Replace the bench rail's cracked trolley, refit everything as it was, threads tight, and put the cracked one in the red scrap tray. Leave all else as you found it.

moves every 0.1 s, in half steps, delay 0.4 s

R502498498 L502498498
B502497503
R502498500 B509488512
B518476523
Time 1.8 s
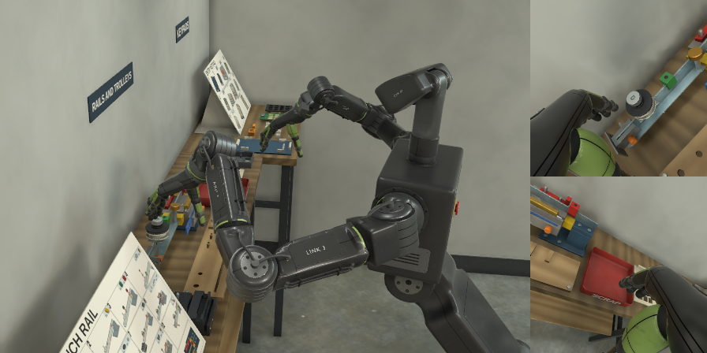C524 R518667678501600500406501535096t515488623i521606624m504606625r487607622l472604602e595653711 L455667570500600500594501465096t515512623i521394624m504394625r487393622l472396602e499660500

B526466533
B531459540
B535454545
B537452547
B536455545
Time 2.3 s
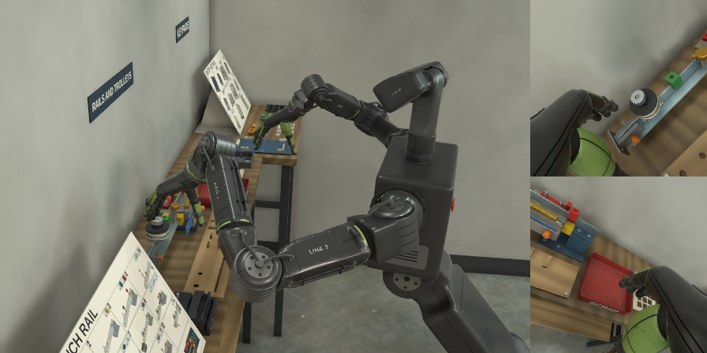C524 R509667683500600500404500529096t515488623i521606624m504606625r487607622l472604602e584653721 L453667570499600501596501471096t515512623i521394624m504394625r487393622l472396602e500660505

B532460541
B525467533
B517477522
B508489511
L507496493
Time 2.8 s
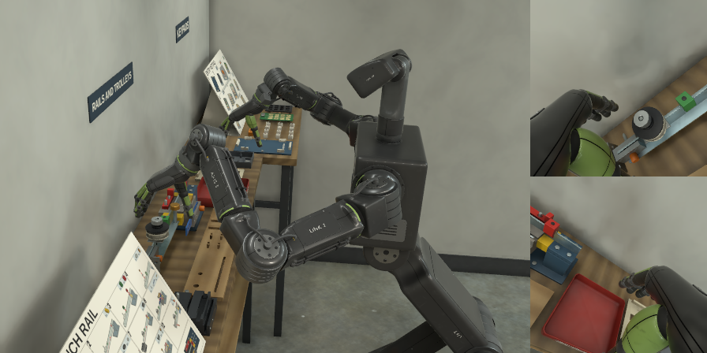C524 R481668697501600500401501513096t515488623i521606624m504606625r487607622l472604602e550653745 L445667576500600500599500487096t515512623i521394624m504394625r487393622l472396602e504660518

hold
hold
hold
hold
hold
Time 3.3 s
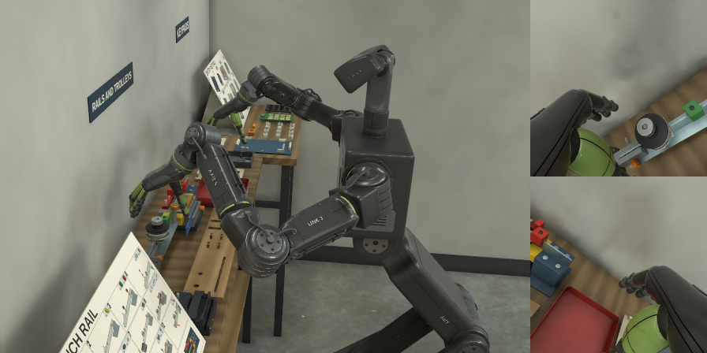C524 R475667697500600500400500508096t515488623i521606624m504606625r487607622l472604602e540653750 L444667575499600501600501492096t515512623i521394624m504394625r487393622l472396602e505660520

hold
hold
hold
hold
R502492500e498494500 L502492500e500494500
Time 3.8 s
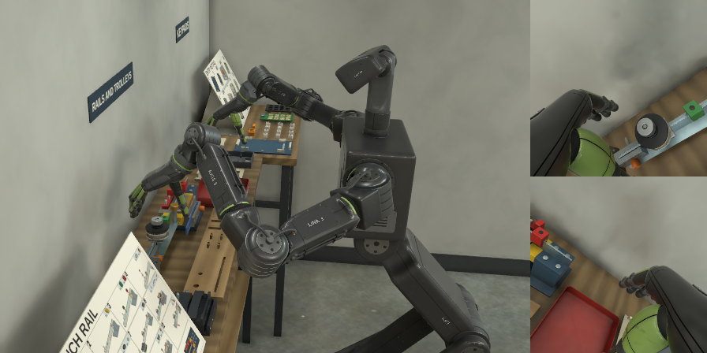C524 R475667698501600500400501509096t515488623i521606624m504606625r487607622l472604602e541653750 L443667577500600500600500491096t515512623i521394624m504394625r487393622l472396602e504660521

R502478500e498480500 L502478500e500480500
R502464500e498468498 L502464500e498466502
R502460498e500462500 L502460500e500462502
R502470498e500470500 L502470500e500470500
hold
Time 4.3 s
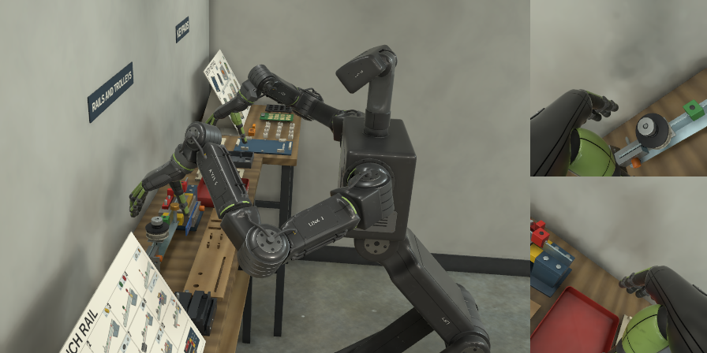C524 R475665698501600500400501509096t515488623i521606624m504606625r487607622l472604602e541651750 L443665576500600500600500491096t515512623i521394624m504394625r487393622l472396602e504659521

hold
hold
hold
hold
hold
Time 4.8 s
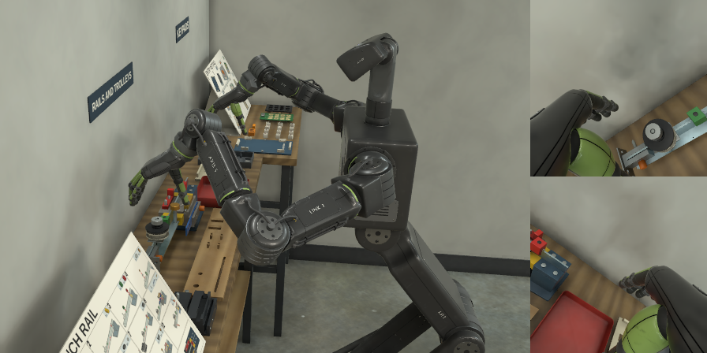C524 R475660698501600500400501509096t515488623i521606624m504606625r487607622l472604602e541645750 L443659577500600500600500491096t515512623i521394624m504394625r487393622l472396602e504653521

Li499500500m500508500r500503501
Li497500500m500530494r500525500l501510505
Li495500500m501552474r501555484l504540505
Li495500500m502550454r502558458l507562483
Lm502528458r502536448l506550456
Lr501511463l503522457
Ll500501478
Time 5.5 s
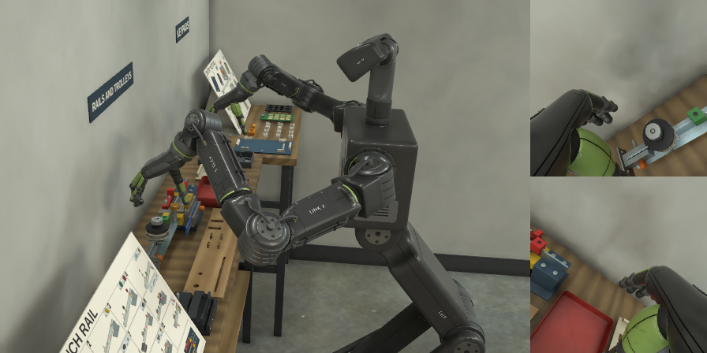C524 R475659698501600500400501509096t515488623i521606624m504606625r487607622l472604602e541645750 L443659577500600500600500491085t515512623i518395624m504428617r488424620l473412609e504653521

Lr500499497l500500494
Lr501500499l501500498
Ll501500498
Ll501500498
hold
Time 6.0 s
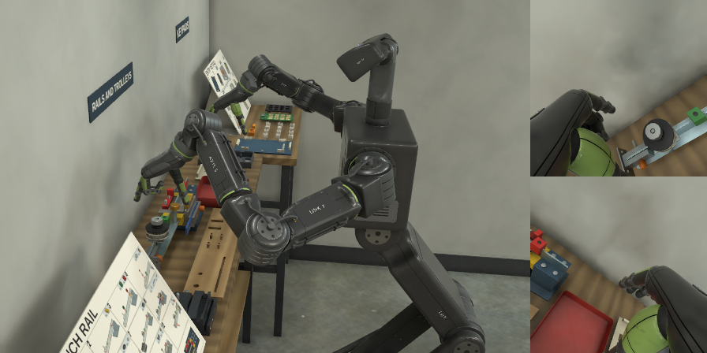C524 R475660698501600500400501509096t515488623i521606624m504606625r487607622l472604602e541645750 L443659577500600500600500491072t515512623i515395624m506456575r491460566l479462561e504653521

Ll500500499
hold
hold
Ll500499499
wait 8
L508500499493514505500t500495502i500510502
L514500498483528510500t500488502i500517502
L520502497478538513500t500488501i500515501
L522504497476544514500t500488500i500511500
L522506497474546516500t500491500i500511500
R502498500 L520508497474546516500t500489500i500511500
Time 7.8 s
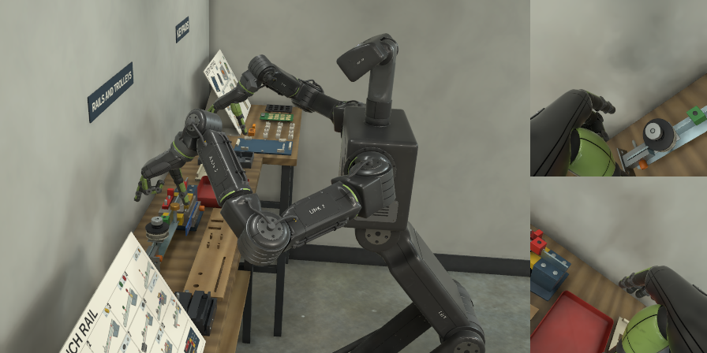C524 R475660698501600500400501509096t515488623i521606624m504606625r487607622l472604602e541645750 L444659576497600496599502484065t515509624i515401625m506456575r491460566l479461560e505653520

L520512495474544516500t500489500i500511500
L517516494474546516500t500491500i500512500
L515520494474546516500t500491500i500511500
L513520494476544514500t500491500i500506500
L513522492476544514500t500490500i500503500
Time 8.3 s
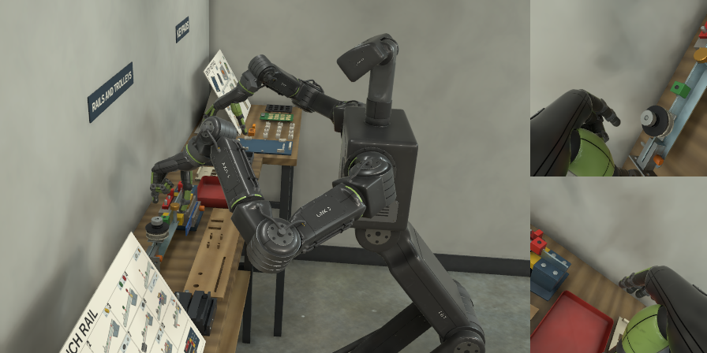C524 R475659698501600500400501509096t515488623i521606624m504606625r487607622l472604602e541645750 L448661575475594476581507442033t515489625i515424626m506456575r491460566l479461560e511654513

L513524492474546516500t500497499i500506499
L511526492474546516500t501486496i502517495m500500497r499499498l500500498
L511528490474544516500t500496499i500504499m500500499r499500500l501500500
L509530491474544516500t500489498i501506498m500500498r500500498l500500499
L507530491474546516500t499503502i498490503m500500502r500500501l500500501
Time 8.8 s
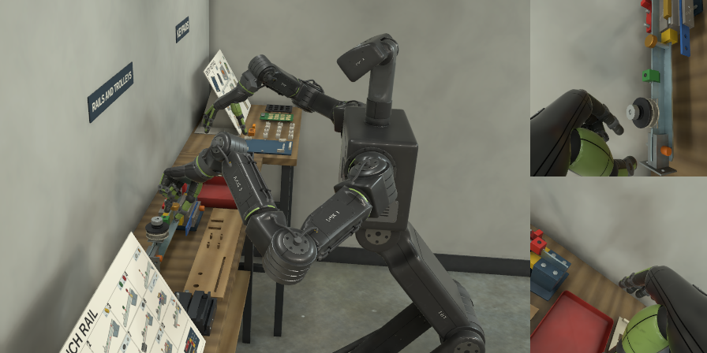C524 R475660698501600500400501509096t515488623i521606624m504606625r487607622l472604602e541645750 L451667573451581470549498413015t515476625i515435626m507456575r491460566l479461560e520655506

L507530491474546514500
L505528489476544514500
L503524492478540513500i500497500
L501522492481532511500
L495534493489518508500
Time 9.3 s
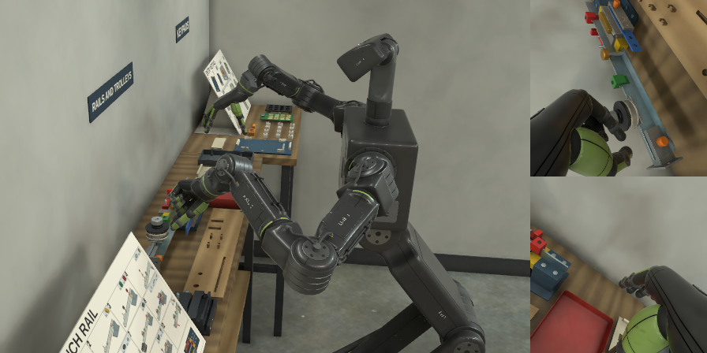C524 R475659698501600500400501509096t515488623i521606624m504606625r487607622l472604602e541645750 L451674571430567475516481403005t515468624i516440625m507456574r490460565l479461559e529656501

L489548491
L482554490500502500500
L481548493e497508505
L488530498
hold
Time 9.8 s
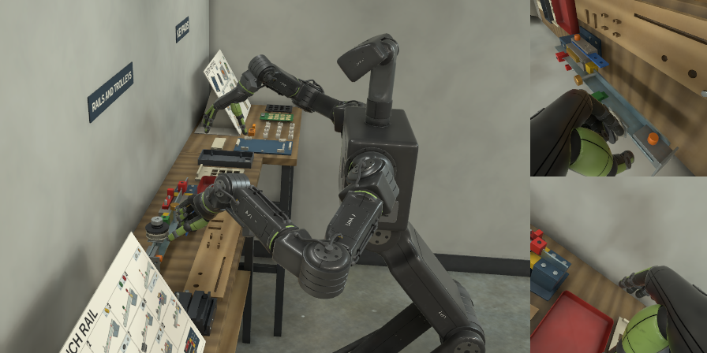C524 R475659698501600500400501509096t515488623i521606624m504606625r487607622l472604602e541645750 L450683569419557486492465407011t515472625i515435625m507456575r490460566l479461559e534657499

hold
hold
hold
hold
L502496500
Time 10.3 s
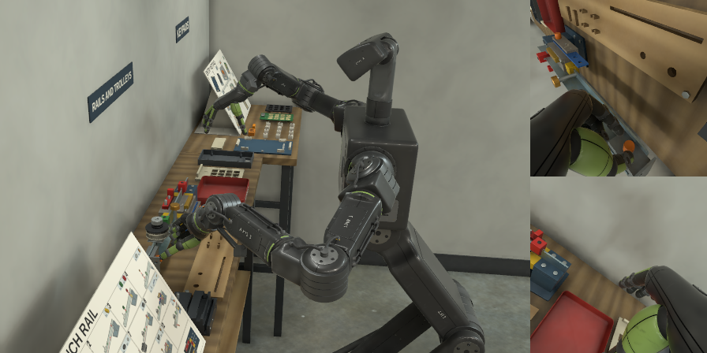C524 R475660698501600500400501509096t515488623i521606624m504606625r487607622l472604602e541645750 L447691568419557487491466406011t515472625i515435625m507456575r490460566l479461559e533658499

L502494500
hold
hold
hold
L496502499
L490506499498498502500
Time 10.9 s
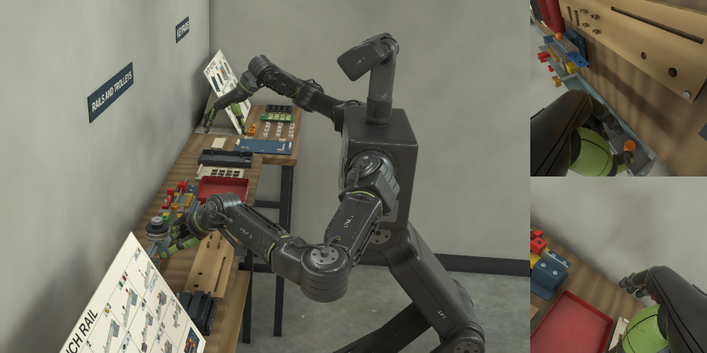C524 R475659698501600500400501509096t515488623i521606624m504606625r487607622l472604602e541645750 L447691568419557487491466406011t515472625i515435625m507456575r490460566l479461559e533658499

L486510498
L483512496
hold
hold
L498498500
hold
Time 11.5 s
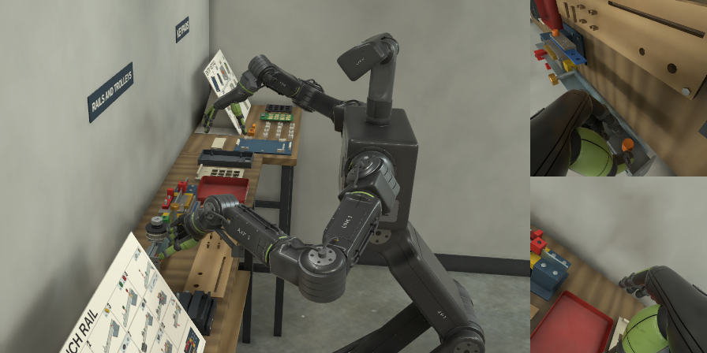C524 R475659698501600500400501509096t515488623i521606624m504606625r487607622l472604602e541645750 L444692568419556485492465407011t515472625i515435625m507456575r490460566l479461559e532659500

Lt499494500i500505500
L500498500500502500500
Li500505500
L498498500t499499500i501505500
Lt499497499i501503499
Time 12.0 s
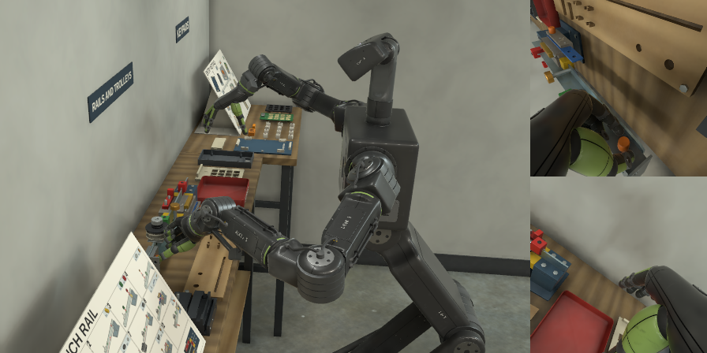C524 R475659698501600500400501509096t515488623i521606624m504606625r487607622l472604602e541645750 L443693568419556485493465407010t516471625i515435626m507456575r490460566l479461559e531659500

Lt499492498i501506498m500500498r500500499l500500499
Lt499489497i501508497m500500497r500500497l501500497
Lt499490497m500500497
L502498500t499490497m500500497r500500497l501499497
L516498500m500500497r500500497
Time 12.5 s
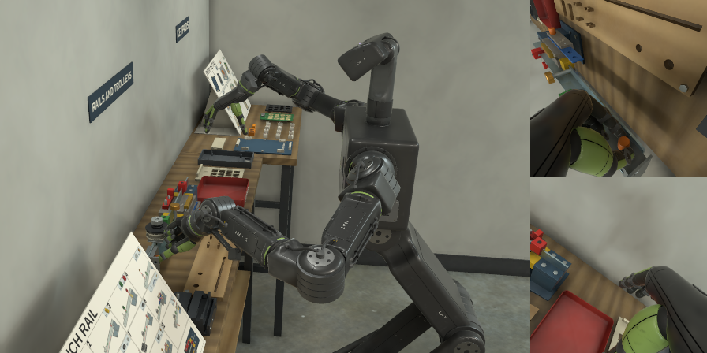C524 R475659698501600500400501509096t515488623i521606624m504606625r487607622l472604602e541645750 L443693568419556486492465407004t517467625i516440625m507456574r490460565l478461559e531659500

L534498497t499492498i501507498m500500497l500500498
L544498496t500495499i501504499m500500497r500500497l500500498
L546498498i500504499m500500497r500499498l500499498
L546496498l500499499
L544498496m499500500r500499500l500500501
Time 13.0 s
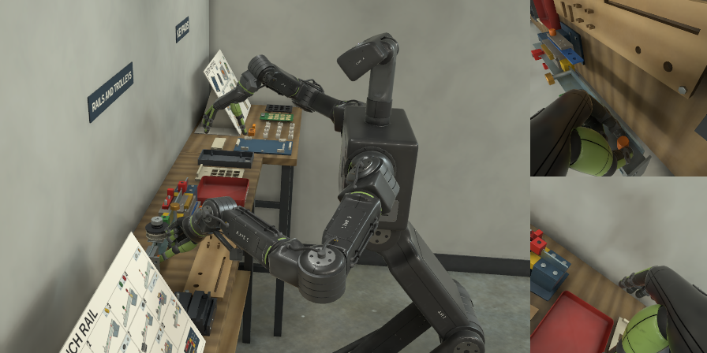C524 R474660698501600500400501509096t515488623i521606624m504606625r487607622l472604602e541645750 L447693567419556486492465407003t516467625i516440625m507456569r490460561l479460555e534658499

L542494496504500499500
L540492500508498499500
L534496513510498497500
L526504529508498497500
L520512542505498495500
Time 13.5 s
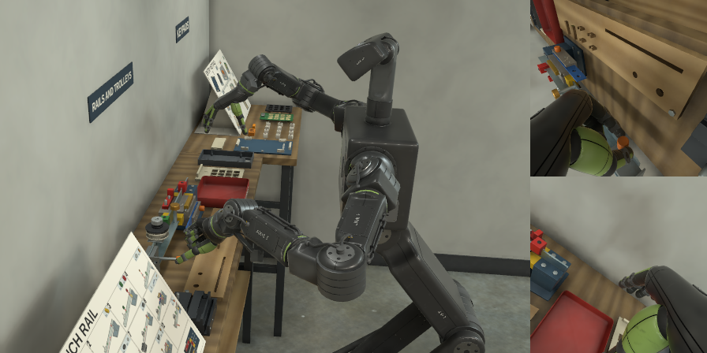C524 R475659698501600500400501509096t515488623i521606624m504606625r487607622l472604602e541645750 L458693566418556487492466406004t516467625i515440626m506456567r490459559l478460554e542653495

L517514552505498495500
L516514556505498495500
L516516556505498495500
L518516554506498497500
L518516554506498497500
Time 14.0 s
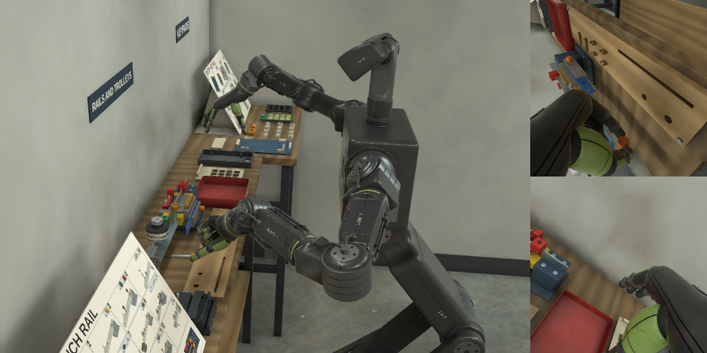C524 R475659698501600500400501509096t515488623i521606624m504606625r487607622l472604602e541645750 L465695575421560489493473404004t516467625i515440626m506456567r490459560l478460554e541656496

L518516554505498495500
L516516554505498495500
L516516554503498495500
L518516554504498497500
L518514554506498497500
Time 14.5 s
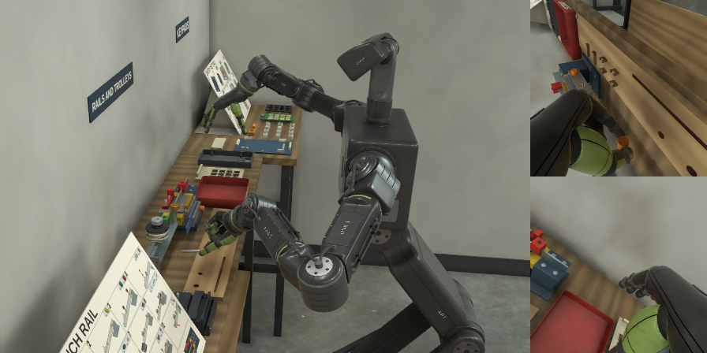C524 R475659698501600500400501509096t515488623i521606624m504606625r487607622l472604602e541645750 L469700590423564491494478403004t516467625i515440626m506456567r490459560l478460554e531667503

L518514554506498497500
L521516552506500501500
L529516550507504505500t502495499m500500501r500500501
L533514546508506511500
L532512538506506513500e507532521
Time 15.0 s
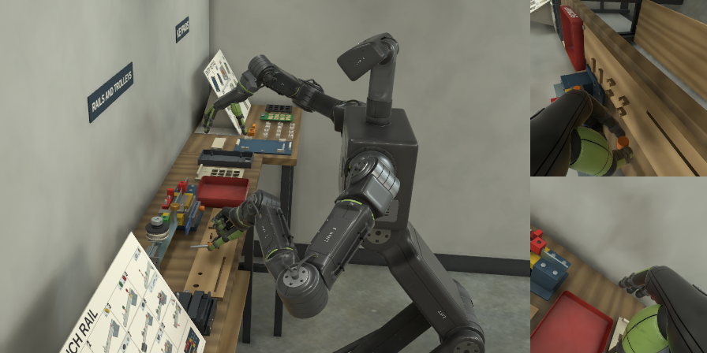C524 R475659698501600500400501509096t515488623i521606624m504606625r487607622l472604602e541645750 L473705605426567492495483402004t516467625i515440626m506456567r490459560l478460554e523679514

L521506523503504510500
hold
hold
hold
hold
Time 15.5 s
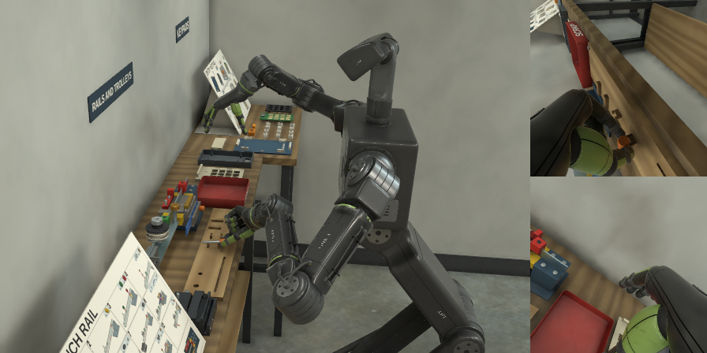C524 R475660698501600500400501509096t515488623i521606624m504606625r487607622l472604602e541645750 L479708616421561498493487401004t517467625i515440626m506456568r490459560l478460555e523688521

hold
L501498496t499495499
hold
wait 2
L502504502502498500500
L500510502
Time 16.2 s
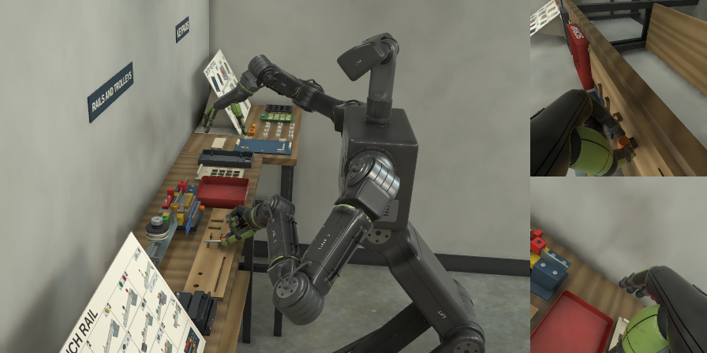C524 R475660698501600500400501509096t515488623i521606624m504606625r487607622l472604602e541645750 L479708616421561498492487401004t516467625i515440626m506456568r490459560l478460555e524688520

L500512502
L500510500
hold
hold
hold
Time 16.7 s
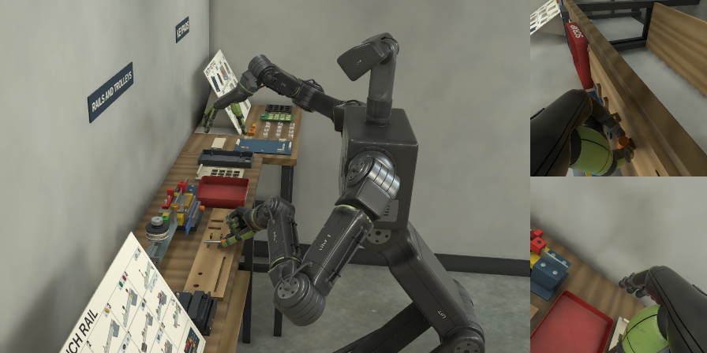C524 R475660698501600500400501509096t515488623i521606624m504606625r487607622l472604602e541645750 L479710616421561498493488401004t516467625i515440626m506456568r490459560l478460555e524689521

Lt500497499i500502499
Lt501500500i500501500
Lt500502500i500498500
Lt500504500i500496500
Lt499511500i499490500m500500502r500500501l500500501
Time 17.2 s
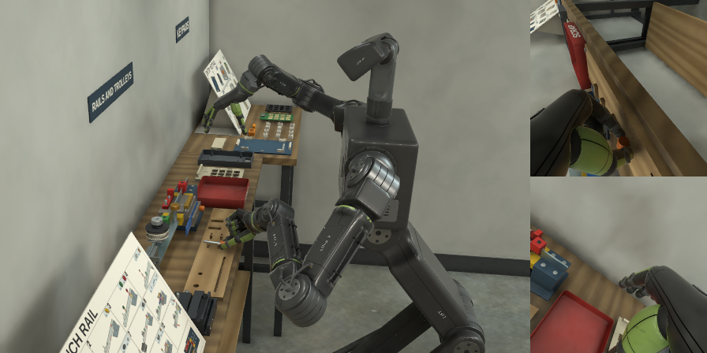C524 R475660698501600500400501509096t515488623i521606624m504606625r487607622l472604602e541645750 L479711616421561498493488401004t516467625i515440625m506456568r490459560l478460555e525689521

Lt499509500i499488500r500500502l500500502
Lt499505499i499490499m500500502
L504496497t500500499i500493499m500500502r500500502l500500502
L510484497i500496500m500500502r500500502
L512470496i500502501m500500502r500500502
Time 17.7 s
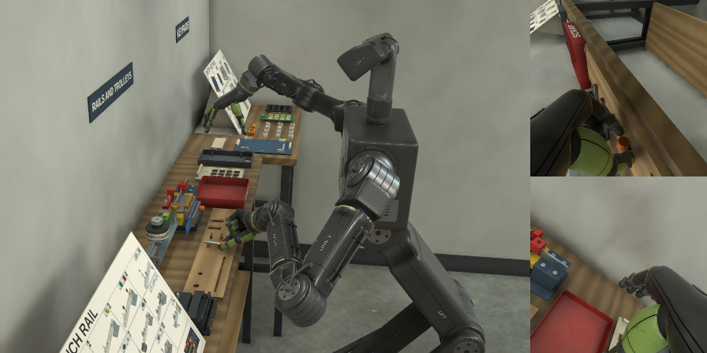C524 R475660698501600500400501509096t515488623i521606624m504606625r487607622l472604602e541645750 L479711616421561498493488401019t515477625i515429625m506456570r490459562l478460556e525689521

L499454492504494497500i500505501m500500503r500500502l501500501
L482442488507488495500m500500502
L465426483509482491500i500503500r500501501
L455414478510480488500r500501501l500501501
L450408475512478488500
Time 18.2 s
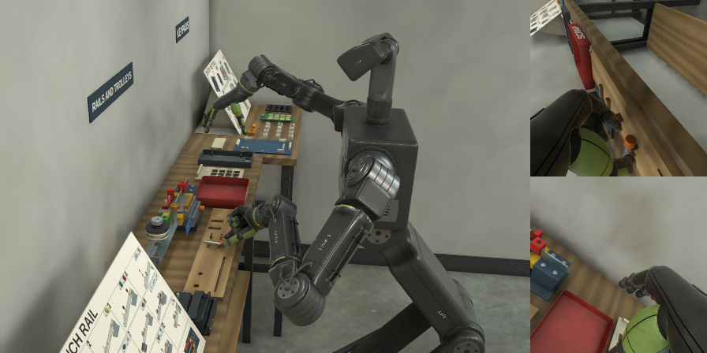C524 R475660698501600500400501509096t515488623i521606624m504606625r487607622l472604602e541645750 L480705616421561497495489401020t515476624i515427626m506456573r490459564l478460558e523688520

L450408475512478488500
L454418472511480490500
L457434470511480490500
L463450469513476490500
L466462471514472488500
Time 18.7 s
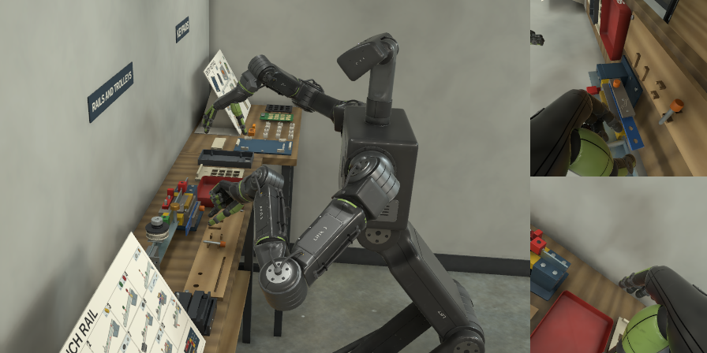C524 R475660698501600500400501509096t515488623i521606624m504606625r487607622l472604602e541645750 L468684610429570491512499401019t515476624i515429626m506456574r490460566l478461559e513677522

L463468465518466483500
L458468457521460479500
L453470450523456479500
L450474446525456478500
L451474442525456478500
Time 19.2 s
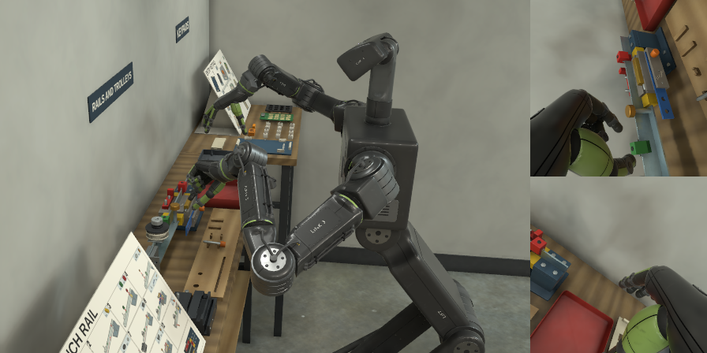C524 R475660698501600500400501509096t515488623i521606624m504606625r487607622l472604602e541645750 L458671601441579485536509407019t515476624i515429626m506456574r490460566l478461559e509671522

L452474444523456479500
L454478446523454479500
L458486447523456477500
L465494452522462481500
L474506459518466483500
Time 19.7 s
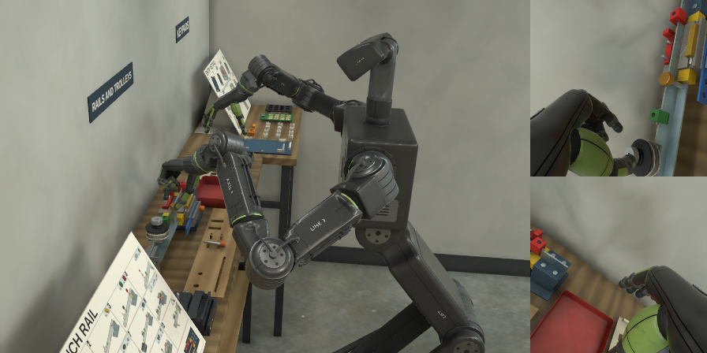C524 R475660698501600500400501509096t515488623i521606624m504606625r487607622l472604602e541645750 L445665587466593486572516433019t515476624i515429626m506456574r490460566l478461559e507668523

L482528458516468486500
L488548455514470486500
L493570452514470486500
L500582456516472486500
L503574463514476488500
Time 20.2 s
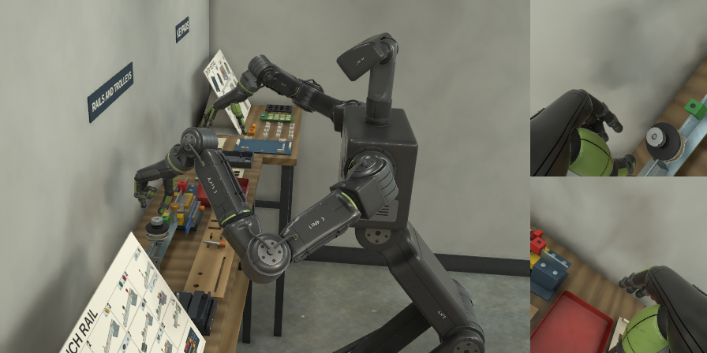C524 R475660698501600500400501509096t515488623i521606624m504606625r487607622l472604602e541645750 L437666575488599497593511465019t515476624i515429626m506456574r490460566l478461559e506667523

L504552473509482491500
L504526487503490495500
hold
L502498500
hold
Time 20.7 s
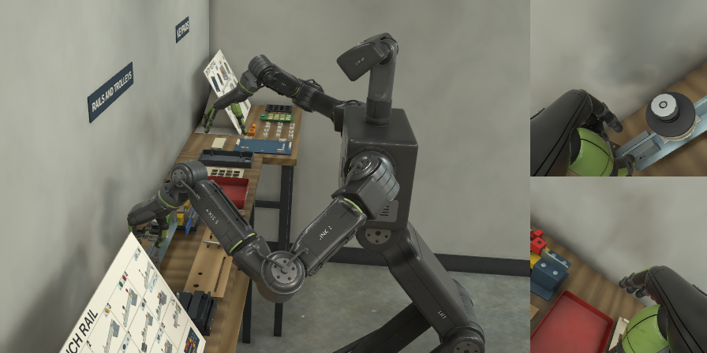C524 R475659698501600500400501509096t515488623i521606624m504606625r487607622l472604602e541645750 L437686565500600509599501490019t515476624i515429626m506456574r490460566l478461559e515675519

L502500500
L500508500502500500500
L500516500
L500522500
L500522500
L502514498
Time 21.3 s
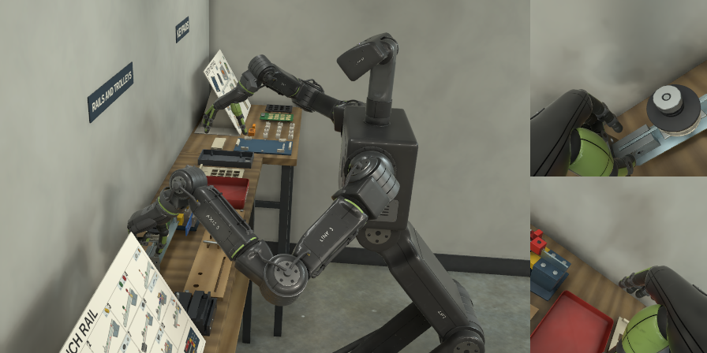C524 R475659698501600500400501509096t515488623i521606624m504606625r487607622l472604602e541645750 L436687565500600509600501490019t515476624i515429626m506456574r490460566l478461559e515676519

hold
hold
hold
hold
hold
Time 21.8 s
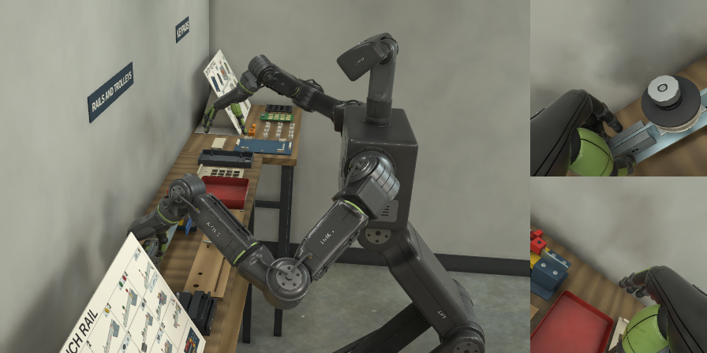C524 R475659698501600500400501509096t515488623i521606624m504606625r487607622l472604602e541645750 L436691564500600510600501490019t515476624i515429626m506456574r490460566l478461559e517678518

L502496502
hold
L502498502
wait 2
Lt500496500i500506500
hold
Lt499496500i500506500
Lt499501500i500506500
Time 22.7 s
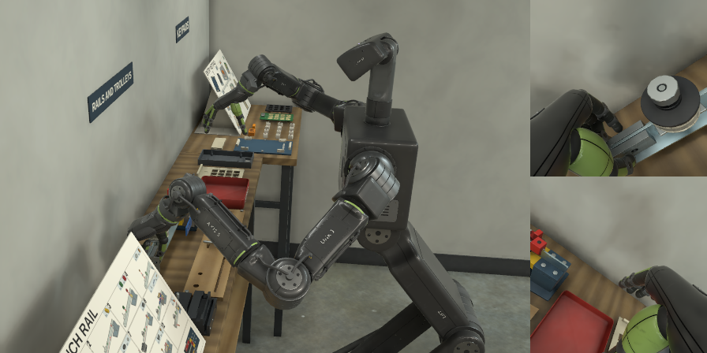C524 R475659698501600500400501509096t515488623i521606624m504606625r487607622l472604602e541645750 L436691565500600509600501490019t515476624i515429626m506456574r490460566l478461559e517678518

Lt500501500i501506500
hold
Lt501490498i501509497m500500499r500500499
Lt501481495i502516494m500500497r500500497l501500497
Lt502475492i503521491
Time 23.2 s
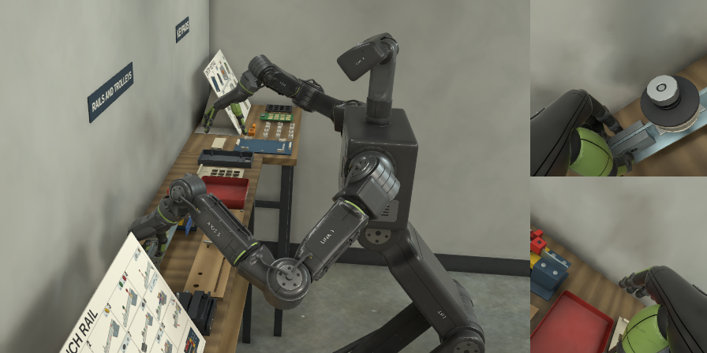C524 R475659698501600500400501509096t515488623i521606624m504606625r487607622l472604602e541645750 L436691565500600510600501490013t515475624i515438626m506456574r490460566l478461559e517678518

Lm500500497r500500497
Lt502476492i504522491m500500497r500500497l500500498
Lm500500497l500500498
Lm500500497r500500497l500499498
hold
Lm500500497r500499497l500499498
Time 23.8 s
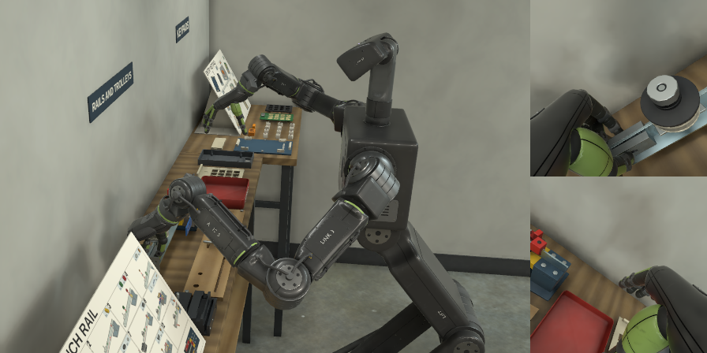C524 R475659698501600500400501509096t515488623i521606624m504606625r487607622l472604602e541645750 L436691565500600510600501490010t515473624i515440625m506456570r491460562l479461556e517678518

L501496490
L500496474m500500497l500499498
L499498462t503476493m500500497r499499499
L498498458
L498496458
L498496458t503476492m500499499r500499499
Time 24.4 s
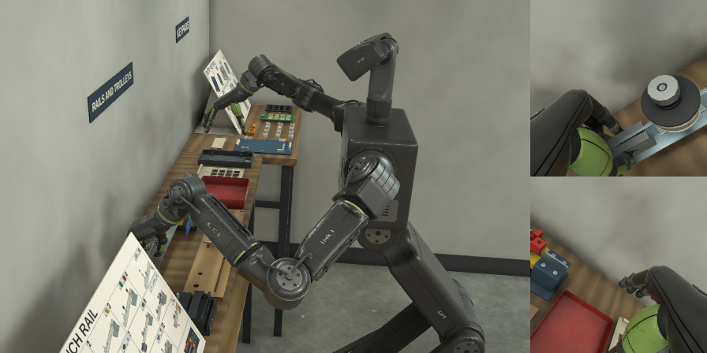C524 R475660698501600500400501509096t515488623i521606624m504606625r487607622l472604602e541645750 L436691563500600510600501490010t515473624i516440625m506456565r491459558l479459553e518677517

L505496461
L514494470
L533490479e528488472
L557486488e543484462
L567490503500498500500
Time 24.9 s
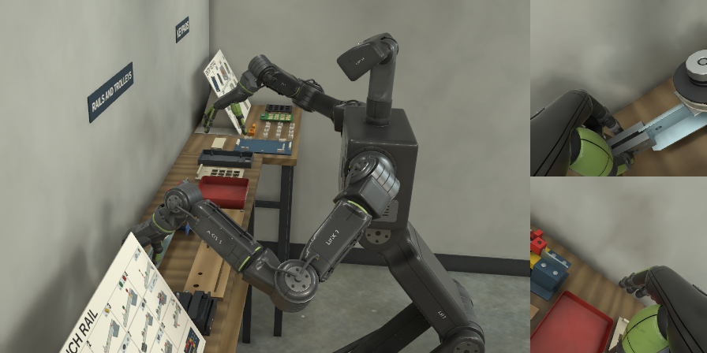C524 R475659698501600500400501509096t515488623i521606624m504606625r487607622l472604602e541645750 L435691552500600510600501490010t515473624i516440626m506455562r490458557l478459552e522676513

L563496519
L553506543
L542518569
L537526588
L536528596
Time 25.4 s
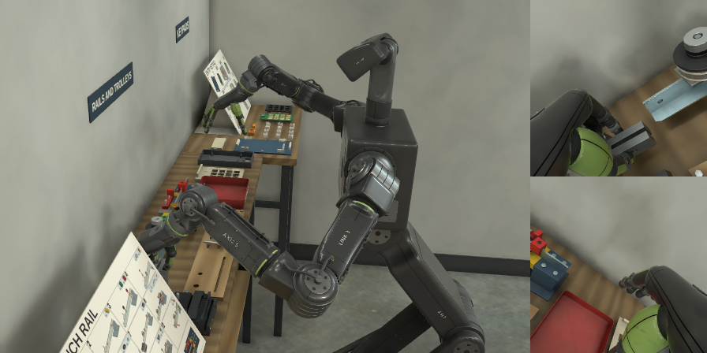C524 R475659698501600500400501509096t515488623i521606624m504606625r487607622l472604602e541645750 L449690550499600509600502491010t515472624i516440626m506455562r490458556l478459551e532673505

L534528596
L533528594
L535528592500498500500
L535528594
L530526585
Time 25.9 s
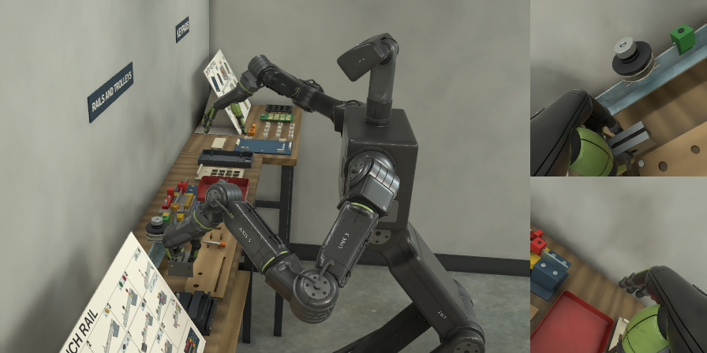C524 R475660698501600500400501509096t515488623i521606624m504606625r487607622l472604602e541645750 L458697572500600509600501491010t515472624i516440626m506455562r490458556l478459551e528681511

L526520569
L516512544
L509504519
hold
hold
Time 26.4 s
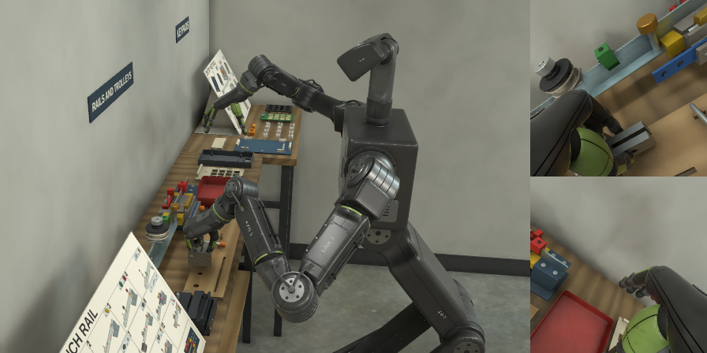C524 R475660698501600500400501509096t515488623i521606624m504606625r487607622l472604602e541645750 L466704595500600509600501492010t515472624i516440626m506455562r490458556l478459551e520691526

hold
hold
L502498498
hold
L502498498
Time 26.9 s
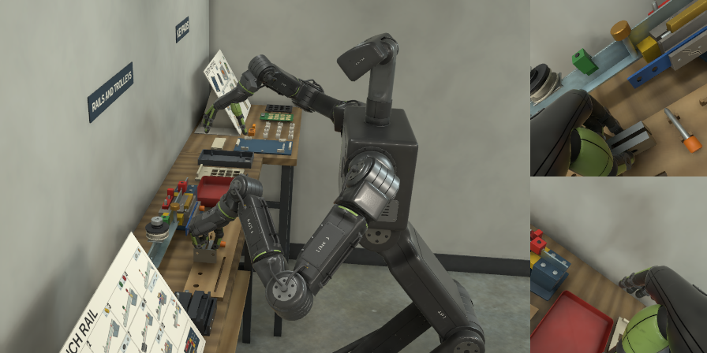C524 R475660698501600500400501509096t515488623i521606624m504606625r487607622l472604602e541645750 L467705598500600509600501492010t515472624i516440626m506455562r490458556l478459551e520692528

hold
hold
L502504498500498500500
L501510496
L501512496502498500500
L502510498
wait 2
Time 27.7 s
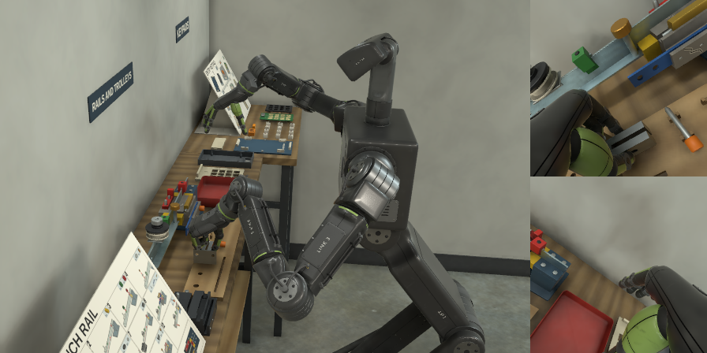C524 R475660698501600500400501509096t515488623i521606624m504606625r487607622l472604602e541645750 L467707598500600509600501493010t515472624i516440626m506455562r490458556l478459551e520693528

hold
Ri499500500m500493500r500499500
Ri497500500m500467494r500480501l501492504
Ri495500500m501445473r501448487l503463506
Rm502451457r502438457l507439486
Ri497500500m502474462r502460448l506448460
Rr502488463l504475456
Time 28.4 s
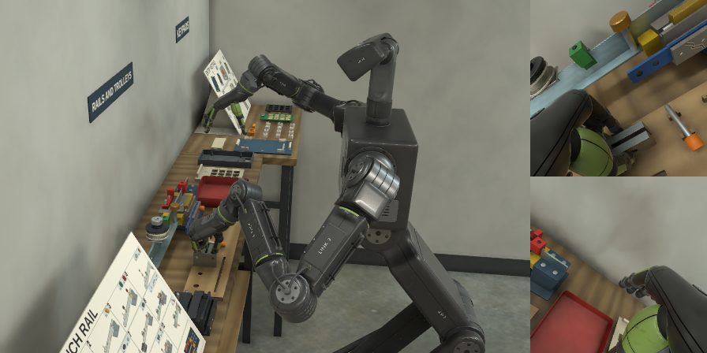C524 R475660698501600500400501509096t515488623i520606624m504593625r487601622l472602603e541645750 L467708597500599510600501494010t515472624i516440626m506455562r490458556l478459551e521693528

Rm500498493r501499488l500497472
Rm500500495r500500498l500500492
Rt500505501i500491501m500500496r500500497l500501496 Lt503482495i502516494r500499499
Rt500512501i500484501 Lt501494499i501506499r500499500
Rt500515501i500485501 Lt500501500i500499500r500501500
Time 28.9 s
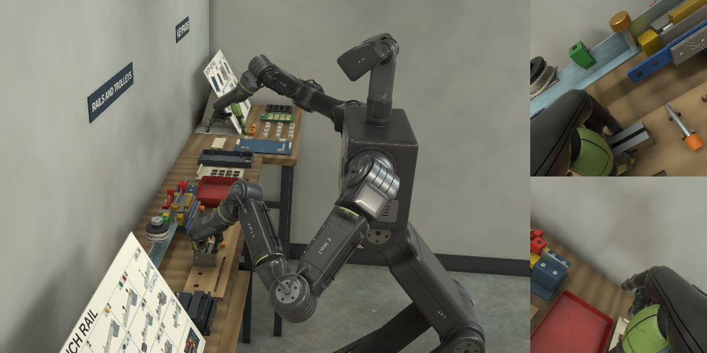C524 R475660698501600500400501509071t515488623i515605624m506544579r490540570l479538566e541645750 L467708597500599510600501494010t515472624i516440626m506455562r490458556l478459551e521693528

Rt500513500i500487500 Lt500503500i500497500r500501500
Rt500512500i500487500 Lt500505500i500496500
Rt500513500i500488500 Lt501506500i500491500m500501505r500500503l500501501
Rt500512500i500488500 Lt500502500i499494500m500503506r500501504l500502506
Rt500511500i500488500 Lt500499500m500501507r500501508
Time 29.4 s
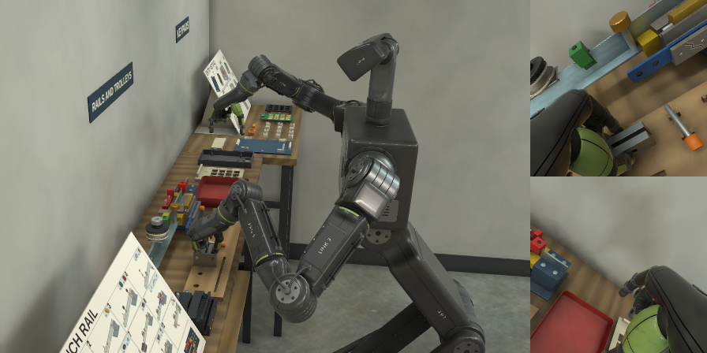C524 R475660698501600500400501509047t515503624i515587625m506544575r490540566l478539560e541645750 L467708597500599510600501493014t515474624i515437626m506455562r490458556l478459551e521693528

R501498496500502500500t500509500i500495500 L502496498m500500506l500501503
R500508486498512502500t500509500i500495500 L502482498500500502500t500498500m500500505r500500504l501500502
R496518472495524507500t500502499i500494499m500500499 L501466496r500500502
R494530456493536509500t501515496i502480494m500500497r500500498l501500498 L502458486498504500500m500500502l501500502
R492536447491544511500t500503499i500497499m500501500r500500499l501500500 L502456469498510500500
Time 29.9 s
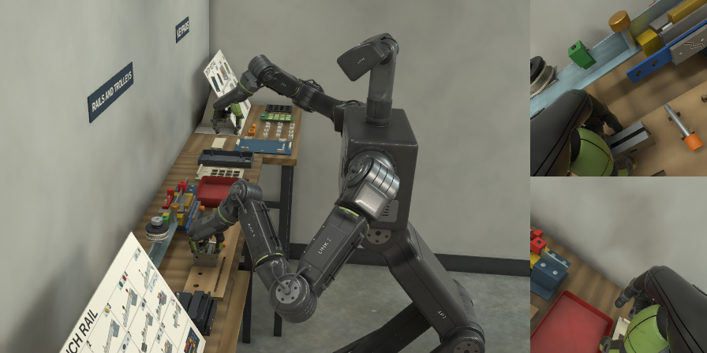C524 R475660698501600500400501509022t515519624i515569625m506543575r490540566l478539560e540645750 L467708598500599510600501493019t515478624i515430626m507457569r490460563l478461557e521693528

R490540441490550512500t501514497i502490497m500500499r500501498l500500499e442506464 L503448449496520503500l500500501
R489542439490552512500t499496502i498510503m500500502r500500501l500500501e437496456 L502438431496526503500
R491540439490552514500t500502500i500499500m500499500r500501500l500500499e434488449 L503432421496528501500
R492542441490550514500t499493502i498510502m500500501r500500501l500500501e435486442 L505430419496528501500
R490540443490550512500e434484433 L505430421494530501500
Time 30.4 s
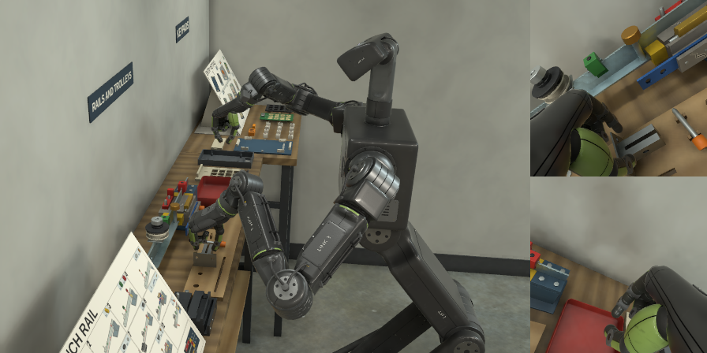C524 R473667688493600495407495538004t516531622i516557623m506544573r490540565l479539559e530648744 L467699593499600509599502488018t515476624i515430626m507457574r490460566l479461559e520687522

R490542441490552512500e433468427 L503430421494530503500
R490544441490552512500i500502501e438454420 L503432423496530501500e524466470
R490540443490552512500e446454415 L504432425496528501500e528452466
R490542445490552512500e451470408 L506446439496524501500e522458471
R492538445490552514500e456482405 L506456455496516503500
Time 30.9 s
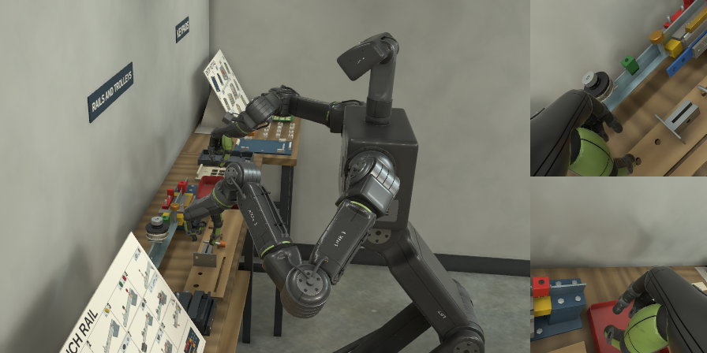C524 R469679672479597492436492576010t515529624i515565625m506544574r490540566l479539559e512643727 L468681572499600504592502462018t515476624i515430626m507457574r490460566l479461559e529672506

R492540443488550512500e465494406 L505476479498510500500e503490495
R490542445488548512500e473498409 L501490494
R492536455491542509500e481500422 Le494504503
R495522466493532507500e488500441
R500510484495516505500e494500469
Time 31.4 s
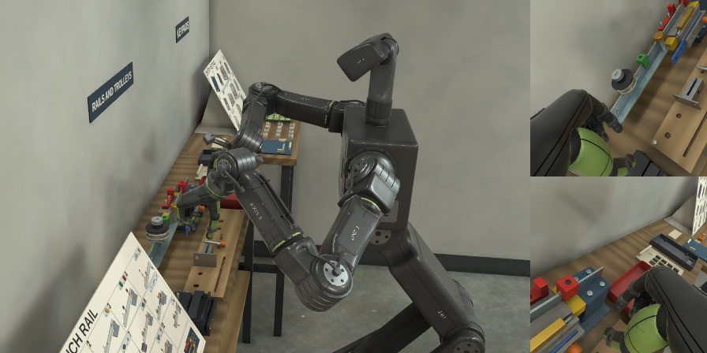C524 R465691655464593498484496599011t515528624i515566626m506544574r490540566l479539559e500636703 L469667555498600501582502443018t515476624i515430626m507457574r490460566l479461559e534663500

Re499500490 Le500502500
R502498502
hold
hold
hold
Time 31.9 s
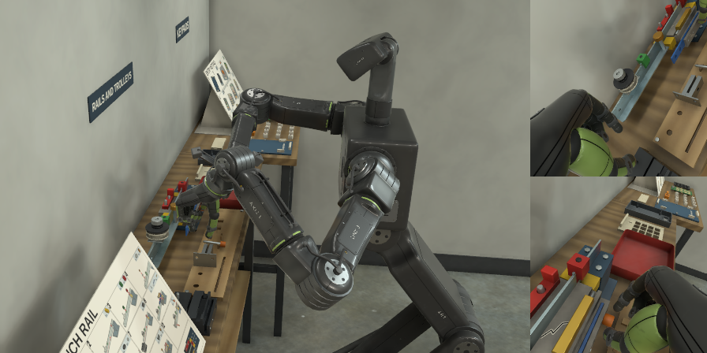C524 R463697647458591503508501600011t515528624i515566626m506544574r490540566l479539559e497636690 L468667555499600500582501443018t515476624i515430626m507457574r490460566l479461559e534663500

R503498504 L503498504
R503496504
hold
hold
hold
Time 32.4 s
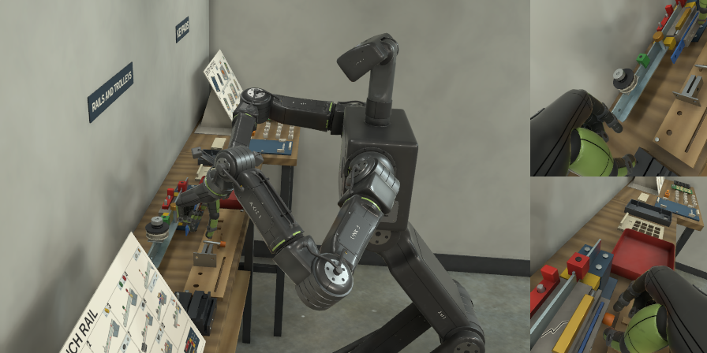C524 R463697647459591503508501600011t515528624i515566626m506544574r490540566l479539559e497636690 L468667555499600501582501443018t515476624i515430626m507457574r490460566l479461559e534663500

R501504504502500502500
R497510506e499496494
R495516507e499492492
R493516505e499492490 Le496502503
R496512503e501494492
Re499502496
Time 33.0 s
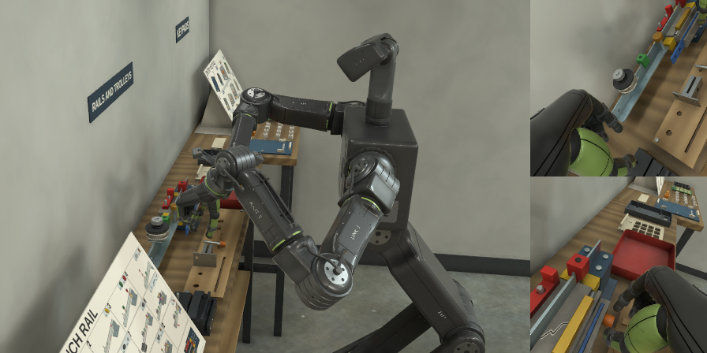C524 R463699648458591504508500600011t515528624i515566626m506544574r490540566l479539559e497635690 L469667555499600501582501443018t515476624i515430626m507457574r490460566l479461559e534663500

hold
hold
hold
hold
hold
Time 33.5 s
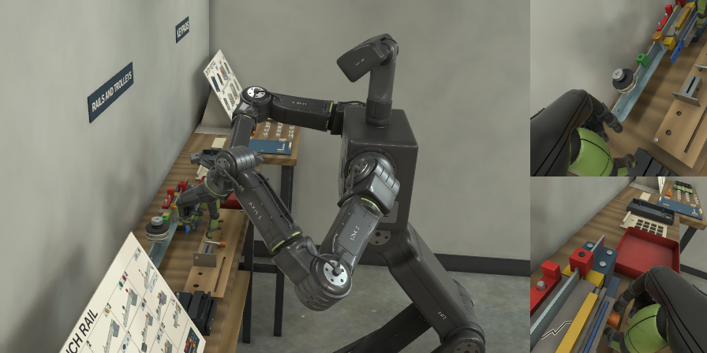C524 R461701648458591504508500600011t515528624i515566626m506544574r490540566l479539559e497634689 L468667555499600501582501443018t515476624i515430626m507457574r490460566l479461559e534663500

hold
Rt500505500i500494500e501490496
hold
Rt500505500i500494500e501486492
Rt500504500i501494500
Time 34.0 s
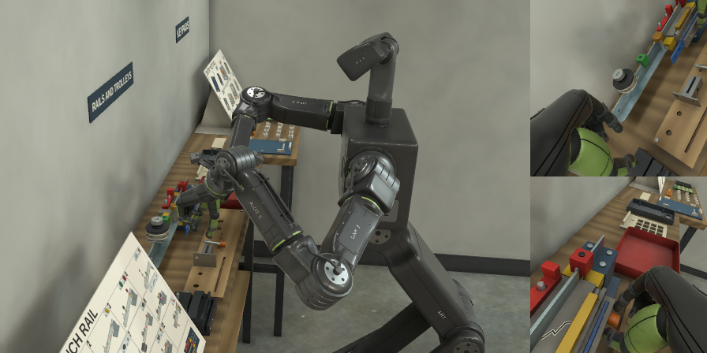C524 R462701648458591504508500600011t515528624i515566626m506544574r490540566l479539559e497634689 L468667555499600501582501443018t515476624i515430626m507457574r490460566l479461559e534663500

Rt501502500i501496499
Rt501507498i502491497m500500498r500500498l500500499
Rt501513495i502487494m500500497r500500497l501500497
R504498501t501514495i502486495m500500497e499496496
R518498499t501515495i502486495m500500497r500500497l501501497e501488494
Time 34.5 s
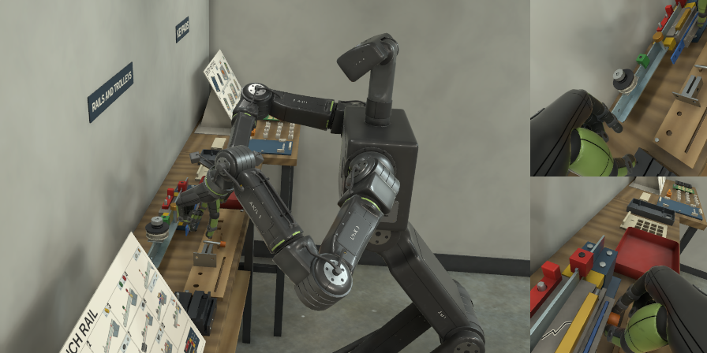C524 R462701648458591504508500600004t515532625i516560626m506544574r490540566l479539559e497632688 L468667555499600501582501443018t515476624i515430626m507457574r490460566l479461559e533664500

R534498499m500500497r500500497e503480492
R542498498m500500497r500500497l500500498e503478492
R544496498m500500497r500500497l500500498e501486496
R542498498e501492494
R540502496m500500497r500501497l500501498e499502494
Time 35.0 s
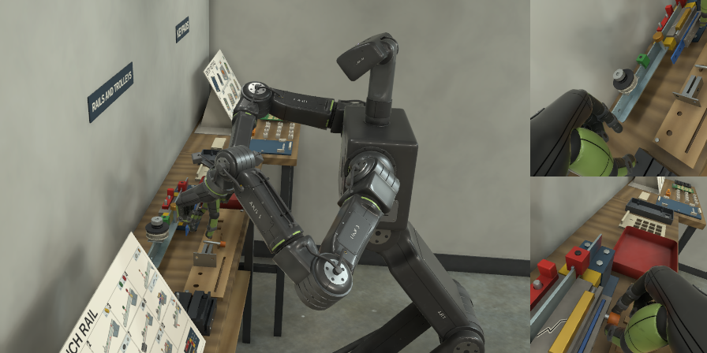C524 R466701648458591504508500600003t515533624i516559625m506544569r491540561l479540555e498629687 L468667555499600501582501443018t515476624i515430626m507457574r490460566l479461559e533664500

R534506485e496516486
R526512470m500500497r499501498l500501498e494526471
R521522447e492536447
R520528428498502502500e492564441
R519528431m500501499r500502499l500501499e496570442
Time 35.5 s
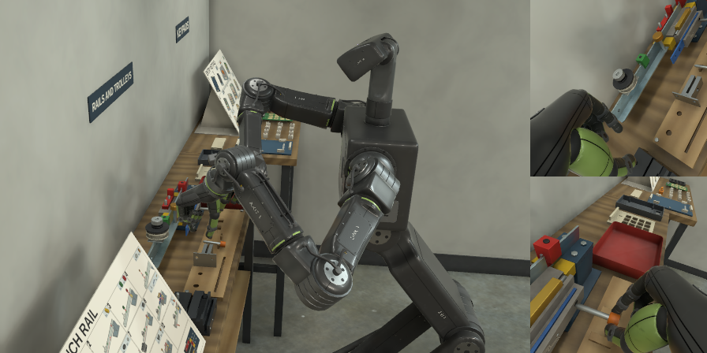C524 R476702645458591503508500600003t515533624i516559625m507544565r491541557l479541552e498628685 L468667555499600501582501443018t515476624i515430626m507457574r490460566l479461559e533663500

R513522450e500558458 Le500500500
R508510473e501532478
hold
hold
hold
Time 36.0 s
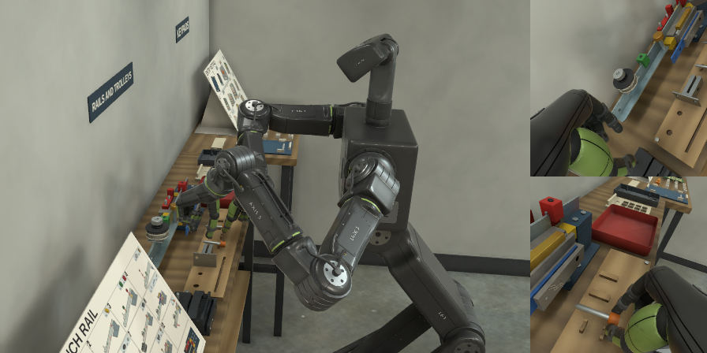C524 R480709630457590504509500600003t515533624i516559625m507545563r490543556l478542551e496643672 L469667555499600501582501443018t515476624i515430626m507457574r490460566l479461559e533664501

R502506502500502502500
R502512502
R502514502500502502500
R502510502e501518496
R502506502
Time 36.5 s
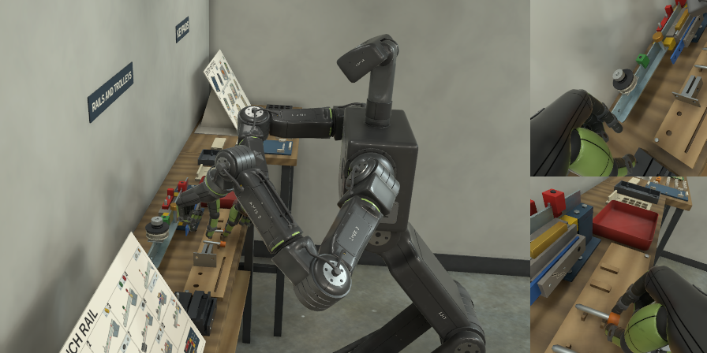C524 R480709629457590504509500600003t515533624i516559625m507545563r490543556l478542551e497644671 L469667555499600501582501443018t515476624i515430626m507457574r490460566l479461559e533664501

R501500504500500500500
hold
hold
Rt502511497i502489497
R502500502t501504499i501496499
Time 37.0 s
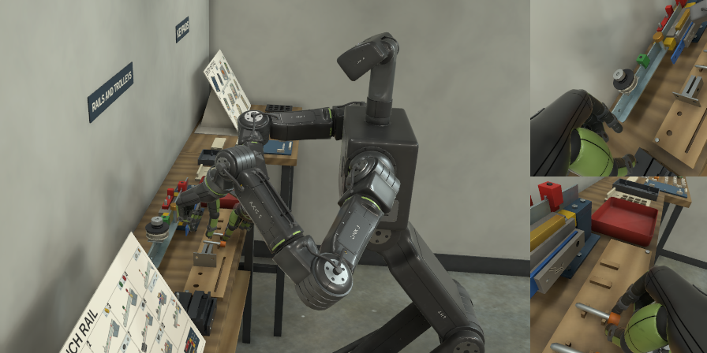C524 R480712629456590504510500600003t515533624i516559625m507545563r490543556l478542551e497647671 L469667555499600501582501443018t515476624i515430626m507457574r490460566l479461559e534663500

Rt500499500i500501500
Rt500497500i499503500
Rt500495500i499505500
Rt500494500i499507499m500498503r500498504l500498504
Rt499494500i499507499m500499503r500499504l500499503
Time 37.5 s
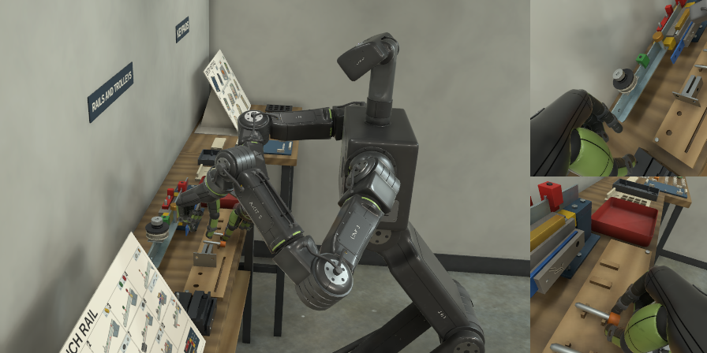C524 R480712629456590504510500600005t515532624i516560626m507545563r490543556l478542551e497647671 L469667555499600501582501443018t515476624i515430626m507457574r490460566l479461559e533663500

R502496502t499495501i499506500m500499507r500498507l501498506
R508484501t499496501i500501501m500500505l500500503e499484496
R510468503i500499501r500500504l500500503e499470494
R497456510t500502500i500497500m499500502r500500502l500500502e499462508
R478448517t500503500m499500502r500500502e500458514
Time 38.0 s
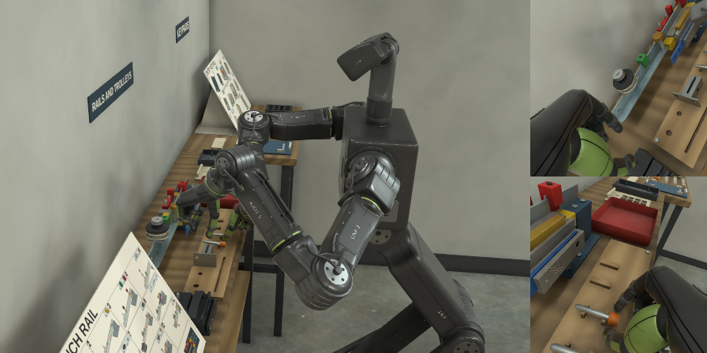C524 R480712629456590504510500600014t515526624i515568625m507544567r490541560l478540555e497647671 L468667555499600501582501443018t515476624i515430626m507457574r490460566l479461559e533663500

R463446523m500500502
R458446528t500502500m500500502r500500501l501500501
R463456525502492498500m500500502
R470472518503480495500m500500502l500499501
R469476521507466491500l500499501e507450521
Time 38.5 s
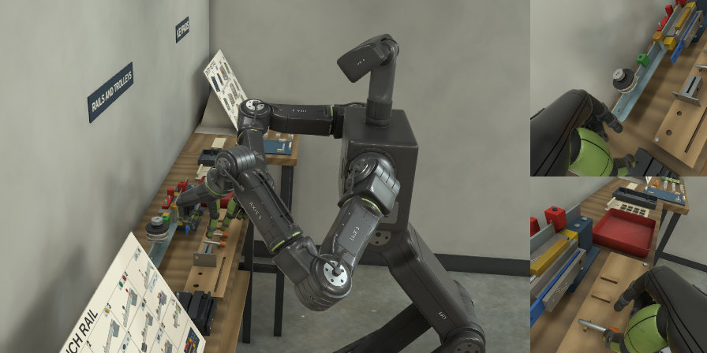C524 R476701632456590504510500600014t515526625i515567625m506543571r490540565l478540558e497637674 L469667555499600501582501443018t515476624i515430626m507457574r490460566l479461559e533664501

R461472526509454489500e512432531
R456468528508450487500e516438542
R454472531508448487500
R450470531510448486500
R450470531510448486500
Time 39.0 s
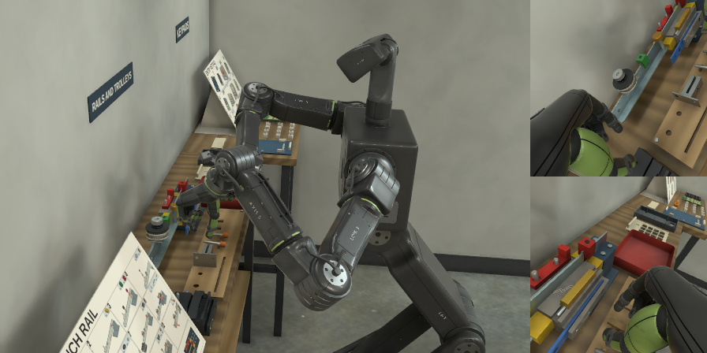C524 R466692637462592499486496599012t515527625i515567625m506543574r490540566l479539560e498624682 L468667555499600501582501443018t515476624i515430626m507457574r490460566l479461559e533663500

R452472529508448487500
R455478526508448487500
R459482524510448486500
R461486524510448486500
R465492521508448487500
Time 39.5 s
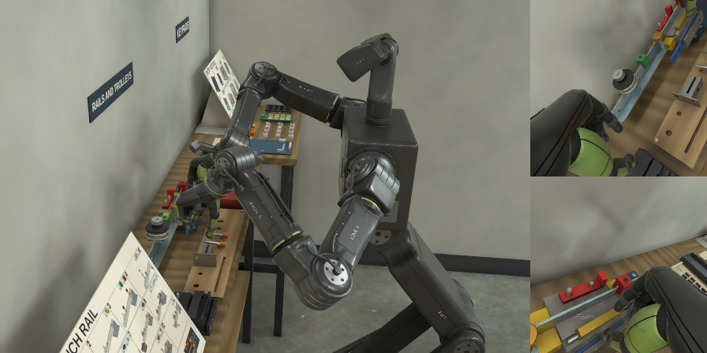C524 R453686645477597491441493581012t515527625i515566625m506543574r490540566l479539560e503616697 L468667555499600501582501443018t515476624i515430626m507457574r490460566l479461559e533663500

R468498519508448487500
R472502516508448487500
R474504514509450489500
R477504511507454489500
R483504510507462491500
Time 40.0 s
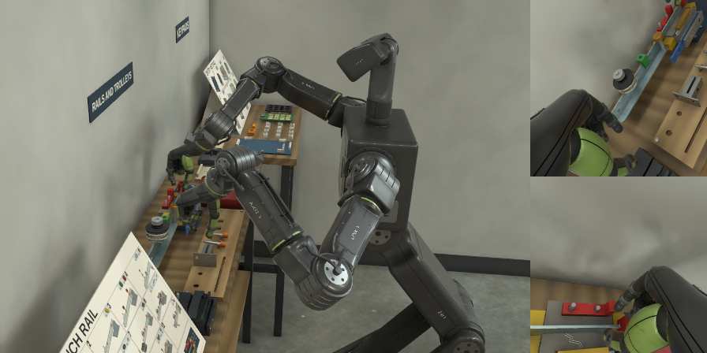C524 R442683651496600494408499539012t515527625i515566625m506543574r490540566l479539560e506617708 L468667555499600501582501443018t515476624i515430626m507457574r490460566l479461559e533663500

R491502507503478495500
hold
hold
R502496502500500500500
hold
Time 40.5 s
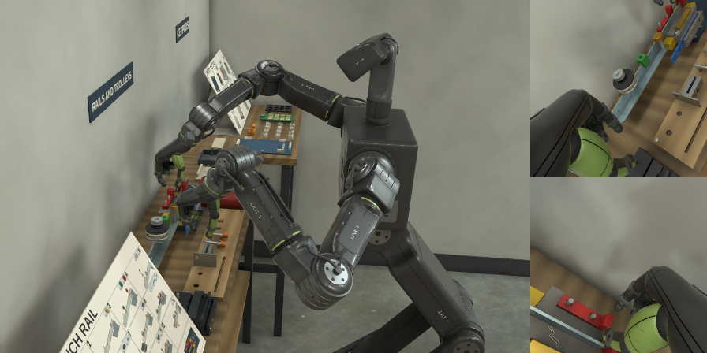C524 R437685653506600499400506508012t515527625i515566625m506543574r490540566l479539560e507620711 L468667555499600501582501443018t515476624i515430626m507457574r490460566l479461559e534663500

hold
R502506500
R504516499
R504522499
R502522502
R502514502
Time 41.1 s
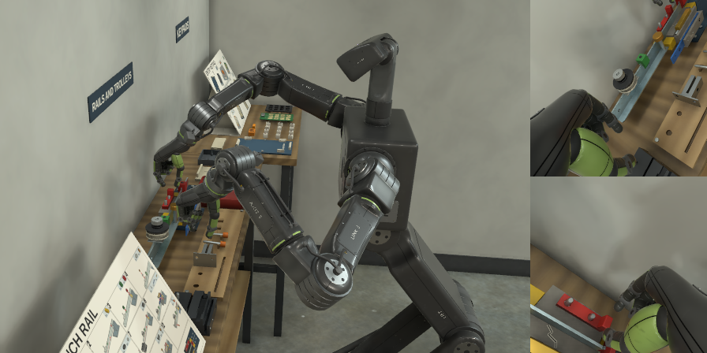C524 R437685653506600499400506508012t515527625i515566625m506543574r490540566l479539560e506620711 L468667555499600501582501443018t515476624i515430626m507457574r490460566l479461559e534663500

hold
hold
hold
hold
Rt500506500i501495500
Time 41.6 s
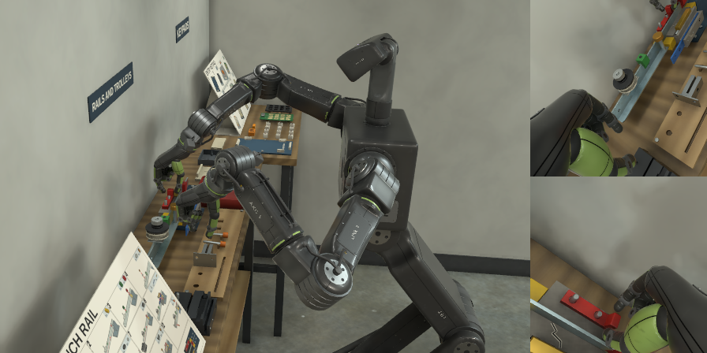C524 R437690652506600499400506508012t515527625i515566625m506543574r490540566l479539560e506622711 L469667555499600501582501443018t515476624i515430626m507457574r490460566l479461559e534663500

hold
Rt500506500i500495500
Rt500501500i500497500
Rt500505498i500495498l500500499
Rt501509497i501491497m500500498r500500498l500500498
Rt501513496i502489496m500500497r500500497l501500497
R502494502m500500497r500500497l501501497
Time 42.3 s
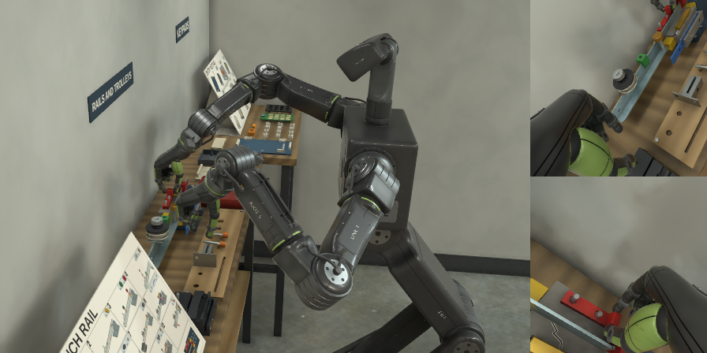C524 R437690652506600499400506508006t515532625i515562626m506543574r490540566l479539560e506622711 L468667555499600501582501443018t515476624i515430626m507457574r490460566l479461559e534663500

R502480502m500500497r500500497
R502464502m500500497r500500497l501501498
R502456502m500500497r500500497l500500498
R505454503e508474497
R515446504m500500497r500501497l500500498
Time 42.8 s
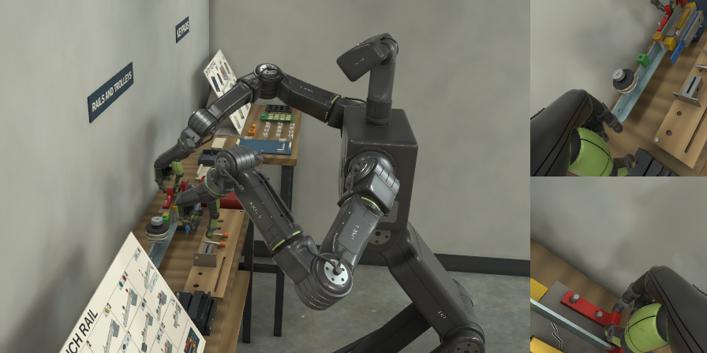C524 R437688652506600499400506508004t515533624i516561625m507543571r490540562l479540556e506622711 L468667555499600501582501443018t515476624i515430626m507457574r490460566l479461559e534663500

R527438504
R537442507m500500497r500501498l500501498
R546456508
R556480510m500501498r499501498l500501499
R566508511500502498500
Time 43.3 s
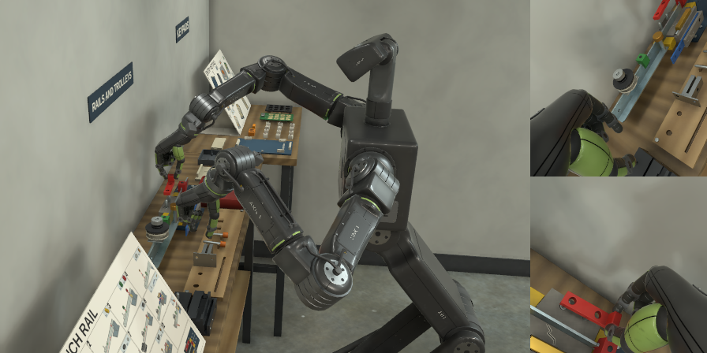C524 R440675653506600499400506508004t515533624i516561625m507544566r490541558l479540553e509614712 L468667555499600501582501443018t515476624i515430626m507457574r490460566l479461559e534663500

R572536512
R573556514500502500500
R566570513
R558580510
R545588506500502498500e489532506
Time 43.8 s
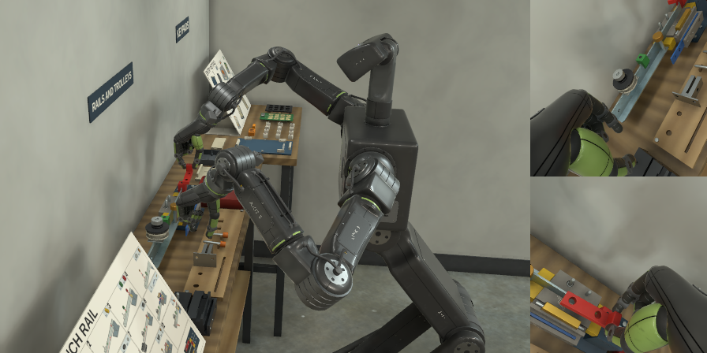C524 R455673655506600499401506509005t515533624i516561625m507545564r490542556l478541552e515611720 L469667555499600501582501443018t515476624i515430626m507457574r490460566l479461559e533663500

R535592505e484536500
R525580505
R519560505
R513532504
hold
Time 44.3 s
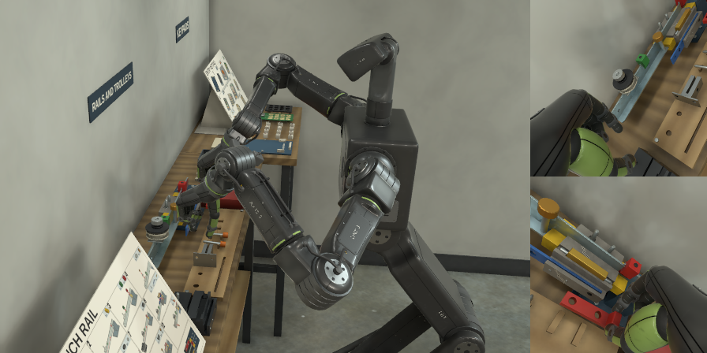C524 R469695657506600499401506510005t515533624i516561625m507545563r490542556l478541551e515619724 L468667555499600501582501443018t515476624i515430626m507457574r490460566l479461559e534663500

hold
hold
hold
R500504500496502501500
R500508500492504499500
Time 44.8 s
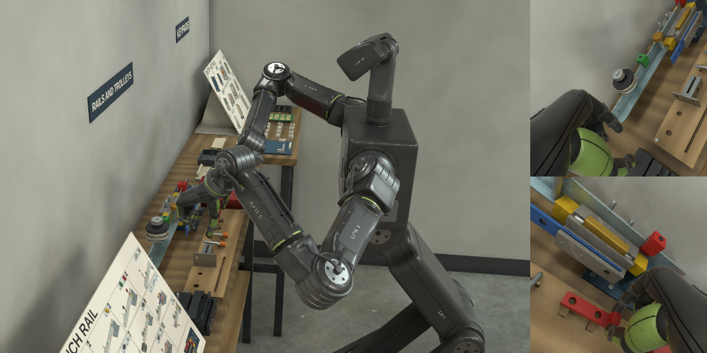C524 R472704658506600499401506510005t515533624i516561625m507545563r490542556l478541551e513624724 L469667555499600501582501443018t515476624i515430626m507457574r490460566l479461559e534663500

R502510500
R502510500
hold
R502500502
hold
hold
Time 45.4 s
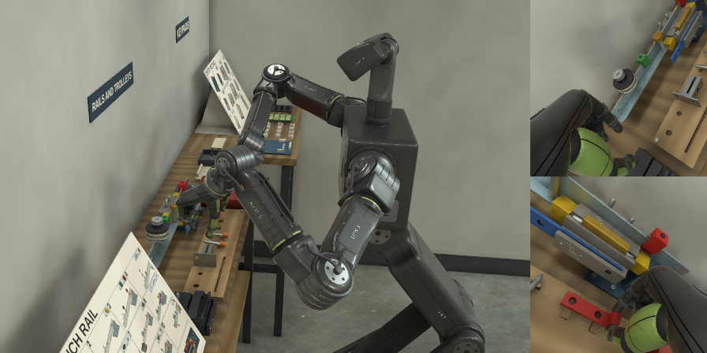C524 R471707657507600495401507512005t515533624i516561625m507545563r490542556l478541551e513626725 L468667555499600501582501443018t515476624i515430626m507457574r490460566l479461559e534663500

hold
R502500502t501509498i501492498r500501500
Rt500503499i500497499
Rt500499500i500501500r500499500
Rt500497500i500503500r500499500
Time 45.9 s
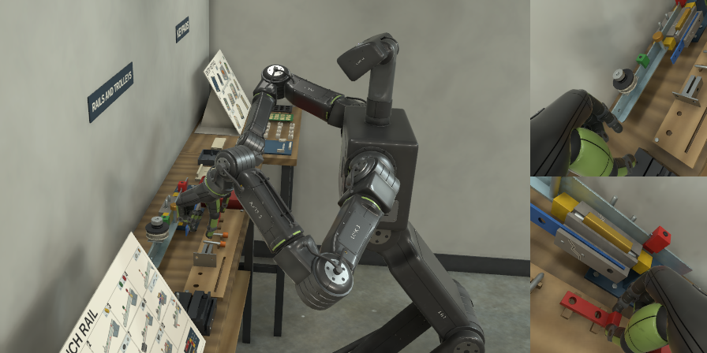C524 R471706657507600495401507512005t515533624i516561625m507545563r490542556l478541551e513626725 L468667555499600501582501443018t515476624i515430626m507457574r490460566l479461559e534663500

Rt500497500i500504500
R502496502
R502480500t500497500i500501500m500500502r500499502l500499502
R501462496500502500500m500500506r500499504
R500450484500510502500m500498507l501498505
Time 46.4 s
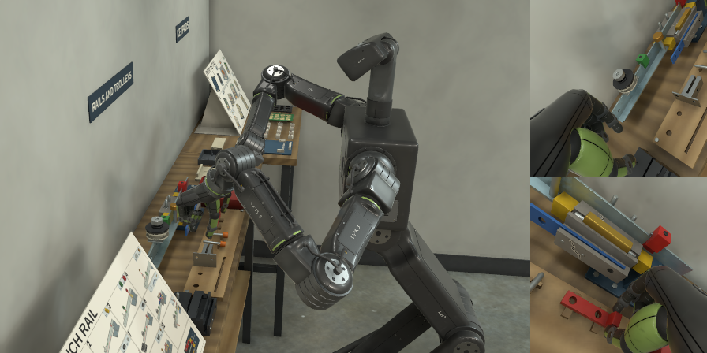C524 R471707657507600495401507512009t515530625i516564625m507545563r490542556l478541552e513627725 L468667555499600501582501443018t515476624i515430626m507457574r490460566l479461559e534663500

R498444468503520504500i500501500m500500504r500500506l500500504
R496438454505530505500m499501503l500500502
R494434446505532505500m499500502r500500504l500500502e472454419
R495440450505528503500m500499503
R497452464505522503500m500500502r500500502
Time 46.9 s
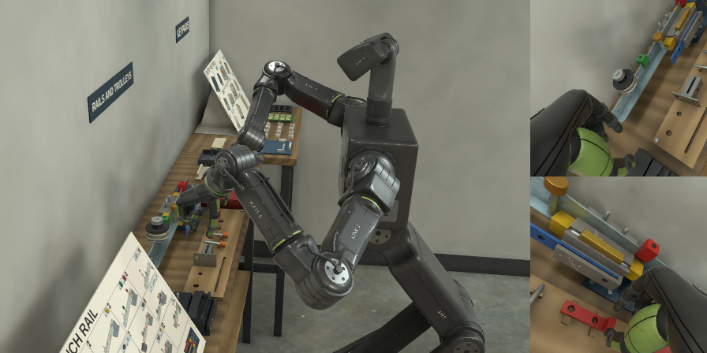C524 R471696652504600496403505522012t514527624i516566625m507544570r490540563l478540557e512621721 L469667555499600500582501443018t515476624i515430626m507457574r490460566l479461559e534663500

R499472482502514502500m500500502r500500501l501500501
Rl501500501
hold
Rl500500501
Ri499500500
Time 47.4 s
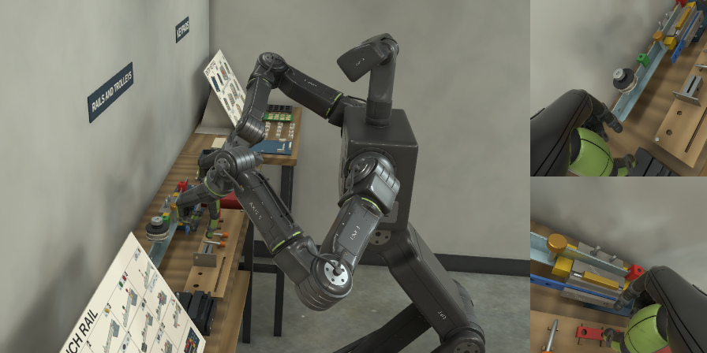C524 R469684642501600499409501542013t514527624i516567625m506543573r490540566l478539558e507612705 L469667555499600501582501443018t515476624i515430626m507457574r490460566l479461559e533663500

Rt500496501i500505502m500500505
Rt500484502i501518503m499504521 L502498502
Rt500471501i504528501m498525542
Rt501467498i507527498m499549544
Rt501477496i506520496m501556526
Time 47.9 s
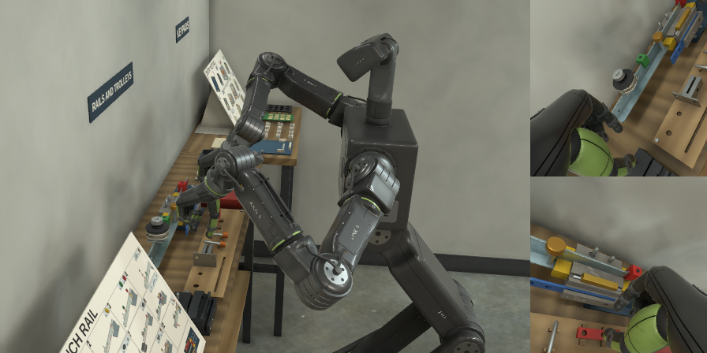C524 R469684642501600499409501542014t514526625i515569626m506543575r490540566l479539559e507612705 L468667555499600501582501443018t515476624i515430626m507457574r490460566l479461559e533663500

Ri504511497m502535507
Rm501518500
hold
hold
Rm500501499
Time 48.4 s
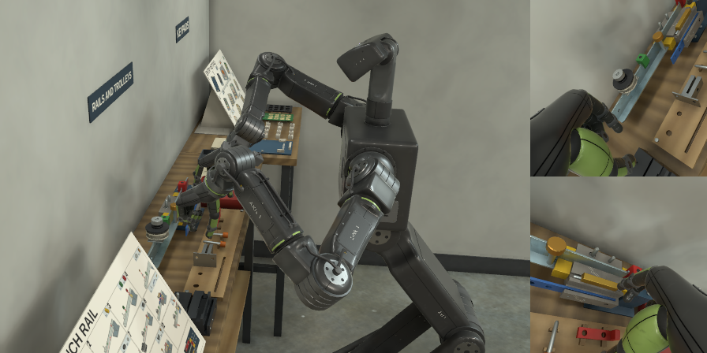C524 R469684642501600499409501542096t515489623i523605625m506600626r490540566l479539559e507612705 L468667555499600501582501443018t515476624i515430626m507457574r490460566l479461559e533664500

hold
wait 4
R490486489500512500500t500504501i501497501m500497500
R477476479500524502500t500517501i501488501m500487500
R470476472500528502500t500517501i500489501m500487500
R467482468500530500500t500513500i500489500m500487500
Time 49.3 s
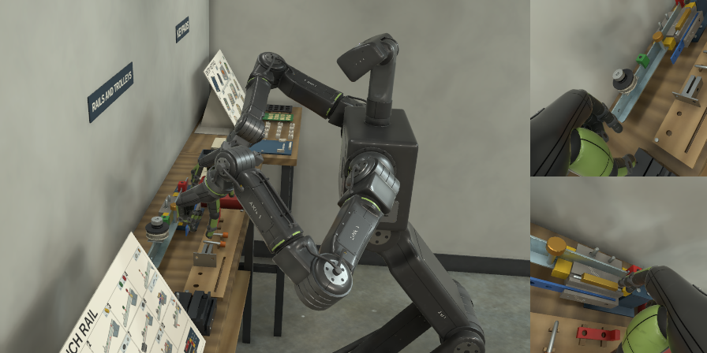C524 R469684642501600499409501542096t515488623i523606624m506607625r490540566l479539559e507612705 L468667555499600501582501443018t515476624i515430626m507457574r490460566l479461559e533664500

R465486465500538500500t500514500i500489500m500487500
R460488463500548500500t500515500i500489500m500488500
R456492460500552502500t500515500i500489500m500488500
R456494460500552502500t500510500i500488500m500488500e483546407
R462498463500544502500t500502500i500488500m500489500e486556417
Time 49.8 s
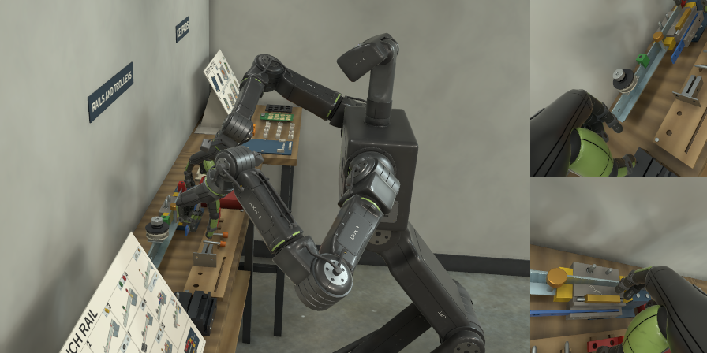C524 R460679634500600499424501565065t515509624i524589626m506588625r490540566l479539559e503612690 L468667555499600501582501443018t515476624i515430626m507457574r490460566l479461559e533663500

R468504470498534502500t500501500i500494500m500495500e492554428
R468508474498528502500t500498500i500499500m501500500e498552426
R472512476500526500500t500504499i500498499m500499499r500500499l500500499e507550422
R486508486500518500500t500502500i500497500m500498500r500499500l501500500e509530446
R497502496500506502500t500503500i500497500r500500499e503512479
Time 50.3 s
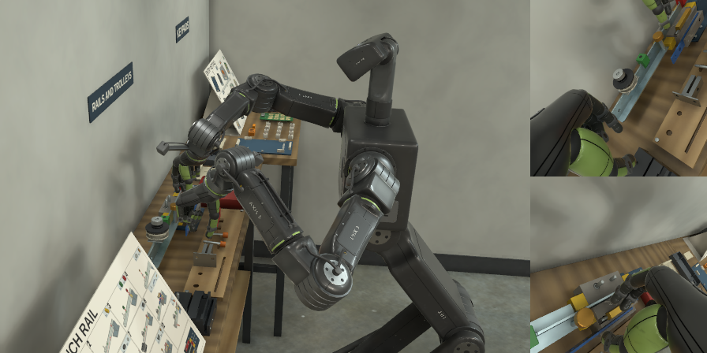C524 R449679624500600499458501591033t515522624i524572626m506571625r490540566l479539559e500623667 L468667555499600501582501443018t515476624i515430626m507457574r490460566l479461559e533663500

Rt500506499i499496500m500497500r500501498l500500498
Rt500499500i499500500m500500501r500501500l500500501
Ri500501500r500500501l500500501
Rm500501500
R502504502
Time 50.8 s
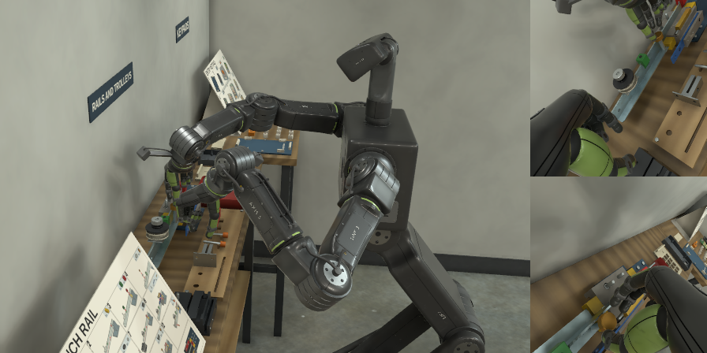C524 R445681620500600500470500595027t515526624i524568625m506569625r490540565l479539559e500629657 L468667555499600501582501443018t515476624i515430626m507457574r490460566l479461559e533663500

R503514506
R503522506
R503522506
R505516503
hold
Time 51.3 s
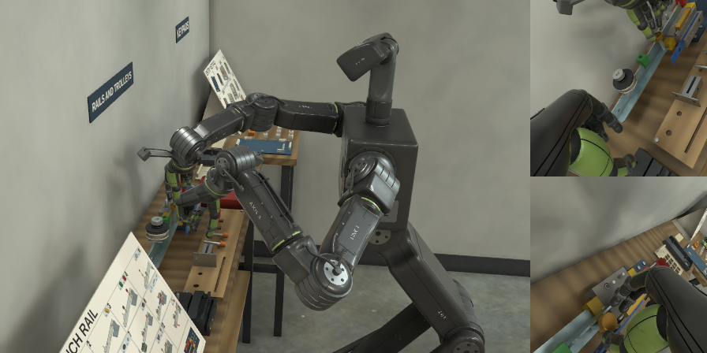C524 R445683620499600499469500595030t515524624i523569625m506569625r490540566l479539560e500630657 L468667555499600501582501443018t515476624i515430626m507457574r490460566l479461559e533663500

R502500502
hold
hold
Rt500504500i500495500m500495500
hold
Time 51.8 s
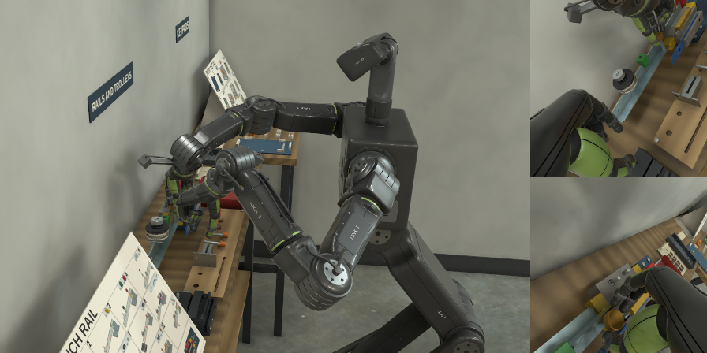C524 R445686620499600499469500595030t515524624i523569625m506569625r490540566l479539560e500632658 L468667555499600501582501443018t515476624i515430626m507457574r490460566l479461559e533663500

Rt500504500i500495500m500495500
R503498504500498502500t500499500i500495500m500495500
R503498504i500495500m500495500
R503498504500498500500i500495500m500495500
Rt500501500i500498500m500499500
R504498499500494500500t501514497i499495498m500495498r500500499l500500499
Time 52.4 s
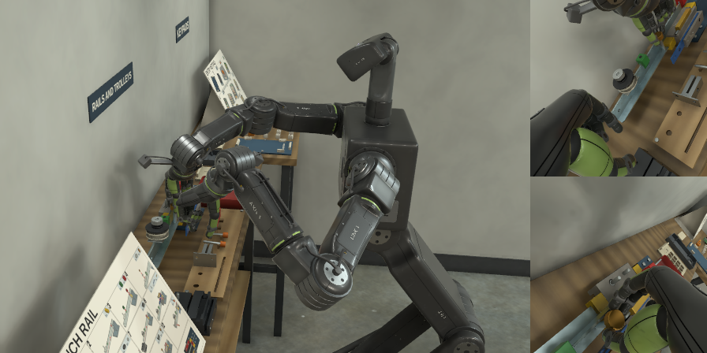C524 R445686621499600500469500595022t515525624i524562626m506562625r490540566l479539560e500632658 L468667555499600501582501443018t515476624i515430626m507457574r490460566l479461559e533663500

R504498499500472500500t502527492i498489496m500490495r500500497l500500497e493500525
R502498502500450500500t503534487i497484493m499485492e489500552
R502496502500440500500t502531488i497483493r500500497l501501497
R502496502500438500500t499532487i497481492m499484492r500500497e493500562
R502496502500438502500r500500497l501501498e493510562
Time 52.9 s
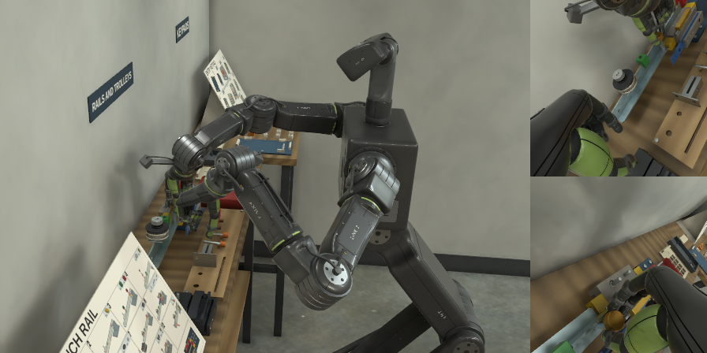C524 R445686620499600500455500590018t517528624i524561626m506560625r490540564l478539558e499632661 L468667555499600501582501443018t515476624i515430626m507457574r490460566l479461559e533663500

R502496502500438502500t495532487m501486493r500500497l500500498
R500496502500438500500
R500496500500442500500t491531487i497480492m501488494r500501497l500500498
R502496500500462502500
hold
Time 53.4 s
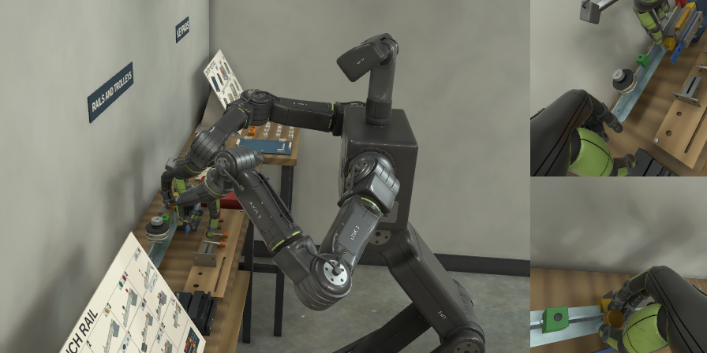C524 R445686621499600500417499556014t523529624i523561626m505557624r490540560l479541554e497632678 L468667555499600501582501443018t515476624i515430626m507457574r490460566l479461559e533663500

Rt494532487i496482493r499501499l500501498
Ri496484493m498483491
R503496508500494500500t499529488i497486494m498484492r500501499
R503498508500460498500t500525491i497488495m499485493r500501499
R503498506502424498500t500522492i497489496m500486494
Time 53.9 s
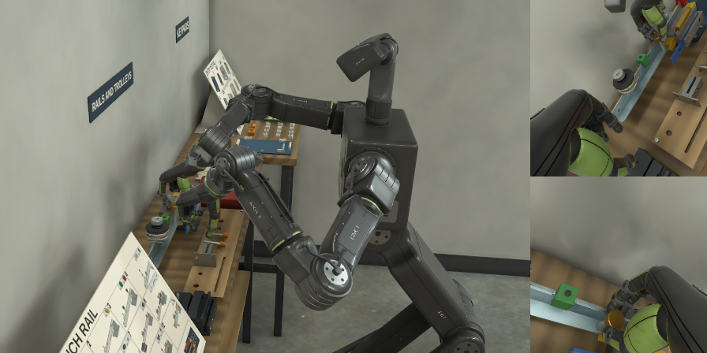C524 R445686620498600500405499530016t515529624i525559625m507562626r490541557l479541552e497631685 L468667555499600501582501443018t515476624i515430626m507457574r490460566l479461559e533663500

R503498506502406500500t501520494i497490497m499487495
R503498506500402500500t501519494i498491497m499488495
R503498506500408500500t500518495m499487495
R501498504500414500500t500517495e508510531
R499498504500438502500
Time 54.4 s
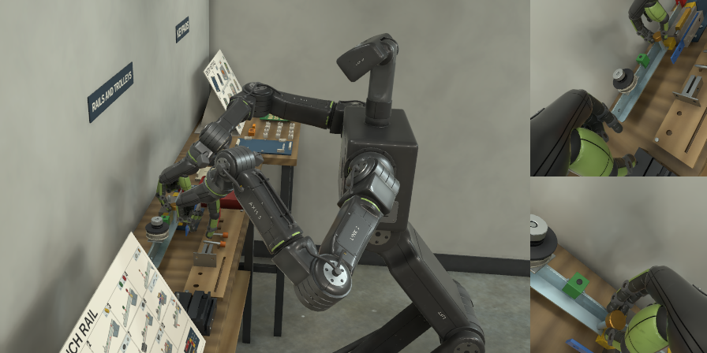C524 R445686619499600500401499483017t513528624i524559625m507562626r490543556l478542551e499632696 L468667555499600501582501443018t515476624i515430626m507457574r490460566l479461559e533663500

R499498504498474502500i498492497m500488495
R499498504498494500500m500489495
hold
Rt500517495
Ri498493497m500490495
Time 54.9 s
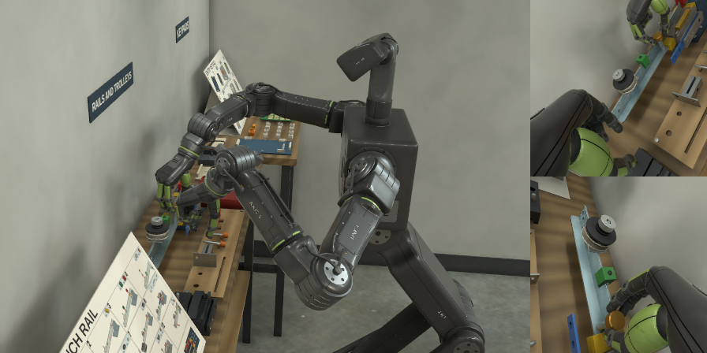C524 R445686619498600500430499429017t514527624i525558625m506561626r490543556l478542551e500635704 L469667555499600501582501443018t515476624i515430626m507457574r490460566l479461559e533663500

Rt500508498i499497499m500495498
R501498506500504498500t499500500i500501500m500501500
R501498506500524498500t500498500i500503500m500502500
R501498506500556498500t500496500i500504500m500504500e496486482
R503498504500576500500t500495500i500508500m500507500r500499502l500499502
R504498501500592500500t501499500i499508500m500505500r500499504l500499503
R502498502500604500500t501502500i499505500r500497505l501498506
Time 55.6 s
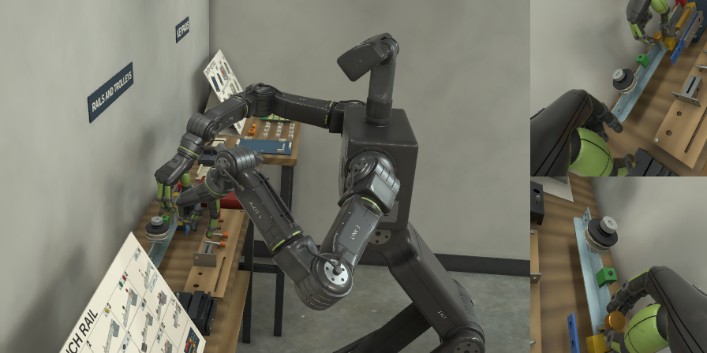C524 R445686619499600499429499430020t514526624i525560625m507563626r490543556l478542551e500635704 L468667555499600501582501443018t515476624i515430626m507457574r490460566l479461559e533663500

R502498502498610500500i499501500r500499506l500499504
R502498502498612500500
R503498504500612500500i500499500r500501503l500500502
R505498503500612498500r500500502
R505498503500606498500t500501500r500500502l501500502
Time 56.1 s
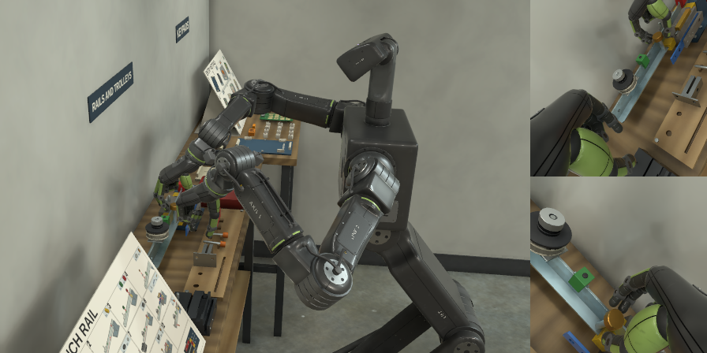C524 R445686620499600500400499502030t515524624i524569625m507569626r490540561l479540555e498630690 L469667555499600501582501443018t515476624i515430626m507457574r490460566l479461559e533663500

R505498503500602498500
R506500503500572498500
R506498501500532500500l500500501
R505498503500506500500
R503498504
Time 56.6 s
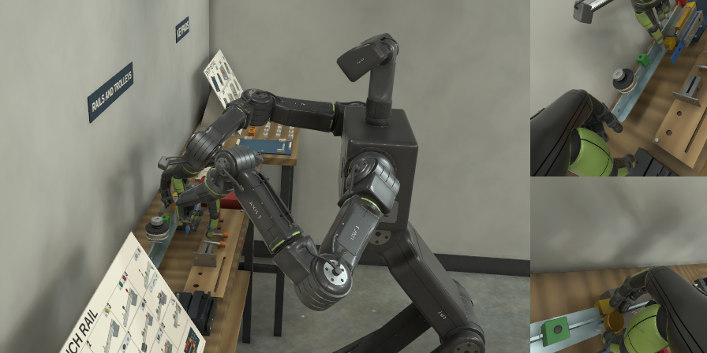C524 R445686621499600500449500586029t515524624i524568625m507569626r490540566l479539558e499633662 L468667555499600500582501443018t515476624i515430626m507457574r490460566l479461559e533663500

hold
Ri500497500m500496500
Ri500495500m500494500
R502498502500498500500i500495500m500494500
Ri500495500m500494499
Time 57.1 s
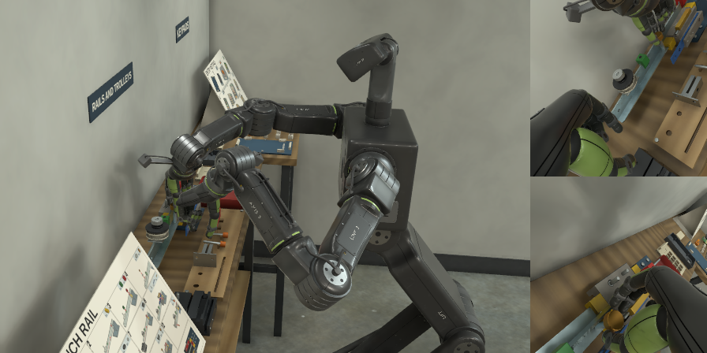C524 R445686621499600500470500595029t515525625i524568625m507569626r490540566l478539560e500634658 L469667555499600500582501443018t515476624i515430626m507457574r490460566l479461559e533663500

R503498504500496500500i500495500m500494499
R502498502500470500500i500494500m500499499
R502498500500434500500t500502500i500498500m500499500
R504498501500408500500t501509498i499497498m499496498r500500499l501500499e487488595
R504498501500396502500t501515496i498494497m499492497r500500497l501500497e488508603
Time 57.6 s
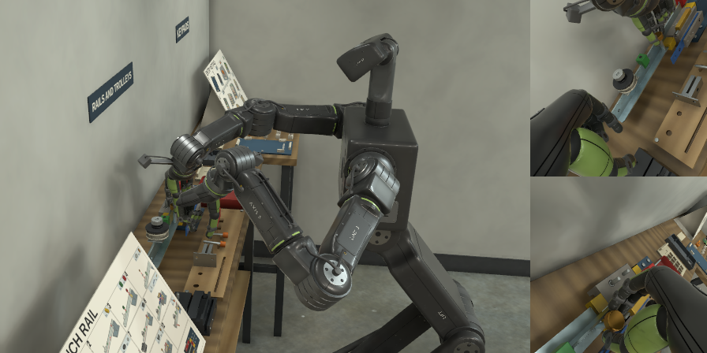C524 R445686621499600500469500595022t515525625i524562626m507562626r490540566l478539560e499634658 L468667555499600501582501443018t515476624i515430626m507457574r490460566l479461559e533663500

R502498500500392502500t501518495i498491497m499491496
R502496500500392500500r500500497l500500497
R504498501502392500500t500516496r500500497
R504498501502390500500t499516496l500500498
R502498502500396500500i498490497r500500497l501501498
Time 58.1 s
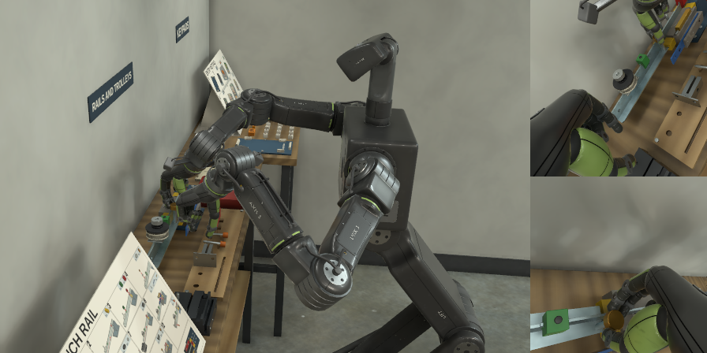C524 R445686620499600500414499551018t516527624i524561625m506560625r490540564l479539558e497632682 L468667555499600501582501443018t515476624i515430626m507457574r490460566l479461559e533663500

R502498502498408500500e513504549
R502498502500418500500m500491496r500501497l500501498e510488527
R500498502500442500500
R500498502498474500500
R501498504498494500500t499516495r499501498l500501498
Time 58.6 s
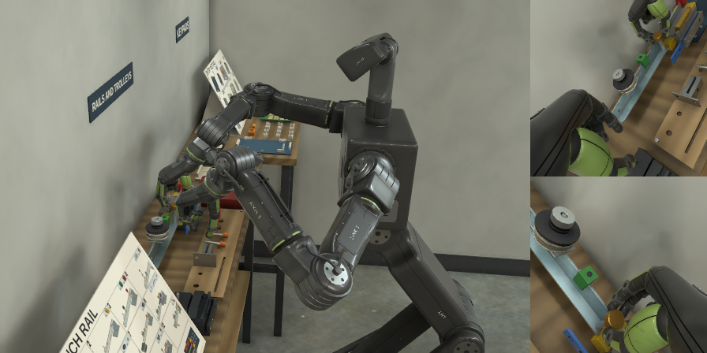C524 R445686620499600500410500456017t516528624i524561626m506560625r490540560l479540554e500634702 L468667555499600501582501443018t515476624i515430626m507457574r490460566l479461559e534663500

hold
Rt499515496m500492497
Rt500507498i499496498m500496498l500500501
R501498504500502500500t501500500i500501500m500501500r501500501l500499501
R503498504500522500500t500498500i500502500m500502500
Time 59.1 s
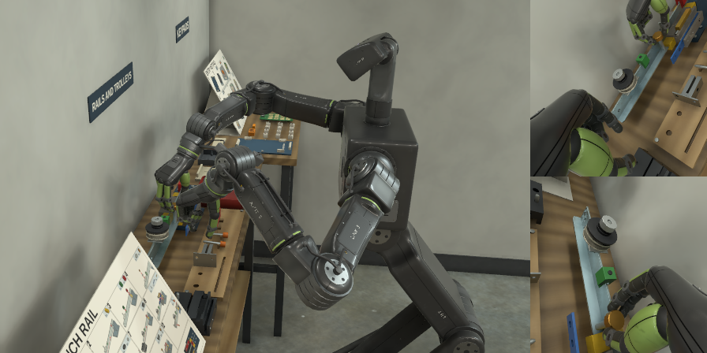C524 R445686620499600500430499428017t515528624i523560626m506560625r490542556l478542551e501633704 L469667555499600501582501443018t515476624i515430626m507457574r490460566l479461559e534663500

R503498504500552500500t500496500i500504500m500504500e496498486
R502498502500572500500t499495500i500507500m500507500r500499502l501500502e490514473
R502498502498588500500t500499500i500507499l500500502
R504496501498602500500t500502500i500504500r499499506l501499505
R504496499498610500500i500501500l500499503
R502498500500612500500i500499500r500500503l500500503
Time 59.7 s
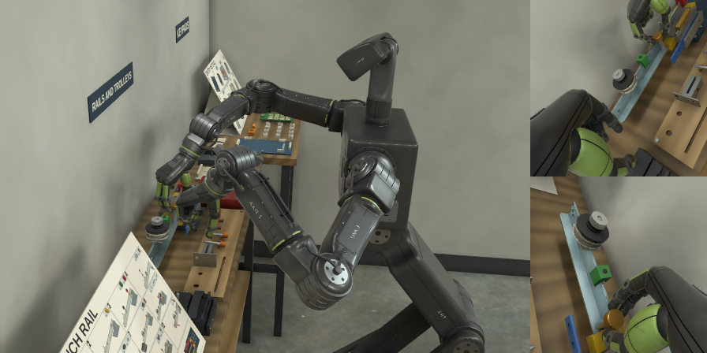C524 R445686620499600500414499448025t515524624i524565626m506564625r491542557l478541552e500634701 L468667555499600501582501443018t515476624i515430626m507457574r490460566l479461559e533663500

R502498502500612500500r500500502l500500502
R504496501500610498500i500499500r500500502
R505498503500608498500r500500502
R505498503500604498500r500500502l500500501
R506498501500576500500
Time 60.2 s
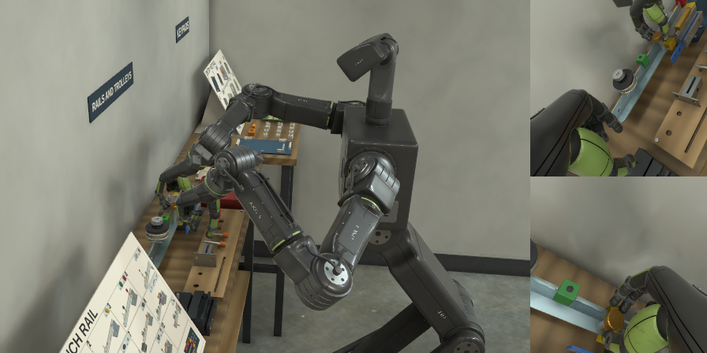C524 R445686620499600499409499541029t515525624i524569625m506569626r490540563l478540557e497632680 L468667555499600501582501443018t515476624i515430626m507457574r490460566l479461559e533663500

R506498501500534500500
Rl501499501 L503496504
hold
hold
hold
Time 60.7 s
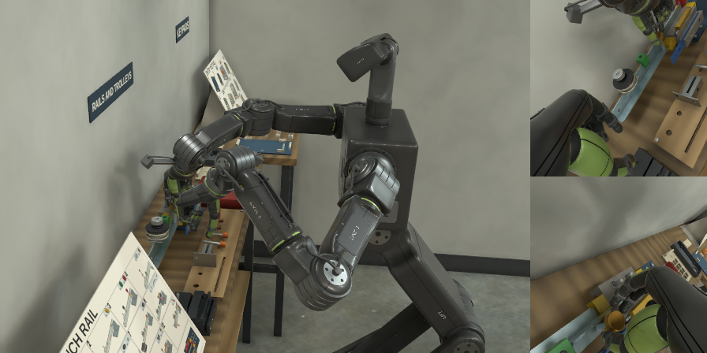C524 R445686620499600500469500595029t515525624i524569626m506569626r490540566l478540559e499635658 L468667555499600501582501443018t515476624i515430626m507457574r490460566l479461559e533663500

Ri500495500m501495500
R502498502500498500500
Ri500494500m500494500
R503496504500492500500i500494500m500494500
R502496502500458500500i500494500m500494500
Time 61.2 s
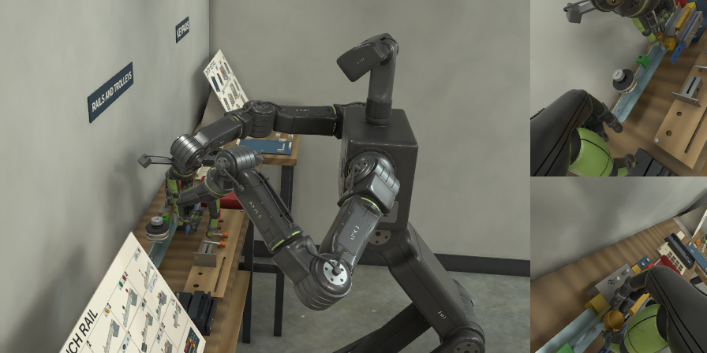C524 R445686620499600500470500595028t515525624i524568626m506569626r490540566l479539560e499635658 L468667555499600501582501443018t515476624i515430626m507457574r490460566l479461559e533663500

R502498500500424502500i500494499m500499499
R502498500500404502500t500506499i499497499m500497498r500500499
R504498499500396500500t501513497i499495498m499494497r500500497l500500498e494494600
R504498499502390500500t501517496i498493497m499492497e499512605
R504498499502390500500t501517496i498491497m500491497r500500497l501500497
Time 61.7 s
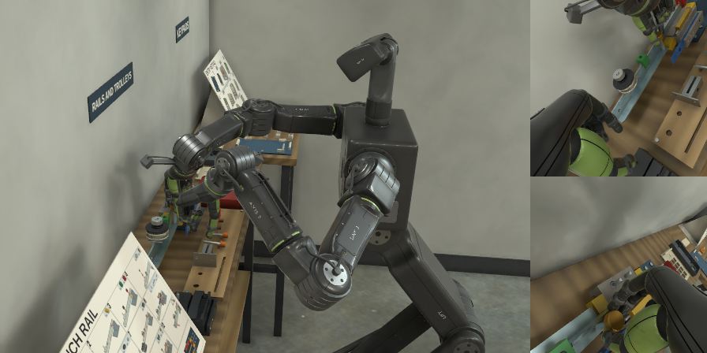C524 R445686621499600500450500587021t515525624i524560626m507561626r490540566l479539560e498633667 L468667555499600501582501443018t515476624i515430626m507457574r490460566l479461559e533663500

R504498501500390500500r500500497
R504498501500390500500t500516495m500491496r500500497l501501497
R504498501500400500500r500500497
R502498502500410500500t499515496i499489497r500500497l500500498e512496539
R502498502500422500500i499489496r500501497l500500498e507488519
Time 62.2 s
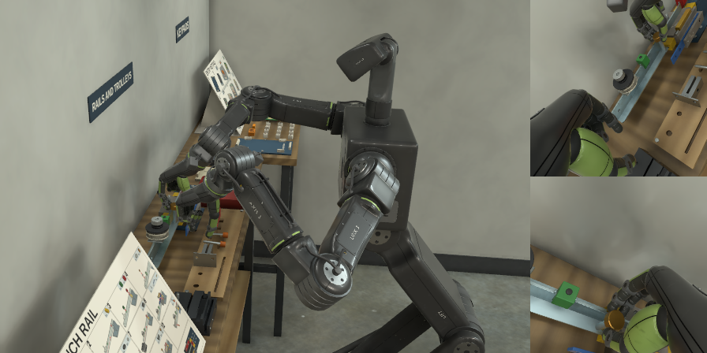C524 R445686620499600500400499496018t516528624i523561626m507561626r490540562l479539557e498633694 L468667555499600501582501443018t515476624i515430626m507457574r490460566l479461559e533663500

R502496502498454500500
Rr500501498l500501498
Rt501513497i498493498m499492497
R501496504500500500500t501511497i498494498m500493497r499501499
Rr499501499l500501499
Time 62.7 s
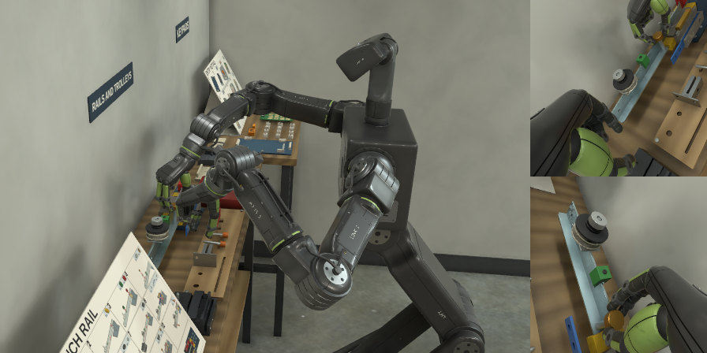C524 R445686619498600500430499429018t515527624i524560625m506561626r490541558l479540553e501633704 L468667555499600501582501443018t515476624i515430626m507457574r490460566l479461559e534663500

hold
Rt501509498i499495498m499495498
Rt500503499i500498499m500498499
R503498504500508500500t500499500i500501500m500501500l500499501
R503498504500534500500t500497500i500503500m500503500e496494488
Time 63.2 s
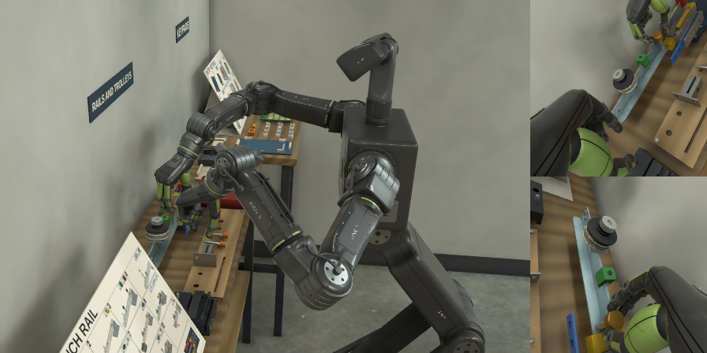C524 R445686620499600500430499428019t515527624i524560626m507561626r490542556l478542551e501634704 L468667555499600501582501443018t515476624i515430626m507457574r490460566l479461559e533663500

R505498503500562498500t500495500i500505500m500505500e494510483
R504498501498580498500t500497500e490514471
R502498500498594500500t500501500
R502498500500604500500t500502500i500503500m500503500r500500502l501500501
R502498502500610500500t500502500m500502500r500499504l501498503
R502498502500612500500i499502500l501499505
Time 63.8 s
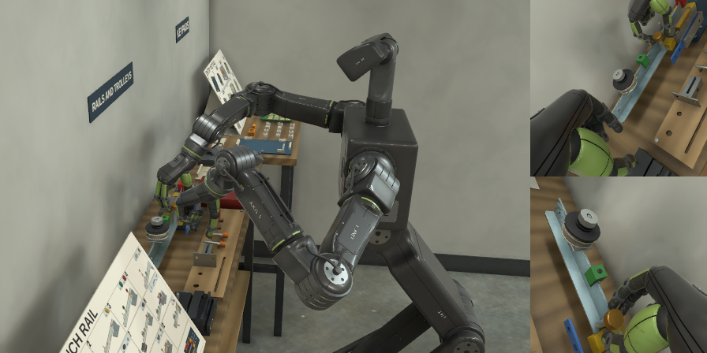C524 R445686620500600500408500461028t515522624i524566626m507566626r490542556l478541552e500635701 L468667555499600501582501443018t515476624i515430626m507457574r490460566l479461559e533663500

R503498504500612500500t500501500r500499506
R505498503500610500500l500500503
R505498503500606500500r500500504
R505498503500596498500l500500502
R506498501500558498500l501500501
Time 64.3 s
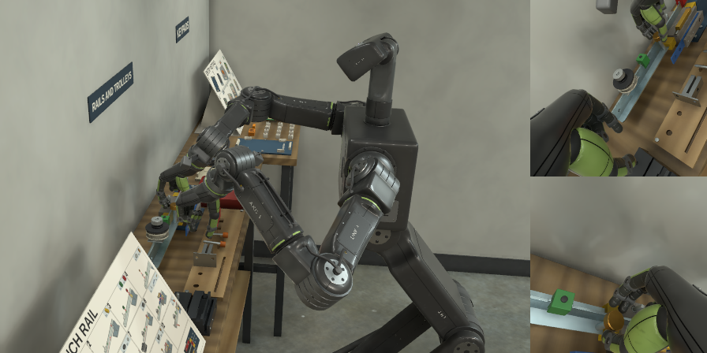C524 R445686621499600499424500565029t515524624i523569626m507569626r490540563l478539557e497633678 L468667555499600501582501443018t515476624i515430626m507457574r490460566l479461559e533663500

R506498501500520500500t500502500
Rt500501500
hold
R502498502500500500500
R502498502
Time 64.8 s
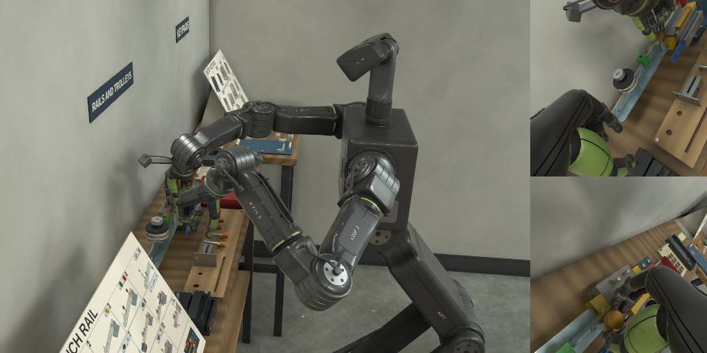C524 R445686620499600500470500595029t515525624i523569626m507569626r490541565l479539559e499635658 L468667555499600501582501443018t515476624i515430626m507457574r490460566l479461559e533663500

Ri500494500m500494500r500500501l500500501
R503498504500498500500
Ri500494500m500494500
Ri500494500m500494500
R502498502500478500500i500494500m500494500
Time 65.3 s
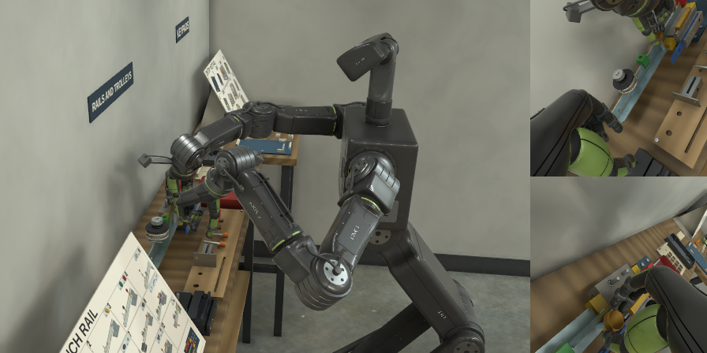C524 R445686620499600500470500595027t515525624i523567626m507567626r490541566l479539559e499635658 L468667555499600501582501443018t515476624i515430626m507457574r490460566l479461559e533663500

R502498500500440500500i500498500m500498499
R502498500500412500500t500508498i499496498m499496497r500500499l500500499
R502498500500398502500t501515496i499493497m499494496r500500497l501500497
R504498499500392502500t501519495i499491496m499492496
R504498499502390500500t501517496r500500497l501501497
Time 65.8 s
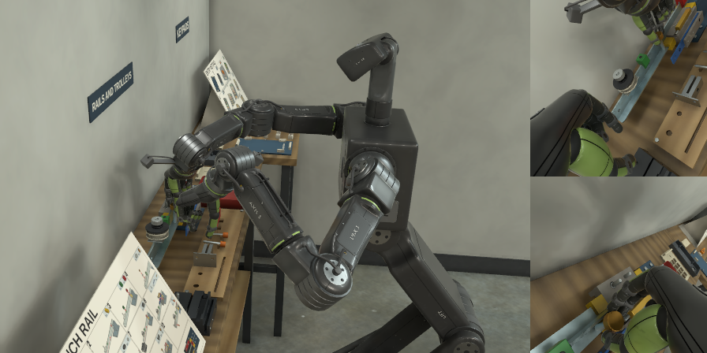C524 R445686621499600500443500582021t515524624i524561626m507561626r490541566l478539560e498634664 L468667555499600501582501443018t515476624i515430626m507457574r490460566l479461559e533663500

R504498499502390500500t500516496i498491497m500492497r500500497l501500497
R504498499500390500500i498490497l500500498
R504498499500394500500r500500497l500500498
R504498499500406500500e511510547
R502500500500416500500m500491496r500501497l500501498e510490529
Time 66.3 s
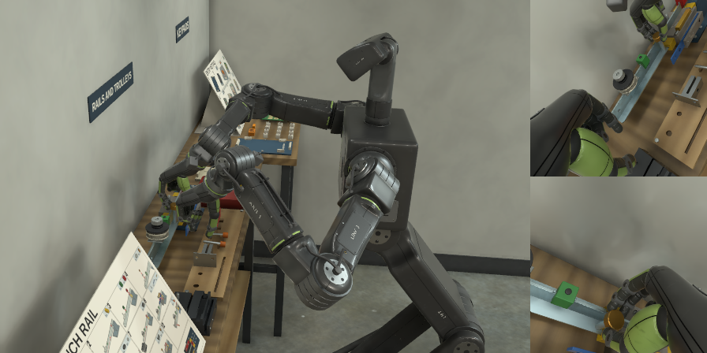C524 R445686620499600501400499507017t516528624i524560625m506560625r490541562l479540556e498631691 L468667555499600501582501443018t515476624i515430626m507457574r490460566l479461559e533663500

R502498500498436500500
R502498502498468500500
Rr500501498l500501498
R502498502
hold
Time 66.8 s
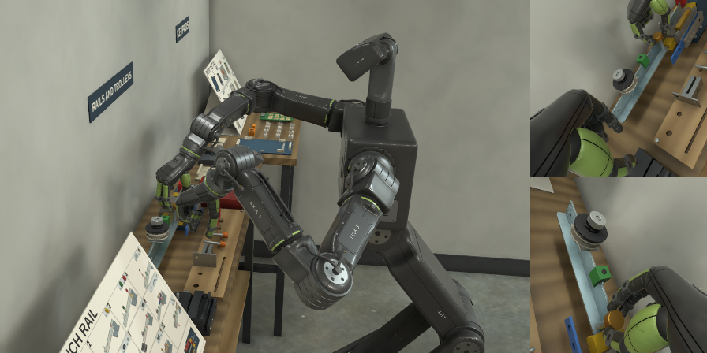C524 R445686620499600500429499429017t515527624i524560625m506560625r490541558l478540553e501632703 L468667555499600501582501443018t515476624i515430626m507457574r490460566l479461559e534663500

Rr500501499
hold
hold
R504500501
R504500501500498500500
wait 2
R504498501500502500500t500513497i498492498m500493498
R504498501500508500500t500505499i499497499m500497499e499490494
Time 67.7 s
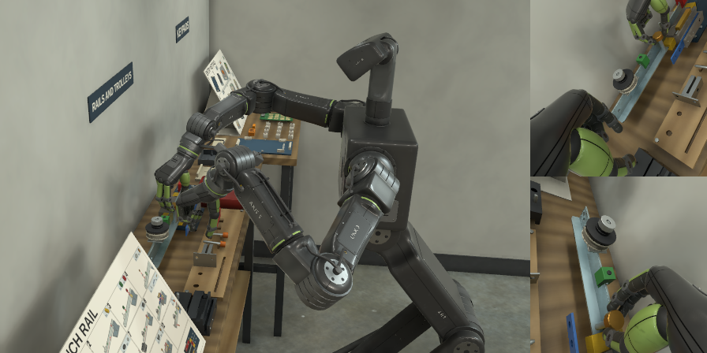C524 R445686620499600500430499429017t515527624i524560625m507560625r490543556l478541551e501632704 L468667555499600501582501443018t515476624i515430626m507457574r490460566l479461559e534663500

R505500503500532500500t500499500i500501500m500501500e499492492
R505500503500562500500t500497500i500503500m500503500e494510485
R505500503498580498500t501495500i500504500m500504500e487514467
R503498504498596500500
R501498504500606500500t500501500i500502500m500501499
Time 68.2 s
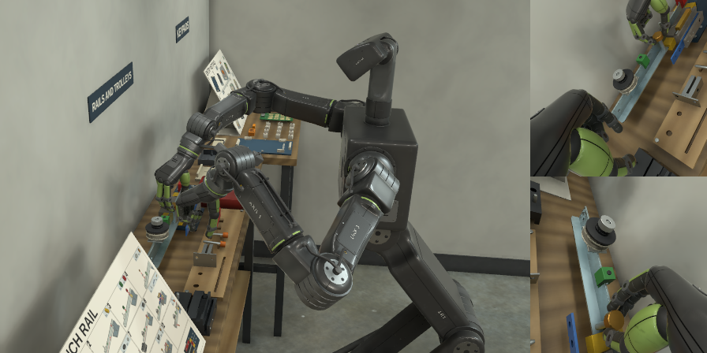C524 R445686620499600500423499436020t514527624i524561626m507562626r490543556l478541551e501631703 L468667555499600501582501443018t515476624i515430626m507457574r490460566l479461559e534663500

R500496502500610500500t500502500
R502496502500612502500
R503496504500612502500t500501500i500503500m500503500r500498503l501498502e493520392
R503496504500610500500r500498506l501498505
R503498504498606498500r500498506l500499504
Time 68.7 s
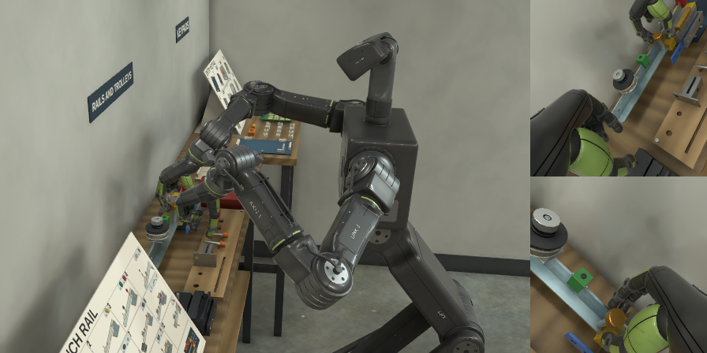C524 R445686620500600499400500509027t515524624i524565626m507566625r490543556l478541551e498630688 L468667555499600500582501443018t515476624i515430626m507457574r490460566l479461559e534663500

R505496503500596500500r500500503l500499503
R506496503500560500500r500500502l500500502
Rr500500502
R503498504500502500500l500500502
Rr500500502
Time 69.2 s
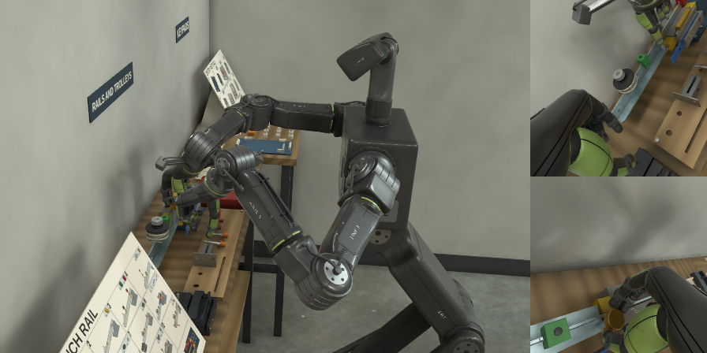C524 R445686620499600499454500589029t515525624i524568626m507569625r490540562l478540555e498635661 L468667555499600500582501443018t515476624i515430626m507457574r490460566l479461559e533663500

Rr500500502l500500502
Rl501500502
hold
Rt500505500i499493499m500495500
R503498504
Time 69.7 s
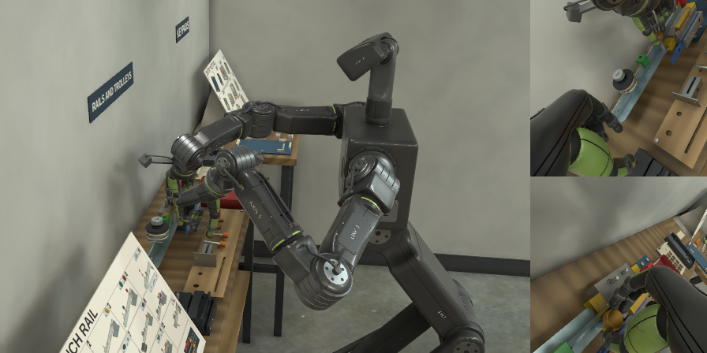C524 R445686621499600500470500595029t515525624i524568626m507569625r490540565l478539558e499636658 L468667555499600500582501443018t515476624i515430626m507457574r490460566l479461559e533663500

R503498504500498500500i500494500m500495500
Rt500499500i500501500m500495500
R502498502500476500500i500501500m500495500
R500498502500438500500m500494500
R500498502500408502500t500507498i500495499m499497498
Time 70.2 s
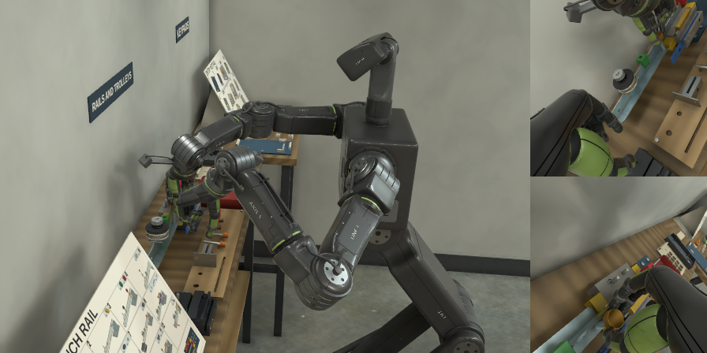C524 R445686620499600500470500595022t515527625i524563625m507564625r490540566l479539560e499636658 L468667555499600501582501443018t515476624i515430626m507457574r490460566l479461559e533663500

R502498500500396502500t501513497i499493498m499496497r500500497l500500498e492490600
R502498500502392500500t501519495i499491497m499494496l500500497
R502498500502390500500t501516496i499492498r500500497l501500497
R502498500500390500500t500513497i499493498m500495498r500500497l501501497
R502498500500390500500t501514496m500494498
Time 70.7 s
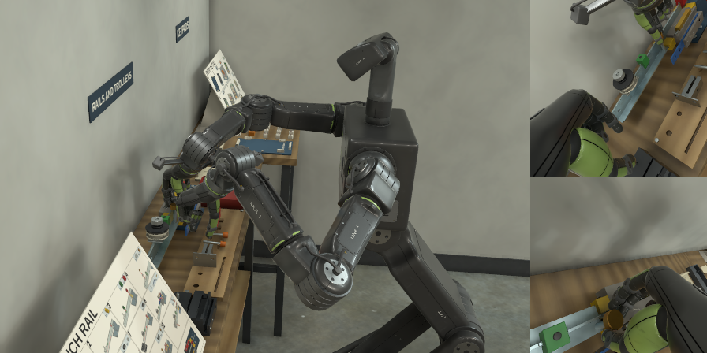C524 R445686621499600500427499569020t516527624i524562625m506561625r490540566l479539560e497633676 L468667555499600501582501443018t515476624i515430626m507457574r490460566l479461559e533663500

R502498500500396500500t501516495i498491497m500493497r500500497l500500498
R502498498500406502500t501517495r499500497l500500498e513502547
R502498498500416500500l500500498e510484525
R502496500498438500500r500501498l500501498
R502496500498470502500
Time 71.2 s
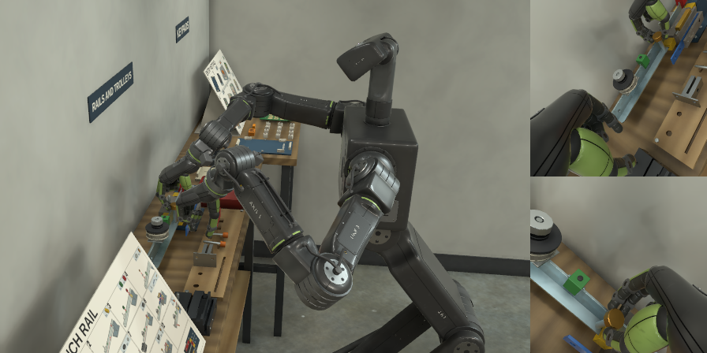C524 R445686620500600500406500466018t515529624i524562625m506561625r491540560l479540555e499634700 L468667555499600501582501443018t515476624i515430626m507457574r490460566l479461559e533663500

hold
Rt502517495r499501499l500501499
hold
Rt501509498i499496499m500496499r500500499
R502498500500502500500t499500500i500500501m500499500r501499501l500499501
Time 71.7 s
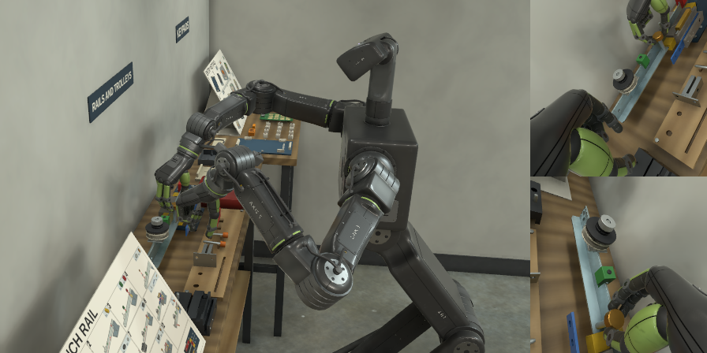C524 R445686620499600500430499428018t515528624i524562625m506561625r490541557l479541552e501633704 L468667555499600501582501443018t515476624i515430626m507457574r490460566l479461559e534663500

R502498502500520500500t500498500i500502500m500502500
R502498502500550498500t500497500i500504500m500504500e496496486
R502498502500572500500t501497500e490514475
R502498502500588500500t500498500m500502500
R503498504498602500500t500501500i500502500m500503500r500500502l500500502
R503496504498610500500t500501500i500502500m500503500r499501505
R501496504500612500500l501499505
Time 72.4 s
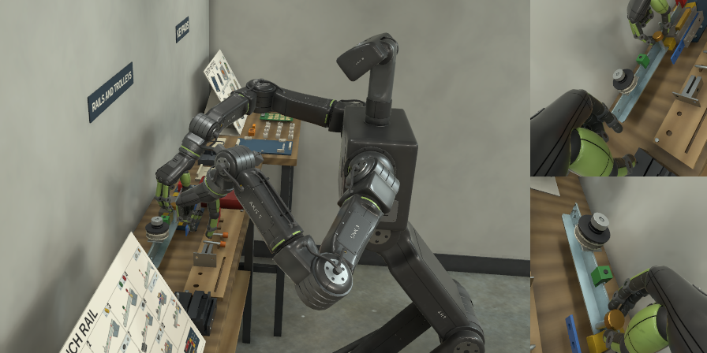C524 R445686620500600500415500447024t514525624i523565625m506564625r491541558l478540552e500633701 L468667555499600501582501443018t515476624i515430626m507457574r490460566l479461559e534663500

R501496504502612500500m501501500r499500504
R503496504502612500500r500500502l501499504
R505498503500608500500r500500502l500500502
R505498505500604500500r500500502
R505496505500580500500l500500501
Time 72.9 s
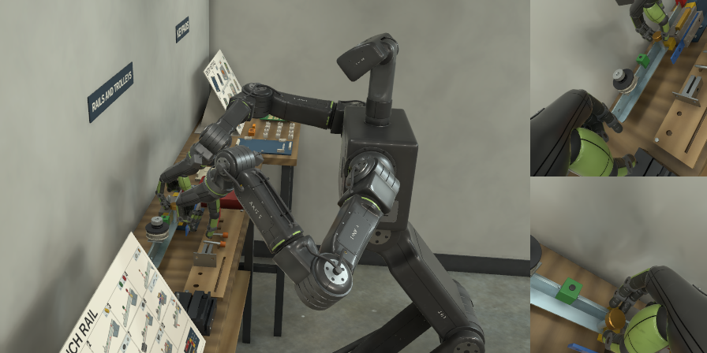C524 R445686620499600499408500538028t514525624i523568626m506568625r490541562l479540556e497631680 L468667555499600501582501443018t515476624i515430626m507457574r490460566l479461559e533663500

R505496503500538500500r500499501
R505498503500510500500
hold
hold
Rt501505500i500495500m500495500
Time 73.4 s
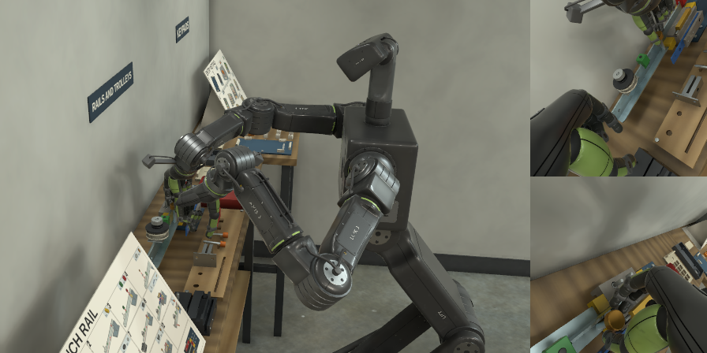C524 R445686620499600499469500595028t514525624i523568626m507568625r490541566l479539559e499634658 L468667555499600501582501443018t515476624i515430626m507457574r490460566l479461559e533663500

R502498502500498500500
Rt501500500i500494500m500495500
R501496504500492500500t500499500i500494500m500494500
R500498502500460500500t500504499i500498499m500498499
R502498500502424502500t501513497i499497498m499497498r500500498l500500498
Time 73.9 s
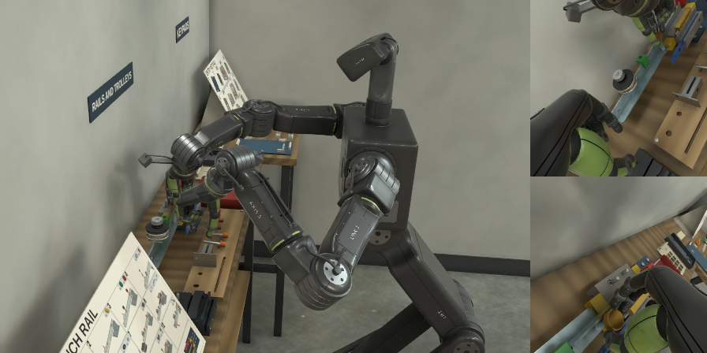C524 R445686620499600499470500595022t515527625i524564626m507564625r490540566l479539560e499635658 L468667555499600501582501443018t515476624i515430626m507457574r490460566l479461559e533663500

R504498501502402500500t502519495i499495498m499495497r500500497l501500497
R502498502500394500500t501519495i499493498m500493497r500500497e492502604
R502496502500392500500t500517495i499492498r500500497l501501497
R500496502500392500500i499491497m500492497r500500497
R500498502500390502500t499516495r500500497l500500498e511514595
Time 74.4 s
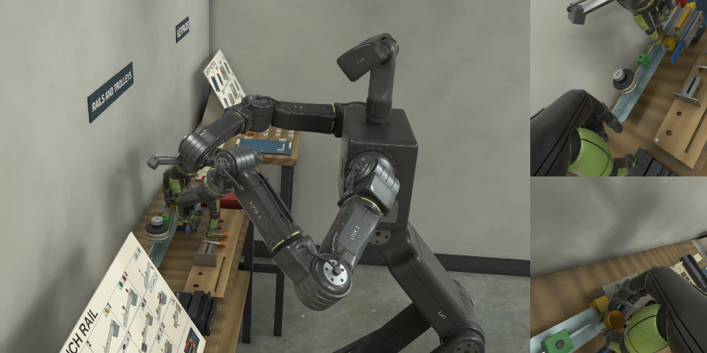C524 R445686620499600500436499577019t516528624i524562625m506562625r490540565l479539559e497631672 L468667555499600501582501443018t515476624i515430626m507457574r490460566l479461559e533663500

R502498502500390502500r500500497l500500498
R502498502500398500500
R500498502500410500500r500501497l500501498e511490537
R500496502500422500500e509482521
R500496502498454500500
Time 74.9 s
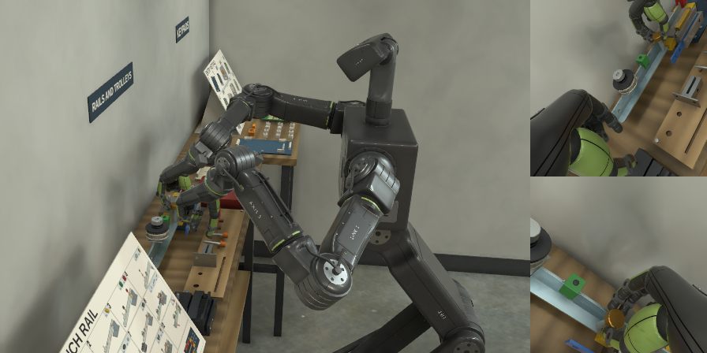C524 R445686620499600500403499476017t516529624i524562625m506562625r490540560l479540554e499634698 L468667555499600501582501443018t515476624i515430626m507457574r490460566l479461559e533663500

R500496502498484500500t499516495r500501499l500501499
hold
hold
Rr499501499
hold
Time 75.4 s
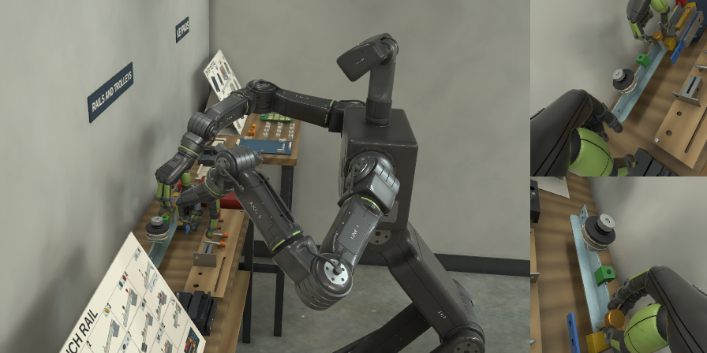C524 R445686620499600500430499428018t516529624i524562625m506562625r490541557l478541552e501633704 L468667555499600501582501443018t515476624i515430626m507457574r490460566l479461559e533663500

Rt499508498i499496499m500496498
Rt500501500i500499500m500499500r501499500
R500498502500518500500t500498500i500502500m500502500
R502498502500550500500t500496500i500504500m500504500e496502488
R502498502498572500500i500504500m500504500e491518479
R502498502498586500500
R502498502498600500500t500501500i500502500m500502500r499500503l500500502
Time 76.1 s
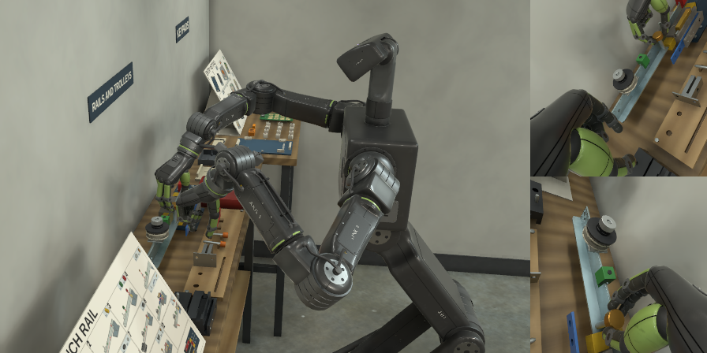C524 R445686620499600500423500436022t516526624i524564625m506564625r491541556l478542551e501632703 L468667555499600501582501443018t515476624i515430626m507457574r490460566l479461559e533663500

R504498501500610500500m500502500r500499503l500499503
R504498501500612500500t499501500r500499507
R502498502500610500500l501497504
R503498504500610498500i499501500l501498503e499512391
R505498503500608498500r500500502l501499503
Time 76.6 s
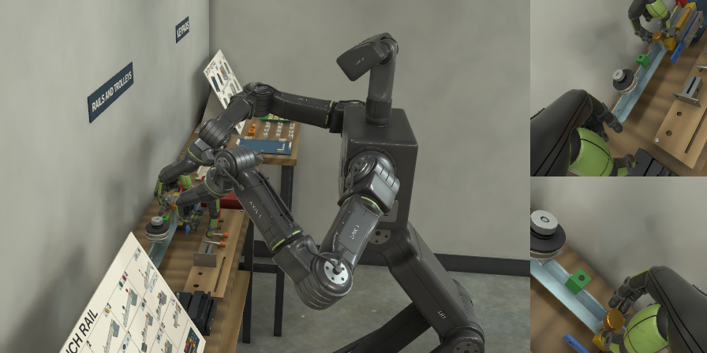C524 R445686620499600499400499509027t516525624i524567625m506568625r490541559l478541553e498632691 L468667555499600500582501443018t515476624i515430626m507457574r490460566l479461559e534663500

R505498503500604498500
R505498503500578500500
R506498503502538500500t501501500l500500501
hold
R505498503500500500500
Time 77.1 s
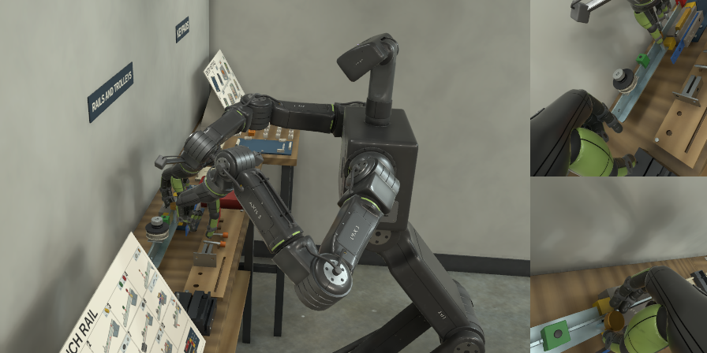C524 R445685620499600499454500589029t514525624i523568625m506569626r491540565l479539558e498634663 L468667555499600500582501443018t515476624i515430626m507457574r490460566l479461559e533663500

hold
hold
Ri500495500m500494500r500500501l500500501
R502498502
R502498502500498500500i500495500m500494500
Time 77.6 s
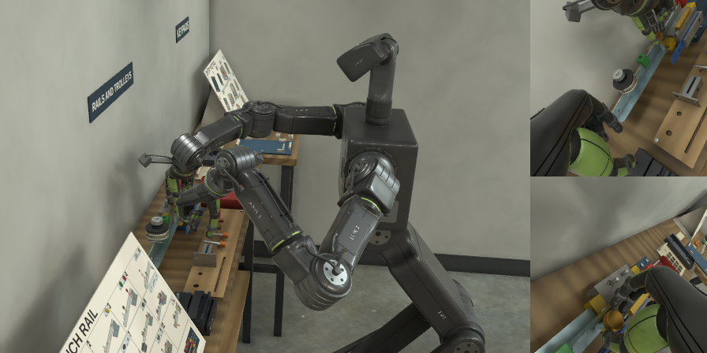C524 R445685621499600500470500595028t516525625i523568625m506569626r491540565l479539559e499635658 L468667555499600500582501443018t515476624i515430626m507457574r490460566l479461559e533663500

R502498502500492500500i500495500m500494500
R502498502500460500500i500495500m500494500
R502498502500424500500i500495500m500500499
R502498500500404500500t500505499i500498499m500497498
R502500500500394500500t500513497i499496498m500494497r499501498l500501498
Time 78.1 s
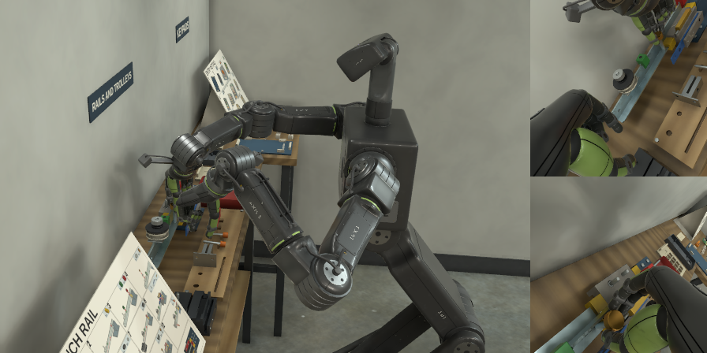C524 R445685620499600500467500595022t516525625i523562626m506562626r491540566l479539559e499635659 L468667555499600501582501443018t515476624i515430626m507457574r490460566l479461559e533663500

R504498499500390500500t500516496i499494497m500492497r500500497l501500497
R504498499500390500500t500513497i499494498m500493498r500500497l501501497
R504498499500390500500t500514497i499493498m499492497r500500497l501501497
R504498499500392500500t500515496i498492497m499491496r500500497
R504498499500400502500t500516495i498491497m499490496r500500497l500500498
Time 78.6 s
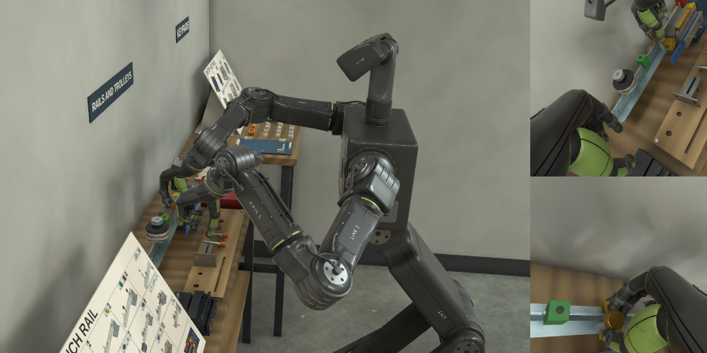C524 R445686620499600500407499536018t516527624i524561625m507560625r490540564l479539558e497631683 L468667555499600501582501443018t515476624i515430626m507457574r490460566l479461559e533663500

R504500499500412502500r500500497l500500498e512496539
R504498499500424500500l500500498e509484521
R502498502498452500500r500501498l500501498
R502498502498480500500
R502498502t501513497i499493498m500492497r500501498l500501499
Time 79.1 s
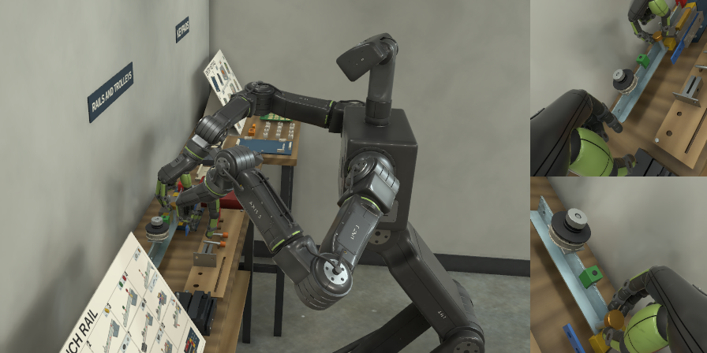C524 R445686620499600500416499445018t516528624i523561625m506561626r490540559l479540554e500632702 L468667555499600501582501443018t515476624i515430626m507457574r490460566l479461559e534663500

Rt500511497i499494498m500493497l500501499
R502498502500502498500t500509498i500495499m500495498
Rt500504499i500498499m500498499r500500501
R502498502500506500500t500499500i500501500m500501500l500499501
R504498501500530500500t500497500i499503500m500503500
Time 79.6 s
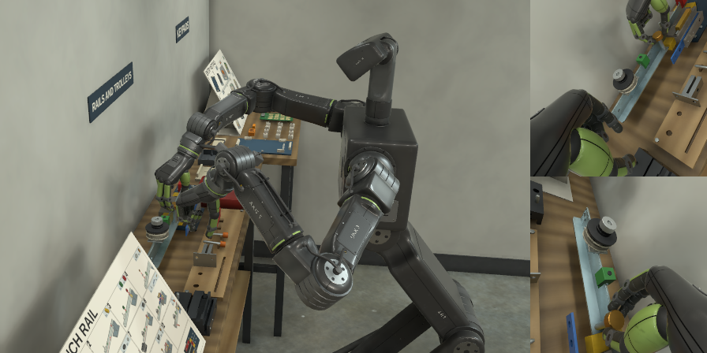C524 R445686620498600500430499428018t515527624i523561625m506560626r490541557l478542551e501632704 L468667555499600501582501443018t515476624i515430626m507457574r490460566l479461559e534663500

R505500503500560500500t500496500i499505500m500504500e494506483
R503498504500578500500t500497500e490518475
R502498502498594500500t500501500i500502500m500502500
R500496502498606500500
R500496502498610500500i501502500m500504500r500500502l500500502
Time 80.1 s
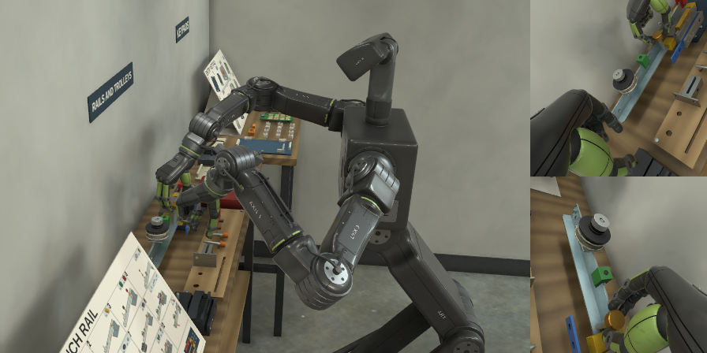C524 R445686620499600500412499452026t515524624i523565625m506565626r491541558l478541552e500631702 L469667555499600501582501443018t515476624i515430626m507457574r490460566l479461559e534663500

R503496504500610500500m500503499r500499504l501498503
R503498504500610500500l501498505e493516396
R503498504500610500500
R503498504500606498500r500500502l500500503
R505498503500600498500l500500502
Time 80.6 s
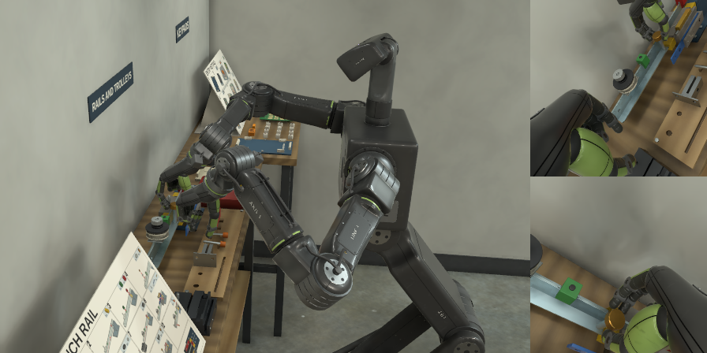C524 R445686620499600499407500537028t515525624i524568625m506568626r491541560l478540554e497630683 L468667555499600501582501443018t515476624i515430626m507457574r490460566l479461559e533663500

R506498503500564498500r499500502
R506498503500524500500r499500502l500500501
Rr500500502
Rr500500502
hold
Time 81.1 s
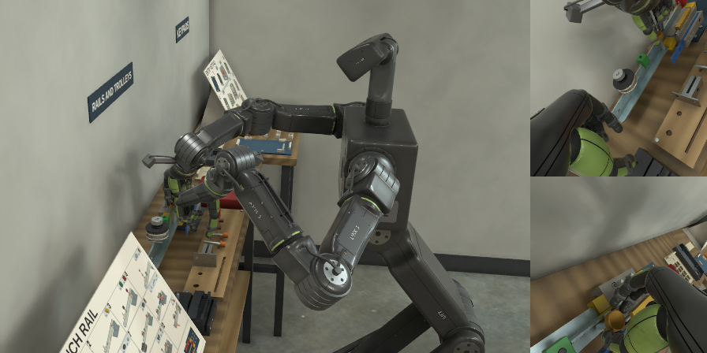C524 R445686620499600499468500595028t515525624i524568625m506569625r490540563l479539559e499635658 L468667555499600501582501443018t515476624i515430626m507457574r490460566l479461559e533663500

hold
R502498500
R500496500
hold
hold
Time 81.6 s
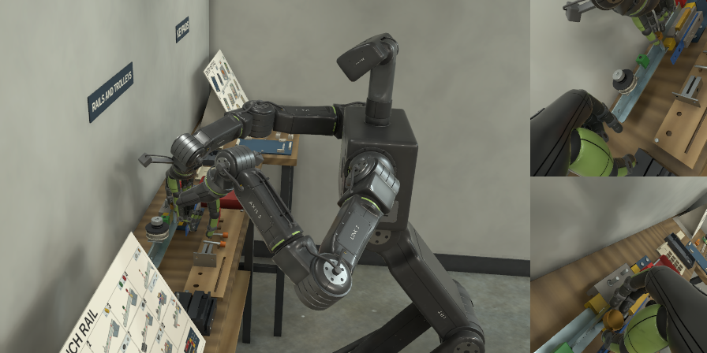C524 R445686620499600500470500595028t515525624i524568625m506569625r490540566l478539559e499635658 L468667555499600501582501443018t515476624i515430626m507457574r490460566l479461559e533663500

hold
Rt500505500i500495500m500496500
R503498504500498500500
Rt500505500i500495500m500496500
R503498504t500499500i500495500m500496500
R503498504500498500500i500495500m500496500
Rt500503499i500499500m501500500
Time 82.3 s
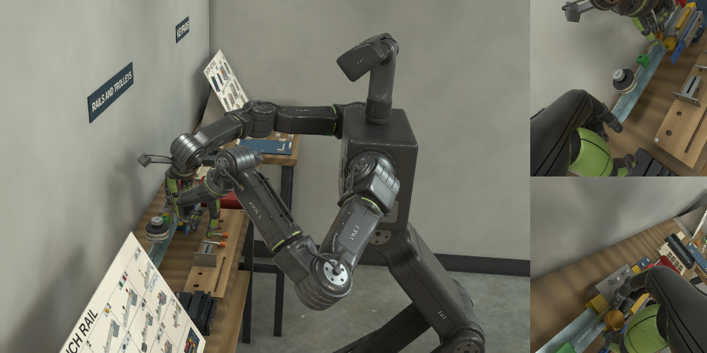C524 R445685620499600500469500595022t515527625i524564625m506566625r490540566l478539559e499635658 L468667555499600501582501443018t515476624i515430626m507457574r490460566l479461559e533663500

Rt500511498i499498499m500499499r500500499
R504498501500492500500t501518496i499495498m500496498r500500497l501500497
R502498502500460502500t501520494i499492497m500493497
R503498504500424502500t501518495m500493497r500500497
R503496504500404500500i498490497m500492497r500500497l501501497e489486596
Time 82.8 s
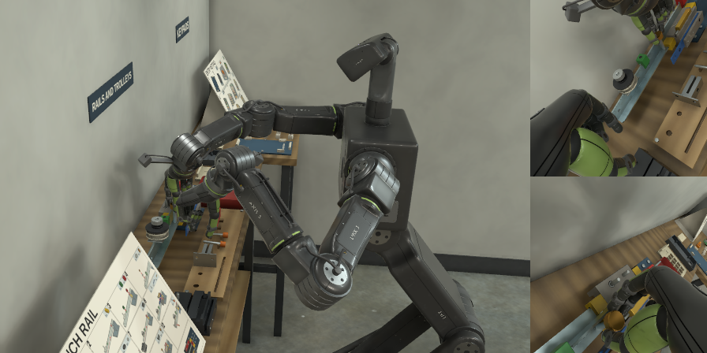C524 R445685620499600500468500595021t516526625i524561626m506563625r490540566l478539559e499635658 L468667555499600501582501443018t515476624i515430626m507457574r490460566l479461559e533663500

R503496504502396500500i498491497
R502496502502392500500r500500497l500500498
R502496502502390502500r500501497l500500498
R502496502500390502500
R502496502500390500500
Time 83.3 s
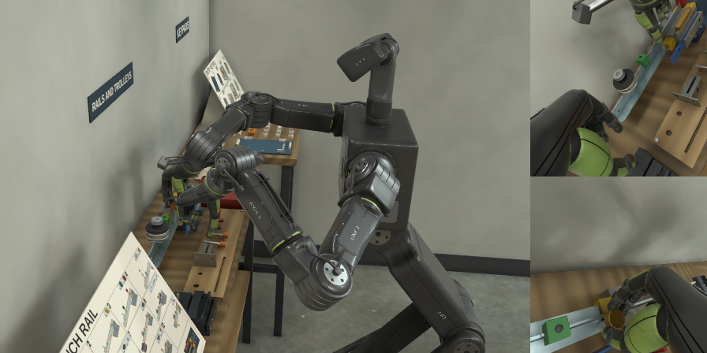C524 R445685620499600500416500554018t516529625i524562625m507563625r490540561l479540554e497632678 L468667555499600501582501443018t515476624i515430626m507457574r490460566l479461559e533663500

R502496502500398500500r500501498l500501499
R502496502500408502500e512496541
R500494500498420502500e510488525
R500494500498452500500r499501499l500501499
hold
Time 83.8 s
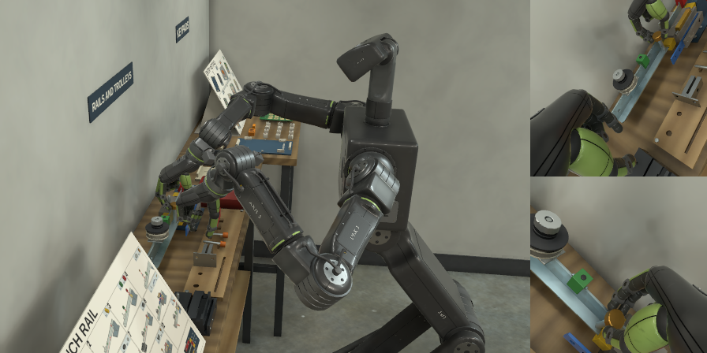C524 R445685620500600501405500468018t516530624i524562625m507563625r490541558l479540553e500633700 L468667555499600501582501443018t515476624i515430626m507457574r490460566l479461559e533663500

hold
R500494502498500502500
hold
hold
Rt500514496i499493498m499494498r500501500
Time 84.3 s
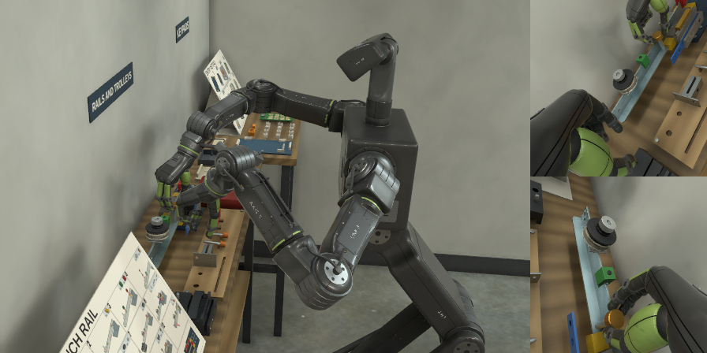C524 R445685620499600500430500429018t516529625i524562625m507563625r490542556l478542551e501632703 L468667555499600501582501443018t515476624i515430626m507457574r490460566l479461559e534663500

R500494500500506500500t500505499i500498499m500498499
R502496502500534500500t500499500i500501500m500501500r500499500e499492492
R502496502498562500500t500497500i500503500m500503500r500499500e494508485
R502498502498580500500t501496500i500505500m500505500e490512471
R502500502498594498500
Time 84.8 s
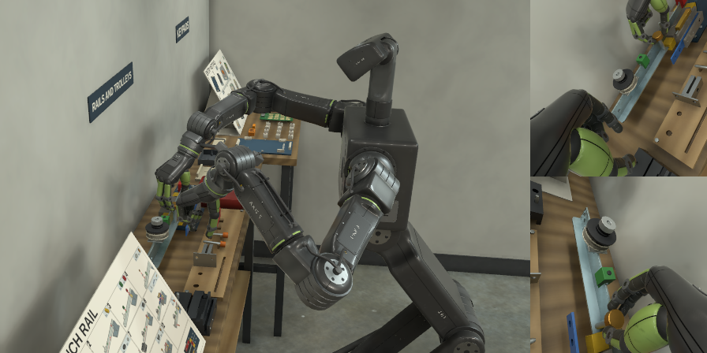C524 R445685620499600500429499430019t516529625i525562625m506563625r490543556l478542551e501632704 L468667555499600501582501443018t515476624i515430626m507457574r490460566l479461559e534663500

R502498502500606498500i500503500m500502500r500500501l500499501
R502498502500610500500t499500500i499502500r500498503
R502500502500612500500r500499506l501498505
R503500504500612500500l501499504
R503500504500610498500r500500503
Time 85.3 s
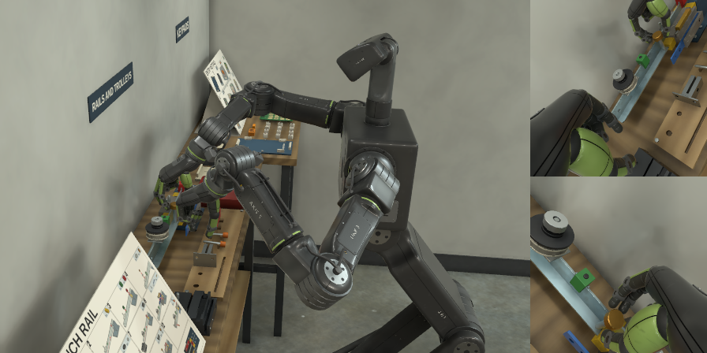C524 R445685620500600499400500509028t516524625i525568625m506568625r490542557l478541551e498631693 L468667555499600501582501443018t515476624i515430626m507457574r490460566l479461559e533663500

R505500503502604498500r500500502l500500502
R506500503502594498500r500500502
R506500503500560500500r500500502l500500502
R505500503500522500500r500500502
Rr500500502l500500502
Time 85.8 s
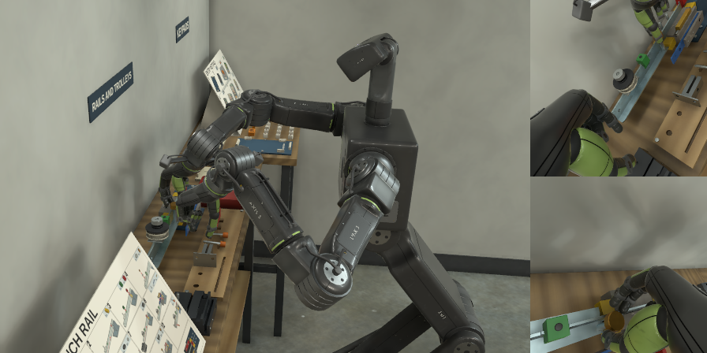C524 R445685620499600499446500584029t515525625i524569625m506568625r490540563l478540556e498632666 L468667555499600500582501443018t515476624i515430626m507457574r490460566l479461559e533663500

hold
Rl501500501
hold
Rt500507499i500495500m500495500
hold
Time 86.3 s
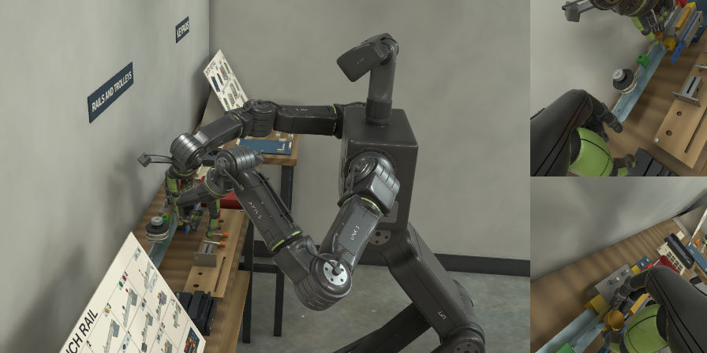C524 R445685620499600500470500595029t515524625i524569625m506568625r490540566l478539559e499634658 L468667555499600500582501443018t515476624i515430626m507457574r490460566l479461559e533663500

R503496504500498500500t500503500i500495500m500495500
R503496504t499500500i500495500m500495500
Ri500495500m500500499
R502498502500498500500t500503500i500499500m500499500
R504498501t500510498i499498499m500497499r500500499
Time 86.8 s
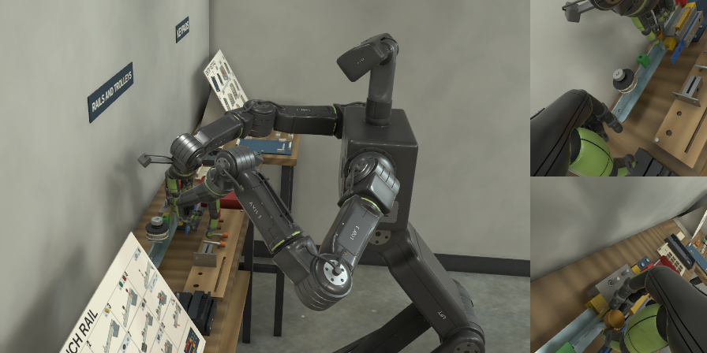C524 R445685620499600500469500595021t515527625i524564625m506564625r490540566l479539559e499634658 L468667555499600501582501443018t515476624i515430626m507457574r490460566l479461559e533663500

R504498501t501516496i499495498m500493498r500500497l500500497
R502498502500482500500i499494498
R502498502500444500500i499493498m499493497r500500497
R503496504500414502500r500500497l501501498
R505496503500400500500m500492497l501501498e490492602
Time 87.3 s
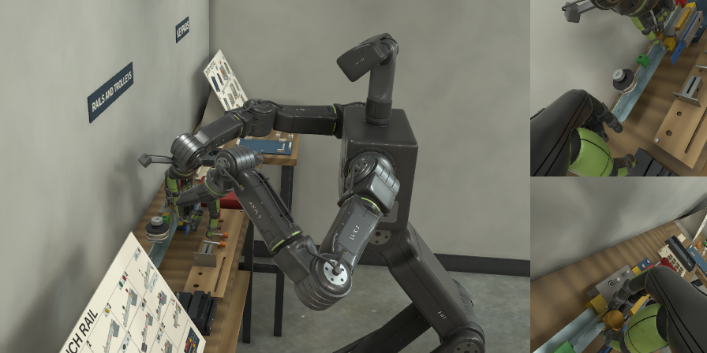C524 R445685620499600500467500594019t516528625i524562626m507563626r490540564l479540558e499634658 L468667555499600501582501443018t515476624i515430626m507457574r490460566l479461559e533663500

R502496502500394500500t500516496i499493498r500500497l501501498e494508604
R502496502500390500500t499517495i499492497m500492497l500500498
R502496502500388502500t499519494i499491497m499491496r500501497l500500498
R502496502500390502500l500500498
R502496502500394500500r500501498l500501498
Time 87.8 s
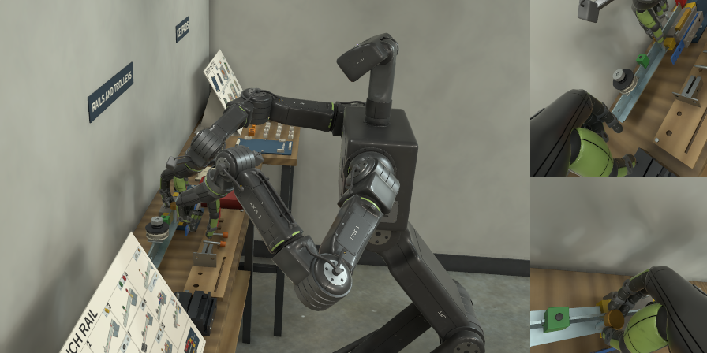C524 R445685620499600500412500548018t517528625i524562625m506562625r490540560l479541554e497632680 L468667555499600501582501443018t515476624i515430626m507457574r490460566l479461559e533663500

R502496502500404500500r500501498e513506553
R502494502500414502500e510486531
R500494502500434502500e506488515
R498494500498466500500t499517495i498491497m500489496r499501499
R498494502498490500500
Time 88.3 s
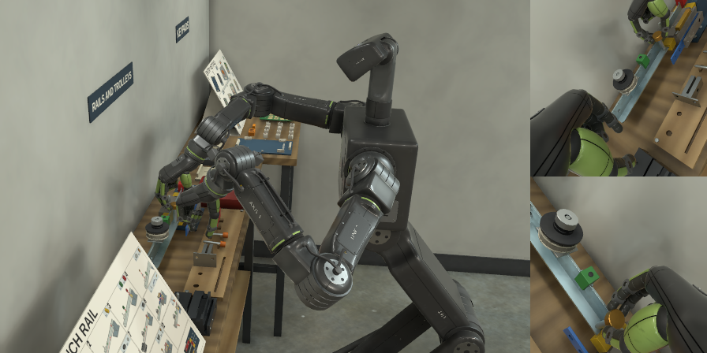C524 R445685620500600500412500453017t516529624i525561625m505562625r490541557l478541551e500634701 L468667555499600501582501443018t515476624i515430626m507457574r490460566l479461559e533663500

R500494502
hold
R500494502
R500490502
R502490502
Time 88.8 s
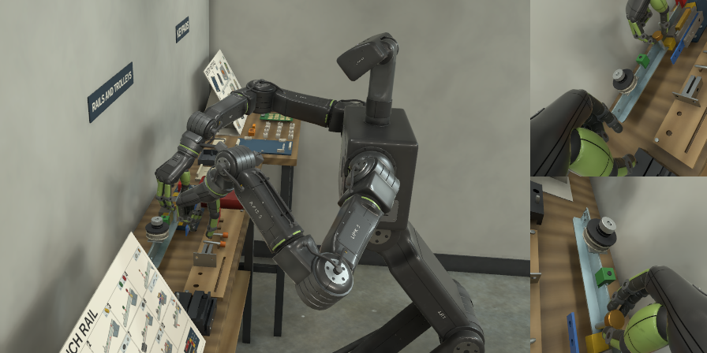C524 R445685620499600500430499428017t516529625i524561625m505562626r490542556l478542551e501633704 L468667555499600501582501443018t515476624i515430626m507457574r490460566l479461559e534663500

R502490500
R500498502
hold
hold
Rt498519494i498493498m500491496r500501500
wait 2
R502498502
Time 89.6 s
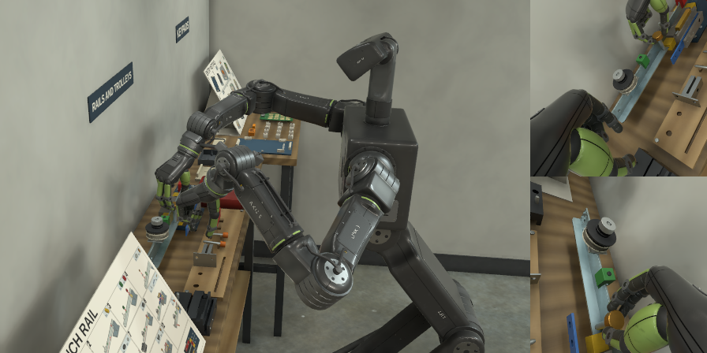C524 R445685620499600500430499429017t516528625i524560625m506562626r490542556l478542551e501633704 L469667555499600501582501443018t515476624i515430626m507457574r490460566l479461559e534663500

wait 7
Rt498513496i499495498m500493497
R501496504500506500500t499504499i500499499m500498499
R501498504500534500500t500499500i500501500m500501500e497500490
R501498504500564500500t500497500i500503500m500503500e494514485
R503498504498584498500t500495500i500506500m500506500e490512469
R504498501498598498500t500497500i500507500r500500503l500499504
R502498502500608500500t500500499i500504500r500498506l500499503
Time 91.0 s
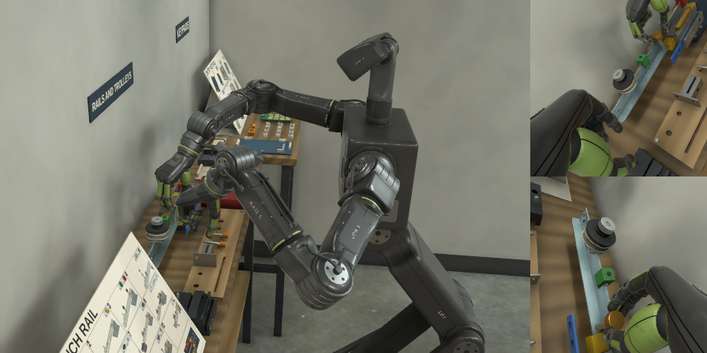C524 R445685620499600500423499436020t515527625i524562625m506563626r490543556l478542551e501632703 L468667555499600501582501443018t515476624i515430626m507457574r490460566l479461559e534663500

R502498502500610500500r500496505l501498506
R504500501500610500500m501500499r500498505l501499504
R505500503500610500500t500501500r500499504l500500503e495510392
R505500503500610498500r500501503l500500502
R505500503500606498500r500500502
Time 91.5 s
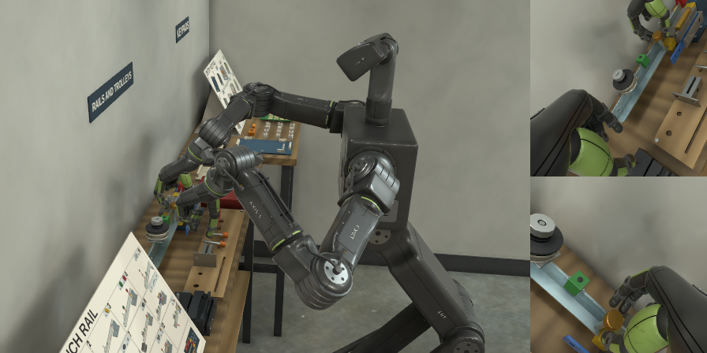C524 R445685620499600499401499511029t515524624i524568625m506569626r490542560l478540554e497632688 L468667555499600501582501443018t515476624i515430626m507457574r490460566l479461559e534663500

R506500503502594498500
R506500501502554498500
R504500501500518500500
hold
hold
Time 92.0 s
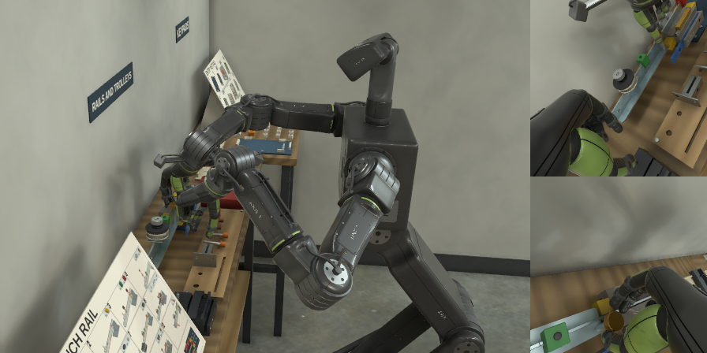C524 R445685620499600499456500590029t515525624i524568625m507568625r490540566l478539559e499635660 L468667555499600500582501443018t515476624i515430626m507457574r490460566l479461559e533663500

hold
Rt500499500
Ri500496500m500496500
R503496504500498500500
Ri500496500m500496500
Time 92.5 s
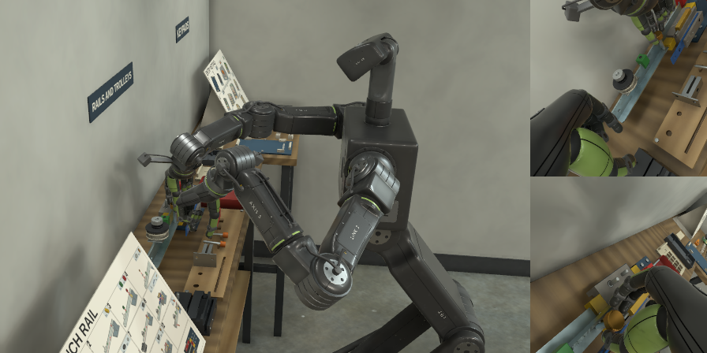C524 R445685620499600500470500595028t515525624i524568625m507568625r490540566l478539559e499635658 L468667555499600500582501443018t515476624i515430626m507457574r490460566l479461559e533663500

Ri500496500m500496500
R502498502500498500500i500496500m500496500
Ri500495500m500496500
Ri500495500m500498500
R504498501500492500500t500501500i499499500m499500500
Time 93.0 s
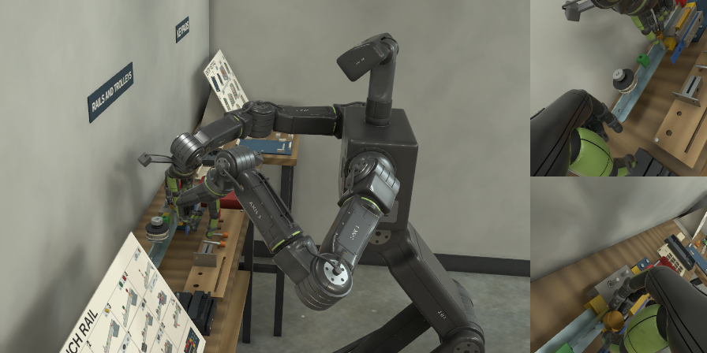C524 R445685621499600500469500595025t515524624i524564625m507564625r490540566l478539559e499635658 L468667555499600501582501443018t515476624i515430626m507457574r490460566l479461559e533663500

R504498499500458500500t500507499i499498499m500497499r500500499
R504498499500424500500t501513498i498495498m500494498r500500497l501500497
R502496502500404502500t500509498i499495498m500495498
R502496502500396502500t500510498i499494498m500495498r500500497
R504496499500392500500r500500497l501500498
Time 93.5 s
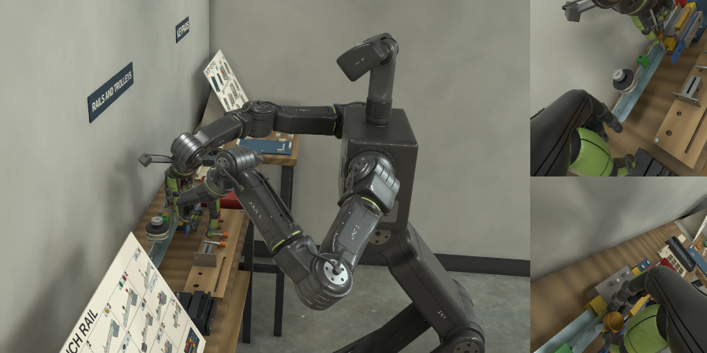C524 R445685620499600500463500593022t515524624i524561626m506561625r490540566l478539559e498634662 L468667555499600501582501443018t515476624i515430626m507457574r490460566l479461559e533663500

R504496499502392500500t500512497i499493498m500494498l501501498
R504496499502392500500t500513496i499492497m499493497r500500497l500500498
R504494499500392500500t500514496i498491497m499492496l500500498
R504494501498398500500r500501497l500500498e513514565
R504494501498410500500l500501498e512494541
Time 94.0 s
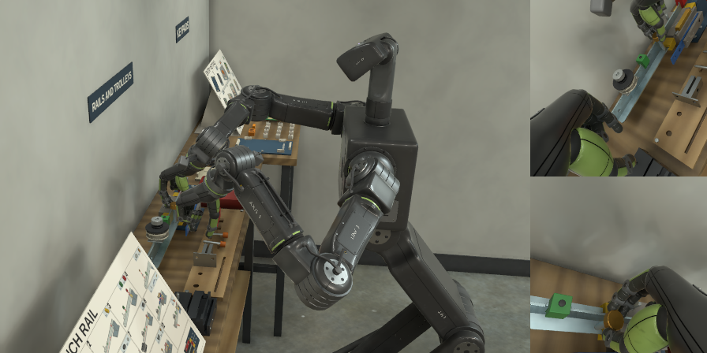C524 R445685620499600500403499526018t516527624i524561625m507561625r490540561l479540555e498631689 L468667555499600501582501443018t515476624i515430626m507457574r490460566l479461559e534663500

R502494502500422500500e509490523
R502494502498454502500
R502494502498484500500t499513496r500501499l500501499
R500496502
hold
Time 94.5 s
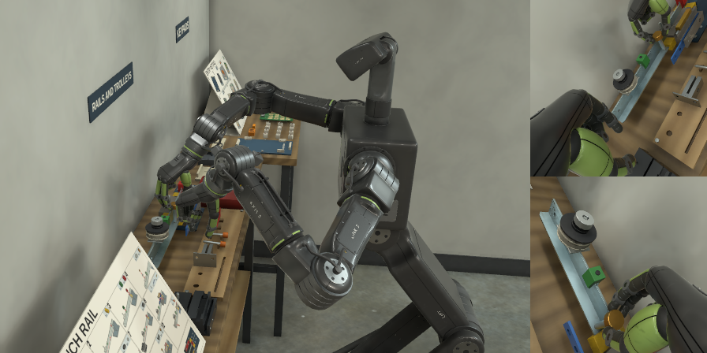C524 R445685620499600501425500434018t516528624i523561626m506561625r490541557l478541552e501631703 L468667555499600501582501443018t515476624i515430626m507457574r490460566l479461559e534663500

Ri499492497m500493497r499501499
R502494502
R504490501
hold
hold
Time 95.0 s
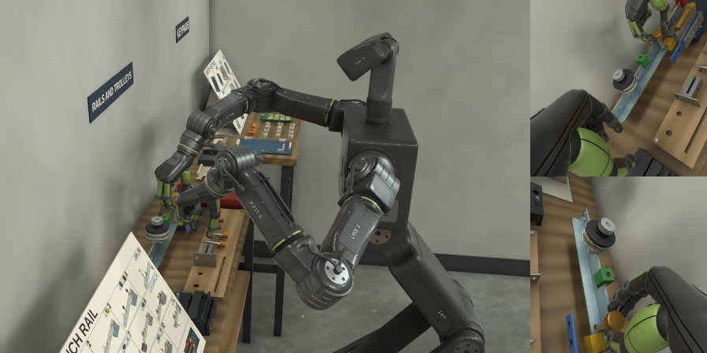C524 R445685620499600500430499428018t515527624i523560625m506560625r490541557l478542551e501632704 L468667555499600501582501443018t515476624i515430626m507457574r490460566l479461559e534663500

hold
R502474502 L499516494500492500500t500505500i500496500
R503450504 L496536484500484500500t500517500i500484500
R508446513500504500500t502515496r500501500 L492556475500476500500t500528500i500473500
R512458529500506500500e513472520 L490570469500470500500t500524500i500476499
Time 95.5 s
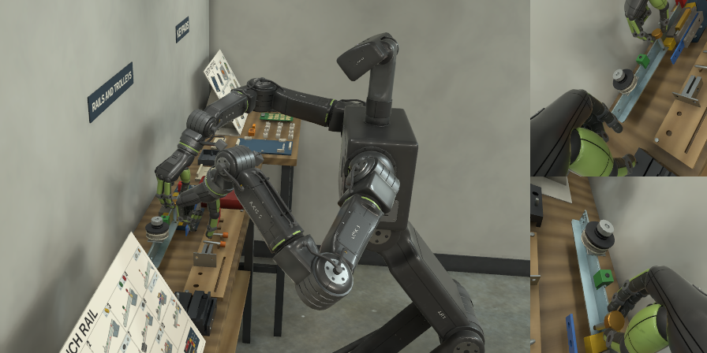C524 R445684620499600500430499429018t514527624i523560625m506560625r490542556l478542551e501631704 L468667555499600501582501443018t515476624i515430626m507457574r490460566l479461559e534663500

R522472557500512500500 L489580465500466500500
R530482583500520500500 L487582465500466500500
R534488600500524498500 L487582465498466502500e532518498
R537488606500526498500 L487576467498468502500
R539488608500526500500 L492562473500474500500
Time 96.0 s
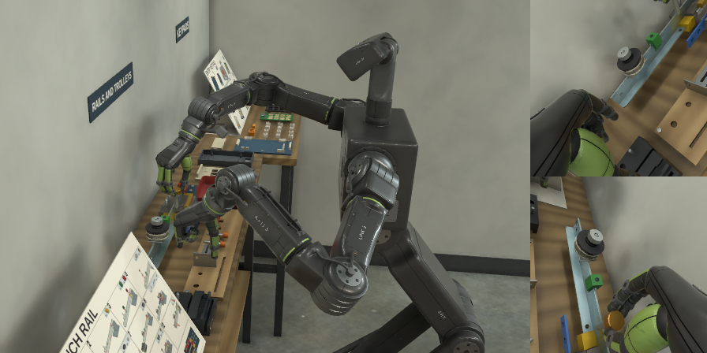C524 R447673624499600500428499431018t515527624i524560625m506560625r490543556l478542551e504625709 L466681549499600501592501460060t515504625i515402626m507457574r490460566l479461559e544664496

R539490606500526500500 L495546480500480500500
R539488608500526498500 L499522490
R537488608500526498500e572500565 L500506498498496500500
R537488608500526498500
R539488608500526498500 L502498502500500500500
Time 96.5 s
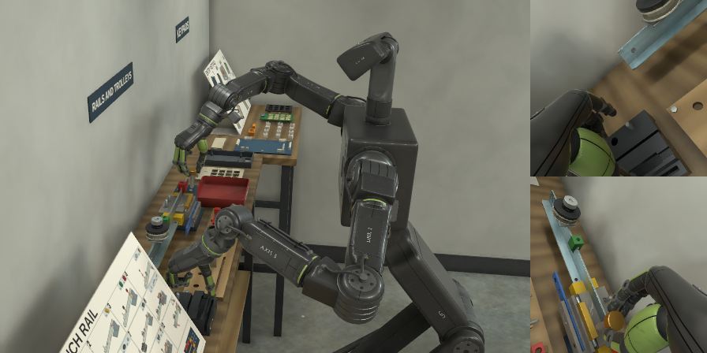C524 R456671651499600499414499449018t515527624i524560625m506560625r490543556l478542551e519623731 L462701540499600501599501487063t515506625i515400625m507457574r490460566l479461559e551669496

R539488608502526498500
R537488608502526498500
R537488606500526498500
R537488606500526498500
R537488608500526500500
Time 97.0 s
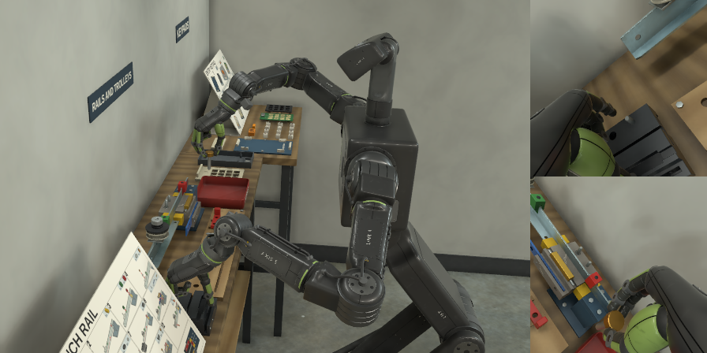C524 R466668679500600499404499472018t515527624i524560625m506560625r490543556l478542551e540626748 L462703539499600501600501490063t515506625i515400625m507457574r490460566l479461559e551669497

R539488606502526500500
R539488606502526498500
R536488600500526498500
R530490585500522500500
R523492565502516500500 L502498500
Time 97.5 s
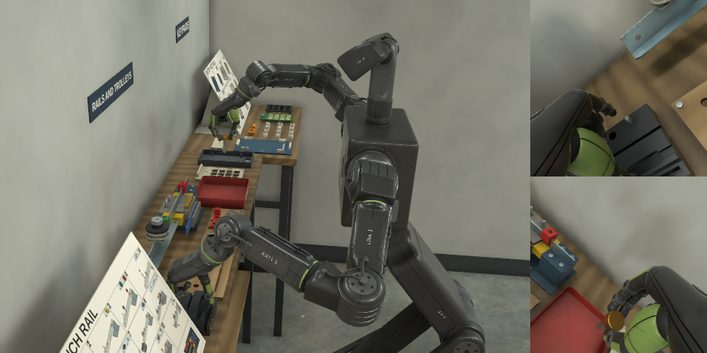C524 R475665708500600498400500497018t515527624i524560625m506560625r490543556l478542551e561633757 L462703539499600501600501490063t515506625i515400625m507457574r490460566l479461559e550669497

R513494535
R505498509500502500500
hold
R500498498
hold
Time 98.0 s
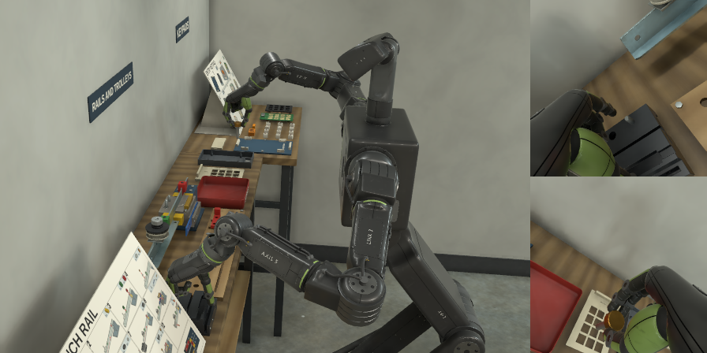C524 R483663731500600499401501516018t515527624i524560625m506560625r490543556l478542551e573639758 L462703539499600500600501490063t515506625i515400625m507457574r490460566l479461559e550669497

L500508498
L500518498
L500522498
L500520498
L502514500
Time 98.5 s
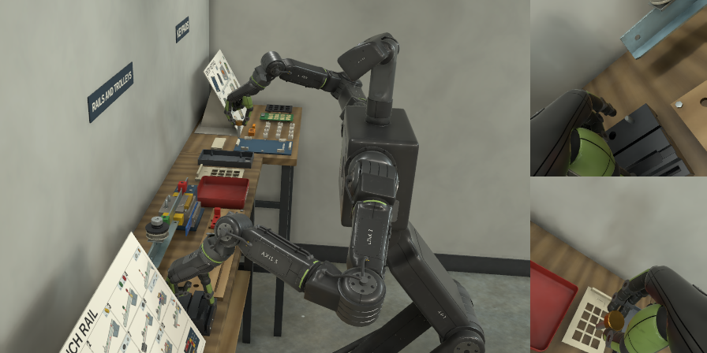C524 R483663731500600499401500516018t515527624i524560625m506560625r490543556l478542551e573639758 L462703539499600500600501490063t515506625i515400625m507457574r490460566l479461559e551670497

hold
Lt500499500
hold
hold
L498502500501500492500
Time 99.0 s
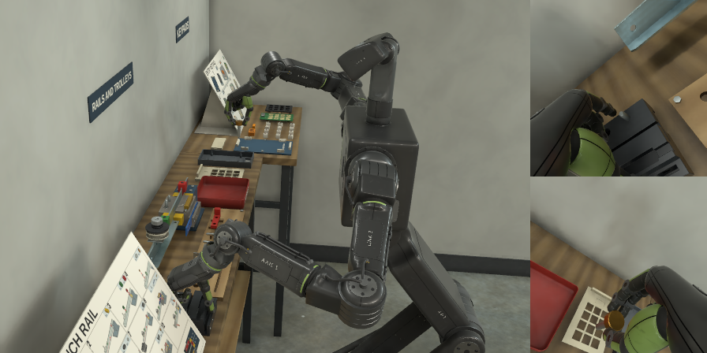C524 R483663731500600499401500516018t515527624i524560625m506560625r490543556l478542551e573639758 L462707539499600500600501490064t515507624i515400625m507457574r490460566l479461559e551671497

L498500500500500486500
L498500502501500490500t501499500
hold
hold
hold
hold
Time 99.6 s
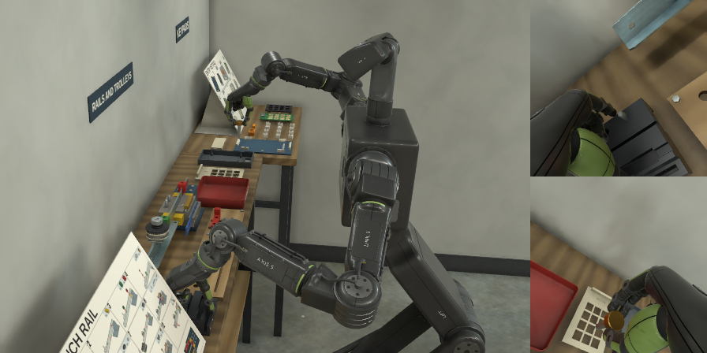C524 R483663731500600499401500516018t515527624i524560625m506560625r490543556l478542551e573639758 L462708539506600501599494490064t515507624i515400625m507457574r490460566l479461559e548672498

Lt500493500i500507500
Lt500494500i501511500
Lt500496501i501503501
Lt500486502i501512503m500500498r500500498l500500499
L502498500t501470501i501526502m500500497r500500497l500500497
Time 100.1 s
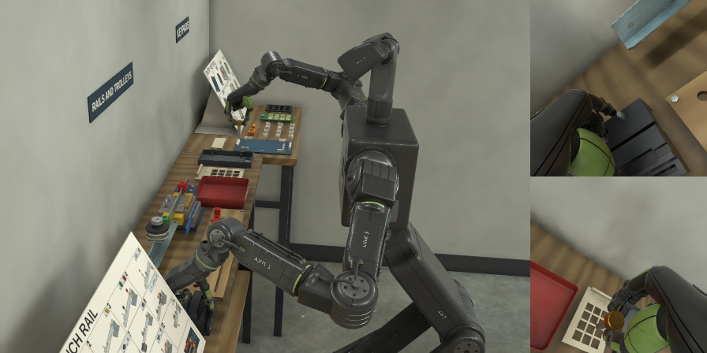C524 R483663731500600499401500516018t515527624i524560625m506560625r490543556l478542551e573639758 L462708539506600501599494490061t515505624i515402625m507457574r490460566l479461559e548672498

Lt502462499i502536499m500500497l501500497
Li502536498m500500497r500500497
Lt502464498i502537498m500500497r500500497l501499498
L502498500m500500497l500500498
L504494499500494498500m500500497r500500497l500500498
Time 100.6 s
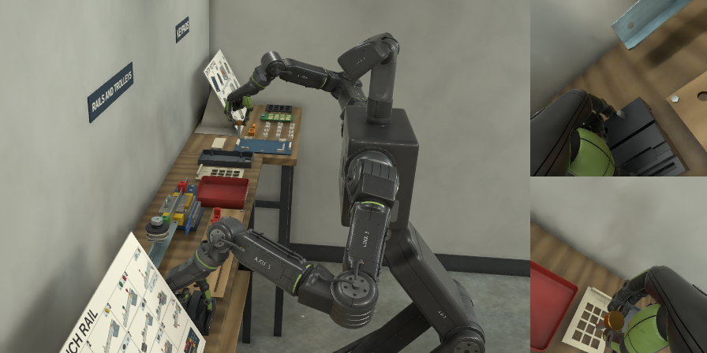C524 R483663731500600499401500516018t515527624i524560625m506560625r490543556l478542551e573639758 L462708539506600501599494490054t515500625i515406626m507457571r490460563l479461557e548672498

L506492499500484500500m500500497l500500498
L506492499500474500500m500500497r500499497l500499498
L508494499500470500500
L510496499500468500500m500499498l500499498
L510498499500466500500r499499499
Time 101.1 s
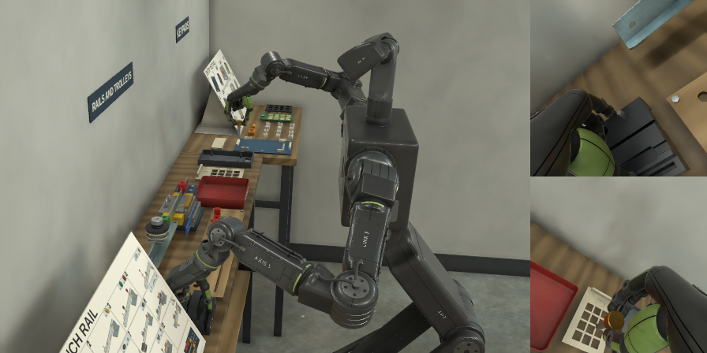C524 R483663731500600499401500516018t515527624i524560625m506560625r490543556l478542551e573639758 L462707539506600501600494496054t516500625i515406626m507457566r491460559l479460554e548672498

L508496499500468500500
L506496499500474500500
L506502499498484500500m500499499r500499499l500499500
Rt502516496i499493498m500493498 L504504499498492500500
hold
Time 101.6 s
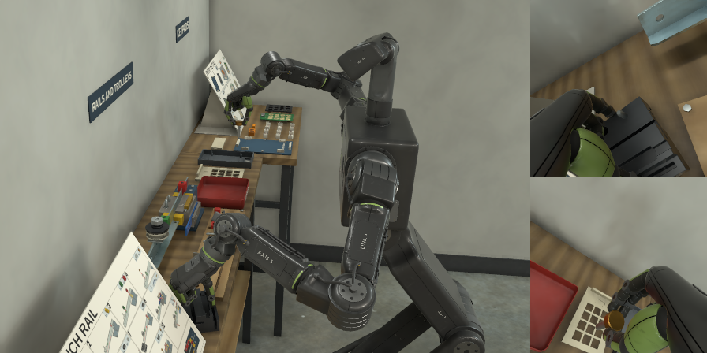C524 R483663731500600499401500516018t515527624i524560625m506560625r490543556l478542551e573639758 L464707539506600504596494528054t516500625i515406626m507456563r490458557l478459551e546676500

hold
hold
L502500500t501472500i501528500
Lt500491501i500509501
Lt500501500i500499500
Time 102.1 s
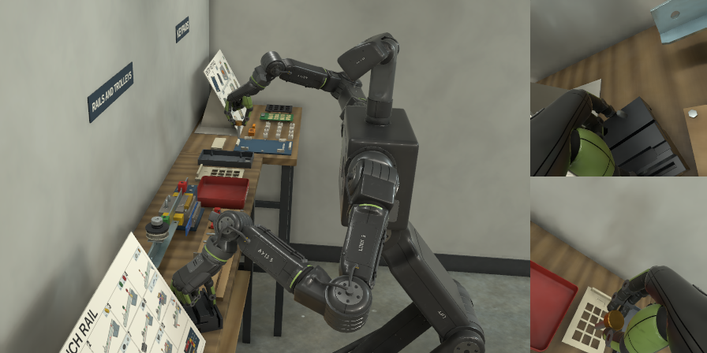C524 R483663731500600499401500516018t516528624i524561625m506561626r490543556l478542551e573639758 L465708539505600503594494533056t516501625i515405626m507455562r490458556l478458551e546677501

Lt500503500i500497500
Lt500504500i500497500
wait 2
L502496500
L502482500
L502466500
L500456500t500501500m500500501r500500501
L500458498t500502500i500498500m500501505r500502503l500500503
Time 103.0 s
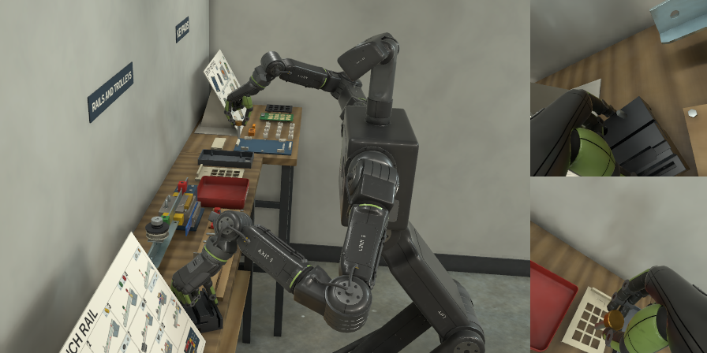C524 R483663731500600499401500516018t516528624i524561625m506561626r490543556l478542551e573639758 L465708539505600503594494533062t515505625i515401626m507455562r490458556l478458551e546677501

L502474498t500503499i500497499m500501506r500502506l501502505
L502490500i500497499m500500506r500501504l501503504
Lm500500506l500502504
Li500498500m500501505r500500502l500501504
L500496500500502500500t499494500i500506500m500501504r500500505
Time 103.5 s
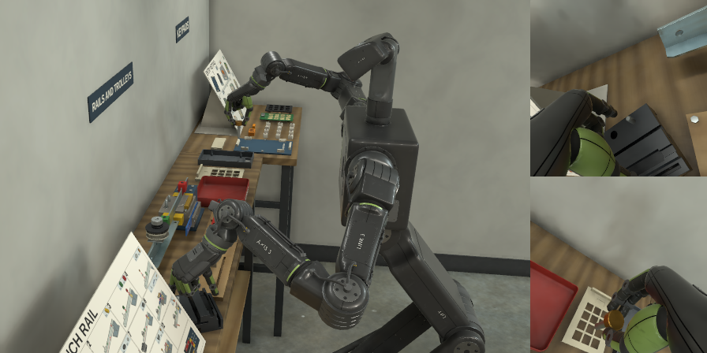C524 R483663731500600499401500516018t516528624i524561625m506561626r490543556l478542551e573639758 L465699539505600503594494533065t516508624i515400626m507456567r490459559l478459554e543675501

L497486510500514500500t499487500i500513500
L495472523498526502500t500487500i500512500
L491458534499540504500t500489500i500511500
Rt501515496m500492496 L490450542499548506500t500487500i500513500
L488446546497552506500t500487500i500512500
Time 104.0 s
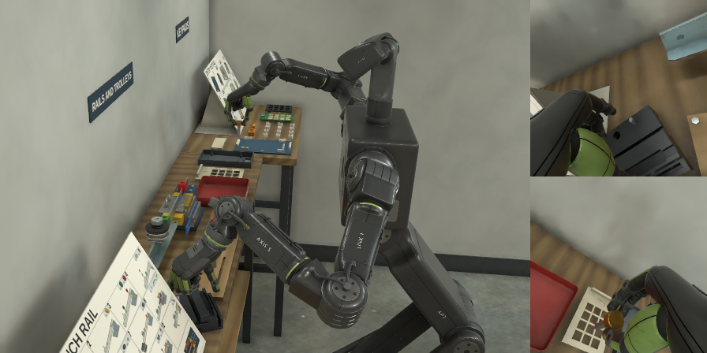C524 R483663731500600499401500516018t516528624i524561625m506561626r490543556l478542551e573639758 L465699540505600503595494531060t515504624i515403626m507457574r490460565l478461559e542674501

L489446548497554506500t500489500i500512500
L487450548499554504500t500491500i500512500
L487454550499554504500t500492500i500512500
L487460552497550506500t500491500i500506500
L488468556499546506500t500491500i500506500
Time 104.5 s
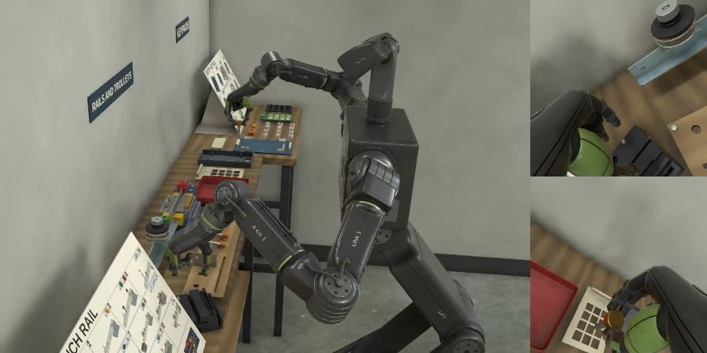C524 R483663731500600499401500516018t516528624i524560625m507561625r490543556l478542551e573639758 L461685551501600498599499486026t515482624i515425625m507456574r490460566l478461559e535672503

L483474569499548504500t501497499i501506499r500500499
L479478580497552505500t502487496i503517495m500500497r500500497l501500498
L476482588497554506500t500497499i500504499m499500500r500501500l501500500
L477484592499554506500t500489497i501508497m500500498r500500499l500500499
L477484592499554506500t499504502i499491503m500500502r500500501l500500501
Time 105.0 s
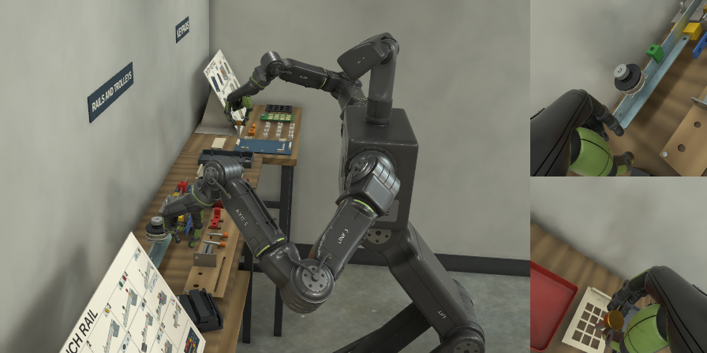C524 R483663731500600499401500516018t516528624i524560625m507561625r490543556l478542551e573639758 L457676565496600497584502447009t515470625i515437626m507456574r490460566l478461559e521672511

L476484590499552506500t500499500i500500501m501500500
L476486590497552506500t500506502i499492502m500500501r500500501
L478486588497554506500
L478488586499554506500
L477492584499552506500
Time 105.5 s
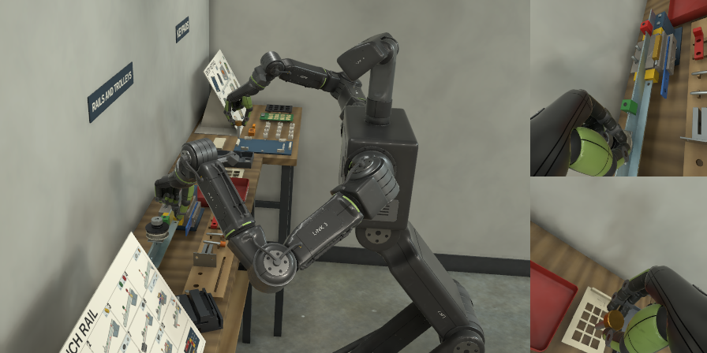C524 R483664731500600499401501516018t516528624i524560625m507561625r490543556l478542551e573639758 L449672592489599497543503410000t515464623i516443625m507456574r490460565l479461559e504670529

L481498569499542506500
L487506554499530504500
L487516550500516502500
L484528557500506502500
L481544565
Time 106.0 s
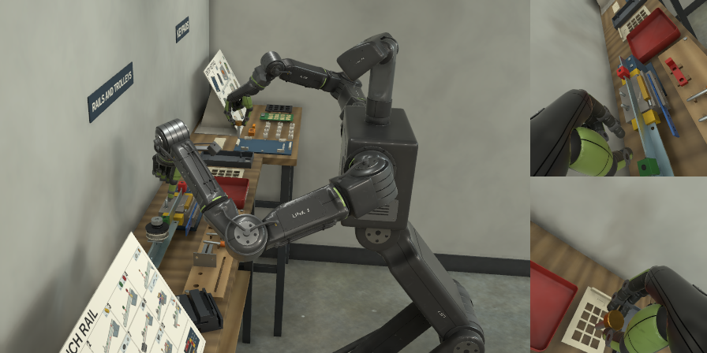C524 R483664731500600499401501516018t516528624i524560625m507561625r490543556l478542551e573639758 L442670615484599501497501400005t515468624i516439625m507456574r490460566l479461559e492664549

L481554569
L484552561
L488540546
L495520521
L501504504
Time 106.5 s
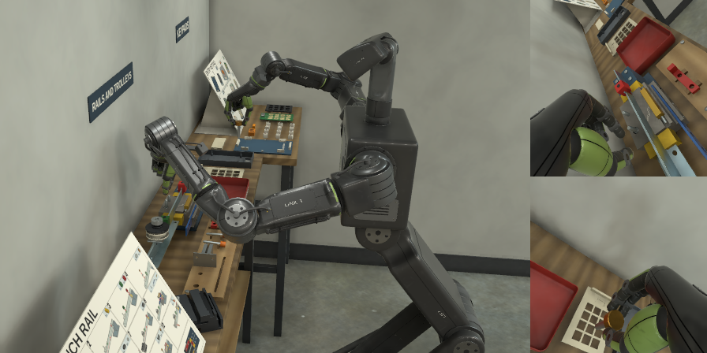C524 R483663731500600499401500516018t516528624i524560625m507561625r490543556l478542551e573639758 L438678630483599502490500401005t515468624i516439625m507456574r490460566l479461559e490664563

hold
hold
L502498498
hold
hold
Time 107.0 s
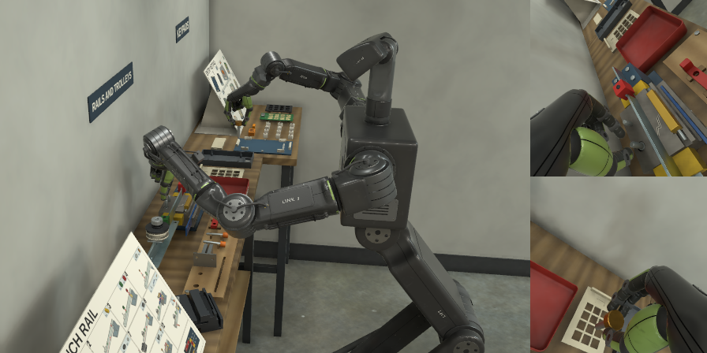C524 R483663731500600499401500516018t516528624i524560625m507561625r490543556l478542551e573639758 L436685638483598502490500401005t515468624i516439625m507456574r490460566l479461559e490666568

L501498496
hold
hold
hold
L506506497500500502500
L506516497503500504500
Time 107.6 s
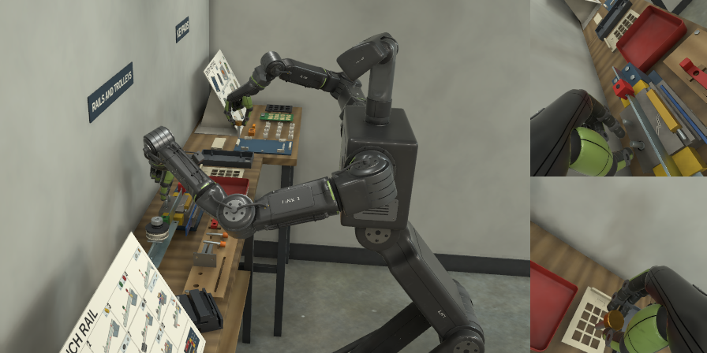C524 R483663731500600499401500516018t516528624i524560625m507561625r490543556l478542551e573639758 L435685638483598502490500401005t515468624i516439625m507456574r490460566l479461559e490666568

L504522497
L504522497
L502514498
hold
hold
hold
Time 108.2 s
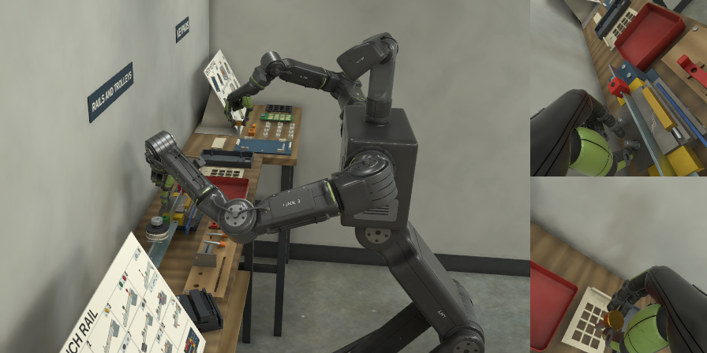C524 R483663731500600499401500516018t516528624i524560625m507561625r490543556l478542551e573639758 L436689638481598503490501401005t515468624i516439625m507456574r490460566l479461559e491669567

Lt500495500i500503500
hold
Li500504500
Lt499496500i500504500
Lt499496500i500504500
Lt500499499i500501499
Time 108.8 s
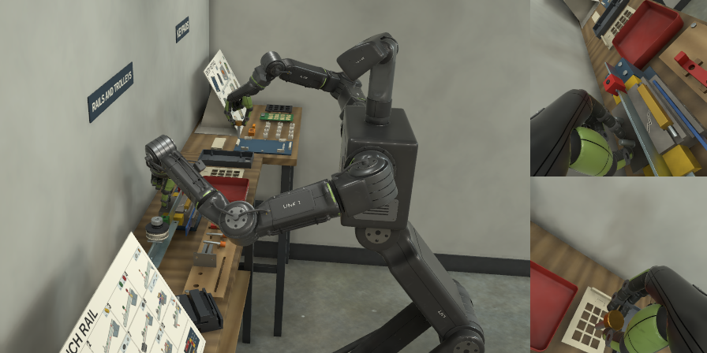C524 R483663731500600499401500516018t516528624i524560625m507561625r490543556l478542551e573639758 L436691638481598503490501401001t515464624i516441625m507456574r490460566l479461559e491669567

Lt501495498i501505498m500500498r500500498l500500499
L504494497m500500497r500500497l501500497
L502480498t501494498i501506498m500500497r500500497
L502464498m500500497r500500497l501500497
L503456492500498500500m500500497r500500497
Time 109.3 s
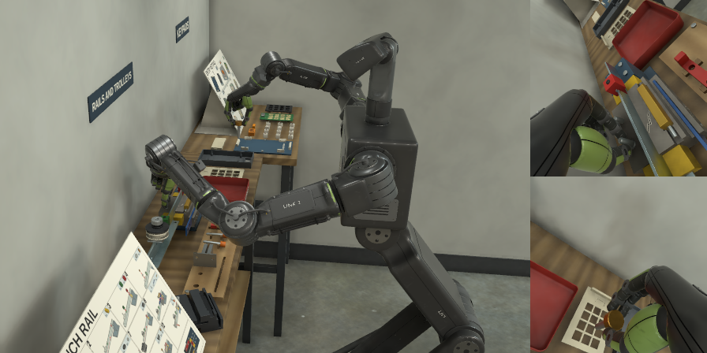C524 R483663731500600499401500516018t516528624i524560625m507561625r490543556l478542551e573639758 L436691638481598503490501401000t515463624i516443625m506456573r490460565l479461559e491669567

L505454481500496500500m500500497r500500497l500499498
L510448458500492500500t501494498m500500497l500499498
L517444437500488500500m500500497r500499498
L521442420500484500500m500500497l500499499
L522444414500482500500
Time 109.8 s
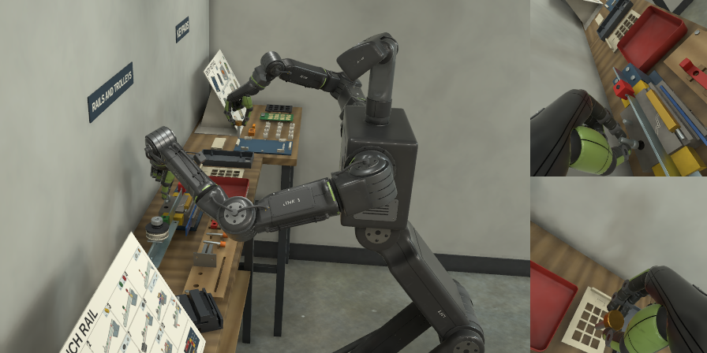C524 R483664731500600499401500516018t516528624i524560625m507561625r490543556l478542551e573639758 L436682637481598503492501400000t515462624i516444625m507456568r490460560l479461555e490666566

L523458408500480500500r499499499l500499499
L523476404500480498500
L524494400500478498500
L526506395500478498500
L525512393500478498500
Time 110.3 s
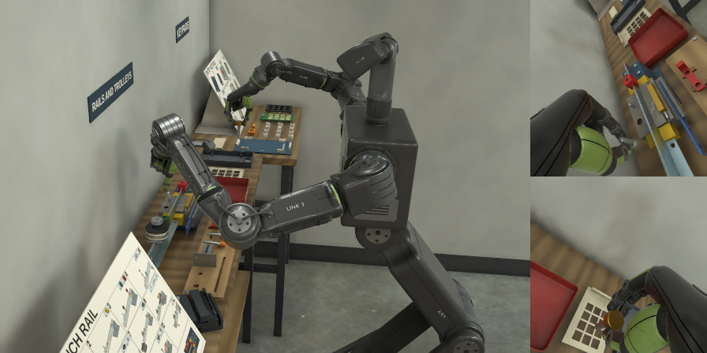C524 R483663731500600499401500516018t516528624i524560625m507561625r490543556l478542551e573639758 L441668616480598500507501400000t516462624i516444625m507456565r490459558l479459553e493664549

L525512393500478498500
L525514393500478500500e559508419
L525514393500478500500
L525514393500478498500
L526516395500478498500
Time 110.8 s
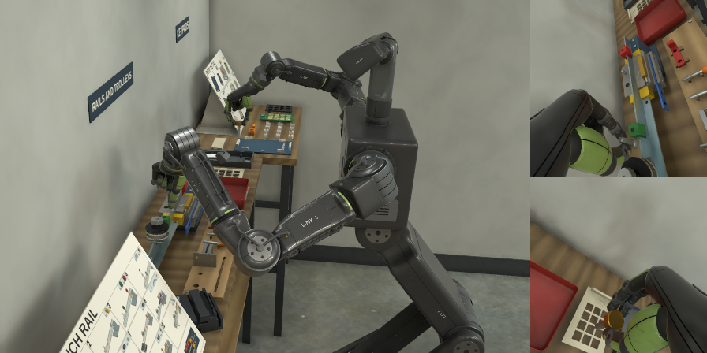C524 R483663731500600499401500516018t516528624i524560625m507561625r490543556l478542551e573639758 L447670588482598496527501404000t516462624i516444625m507456565r490458558l478459552e504669528

L524522400500478500500
L523532404500480500500
Ri499494498 L520546412500482498500
L519560419500484498500
L517570423500484500500
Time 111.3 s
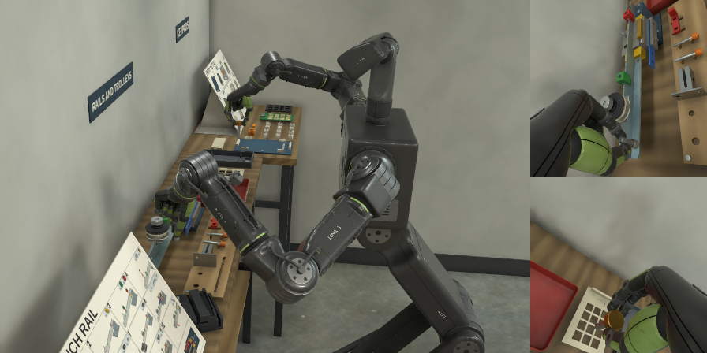C524 R483663731500600499401500516018t516528624i524560625m507561625r490543556l478542551e573639758 L454675560483598493547502412000t516462624i516444625m507456565r490458558l478459552e523670509

L518572429500484500500
L516562441500486500500e558498482
L512546454498490500500
L507526475
hold
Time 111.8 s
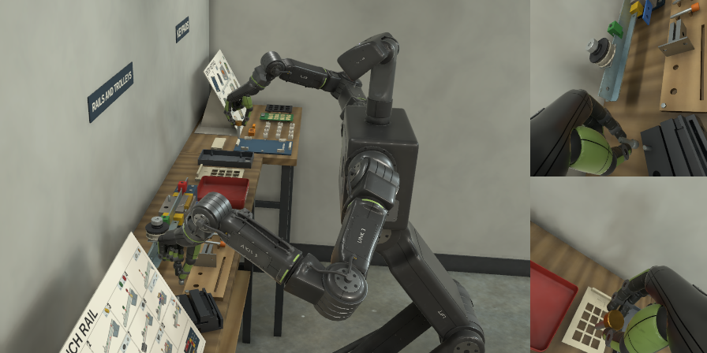C524 R483663731500600499401500516018t516528624i524560625m507561625r490543556l478542551e573638758 L459691538485598491560502420000t516462624i516444625m507456565r490458558l478459552e545668497

hold
hold
L502498500
hold
L502500500500500502500
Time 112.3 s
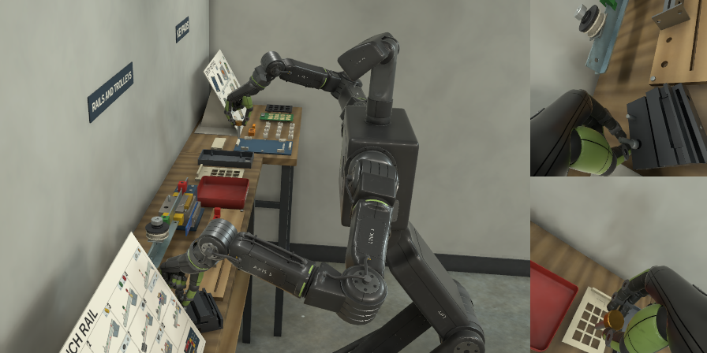C524 R483663731500600499401500516018t516528624i524560625m507561625r490543556l478542551e573638758 L460698532485598489563501423000t516462624i516444625m507456565r490458558l478459552e550668496

L500500500499500508500
L500502502498500512500
L502502502496500513500
L502502502496500513500
L502502502496500513500
L500504502495500511500
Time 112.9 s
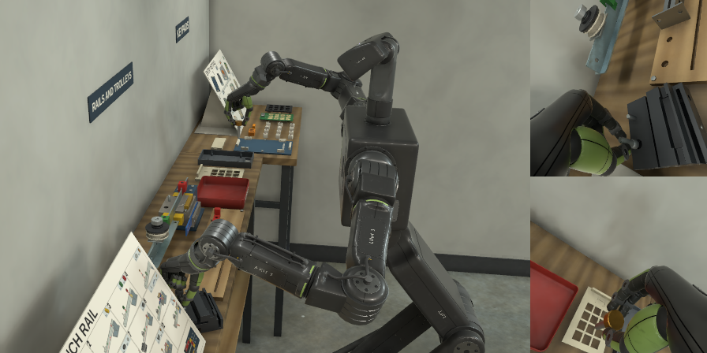C524 R483663731500600499401500516018t516528624i524560625m507561625r490543556l478542551e573638758 L460698532481598489563503423000t516462624i516444625m507456565r490458558l478459552e552669496

L500502502495500511500
L500500502497500510500
hold
hold
L502500500498500500500
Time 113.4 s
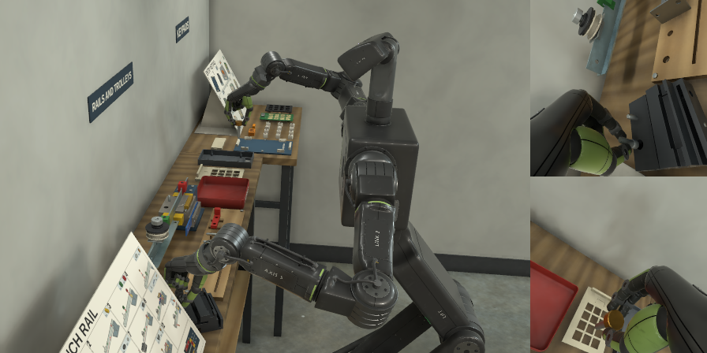C524 R483663731500600499401500516018t516528624i524560625m507561625r490543556l478542551e573638758 L460699532471594485563507423000t516462624i516444625m507456565r490458558l478459552e556671496

L502504500498500502500
L502506500499500504500
L502506500
L500506500
L500508500
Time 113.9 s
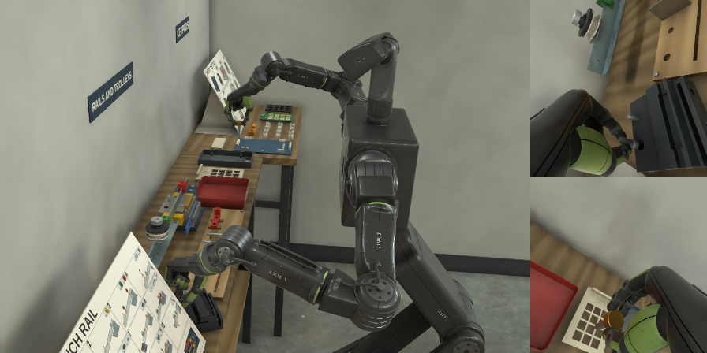C524 R483663731500600499401500516018t516528624i524560625m507561625r490543556l478542551e573638758 L459700532467593483563508423000t516462624i516444625m507456565r490458558l478459552e558672497

L500498500
Lt500496499m500499500r500499499
hold
hold
hold
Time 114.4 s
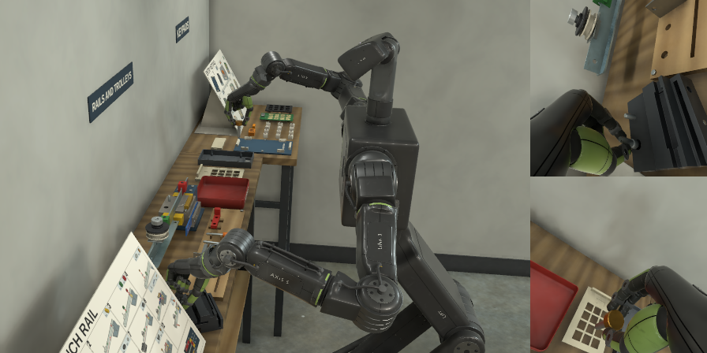C524 R483663731500600499401500516018t516528624i524560625m507561625r490543556l478542551e573638758 L459702532466592483563509422000t516459623i517447624m507456565r490458558l478459552e558674497

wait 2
Lt500499500i500501500
Lt499500502i500500502m499501510r500502509l500502507
hold
L502500500498502502500t500511500i499491500
L506500501491508509500t500510500m500500502
L510500503484516516500
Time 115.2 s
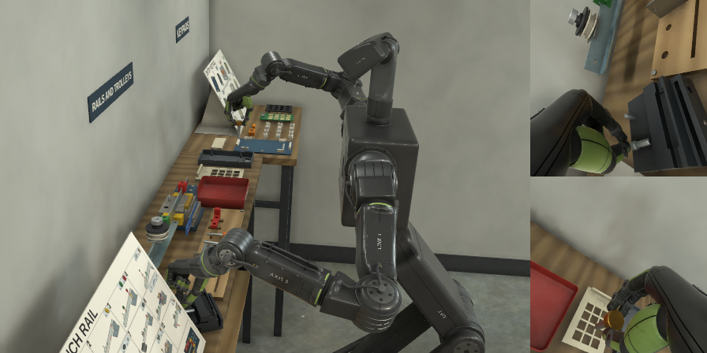C524 R483663731500600499401500516018t516528624i524560625m507561625r490543556l478542551e573638758 L459701532466592483563509422000t516459624i516446625m506456567r490459560l478460554e558673497

L515502504481520523500
L517502504481522525500t500501500
L517504504479524523500
L515504504479524523500
L512504502481522523500
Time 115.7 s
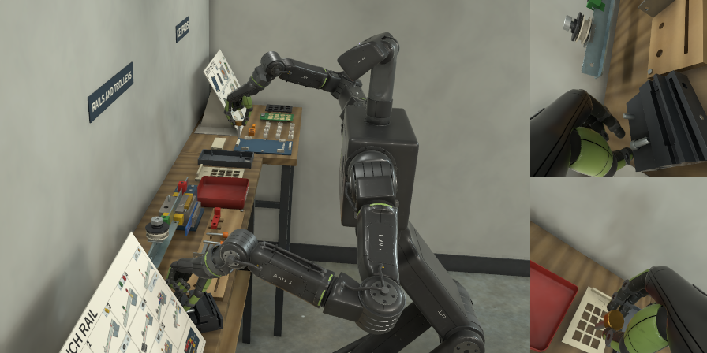C524 R483663731500600499401500516018t516528624i524560625m507561625r490543556l478542551e573638758 L461701533454586478554507416007t515469625i516437625m506456575r490460566l478461559e563676498

L510502503484518518500
L506500501491510509500
hold
hold
hold
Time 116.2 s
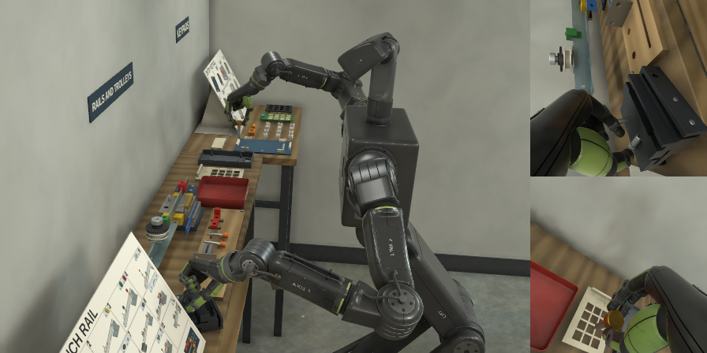C524 R483663731500600499401500516018t516528624i524560625m507561625r490543556l478542551e573638758 L463702533433570475535500406008t515469625i516437625m506456575r490460566l478461559e572680500

hold
hold
L498500502
hold
hold
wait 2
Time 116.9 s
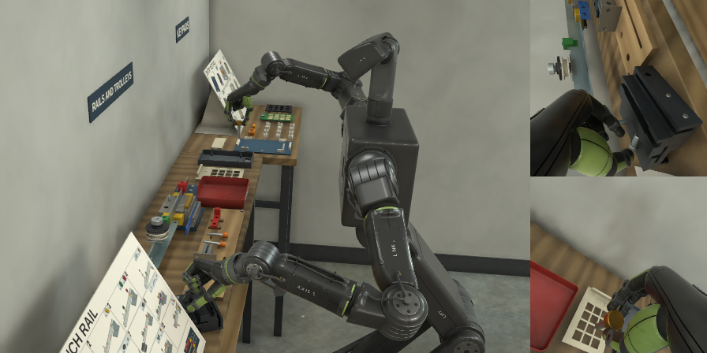C524 R483663731500600499401500516018t516528624i524560625m507561625r490543556l478542551e573638758 L463702534432569475533499406008t515469625i516437625m506456575r490460566l478461559e572681500

L502504498
L502508498
L500508500
L500508500
L500508500
L500508500
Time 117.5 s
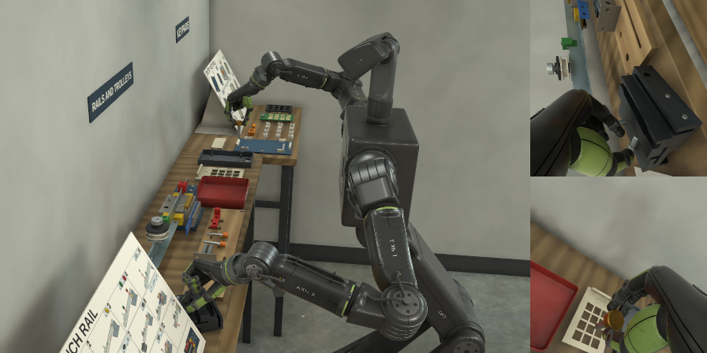C524 R483663731500600499401500516018t516528624i524560625m507561625r490543556l478542551e573638758 L463703533432569475533499406008t515469625i516437625m506456575r490460566l478461559e572681500

L500504498
L500502498
L502502500
L502504500
L500498500
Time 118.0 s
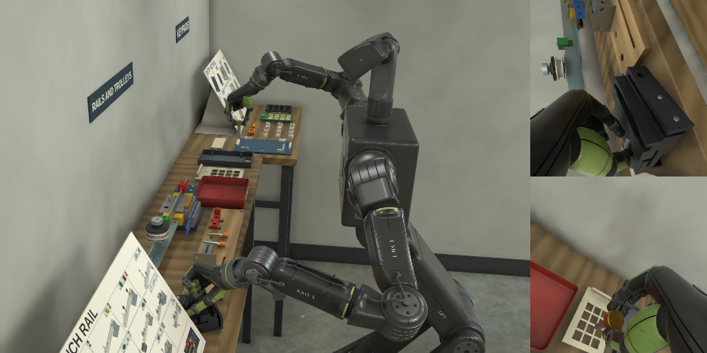C524 R483663731500600499401500516018t516528624i524560625m507561625r490543556l478542551e573638758 L463705533432569475533499406008t515469625i516437625m506456575r490460566l478461559e572682501

hold
hold
hold
hold
hold
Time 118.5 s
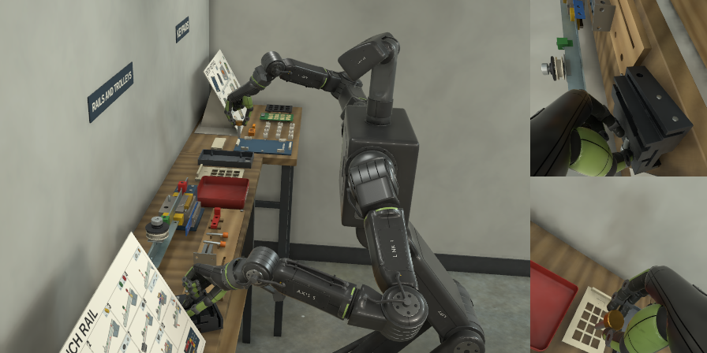C524 R483663731500600499401500516018t516528624i524560625m507561625r490543556l478542551e573638758 L463705534432569475533499406008t515469625i516437625m506456575r490460566l478461559e572682501

L502500498
L502502498
Rt502515495m499492496 L500502500500500498500
L500504500
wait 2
Lt500494500i500503501
L500502500
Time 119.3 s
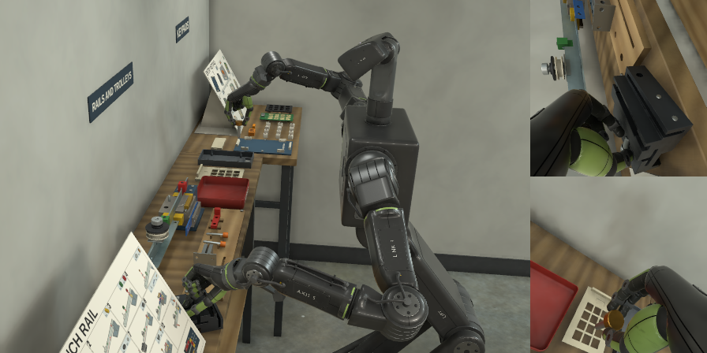C524 R483663731500600499401500516017t517528624i524561625m506560625r490543556l478542551e573638758 L463705533432569475533499406008t515470625i515437625m506456575r490460566l478461559e572681501

Lt500494500i500504500
Lt500495500i501507500
Lt500495500i501507500
Lt500495499i501508499
Rt499515496m500493497 Lt500497499
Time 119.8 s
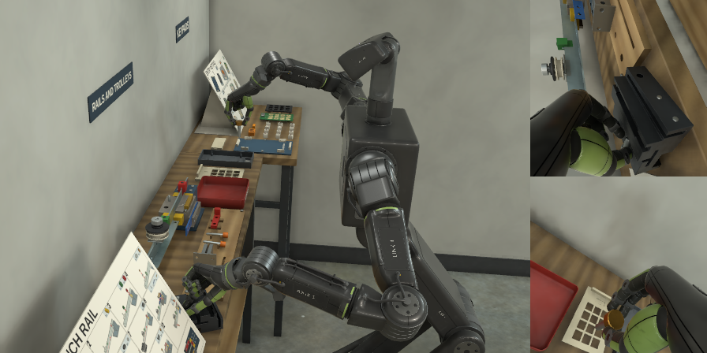C524 R483663731500600499401500516017t517528623i524561625m506560625r490543556l478542551e573638758 L463705534432569475533499406001t515464625i515439626m506456575r490460566l478461559e572681501

Lt501493497i502510496m500500497r500500498l501500499
Li502511496r500500497l501500497
Lt502491498i502511497m500500497r500500497
L502504498m500500497r500500497l501500497
Lm500500497r500500497
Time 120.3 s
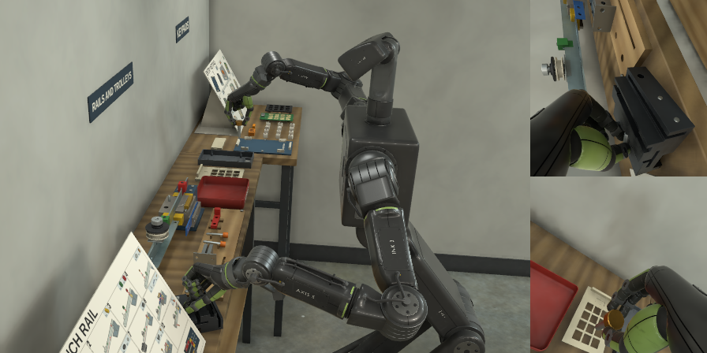C524 R483663731500600499401500516017t516528623i524561625m506560625r490543556l478542551e573638758 L463705534432569476533499406000t515461625i516443627m506456574r490460566l478461559e572681501

L500502498m500500497r500500497l500500498
L500498500
L500494500m500500497r500499497l500499498
L500492498
L500490500i501507497m500499498
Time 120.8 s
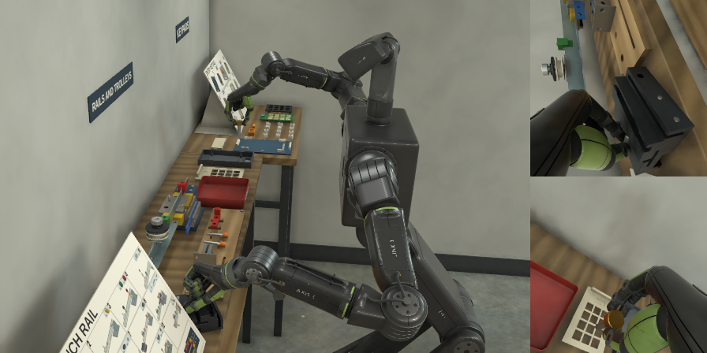C524 R483663731500600499401500516018t516528624i524561625m506561625r490543556l478542551e573638758 L463705534432569475533499406000t514460625i516444627m506456569r490460561l479461555e572681501

L500492500t501494498i501507498r500499499l500499499
L500490500500502500500t501495498i501506498
L500490500t501494498i501508498
Lt501493498i501508497r500499500
L500496500t501493498i500505498m500501502r500500502l501501502
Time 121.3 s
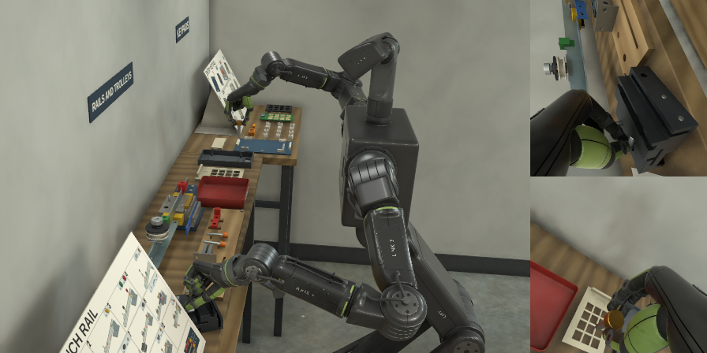C524 R483663731500600499401500516018t516528624i524561625m506561625r490543556l478542551e573638758 L463703534432569475533499406000t515457624i517448626m506456565r490459558l479459553e572680500

Lt502490497i502508497m500501501r500500501
Ll500500501
Lm500499499r500500499l500499499
L496500499499498506500t501496498i500504498m500500501r500500501l500500501
L490502497494494515500t501506500i499495500m500500505r500501504l501501504
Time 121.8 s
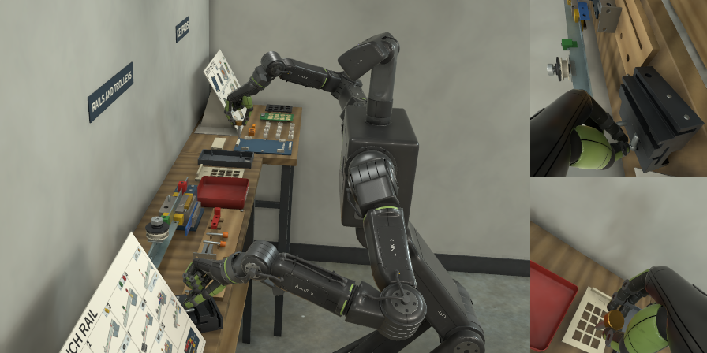C524 R483663731500600499401500516018t516528624i524561625m506561625r490543556l478542551e573638758 L463702534432570476533499405000t514458624i517448626m506456566r490458559l479460553e571680500

L488504498493494519500t500513500i498488500m500501508l500501503
L488504498493496521500t500513500i498488500m500500506
L494502497496496513500t500508500m500500502r500500502l500500502
L498500498499498504500i499497500m500500501
Lr500500502
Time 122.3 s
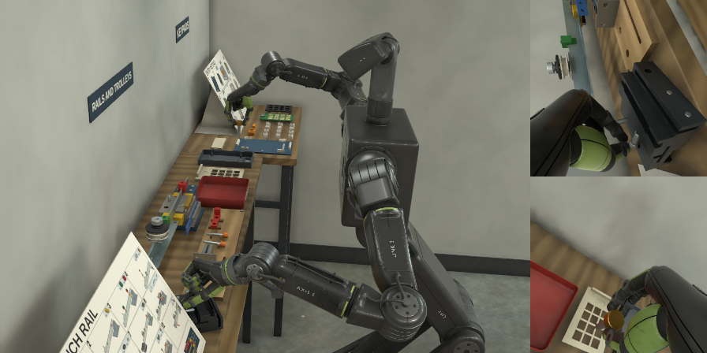C524 R483663731500600499401500516018t516528624i524561625m506561625r490543556l478542551e573638758 L461702533427563472536499407000t515463624i517443626m506457571r490459562l479460556e573683502

Lr500500502l500500501
hold
L502504500
L502508498l500501501
L500510498500500502500
L500510500
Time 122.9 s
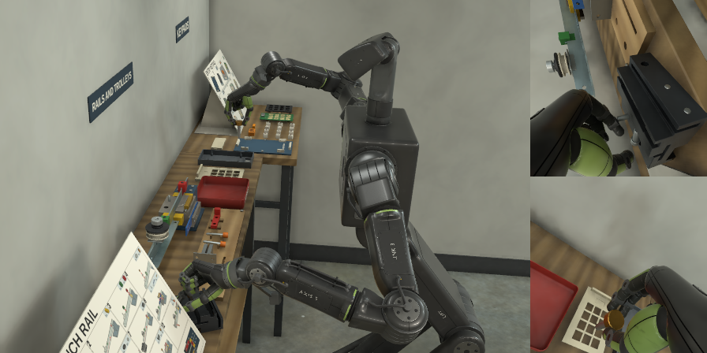C524 R483663731500600499401500516018t516528624i524561625m506561625r490543556l478542551e573638758 L460702533424558469537499407010t515471624i515435626m506457574r490459566l478460559e574686503

L500508500
L500504498
L500504498
hold
hold
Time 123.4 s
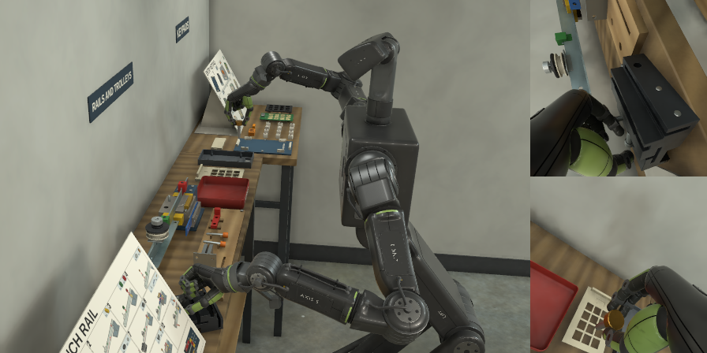C524 R483663731500600499401500516018t516528624i524561625m506561625r490543556l478542551e573638758 L460705533424557469537500407010t515471624i515435626m506457574r490459566l478461560e575687504

L502502500502500502500
L502504500504500501500
hold
Lt501499500
hold
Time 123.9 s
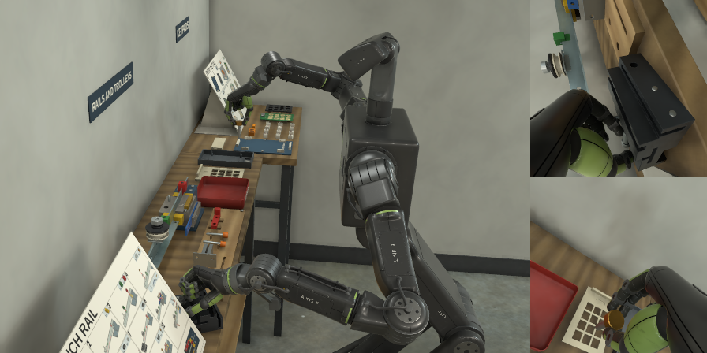C524 R483663731500600499401500516018t516528624i524561625m506561625r490543556l478542551e573638758 L460705533423556470537501407010t514471624i515435626m506457574r490459566l478461560e575687505

Lt502499501
Lt502495500i501505500
L502502500502502500500t501495500
Lt501494500i501507500
Lt501495500i501507500
Lt501500500i501508500
Li501509499
Lt501496499i501506498
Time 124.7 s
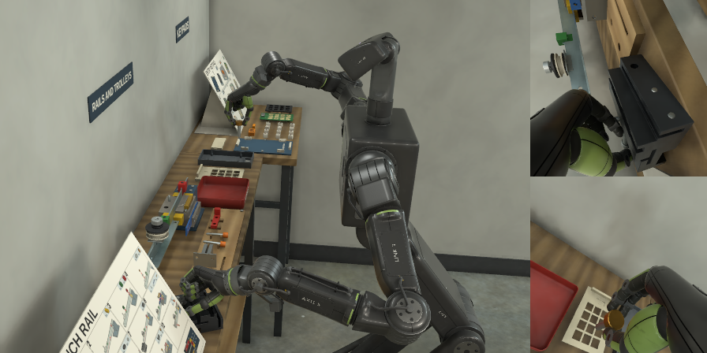C524 R483663731500600499401500516018t516528624i524561625m506561625r490543556l478542551e573638758 L460705533423557471536502407005t514467624i515438626m506457574r490459566l478461560e576687504

Lt501490498i501509497m500500498r500500498l501499498
Lt501489497m500500497r500500497
Li501509497m500500497l501500497
Lm500500497r500500497l500500498
Lm500500497r500500497l500500498
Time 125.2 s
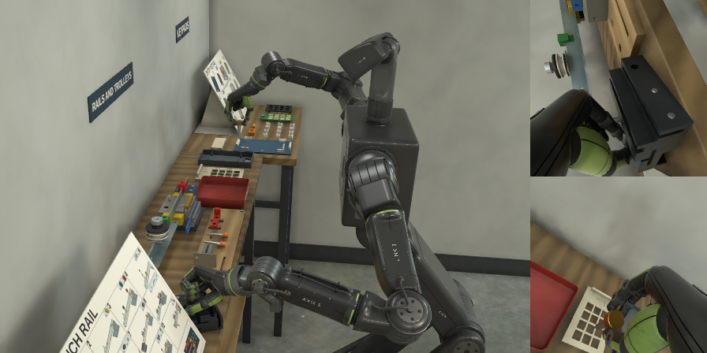C524 R483663731500600499401500516018t516528624i524561625m506561625r490543556l478542551e573638758 L460705533423556471536503407002t514467625i516443627m506457574r490459566l478461560e576687504

Li502510497m500500497l500500498
L500500500m500500497r499500497l500499498
L500498500
L500494498m500500497r500499498l500499498
L500492498t502494499i501507498m500499498
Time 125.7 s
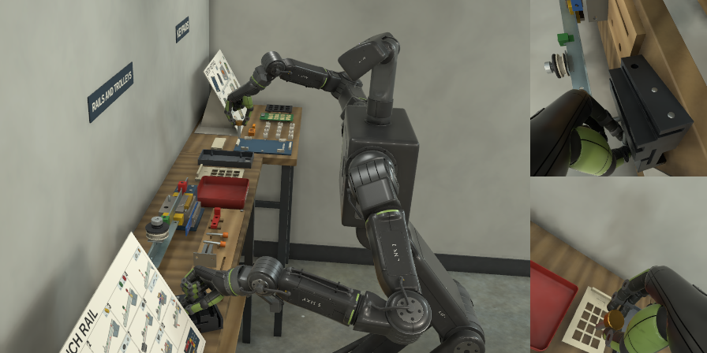C524 R483663731500600499401500516018t516528624i524561625m506561625r490543556l478542551e573638758 L460705533423556471536502407000t514465624i516443626m506456569r491459561l479460555e576687504

L500490500i501506498m500499500r500499500
L500490500m500500501r500500501l501500501
Lm500501502
Li500506498r500500501
hold
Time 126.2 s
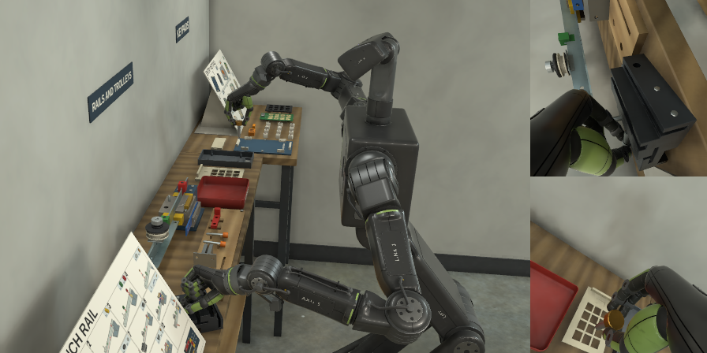C524 R483663731500600499401500516018t516528624i524561625m506561625r490543556l478542551e573638758 L460704533423557471536502407000t515465625i516444626m506456565r490459558l478459553e576686504

hold
Le501488492
Le500456474
L502500498e498428460
Le492420461
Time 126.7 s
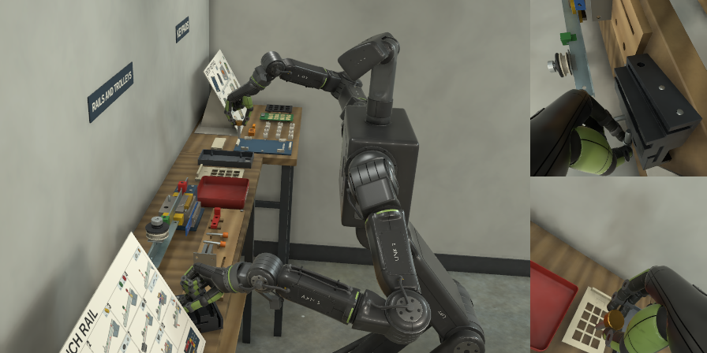C524 R483663731500600499401500516018t516528624i524561625m506561625r490543556l478542551e573638758 L460703533423557471536502407000t515465625i516444626m506456567r490458560l479459554e575686504

Le487426467
Le484432474
Le487440480
L500498500500498500500e486450486
Le486458490
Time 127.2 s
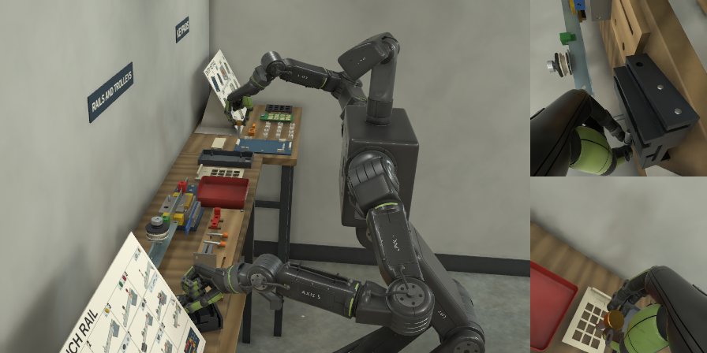C524 R483663731500600499401500516018t516528624i524561625m506561625r490543556l478542551e573638758 L460704532423557471536502407000t515465625i516444626m506456567r490458560l479459554e574669495

Le487462492
L502498500e489466493
Lt499494498m500500501r500500501l500501501e489470495
L500496500502498500500
L500492498510490503500
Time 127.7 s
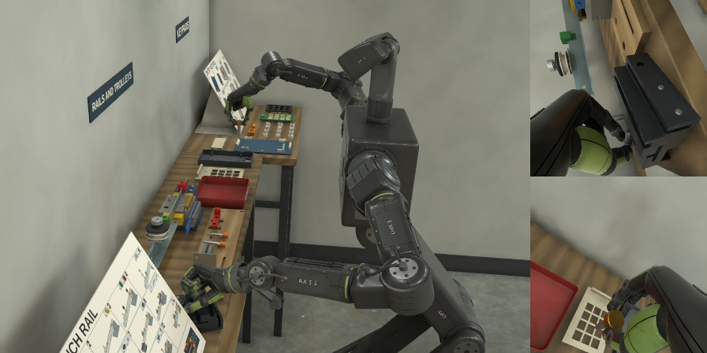C524 R483663731500600499401500516018t516528624i524561625m506561625r490543556l478542551e573638758 L460703533423557471537502407000t515465625i516444626m506456567r490458560l479459554e570656492

L502486498519480505500
L502486500523476507500
L502488502523476507500
L500492502525476507500t501498499
L500496500525476509500i500502499
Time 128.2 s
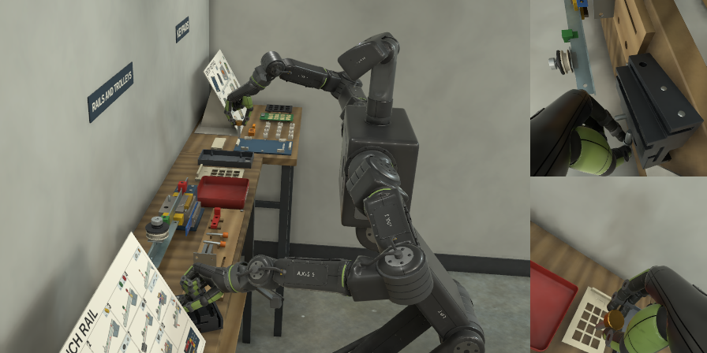C524 R483663731500600499401500516018t516528624i524561625m506561625r490543556l478542551e573638758 L460703532424558470541508409000t514464624i516444626m506456568r490459561l479460555e571657492

L500498500519480505500t501499501i500502500m500500506r500501506l500501505
L500498500508490503500
Lt500498501
Li500501500
L500500500500500500500t501494498i501505498m500500499r500500499l500500499
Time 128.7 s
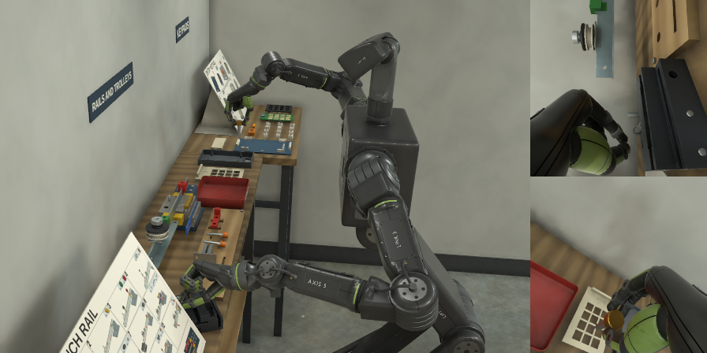C524 R483663731500600499401500516018t516528624i524561625m506561625r490543556l478542551e573638758 L461701532427560467559530425000t515461623i517448625m506457569r490459561l479460555e578677499

Lt501492497i501509497m500500497r500500497l501500497
Rt499514496i499493498 Lr500500498l501500498
L500496500506490501500t501496499i501504499r500500499
L500492502514476502500t501505500i500494500m500500501r500500501l500500501
L499488504519464503500t500514500i498482501m500500503r500500502
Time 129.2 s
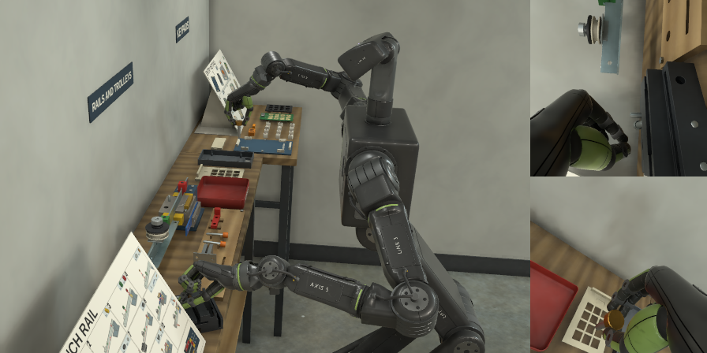C524 R483663731500600499401500516018t516528624i524561625m506561625r490543556l478542551e573638758 L461701532428560466561532427000t515460624i517449625m506456573r490460566l478461559e578678500

L499488506523458503500t500515500i498482500l500500502
L499488508525456505500i499488500
L499488506525456505500
L499488504523456503500
L499490504523456503500
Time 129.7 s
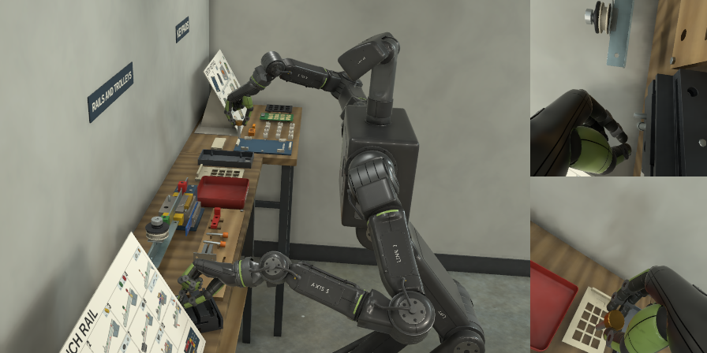C524 R483663731500600499401500516017t514528624i525560625m506561625r490543556l478542551e573638758 L461699533434563459573540445006t515468624i516438626m506457573r490460565l479461559e577696512

L499492504523456505500
Rt501515496i498493498 L499492504525456505500
L498494502525456503500
L498496502525456503500e439516571
L498496502523456503500e441502541
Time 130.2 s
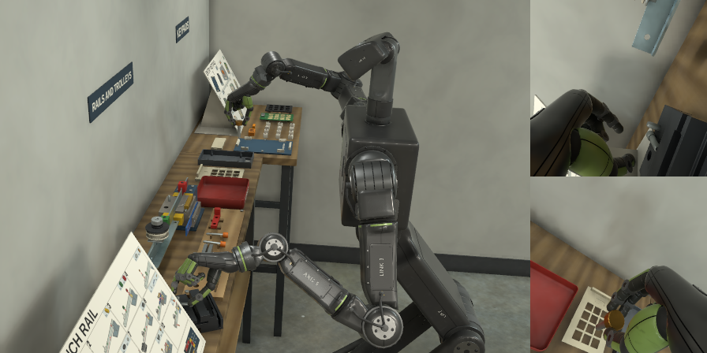C524 R483663731500600499401500516017t514528624i525560625m506561625r490543556l478542551e573638758 L461697534452572450585552493017t515476624i515431626m506456574r490460566l479461560e566715538

L498496500523456503500e440492519
L500496500525456503500e438488507
L500496500525456503500e437486513
L500494500525454503500
Rt502515496 L500494502525454503500
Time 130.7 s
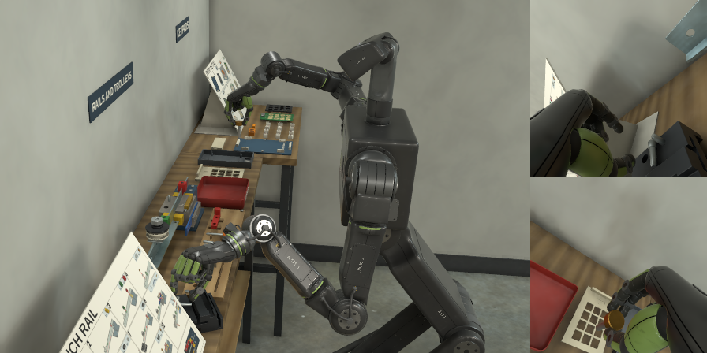C524 R483663731500600499401500516018t515528624i524560626m506561625r490543556l478542551e573638758 L461696535468582452578551535017t515476624i515431626m506456574r490460566l479461560e551719554

L500496502525456503500e446484546
L500496500525456505500e448482550
L502498498523456503500
L502500500525456503500
L502500500525456503500
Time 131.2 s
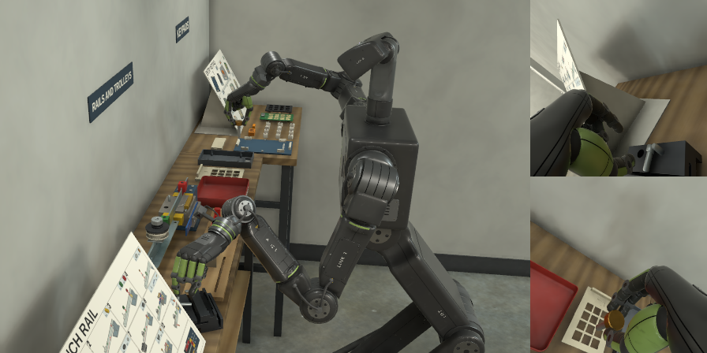C524 R483663731500600499401500516018t515528624i524560626m506561625r490543556l478542551e573638758 L462696537484591462553540574017t515476624i515431626m506456574r490460566l479461560e535715563

L502502500525456503500
L502502498525456505500e461468550
L502504498523456505500e463464566
L502504500523460503500e464460564
L504504501520464501500e467460553
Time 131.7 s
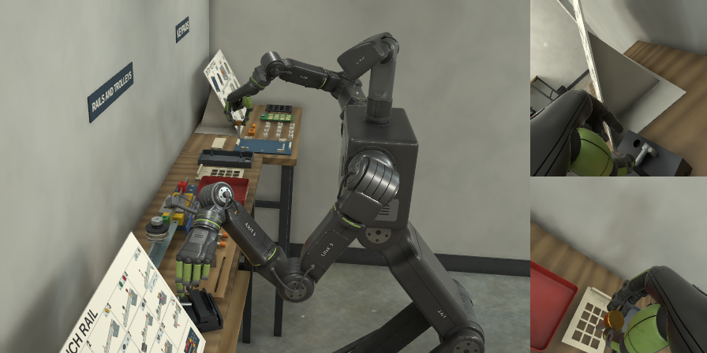C524 R483664731500600499401500516018t515528624i524560626m506561625r490543556l478542551e573638758 L462697538494598481512519597017t515476624i515431626m506456574r490460566l479461560e522708574

L504502499512476502500
L502500498504490501500
hold
hold
hold
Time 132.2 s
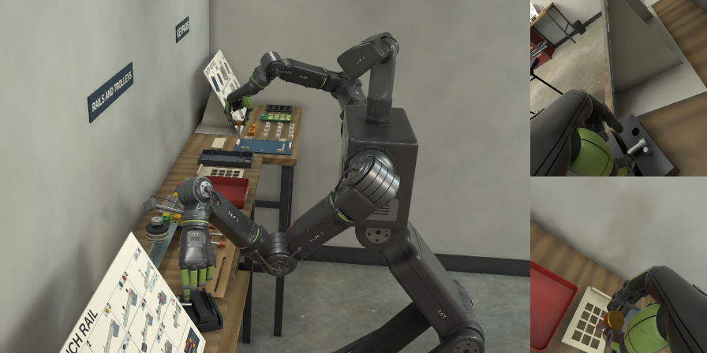C524 R483664731500600499401500516018t515528624i524560626m506561625r490543556l478542551e573639758 L462698539494600498479501598017t515476624i515431626m506456574r490460566l479461560e513699588

hold
hold
L503498495
hold
hold
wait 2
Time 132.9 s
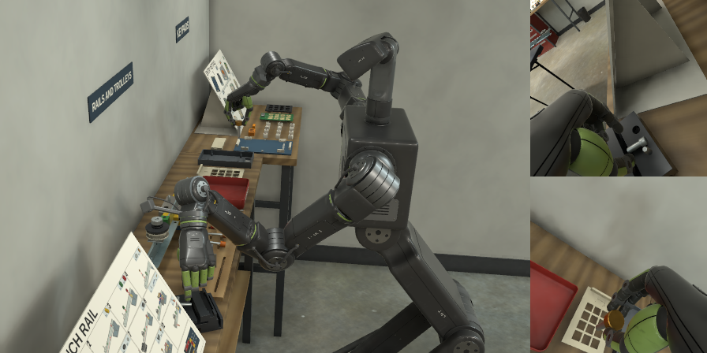C524 R483663731500600499401500516018t515528624i524560626m506561625r490543556l478542551e573638758 L462698539494600498478500597017t515476624i515431626m506456574r490460566l479461560e513699588

Lt500505501i499493501
Lt500517502i499480501
Lt500529500i500473499
Lt500530497i500474497
Li501483497
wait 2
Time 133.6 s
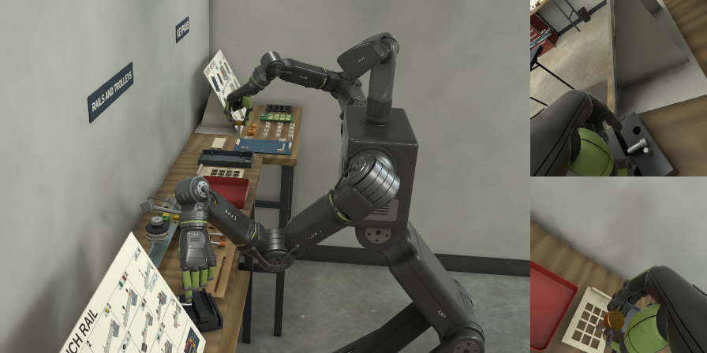C524 R483663731500600499401500516018t515528624i524560626m506561625r490543556l478542551e573638758 L463698539494600498478500597035t515487626i515416627m506456574r490460566l479461560e513699588

hold
hold
hold
hold
L502502498t500487502i499512502
L502506498502500500500t500483499i499517498
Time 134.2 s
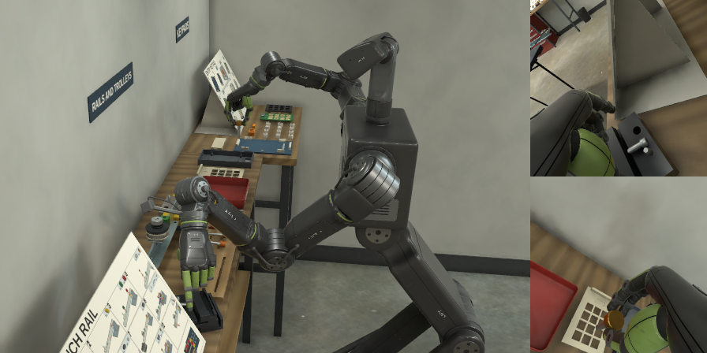C524 R483663731500600499401500516018t515528624i524560626m506561625r490543556l478542551e573638758 L463698539494600498478500597071t515512623i516395624m506456574r490460566l479461560e513699588

L502510498t501484496i500515496
L502508498t500488489i500513486
L502504498t501489485i501512485
Lt501488488i501510489
L502500498t502487493i502509496
Lt501490497i502511499
Lt500492499i500502499
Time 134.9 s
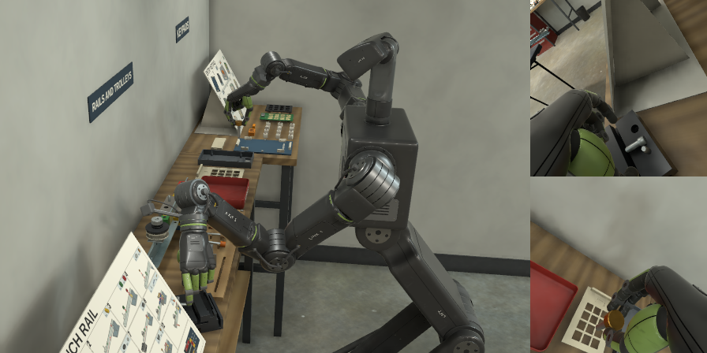C524 R483663731500600499401500516018t515528624i524560626m506561625r490543556l478542551e573638758 L463700539494600499478500597034t516488613i515421612m506456574r490460566l479461560e514700588

Lt499500499i500501499m500500499r500500499l500500499
Rt502515496i498492497 Lt500502500i500504500m499500500r499500500l500499500
Lt501500500i501504500m500500501
Lt501497500i501504500m500500501
Lt500496500i500502500
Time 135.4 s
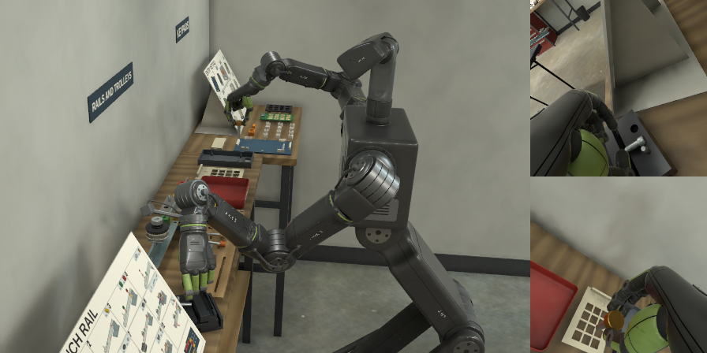C524 R483663731500600499401500516018t515528624i524560626m506561625r490543556l478542551e573638758 L462700539494600499478500597016t517474606i517430607m506456574r490460566l479461559e514700588

Lt500496500l500501500
Lt500499500i500502500m500500499r501500499
L504508497t500498500i500501500r501500500
L504520497500502502500t500499499i500502499l501500499e516518488
L504528497t500501500i499500500m500500501l501500500e522522481
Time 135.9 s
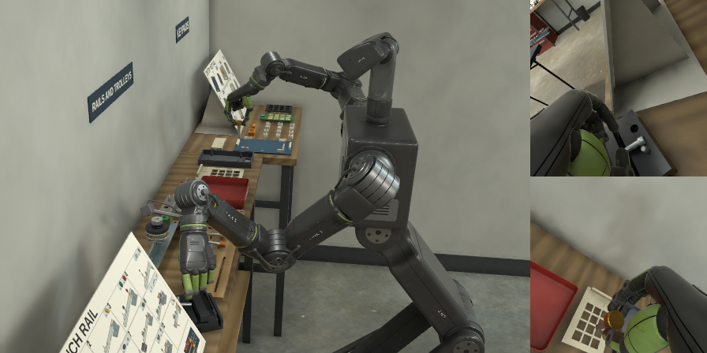C524 R483663731500600499401500516018t516528624i523560625m506561625r490543556l478542551e573638758 L463700539494600499478500597011t517472606i518435607m506457575r490460566l479461560e514700588

L503528495500502502500t500500501i500499500m500500501e520520485
L504524497t500500501e517516490
L504520497e513514490
L502514498e509508493
hold
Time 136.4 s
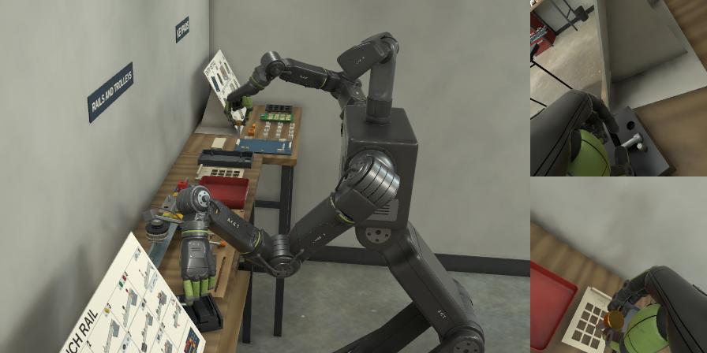C524 R483663731500600499401500516018t516528624i523560625m506561625r490543556l478542551e573638758 L463705539493600499479500598010t517471606i518436607m506457574r491460566l479461559e518703585

hold
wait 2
L502502498
L502506498
L502506498
hold
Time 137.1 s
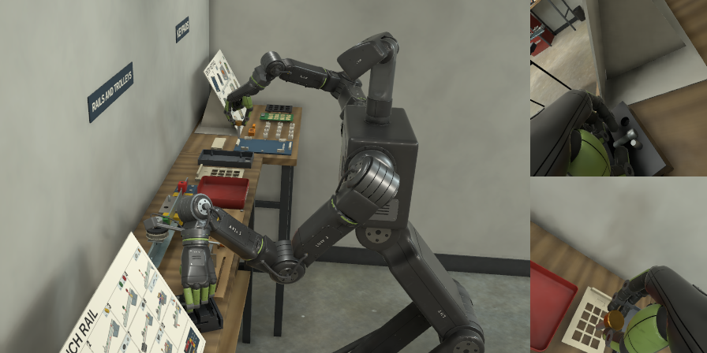C524 R483664731500600499401500516018t516528624i523560625m506561625r490543556l478542551e573638758 L463709539493600499479499598009t517470607i518436607m506457574r491460566l479461560e520705584

L502502498
hold
L502502500
hold
L502502498
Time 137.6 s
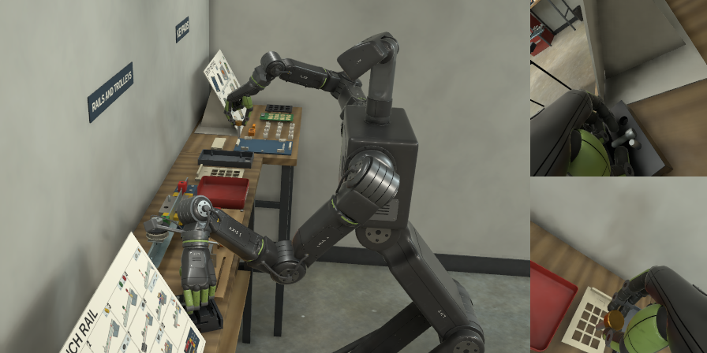C524 R483663731500600499401500516018t516528624i523560625m506561625r490543556l478542551e573638758 L463710538493600499479499598009t517470606i518436607m506457574r491460566l479461560e520706584

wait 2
Rt500515496m500493498 Lt500495500i500504501
hold
Li500505500
Li500505500
L502500500t500499500i500505500
Lt500499500i500504500
Lt500498500i500504500
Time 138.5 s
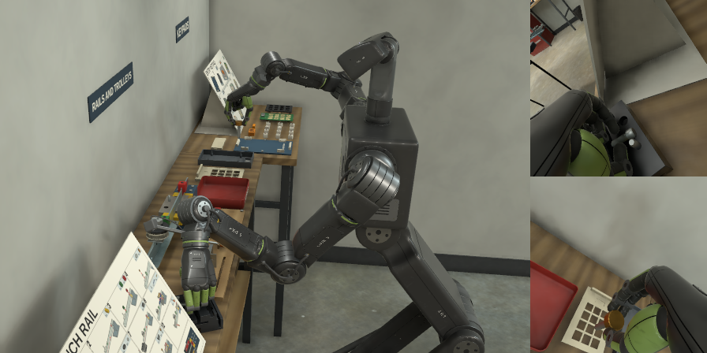C524 R483663731500600499401500516018t515528624i523560625m506561626r490543556l478542551e573638758 L463710538493600499479500598003t517466606i518439608m506457574r491460566l479461560e520706584

L502502498t500497500i500499500
Lt500500499i500501499m500500499
Lt501499498i501503498m500500497r499500497l500500498
L502500498
Lt500498499m500500497r500500497l501500497
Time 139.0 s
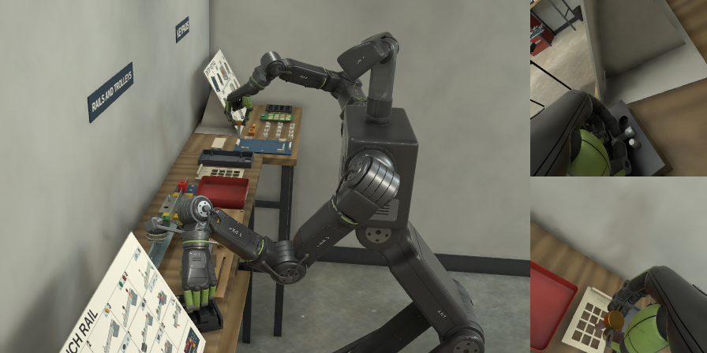C524 R483663731500600499401500516018t515528624i523560625m506561626r490543556l478542551e573638758 L463710538493600499479500598000t517464606i519444608m506457574r491460566l479461560e520706584

L500500498t500497499i500503500m500500497r500500497
Lm500500497l501499497
Lm500500497r500500497
Lm500500497l500500498
Lt500496499m500500497r500499498l500499498
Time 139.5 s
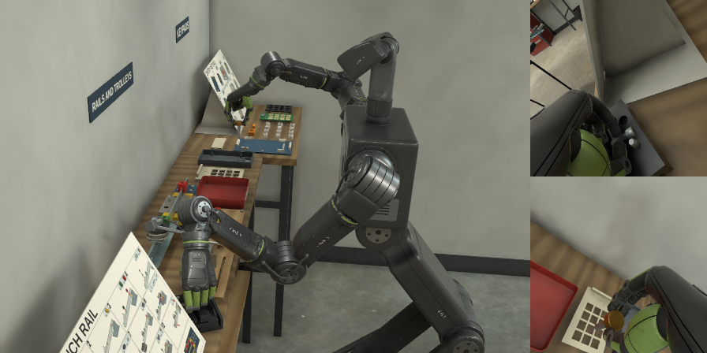C524 R483663731500600499401500516018t515528624i523560625m506561626r490543556l478542551e573638758 L463710538493600499479500598000t517464605i519445607m506457570r490460562l479461556e520706584

Rt501515496i499493498m499492496
Lt501496499m500499498r500499498l500499499
hold
hold
L502496498r499499499
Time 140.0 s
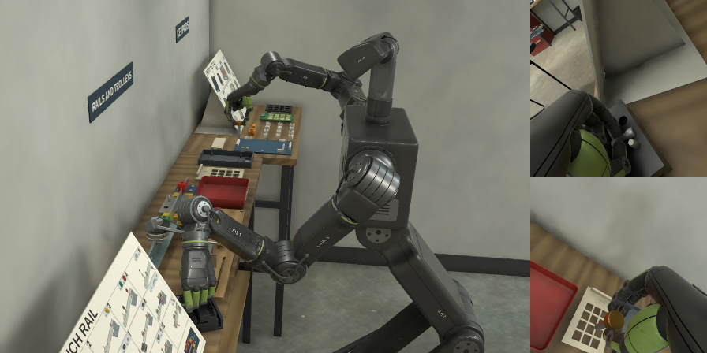C524 R483663731500600499401500516018t515528624i524560625m506560625r490543556l478542551e573638758 L463710538493600499479500598000t517464606i519445607m506457565r490459559l479460553e520706584

L502492498
L502488498
L502486498i501504498l500499500
L502486498
L502486498
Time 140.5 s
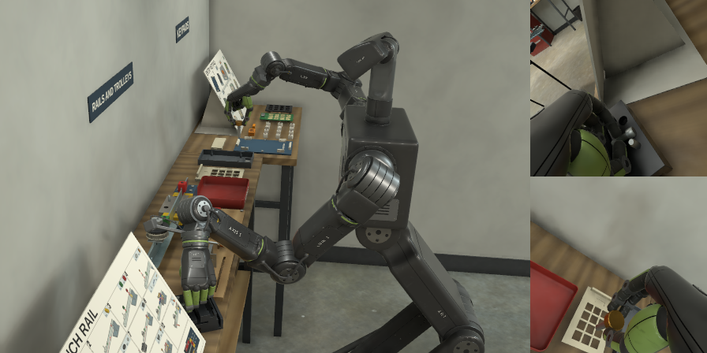C524 R483664731500600499401500516018t515528624i524560626m505560625r490543556l478542551e573638758 L463710538493600499479499598000t518463606i519445608m506456564r490458557l479459552e520705584

hold
hold
hold
L508500497501494492500e490488518
L512500498504490485500e482478531
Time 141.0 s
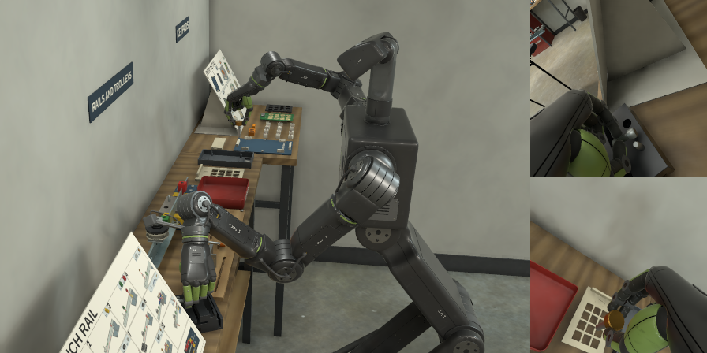C524 R483663731500600499401500516018t515528624i524560626m505560625r490543556l478542551e573638758 L463707538493600499479499598000t518463606i519445608m506456564r490458557l478458552e519704584

L512502502505488481500e478472533
L512502500503488481500e480474529
L510502501502492488500e487482520
L508504499501494492500e493490509
hold
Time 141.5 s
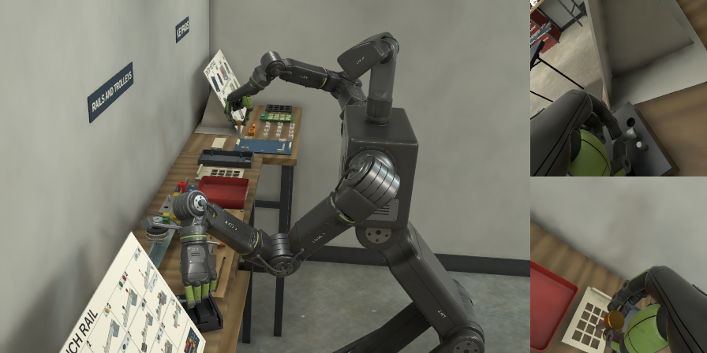C524 R483663731500600499401500516018t515528624i524560626m505560625r490543556l478542551e573638758 L465707539502600501473499596000t518463606i519445608m506456564r490458557l478458552e515701588

hold
hold
L500500498t500498499i500502499
L500500498502500502500t500501500i500501500
Lt500502500i500498500
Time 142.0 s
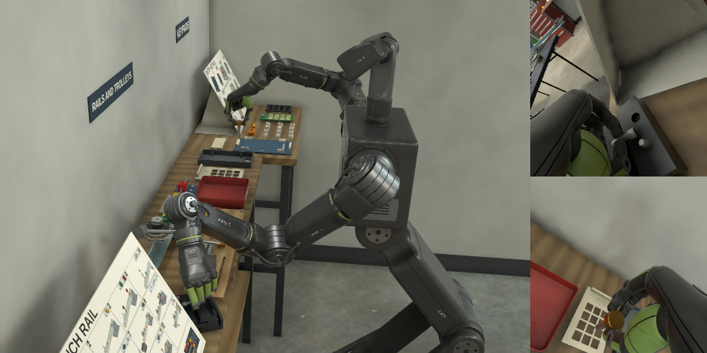C524 R483663731500600499401500516018t515528624i524560626m505560625r490543556l478542551e573638758 L467708539509600503468501595000t518463606i519445608m506456564r490458557l478458552e514698591

Lt500504501i500496500
Lt500506501i499492500m500501502r500500502l500500501
Lt500505500i499493500m500501506l501502503
Lt500504500i499496500m500501507r500502506l500501502
L502498500t500503500m500500506r500501505l501502503
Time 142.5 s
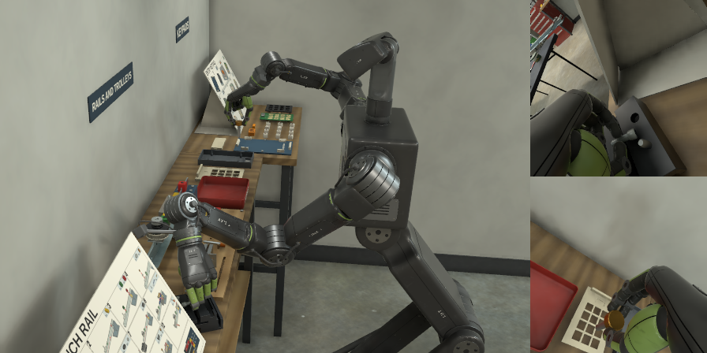C524 R483663731500600499401500516018t515528624i524560626m505560625r490543556l478542551e573638758 L466708539509600503468500595001t517466606i519443608m506456564r490458557l478458552e513698591

L502488498t500499500m500500504l501502503
L502476498r500500502l501501503e489486508
L501472496500500502500r500500502e489486510
L502476498499500506500l500500502
L502480498492500517500r500500501e510510503
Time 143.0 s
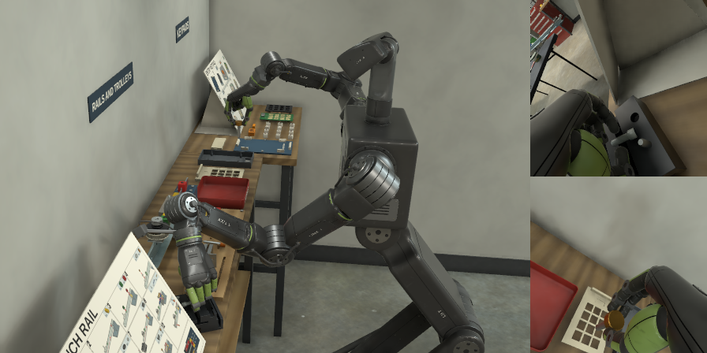C524 R483664731500600499401500516018t515528624i524560626m505560625r490543556l478542551e573638758 L466707539509600503468500595009t517471606i518437608m506457573r490459563l479461557e513698591

L504484499490500528500e528526498
L506488499489500534500e537538487
L504490499487498536500e541544476
L504490499487498536500e544544468
L502490500487500538500e545542463
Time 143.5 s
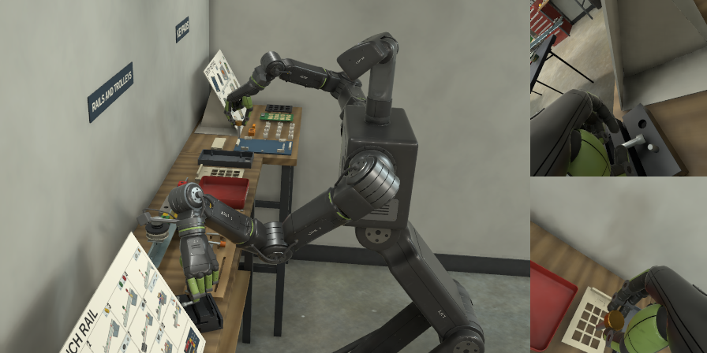C524 R483663731500600499401500516018t515528624i524560626m505560625r490543556l478542551e573638758 L466701539493600498468500595008t517469606i518437608m506457574r490460566l478461559e514698592

L502490500489500538500e547540459
L504492499489500536500e546536455
L504492499489500534500e545530459
L502492500490500530500e540524466
L502494500495500519500e523514479
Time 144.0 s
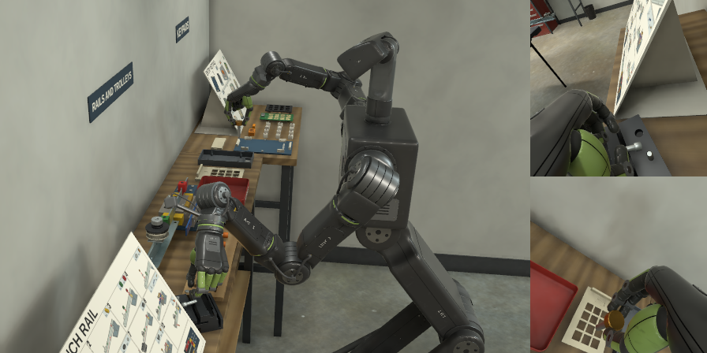C524 R483664731500600499401500516018t515528624i524560626m505560625r490543556l478542551e573638758 L465699539463592486467501594008t517469606i518437608m506457574r490460566l478461559e526710583

hold
hold
hold
Lt500501501i499499502
Lt501506508i498491511
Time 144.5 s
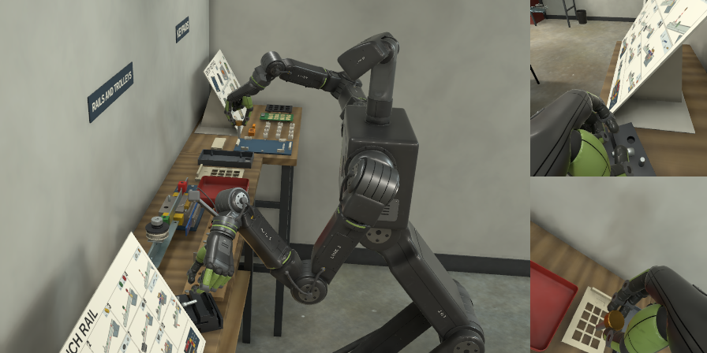C524 R483664731500600499401501516018t515528624i524560626m505560625r490543556l478542551e573638758 L465697539445581480467501594008t517469606i518437608m506457574r490460566l478461559e534715576

Lt501519517i497475517
Lt500532516i497467512
Lt497533508i500473504
Lt498522500i501484499
Lt498511498
hold
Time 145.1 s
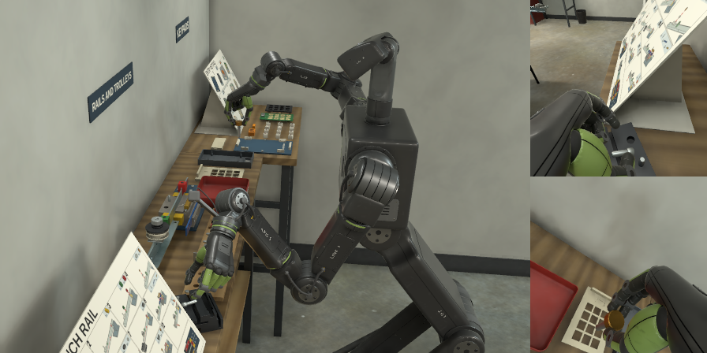C524 R483663731500600499401500516018t515528624i524560626m505560625r490543556l478542551e573638758 L465697539445581480467501594040t518489623i514411625m506457574r490460566l478461559e534715576

Li500498499
hold
Lt500489501i500511501
Li500512500e502500488
L502500498t500486501i500511500
Lt500488500i500510499
L502500498t500487500i500513500
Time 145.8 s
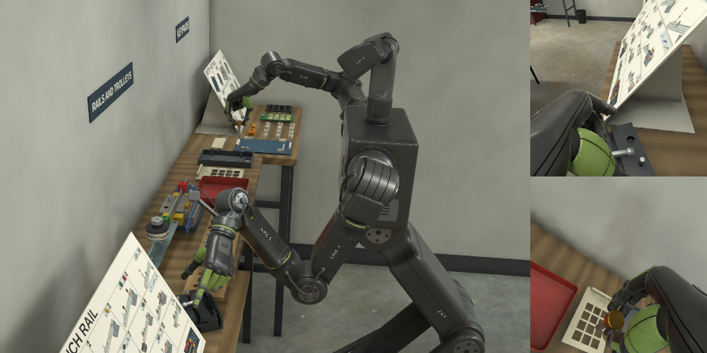C524 R483663731500600499401500516018t515528624i524560626m505560625r490543556l478542551e573638758 L465697539445581480467501594069t515512623i515398625m506457574r490460566l478461559e534715576

Lt500488500i500512500
Lt500489500i500512500
Lt500490500i500512500
Lt500491500i500512500
Lt500491500i500505500
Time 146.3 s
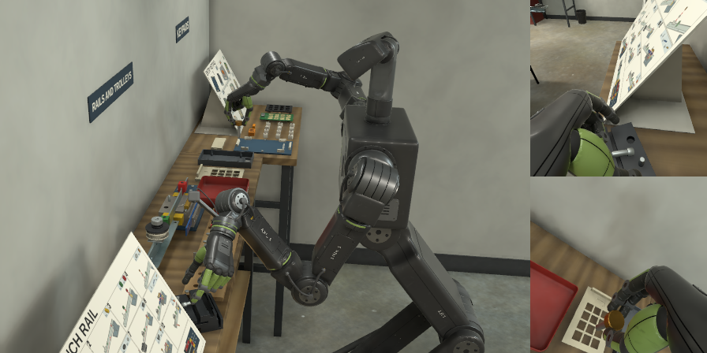C524 R483663731500600499401500516018t515528624i524560626m505560625r490543556l478542551e573638758 L465697539445581480467501594037t515490624i515420625m506457574r490460566l478461559e534715574

Lt500490500i500505500
Lt500498499i500505499
Lt500497500i500503500
Lt500498499i500502499
Lt500493499i501505499m500500498r500500498l501499498
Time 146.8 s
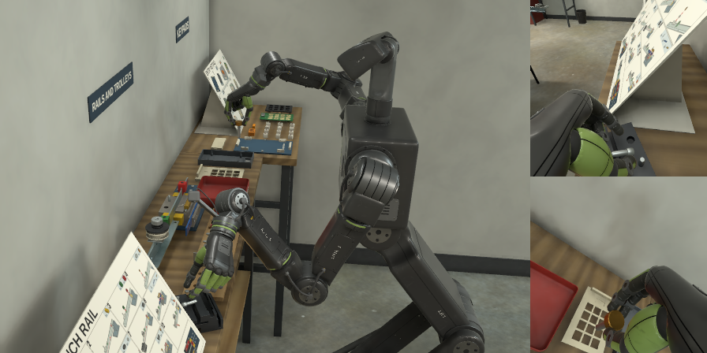C524 R483663731500600499401500516018t515528624i524560626m505560625r490543556l478542551e573638758 L465697539445581480467501594014t515475625i515434625m506457574r490460566l478461559e534715574

Lt500499500i500501500m500500501r500500501l501499500
L502500498t500497499i500503499m500500499r500500499l500500499
L502504498t500501500i500499500m500500501r500500501l500500501
L502506498500498500500t500496499i500503499m500500499r500500499l500500499
L502506498t500501501i500498501m500500501r500500501l500500501
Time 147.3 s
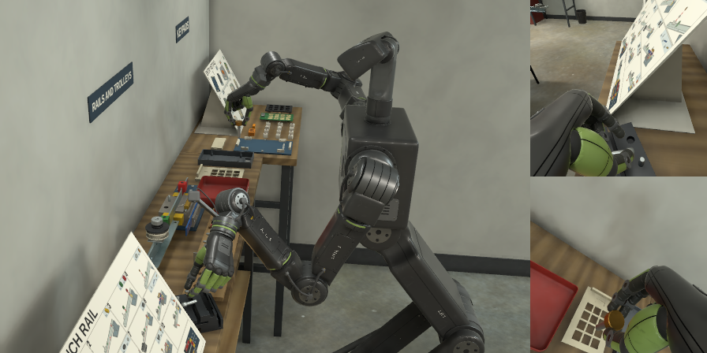C524 R483663731500600499401500516018t515528624i524560626m505560625r490543556l478542551e573638758 L465697539445581480467501594004t515468624i516441624m506457573r490459565l479461558e534715574

L502506498t500497500i500502500m500500499r500500499l500500499
L502506498t500496499i500503499m500500497r500500497l501500497
L500506498t499502501i499497501m500499501r500500501l501500501
L500506498500500502500m500500502r500500502
L502504498t500504501l500500502
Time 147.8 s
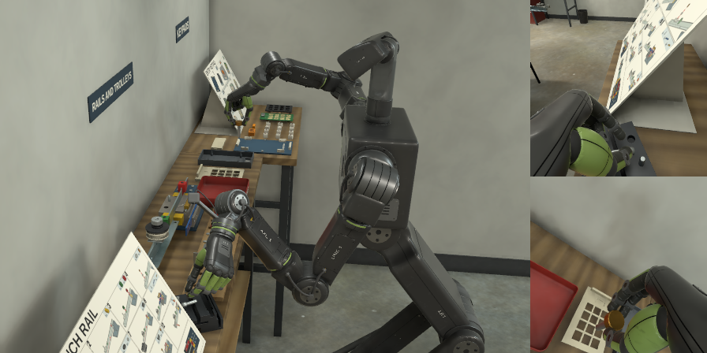C524 R483663731500600499401500516018t515528624i524560626m505560625r490543556l478542551e573638758 L465698539445581479466501594003t515467624i516441625m507457573r490460565l478461559e536715575

Ll500500501
Li500499500
hold
hold
L503506495500506500500
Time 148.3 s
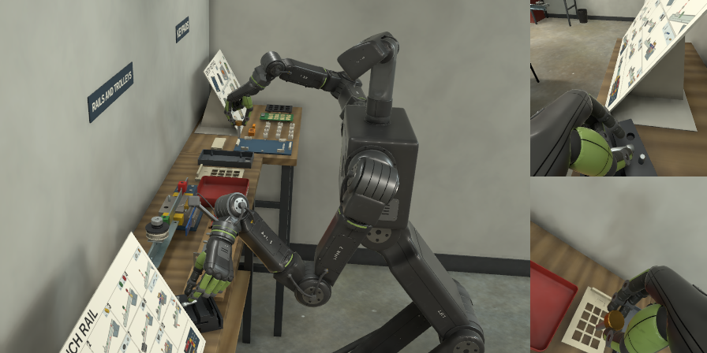C524 R483663731500600499401500516018t515528624i524560626m505560625r490543556l478542551e573638758 L464700539444581479466501594006t515469624i515438626m507457574r490460566l479461559e537716575

L503514494500512500500
Rt500514496i499492497m500493497 L505518493502514500500
L505516493502512500500e524510484
L503512495500508500500
L502510498
L500508498
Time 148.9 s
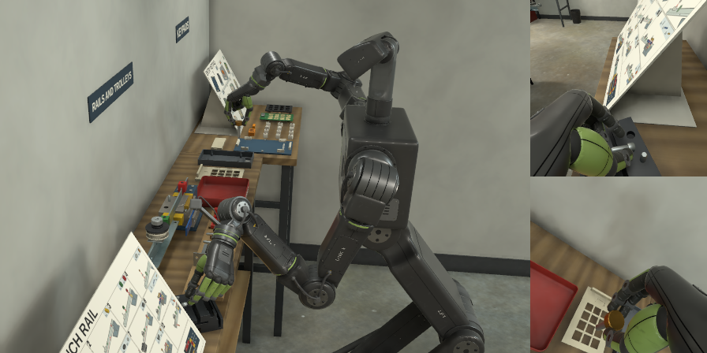C524 R483663731500600499401500516017t515527624i524560625m505560625r490543556l478542551e573638758 L465703538443581484474500596006t515469624i515438625m507457574r490460566l479461560e540717574

L502508498
L502506498
hold
L502504498502500500500t498500500
hold
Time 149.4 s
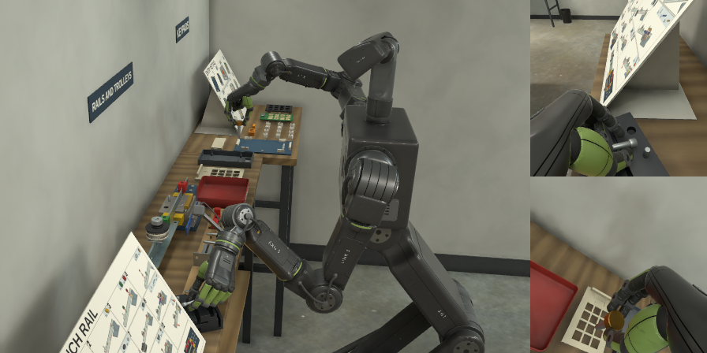C524 R483663731500600499401500516017t515527624i524560625m505560625r490543556l478542551e573638758 L465705538443581485476501597006t516468624i515438625m507457574r490460566l479461560e543718572

Lt498501500
Lt498496500i500505500
hold
L502502498t499495500i501506500
Lt499495500i501506500
L501500496t499495500i501505500
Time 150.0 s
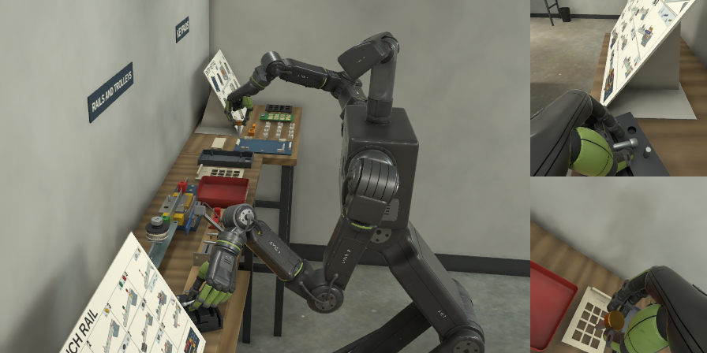C524 R483663731500600499401500516017t515527624i524560625m505560625r490543556l478542551e573638758 L465705538442580486476500597006t516469624i516438625m507457574r490460566l479461560e544718572

Lt499498499i500503499
Lt499494497i501506497m500500499r500500499l500500499
Lt499490496i501509496m500500497r500500497l501500497
Lt499493498i501505498
Lt499496499i500503499m500500497r500500497l501500497
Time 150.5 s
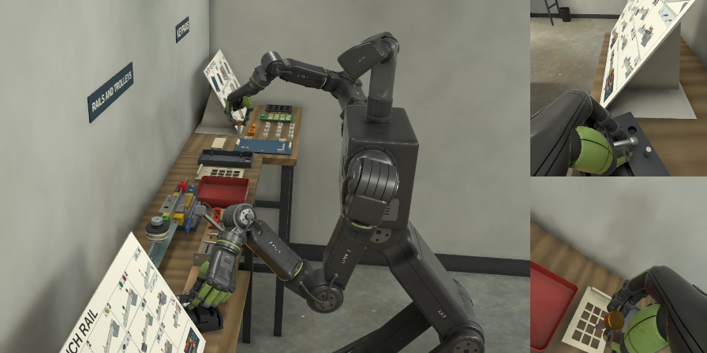C524 R483663731500600499401500516017t515527624i524560625m505560625r490543556l478542551e573638758 L465705538443581486476500597000t516465625i516444626m507457574r490460566l479461560e544718572

Rt502515496 L502494498m500500497r500500497l500499498
L502490498i501504499
L500486498t500496499r500499498l500499499
L500486498
L502490498
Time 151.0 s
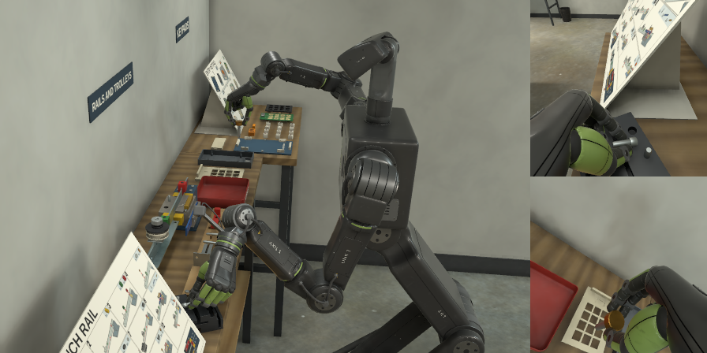C524 R483663731500600499401500516017t515527624i524560625m505560625r490543556l478542551e573638758 L465705538443581486476500597000t516464624i516444625m507457570r490460562l479461556e543718572

L502494498
hold
hold
L499496496493512493500
L497492494488522484500
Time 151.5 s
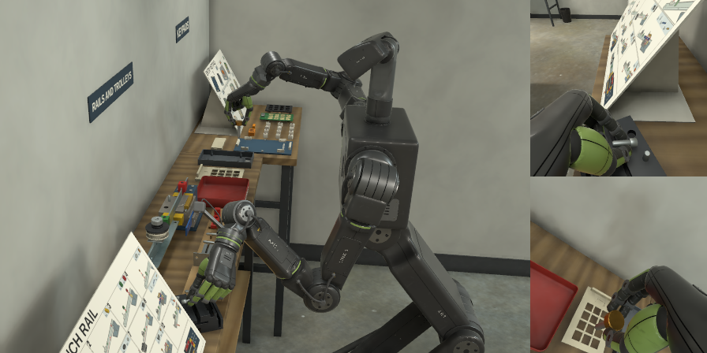C524 R483663731500600499401500516017t515527624i524560625m505560625r490543556l478542551e573638758 L465703538443581486476500597000t515464624i516444626m507457569r490459560l479460555e541718572

L495488493485528478500
L495488493485530478500t502496499
L495492493483532478500e496496456
L495494495483532478500
L497494494485530478500
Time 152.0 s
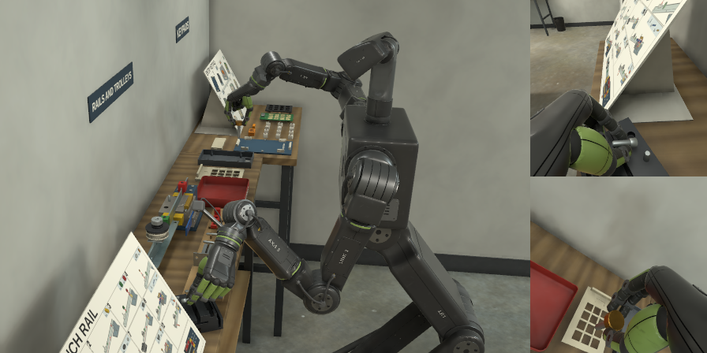C524 R483663731500600499401500516017t515527624i524560625m505560625r490543556l478542551e573638758 L465702537448584487487507599000t515464624i516444626m507457569r490459560l479460555e540717568

L497494496485530478500
L495496497485530478500
L493496495485530478500e497494478
L495498495485530478500e497498492
L495498495483532478500
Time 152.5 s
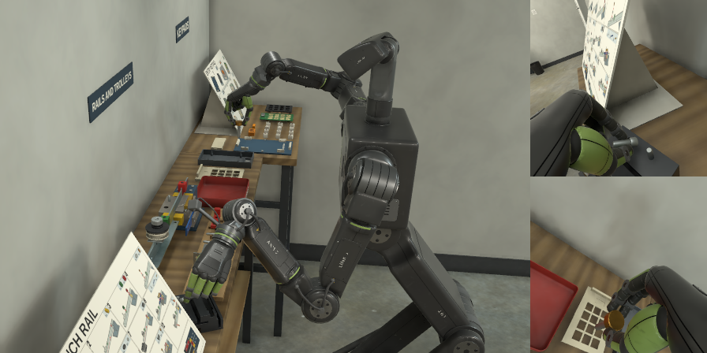C524 R483663731500600499401500516017t515527624i524560625m505560625r490543556l478542551e573638758 L464700536464592486522523595000t517464624i517444626m507457569r490459560l479460555e539716557

L495498495483532480500e497498496
L495496495485530480500e494498501
L495498495485530478500
L495500495483530478500
L495500495483530478500
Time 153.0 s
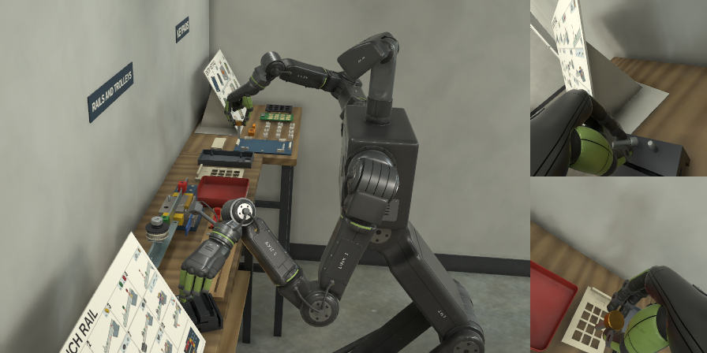C524 R483664731500600499401501516017t515527624i524560625m505560625r490543556l478542551e573638758 L463700535478595480550529582000t517464624i517444626m507457569r490459560l479460555e538715553

L497500496485530478500
L497500496485530478500
L497502496485530478500
L497502496485530478500
L497502496485530478500
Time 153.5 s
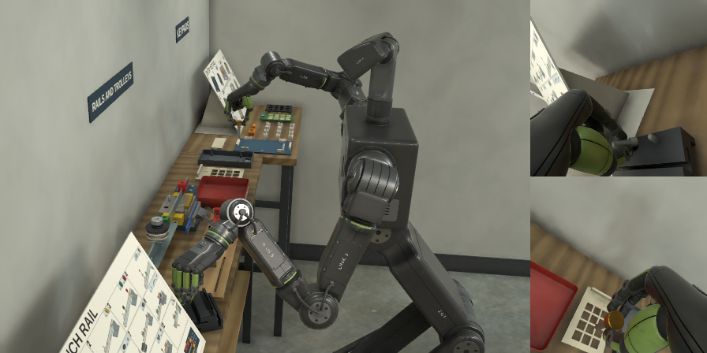C524 R483663731500600499401500516017t515527624i524560625m505560625r490543556l478542551e573638758 L461700534492595468578525557000t517464624i517444626m507457569r490459560l479460555e537713547

L495502497483532478500
L495504497483530478500
L497504496485528480500
L499504496487526482500
L499502496492516489500
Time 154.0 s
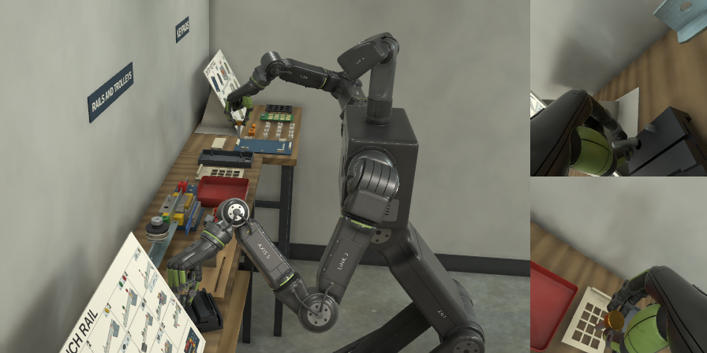C524 R483663731500600499401500516017t515527624i524560625m505560625r490543556l478542551e573638758 L460700533501590457594515532000t517464624i517444626m507457569r490459560l479460555e536709539

hold
hold
hold
L502500498
L504504497
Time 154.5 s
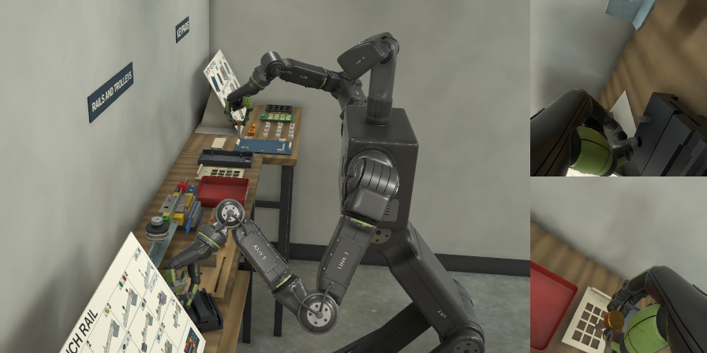C524 R483663731500600499401500516017t515527624i524560625m505560625r490543556l478542551e573638758 L460701532504584446599502510000t517464624i517444626m507457569r490459560l479460555e535707535

hold
hold
hold
hold
L502500498
L502502498
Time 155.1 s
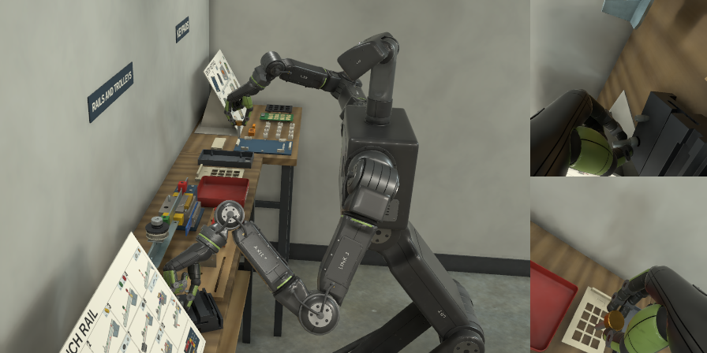C524 R483663731500600499401500516017t515527624i524560625m505560625r490543556l478542551e573638758 L460702532504584446599503511000t517464624i517444626m507457569r490459560l479460555e536707535

hold
L502502498
L502504498
L502506498
L502506498
L502506500
L502506500
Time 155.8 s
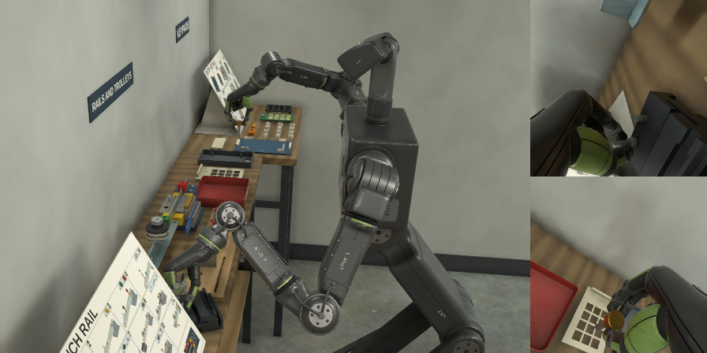C524 R483663731500600499401500516017t515527624i524560625m505560625r490543556l478542551e573638758 L460703532504584446599503511000t517464624i517444626m507457569r490459560l479460555e537707535

hold
L502500498
hold
hold
Lt500498499i500502499
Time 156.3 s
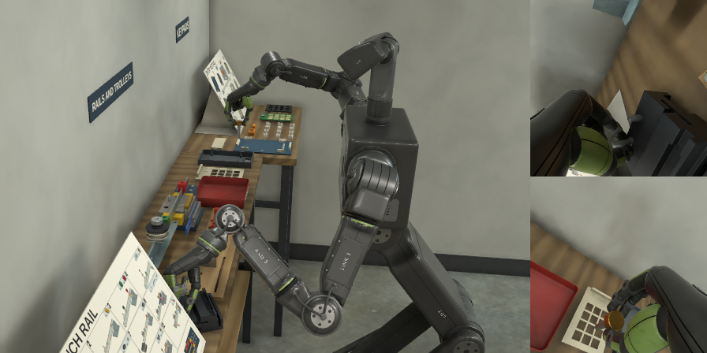C524 R483663731500600499401500516017t515527624i524560625m505560625r490543556l478542551e573638758 L460705532504584446599503511000t516464624i517444626m507457569r490459560l479460555e538708535

L502500498500502500500t500501500i500501500
L502498498t500502500i500498500
L502492498t500504500i500496500
L502482498t500507500i499491499m500500501r500500501l500500501
L502474498t500505500i499493500m500500502r500501503l500500502
L502468498t499502500m500501503r500501504l500500503
L502468498m500501503r500501503l500500502
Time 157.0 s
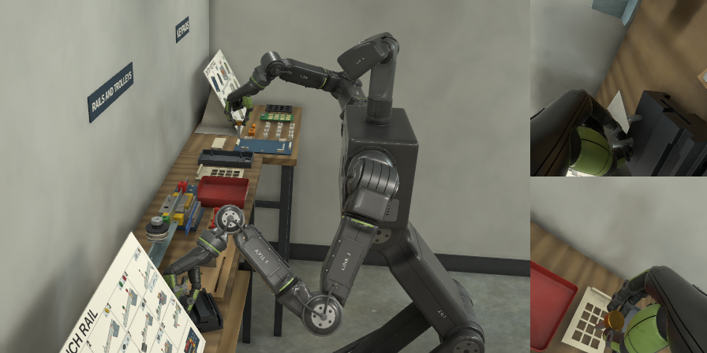C524 R483663731500600499401500516017t515527624i524560625m505560625r490543556l478542551e573638758 L460705532503584446599502510001t516466624i516443626m507457569r490459560l479460555e538708535

L502478498m500500502r500500502l500500502
Lm500499502r500500502
hold
L502498500l501501501
L503496504t500506500i500494500m499500501
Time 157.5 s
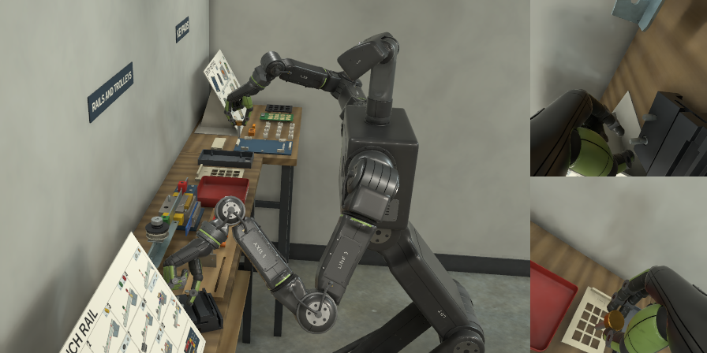C524 R483663731500600499401500516017t515527624i524560625m505560625r490543556l478542551e573638758 L460697532503584446599503510009t515471624i516435626m507458572r490460565l478460558e533705534

L507490523t500518500i500482500
L510484543t500524500i500477500
L511480553
L511480553e472506548
L511482551e478526604
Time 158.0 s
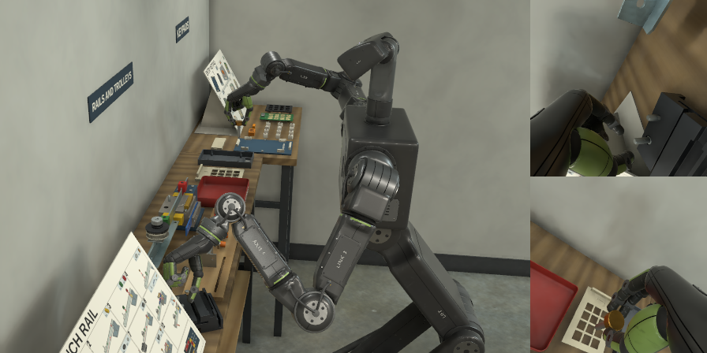C524 R483663731500600499401500516017t515527624i524560625m505560625r490543556l478542551e573638758 L460697534503584446599502510020t515478624i516428626m506457574r490460566l479461559e532705535

L511482551e483530626
L512484555500504500500e488516605
L508484559496510501500e494508576
L508486570495522505500
L505488580491534507500
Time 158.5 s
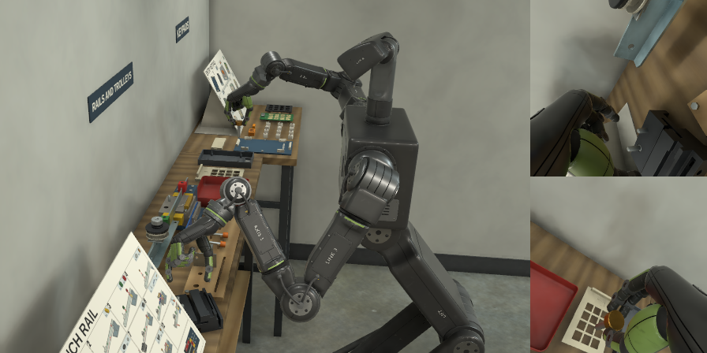C524 R483663731500600499401500516017t515527624i524560625m505560625r490543556l478542551e573638758 L463692548503584447599503510047t515496624i516411626m506457574r490460566l479461559e526709555

L503490592489544510500
L502490601489548510500
L501490605491548509500
L501490605491548509500
L500490603491550509500
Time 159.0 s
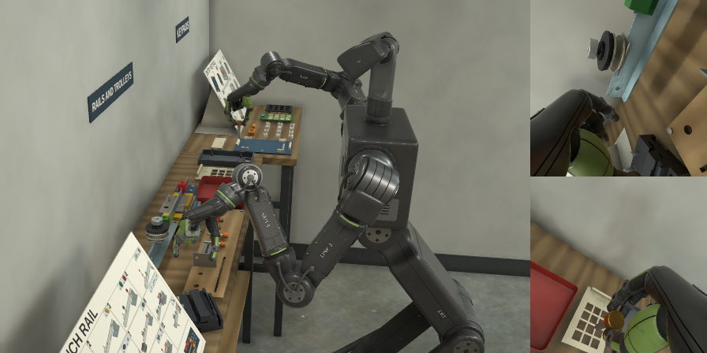C524 R483663731500600499401500516017t515527624i524560625m505560625r490543556l478542551e573638758 L463688569485580442599507485047t515496624i516411626m506457574r490460566l479461559e527711567

L500490601489550510500
Rm501492496 L498490601490548512500e488494504
L498492597491546511500e469484482
L496496585493542509500e457474464
L492498570493540507500e453468456
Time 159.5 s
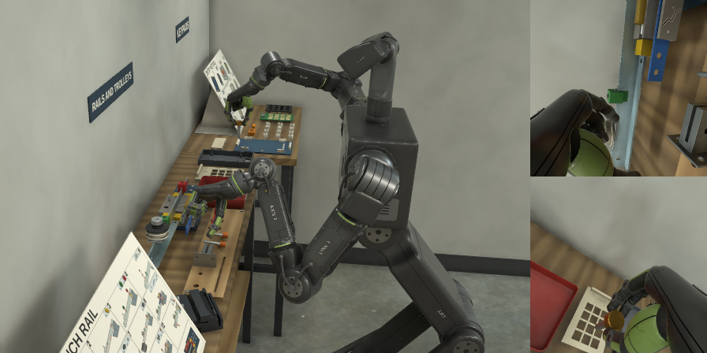C524 R483664731500600499401500516017t515527624i524560625m505560625r490543556l478542551e573638758 L462685598453572448581511442047t515496624i516411626m506457574r490460566l479461559e528712572

L492500556491540507500e458466447
L491504548491544507500e471472450
L488504546491550509500e482480456
L485506549490552512500e485482462
L483506551490554512500
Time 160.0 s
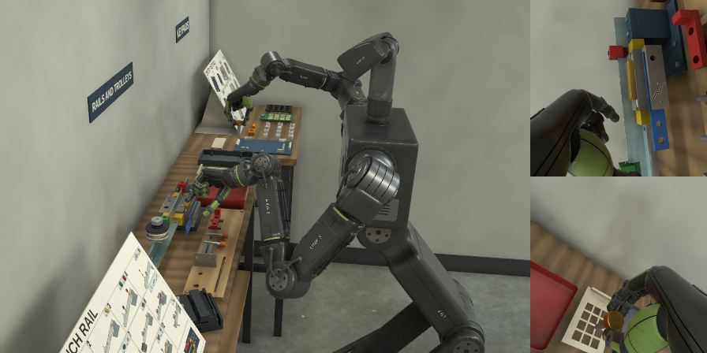C524 R483663731500600499401500516018t515527624i524560625m507560625r490543556l478542551e573638758 L459684623428561467548510413047t515496624i516411626m506457574r490460566l479461559e518705564

L482506547489552510500
L483506539491544509500
L486502528495532507500
L492500513498518502500
L498498500
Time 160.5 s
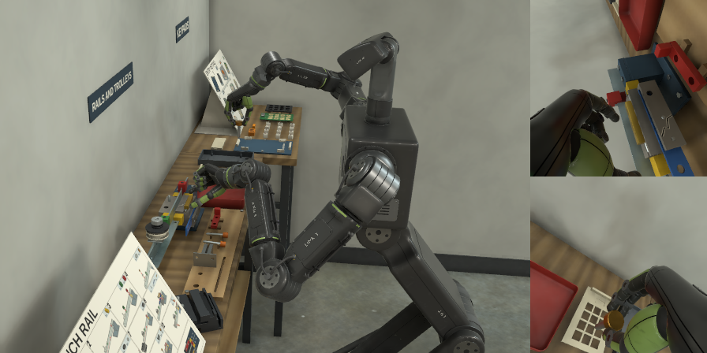C524 R483663731500600499401500516018t515527624i524560625m507560625r490543556l478542551e573638758 L454686637415553496506502400047t515496624i516411626m506457574r490460566l479461559e513699554

hold
hold
hold
L502508498500500502500
L504518497499498504500
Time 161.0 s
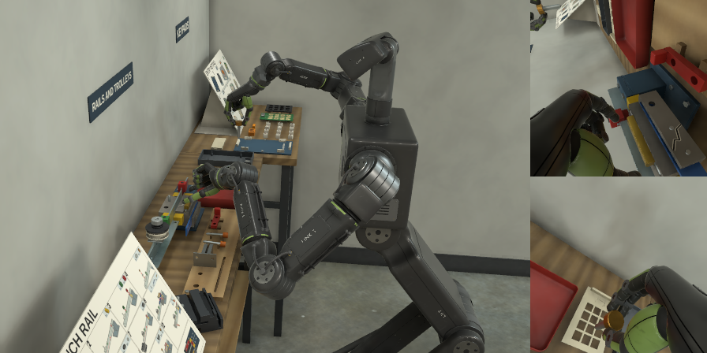C524 R483663731500600499401500516018t515527624i524560625m507560625r490543556l478542551e573638758 L452686641414550508491500400047t515496624i516411626m506457574r490460566l479461559e511696552

L504524497
L502520498500500502500
L502512498
L502504498
Li500499500
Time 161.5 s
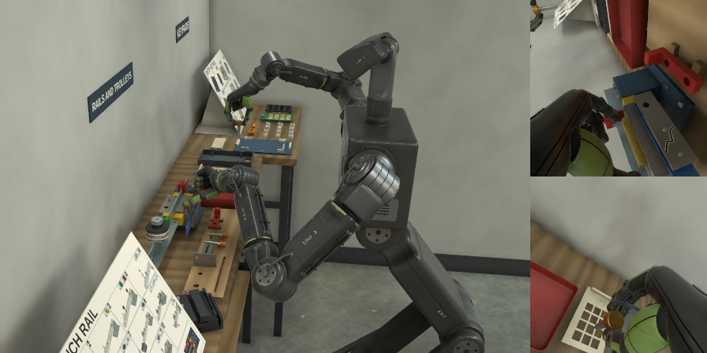C524 R483663731500600499401500516018t515527624i524560625m507560625r490543556l478542551e573638758 L453690641413549507492499400047t515496624i516411626m506457574r490460566l479461559e513698551

hold
Lt500494500i500504500
hold
Lt500499500
Lt501498500i501501500
Lt501493500i501506500m500500498r500500498l500500499
Lt501491500i501507500m501500497r500500497l500500497
Rt502516496m499493497 Li501508500m501500497r500500497
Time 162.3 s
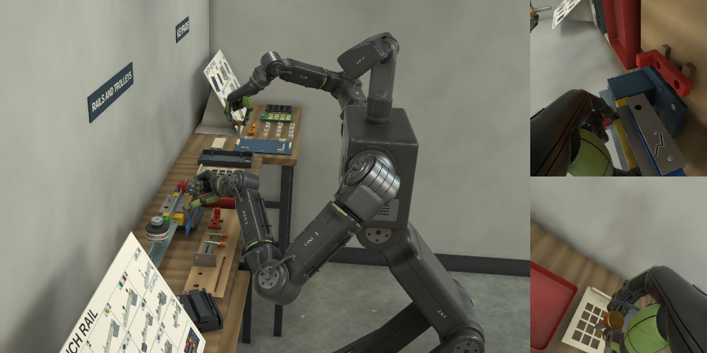C524 R483663731500600499401500516018t515527624i524560625m507560625r490543556l478542551e573638758 L452691641413549507492499400043t515493624i514413625m506457574r490460566l479461559e514699551

Lt501491500m500500497r500500497l501500497
Lm500500497r500500497
Lm500500497r500500497l500499498
hold
L502496498m500500497r500499498l500499498
L502480498
L502462498
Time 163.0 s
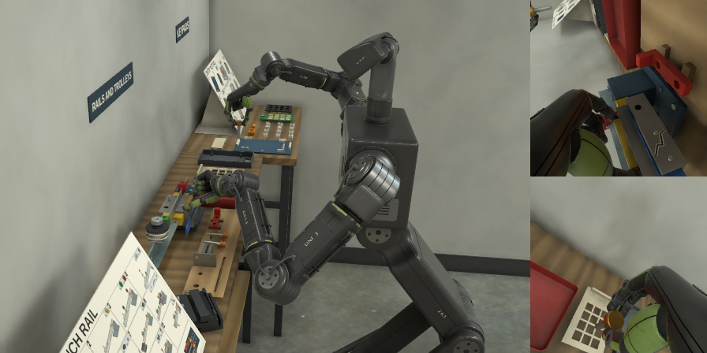C524 R483663731500600499401500516018t516527624i524560625m507560625r490543556l478542551e573638758 L452691641413549507492499400042t515492624i514414625m506457568r490460560l479460554e514699551

L495454497t499492500m500499498r499499499l500499499
L485456494
L468462488
L453468482t500492500r500499499
L447470479
L451470479
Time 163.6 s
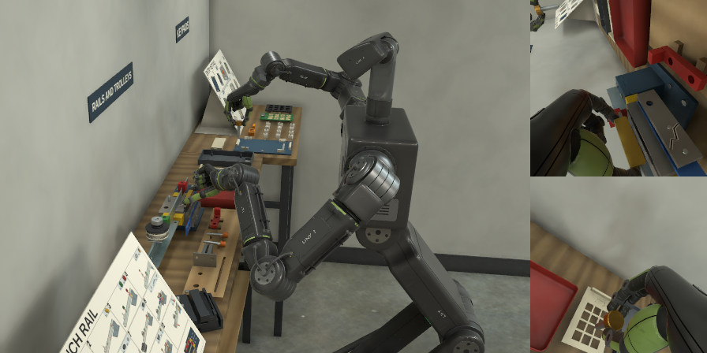C524 R483664731500600499401500516018t516527624i524560625m507560625r490543556l478542551e573638758 L452685641413549507491499400042t515492624i515413625m506456565r490459558l479459553e509695552

L468478470500498500500
L487486462500496500500
L503490449502494502500
L514496441502492502500
L517498437500490500500
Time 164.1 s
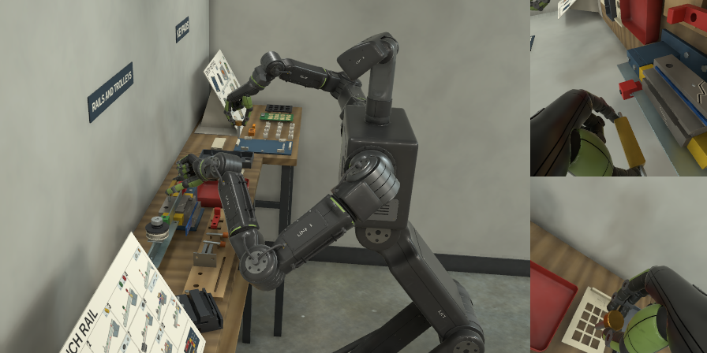C524 R483664731500600499401500516018t516527624i524560625m507560625r490543556l478542551e573638758 L439677637413549507492499400043t515492624i515413625m506456564r490458558l478458552e504688549

L517498437500490500500
L517496437500490500500e527504460
L518498439500492498500e529504460
L517498437500492500500
L517498437500490500500
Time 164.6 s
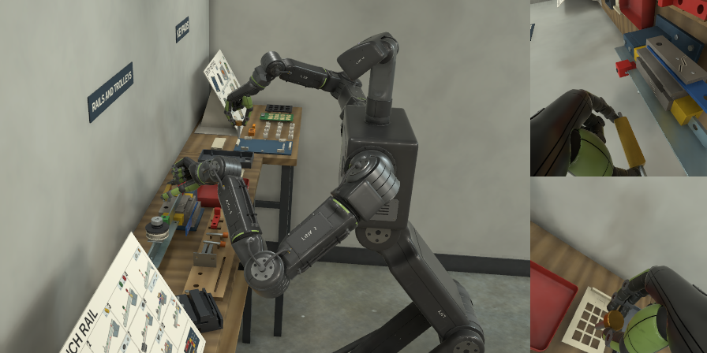C524 R483663731500600499401500516018t516527624i524560625m507560625r490543556l478542551e573638758 L441676620412548500499500400043t515492624i515413625m506456564r490458558l478458552e509688538

L517498437500490500500
L518498439500492500500
L517496437500492500500
L517496437500490500500
L517498437500490498500
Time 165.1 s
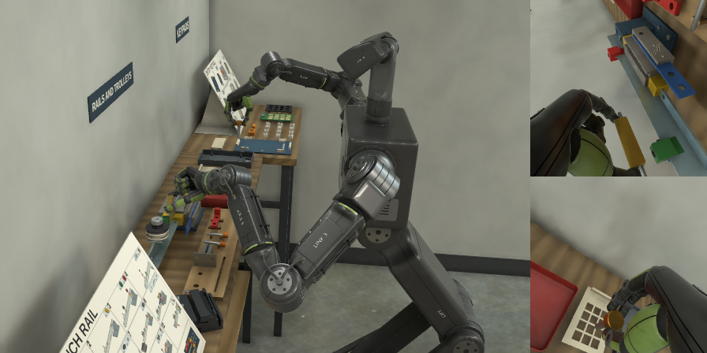C524 R483663731500600499401500516018t516527624i524560625m507560625r490543556l478542551e573638758 L445676605413549494507500400043t515492624i515413625m506456564r490458558l478458552e518688526

L517498437500492498500
L517498437500492500500
L517498437500490500500
L518496439500490500500
L518496439500490500500e551468459
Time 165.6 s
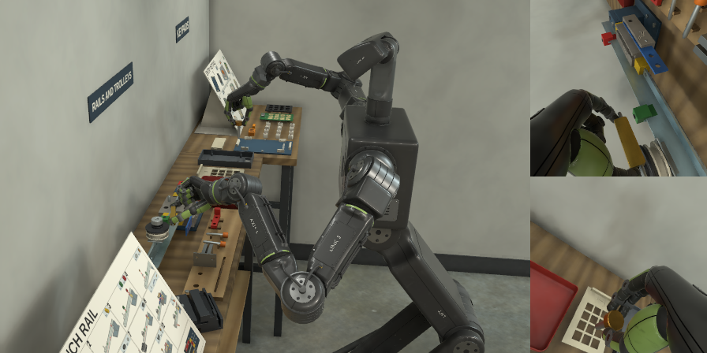C524 R483663731500600499401500516018t516527624i524560625m507560625r490543556l478542551e573638758 L449676589414549487515500401043t515492624i515413625m506456564r490458558l478458552e529683513

L517498437498492500500e555464460
L517500437500492500500e559452459
L517498437500490500500e557442462
L518498439500490500500e556442468
L516496441500492500500e556474482
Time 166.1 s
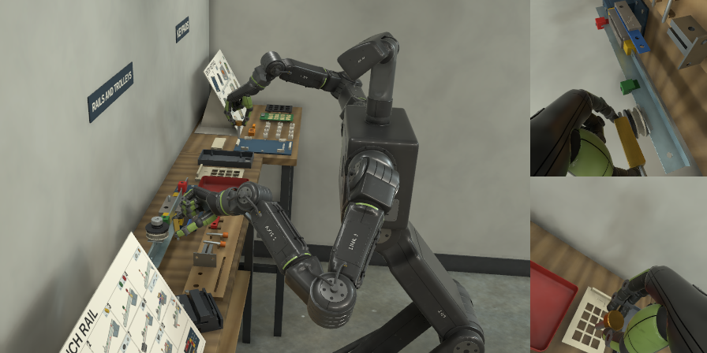C524 R483664731500600499401501516018t516527624i524560625m507560625r490543556l478542551e573638758 L454675570415549479523499403043t515492624i515413625m506456564r490458558l478458552e543674501

L516498441500492500500e556512496
L517506445500492500500e551534507
L520514453498492500500
L529534464
L539558476
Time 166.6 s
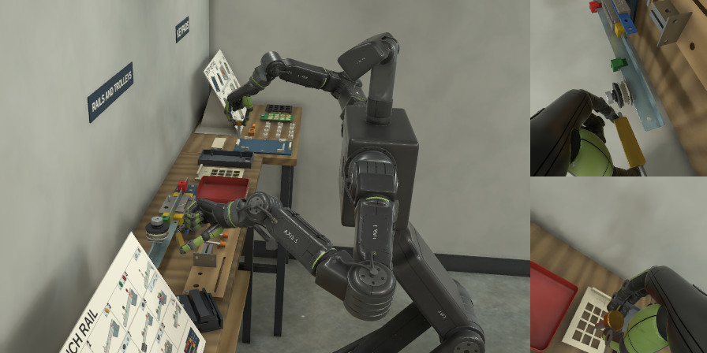C524 R483663731500600499401500516018t516527624i524560625m507560625r490543556l478542551e573638758 L458675556417549474530500405043t515492624i515413625m506456564r490458558l478458552e559666494

L542570482
L542572482
L538566485
Rt500516495i498493498 L533556487500500498500
L519532493
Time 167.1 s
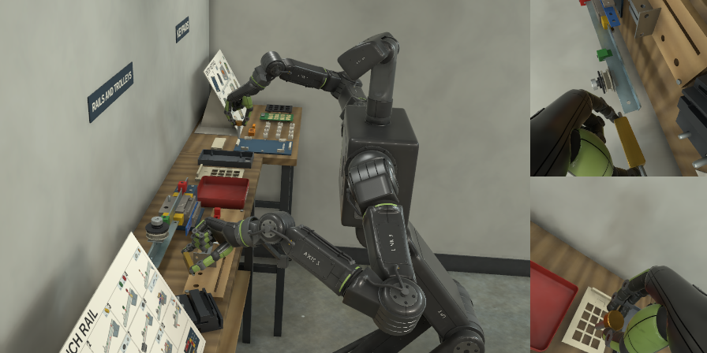C524 R483663731500600499401500516018t516527624i524560625m507560625r490543556l478542551e573638758 L466685545418549470534499406043t515492624i515413625m506456564r490458558l478458552e576679500

L506510497
hold
hold
hold
hold
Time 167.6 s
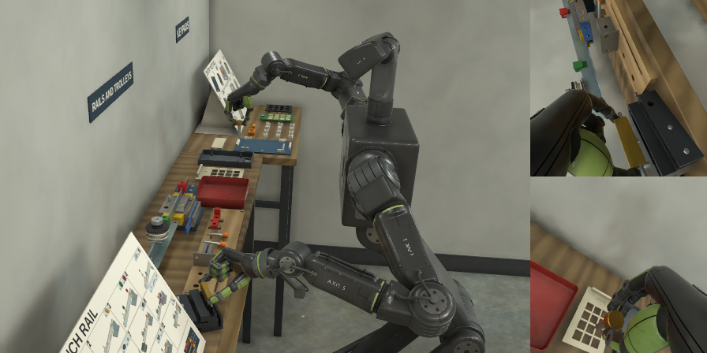C524 R483663731500600499401500516018t516528624i524561626m506561625r490543556l478542551e573638758 L474699542418549470534499406043t515492624i515413625m506456564r490458558l478458552e588681504

L498498502
hold
hold
hold
L500504498501502504500
L500508498501502506500
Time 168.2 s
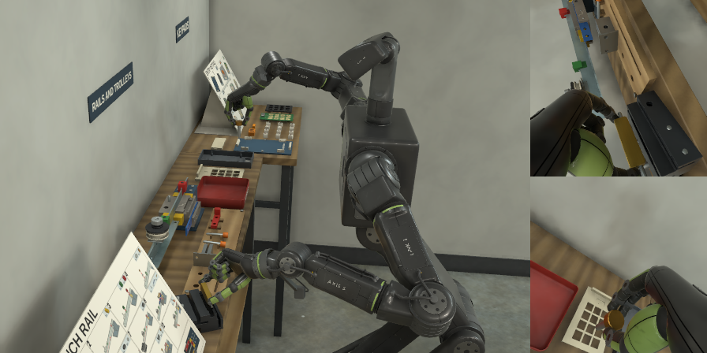C524 R483663731500600499401500516018t516528624i524561626m506561625r490543556l478542551e573638758 L474699543419550470534499406043t515492624i515413625m506456564r490458558l478458552e587681504

L500506498501502504500
hold
hold
L500500500
L502502500500502502500
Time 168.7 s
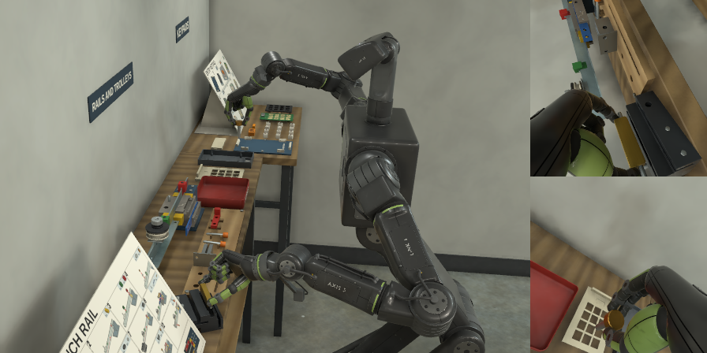C524 R483663731500600499401500516018t516528624i524561626m506561625r490543556l478542551e573638758 L473700542417548471533500406043t515492624i515413625m506456564r490458558l478458552e588681504

L502506498501502504500
L502508498
L502508500
L500508500
L500508500
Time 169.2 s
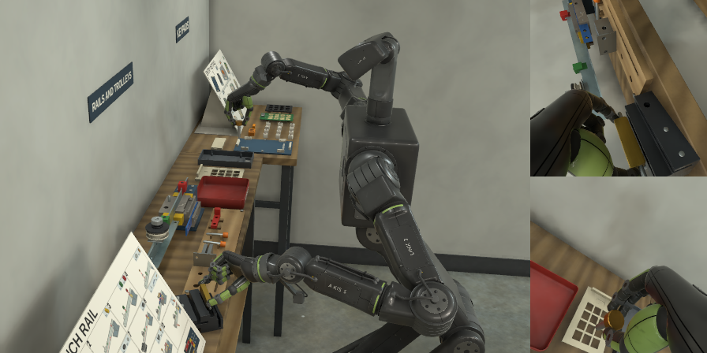C524 R483663731500600499401500516018t516528624i524561626m506561625r490543556l478542551e573638758 L473701542416547472532500405043t515492624i515413625m506456564r490458558l478458552e589680504

L500498500
hold
hold
hold
hold
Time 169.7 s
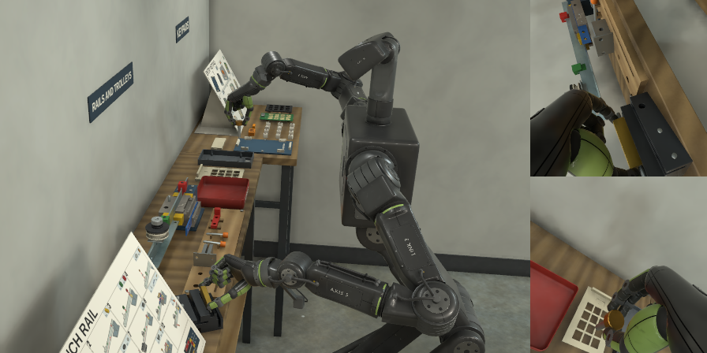C524 R483663731500600499401500516018t516528624i524561626m506561625r490543556l478542551e573638758 L474702542415546472532501405043t515492624i514414625m506456564r490458558l478458552e590681504

hold
L500490500500502498500
L500484500
L500486500
hold
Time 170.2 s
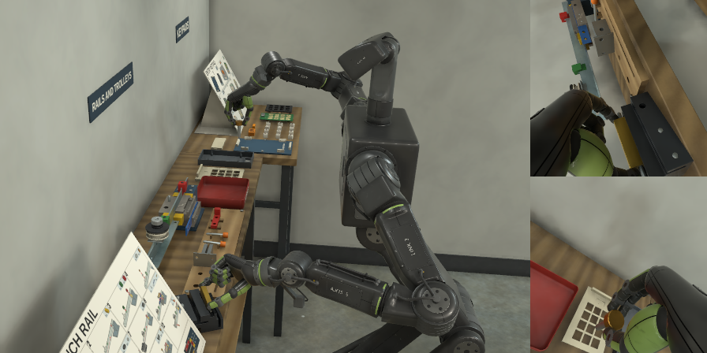C524 R483663731500600499401500516018t516528624i524561626m506561625r490543556l478542551e573638758 L474702542416546472532501405043t515492624i515414625m506456564r490458558l478458552e590681504

hold
hold
L500500498497498506500
L500502498493498511500
L500502500494498513500
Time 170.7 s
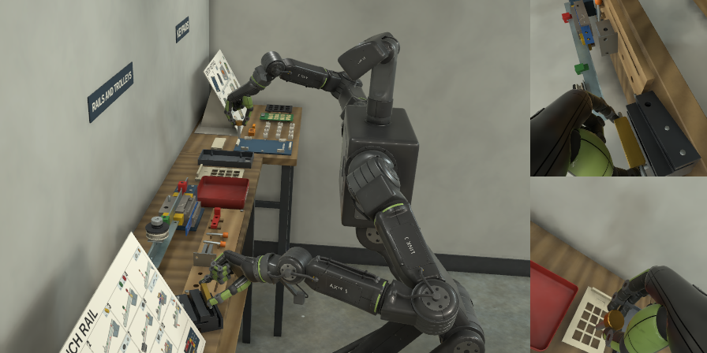C524 R483663731500600499401500516018t516528624i524561626m506561625r490543556l478542551e573638758 L474700542416547473531500405043t515492624i515414625m506456564r490458558l478458552e589679503

L500502500494498513500
L500500500497498508500
hold
hold
hold
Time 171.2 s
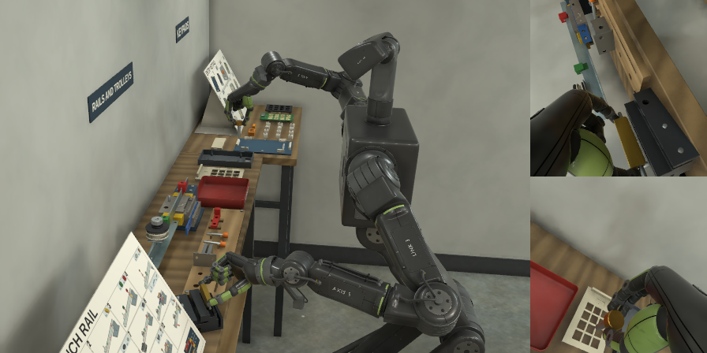C524 R483663731500600499401500516018t516528624i524561626m506561625r490543556l478542551e573638758 L474700542413538469533498405043t515492624i515414625m506456564r490458558l478458552e592683507

L502500500
L502504500
L502504500500498500500
L500504500
L500504500
L500504500
L500504500
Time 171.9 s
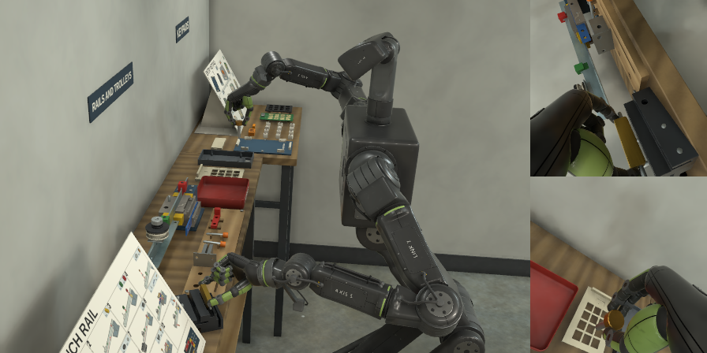C524 R483663731500600499401500516018t516528624i524561626m506561625r490543556l478542551e573638758 L474701542412537469533499406043t515492624i515414625m506456564r490458558l478458552e593685508

L500504498
L500504498
L500504500
L500504500
L500506498
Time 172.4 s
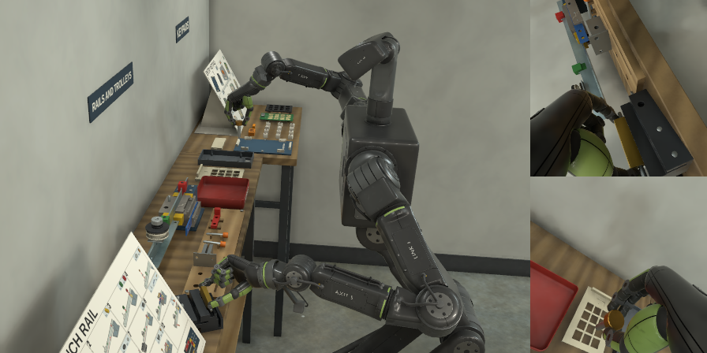C524 R483663731500600499401500516018t516528624i524561626m506561625r490543556l478542551e573638758 L474702542413536468534499406043t515492624i515414625m506456564r490458558l478458552e593686509

L500506498
Rt500514496
L500500500
hold
hold
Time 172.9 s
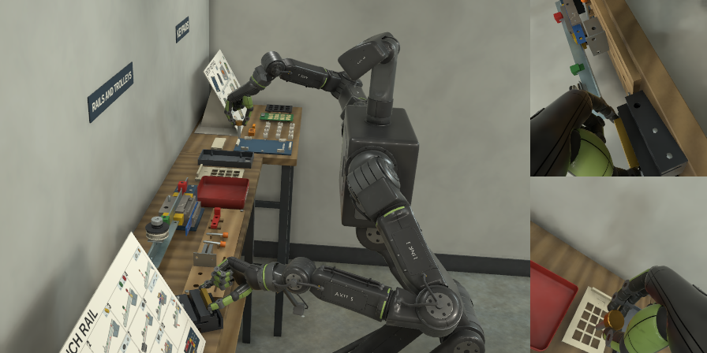C524 R483663731500600499401500516018t516528624i524561626m506561625r490543556l478542551e573638758 L474704542413536468534499406043t515492624i515414625m506456564r490458558l478458552e593686509

Le501508506
Le505526522
Le507540535
Le504546544
Le503548548
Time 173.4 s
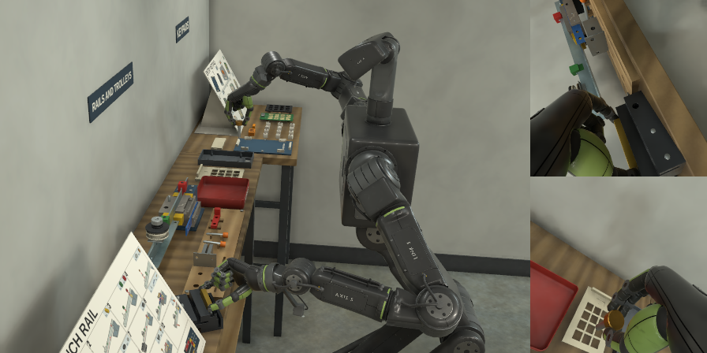C524 R483663731500600499401500516018t515528624i524561626m506561625r490543556l478542551e573638758 L474704542413537468534499406043t515492624i515414625m506456564r490458558l478458552e593686510

Lt501494500i501505500e500544546
Lt500498500i500502500
Lt500501500i500499500
Lt500503500i500497500e499502504
Lt500505500i500494500m500500501
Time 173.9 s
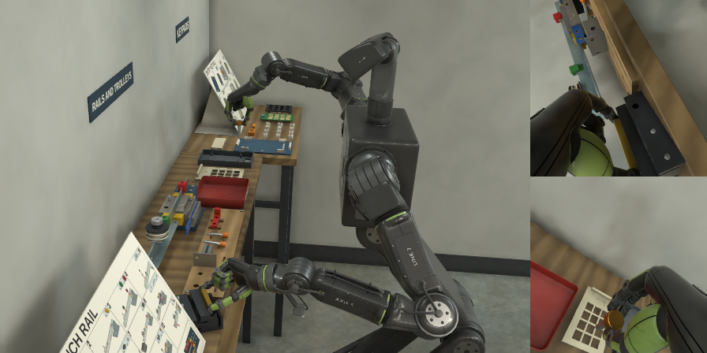C524 R483663731500600499401500516018t515528624i524561626m506561625r490543556l478542551e573638758 L474704542413537468534499406043t515492624i515414625m506456564r490458558l478458552e595698521

Lt500506500i500494500m500501505r500500503l500501503
L498496498t500504500i500497500m500501507r500501504
L498480498m500500506r500501503l500500503
L495464497500500498500m500500505r500500502l501501504
L488456488503498492500r500500502l501502503
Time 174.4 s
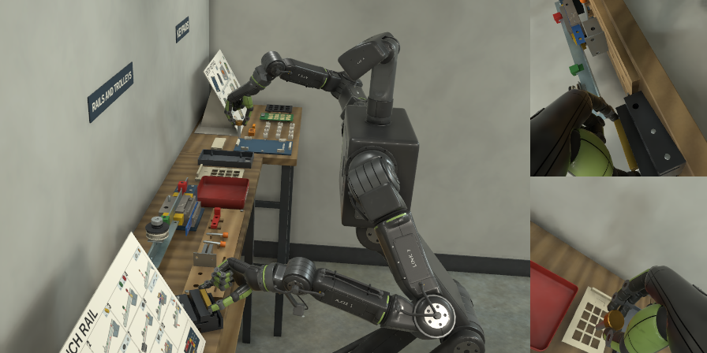C524 R483663731500600499401500516018t515528624i524561626m506561625r490543556l478542551e573638758 L474704542413537468534499406051t515498624i515408625m506456566r490458558l478459553e595699522

L481450480508498485500r500500502l500501503
L476446475509496481500r500500502
L472446472509496479500r500500502l500500501e427472452
L472444472509496479500
L472444472509494479500r500501501
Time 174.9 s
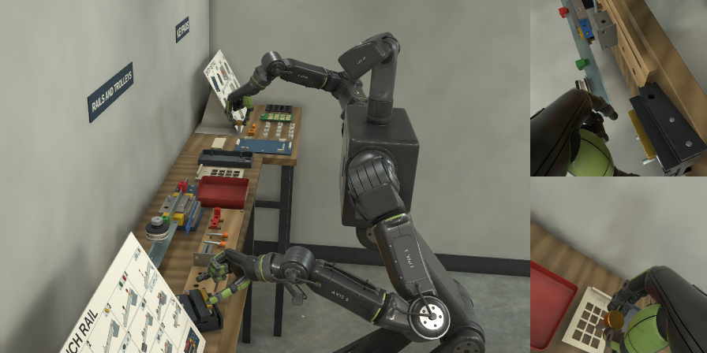C524 R483663731500600499401500516018t515528624i524561626m506561625r490543556l478542551e573638758 L472695540415543468535499406053t515499624i515407625m506457574r490459563l479461558e588698517

L474444471511494478500r500501501
L474444473511496478500
L475448479509496481500
L481460493506496483500
L491478519503496490500
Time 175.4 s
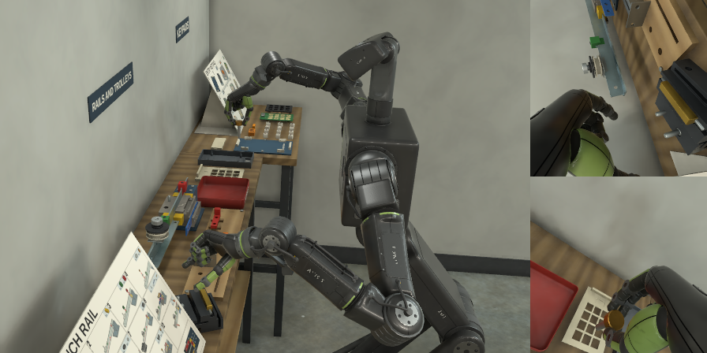C524 R483663731500600499401500516018t515528624i524561626m506561625r490543556l478542551e573638758 L464680532428563470539501408053t515499624i515407625m506457574r490460566l478461559e569686503

L498496543501498494500
L502504558499498496500
L503506562498498498500
L503508564498498498500
L503508562500498498500
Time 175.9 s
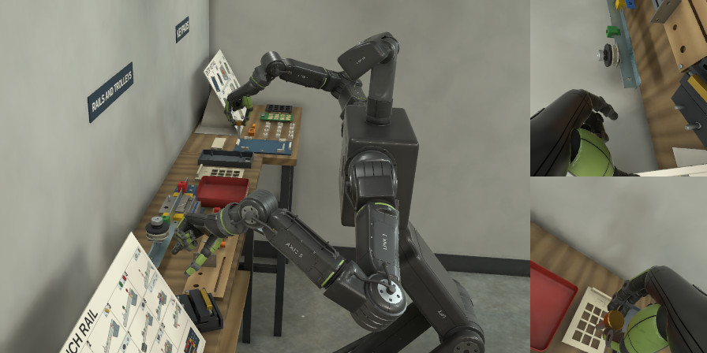C524 R483663731500600499401500516018t515528624i524561626m506561625r490543556l478542551e573638758 L461674535437572471542500409053t515499624i515407625m506457574r490460566l478461559e558670496

L502508558500498498500
L504508556500498498500
L502508558499500496500
L503508562499500496500
L503506564
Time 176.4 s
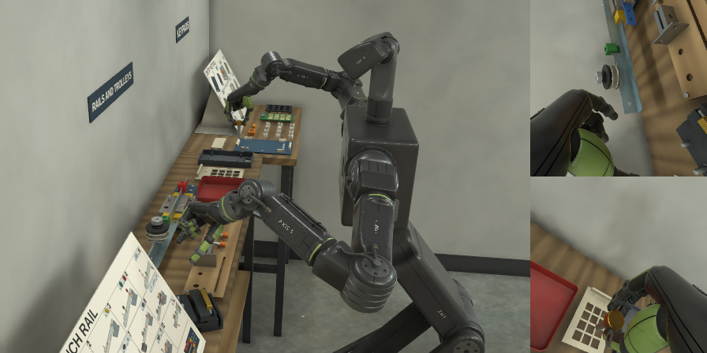C524 R483663731500600499401500516018t515528624i524561626m506561625r490543556l478542551e573638758 L462676551440573468544497410053t515499624i515407625m506457574r490460566l478461559e551658493

L503506566500498498500
L503506564497498496500
L503506564497498496500
L503506562499498496500
L505508562499498496500
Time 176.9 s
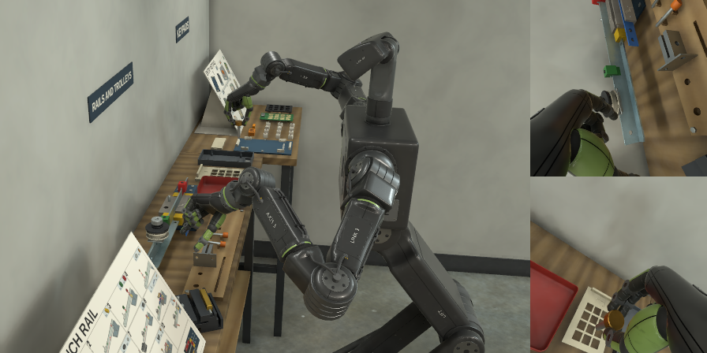C524 R483663731500600499401500516018t515528624i524561626m506561625r490543556l478542551e573638758 L462679570443575467545495411053t515499624i515407625m506457574r490460566l478461559e533672504

L505508562
L505508562498498498500
L503506562497498496500
L503506562499498496500
L504506560500498498500
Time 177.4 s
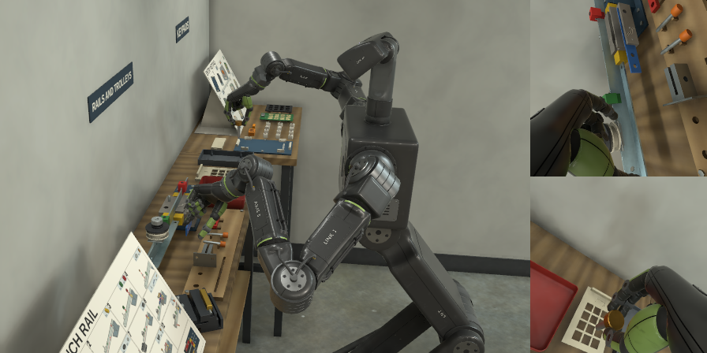C524 R483663731500600499401500516018t515528624i524561626m506561625r490543556l478542551e573638758 L462681587446576465547492412053t515499624i515407625m506457574r490460566l478461559e517680520

L504508560500498498500
L505508562499498496500
L502506560
L505506562500498498500
L505508562497498496500
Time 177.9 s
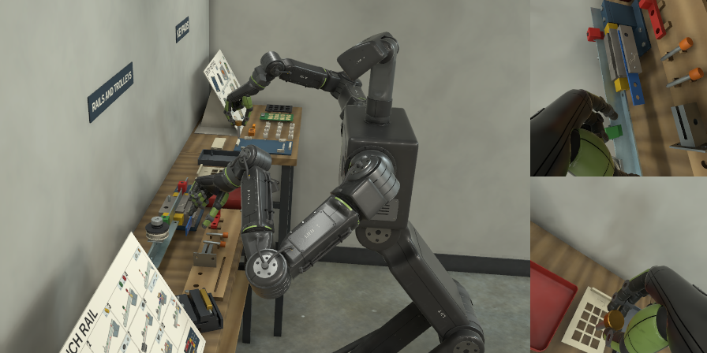C524 R483664731500600499401501516018t515528624i524561626m506561625r490543556l478542551e573638758 L463683603449577462548490413053t515499624i515407625m506457574r490460566l478461559e506683537

L504508560
L502506560500498498500
L503506562500498498500
L504506560499498496500e481478549
L504504540e484476527
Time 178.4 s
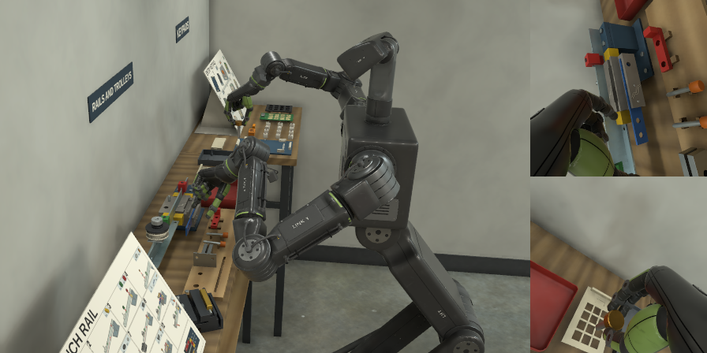C524 R483664731500600499401500516018t515528624i524561626m506561625r490543556l478542551e573638758 L463686620452578460549486414053t515499624i515407625m506457574r490460566l478461559e500683554

Le493488509
hold
hold
hold
hold
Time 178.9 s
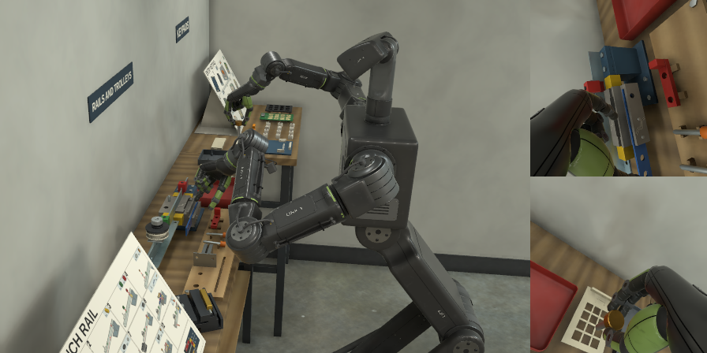C524 R483664731500600499401500516018t515528624i524561626m506561625r490543556l478542551e573638758 L464688633455579459550485415053t515499624i515407625m506457574r490460566l478461559e496679565

hold
L504498497
hold
hold
hold
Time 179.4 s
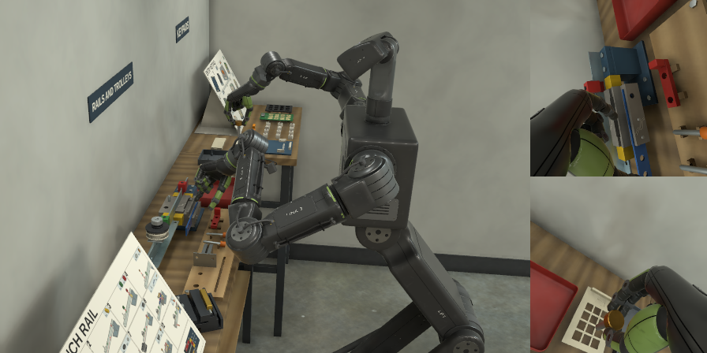C524 R483663731500600499401500516018t515528624i524561626m506561625r490543556l478542551e573638758 L464688632454579459550485415053t515499624i515407625m506457574r490460566l478461559e496680565

L503502524e488478518
L503506550500498498500e479460535
L503506562497498496500e476448546
L503506562497498496500e480450547
L504508556500498498500e491468548
L504512544501498496500
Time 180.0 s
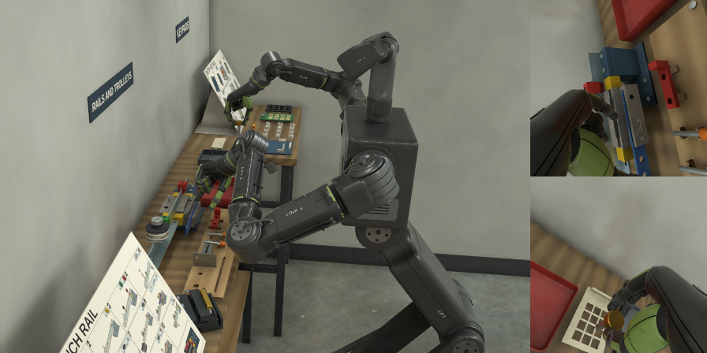C524 R483663731500600499401500516018t515528624i524561626m506561625r490543556l478542551e573638758 L464688636455579459551485415053t515499624i515407625m506457574r490460566l478461559e494675568

L504520518501498494500
L503526494501496494500
L502518488501498496500
L503504494502500498500
hold
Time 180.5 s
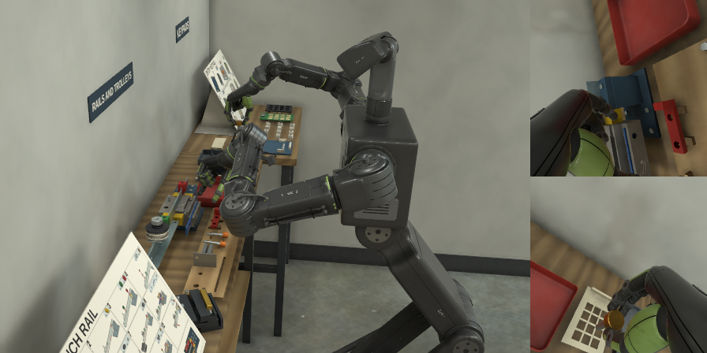C524 R483664731500600499401501516018t515528624i524561626m506561625r490543556l478542551e573638758 L465691651459580456552481417053t515499624i515407625m506457574r490460566l478461559e492669578

hold
L491506495
L481514493502498500500
L483514482
L492506475
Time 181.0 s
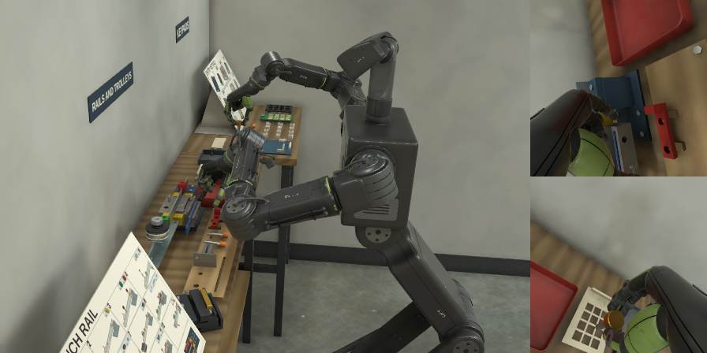C524 R483663731500600499401500516018t515528624i524561626m506561625r490543556l478542551e573638758 L465695649462582457552480417053t515499624i515407625m506457574r490460566l478461559e492671577

L498500468
L498498458
L495498438i500502500
L493498420
L494498412i500503501
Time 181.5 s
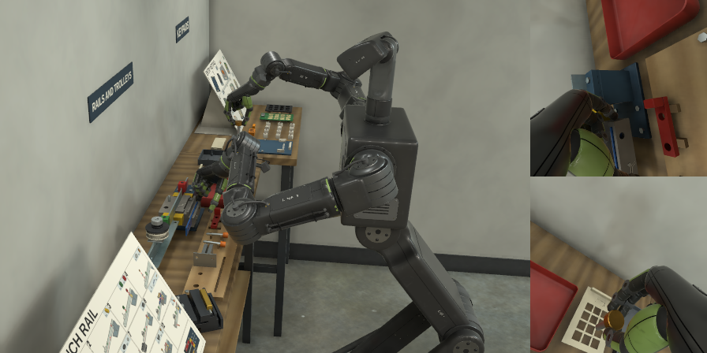C524 R483664731500600499401501516018t515528624i524561626m506561625r490543556l478542551e573638758 L462698645462582457553481417053t515499624i515406625m506457574r490460566l478461559e493673572

L494498412500500500500
L493498410
L495498410i500503500e523494416
L494498412e525488420
L494498412
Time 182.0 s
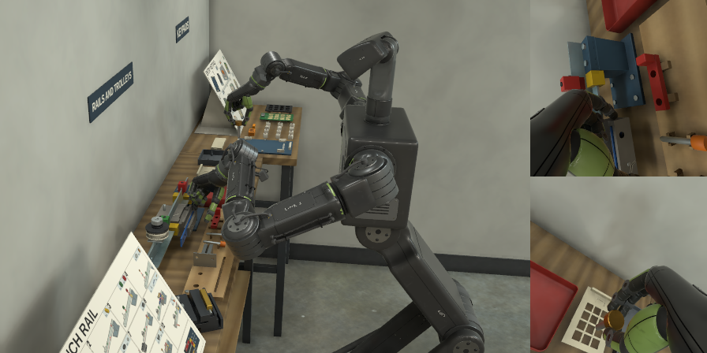C524 R483663731500600499401500516018t515528624i524561626m506561625r490543556l478542551e573638758 L460697628462582457553481417053t515499624i515406625m506457574r490460566l478461559e495674553

L494498412
L494498412
L495498422i499503500
L497498434
L497500452
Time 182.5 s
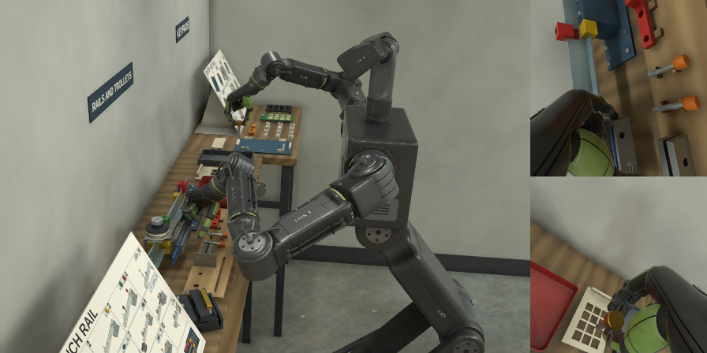C524 R483663731500600499401500516018t515528624i524561626m506561625r490543556l478542551e573638758 L458697602462582457553481417053t515499624i516407625m506457574r490460566l478461559e504672531

L499500464
L499498480i500503501
L501498492
hold
hold
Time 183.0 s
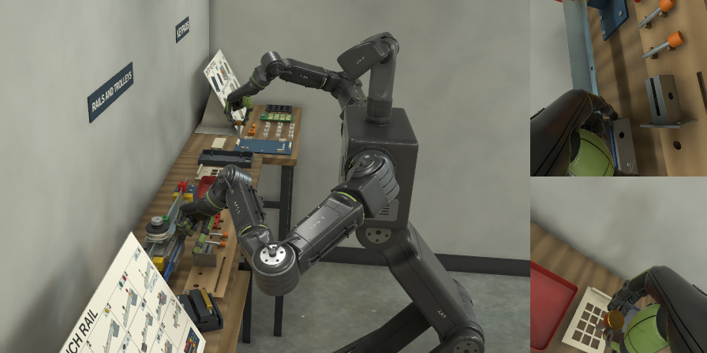C524 R483663731500600499401500516018t515528624i524561626m506561625r490543556l478542551e573638758 L457698587462582457553481417052t515499624i515407625m506457574r490460566l478461559e512669518

L510486501t500495500i500499500
L521472503
L528458498506494499500t500495500
L531448490516488496500t500499500
L533436475523480491500t500495500i500505500m500500499r500500499l501500499
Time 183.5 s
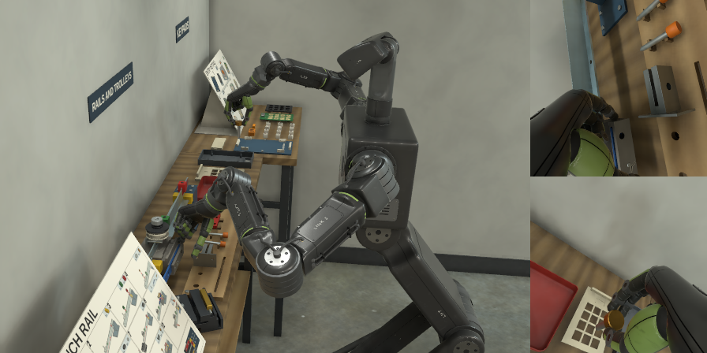C524 R483664731500600499401501516018t515528624i524561626m506561625r490543556l478542551e573638758 L457697586462582457553481417051t515498624i515408626m506457574r490460566l478461559e513669517

L533432465525476488500t500497500i500503500m500500501r500500501l501500500
L519444465527476488500i500503500r500500501
L503462467529476488500i500503500l500500501
L491476467533472487500
L483482468535468487500i500503500
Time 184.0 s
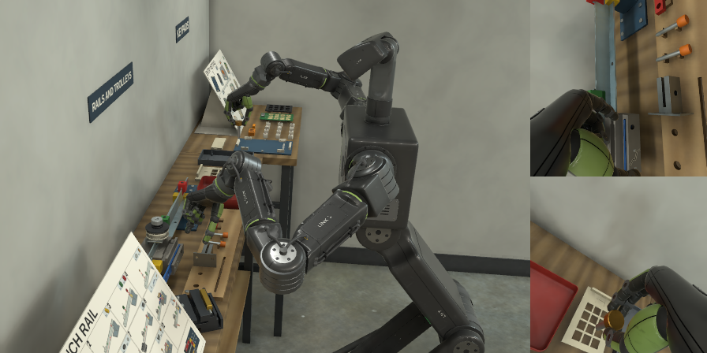C524 R483663731500600499401500516018t515528624i524561626m506561625r490543556l478542551e573638758 L465682582471589465563490423043t515492624i515410626m506457573r490460565l479461559e515663513

L477486467538466485500t500496500m500500499r500500499l500500499
L475490463538466485500t501500500l500500499e535494475
L470496462538466485500t500496500i500503500e533492477
L469500466538466487500t500502500i500501500l500500501
L470504470537468487500m500500501r500500501
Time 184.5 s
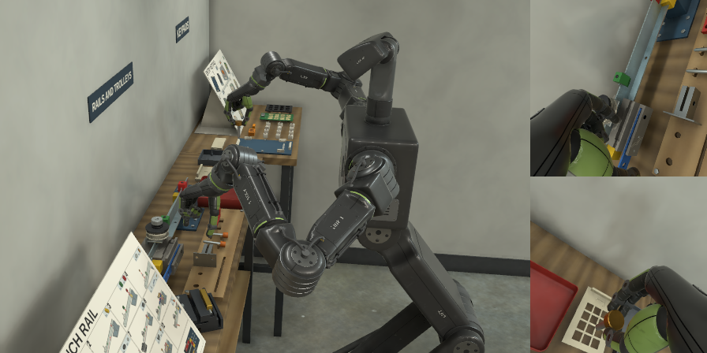C524 R483663731500600499401500516018t515528624i524561626m506561625r490543556l478542551e573638758 L463676575489599490581503441040t515491624i515414626m506457574r490460566l479461560e523661506

L468508472533470487500
L458518474527476490500
L448528473523480493500
L436542477521482493500
L430552479521482491500
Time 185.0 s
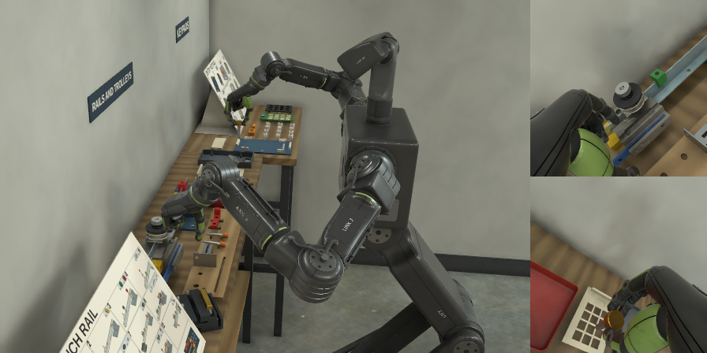C524 R483663731500600499401500516018t515528624i524561626m506561625r490543556l478542551e573638758 L454677567502597525596506472040t515491624i515415626m506457575r490460566l478461560e530661501

L441548484519484493500
L456534490514486496500
L479518495
L496504499
L502498498500500500500
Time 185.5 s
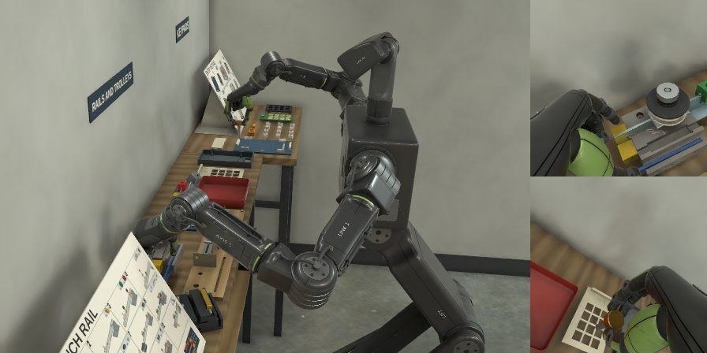C524 R483663731500600499401500516018t515528624i524561626m506561625r490543556l478542551e573638758 L439688562503590543599502487040t515491624i515415626m506457575r490460566l478461560e527668506

hold
L502498500
hold
hold
hold
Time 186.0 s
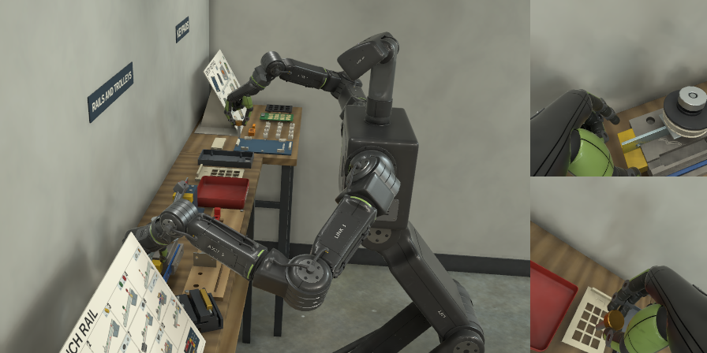C524 R483663731500600499401500516018t515528624i524561626m506561625r490543556l478542551e574638758 L436690562503589546600502490040t515491624i515415626m506457575r490460566l478461560e526669507

hold
L502498500
hold
hold
L505506503
L505514505
L507520507
L507518505
L505512503
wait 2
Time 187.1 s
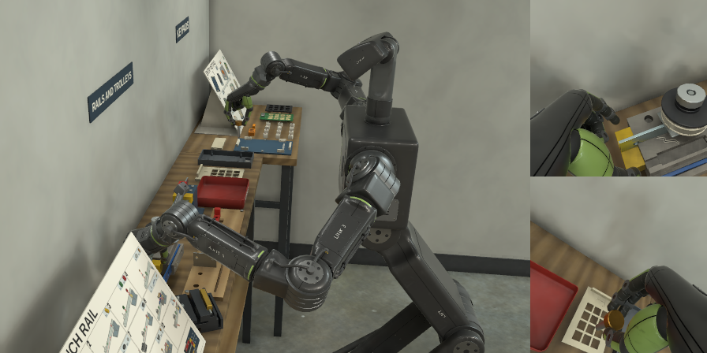C524 R483663731500600499401500516018t515528624i524561626m506561625r490543556l478542551e573638758 L436692563503589546600502490040t515491624i515415626m506457575r490460566l478461560e526670507

hold
Lt500495500i500504500
hold
Li500504500
Lt500501500i500505500
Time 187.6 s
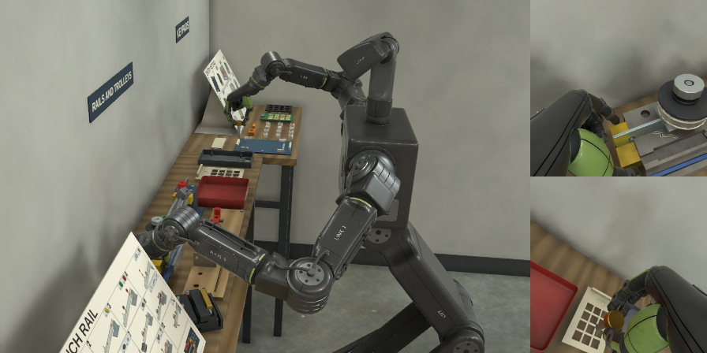C524 R483663731500600499401500516018t515528624i524561626m506561625r490543556l478542551e573638758 L437695563503589546600502490040t515491624i515415626m506457575r490460566l478461560e527671507

Li500501500
Lt501496500i501503500m500500499r500500499l500500499
Lt501490499i501506499m500500497r500500497l501500497
Lt501488499i501511498
Lm500500497r500500497l501499497
Lt500488499i501513499m500500497r500500497l501500497
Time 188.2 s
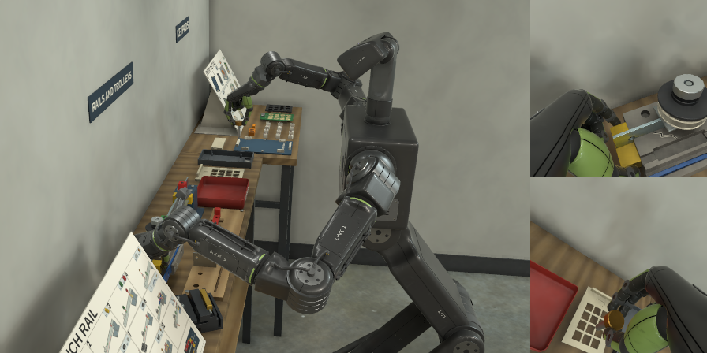C524 R483663731500600499401500516018t515528624i524561626m506561625r490543556l478542551e573638758 L437695563503589546600502490036t515490624i515420626m506457575r490460566l478461560e527671507

Rt502514496i500493497 Lm500500497r500500497l500500498
Lm500500497r500500497l500500498
Lm500500497r500500497l500500498
L503498490
Rt500514496i498494499m499492497 L500498474m500500497r500499498l500499498
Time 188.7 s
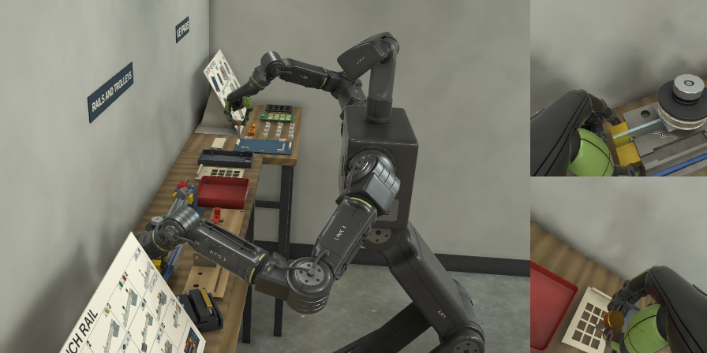C524 R483663731500600499401500516018t515528624i524561626m506561625r490543556l478542551e573638758 L437695563503589546600502490033t515487624i515421625m506457570r490460562l479460555e527671507

L499496464
L498496460
L496498468500496500500t501488499m500499498r499499499l500499499
L489500481500490500500
L485508492500480500500
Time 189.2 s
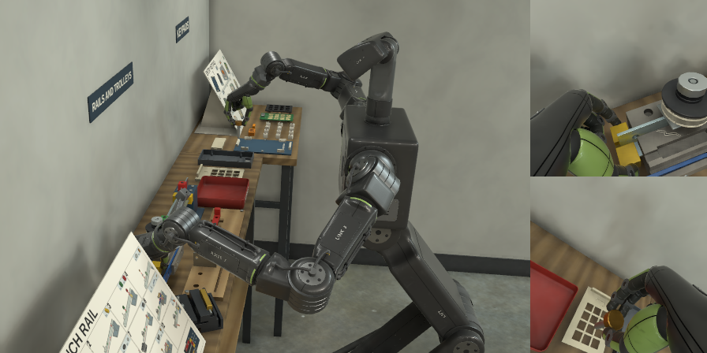C524 R483663731500600499401500516018t516528624i525561625m506561625r490543556l478542551e573638758 L436695560503589546600502490033t515487624i515421626m506457565r490460558l479460552e528670506

L482522499500470500500m500499499r500498499
L482532501500468500500
L484538500500470502500
L488540500500476502500
L490542499500480500500
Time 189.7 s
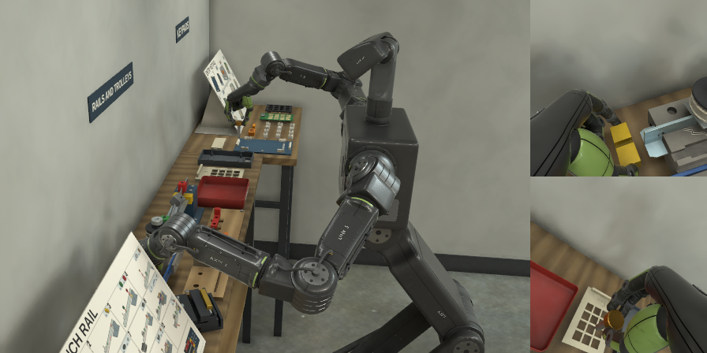C524 R483663731500600499401500516018t516528624i524561626m506561625r490543556l478542551e573638758 L433696554498589546600502501034t515487624i515421626m506456563r490459557l478458551e528670506

L492532499498488500500
L498516500
L502502498500498500500
hold
L502496500
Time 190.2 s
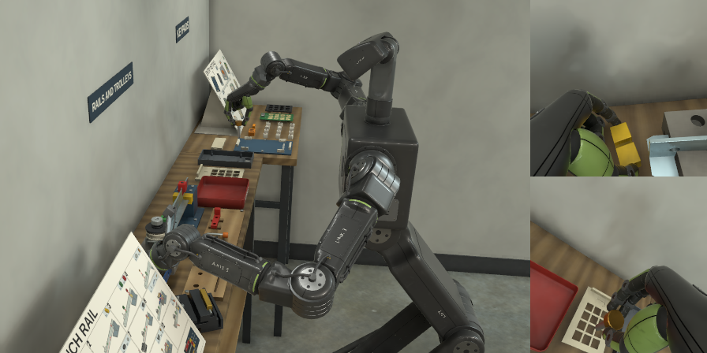C524 R483663731500600499401500516018t516528624i524561626m506561625r490543556l478542551e573638758 L428708554487589544597502525034t515487624i515421626m506455562r490457556l478458551e528675508

L502500500502500502500
L500506500504496501500
L500510498504496499500
L502510500504498499500
Ri499493497 L502508500
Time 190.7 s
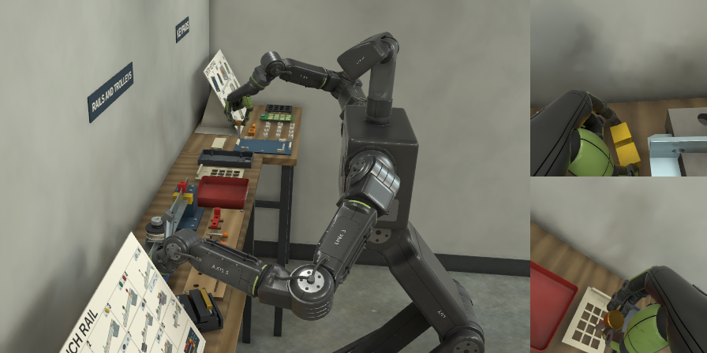C524 R483663731500600499401500516018t516528624i524561626m506561625r490543556l478542551e573638758 L428708554487589544597502525034t515487624i515421626m506455562r490457556l478458551e529676508

hold
Lt502487499
hold
hold
Lt500494499i500506499
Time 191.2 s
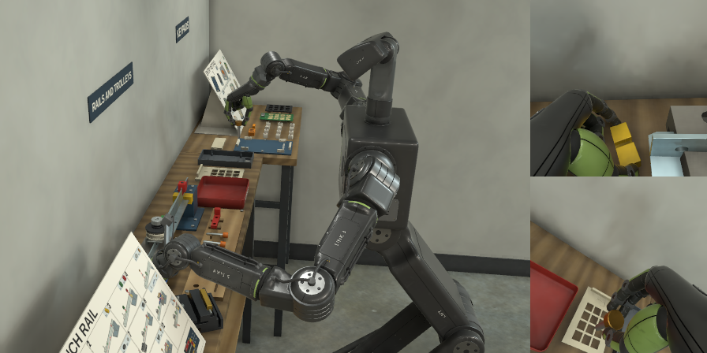C524 R483663731500600499401500516017t516528624i525560625m506560625r490543556l478542551e573638758 L428711554486587547596501528034t515487624i515421626m506455562r490457556l478458551e529677509

Lt499500500i500501500
Lt499502500i500498500
Lt500504500i501496500
Lt500510500i500489500m500501503r500501502l500501501
L502494498t500511500i500488500m500501506r500502504l500501504
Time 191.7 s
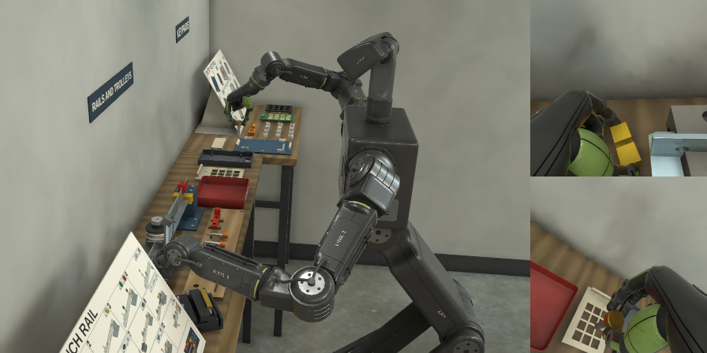C524 R483663731500600499401500516017t516528624i525560625m506560625r490543556l478542551e573638758 L428711554486587547596501528035t515488624i515421626m506455562r490457556l478458551e529677509

L499480494t500507500r500501503l500501503
L497464490498502500500t500502500m500500506r500501506l501501505
L501450490492508503500m500500506l501501504
L507444491485516506500r500501505l501501504
L511438494481520507500r500500502l500500502e494466487
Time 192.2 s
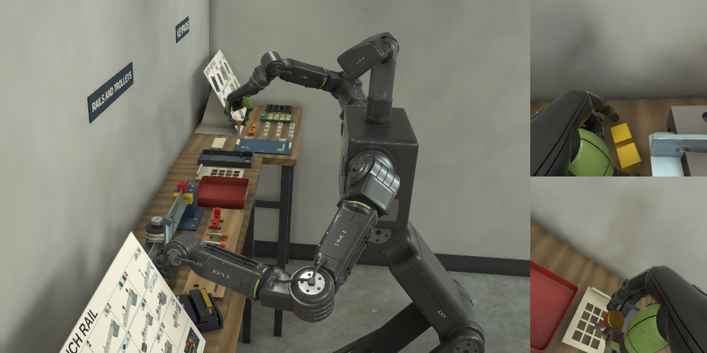C524 R483663731500600499401500516017t516528624i525560625m506560625r490543556l478542551e573638758 L428709554486587547596501528053t515500624i515408626m506456568r490459559l478460554e529676508

L512436496481522507500m500500501r500500502l500500501e492466489
L514438496481522507500e495470491
L516444502479522507500
L522456511475526506500
L528466524470532504500
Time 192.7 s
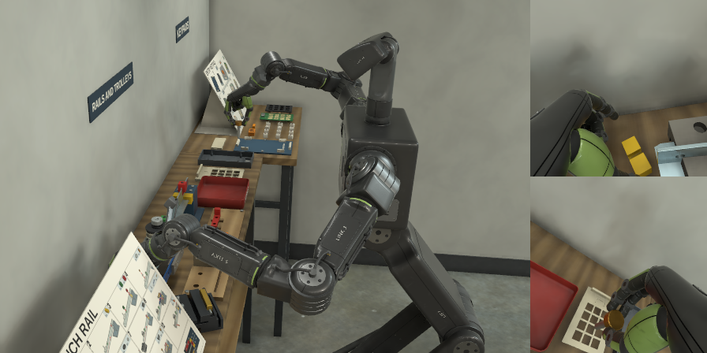C524 R483663731500600499401500516017t516528624i525560625m506560625r490543556l478542551e573638758 L429693552488593535599509511053t515499625i515407626m506456574r490460566l478461559e528669506

L533472534464538505500
L538472539463540507500
L540470543461542508500
L540470543461542508500
L540470541461542508500
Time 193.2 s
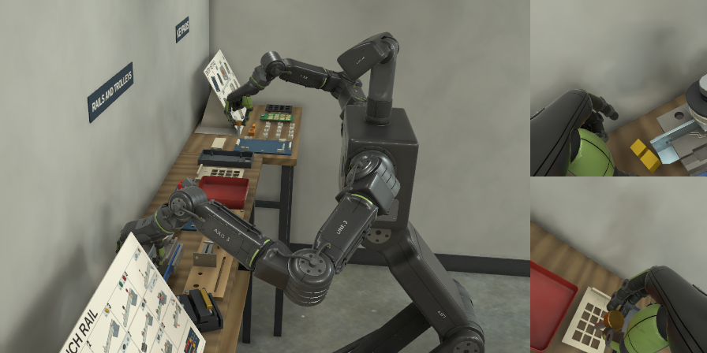C524 R483663731500600499401500516017t516528624i525560625m506560625r490543556l478542551e573638758 L435684555489598514598513483053t515499625i515407626m506456574r490460566l479461559e525664505

L542472539460542506500
L542474541460540506500
L542474541460540506500
L544474538460542506500
L541474537461542508500
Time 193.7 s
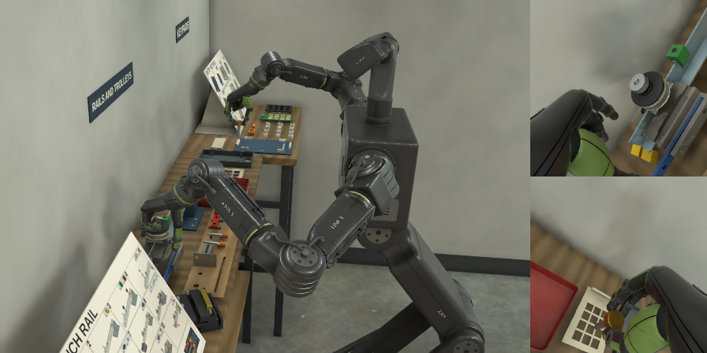C524 R483663731500600499401500516017t516528624i525560625m506560625r490543556l478542551e573638758 L446676567480596479580504440053t515499625i515407626m506456574r490460566l479461559e520660507

L535482531469534506500
L526496527476524503500
L518522526486514502500
L514550528
L513578537
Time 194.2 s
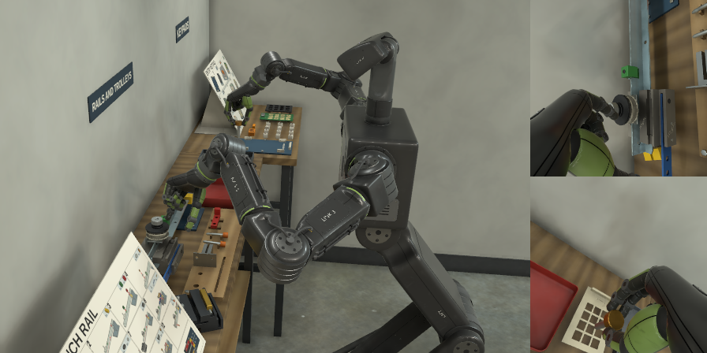C524 R483663731500600499401500516017t516528624i525560625m506560625r490543556l478542551e573638758 L455671575465584459557485419053t515499625i515407626m506456574r490460566l479461559e513656512

L512590539
L511582537502500500500e498536516
L510562529
L506534515
hold
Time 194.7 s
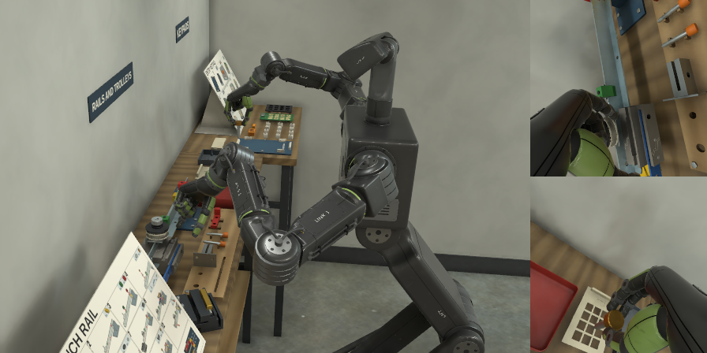C524 R483664731500600499401501516017t516528624i525560625m506560625r490543556l478542551e573638758 L459688585462581456552480417053t515499625i515407626m506456574r490460566l479461559e511663517

hold
hold
hold
hold
L501498496
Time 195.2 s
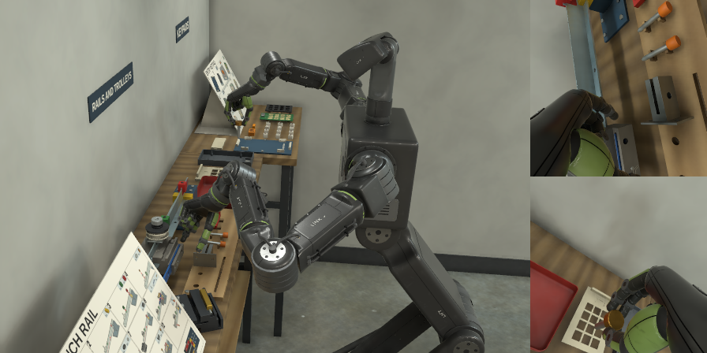C524 R483663731500600499401500516017t516528624i525560625m506560625r490543556l478542551e573638758 L459694588462581456553480417053t515499625i515407626m506456574r490460566l479461559e510667519

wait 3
L493508495500500498500
L485516492
L486514486500500498500
L493504479
L498498472
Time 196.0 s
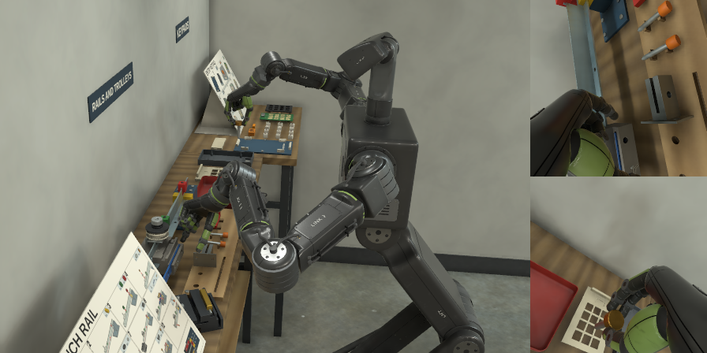C524 R483663731500600499401500516017t516528624i525560625m506560625r490543556l478542551e573638758 L459695588462582456552480417053t515499625i515407626m506456574r490460566l479461559e511667519

L500498472
L500498470i499502500
L500498472
L499498480
Li500503500
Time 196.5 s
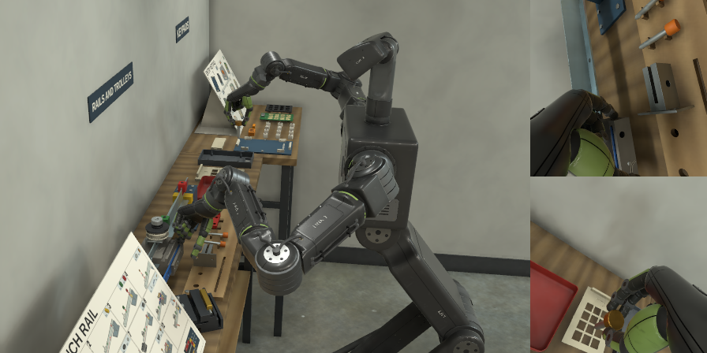C524 R483664731500600499401501516017t516528624i525560625m506560625r490543556l478542551e573638758 L456697583463582456552479417054t515499625i516406625m506456574r490460566l479461559e514667515

hold
hold
L511486505
L519474507502498500500
L524470511510494499500
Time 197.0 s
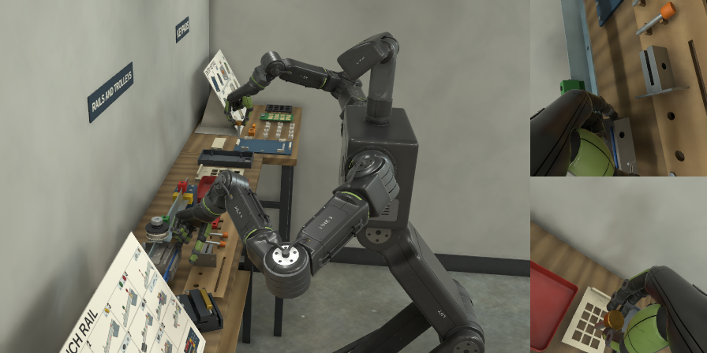C524 R483663731500600499401500516017t516528624i525560625m506560625r490543556l478542551e573638758 L456697579463582456552479417053t515499625i515407625m506456574r490460566l479461559e516666513

L524470511516492500500i500499500
L526466511522488501500
Rt499514496i498493498m500492496 L528464510526486500500
L526466511526486500500
L521470507522488499500
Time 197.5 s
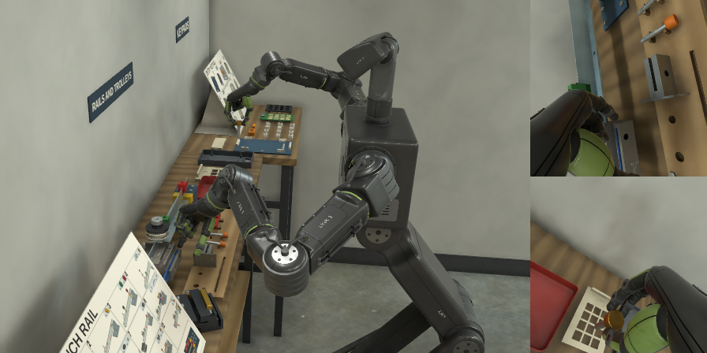C524 R483663731500600499401500516017t516528624i525560625m506560625r490543556l478542551e573638758 L460692581464584459554483418052t515499625i515409625m506456574r490460566l479461559e516665512

L513482504514494498500
L506494501506498499500
hold
L502498498
hold
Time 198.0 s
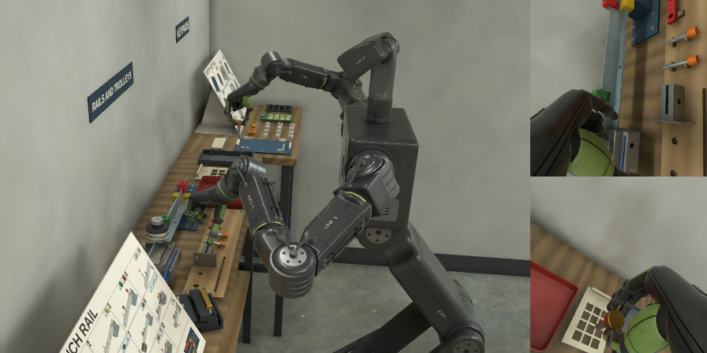C524 R483663731500600499401500516017t515528624i524560625m506561625r490543556l478542551e573638758 L466684585468591475563501423053t515499625i515408625m506456574r490460566l479461559e519664510

Lt500501500i501498500m500501504r500500501
Lt500505500i503493500m499499521r500502512l501502505
Rt501514496 Lt500509500i504489500m498478542r498492537l501500526
Lt500511499i505490499m498445544r497461552l497476546
Lm499447527r495436539l492440537
Lm500463507r498451517l492438514
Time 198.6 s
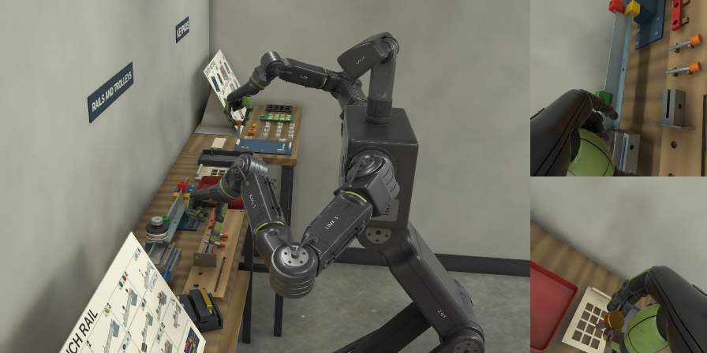C524 R483663731500600499401500516017t515528624i524560625m506561625r490543556l478542551e573638758 L466684585468591475563501423058t515503625i517402625m506457589r490462575l479463563e519664509

Lm500483500r501476501l497465497
Lm500492499r502488498l500489495
Ll500495497
L502496498502498500500t500490501i500505501m500505499r500503499l500506503
L508486497510490497500t500484501i500512501m500512500r500511500l500512504
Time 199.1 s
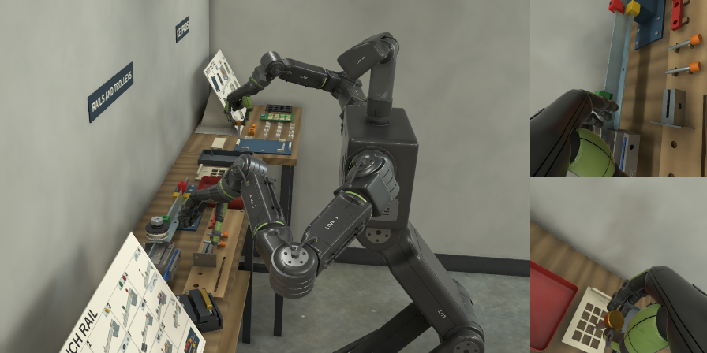C524 R483663731500600499401500516017t515528624i524560625m506560625r490543556l478542551e573638758 L466684585468591475563501423096t515512623i521394624m504397626r486401623l471400605e519664509

L511478492515480494500t500486500i500514500m500513500r500511500
L501480482517478494500t500488500i500511500m500513500r500511500l500513501
L490490471517482494500t500486500i500512500m500512500r500511500
L476502459517484494500t500486500i500513500m500512500r500511500l499505498
L469508450517484494500t500488500i500512500m500512500r500511500l499508499
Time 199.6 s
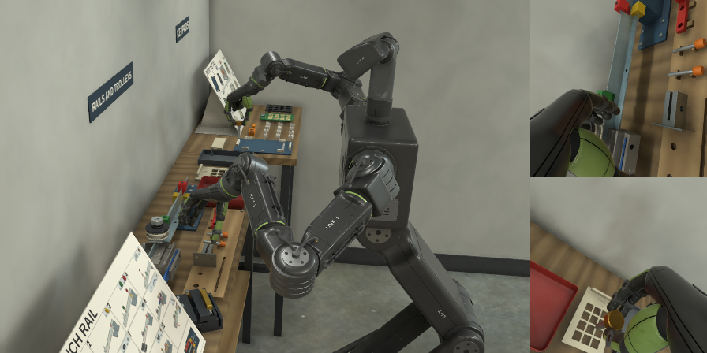C524 R483663731500600499401500516017t515528624i524560625m506560625r490543556l478542551e573638758 L467682584472594479569504428077t515497624i521407625m504405625r488405622l473414610e519663509

L464508444516482496500t500491500i500512500m500512500r500512500l500511500
L466510444516482496500t500491500i500512500m500512500r500512500l500506500
Rt502514496i498492497 L466510446515484494500t500491500i500511500m500512500r500513500l500505500
L464510446515484494500t500498500i500506500m500505500r500506500l500503500
L464508446516482496500t500497500m500504500r500505499
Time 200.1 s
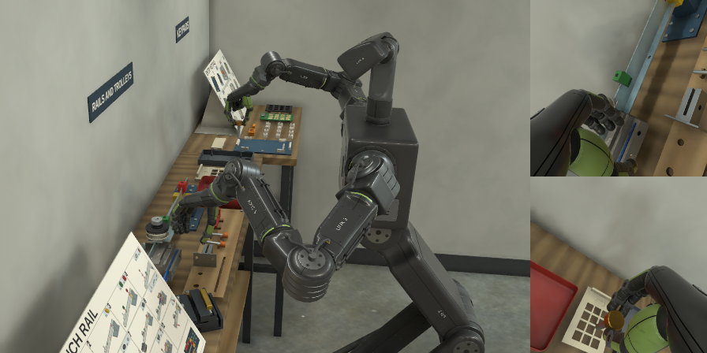C524 R483663731500600499401500516017t515528624i524560625m506560625r490543556l478542551e573638758 L460683574480597490580510441039t515479624i521426625m504424625r488423622l472428609e528661503

L466510446516482496500i500502500m500501500
L471514450515482494500t501493499i500504499m500502500
L476520457513484494500t500498500i500501500
L486532470514484496500i500499500
L497538482512486496500
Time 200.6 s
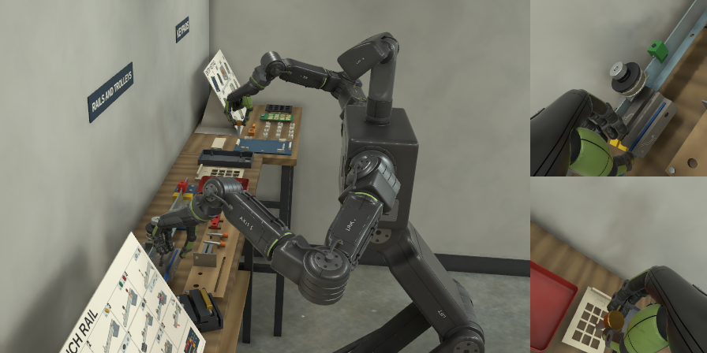C524 R483663731500600499401500516018t516527624i524560625m506560625r490543556l478542551e573638758 L450686559487599503590513458020t515471624i521437626m504435625r488435621l472434609e534660499

L503526494508492497500t500501500
L502508498
hold
hold
hold
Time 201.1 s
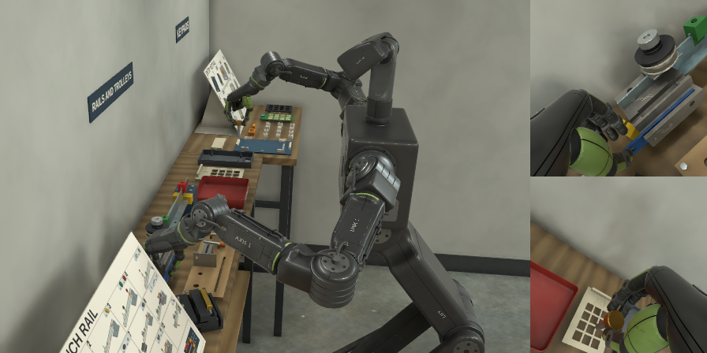C524 R483663731500600499401500516018t516527624i524560625m506560625r490543556l478542551e573638758 L447694553490599512594513470018t515470624i521437625m504436625r488436621l472434609e537660498

hold
hold
L502498502
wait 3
L502506502500500502500
L503514504501502504500
L503520504
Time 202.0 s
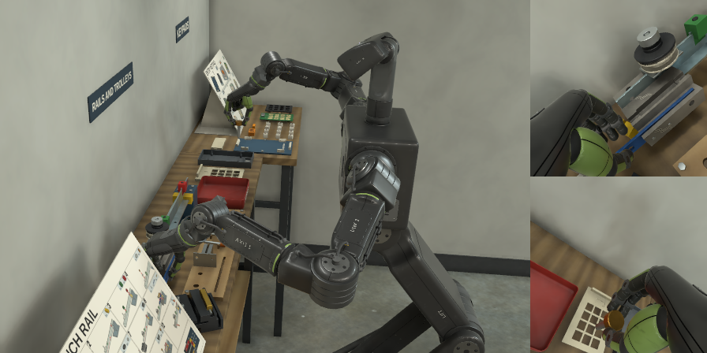C524 R483663731500600499401500516018t516527624i524560625m506560625r490543556l478542551e573638758 L447694554490599511594513470019t515470624i521437625m504436625r488436621l472434609e537661498

L504522499500500502500
Rt500515496i498493498 L502514500
hold
L502498500
hold
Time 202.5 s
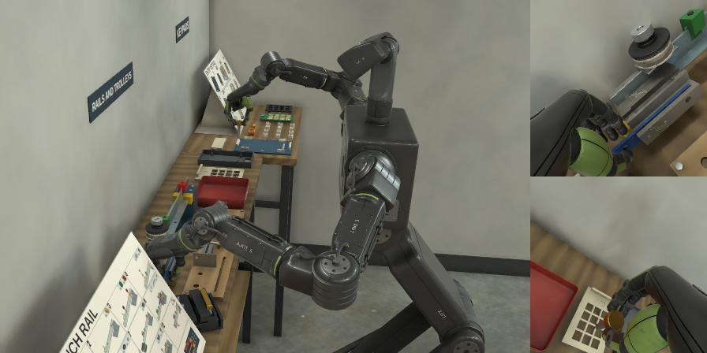C524 R483663731500600499401500516018t516527624i524560625m506560625r490543556l478542551e573638758 L448699554488599512594515469019t515470624i521437625m504436625r488436621l472434609e538662498

Lt500495500i500505500m500505500r500504500l500505500
hold
Li500505500m500505500r500504500l500505500
Lt500496500i500505500m500505500r500504500l500505500
Lt500496500i500505500m500505500r500504500l500505500
Lt500496500i500506500m500505500r500504500l501505500
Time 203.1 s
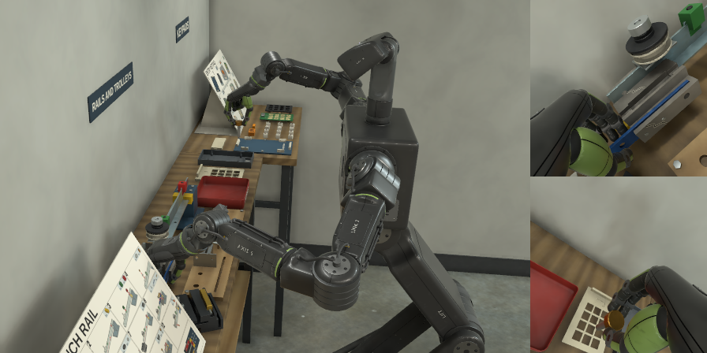C524 R483663731500600499401500516018t515527624i523560625m506560625r490543556l478542551e573638758 L448699554488599512594515469010t515466624i521441625m504441625r488439621l472438609e539662498

Lt500496500i500501500m500505500r500504500l501505500
Lt500494498i500505498m500501499r500508500l500506500
Lt502479491i499513494m500504497
Lt504467482i498521490m500508495
Lt505464479i498523488m501509495
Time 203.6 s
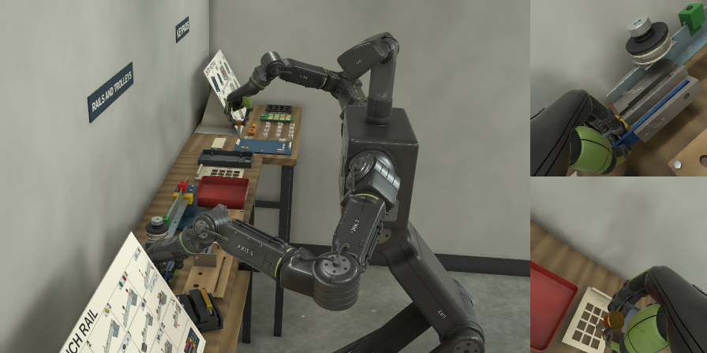C524 R483663731500600499401500516018t515527624i523560625m506560625r490543556l478542551e573638758 L447699554488599512594515469001t515462625i521445626m504447626r488445621l473445609e539662498

Li497524488m501510495r500501500
Li498525488l500501500
Lt505467481
hold
L502496500
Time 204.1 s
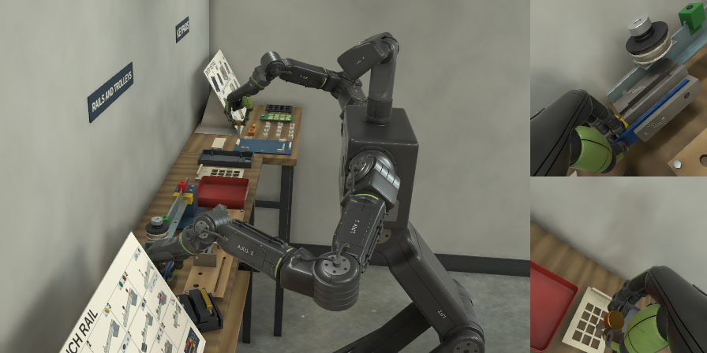C524 R483663731500600499401500516018t515527624i523560625m506560625r490543556l478542551e573638758 L448699554488599512594515469000t515458623i521446626m504448624r487451622l472450609e539662498

L502488498510500499500
L501476496518500497500
L501466496516500498500
L503460495512500500500i498525487m501509495r501505497
L513464492506498501500
L530472486504494499500
L553482474504490501500
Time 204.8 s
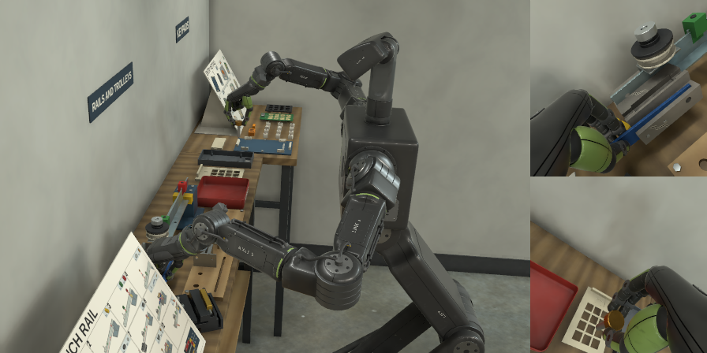C524 R483663731500600499401500516018t515527624i523560625m506560625r490543556l478542551e573638758 L448696554489597520594516470000t515458623i521446626m504449624r487451622l472450609e540660497

L571490462505488503500t503467481i497527486r501502499
L580500452504486499500t503466479i497526487
L587514443504482497500e580386493
L599534431505476495500t501482488
L506494499500502500500t501494496m502527488 B500500500
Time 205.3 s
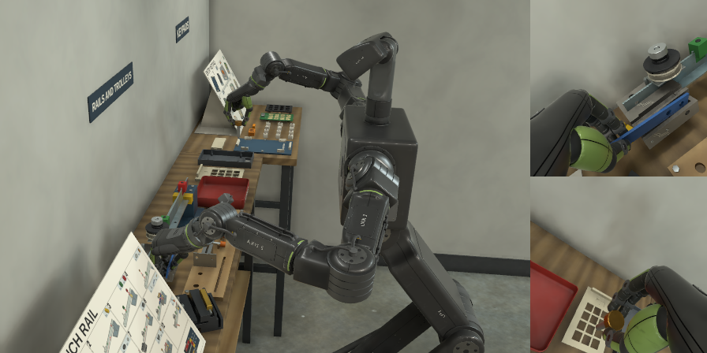C524 R482664732501600498401501516018t515527624i523560625m506560625r490543556l478542551e574638758 L454688551484595525595522477000t518453622i522439628m503441627r486444624l472450609e551647492

Rt499515496m500493498 Lt501499500m501543484
Lt503495497 B500500499
L456484520496510499500i498515493
Lm502560487
L486500514t507493495
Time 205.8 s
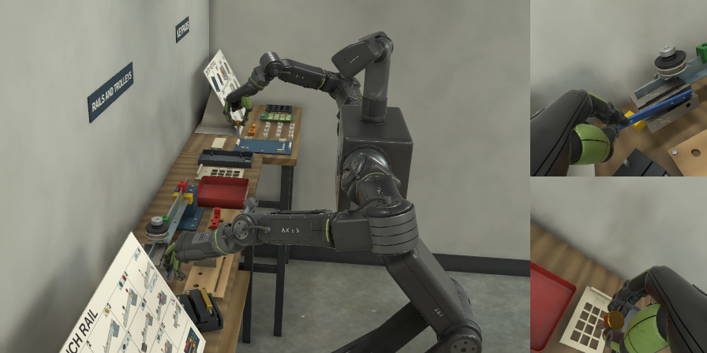C524 R484663731500600499401500516018t515527624i523560625m506560625r490543556l478542551e574639758 L464687544477593527595528486000t513435612i522453623m505400631r489455620l472450609e564629491

R504498501 Lt507497499i499510495m502524491
Lt505504503i501506496m499520492r499499501
Lt504510507i501501498m499518493r499498501
Rt502515496i499493498m500492496 Lt501517510i500495501m500516495r499497501
Lt500520510i500492503m501515495r500498501
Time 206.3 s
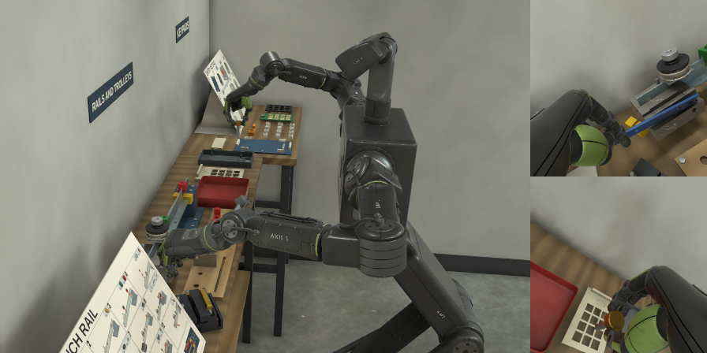C524 R482664731501600499401501516018t514528624i523560625m506561626r490543556l478542551e574638758 L456685546477594527594528481000t511436612i520455622m506434629r489455619l472450609e557638491

hold
L511506505499500496500r500499501
L511506505496498501500
L509506507491498505500t502503501
L509506505489498508500t502491496i500504498m502518493r500501499
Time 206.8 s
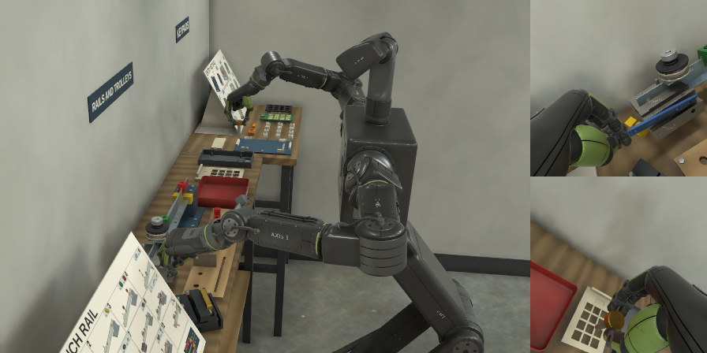C524 R483663731500600499401500516018t515528624i524560625m507561625r490543556l478542551e574638758 L457685547477594527594528481000t511450622i522453622m502432630r488452621l472450609e557638491

L507506505487498510500t504476488i499512494m502522491r501503498
L506506503487496510500t506467480i498518491m502525489r501504498
L509504505487496510500t504481490i497510495m501522491r500502499
L509504505485496510500t504486491i499507496m501523490
L509506505485494508500t507482488i499509495m501524489r500501500
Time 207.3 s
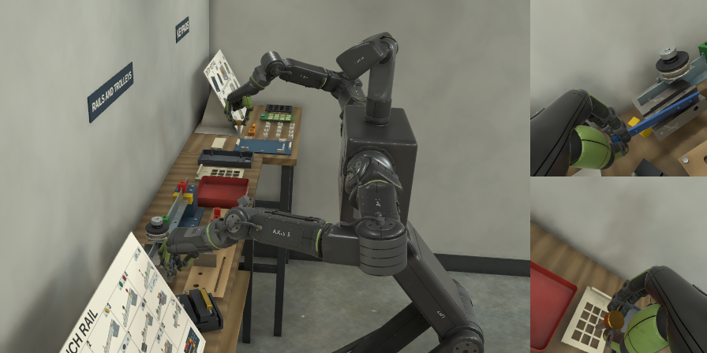C524 R483663731500600499401501516018t515528624i524560625m507561625r490543556l478542551e574638758 L457685547470594518592533481000t512450621i524452622m503434629r488453621l472450609e557638491

L507506505487494508500
L506506503487492508500i501509496
L506506501485492508500r500501500
L506506501485492506500t511482487i500509496m507524489
L506504501488492504500l501501500
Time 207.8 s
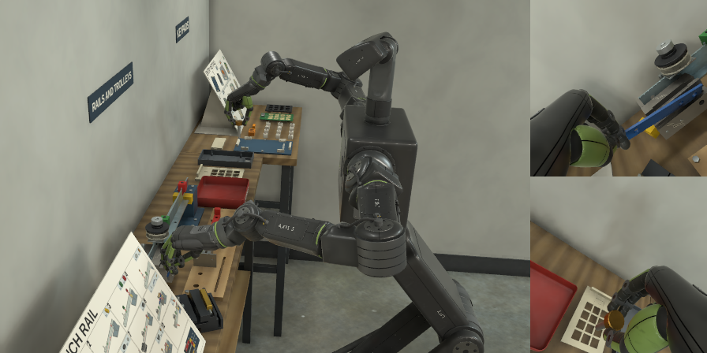C524 R483664732500600499401501516018t515528624i524560625m507561625r490543556l478542551e574638758 L457686548461592505590539480000t508443617i519459619m499435629r488456620l472450609e556640491

Lt510482488r500501499
hold
hold
Lt507490494
Rt502515496 Lt500526507m499518493
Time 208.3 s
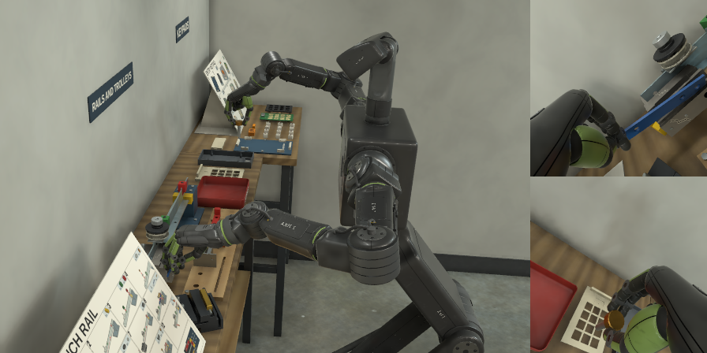C524 R483663731500600499401500516018t515528624i524560625m507561625r490543556l478542551e574638758 L456686547456590493589542481000t511443617i520460620m505435629r488456620l472451609e553643491

Lt500527507
Lt500526506m499517493
hold
hold
hold
hold
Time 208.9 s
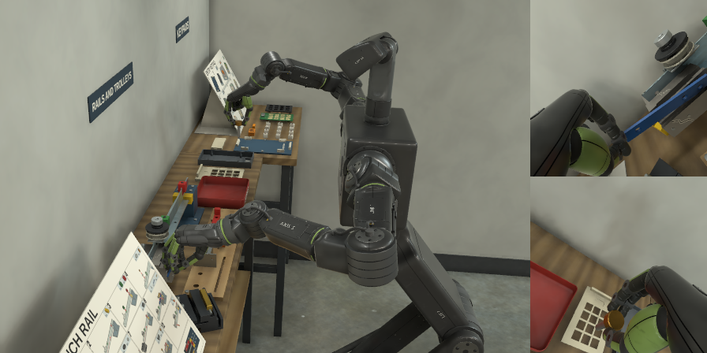C524 R483664731500600499401501516018t515527624i524560625m507561625r490543556l478542551e574638758 L456686547456589493589542481000t507463622i519469615m504436629r488457619l473451609e553644491

hold
L508504501500500500500t503502501
L506504501499500504500
L505504503495500507500
L503502504495498507500
L502502502495498507500
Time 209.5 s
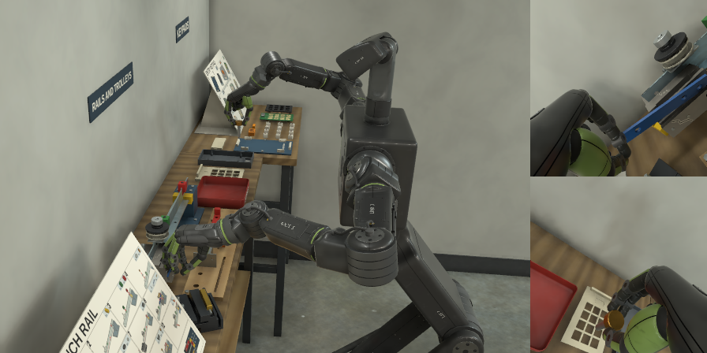C524 R483663732500600499401501516018t515527624i524560625m507561625r490543556l478542551e574638758 L456686547455589493588543481004t507471623i519469615m504436629r488457619l473451609e553644491

L502502502495500507500
L502502502495500507500
L502502502495498507500
L500500502495498507500
L500500502495498507500
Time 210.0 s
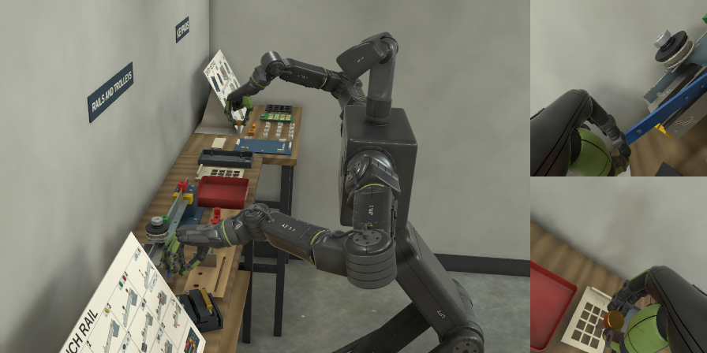C524 R483663732500600499401500516018t515527624i524560625m507561625r490543556l478542551e574638758 L455686547449585489585548480003t508472623i519469615m504441628r488457619l473451609e552645492

L502500502497500506500
hold
hold
Lt504491500
Lt506478497
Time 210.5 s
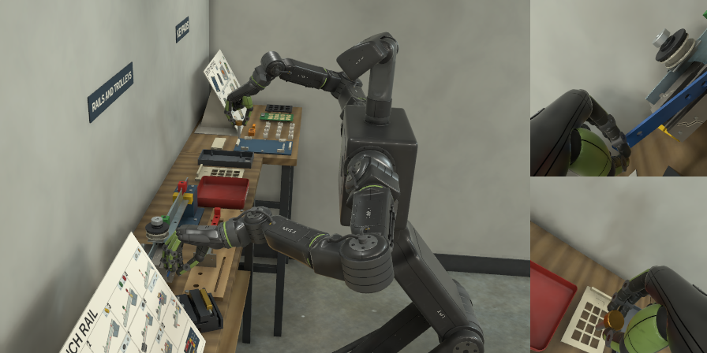C524 R483663732500600499401500516018t515527624i524560625m507561625r490543556l478542551e574638758 L454686548444581485582552478000t508472623i519469615m504445626r488457619l473451609e551648492

hold
L504500501
hold
hold
hold
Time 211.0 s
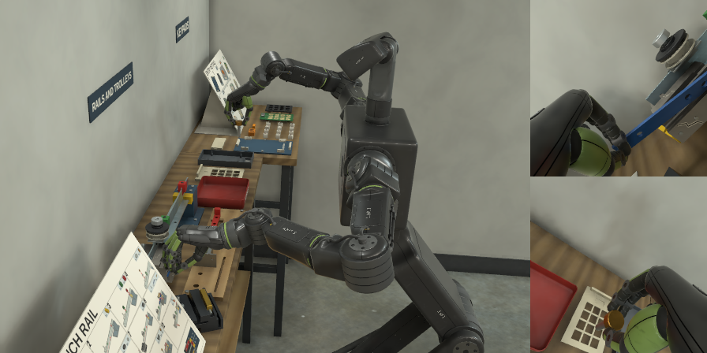C524 R483664732500600499401501516018t515527624i524560625m507561625r490543556l478542551e574638758 L454686548444581485582553478000t508461623i519464618m504445626r488457619l473451609e551648492

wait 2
Lt508482492i501493502
hold
Lt508483493i501492502
Lt512473487i500496501
Lt515471484
Lt511477488
Lt512478488
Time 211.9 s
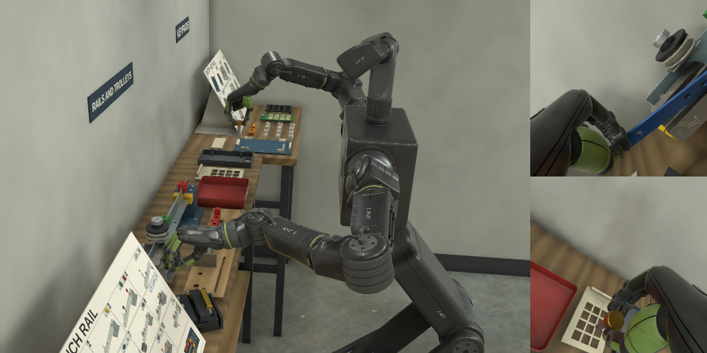C524 R483663731500600499401500516018t515527624i524560625m507561625r490543556l478542551e574638758 L454686548444581485582553478000t509457622i520459619m504444627r488457619l473451609e551648492

Lt508486493
Lt507489494
Lt506490495
hold
hold
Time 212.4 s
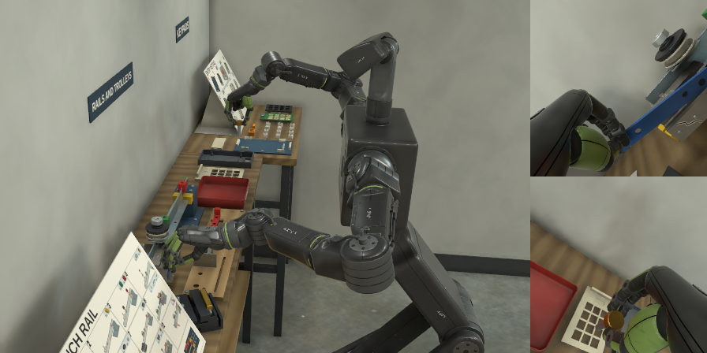C524 R483663731500600499401500516018t515527624i524560625m507561625r490543556l478542551e574638758 L454686548444581485582553478000t511451620i520455620m504440628r488457619l473451609e551648492

L500498500499500496500
L496498499501500490500
L492498499500500486500
L490498499500502486500t507488495
L490498499502502488500t510482492
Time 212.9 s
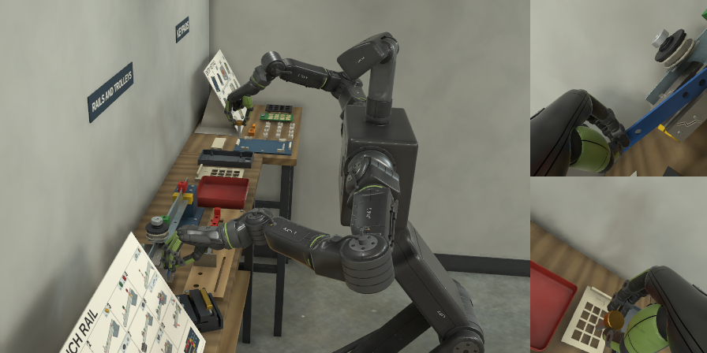C524 R483663731500600499401500516018t515527624i524560625m507561625r490543556l478542551e574638758 L454686548444581485582552478000t510453620i520455620m504441628r488457619l473451609e551648492

L490500497502502488500
L492502497502504488500
L492502497503504490500m501513494
L494500499501502492500
hold
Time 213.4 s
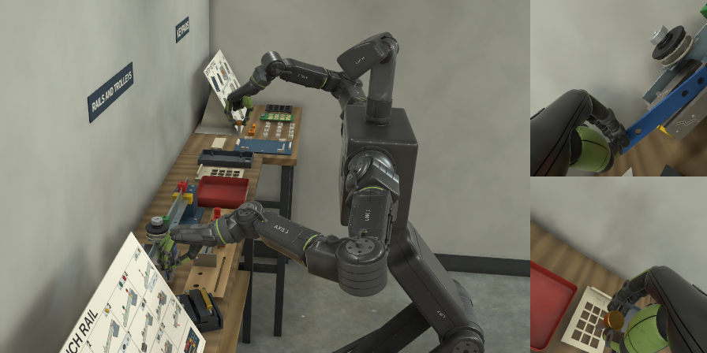C524 R483663732500600499401500516018t515527624i524560625m507561625r490543556l478542551e574638758 L452686548454588486588542477000t510452620i520455620m504441628r488457619l473451609e548650493

hold
hold
L502500498501500504500
L502500498501502508500
L502502498501504510500
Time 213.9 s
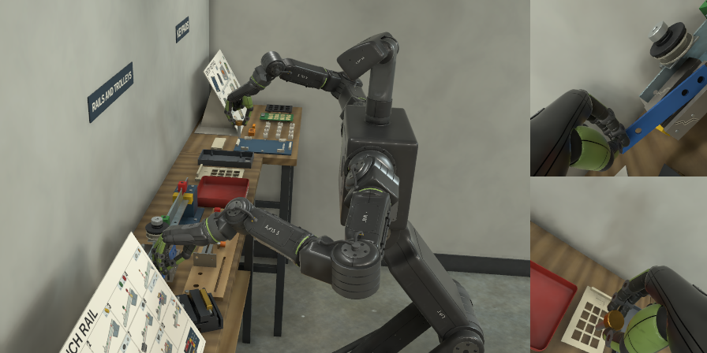C524 R483663731500600499401500516018t515527624i524560625m507561625r490543556l478542551e574638758 L450687547461591488590536475000t510451620i520455620m505440628r488457619l473451609e547652493

L502502498502504512500
L502502498501504510500
L502502500501502506500
L502504500
L502506500
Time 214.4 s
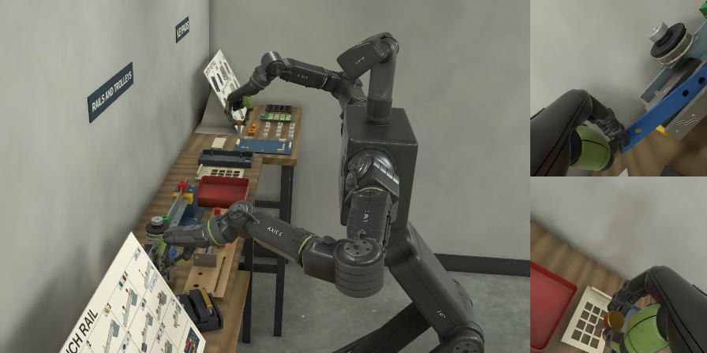C524 R483663732500600499401500516018t515527624i524560625m507561625r490543556l478542551e574638758 L450688547455589490587541474000t511451620i520455620m505440628r488457619l473451609e549650493

hold
hold
hold
L500500500504500501500
L502506498506500501500
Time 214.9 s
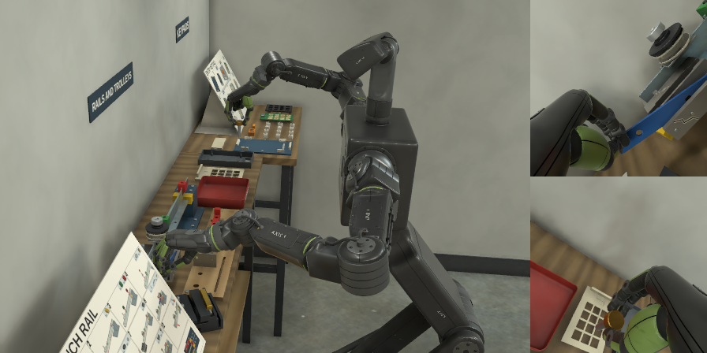C524 R483663731500600499401500516018t515527624i524560625m507561625r490543556l478542551e574638758 L450689547452587491585544473000t511451620i520455620m505440628r488457619l473451609e550649492

L501510496508500499500
L501510496510500499500
L502508498510500501500
L502508498508500501500
L500510498508500501500
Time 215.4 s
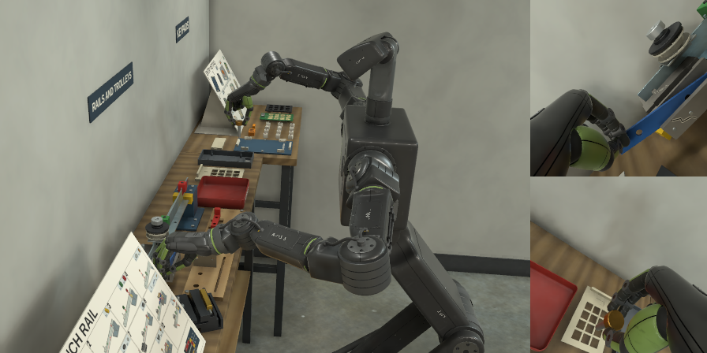C524 R483663731500600499401500516018t515527624i524560625m507561625r490543556l478542551e574638758 L450691547452587494585546475000t511451620i520455620m505440628r488457619l473451609e550649492

L500510498510498499500
L502510498510498499500
L502510498510500499500
L502510498510500501500
L502508500510500501500
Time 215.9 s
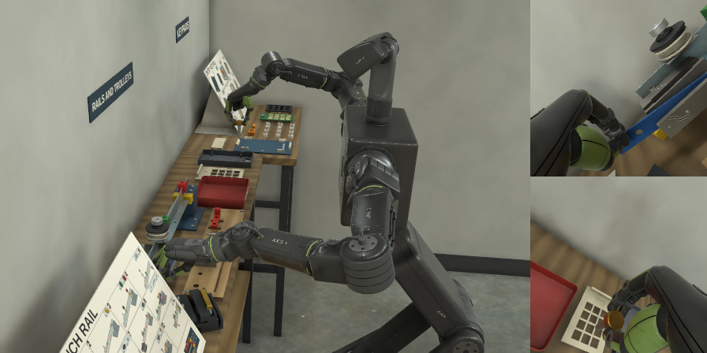C524 R483663731500600499401500516018t515527624i524560625m507561625r490543556l478542551e574638758 L450694546452588502585547479000t511451620i520455620m505440628r488457619l473451609e551648492

L502510500508500499500
L500510498508500499500
L500506498506500499500
hold
hold
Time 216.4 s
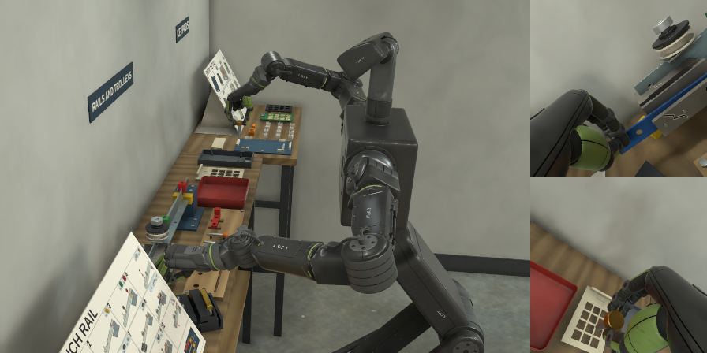C524 R483663731500600499401500516018t515527624i524560625m507561625r490543556l478542551e574638758 L450697546452587510586549483000t511451620i520455620m505440628r488457619l473451609e552647492

L502498500t502508502m500491500
Lt501520503
Lt501521503m501491499
Lt503516502m500491499
Lt502507501i500499500m499495499
Lt502502501m499498499
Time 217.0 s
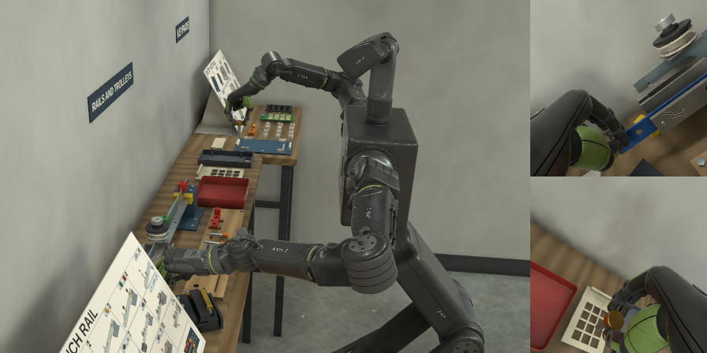C524 R483663732500600499401500516018t515527624i524560625m507561625r490543556l478542551e574638758 L450698546453587512586549484000t510454621i520456619m505437628r488457619l473451609e552648492

hold
hold
Lm500500499
hold
hold
L502486500
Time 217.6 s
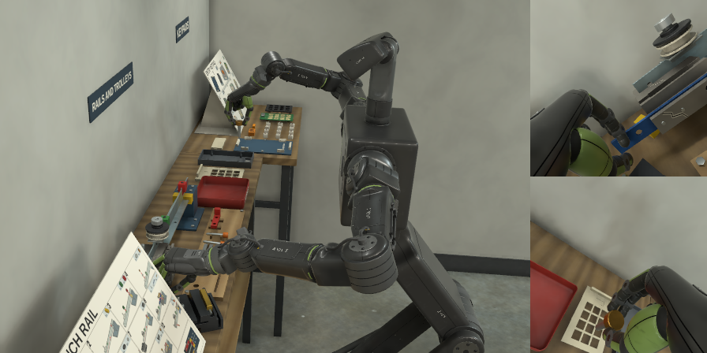C524 R483663731500600499401500516018t515527624i524560625m507561625r490543556l478542551e574638758 L450698546453587512586549484017t513473624i520455619m504428625r488457619l473451609e552648492

L502472500
L502466500
L500468500
L500480498
hold
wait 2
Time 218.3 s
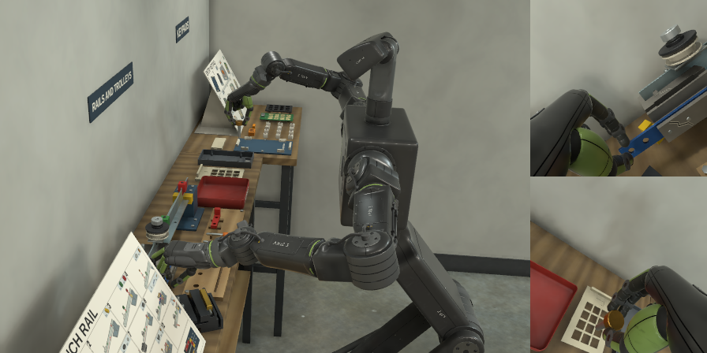C524 R483663732500600499401500516018t515527624i524560625m507561625r490543556l478542551e574638758 L450692546453587512586549484017t513473624i520455619m504428625r488457619l473451609e553645492

hold
L497496505501502490500t502497500i501481506m500505500r499478503l499484500
L492494513499504476500l500482500
L489494520496508468500m500505500
L489498522495512464500m500505500
L491504521497512464500l500499500
Rt502515496i500494498m499492497 L493508521497512466500
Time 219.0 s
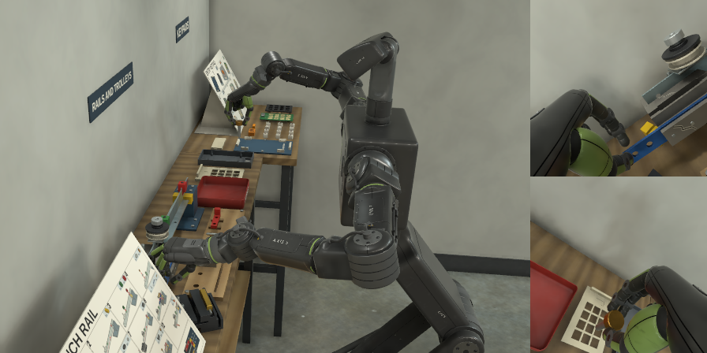C524 R483663731500600499401500516018t515527624i524560625m507561625r490543556l478542551e574638758 L449691547458590512588544484019t514472624i521445623m504430625r487446621l472443610e551647492

L496504515497508478500
hold
L502498500
hold
hold
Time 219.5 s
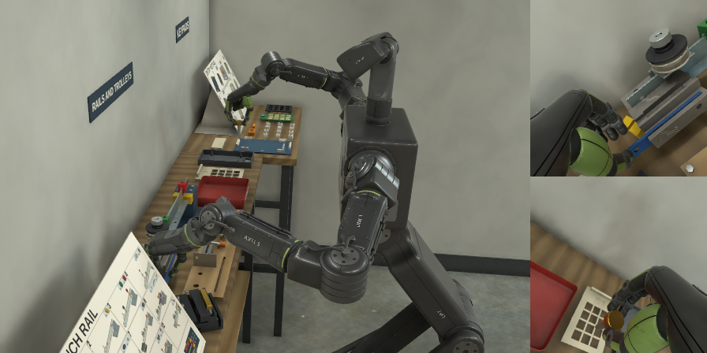C524 R483663732500600499401500516018t516528624i524560625m506560625r490543556l478542551e574638758 L448692552488599512595514474019t515470624i521436625m504436625r487435622l473434609e538658497

L502506500
L504512499501502504500
L504516497
L504516497501502504500
L504520497
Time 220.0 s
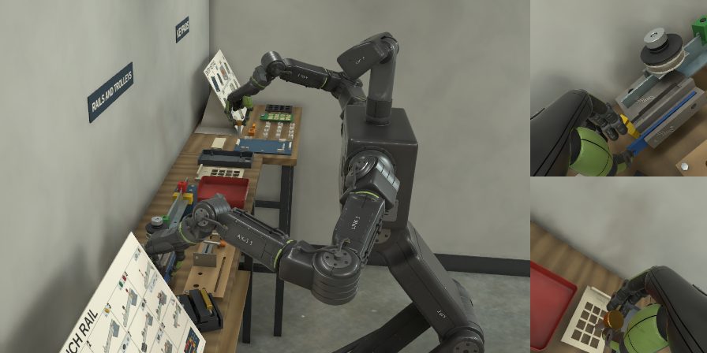C524 R483663732500600499401500516017t516528624i525560625m506560625r490543556l478542551e574638758 L448692553490599511596513473019t515470624i521436625m504436625r487435622l473434609e538658497

L502522500
L502516500
hold
L502498500500500502500
hold
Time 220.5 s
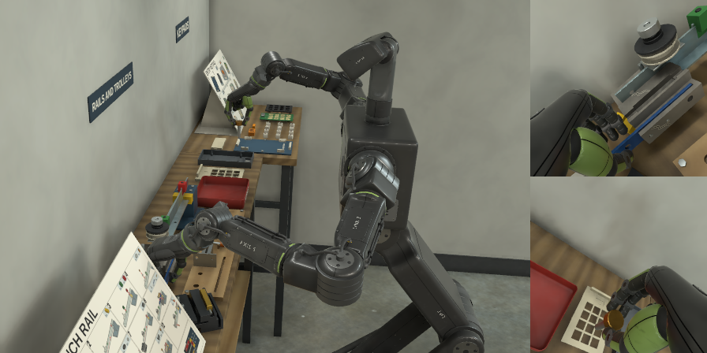C524 R483663732500600499401500516017t516528624i525560625m506560625r490543556l478542551e574638758 L448698552487599511595515472019t515470624i521436625m504436625r487435622l473434609e540659497

hold
Lt500496500i500504500m500503500r500504500l500504500
Lt500495500i500505500m500505500r500505500l500505500
Lt500495500i500505500r500505500l500505500
Lt500495500i500506500m500505500r500506500l500506500
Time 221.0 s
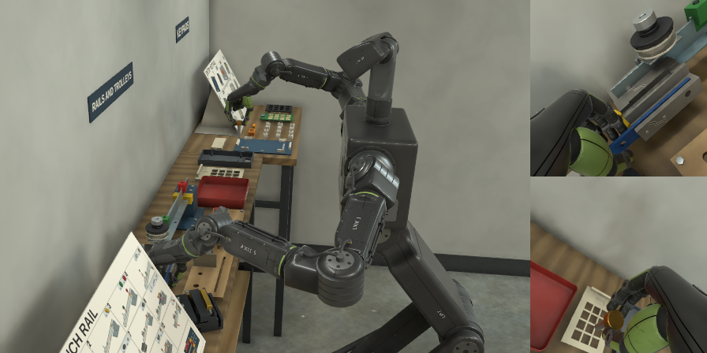C524 R483663732500600499401500516017t516528624i525560625m506560625r490543556l478542551e574638758 L448699553487598512595516472019t515470624i521436625m504436625r487435622l473434609e540659496

Lt500495500i500505500m500505500r500505500l500505500
Lt500495500i500506500m500505500r500506500l500506500
Lt500495500i500502500m500505500r500505500l500505500
Lt500496498i499504498m500501499r500506500l500505500
Lt502480492i499512495m500503498
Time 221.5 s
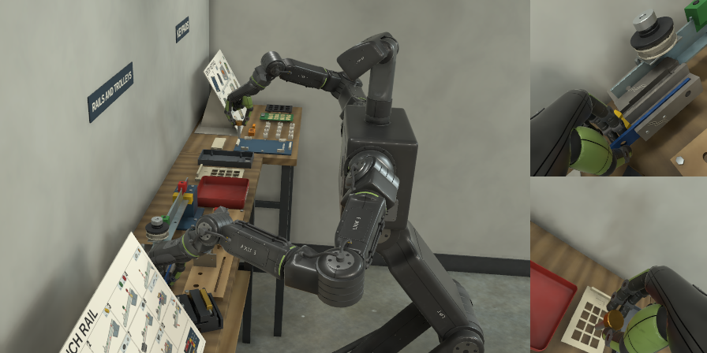C524 R483663732500600499401500516017t516528624i525560625m506560625r490543556l478542551e574638758 L448699552487598512595516472003t515463625i521444626m504444625r487444622l472443609e540659496

Lt504467482i498520490m500507495
Rt500514496 Lt504463478i498524488m500509495
Lt503466480r501504498
Li495525487m501509495r502506497l500501500
Lt502472485i497523489m501508496
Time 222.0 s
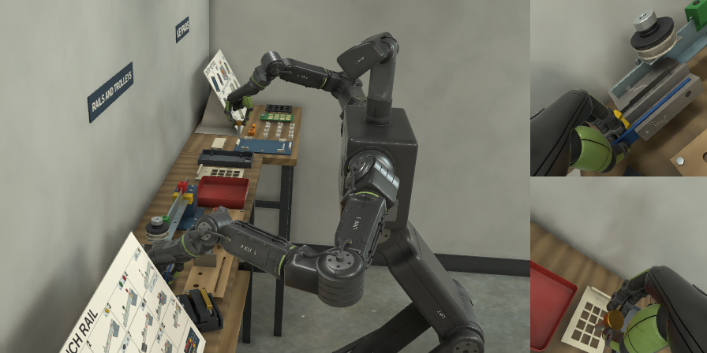C524 R483663732500600499401500516017t516528624i525560625m506560625r490543556l478542551e574638758 L448699552487598512595516472000t517458623i523445626m504447624r487451622l472449609e540659496

Lt501478489i498520491m501506497r501505498
Lr500504498
L501492496506500499500t501476488m501507497
L501484494514500498500t502472485i502522490m501508496
L501480496516500498500t502468482i502523489m501509495r501504498
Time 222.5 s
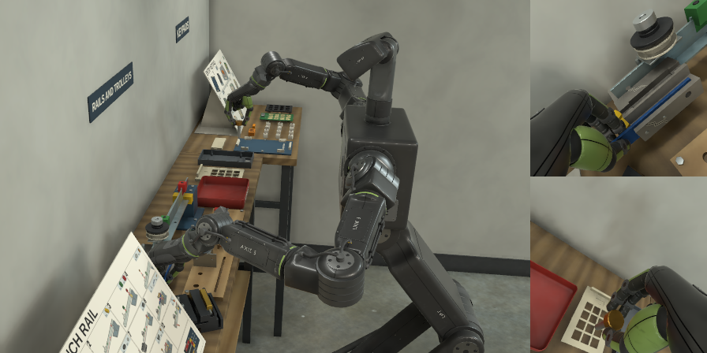C524 R483663732500600499401500516017t516528624i525560625m506560625r490543556l478542551e574638758 L448699553487598512595516472000t516457623i520445626m503448624r488452622l472450609e540659496

L502480498514500500500t502467481i502524488m501509495
L502484498510500501500
Lt501467481
hold
hold
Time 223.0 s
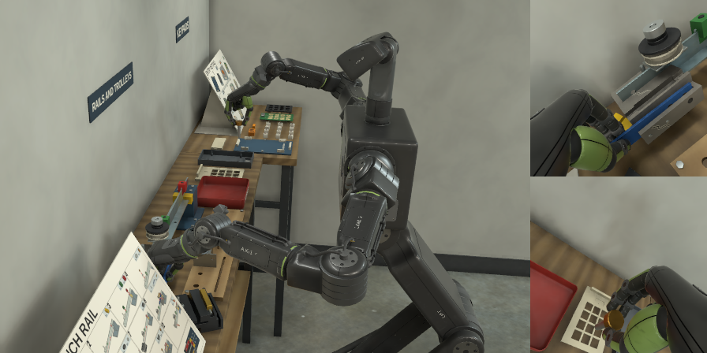C524 R483663731500600499401500516017t516528624i525560625m506560625r490543556l478542551e574638758 L448696552488597521595518473000t518457623i520446626m504449624r488453621l472450609e542657495

L504492499503498508500
L506484499506498513500t500468481i499525487
L506476499506500511500
L504474499503500508500
L502482500
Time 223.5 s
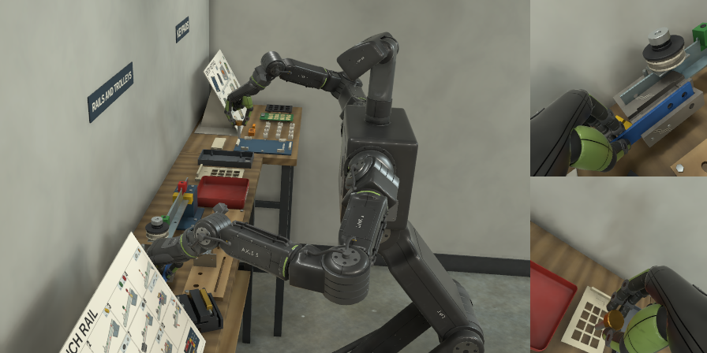C524 R483664732500600499401501516017t516528624i525560625m506560625r490543556l478542551e574638758 L448695552486596524594521474000t518457623i520446626m504449624r488453621l472450609e543656495

Lt499468482
hold
hold
L527494488502496500500
L551490477504492501500t498468482
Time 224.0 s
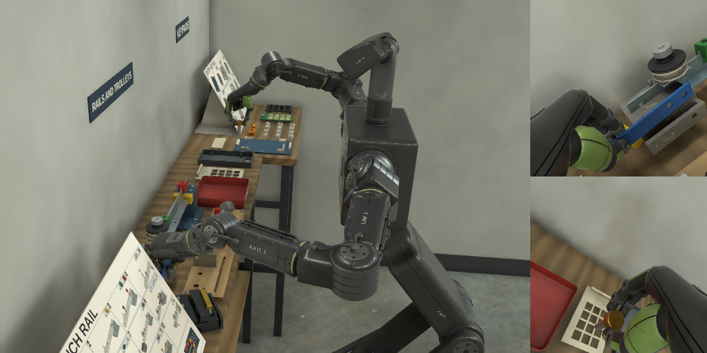C524 R483663731500600499401500516017t516528624i525560625m506560625r490543556l478542551e574638758 L448691552480594526593527475000t517456623i520446626m504449624r488453621l472450609e546653494

L570492464504488501500
L575498457504486501500
L576508453506482501500
Ri498493498 L576518449510478503500
L575524445512476502500t497469482
L573530441510474503500e590506508
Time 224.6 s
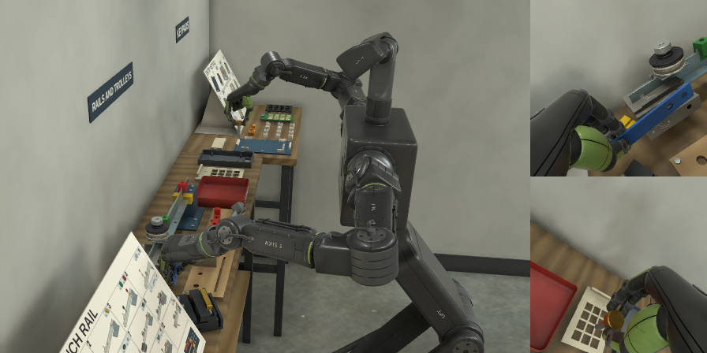C524 R483663731500600499401500516017t516528624i525560625m506560625r490543556l478542551e574638758 L461690545476593527594529483000t517457623i520446626m504449624r488453621l472450609e559634491

L563536447508478501500
L548538455508482501500
L527542462506484501500
L514544468506486499500
L503528481t496469482i499526486
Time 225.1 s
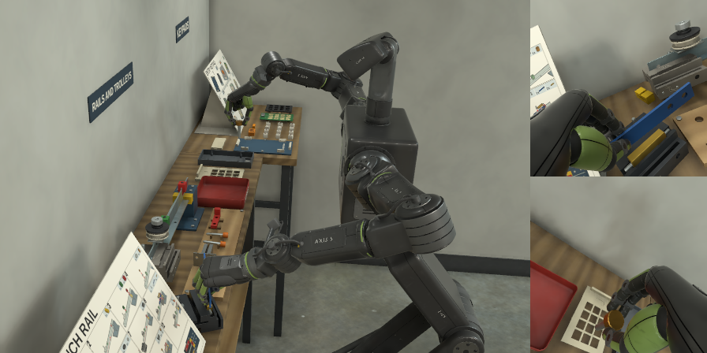C524 R483663731500600499401500516018t516528624i524560626m506560625r490543556l478542551e574639758 L478696532468591528595532504000t517457623i520446626m504449624r488453621l472450609e582629493

L501510494
hold
L500498502
L500498502500498500500
hold
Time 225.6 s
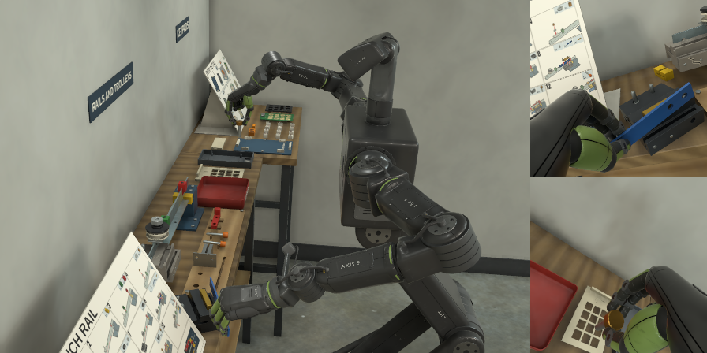C524 R484663731500600499401500516018t516528624i524560626m506560625r490543556l478542551e574638758 L484705524465589529593532516000t517457623i520446626m504448624r488453621l472450609e588637494

L498500500t495469482
L496504501500498500500
L496508501
L498508500
L500508500
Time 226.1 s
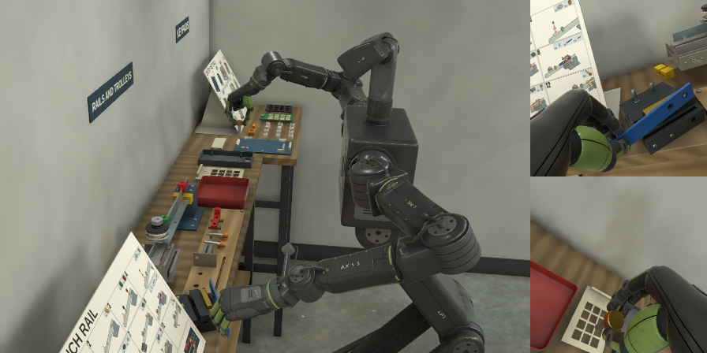C524 R484663731500600499401500516018t516528624i524560626m506560625r490543556l478542551e574638758 L484705524465589529593531517000t517457623i520446626m504448624r488453621l472450609e588637494

L500508500
L500510500t494470482
L500510500
L500508500500498500500
L500506500498498498500
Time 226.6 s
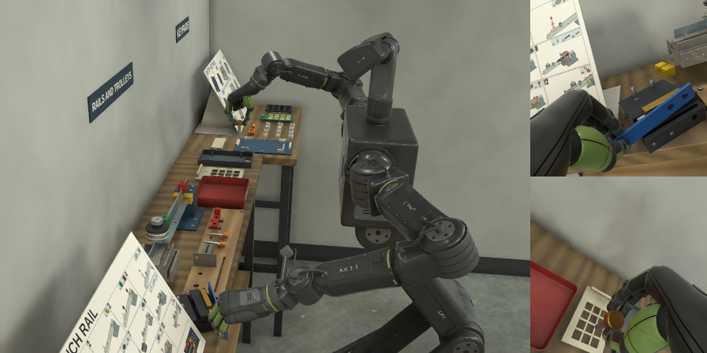C524 R484663731500600499401500516018t516528624i524560626m506560625r490543556l478542551e574638758 L483708524465589529593531518000t517457623i520446626m504448624r488452621l472450609e588640494

L498504502494500499500
L499504504492500497500
L499502504489500495500
L501502504487500496500
L499500504487500496500
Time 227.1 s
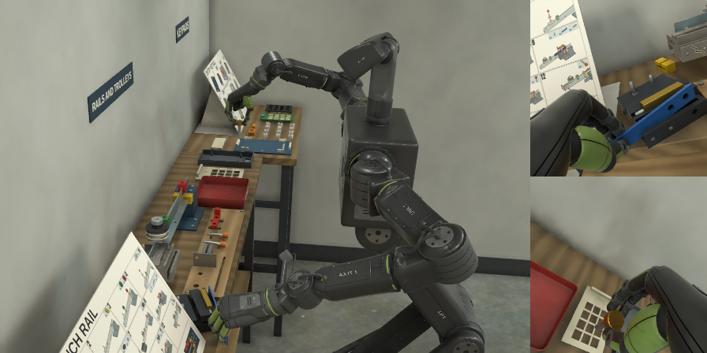C524 R484663731500600499401500516018t516528624i524560626m506560625r490543556l478542551e574638758 L483710524465590527593531518000t516457623i520446626m504448624r488452621l472450609e587642493

Rt499514496 L499500504489500495500
L499500506489502495500
L499500506489502495500
L499498504492500497500
hold
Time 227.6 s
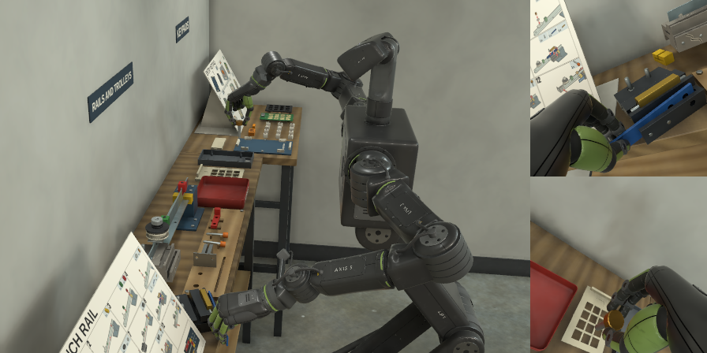C524 R484663731500600499401500516018t516528624i524560626m506560625r490543556l478542551e574638758 L483711525468593517594529515000t516457623i520446626m504448624r488452621l472450609e584641493

hold
hold
hold
hold
L498500500
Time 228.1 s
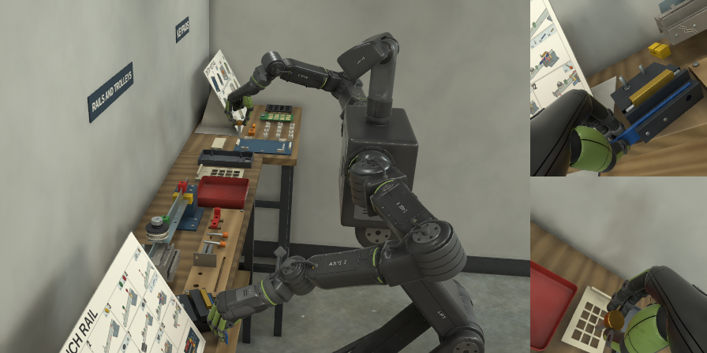C524 R483663731500600499401500516017t515528624i524560626m506561625r490543556l478542551e574638758 L483712526471595511595528513000t516457623i520446626m504448624r488452621l472450609e582640492

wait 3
L500500500t496484493i500514494m501505498r500502499
Rt501514496i498492497m500492496 Lt500501500i500501500m500501500r500501500
Lt500502500i500498500m500498500r500498500l500498500
Lt499503500i499496500m500496500r500495500l500495500
Lt499509500i499490499m500490500r500482502l500488500
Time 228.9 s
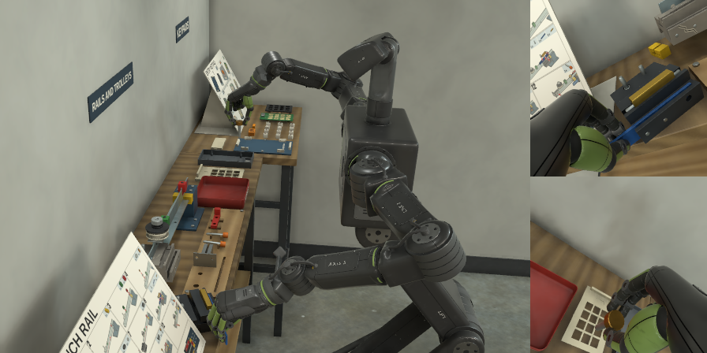C524 R484663731500600499401500516017t515528624i524560626m506561625r490543556l478542551e574638758 L482712525471595511595528513000t517457623i521446626m504448624r488452621l472450609e581640492

Lt498512501i500490499m500490501r500487500l500486500
Li501495500m500493501r500491499l500491500
L498496500t499504501l500495500
L500482500i501502500
L500464502t500499500
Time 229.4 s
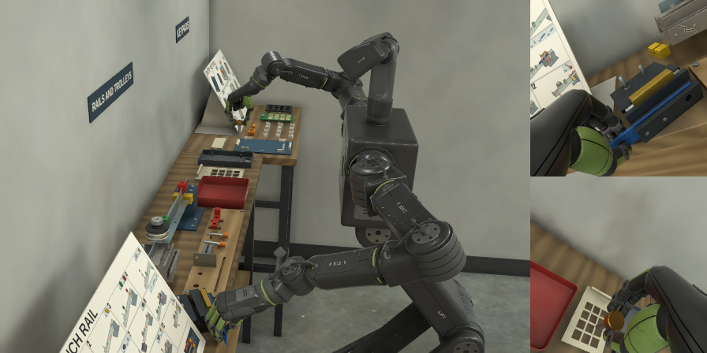C524 R484663731500600499401500516018t515527624i524559625m506560625r490543556l478542551e574638758 L483712526471595511595528513014t516467623i520436625m504439624r488438623l472438610e581640492

L501450504
Rt502515496i499493498 L501442506
L501438508
L499442510
L499464508
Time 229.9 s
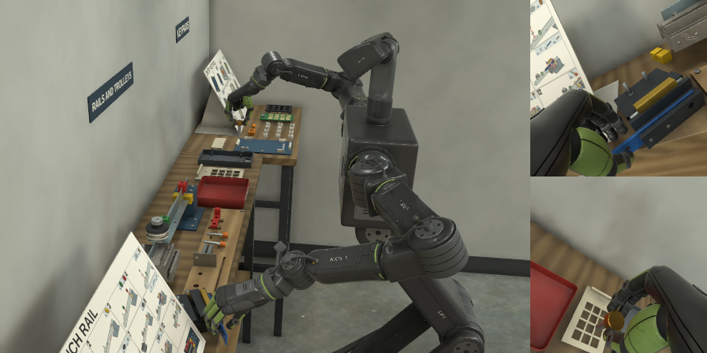C524 R484663731500600499401500516018t515527624i524559625m506560625r490543556l478542551e574638758 L482705526471595511595528513019t515471624i521436625m504436625r487436621l472434609e583637493

hold
hold
hold
L500500498
L498498500
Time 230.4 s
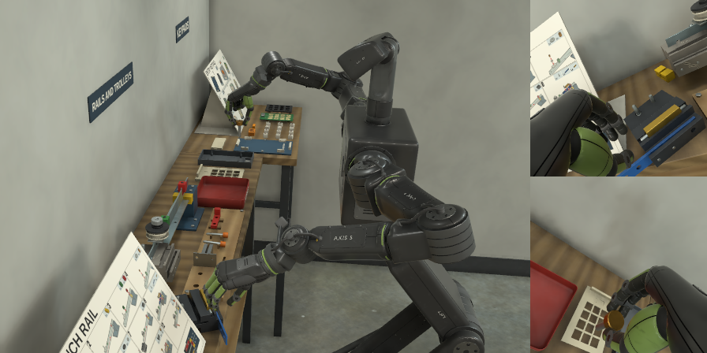C524 R484663732500600499401500516018t515527624i524560625m506560625r490543556l478542551e574638758 L483694528471595511595528513019t515470624i521436625m504436625r487436621l472434609e585632494

L483492506497504496500
L466486517497510490500
L447480528496514486500
L436474533496516484500
L432472536494518483500
L434472535494518483500
L435472537496518484500
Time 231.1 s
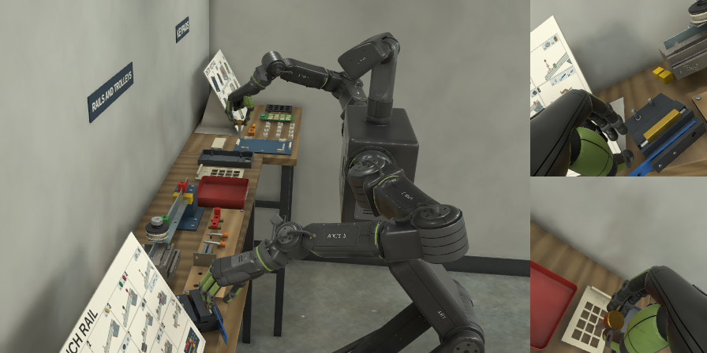C524 R484663731500600499401500516018t515527624i524560625m506560625r490543556l478542551e574638758 L476692531477597511597522506019t515470624i521436625m504436625r487436621l472434609e576632492

L437472537496518484500
L446476532496516486500
L459480524497512490500e432518518
L479488511497506496500
hold
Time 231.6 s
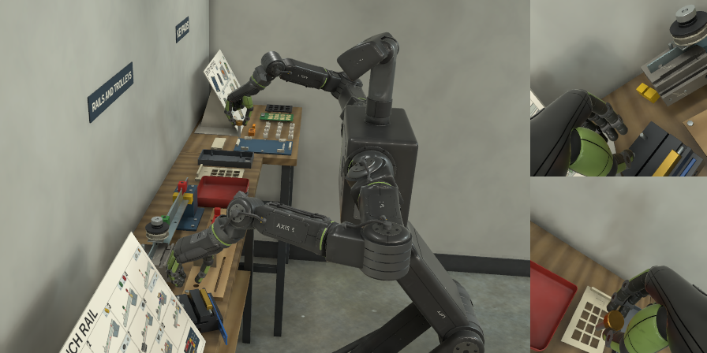C524 R483663731500600499401500516018t515527624i524560625m506560625r490543556l478542551e574638758 L459685541495599509599506489019t515470624i521436625m504436625r487436621l472434609e550644492

L504498497500500500500
hold
hold
R500498500
Lt500504501i500494502m500497501r500501500
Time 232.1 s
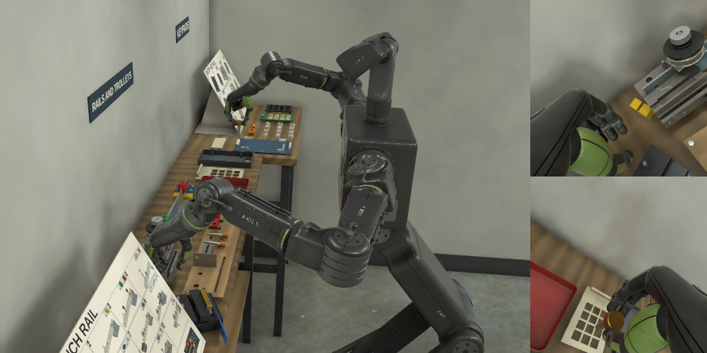C524 R483664732500600499401500516018t515527624i524560625m506560625r490543556l478542551e574638758 L454683544500600507599501483019t515470624i521436625m504436625r487436621l472434609e541646495

Lt500517503i501480503m501487503r501511493l502505498
Lt500531501i502467500m501472502r502522476l506520487
Lt500535498i502467497m502466500r502523455l508528468
Lt500525496m502472497r502510457l504519459
Lr501502476l501506470
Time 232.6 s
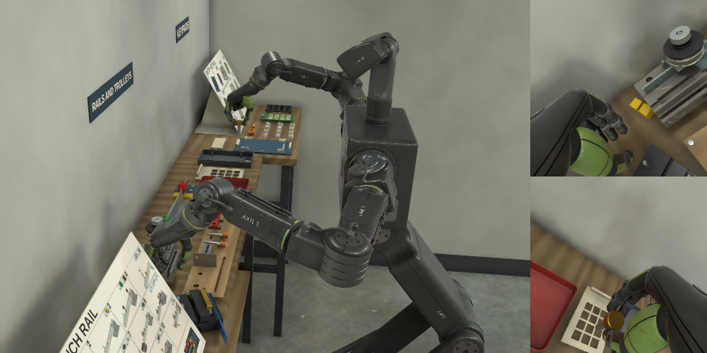C524 R483663732500600499401500516018t515527624i524560625m506560625r490543556l478542551e574638758 L453682544500600507599501483032t515476626i521428628m504432626r488439619l473435609e541646495

Li500498499r500499491l500499486
Lr500499496l500500496
Ll500500498
Ll500500498
hold
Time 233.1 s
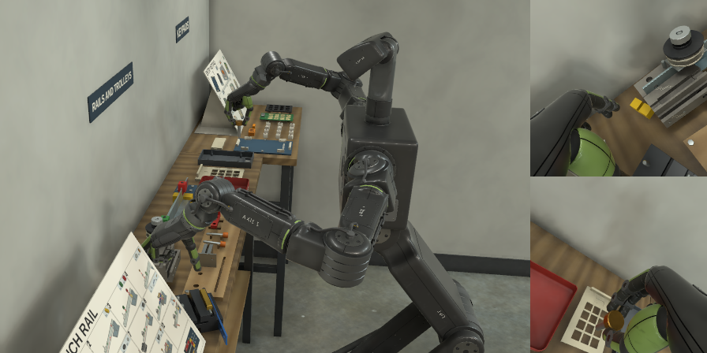C524 R483663732500600499401500516018t515527624i524560625m506560625r490543556l478542551e574638758 L454682544500600507599501483096t515511623i524395625m506395625r490461570l479462565e541646495

Ll500500498
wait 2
Ll500499499
L500498502t500495501i500500499m500504500
L490494518498498500500t500491503m500503501
L475492536496496499500t500496501m500503500
L461498554495496497500t500493501m500503500
L453508565493494495500t500487502i501500500m500507501r500500497l501500498
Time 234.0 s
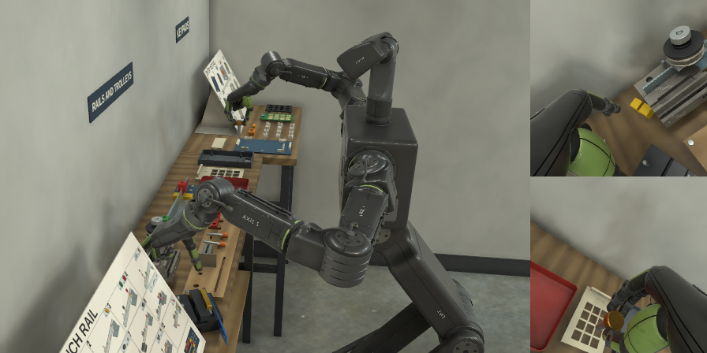C524 R483663732500600499401500516018t515527624i524560625m506560625r490543556l478542551e574638758 L453683544500600507599501483096t515511623i523400626m506395625r490459566l478461560e541646495

Rt502515496i498492497m500493497 L451518569491492493500t500501500i501496499m500501500r500501500l501500500
L453526569493492495500t500507499i501495498r500500501
L462530558494494497500i500496498
L472532544496496499500
L483522525498498498500i500496499
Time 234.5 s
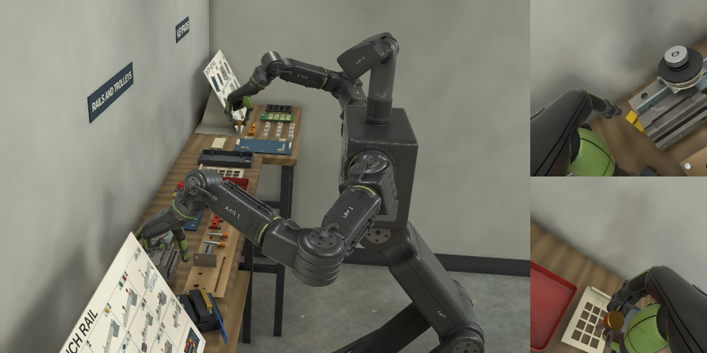C524 R483663732500600499401500516018t515527624i524560625m506560625r490543556l478542551e574638758 L444683556503600503599497487080t515498626i523404627m506401626r490459565l479461558e522651504

L495510509
Li500497499
L504498497500500502500
L502498498
hold
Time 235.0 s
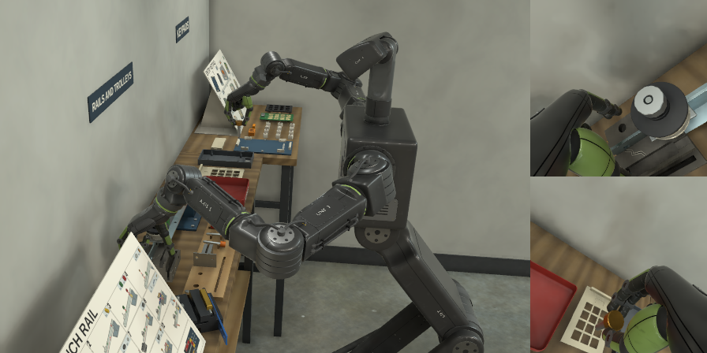C524 R483664732500600499401500516018t516527624i524560625m506560625r490543556l478542551e574638758 L436691568507600499599493492092t515507625i523401626m506399625r490460566l479461559e511655513

L502504500
L504510499500498502500
L506518501
L505520503
L503514504e500500500
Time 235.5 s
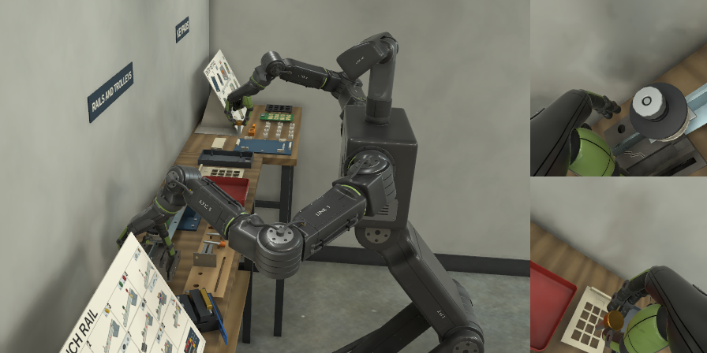C524 R483663732500600499401500516018t516527624i524560625m506560625r490543556l478542551e574638758 L436691568506600499599494492093t515507625i523399626m506399625r490460566l479461559e512655513

hold
hold
Lt500499500
hold
hold
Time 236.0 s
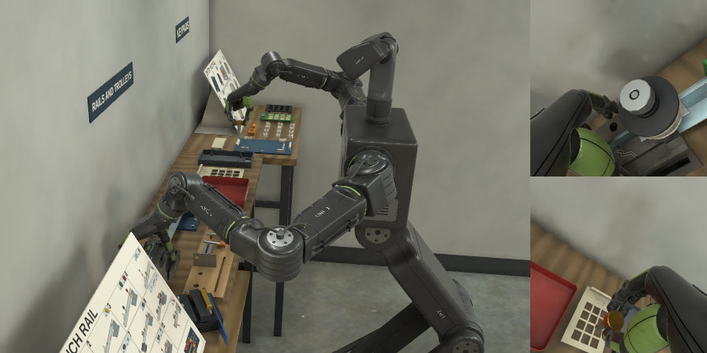C524 R483663732500600499401500516018t516527624i524560625m506560625r490543556l478542551e574638758 L437695569506600499600494493093t515507624i523399626m506399625r490460566l479461559e512656513

hold
L504498497
hold
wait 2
Lt500491500i500508500m500510500
Lt500489500i500511500m500511500
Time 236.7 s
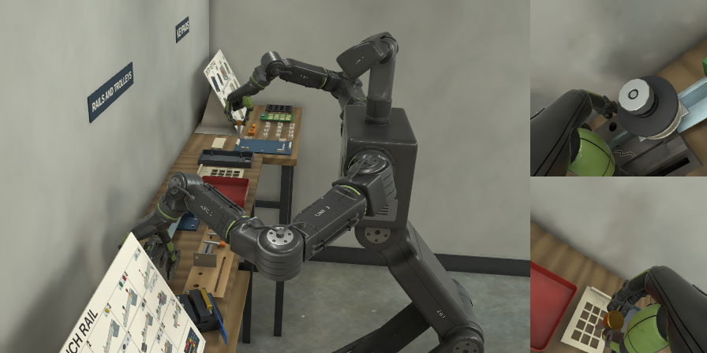C524 R483664732500600499401500516018t516527624i524560625m506560625r490543556l478542551e574638758 L437695569505600499600494493092t515506624i523399626m506399625r490460566l479461559e512656513

Lt500496500m500505500
Lt500489502i500502501m500505500r500500499
Lt501471501i499509502m500513500r500500497l500500498
Lt503454496i499518502m500520498
Lt503455495i499521501m500523497r500500497l500500497
Li499522501m499524497r500500497
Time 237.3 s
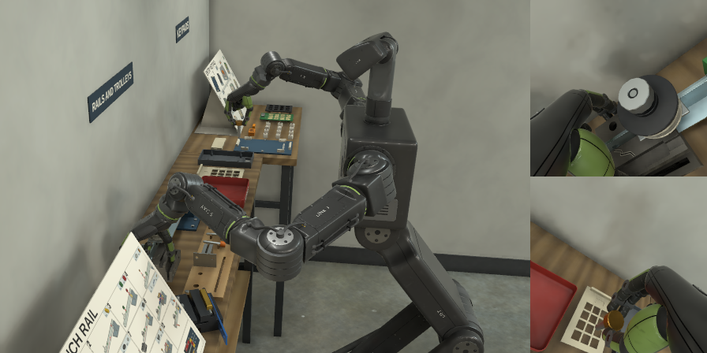C524 R483664732500600499401501516018t516527624i524560625m506560625r490543556l478542551e574638758 L437695569505600499600494493082t515503624i524406626m506406625r490460566l479461559e512656513

L502498500502500500500l501500498
Lr500500497l501499498
L502498498500500500500l500499498
L501498492r499500497l500500498
L499496476l500500498
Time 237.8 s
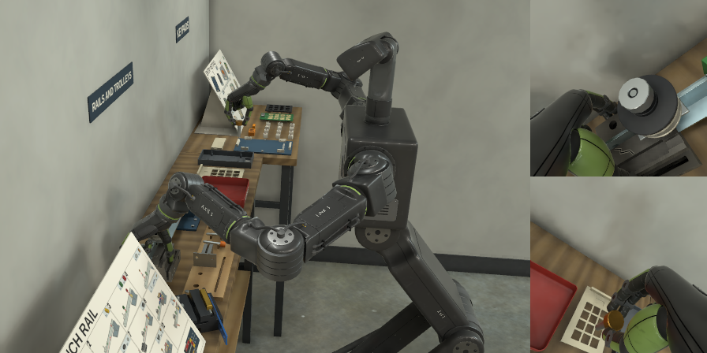C524 R483663732500600499401500516018t516527624i524560625m506560625r490543556l478542551e574638758 L437695569505600499600495492079t515499625i524405626m506405625r491460561l479461556e512656513

L498496460
Rt500515496m500494498 L497496448r500499498l500499498
L496496442
L495496438
L495496434r500498499l500499499
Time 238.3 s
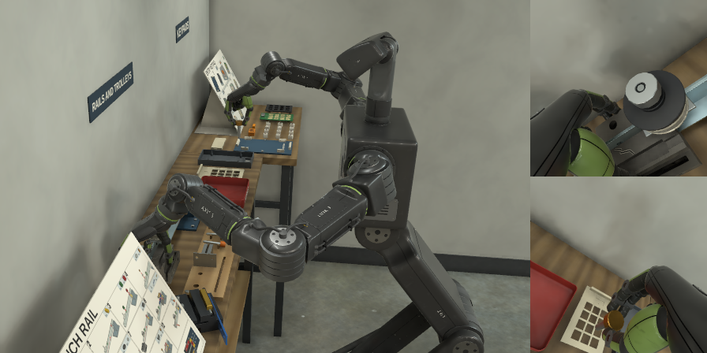C524 R483664732500600499401501516018t516527624i524560625m506560625r490543556l478542551e574638758 L437695565505600499600494492079t515499625i524405626m506405625r490460558l479460553e514656511

L495496434
L498492440
L502486455
L513476476
L529462488
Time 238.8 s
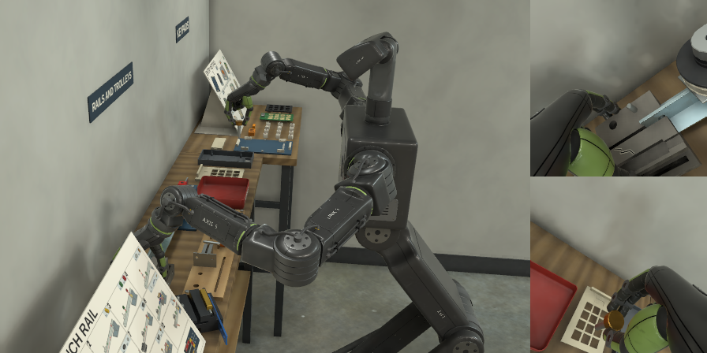C524 R483663732500600499401500516018t515527624i524560625m507561625r490543556l478542551e574638758 L435695548505600500600494492079t515499625i524405626m506405625r490458556l478458551e521654505

L546458496
L566468495
L580478495
L584482494
Rt502515496i498493498m499493497 L577482503
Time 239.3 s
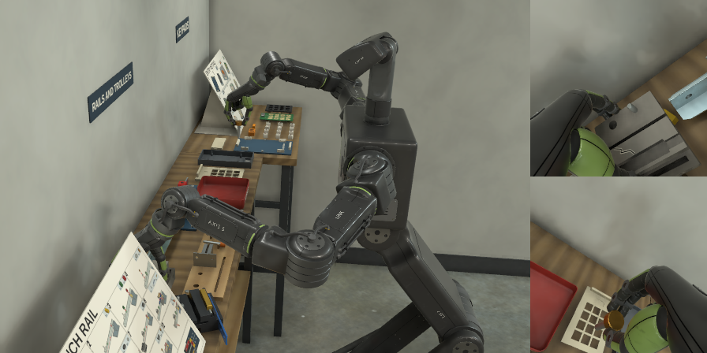C524 R483664732500600499401501516018t515527624i524560625m507561625r490543556l478542551e574638758 L442688541505600499600495492079t515499625i524405626m506405625r490457556l478458551e527651501

L564482521
L547484546502502498500
L526486573502504498500
L513488595500504498500e439508523
L507488604500504498500
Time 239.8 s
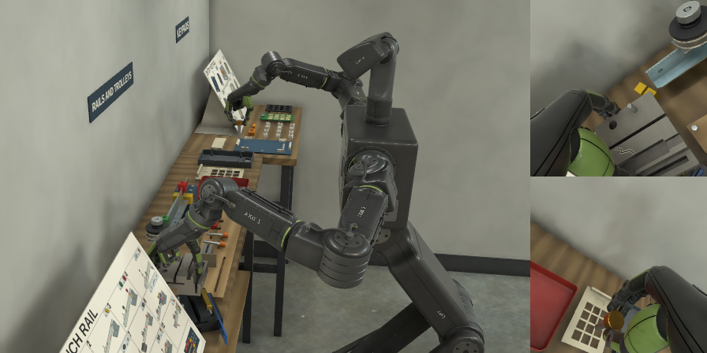C524 R483663731500600499401500516018t516527624i524560626m506561625r490543556l478542551e574638758 L461683543505600499600495492079t515499625i524405626m506405625r490457556l478458551e542646494

L505486606500504500500
L505488608502506500500
L505488606502506500500
L507488606500504500500
L507486606500504500500
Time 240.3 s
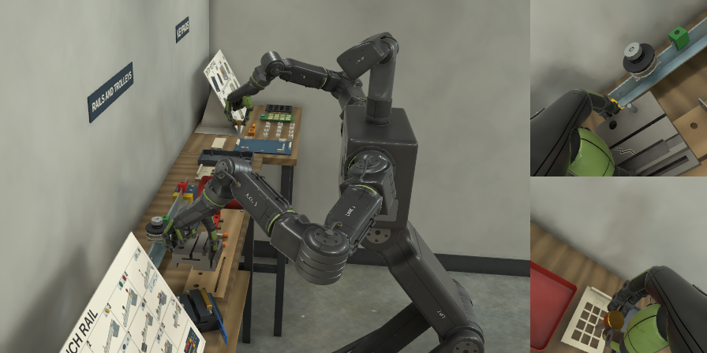C524 R483664732500600499401501516018t516528624i523560626m506561625r490543556l478542551e574638758 L464681567505600499599494489079t515499625i524405626m506405625r490457556l478458551e527649501

L505486606500504500500e423496584
L505488604502504500500e432492588
L507488604502506500500e440494589
L507488604e445494599
L507486604500504502500e453490597
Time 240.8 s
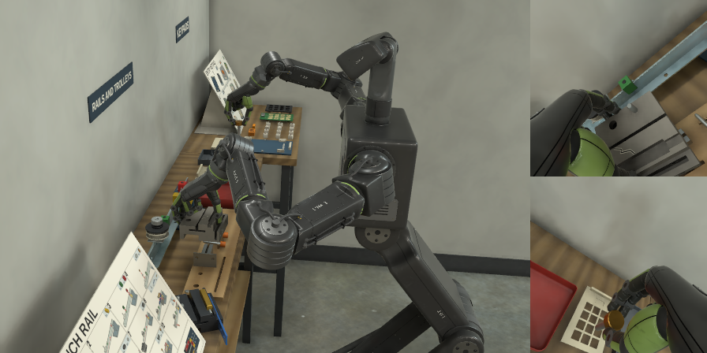C524 R483664732500600499401501516018t516528624i523560626m506561625r490543556l478542551e574638758 L465679596506600499599494485079t515499625i524405626m506405625r490457556l478458551e504651520

L507486604500504502500e461488598
L505486606502504500500e468490603
L507490604502504500500e476486604
L507486604502506500500e484472599
Re500494500 L507486604e491458594
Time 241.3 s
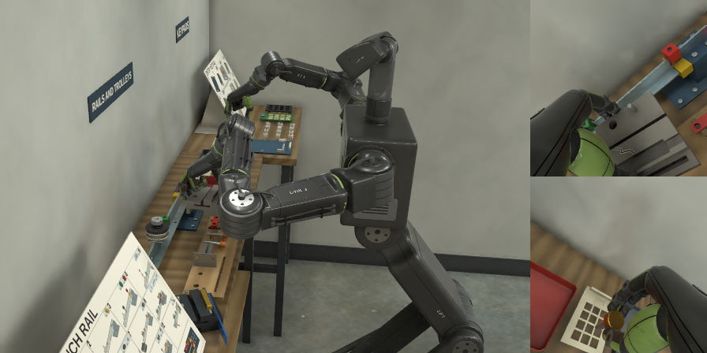C524 R483663732500600499401500516018t516528624i523560626m506561625r490543556l478542551e574638758 L466676625505600499598495481079t515499625i524405626m506405625r490457556l478458551e490648546

L505486604502504502500e499466595
L505484604502504502500e506472598
L506490602502504500500e513464595
L505486596502504502500e520442584
L505490578502504502500e522448574
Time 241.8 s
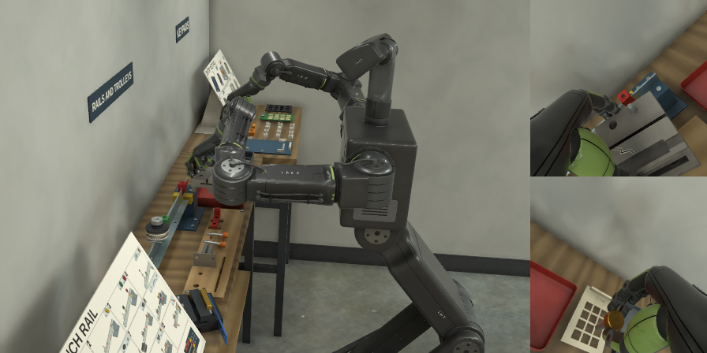C524 R483663732500600499401500516018t516528624i523560626m506561625r490543556l478542551e574638758 L467673654506600499597494477079t515499625i524405626m506405625r490457556l478458551e486641573

L504488554e521454550
L501494522
hold
Rt500514496i499492497
hold
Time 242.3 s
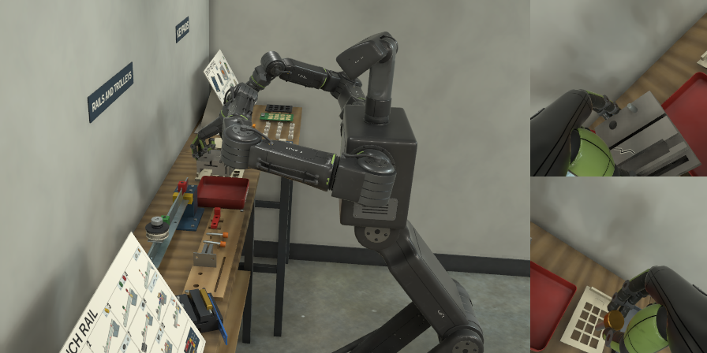C524 R483664732500600499401501516018t516528624i523560626m506561625r490543556l478542551e574638758 L468672678506600499596494474079t515499625i524405626m506405625r490457556l478458551e491629594

hold
Lt502458495i498522500m500524497
hold
L504494497
hold
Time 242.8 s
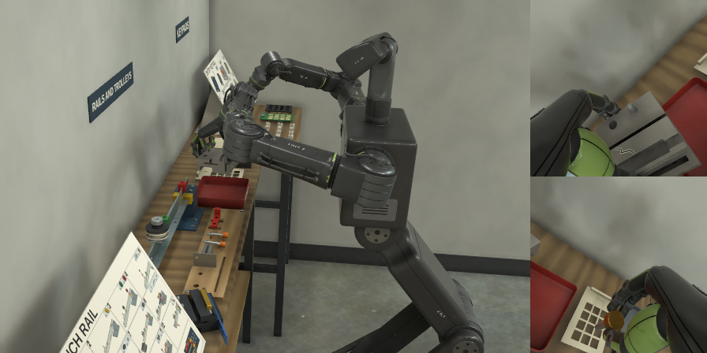C524 R483664732500600499401500516018t515527624i524560625m506561625r490543556l478542551e573638758 L468672678506600500596494474079t515499625i524405626m506405625r490457556l478458551e491628594

hold
hold
B500498500
B500489500
B500476500
L503498506 B500465500
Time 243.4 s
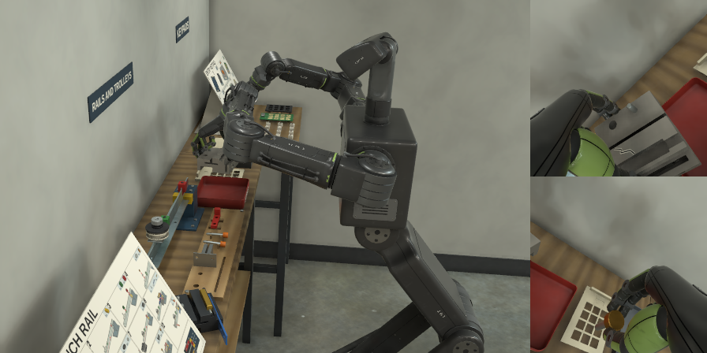C524 R483664732500600499401500516018t515527624i524560625m506561625r490543556l478542551e573638758 L468671679506600500596494474079t515499625i523405626m506405625r490457556l478458551e491628594

L503500510498500500500 B500461500
L503498506 B500464500
B500474500
Lt501458495 B500489500
hold
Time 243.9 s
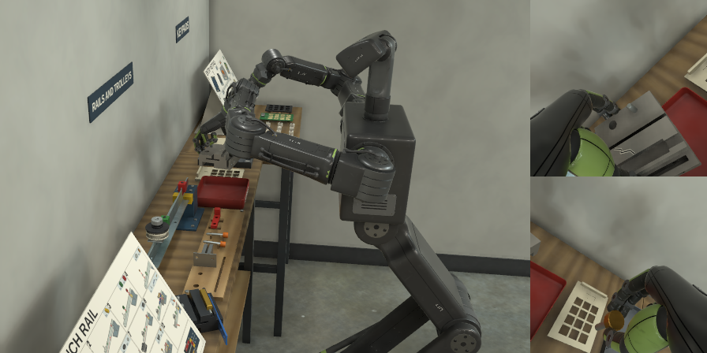C524 R484664745500600499401500516018t515527624i524560625m506561625r490543556l478542551e575639771 L469671692506600500596494474079t515499625i523405626m506405625r490457556l478458551e493628608

hold
hold
hold
hold
hold
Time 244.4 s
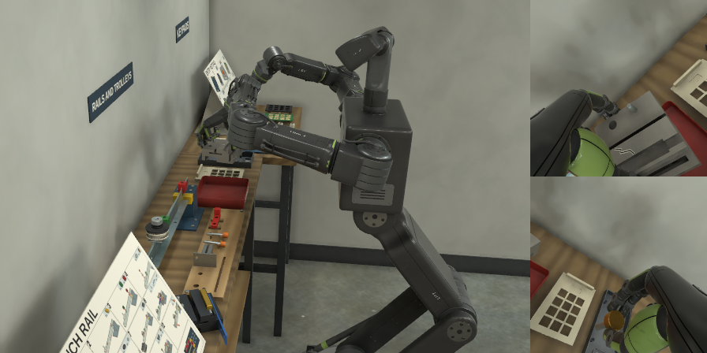C524 R485663750500600499401500516018t515527624i524560625m506561625r490543556l478542551e574638778 L469671697506600500596494474079t515499625i523405626m506405625r490457556l478458551e493628613

hold
hold
hold
L504520497
L504548499
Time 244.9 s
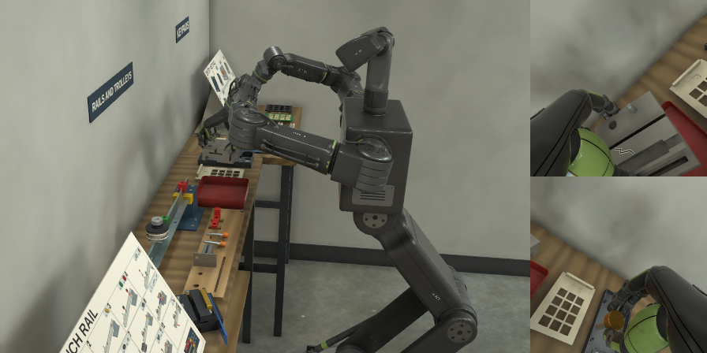C524 R485664752500600498401501516018t515527624i524560625m506561625r490543556l478542551e575639778 L470671699506600499596494474079t515499625i523405626m506405625r490457556l478458551e493628614

L504570497502498500500
R502498498 L501576496
L501580494502498502500
Rt502515496m500492496 L503578495
L504566497
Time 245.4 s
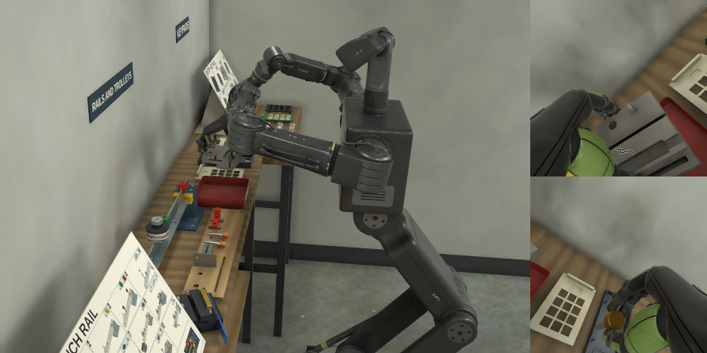C524 R485664752500600499401500516018t515527624i524560625m506561625r490543556l478542551e575639778 L470681698506600500596494474079t515499625i523405626m506405625r490457556l478458551e492634613

L502552498e502546502
L502540498
L501530496
L502518498
L502512498502500500500e502520502
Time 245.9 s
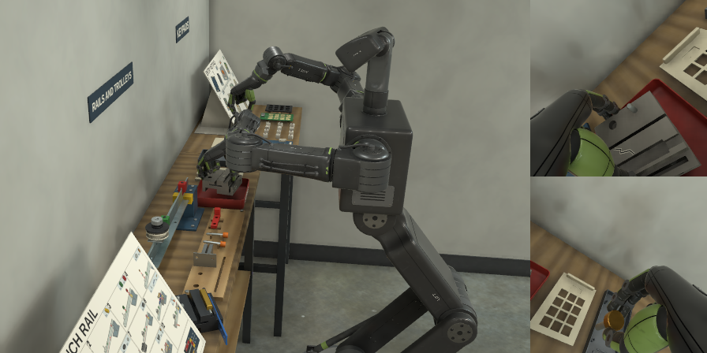C524 R485664752500600499401500516017t516527624i524560625m506560625r490543556l478542551e575638778 L469700698505600501597495475079t515499625i523405626m506405625r490457556l478458551e492646613

Le502520502
hold
L502498498
hold
hold
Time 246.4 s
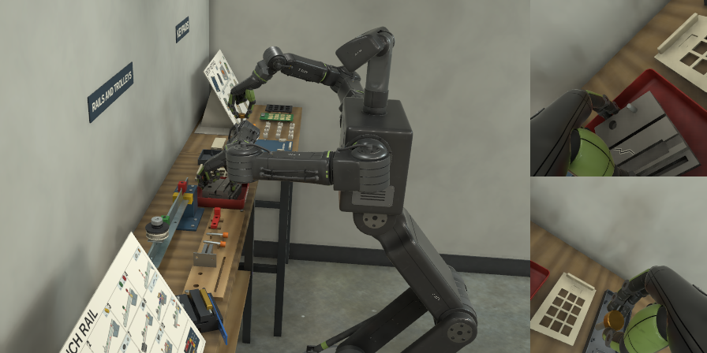C524 R485664752500600499401501516017t516527624i524560625m506560625r490543556l478542551e575639778 L469706698505600501597495475079t515499625i523405626m506405625r490457556l478458551e492652613

hold
Lt500478500i500511501m500512499
Lt500499500i500500501m500501500
Lt500502500i500498500m500498500
Lt500504500i500496500m500496500
Lt500505500i500495499m500494500r500501502l500501501
Lt500506499r500503503l501503503
Lr500502506l500501504
L502496498r500501504l500501503
L502482498t501501500r500500503l501501505
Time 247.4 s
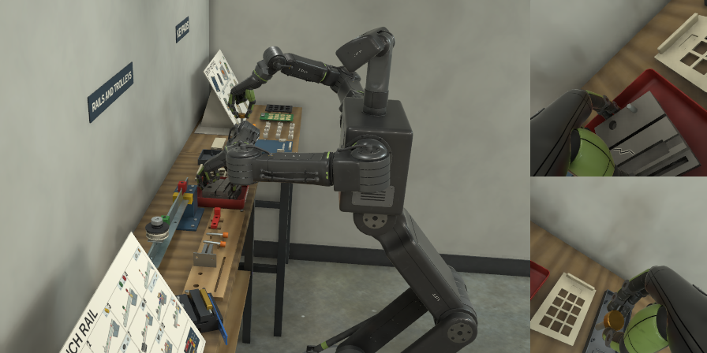C524 R485664751500600499401500516017t516527624i524560625m506560625r490543556l478542551e575639778 L469706698505600501597495475090t514504625i523400626m506400625r490458556l478458551e492652613

L502468498t501501500r500500502
L504460497r500500502l501500504
L504454497r500500502l500500502
L502444498r500500502
L502434498r500500502
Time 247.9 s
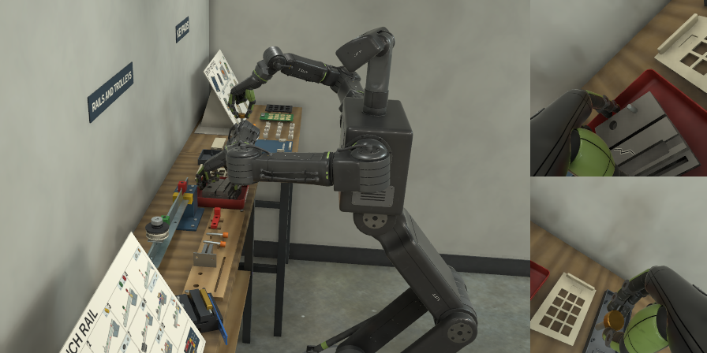C524 R485664752500600499401500516017t516527624i524560625m506560625r490543556l478542551e575639778 L469704698505600501597495475096t515509624i523398625m506397625r490460562l479461557e492651613

Re500500500 L502422498e501454506
L502416498e503436506
L502424498e505436507
L502440498e506450503
L502466498e505474503
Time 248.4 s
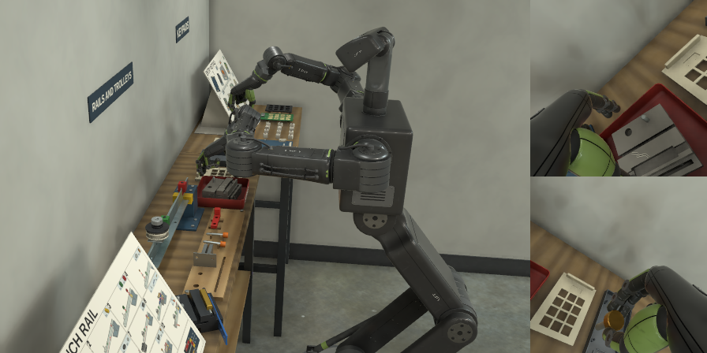C524 R485664751500600499401500516017t516527624i524560625m506560625r490543556l478542551e575639778 L470690698505600501597495475096t515509624i523398625m506397625r490460565l479461560e491642613

Le502494502
L502496498
hold
hold
hold
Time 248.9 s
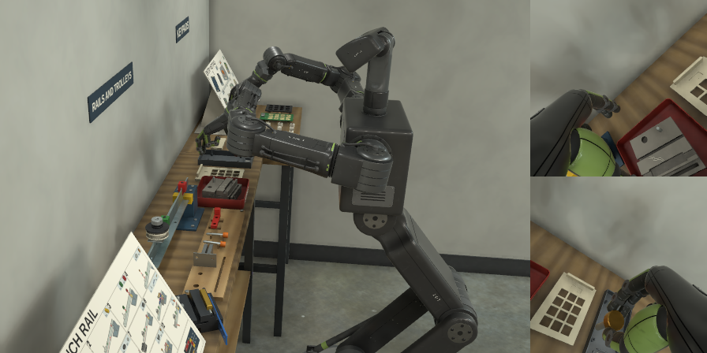C524 R485664752500600499401501516017t516527624i524560625m506560625r490543556l478542551e575639778 L470675698505600501597495475096t515509624i523398625m506397625r490460566l479461560e492632613

B500504500
Rt500515496m500493497 B500516500
B500532500
B500542500
B500543500
B500533500
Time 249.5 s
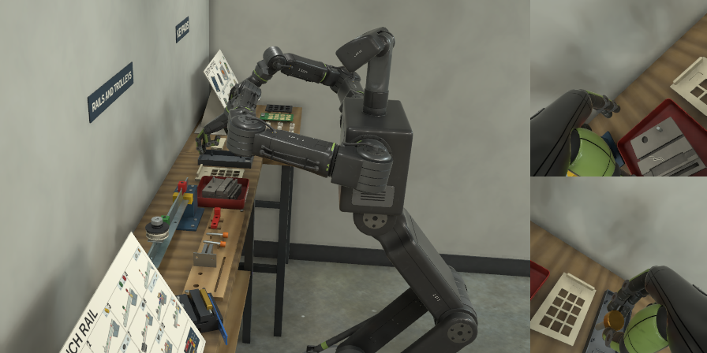C524 R485664751500600498401500516017t516527624i524560625m506560625r490543556l478542551e575639775 L470675697505600501597495475096t515509624i523398625m506397625r490460566l479461560e492632610

B500517500
hold
hold
hold
hold
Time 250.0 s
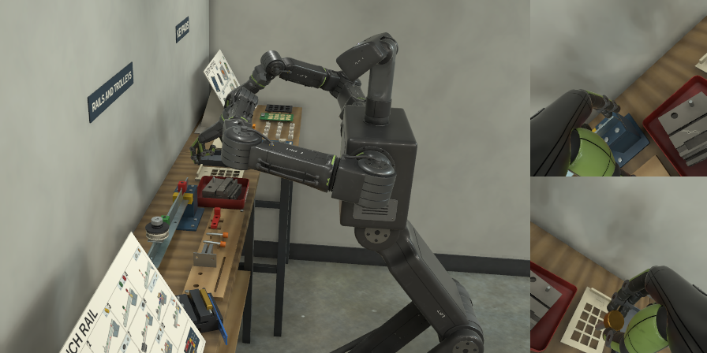C524 R483663728500600500401500516018t515527624i524560625m507560625r490543556l478542551e574639757 L467675674506600502597495475096t515509624i523398625m506397625r490460566l479461560e490632592

hold
hold
hold
hold
hold
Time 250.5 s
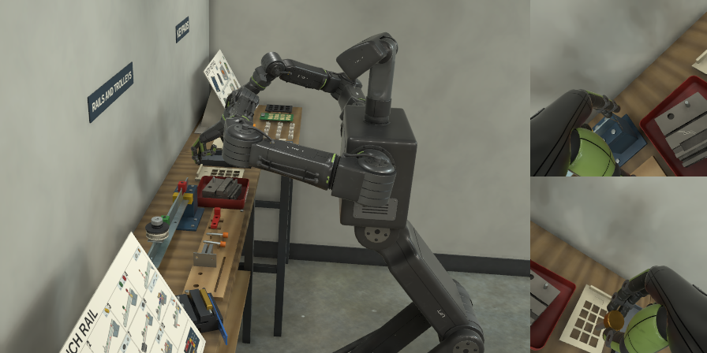C524 R483664732500600498401501516018t515527624i524560625m507560625r490543556l478542551e573639758 L468675678505600501597495475096t515509624i523398625m506397625r490460566l479461560e490632592

L502486473500498500500t500498500i500502500m500502500e497484478
L500472445500494500500t500495501e494466456
L499458419500490500500t500499500i501500500m500501500e493458436
L501452407500490500500i501500500m500501500e494464426
L500454401500488498500t500501500e497474418
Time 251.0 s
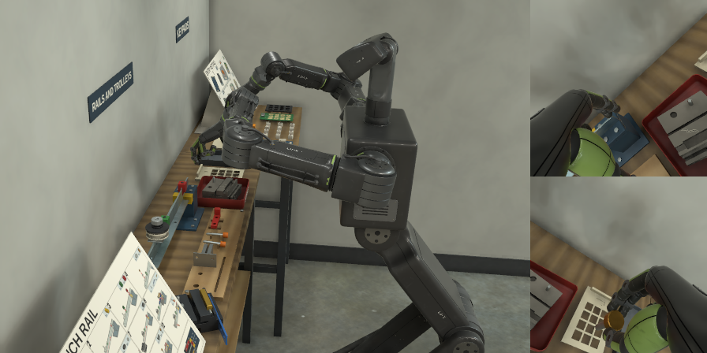C524 R483664732500600498401501516018t515527624i524560625m507560625r490543556l478542551e573639758 L468675676506600501597495475095t515508624i523399625m506398625r490460566l479461560e490631591

L500460399500488498500
L500476397498488498500
L501490395498488498500
L501506393500488498500
L499514391500488498500e515510407
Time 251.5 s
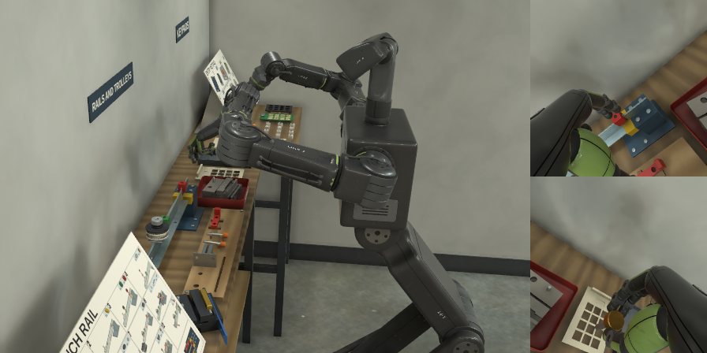C524 R483664731500600499401501516018t515527624i524560625m507560625r490543556l478542551e573639758 L467665655505600502599495484093t515507624i524400625m506399625r490460566l479461560e489622570

L499518391498488498500
L501518391498486498500
L501520391498486498500
L501518391498488498500
L499520389500488498500
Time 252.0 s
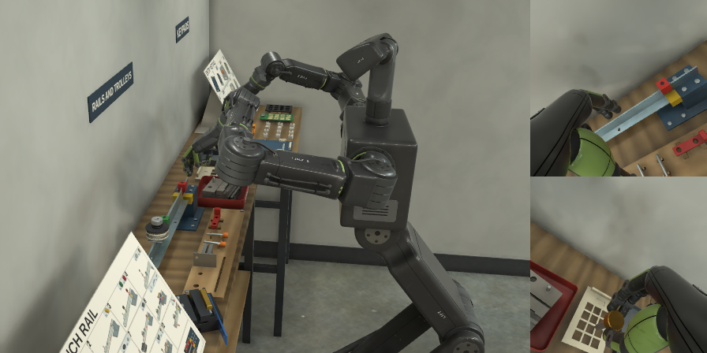C524 R483664731500600499401500516018t515527624i524560625m507560625r490543556l478542551e574639758 L467665627506600503600494495092t515507625i524400625m506399625r490460566l479461560e492624544

Rt502515496 L499520391500488500500e557516415
L501518391498486500500
L501518391498486498500
L499522393500488498500
L499526395500488500500
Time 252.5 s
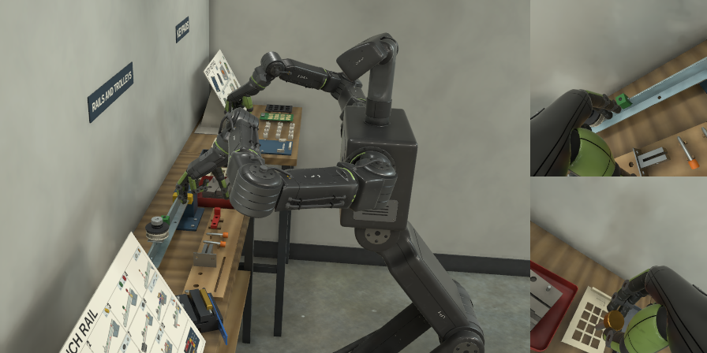C524 R483664731500600499401500516018t515527624i524560625m507560625r490543556l478542551e574639758 L466671598507600503599493507092t515507625i524400625m506399625r490460566l479461560e504631520

L500534399500488500500
L501544405500488498500
L500556411498490500500
L500566415498490500500
L498570417500490500500
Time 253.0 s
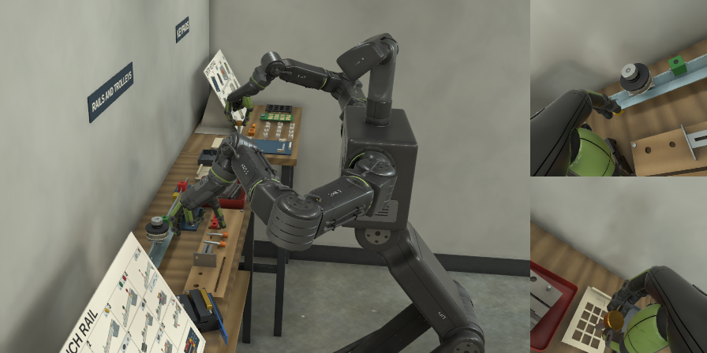C524 R483664731500600499401500516018t516527624i524560625m507560625r490543556l478542551e574639758 L466677569506600503598493519092t515507625i524400625m506399625r490460566l479461560e524638502

L499568421500490500500
L501558433500492500500
L501544449498494500500
L500522474
hold
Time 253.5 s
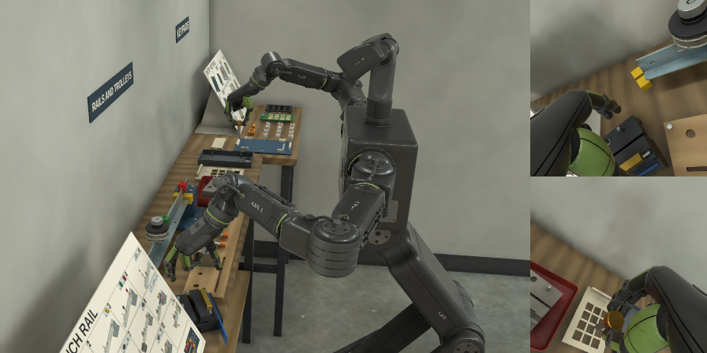C524 R483664731500600499401500516018t516527624i524560625m507560625r490543556l478542551e574639758 L465696544507600503595492529092t515507625i524400625m506399625r490460566l479461560e540643494

L502498500
hold
hold
hold
L500500500
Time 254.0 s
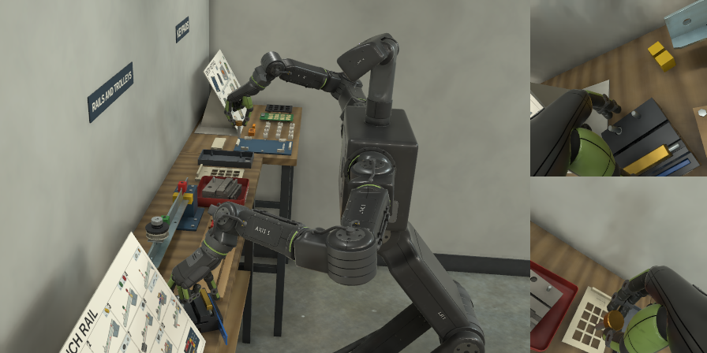C524 R483664731500600499401500516018t516527624i524560625m507560625r490543556l478542551e574639758 L465702537507600503594492532092t515507625i524400625m506399625r490460566l479461560e544644493

hold
L500498500
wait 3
L502508500
L502516502502498500500
L502520502
L502520500500500502500
L502514498
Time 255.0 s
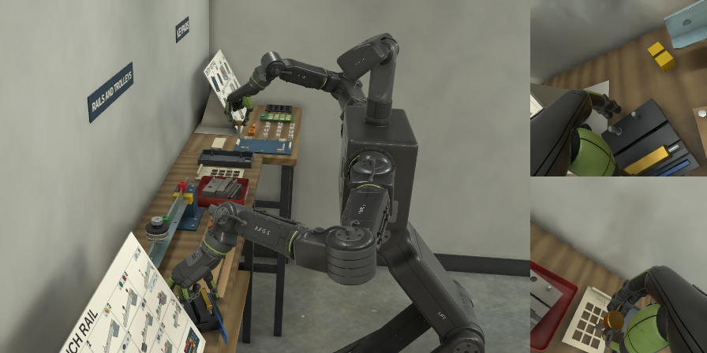C524 R483664731500600499401500516018t516527624i524560625m507560625r490543556l478542551e573639758 L465703537507600503594492532092t515507625i524400625m506399625r490460566l479461560e544644493

hold
hold
hold
Lt500489500i500511500m500511500
Lt500490502i499505501m500505500r500500499l500500499
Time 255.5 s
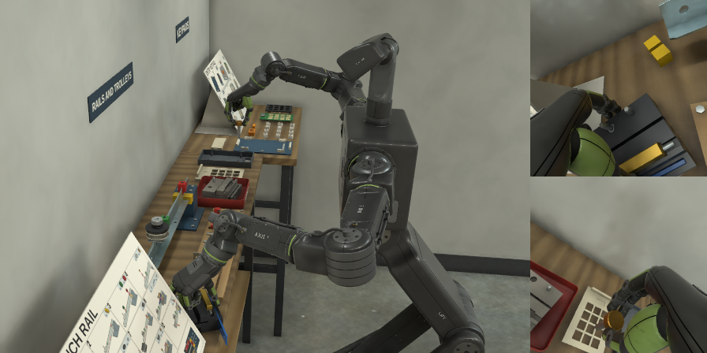C524 R483664731500600499401500516018t516527624i524560625m507560625r490543556l478542551e573639758 L465707537507600503594493532092t515507625i524400625m506399625r490460566l479461560e543645493

Lt500476502i499510502m500510500r500500498l500499498
Lt501460499i499517502m500516499r500500497l501500497
Lt502457497i499521501m500520498r500500497l501499497
Lt502458496i499523500m500522498r500500497
Lr500500497l500500498
Lr500500497l500500498
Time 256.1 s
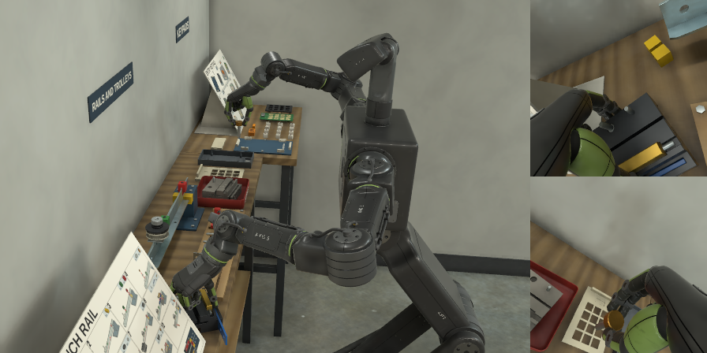C524 R483664731500600499401500516018t516527624i524560625m507560625r490543556l478542551e573639758 L465707537507600503594493532081t515500626i524404626m506404625r490460564l479461558e543645493

Ll500500498
L500490502m499522498r500499497l500499498
L501474504
L494464513502508500500
L485466522500520500500r499499499l500499498
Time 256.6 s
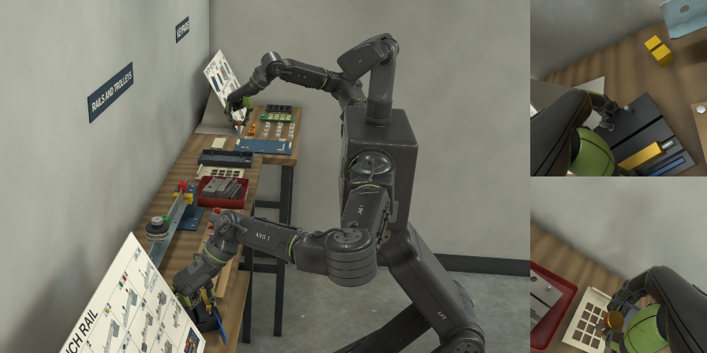C524 R483664731500600499401500516018t516527624i524560625m507560625r490543556l478542551e573639758 L465707537506600503594493533079t515499626i524405626m507405625r491460559l479460554e544645493

L478472533500530500500
L471476540500534500500
Rt500515496i499494498 L464484543502536500500r500498499
L461496538502534500500
L462502519500528500500e467496513
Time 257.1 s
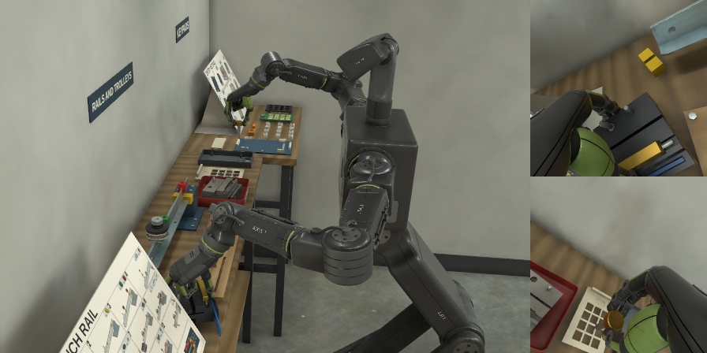C524 R483664731500600499401500516018t516527624i524560625m507560625r490543556l478542551e573639758 L461701542507600502598493517079t515499626i524404626m506404625r490459557l478459551e541645494

L465502493500520500500
L466494472500512502500
L465486465500508500500
L459478469502506500500
L453474480
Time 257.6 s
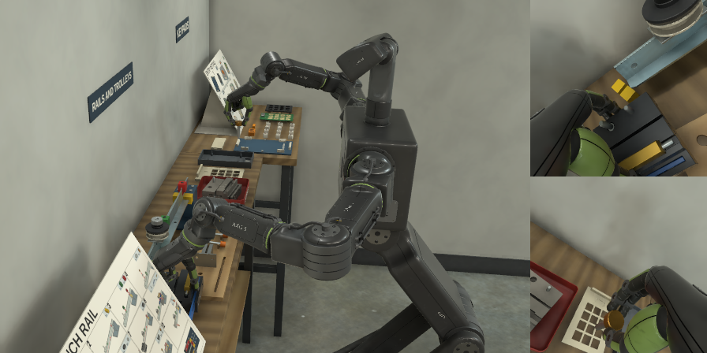C524 R483664731500600499401501516018t515527624i524560625m507560625r490543556l478542551e574639758 L452701548508600500599492492079t515499626i524404626m506404625r490457556l478459551e532644497

L448474491500498502500
L446474502498496500500
L458480506498496500500
L480486505
hold
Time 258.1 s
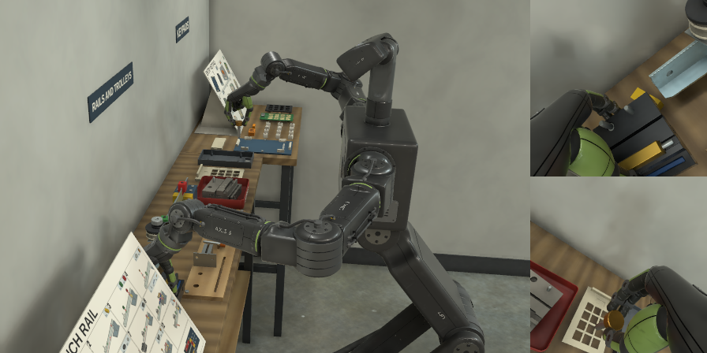C524 R483664731500600499401500516018t515527624i524560625m507560625r490543556l478542551e574639758 L440697541508600501599493488079t515499626i524404626m506404625r490457556l478459551e527644500

hold
hold
hold
hold
Rt502515496m499493497 L505496503
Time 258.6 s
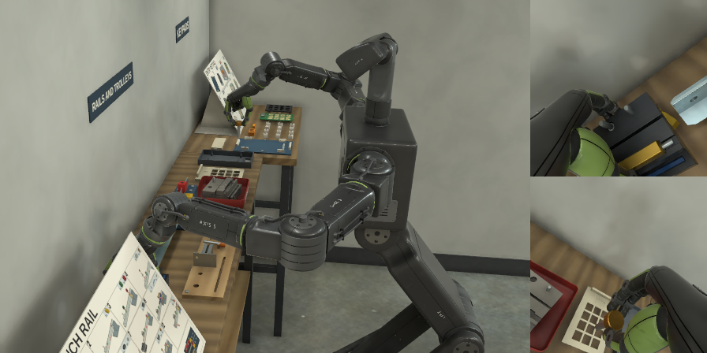C524 R483664731500600499401500516018t515527624i524560625m507560625r490543556l478542551e574639758 L434695542507600501599493490079t515499626i524404626m506404625r490457556l478459551e522644503

L507494507
L507494509
L507494509
L506494511500500502500
L506494511
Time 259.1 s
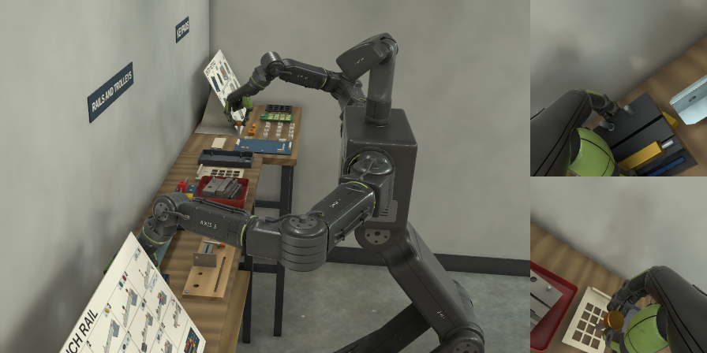C524 R483664731500600499401501516018t516528624i524560625m506560625r490543556l478542551e574639758 L434695543507600500599493490079t515499626i524404626m506404625r490457556l478459551e522644503

L503494510
L503494510
L504494512
L504494512
L504494512
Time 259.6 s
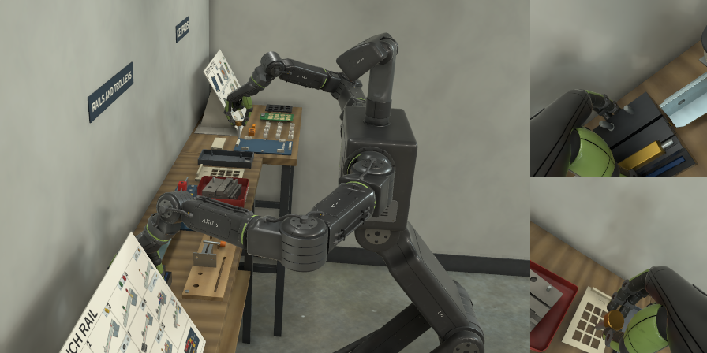C524 R483664731500600499401500516018t516528624i524560625m506560625r490543556l478542551e574639758 L435695545506600500599494490079t515499626i524404626m506404625r490457556l478459551e522644503

L504496512
Rt500515496i498493498 L501496510e492492503
L501494510
L501492510
L504494512
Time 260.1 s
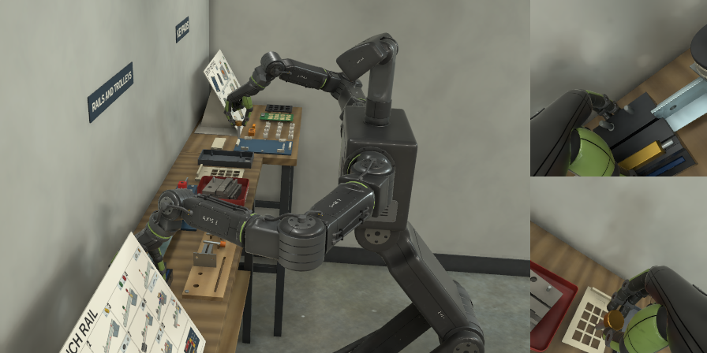C524 R483664731500600499401500516018t516528624i524560625m506560625r490543556l478542551e574639758 L436695548506600501599494490079t515499626i524404626m506404625r490457556l478459551e521644503

L503494510
L503496510
hold
hold
hold
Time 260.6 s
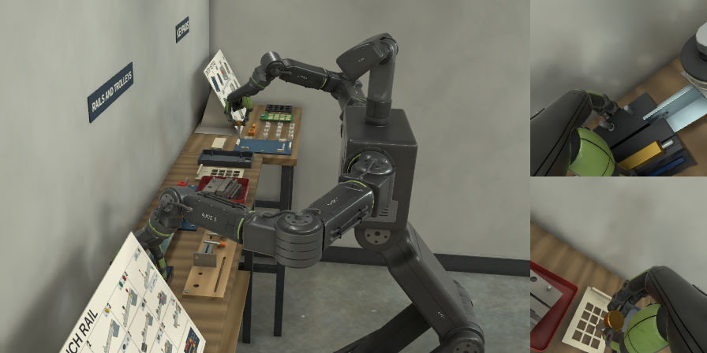C524 R483664731500600499401500516018t516528624i524560626m506560625r490543556l478542551e574639758 L436695551506600501599494490079t515499626i524404626m506404625r490457556l478459551e520643504

hold
hold
L504494499
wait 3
L504492514
L504492528
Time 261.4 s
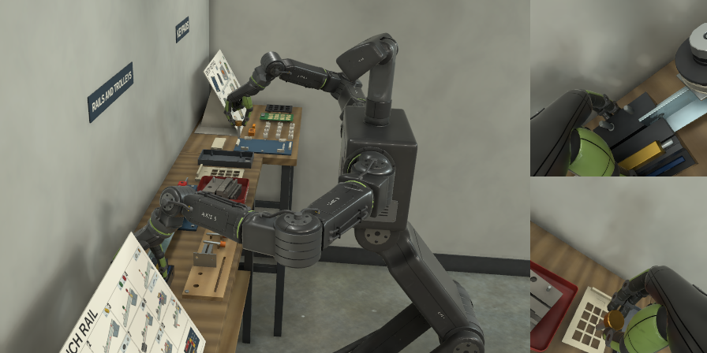C524 R483664731500600499401500516018t516528624i524560626m506560625r490543556l478542551e574639758 L436695552506600501599494490079t515499626i524404626m506404625r490457556l478459551e520643504

L504492546500500498500t502460496i498524501
L506494556
L509494561
L509494561
L508494557
L508494553500500500500e473496524
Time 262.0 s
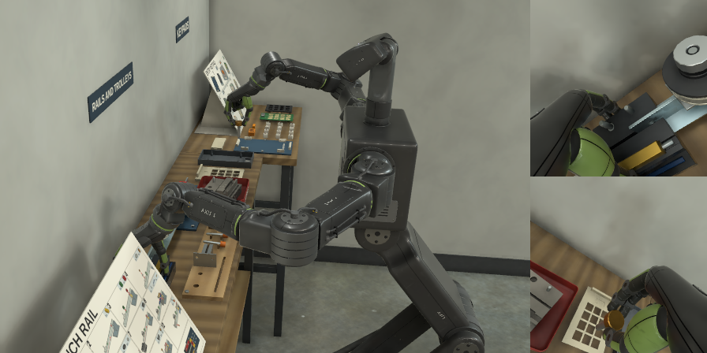C524 R483664731500600499401500516018t516528624i524560626m506560625r490543556l478542551e574639758 L436694559507600500599493490079t515499626i524404626m506404625r490457556l478459551e516643507

L506494544e477494521
L504494532e482494519
L503494518
Rt499515496m500494498
hold
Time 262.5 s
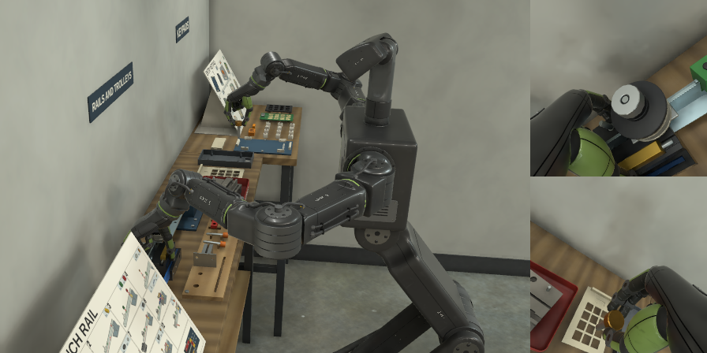C524 R483664731500600499401501516018t516528624i524560626m506560625r490543556l478542551e574639758 L438694574507600500599493490079t515499626i523404626m506404625r490457556l478459551e509643513

hold
hold
L502498498t501470499i499518501m500517499
Rt501514496m500492497 Lt500490501i500506501m500506500
L504496497500500500500t500501500i500499500m500499500
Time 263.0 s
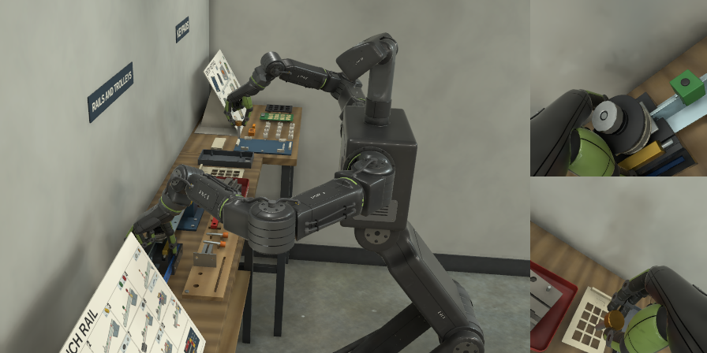C524 R483664731500600499401500516018t514528624i524560626m506561626r490543556l478542551e574639758 L438694578507600500599493490079t516499626i523404626m506404625r490457556l478459551e508643515

Lt500503500i500497500m500497500
L502496500t500503500i500496500m500496500
hold
Li499500500
L502498498t500502500i499500500m500497500r500502503l500500503
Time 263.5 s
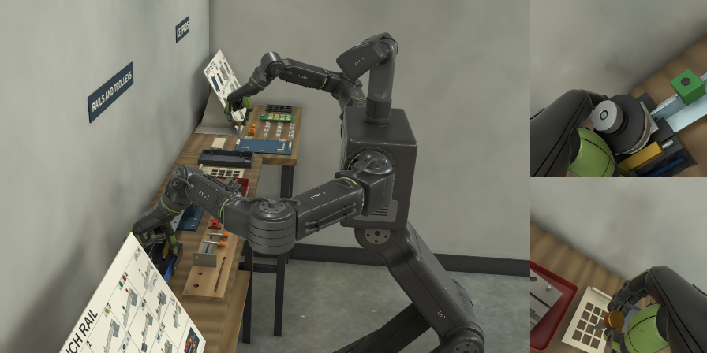C524 R483664731500600499401500516018t514528624i524560626m506561626r490543556l478542551e574639758 L438694577506600500599494490083t516501625i524402626m506403625r490457556l478459551e508643514

L503488492t500503499i500499500r500503504l500501503
L502476484t500504499i501498500r500502506l501503504
L501470478r500501505l501502504
Rt502514496m500492496 L498470474t499503500r500500504l500500503
L493472463i500499500r500500503l500500503
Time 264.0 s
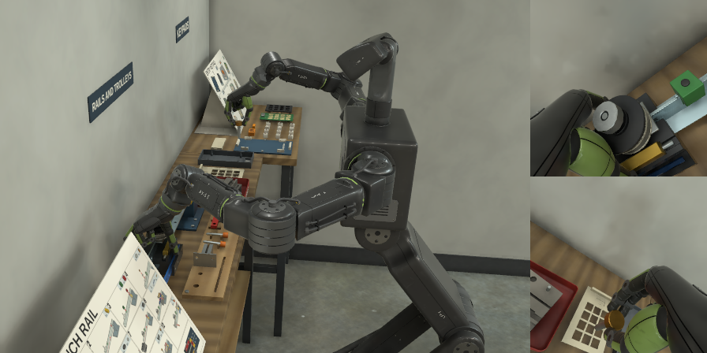C524 R483664731500600499401500516018t514528624i524560626m506561626r490543556l478542551e574639758 L438694577507600500599493490091t515504625i523399626m506398626r490458558l478459552e508642514

L487476451
L487480447r500500502
L490484457l500500501
L494490475
L499494490
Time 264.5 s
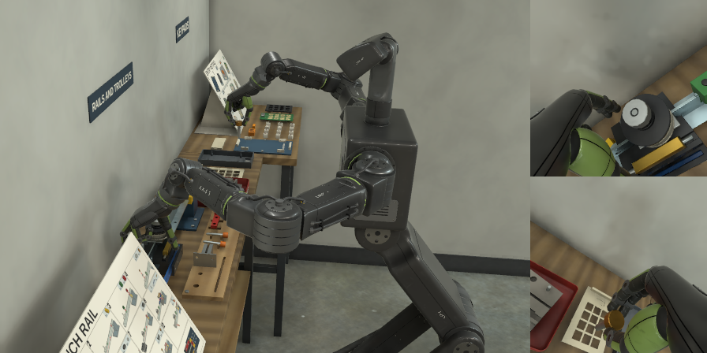C524 R483664731500600499401500516018t515528624i524560626m506561625r490543556l478542551e574639758 L437687570507600500599493490096t515509624i524397625m506397626r490460565l478461558e512640511

hold
hold
hold
Li498499500m500506500
Lt500501499i496498499m499529494
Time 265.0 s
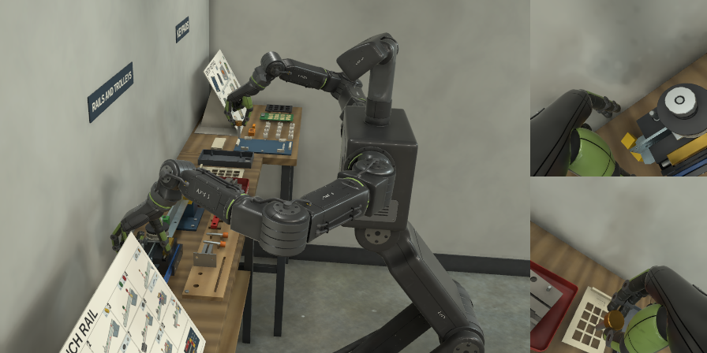C524 R483664731500600499401500516018t515528624i524560626m506561625r490543556l478542551e574639758 L434684562507600500599493490096t515509624i524397625m506397625r490460566l478461559e514640509

Lt500503499i493497499m499552473
Li494497498m500547456
Lm501525462
Lm501507481
Li499499500m501502493
Lm500501494
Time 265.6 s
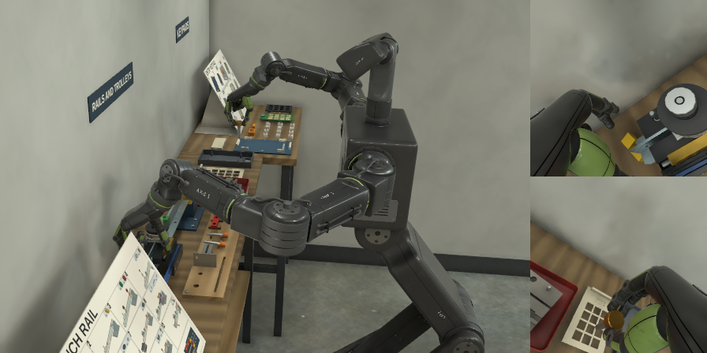C524 R483664731500600499401500516018t515528624i524560626m506561625r490543556l478542551e574639758 L434684563507600500599493490074t515511623i517396624m505449598r490460566l478461559e514640509

hold
Lm500500498
L502500498t500490502i500506502
L495508491t500484502i500511502
L487516482502498502500t500485501i500512501
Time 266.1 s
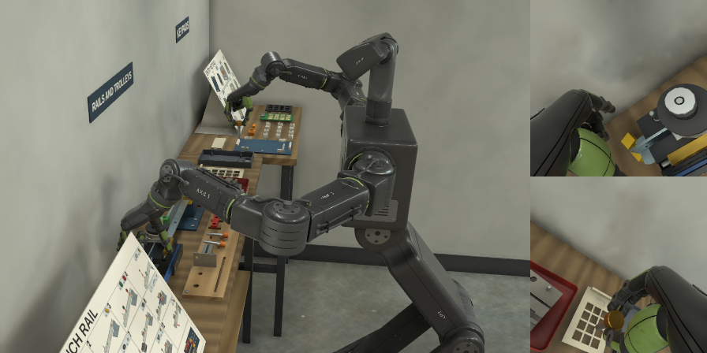C524 R483664731500600499401500516018t515528624i524560626m506561625r490543556l478542551e574639758 L434684563507600500599493490072t515512623i515394624m506456575r490460566l478461559e514640509

L487526478513490504500t500490500i500511500
L488532475525480507500t500500499
L490542471534474509500t500490500i500511501m500500499r500500499e531520475
L488552471536472511500t500497500i500503500m500500499r499500500
L490556473536474509500t501489500i501510500r500500499
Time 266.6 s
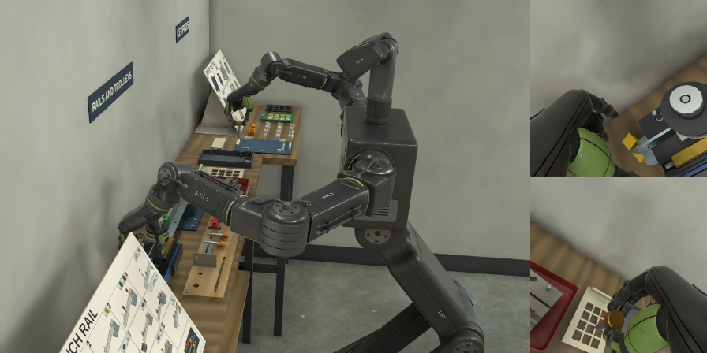C524 R483664731500600499401500516018t515528624i524560626m506561625r490543556l478542551e574639758 L432687561506600502599494492049t515496625i515407626m506456574r490460566l478461559e514642508

L491554477533476507500t502477497i502522497m500500497r500500497l501499498
L493546481529478508500t500503500i500497500m500500501r500500501l501500500
L496536488523482507500i499489500
L501518492515488504500r500500502
L501504496l500500501
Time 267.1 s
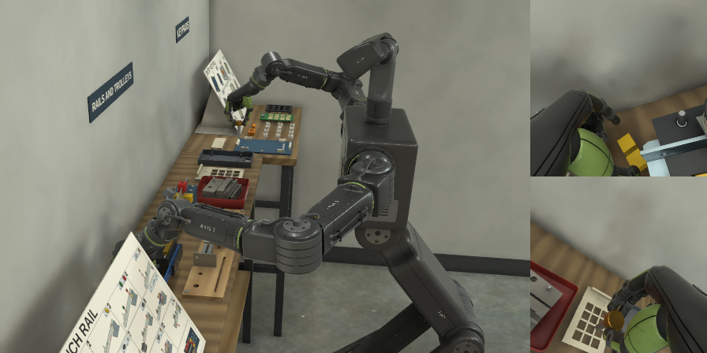C524 R483664731500600499401500516018t515528624i524560626m506561625r490543556l478542551e574639758 L428700555495594532599501514032t515486625i516420626m506456573r490460565l478461559e522649503

L502498500
hold
hold
hold
L500498500
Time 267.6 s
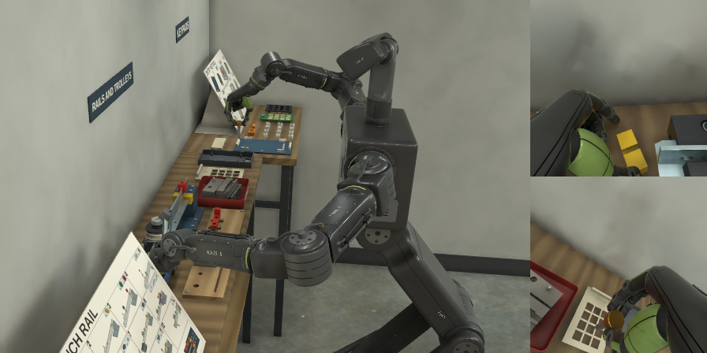C524 R483664731500600499401500516018t515528624i524560626m506561625r490543556l478542551e574639758 L427706553487589545597502525041t515491625i515415626m506456574r490460566l479461560e524652502

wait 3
L503504504
L503514506498500500500
L503520508
L505520505
L506512501
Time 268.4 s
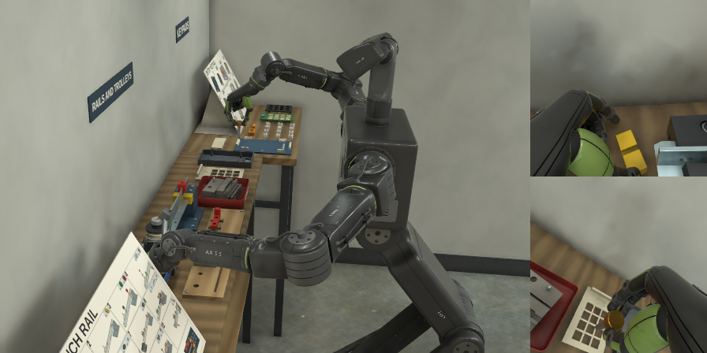C524 R483664731500600499401500516018t515528624i524560626m506561625r490543556l478542551e574639758 L427707553487589544597502525041t515492625i515415626m506456574r490460566l479461560e524652502

hold
L502498500
hold
Lt500495500i500504500
hold
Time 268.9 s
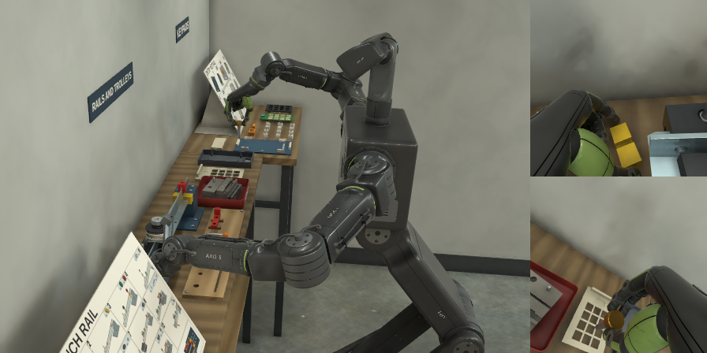C524 R483664731500600499401500516018t515528624i524560626m506561625r490543556l478542551e574639758 L428711555487589544597502525041t515492625i515415626m506456574r490460566l479461560e524653503

Li500504500
Lt500497500i500505500
Lt500502500i500500499
Lt500497500i500504500m500500499r500500499l500500499
Lt501491499i501508499m500500497r500500497l500500497
Lt501488498i501511499l501500497
Lm500500497r500500497l501499497
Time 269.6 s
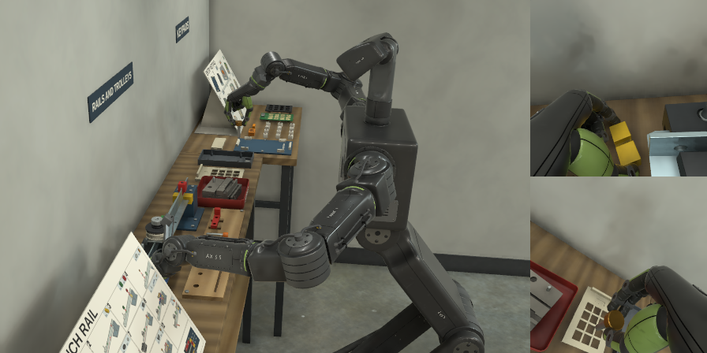C524 R483664731500600499401500516018t515528624i524560626m506561625r490543556l478542551e574639758 L427711555487589544597502525035t515488625i515419626m506456574r490460566l479461560e523653503

Lt501488499i501512499m500500497r500500497l501499497
Lt500488499m500500497r500500497
Lm500500497r500500497l500500498
Lm500500497r500499497l500500498
Rt502515496i499492497 L502494500
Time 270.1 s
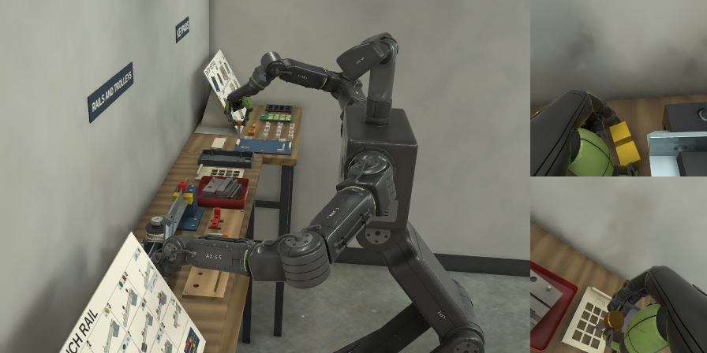C524 R483664731500600499401500516018t515528624i524560626m506561625r490543556l478542551e574639758 L427711555487589544597502525033t515487624i515420625m506456571r490460563l479460556e523653503

L500482500t501488499m500500497r500499498l500499498
L500470498500502500500
L504464497500512500500m500499497r500499498
L512462498500524500500
L516460498500530502500
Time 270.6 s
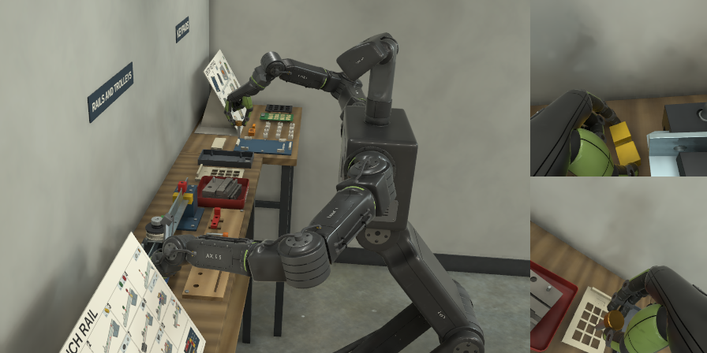C524 R483664731500600499401500516017t516528624i524560625m506561625r490543556l478542551e574639758 L427710555487589544597502525033t515486624i515420625m506456566r490459558l479460552e524653503

L516460498500530502500r499499499l500499499
L516462500502530500500
L518464501502528500500
L523474503500520500500
L527482504500510500500
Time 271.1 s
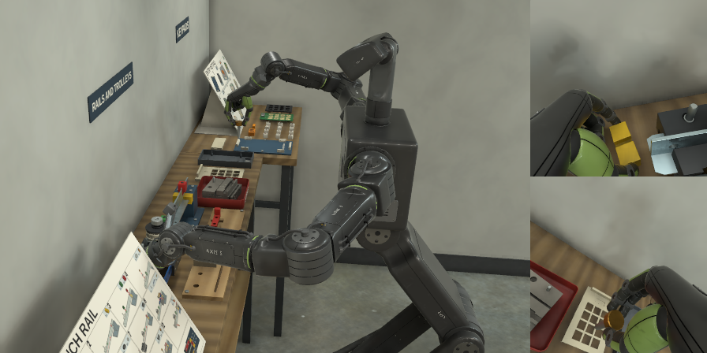C524 R483664731500600499401500516017t516528624i524560625m506560625r490543556l478542551e574639758 L431699554497589545600503503034t515486624i515420625m506455563r490458556l478458551e526650501

L519490503
hold
L502498500
hold
hold
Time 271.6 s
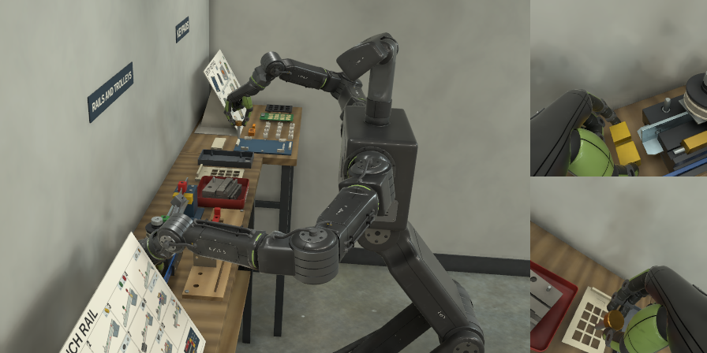C524 R483664731500600499401500516017t516528624i524560625m506560625r490543556l478542551e574639758 L435694555502589546600502490034t515486624i515420625m506455563r490458556l478458551e528649499

hold
L504498499
hold
hold
hold
L502498502
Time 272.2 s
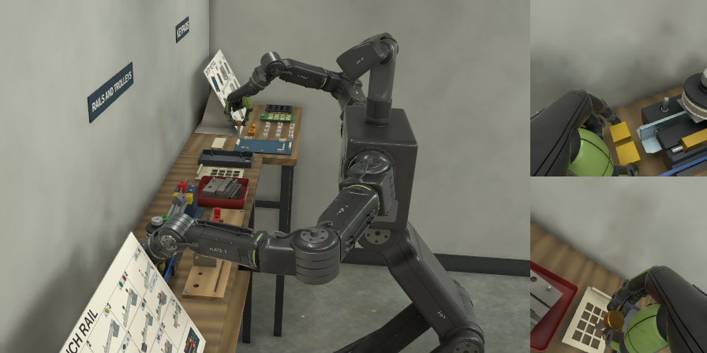C524 R483664731500600499401501516017t516528624i524560625m506560625r490543556l478542551e574639758 L436694555502589546600502490034t515486624i515420625m506455563r490458556l478458551e528649499

L503498506500500502500
L503500510t502488499r500499500
L505500509500500502500
L506498511e498494500
L503498510e498492500
L501498510
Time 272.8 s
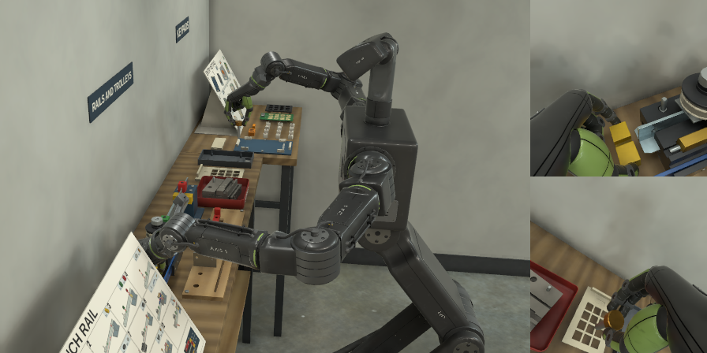C524 R483664731500600499401500516017t516528624i524560625m506560625r490543556l478542551e574639758 L436695556502589546600503491034t515486624i515420625m506455563r490457556l478458551e528649499

L504498512
L504498512
L503498510
L501498510
L501496510
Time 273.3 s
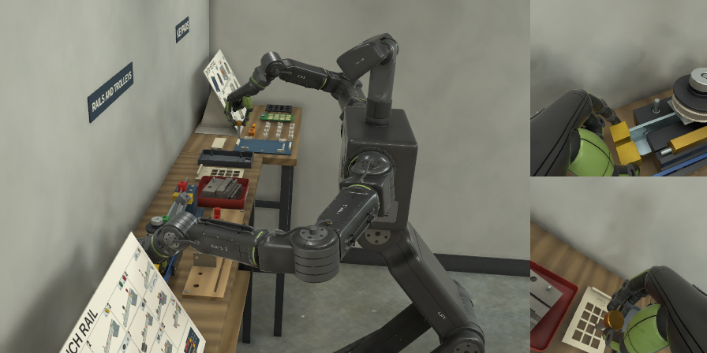C524 R483664731500600499401500516017t516528624i524560625m506560625r490543556l478542551e574639758 L436695559501589546599504490034t516486624i515420625m506455563r490457556l478458551e528648500

L503496510
L503498510
L503498510
hold
hold
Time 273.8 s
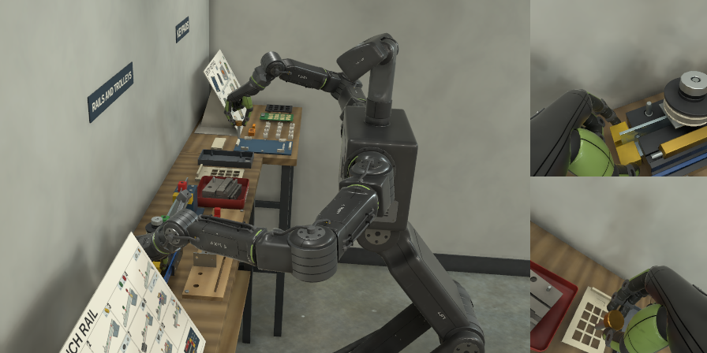C524 R483664731500600499401500516017t516528624i524560625m506560625r490543556l478542551e574639758 L437695562501589546599504490034t516487624i515420625m506455563r490457556l478458551e527648500

hold
Lt500494500i500506500
Lt500501500i500501500
Lt500502500i500498500
Lt500504500i500496500
Lt501504500i501496500
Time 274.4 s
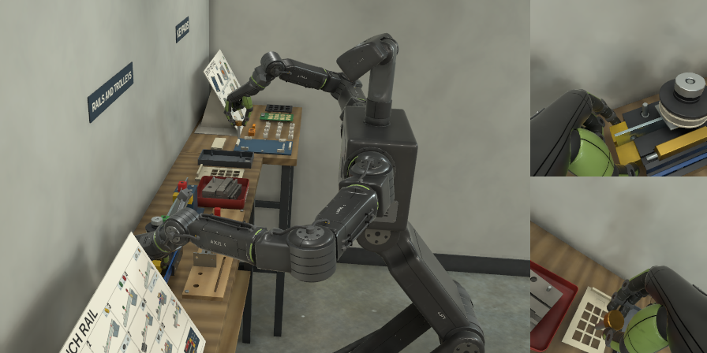C524 R483664731500600499401500516017t516528624i524560625m506560625r490543556l478542551e574639758 L437695563501589546599504490034t515487624i515420625m506455563r490457556l478458551e527648500

L502496498i500497500m500500502r500501501l500501501
L501482492m500501506r500500503
L502466486502498502500r500502506l501502505
L510458486507488505500m500500506r500501503l501501504
L519460493513476508500t499500500m500500506r500503504l501501506
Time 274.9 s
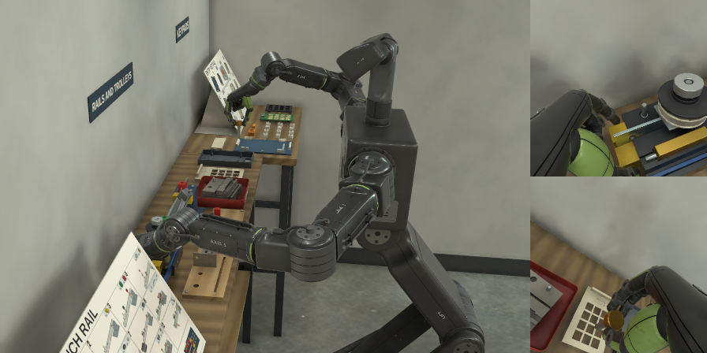C524 R483664731500600499401500516017t516528624i524560625m506560625r490543556l478542551e574639758 L437695563501589546599504490041t515492625i515415626m506455563r490457556l478458551e527648500

L522470497518470512500r500502504
L524482497520470513500l501501503
L526496498522466513500l500500502
Re500498500 L528502500524462515500r500499501l500500501e542514486
L528506500524460515500r500499501e537520491
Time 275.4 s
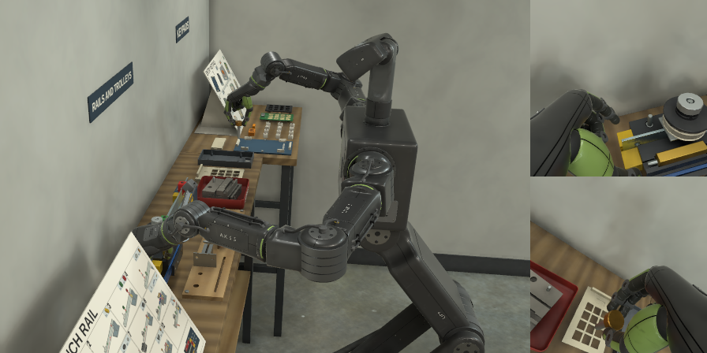C524 R483664731500600499401500516017t516528624i524560625m506560625r490543556l478542551e574639758 L439686561489584553599510506042t515492624i515415626m506456573r490460563l479461558e534646497

L526510498524460515500e527518494
L524514499522464515500r500500501
L522520501520468515500
L520528501518472514500
L518538501518474510500
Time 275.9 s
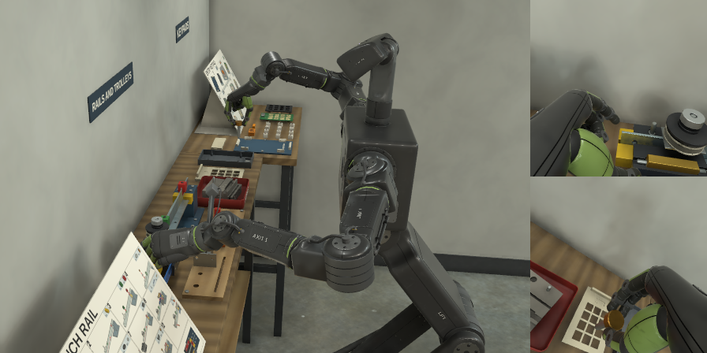C524 R483664731500600499401500516017t516528624i524560625m506560625r490543556l478542551e574639758 L445686561459569560589517541042t515492625i515415626m506456574r490460565l478461560e544649493

L514534502513480508500
L508516501507490505500
L502502500
hold
hold
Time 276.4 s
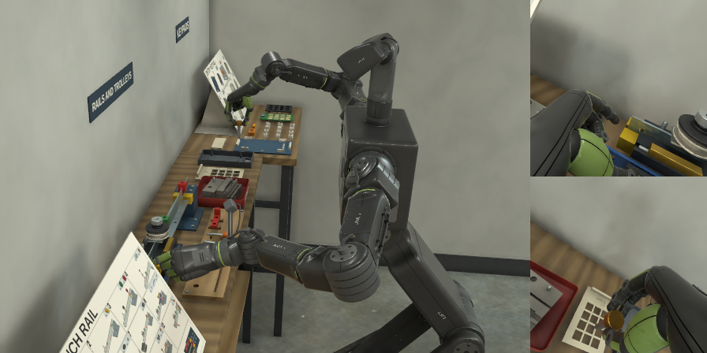C524 R483664731500600499401500516017t516528624i524560625m506560625r490543556l478542551e574639758 L449694562437553557574518565042t515492625i515415626m506456574r490460566l479461560e544655494

hold
hold
L500500498
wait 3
L503506508
L502512514
L502510516
L502502514
L503500518
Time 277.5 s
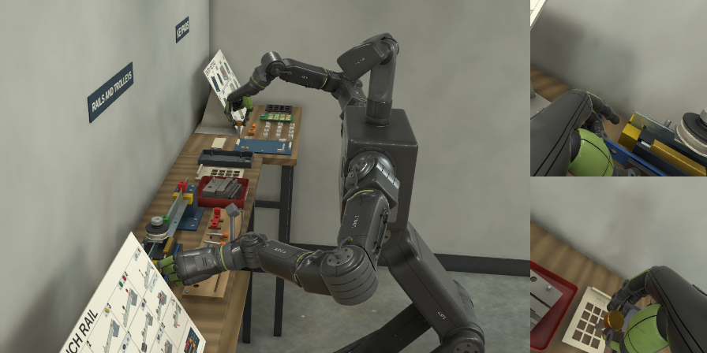C524 R483664731500600499401500516017t516528624i524560625m506560625r490543556l478542551e574639758 L449695562437553556573518566042t515492625i515415626m506456574r490460566l479461560e544656494

L503498524
L505498534
L504498542
Rt500515496i498493498m500493497 L505498552i500503500
L506498558i501503500
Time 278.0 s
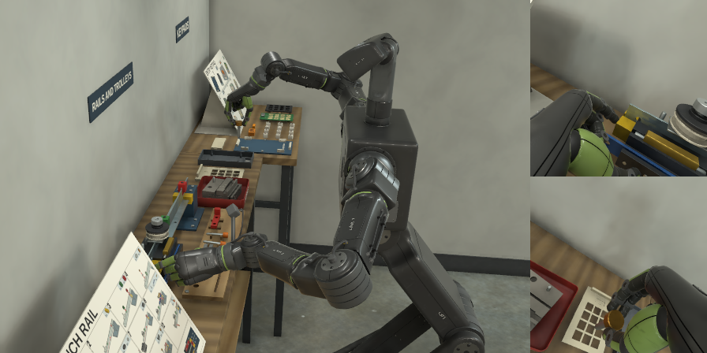C524 R483664731500600499401500516017t516528624i524560625m506560625r490543556l478542551e574639758 L449697566436553556573518566043t515492625i515413625m506456574r490460566l479461560e541660496

L507498562i501503500
L507498562i501503500e457534536
L507498562
L507498562
L509500561
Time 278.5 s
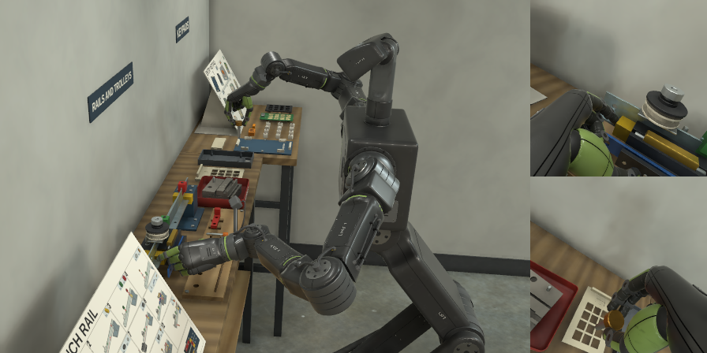C524 R483664731500600499401500516018t515528624i524560625m506561625r490543556l478542551e574639758 L450697579437553556573518566042t515492625i515414625m506456574r490460566l479461560e532669502

L509498561
L507498562e461530552
L507498562e461526554
L507498562e465526555
L507498562e468526559
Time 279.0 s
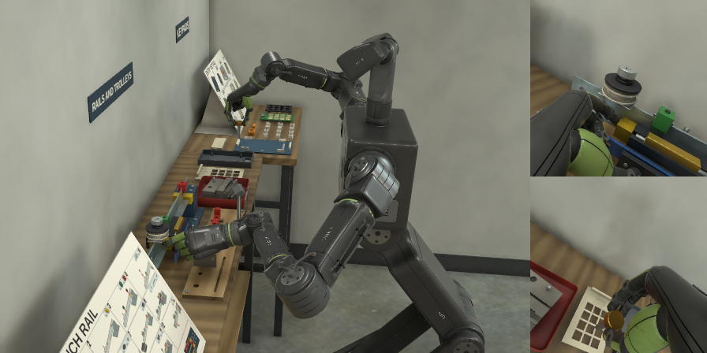C524 R483664731500600499401500516018t515528624i524560625m506561625r490543556l478542551e574639758 L452697596437553556573517566041t515492625i515415625m506456574r490460566l479461560e522679514

L507498562
L508498559
L508498553
L506498546
L505498536i500502501e483506539
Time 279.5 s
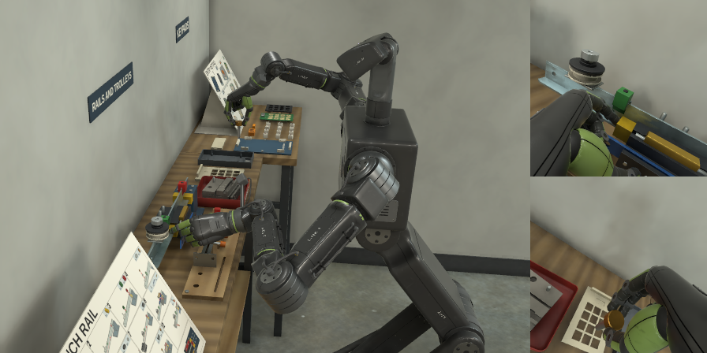C524 R483664731500600499401500516018t515528624i524560625m506561625r490543556l478542551e574639758 L453697614437553556573517566042t515492625i515415625m506456574r490460566l479461560e512686529

L506498525
L504498514
hold
hold
L506486487t500495500i500498500
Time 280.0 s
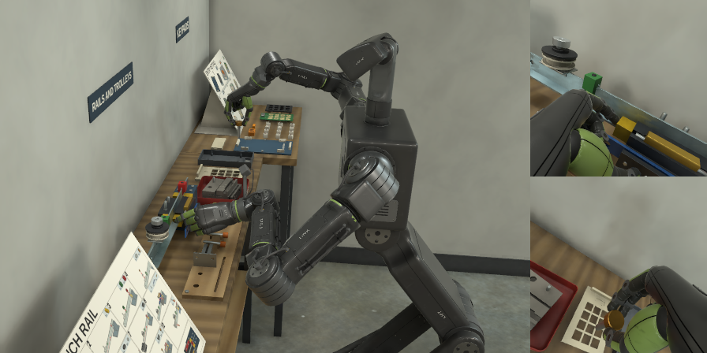C524 R483664731500600499401500516018t515528624i524560625m506561625r490543556l478542551e574639758 L454697625436553556573517566042t515492625i515415626m506456574r490460566l479461560e508690541

L511474474498502498500t500489500i500497500
L511472466487510494500t500489500i500497499
L511478466478518489500t500490500i500497500
L513488464474522486500t500501500i501500500
L515494464474524486500t501498499i501507500m500500499r500500499l500500499e501450449
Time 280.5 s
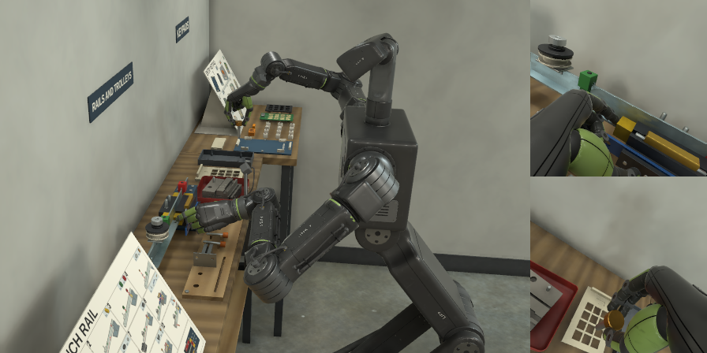C524 R483664731500600499401500516018t515528624i524560625m506561625r490543556l478542551e574639758 L456694624437554556573517566038t515487625i515413626m506456574r490460566l479461560e508689539

L513498464469526484500t500498500i500510500m500500501r500499500l501500500e501444449
L513502466463530481500t500497500i500510500m500500501e500442456
L513506464461534479500t500498500i500511500r500500501
L515508462460534477500t500501500i500507500
L513508464461534479500t500495499i500504499m500500499r500500499
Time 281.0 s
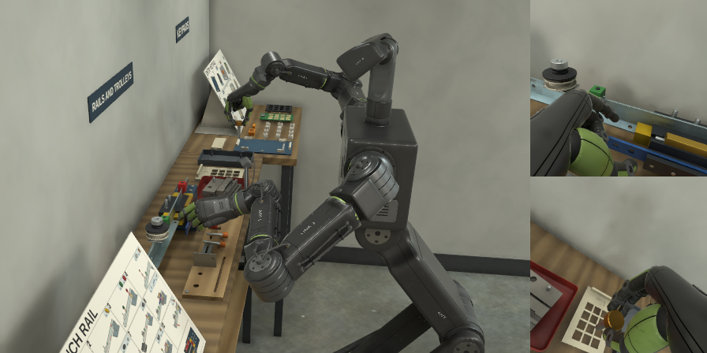C524 R483664731500600499401500516018t515528624i524560625m506561625r490543556l478542551e574638758 L459692616454571553586521548030t515480624i515415626m506456573r490460566l478461559e508677526

L513510466463532481500t500498500i500504500m500500499r500500499
L514516468467526482500i500505500
L516520468472522486500i500502500m500500501
L514522468476522487500t500496500i500504499m500500501
L512524472478520487500t500500501i499500500
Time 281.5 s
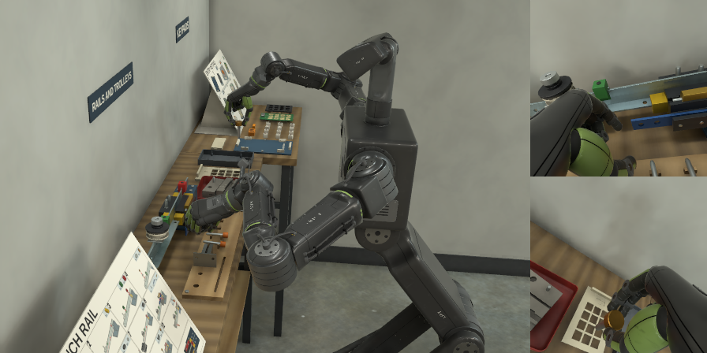C524 R483664731500600499401500516018t515528624i524560625m506561625r490543556l478542551e574638758 L463696606483593532598514512020t515476624i515427625m506456574r490460566l479461560e509664518

L508514485485512492500t500501500
L503504494i500499500
hold
hold
L502508498
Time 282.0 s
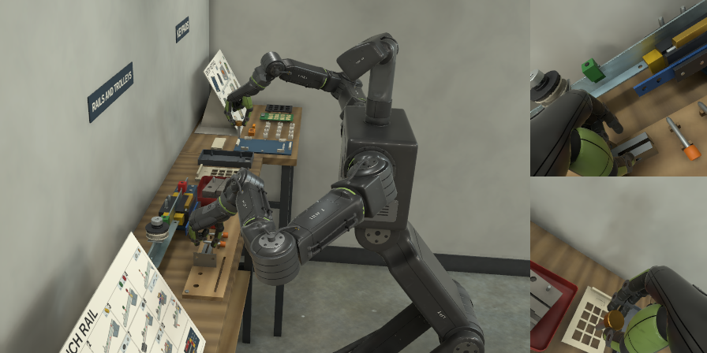C524 R483664731500600499401500516018t515528624i524560625m506561625r490543556l478542551e574639758 L467702598500599510600501490016t515475625i515431625m506456574r490460566l479461560e510660516

L501518496502498500500
L501524496
L502522498e502504500
L502512498
hold
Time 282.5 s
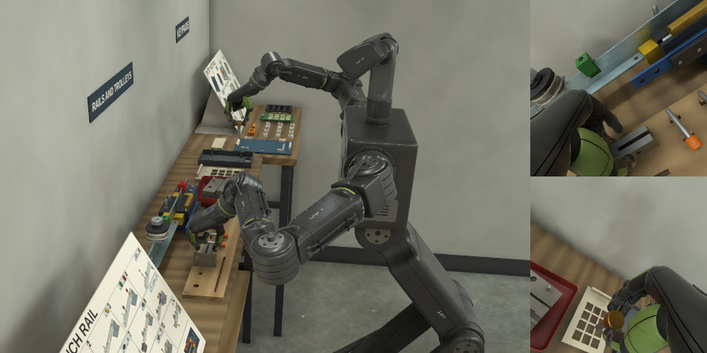C524 R483664731500600499401500516018t515528624i524560625m506561625r490543556l478542551e574638758 L467704598500600509600501490018t515476624i515431625m506456574r490460566l479461560e510661515

hold
hold
hold
Lt500495500i500504500
hold
Lt500495500i500504500
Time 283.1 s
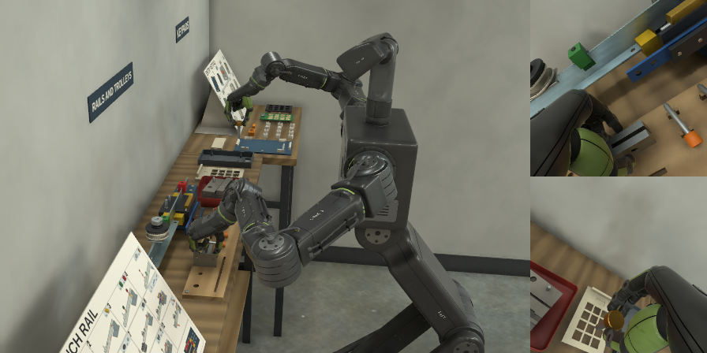C524 R483664731500600499401500516018t515528624i524560625m506561625r490543556l478542551e574638758 L467707598500600510600501491018t515476624i515431625m506456574r490460566l479461560e511662515

Lt500501500i500504500
Li500504500
Lt500499500i500501500
Lt501489498i501508498m500500498r500500499l500500499
Lt501481495i502515495m500500497r500500497l500500497
Lt502477493i503521492m500500497
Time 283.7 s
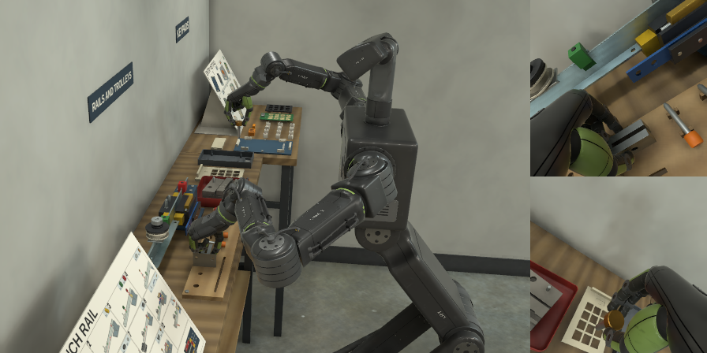C524 R483664731500600499401500516018t515528624i524560625m506561625r490543556l478542551e574638758 L467707598500600510600501491013t515474624i515436625m506456574r490460566l479461560e511662515

Lt502479493m500500497r500500497l501500497
Lt502478493i504522492m500500497r500500497
Lm500500497l500500498
Lm500500497r500500497l500500498
L502496498
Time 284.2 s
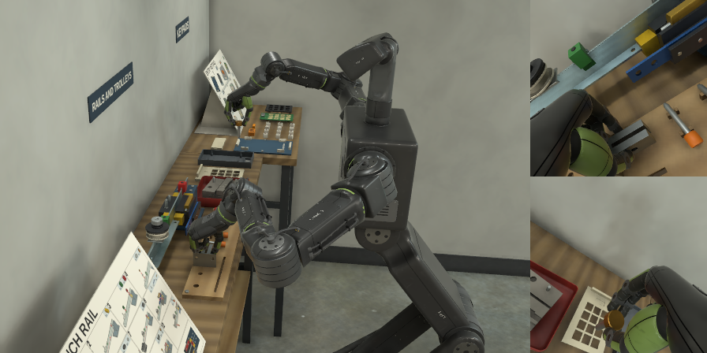C524 R483664731500600499401500516018t515528624i524560625m506561625r490543556l478542551e574638758 L467707598500600510600501491009t515470624i515437625m506456571r490460563l479461556e511662515

L499484496m500500497r500499497l500499498
Rt502515496 L499470490
L492468469t503477492m500500497l500499498
L482472446r499499499
L476474431
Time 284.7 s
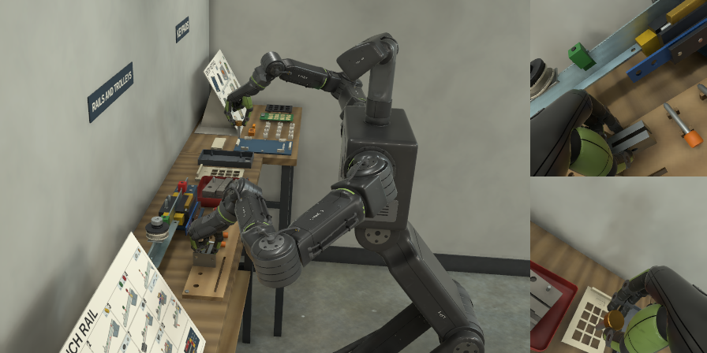C524 R483664731500600499401500516018t515528624i524560625m506561625r490543556l478542551e574638758 L467706597500600510600501491009t515470624i516437625m507456567r490460559l479460553e511661515

L475474425m500499499r500499499l500499499
L473474421500498500500
L473476421
L473476423r500499499
L473474423
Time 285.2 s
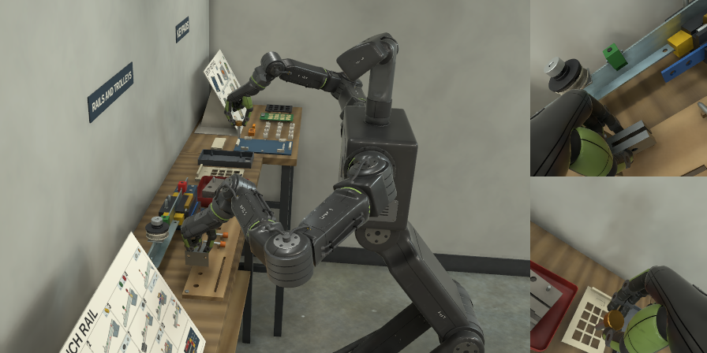C524 R483664731500600499401500516018t516528624i524561626m506561625r490543556l478542551e574638758 L461699581500600510600501491009t515470624i516437625m507455563r490458556l478459551e519655506

L473474421
L473476423500498500500
L472478429
L467480440
L456486460e487494506
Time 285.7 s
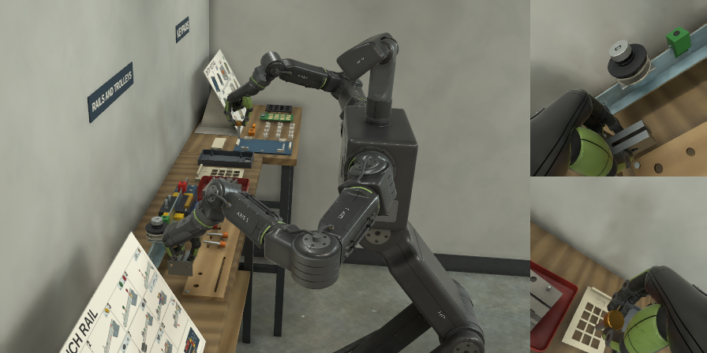C524 R483664731500600499401500516018t516528624i524561626m506561625r490543556l478542551e574638758 L454693562500600509600501491009t515470624i516437625m507455563r490457556l478458551e531650498

L443492480e468496515
L439496496e457502522
L446500506
L469500506
Rt500515495
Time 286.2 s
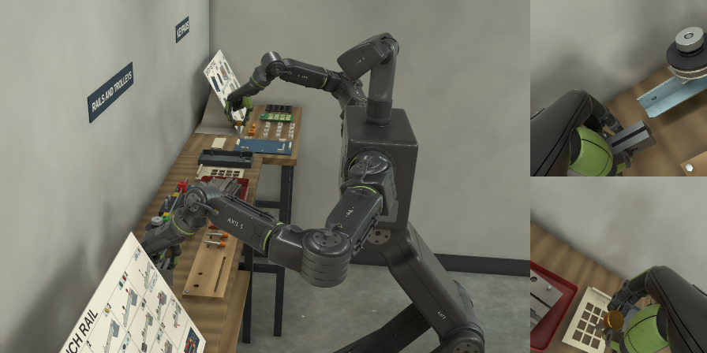C524 R483664731500600499401500516018t516528624i524561626m506561625r490543556l478542551e574639758 L443689549500600510600500492009t515470624i516437625m507455563r490457556l478458551e530648499

Lt504478492
hold
L502496500500500502500
hold
L503498504500498502500
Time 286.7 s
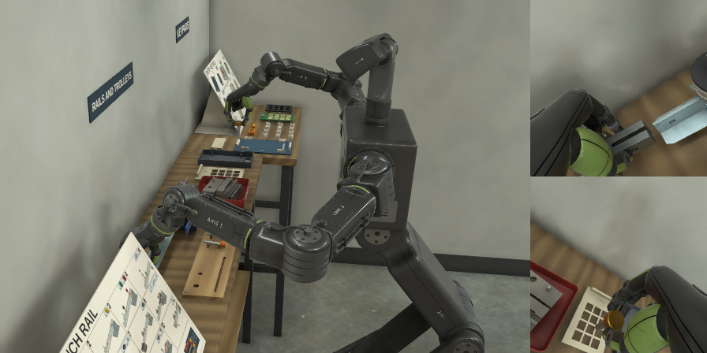C524 R483664731500600499401500516018t516528624i524561626m506561625r490543556l478542551e574639758 L435690550500600509600500492009t515470624i516437625m507455563r490457556l478458551e524649502

L505498509502496502500
L506498511502498502500
hold
L502496502500500502500
hold
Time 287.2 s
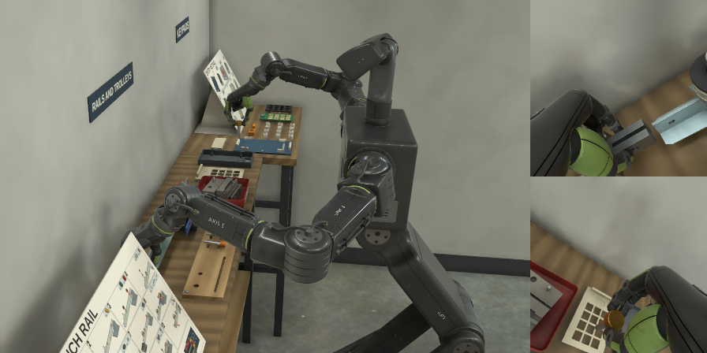C524 R483664731500600499401501516018t515528623i524561626m506561625r490543556l478542551e574639758 L436690551499600510600502494009t516470624i516437625m507455563r490457556l478458551e524649502

hold
L502498502500502500500
L501500506498504500500
L501500510498504500500
L501498510
L503496510
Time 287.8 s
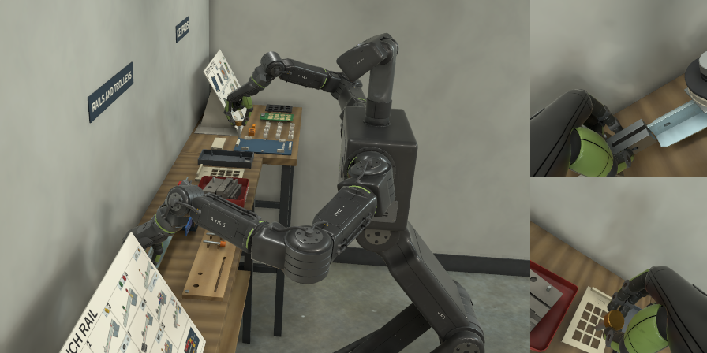C524 R483664731500600499401500516018t515528623i524561626m506561625r490543556l478542551e574639758 L436690552498599510600503494009t516470624i516437625m507455563r490457556l478458551e524650502

L503496510
L504498512
L504498512
L504498512
L503498510
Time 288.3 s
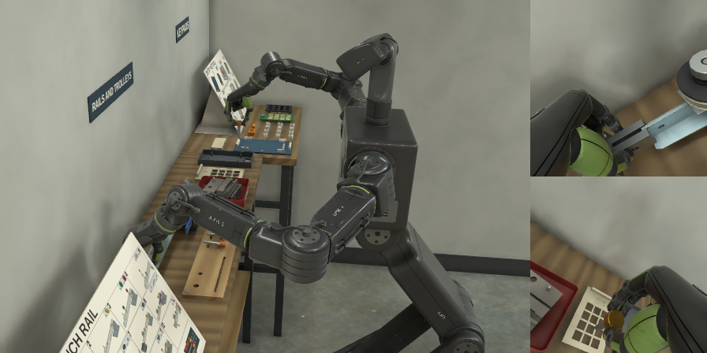C524 R483664731500600499401500516018t515528623i524561626m506561625r490543556l478542551e574639758 L436690554498600509600502492009t516470624i516437625m507455563r490457556l478458551e523650503

L503498510
L503498510
L502498512
L502498512
L504498512
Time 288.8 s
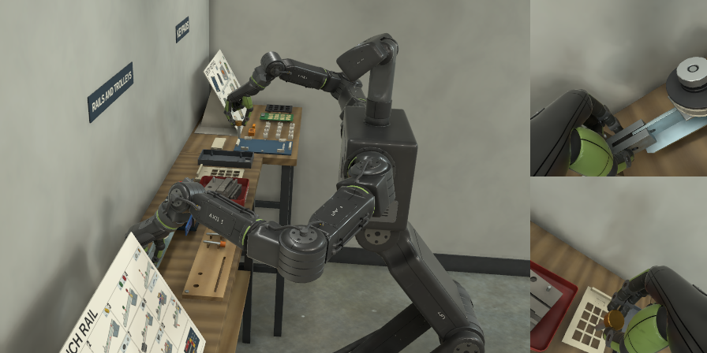C524 R483664731500600499401500516018t515528623i524561626m506561625r490543556l478542551e574639758 L436690557498600509600503492009t516470624i516437625m507455563r490457556l478458551e522650503

L503498510
L503498510
L503498510
L504498512
L504498512
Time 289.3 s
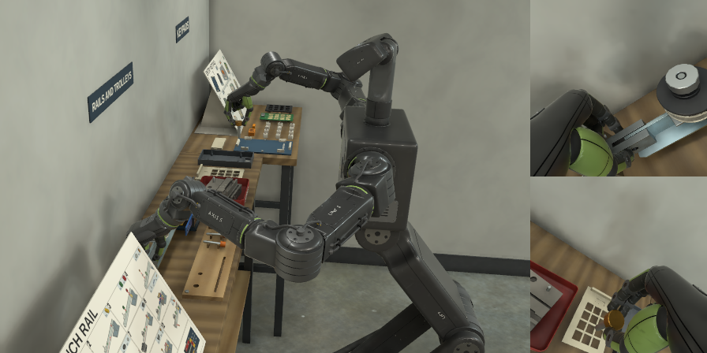C524 R483664731500600499401500516018t515528623i524561626m506561625r490543556l478542551e574639758 L436691561498600510600502492009t516470624i516437625m507455563r490457556l478458551e520651504

L503498510
L503498510
L503498508
hold
hold
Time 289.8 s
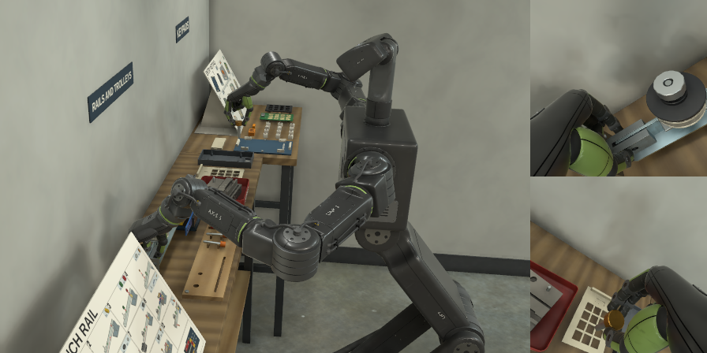C524 R483664731500600499401500516018t515528623i524561626m506561625r490543556l478542551e574639758 L437691564498600510600503492009t516470624i516437625m507455563r490457556l478458551e519651505

L502498502500502502500t501489497i501511496
Lt501500500i500501500
Lt500502500i500498500
Lt501504500i501496500
Lt500505500i500495500m500500502r500501502l500501501
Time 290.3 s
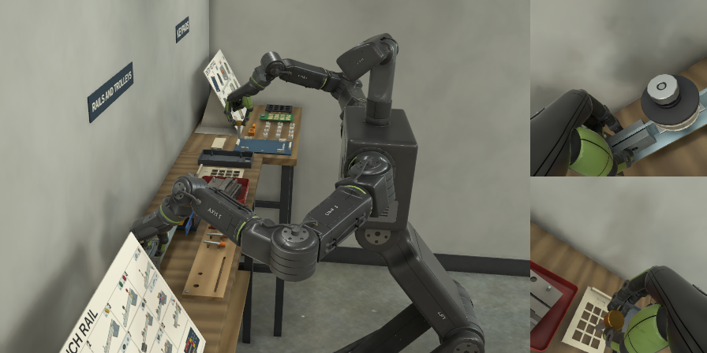C524 R483664731500600499401500516018t515528623i524561626m506561625r490543556l478542551e574639758 L437691565498600510600503491010t515471624i516437625m507455563r490457556l478458551e519651506

Lm500501506r500502506l501502505
L502498498m500500506r500501505l500501504
L502496498i499499500m500500506r500501503l501502504
Rt500514497m499492497 L502486498m500501505r500500502l500501504
L502476498m500500502r500500502l501501504
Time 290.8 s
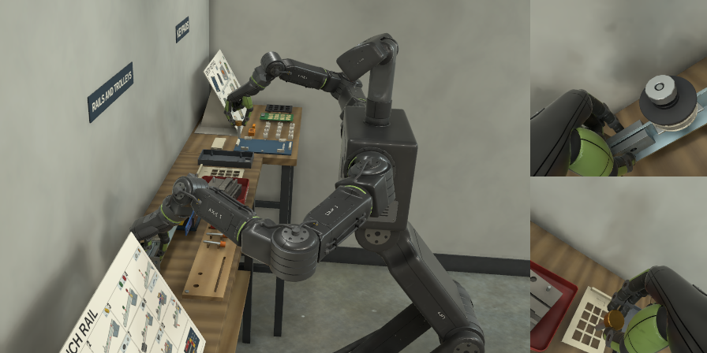C524 R483664731500600499401500516018t515528623i524561626m506561625r490543556l478542551e574639758 L437691565498600510600503491018t515476624i516431626m507456567r490459560l479460554e519651506

L502470498m499500502r500500502
L502472498t500499500m499500502r500500502
L502482498m500500502r500500502
L502492500m500500501r500500502
hold
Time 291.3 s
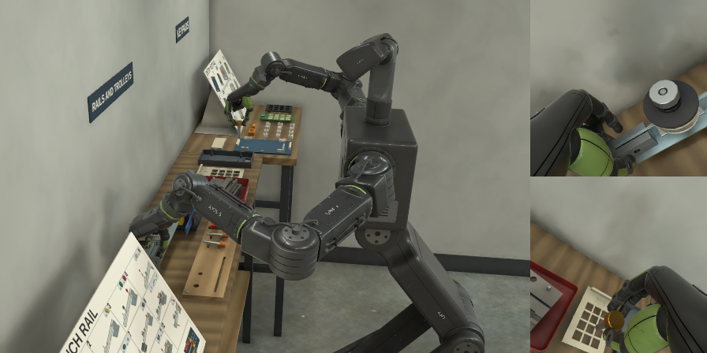C524 R483664731500600499401500516018t515528624i524560625m505560625r490543556l478542551e574639758 L437687565497600510600503491019t515477624i515430626m506456572r490459563l479461559e518650506

hold
L506498499511488507500t500496500i500505500
L512496500522474513500t500495499i501507499
L516496500529466518500t500497500i500504500
L516496502531462522500t500494499i501507498m500500499
L519498503533460522500t499500500i499500500m500500501
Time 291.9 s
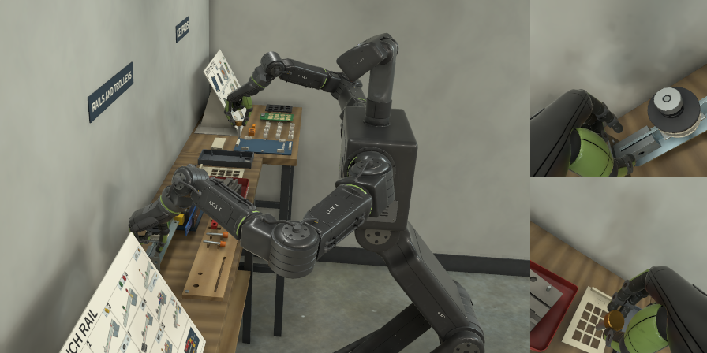C524 R483664731500600499401500516018t515528624i524560625m505560625r490543556l478542551e574639758 L437685565497599510600504492018t515476624i515430626m506456574r490459565l479461559e519650505

L521496507533462522500t500496499i500505499m500500499l500499500
L521496509533462522500t500502501i499497501m500500501
L524496511533460522500t500502501
L524496511533460522500e504518501
L524496513533462522500e497524506
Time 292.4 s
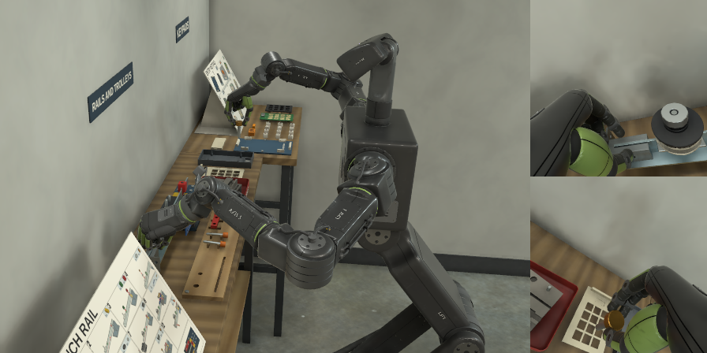C524 R483664731500600499401500516018t515528624i524560625m505560625r490543556l478542551e574639758 L440684567472591532594519528008t515470624i516437625m506457574r490459565l479461559e528653500

L524496513531462522500e486528514
L524496515531460522500e477540521
L525494517534460524500
L525494519534460524500
L525494517533460522500
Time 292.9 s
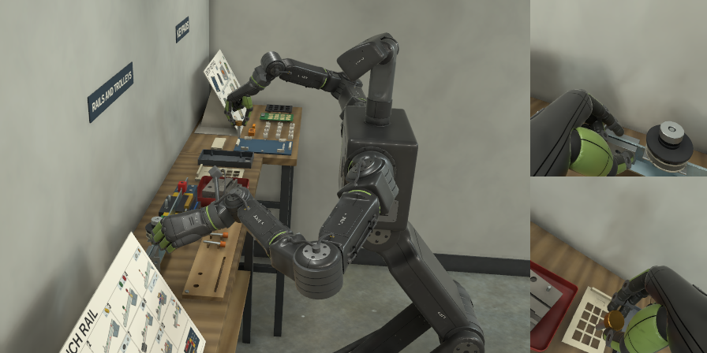C524 R483664731500600499401500516018t515528624i524560625m505560625r490543556l478542551e574639758 L445682570442570542573522565011t515471624i515435625m506456575r490459566l479461559e529659501

L523496517533462522500
L521496517531462522500e475582568
L521498517529464520500e487592577
L523496517522476513500e497576565
L525494521511486507500e501556552
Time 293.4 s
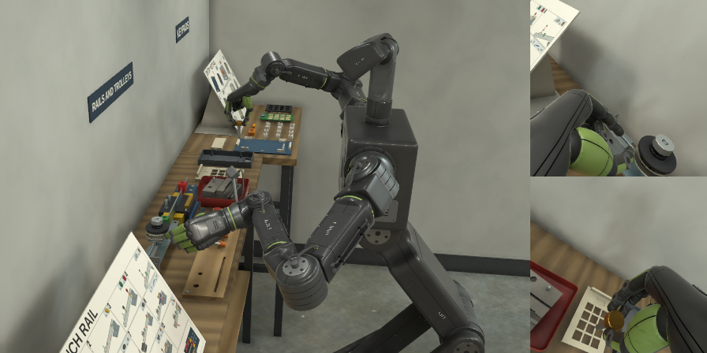C524 R483664731500600499401500516018t515528624i524560625m505560625r490543556l478542551e574639758 L450680574416543533540509591011t515471624i515435625m506456575r490459566l479461559e521674512

L532498528e510558555
L537506535500498498500e528574569
L543522545497498492500e547592590
L546536554496496488500e560592609
L549548564496494484500e567580616
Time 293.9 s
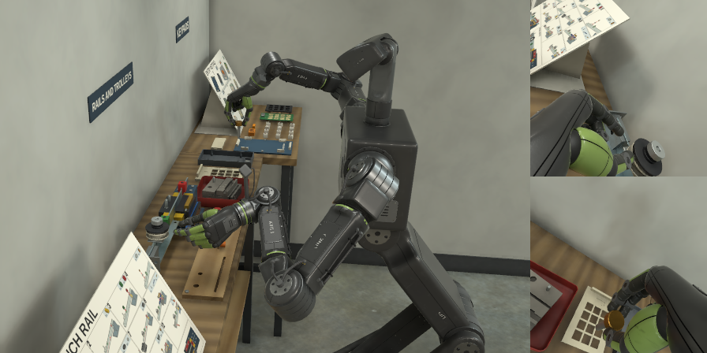C524 R483664731500600499401500516018t515528624i524560625m505560625r490543556l478542551e574638758 L456678579406527519518495598011t515471624i515435625m506456575r490459566l479461559e520693529

L552552567496496482500e570562609
L552554567496496482500e570546599
L551556563496496484500e569532587
L549558564494494487500e581526586
L545558562492494489500e577516576
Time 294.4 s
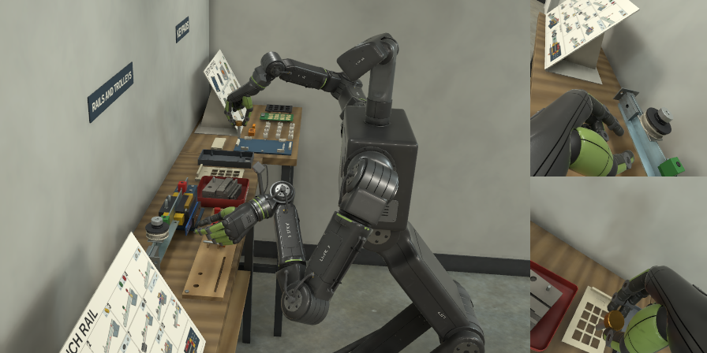C524 R483664731500600499401500516018t515528624i524560625m505560625r490543556l478542551e574638758 L468688594409538515514496599011t515472624i515435625m506456575r490459566l479461559e536715556

L538550553493496491500e543506548
L528540539495498493500e512500525
L515524520
hold
hold
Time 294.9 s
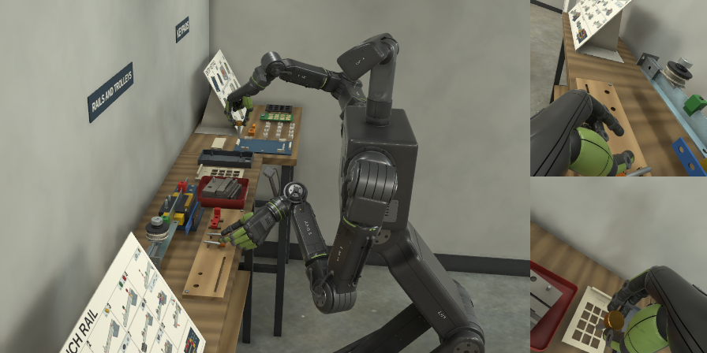C524 R483664731500600499401500516018t515528624i524560625m505560625r490543556l478542551e573638758 L481704611414550508509500600011t515472624i515435625m506456575r490459566l479461559e553721576

hold
hold
hold
L499498496
hold
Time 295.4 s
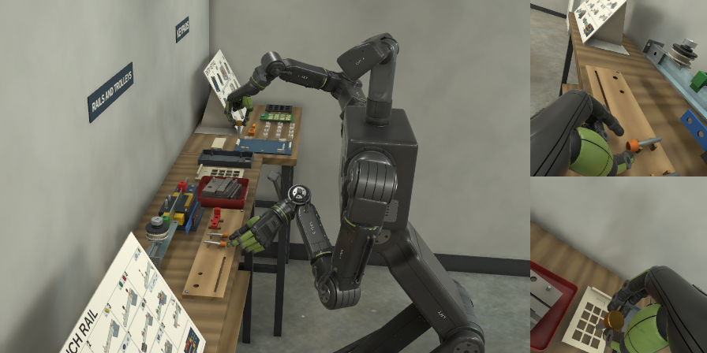C524 R483664731500600499401500516018t515528624i524560625m505560625r490543556l478542551e573638758 L484709615415552507509501600011t515472624i515435625m506456575r490459566l479461559e554721577

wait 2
L496502499501496506500
L494508499502494512500
L492510501502494516500
L492508501502494516500
L488508500
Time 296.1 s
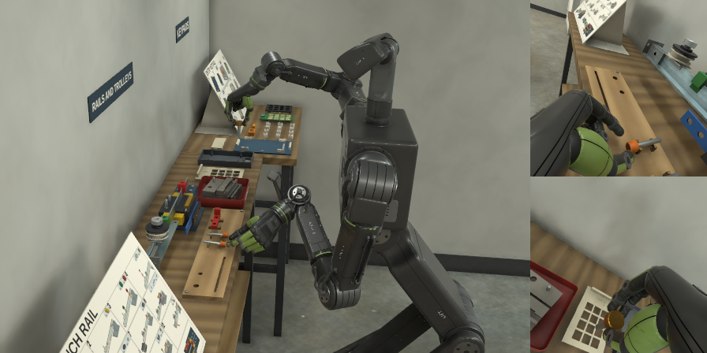C524 R483664731500600499401500516018t515528624i524560625m505560625r490543556l478542551e573638758 L484708615415552506508501600011t515472624i515435625m506456575r490459566l479461559e554721577

L484510498
L488508498
L496502499
hold
hold
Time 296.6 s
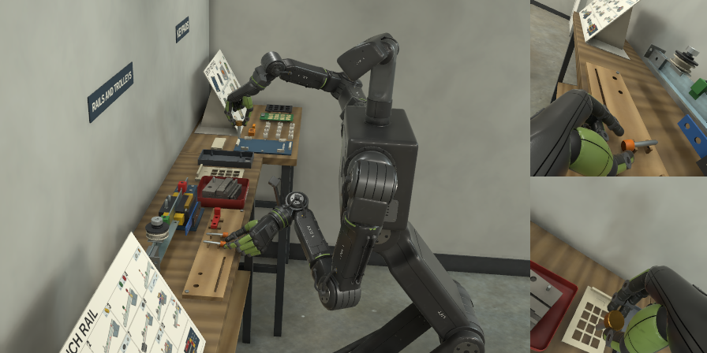C524 R483664731500600499401500516018t515528624i524560625m505560625r490543556l478542551e573638758 L480711615409542503503501600011t515472624i515435625m506456575r490459566l479461559e553721577

hold
Lt500494500i501505500
hold
Lt500494500i501505500
Lt500499500i500502500
Lt500495498i500506498m500500499
Lt501489496i501511496m500500497r500500497l500500498
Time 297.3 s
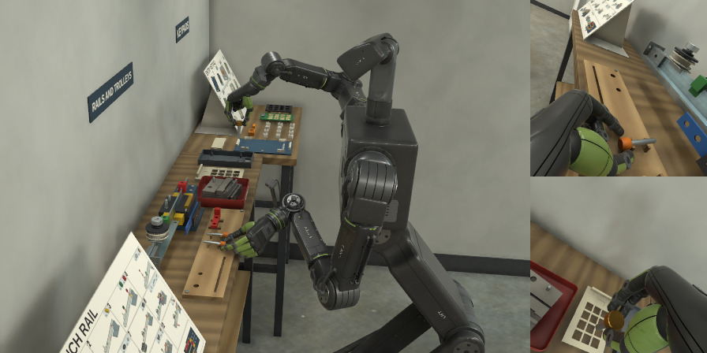C524 R483664731500600499401500516018t515528624i524560625m505560625r490543556l478542551e573638758 L479712615410543503503501600007t515469625i516438626m506456575r490459566l479461559e553721577

Lt501485495i502514495
L500496498m500500497r500500497l501500497
L501482496m500500497r500500497
L501466490498500500500m500500497l501499498
L490458469492500501500m500500497r499500497l500500498e497500496
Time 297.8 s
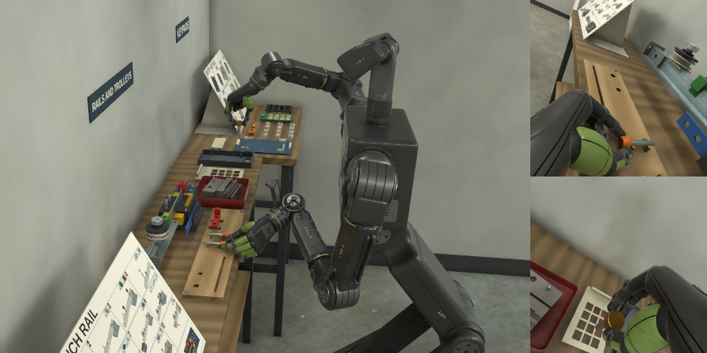C524 R483664731500600499401500516018t515528624i524560625m505560625r490543556l478542551e573638758 L479712615410543503503501600003t515466624i516440625m506456573r490459564l479460558e553721577

L478458446488500500500e513502490
L472462431484500498500m500500497r500499497l500500498e516504482
L469468426482502499500
L464470416480502499500m500500497r500499498l500499498
L459470409476502499500
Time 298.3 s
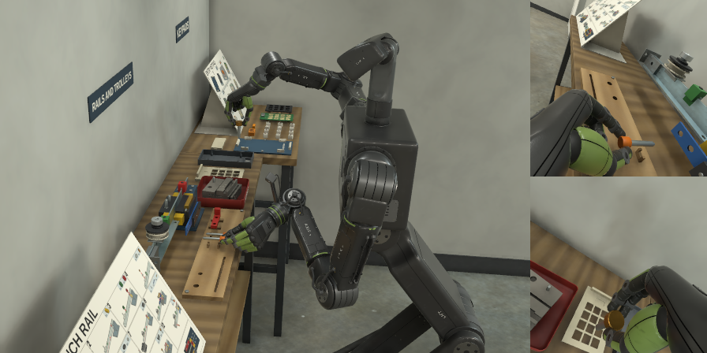C524 R483664731500600499401500516018t515528624i524560625m505560625r490543556l478542551e573638758 L477704609410543501504506600003t515466624i516441625m506456568r490460559l479460554e554721576

L459472407476500499500m500500497r499499499e473490425
L461474407476500499500m500499498l500499499e487490433
L464480414478502499500e505494449
L469488422480502499500e507492451
Rt500515496 L472496431484500498500e500486445
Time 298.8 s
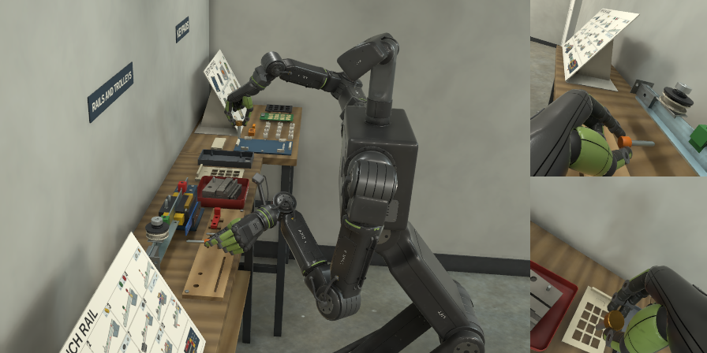C524 R483664731500600499401500516018t515528624i524560625m505560625r490543556l478542551e573638758 L468696589410544494506524597003t515466624i516441625m507456565r490459557l478459552e550720561

L476500441486500498500
L487502463
hold
hold
hold
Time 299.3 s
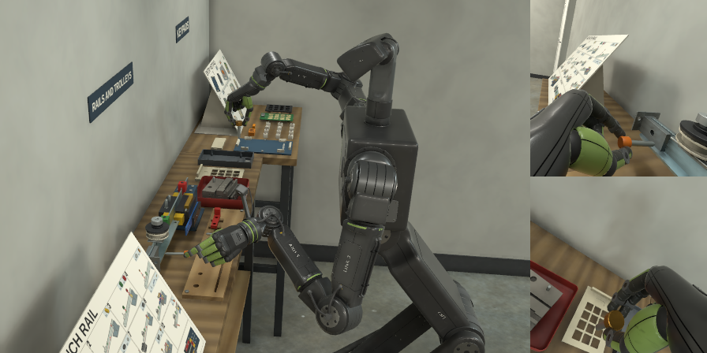C524 R483663731500600499401500516018t515528624i524560625m505560625r490543556l478542551e574638758 L459693568411544487507541591003t515466624i516441625m507455563r490458557l478458551e550717546

L500498498
hold
L500500498499498504500
L496502501499498510500
L494504501500498514500
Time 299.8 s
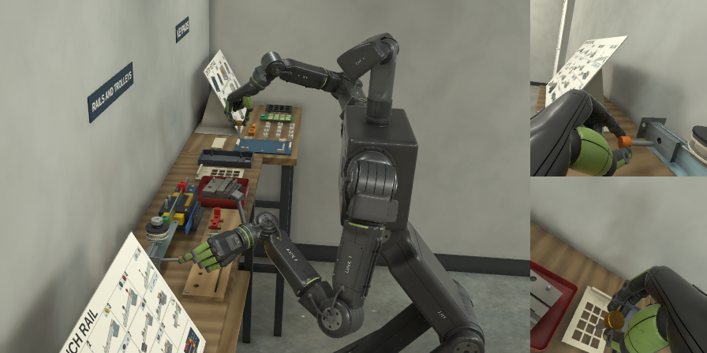C524 R483664731500600499401500516018t515528624i524560625m505561625r490543556l478542551e574639758 L458693565411544486507543590003t515466624i516441625m507455563r490458557l478458551e551717545

L494502501500496514500
L496502501499496510500
hold
L500498498500500502500
hold
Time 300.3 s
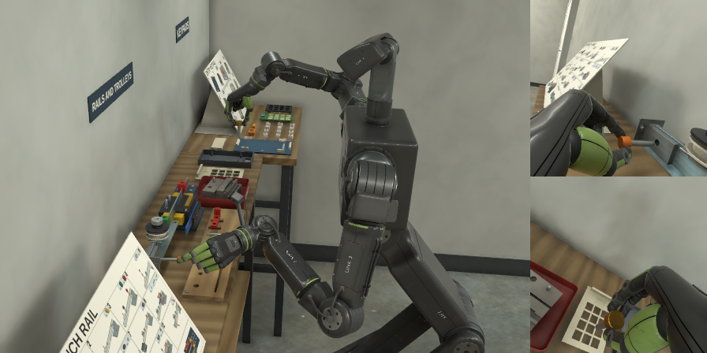C524 R483664731500600499401500516018t515528624i524560625m505561625r490543556l478542551e574639758 L457694565409537484502544590003t515466624i516441625m507455563r490458557l478458551e551717545

hold
L500500498
L496500499500500502500
L492498499
L490498499
L490500499
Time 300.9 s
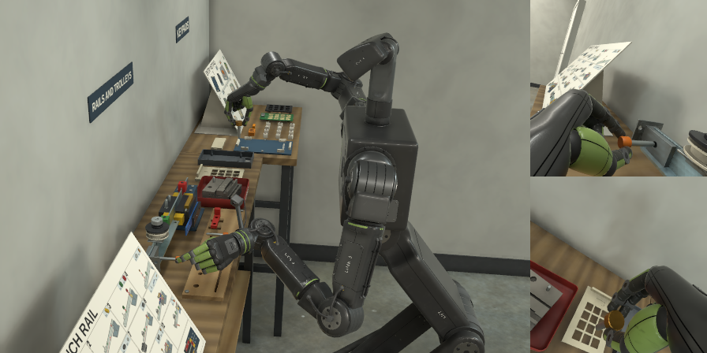C524 R483664731500600499401500516018t515528624i524560625m505561625r490543556l478542551e574638758 L456694565407534483500544590003t515466624i516441625m507455563r490458557l478458551e551717546

L490500499
L490498499
L492498499
L492498499t503486496r500499499
L490498499
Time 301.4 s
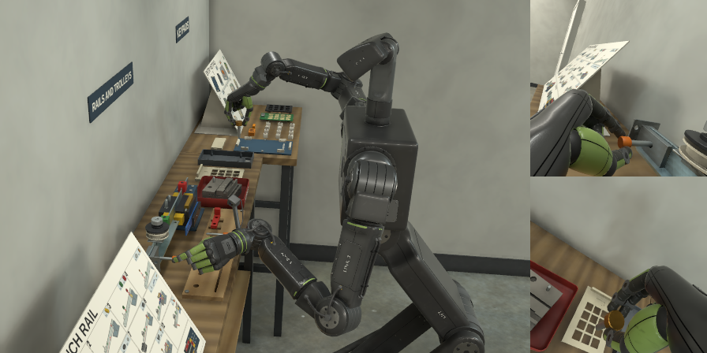C524 R483664731500600499401500516018t515528624i524560625m505561625r490543556l478542551e574638758 L453694566407533483499544590003t515466624i516441625m507455563r490458557l478458551e549717547

L490498497
L490500497
L490500499
L492498499
L492498499
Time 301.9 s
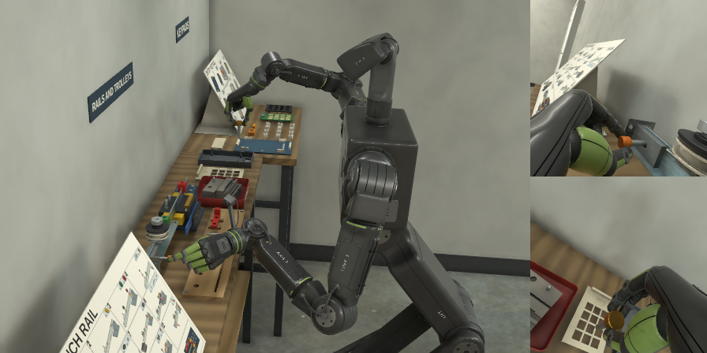C524 R483664731500600499401500516018t515528624i524560625m505561625r490543556l478542551e574638758 L450694566407533483499544590003t515466624i516440625m507455563r490457556l478458551e547717548

L490498499
L490498499e488496500
L492498499
L492498497
L490500499
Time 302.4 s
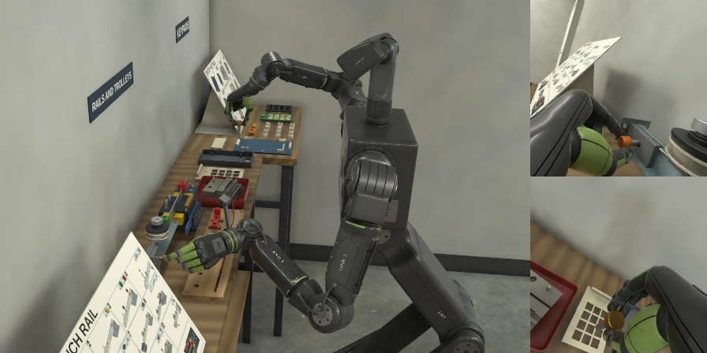C524 R483664731500600499401500516018t515528624i524560625m505561625r490543556l478542551e574638758 L448694566407533483499544590003t516466624i516440625m507455563r490457556l478458551e545717549

L490500499
L492498499
L502498498
hold
hold
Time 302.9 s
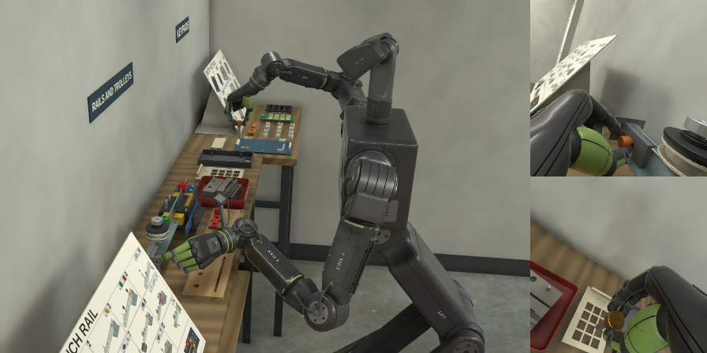C524 R483664731500600499401500516018t515528624i524560625m505561625r490543556l478542551e574638758 L444694566407533483499544590003t516466624i516440625m507455563r490457556l478458551e542716549

hold
hold
hold
hold
L500498498
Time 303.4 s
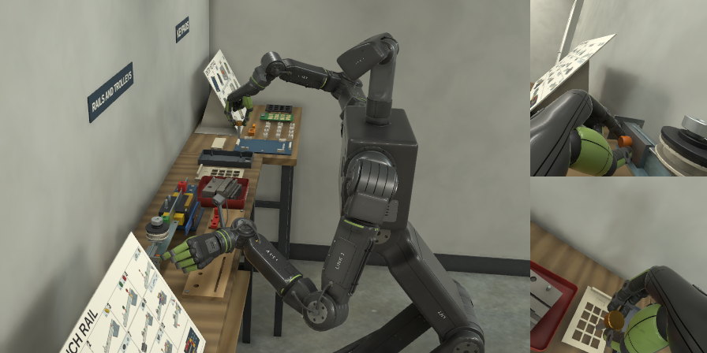C524 R483664731500600499401500516018t515528624i524560625m505561625r490543556l478542551e574638758 L444694566407533483499544590003t516466624i516440625m507455563r490457556l478458551e542716549

L498498498502500500500
hold
L495498497
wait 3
L500500498
hold
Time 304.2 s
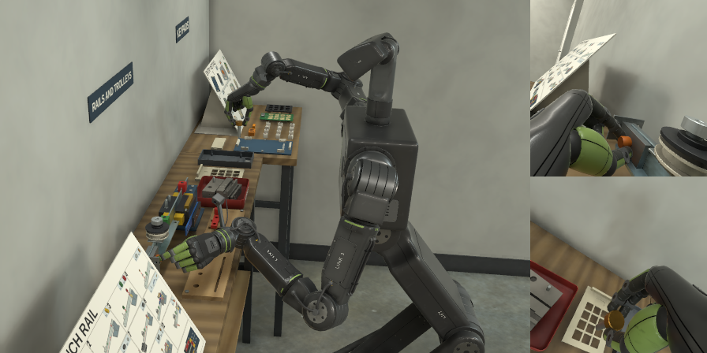C524 R483664731500600499401500516018t515528624i524560625m505561625r490543556l478542551e574638758 L444694567407534483500544590003t515466624i516440625m507455563r490457556l478458551e542716550

hold
hold
L500498498
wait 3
Lt501490497i501510497
L495498497t500497499i500503499
Rt502515495i499492497 Lt500501500i500499500
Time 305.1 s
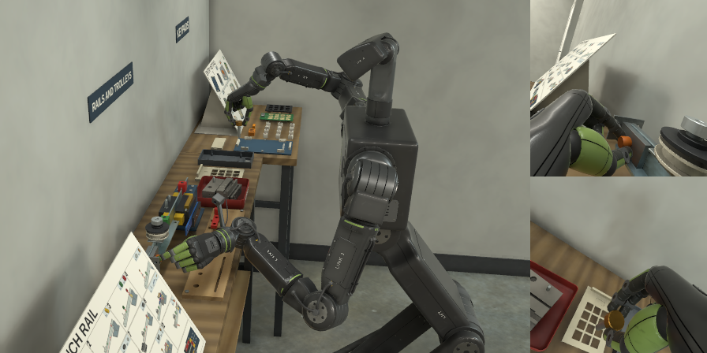C524 R483664731500600499401500516018t515528624i524560625m505561625r490543556l478542551e574638758 L444694567407534483500544590003t515466624i516440625m507455563r490457556l478458551e542716550

Lt501504500i500497500
Lt501505500i500496500
hold
hold
R499498494 L502500498t502505501
R493500477500494500500 L516496498
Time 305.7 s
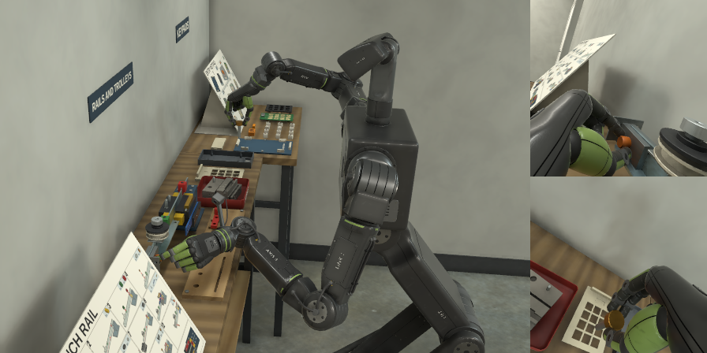C524 R483664731500600499401500516017t515528624i524560625m505560625r490543556l478542551e574638758 L444693566407533483500544590006t514467624i516437626m507455563r490457556l478458551e542716550

R486500456500488500500 L529492494t502504501i500501500
R484502442500486500500 L530488486502506498500t500501501m500502503r500501504l501502502
R483502436500486500500 L519480477503514495500i499500500m500501504l501502503
R480502432500484500500 L505470463505528491500t500499500i500499500m500501507r500502507l500502505
R481502434500484500500 L495462450506542487500m500500506l500501504e519458392
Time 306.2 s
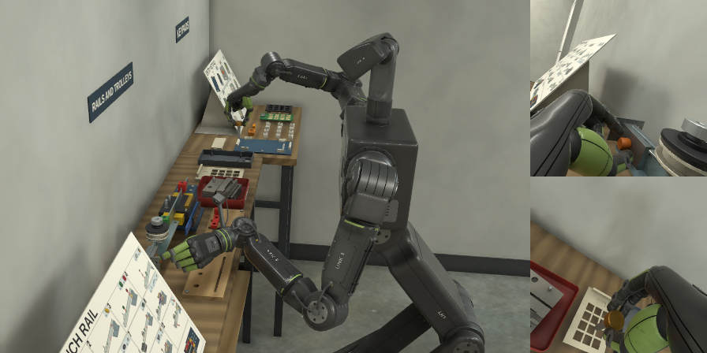C524 R482664727500600498401500512017t515528623i524560625m505560625r490543556l478542551e571637758 L447693566407533483500544590012t515472624i515435626m507455563r490457556l478458551e544716549

R481502434500484502500 L490458445508548487500m500500503r500499503e520436372
R481502434500484502500 L490456445510548486500m500500502r500500502l501500502e524416369
R481502436500484500500 L490454445510548484500m500500502r500500502
R481502438500486500500 L491456447508548485500r500501502l500500502
R481502438500486500500 L500462460508546487500m500500502
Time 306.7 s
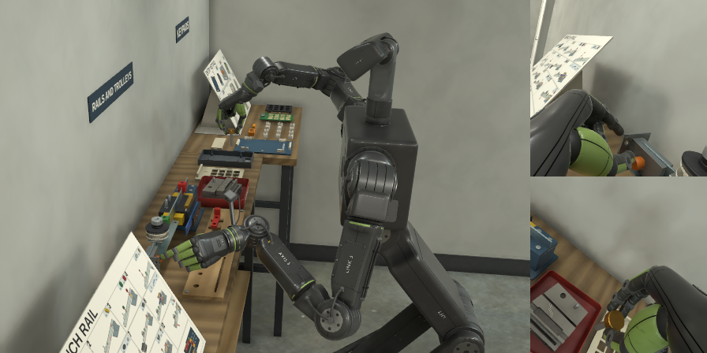C524 R476665710500600499400500498017t515528623i524560625m505560625r490543556l478542551e560633756 L448685557410542512529538588011t515472625i515434626m507457570r490459563l478461557e550708527

R481502436500484502500e455478480 L514468472509540489500m499500502l500500501
R481502436500484502500 L533476489509538489500e551398446
R481502438500484500500 L549480505508538487500e554432470
R481504440498484500500 L556482510506538487500e554452482
R481504440498484500500 L556482510507538489500e551454487
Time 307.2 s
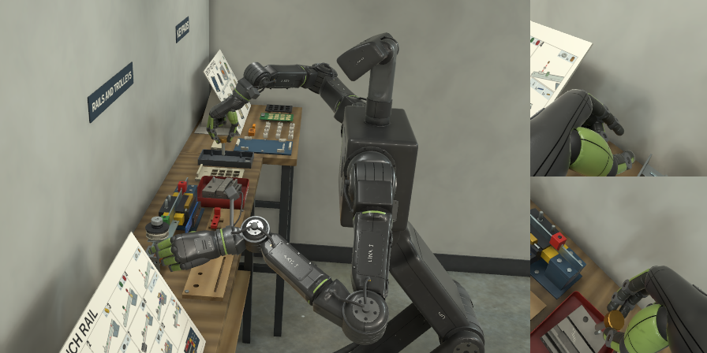C524 R471667694501600499401501485017t515528623i524560625m505560625r490543556l478542551e548629752 L447676547427549547564527571011t515472625i516434626m507457573r490460566l478461559e560677498

R484502442500486500500 L554482511507536489500
R484502444500486502500 L550482509507534491500
R482504444500486502500 L542492510507536491500e520498501
R481502440500486500500 L534502515507538489500e501514504
R481502438500484500500 L523514521507538489500e484510500
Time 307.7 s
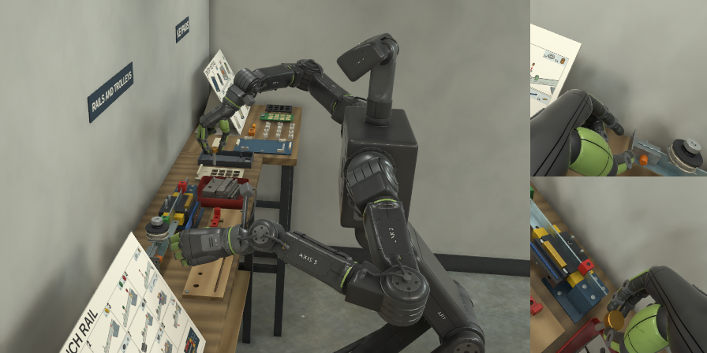C524 R466668677501600499405501470017t515528623i524560625m505560625r490543556l478542551e535625744 L461671550454552572588515546011t515472625i516434626m506457574r490460566l478461559e573662493

R479504438498484500500 L511526523507534491500e471500498
R479502440498484502500 L502522516505524493500e475494495
R481502438500484502500
R483502440500486500500
R483502438498484500500
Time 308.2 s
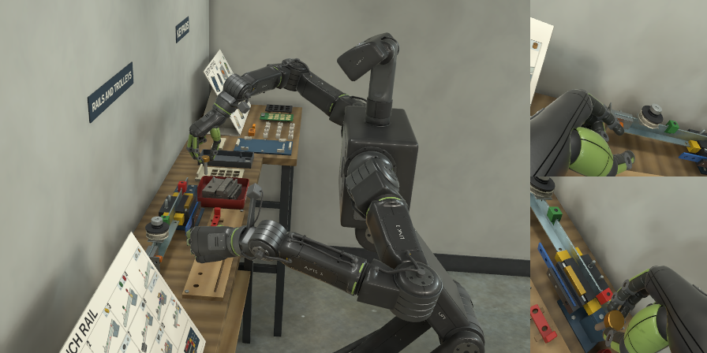C524 R460669661501600500410501457017t515528623i524560625m505560625r490543556l478542551e523624735 L471672554485550585599504515011t515472625i516434626m506457574r490460566l478461559e572663493

R481502440498484502500t500514496m501492496
R481504440500484502500
R481502438500484500500 L503498504
R481502438500486500500
R481502440498486502500
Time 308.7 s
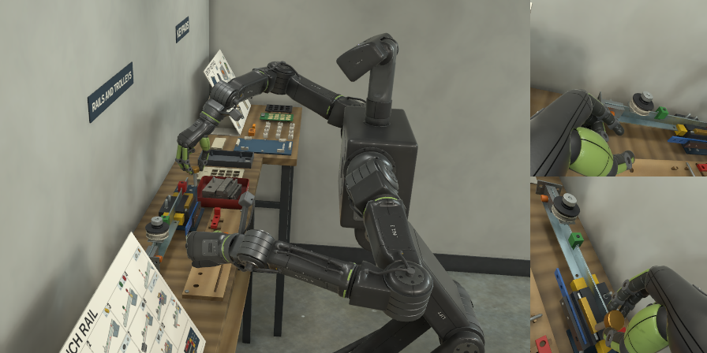C524 R454671642501600499418500443017t515528623i524560625m506560625r490543556l478542551e512624723 L471675555492549587600502508011t515472625i516434626m506457574r490460566l478461559e571662492

R484504442498484502500
R485510452500486500500
R487522463500490500500
R491536479
R495546495
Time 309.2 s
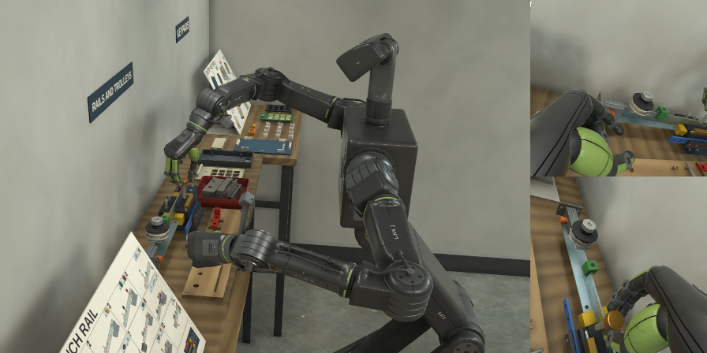C524 R449672627501600499426500433018t515527623i524560625m507560625r490543556l478542551e504626709 L471675555492549587600502508011t515472625i516434626m506457574r490460566l478461559e571662492

R498536502
Rt502515496
R502500502
hold
hold
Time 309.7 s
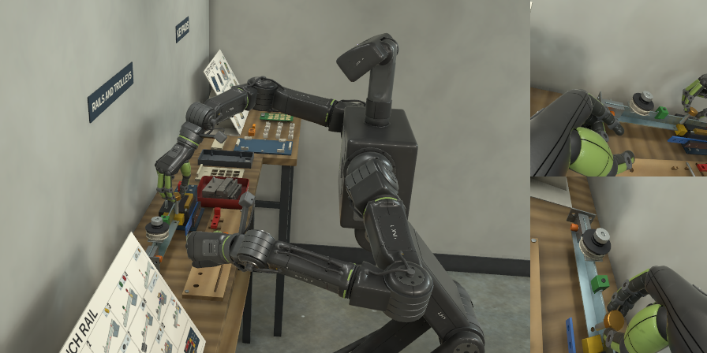C524 R446681619501600500430501429018t515527623i524560625m507560625r490543556l478542551e501632703 L471675555492549587600502508011t515472625i516434626m506457574r490460566l478461559e571662492

hold
hold
L505496505
hold
hold
hold
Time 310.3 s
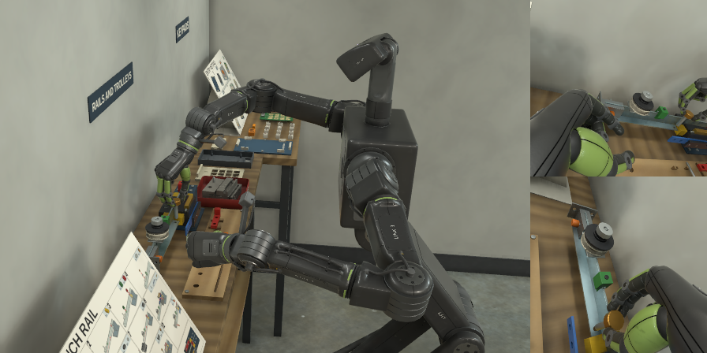C524 R446682619501600500430500429018t516527624i524560625m507560625r490543556l478542551e501632703 L471675555492549587600502508011t515472625i516434626m506457574r490460566l478461559e571662492

hold
R501502504498498502500
R499506504
R499508504498500500500 L503496504
R500508502
R502508502
R502506502
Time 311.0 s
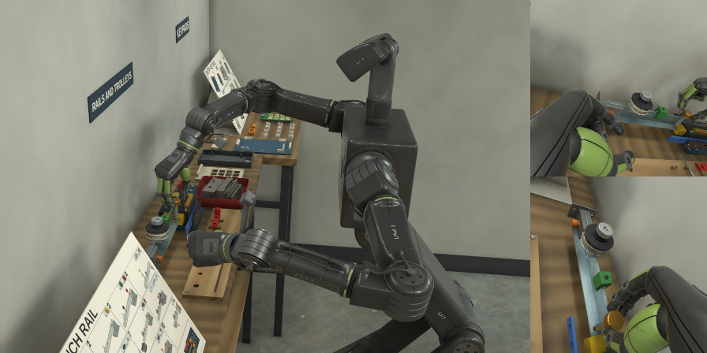C524 R445683620500600499431499428018t516527624i524560625m507560625r490543556l478542551e501633704 L471675556492549587600502508011t515472625i516434626m506457574r490460566l478461559e571662492

hold
hold
hold
L502498502
R504498501500512500500
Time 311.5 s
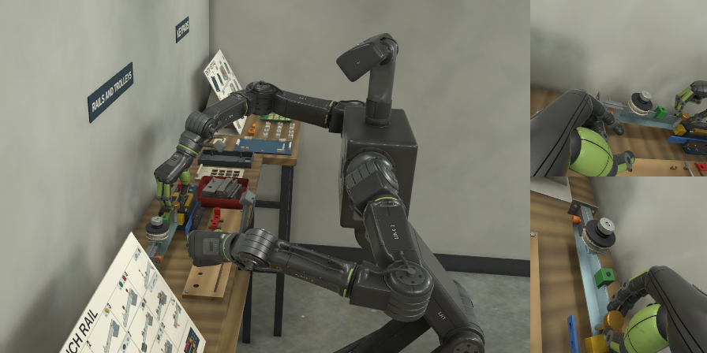C524 R445685620500600498430499428018t516527624i524560625m507560625r490543556l478542551e501634704 L471674556492549587600502508011t515472625i516434626m506457574r490460566l478461559e571662492

R505500503500542500500e499492494
R505500503500568500500e493500481
R505500503500584498500
R504500501500598498500
R504500501500608498500
R504498501500612498500
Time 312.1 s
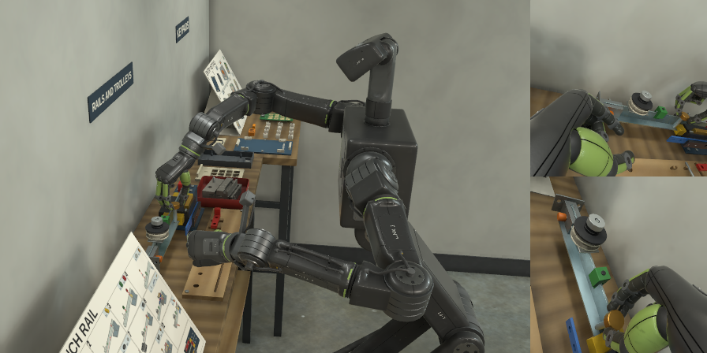C524 R445685620500600498410499457017t515528624i524560625m507561625r490543556l478542551e500633702 L471674556492549587600502508011t515472625i516434626m506457574r490460566l478461559e571662492

R504498501500612498500
R504500501500612498500
R504500501500610498500
R504498501499606496500
R504498501501586496500
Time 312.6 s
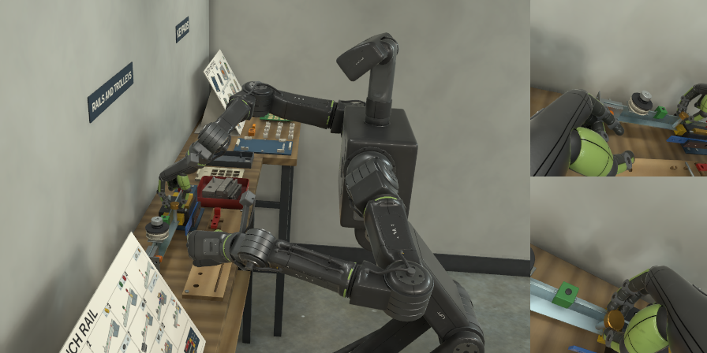C524 R445685620500600498410501543018t515528624i524560625m507561625r490543556l478542551e497630682 L471675556492549587600502508011t515472625i516434626m506457574r490460566l478461559e571662492

R504498501502548498500
hold
Rt503515496i498493498m499492497
hold
Rt502509498i499496499m499495498
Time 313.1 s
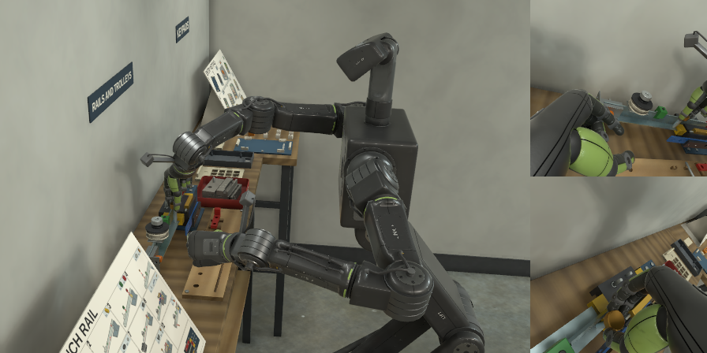C524 R445685620500600499470501595018t515527624i524560625m507561625r490543556l478542551e499633659 L471675556492549587600502508011t515472625i516434626m506457574r490460566l478461559e571662492

Rt500502500i500499500m500499500
R502500502498484500500t499498500i500501500m501502500
R502500500498448500500t499496500i500504500m501504500
R502500500500416502500e487490581
R502498502500400502500t500499500
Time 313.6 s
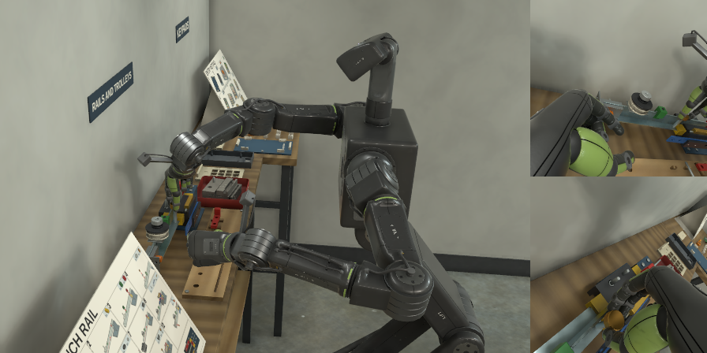C524 R445685620500600499469501595019t516527624i524561625m506561625r490543556l478542551e499633658 L471674556492549587600502508011t515472625i516434626m506457574r490460566l478461559e571662492

R502496502500394502500t500502500
R502496502500390502500i500501500m500501500
R504498499498390502500i500503500m500503500r500499502l500499502
R502496502498392502500r500500503l500498504
R502496502498394502500r500499503l500499503
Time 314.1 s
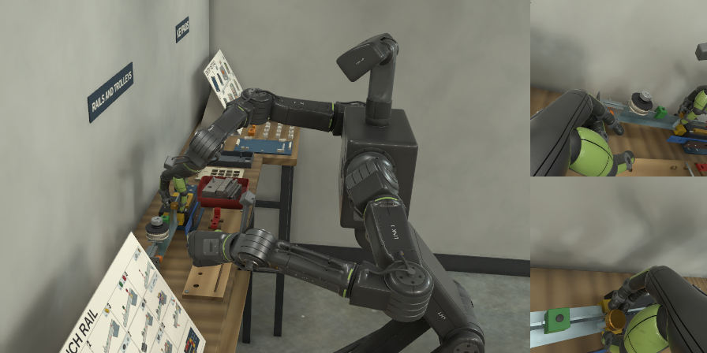C524 R445686620500600499413501549025t515524624i524564625m507565625r490543556l478542551e497630680 L471674556492549587600502508011t515472625i516434626m506457574r490460566l478461559e571662492

R500498502498402502500i500501500m499501500r501497504l501498503e512518555
R500498500498412502500r500497504l501498503e509512535
R500498500498430502500
R500498502498462500500r500500502l501500502
Rr500500502
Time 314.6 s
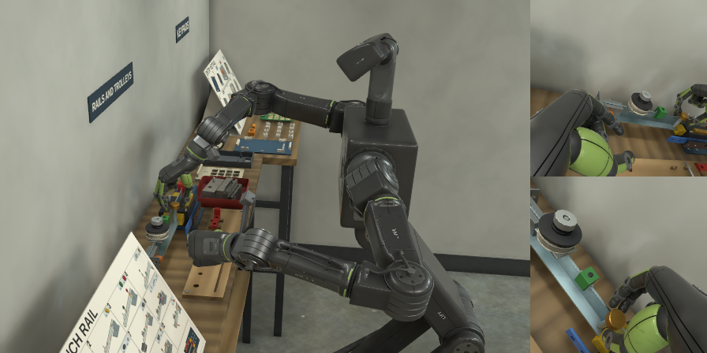C524 R445685620500600499411499454027t515525624i524567625m507568625r490541560l478540555e500633701 L471674556492549587600502508011t515472625i516434626m506457574r490460566l478461559e571662492

hold
R500498502r500501502l500500501
hold
Rt500504500i500495500m500496500l500501501
Rt500499500
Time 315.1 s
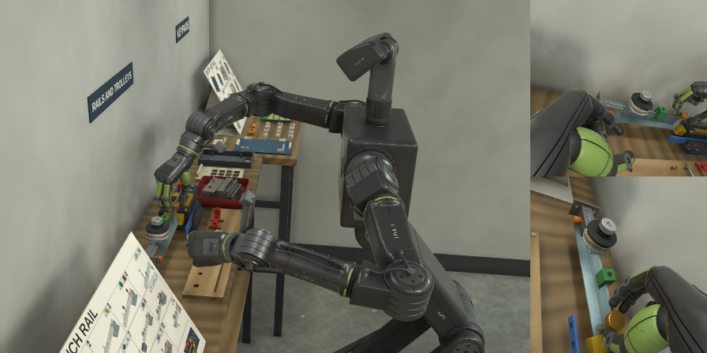C524 R445685619500600498431499428027t515525624i524568625m506568625r490539564l479538558e501635704 L471674556492549587600502508011t515472625i516434626m506457574r490460566l478461559e571662492

R502498502500502500500i500494500m500496500
Rt500499500i500494500m500496500
R502498502500514500500i500494500m500496500
R503498504500544500500i499494499m500496500e496494488
R505498503500570498500i499500499m500495500e493508481
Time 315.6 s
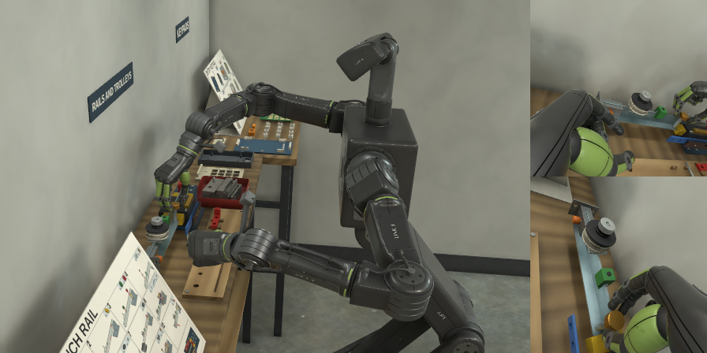C524 R445685620500600498430499429024t515525624i524563626m506564625r490540566l479539559e501635704 L471674556492549587600502508011t515472625i516434626m506457574r490460566l478461559e571662492

R503498504500588498500t500506499i499496499m500498499e489506463
R503500506500600498500t501512498i498493498m500495497r500500497l500500498
R505500505502608498500t501517496i498489497m500492496
R503498504502610498500r500500497l501500497
R503498506502612498500i498489496m499491496r500500497
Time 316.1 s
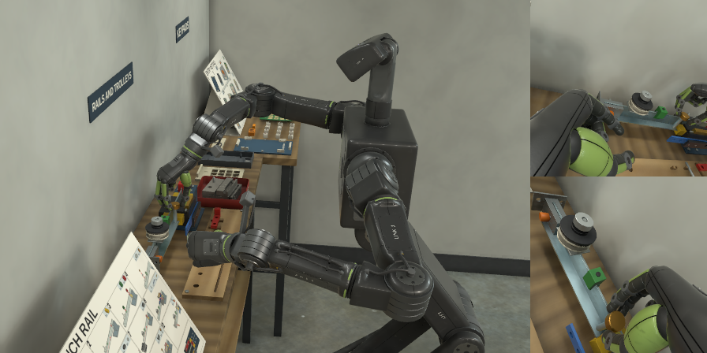C524 R445685619500600498403500476019t515526624i524559626m506562626r490540566l479539559e499635700 L471675556492549587600502508011t515472625i516434626m506457574r490460566l478461559e571662492

R505500505500612498500r500500497l501501498
R505500505500608498500r500500497l500500498
R506498503499604496500i498491497m500492497r500500497l500500498
R506498503502582498500
R506498503502542498500r500501498l500501498
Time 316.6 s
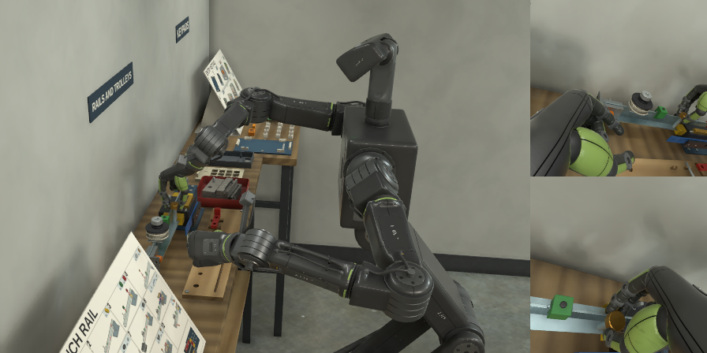C524 R444685620499600497429501571017t515527624i524558626m506561625r490540561l479540555e497633676 L471675556492549587600502508011t515472625i516434626m506457574r490460566l478461559e571662492

hold
R506500501
Rr499501499l500501499
R505496503500500500500
hold
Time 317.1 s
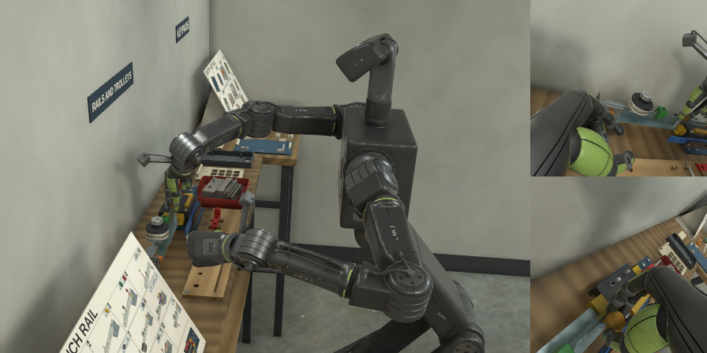C524 R445685620500600499470501595017t515527624i525558626m507561625r490541558l479540552e499635658 L471675556492549587600502508011t515472625i516434626m506457574r490460566l478461559e571662492

Rm499493497r500501499
hold
R504498501t501510497i498494498m500495498
R504498501498496500500t500502500i500499500m500499500
R506500501498482500500t500499500i500502500m500502500r500499501
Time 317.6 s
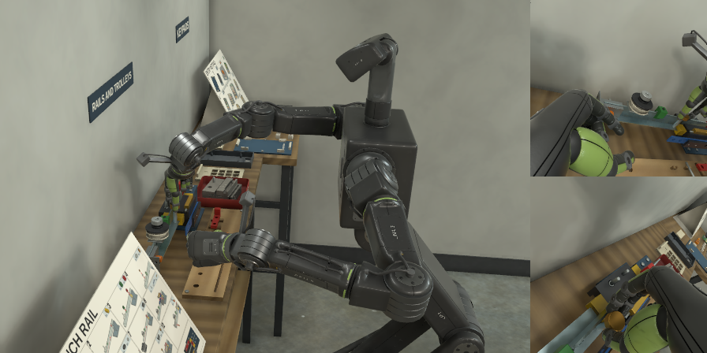C524 R445685621500600499471501596017t516527624i525558626m506561625r490542556l478541552e499635658 L471675556492549587600502508011t515472625i516434626m506457574r490460566l478461559e571662492

R504500499498448500500t500497500i500503500m500504500
R504498499500416500500t499495500i500507500m500506500l500500501
R502498502500400502500t499496500i500510499m500505500r500500502
R502498502500392502500t499501500i499508499r500499506l501498505
R502498500500388502500i499503500l500499504
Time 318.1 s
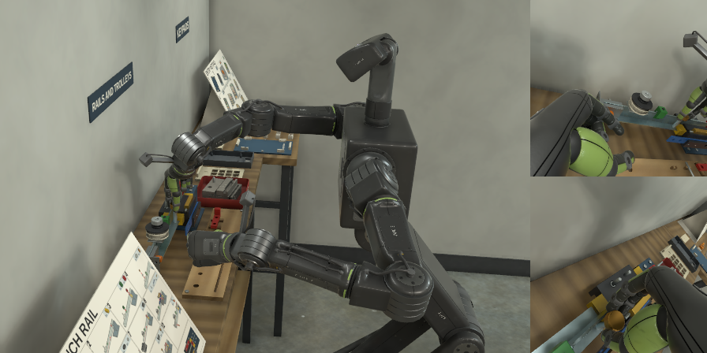C524 R445686620500600498448501585024t516524624i525562626m506564625r490541557l478541552e498634664 L471674556492549587600502508011t515472625i516434626m506457574r490460566l478461559e571662492

R502496500498390502500t500503500i499499500r500500503l500499502
R502496500498390500500r500500502l500500502
R502496500500390502500t500501500r500500502
R502496500498400502500r500500502
R502496500498412502500r500500502l500500502e511500537
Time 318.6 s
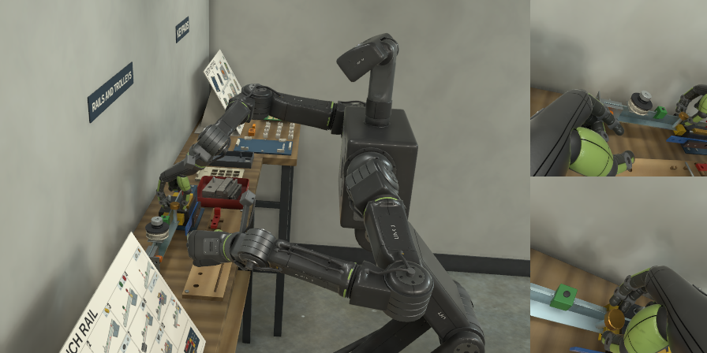C524 R445686620500600499401500513030t515524624i524570626m506568625r490540563l478540556e498631690 L471674556492549587600502508011t515472625i516434626m506457574r490460566l478461559e571662492

R500496500498426502500e506492517
R498494500496458503500
R500498502496486501500l501499501
R501496504498498500500
hold
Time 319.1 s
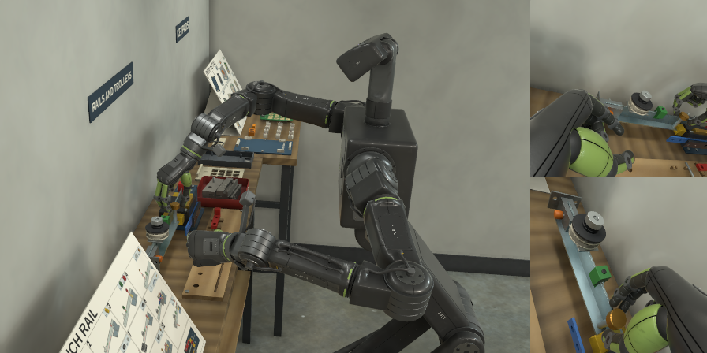C524 R445685620500600499426500432028t515525624i524569625m506568625r490540566l478540559e501633703 L471674556492549587600502508011t515472625i516434626m506457574r490460566l478461559e571662492

hold
R502498502
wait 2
R505500503
hold
R502498502
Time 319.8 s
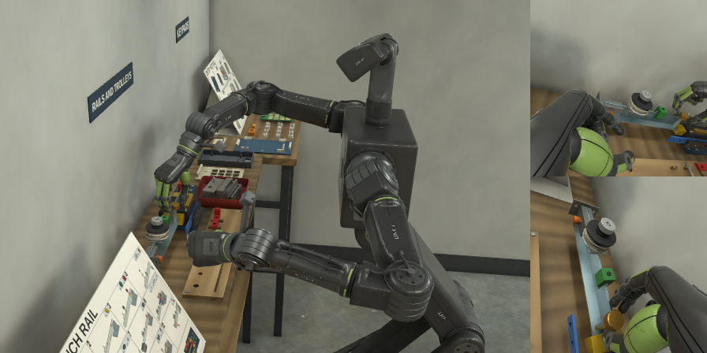C524 R445685620500600498431498428028t515525624i524569625m506568625r490540566l479539560e501634704 L471674556492549587600502508011t515472625i516434626m506457574r490460566l478461559e571662492

hold
Rt500501500i500499500m500499500
Rt500505500i500495500m500495500
Rm500495500
R502498502500502500500t499500500i500495500m500495500
Rt500499500i500495500m500495500
R502498502500522500500i500495500m500499500
R503500504500552498500t500503499i500499499m500498499e496498488
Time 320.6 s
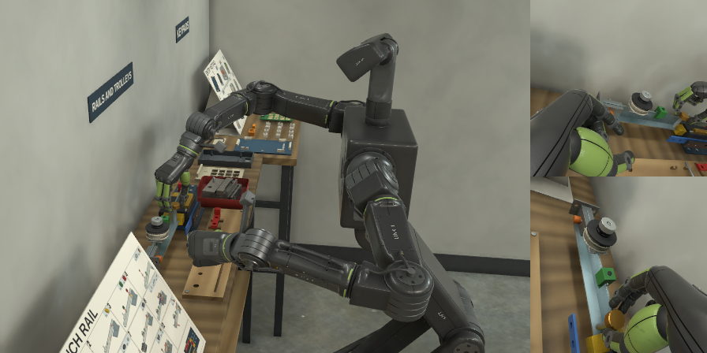C524 R445686620500600498431498428022t515527625i524565625m506565625r490540566l479539560e501634704 L471674556492549587600502508011t515472625i516434626m506457574r490460566l478461559e571662492

R505500503500572498500t501510498i499498499m500496498r500500499l500500499e491512477
R503498504500588498500t501516496i498494498m499492497r500500497l500500497
R502498502500602498500t502517495i498491497m499490496l501500497
R500498502500610498500r500500497
R500498502500610498500i499490497m500490496r500500497l501501497
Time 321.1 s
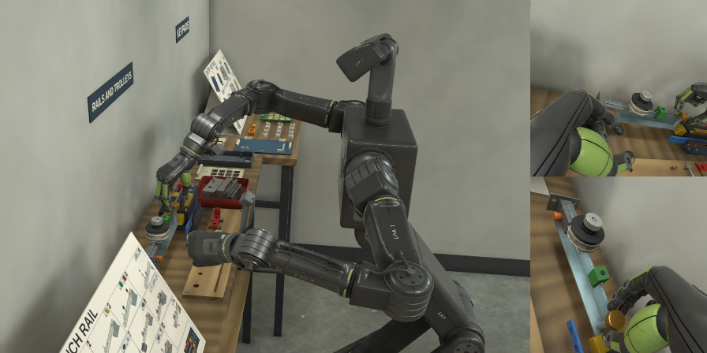C524 R445686620500600498411499454020t515528624i524562625m507563626r490540566l479539560e500634702 L471674556492549587600502508011t515472625i516434626m506457574r490460566l478461559e571662492

R503498504500610498500t501516495
R503498504500610498500t501517495r500500497l500500498
R503498504502608498500i498492497r500500497l500500498
R503498504502604498500
R505498503500574498500
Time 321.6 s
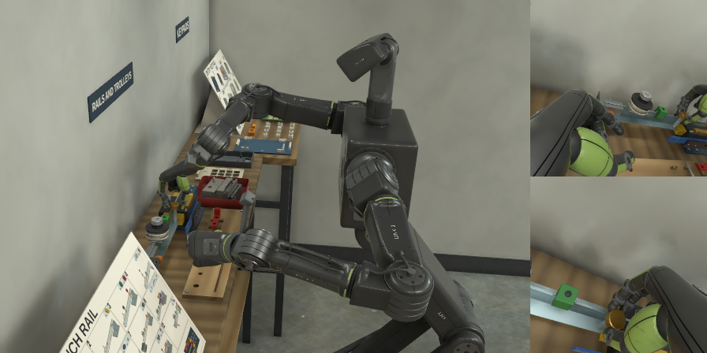C524 R445686620500600497413501549017t515529624i524561625m506562625r490540561l479540555e497631681 L471674556492549587600502508011t515472625i516434626m506457574r490460566l478461559e571662492

R505498503500534500500r500501498l500501498
R505498503500508500500
hold
Rt502517495i499493498m499492497r499501499l500501500
R504496501500498500500t501508498i499497499m500496499r500501500
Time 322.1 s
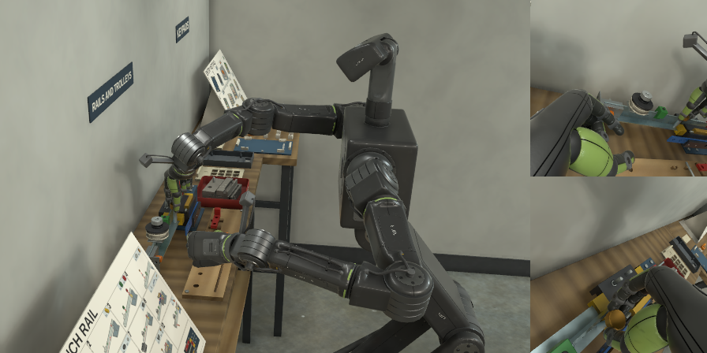C524 R445686620500600498469502595017t514529624i524560625m506562625r490540558l479540552e499634659 L471675556492549587600502508011t515472625i516434626m506457574r490460566l478461559e571662492

Rt499500500i499500500m501500500r500500501l500499500
R502498502500472500500t500497500i500502500m500502500l500499500
R502498502500434502500t500496500i500504500m500504500r500499500
R502498502498410502500t500496500
R502498502500398502500t500499500e494492600
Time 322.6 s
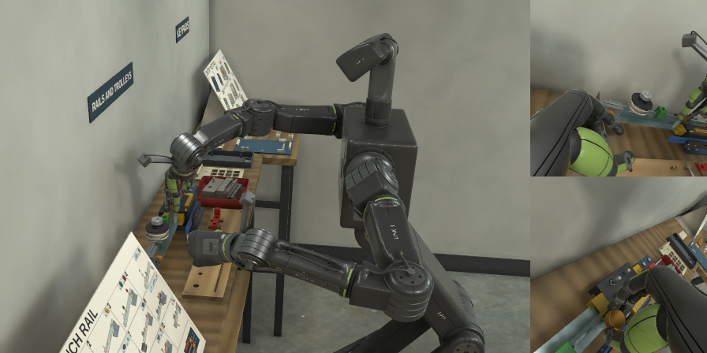C524 R445686620500600498467501594020t515527624i524562625m507563626r490541557l478541551e499634659 L471675556492549587600502508011t515472625i516434626m506457574r490460566l478461559e571662492

R502496502500392502500i500502500m500502500r500500502l501500502e496514602
R502498500500390502500t500501500i500502500r500500504l501499503
R500496502498390502500i500502500r500499504
R502498502498392502500r500500506l500499505
R502496502498396502500
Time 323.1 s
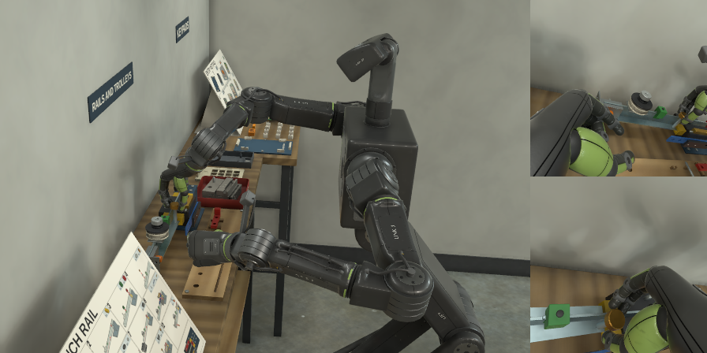C524 R445686620500600499410501543027t515524624i524566625m507567626r491540557l478540552e497632682 L471674556492549587600502508011t515472625i516434626m506457574r490460566l478461559e571662492

R502496500500408502500l500500503e512504545
R500496500498418502500r499500502l500500502e510488527
R498496500498438502500e506490513
R498496502498470500500
hold
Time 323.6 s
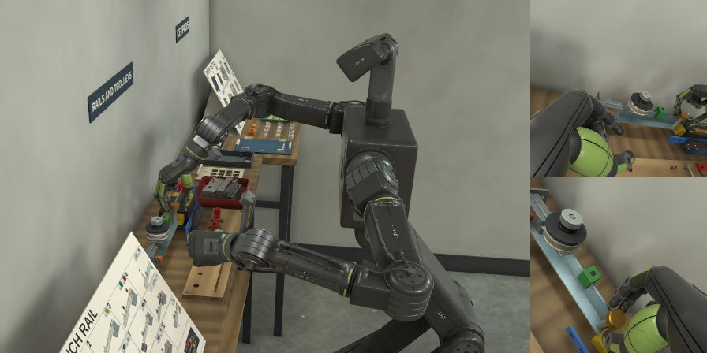C524 R445686620500600499413500450028t515525624i524568625m506568626r491540565l479539558e500635702 L471674556492549587600502508011t515472625i516434626m506457574r490460566l478461559e571662492

hold
hold
Rt500505500i500496500m500494499
R503498504500502500500
Rt500501500i500495500m500494500
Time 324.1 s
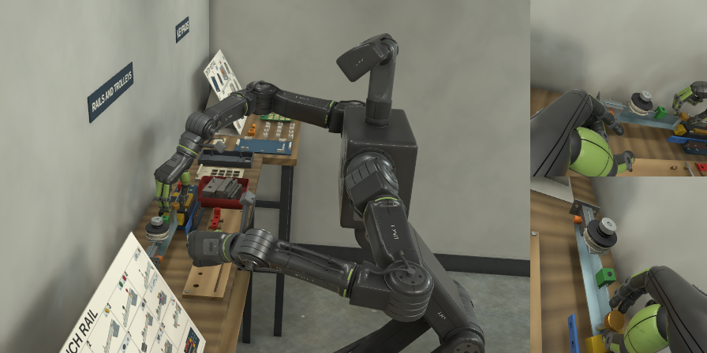C524 R445685620500600498431499428028t515525624i524568625m506568626r490540566l478539559e501634704 L471674556492549587600502508011t515472625i516434626m506457574r490460566l478461559e571662492

R502498502500508500500t500499500i500495500m500498500
R502500502500534500500i500495500m500500499e497496490
R502500502500562498500t500504499i500499500m500498499e494512485
R502498502500580498500t501511497i499497498m500494498r500500498l501500499e490512471
R503498504500594498500t502517495i498494497m499491497r500500497l501500497
R502498502500604498500t502518495i498492497m499490496
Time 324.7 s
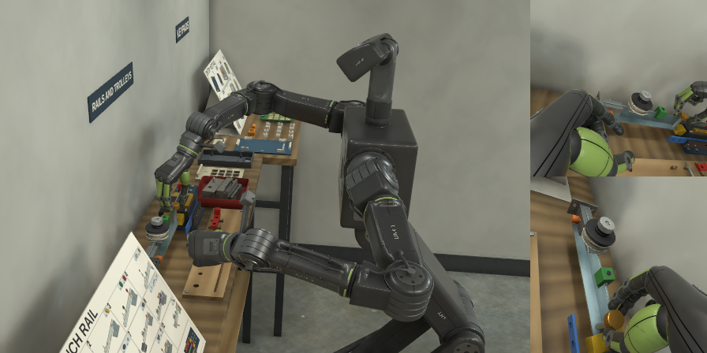C524 R445685620500600498427499432021t515526625i524562626m507563626r490540566l478539559e501633704 L471674556492549587600502508011t515472625i516434626m506457574r490460566l478461559e571662492

R502498502500610498500r500500497l501501497
R503498504500612500500t501516496r500500497
R503498504500612498500l500501498
R503498504500610498500r500500497l500500498
R503498504500604498500
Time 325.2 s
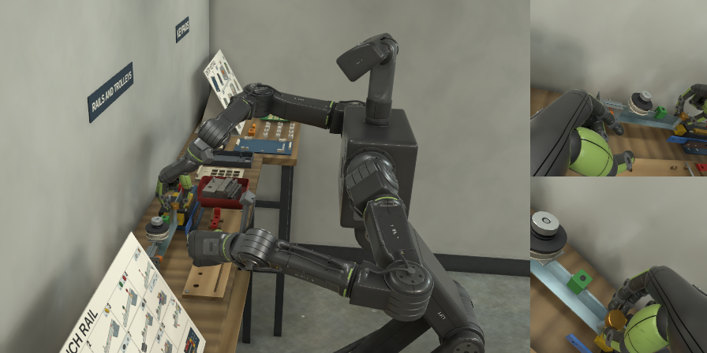C524 R445686620500600498402501518018t515528624i523561625m506562625r490540563l479539556e497632689 L471674556492549587600502508011t515472625i516434626m506457574r490460566l478461559e571662492

R505498503500594498500t501517495i499493498r500501497l500501498
R505498503500558498500
R504498501500520500500
R504498501500502500500t500517495r500501498l500501499
hold
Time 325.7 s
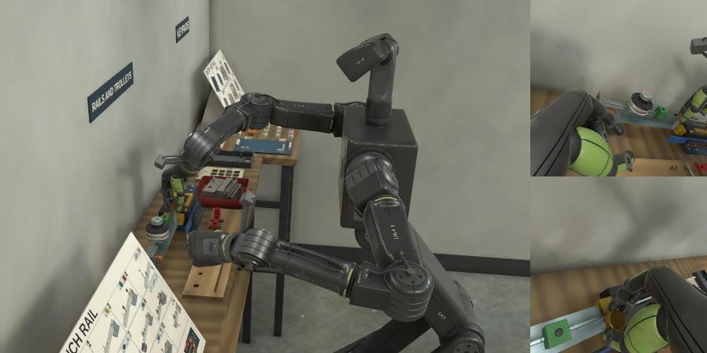C524 R445686620500600498453502588018t515528624i523561625m506562625r490540559l479540553e498634662 L471675556492549587600502508011t515472625i516434626m506457574r490460566l478461559e571662492

R504498501500500500500
Rr500502499
Rt500513497i499495499m500493498r500501500
Rt500504499i500498499m500498499
R502498502500492500500t500499500i500501500m500501500r500499500
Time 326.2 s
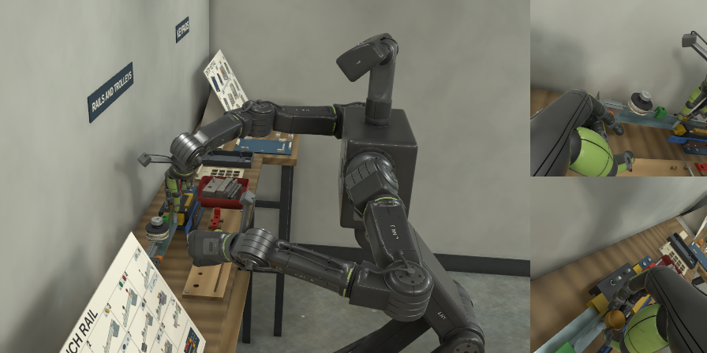C524 R445686620500600498469502595018t515528624i524561625m506562625r490542556l478542551e499635659 L471675556492549587600502508011t515472625i516434626m506457574r490460566l478461559e571662492

R502498502500458500500t500497500i500503500m500503500r500499500
R502498502500424502500t500496500i500504500m500503500
R503498504500404502500t500497500
R503498504500396502500t500499500i500501500
R502498502498392502500t500501500i500502500m500502500r500499502l500500502
R502498500498390502500m500502500r500499506l501498505
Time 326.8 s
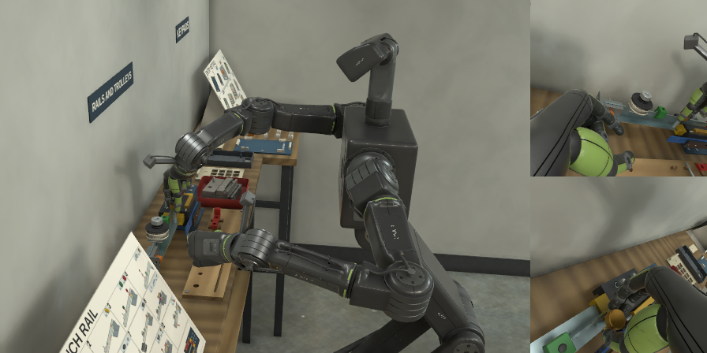C524 R445686620500600499436501577026t515524624i524565625m506565625r490542556l478542551e497633667 L471674556492549587600502508011t515472625i516434626m506457574r490460566l478461559e571662492

R502498500500390502500m500502500r500499505l500499503
R502498502500392502500i500501500l501498505
R500496502498400502500r500500502
R500496502498412502500r500500502e512498539
R500498502498424500500r500500502l500500502e509486521
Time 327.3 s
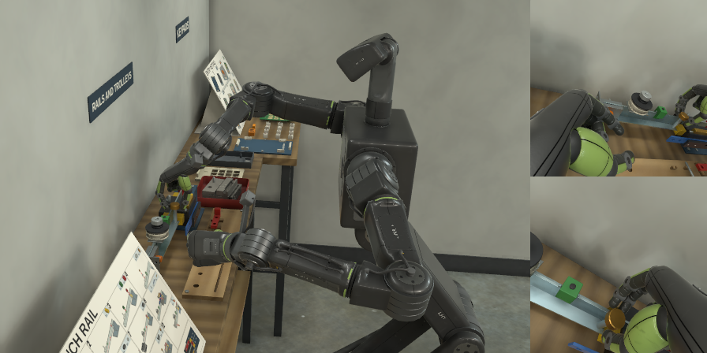C524 R445686620500600499400500496028t515525624i524567625m506568625r490540561l478540555e498631694 L471674556492549587600502508011t515472625i516434626m506457574r490460566l478461559e571662492

R498496500498452500500r500500502
Rr500500502
R500496502498498500500
hold
R503498504
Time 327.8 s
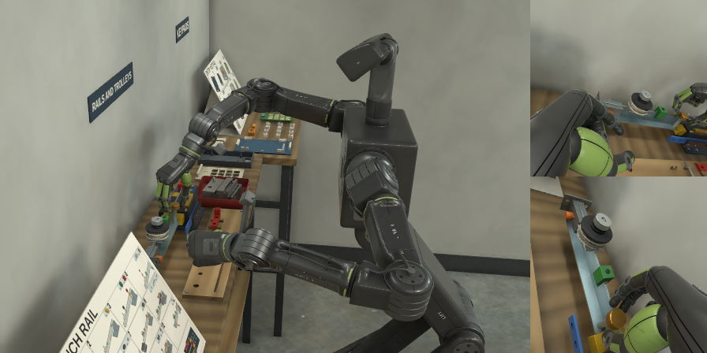C524 R445686620500600499429499429028t515525624i524568625m506568625r490540564l479539559e501632704 L471674556492549587600502508011t515472625i516434626m506457574r490460566l478461559e571662492

hold
Rt500505500i500496500m500495500
hold
Rt500505500i500496500m500495500
R502498502500502500500t500499500i500496500m500495500
R502498502500516500500i500496501m500499500
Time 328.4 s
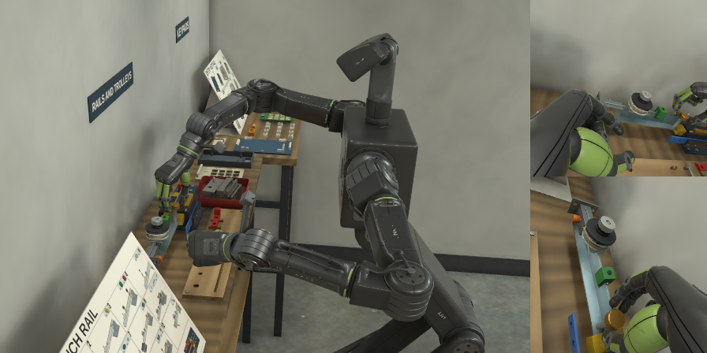C524 R445686620500600498430499429028t515525624i524568625m506568625r490540565l479539560e501632704 L471674556492549587600502508011t515472625i516434626m506457574r490460566l478461559e571662492

R502500502500546500500t500505499i499500500m500498499e496498488
R502500502500570498500t501513497i499498499m500496498r500500499l500500498e491514479
R502498502500586498500t501518495i499494497m500492496r500500497l501500497
R502496502500600498500t502517495i499492497m500491496
R500496500500608500500t502517495i499492497r500500497l501501497
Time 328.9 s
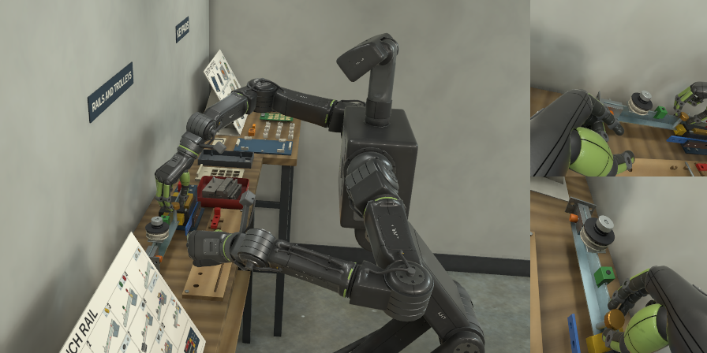C524 R445686620500600498420499441021t515527625i524563626m506563626r490540565l479539560e501631703 L471675556492549587600502508011t515472625i516434626m506457574r490460566l478461559e571662492

R500496500500610500500r500500497
R500496502500612498500t503517495l500500498e489510394
R500496502500612498500t504517495r500500497l500500498
R500496502502608498500e502526385
R500496502502604498500t505518495r500501497l500501498
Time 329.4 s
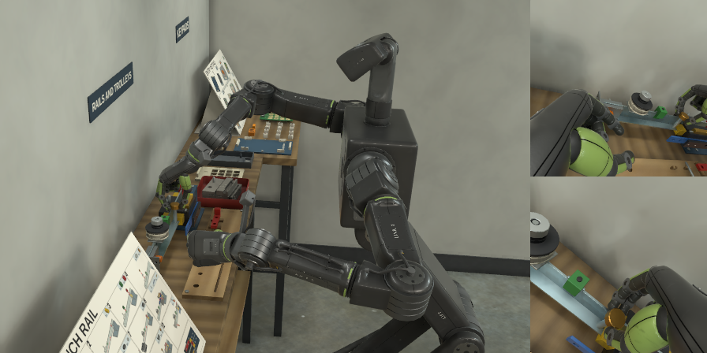C524 R445686620500600498401500517018t513529624i524562625m507562625r490540562l479540556e498630687 L471674556492549587600502508011t515472625i516434626m506457574r490460566l478461559e571662492

R503496504500584498500
R503496504500544500500
Rm499491497r499501499l500501499
hold
hold
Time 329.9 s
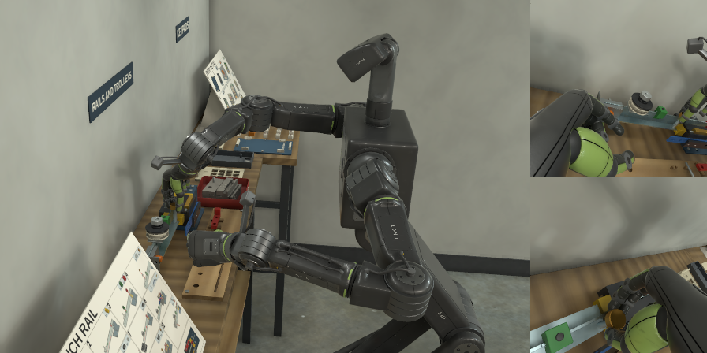C524 R445686620500600498459501591018t513529624i524561624m507562625r491541558l479540553e499635660 L471674556492549587600502508011t515472625i516434626m506457574r490460566l478461559e571662492

Rt502510497i499497499m500496498
R500496502500492500500t500501500i500499500m501500500
R500496502500460500500t500498500i500502500m500502500
R500496502500424500500t500496500i500504500m500504500
R500496502498402500500
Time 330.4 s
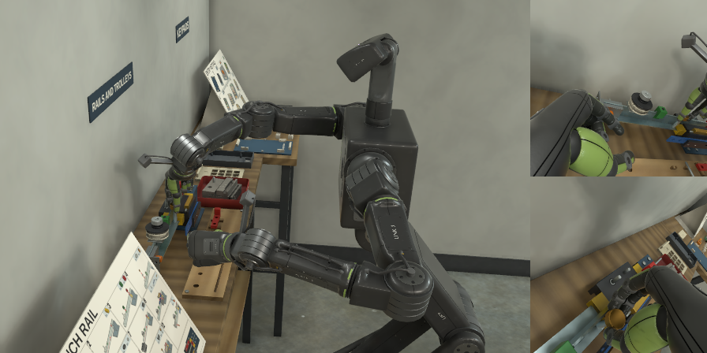C524 R445686620499600499470501595018t514529624i524562625m506562625r490542557l478542552e499636658 L471674556492549587600502508011t515472625i516434626m506457574r490460566l478461559e571662492

R504498501500394502500i500502500
R506498501500390502500m500501500
R504496501500388500500i500501500m500502500r500500503l500499501
R502496502498388500500t501501500r500499504l501497503
R502498500498390502500i500502501r500499507l501498505
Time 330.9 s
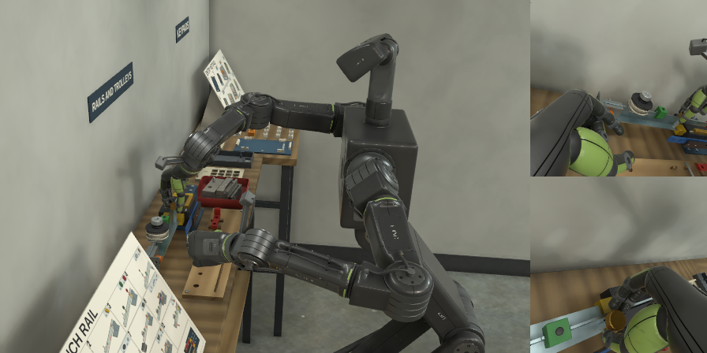C524 R445686620500600498423501564026t514524624i524566625m506566625r490542557l478542552e497632678 L471674556492549587600502508011t515472625i516434626m506457574r490460566l478461559e571662492

R502498500498400502500
R502496502498412502500r500500504l500500502e512498539
R502496502498422502500l500500502e510490525
R500494500498450502500r500500502
Rl500500502
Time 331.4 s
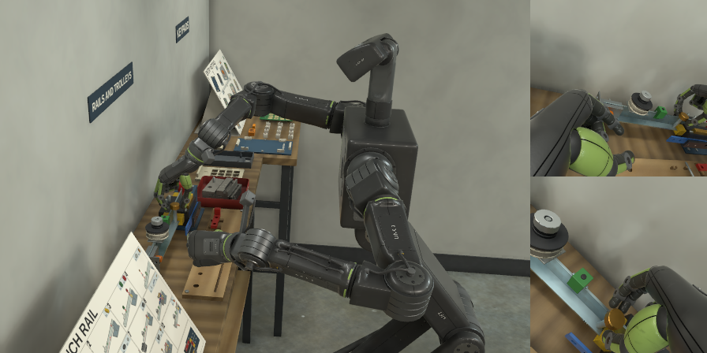C524 R445686620500600499408500460028t515525624i524568625m507568625r490540563l479539556e500634701 L471674556492549587600502508011t515472625i516434626m506457574r490460566l478461559e571662492

hold
hold
Rt500505500i500494500m500495500
R503498504
R503498504500502500500t500501500i500494500m500495500
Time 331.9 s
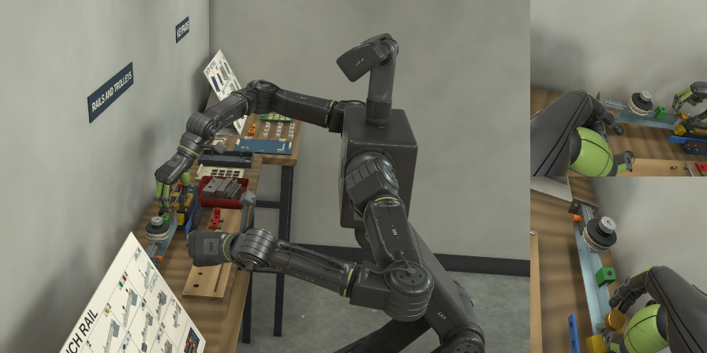C524 R445686620500600498430499428028t515525624i524568626m507568625r490540566l478539559e501633704 L471674556492549587600502508011t515472625i516434626m506457574r490460566l478461559e571662492

R500498502500508500500t500499500i500494500m500495500
R502500502500534498500t500504499i499497499m500498499e499490492
R502500502500562498500t501513497i499496498m500497498r500500498l501500499e494506483
R503500504500580498500t502519495i498494497m499494497r500500497l501500497e490510471
R503498504500594498500t502519495i498492497m499493497r500500497
R500498502500604498500i498491497m499492497r500500497l501501497
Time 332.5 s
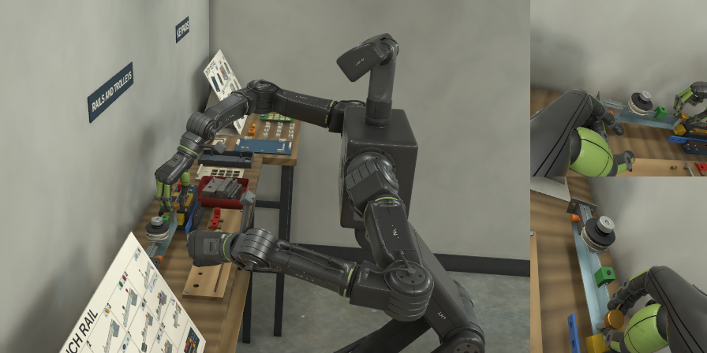C524 R445686620500600498426499433021t515526625i525561626m507562626r490540566l478539559e501632703 L471674556492549587600502508011t515472625i516434626m506457574r490460566l478461559e571662492

R500498502500610500500r500500497
R501498504500610500500r500500497l500501498
R501498504500612498500r500500497l500500498
R501498504499610496500
R501500504500606498500r500501497l500501498
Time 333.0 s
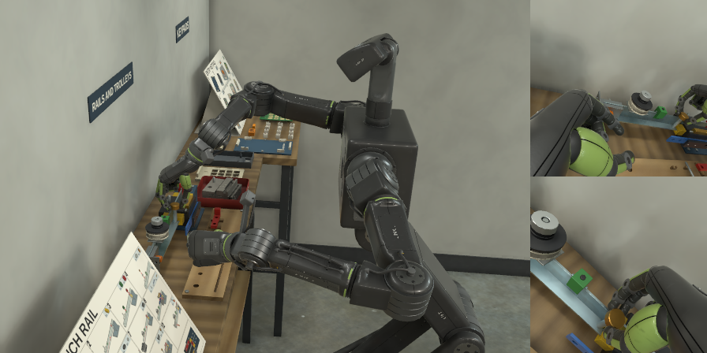C524 R445686620500600498402501519018t515529624i524562625m506562625r490540562l479540555e498631689 L471674556492549587600502508011t515472625i516434626m506457574r490460566l478461559e571662492

R503500504500594498500
R503498504500560498500
hold
Rr500501499l500501499
hold
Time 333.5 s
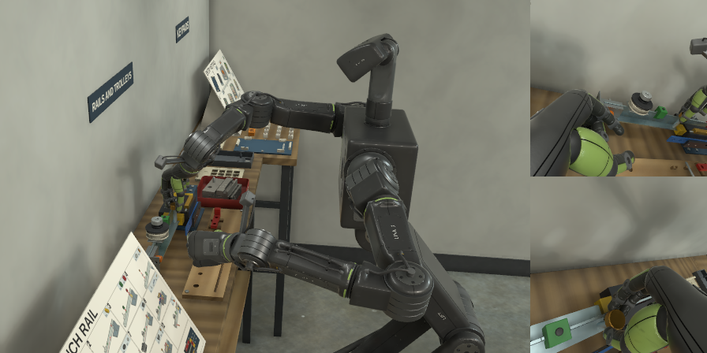C524 R445686620499600498454501589018t514529625i524561625m506562625r490541558l479541552e498634661 L471674556492549587600502508011t515472625i516434626m506457574r490460566l478461559e571662492

Rt502514496i499494498m500495498
Rt500505499i500498500m500498500l500499500
R503498504500492500500t500499500i500501500m500501500r500499501l500499501
R502498502500460502500t500497500i500503500m500503500
R502500502500424502500t500496500i500505500m500505500
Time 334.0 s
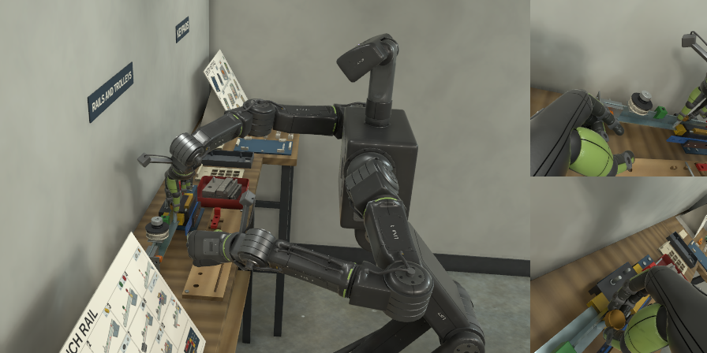C524 R445686620500600498470502595018t515529625i524561625m506562625r490542556l478542551e499634658 L471674556492549587600502508011t515472625i516434626m506457574r490460566l478461559e571662492

R502500502500402502500e489490596
R504498501500394502500t500499500i500503500r500500501l501500501e494502604
R504496501500392502500r500500502l501499502
R502496500500392502500t500501500i500501500r500498503l501498503
R502496500500390502500m501501500r500499505l500499505
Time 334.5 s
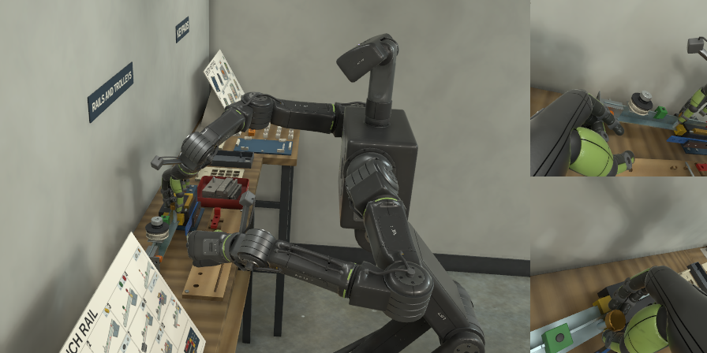C524 R445686620500600499422501563028t515524625i524567625m506567625r490541557l478541552e497632673 L471674556492549587600502508011t515472625i516434626m506457574r490460566l478461559e571662492

R502498500498390500500
R502498502498400500500r500501503l500500503
R502498502498412502500r500500502e512500541
R500496500498422502500r500500502l500500502e509486523
R498494500496452503500
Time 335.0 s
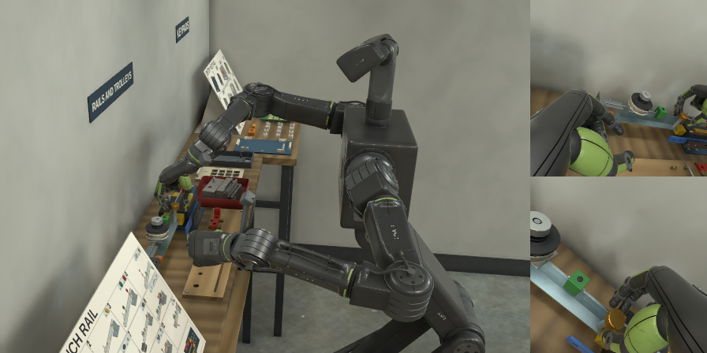C524 R445686620500600499403500476028t515525625i524568625m506568625r490540563l478539557e499633698 L471674556492549587600502508011t515472625i516434626m506457574r490460566l478461559e571662492

R500496500498482500500
Rr500500501
R502498502
hold
hold
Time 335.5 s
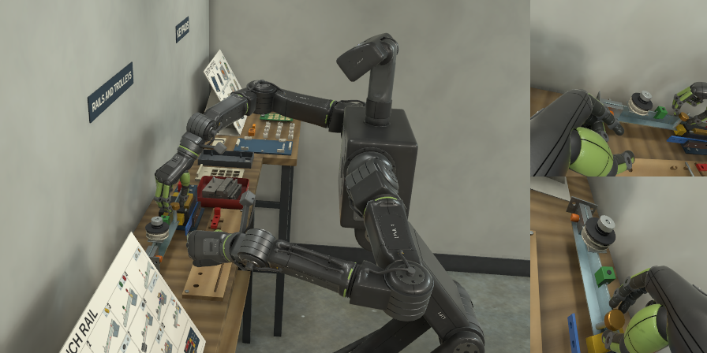C524 R445686620500600498430499428028t515525625i524568625m507568625r490540565l478539560e501633704 L471674556492549587600502508011t515472625i516434626m506457574r490460566l478461559e571662492

Rt500507500i500495500m500495500
hold
R502498502500502500500t500502500i500495500m500495500
R502498502500508500500i500495500m500495500
R502498502500534500500t500505499i500499500m500499500e499494494
R502500502500562498500t501512497i499497499m500497498r500500499l501500499e494510485
R502498502500580498500t502519495i498494498m499494497r500500497l501500497e490512471
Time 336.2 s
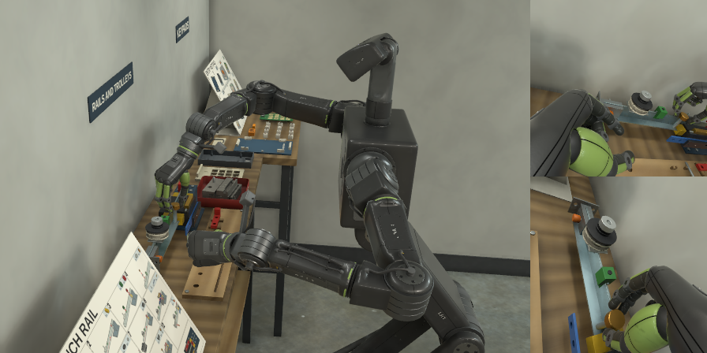C524 R445686620500600498430499429021t515527625i524563626m507564625r490540566l478539560e501633704 L471674556492549587600502508011t515472625i516434626m506457574r490460566l478461559e571662492

R502498502500594498500t503521494i498492497m499492496
R500498502500606498500i499491497r500500497l500500497
R500498502500610500500t503519494i499491497m500492497r500500497
R500498502500610500500l500500498
R500498502500612498500r500500497l501501498
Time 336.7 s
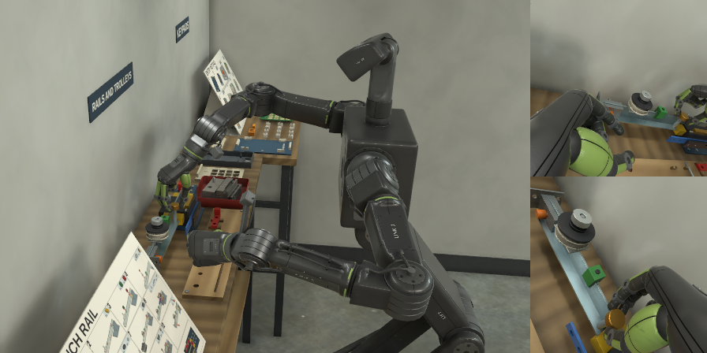C524 R445686620501600498402500479018t514530625i524563626m506563625r491540564l479540557e499634698 L471674556492549587600502508011t515472625i516434626m506457574r490460566l478461559e571662492

R500498502502610498500
R500498502502606498500r499500497l500501498
R502498502500596498500
R503498504500560498500r500501498l500500498
hold
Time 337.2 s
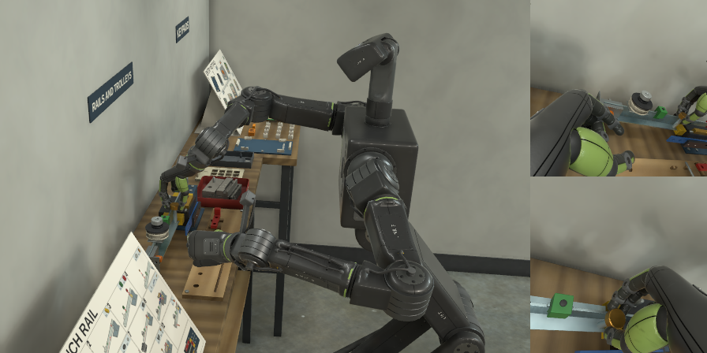C524 R445686620500600498431501572018t514529625i524562625m506563625r491540560l479540554e497633672 L471674556492549587600502508011t515472625i516434626m506457574r490460566l478461559e571661492

Rt504519494l500501499
Rr499501499
Rt503514496i499494498m500494498
Rt500505499i500498499m500498499r500500501l500499500
R502498502500494500500t499499500i500501500m500501500r501499501
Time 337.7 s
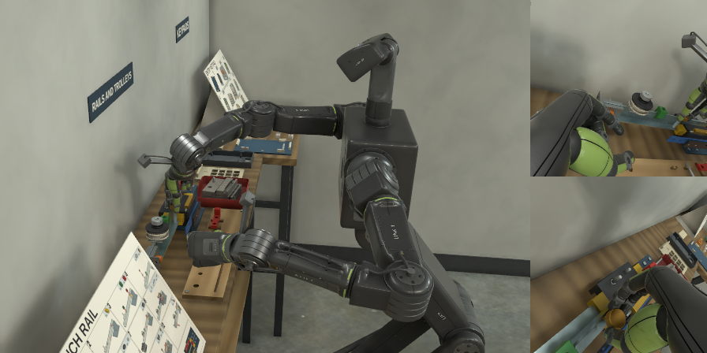C524 R445686620500600498470502595018t514530625i524562625m506563625r491541557l479541552e499635658 L471675556492549587600502508011t515472625i516434626m506457574r490460566l478461559e571661492

R500498502500460500500t500497500i500503500m500504500
R500498502500424502500t500496500i500505500m500505500
R503498504498404502500
R504498501498394502500e494492604
R504496501500390502500r500499502l501499502e501512607
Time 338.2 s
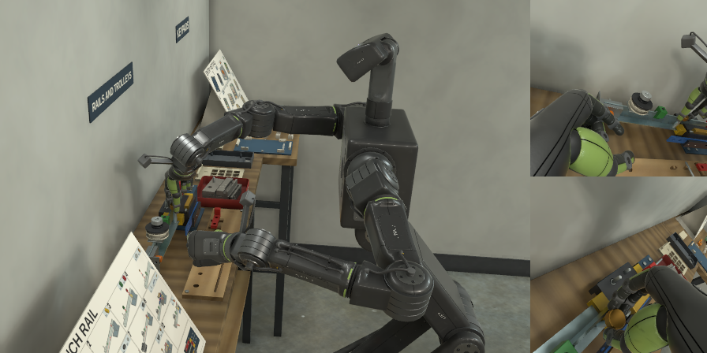C524 R445686620500600499464501593021t514528625i524563625m506564625r491541557l478541551e498634662 L471675556492549587600502508011t515472625i516434626m506457574r490460566l478461559e571661492

R504496499500390502500t500500499i499501500r499500504l501499505
R502498500500390502500t501501499r499499504
R502496500498390502500t501501500r499501505
R502498502498400502500l500500502
R500498502498412502500r500501503e512494539
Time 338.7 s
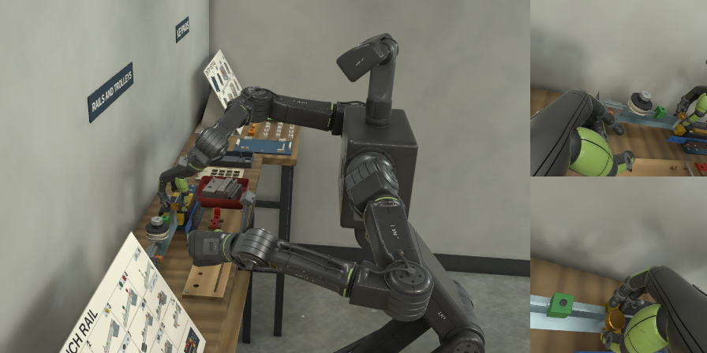C524 R445686620500600499401500517029t514524625i524568625m506568625r491540559l479540554e497633689 L471675556492549587600502508011t515472625i516434626m506457574r490460566l478461559e571662492

R500498500498422500500r500500502l500500502e509484523
R498494500498452500500
R500498502498482500500
Rl500500501
hold
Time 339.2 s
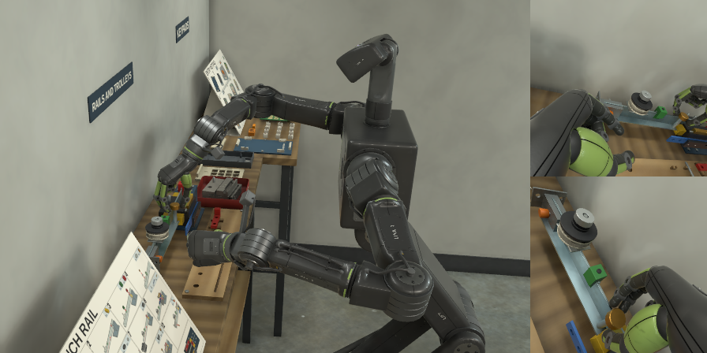C524 R445686620500600499420499440028t515525625i523569625m506568625r490541565l479540558e501634704 L471674556492549587600502508011t515472625i516434626m506457574r490460566l478461559e571662492

Rt500506500i500496500m500496500
Rm500495500
Rt500501499i500496500m500495500
R500498500500502500500t500500499i500496500m500495500
R500498500500506500500i500496500m500499500
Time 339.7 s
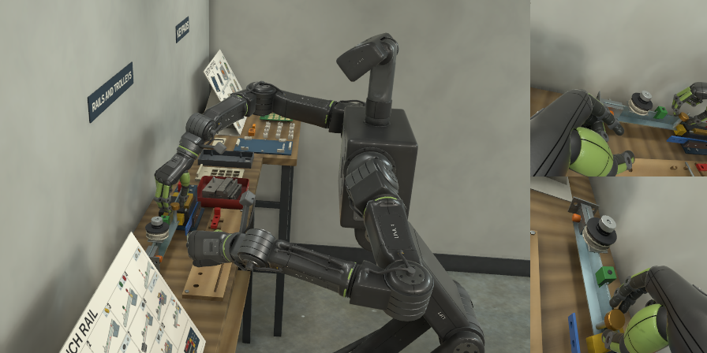C524 R445686620500600498430499429028t515525625i523568625m506568625r490540566l478540559e501634704 L471674556492549587600502508011t515472625i516434626m506457574r490460566l478461559e571662492

R502498502500530500500i500495500m500501500e499494494
R505498503500560500500i500499500m500499500e494508485
R504498501500578498500t501508499i499498499m500496499l501500499e490516473
R502498502500592498500t501514497i499494498m500492497r500500497l501500498
R502498502500604498500t502517495i499492497m499491496l501500497
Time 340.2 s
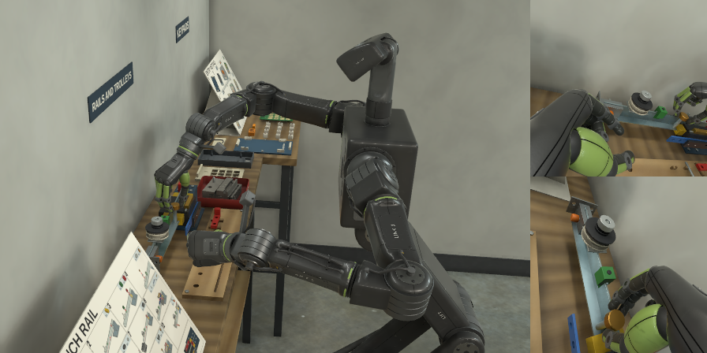C524 R445686620500600498423499436022t515525624i524562626m506563625r490540566l478540559e501634704 L471675556492549587600502508011t515472625i516434626m506457574r490460566l478461559e571662492

R502496502500610498500r500500497
R502496502500610498500t502517495i498491497m499490496r500500497l500500498
R502496502500612498500l500500498
R502496502502612498500m500491497r500500497l500501498
R502496502502606498500
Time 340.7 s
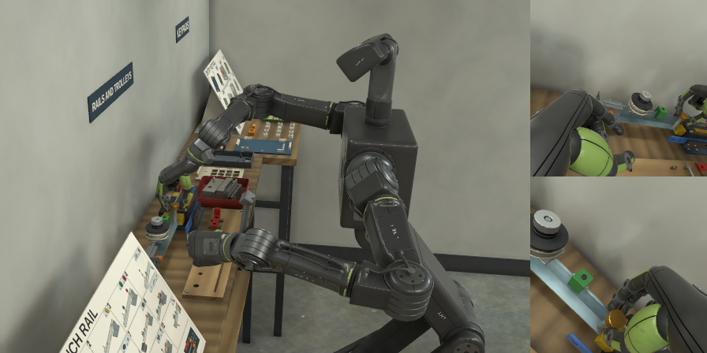C524 R445686620500600498400500507018t515529624i524561625m506562625r490540563l479540557e497633690 L471674556492549587600502508011t515472625i516434626m506457574r490460566l478461559e571662492

R504496501500596498500i499492498r500501497l500501498
R504496501500564498500
R504496501500526498500
Rm500490496r500501498l500501498
hold
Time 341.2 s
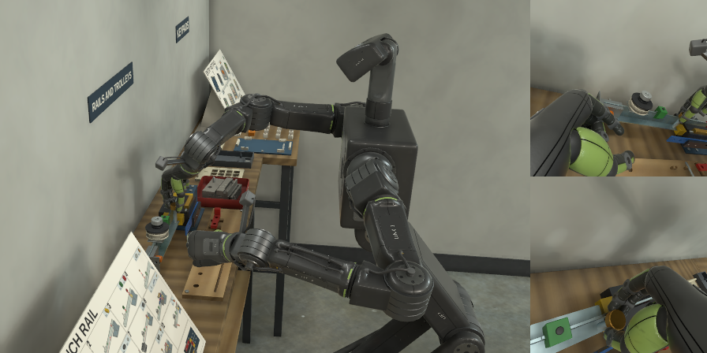C524 R445686620499600498459501591018t514529624i523561625m506562626r490540559l478541554e498635662 L471674556492549587600502508011t515472625i516434626m506457574r490460566l478461559e571662492

hold
Rr500502499
R502496500
R502494498
hold
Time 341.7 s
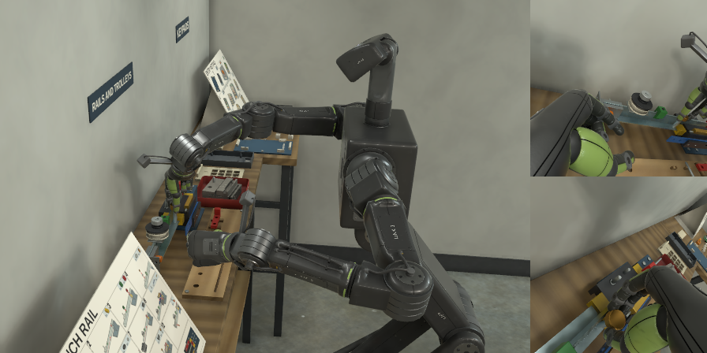C524 R445686620500600499470501595018t515529624i524561625m507562626r490542556l478542551e499636658 L471674556492549587600502508011t515472625i516434626m506457574r490460566l478461559e571662492

hold
R502498502500500500500
hold
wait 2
R502498502500500500500
hold
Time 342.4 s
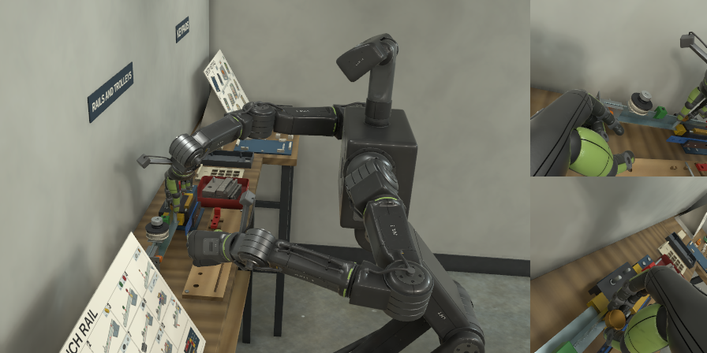C524 R445686620500600499470501595018t514529624i524561626m507562626r490543556l478542551e499636657 L471674556492549587600502508011t515472625i516434626m506457574r490460566l478461559e571662492

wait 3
R502496502498500500500t501509498i499496499m500495498
R502494500496492501500t500501500i500500501m500499500
R502494500498460502500t500498500i500502500m500502500
R502496500498428502500t500496500i500504500m500504500
R502496500500406502500t500495500i500504499m500504499
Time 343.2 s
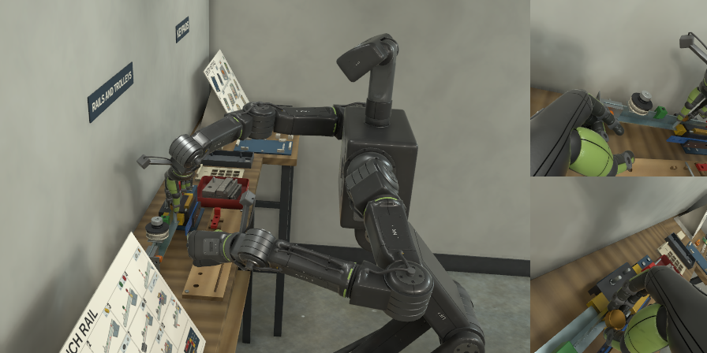C524 R445686620500600499470501595018t514529624i524561626m507562626r490543556l478542551e499636657 L471674556492549587600502508011t515472625i516434626m506457574r490460566l478461559e571662492

R502496502500396502500t500498500
R505498503500392502500i500503500m500503500r500499502l500499501
R505498503500390502500t501501500m500501500r500496504l500500503
R502498502500390502500r500499505l500499503
R502498502498390502500r500499503l501498506
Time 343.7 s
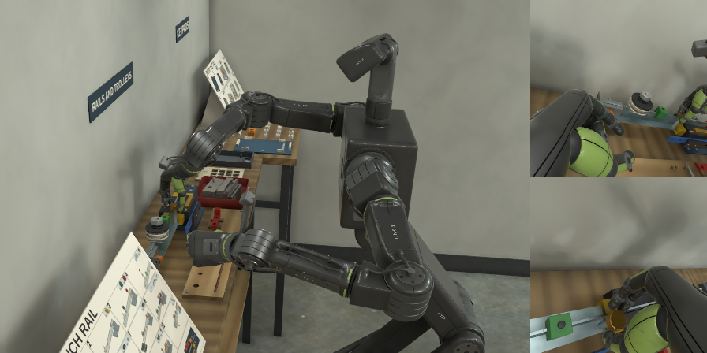C524 R445686620500600499412501548028t514524624i524567625m507568626r490543556l478542551e497632677 L471674556492549587600502508011t515472625i516434626m506457574r490460566l478461559e571662492

R502498502498398502500r500501504
R500498502498410502500r500500504l500500503e512502543
R500498502498420500500l500500502e510490525
R500496502498448502500r500500502
R500496502498480500500
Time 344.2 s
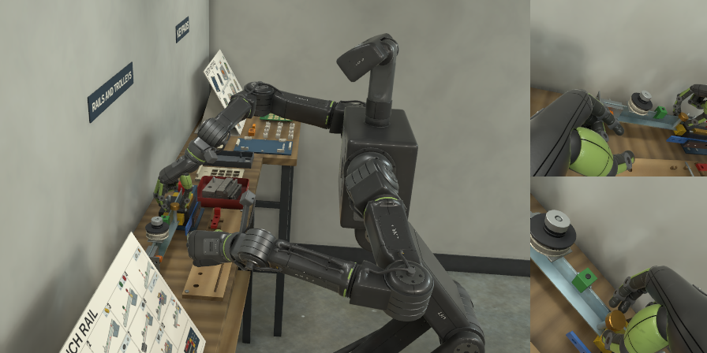C524 R445686619500600499411499454028t515525624i524568626m507569626r490541562l479539558e500634700 L471674556492549587600502508011t515472625i516434626m506457574r490460566l478461559e571662492

Rt500501500r500499501
hold
hold
hold
hold
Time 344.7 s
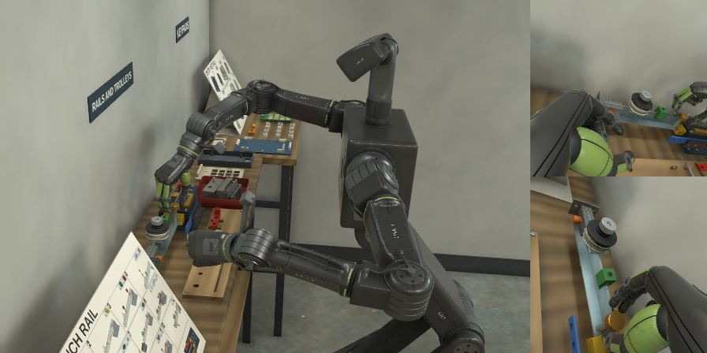C524 R445686619500600498430499428029t515525624i524568626m507569626r490541565l478539559e501633704 L471674556492549587600502508011t515472625i516434626m506457574r490460566l478461559e571662492

R501500504
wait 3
Rt500505500i500493500m500494500r500500501
hold
R502498502500502500500t500499500i500493500m500494500
R502498502500508500500t500499500i500493500m500494500
R502500502500534500500i500498499m500496499e499494494
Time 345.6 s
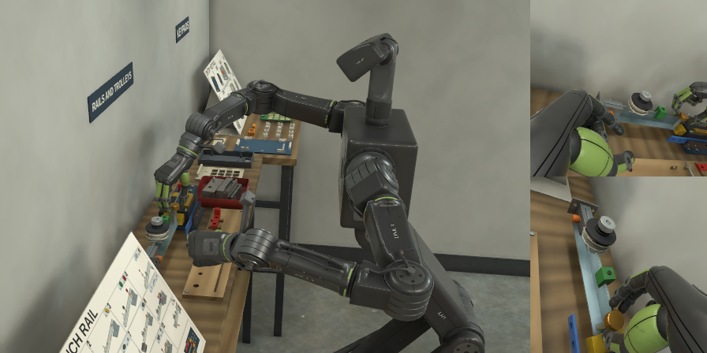C524 R445686620500600498430499429024t515526625i524565626m507565626r490540566l478539559e501633704 L471674556492549587600502508011t515472625i516434626m506457574r490460566l478461559e571662492

R504500501500560500500t501510498i499496498r500500499e494510485
R505500503500580498500t501517496i498494497m499495497r500500497l501500498e490510471
R503498504500594498500t502520494i498491497m499492496
R503498504500606498500t502518495m499491496r500500497l501500497
R502498502500610498500t502517495r500500497
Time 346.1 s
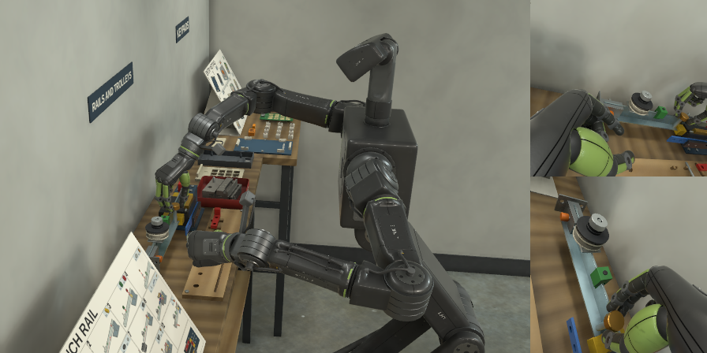C524 R445686620500600498411499454019t515527624i524560626m507562626r490540566l478539559e500633703 L471675556492549587600502508011t515472625i516434626m506457574r490460566l478461559e571662492

R502498502500610498500l500500498
R503498504500610498500m500491496r500500497l500500498
R505498503500608498500
R504498501501606496500t503517495r500500497l500501498
R504498501501594496500t503515496i498492498m499492497l500501498
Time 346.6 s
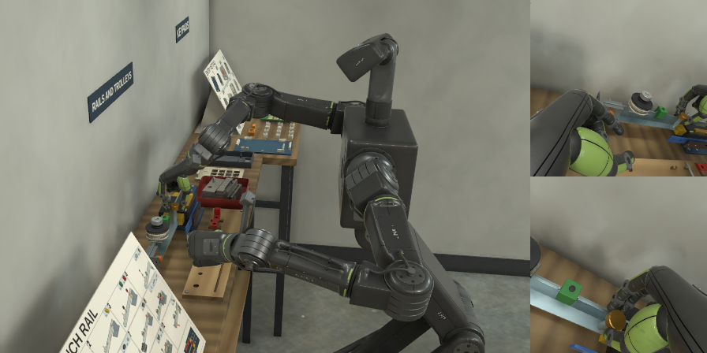C524 R445686620500600497412501548018t514528624i524560625m506562625r491540561l479540555e497631683 L471675556492549587600502508011t515472625i516434626m506457574r490460566l478461559e571662492

R506498501500558498500t503516495i498492497r499501498l500501498
Rt503517495i498491497m500491496l500501498
Rr500501499
Rr500501499l500501499
Rt501513497i499493498m499493498
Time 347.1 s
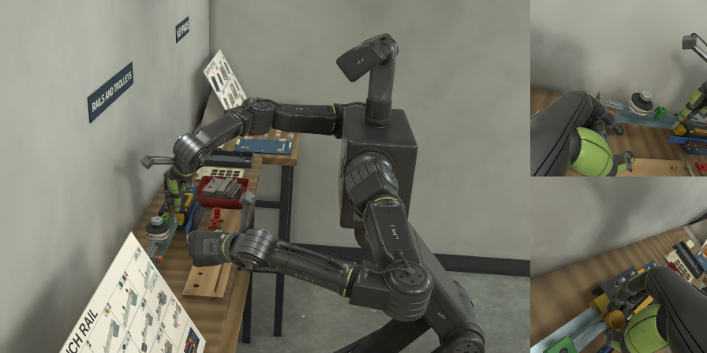C524 R445686620500600499469501595018t515528624i524560626m506562625r490540558l479541552e499635658 L471675556492549587600502508011t515472625i516434626m506457574r490460566l478461559e571661492

Rt500504499i499498499m499498499
R504498499500492500500t500499500i500501500m500501500r500499501l500499501
R502498500500458500500t500497500i500503500m500503500
R502498502498422502500t500495500i500504500m500504500
R503498504498402502500
R501498504500392500500t500499500i500504500m500503500r500500501e492506604
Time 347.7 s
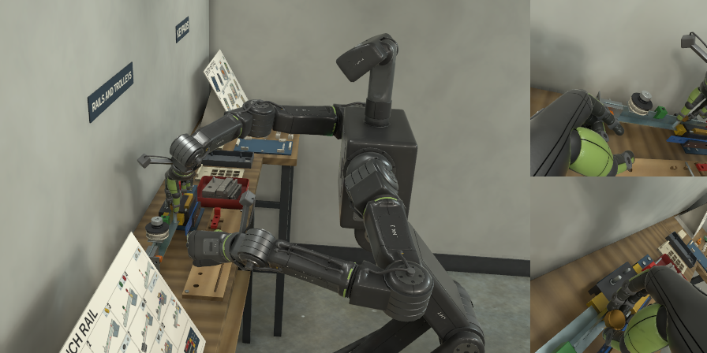C524 R445686620500600499470501595019t515528624i524562626m506563625r490541557l478542551e499635658 L471675556492549587600502508011t515472625i516434626m506457574r490460566l478461559e571662492

R500498502500388502500t500501500r500500502l501498502
R500500502498390502500t500502500i499502500r500501505l501497503
R502498502498390502500r500500504l501499505
R502498502498390502500r500499503
R502498502498398502500r500499503l500500503
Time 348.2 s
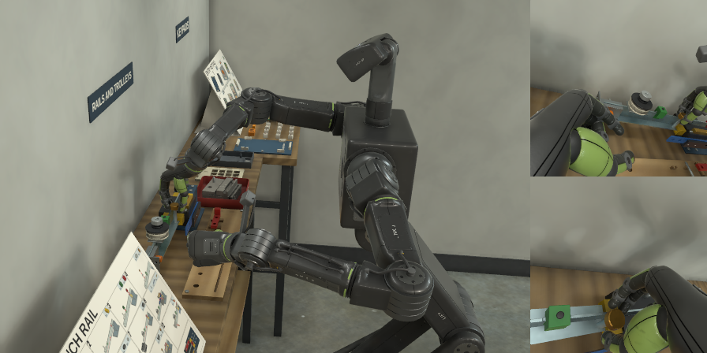C524 R445686620501600499411501546029t515524624i524567626m506568626r490540558l478541552e497633684 L471674556492549587600502508011t515472625i516434626m506457574r490460566l478461559e571661492

R500498502498410502500e512498539
R500496500498424502500l500500502e509484521
R498494500498452502500r500501501
R500496502498482500500r500501501
hold
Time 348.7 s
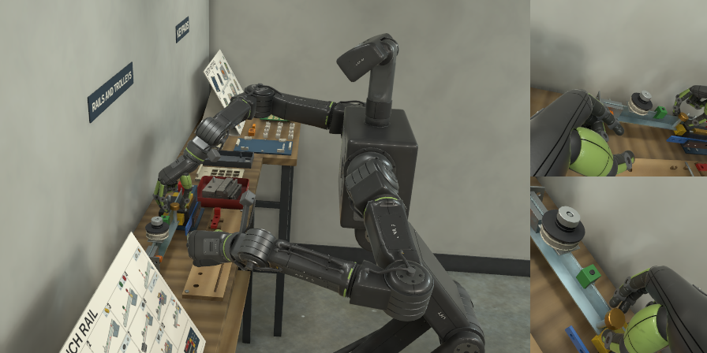C524 R445687620500600499413500451028t515525624i523568626m506568626r490539564l479539558e500635703 L471674556492549587600502508011t515472625i516434626m506457574r490460566l478461559e571662492

R501498504
Rt500505500i500494500m500495500
Rm500494500
Rt499500500i500493500m500494500
R502498502500502500500t500499500i500493500m500494500
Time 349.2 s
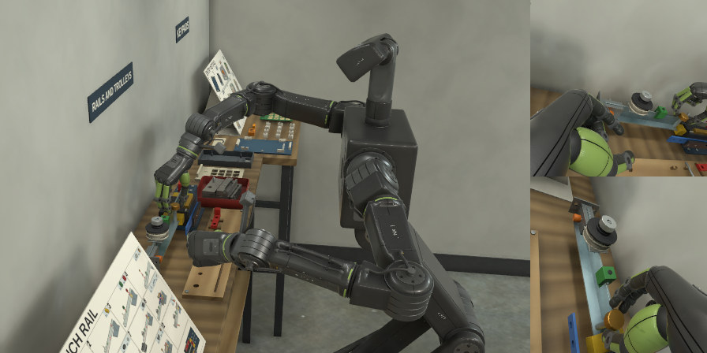C524 R445686620500600498431498428028t515525624i523568626m506568626r490540566l479539559e501634704 L471674556492549587600502508011t515472625i516434626m506457574r490460566l478461559e571662492

Ri500498499m500494499
R502498502500502500500m500494500
Rt501513497i499492498m500496498l500500499
R505498503500502500500t502523493i498487496m500492495r500500497l501500497
R505500503500504500500t502525492i498486496m499491494
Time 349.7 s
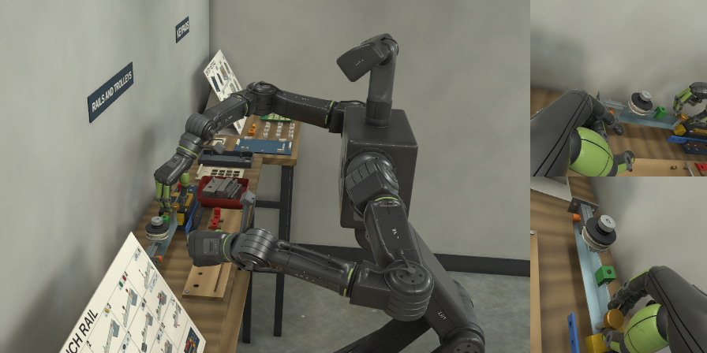C524 R445686620500600498430498429021t515525625i524562627m506561626r490540566l479539559e501634704 L471674556492549587600502508011t515472625i516434626m506457574r490460566l478461559e571662492

R502498502500526500500t502523493m499490495r500500497l501501497
R502498502500552500500t502522493r500500497l501500497
R502498502500566498500l500500498
R502498502500568498500r499500497l500500498
R502498502500568498500t504525492i497486495m500489495r499500497l500500498
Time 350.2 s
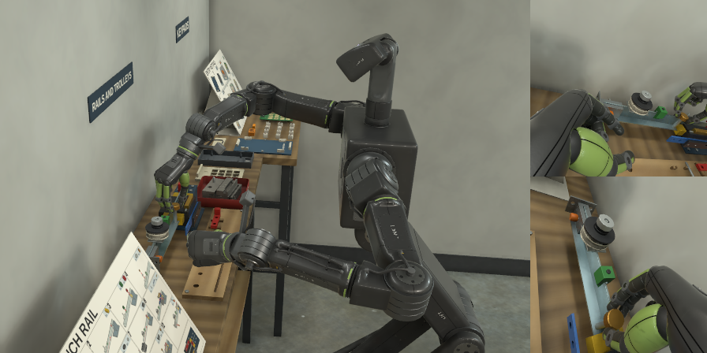C524 R445687620500600498427499432017t515528624i525560626m506559625r491540563l479539557e501633704 L471674556492549587600502508011t515472625i516434626m506457574r490460566l478461559e571662492

R504498501500568500500t504522493i497487496m500490496l500501498
R504498501500570500500t505525491i497486495m500489495r500501498
R504498499500570498500t505528490i496484494m499487494l500501499
R502498500500568498500t506531488i496483493m499486493l500501499
R502498500500568498500r500501499
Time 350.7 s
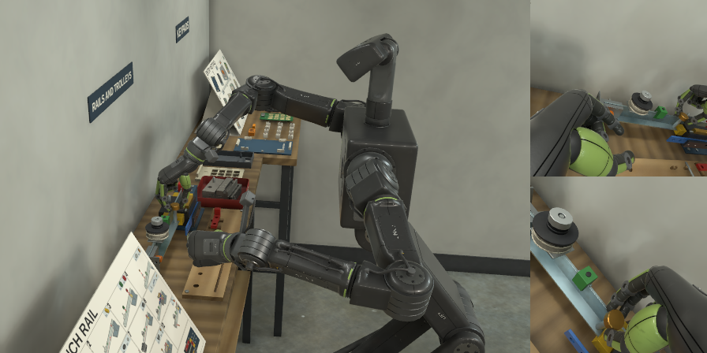C524 R445686620500600498401500485017t514528624i525559626m506559625r490540559l479539553e499627695 L471674556492549587600502508011t515472625i516434626m506457574r490460566l478461559e571662492

R502498500500568498500l500501499e495518434
R502498500500568498500r500501499e493544436
R502498500498568498500
R502498500498568498500
R502498500500568498500
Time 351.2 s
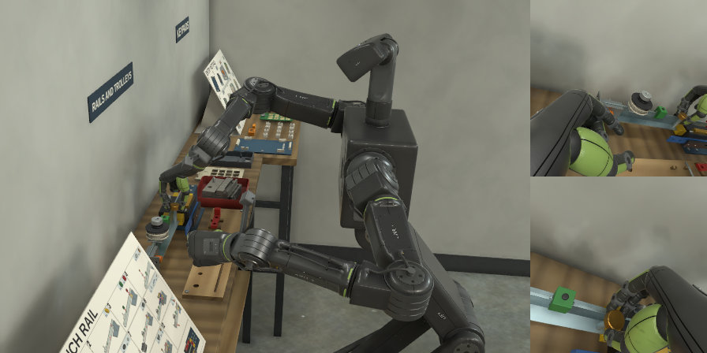C524 R445686620499600498412500547016t513528624i524559626m505559625r490541557l478541551e498627678 L471674556492549587600502508011t515472625i516434626m506457574r490460566l478461559e571662492

R502498500499566496500t508532487r500501499
R502498500498542498500
R504498499498516500500
Rt512531488m500484492
R502498500498500498500
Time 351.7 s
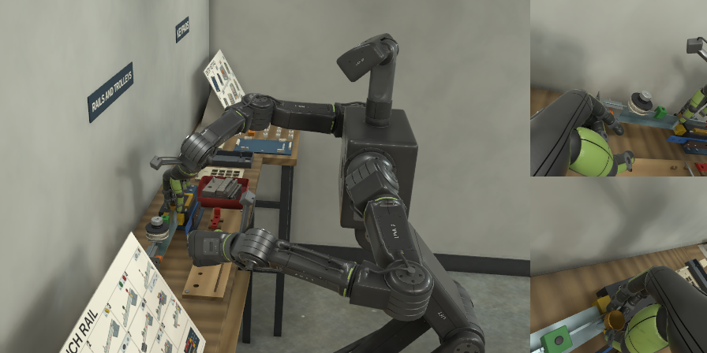C524 R445686620500600499462501593016t511528624i525558626m505560625r490542556l478542551e499634660 L471674556492549587600502508011t515472625i516434626m506457574r490460566l478461559e571661492

hold
hold
Rt510526491i496486495m499487494
Rt504510498i498495498m500495498
Rt500499500i500501500m500501500
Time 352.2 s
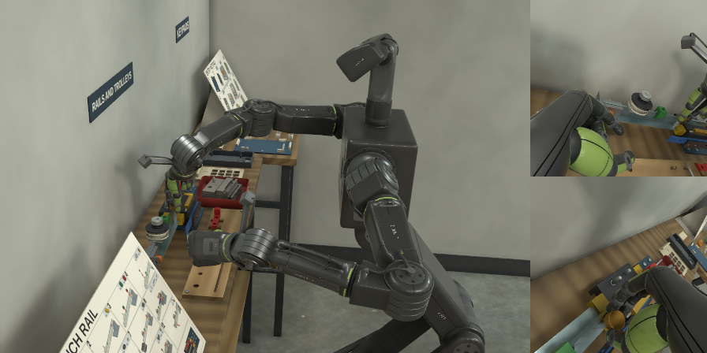C524 R445686620500600499469501595016t511528624i525558626m506560625r490543556l478542551e499634658 L471674556492549587600502508011t515472625i516434626m506457574r490460566l478461559e571661492

R502498500498492500500t500497500i501503500m500503500
R502498500498458500500t501496500i500504500m500504500
R502498502500424500500t502494500i500509499m500507499r500499502l500499501e487490577
R503498504500404502500t503499500i499508499m500506499r500498506l501498505
R503498504500396502500i499504500m500503500r500499504l500499504
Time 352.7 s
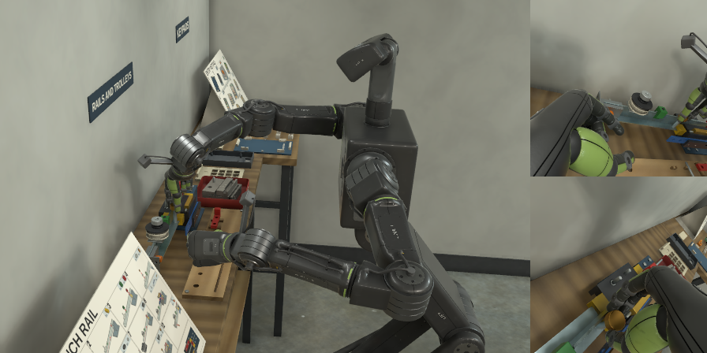C524 R445686620499600498467501594020t511526624i525561626m506563626r490543556l478542551e499634659 L471674556492549587600502508011t515472625i516434626m506457574r490460566l478461559e571661492

R502496502500392502500t502503500r500499507l500499503
R502496500500392502500m500499500l501498503
R502498502498390502500i500499500m500499500r500499504l501498503
R502498502498390500500r500500502
R503498504498400502500l500500501
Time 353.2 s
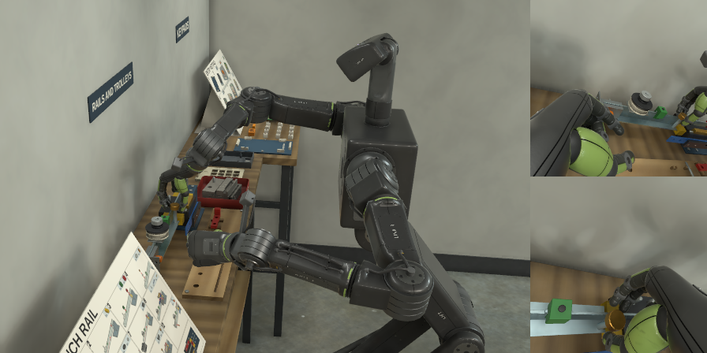C524 R445686620500600499407500536030t514524624i524569626m506569625r490541561l478540555e497631684 L471674556492549587600502508011t515472625i516434626m506457574r490460566l478461559e571661492

R500496502498412502500l500501501e512500539
R500498502498424502500e509486521
R498494500498452502500l500501501
hold
hold
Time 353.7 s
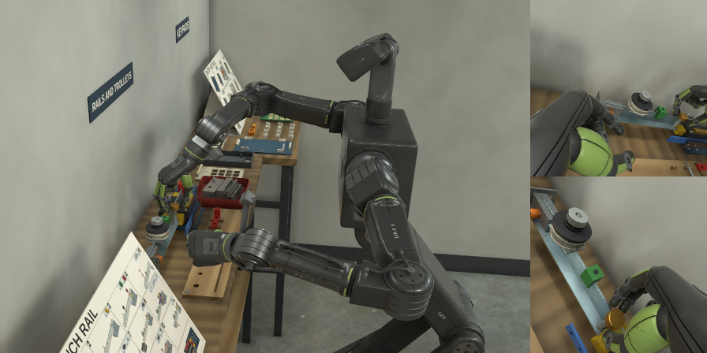C524 R445687620500600499416500445028t515525624i524568626m506569625r490540566l479538558e500633703 L471674556492549587600502508011t515472625i516434626m506457574r490460566l478461559e571662492

hold
Rt500505500i500494500m500495500
hold
Rt501500500i500494500m500495500
R502498502500502500500t500499500i500494500m500495500
Ri500499500m500495500
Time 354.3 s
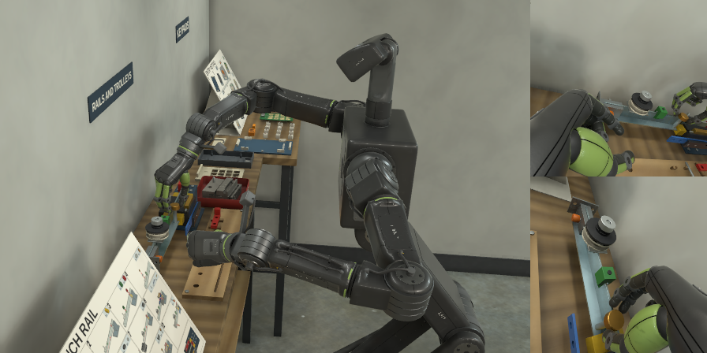C524 R445686620499600498430498429028t515525624i524568626m506568625r490540566l479539559e501632704 L471674556492549587600502508011t515472625i516434626m506457574r490460566l478461559e571662492

R502500502500502500500m500497500
Rt501514497i499493498m500496498r500500499l500500499
R505498503500506500500t502523493i498488496m500492496r500500497l501500497
R505498503500530498500t503524493i498487496m499491495
R502498502500554498500t503523493i497486495m499489495r500500497l501501497
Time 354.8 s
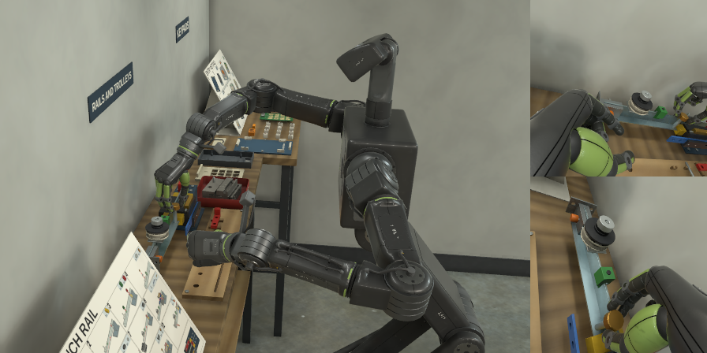C524 R445686620500600498429498430022t515525625i524562626m506561626r490540566l479539559e501632704 L471675556492549587600502508011t515472625i516434626m506457574r490460566l478461559e571662492

R502498502500566500500r500500497
R502498502500568500500t506522493l500500498
R503498504500570498500t509525491i497487495m500487494r499500497l500500498
R503498506500570498500t512528490i497486495m500485493l500500498
R503496506500570498500t513530488i497485494m499483492r500501497l500501498
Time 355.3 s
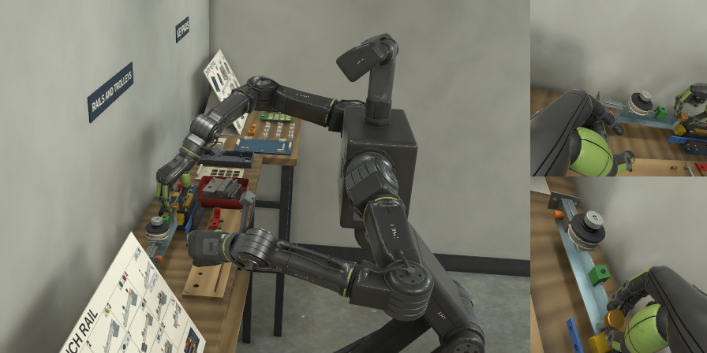C524 R445686620500600498410499457016t510529624i524559625m506561625r491540562l479540555e501627700 L471674556492549587600502508011t515472625i516434626m506457574r490460566l478461559e571662492

R503496504500566498500l500501498
R503498504500480500500t517530488r500501498
Rt520529489r500501498l500501499
hold
Ri495483493r499501499
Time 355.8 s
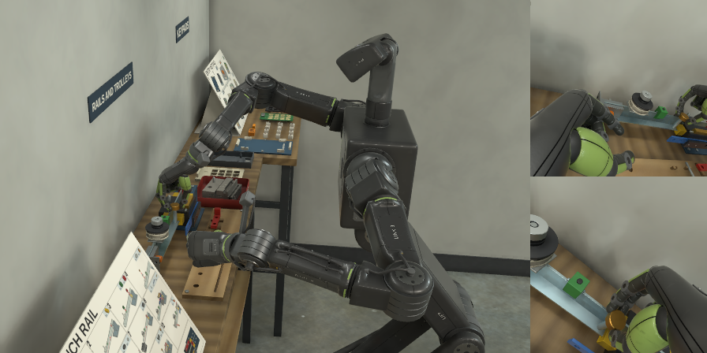C524 R445686619500600498401500512014t505530623i525557625m507562625r490541558l479541552e499624688 L471675556492549587600502508011t515472625i516434626m506457574r490460566l478461559e571661492

hold
R502496500500504500500t516531487r500501500
R502496502500512500500
R501496504500514500500t517531487i494482492
hold
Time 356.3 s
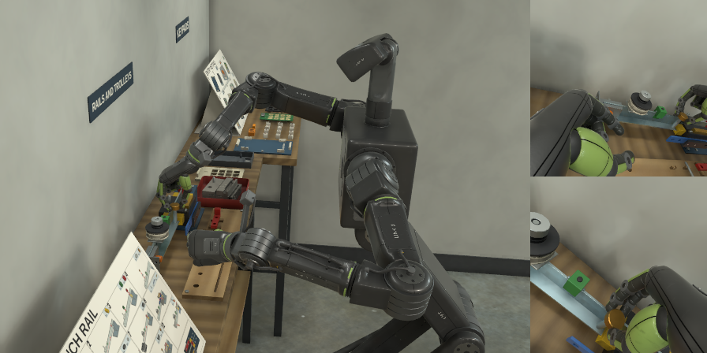C524 R445686620500600498400500497014t510530623i526559625m505561625r490542556l478542551e499625693 L471674556492549587600502508011t515472625i516434626m506457574r490460566l478461559e571662492

Rt518531487
R501496504500504500500t519532486
hold
hold
Rt513520494i497488496m500490496
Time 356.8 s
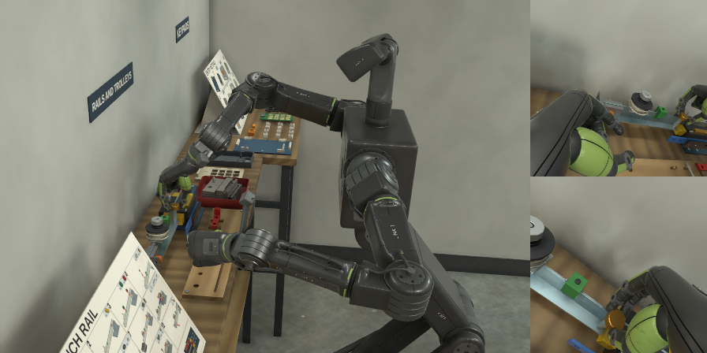C524 R445686620500600498400500502015t509530623i525559625m505561625r490543556l478542551e499624691 L471674556492549587600502508011t515472625i516434626m506457574r490460566l478461559e571662492

Rt502503499i499498499m500498499
Rt500498500i500502500m500502500
Rt500497500i500504500m500504500
Rt502494500i500509500m500508500r500499501l500499501
Rt504495500i499509499m501507500r500498504l500500503
Rt505498501i499506500m501504500l500499504
R504496501t504501501i499501500r500499507l501497504
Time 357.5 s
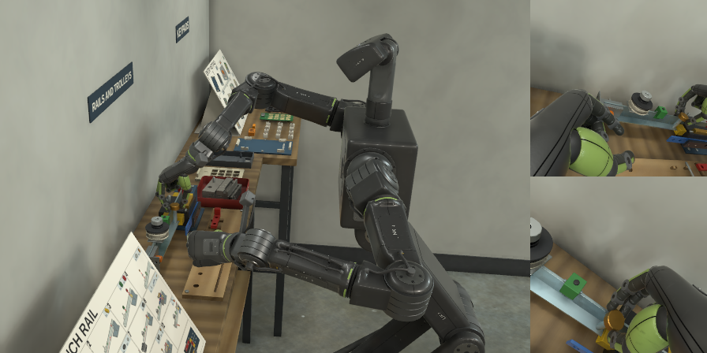C524 R445686620500600498400500504021t509526624i525562626m505563625r490543556l478542551e499624691 L471674556492549587600502508011t515472625i516434626m506457574r490460566l478461559e571661492

R504482501l501498504
R505464503r500500504l501499504
R507458507500502500500r500500502
R514460514500504500500
R528462528500510500500l500500501
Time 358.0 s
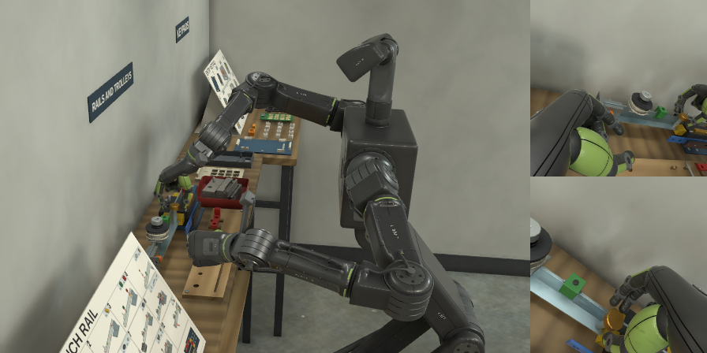C524 R445685620500600498400500504031t514523625i524569625m506569625r490540564l479539557e499623691 L471675556492549587600502508011t515472625i516434626m506457574r490460566l478461559e571662492

R540462539502514500500
R540466539502516500500
R533472532502514498500
R519484520
hold
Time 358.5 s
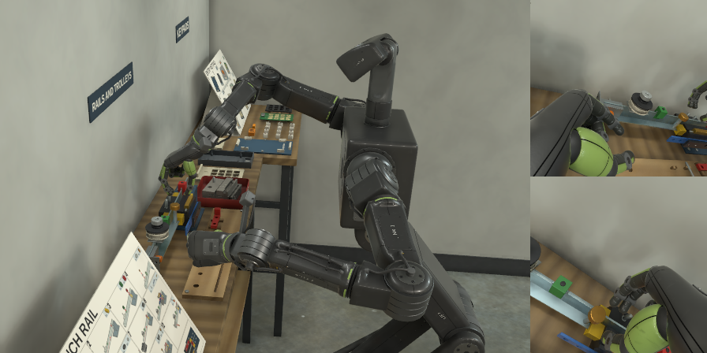C524 R451674626500600499401500512030t514524625i524569625m506569625r490540566l479539560e502617696 L471674556492549587600502508011t515472625i516434626m506457574r490460566l478461559e571662492

R502498502500500500500
R502498502
hold
hold
Rt501497500i500505501m500496498
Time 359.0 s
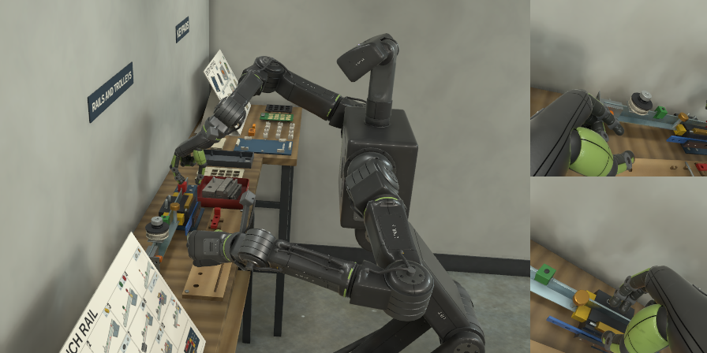C524 R454671630500600499402501517030t514524625i524569625m506569625r490540566l479539560e504614699 L471675556492549587600502508011t515472625i516434626m506457574r490460566l478461559e571662492

Rt500486502i497517503m499483486
Rt500473501i496527501m499476469
Rt500470498i493528497m501480461
Rt501479496i494518495m501494470
Ri496509497m501499485
Rm500499494
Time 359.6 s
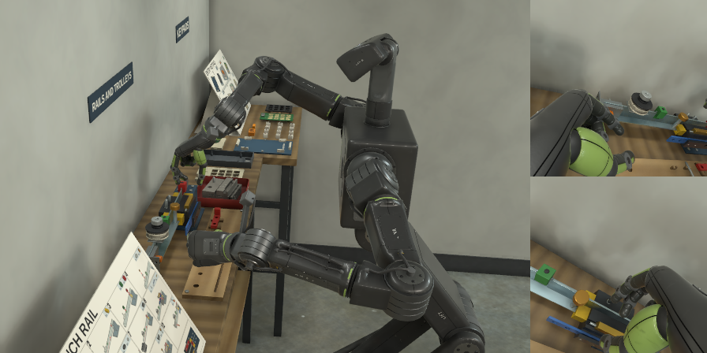C524 R454671630500600499402500517051t514503627i520593628m505547601r490540566l479539560e504614699 L471674556492549587600502508011t515472625i516434626m506457574r490460566l478461559e571662492

Rm500499495
Rm500500496
hold
hold
hold
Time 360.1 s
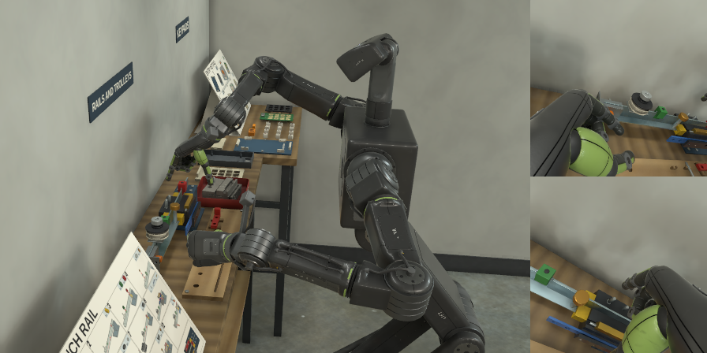C524 R454671630500600499402500517071t515488623i515606624m506543576r490540566l479539560e504614699 L471674556492549587600502508011t515472625i516434626m506457574r490460566l478461559e571662492

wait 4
R522502513t500508502i500495502
R542506524500498498500t500518502i500488502
R552516537500496498500i500489501
R553528545500496498500t500511500i500488500
R548542552499494496500t500510500i500489500
R542552555499494496500t500512500i500488500
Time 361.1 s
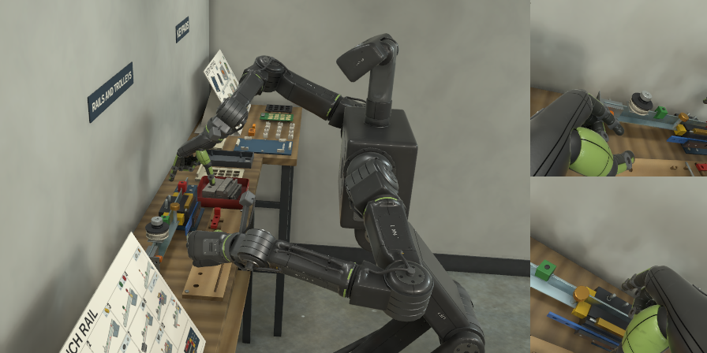C524 R458672632501600499401501517060t515496625i515600625m506543575r490540566l479539560e505614702 L471675556492549587600502508011t515472625i516434626m506457574r490460566l478461559e571662492

R536558556499494496500t500511500i500489500
R530562554499494496500t500509500i500489500
R521566552499494496500t500508500i500488500
R511566549499496496500t500509500i500489500
R500558540500496498500t500506498i500492498m500500499l500500499e512532527
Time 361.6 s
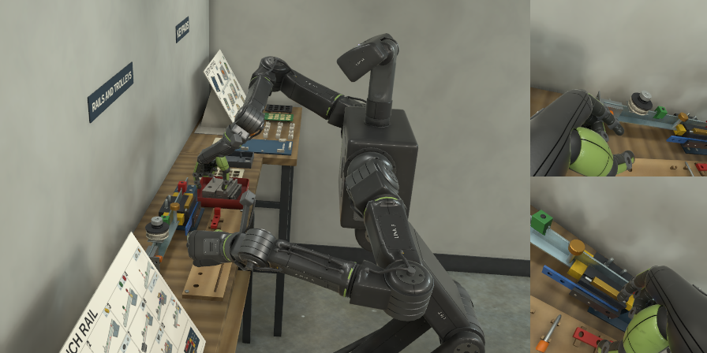C524 R470684645503600499401504512030t515516625i515580626m506543575r490540566l479539560e510619717 L471674556492549587600502508011t515472625i516434626m506457574r490460566l478461559e571662492

R494548531t500503500i500497500m500501500l500501500e509522519
R494526517t500508498i501492498m500500499l500500499
R499508506t501517495i502483495m500500497r500500497l500500498
R500498502500500500500t500503499i500498499m500500501r499500500l501500500
Rt499493502i498508502r500500501l500500501
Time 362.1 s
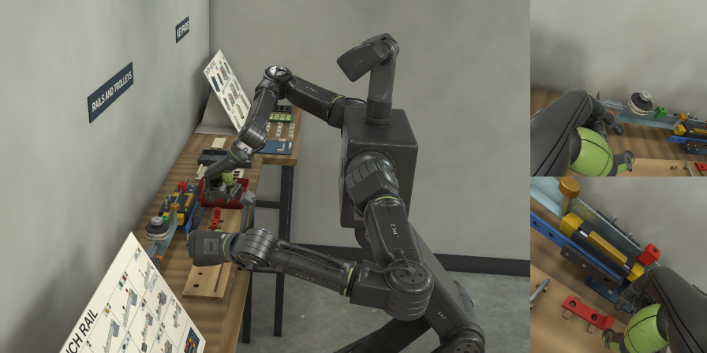C524 R472700657506600499400506507013t516527624i516566625m506543574r490540566l479539559e514628727 L471674556492549587600502508011t515472625i516434626m506457574r490460566l478461559e571661492

Rm500500502r500500502
hold
Ri500502501
hold
R502496500
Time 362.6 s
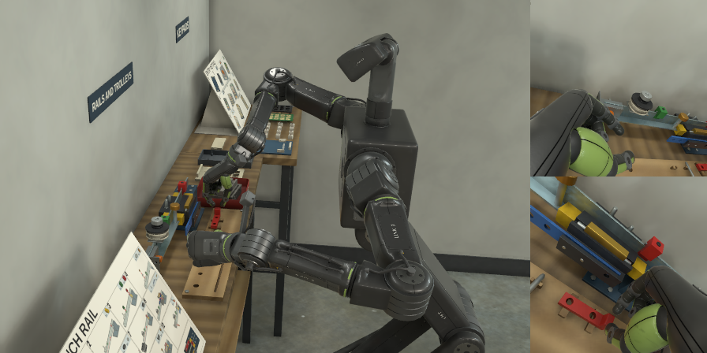C524 R472702657506600499400506507011t515528624i515565625m506544575r490540566l478539559e514629727 L471674556492549587600502508011t515472625i516434626m506457574r490460566l478461559e571662492

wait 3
R500508502
R498516502498498500500
R498522502
R503522504
R502512502
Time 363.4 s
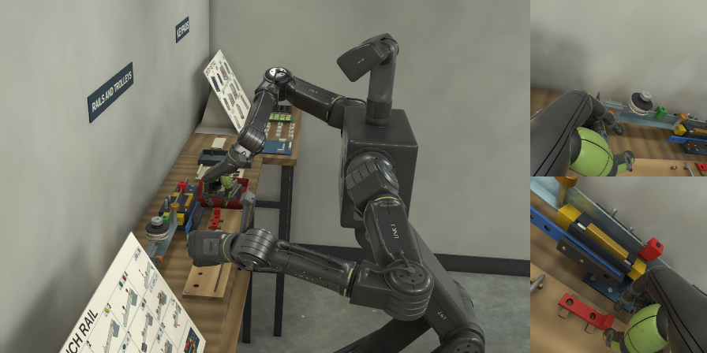C524 R471702657506600499400506507012t515527624i515566626m506543575r490540566l478539559e514629727 L471674556492549587600502508011t515472625i516434626m506457574r490460566l478461559e571662492

hold
hold
hold
Rt500506500i500494500
hold
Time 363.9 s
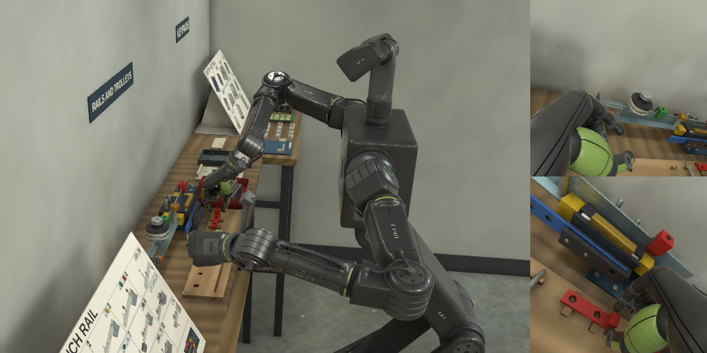C524 R471706657506600498400506507012t515527624i515566626m506543575r490540566l478539559e514632727 L471674556492549587600502508011t515472625i516434626m506457574r490460566l478461559e571662492

Rt500505500i500494500
Rt500501499i500497499
Rt501505498i501493498m500500499r500500499l501500499
R502500502t501510497i502490496m500500497r500500497l501500497
Rt501513496i502489496
R502496502t501512497m500500497r500500497l501500497
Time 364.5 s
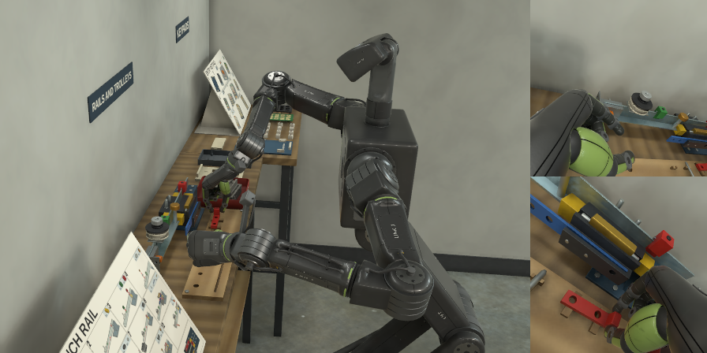C524 R471706657506600498400506507006t515531625i515562626m506543574r490540566l478539559e514632727 L471674556492549587600502508011t515472625i516434626m506457574r490460566l478461559e571662492

R502480502m500500497r500500497
R500460502m500500497r500500497l500500498
R496442501m500500497r500500497l500500498
R490428499
R484410500m500500497r500501497l500501498
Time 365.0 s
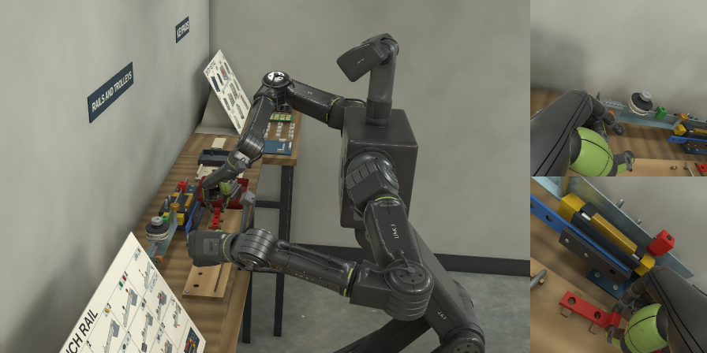C524 R471706657506600498400506507005t515532624i516560625m506544571r490540562l479539556e514631727 L471674556492549587600502508011t515472625i516434626m506457574r490460566l478461559e571662492

R480396501
R476394501m500500497l500501498e513446490
R471398498m500500497r499501499l500501499
R457408496500502500500
R443422494
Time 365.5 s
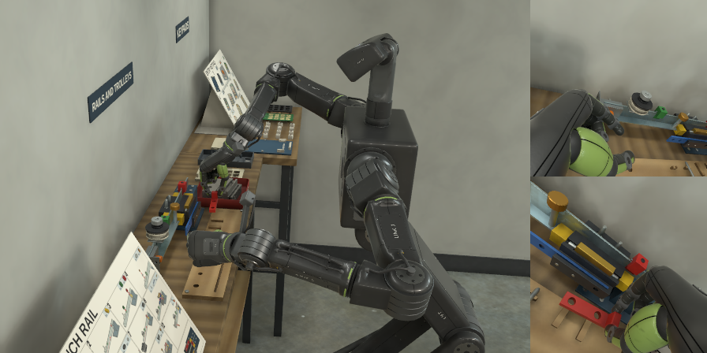C524 R467684657506600498400506507005t515532624i516560625m506544566r491541558l479540553e517621727 L471674556492549587600502508011t515472625i516434626m506457574r490460566l478461559e571662492

R428440494500502500500m500501499r500501499l500501499
R424462492
R434498493500502502500
R447528495500502502500
R460564500
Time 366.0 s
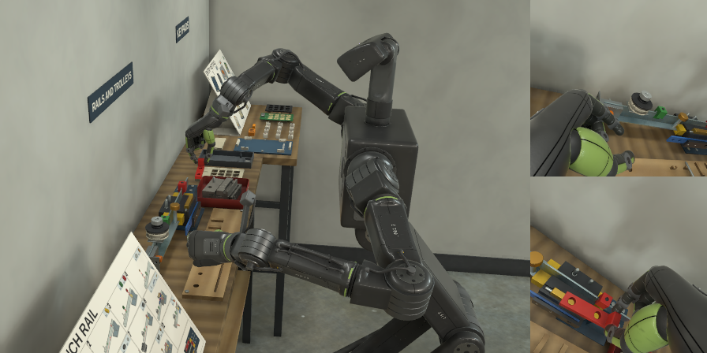C524 R453662655507600498401507508005t515532624i516560625m507544563r490542557l478541551e515612720 L471674556492549587600502508011t515472625i516434626m506457574r490460566l478461559e571661492

R470584500500502502500
R480584499
R486564498
R494534501
R500510502
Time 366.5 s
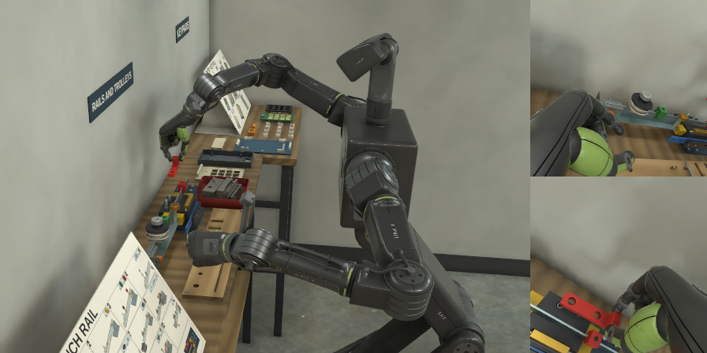C524 R440670653507600498401507509005t515532624i516560625m507545563r490542556l478542551e508619713 L471674556492549587600502508011t515472625i516434626m506457574r490460566l478461559e571661492

hold
hold
R505504503496504501500
R507510505492506501500
R507506505492504501500
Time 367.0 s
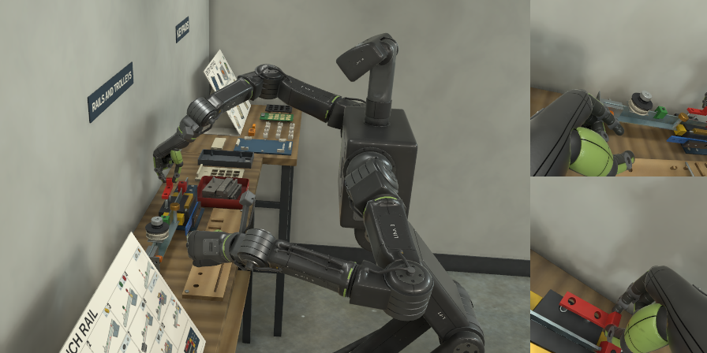C524 R437682653506600498401506510005t515532624i516560625m507545563r490542556l478542551e506623712 L471674556492549587600502508011t515472625i516434626m506457574r490460566l478461559e571662492

R505500503496502501500
hold
hold
hold
R502500502
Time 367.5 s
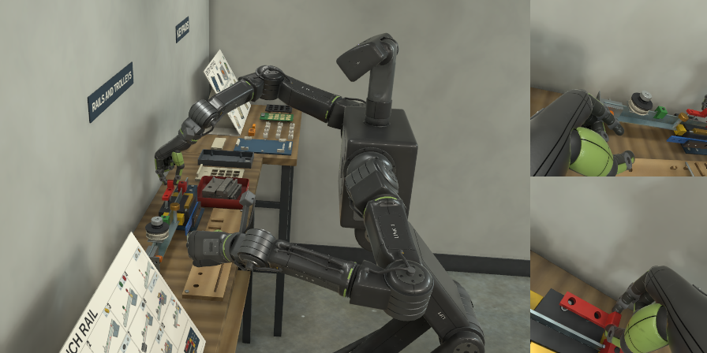C524 R438683653505600494401506512005t515532624i516560625m507545563r490542556l478542551e507624714 L471674556492549587600502508011t515472625i516434626m506457574r490460566l478461559e571661492

R502506502500500502500t502511497r500501500
R502510502
R502510502
R502508502e500498498
R502508502
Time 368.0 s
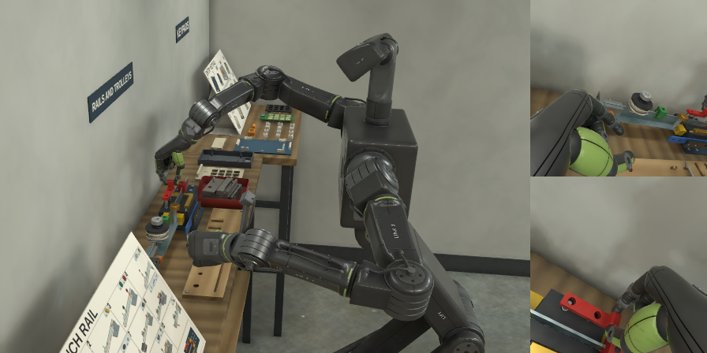C524 R438684653505600494401506513005t515532624i516560625m507545563r490542556l478542551e507625714 L471674556492549587600502508011t515472625i516434626m506457574r490460566l478461559e571661492

R502508502
R502510502
R502510502
R502508502
R502508502
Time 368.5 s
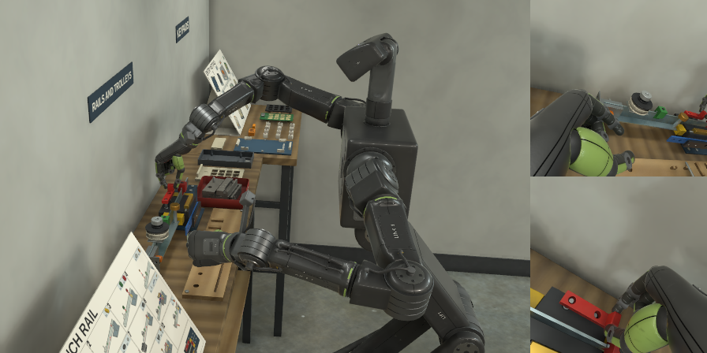C524 R438687653505600494401505513005t515532624i516560625m507545563r490543556l478542551e507625714 L471674556492549587600502508011t515472625i516434626m506457574r490460566l478461559e571661492

R502508502
hold
R502500502
hold
hold
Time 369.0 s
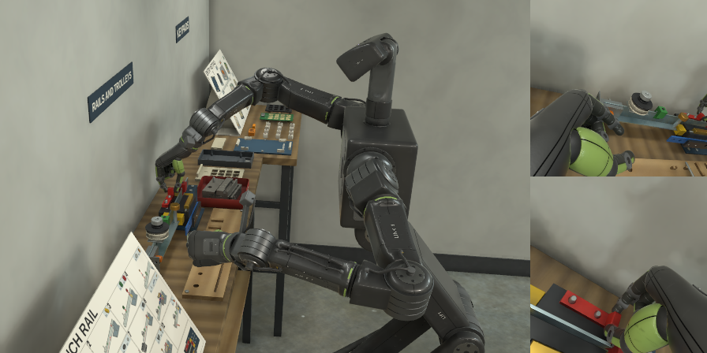C524 R438690653505600494401505513005t515532624i516560625m507545563r490543556l478542551e506627714 L471674556492549587600502508011t515472625i516434626m506457574r490460566l478461559e571661492

Rt501506499i501495499
Rt500501500i500500501
Rt500498500i500502500
Rt500496500i500504500
Ri500503499
R502496502m500500501
R502480502m500499502r500499502l500499501
R504466501498502502500
R510466497498508502500i499501500m500499504r500498503l500499501
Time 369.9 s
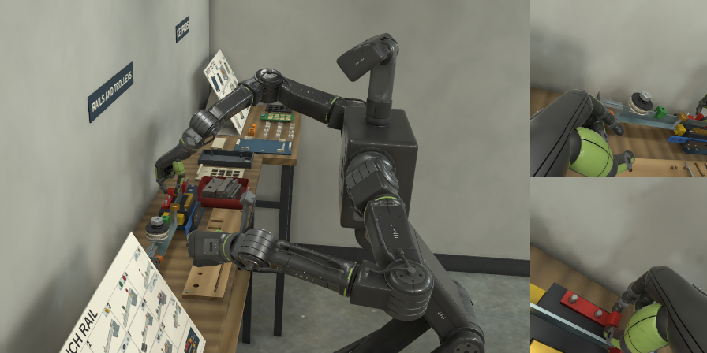C524 R438691653505600494401506513010t515529624i516564626m507545563r490543556l478542551e506627714 L471674556492549587600502508011t515472625i516434626m506457574r490460566l478461559e571661492

R521476493499518504500m500500506r500498503l501499505
R536482483495530507500m500500503r500497504l501499505
R549488477493540509500m500499504r500500505l501499503
R549496477495540509500m500499504l500500502
R544502482495536509500r500501503l500500502
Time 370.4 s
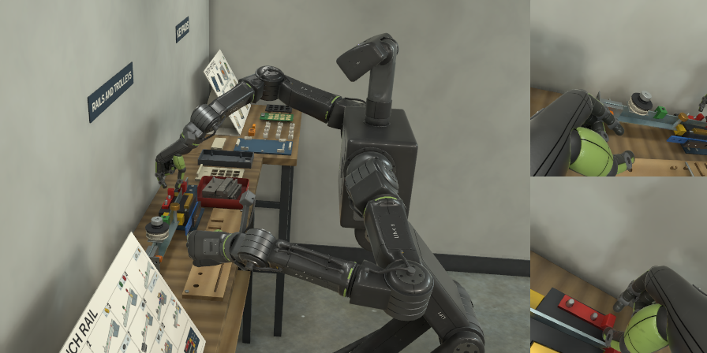C524 R439685652503600493402505517011t515528624i515566625m507543566r490541559l478541552e507624714 L471674556492549587600502508011t515472625i516434626m506457574r490460566l478461559e571662492

R544510480493540509500r500500502
R548516479493548511500m499501502l500500502
R553522474494550513500
R555524472492552513500
R557526472491552511500l501499501
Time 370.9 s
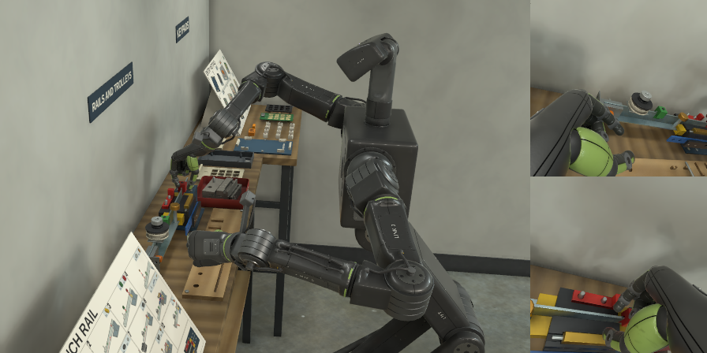C524 R450684647492599489413498549011t515528624i515566625m507542572r490540565l478540558e505621709 L471674556492549587600502508011t515472625i516434626m506457574r490460566l478461559e571661492

R557526472491552511500e480518428
R553526472492552513500e485506421
R551528475494552513500e491496419
R543526478493544509500e493506434
R540528480493536507500e490538457
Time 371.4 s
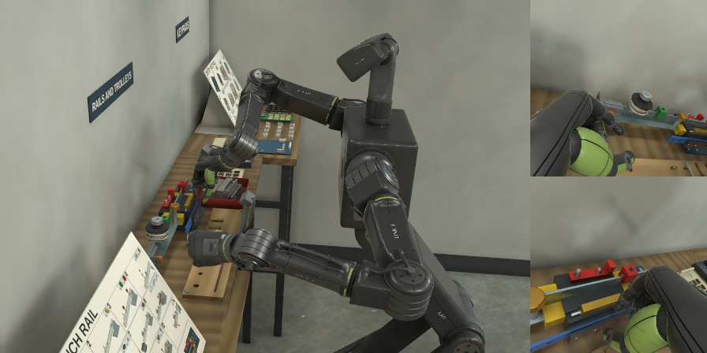C524 R463690639475596490445495583012t515528624i515566625m506543574r490540566l479539560e499625693 L471674556492549587600502508011t515472625i516434626m506457574r490460566l478461559e571662492

R542538480493536509500e487572465
R547548477493538509500e490586459
R543548478495534509500e496568458
R532538483495528507500e501538464
R517520492497516505500
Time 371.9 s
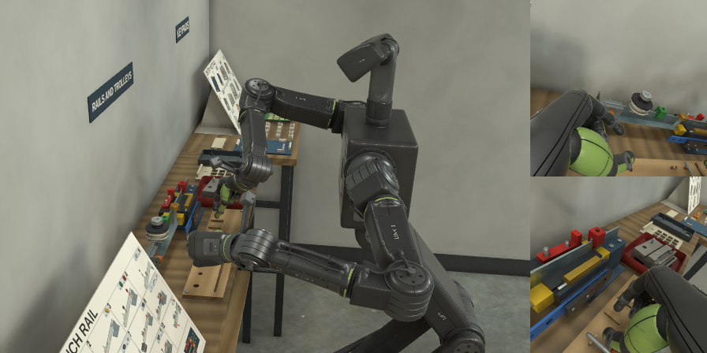C524 R475698633463593497484497599012t515528624i515566625m506543574r490540566l479539560e497633678 L471674556492549587600502508011t515472625i516434626m506457574r490460566l478461559e571661492

hold
hold
hold
R499504504500498498500t500501500
R495510505500496498500t499500500e501516506
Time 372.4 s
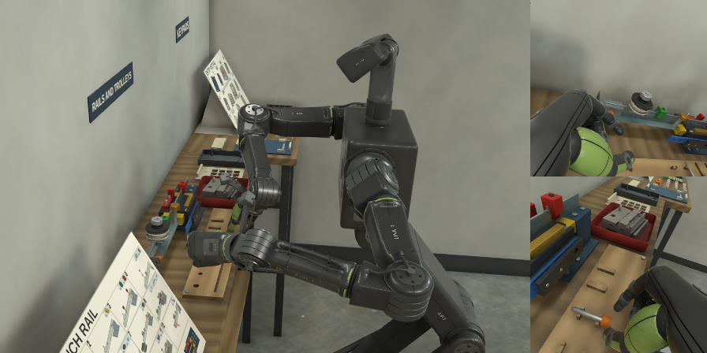C524 R482707628457590503508500600012t515528624i515566625m506543574r490540566l479539560e496642671 L471674556492549587600502508011t515472625i516434626m506457574r490460566l478461559e571662492

R492516503t499500500e500524502
R492518503t500499500e500520502
R494512503e500510502
Re500508502
R502498502
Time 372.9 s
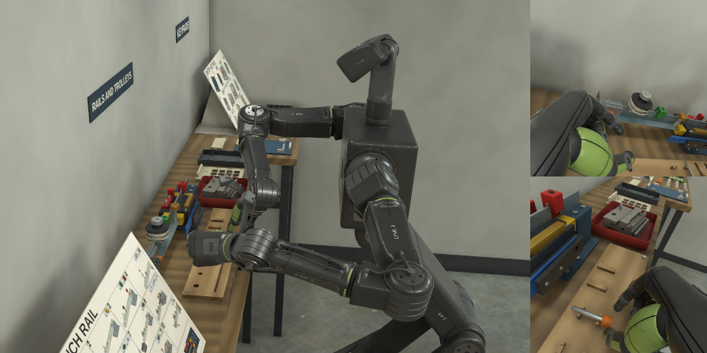C524 R481709629458591503506500600011t515528624i515566625m506543574r490540566l479539560e496645672 L471675556492549587600502508011t515472625i516434626m506457574r490460566l478461559e571662492

hold
Rt500501500
hold
Rt500505500i500496500
Rt500505500
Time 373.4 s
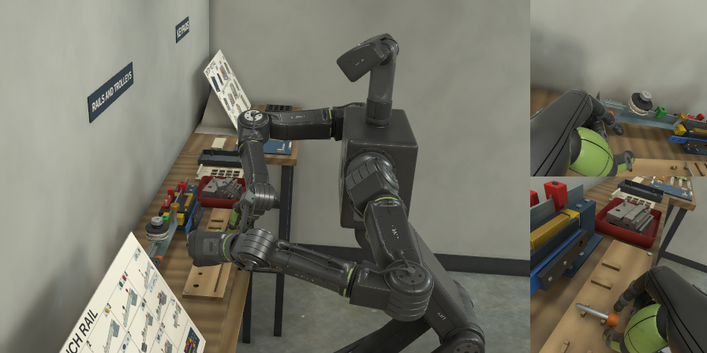C524 R480712629458591503506500600012t515527624i515566625m506543574r490540566l479539560e496647672 L471674556492549587600502508011t515472625i516434626m506457574r490460566l478461559e571661492

Rt500505500i500496500
Rt500500499i500496500
Rt500499500i500496500
Ri501496500
Ri501495500
Rt500503499i500498499
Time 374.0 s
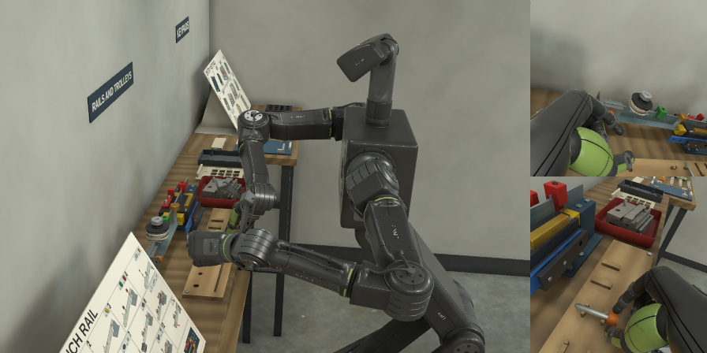C524 R480712629458591502506500600006t515531625i515562625m506543574r490540566l479539560e496647672 L471674556492549587600502508011t515472625i516434626m506457574r490460566l478461559e571661492

R502490502t501510497i501492497m500500498r500500499l500501498
R504478501t501517495i502487495m501500497r500500497l500500497e499480496
R502470512t502517494i503485494l501500497e497470508
R498474529t502517495i503484494m500500497r500500497l501500497
R491476550498502500500t502516495m500500497r500500497e500468540
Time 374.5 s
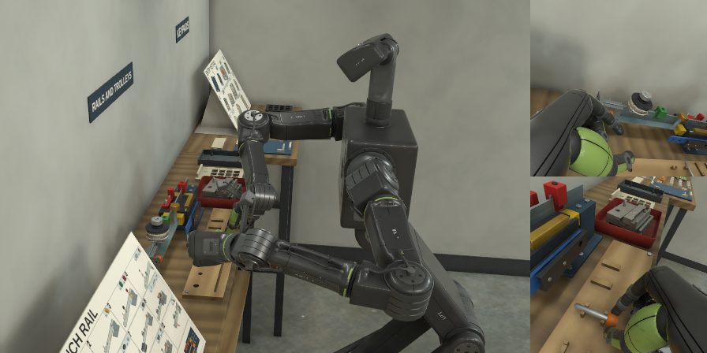C524 R480711629458591503506500600005t515531624i516558625m506543574r490540565l479539559e496647672 L471674556492549587600502508011t515472625i516434626m506457574r490460566l478461559e571661492

R485474569498504502500m500500497r500500497l500500498e503444550
R484474571498504502500m500500497r500500497l500500498e507436550
R488478558500504502500e509442537
R493486539m500500497r500501498l500501498e509458519
hold
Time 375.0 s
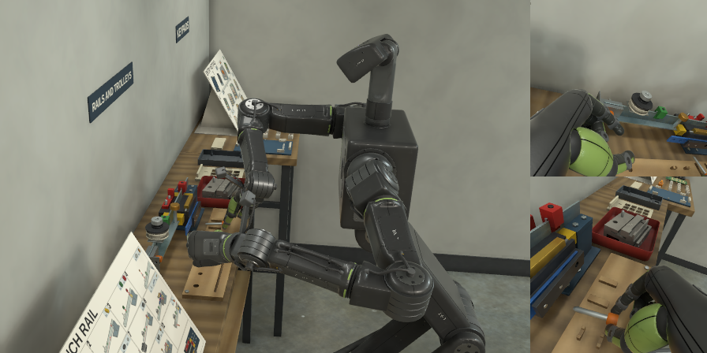C524 R478704639457590502507501600003t515533624i517558625m507544569r491540561l479539555e496637681 L471674556492549587600502508011t515472625i516434626m506457574r490460566l478461559e571662492

R501496504m500500497r499501498l500501498
hold
hold
Rm500501499r500502499l500501499
hold
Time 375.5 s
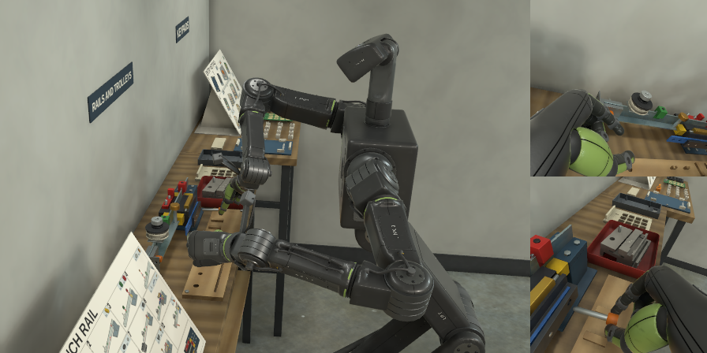C524 R476701647456590503509501600003t515533624i517558625m507544564r490541557l479541552e498628686 L471674556492549587600502508011t515472625i516434626m506457574r490460566l478461559e571662492

R500498502499504504500
R496498501499508506500e500490486
R494498501501508506500
R494496501501508506500e501484482
hold
R500496502500502502500
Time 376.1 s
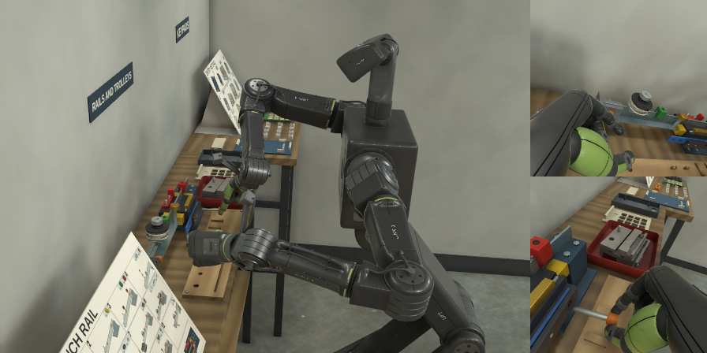C524 R475701647455589504512501599003t515533624i517558625m507545563r490543556l478542551e498627685 L471674556492549587600502508011t515472625i516434626m506457574r490460566l478461559e571661492

hold
hold
Rt504516495
R498498502500500498500
R494496501
R492496501500502498500
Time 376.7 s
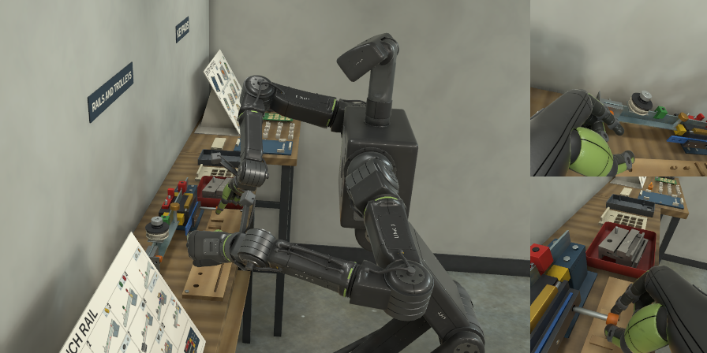C524 R474701647452588507516501599003t515533624i517558625m507545563r490543556l478542551e498625683 L471674556492549587600502508011t515472625i516434626m506457574r490460566l478461559e571661492

R492496503
R490498503
R490498503
R490498503
R490498503
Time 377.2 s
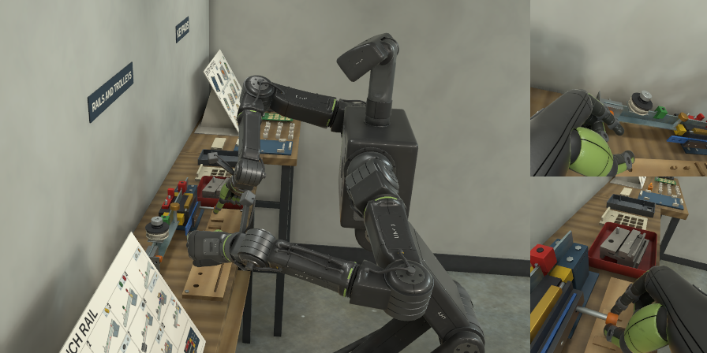C524 R472701647454588507517501599003t516533624i517558625m507545563r490543556l478542551e498625683 L471674556492549587600502508011t515472625i516434626m506457574r490460566l478461559e571661492

R492498503
R492498503
R490498503
R490498503500500502500
R492498501
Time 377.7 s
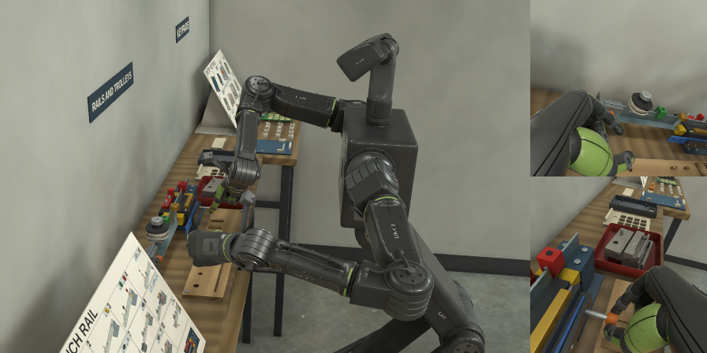C524 R469701648454588507517501599003t516533624i517558625m507545563r490543556l478542551e498625683 L471674556492549587600502508011t515472625i516434626m506457574r490460566l478461559e571661492

R492498501
R490498503
R490498503500500500500
R490498503
R492498503
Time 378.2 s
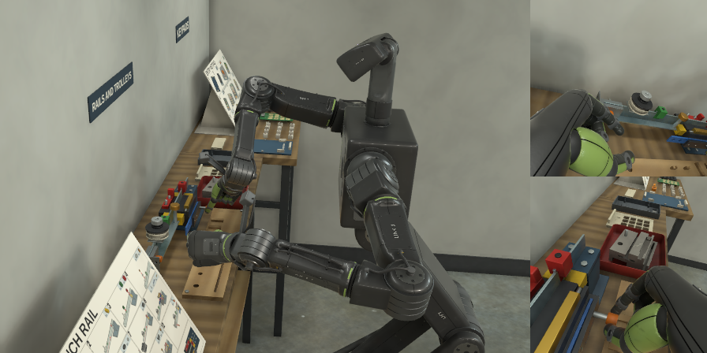C524 R466701648453588507516501599003t516533624i517558625m507545563r490543556l478542551e498625683 L471674556492549587600502508011t515472625i516434626m506457574r490460566l478461559e571661492

R492498503
R490498503
R490498503
R492498503
hold
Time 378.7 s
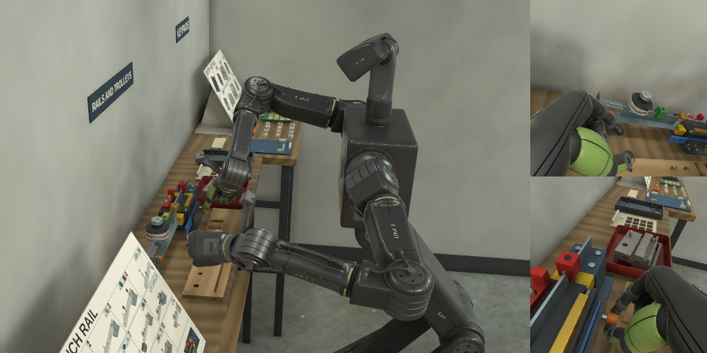C524 R463701648453588507516501599003t516533624i517558625m507545563r490543556l478542551e498626683 L471674556492549587600502508011t515472625i516434626m506457574r490460566l478461559e571661492

hold
hold
Rt502508498i501492497
Rt500499500i500499500
Rt500498500i500502500
Rt501496500i500504500
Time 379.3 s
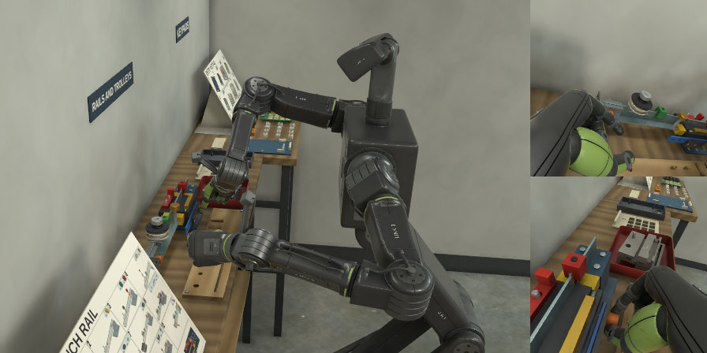C524 R462701648454588507516500599003t515533624i517558625m507545563r490543556l478542551e498626683 L471674556492549587600502508011t515472625i516434626m506457574r490460566l478461559e571661492

Rt501490500i500512500m500500502r500499502l500499501
Rt501482500i499517500m500497504r500497503l501497503
Rt502481500i499513500m500498508r500498506l501498505
R502496500t503485500i499506500m500499507r500499504
R514490500t503490500m500501506r500500503l500500502
R526482500r500500502l500500502
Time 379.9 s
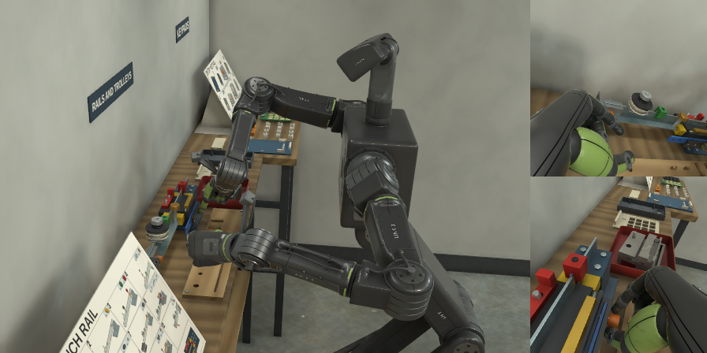C524 R461701648453588507516500599019t514523624i516571626m507544565r490541558l478540552e498626683 L471674556492549587600502508011t515472625i516434626m506457574r490460566l478461559e571661492

R535474501t501503500m500501502r500500502
R535466503t499508501r500500502l500500502
R538450509t499508501r500500502e513458508
R540438513t499505500r500500502l500500502e523434507
R542432512t500503500e525434509
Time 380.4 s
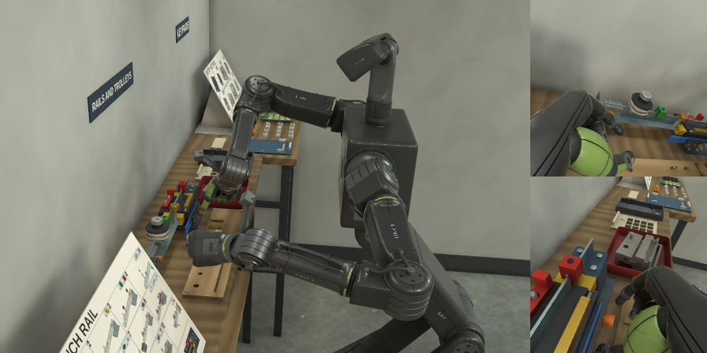C524 R465698648453588507516501599038t516507624i516577626m507543573r490540563l478539557e498624684 L471675556492549587600502508011t515472625i516434626m506457574r490460566l478461559e571661492

R542434512e529436508
R536442513e531438504
R528454510e527452504
R517472506
hold
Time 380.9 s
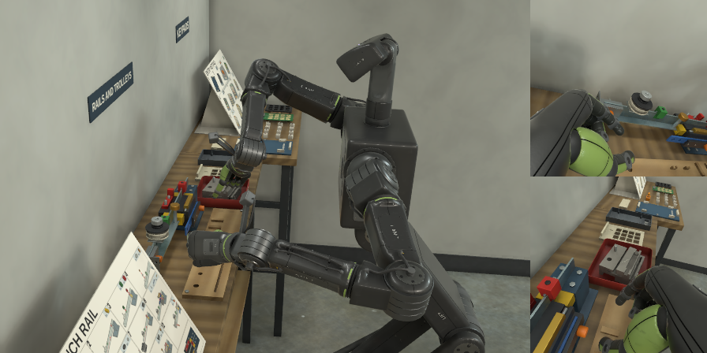C524 R475684650453588507516501599029t515516624i515577626m507544574r490540566l478539559e504608687 L471674556492549587600502508011t515472625i516434626m506457574r490460566l478461559e571661492

hold
hold
hold
hold
hold
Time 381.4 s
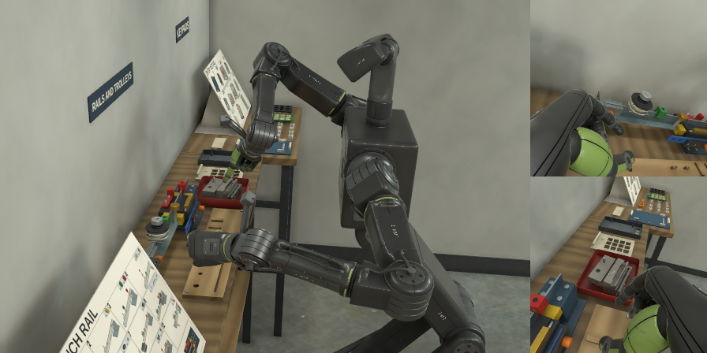C524 R480676652453588507516501599028t515517625i515577626m507544574r490540566l478539559e508602688 L471674556492549587600502508011t515472625i516434626m506457574r490460566l478461559e571662492

hold
hold
hold
hold
hold
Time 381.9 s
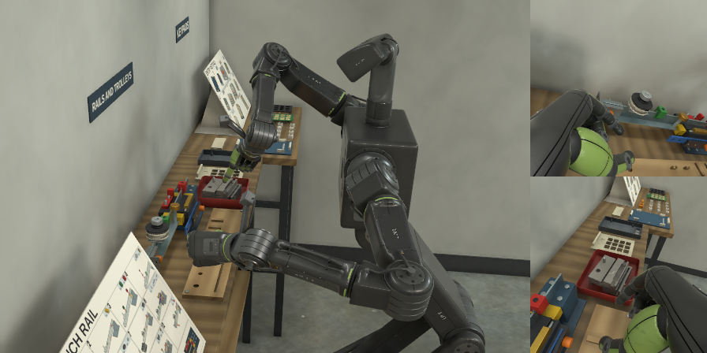C524 R480676652453588507517501599028t515517625i515577626m507544574r490540566l478539559e508602688 L471674556492549587600502508011t515472625i516434626m506457574r490460566l478461559e571661492

hold
hold
hold
hold
hold
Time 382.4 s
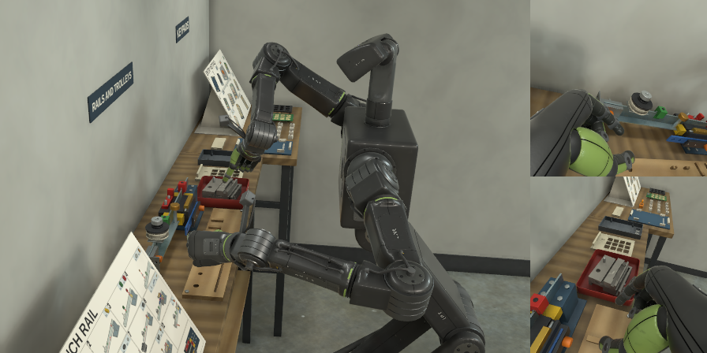C524 R479676652453588507517501599028t515517625i515577626m507544574r490540566l478539559e508602688 L471674556492549587600502508011t515472625i516434626m506457574r490460566l478461559e571661492

done
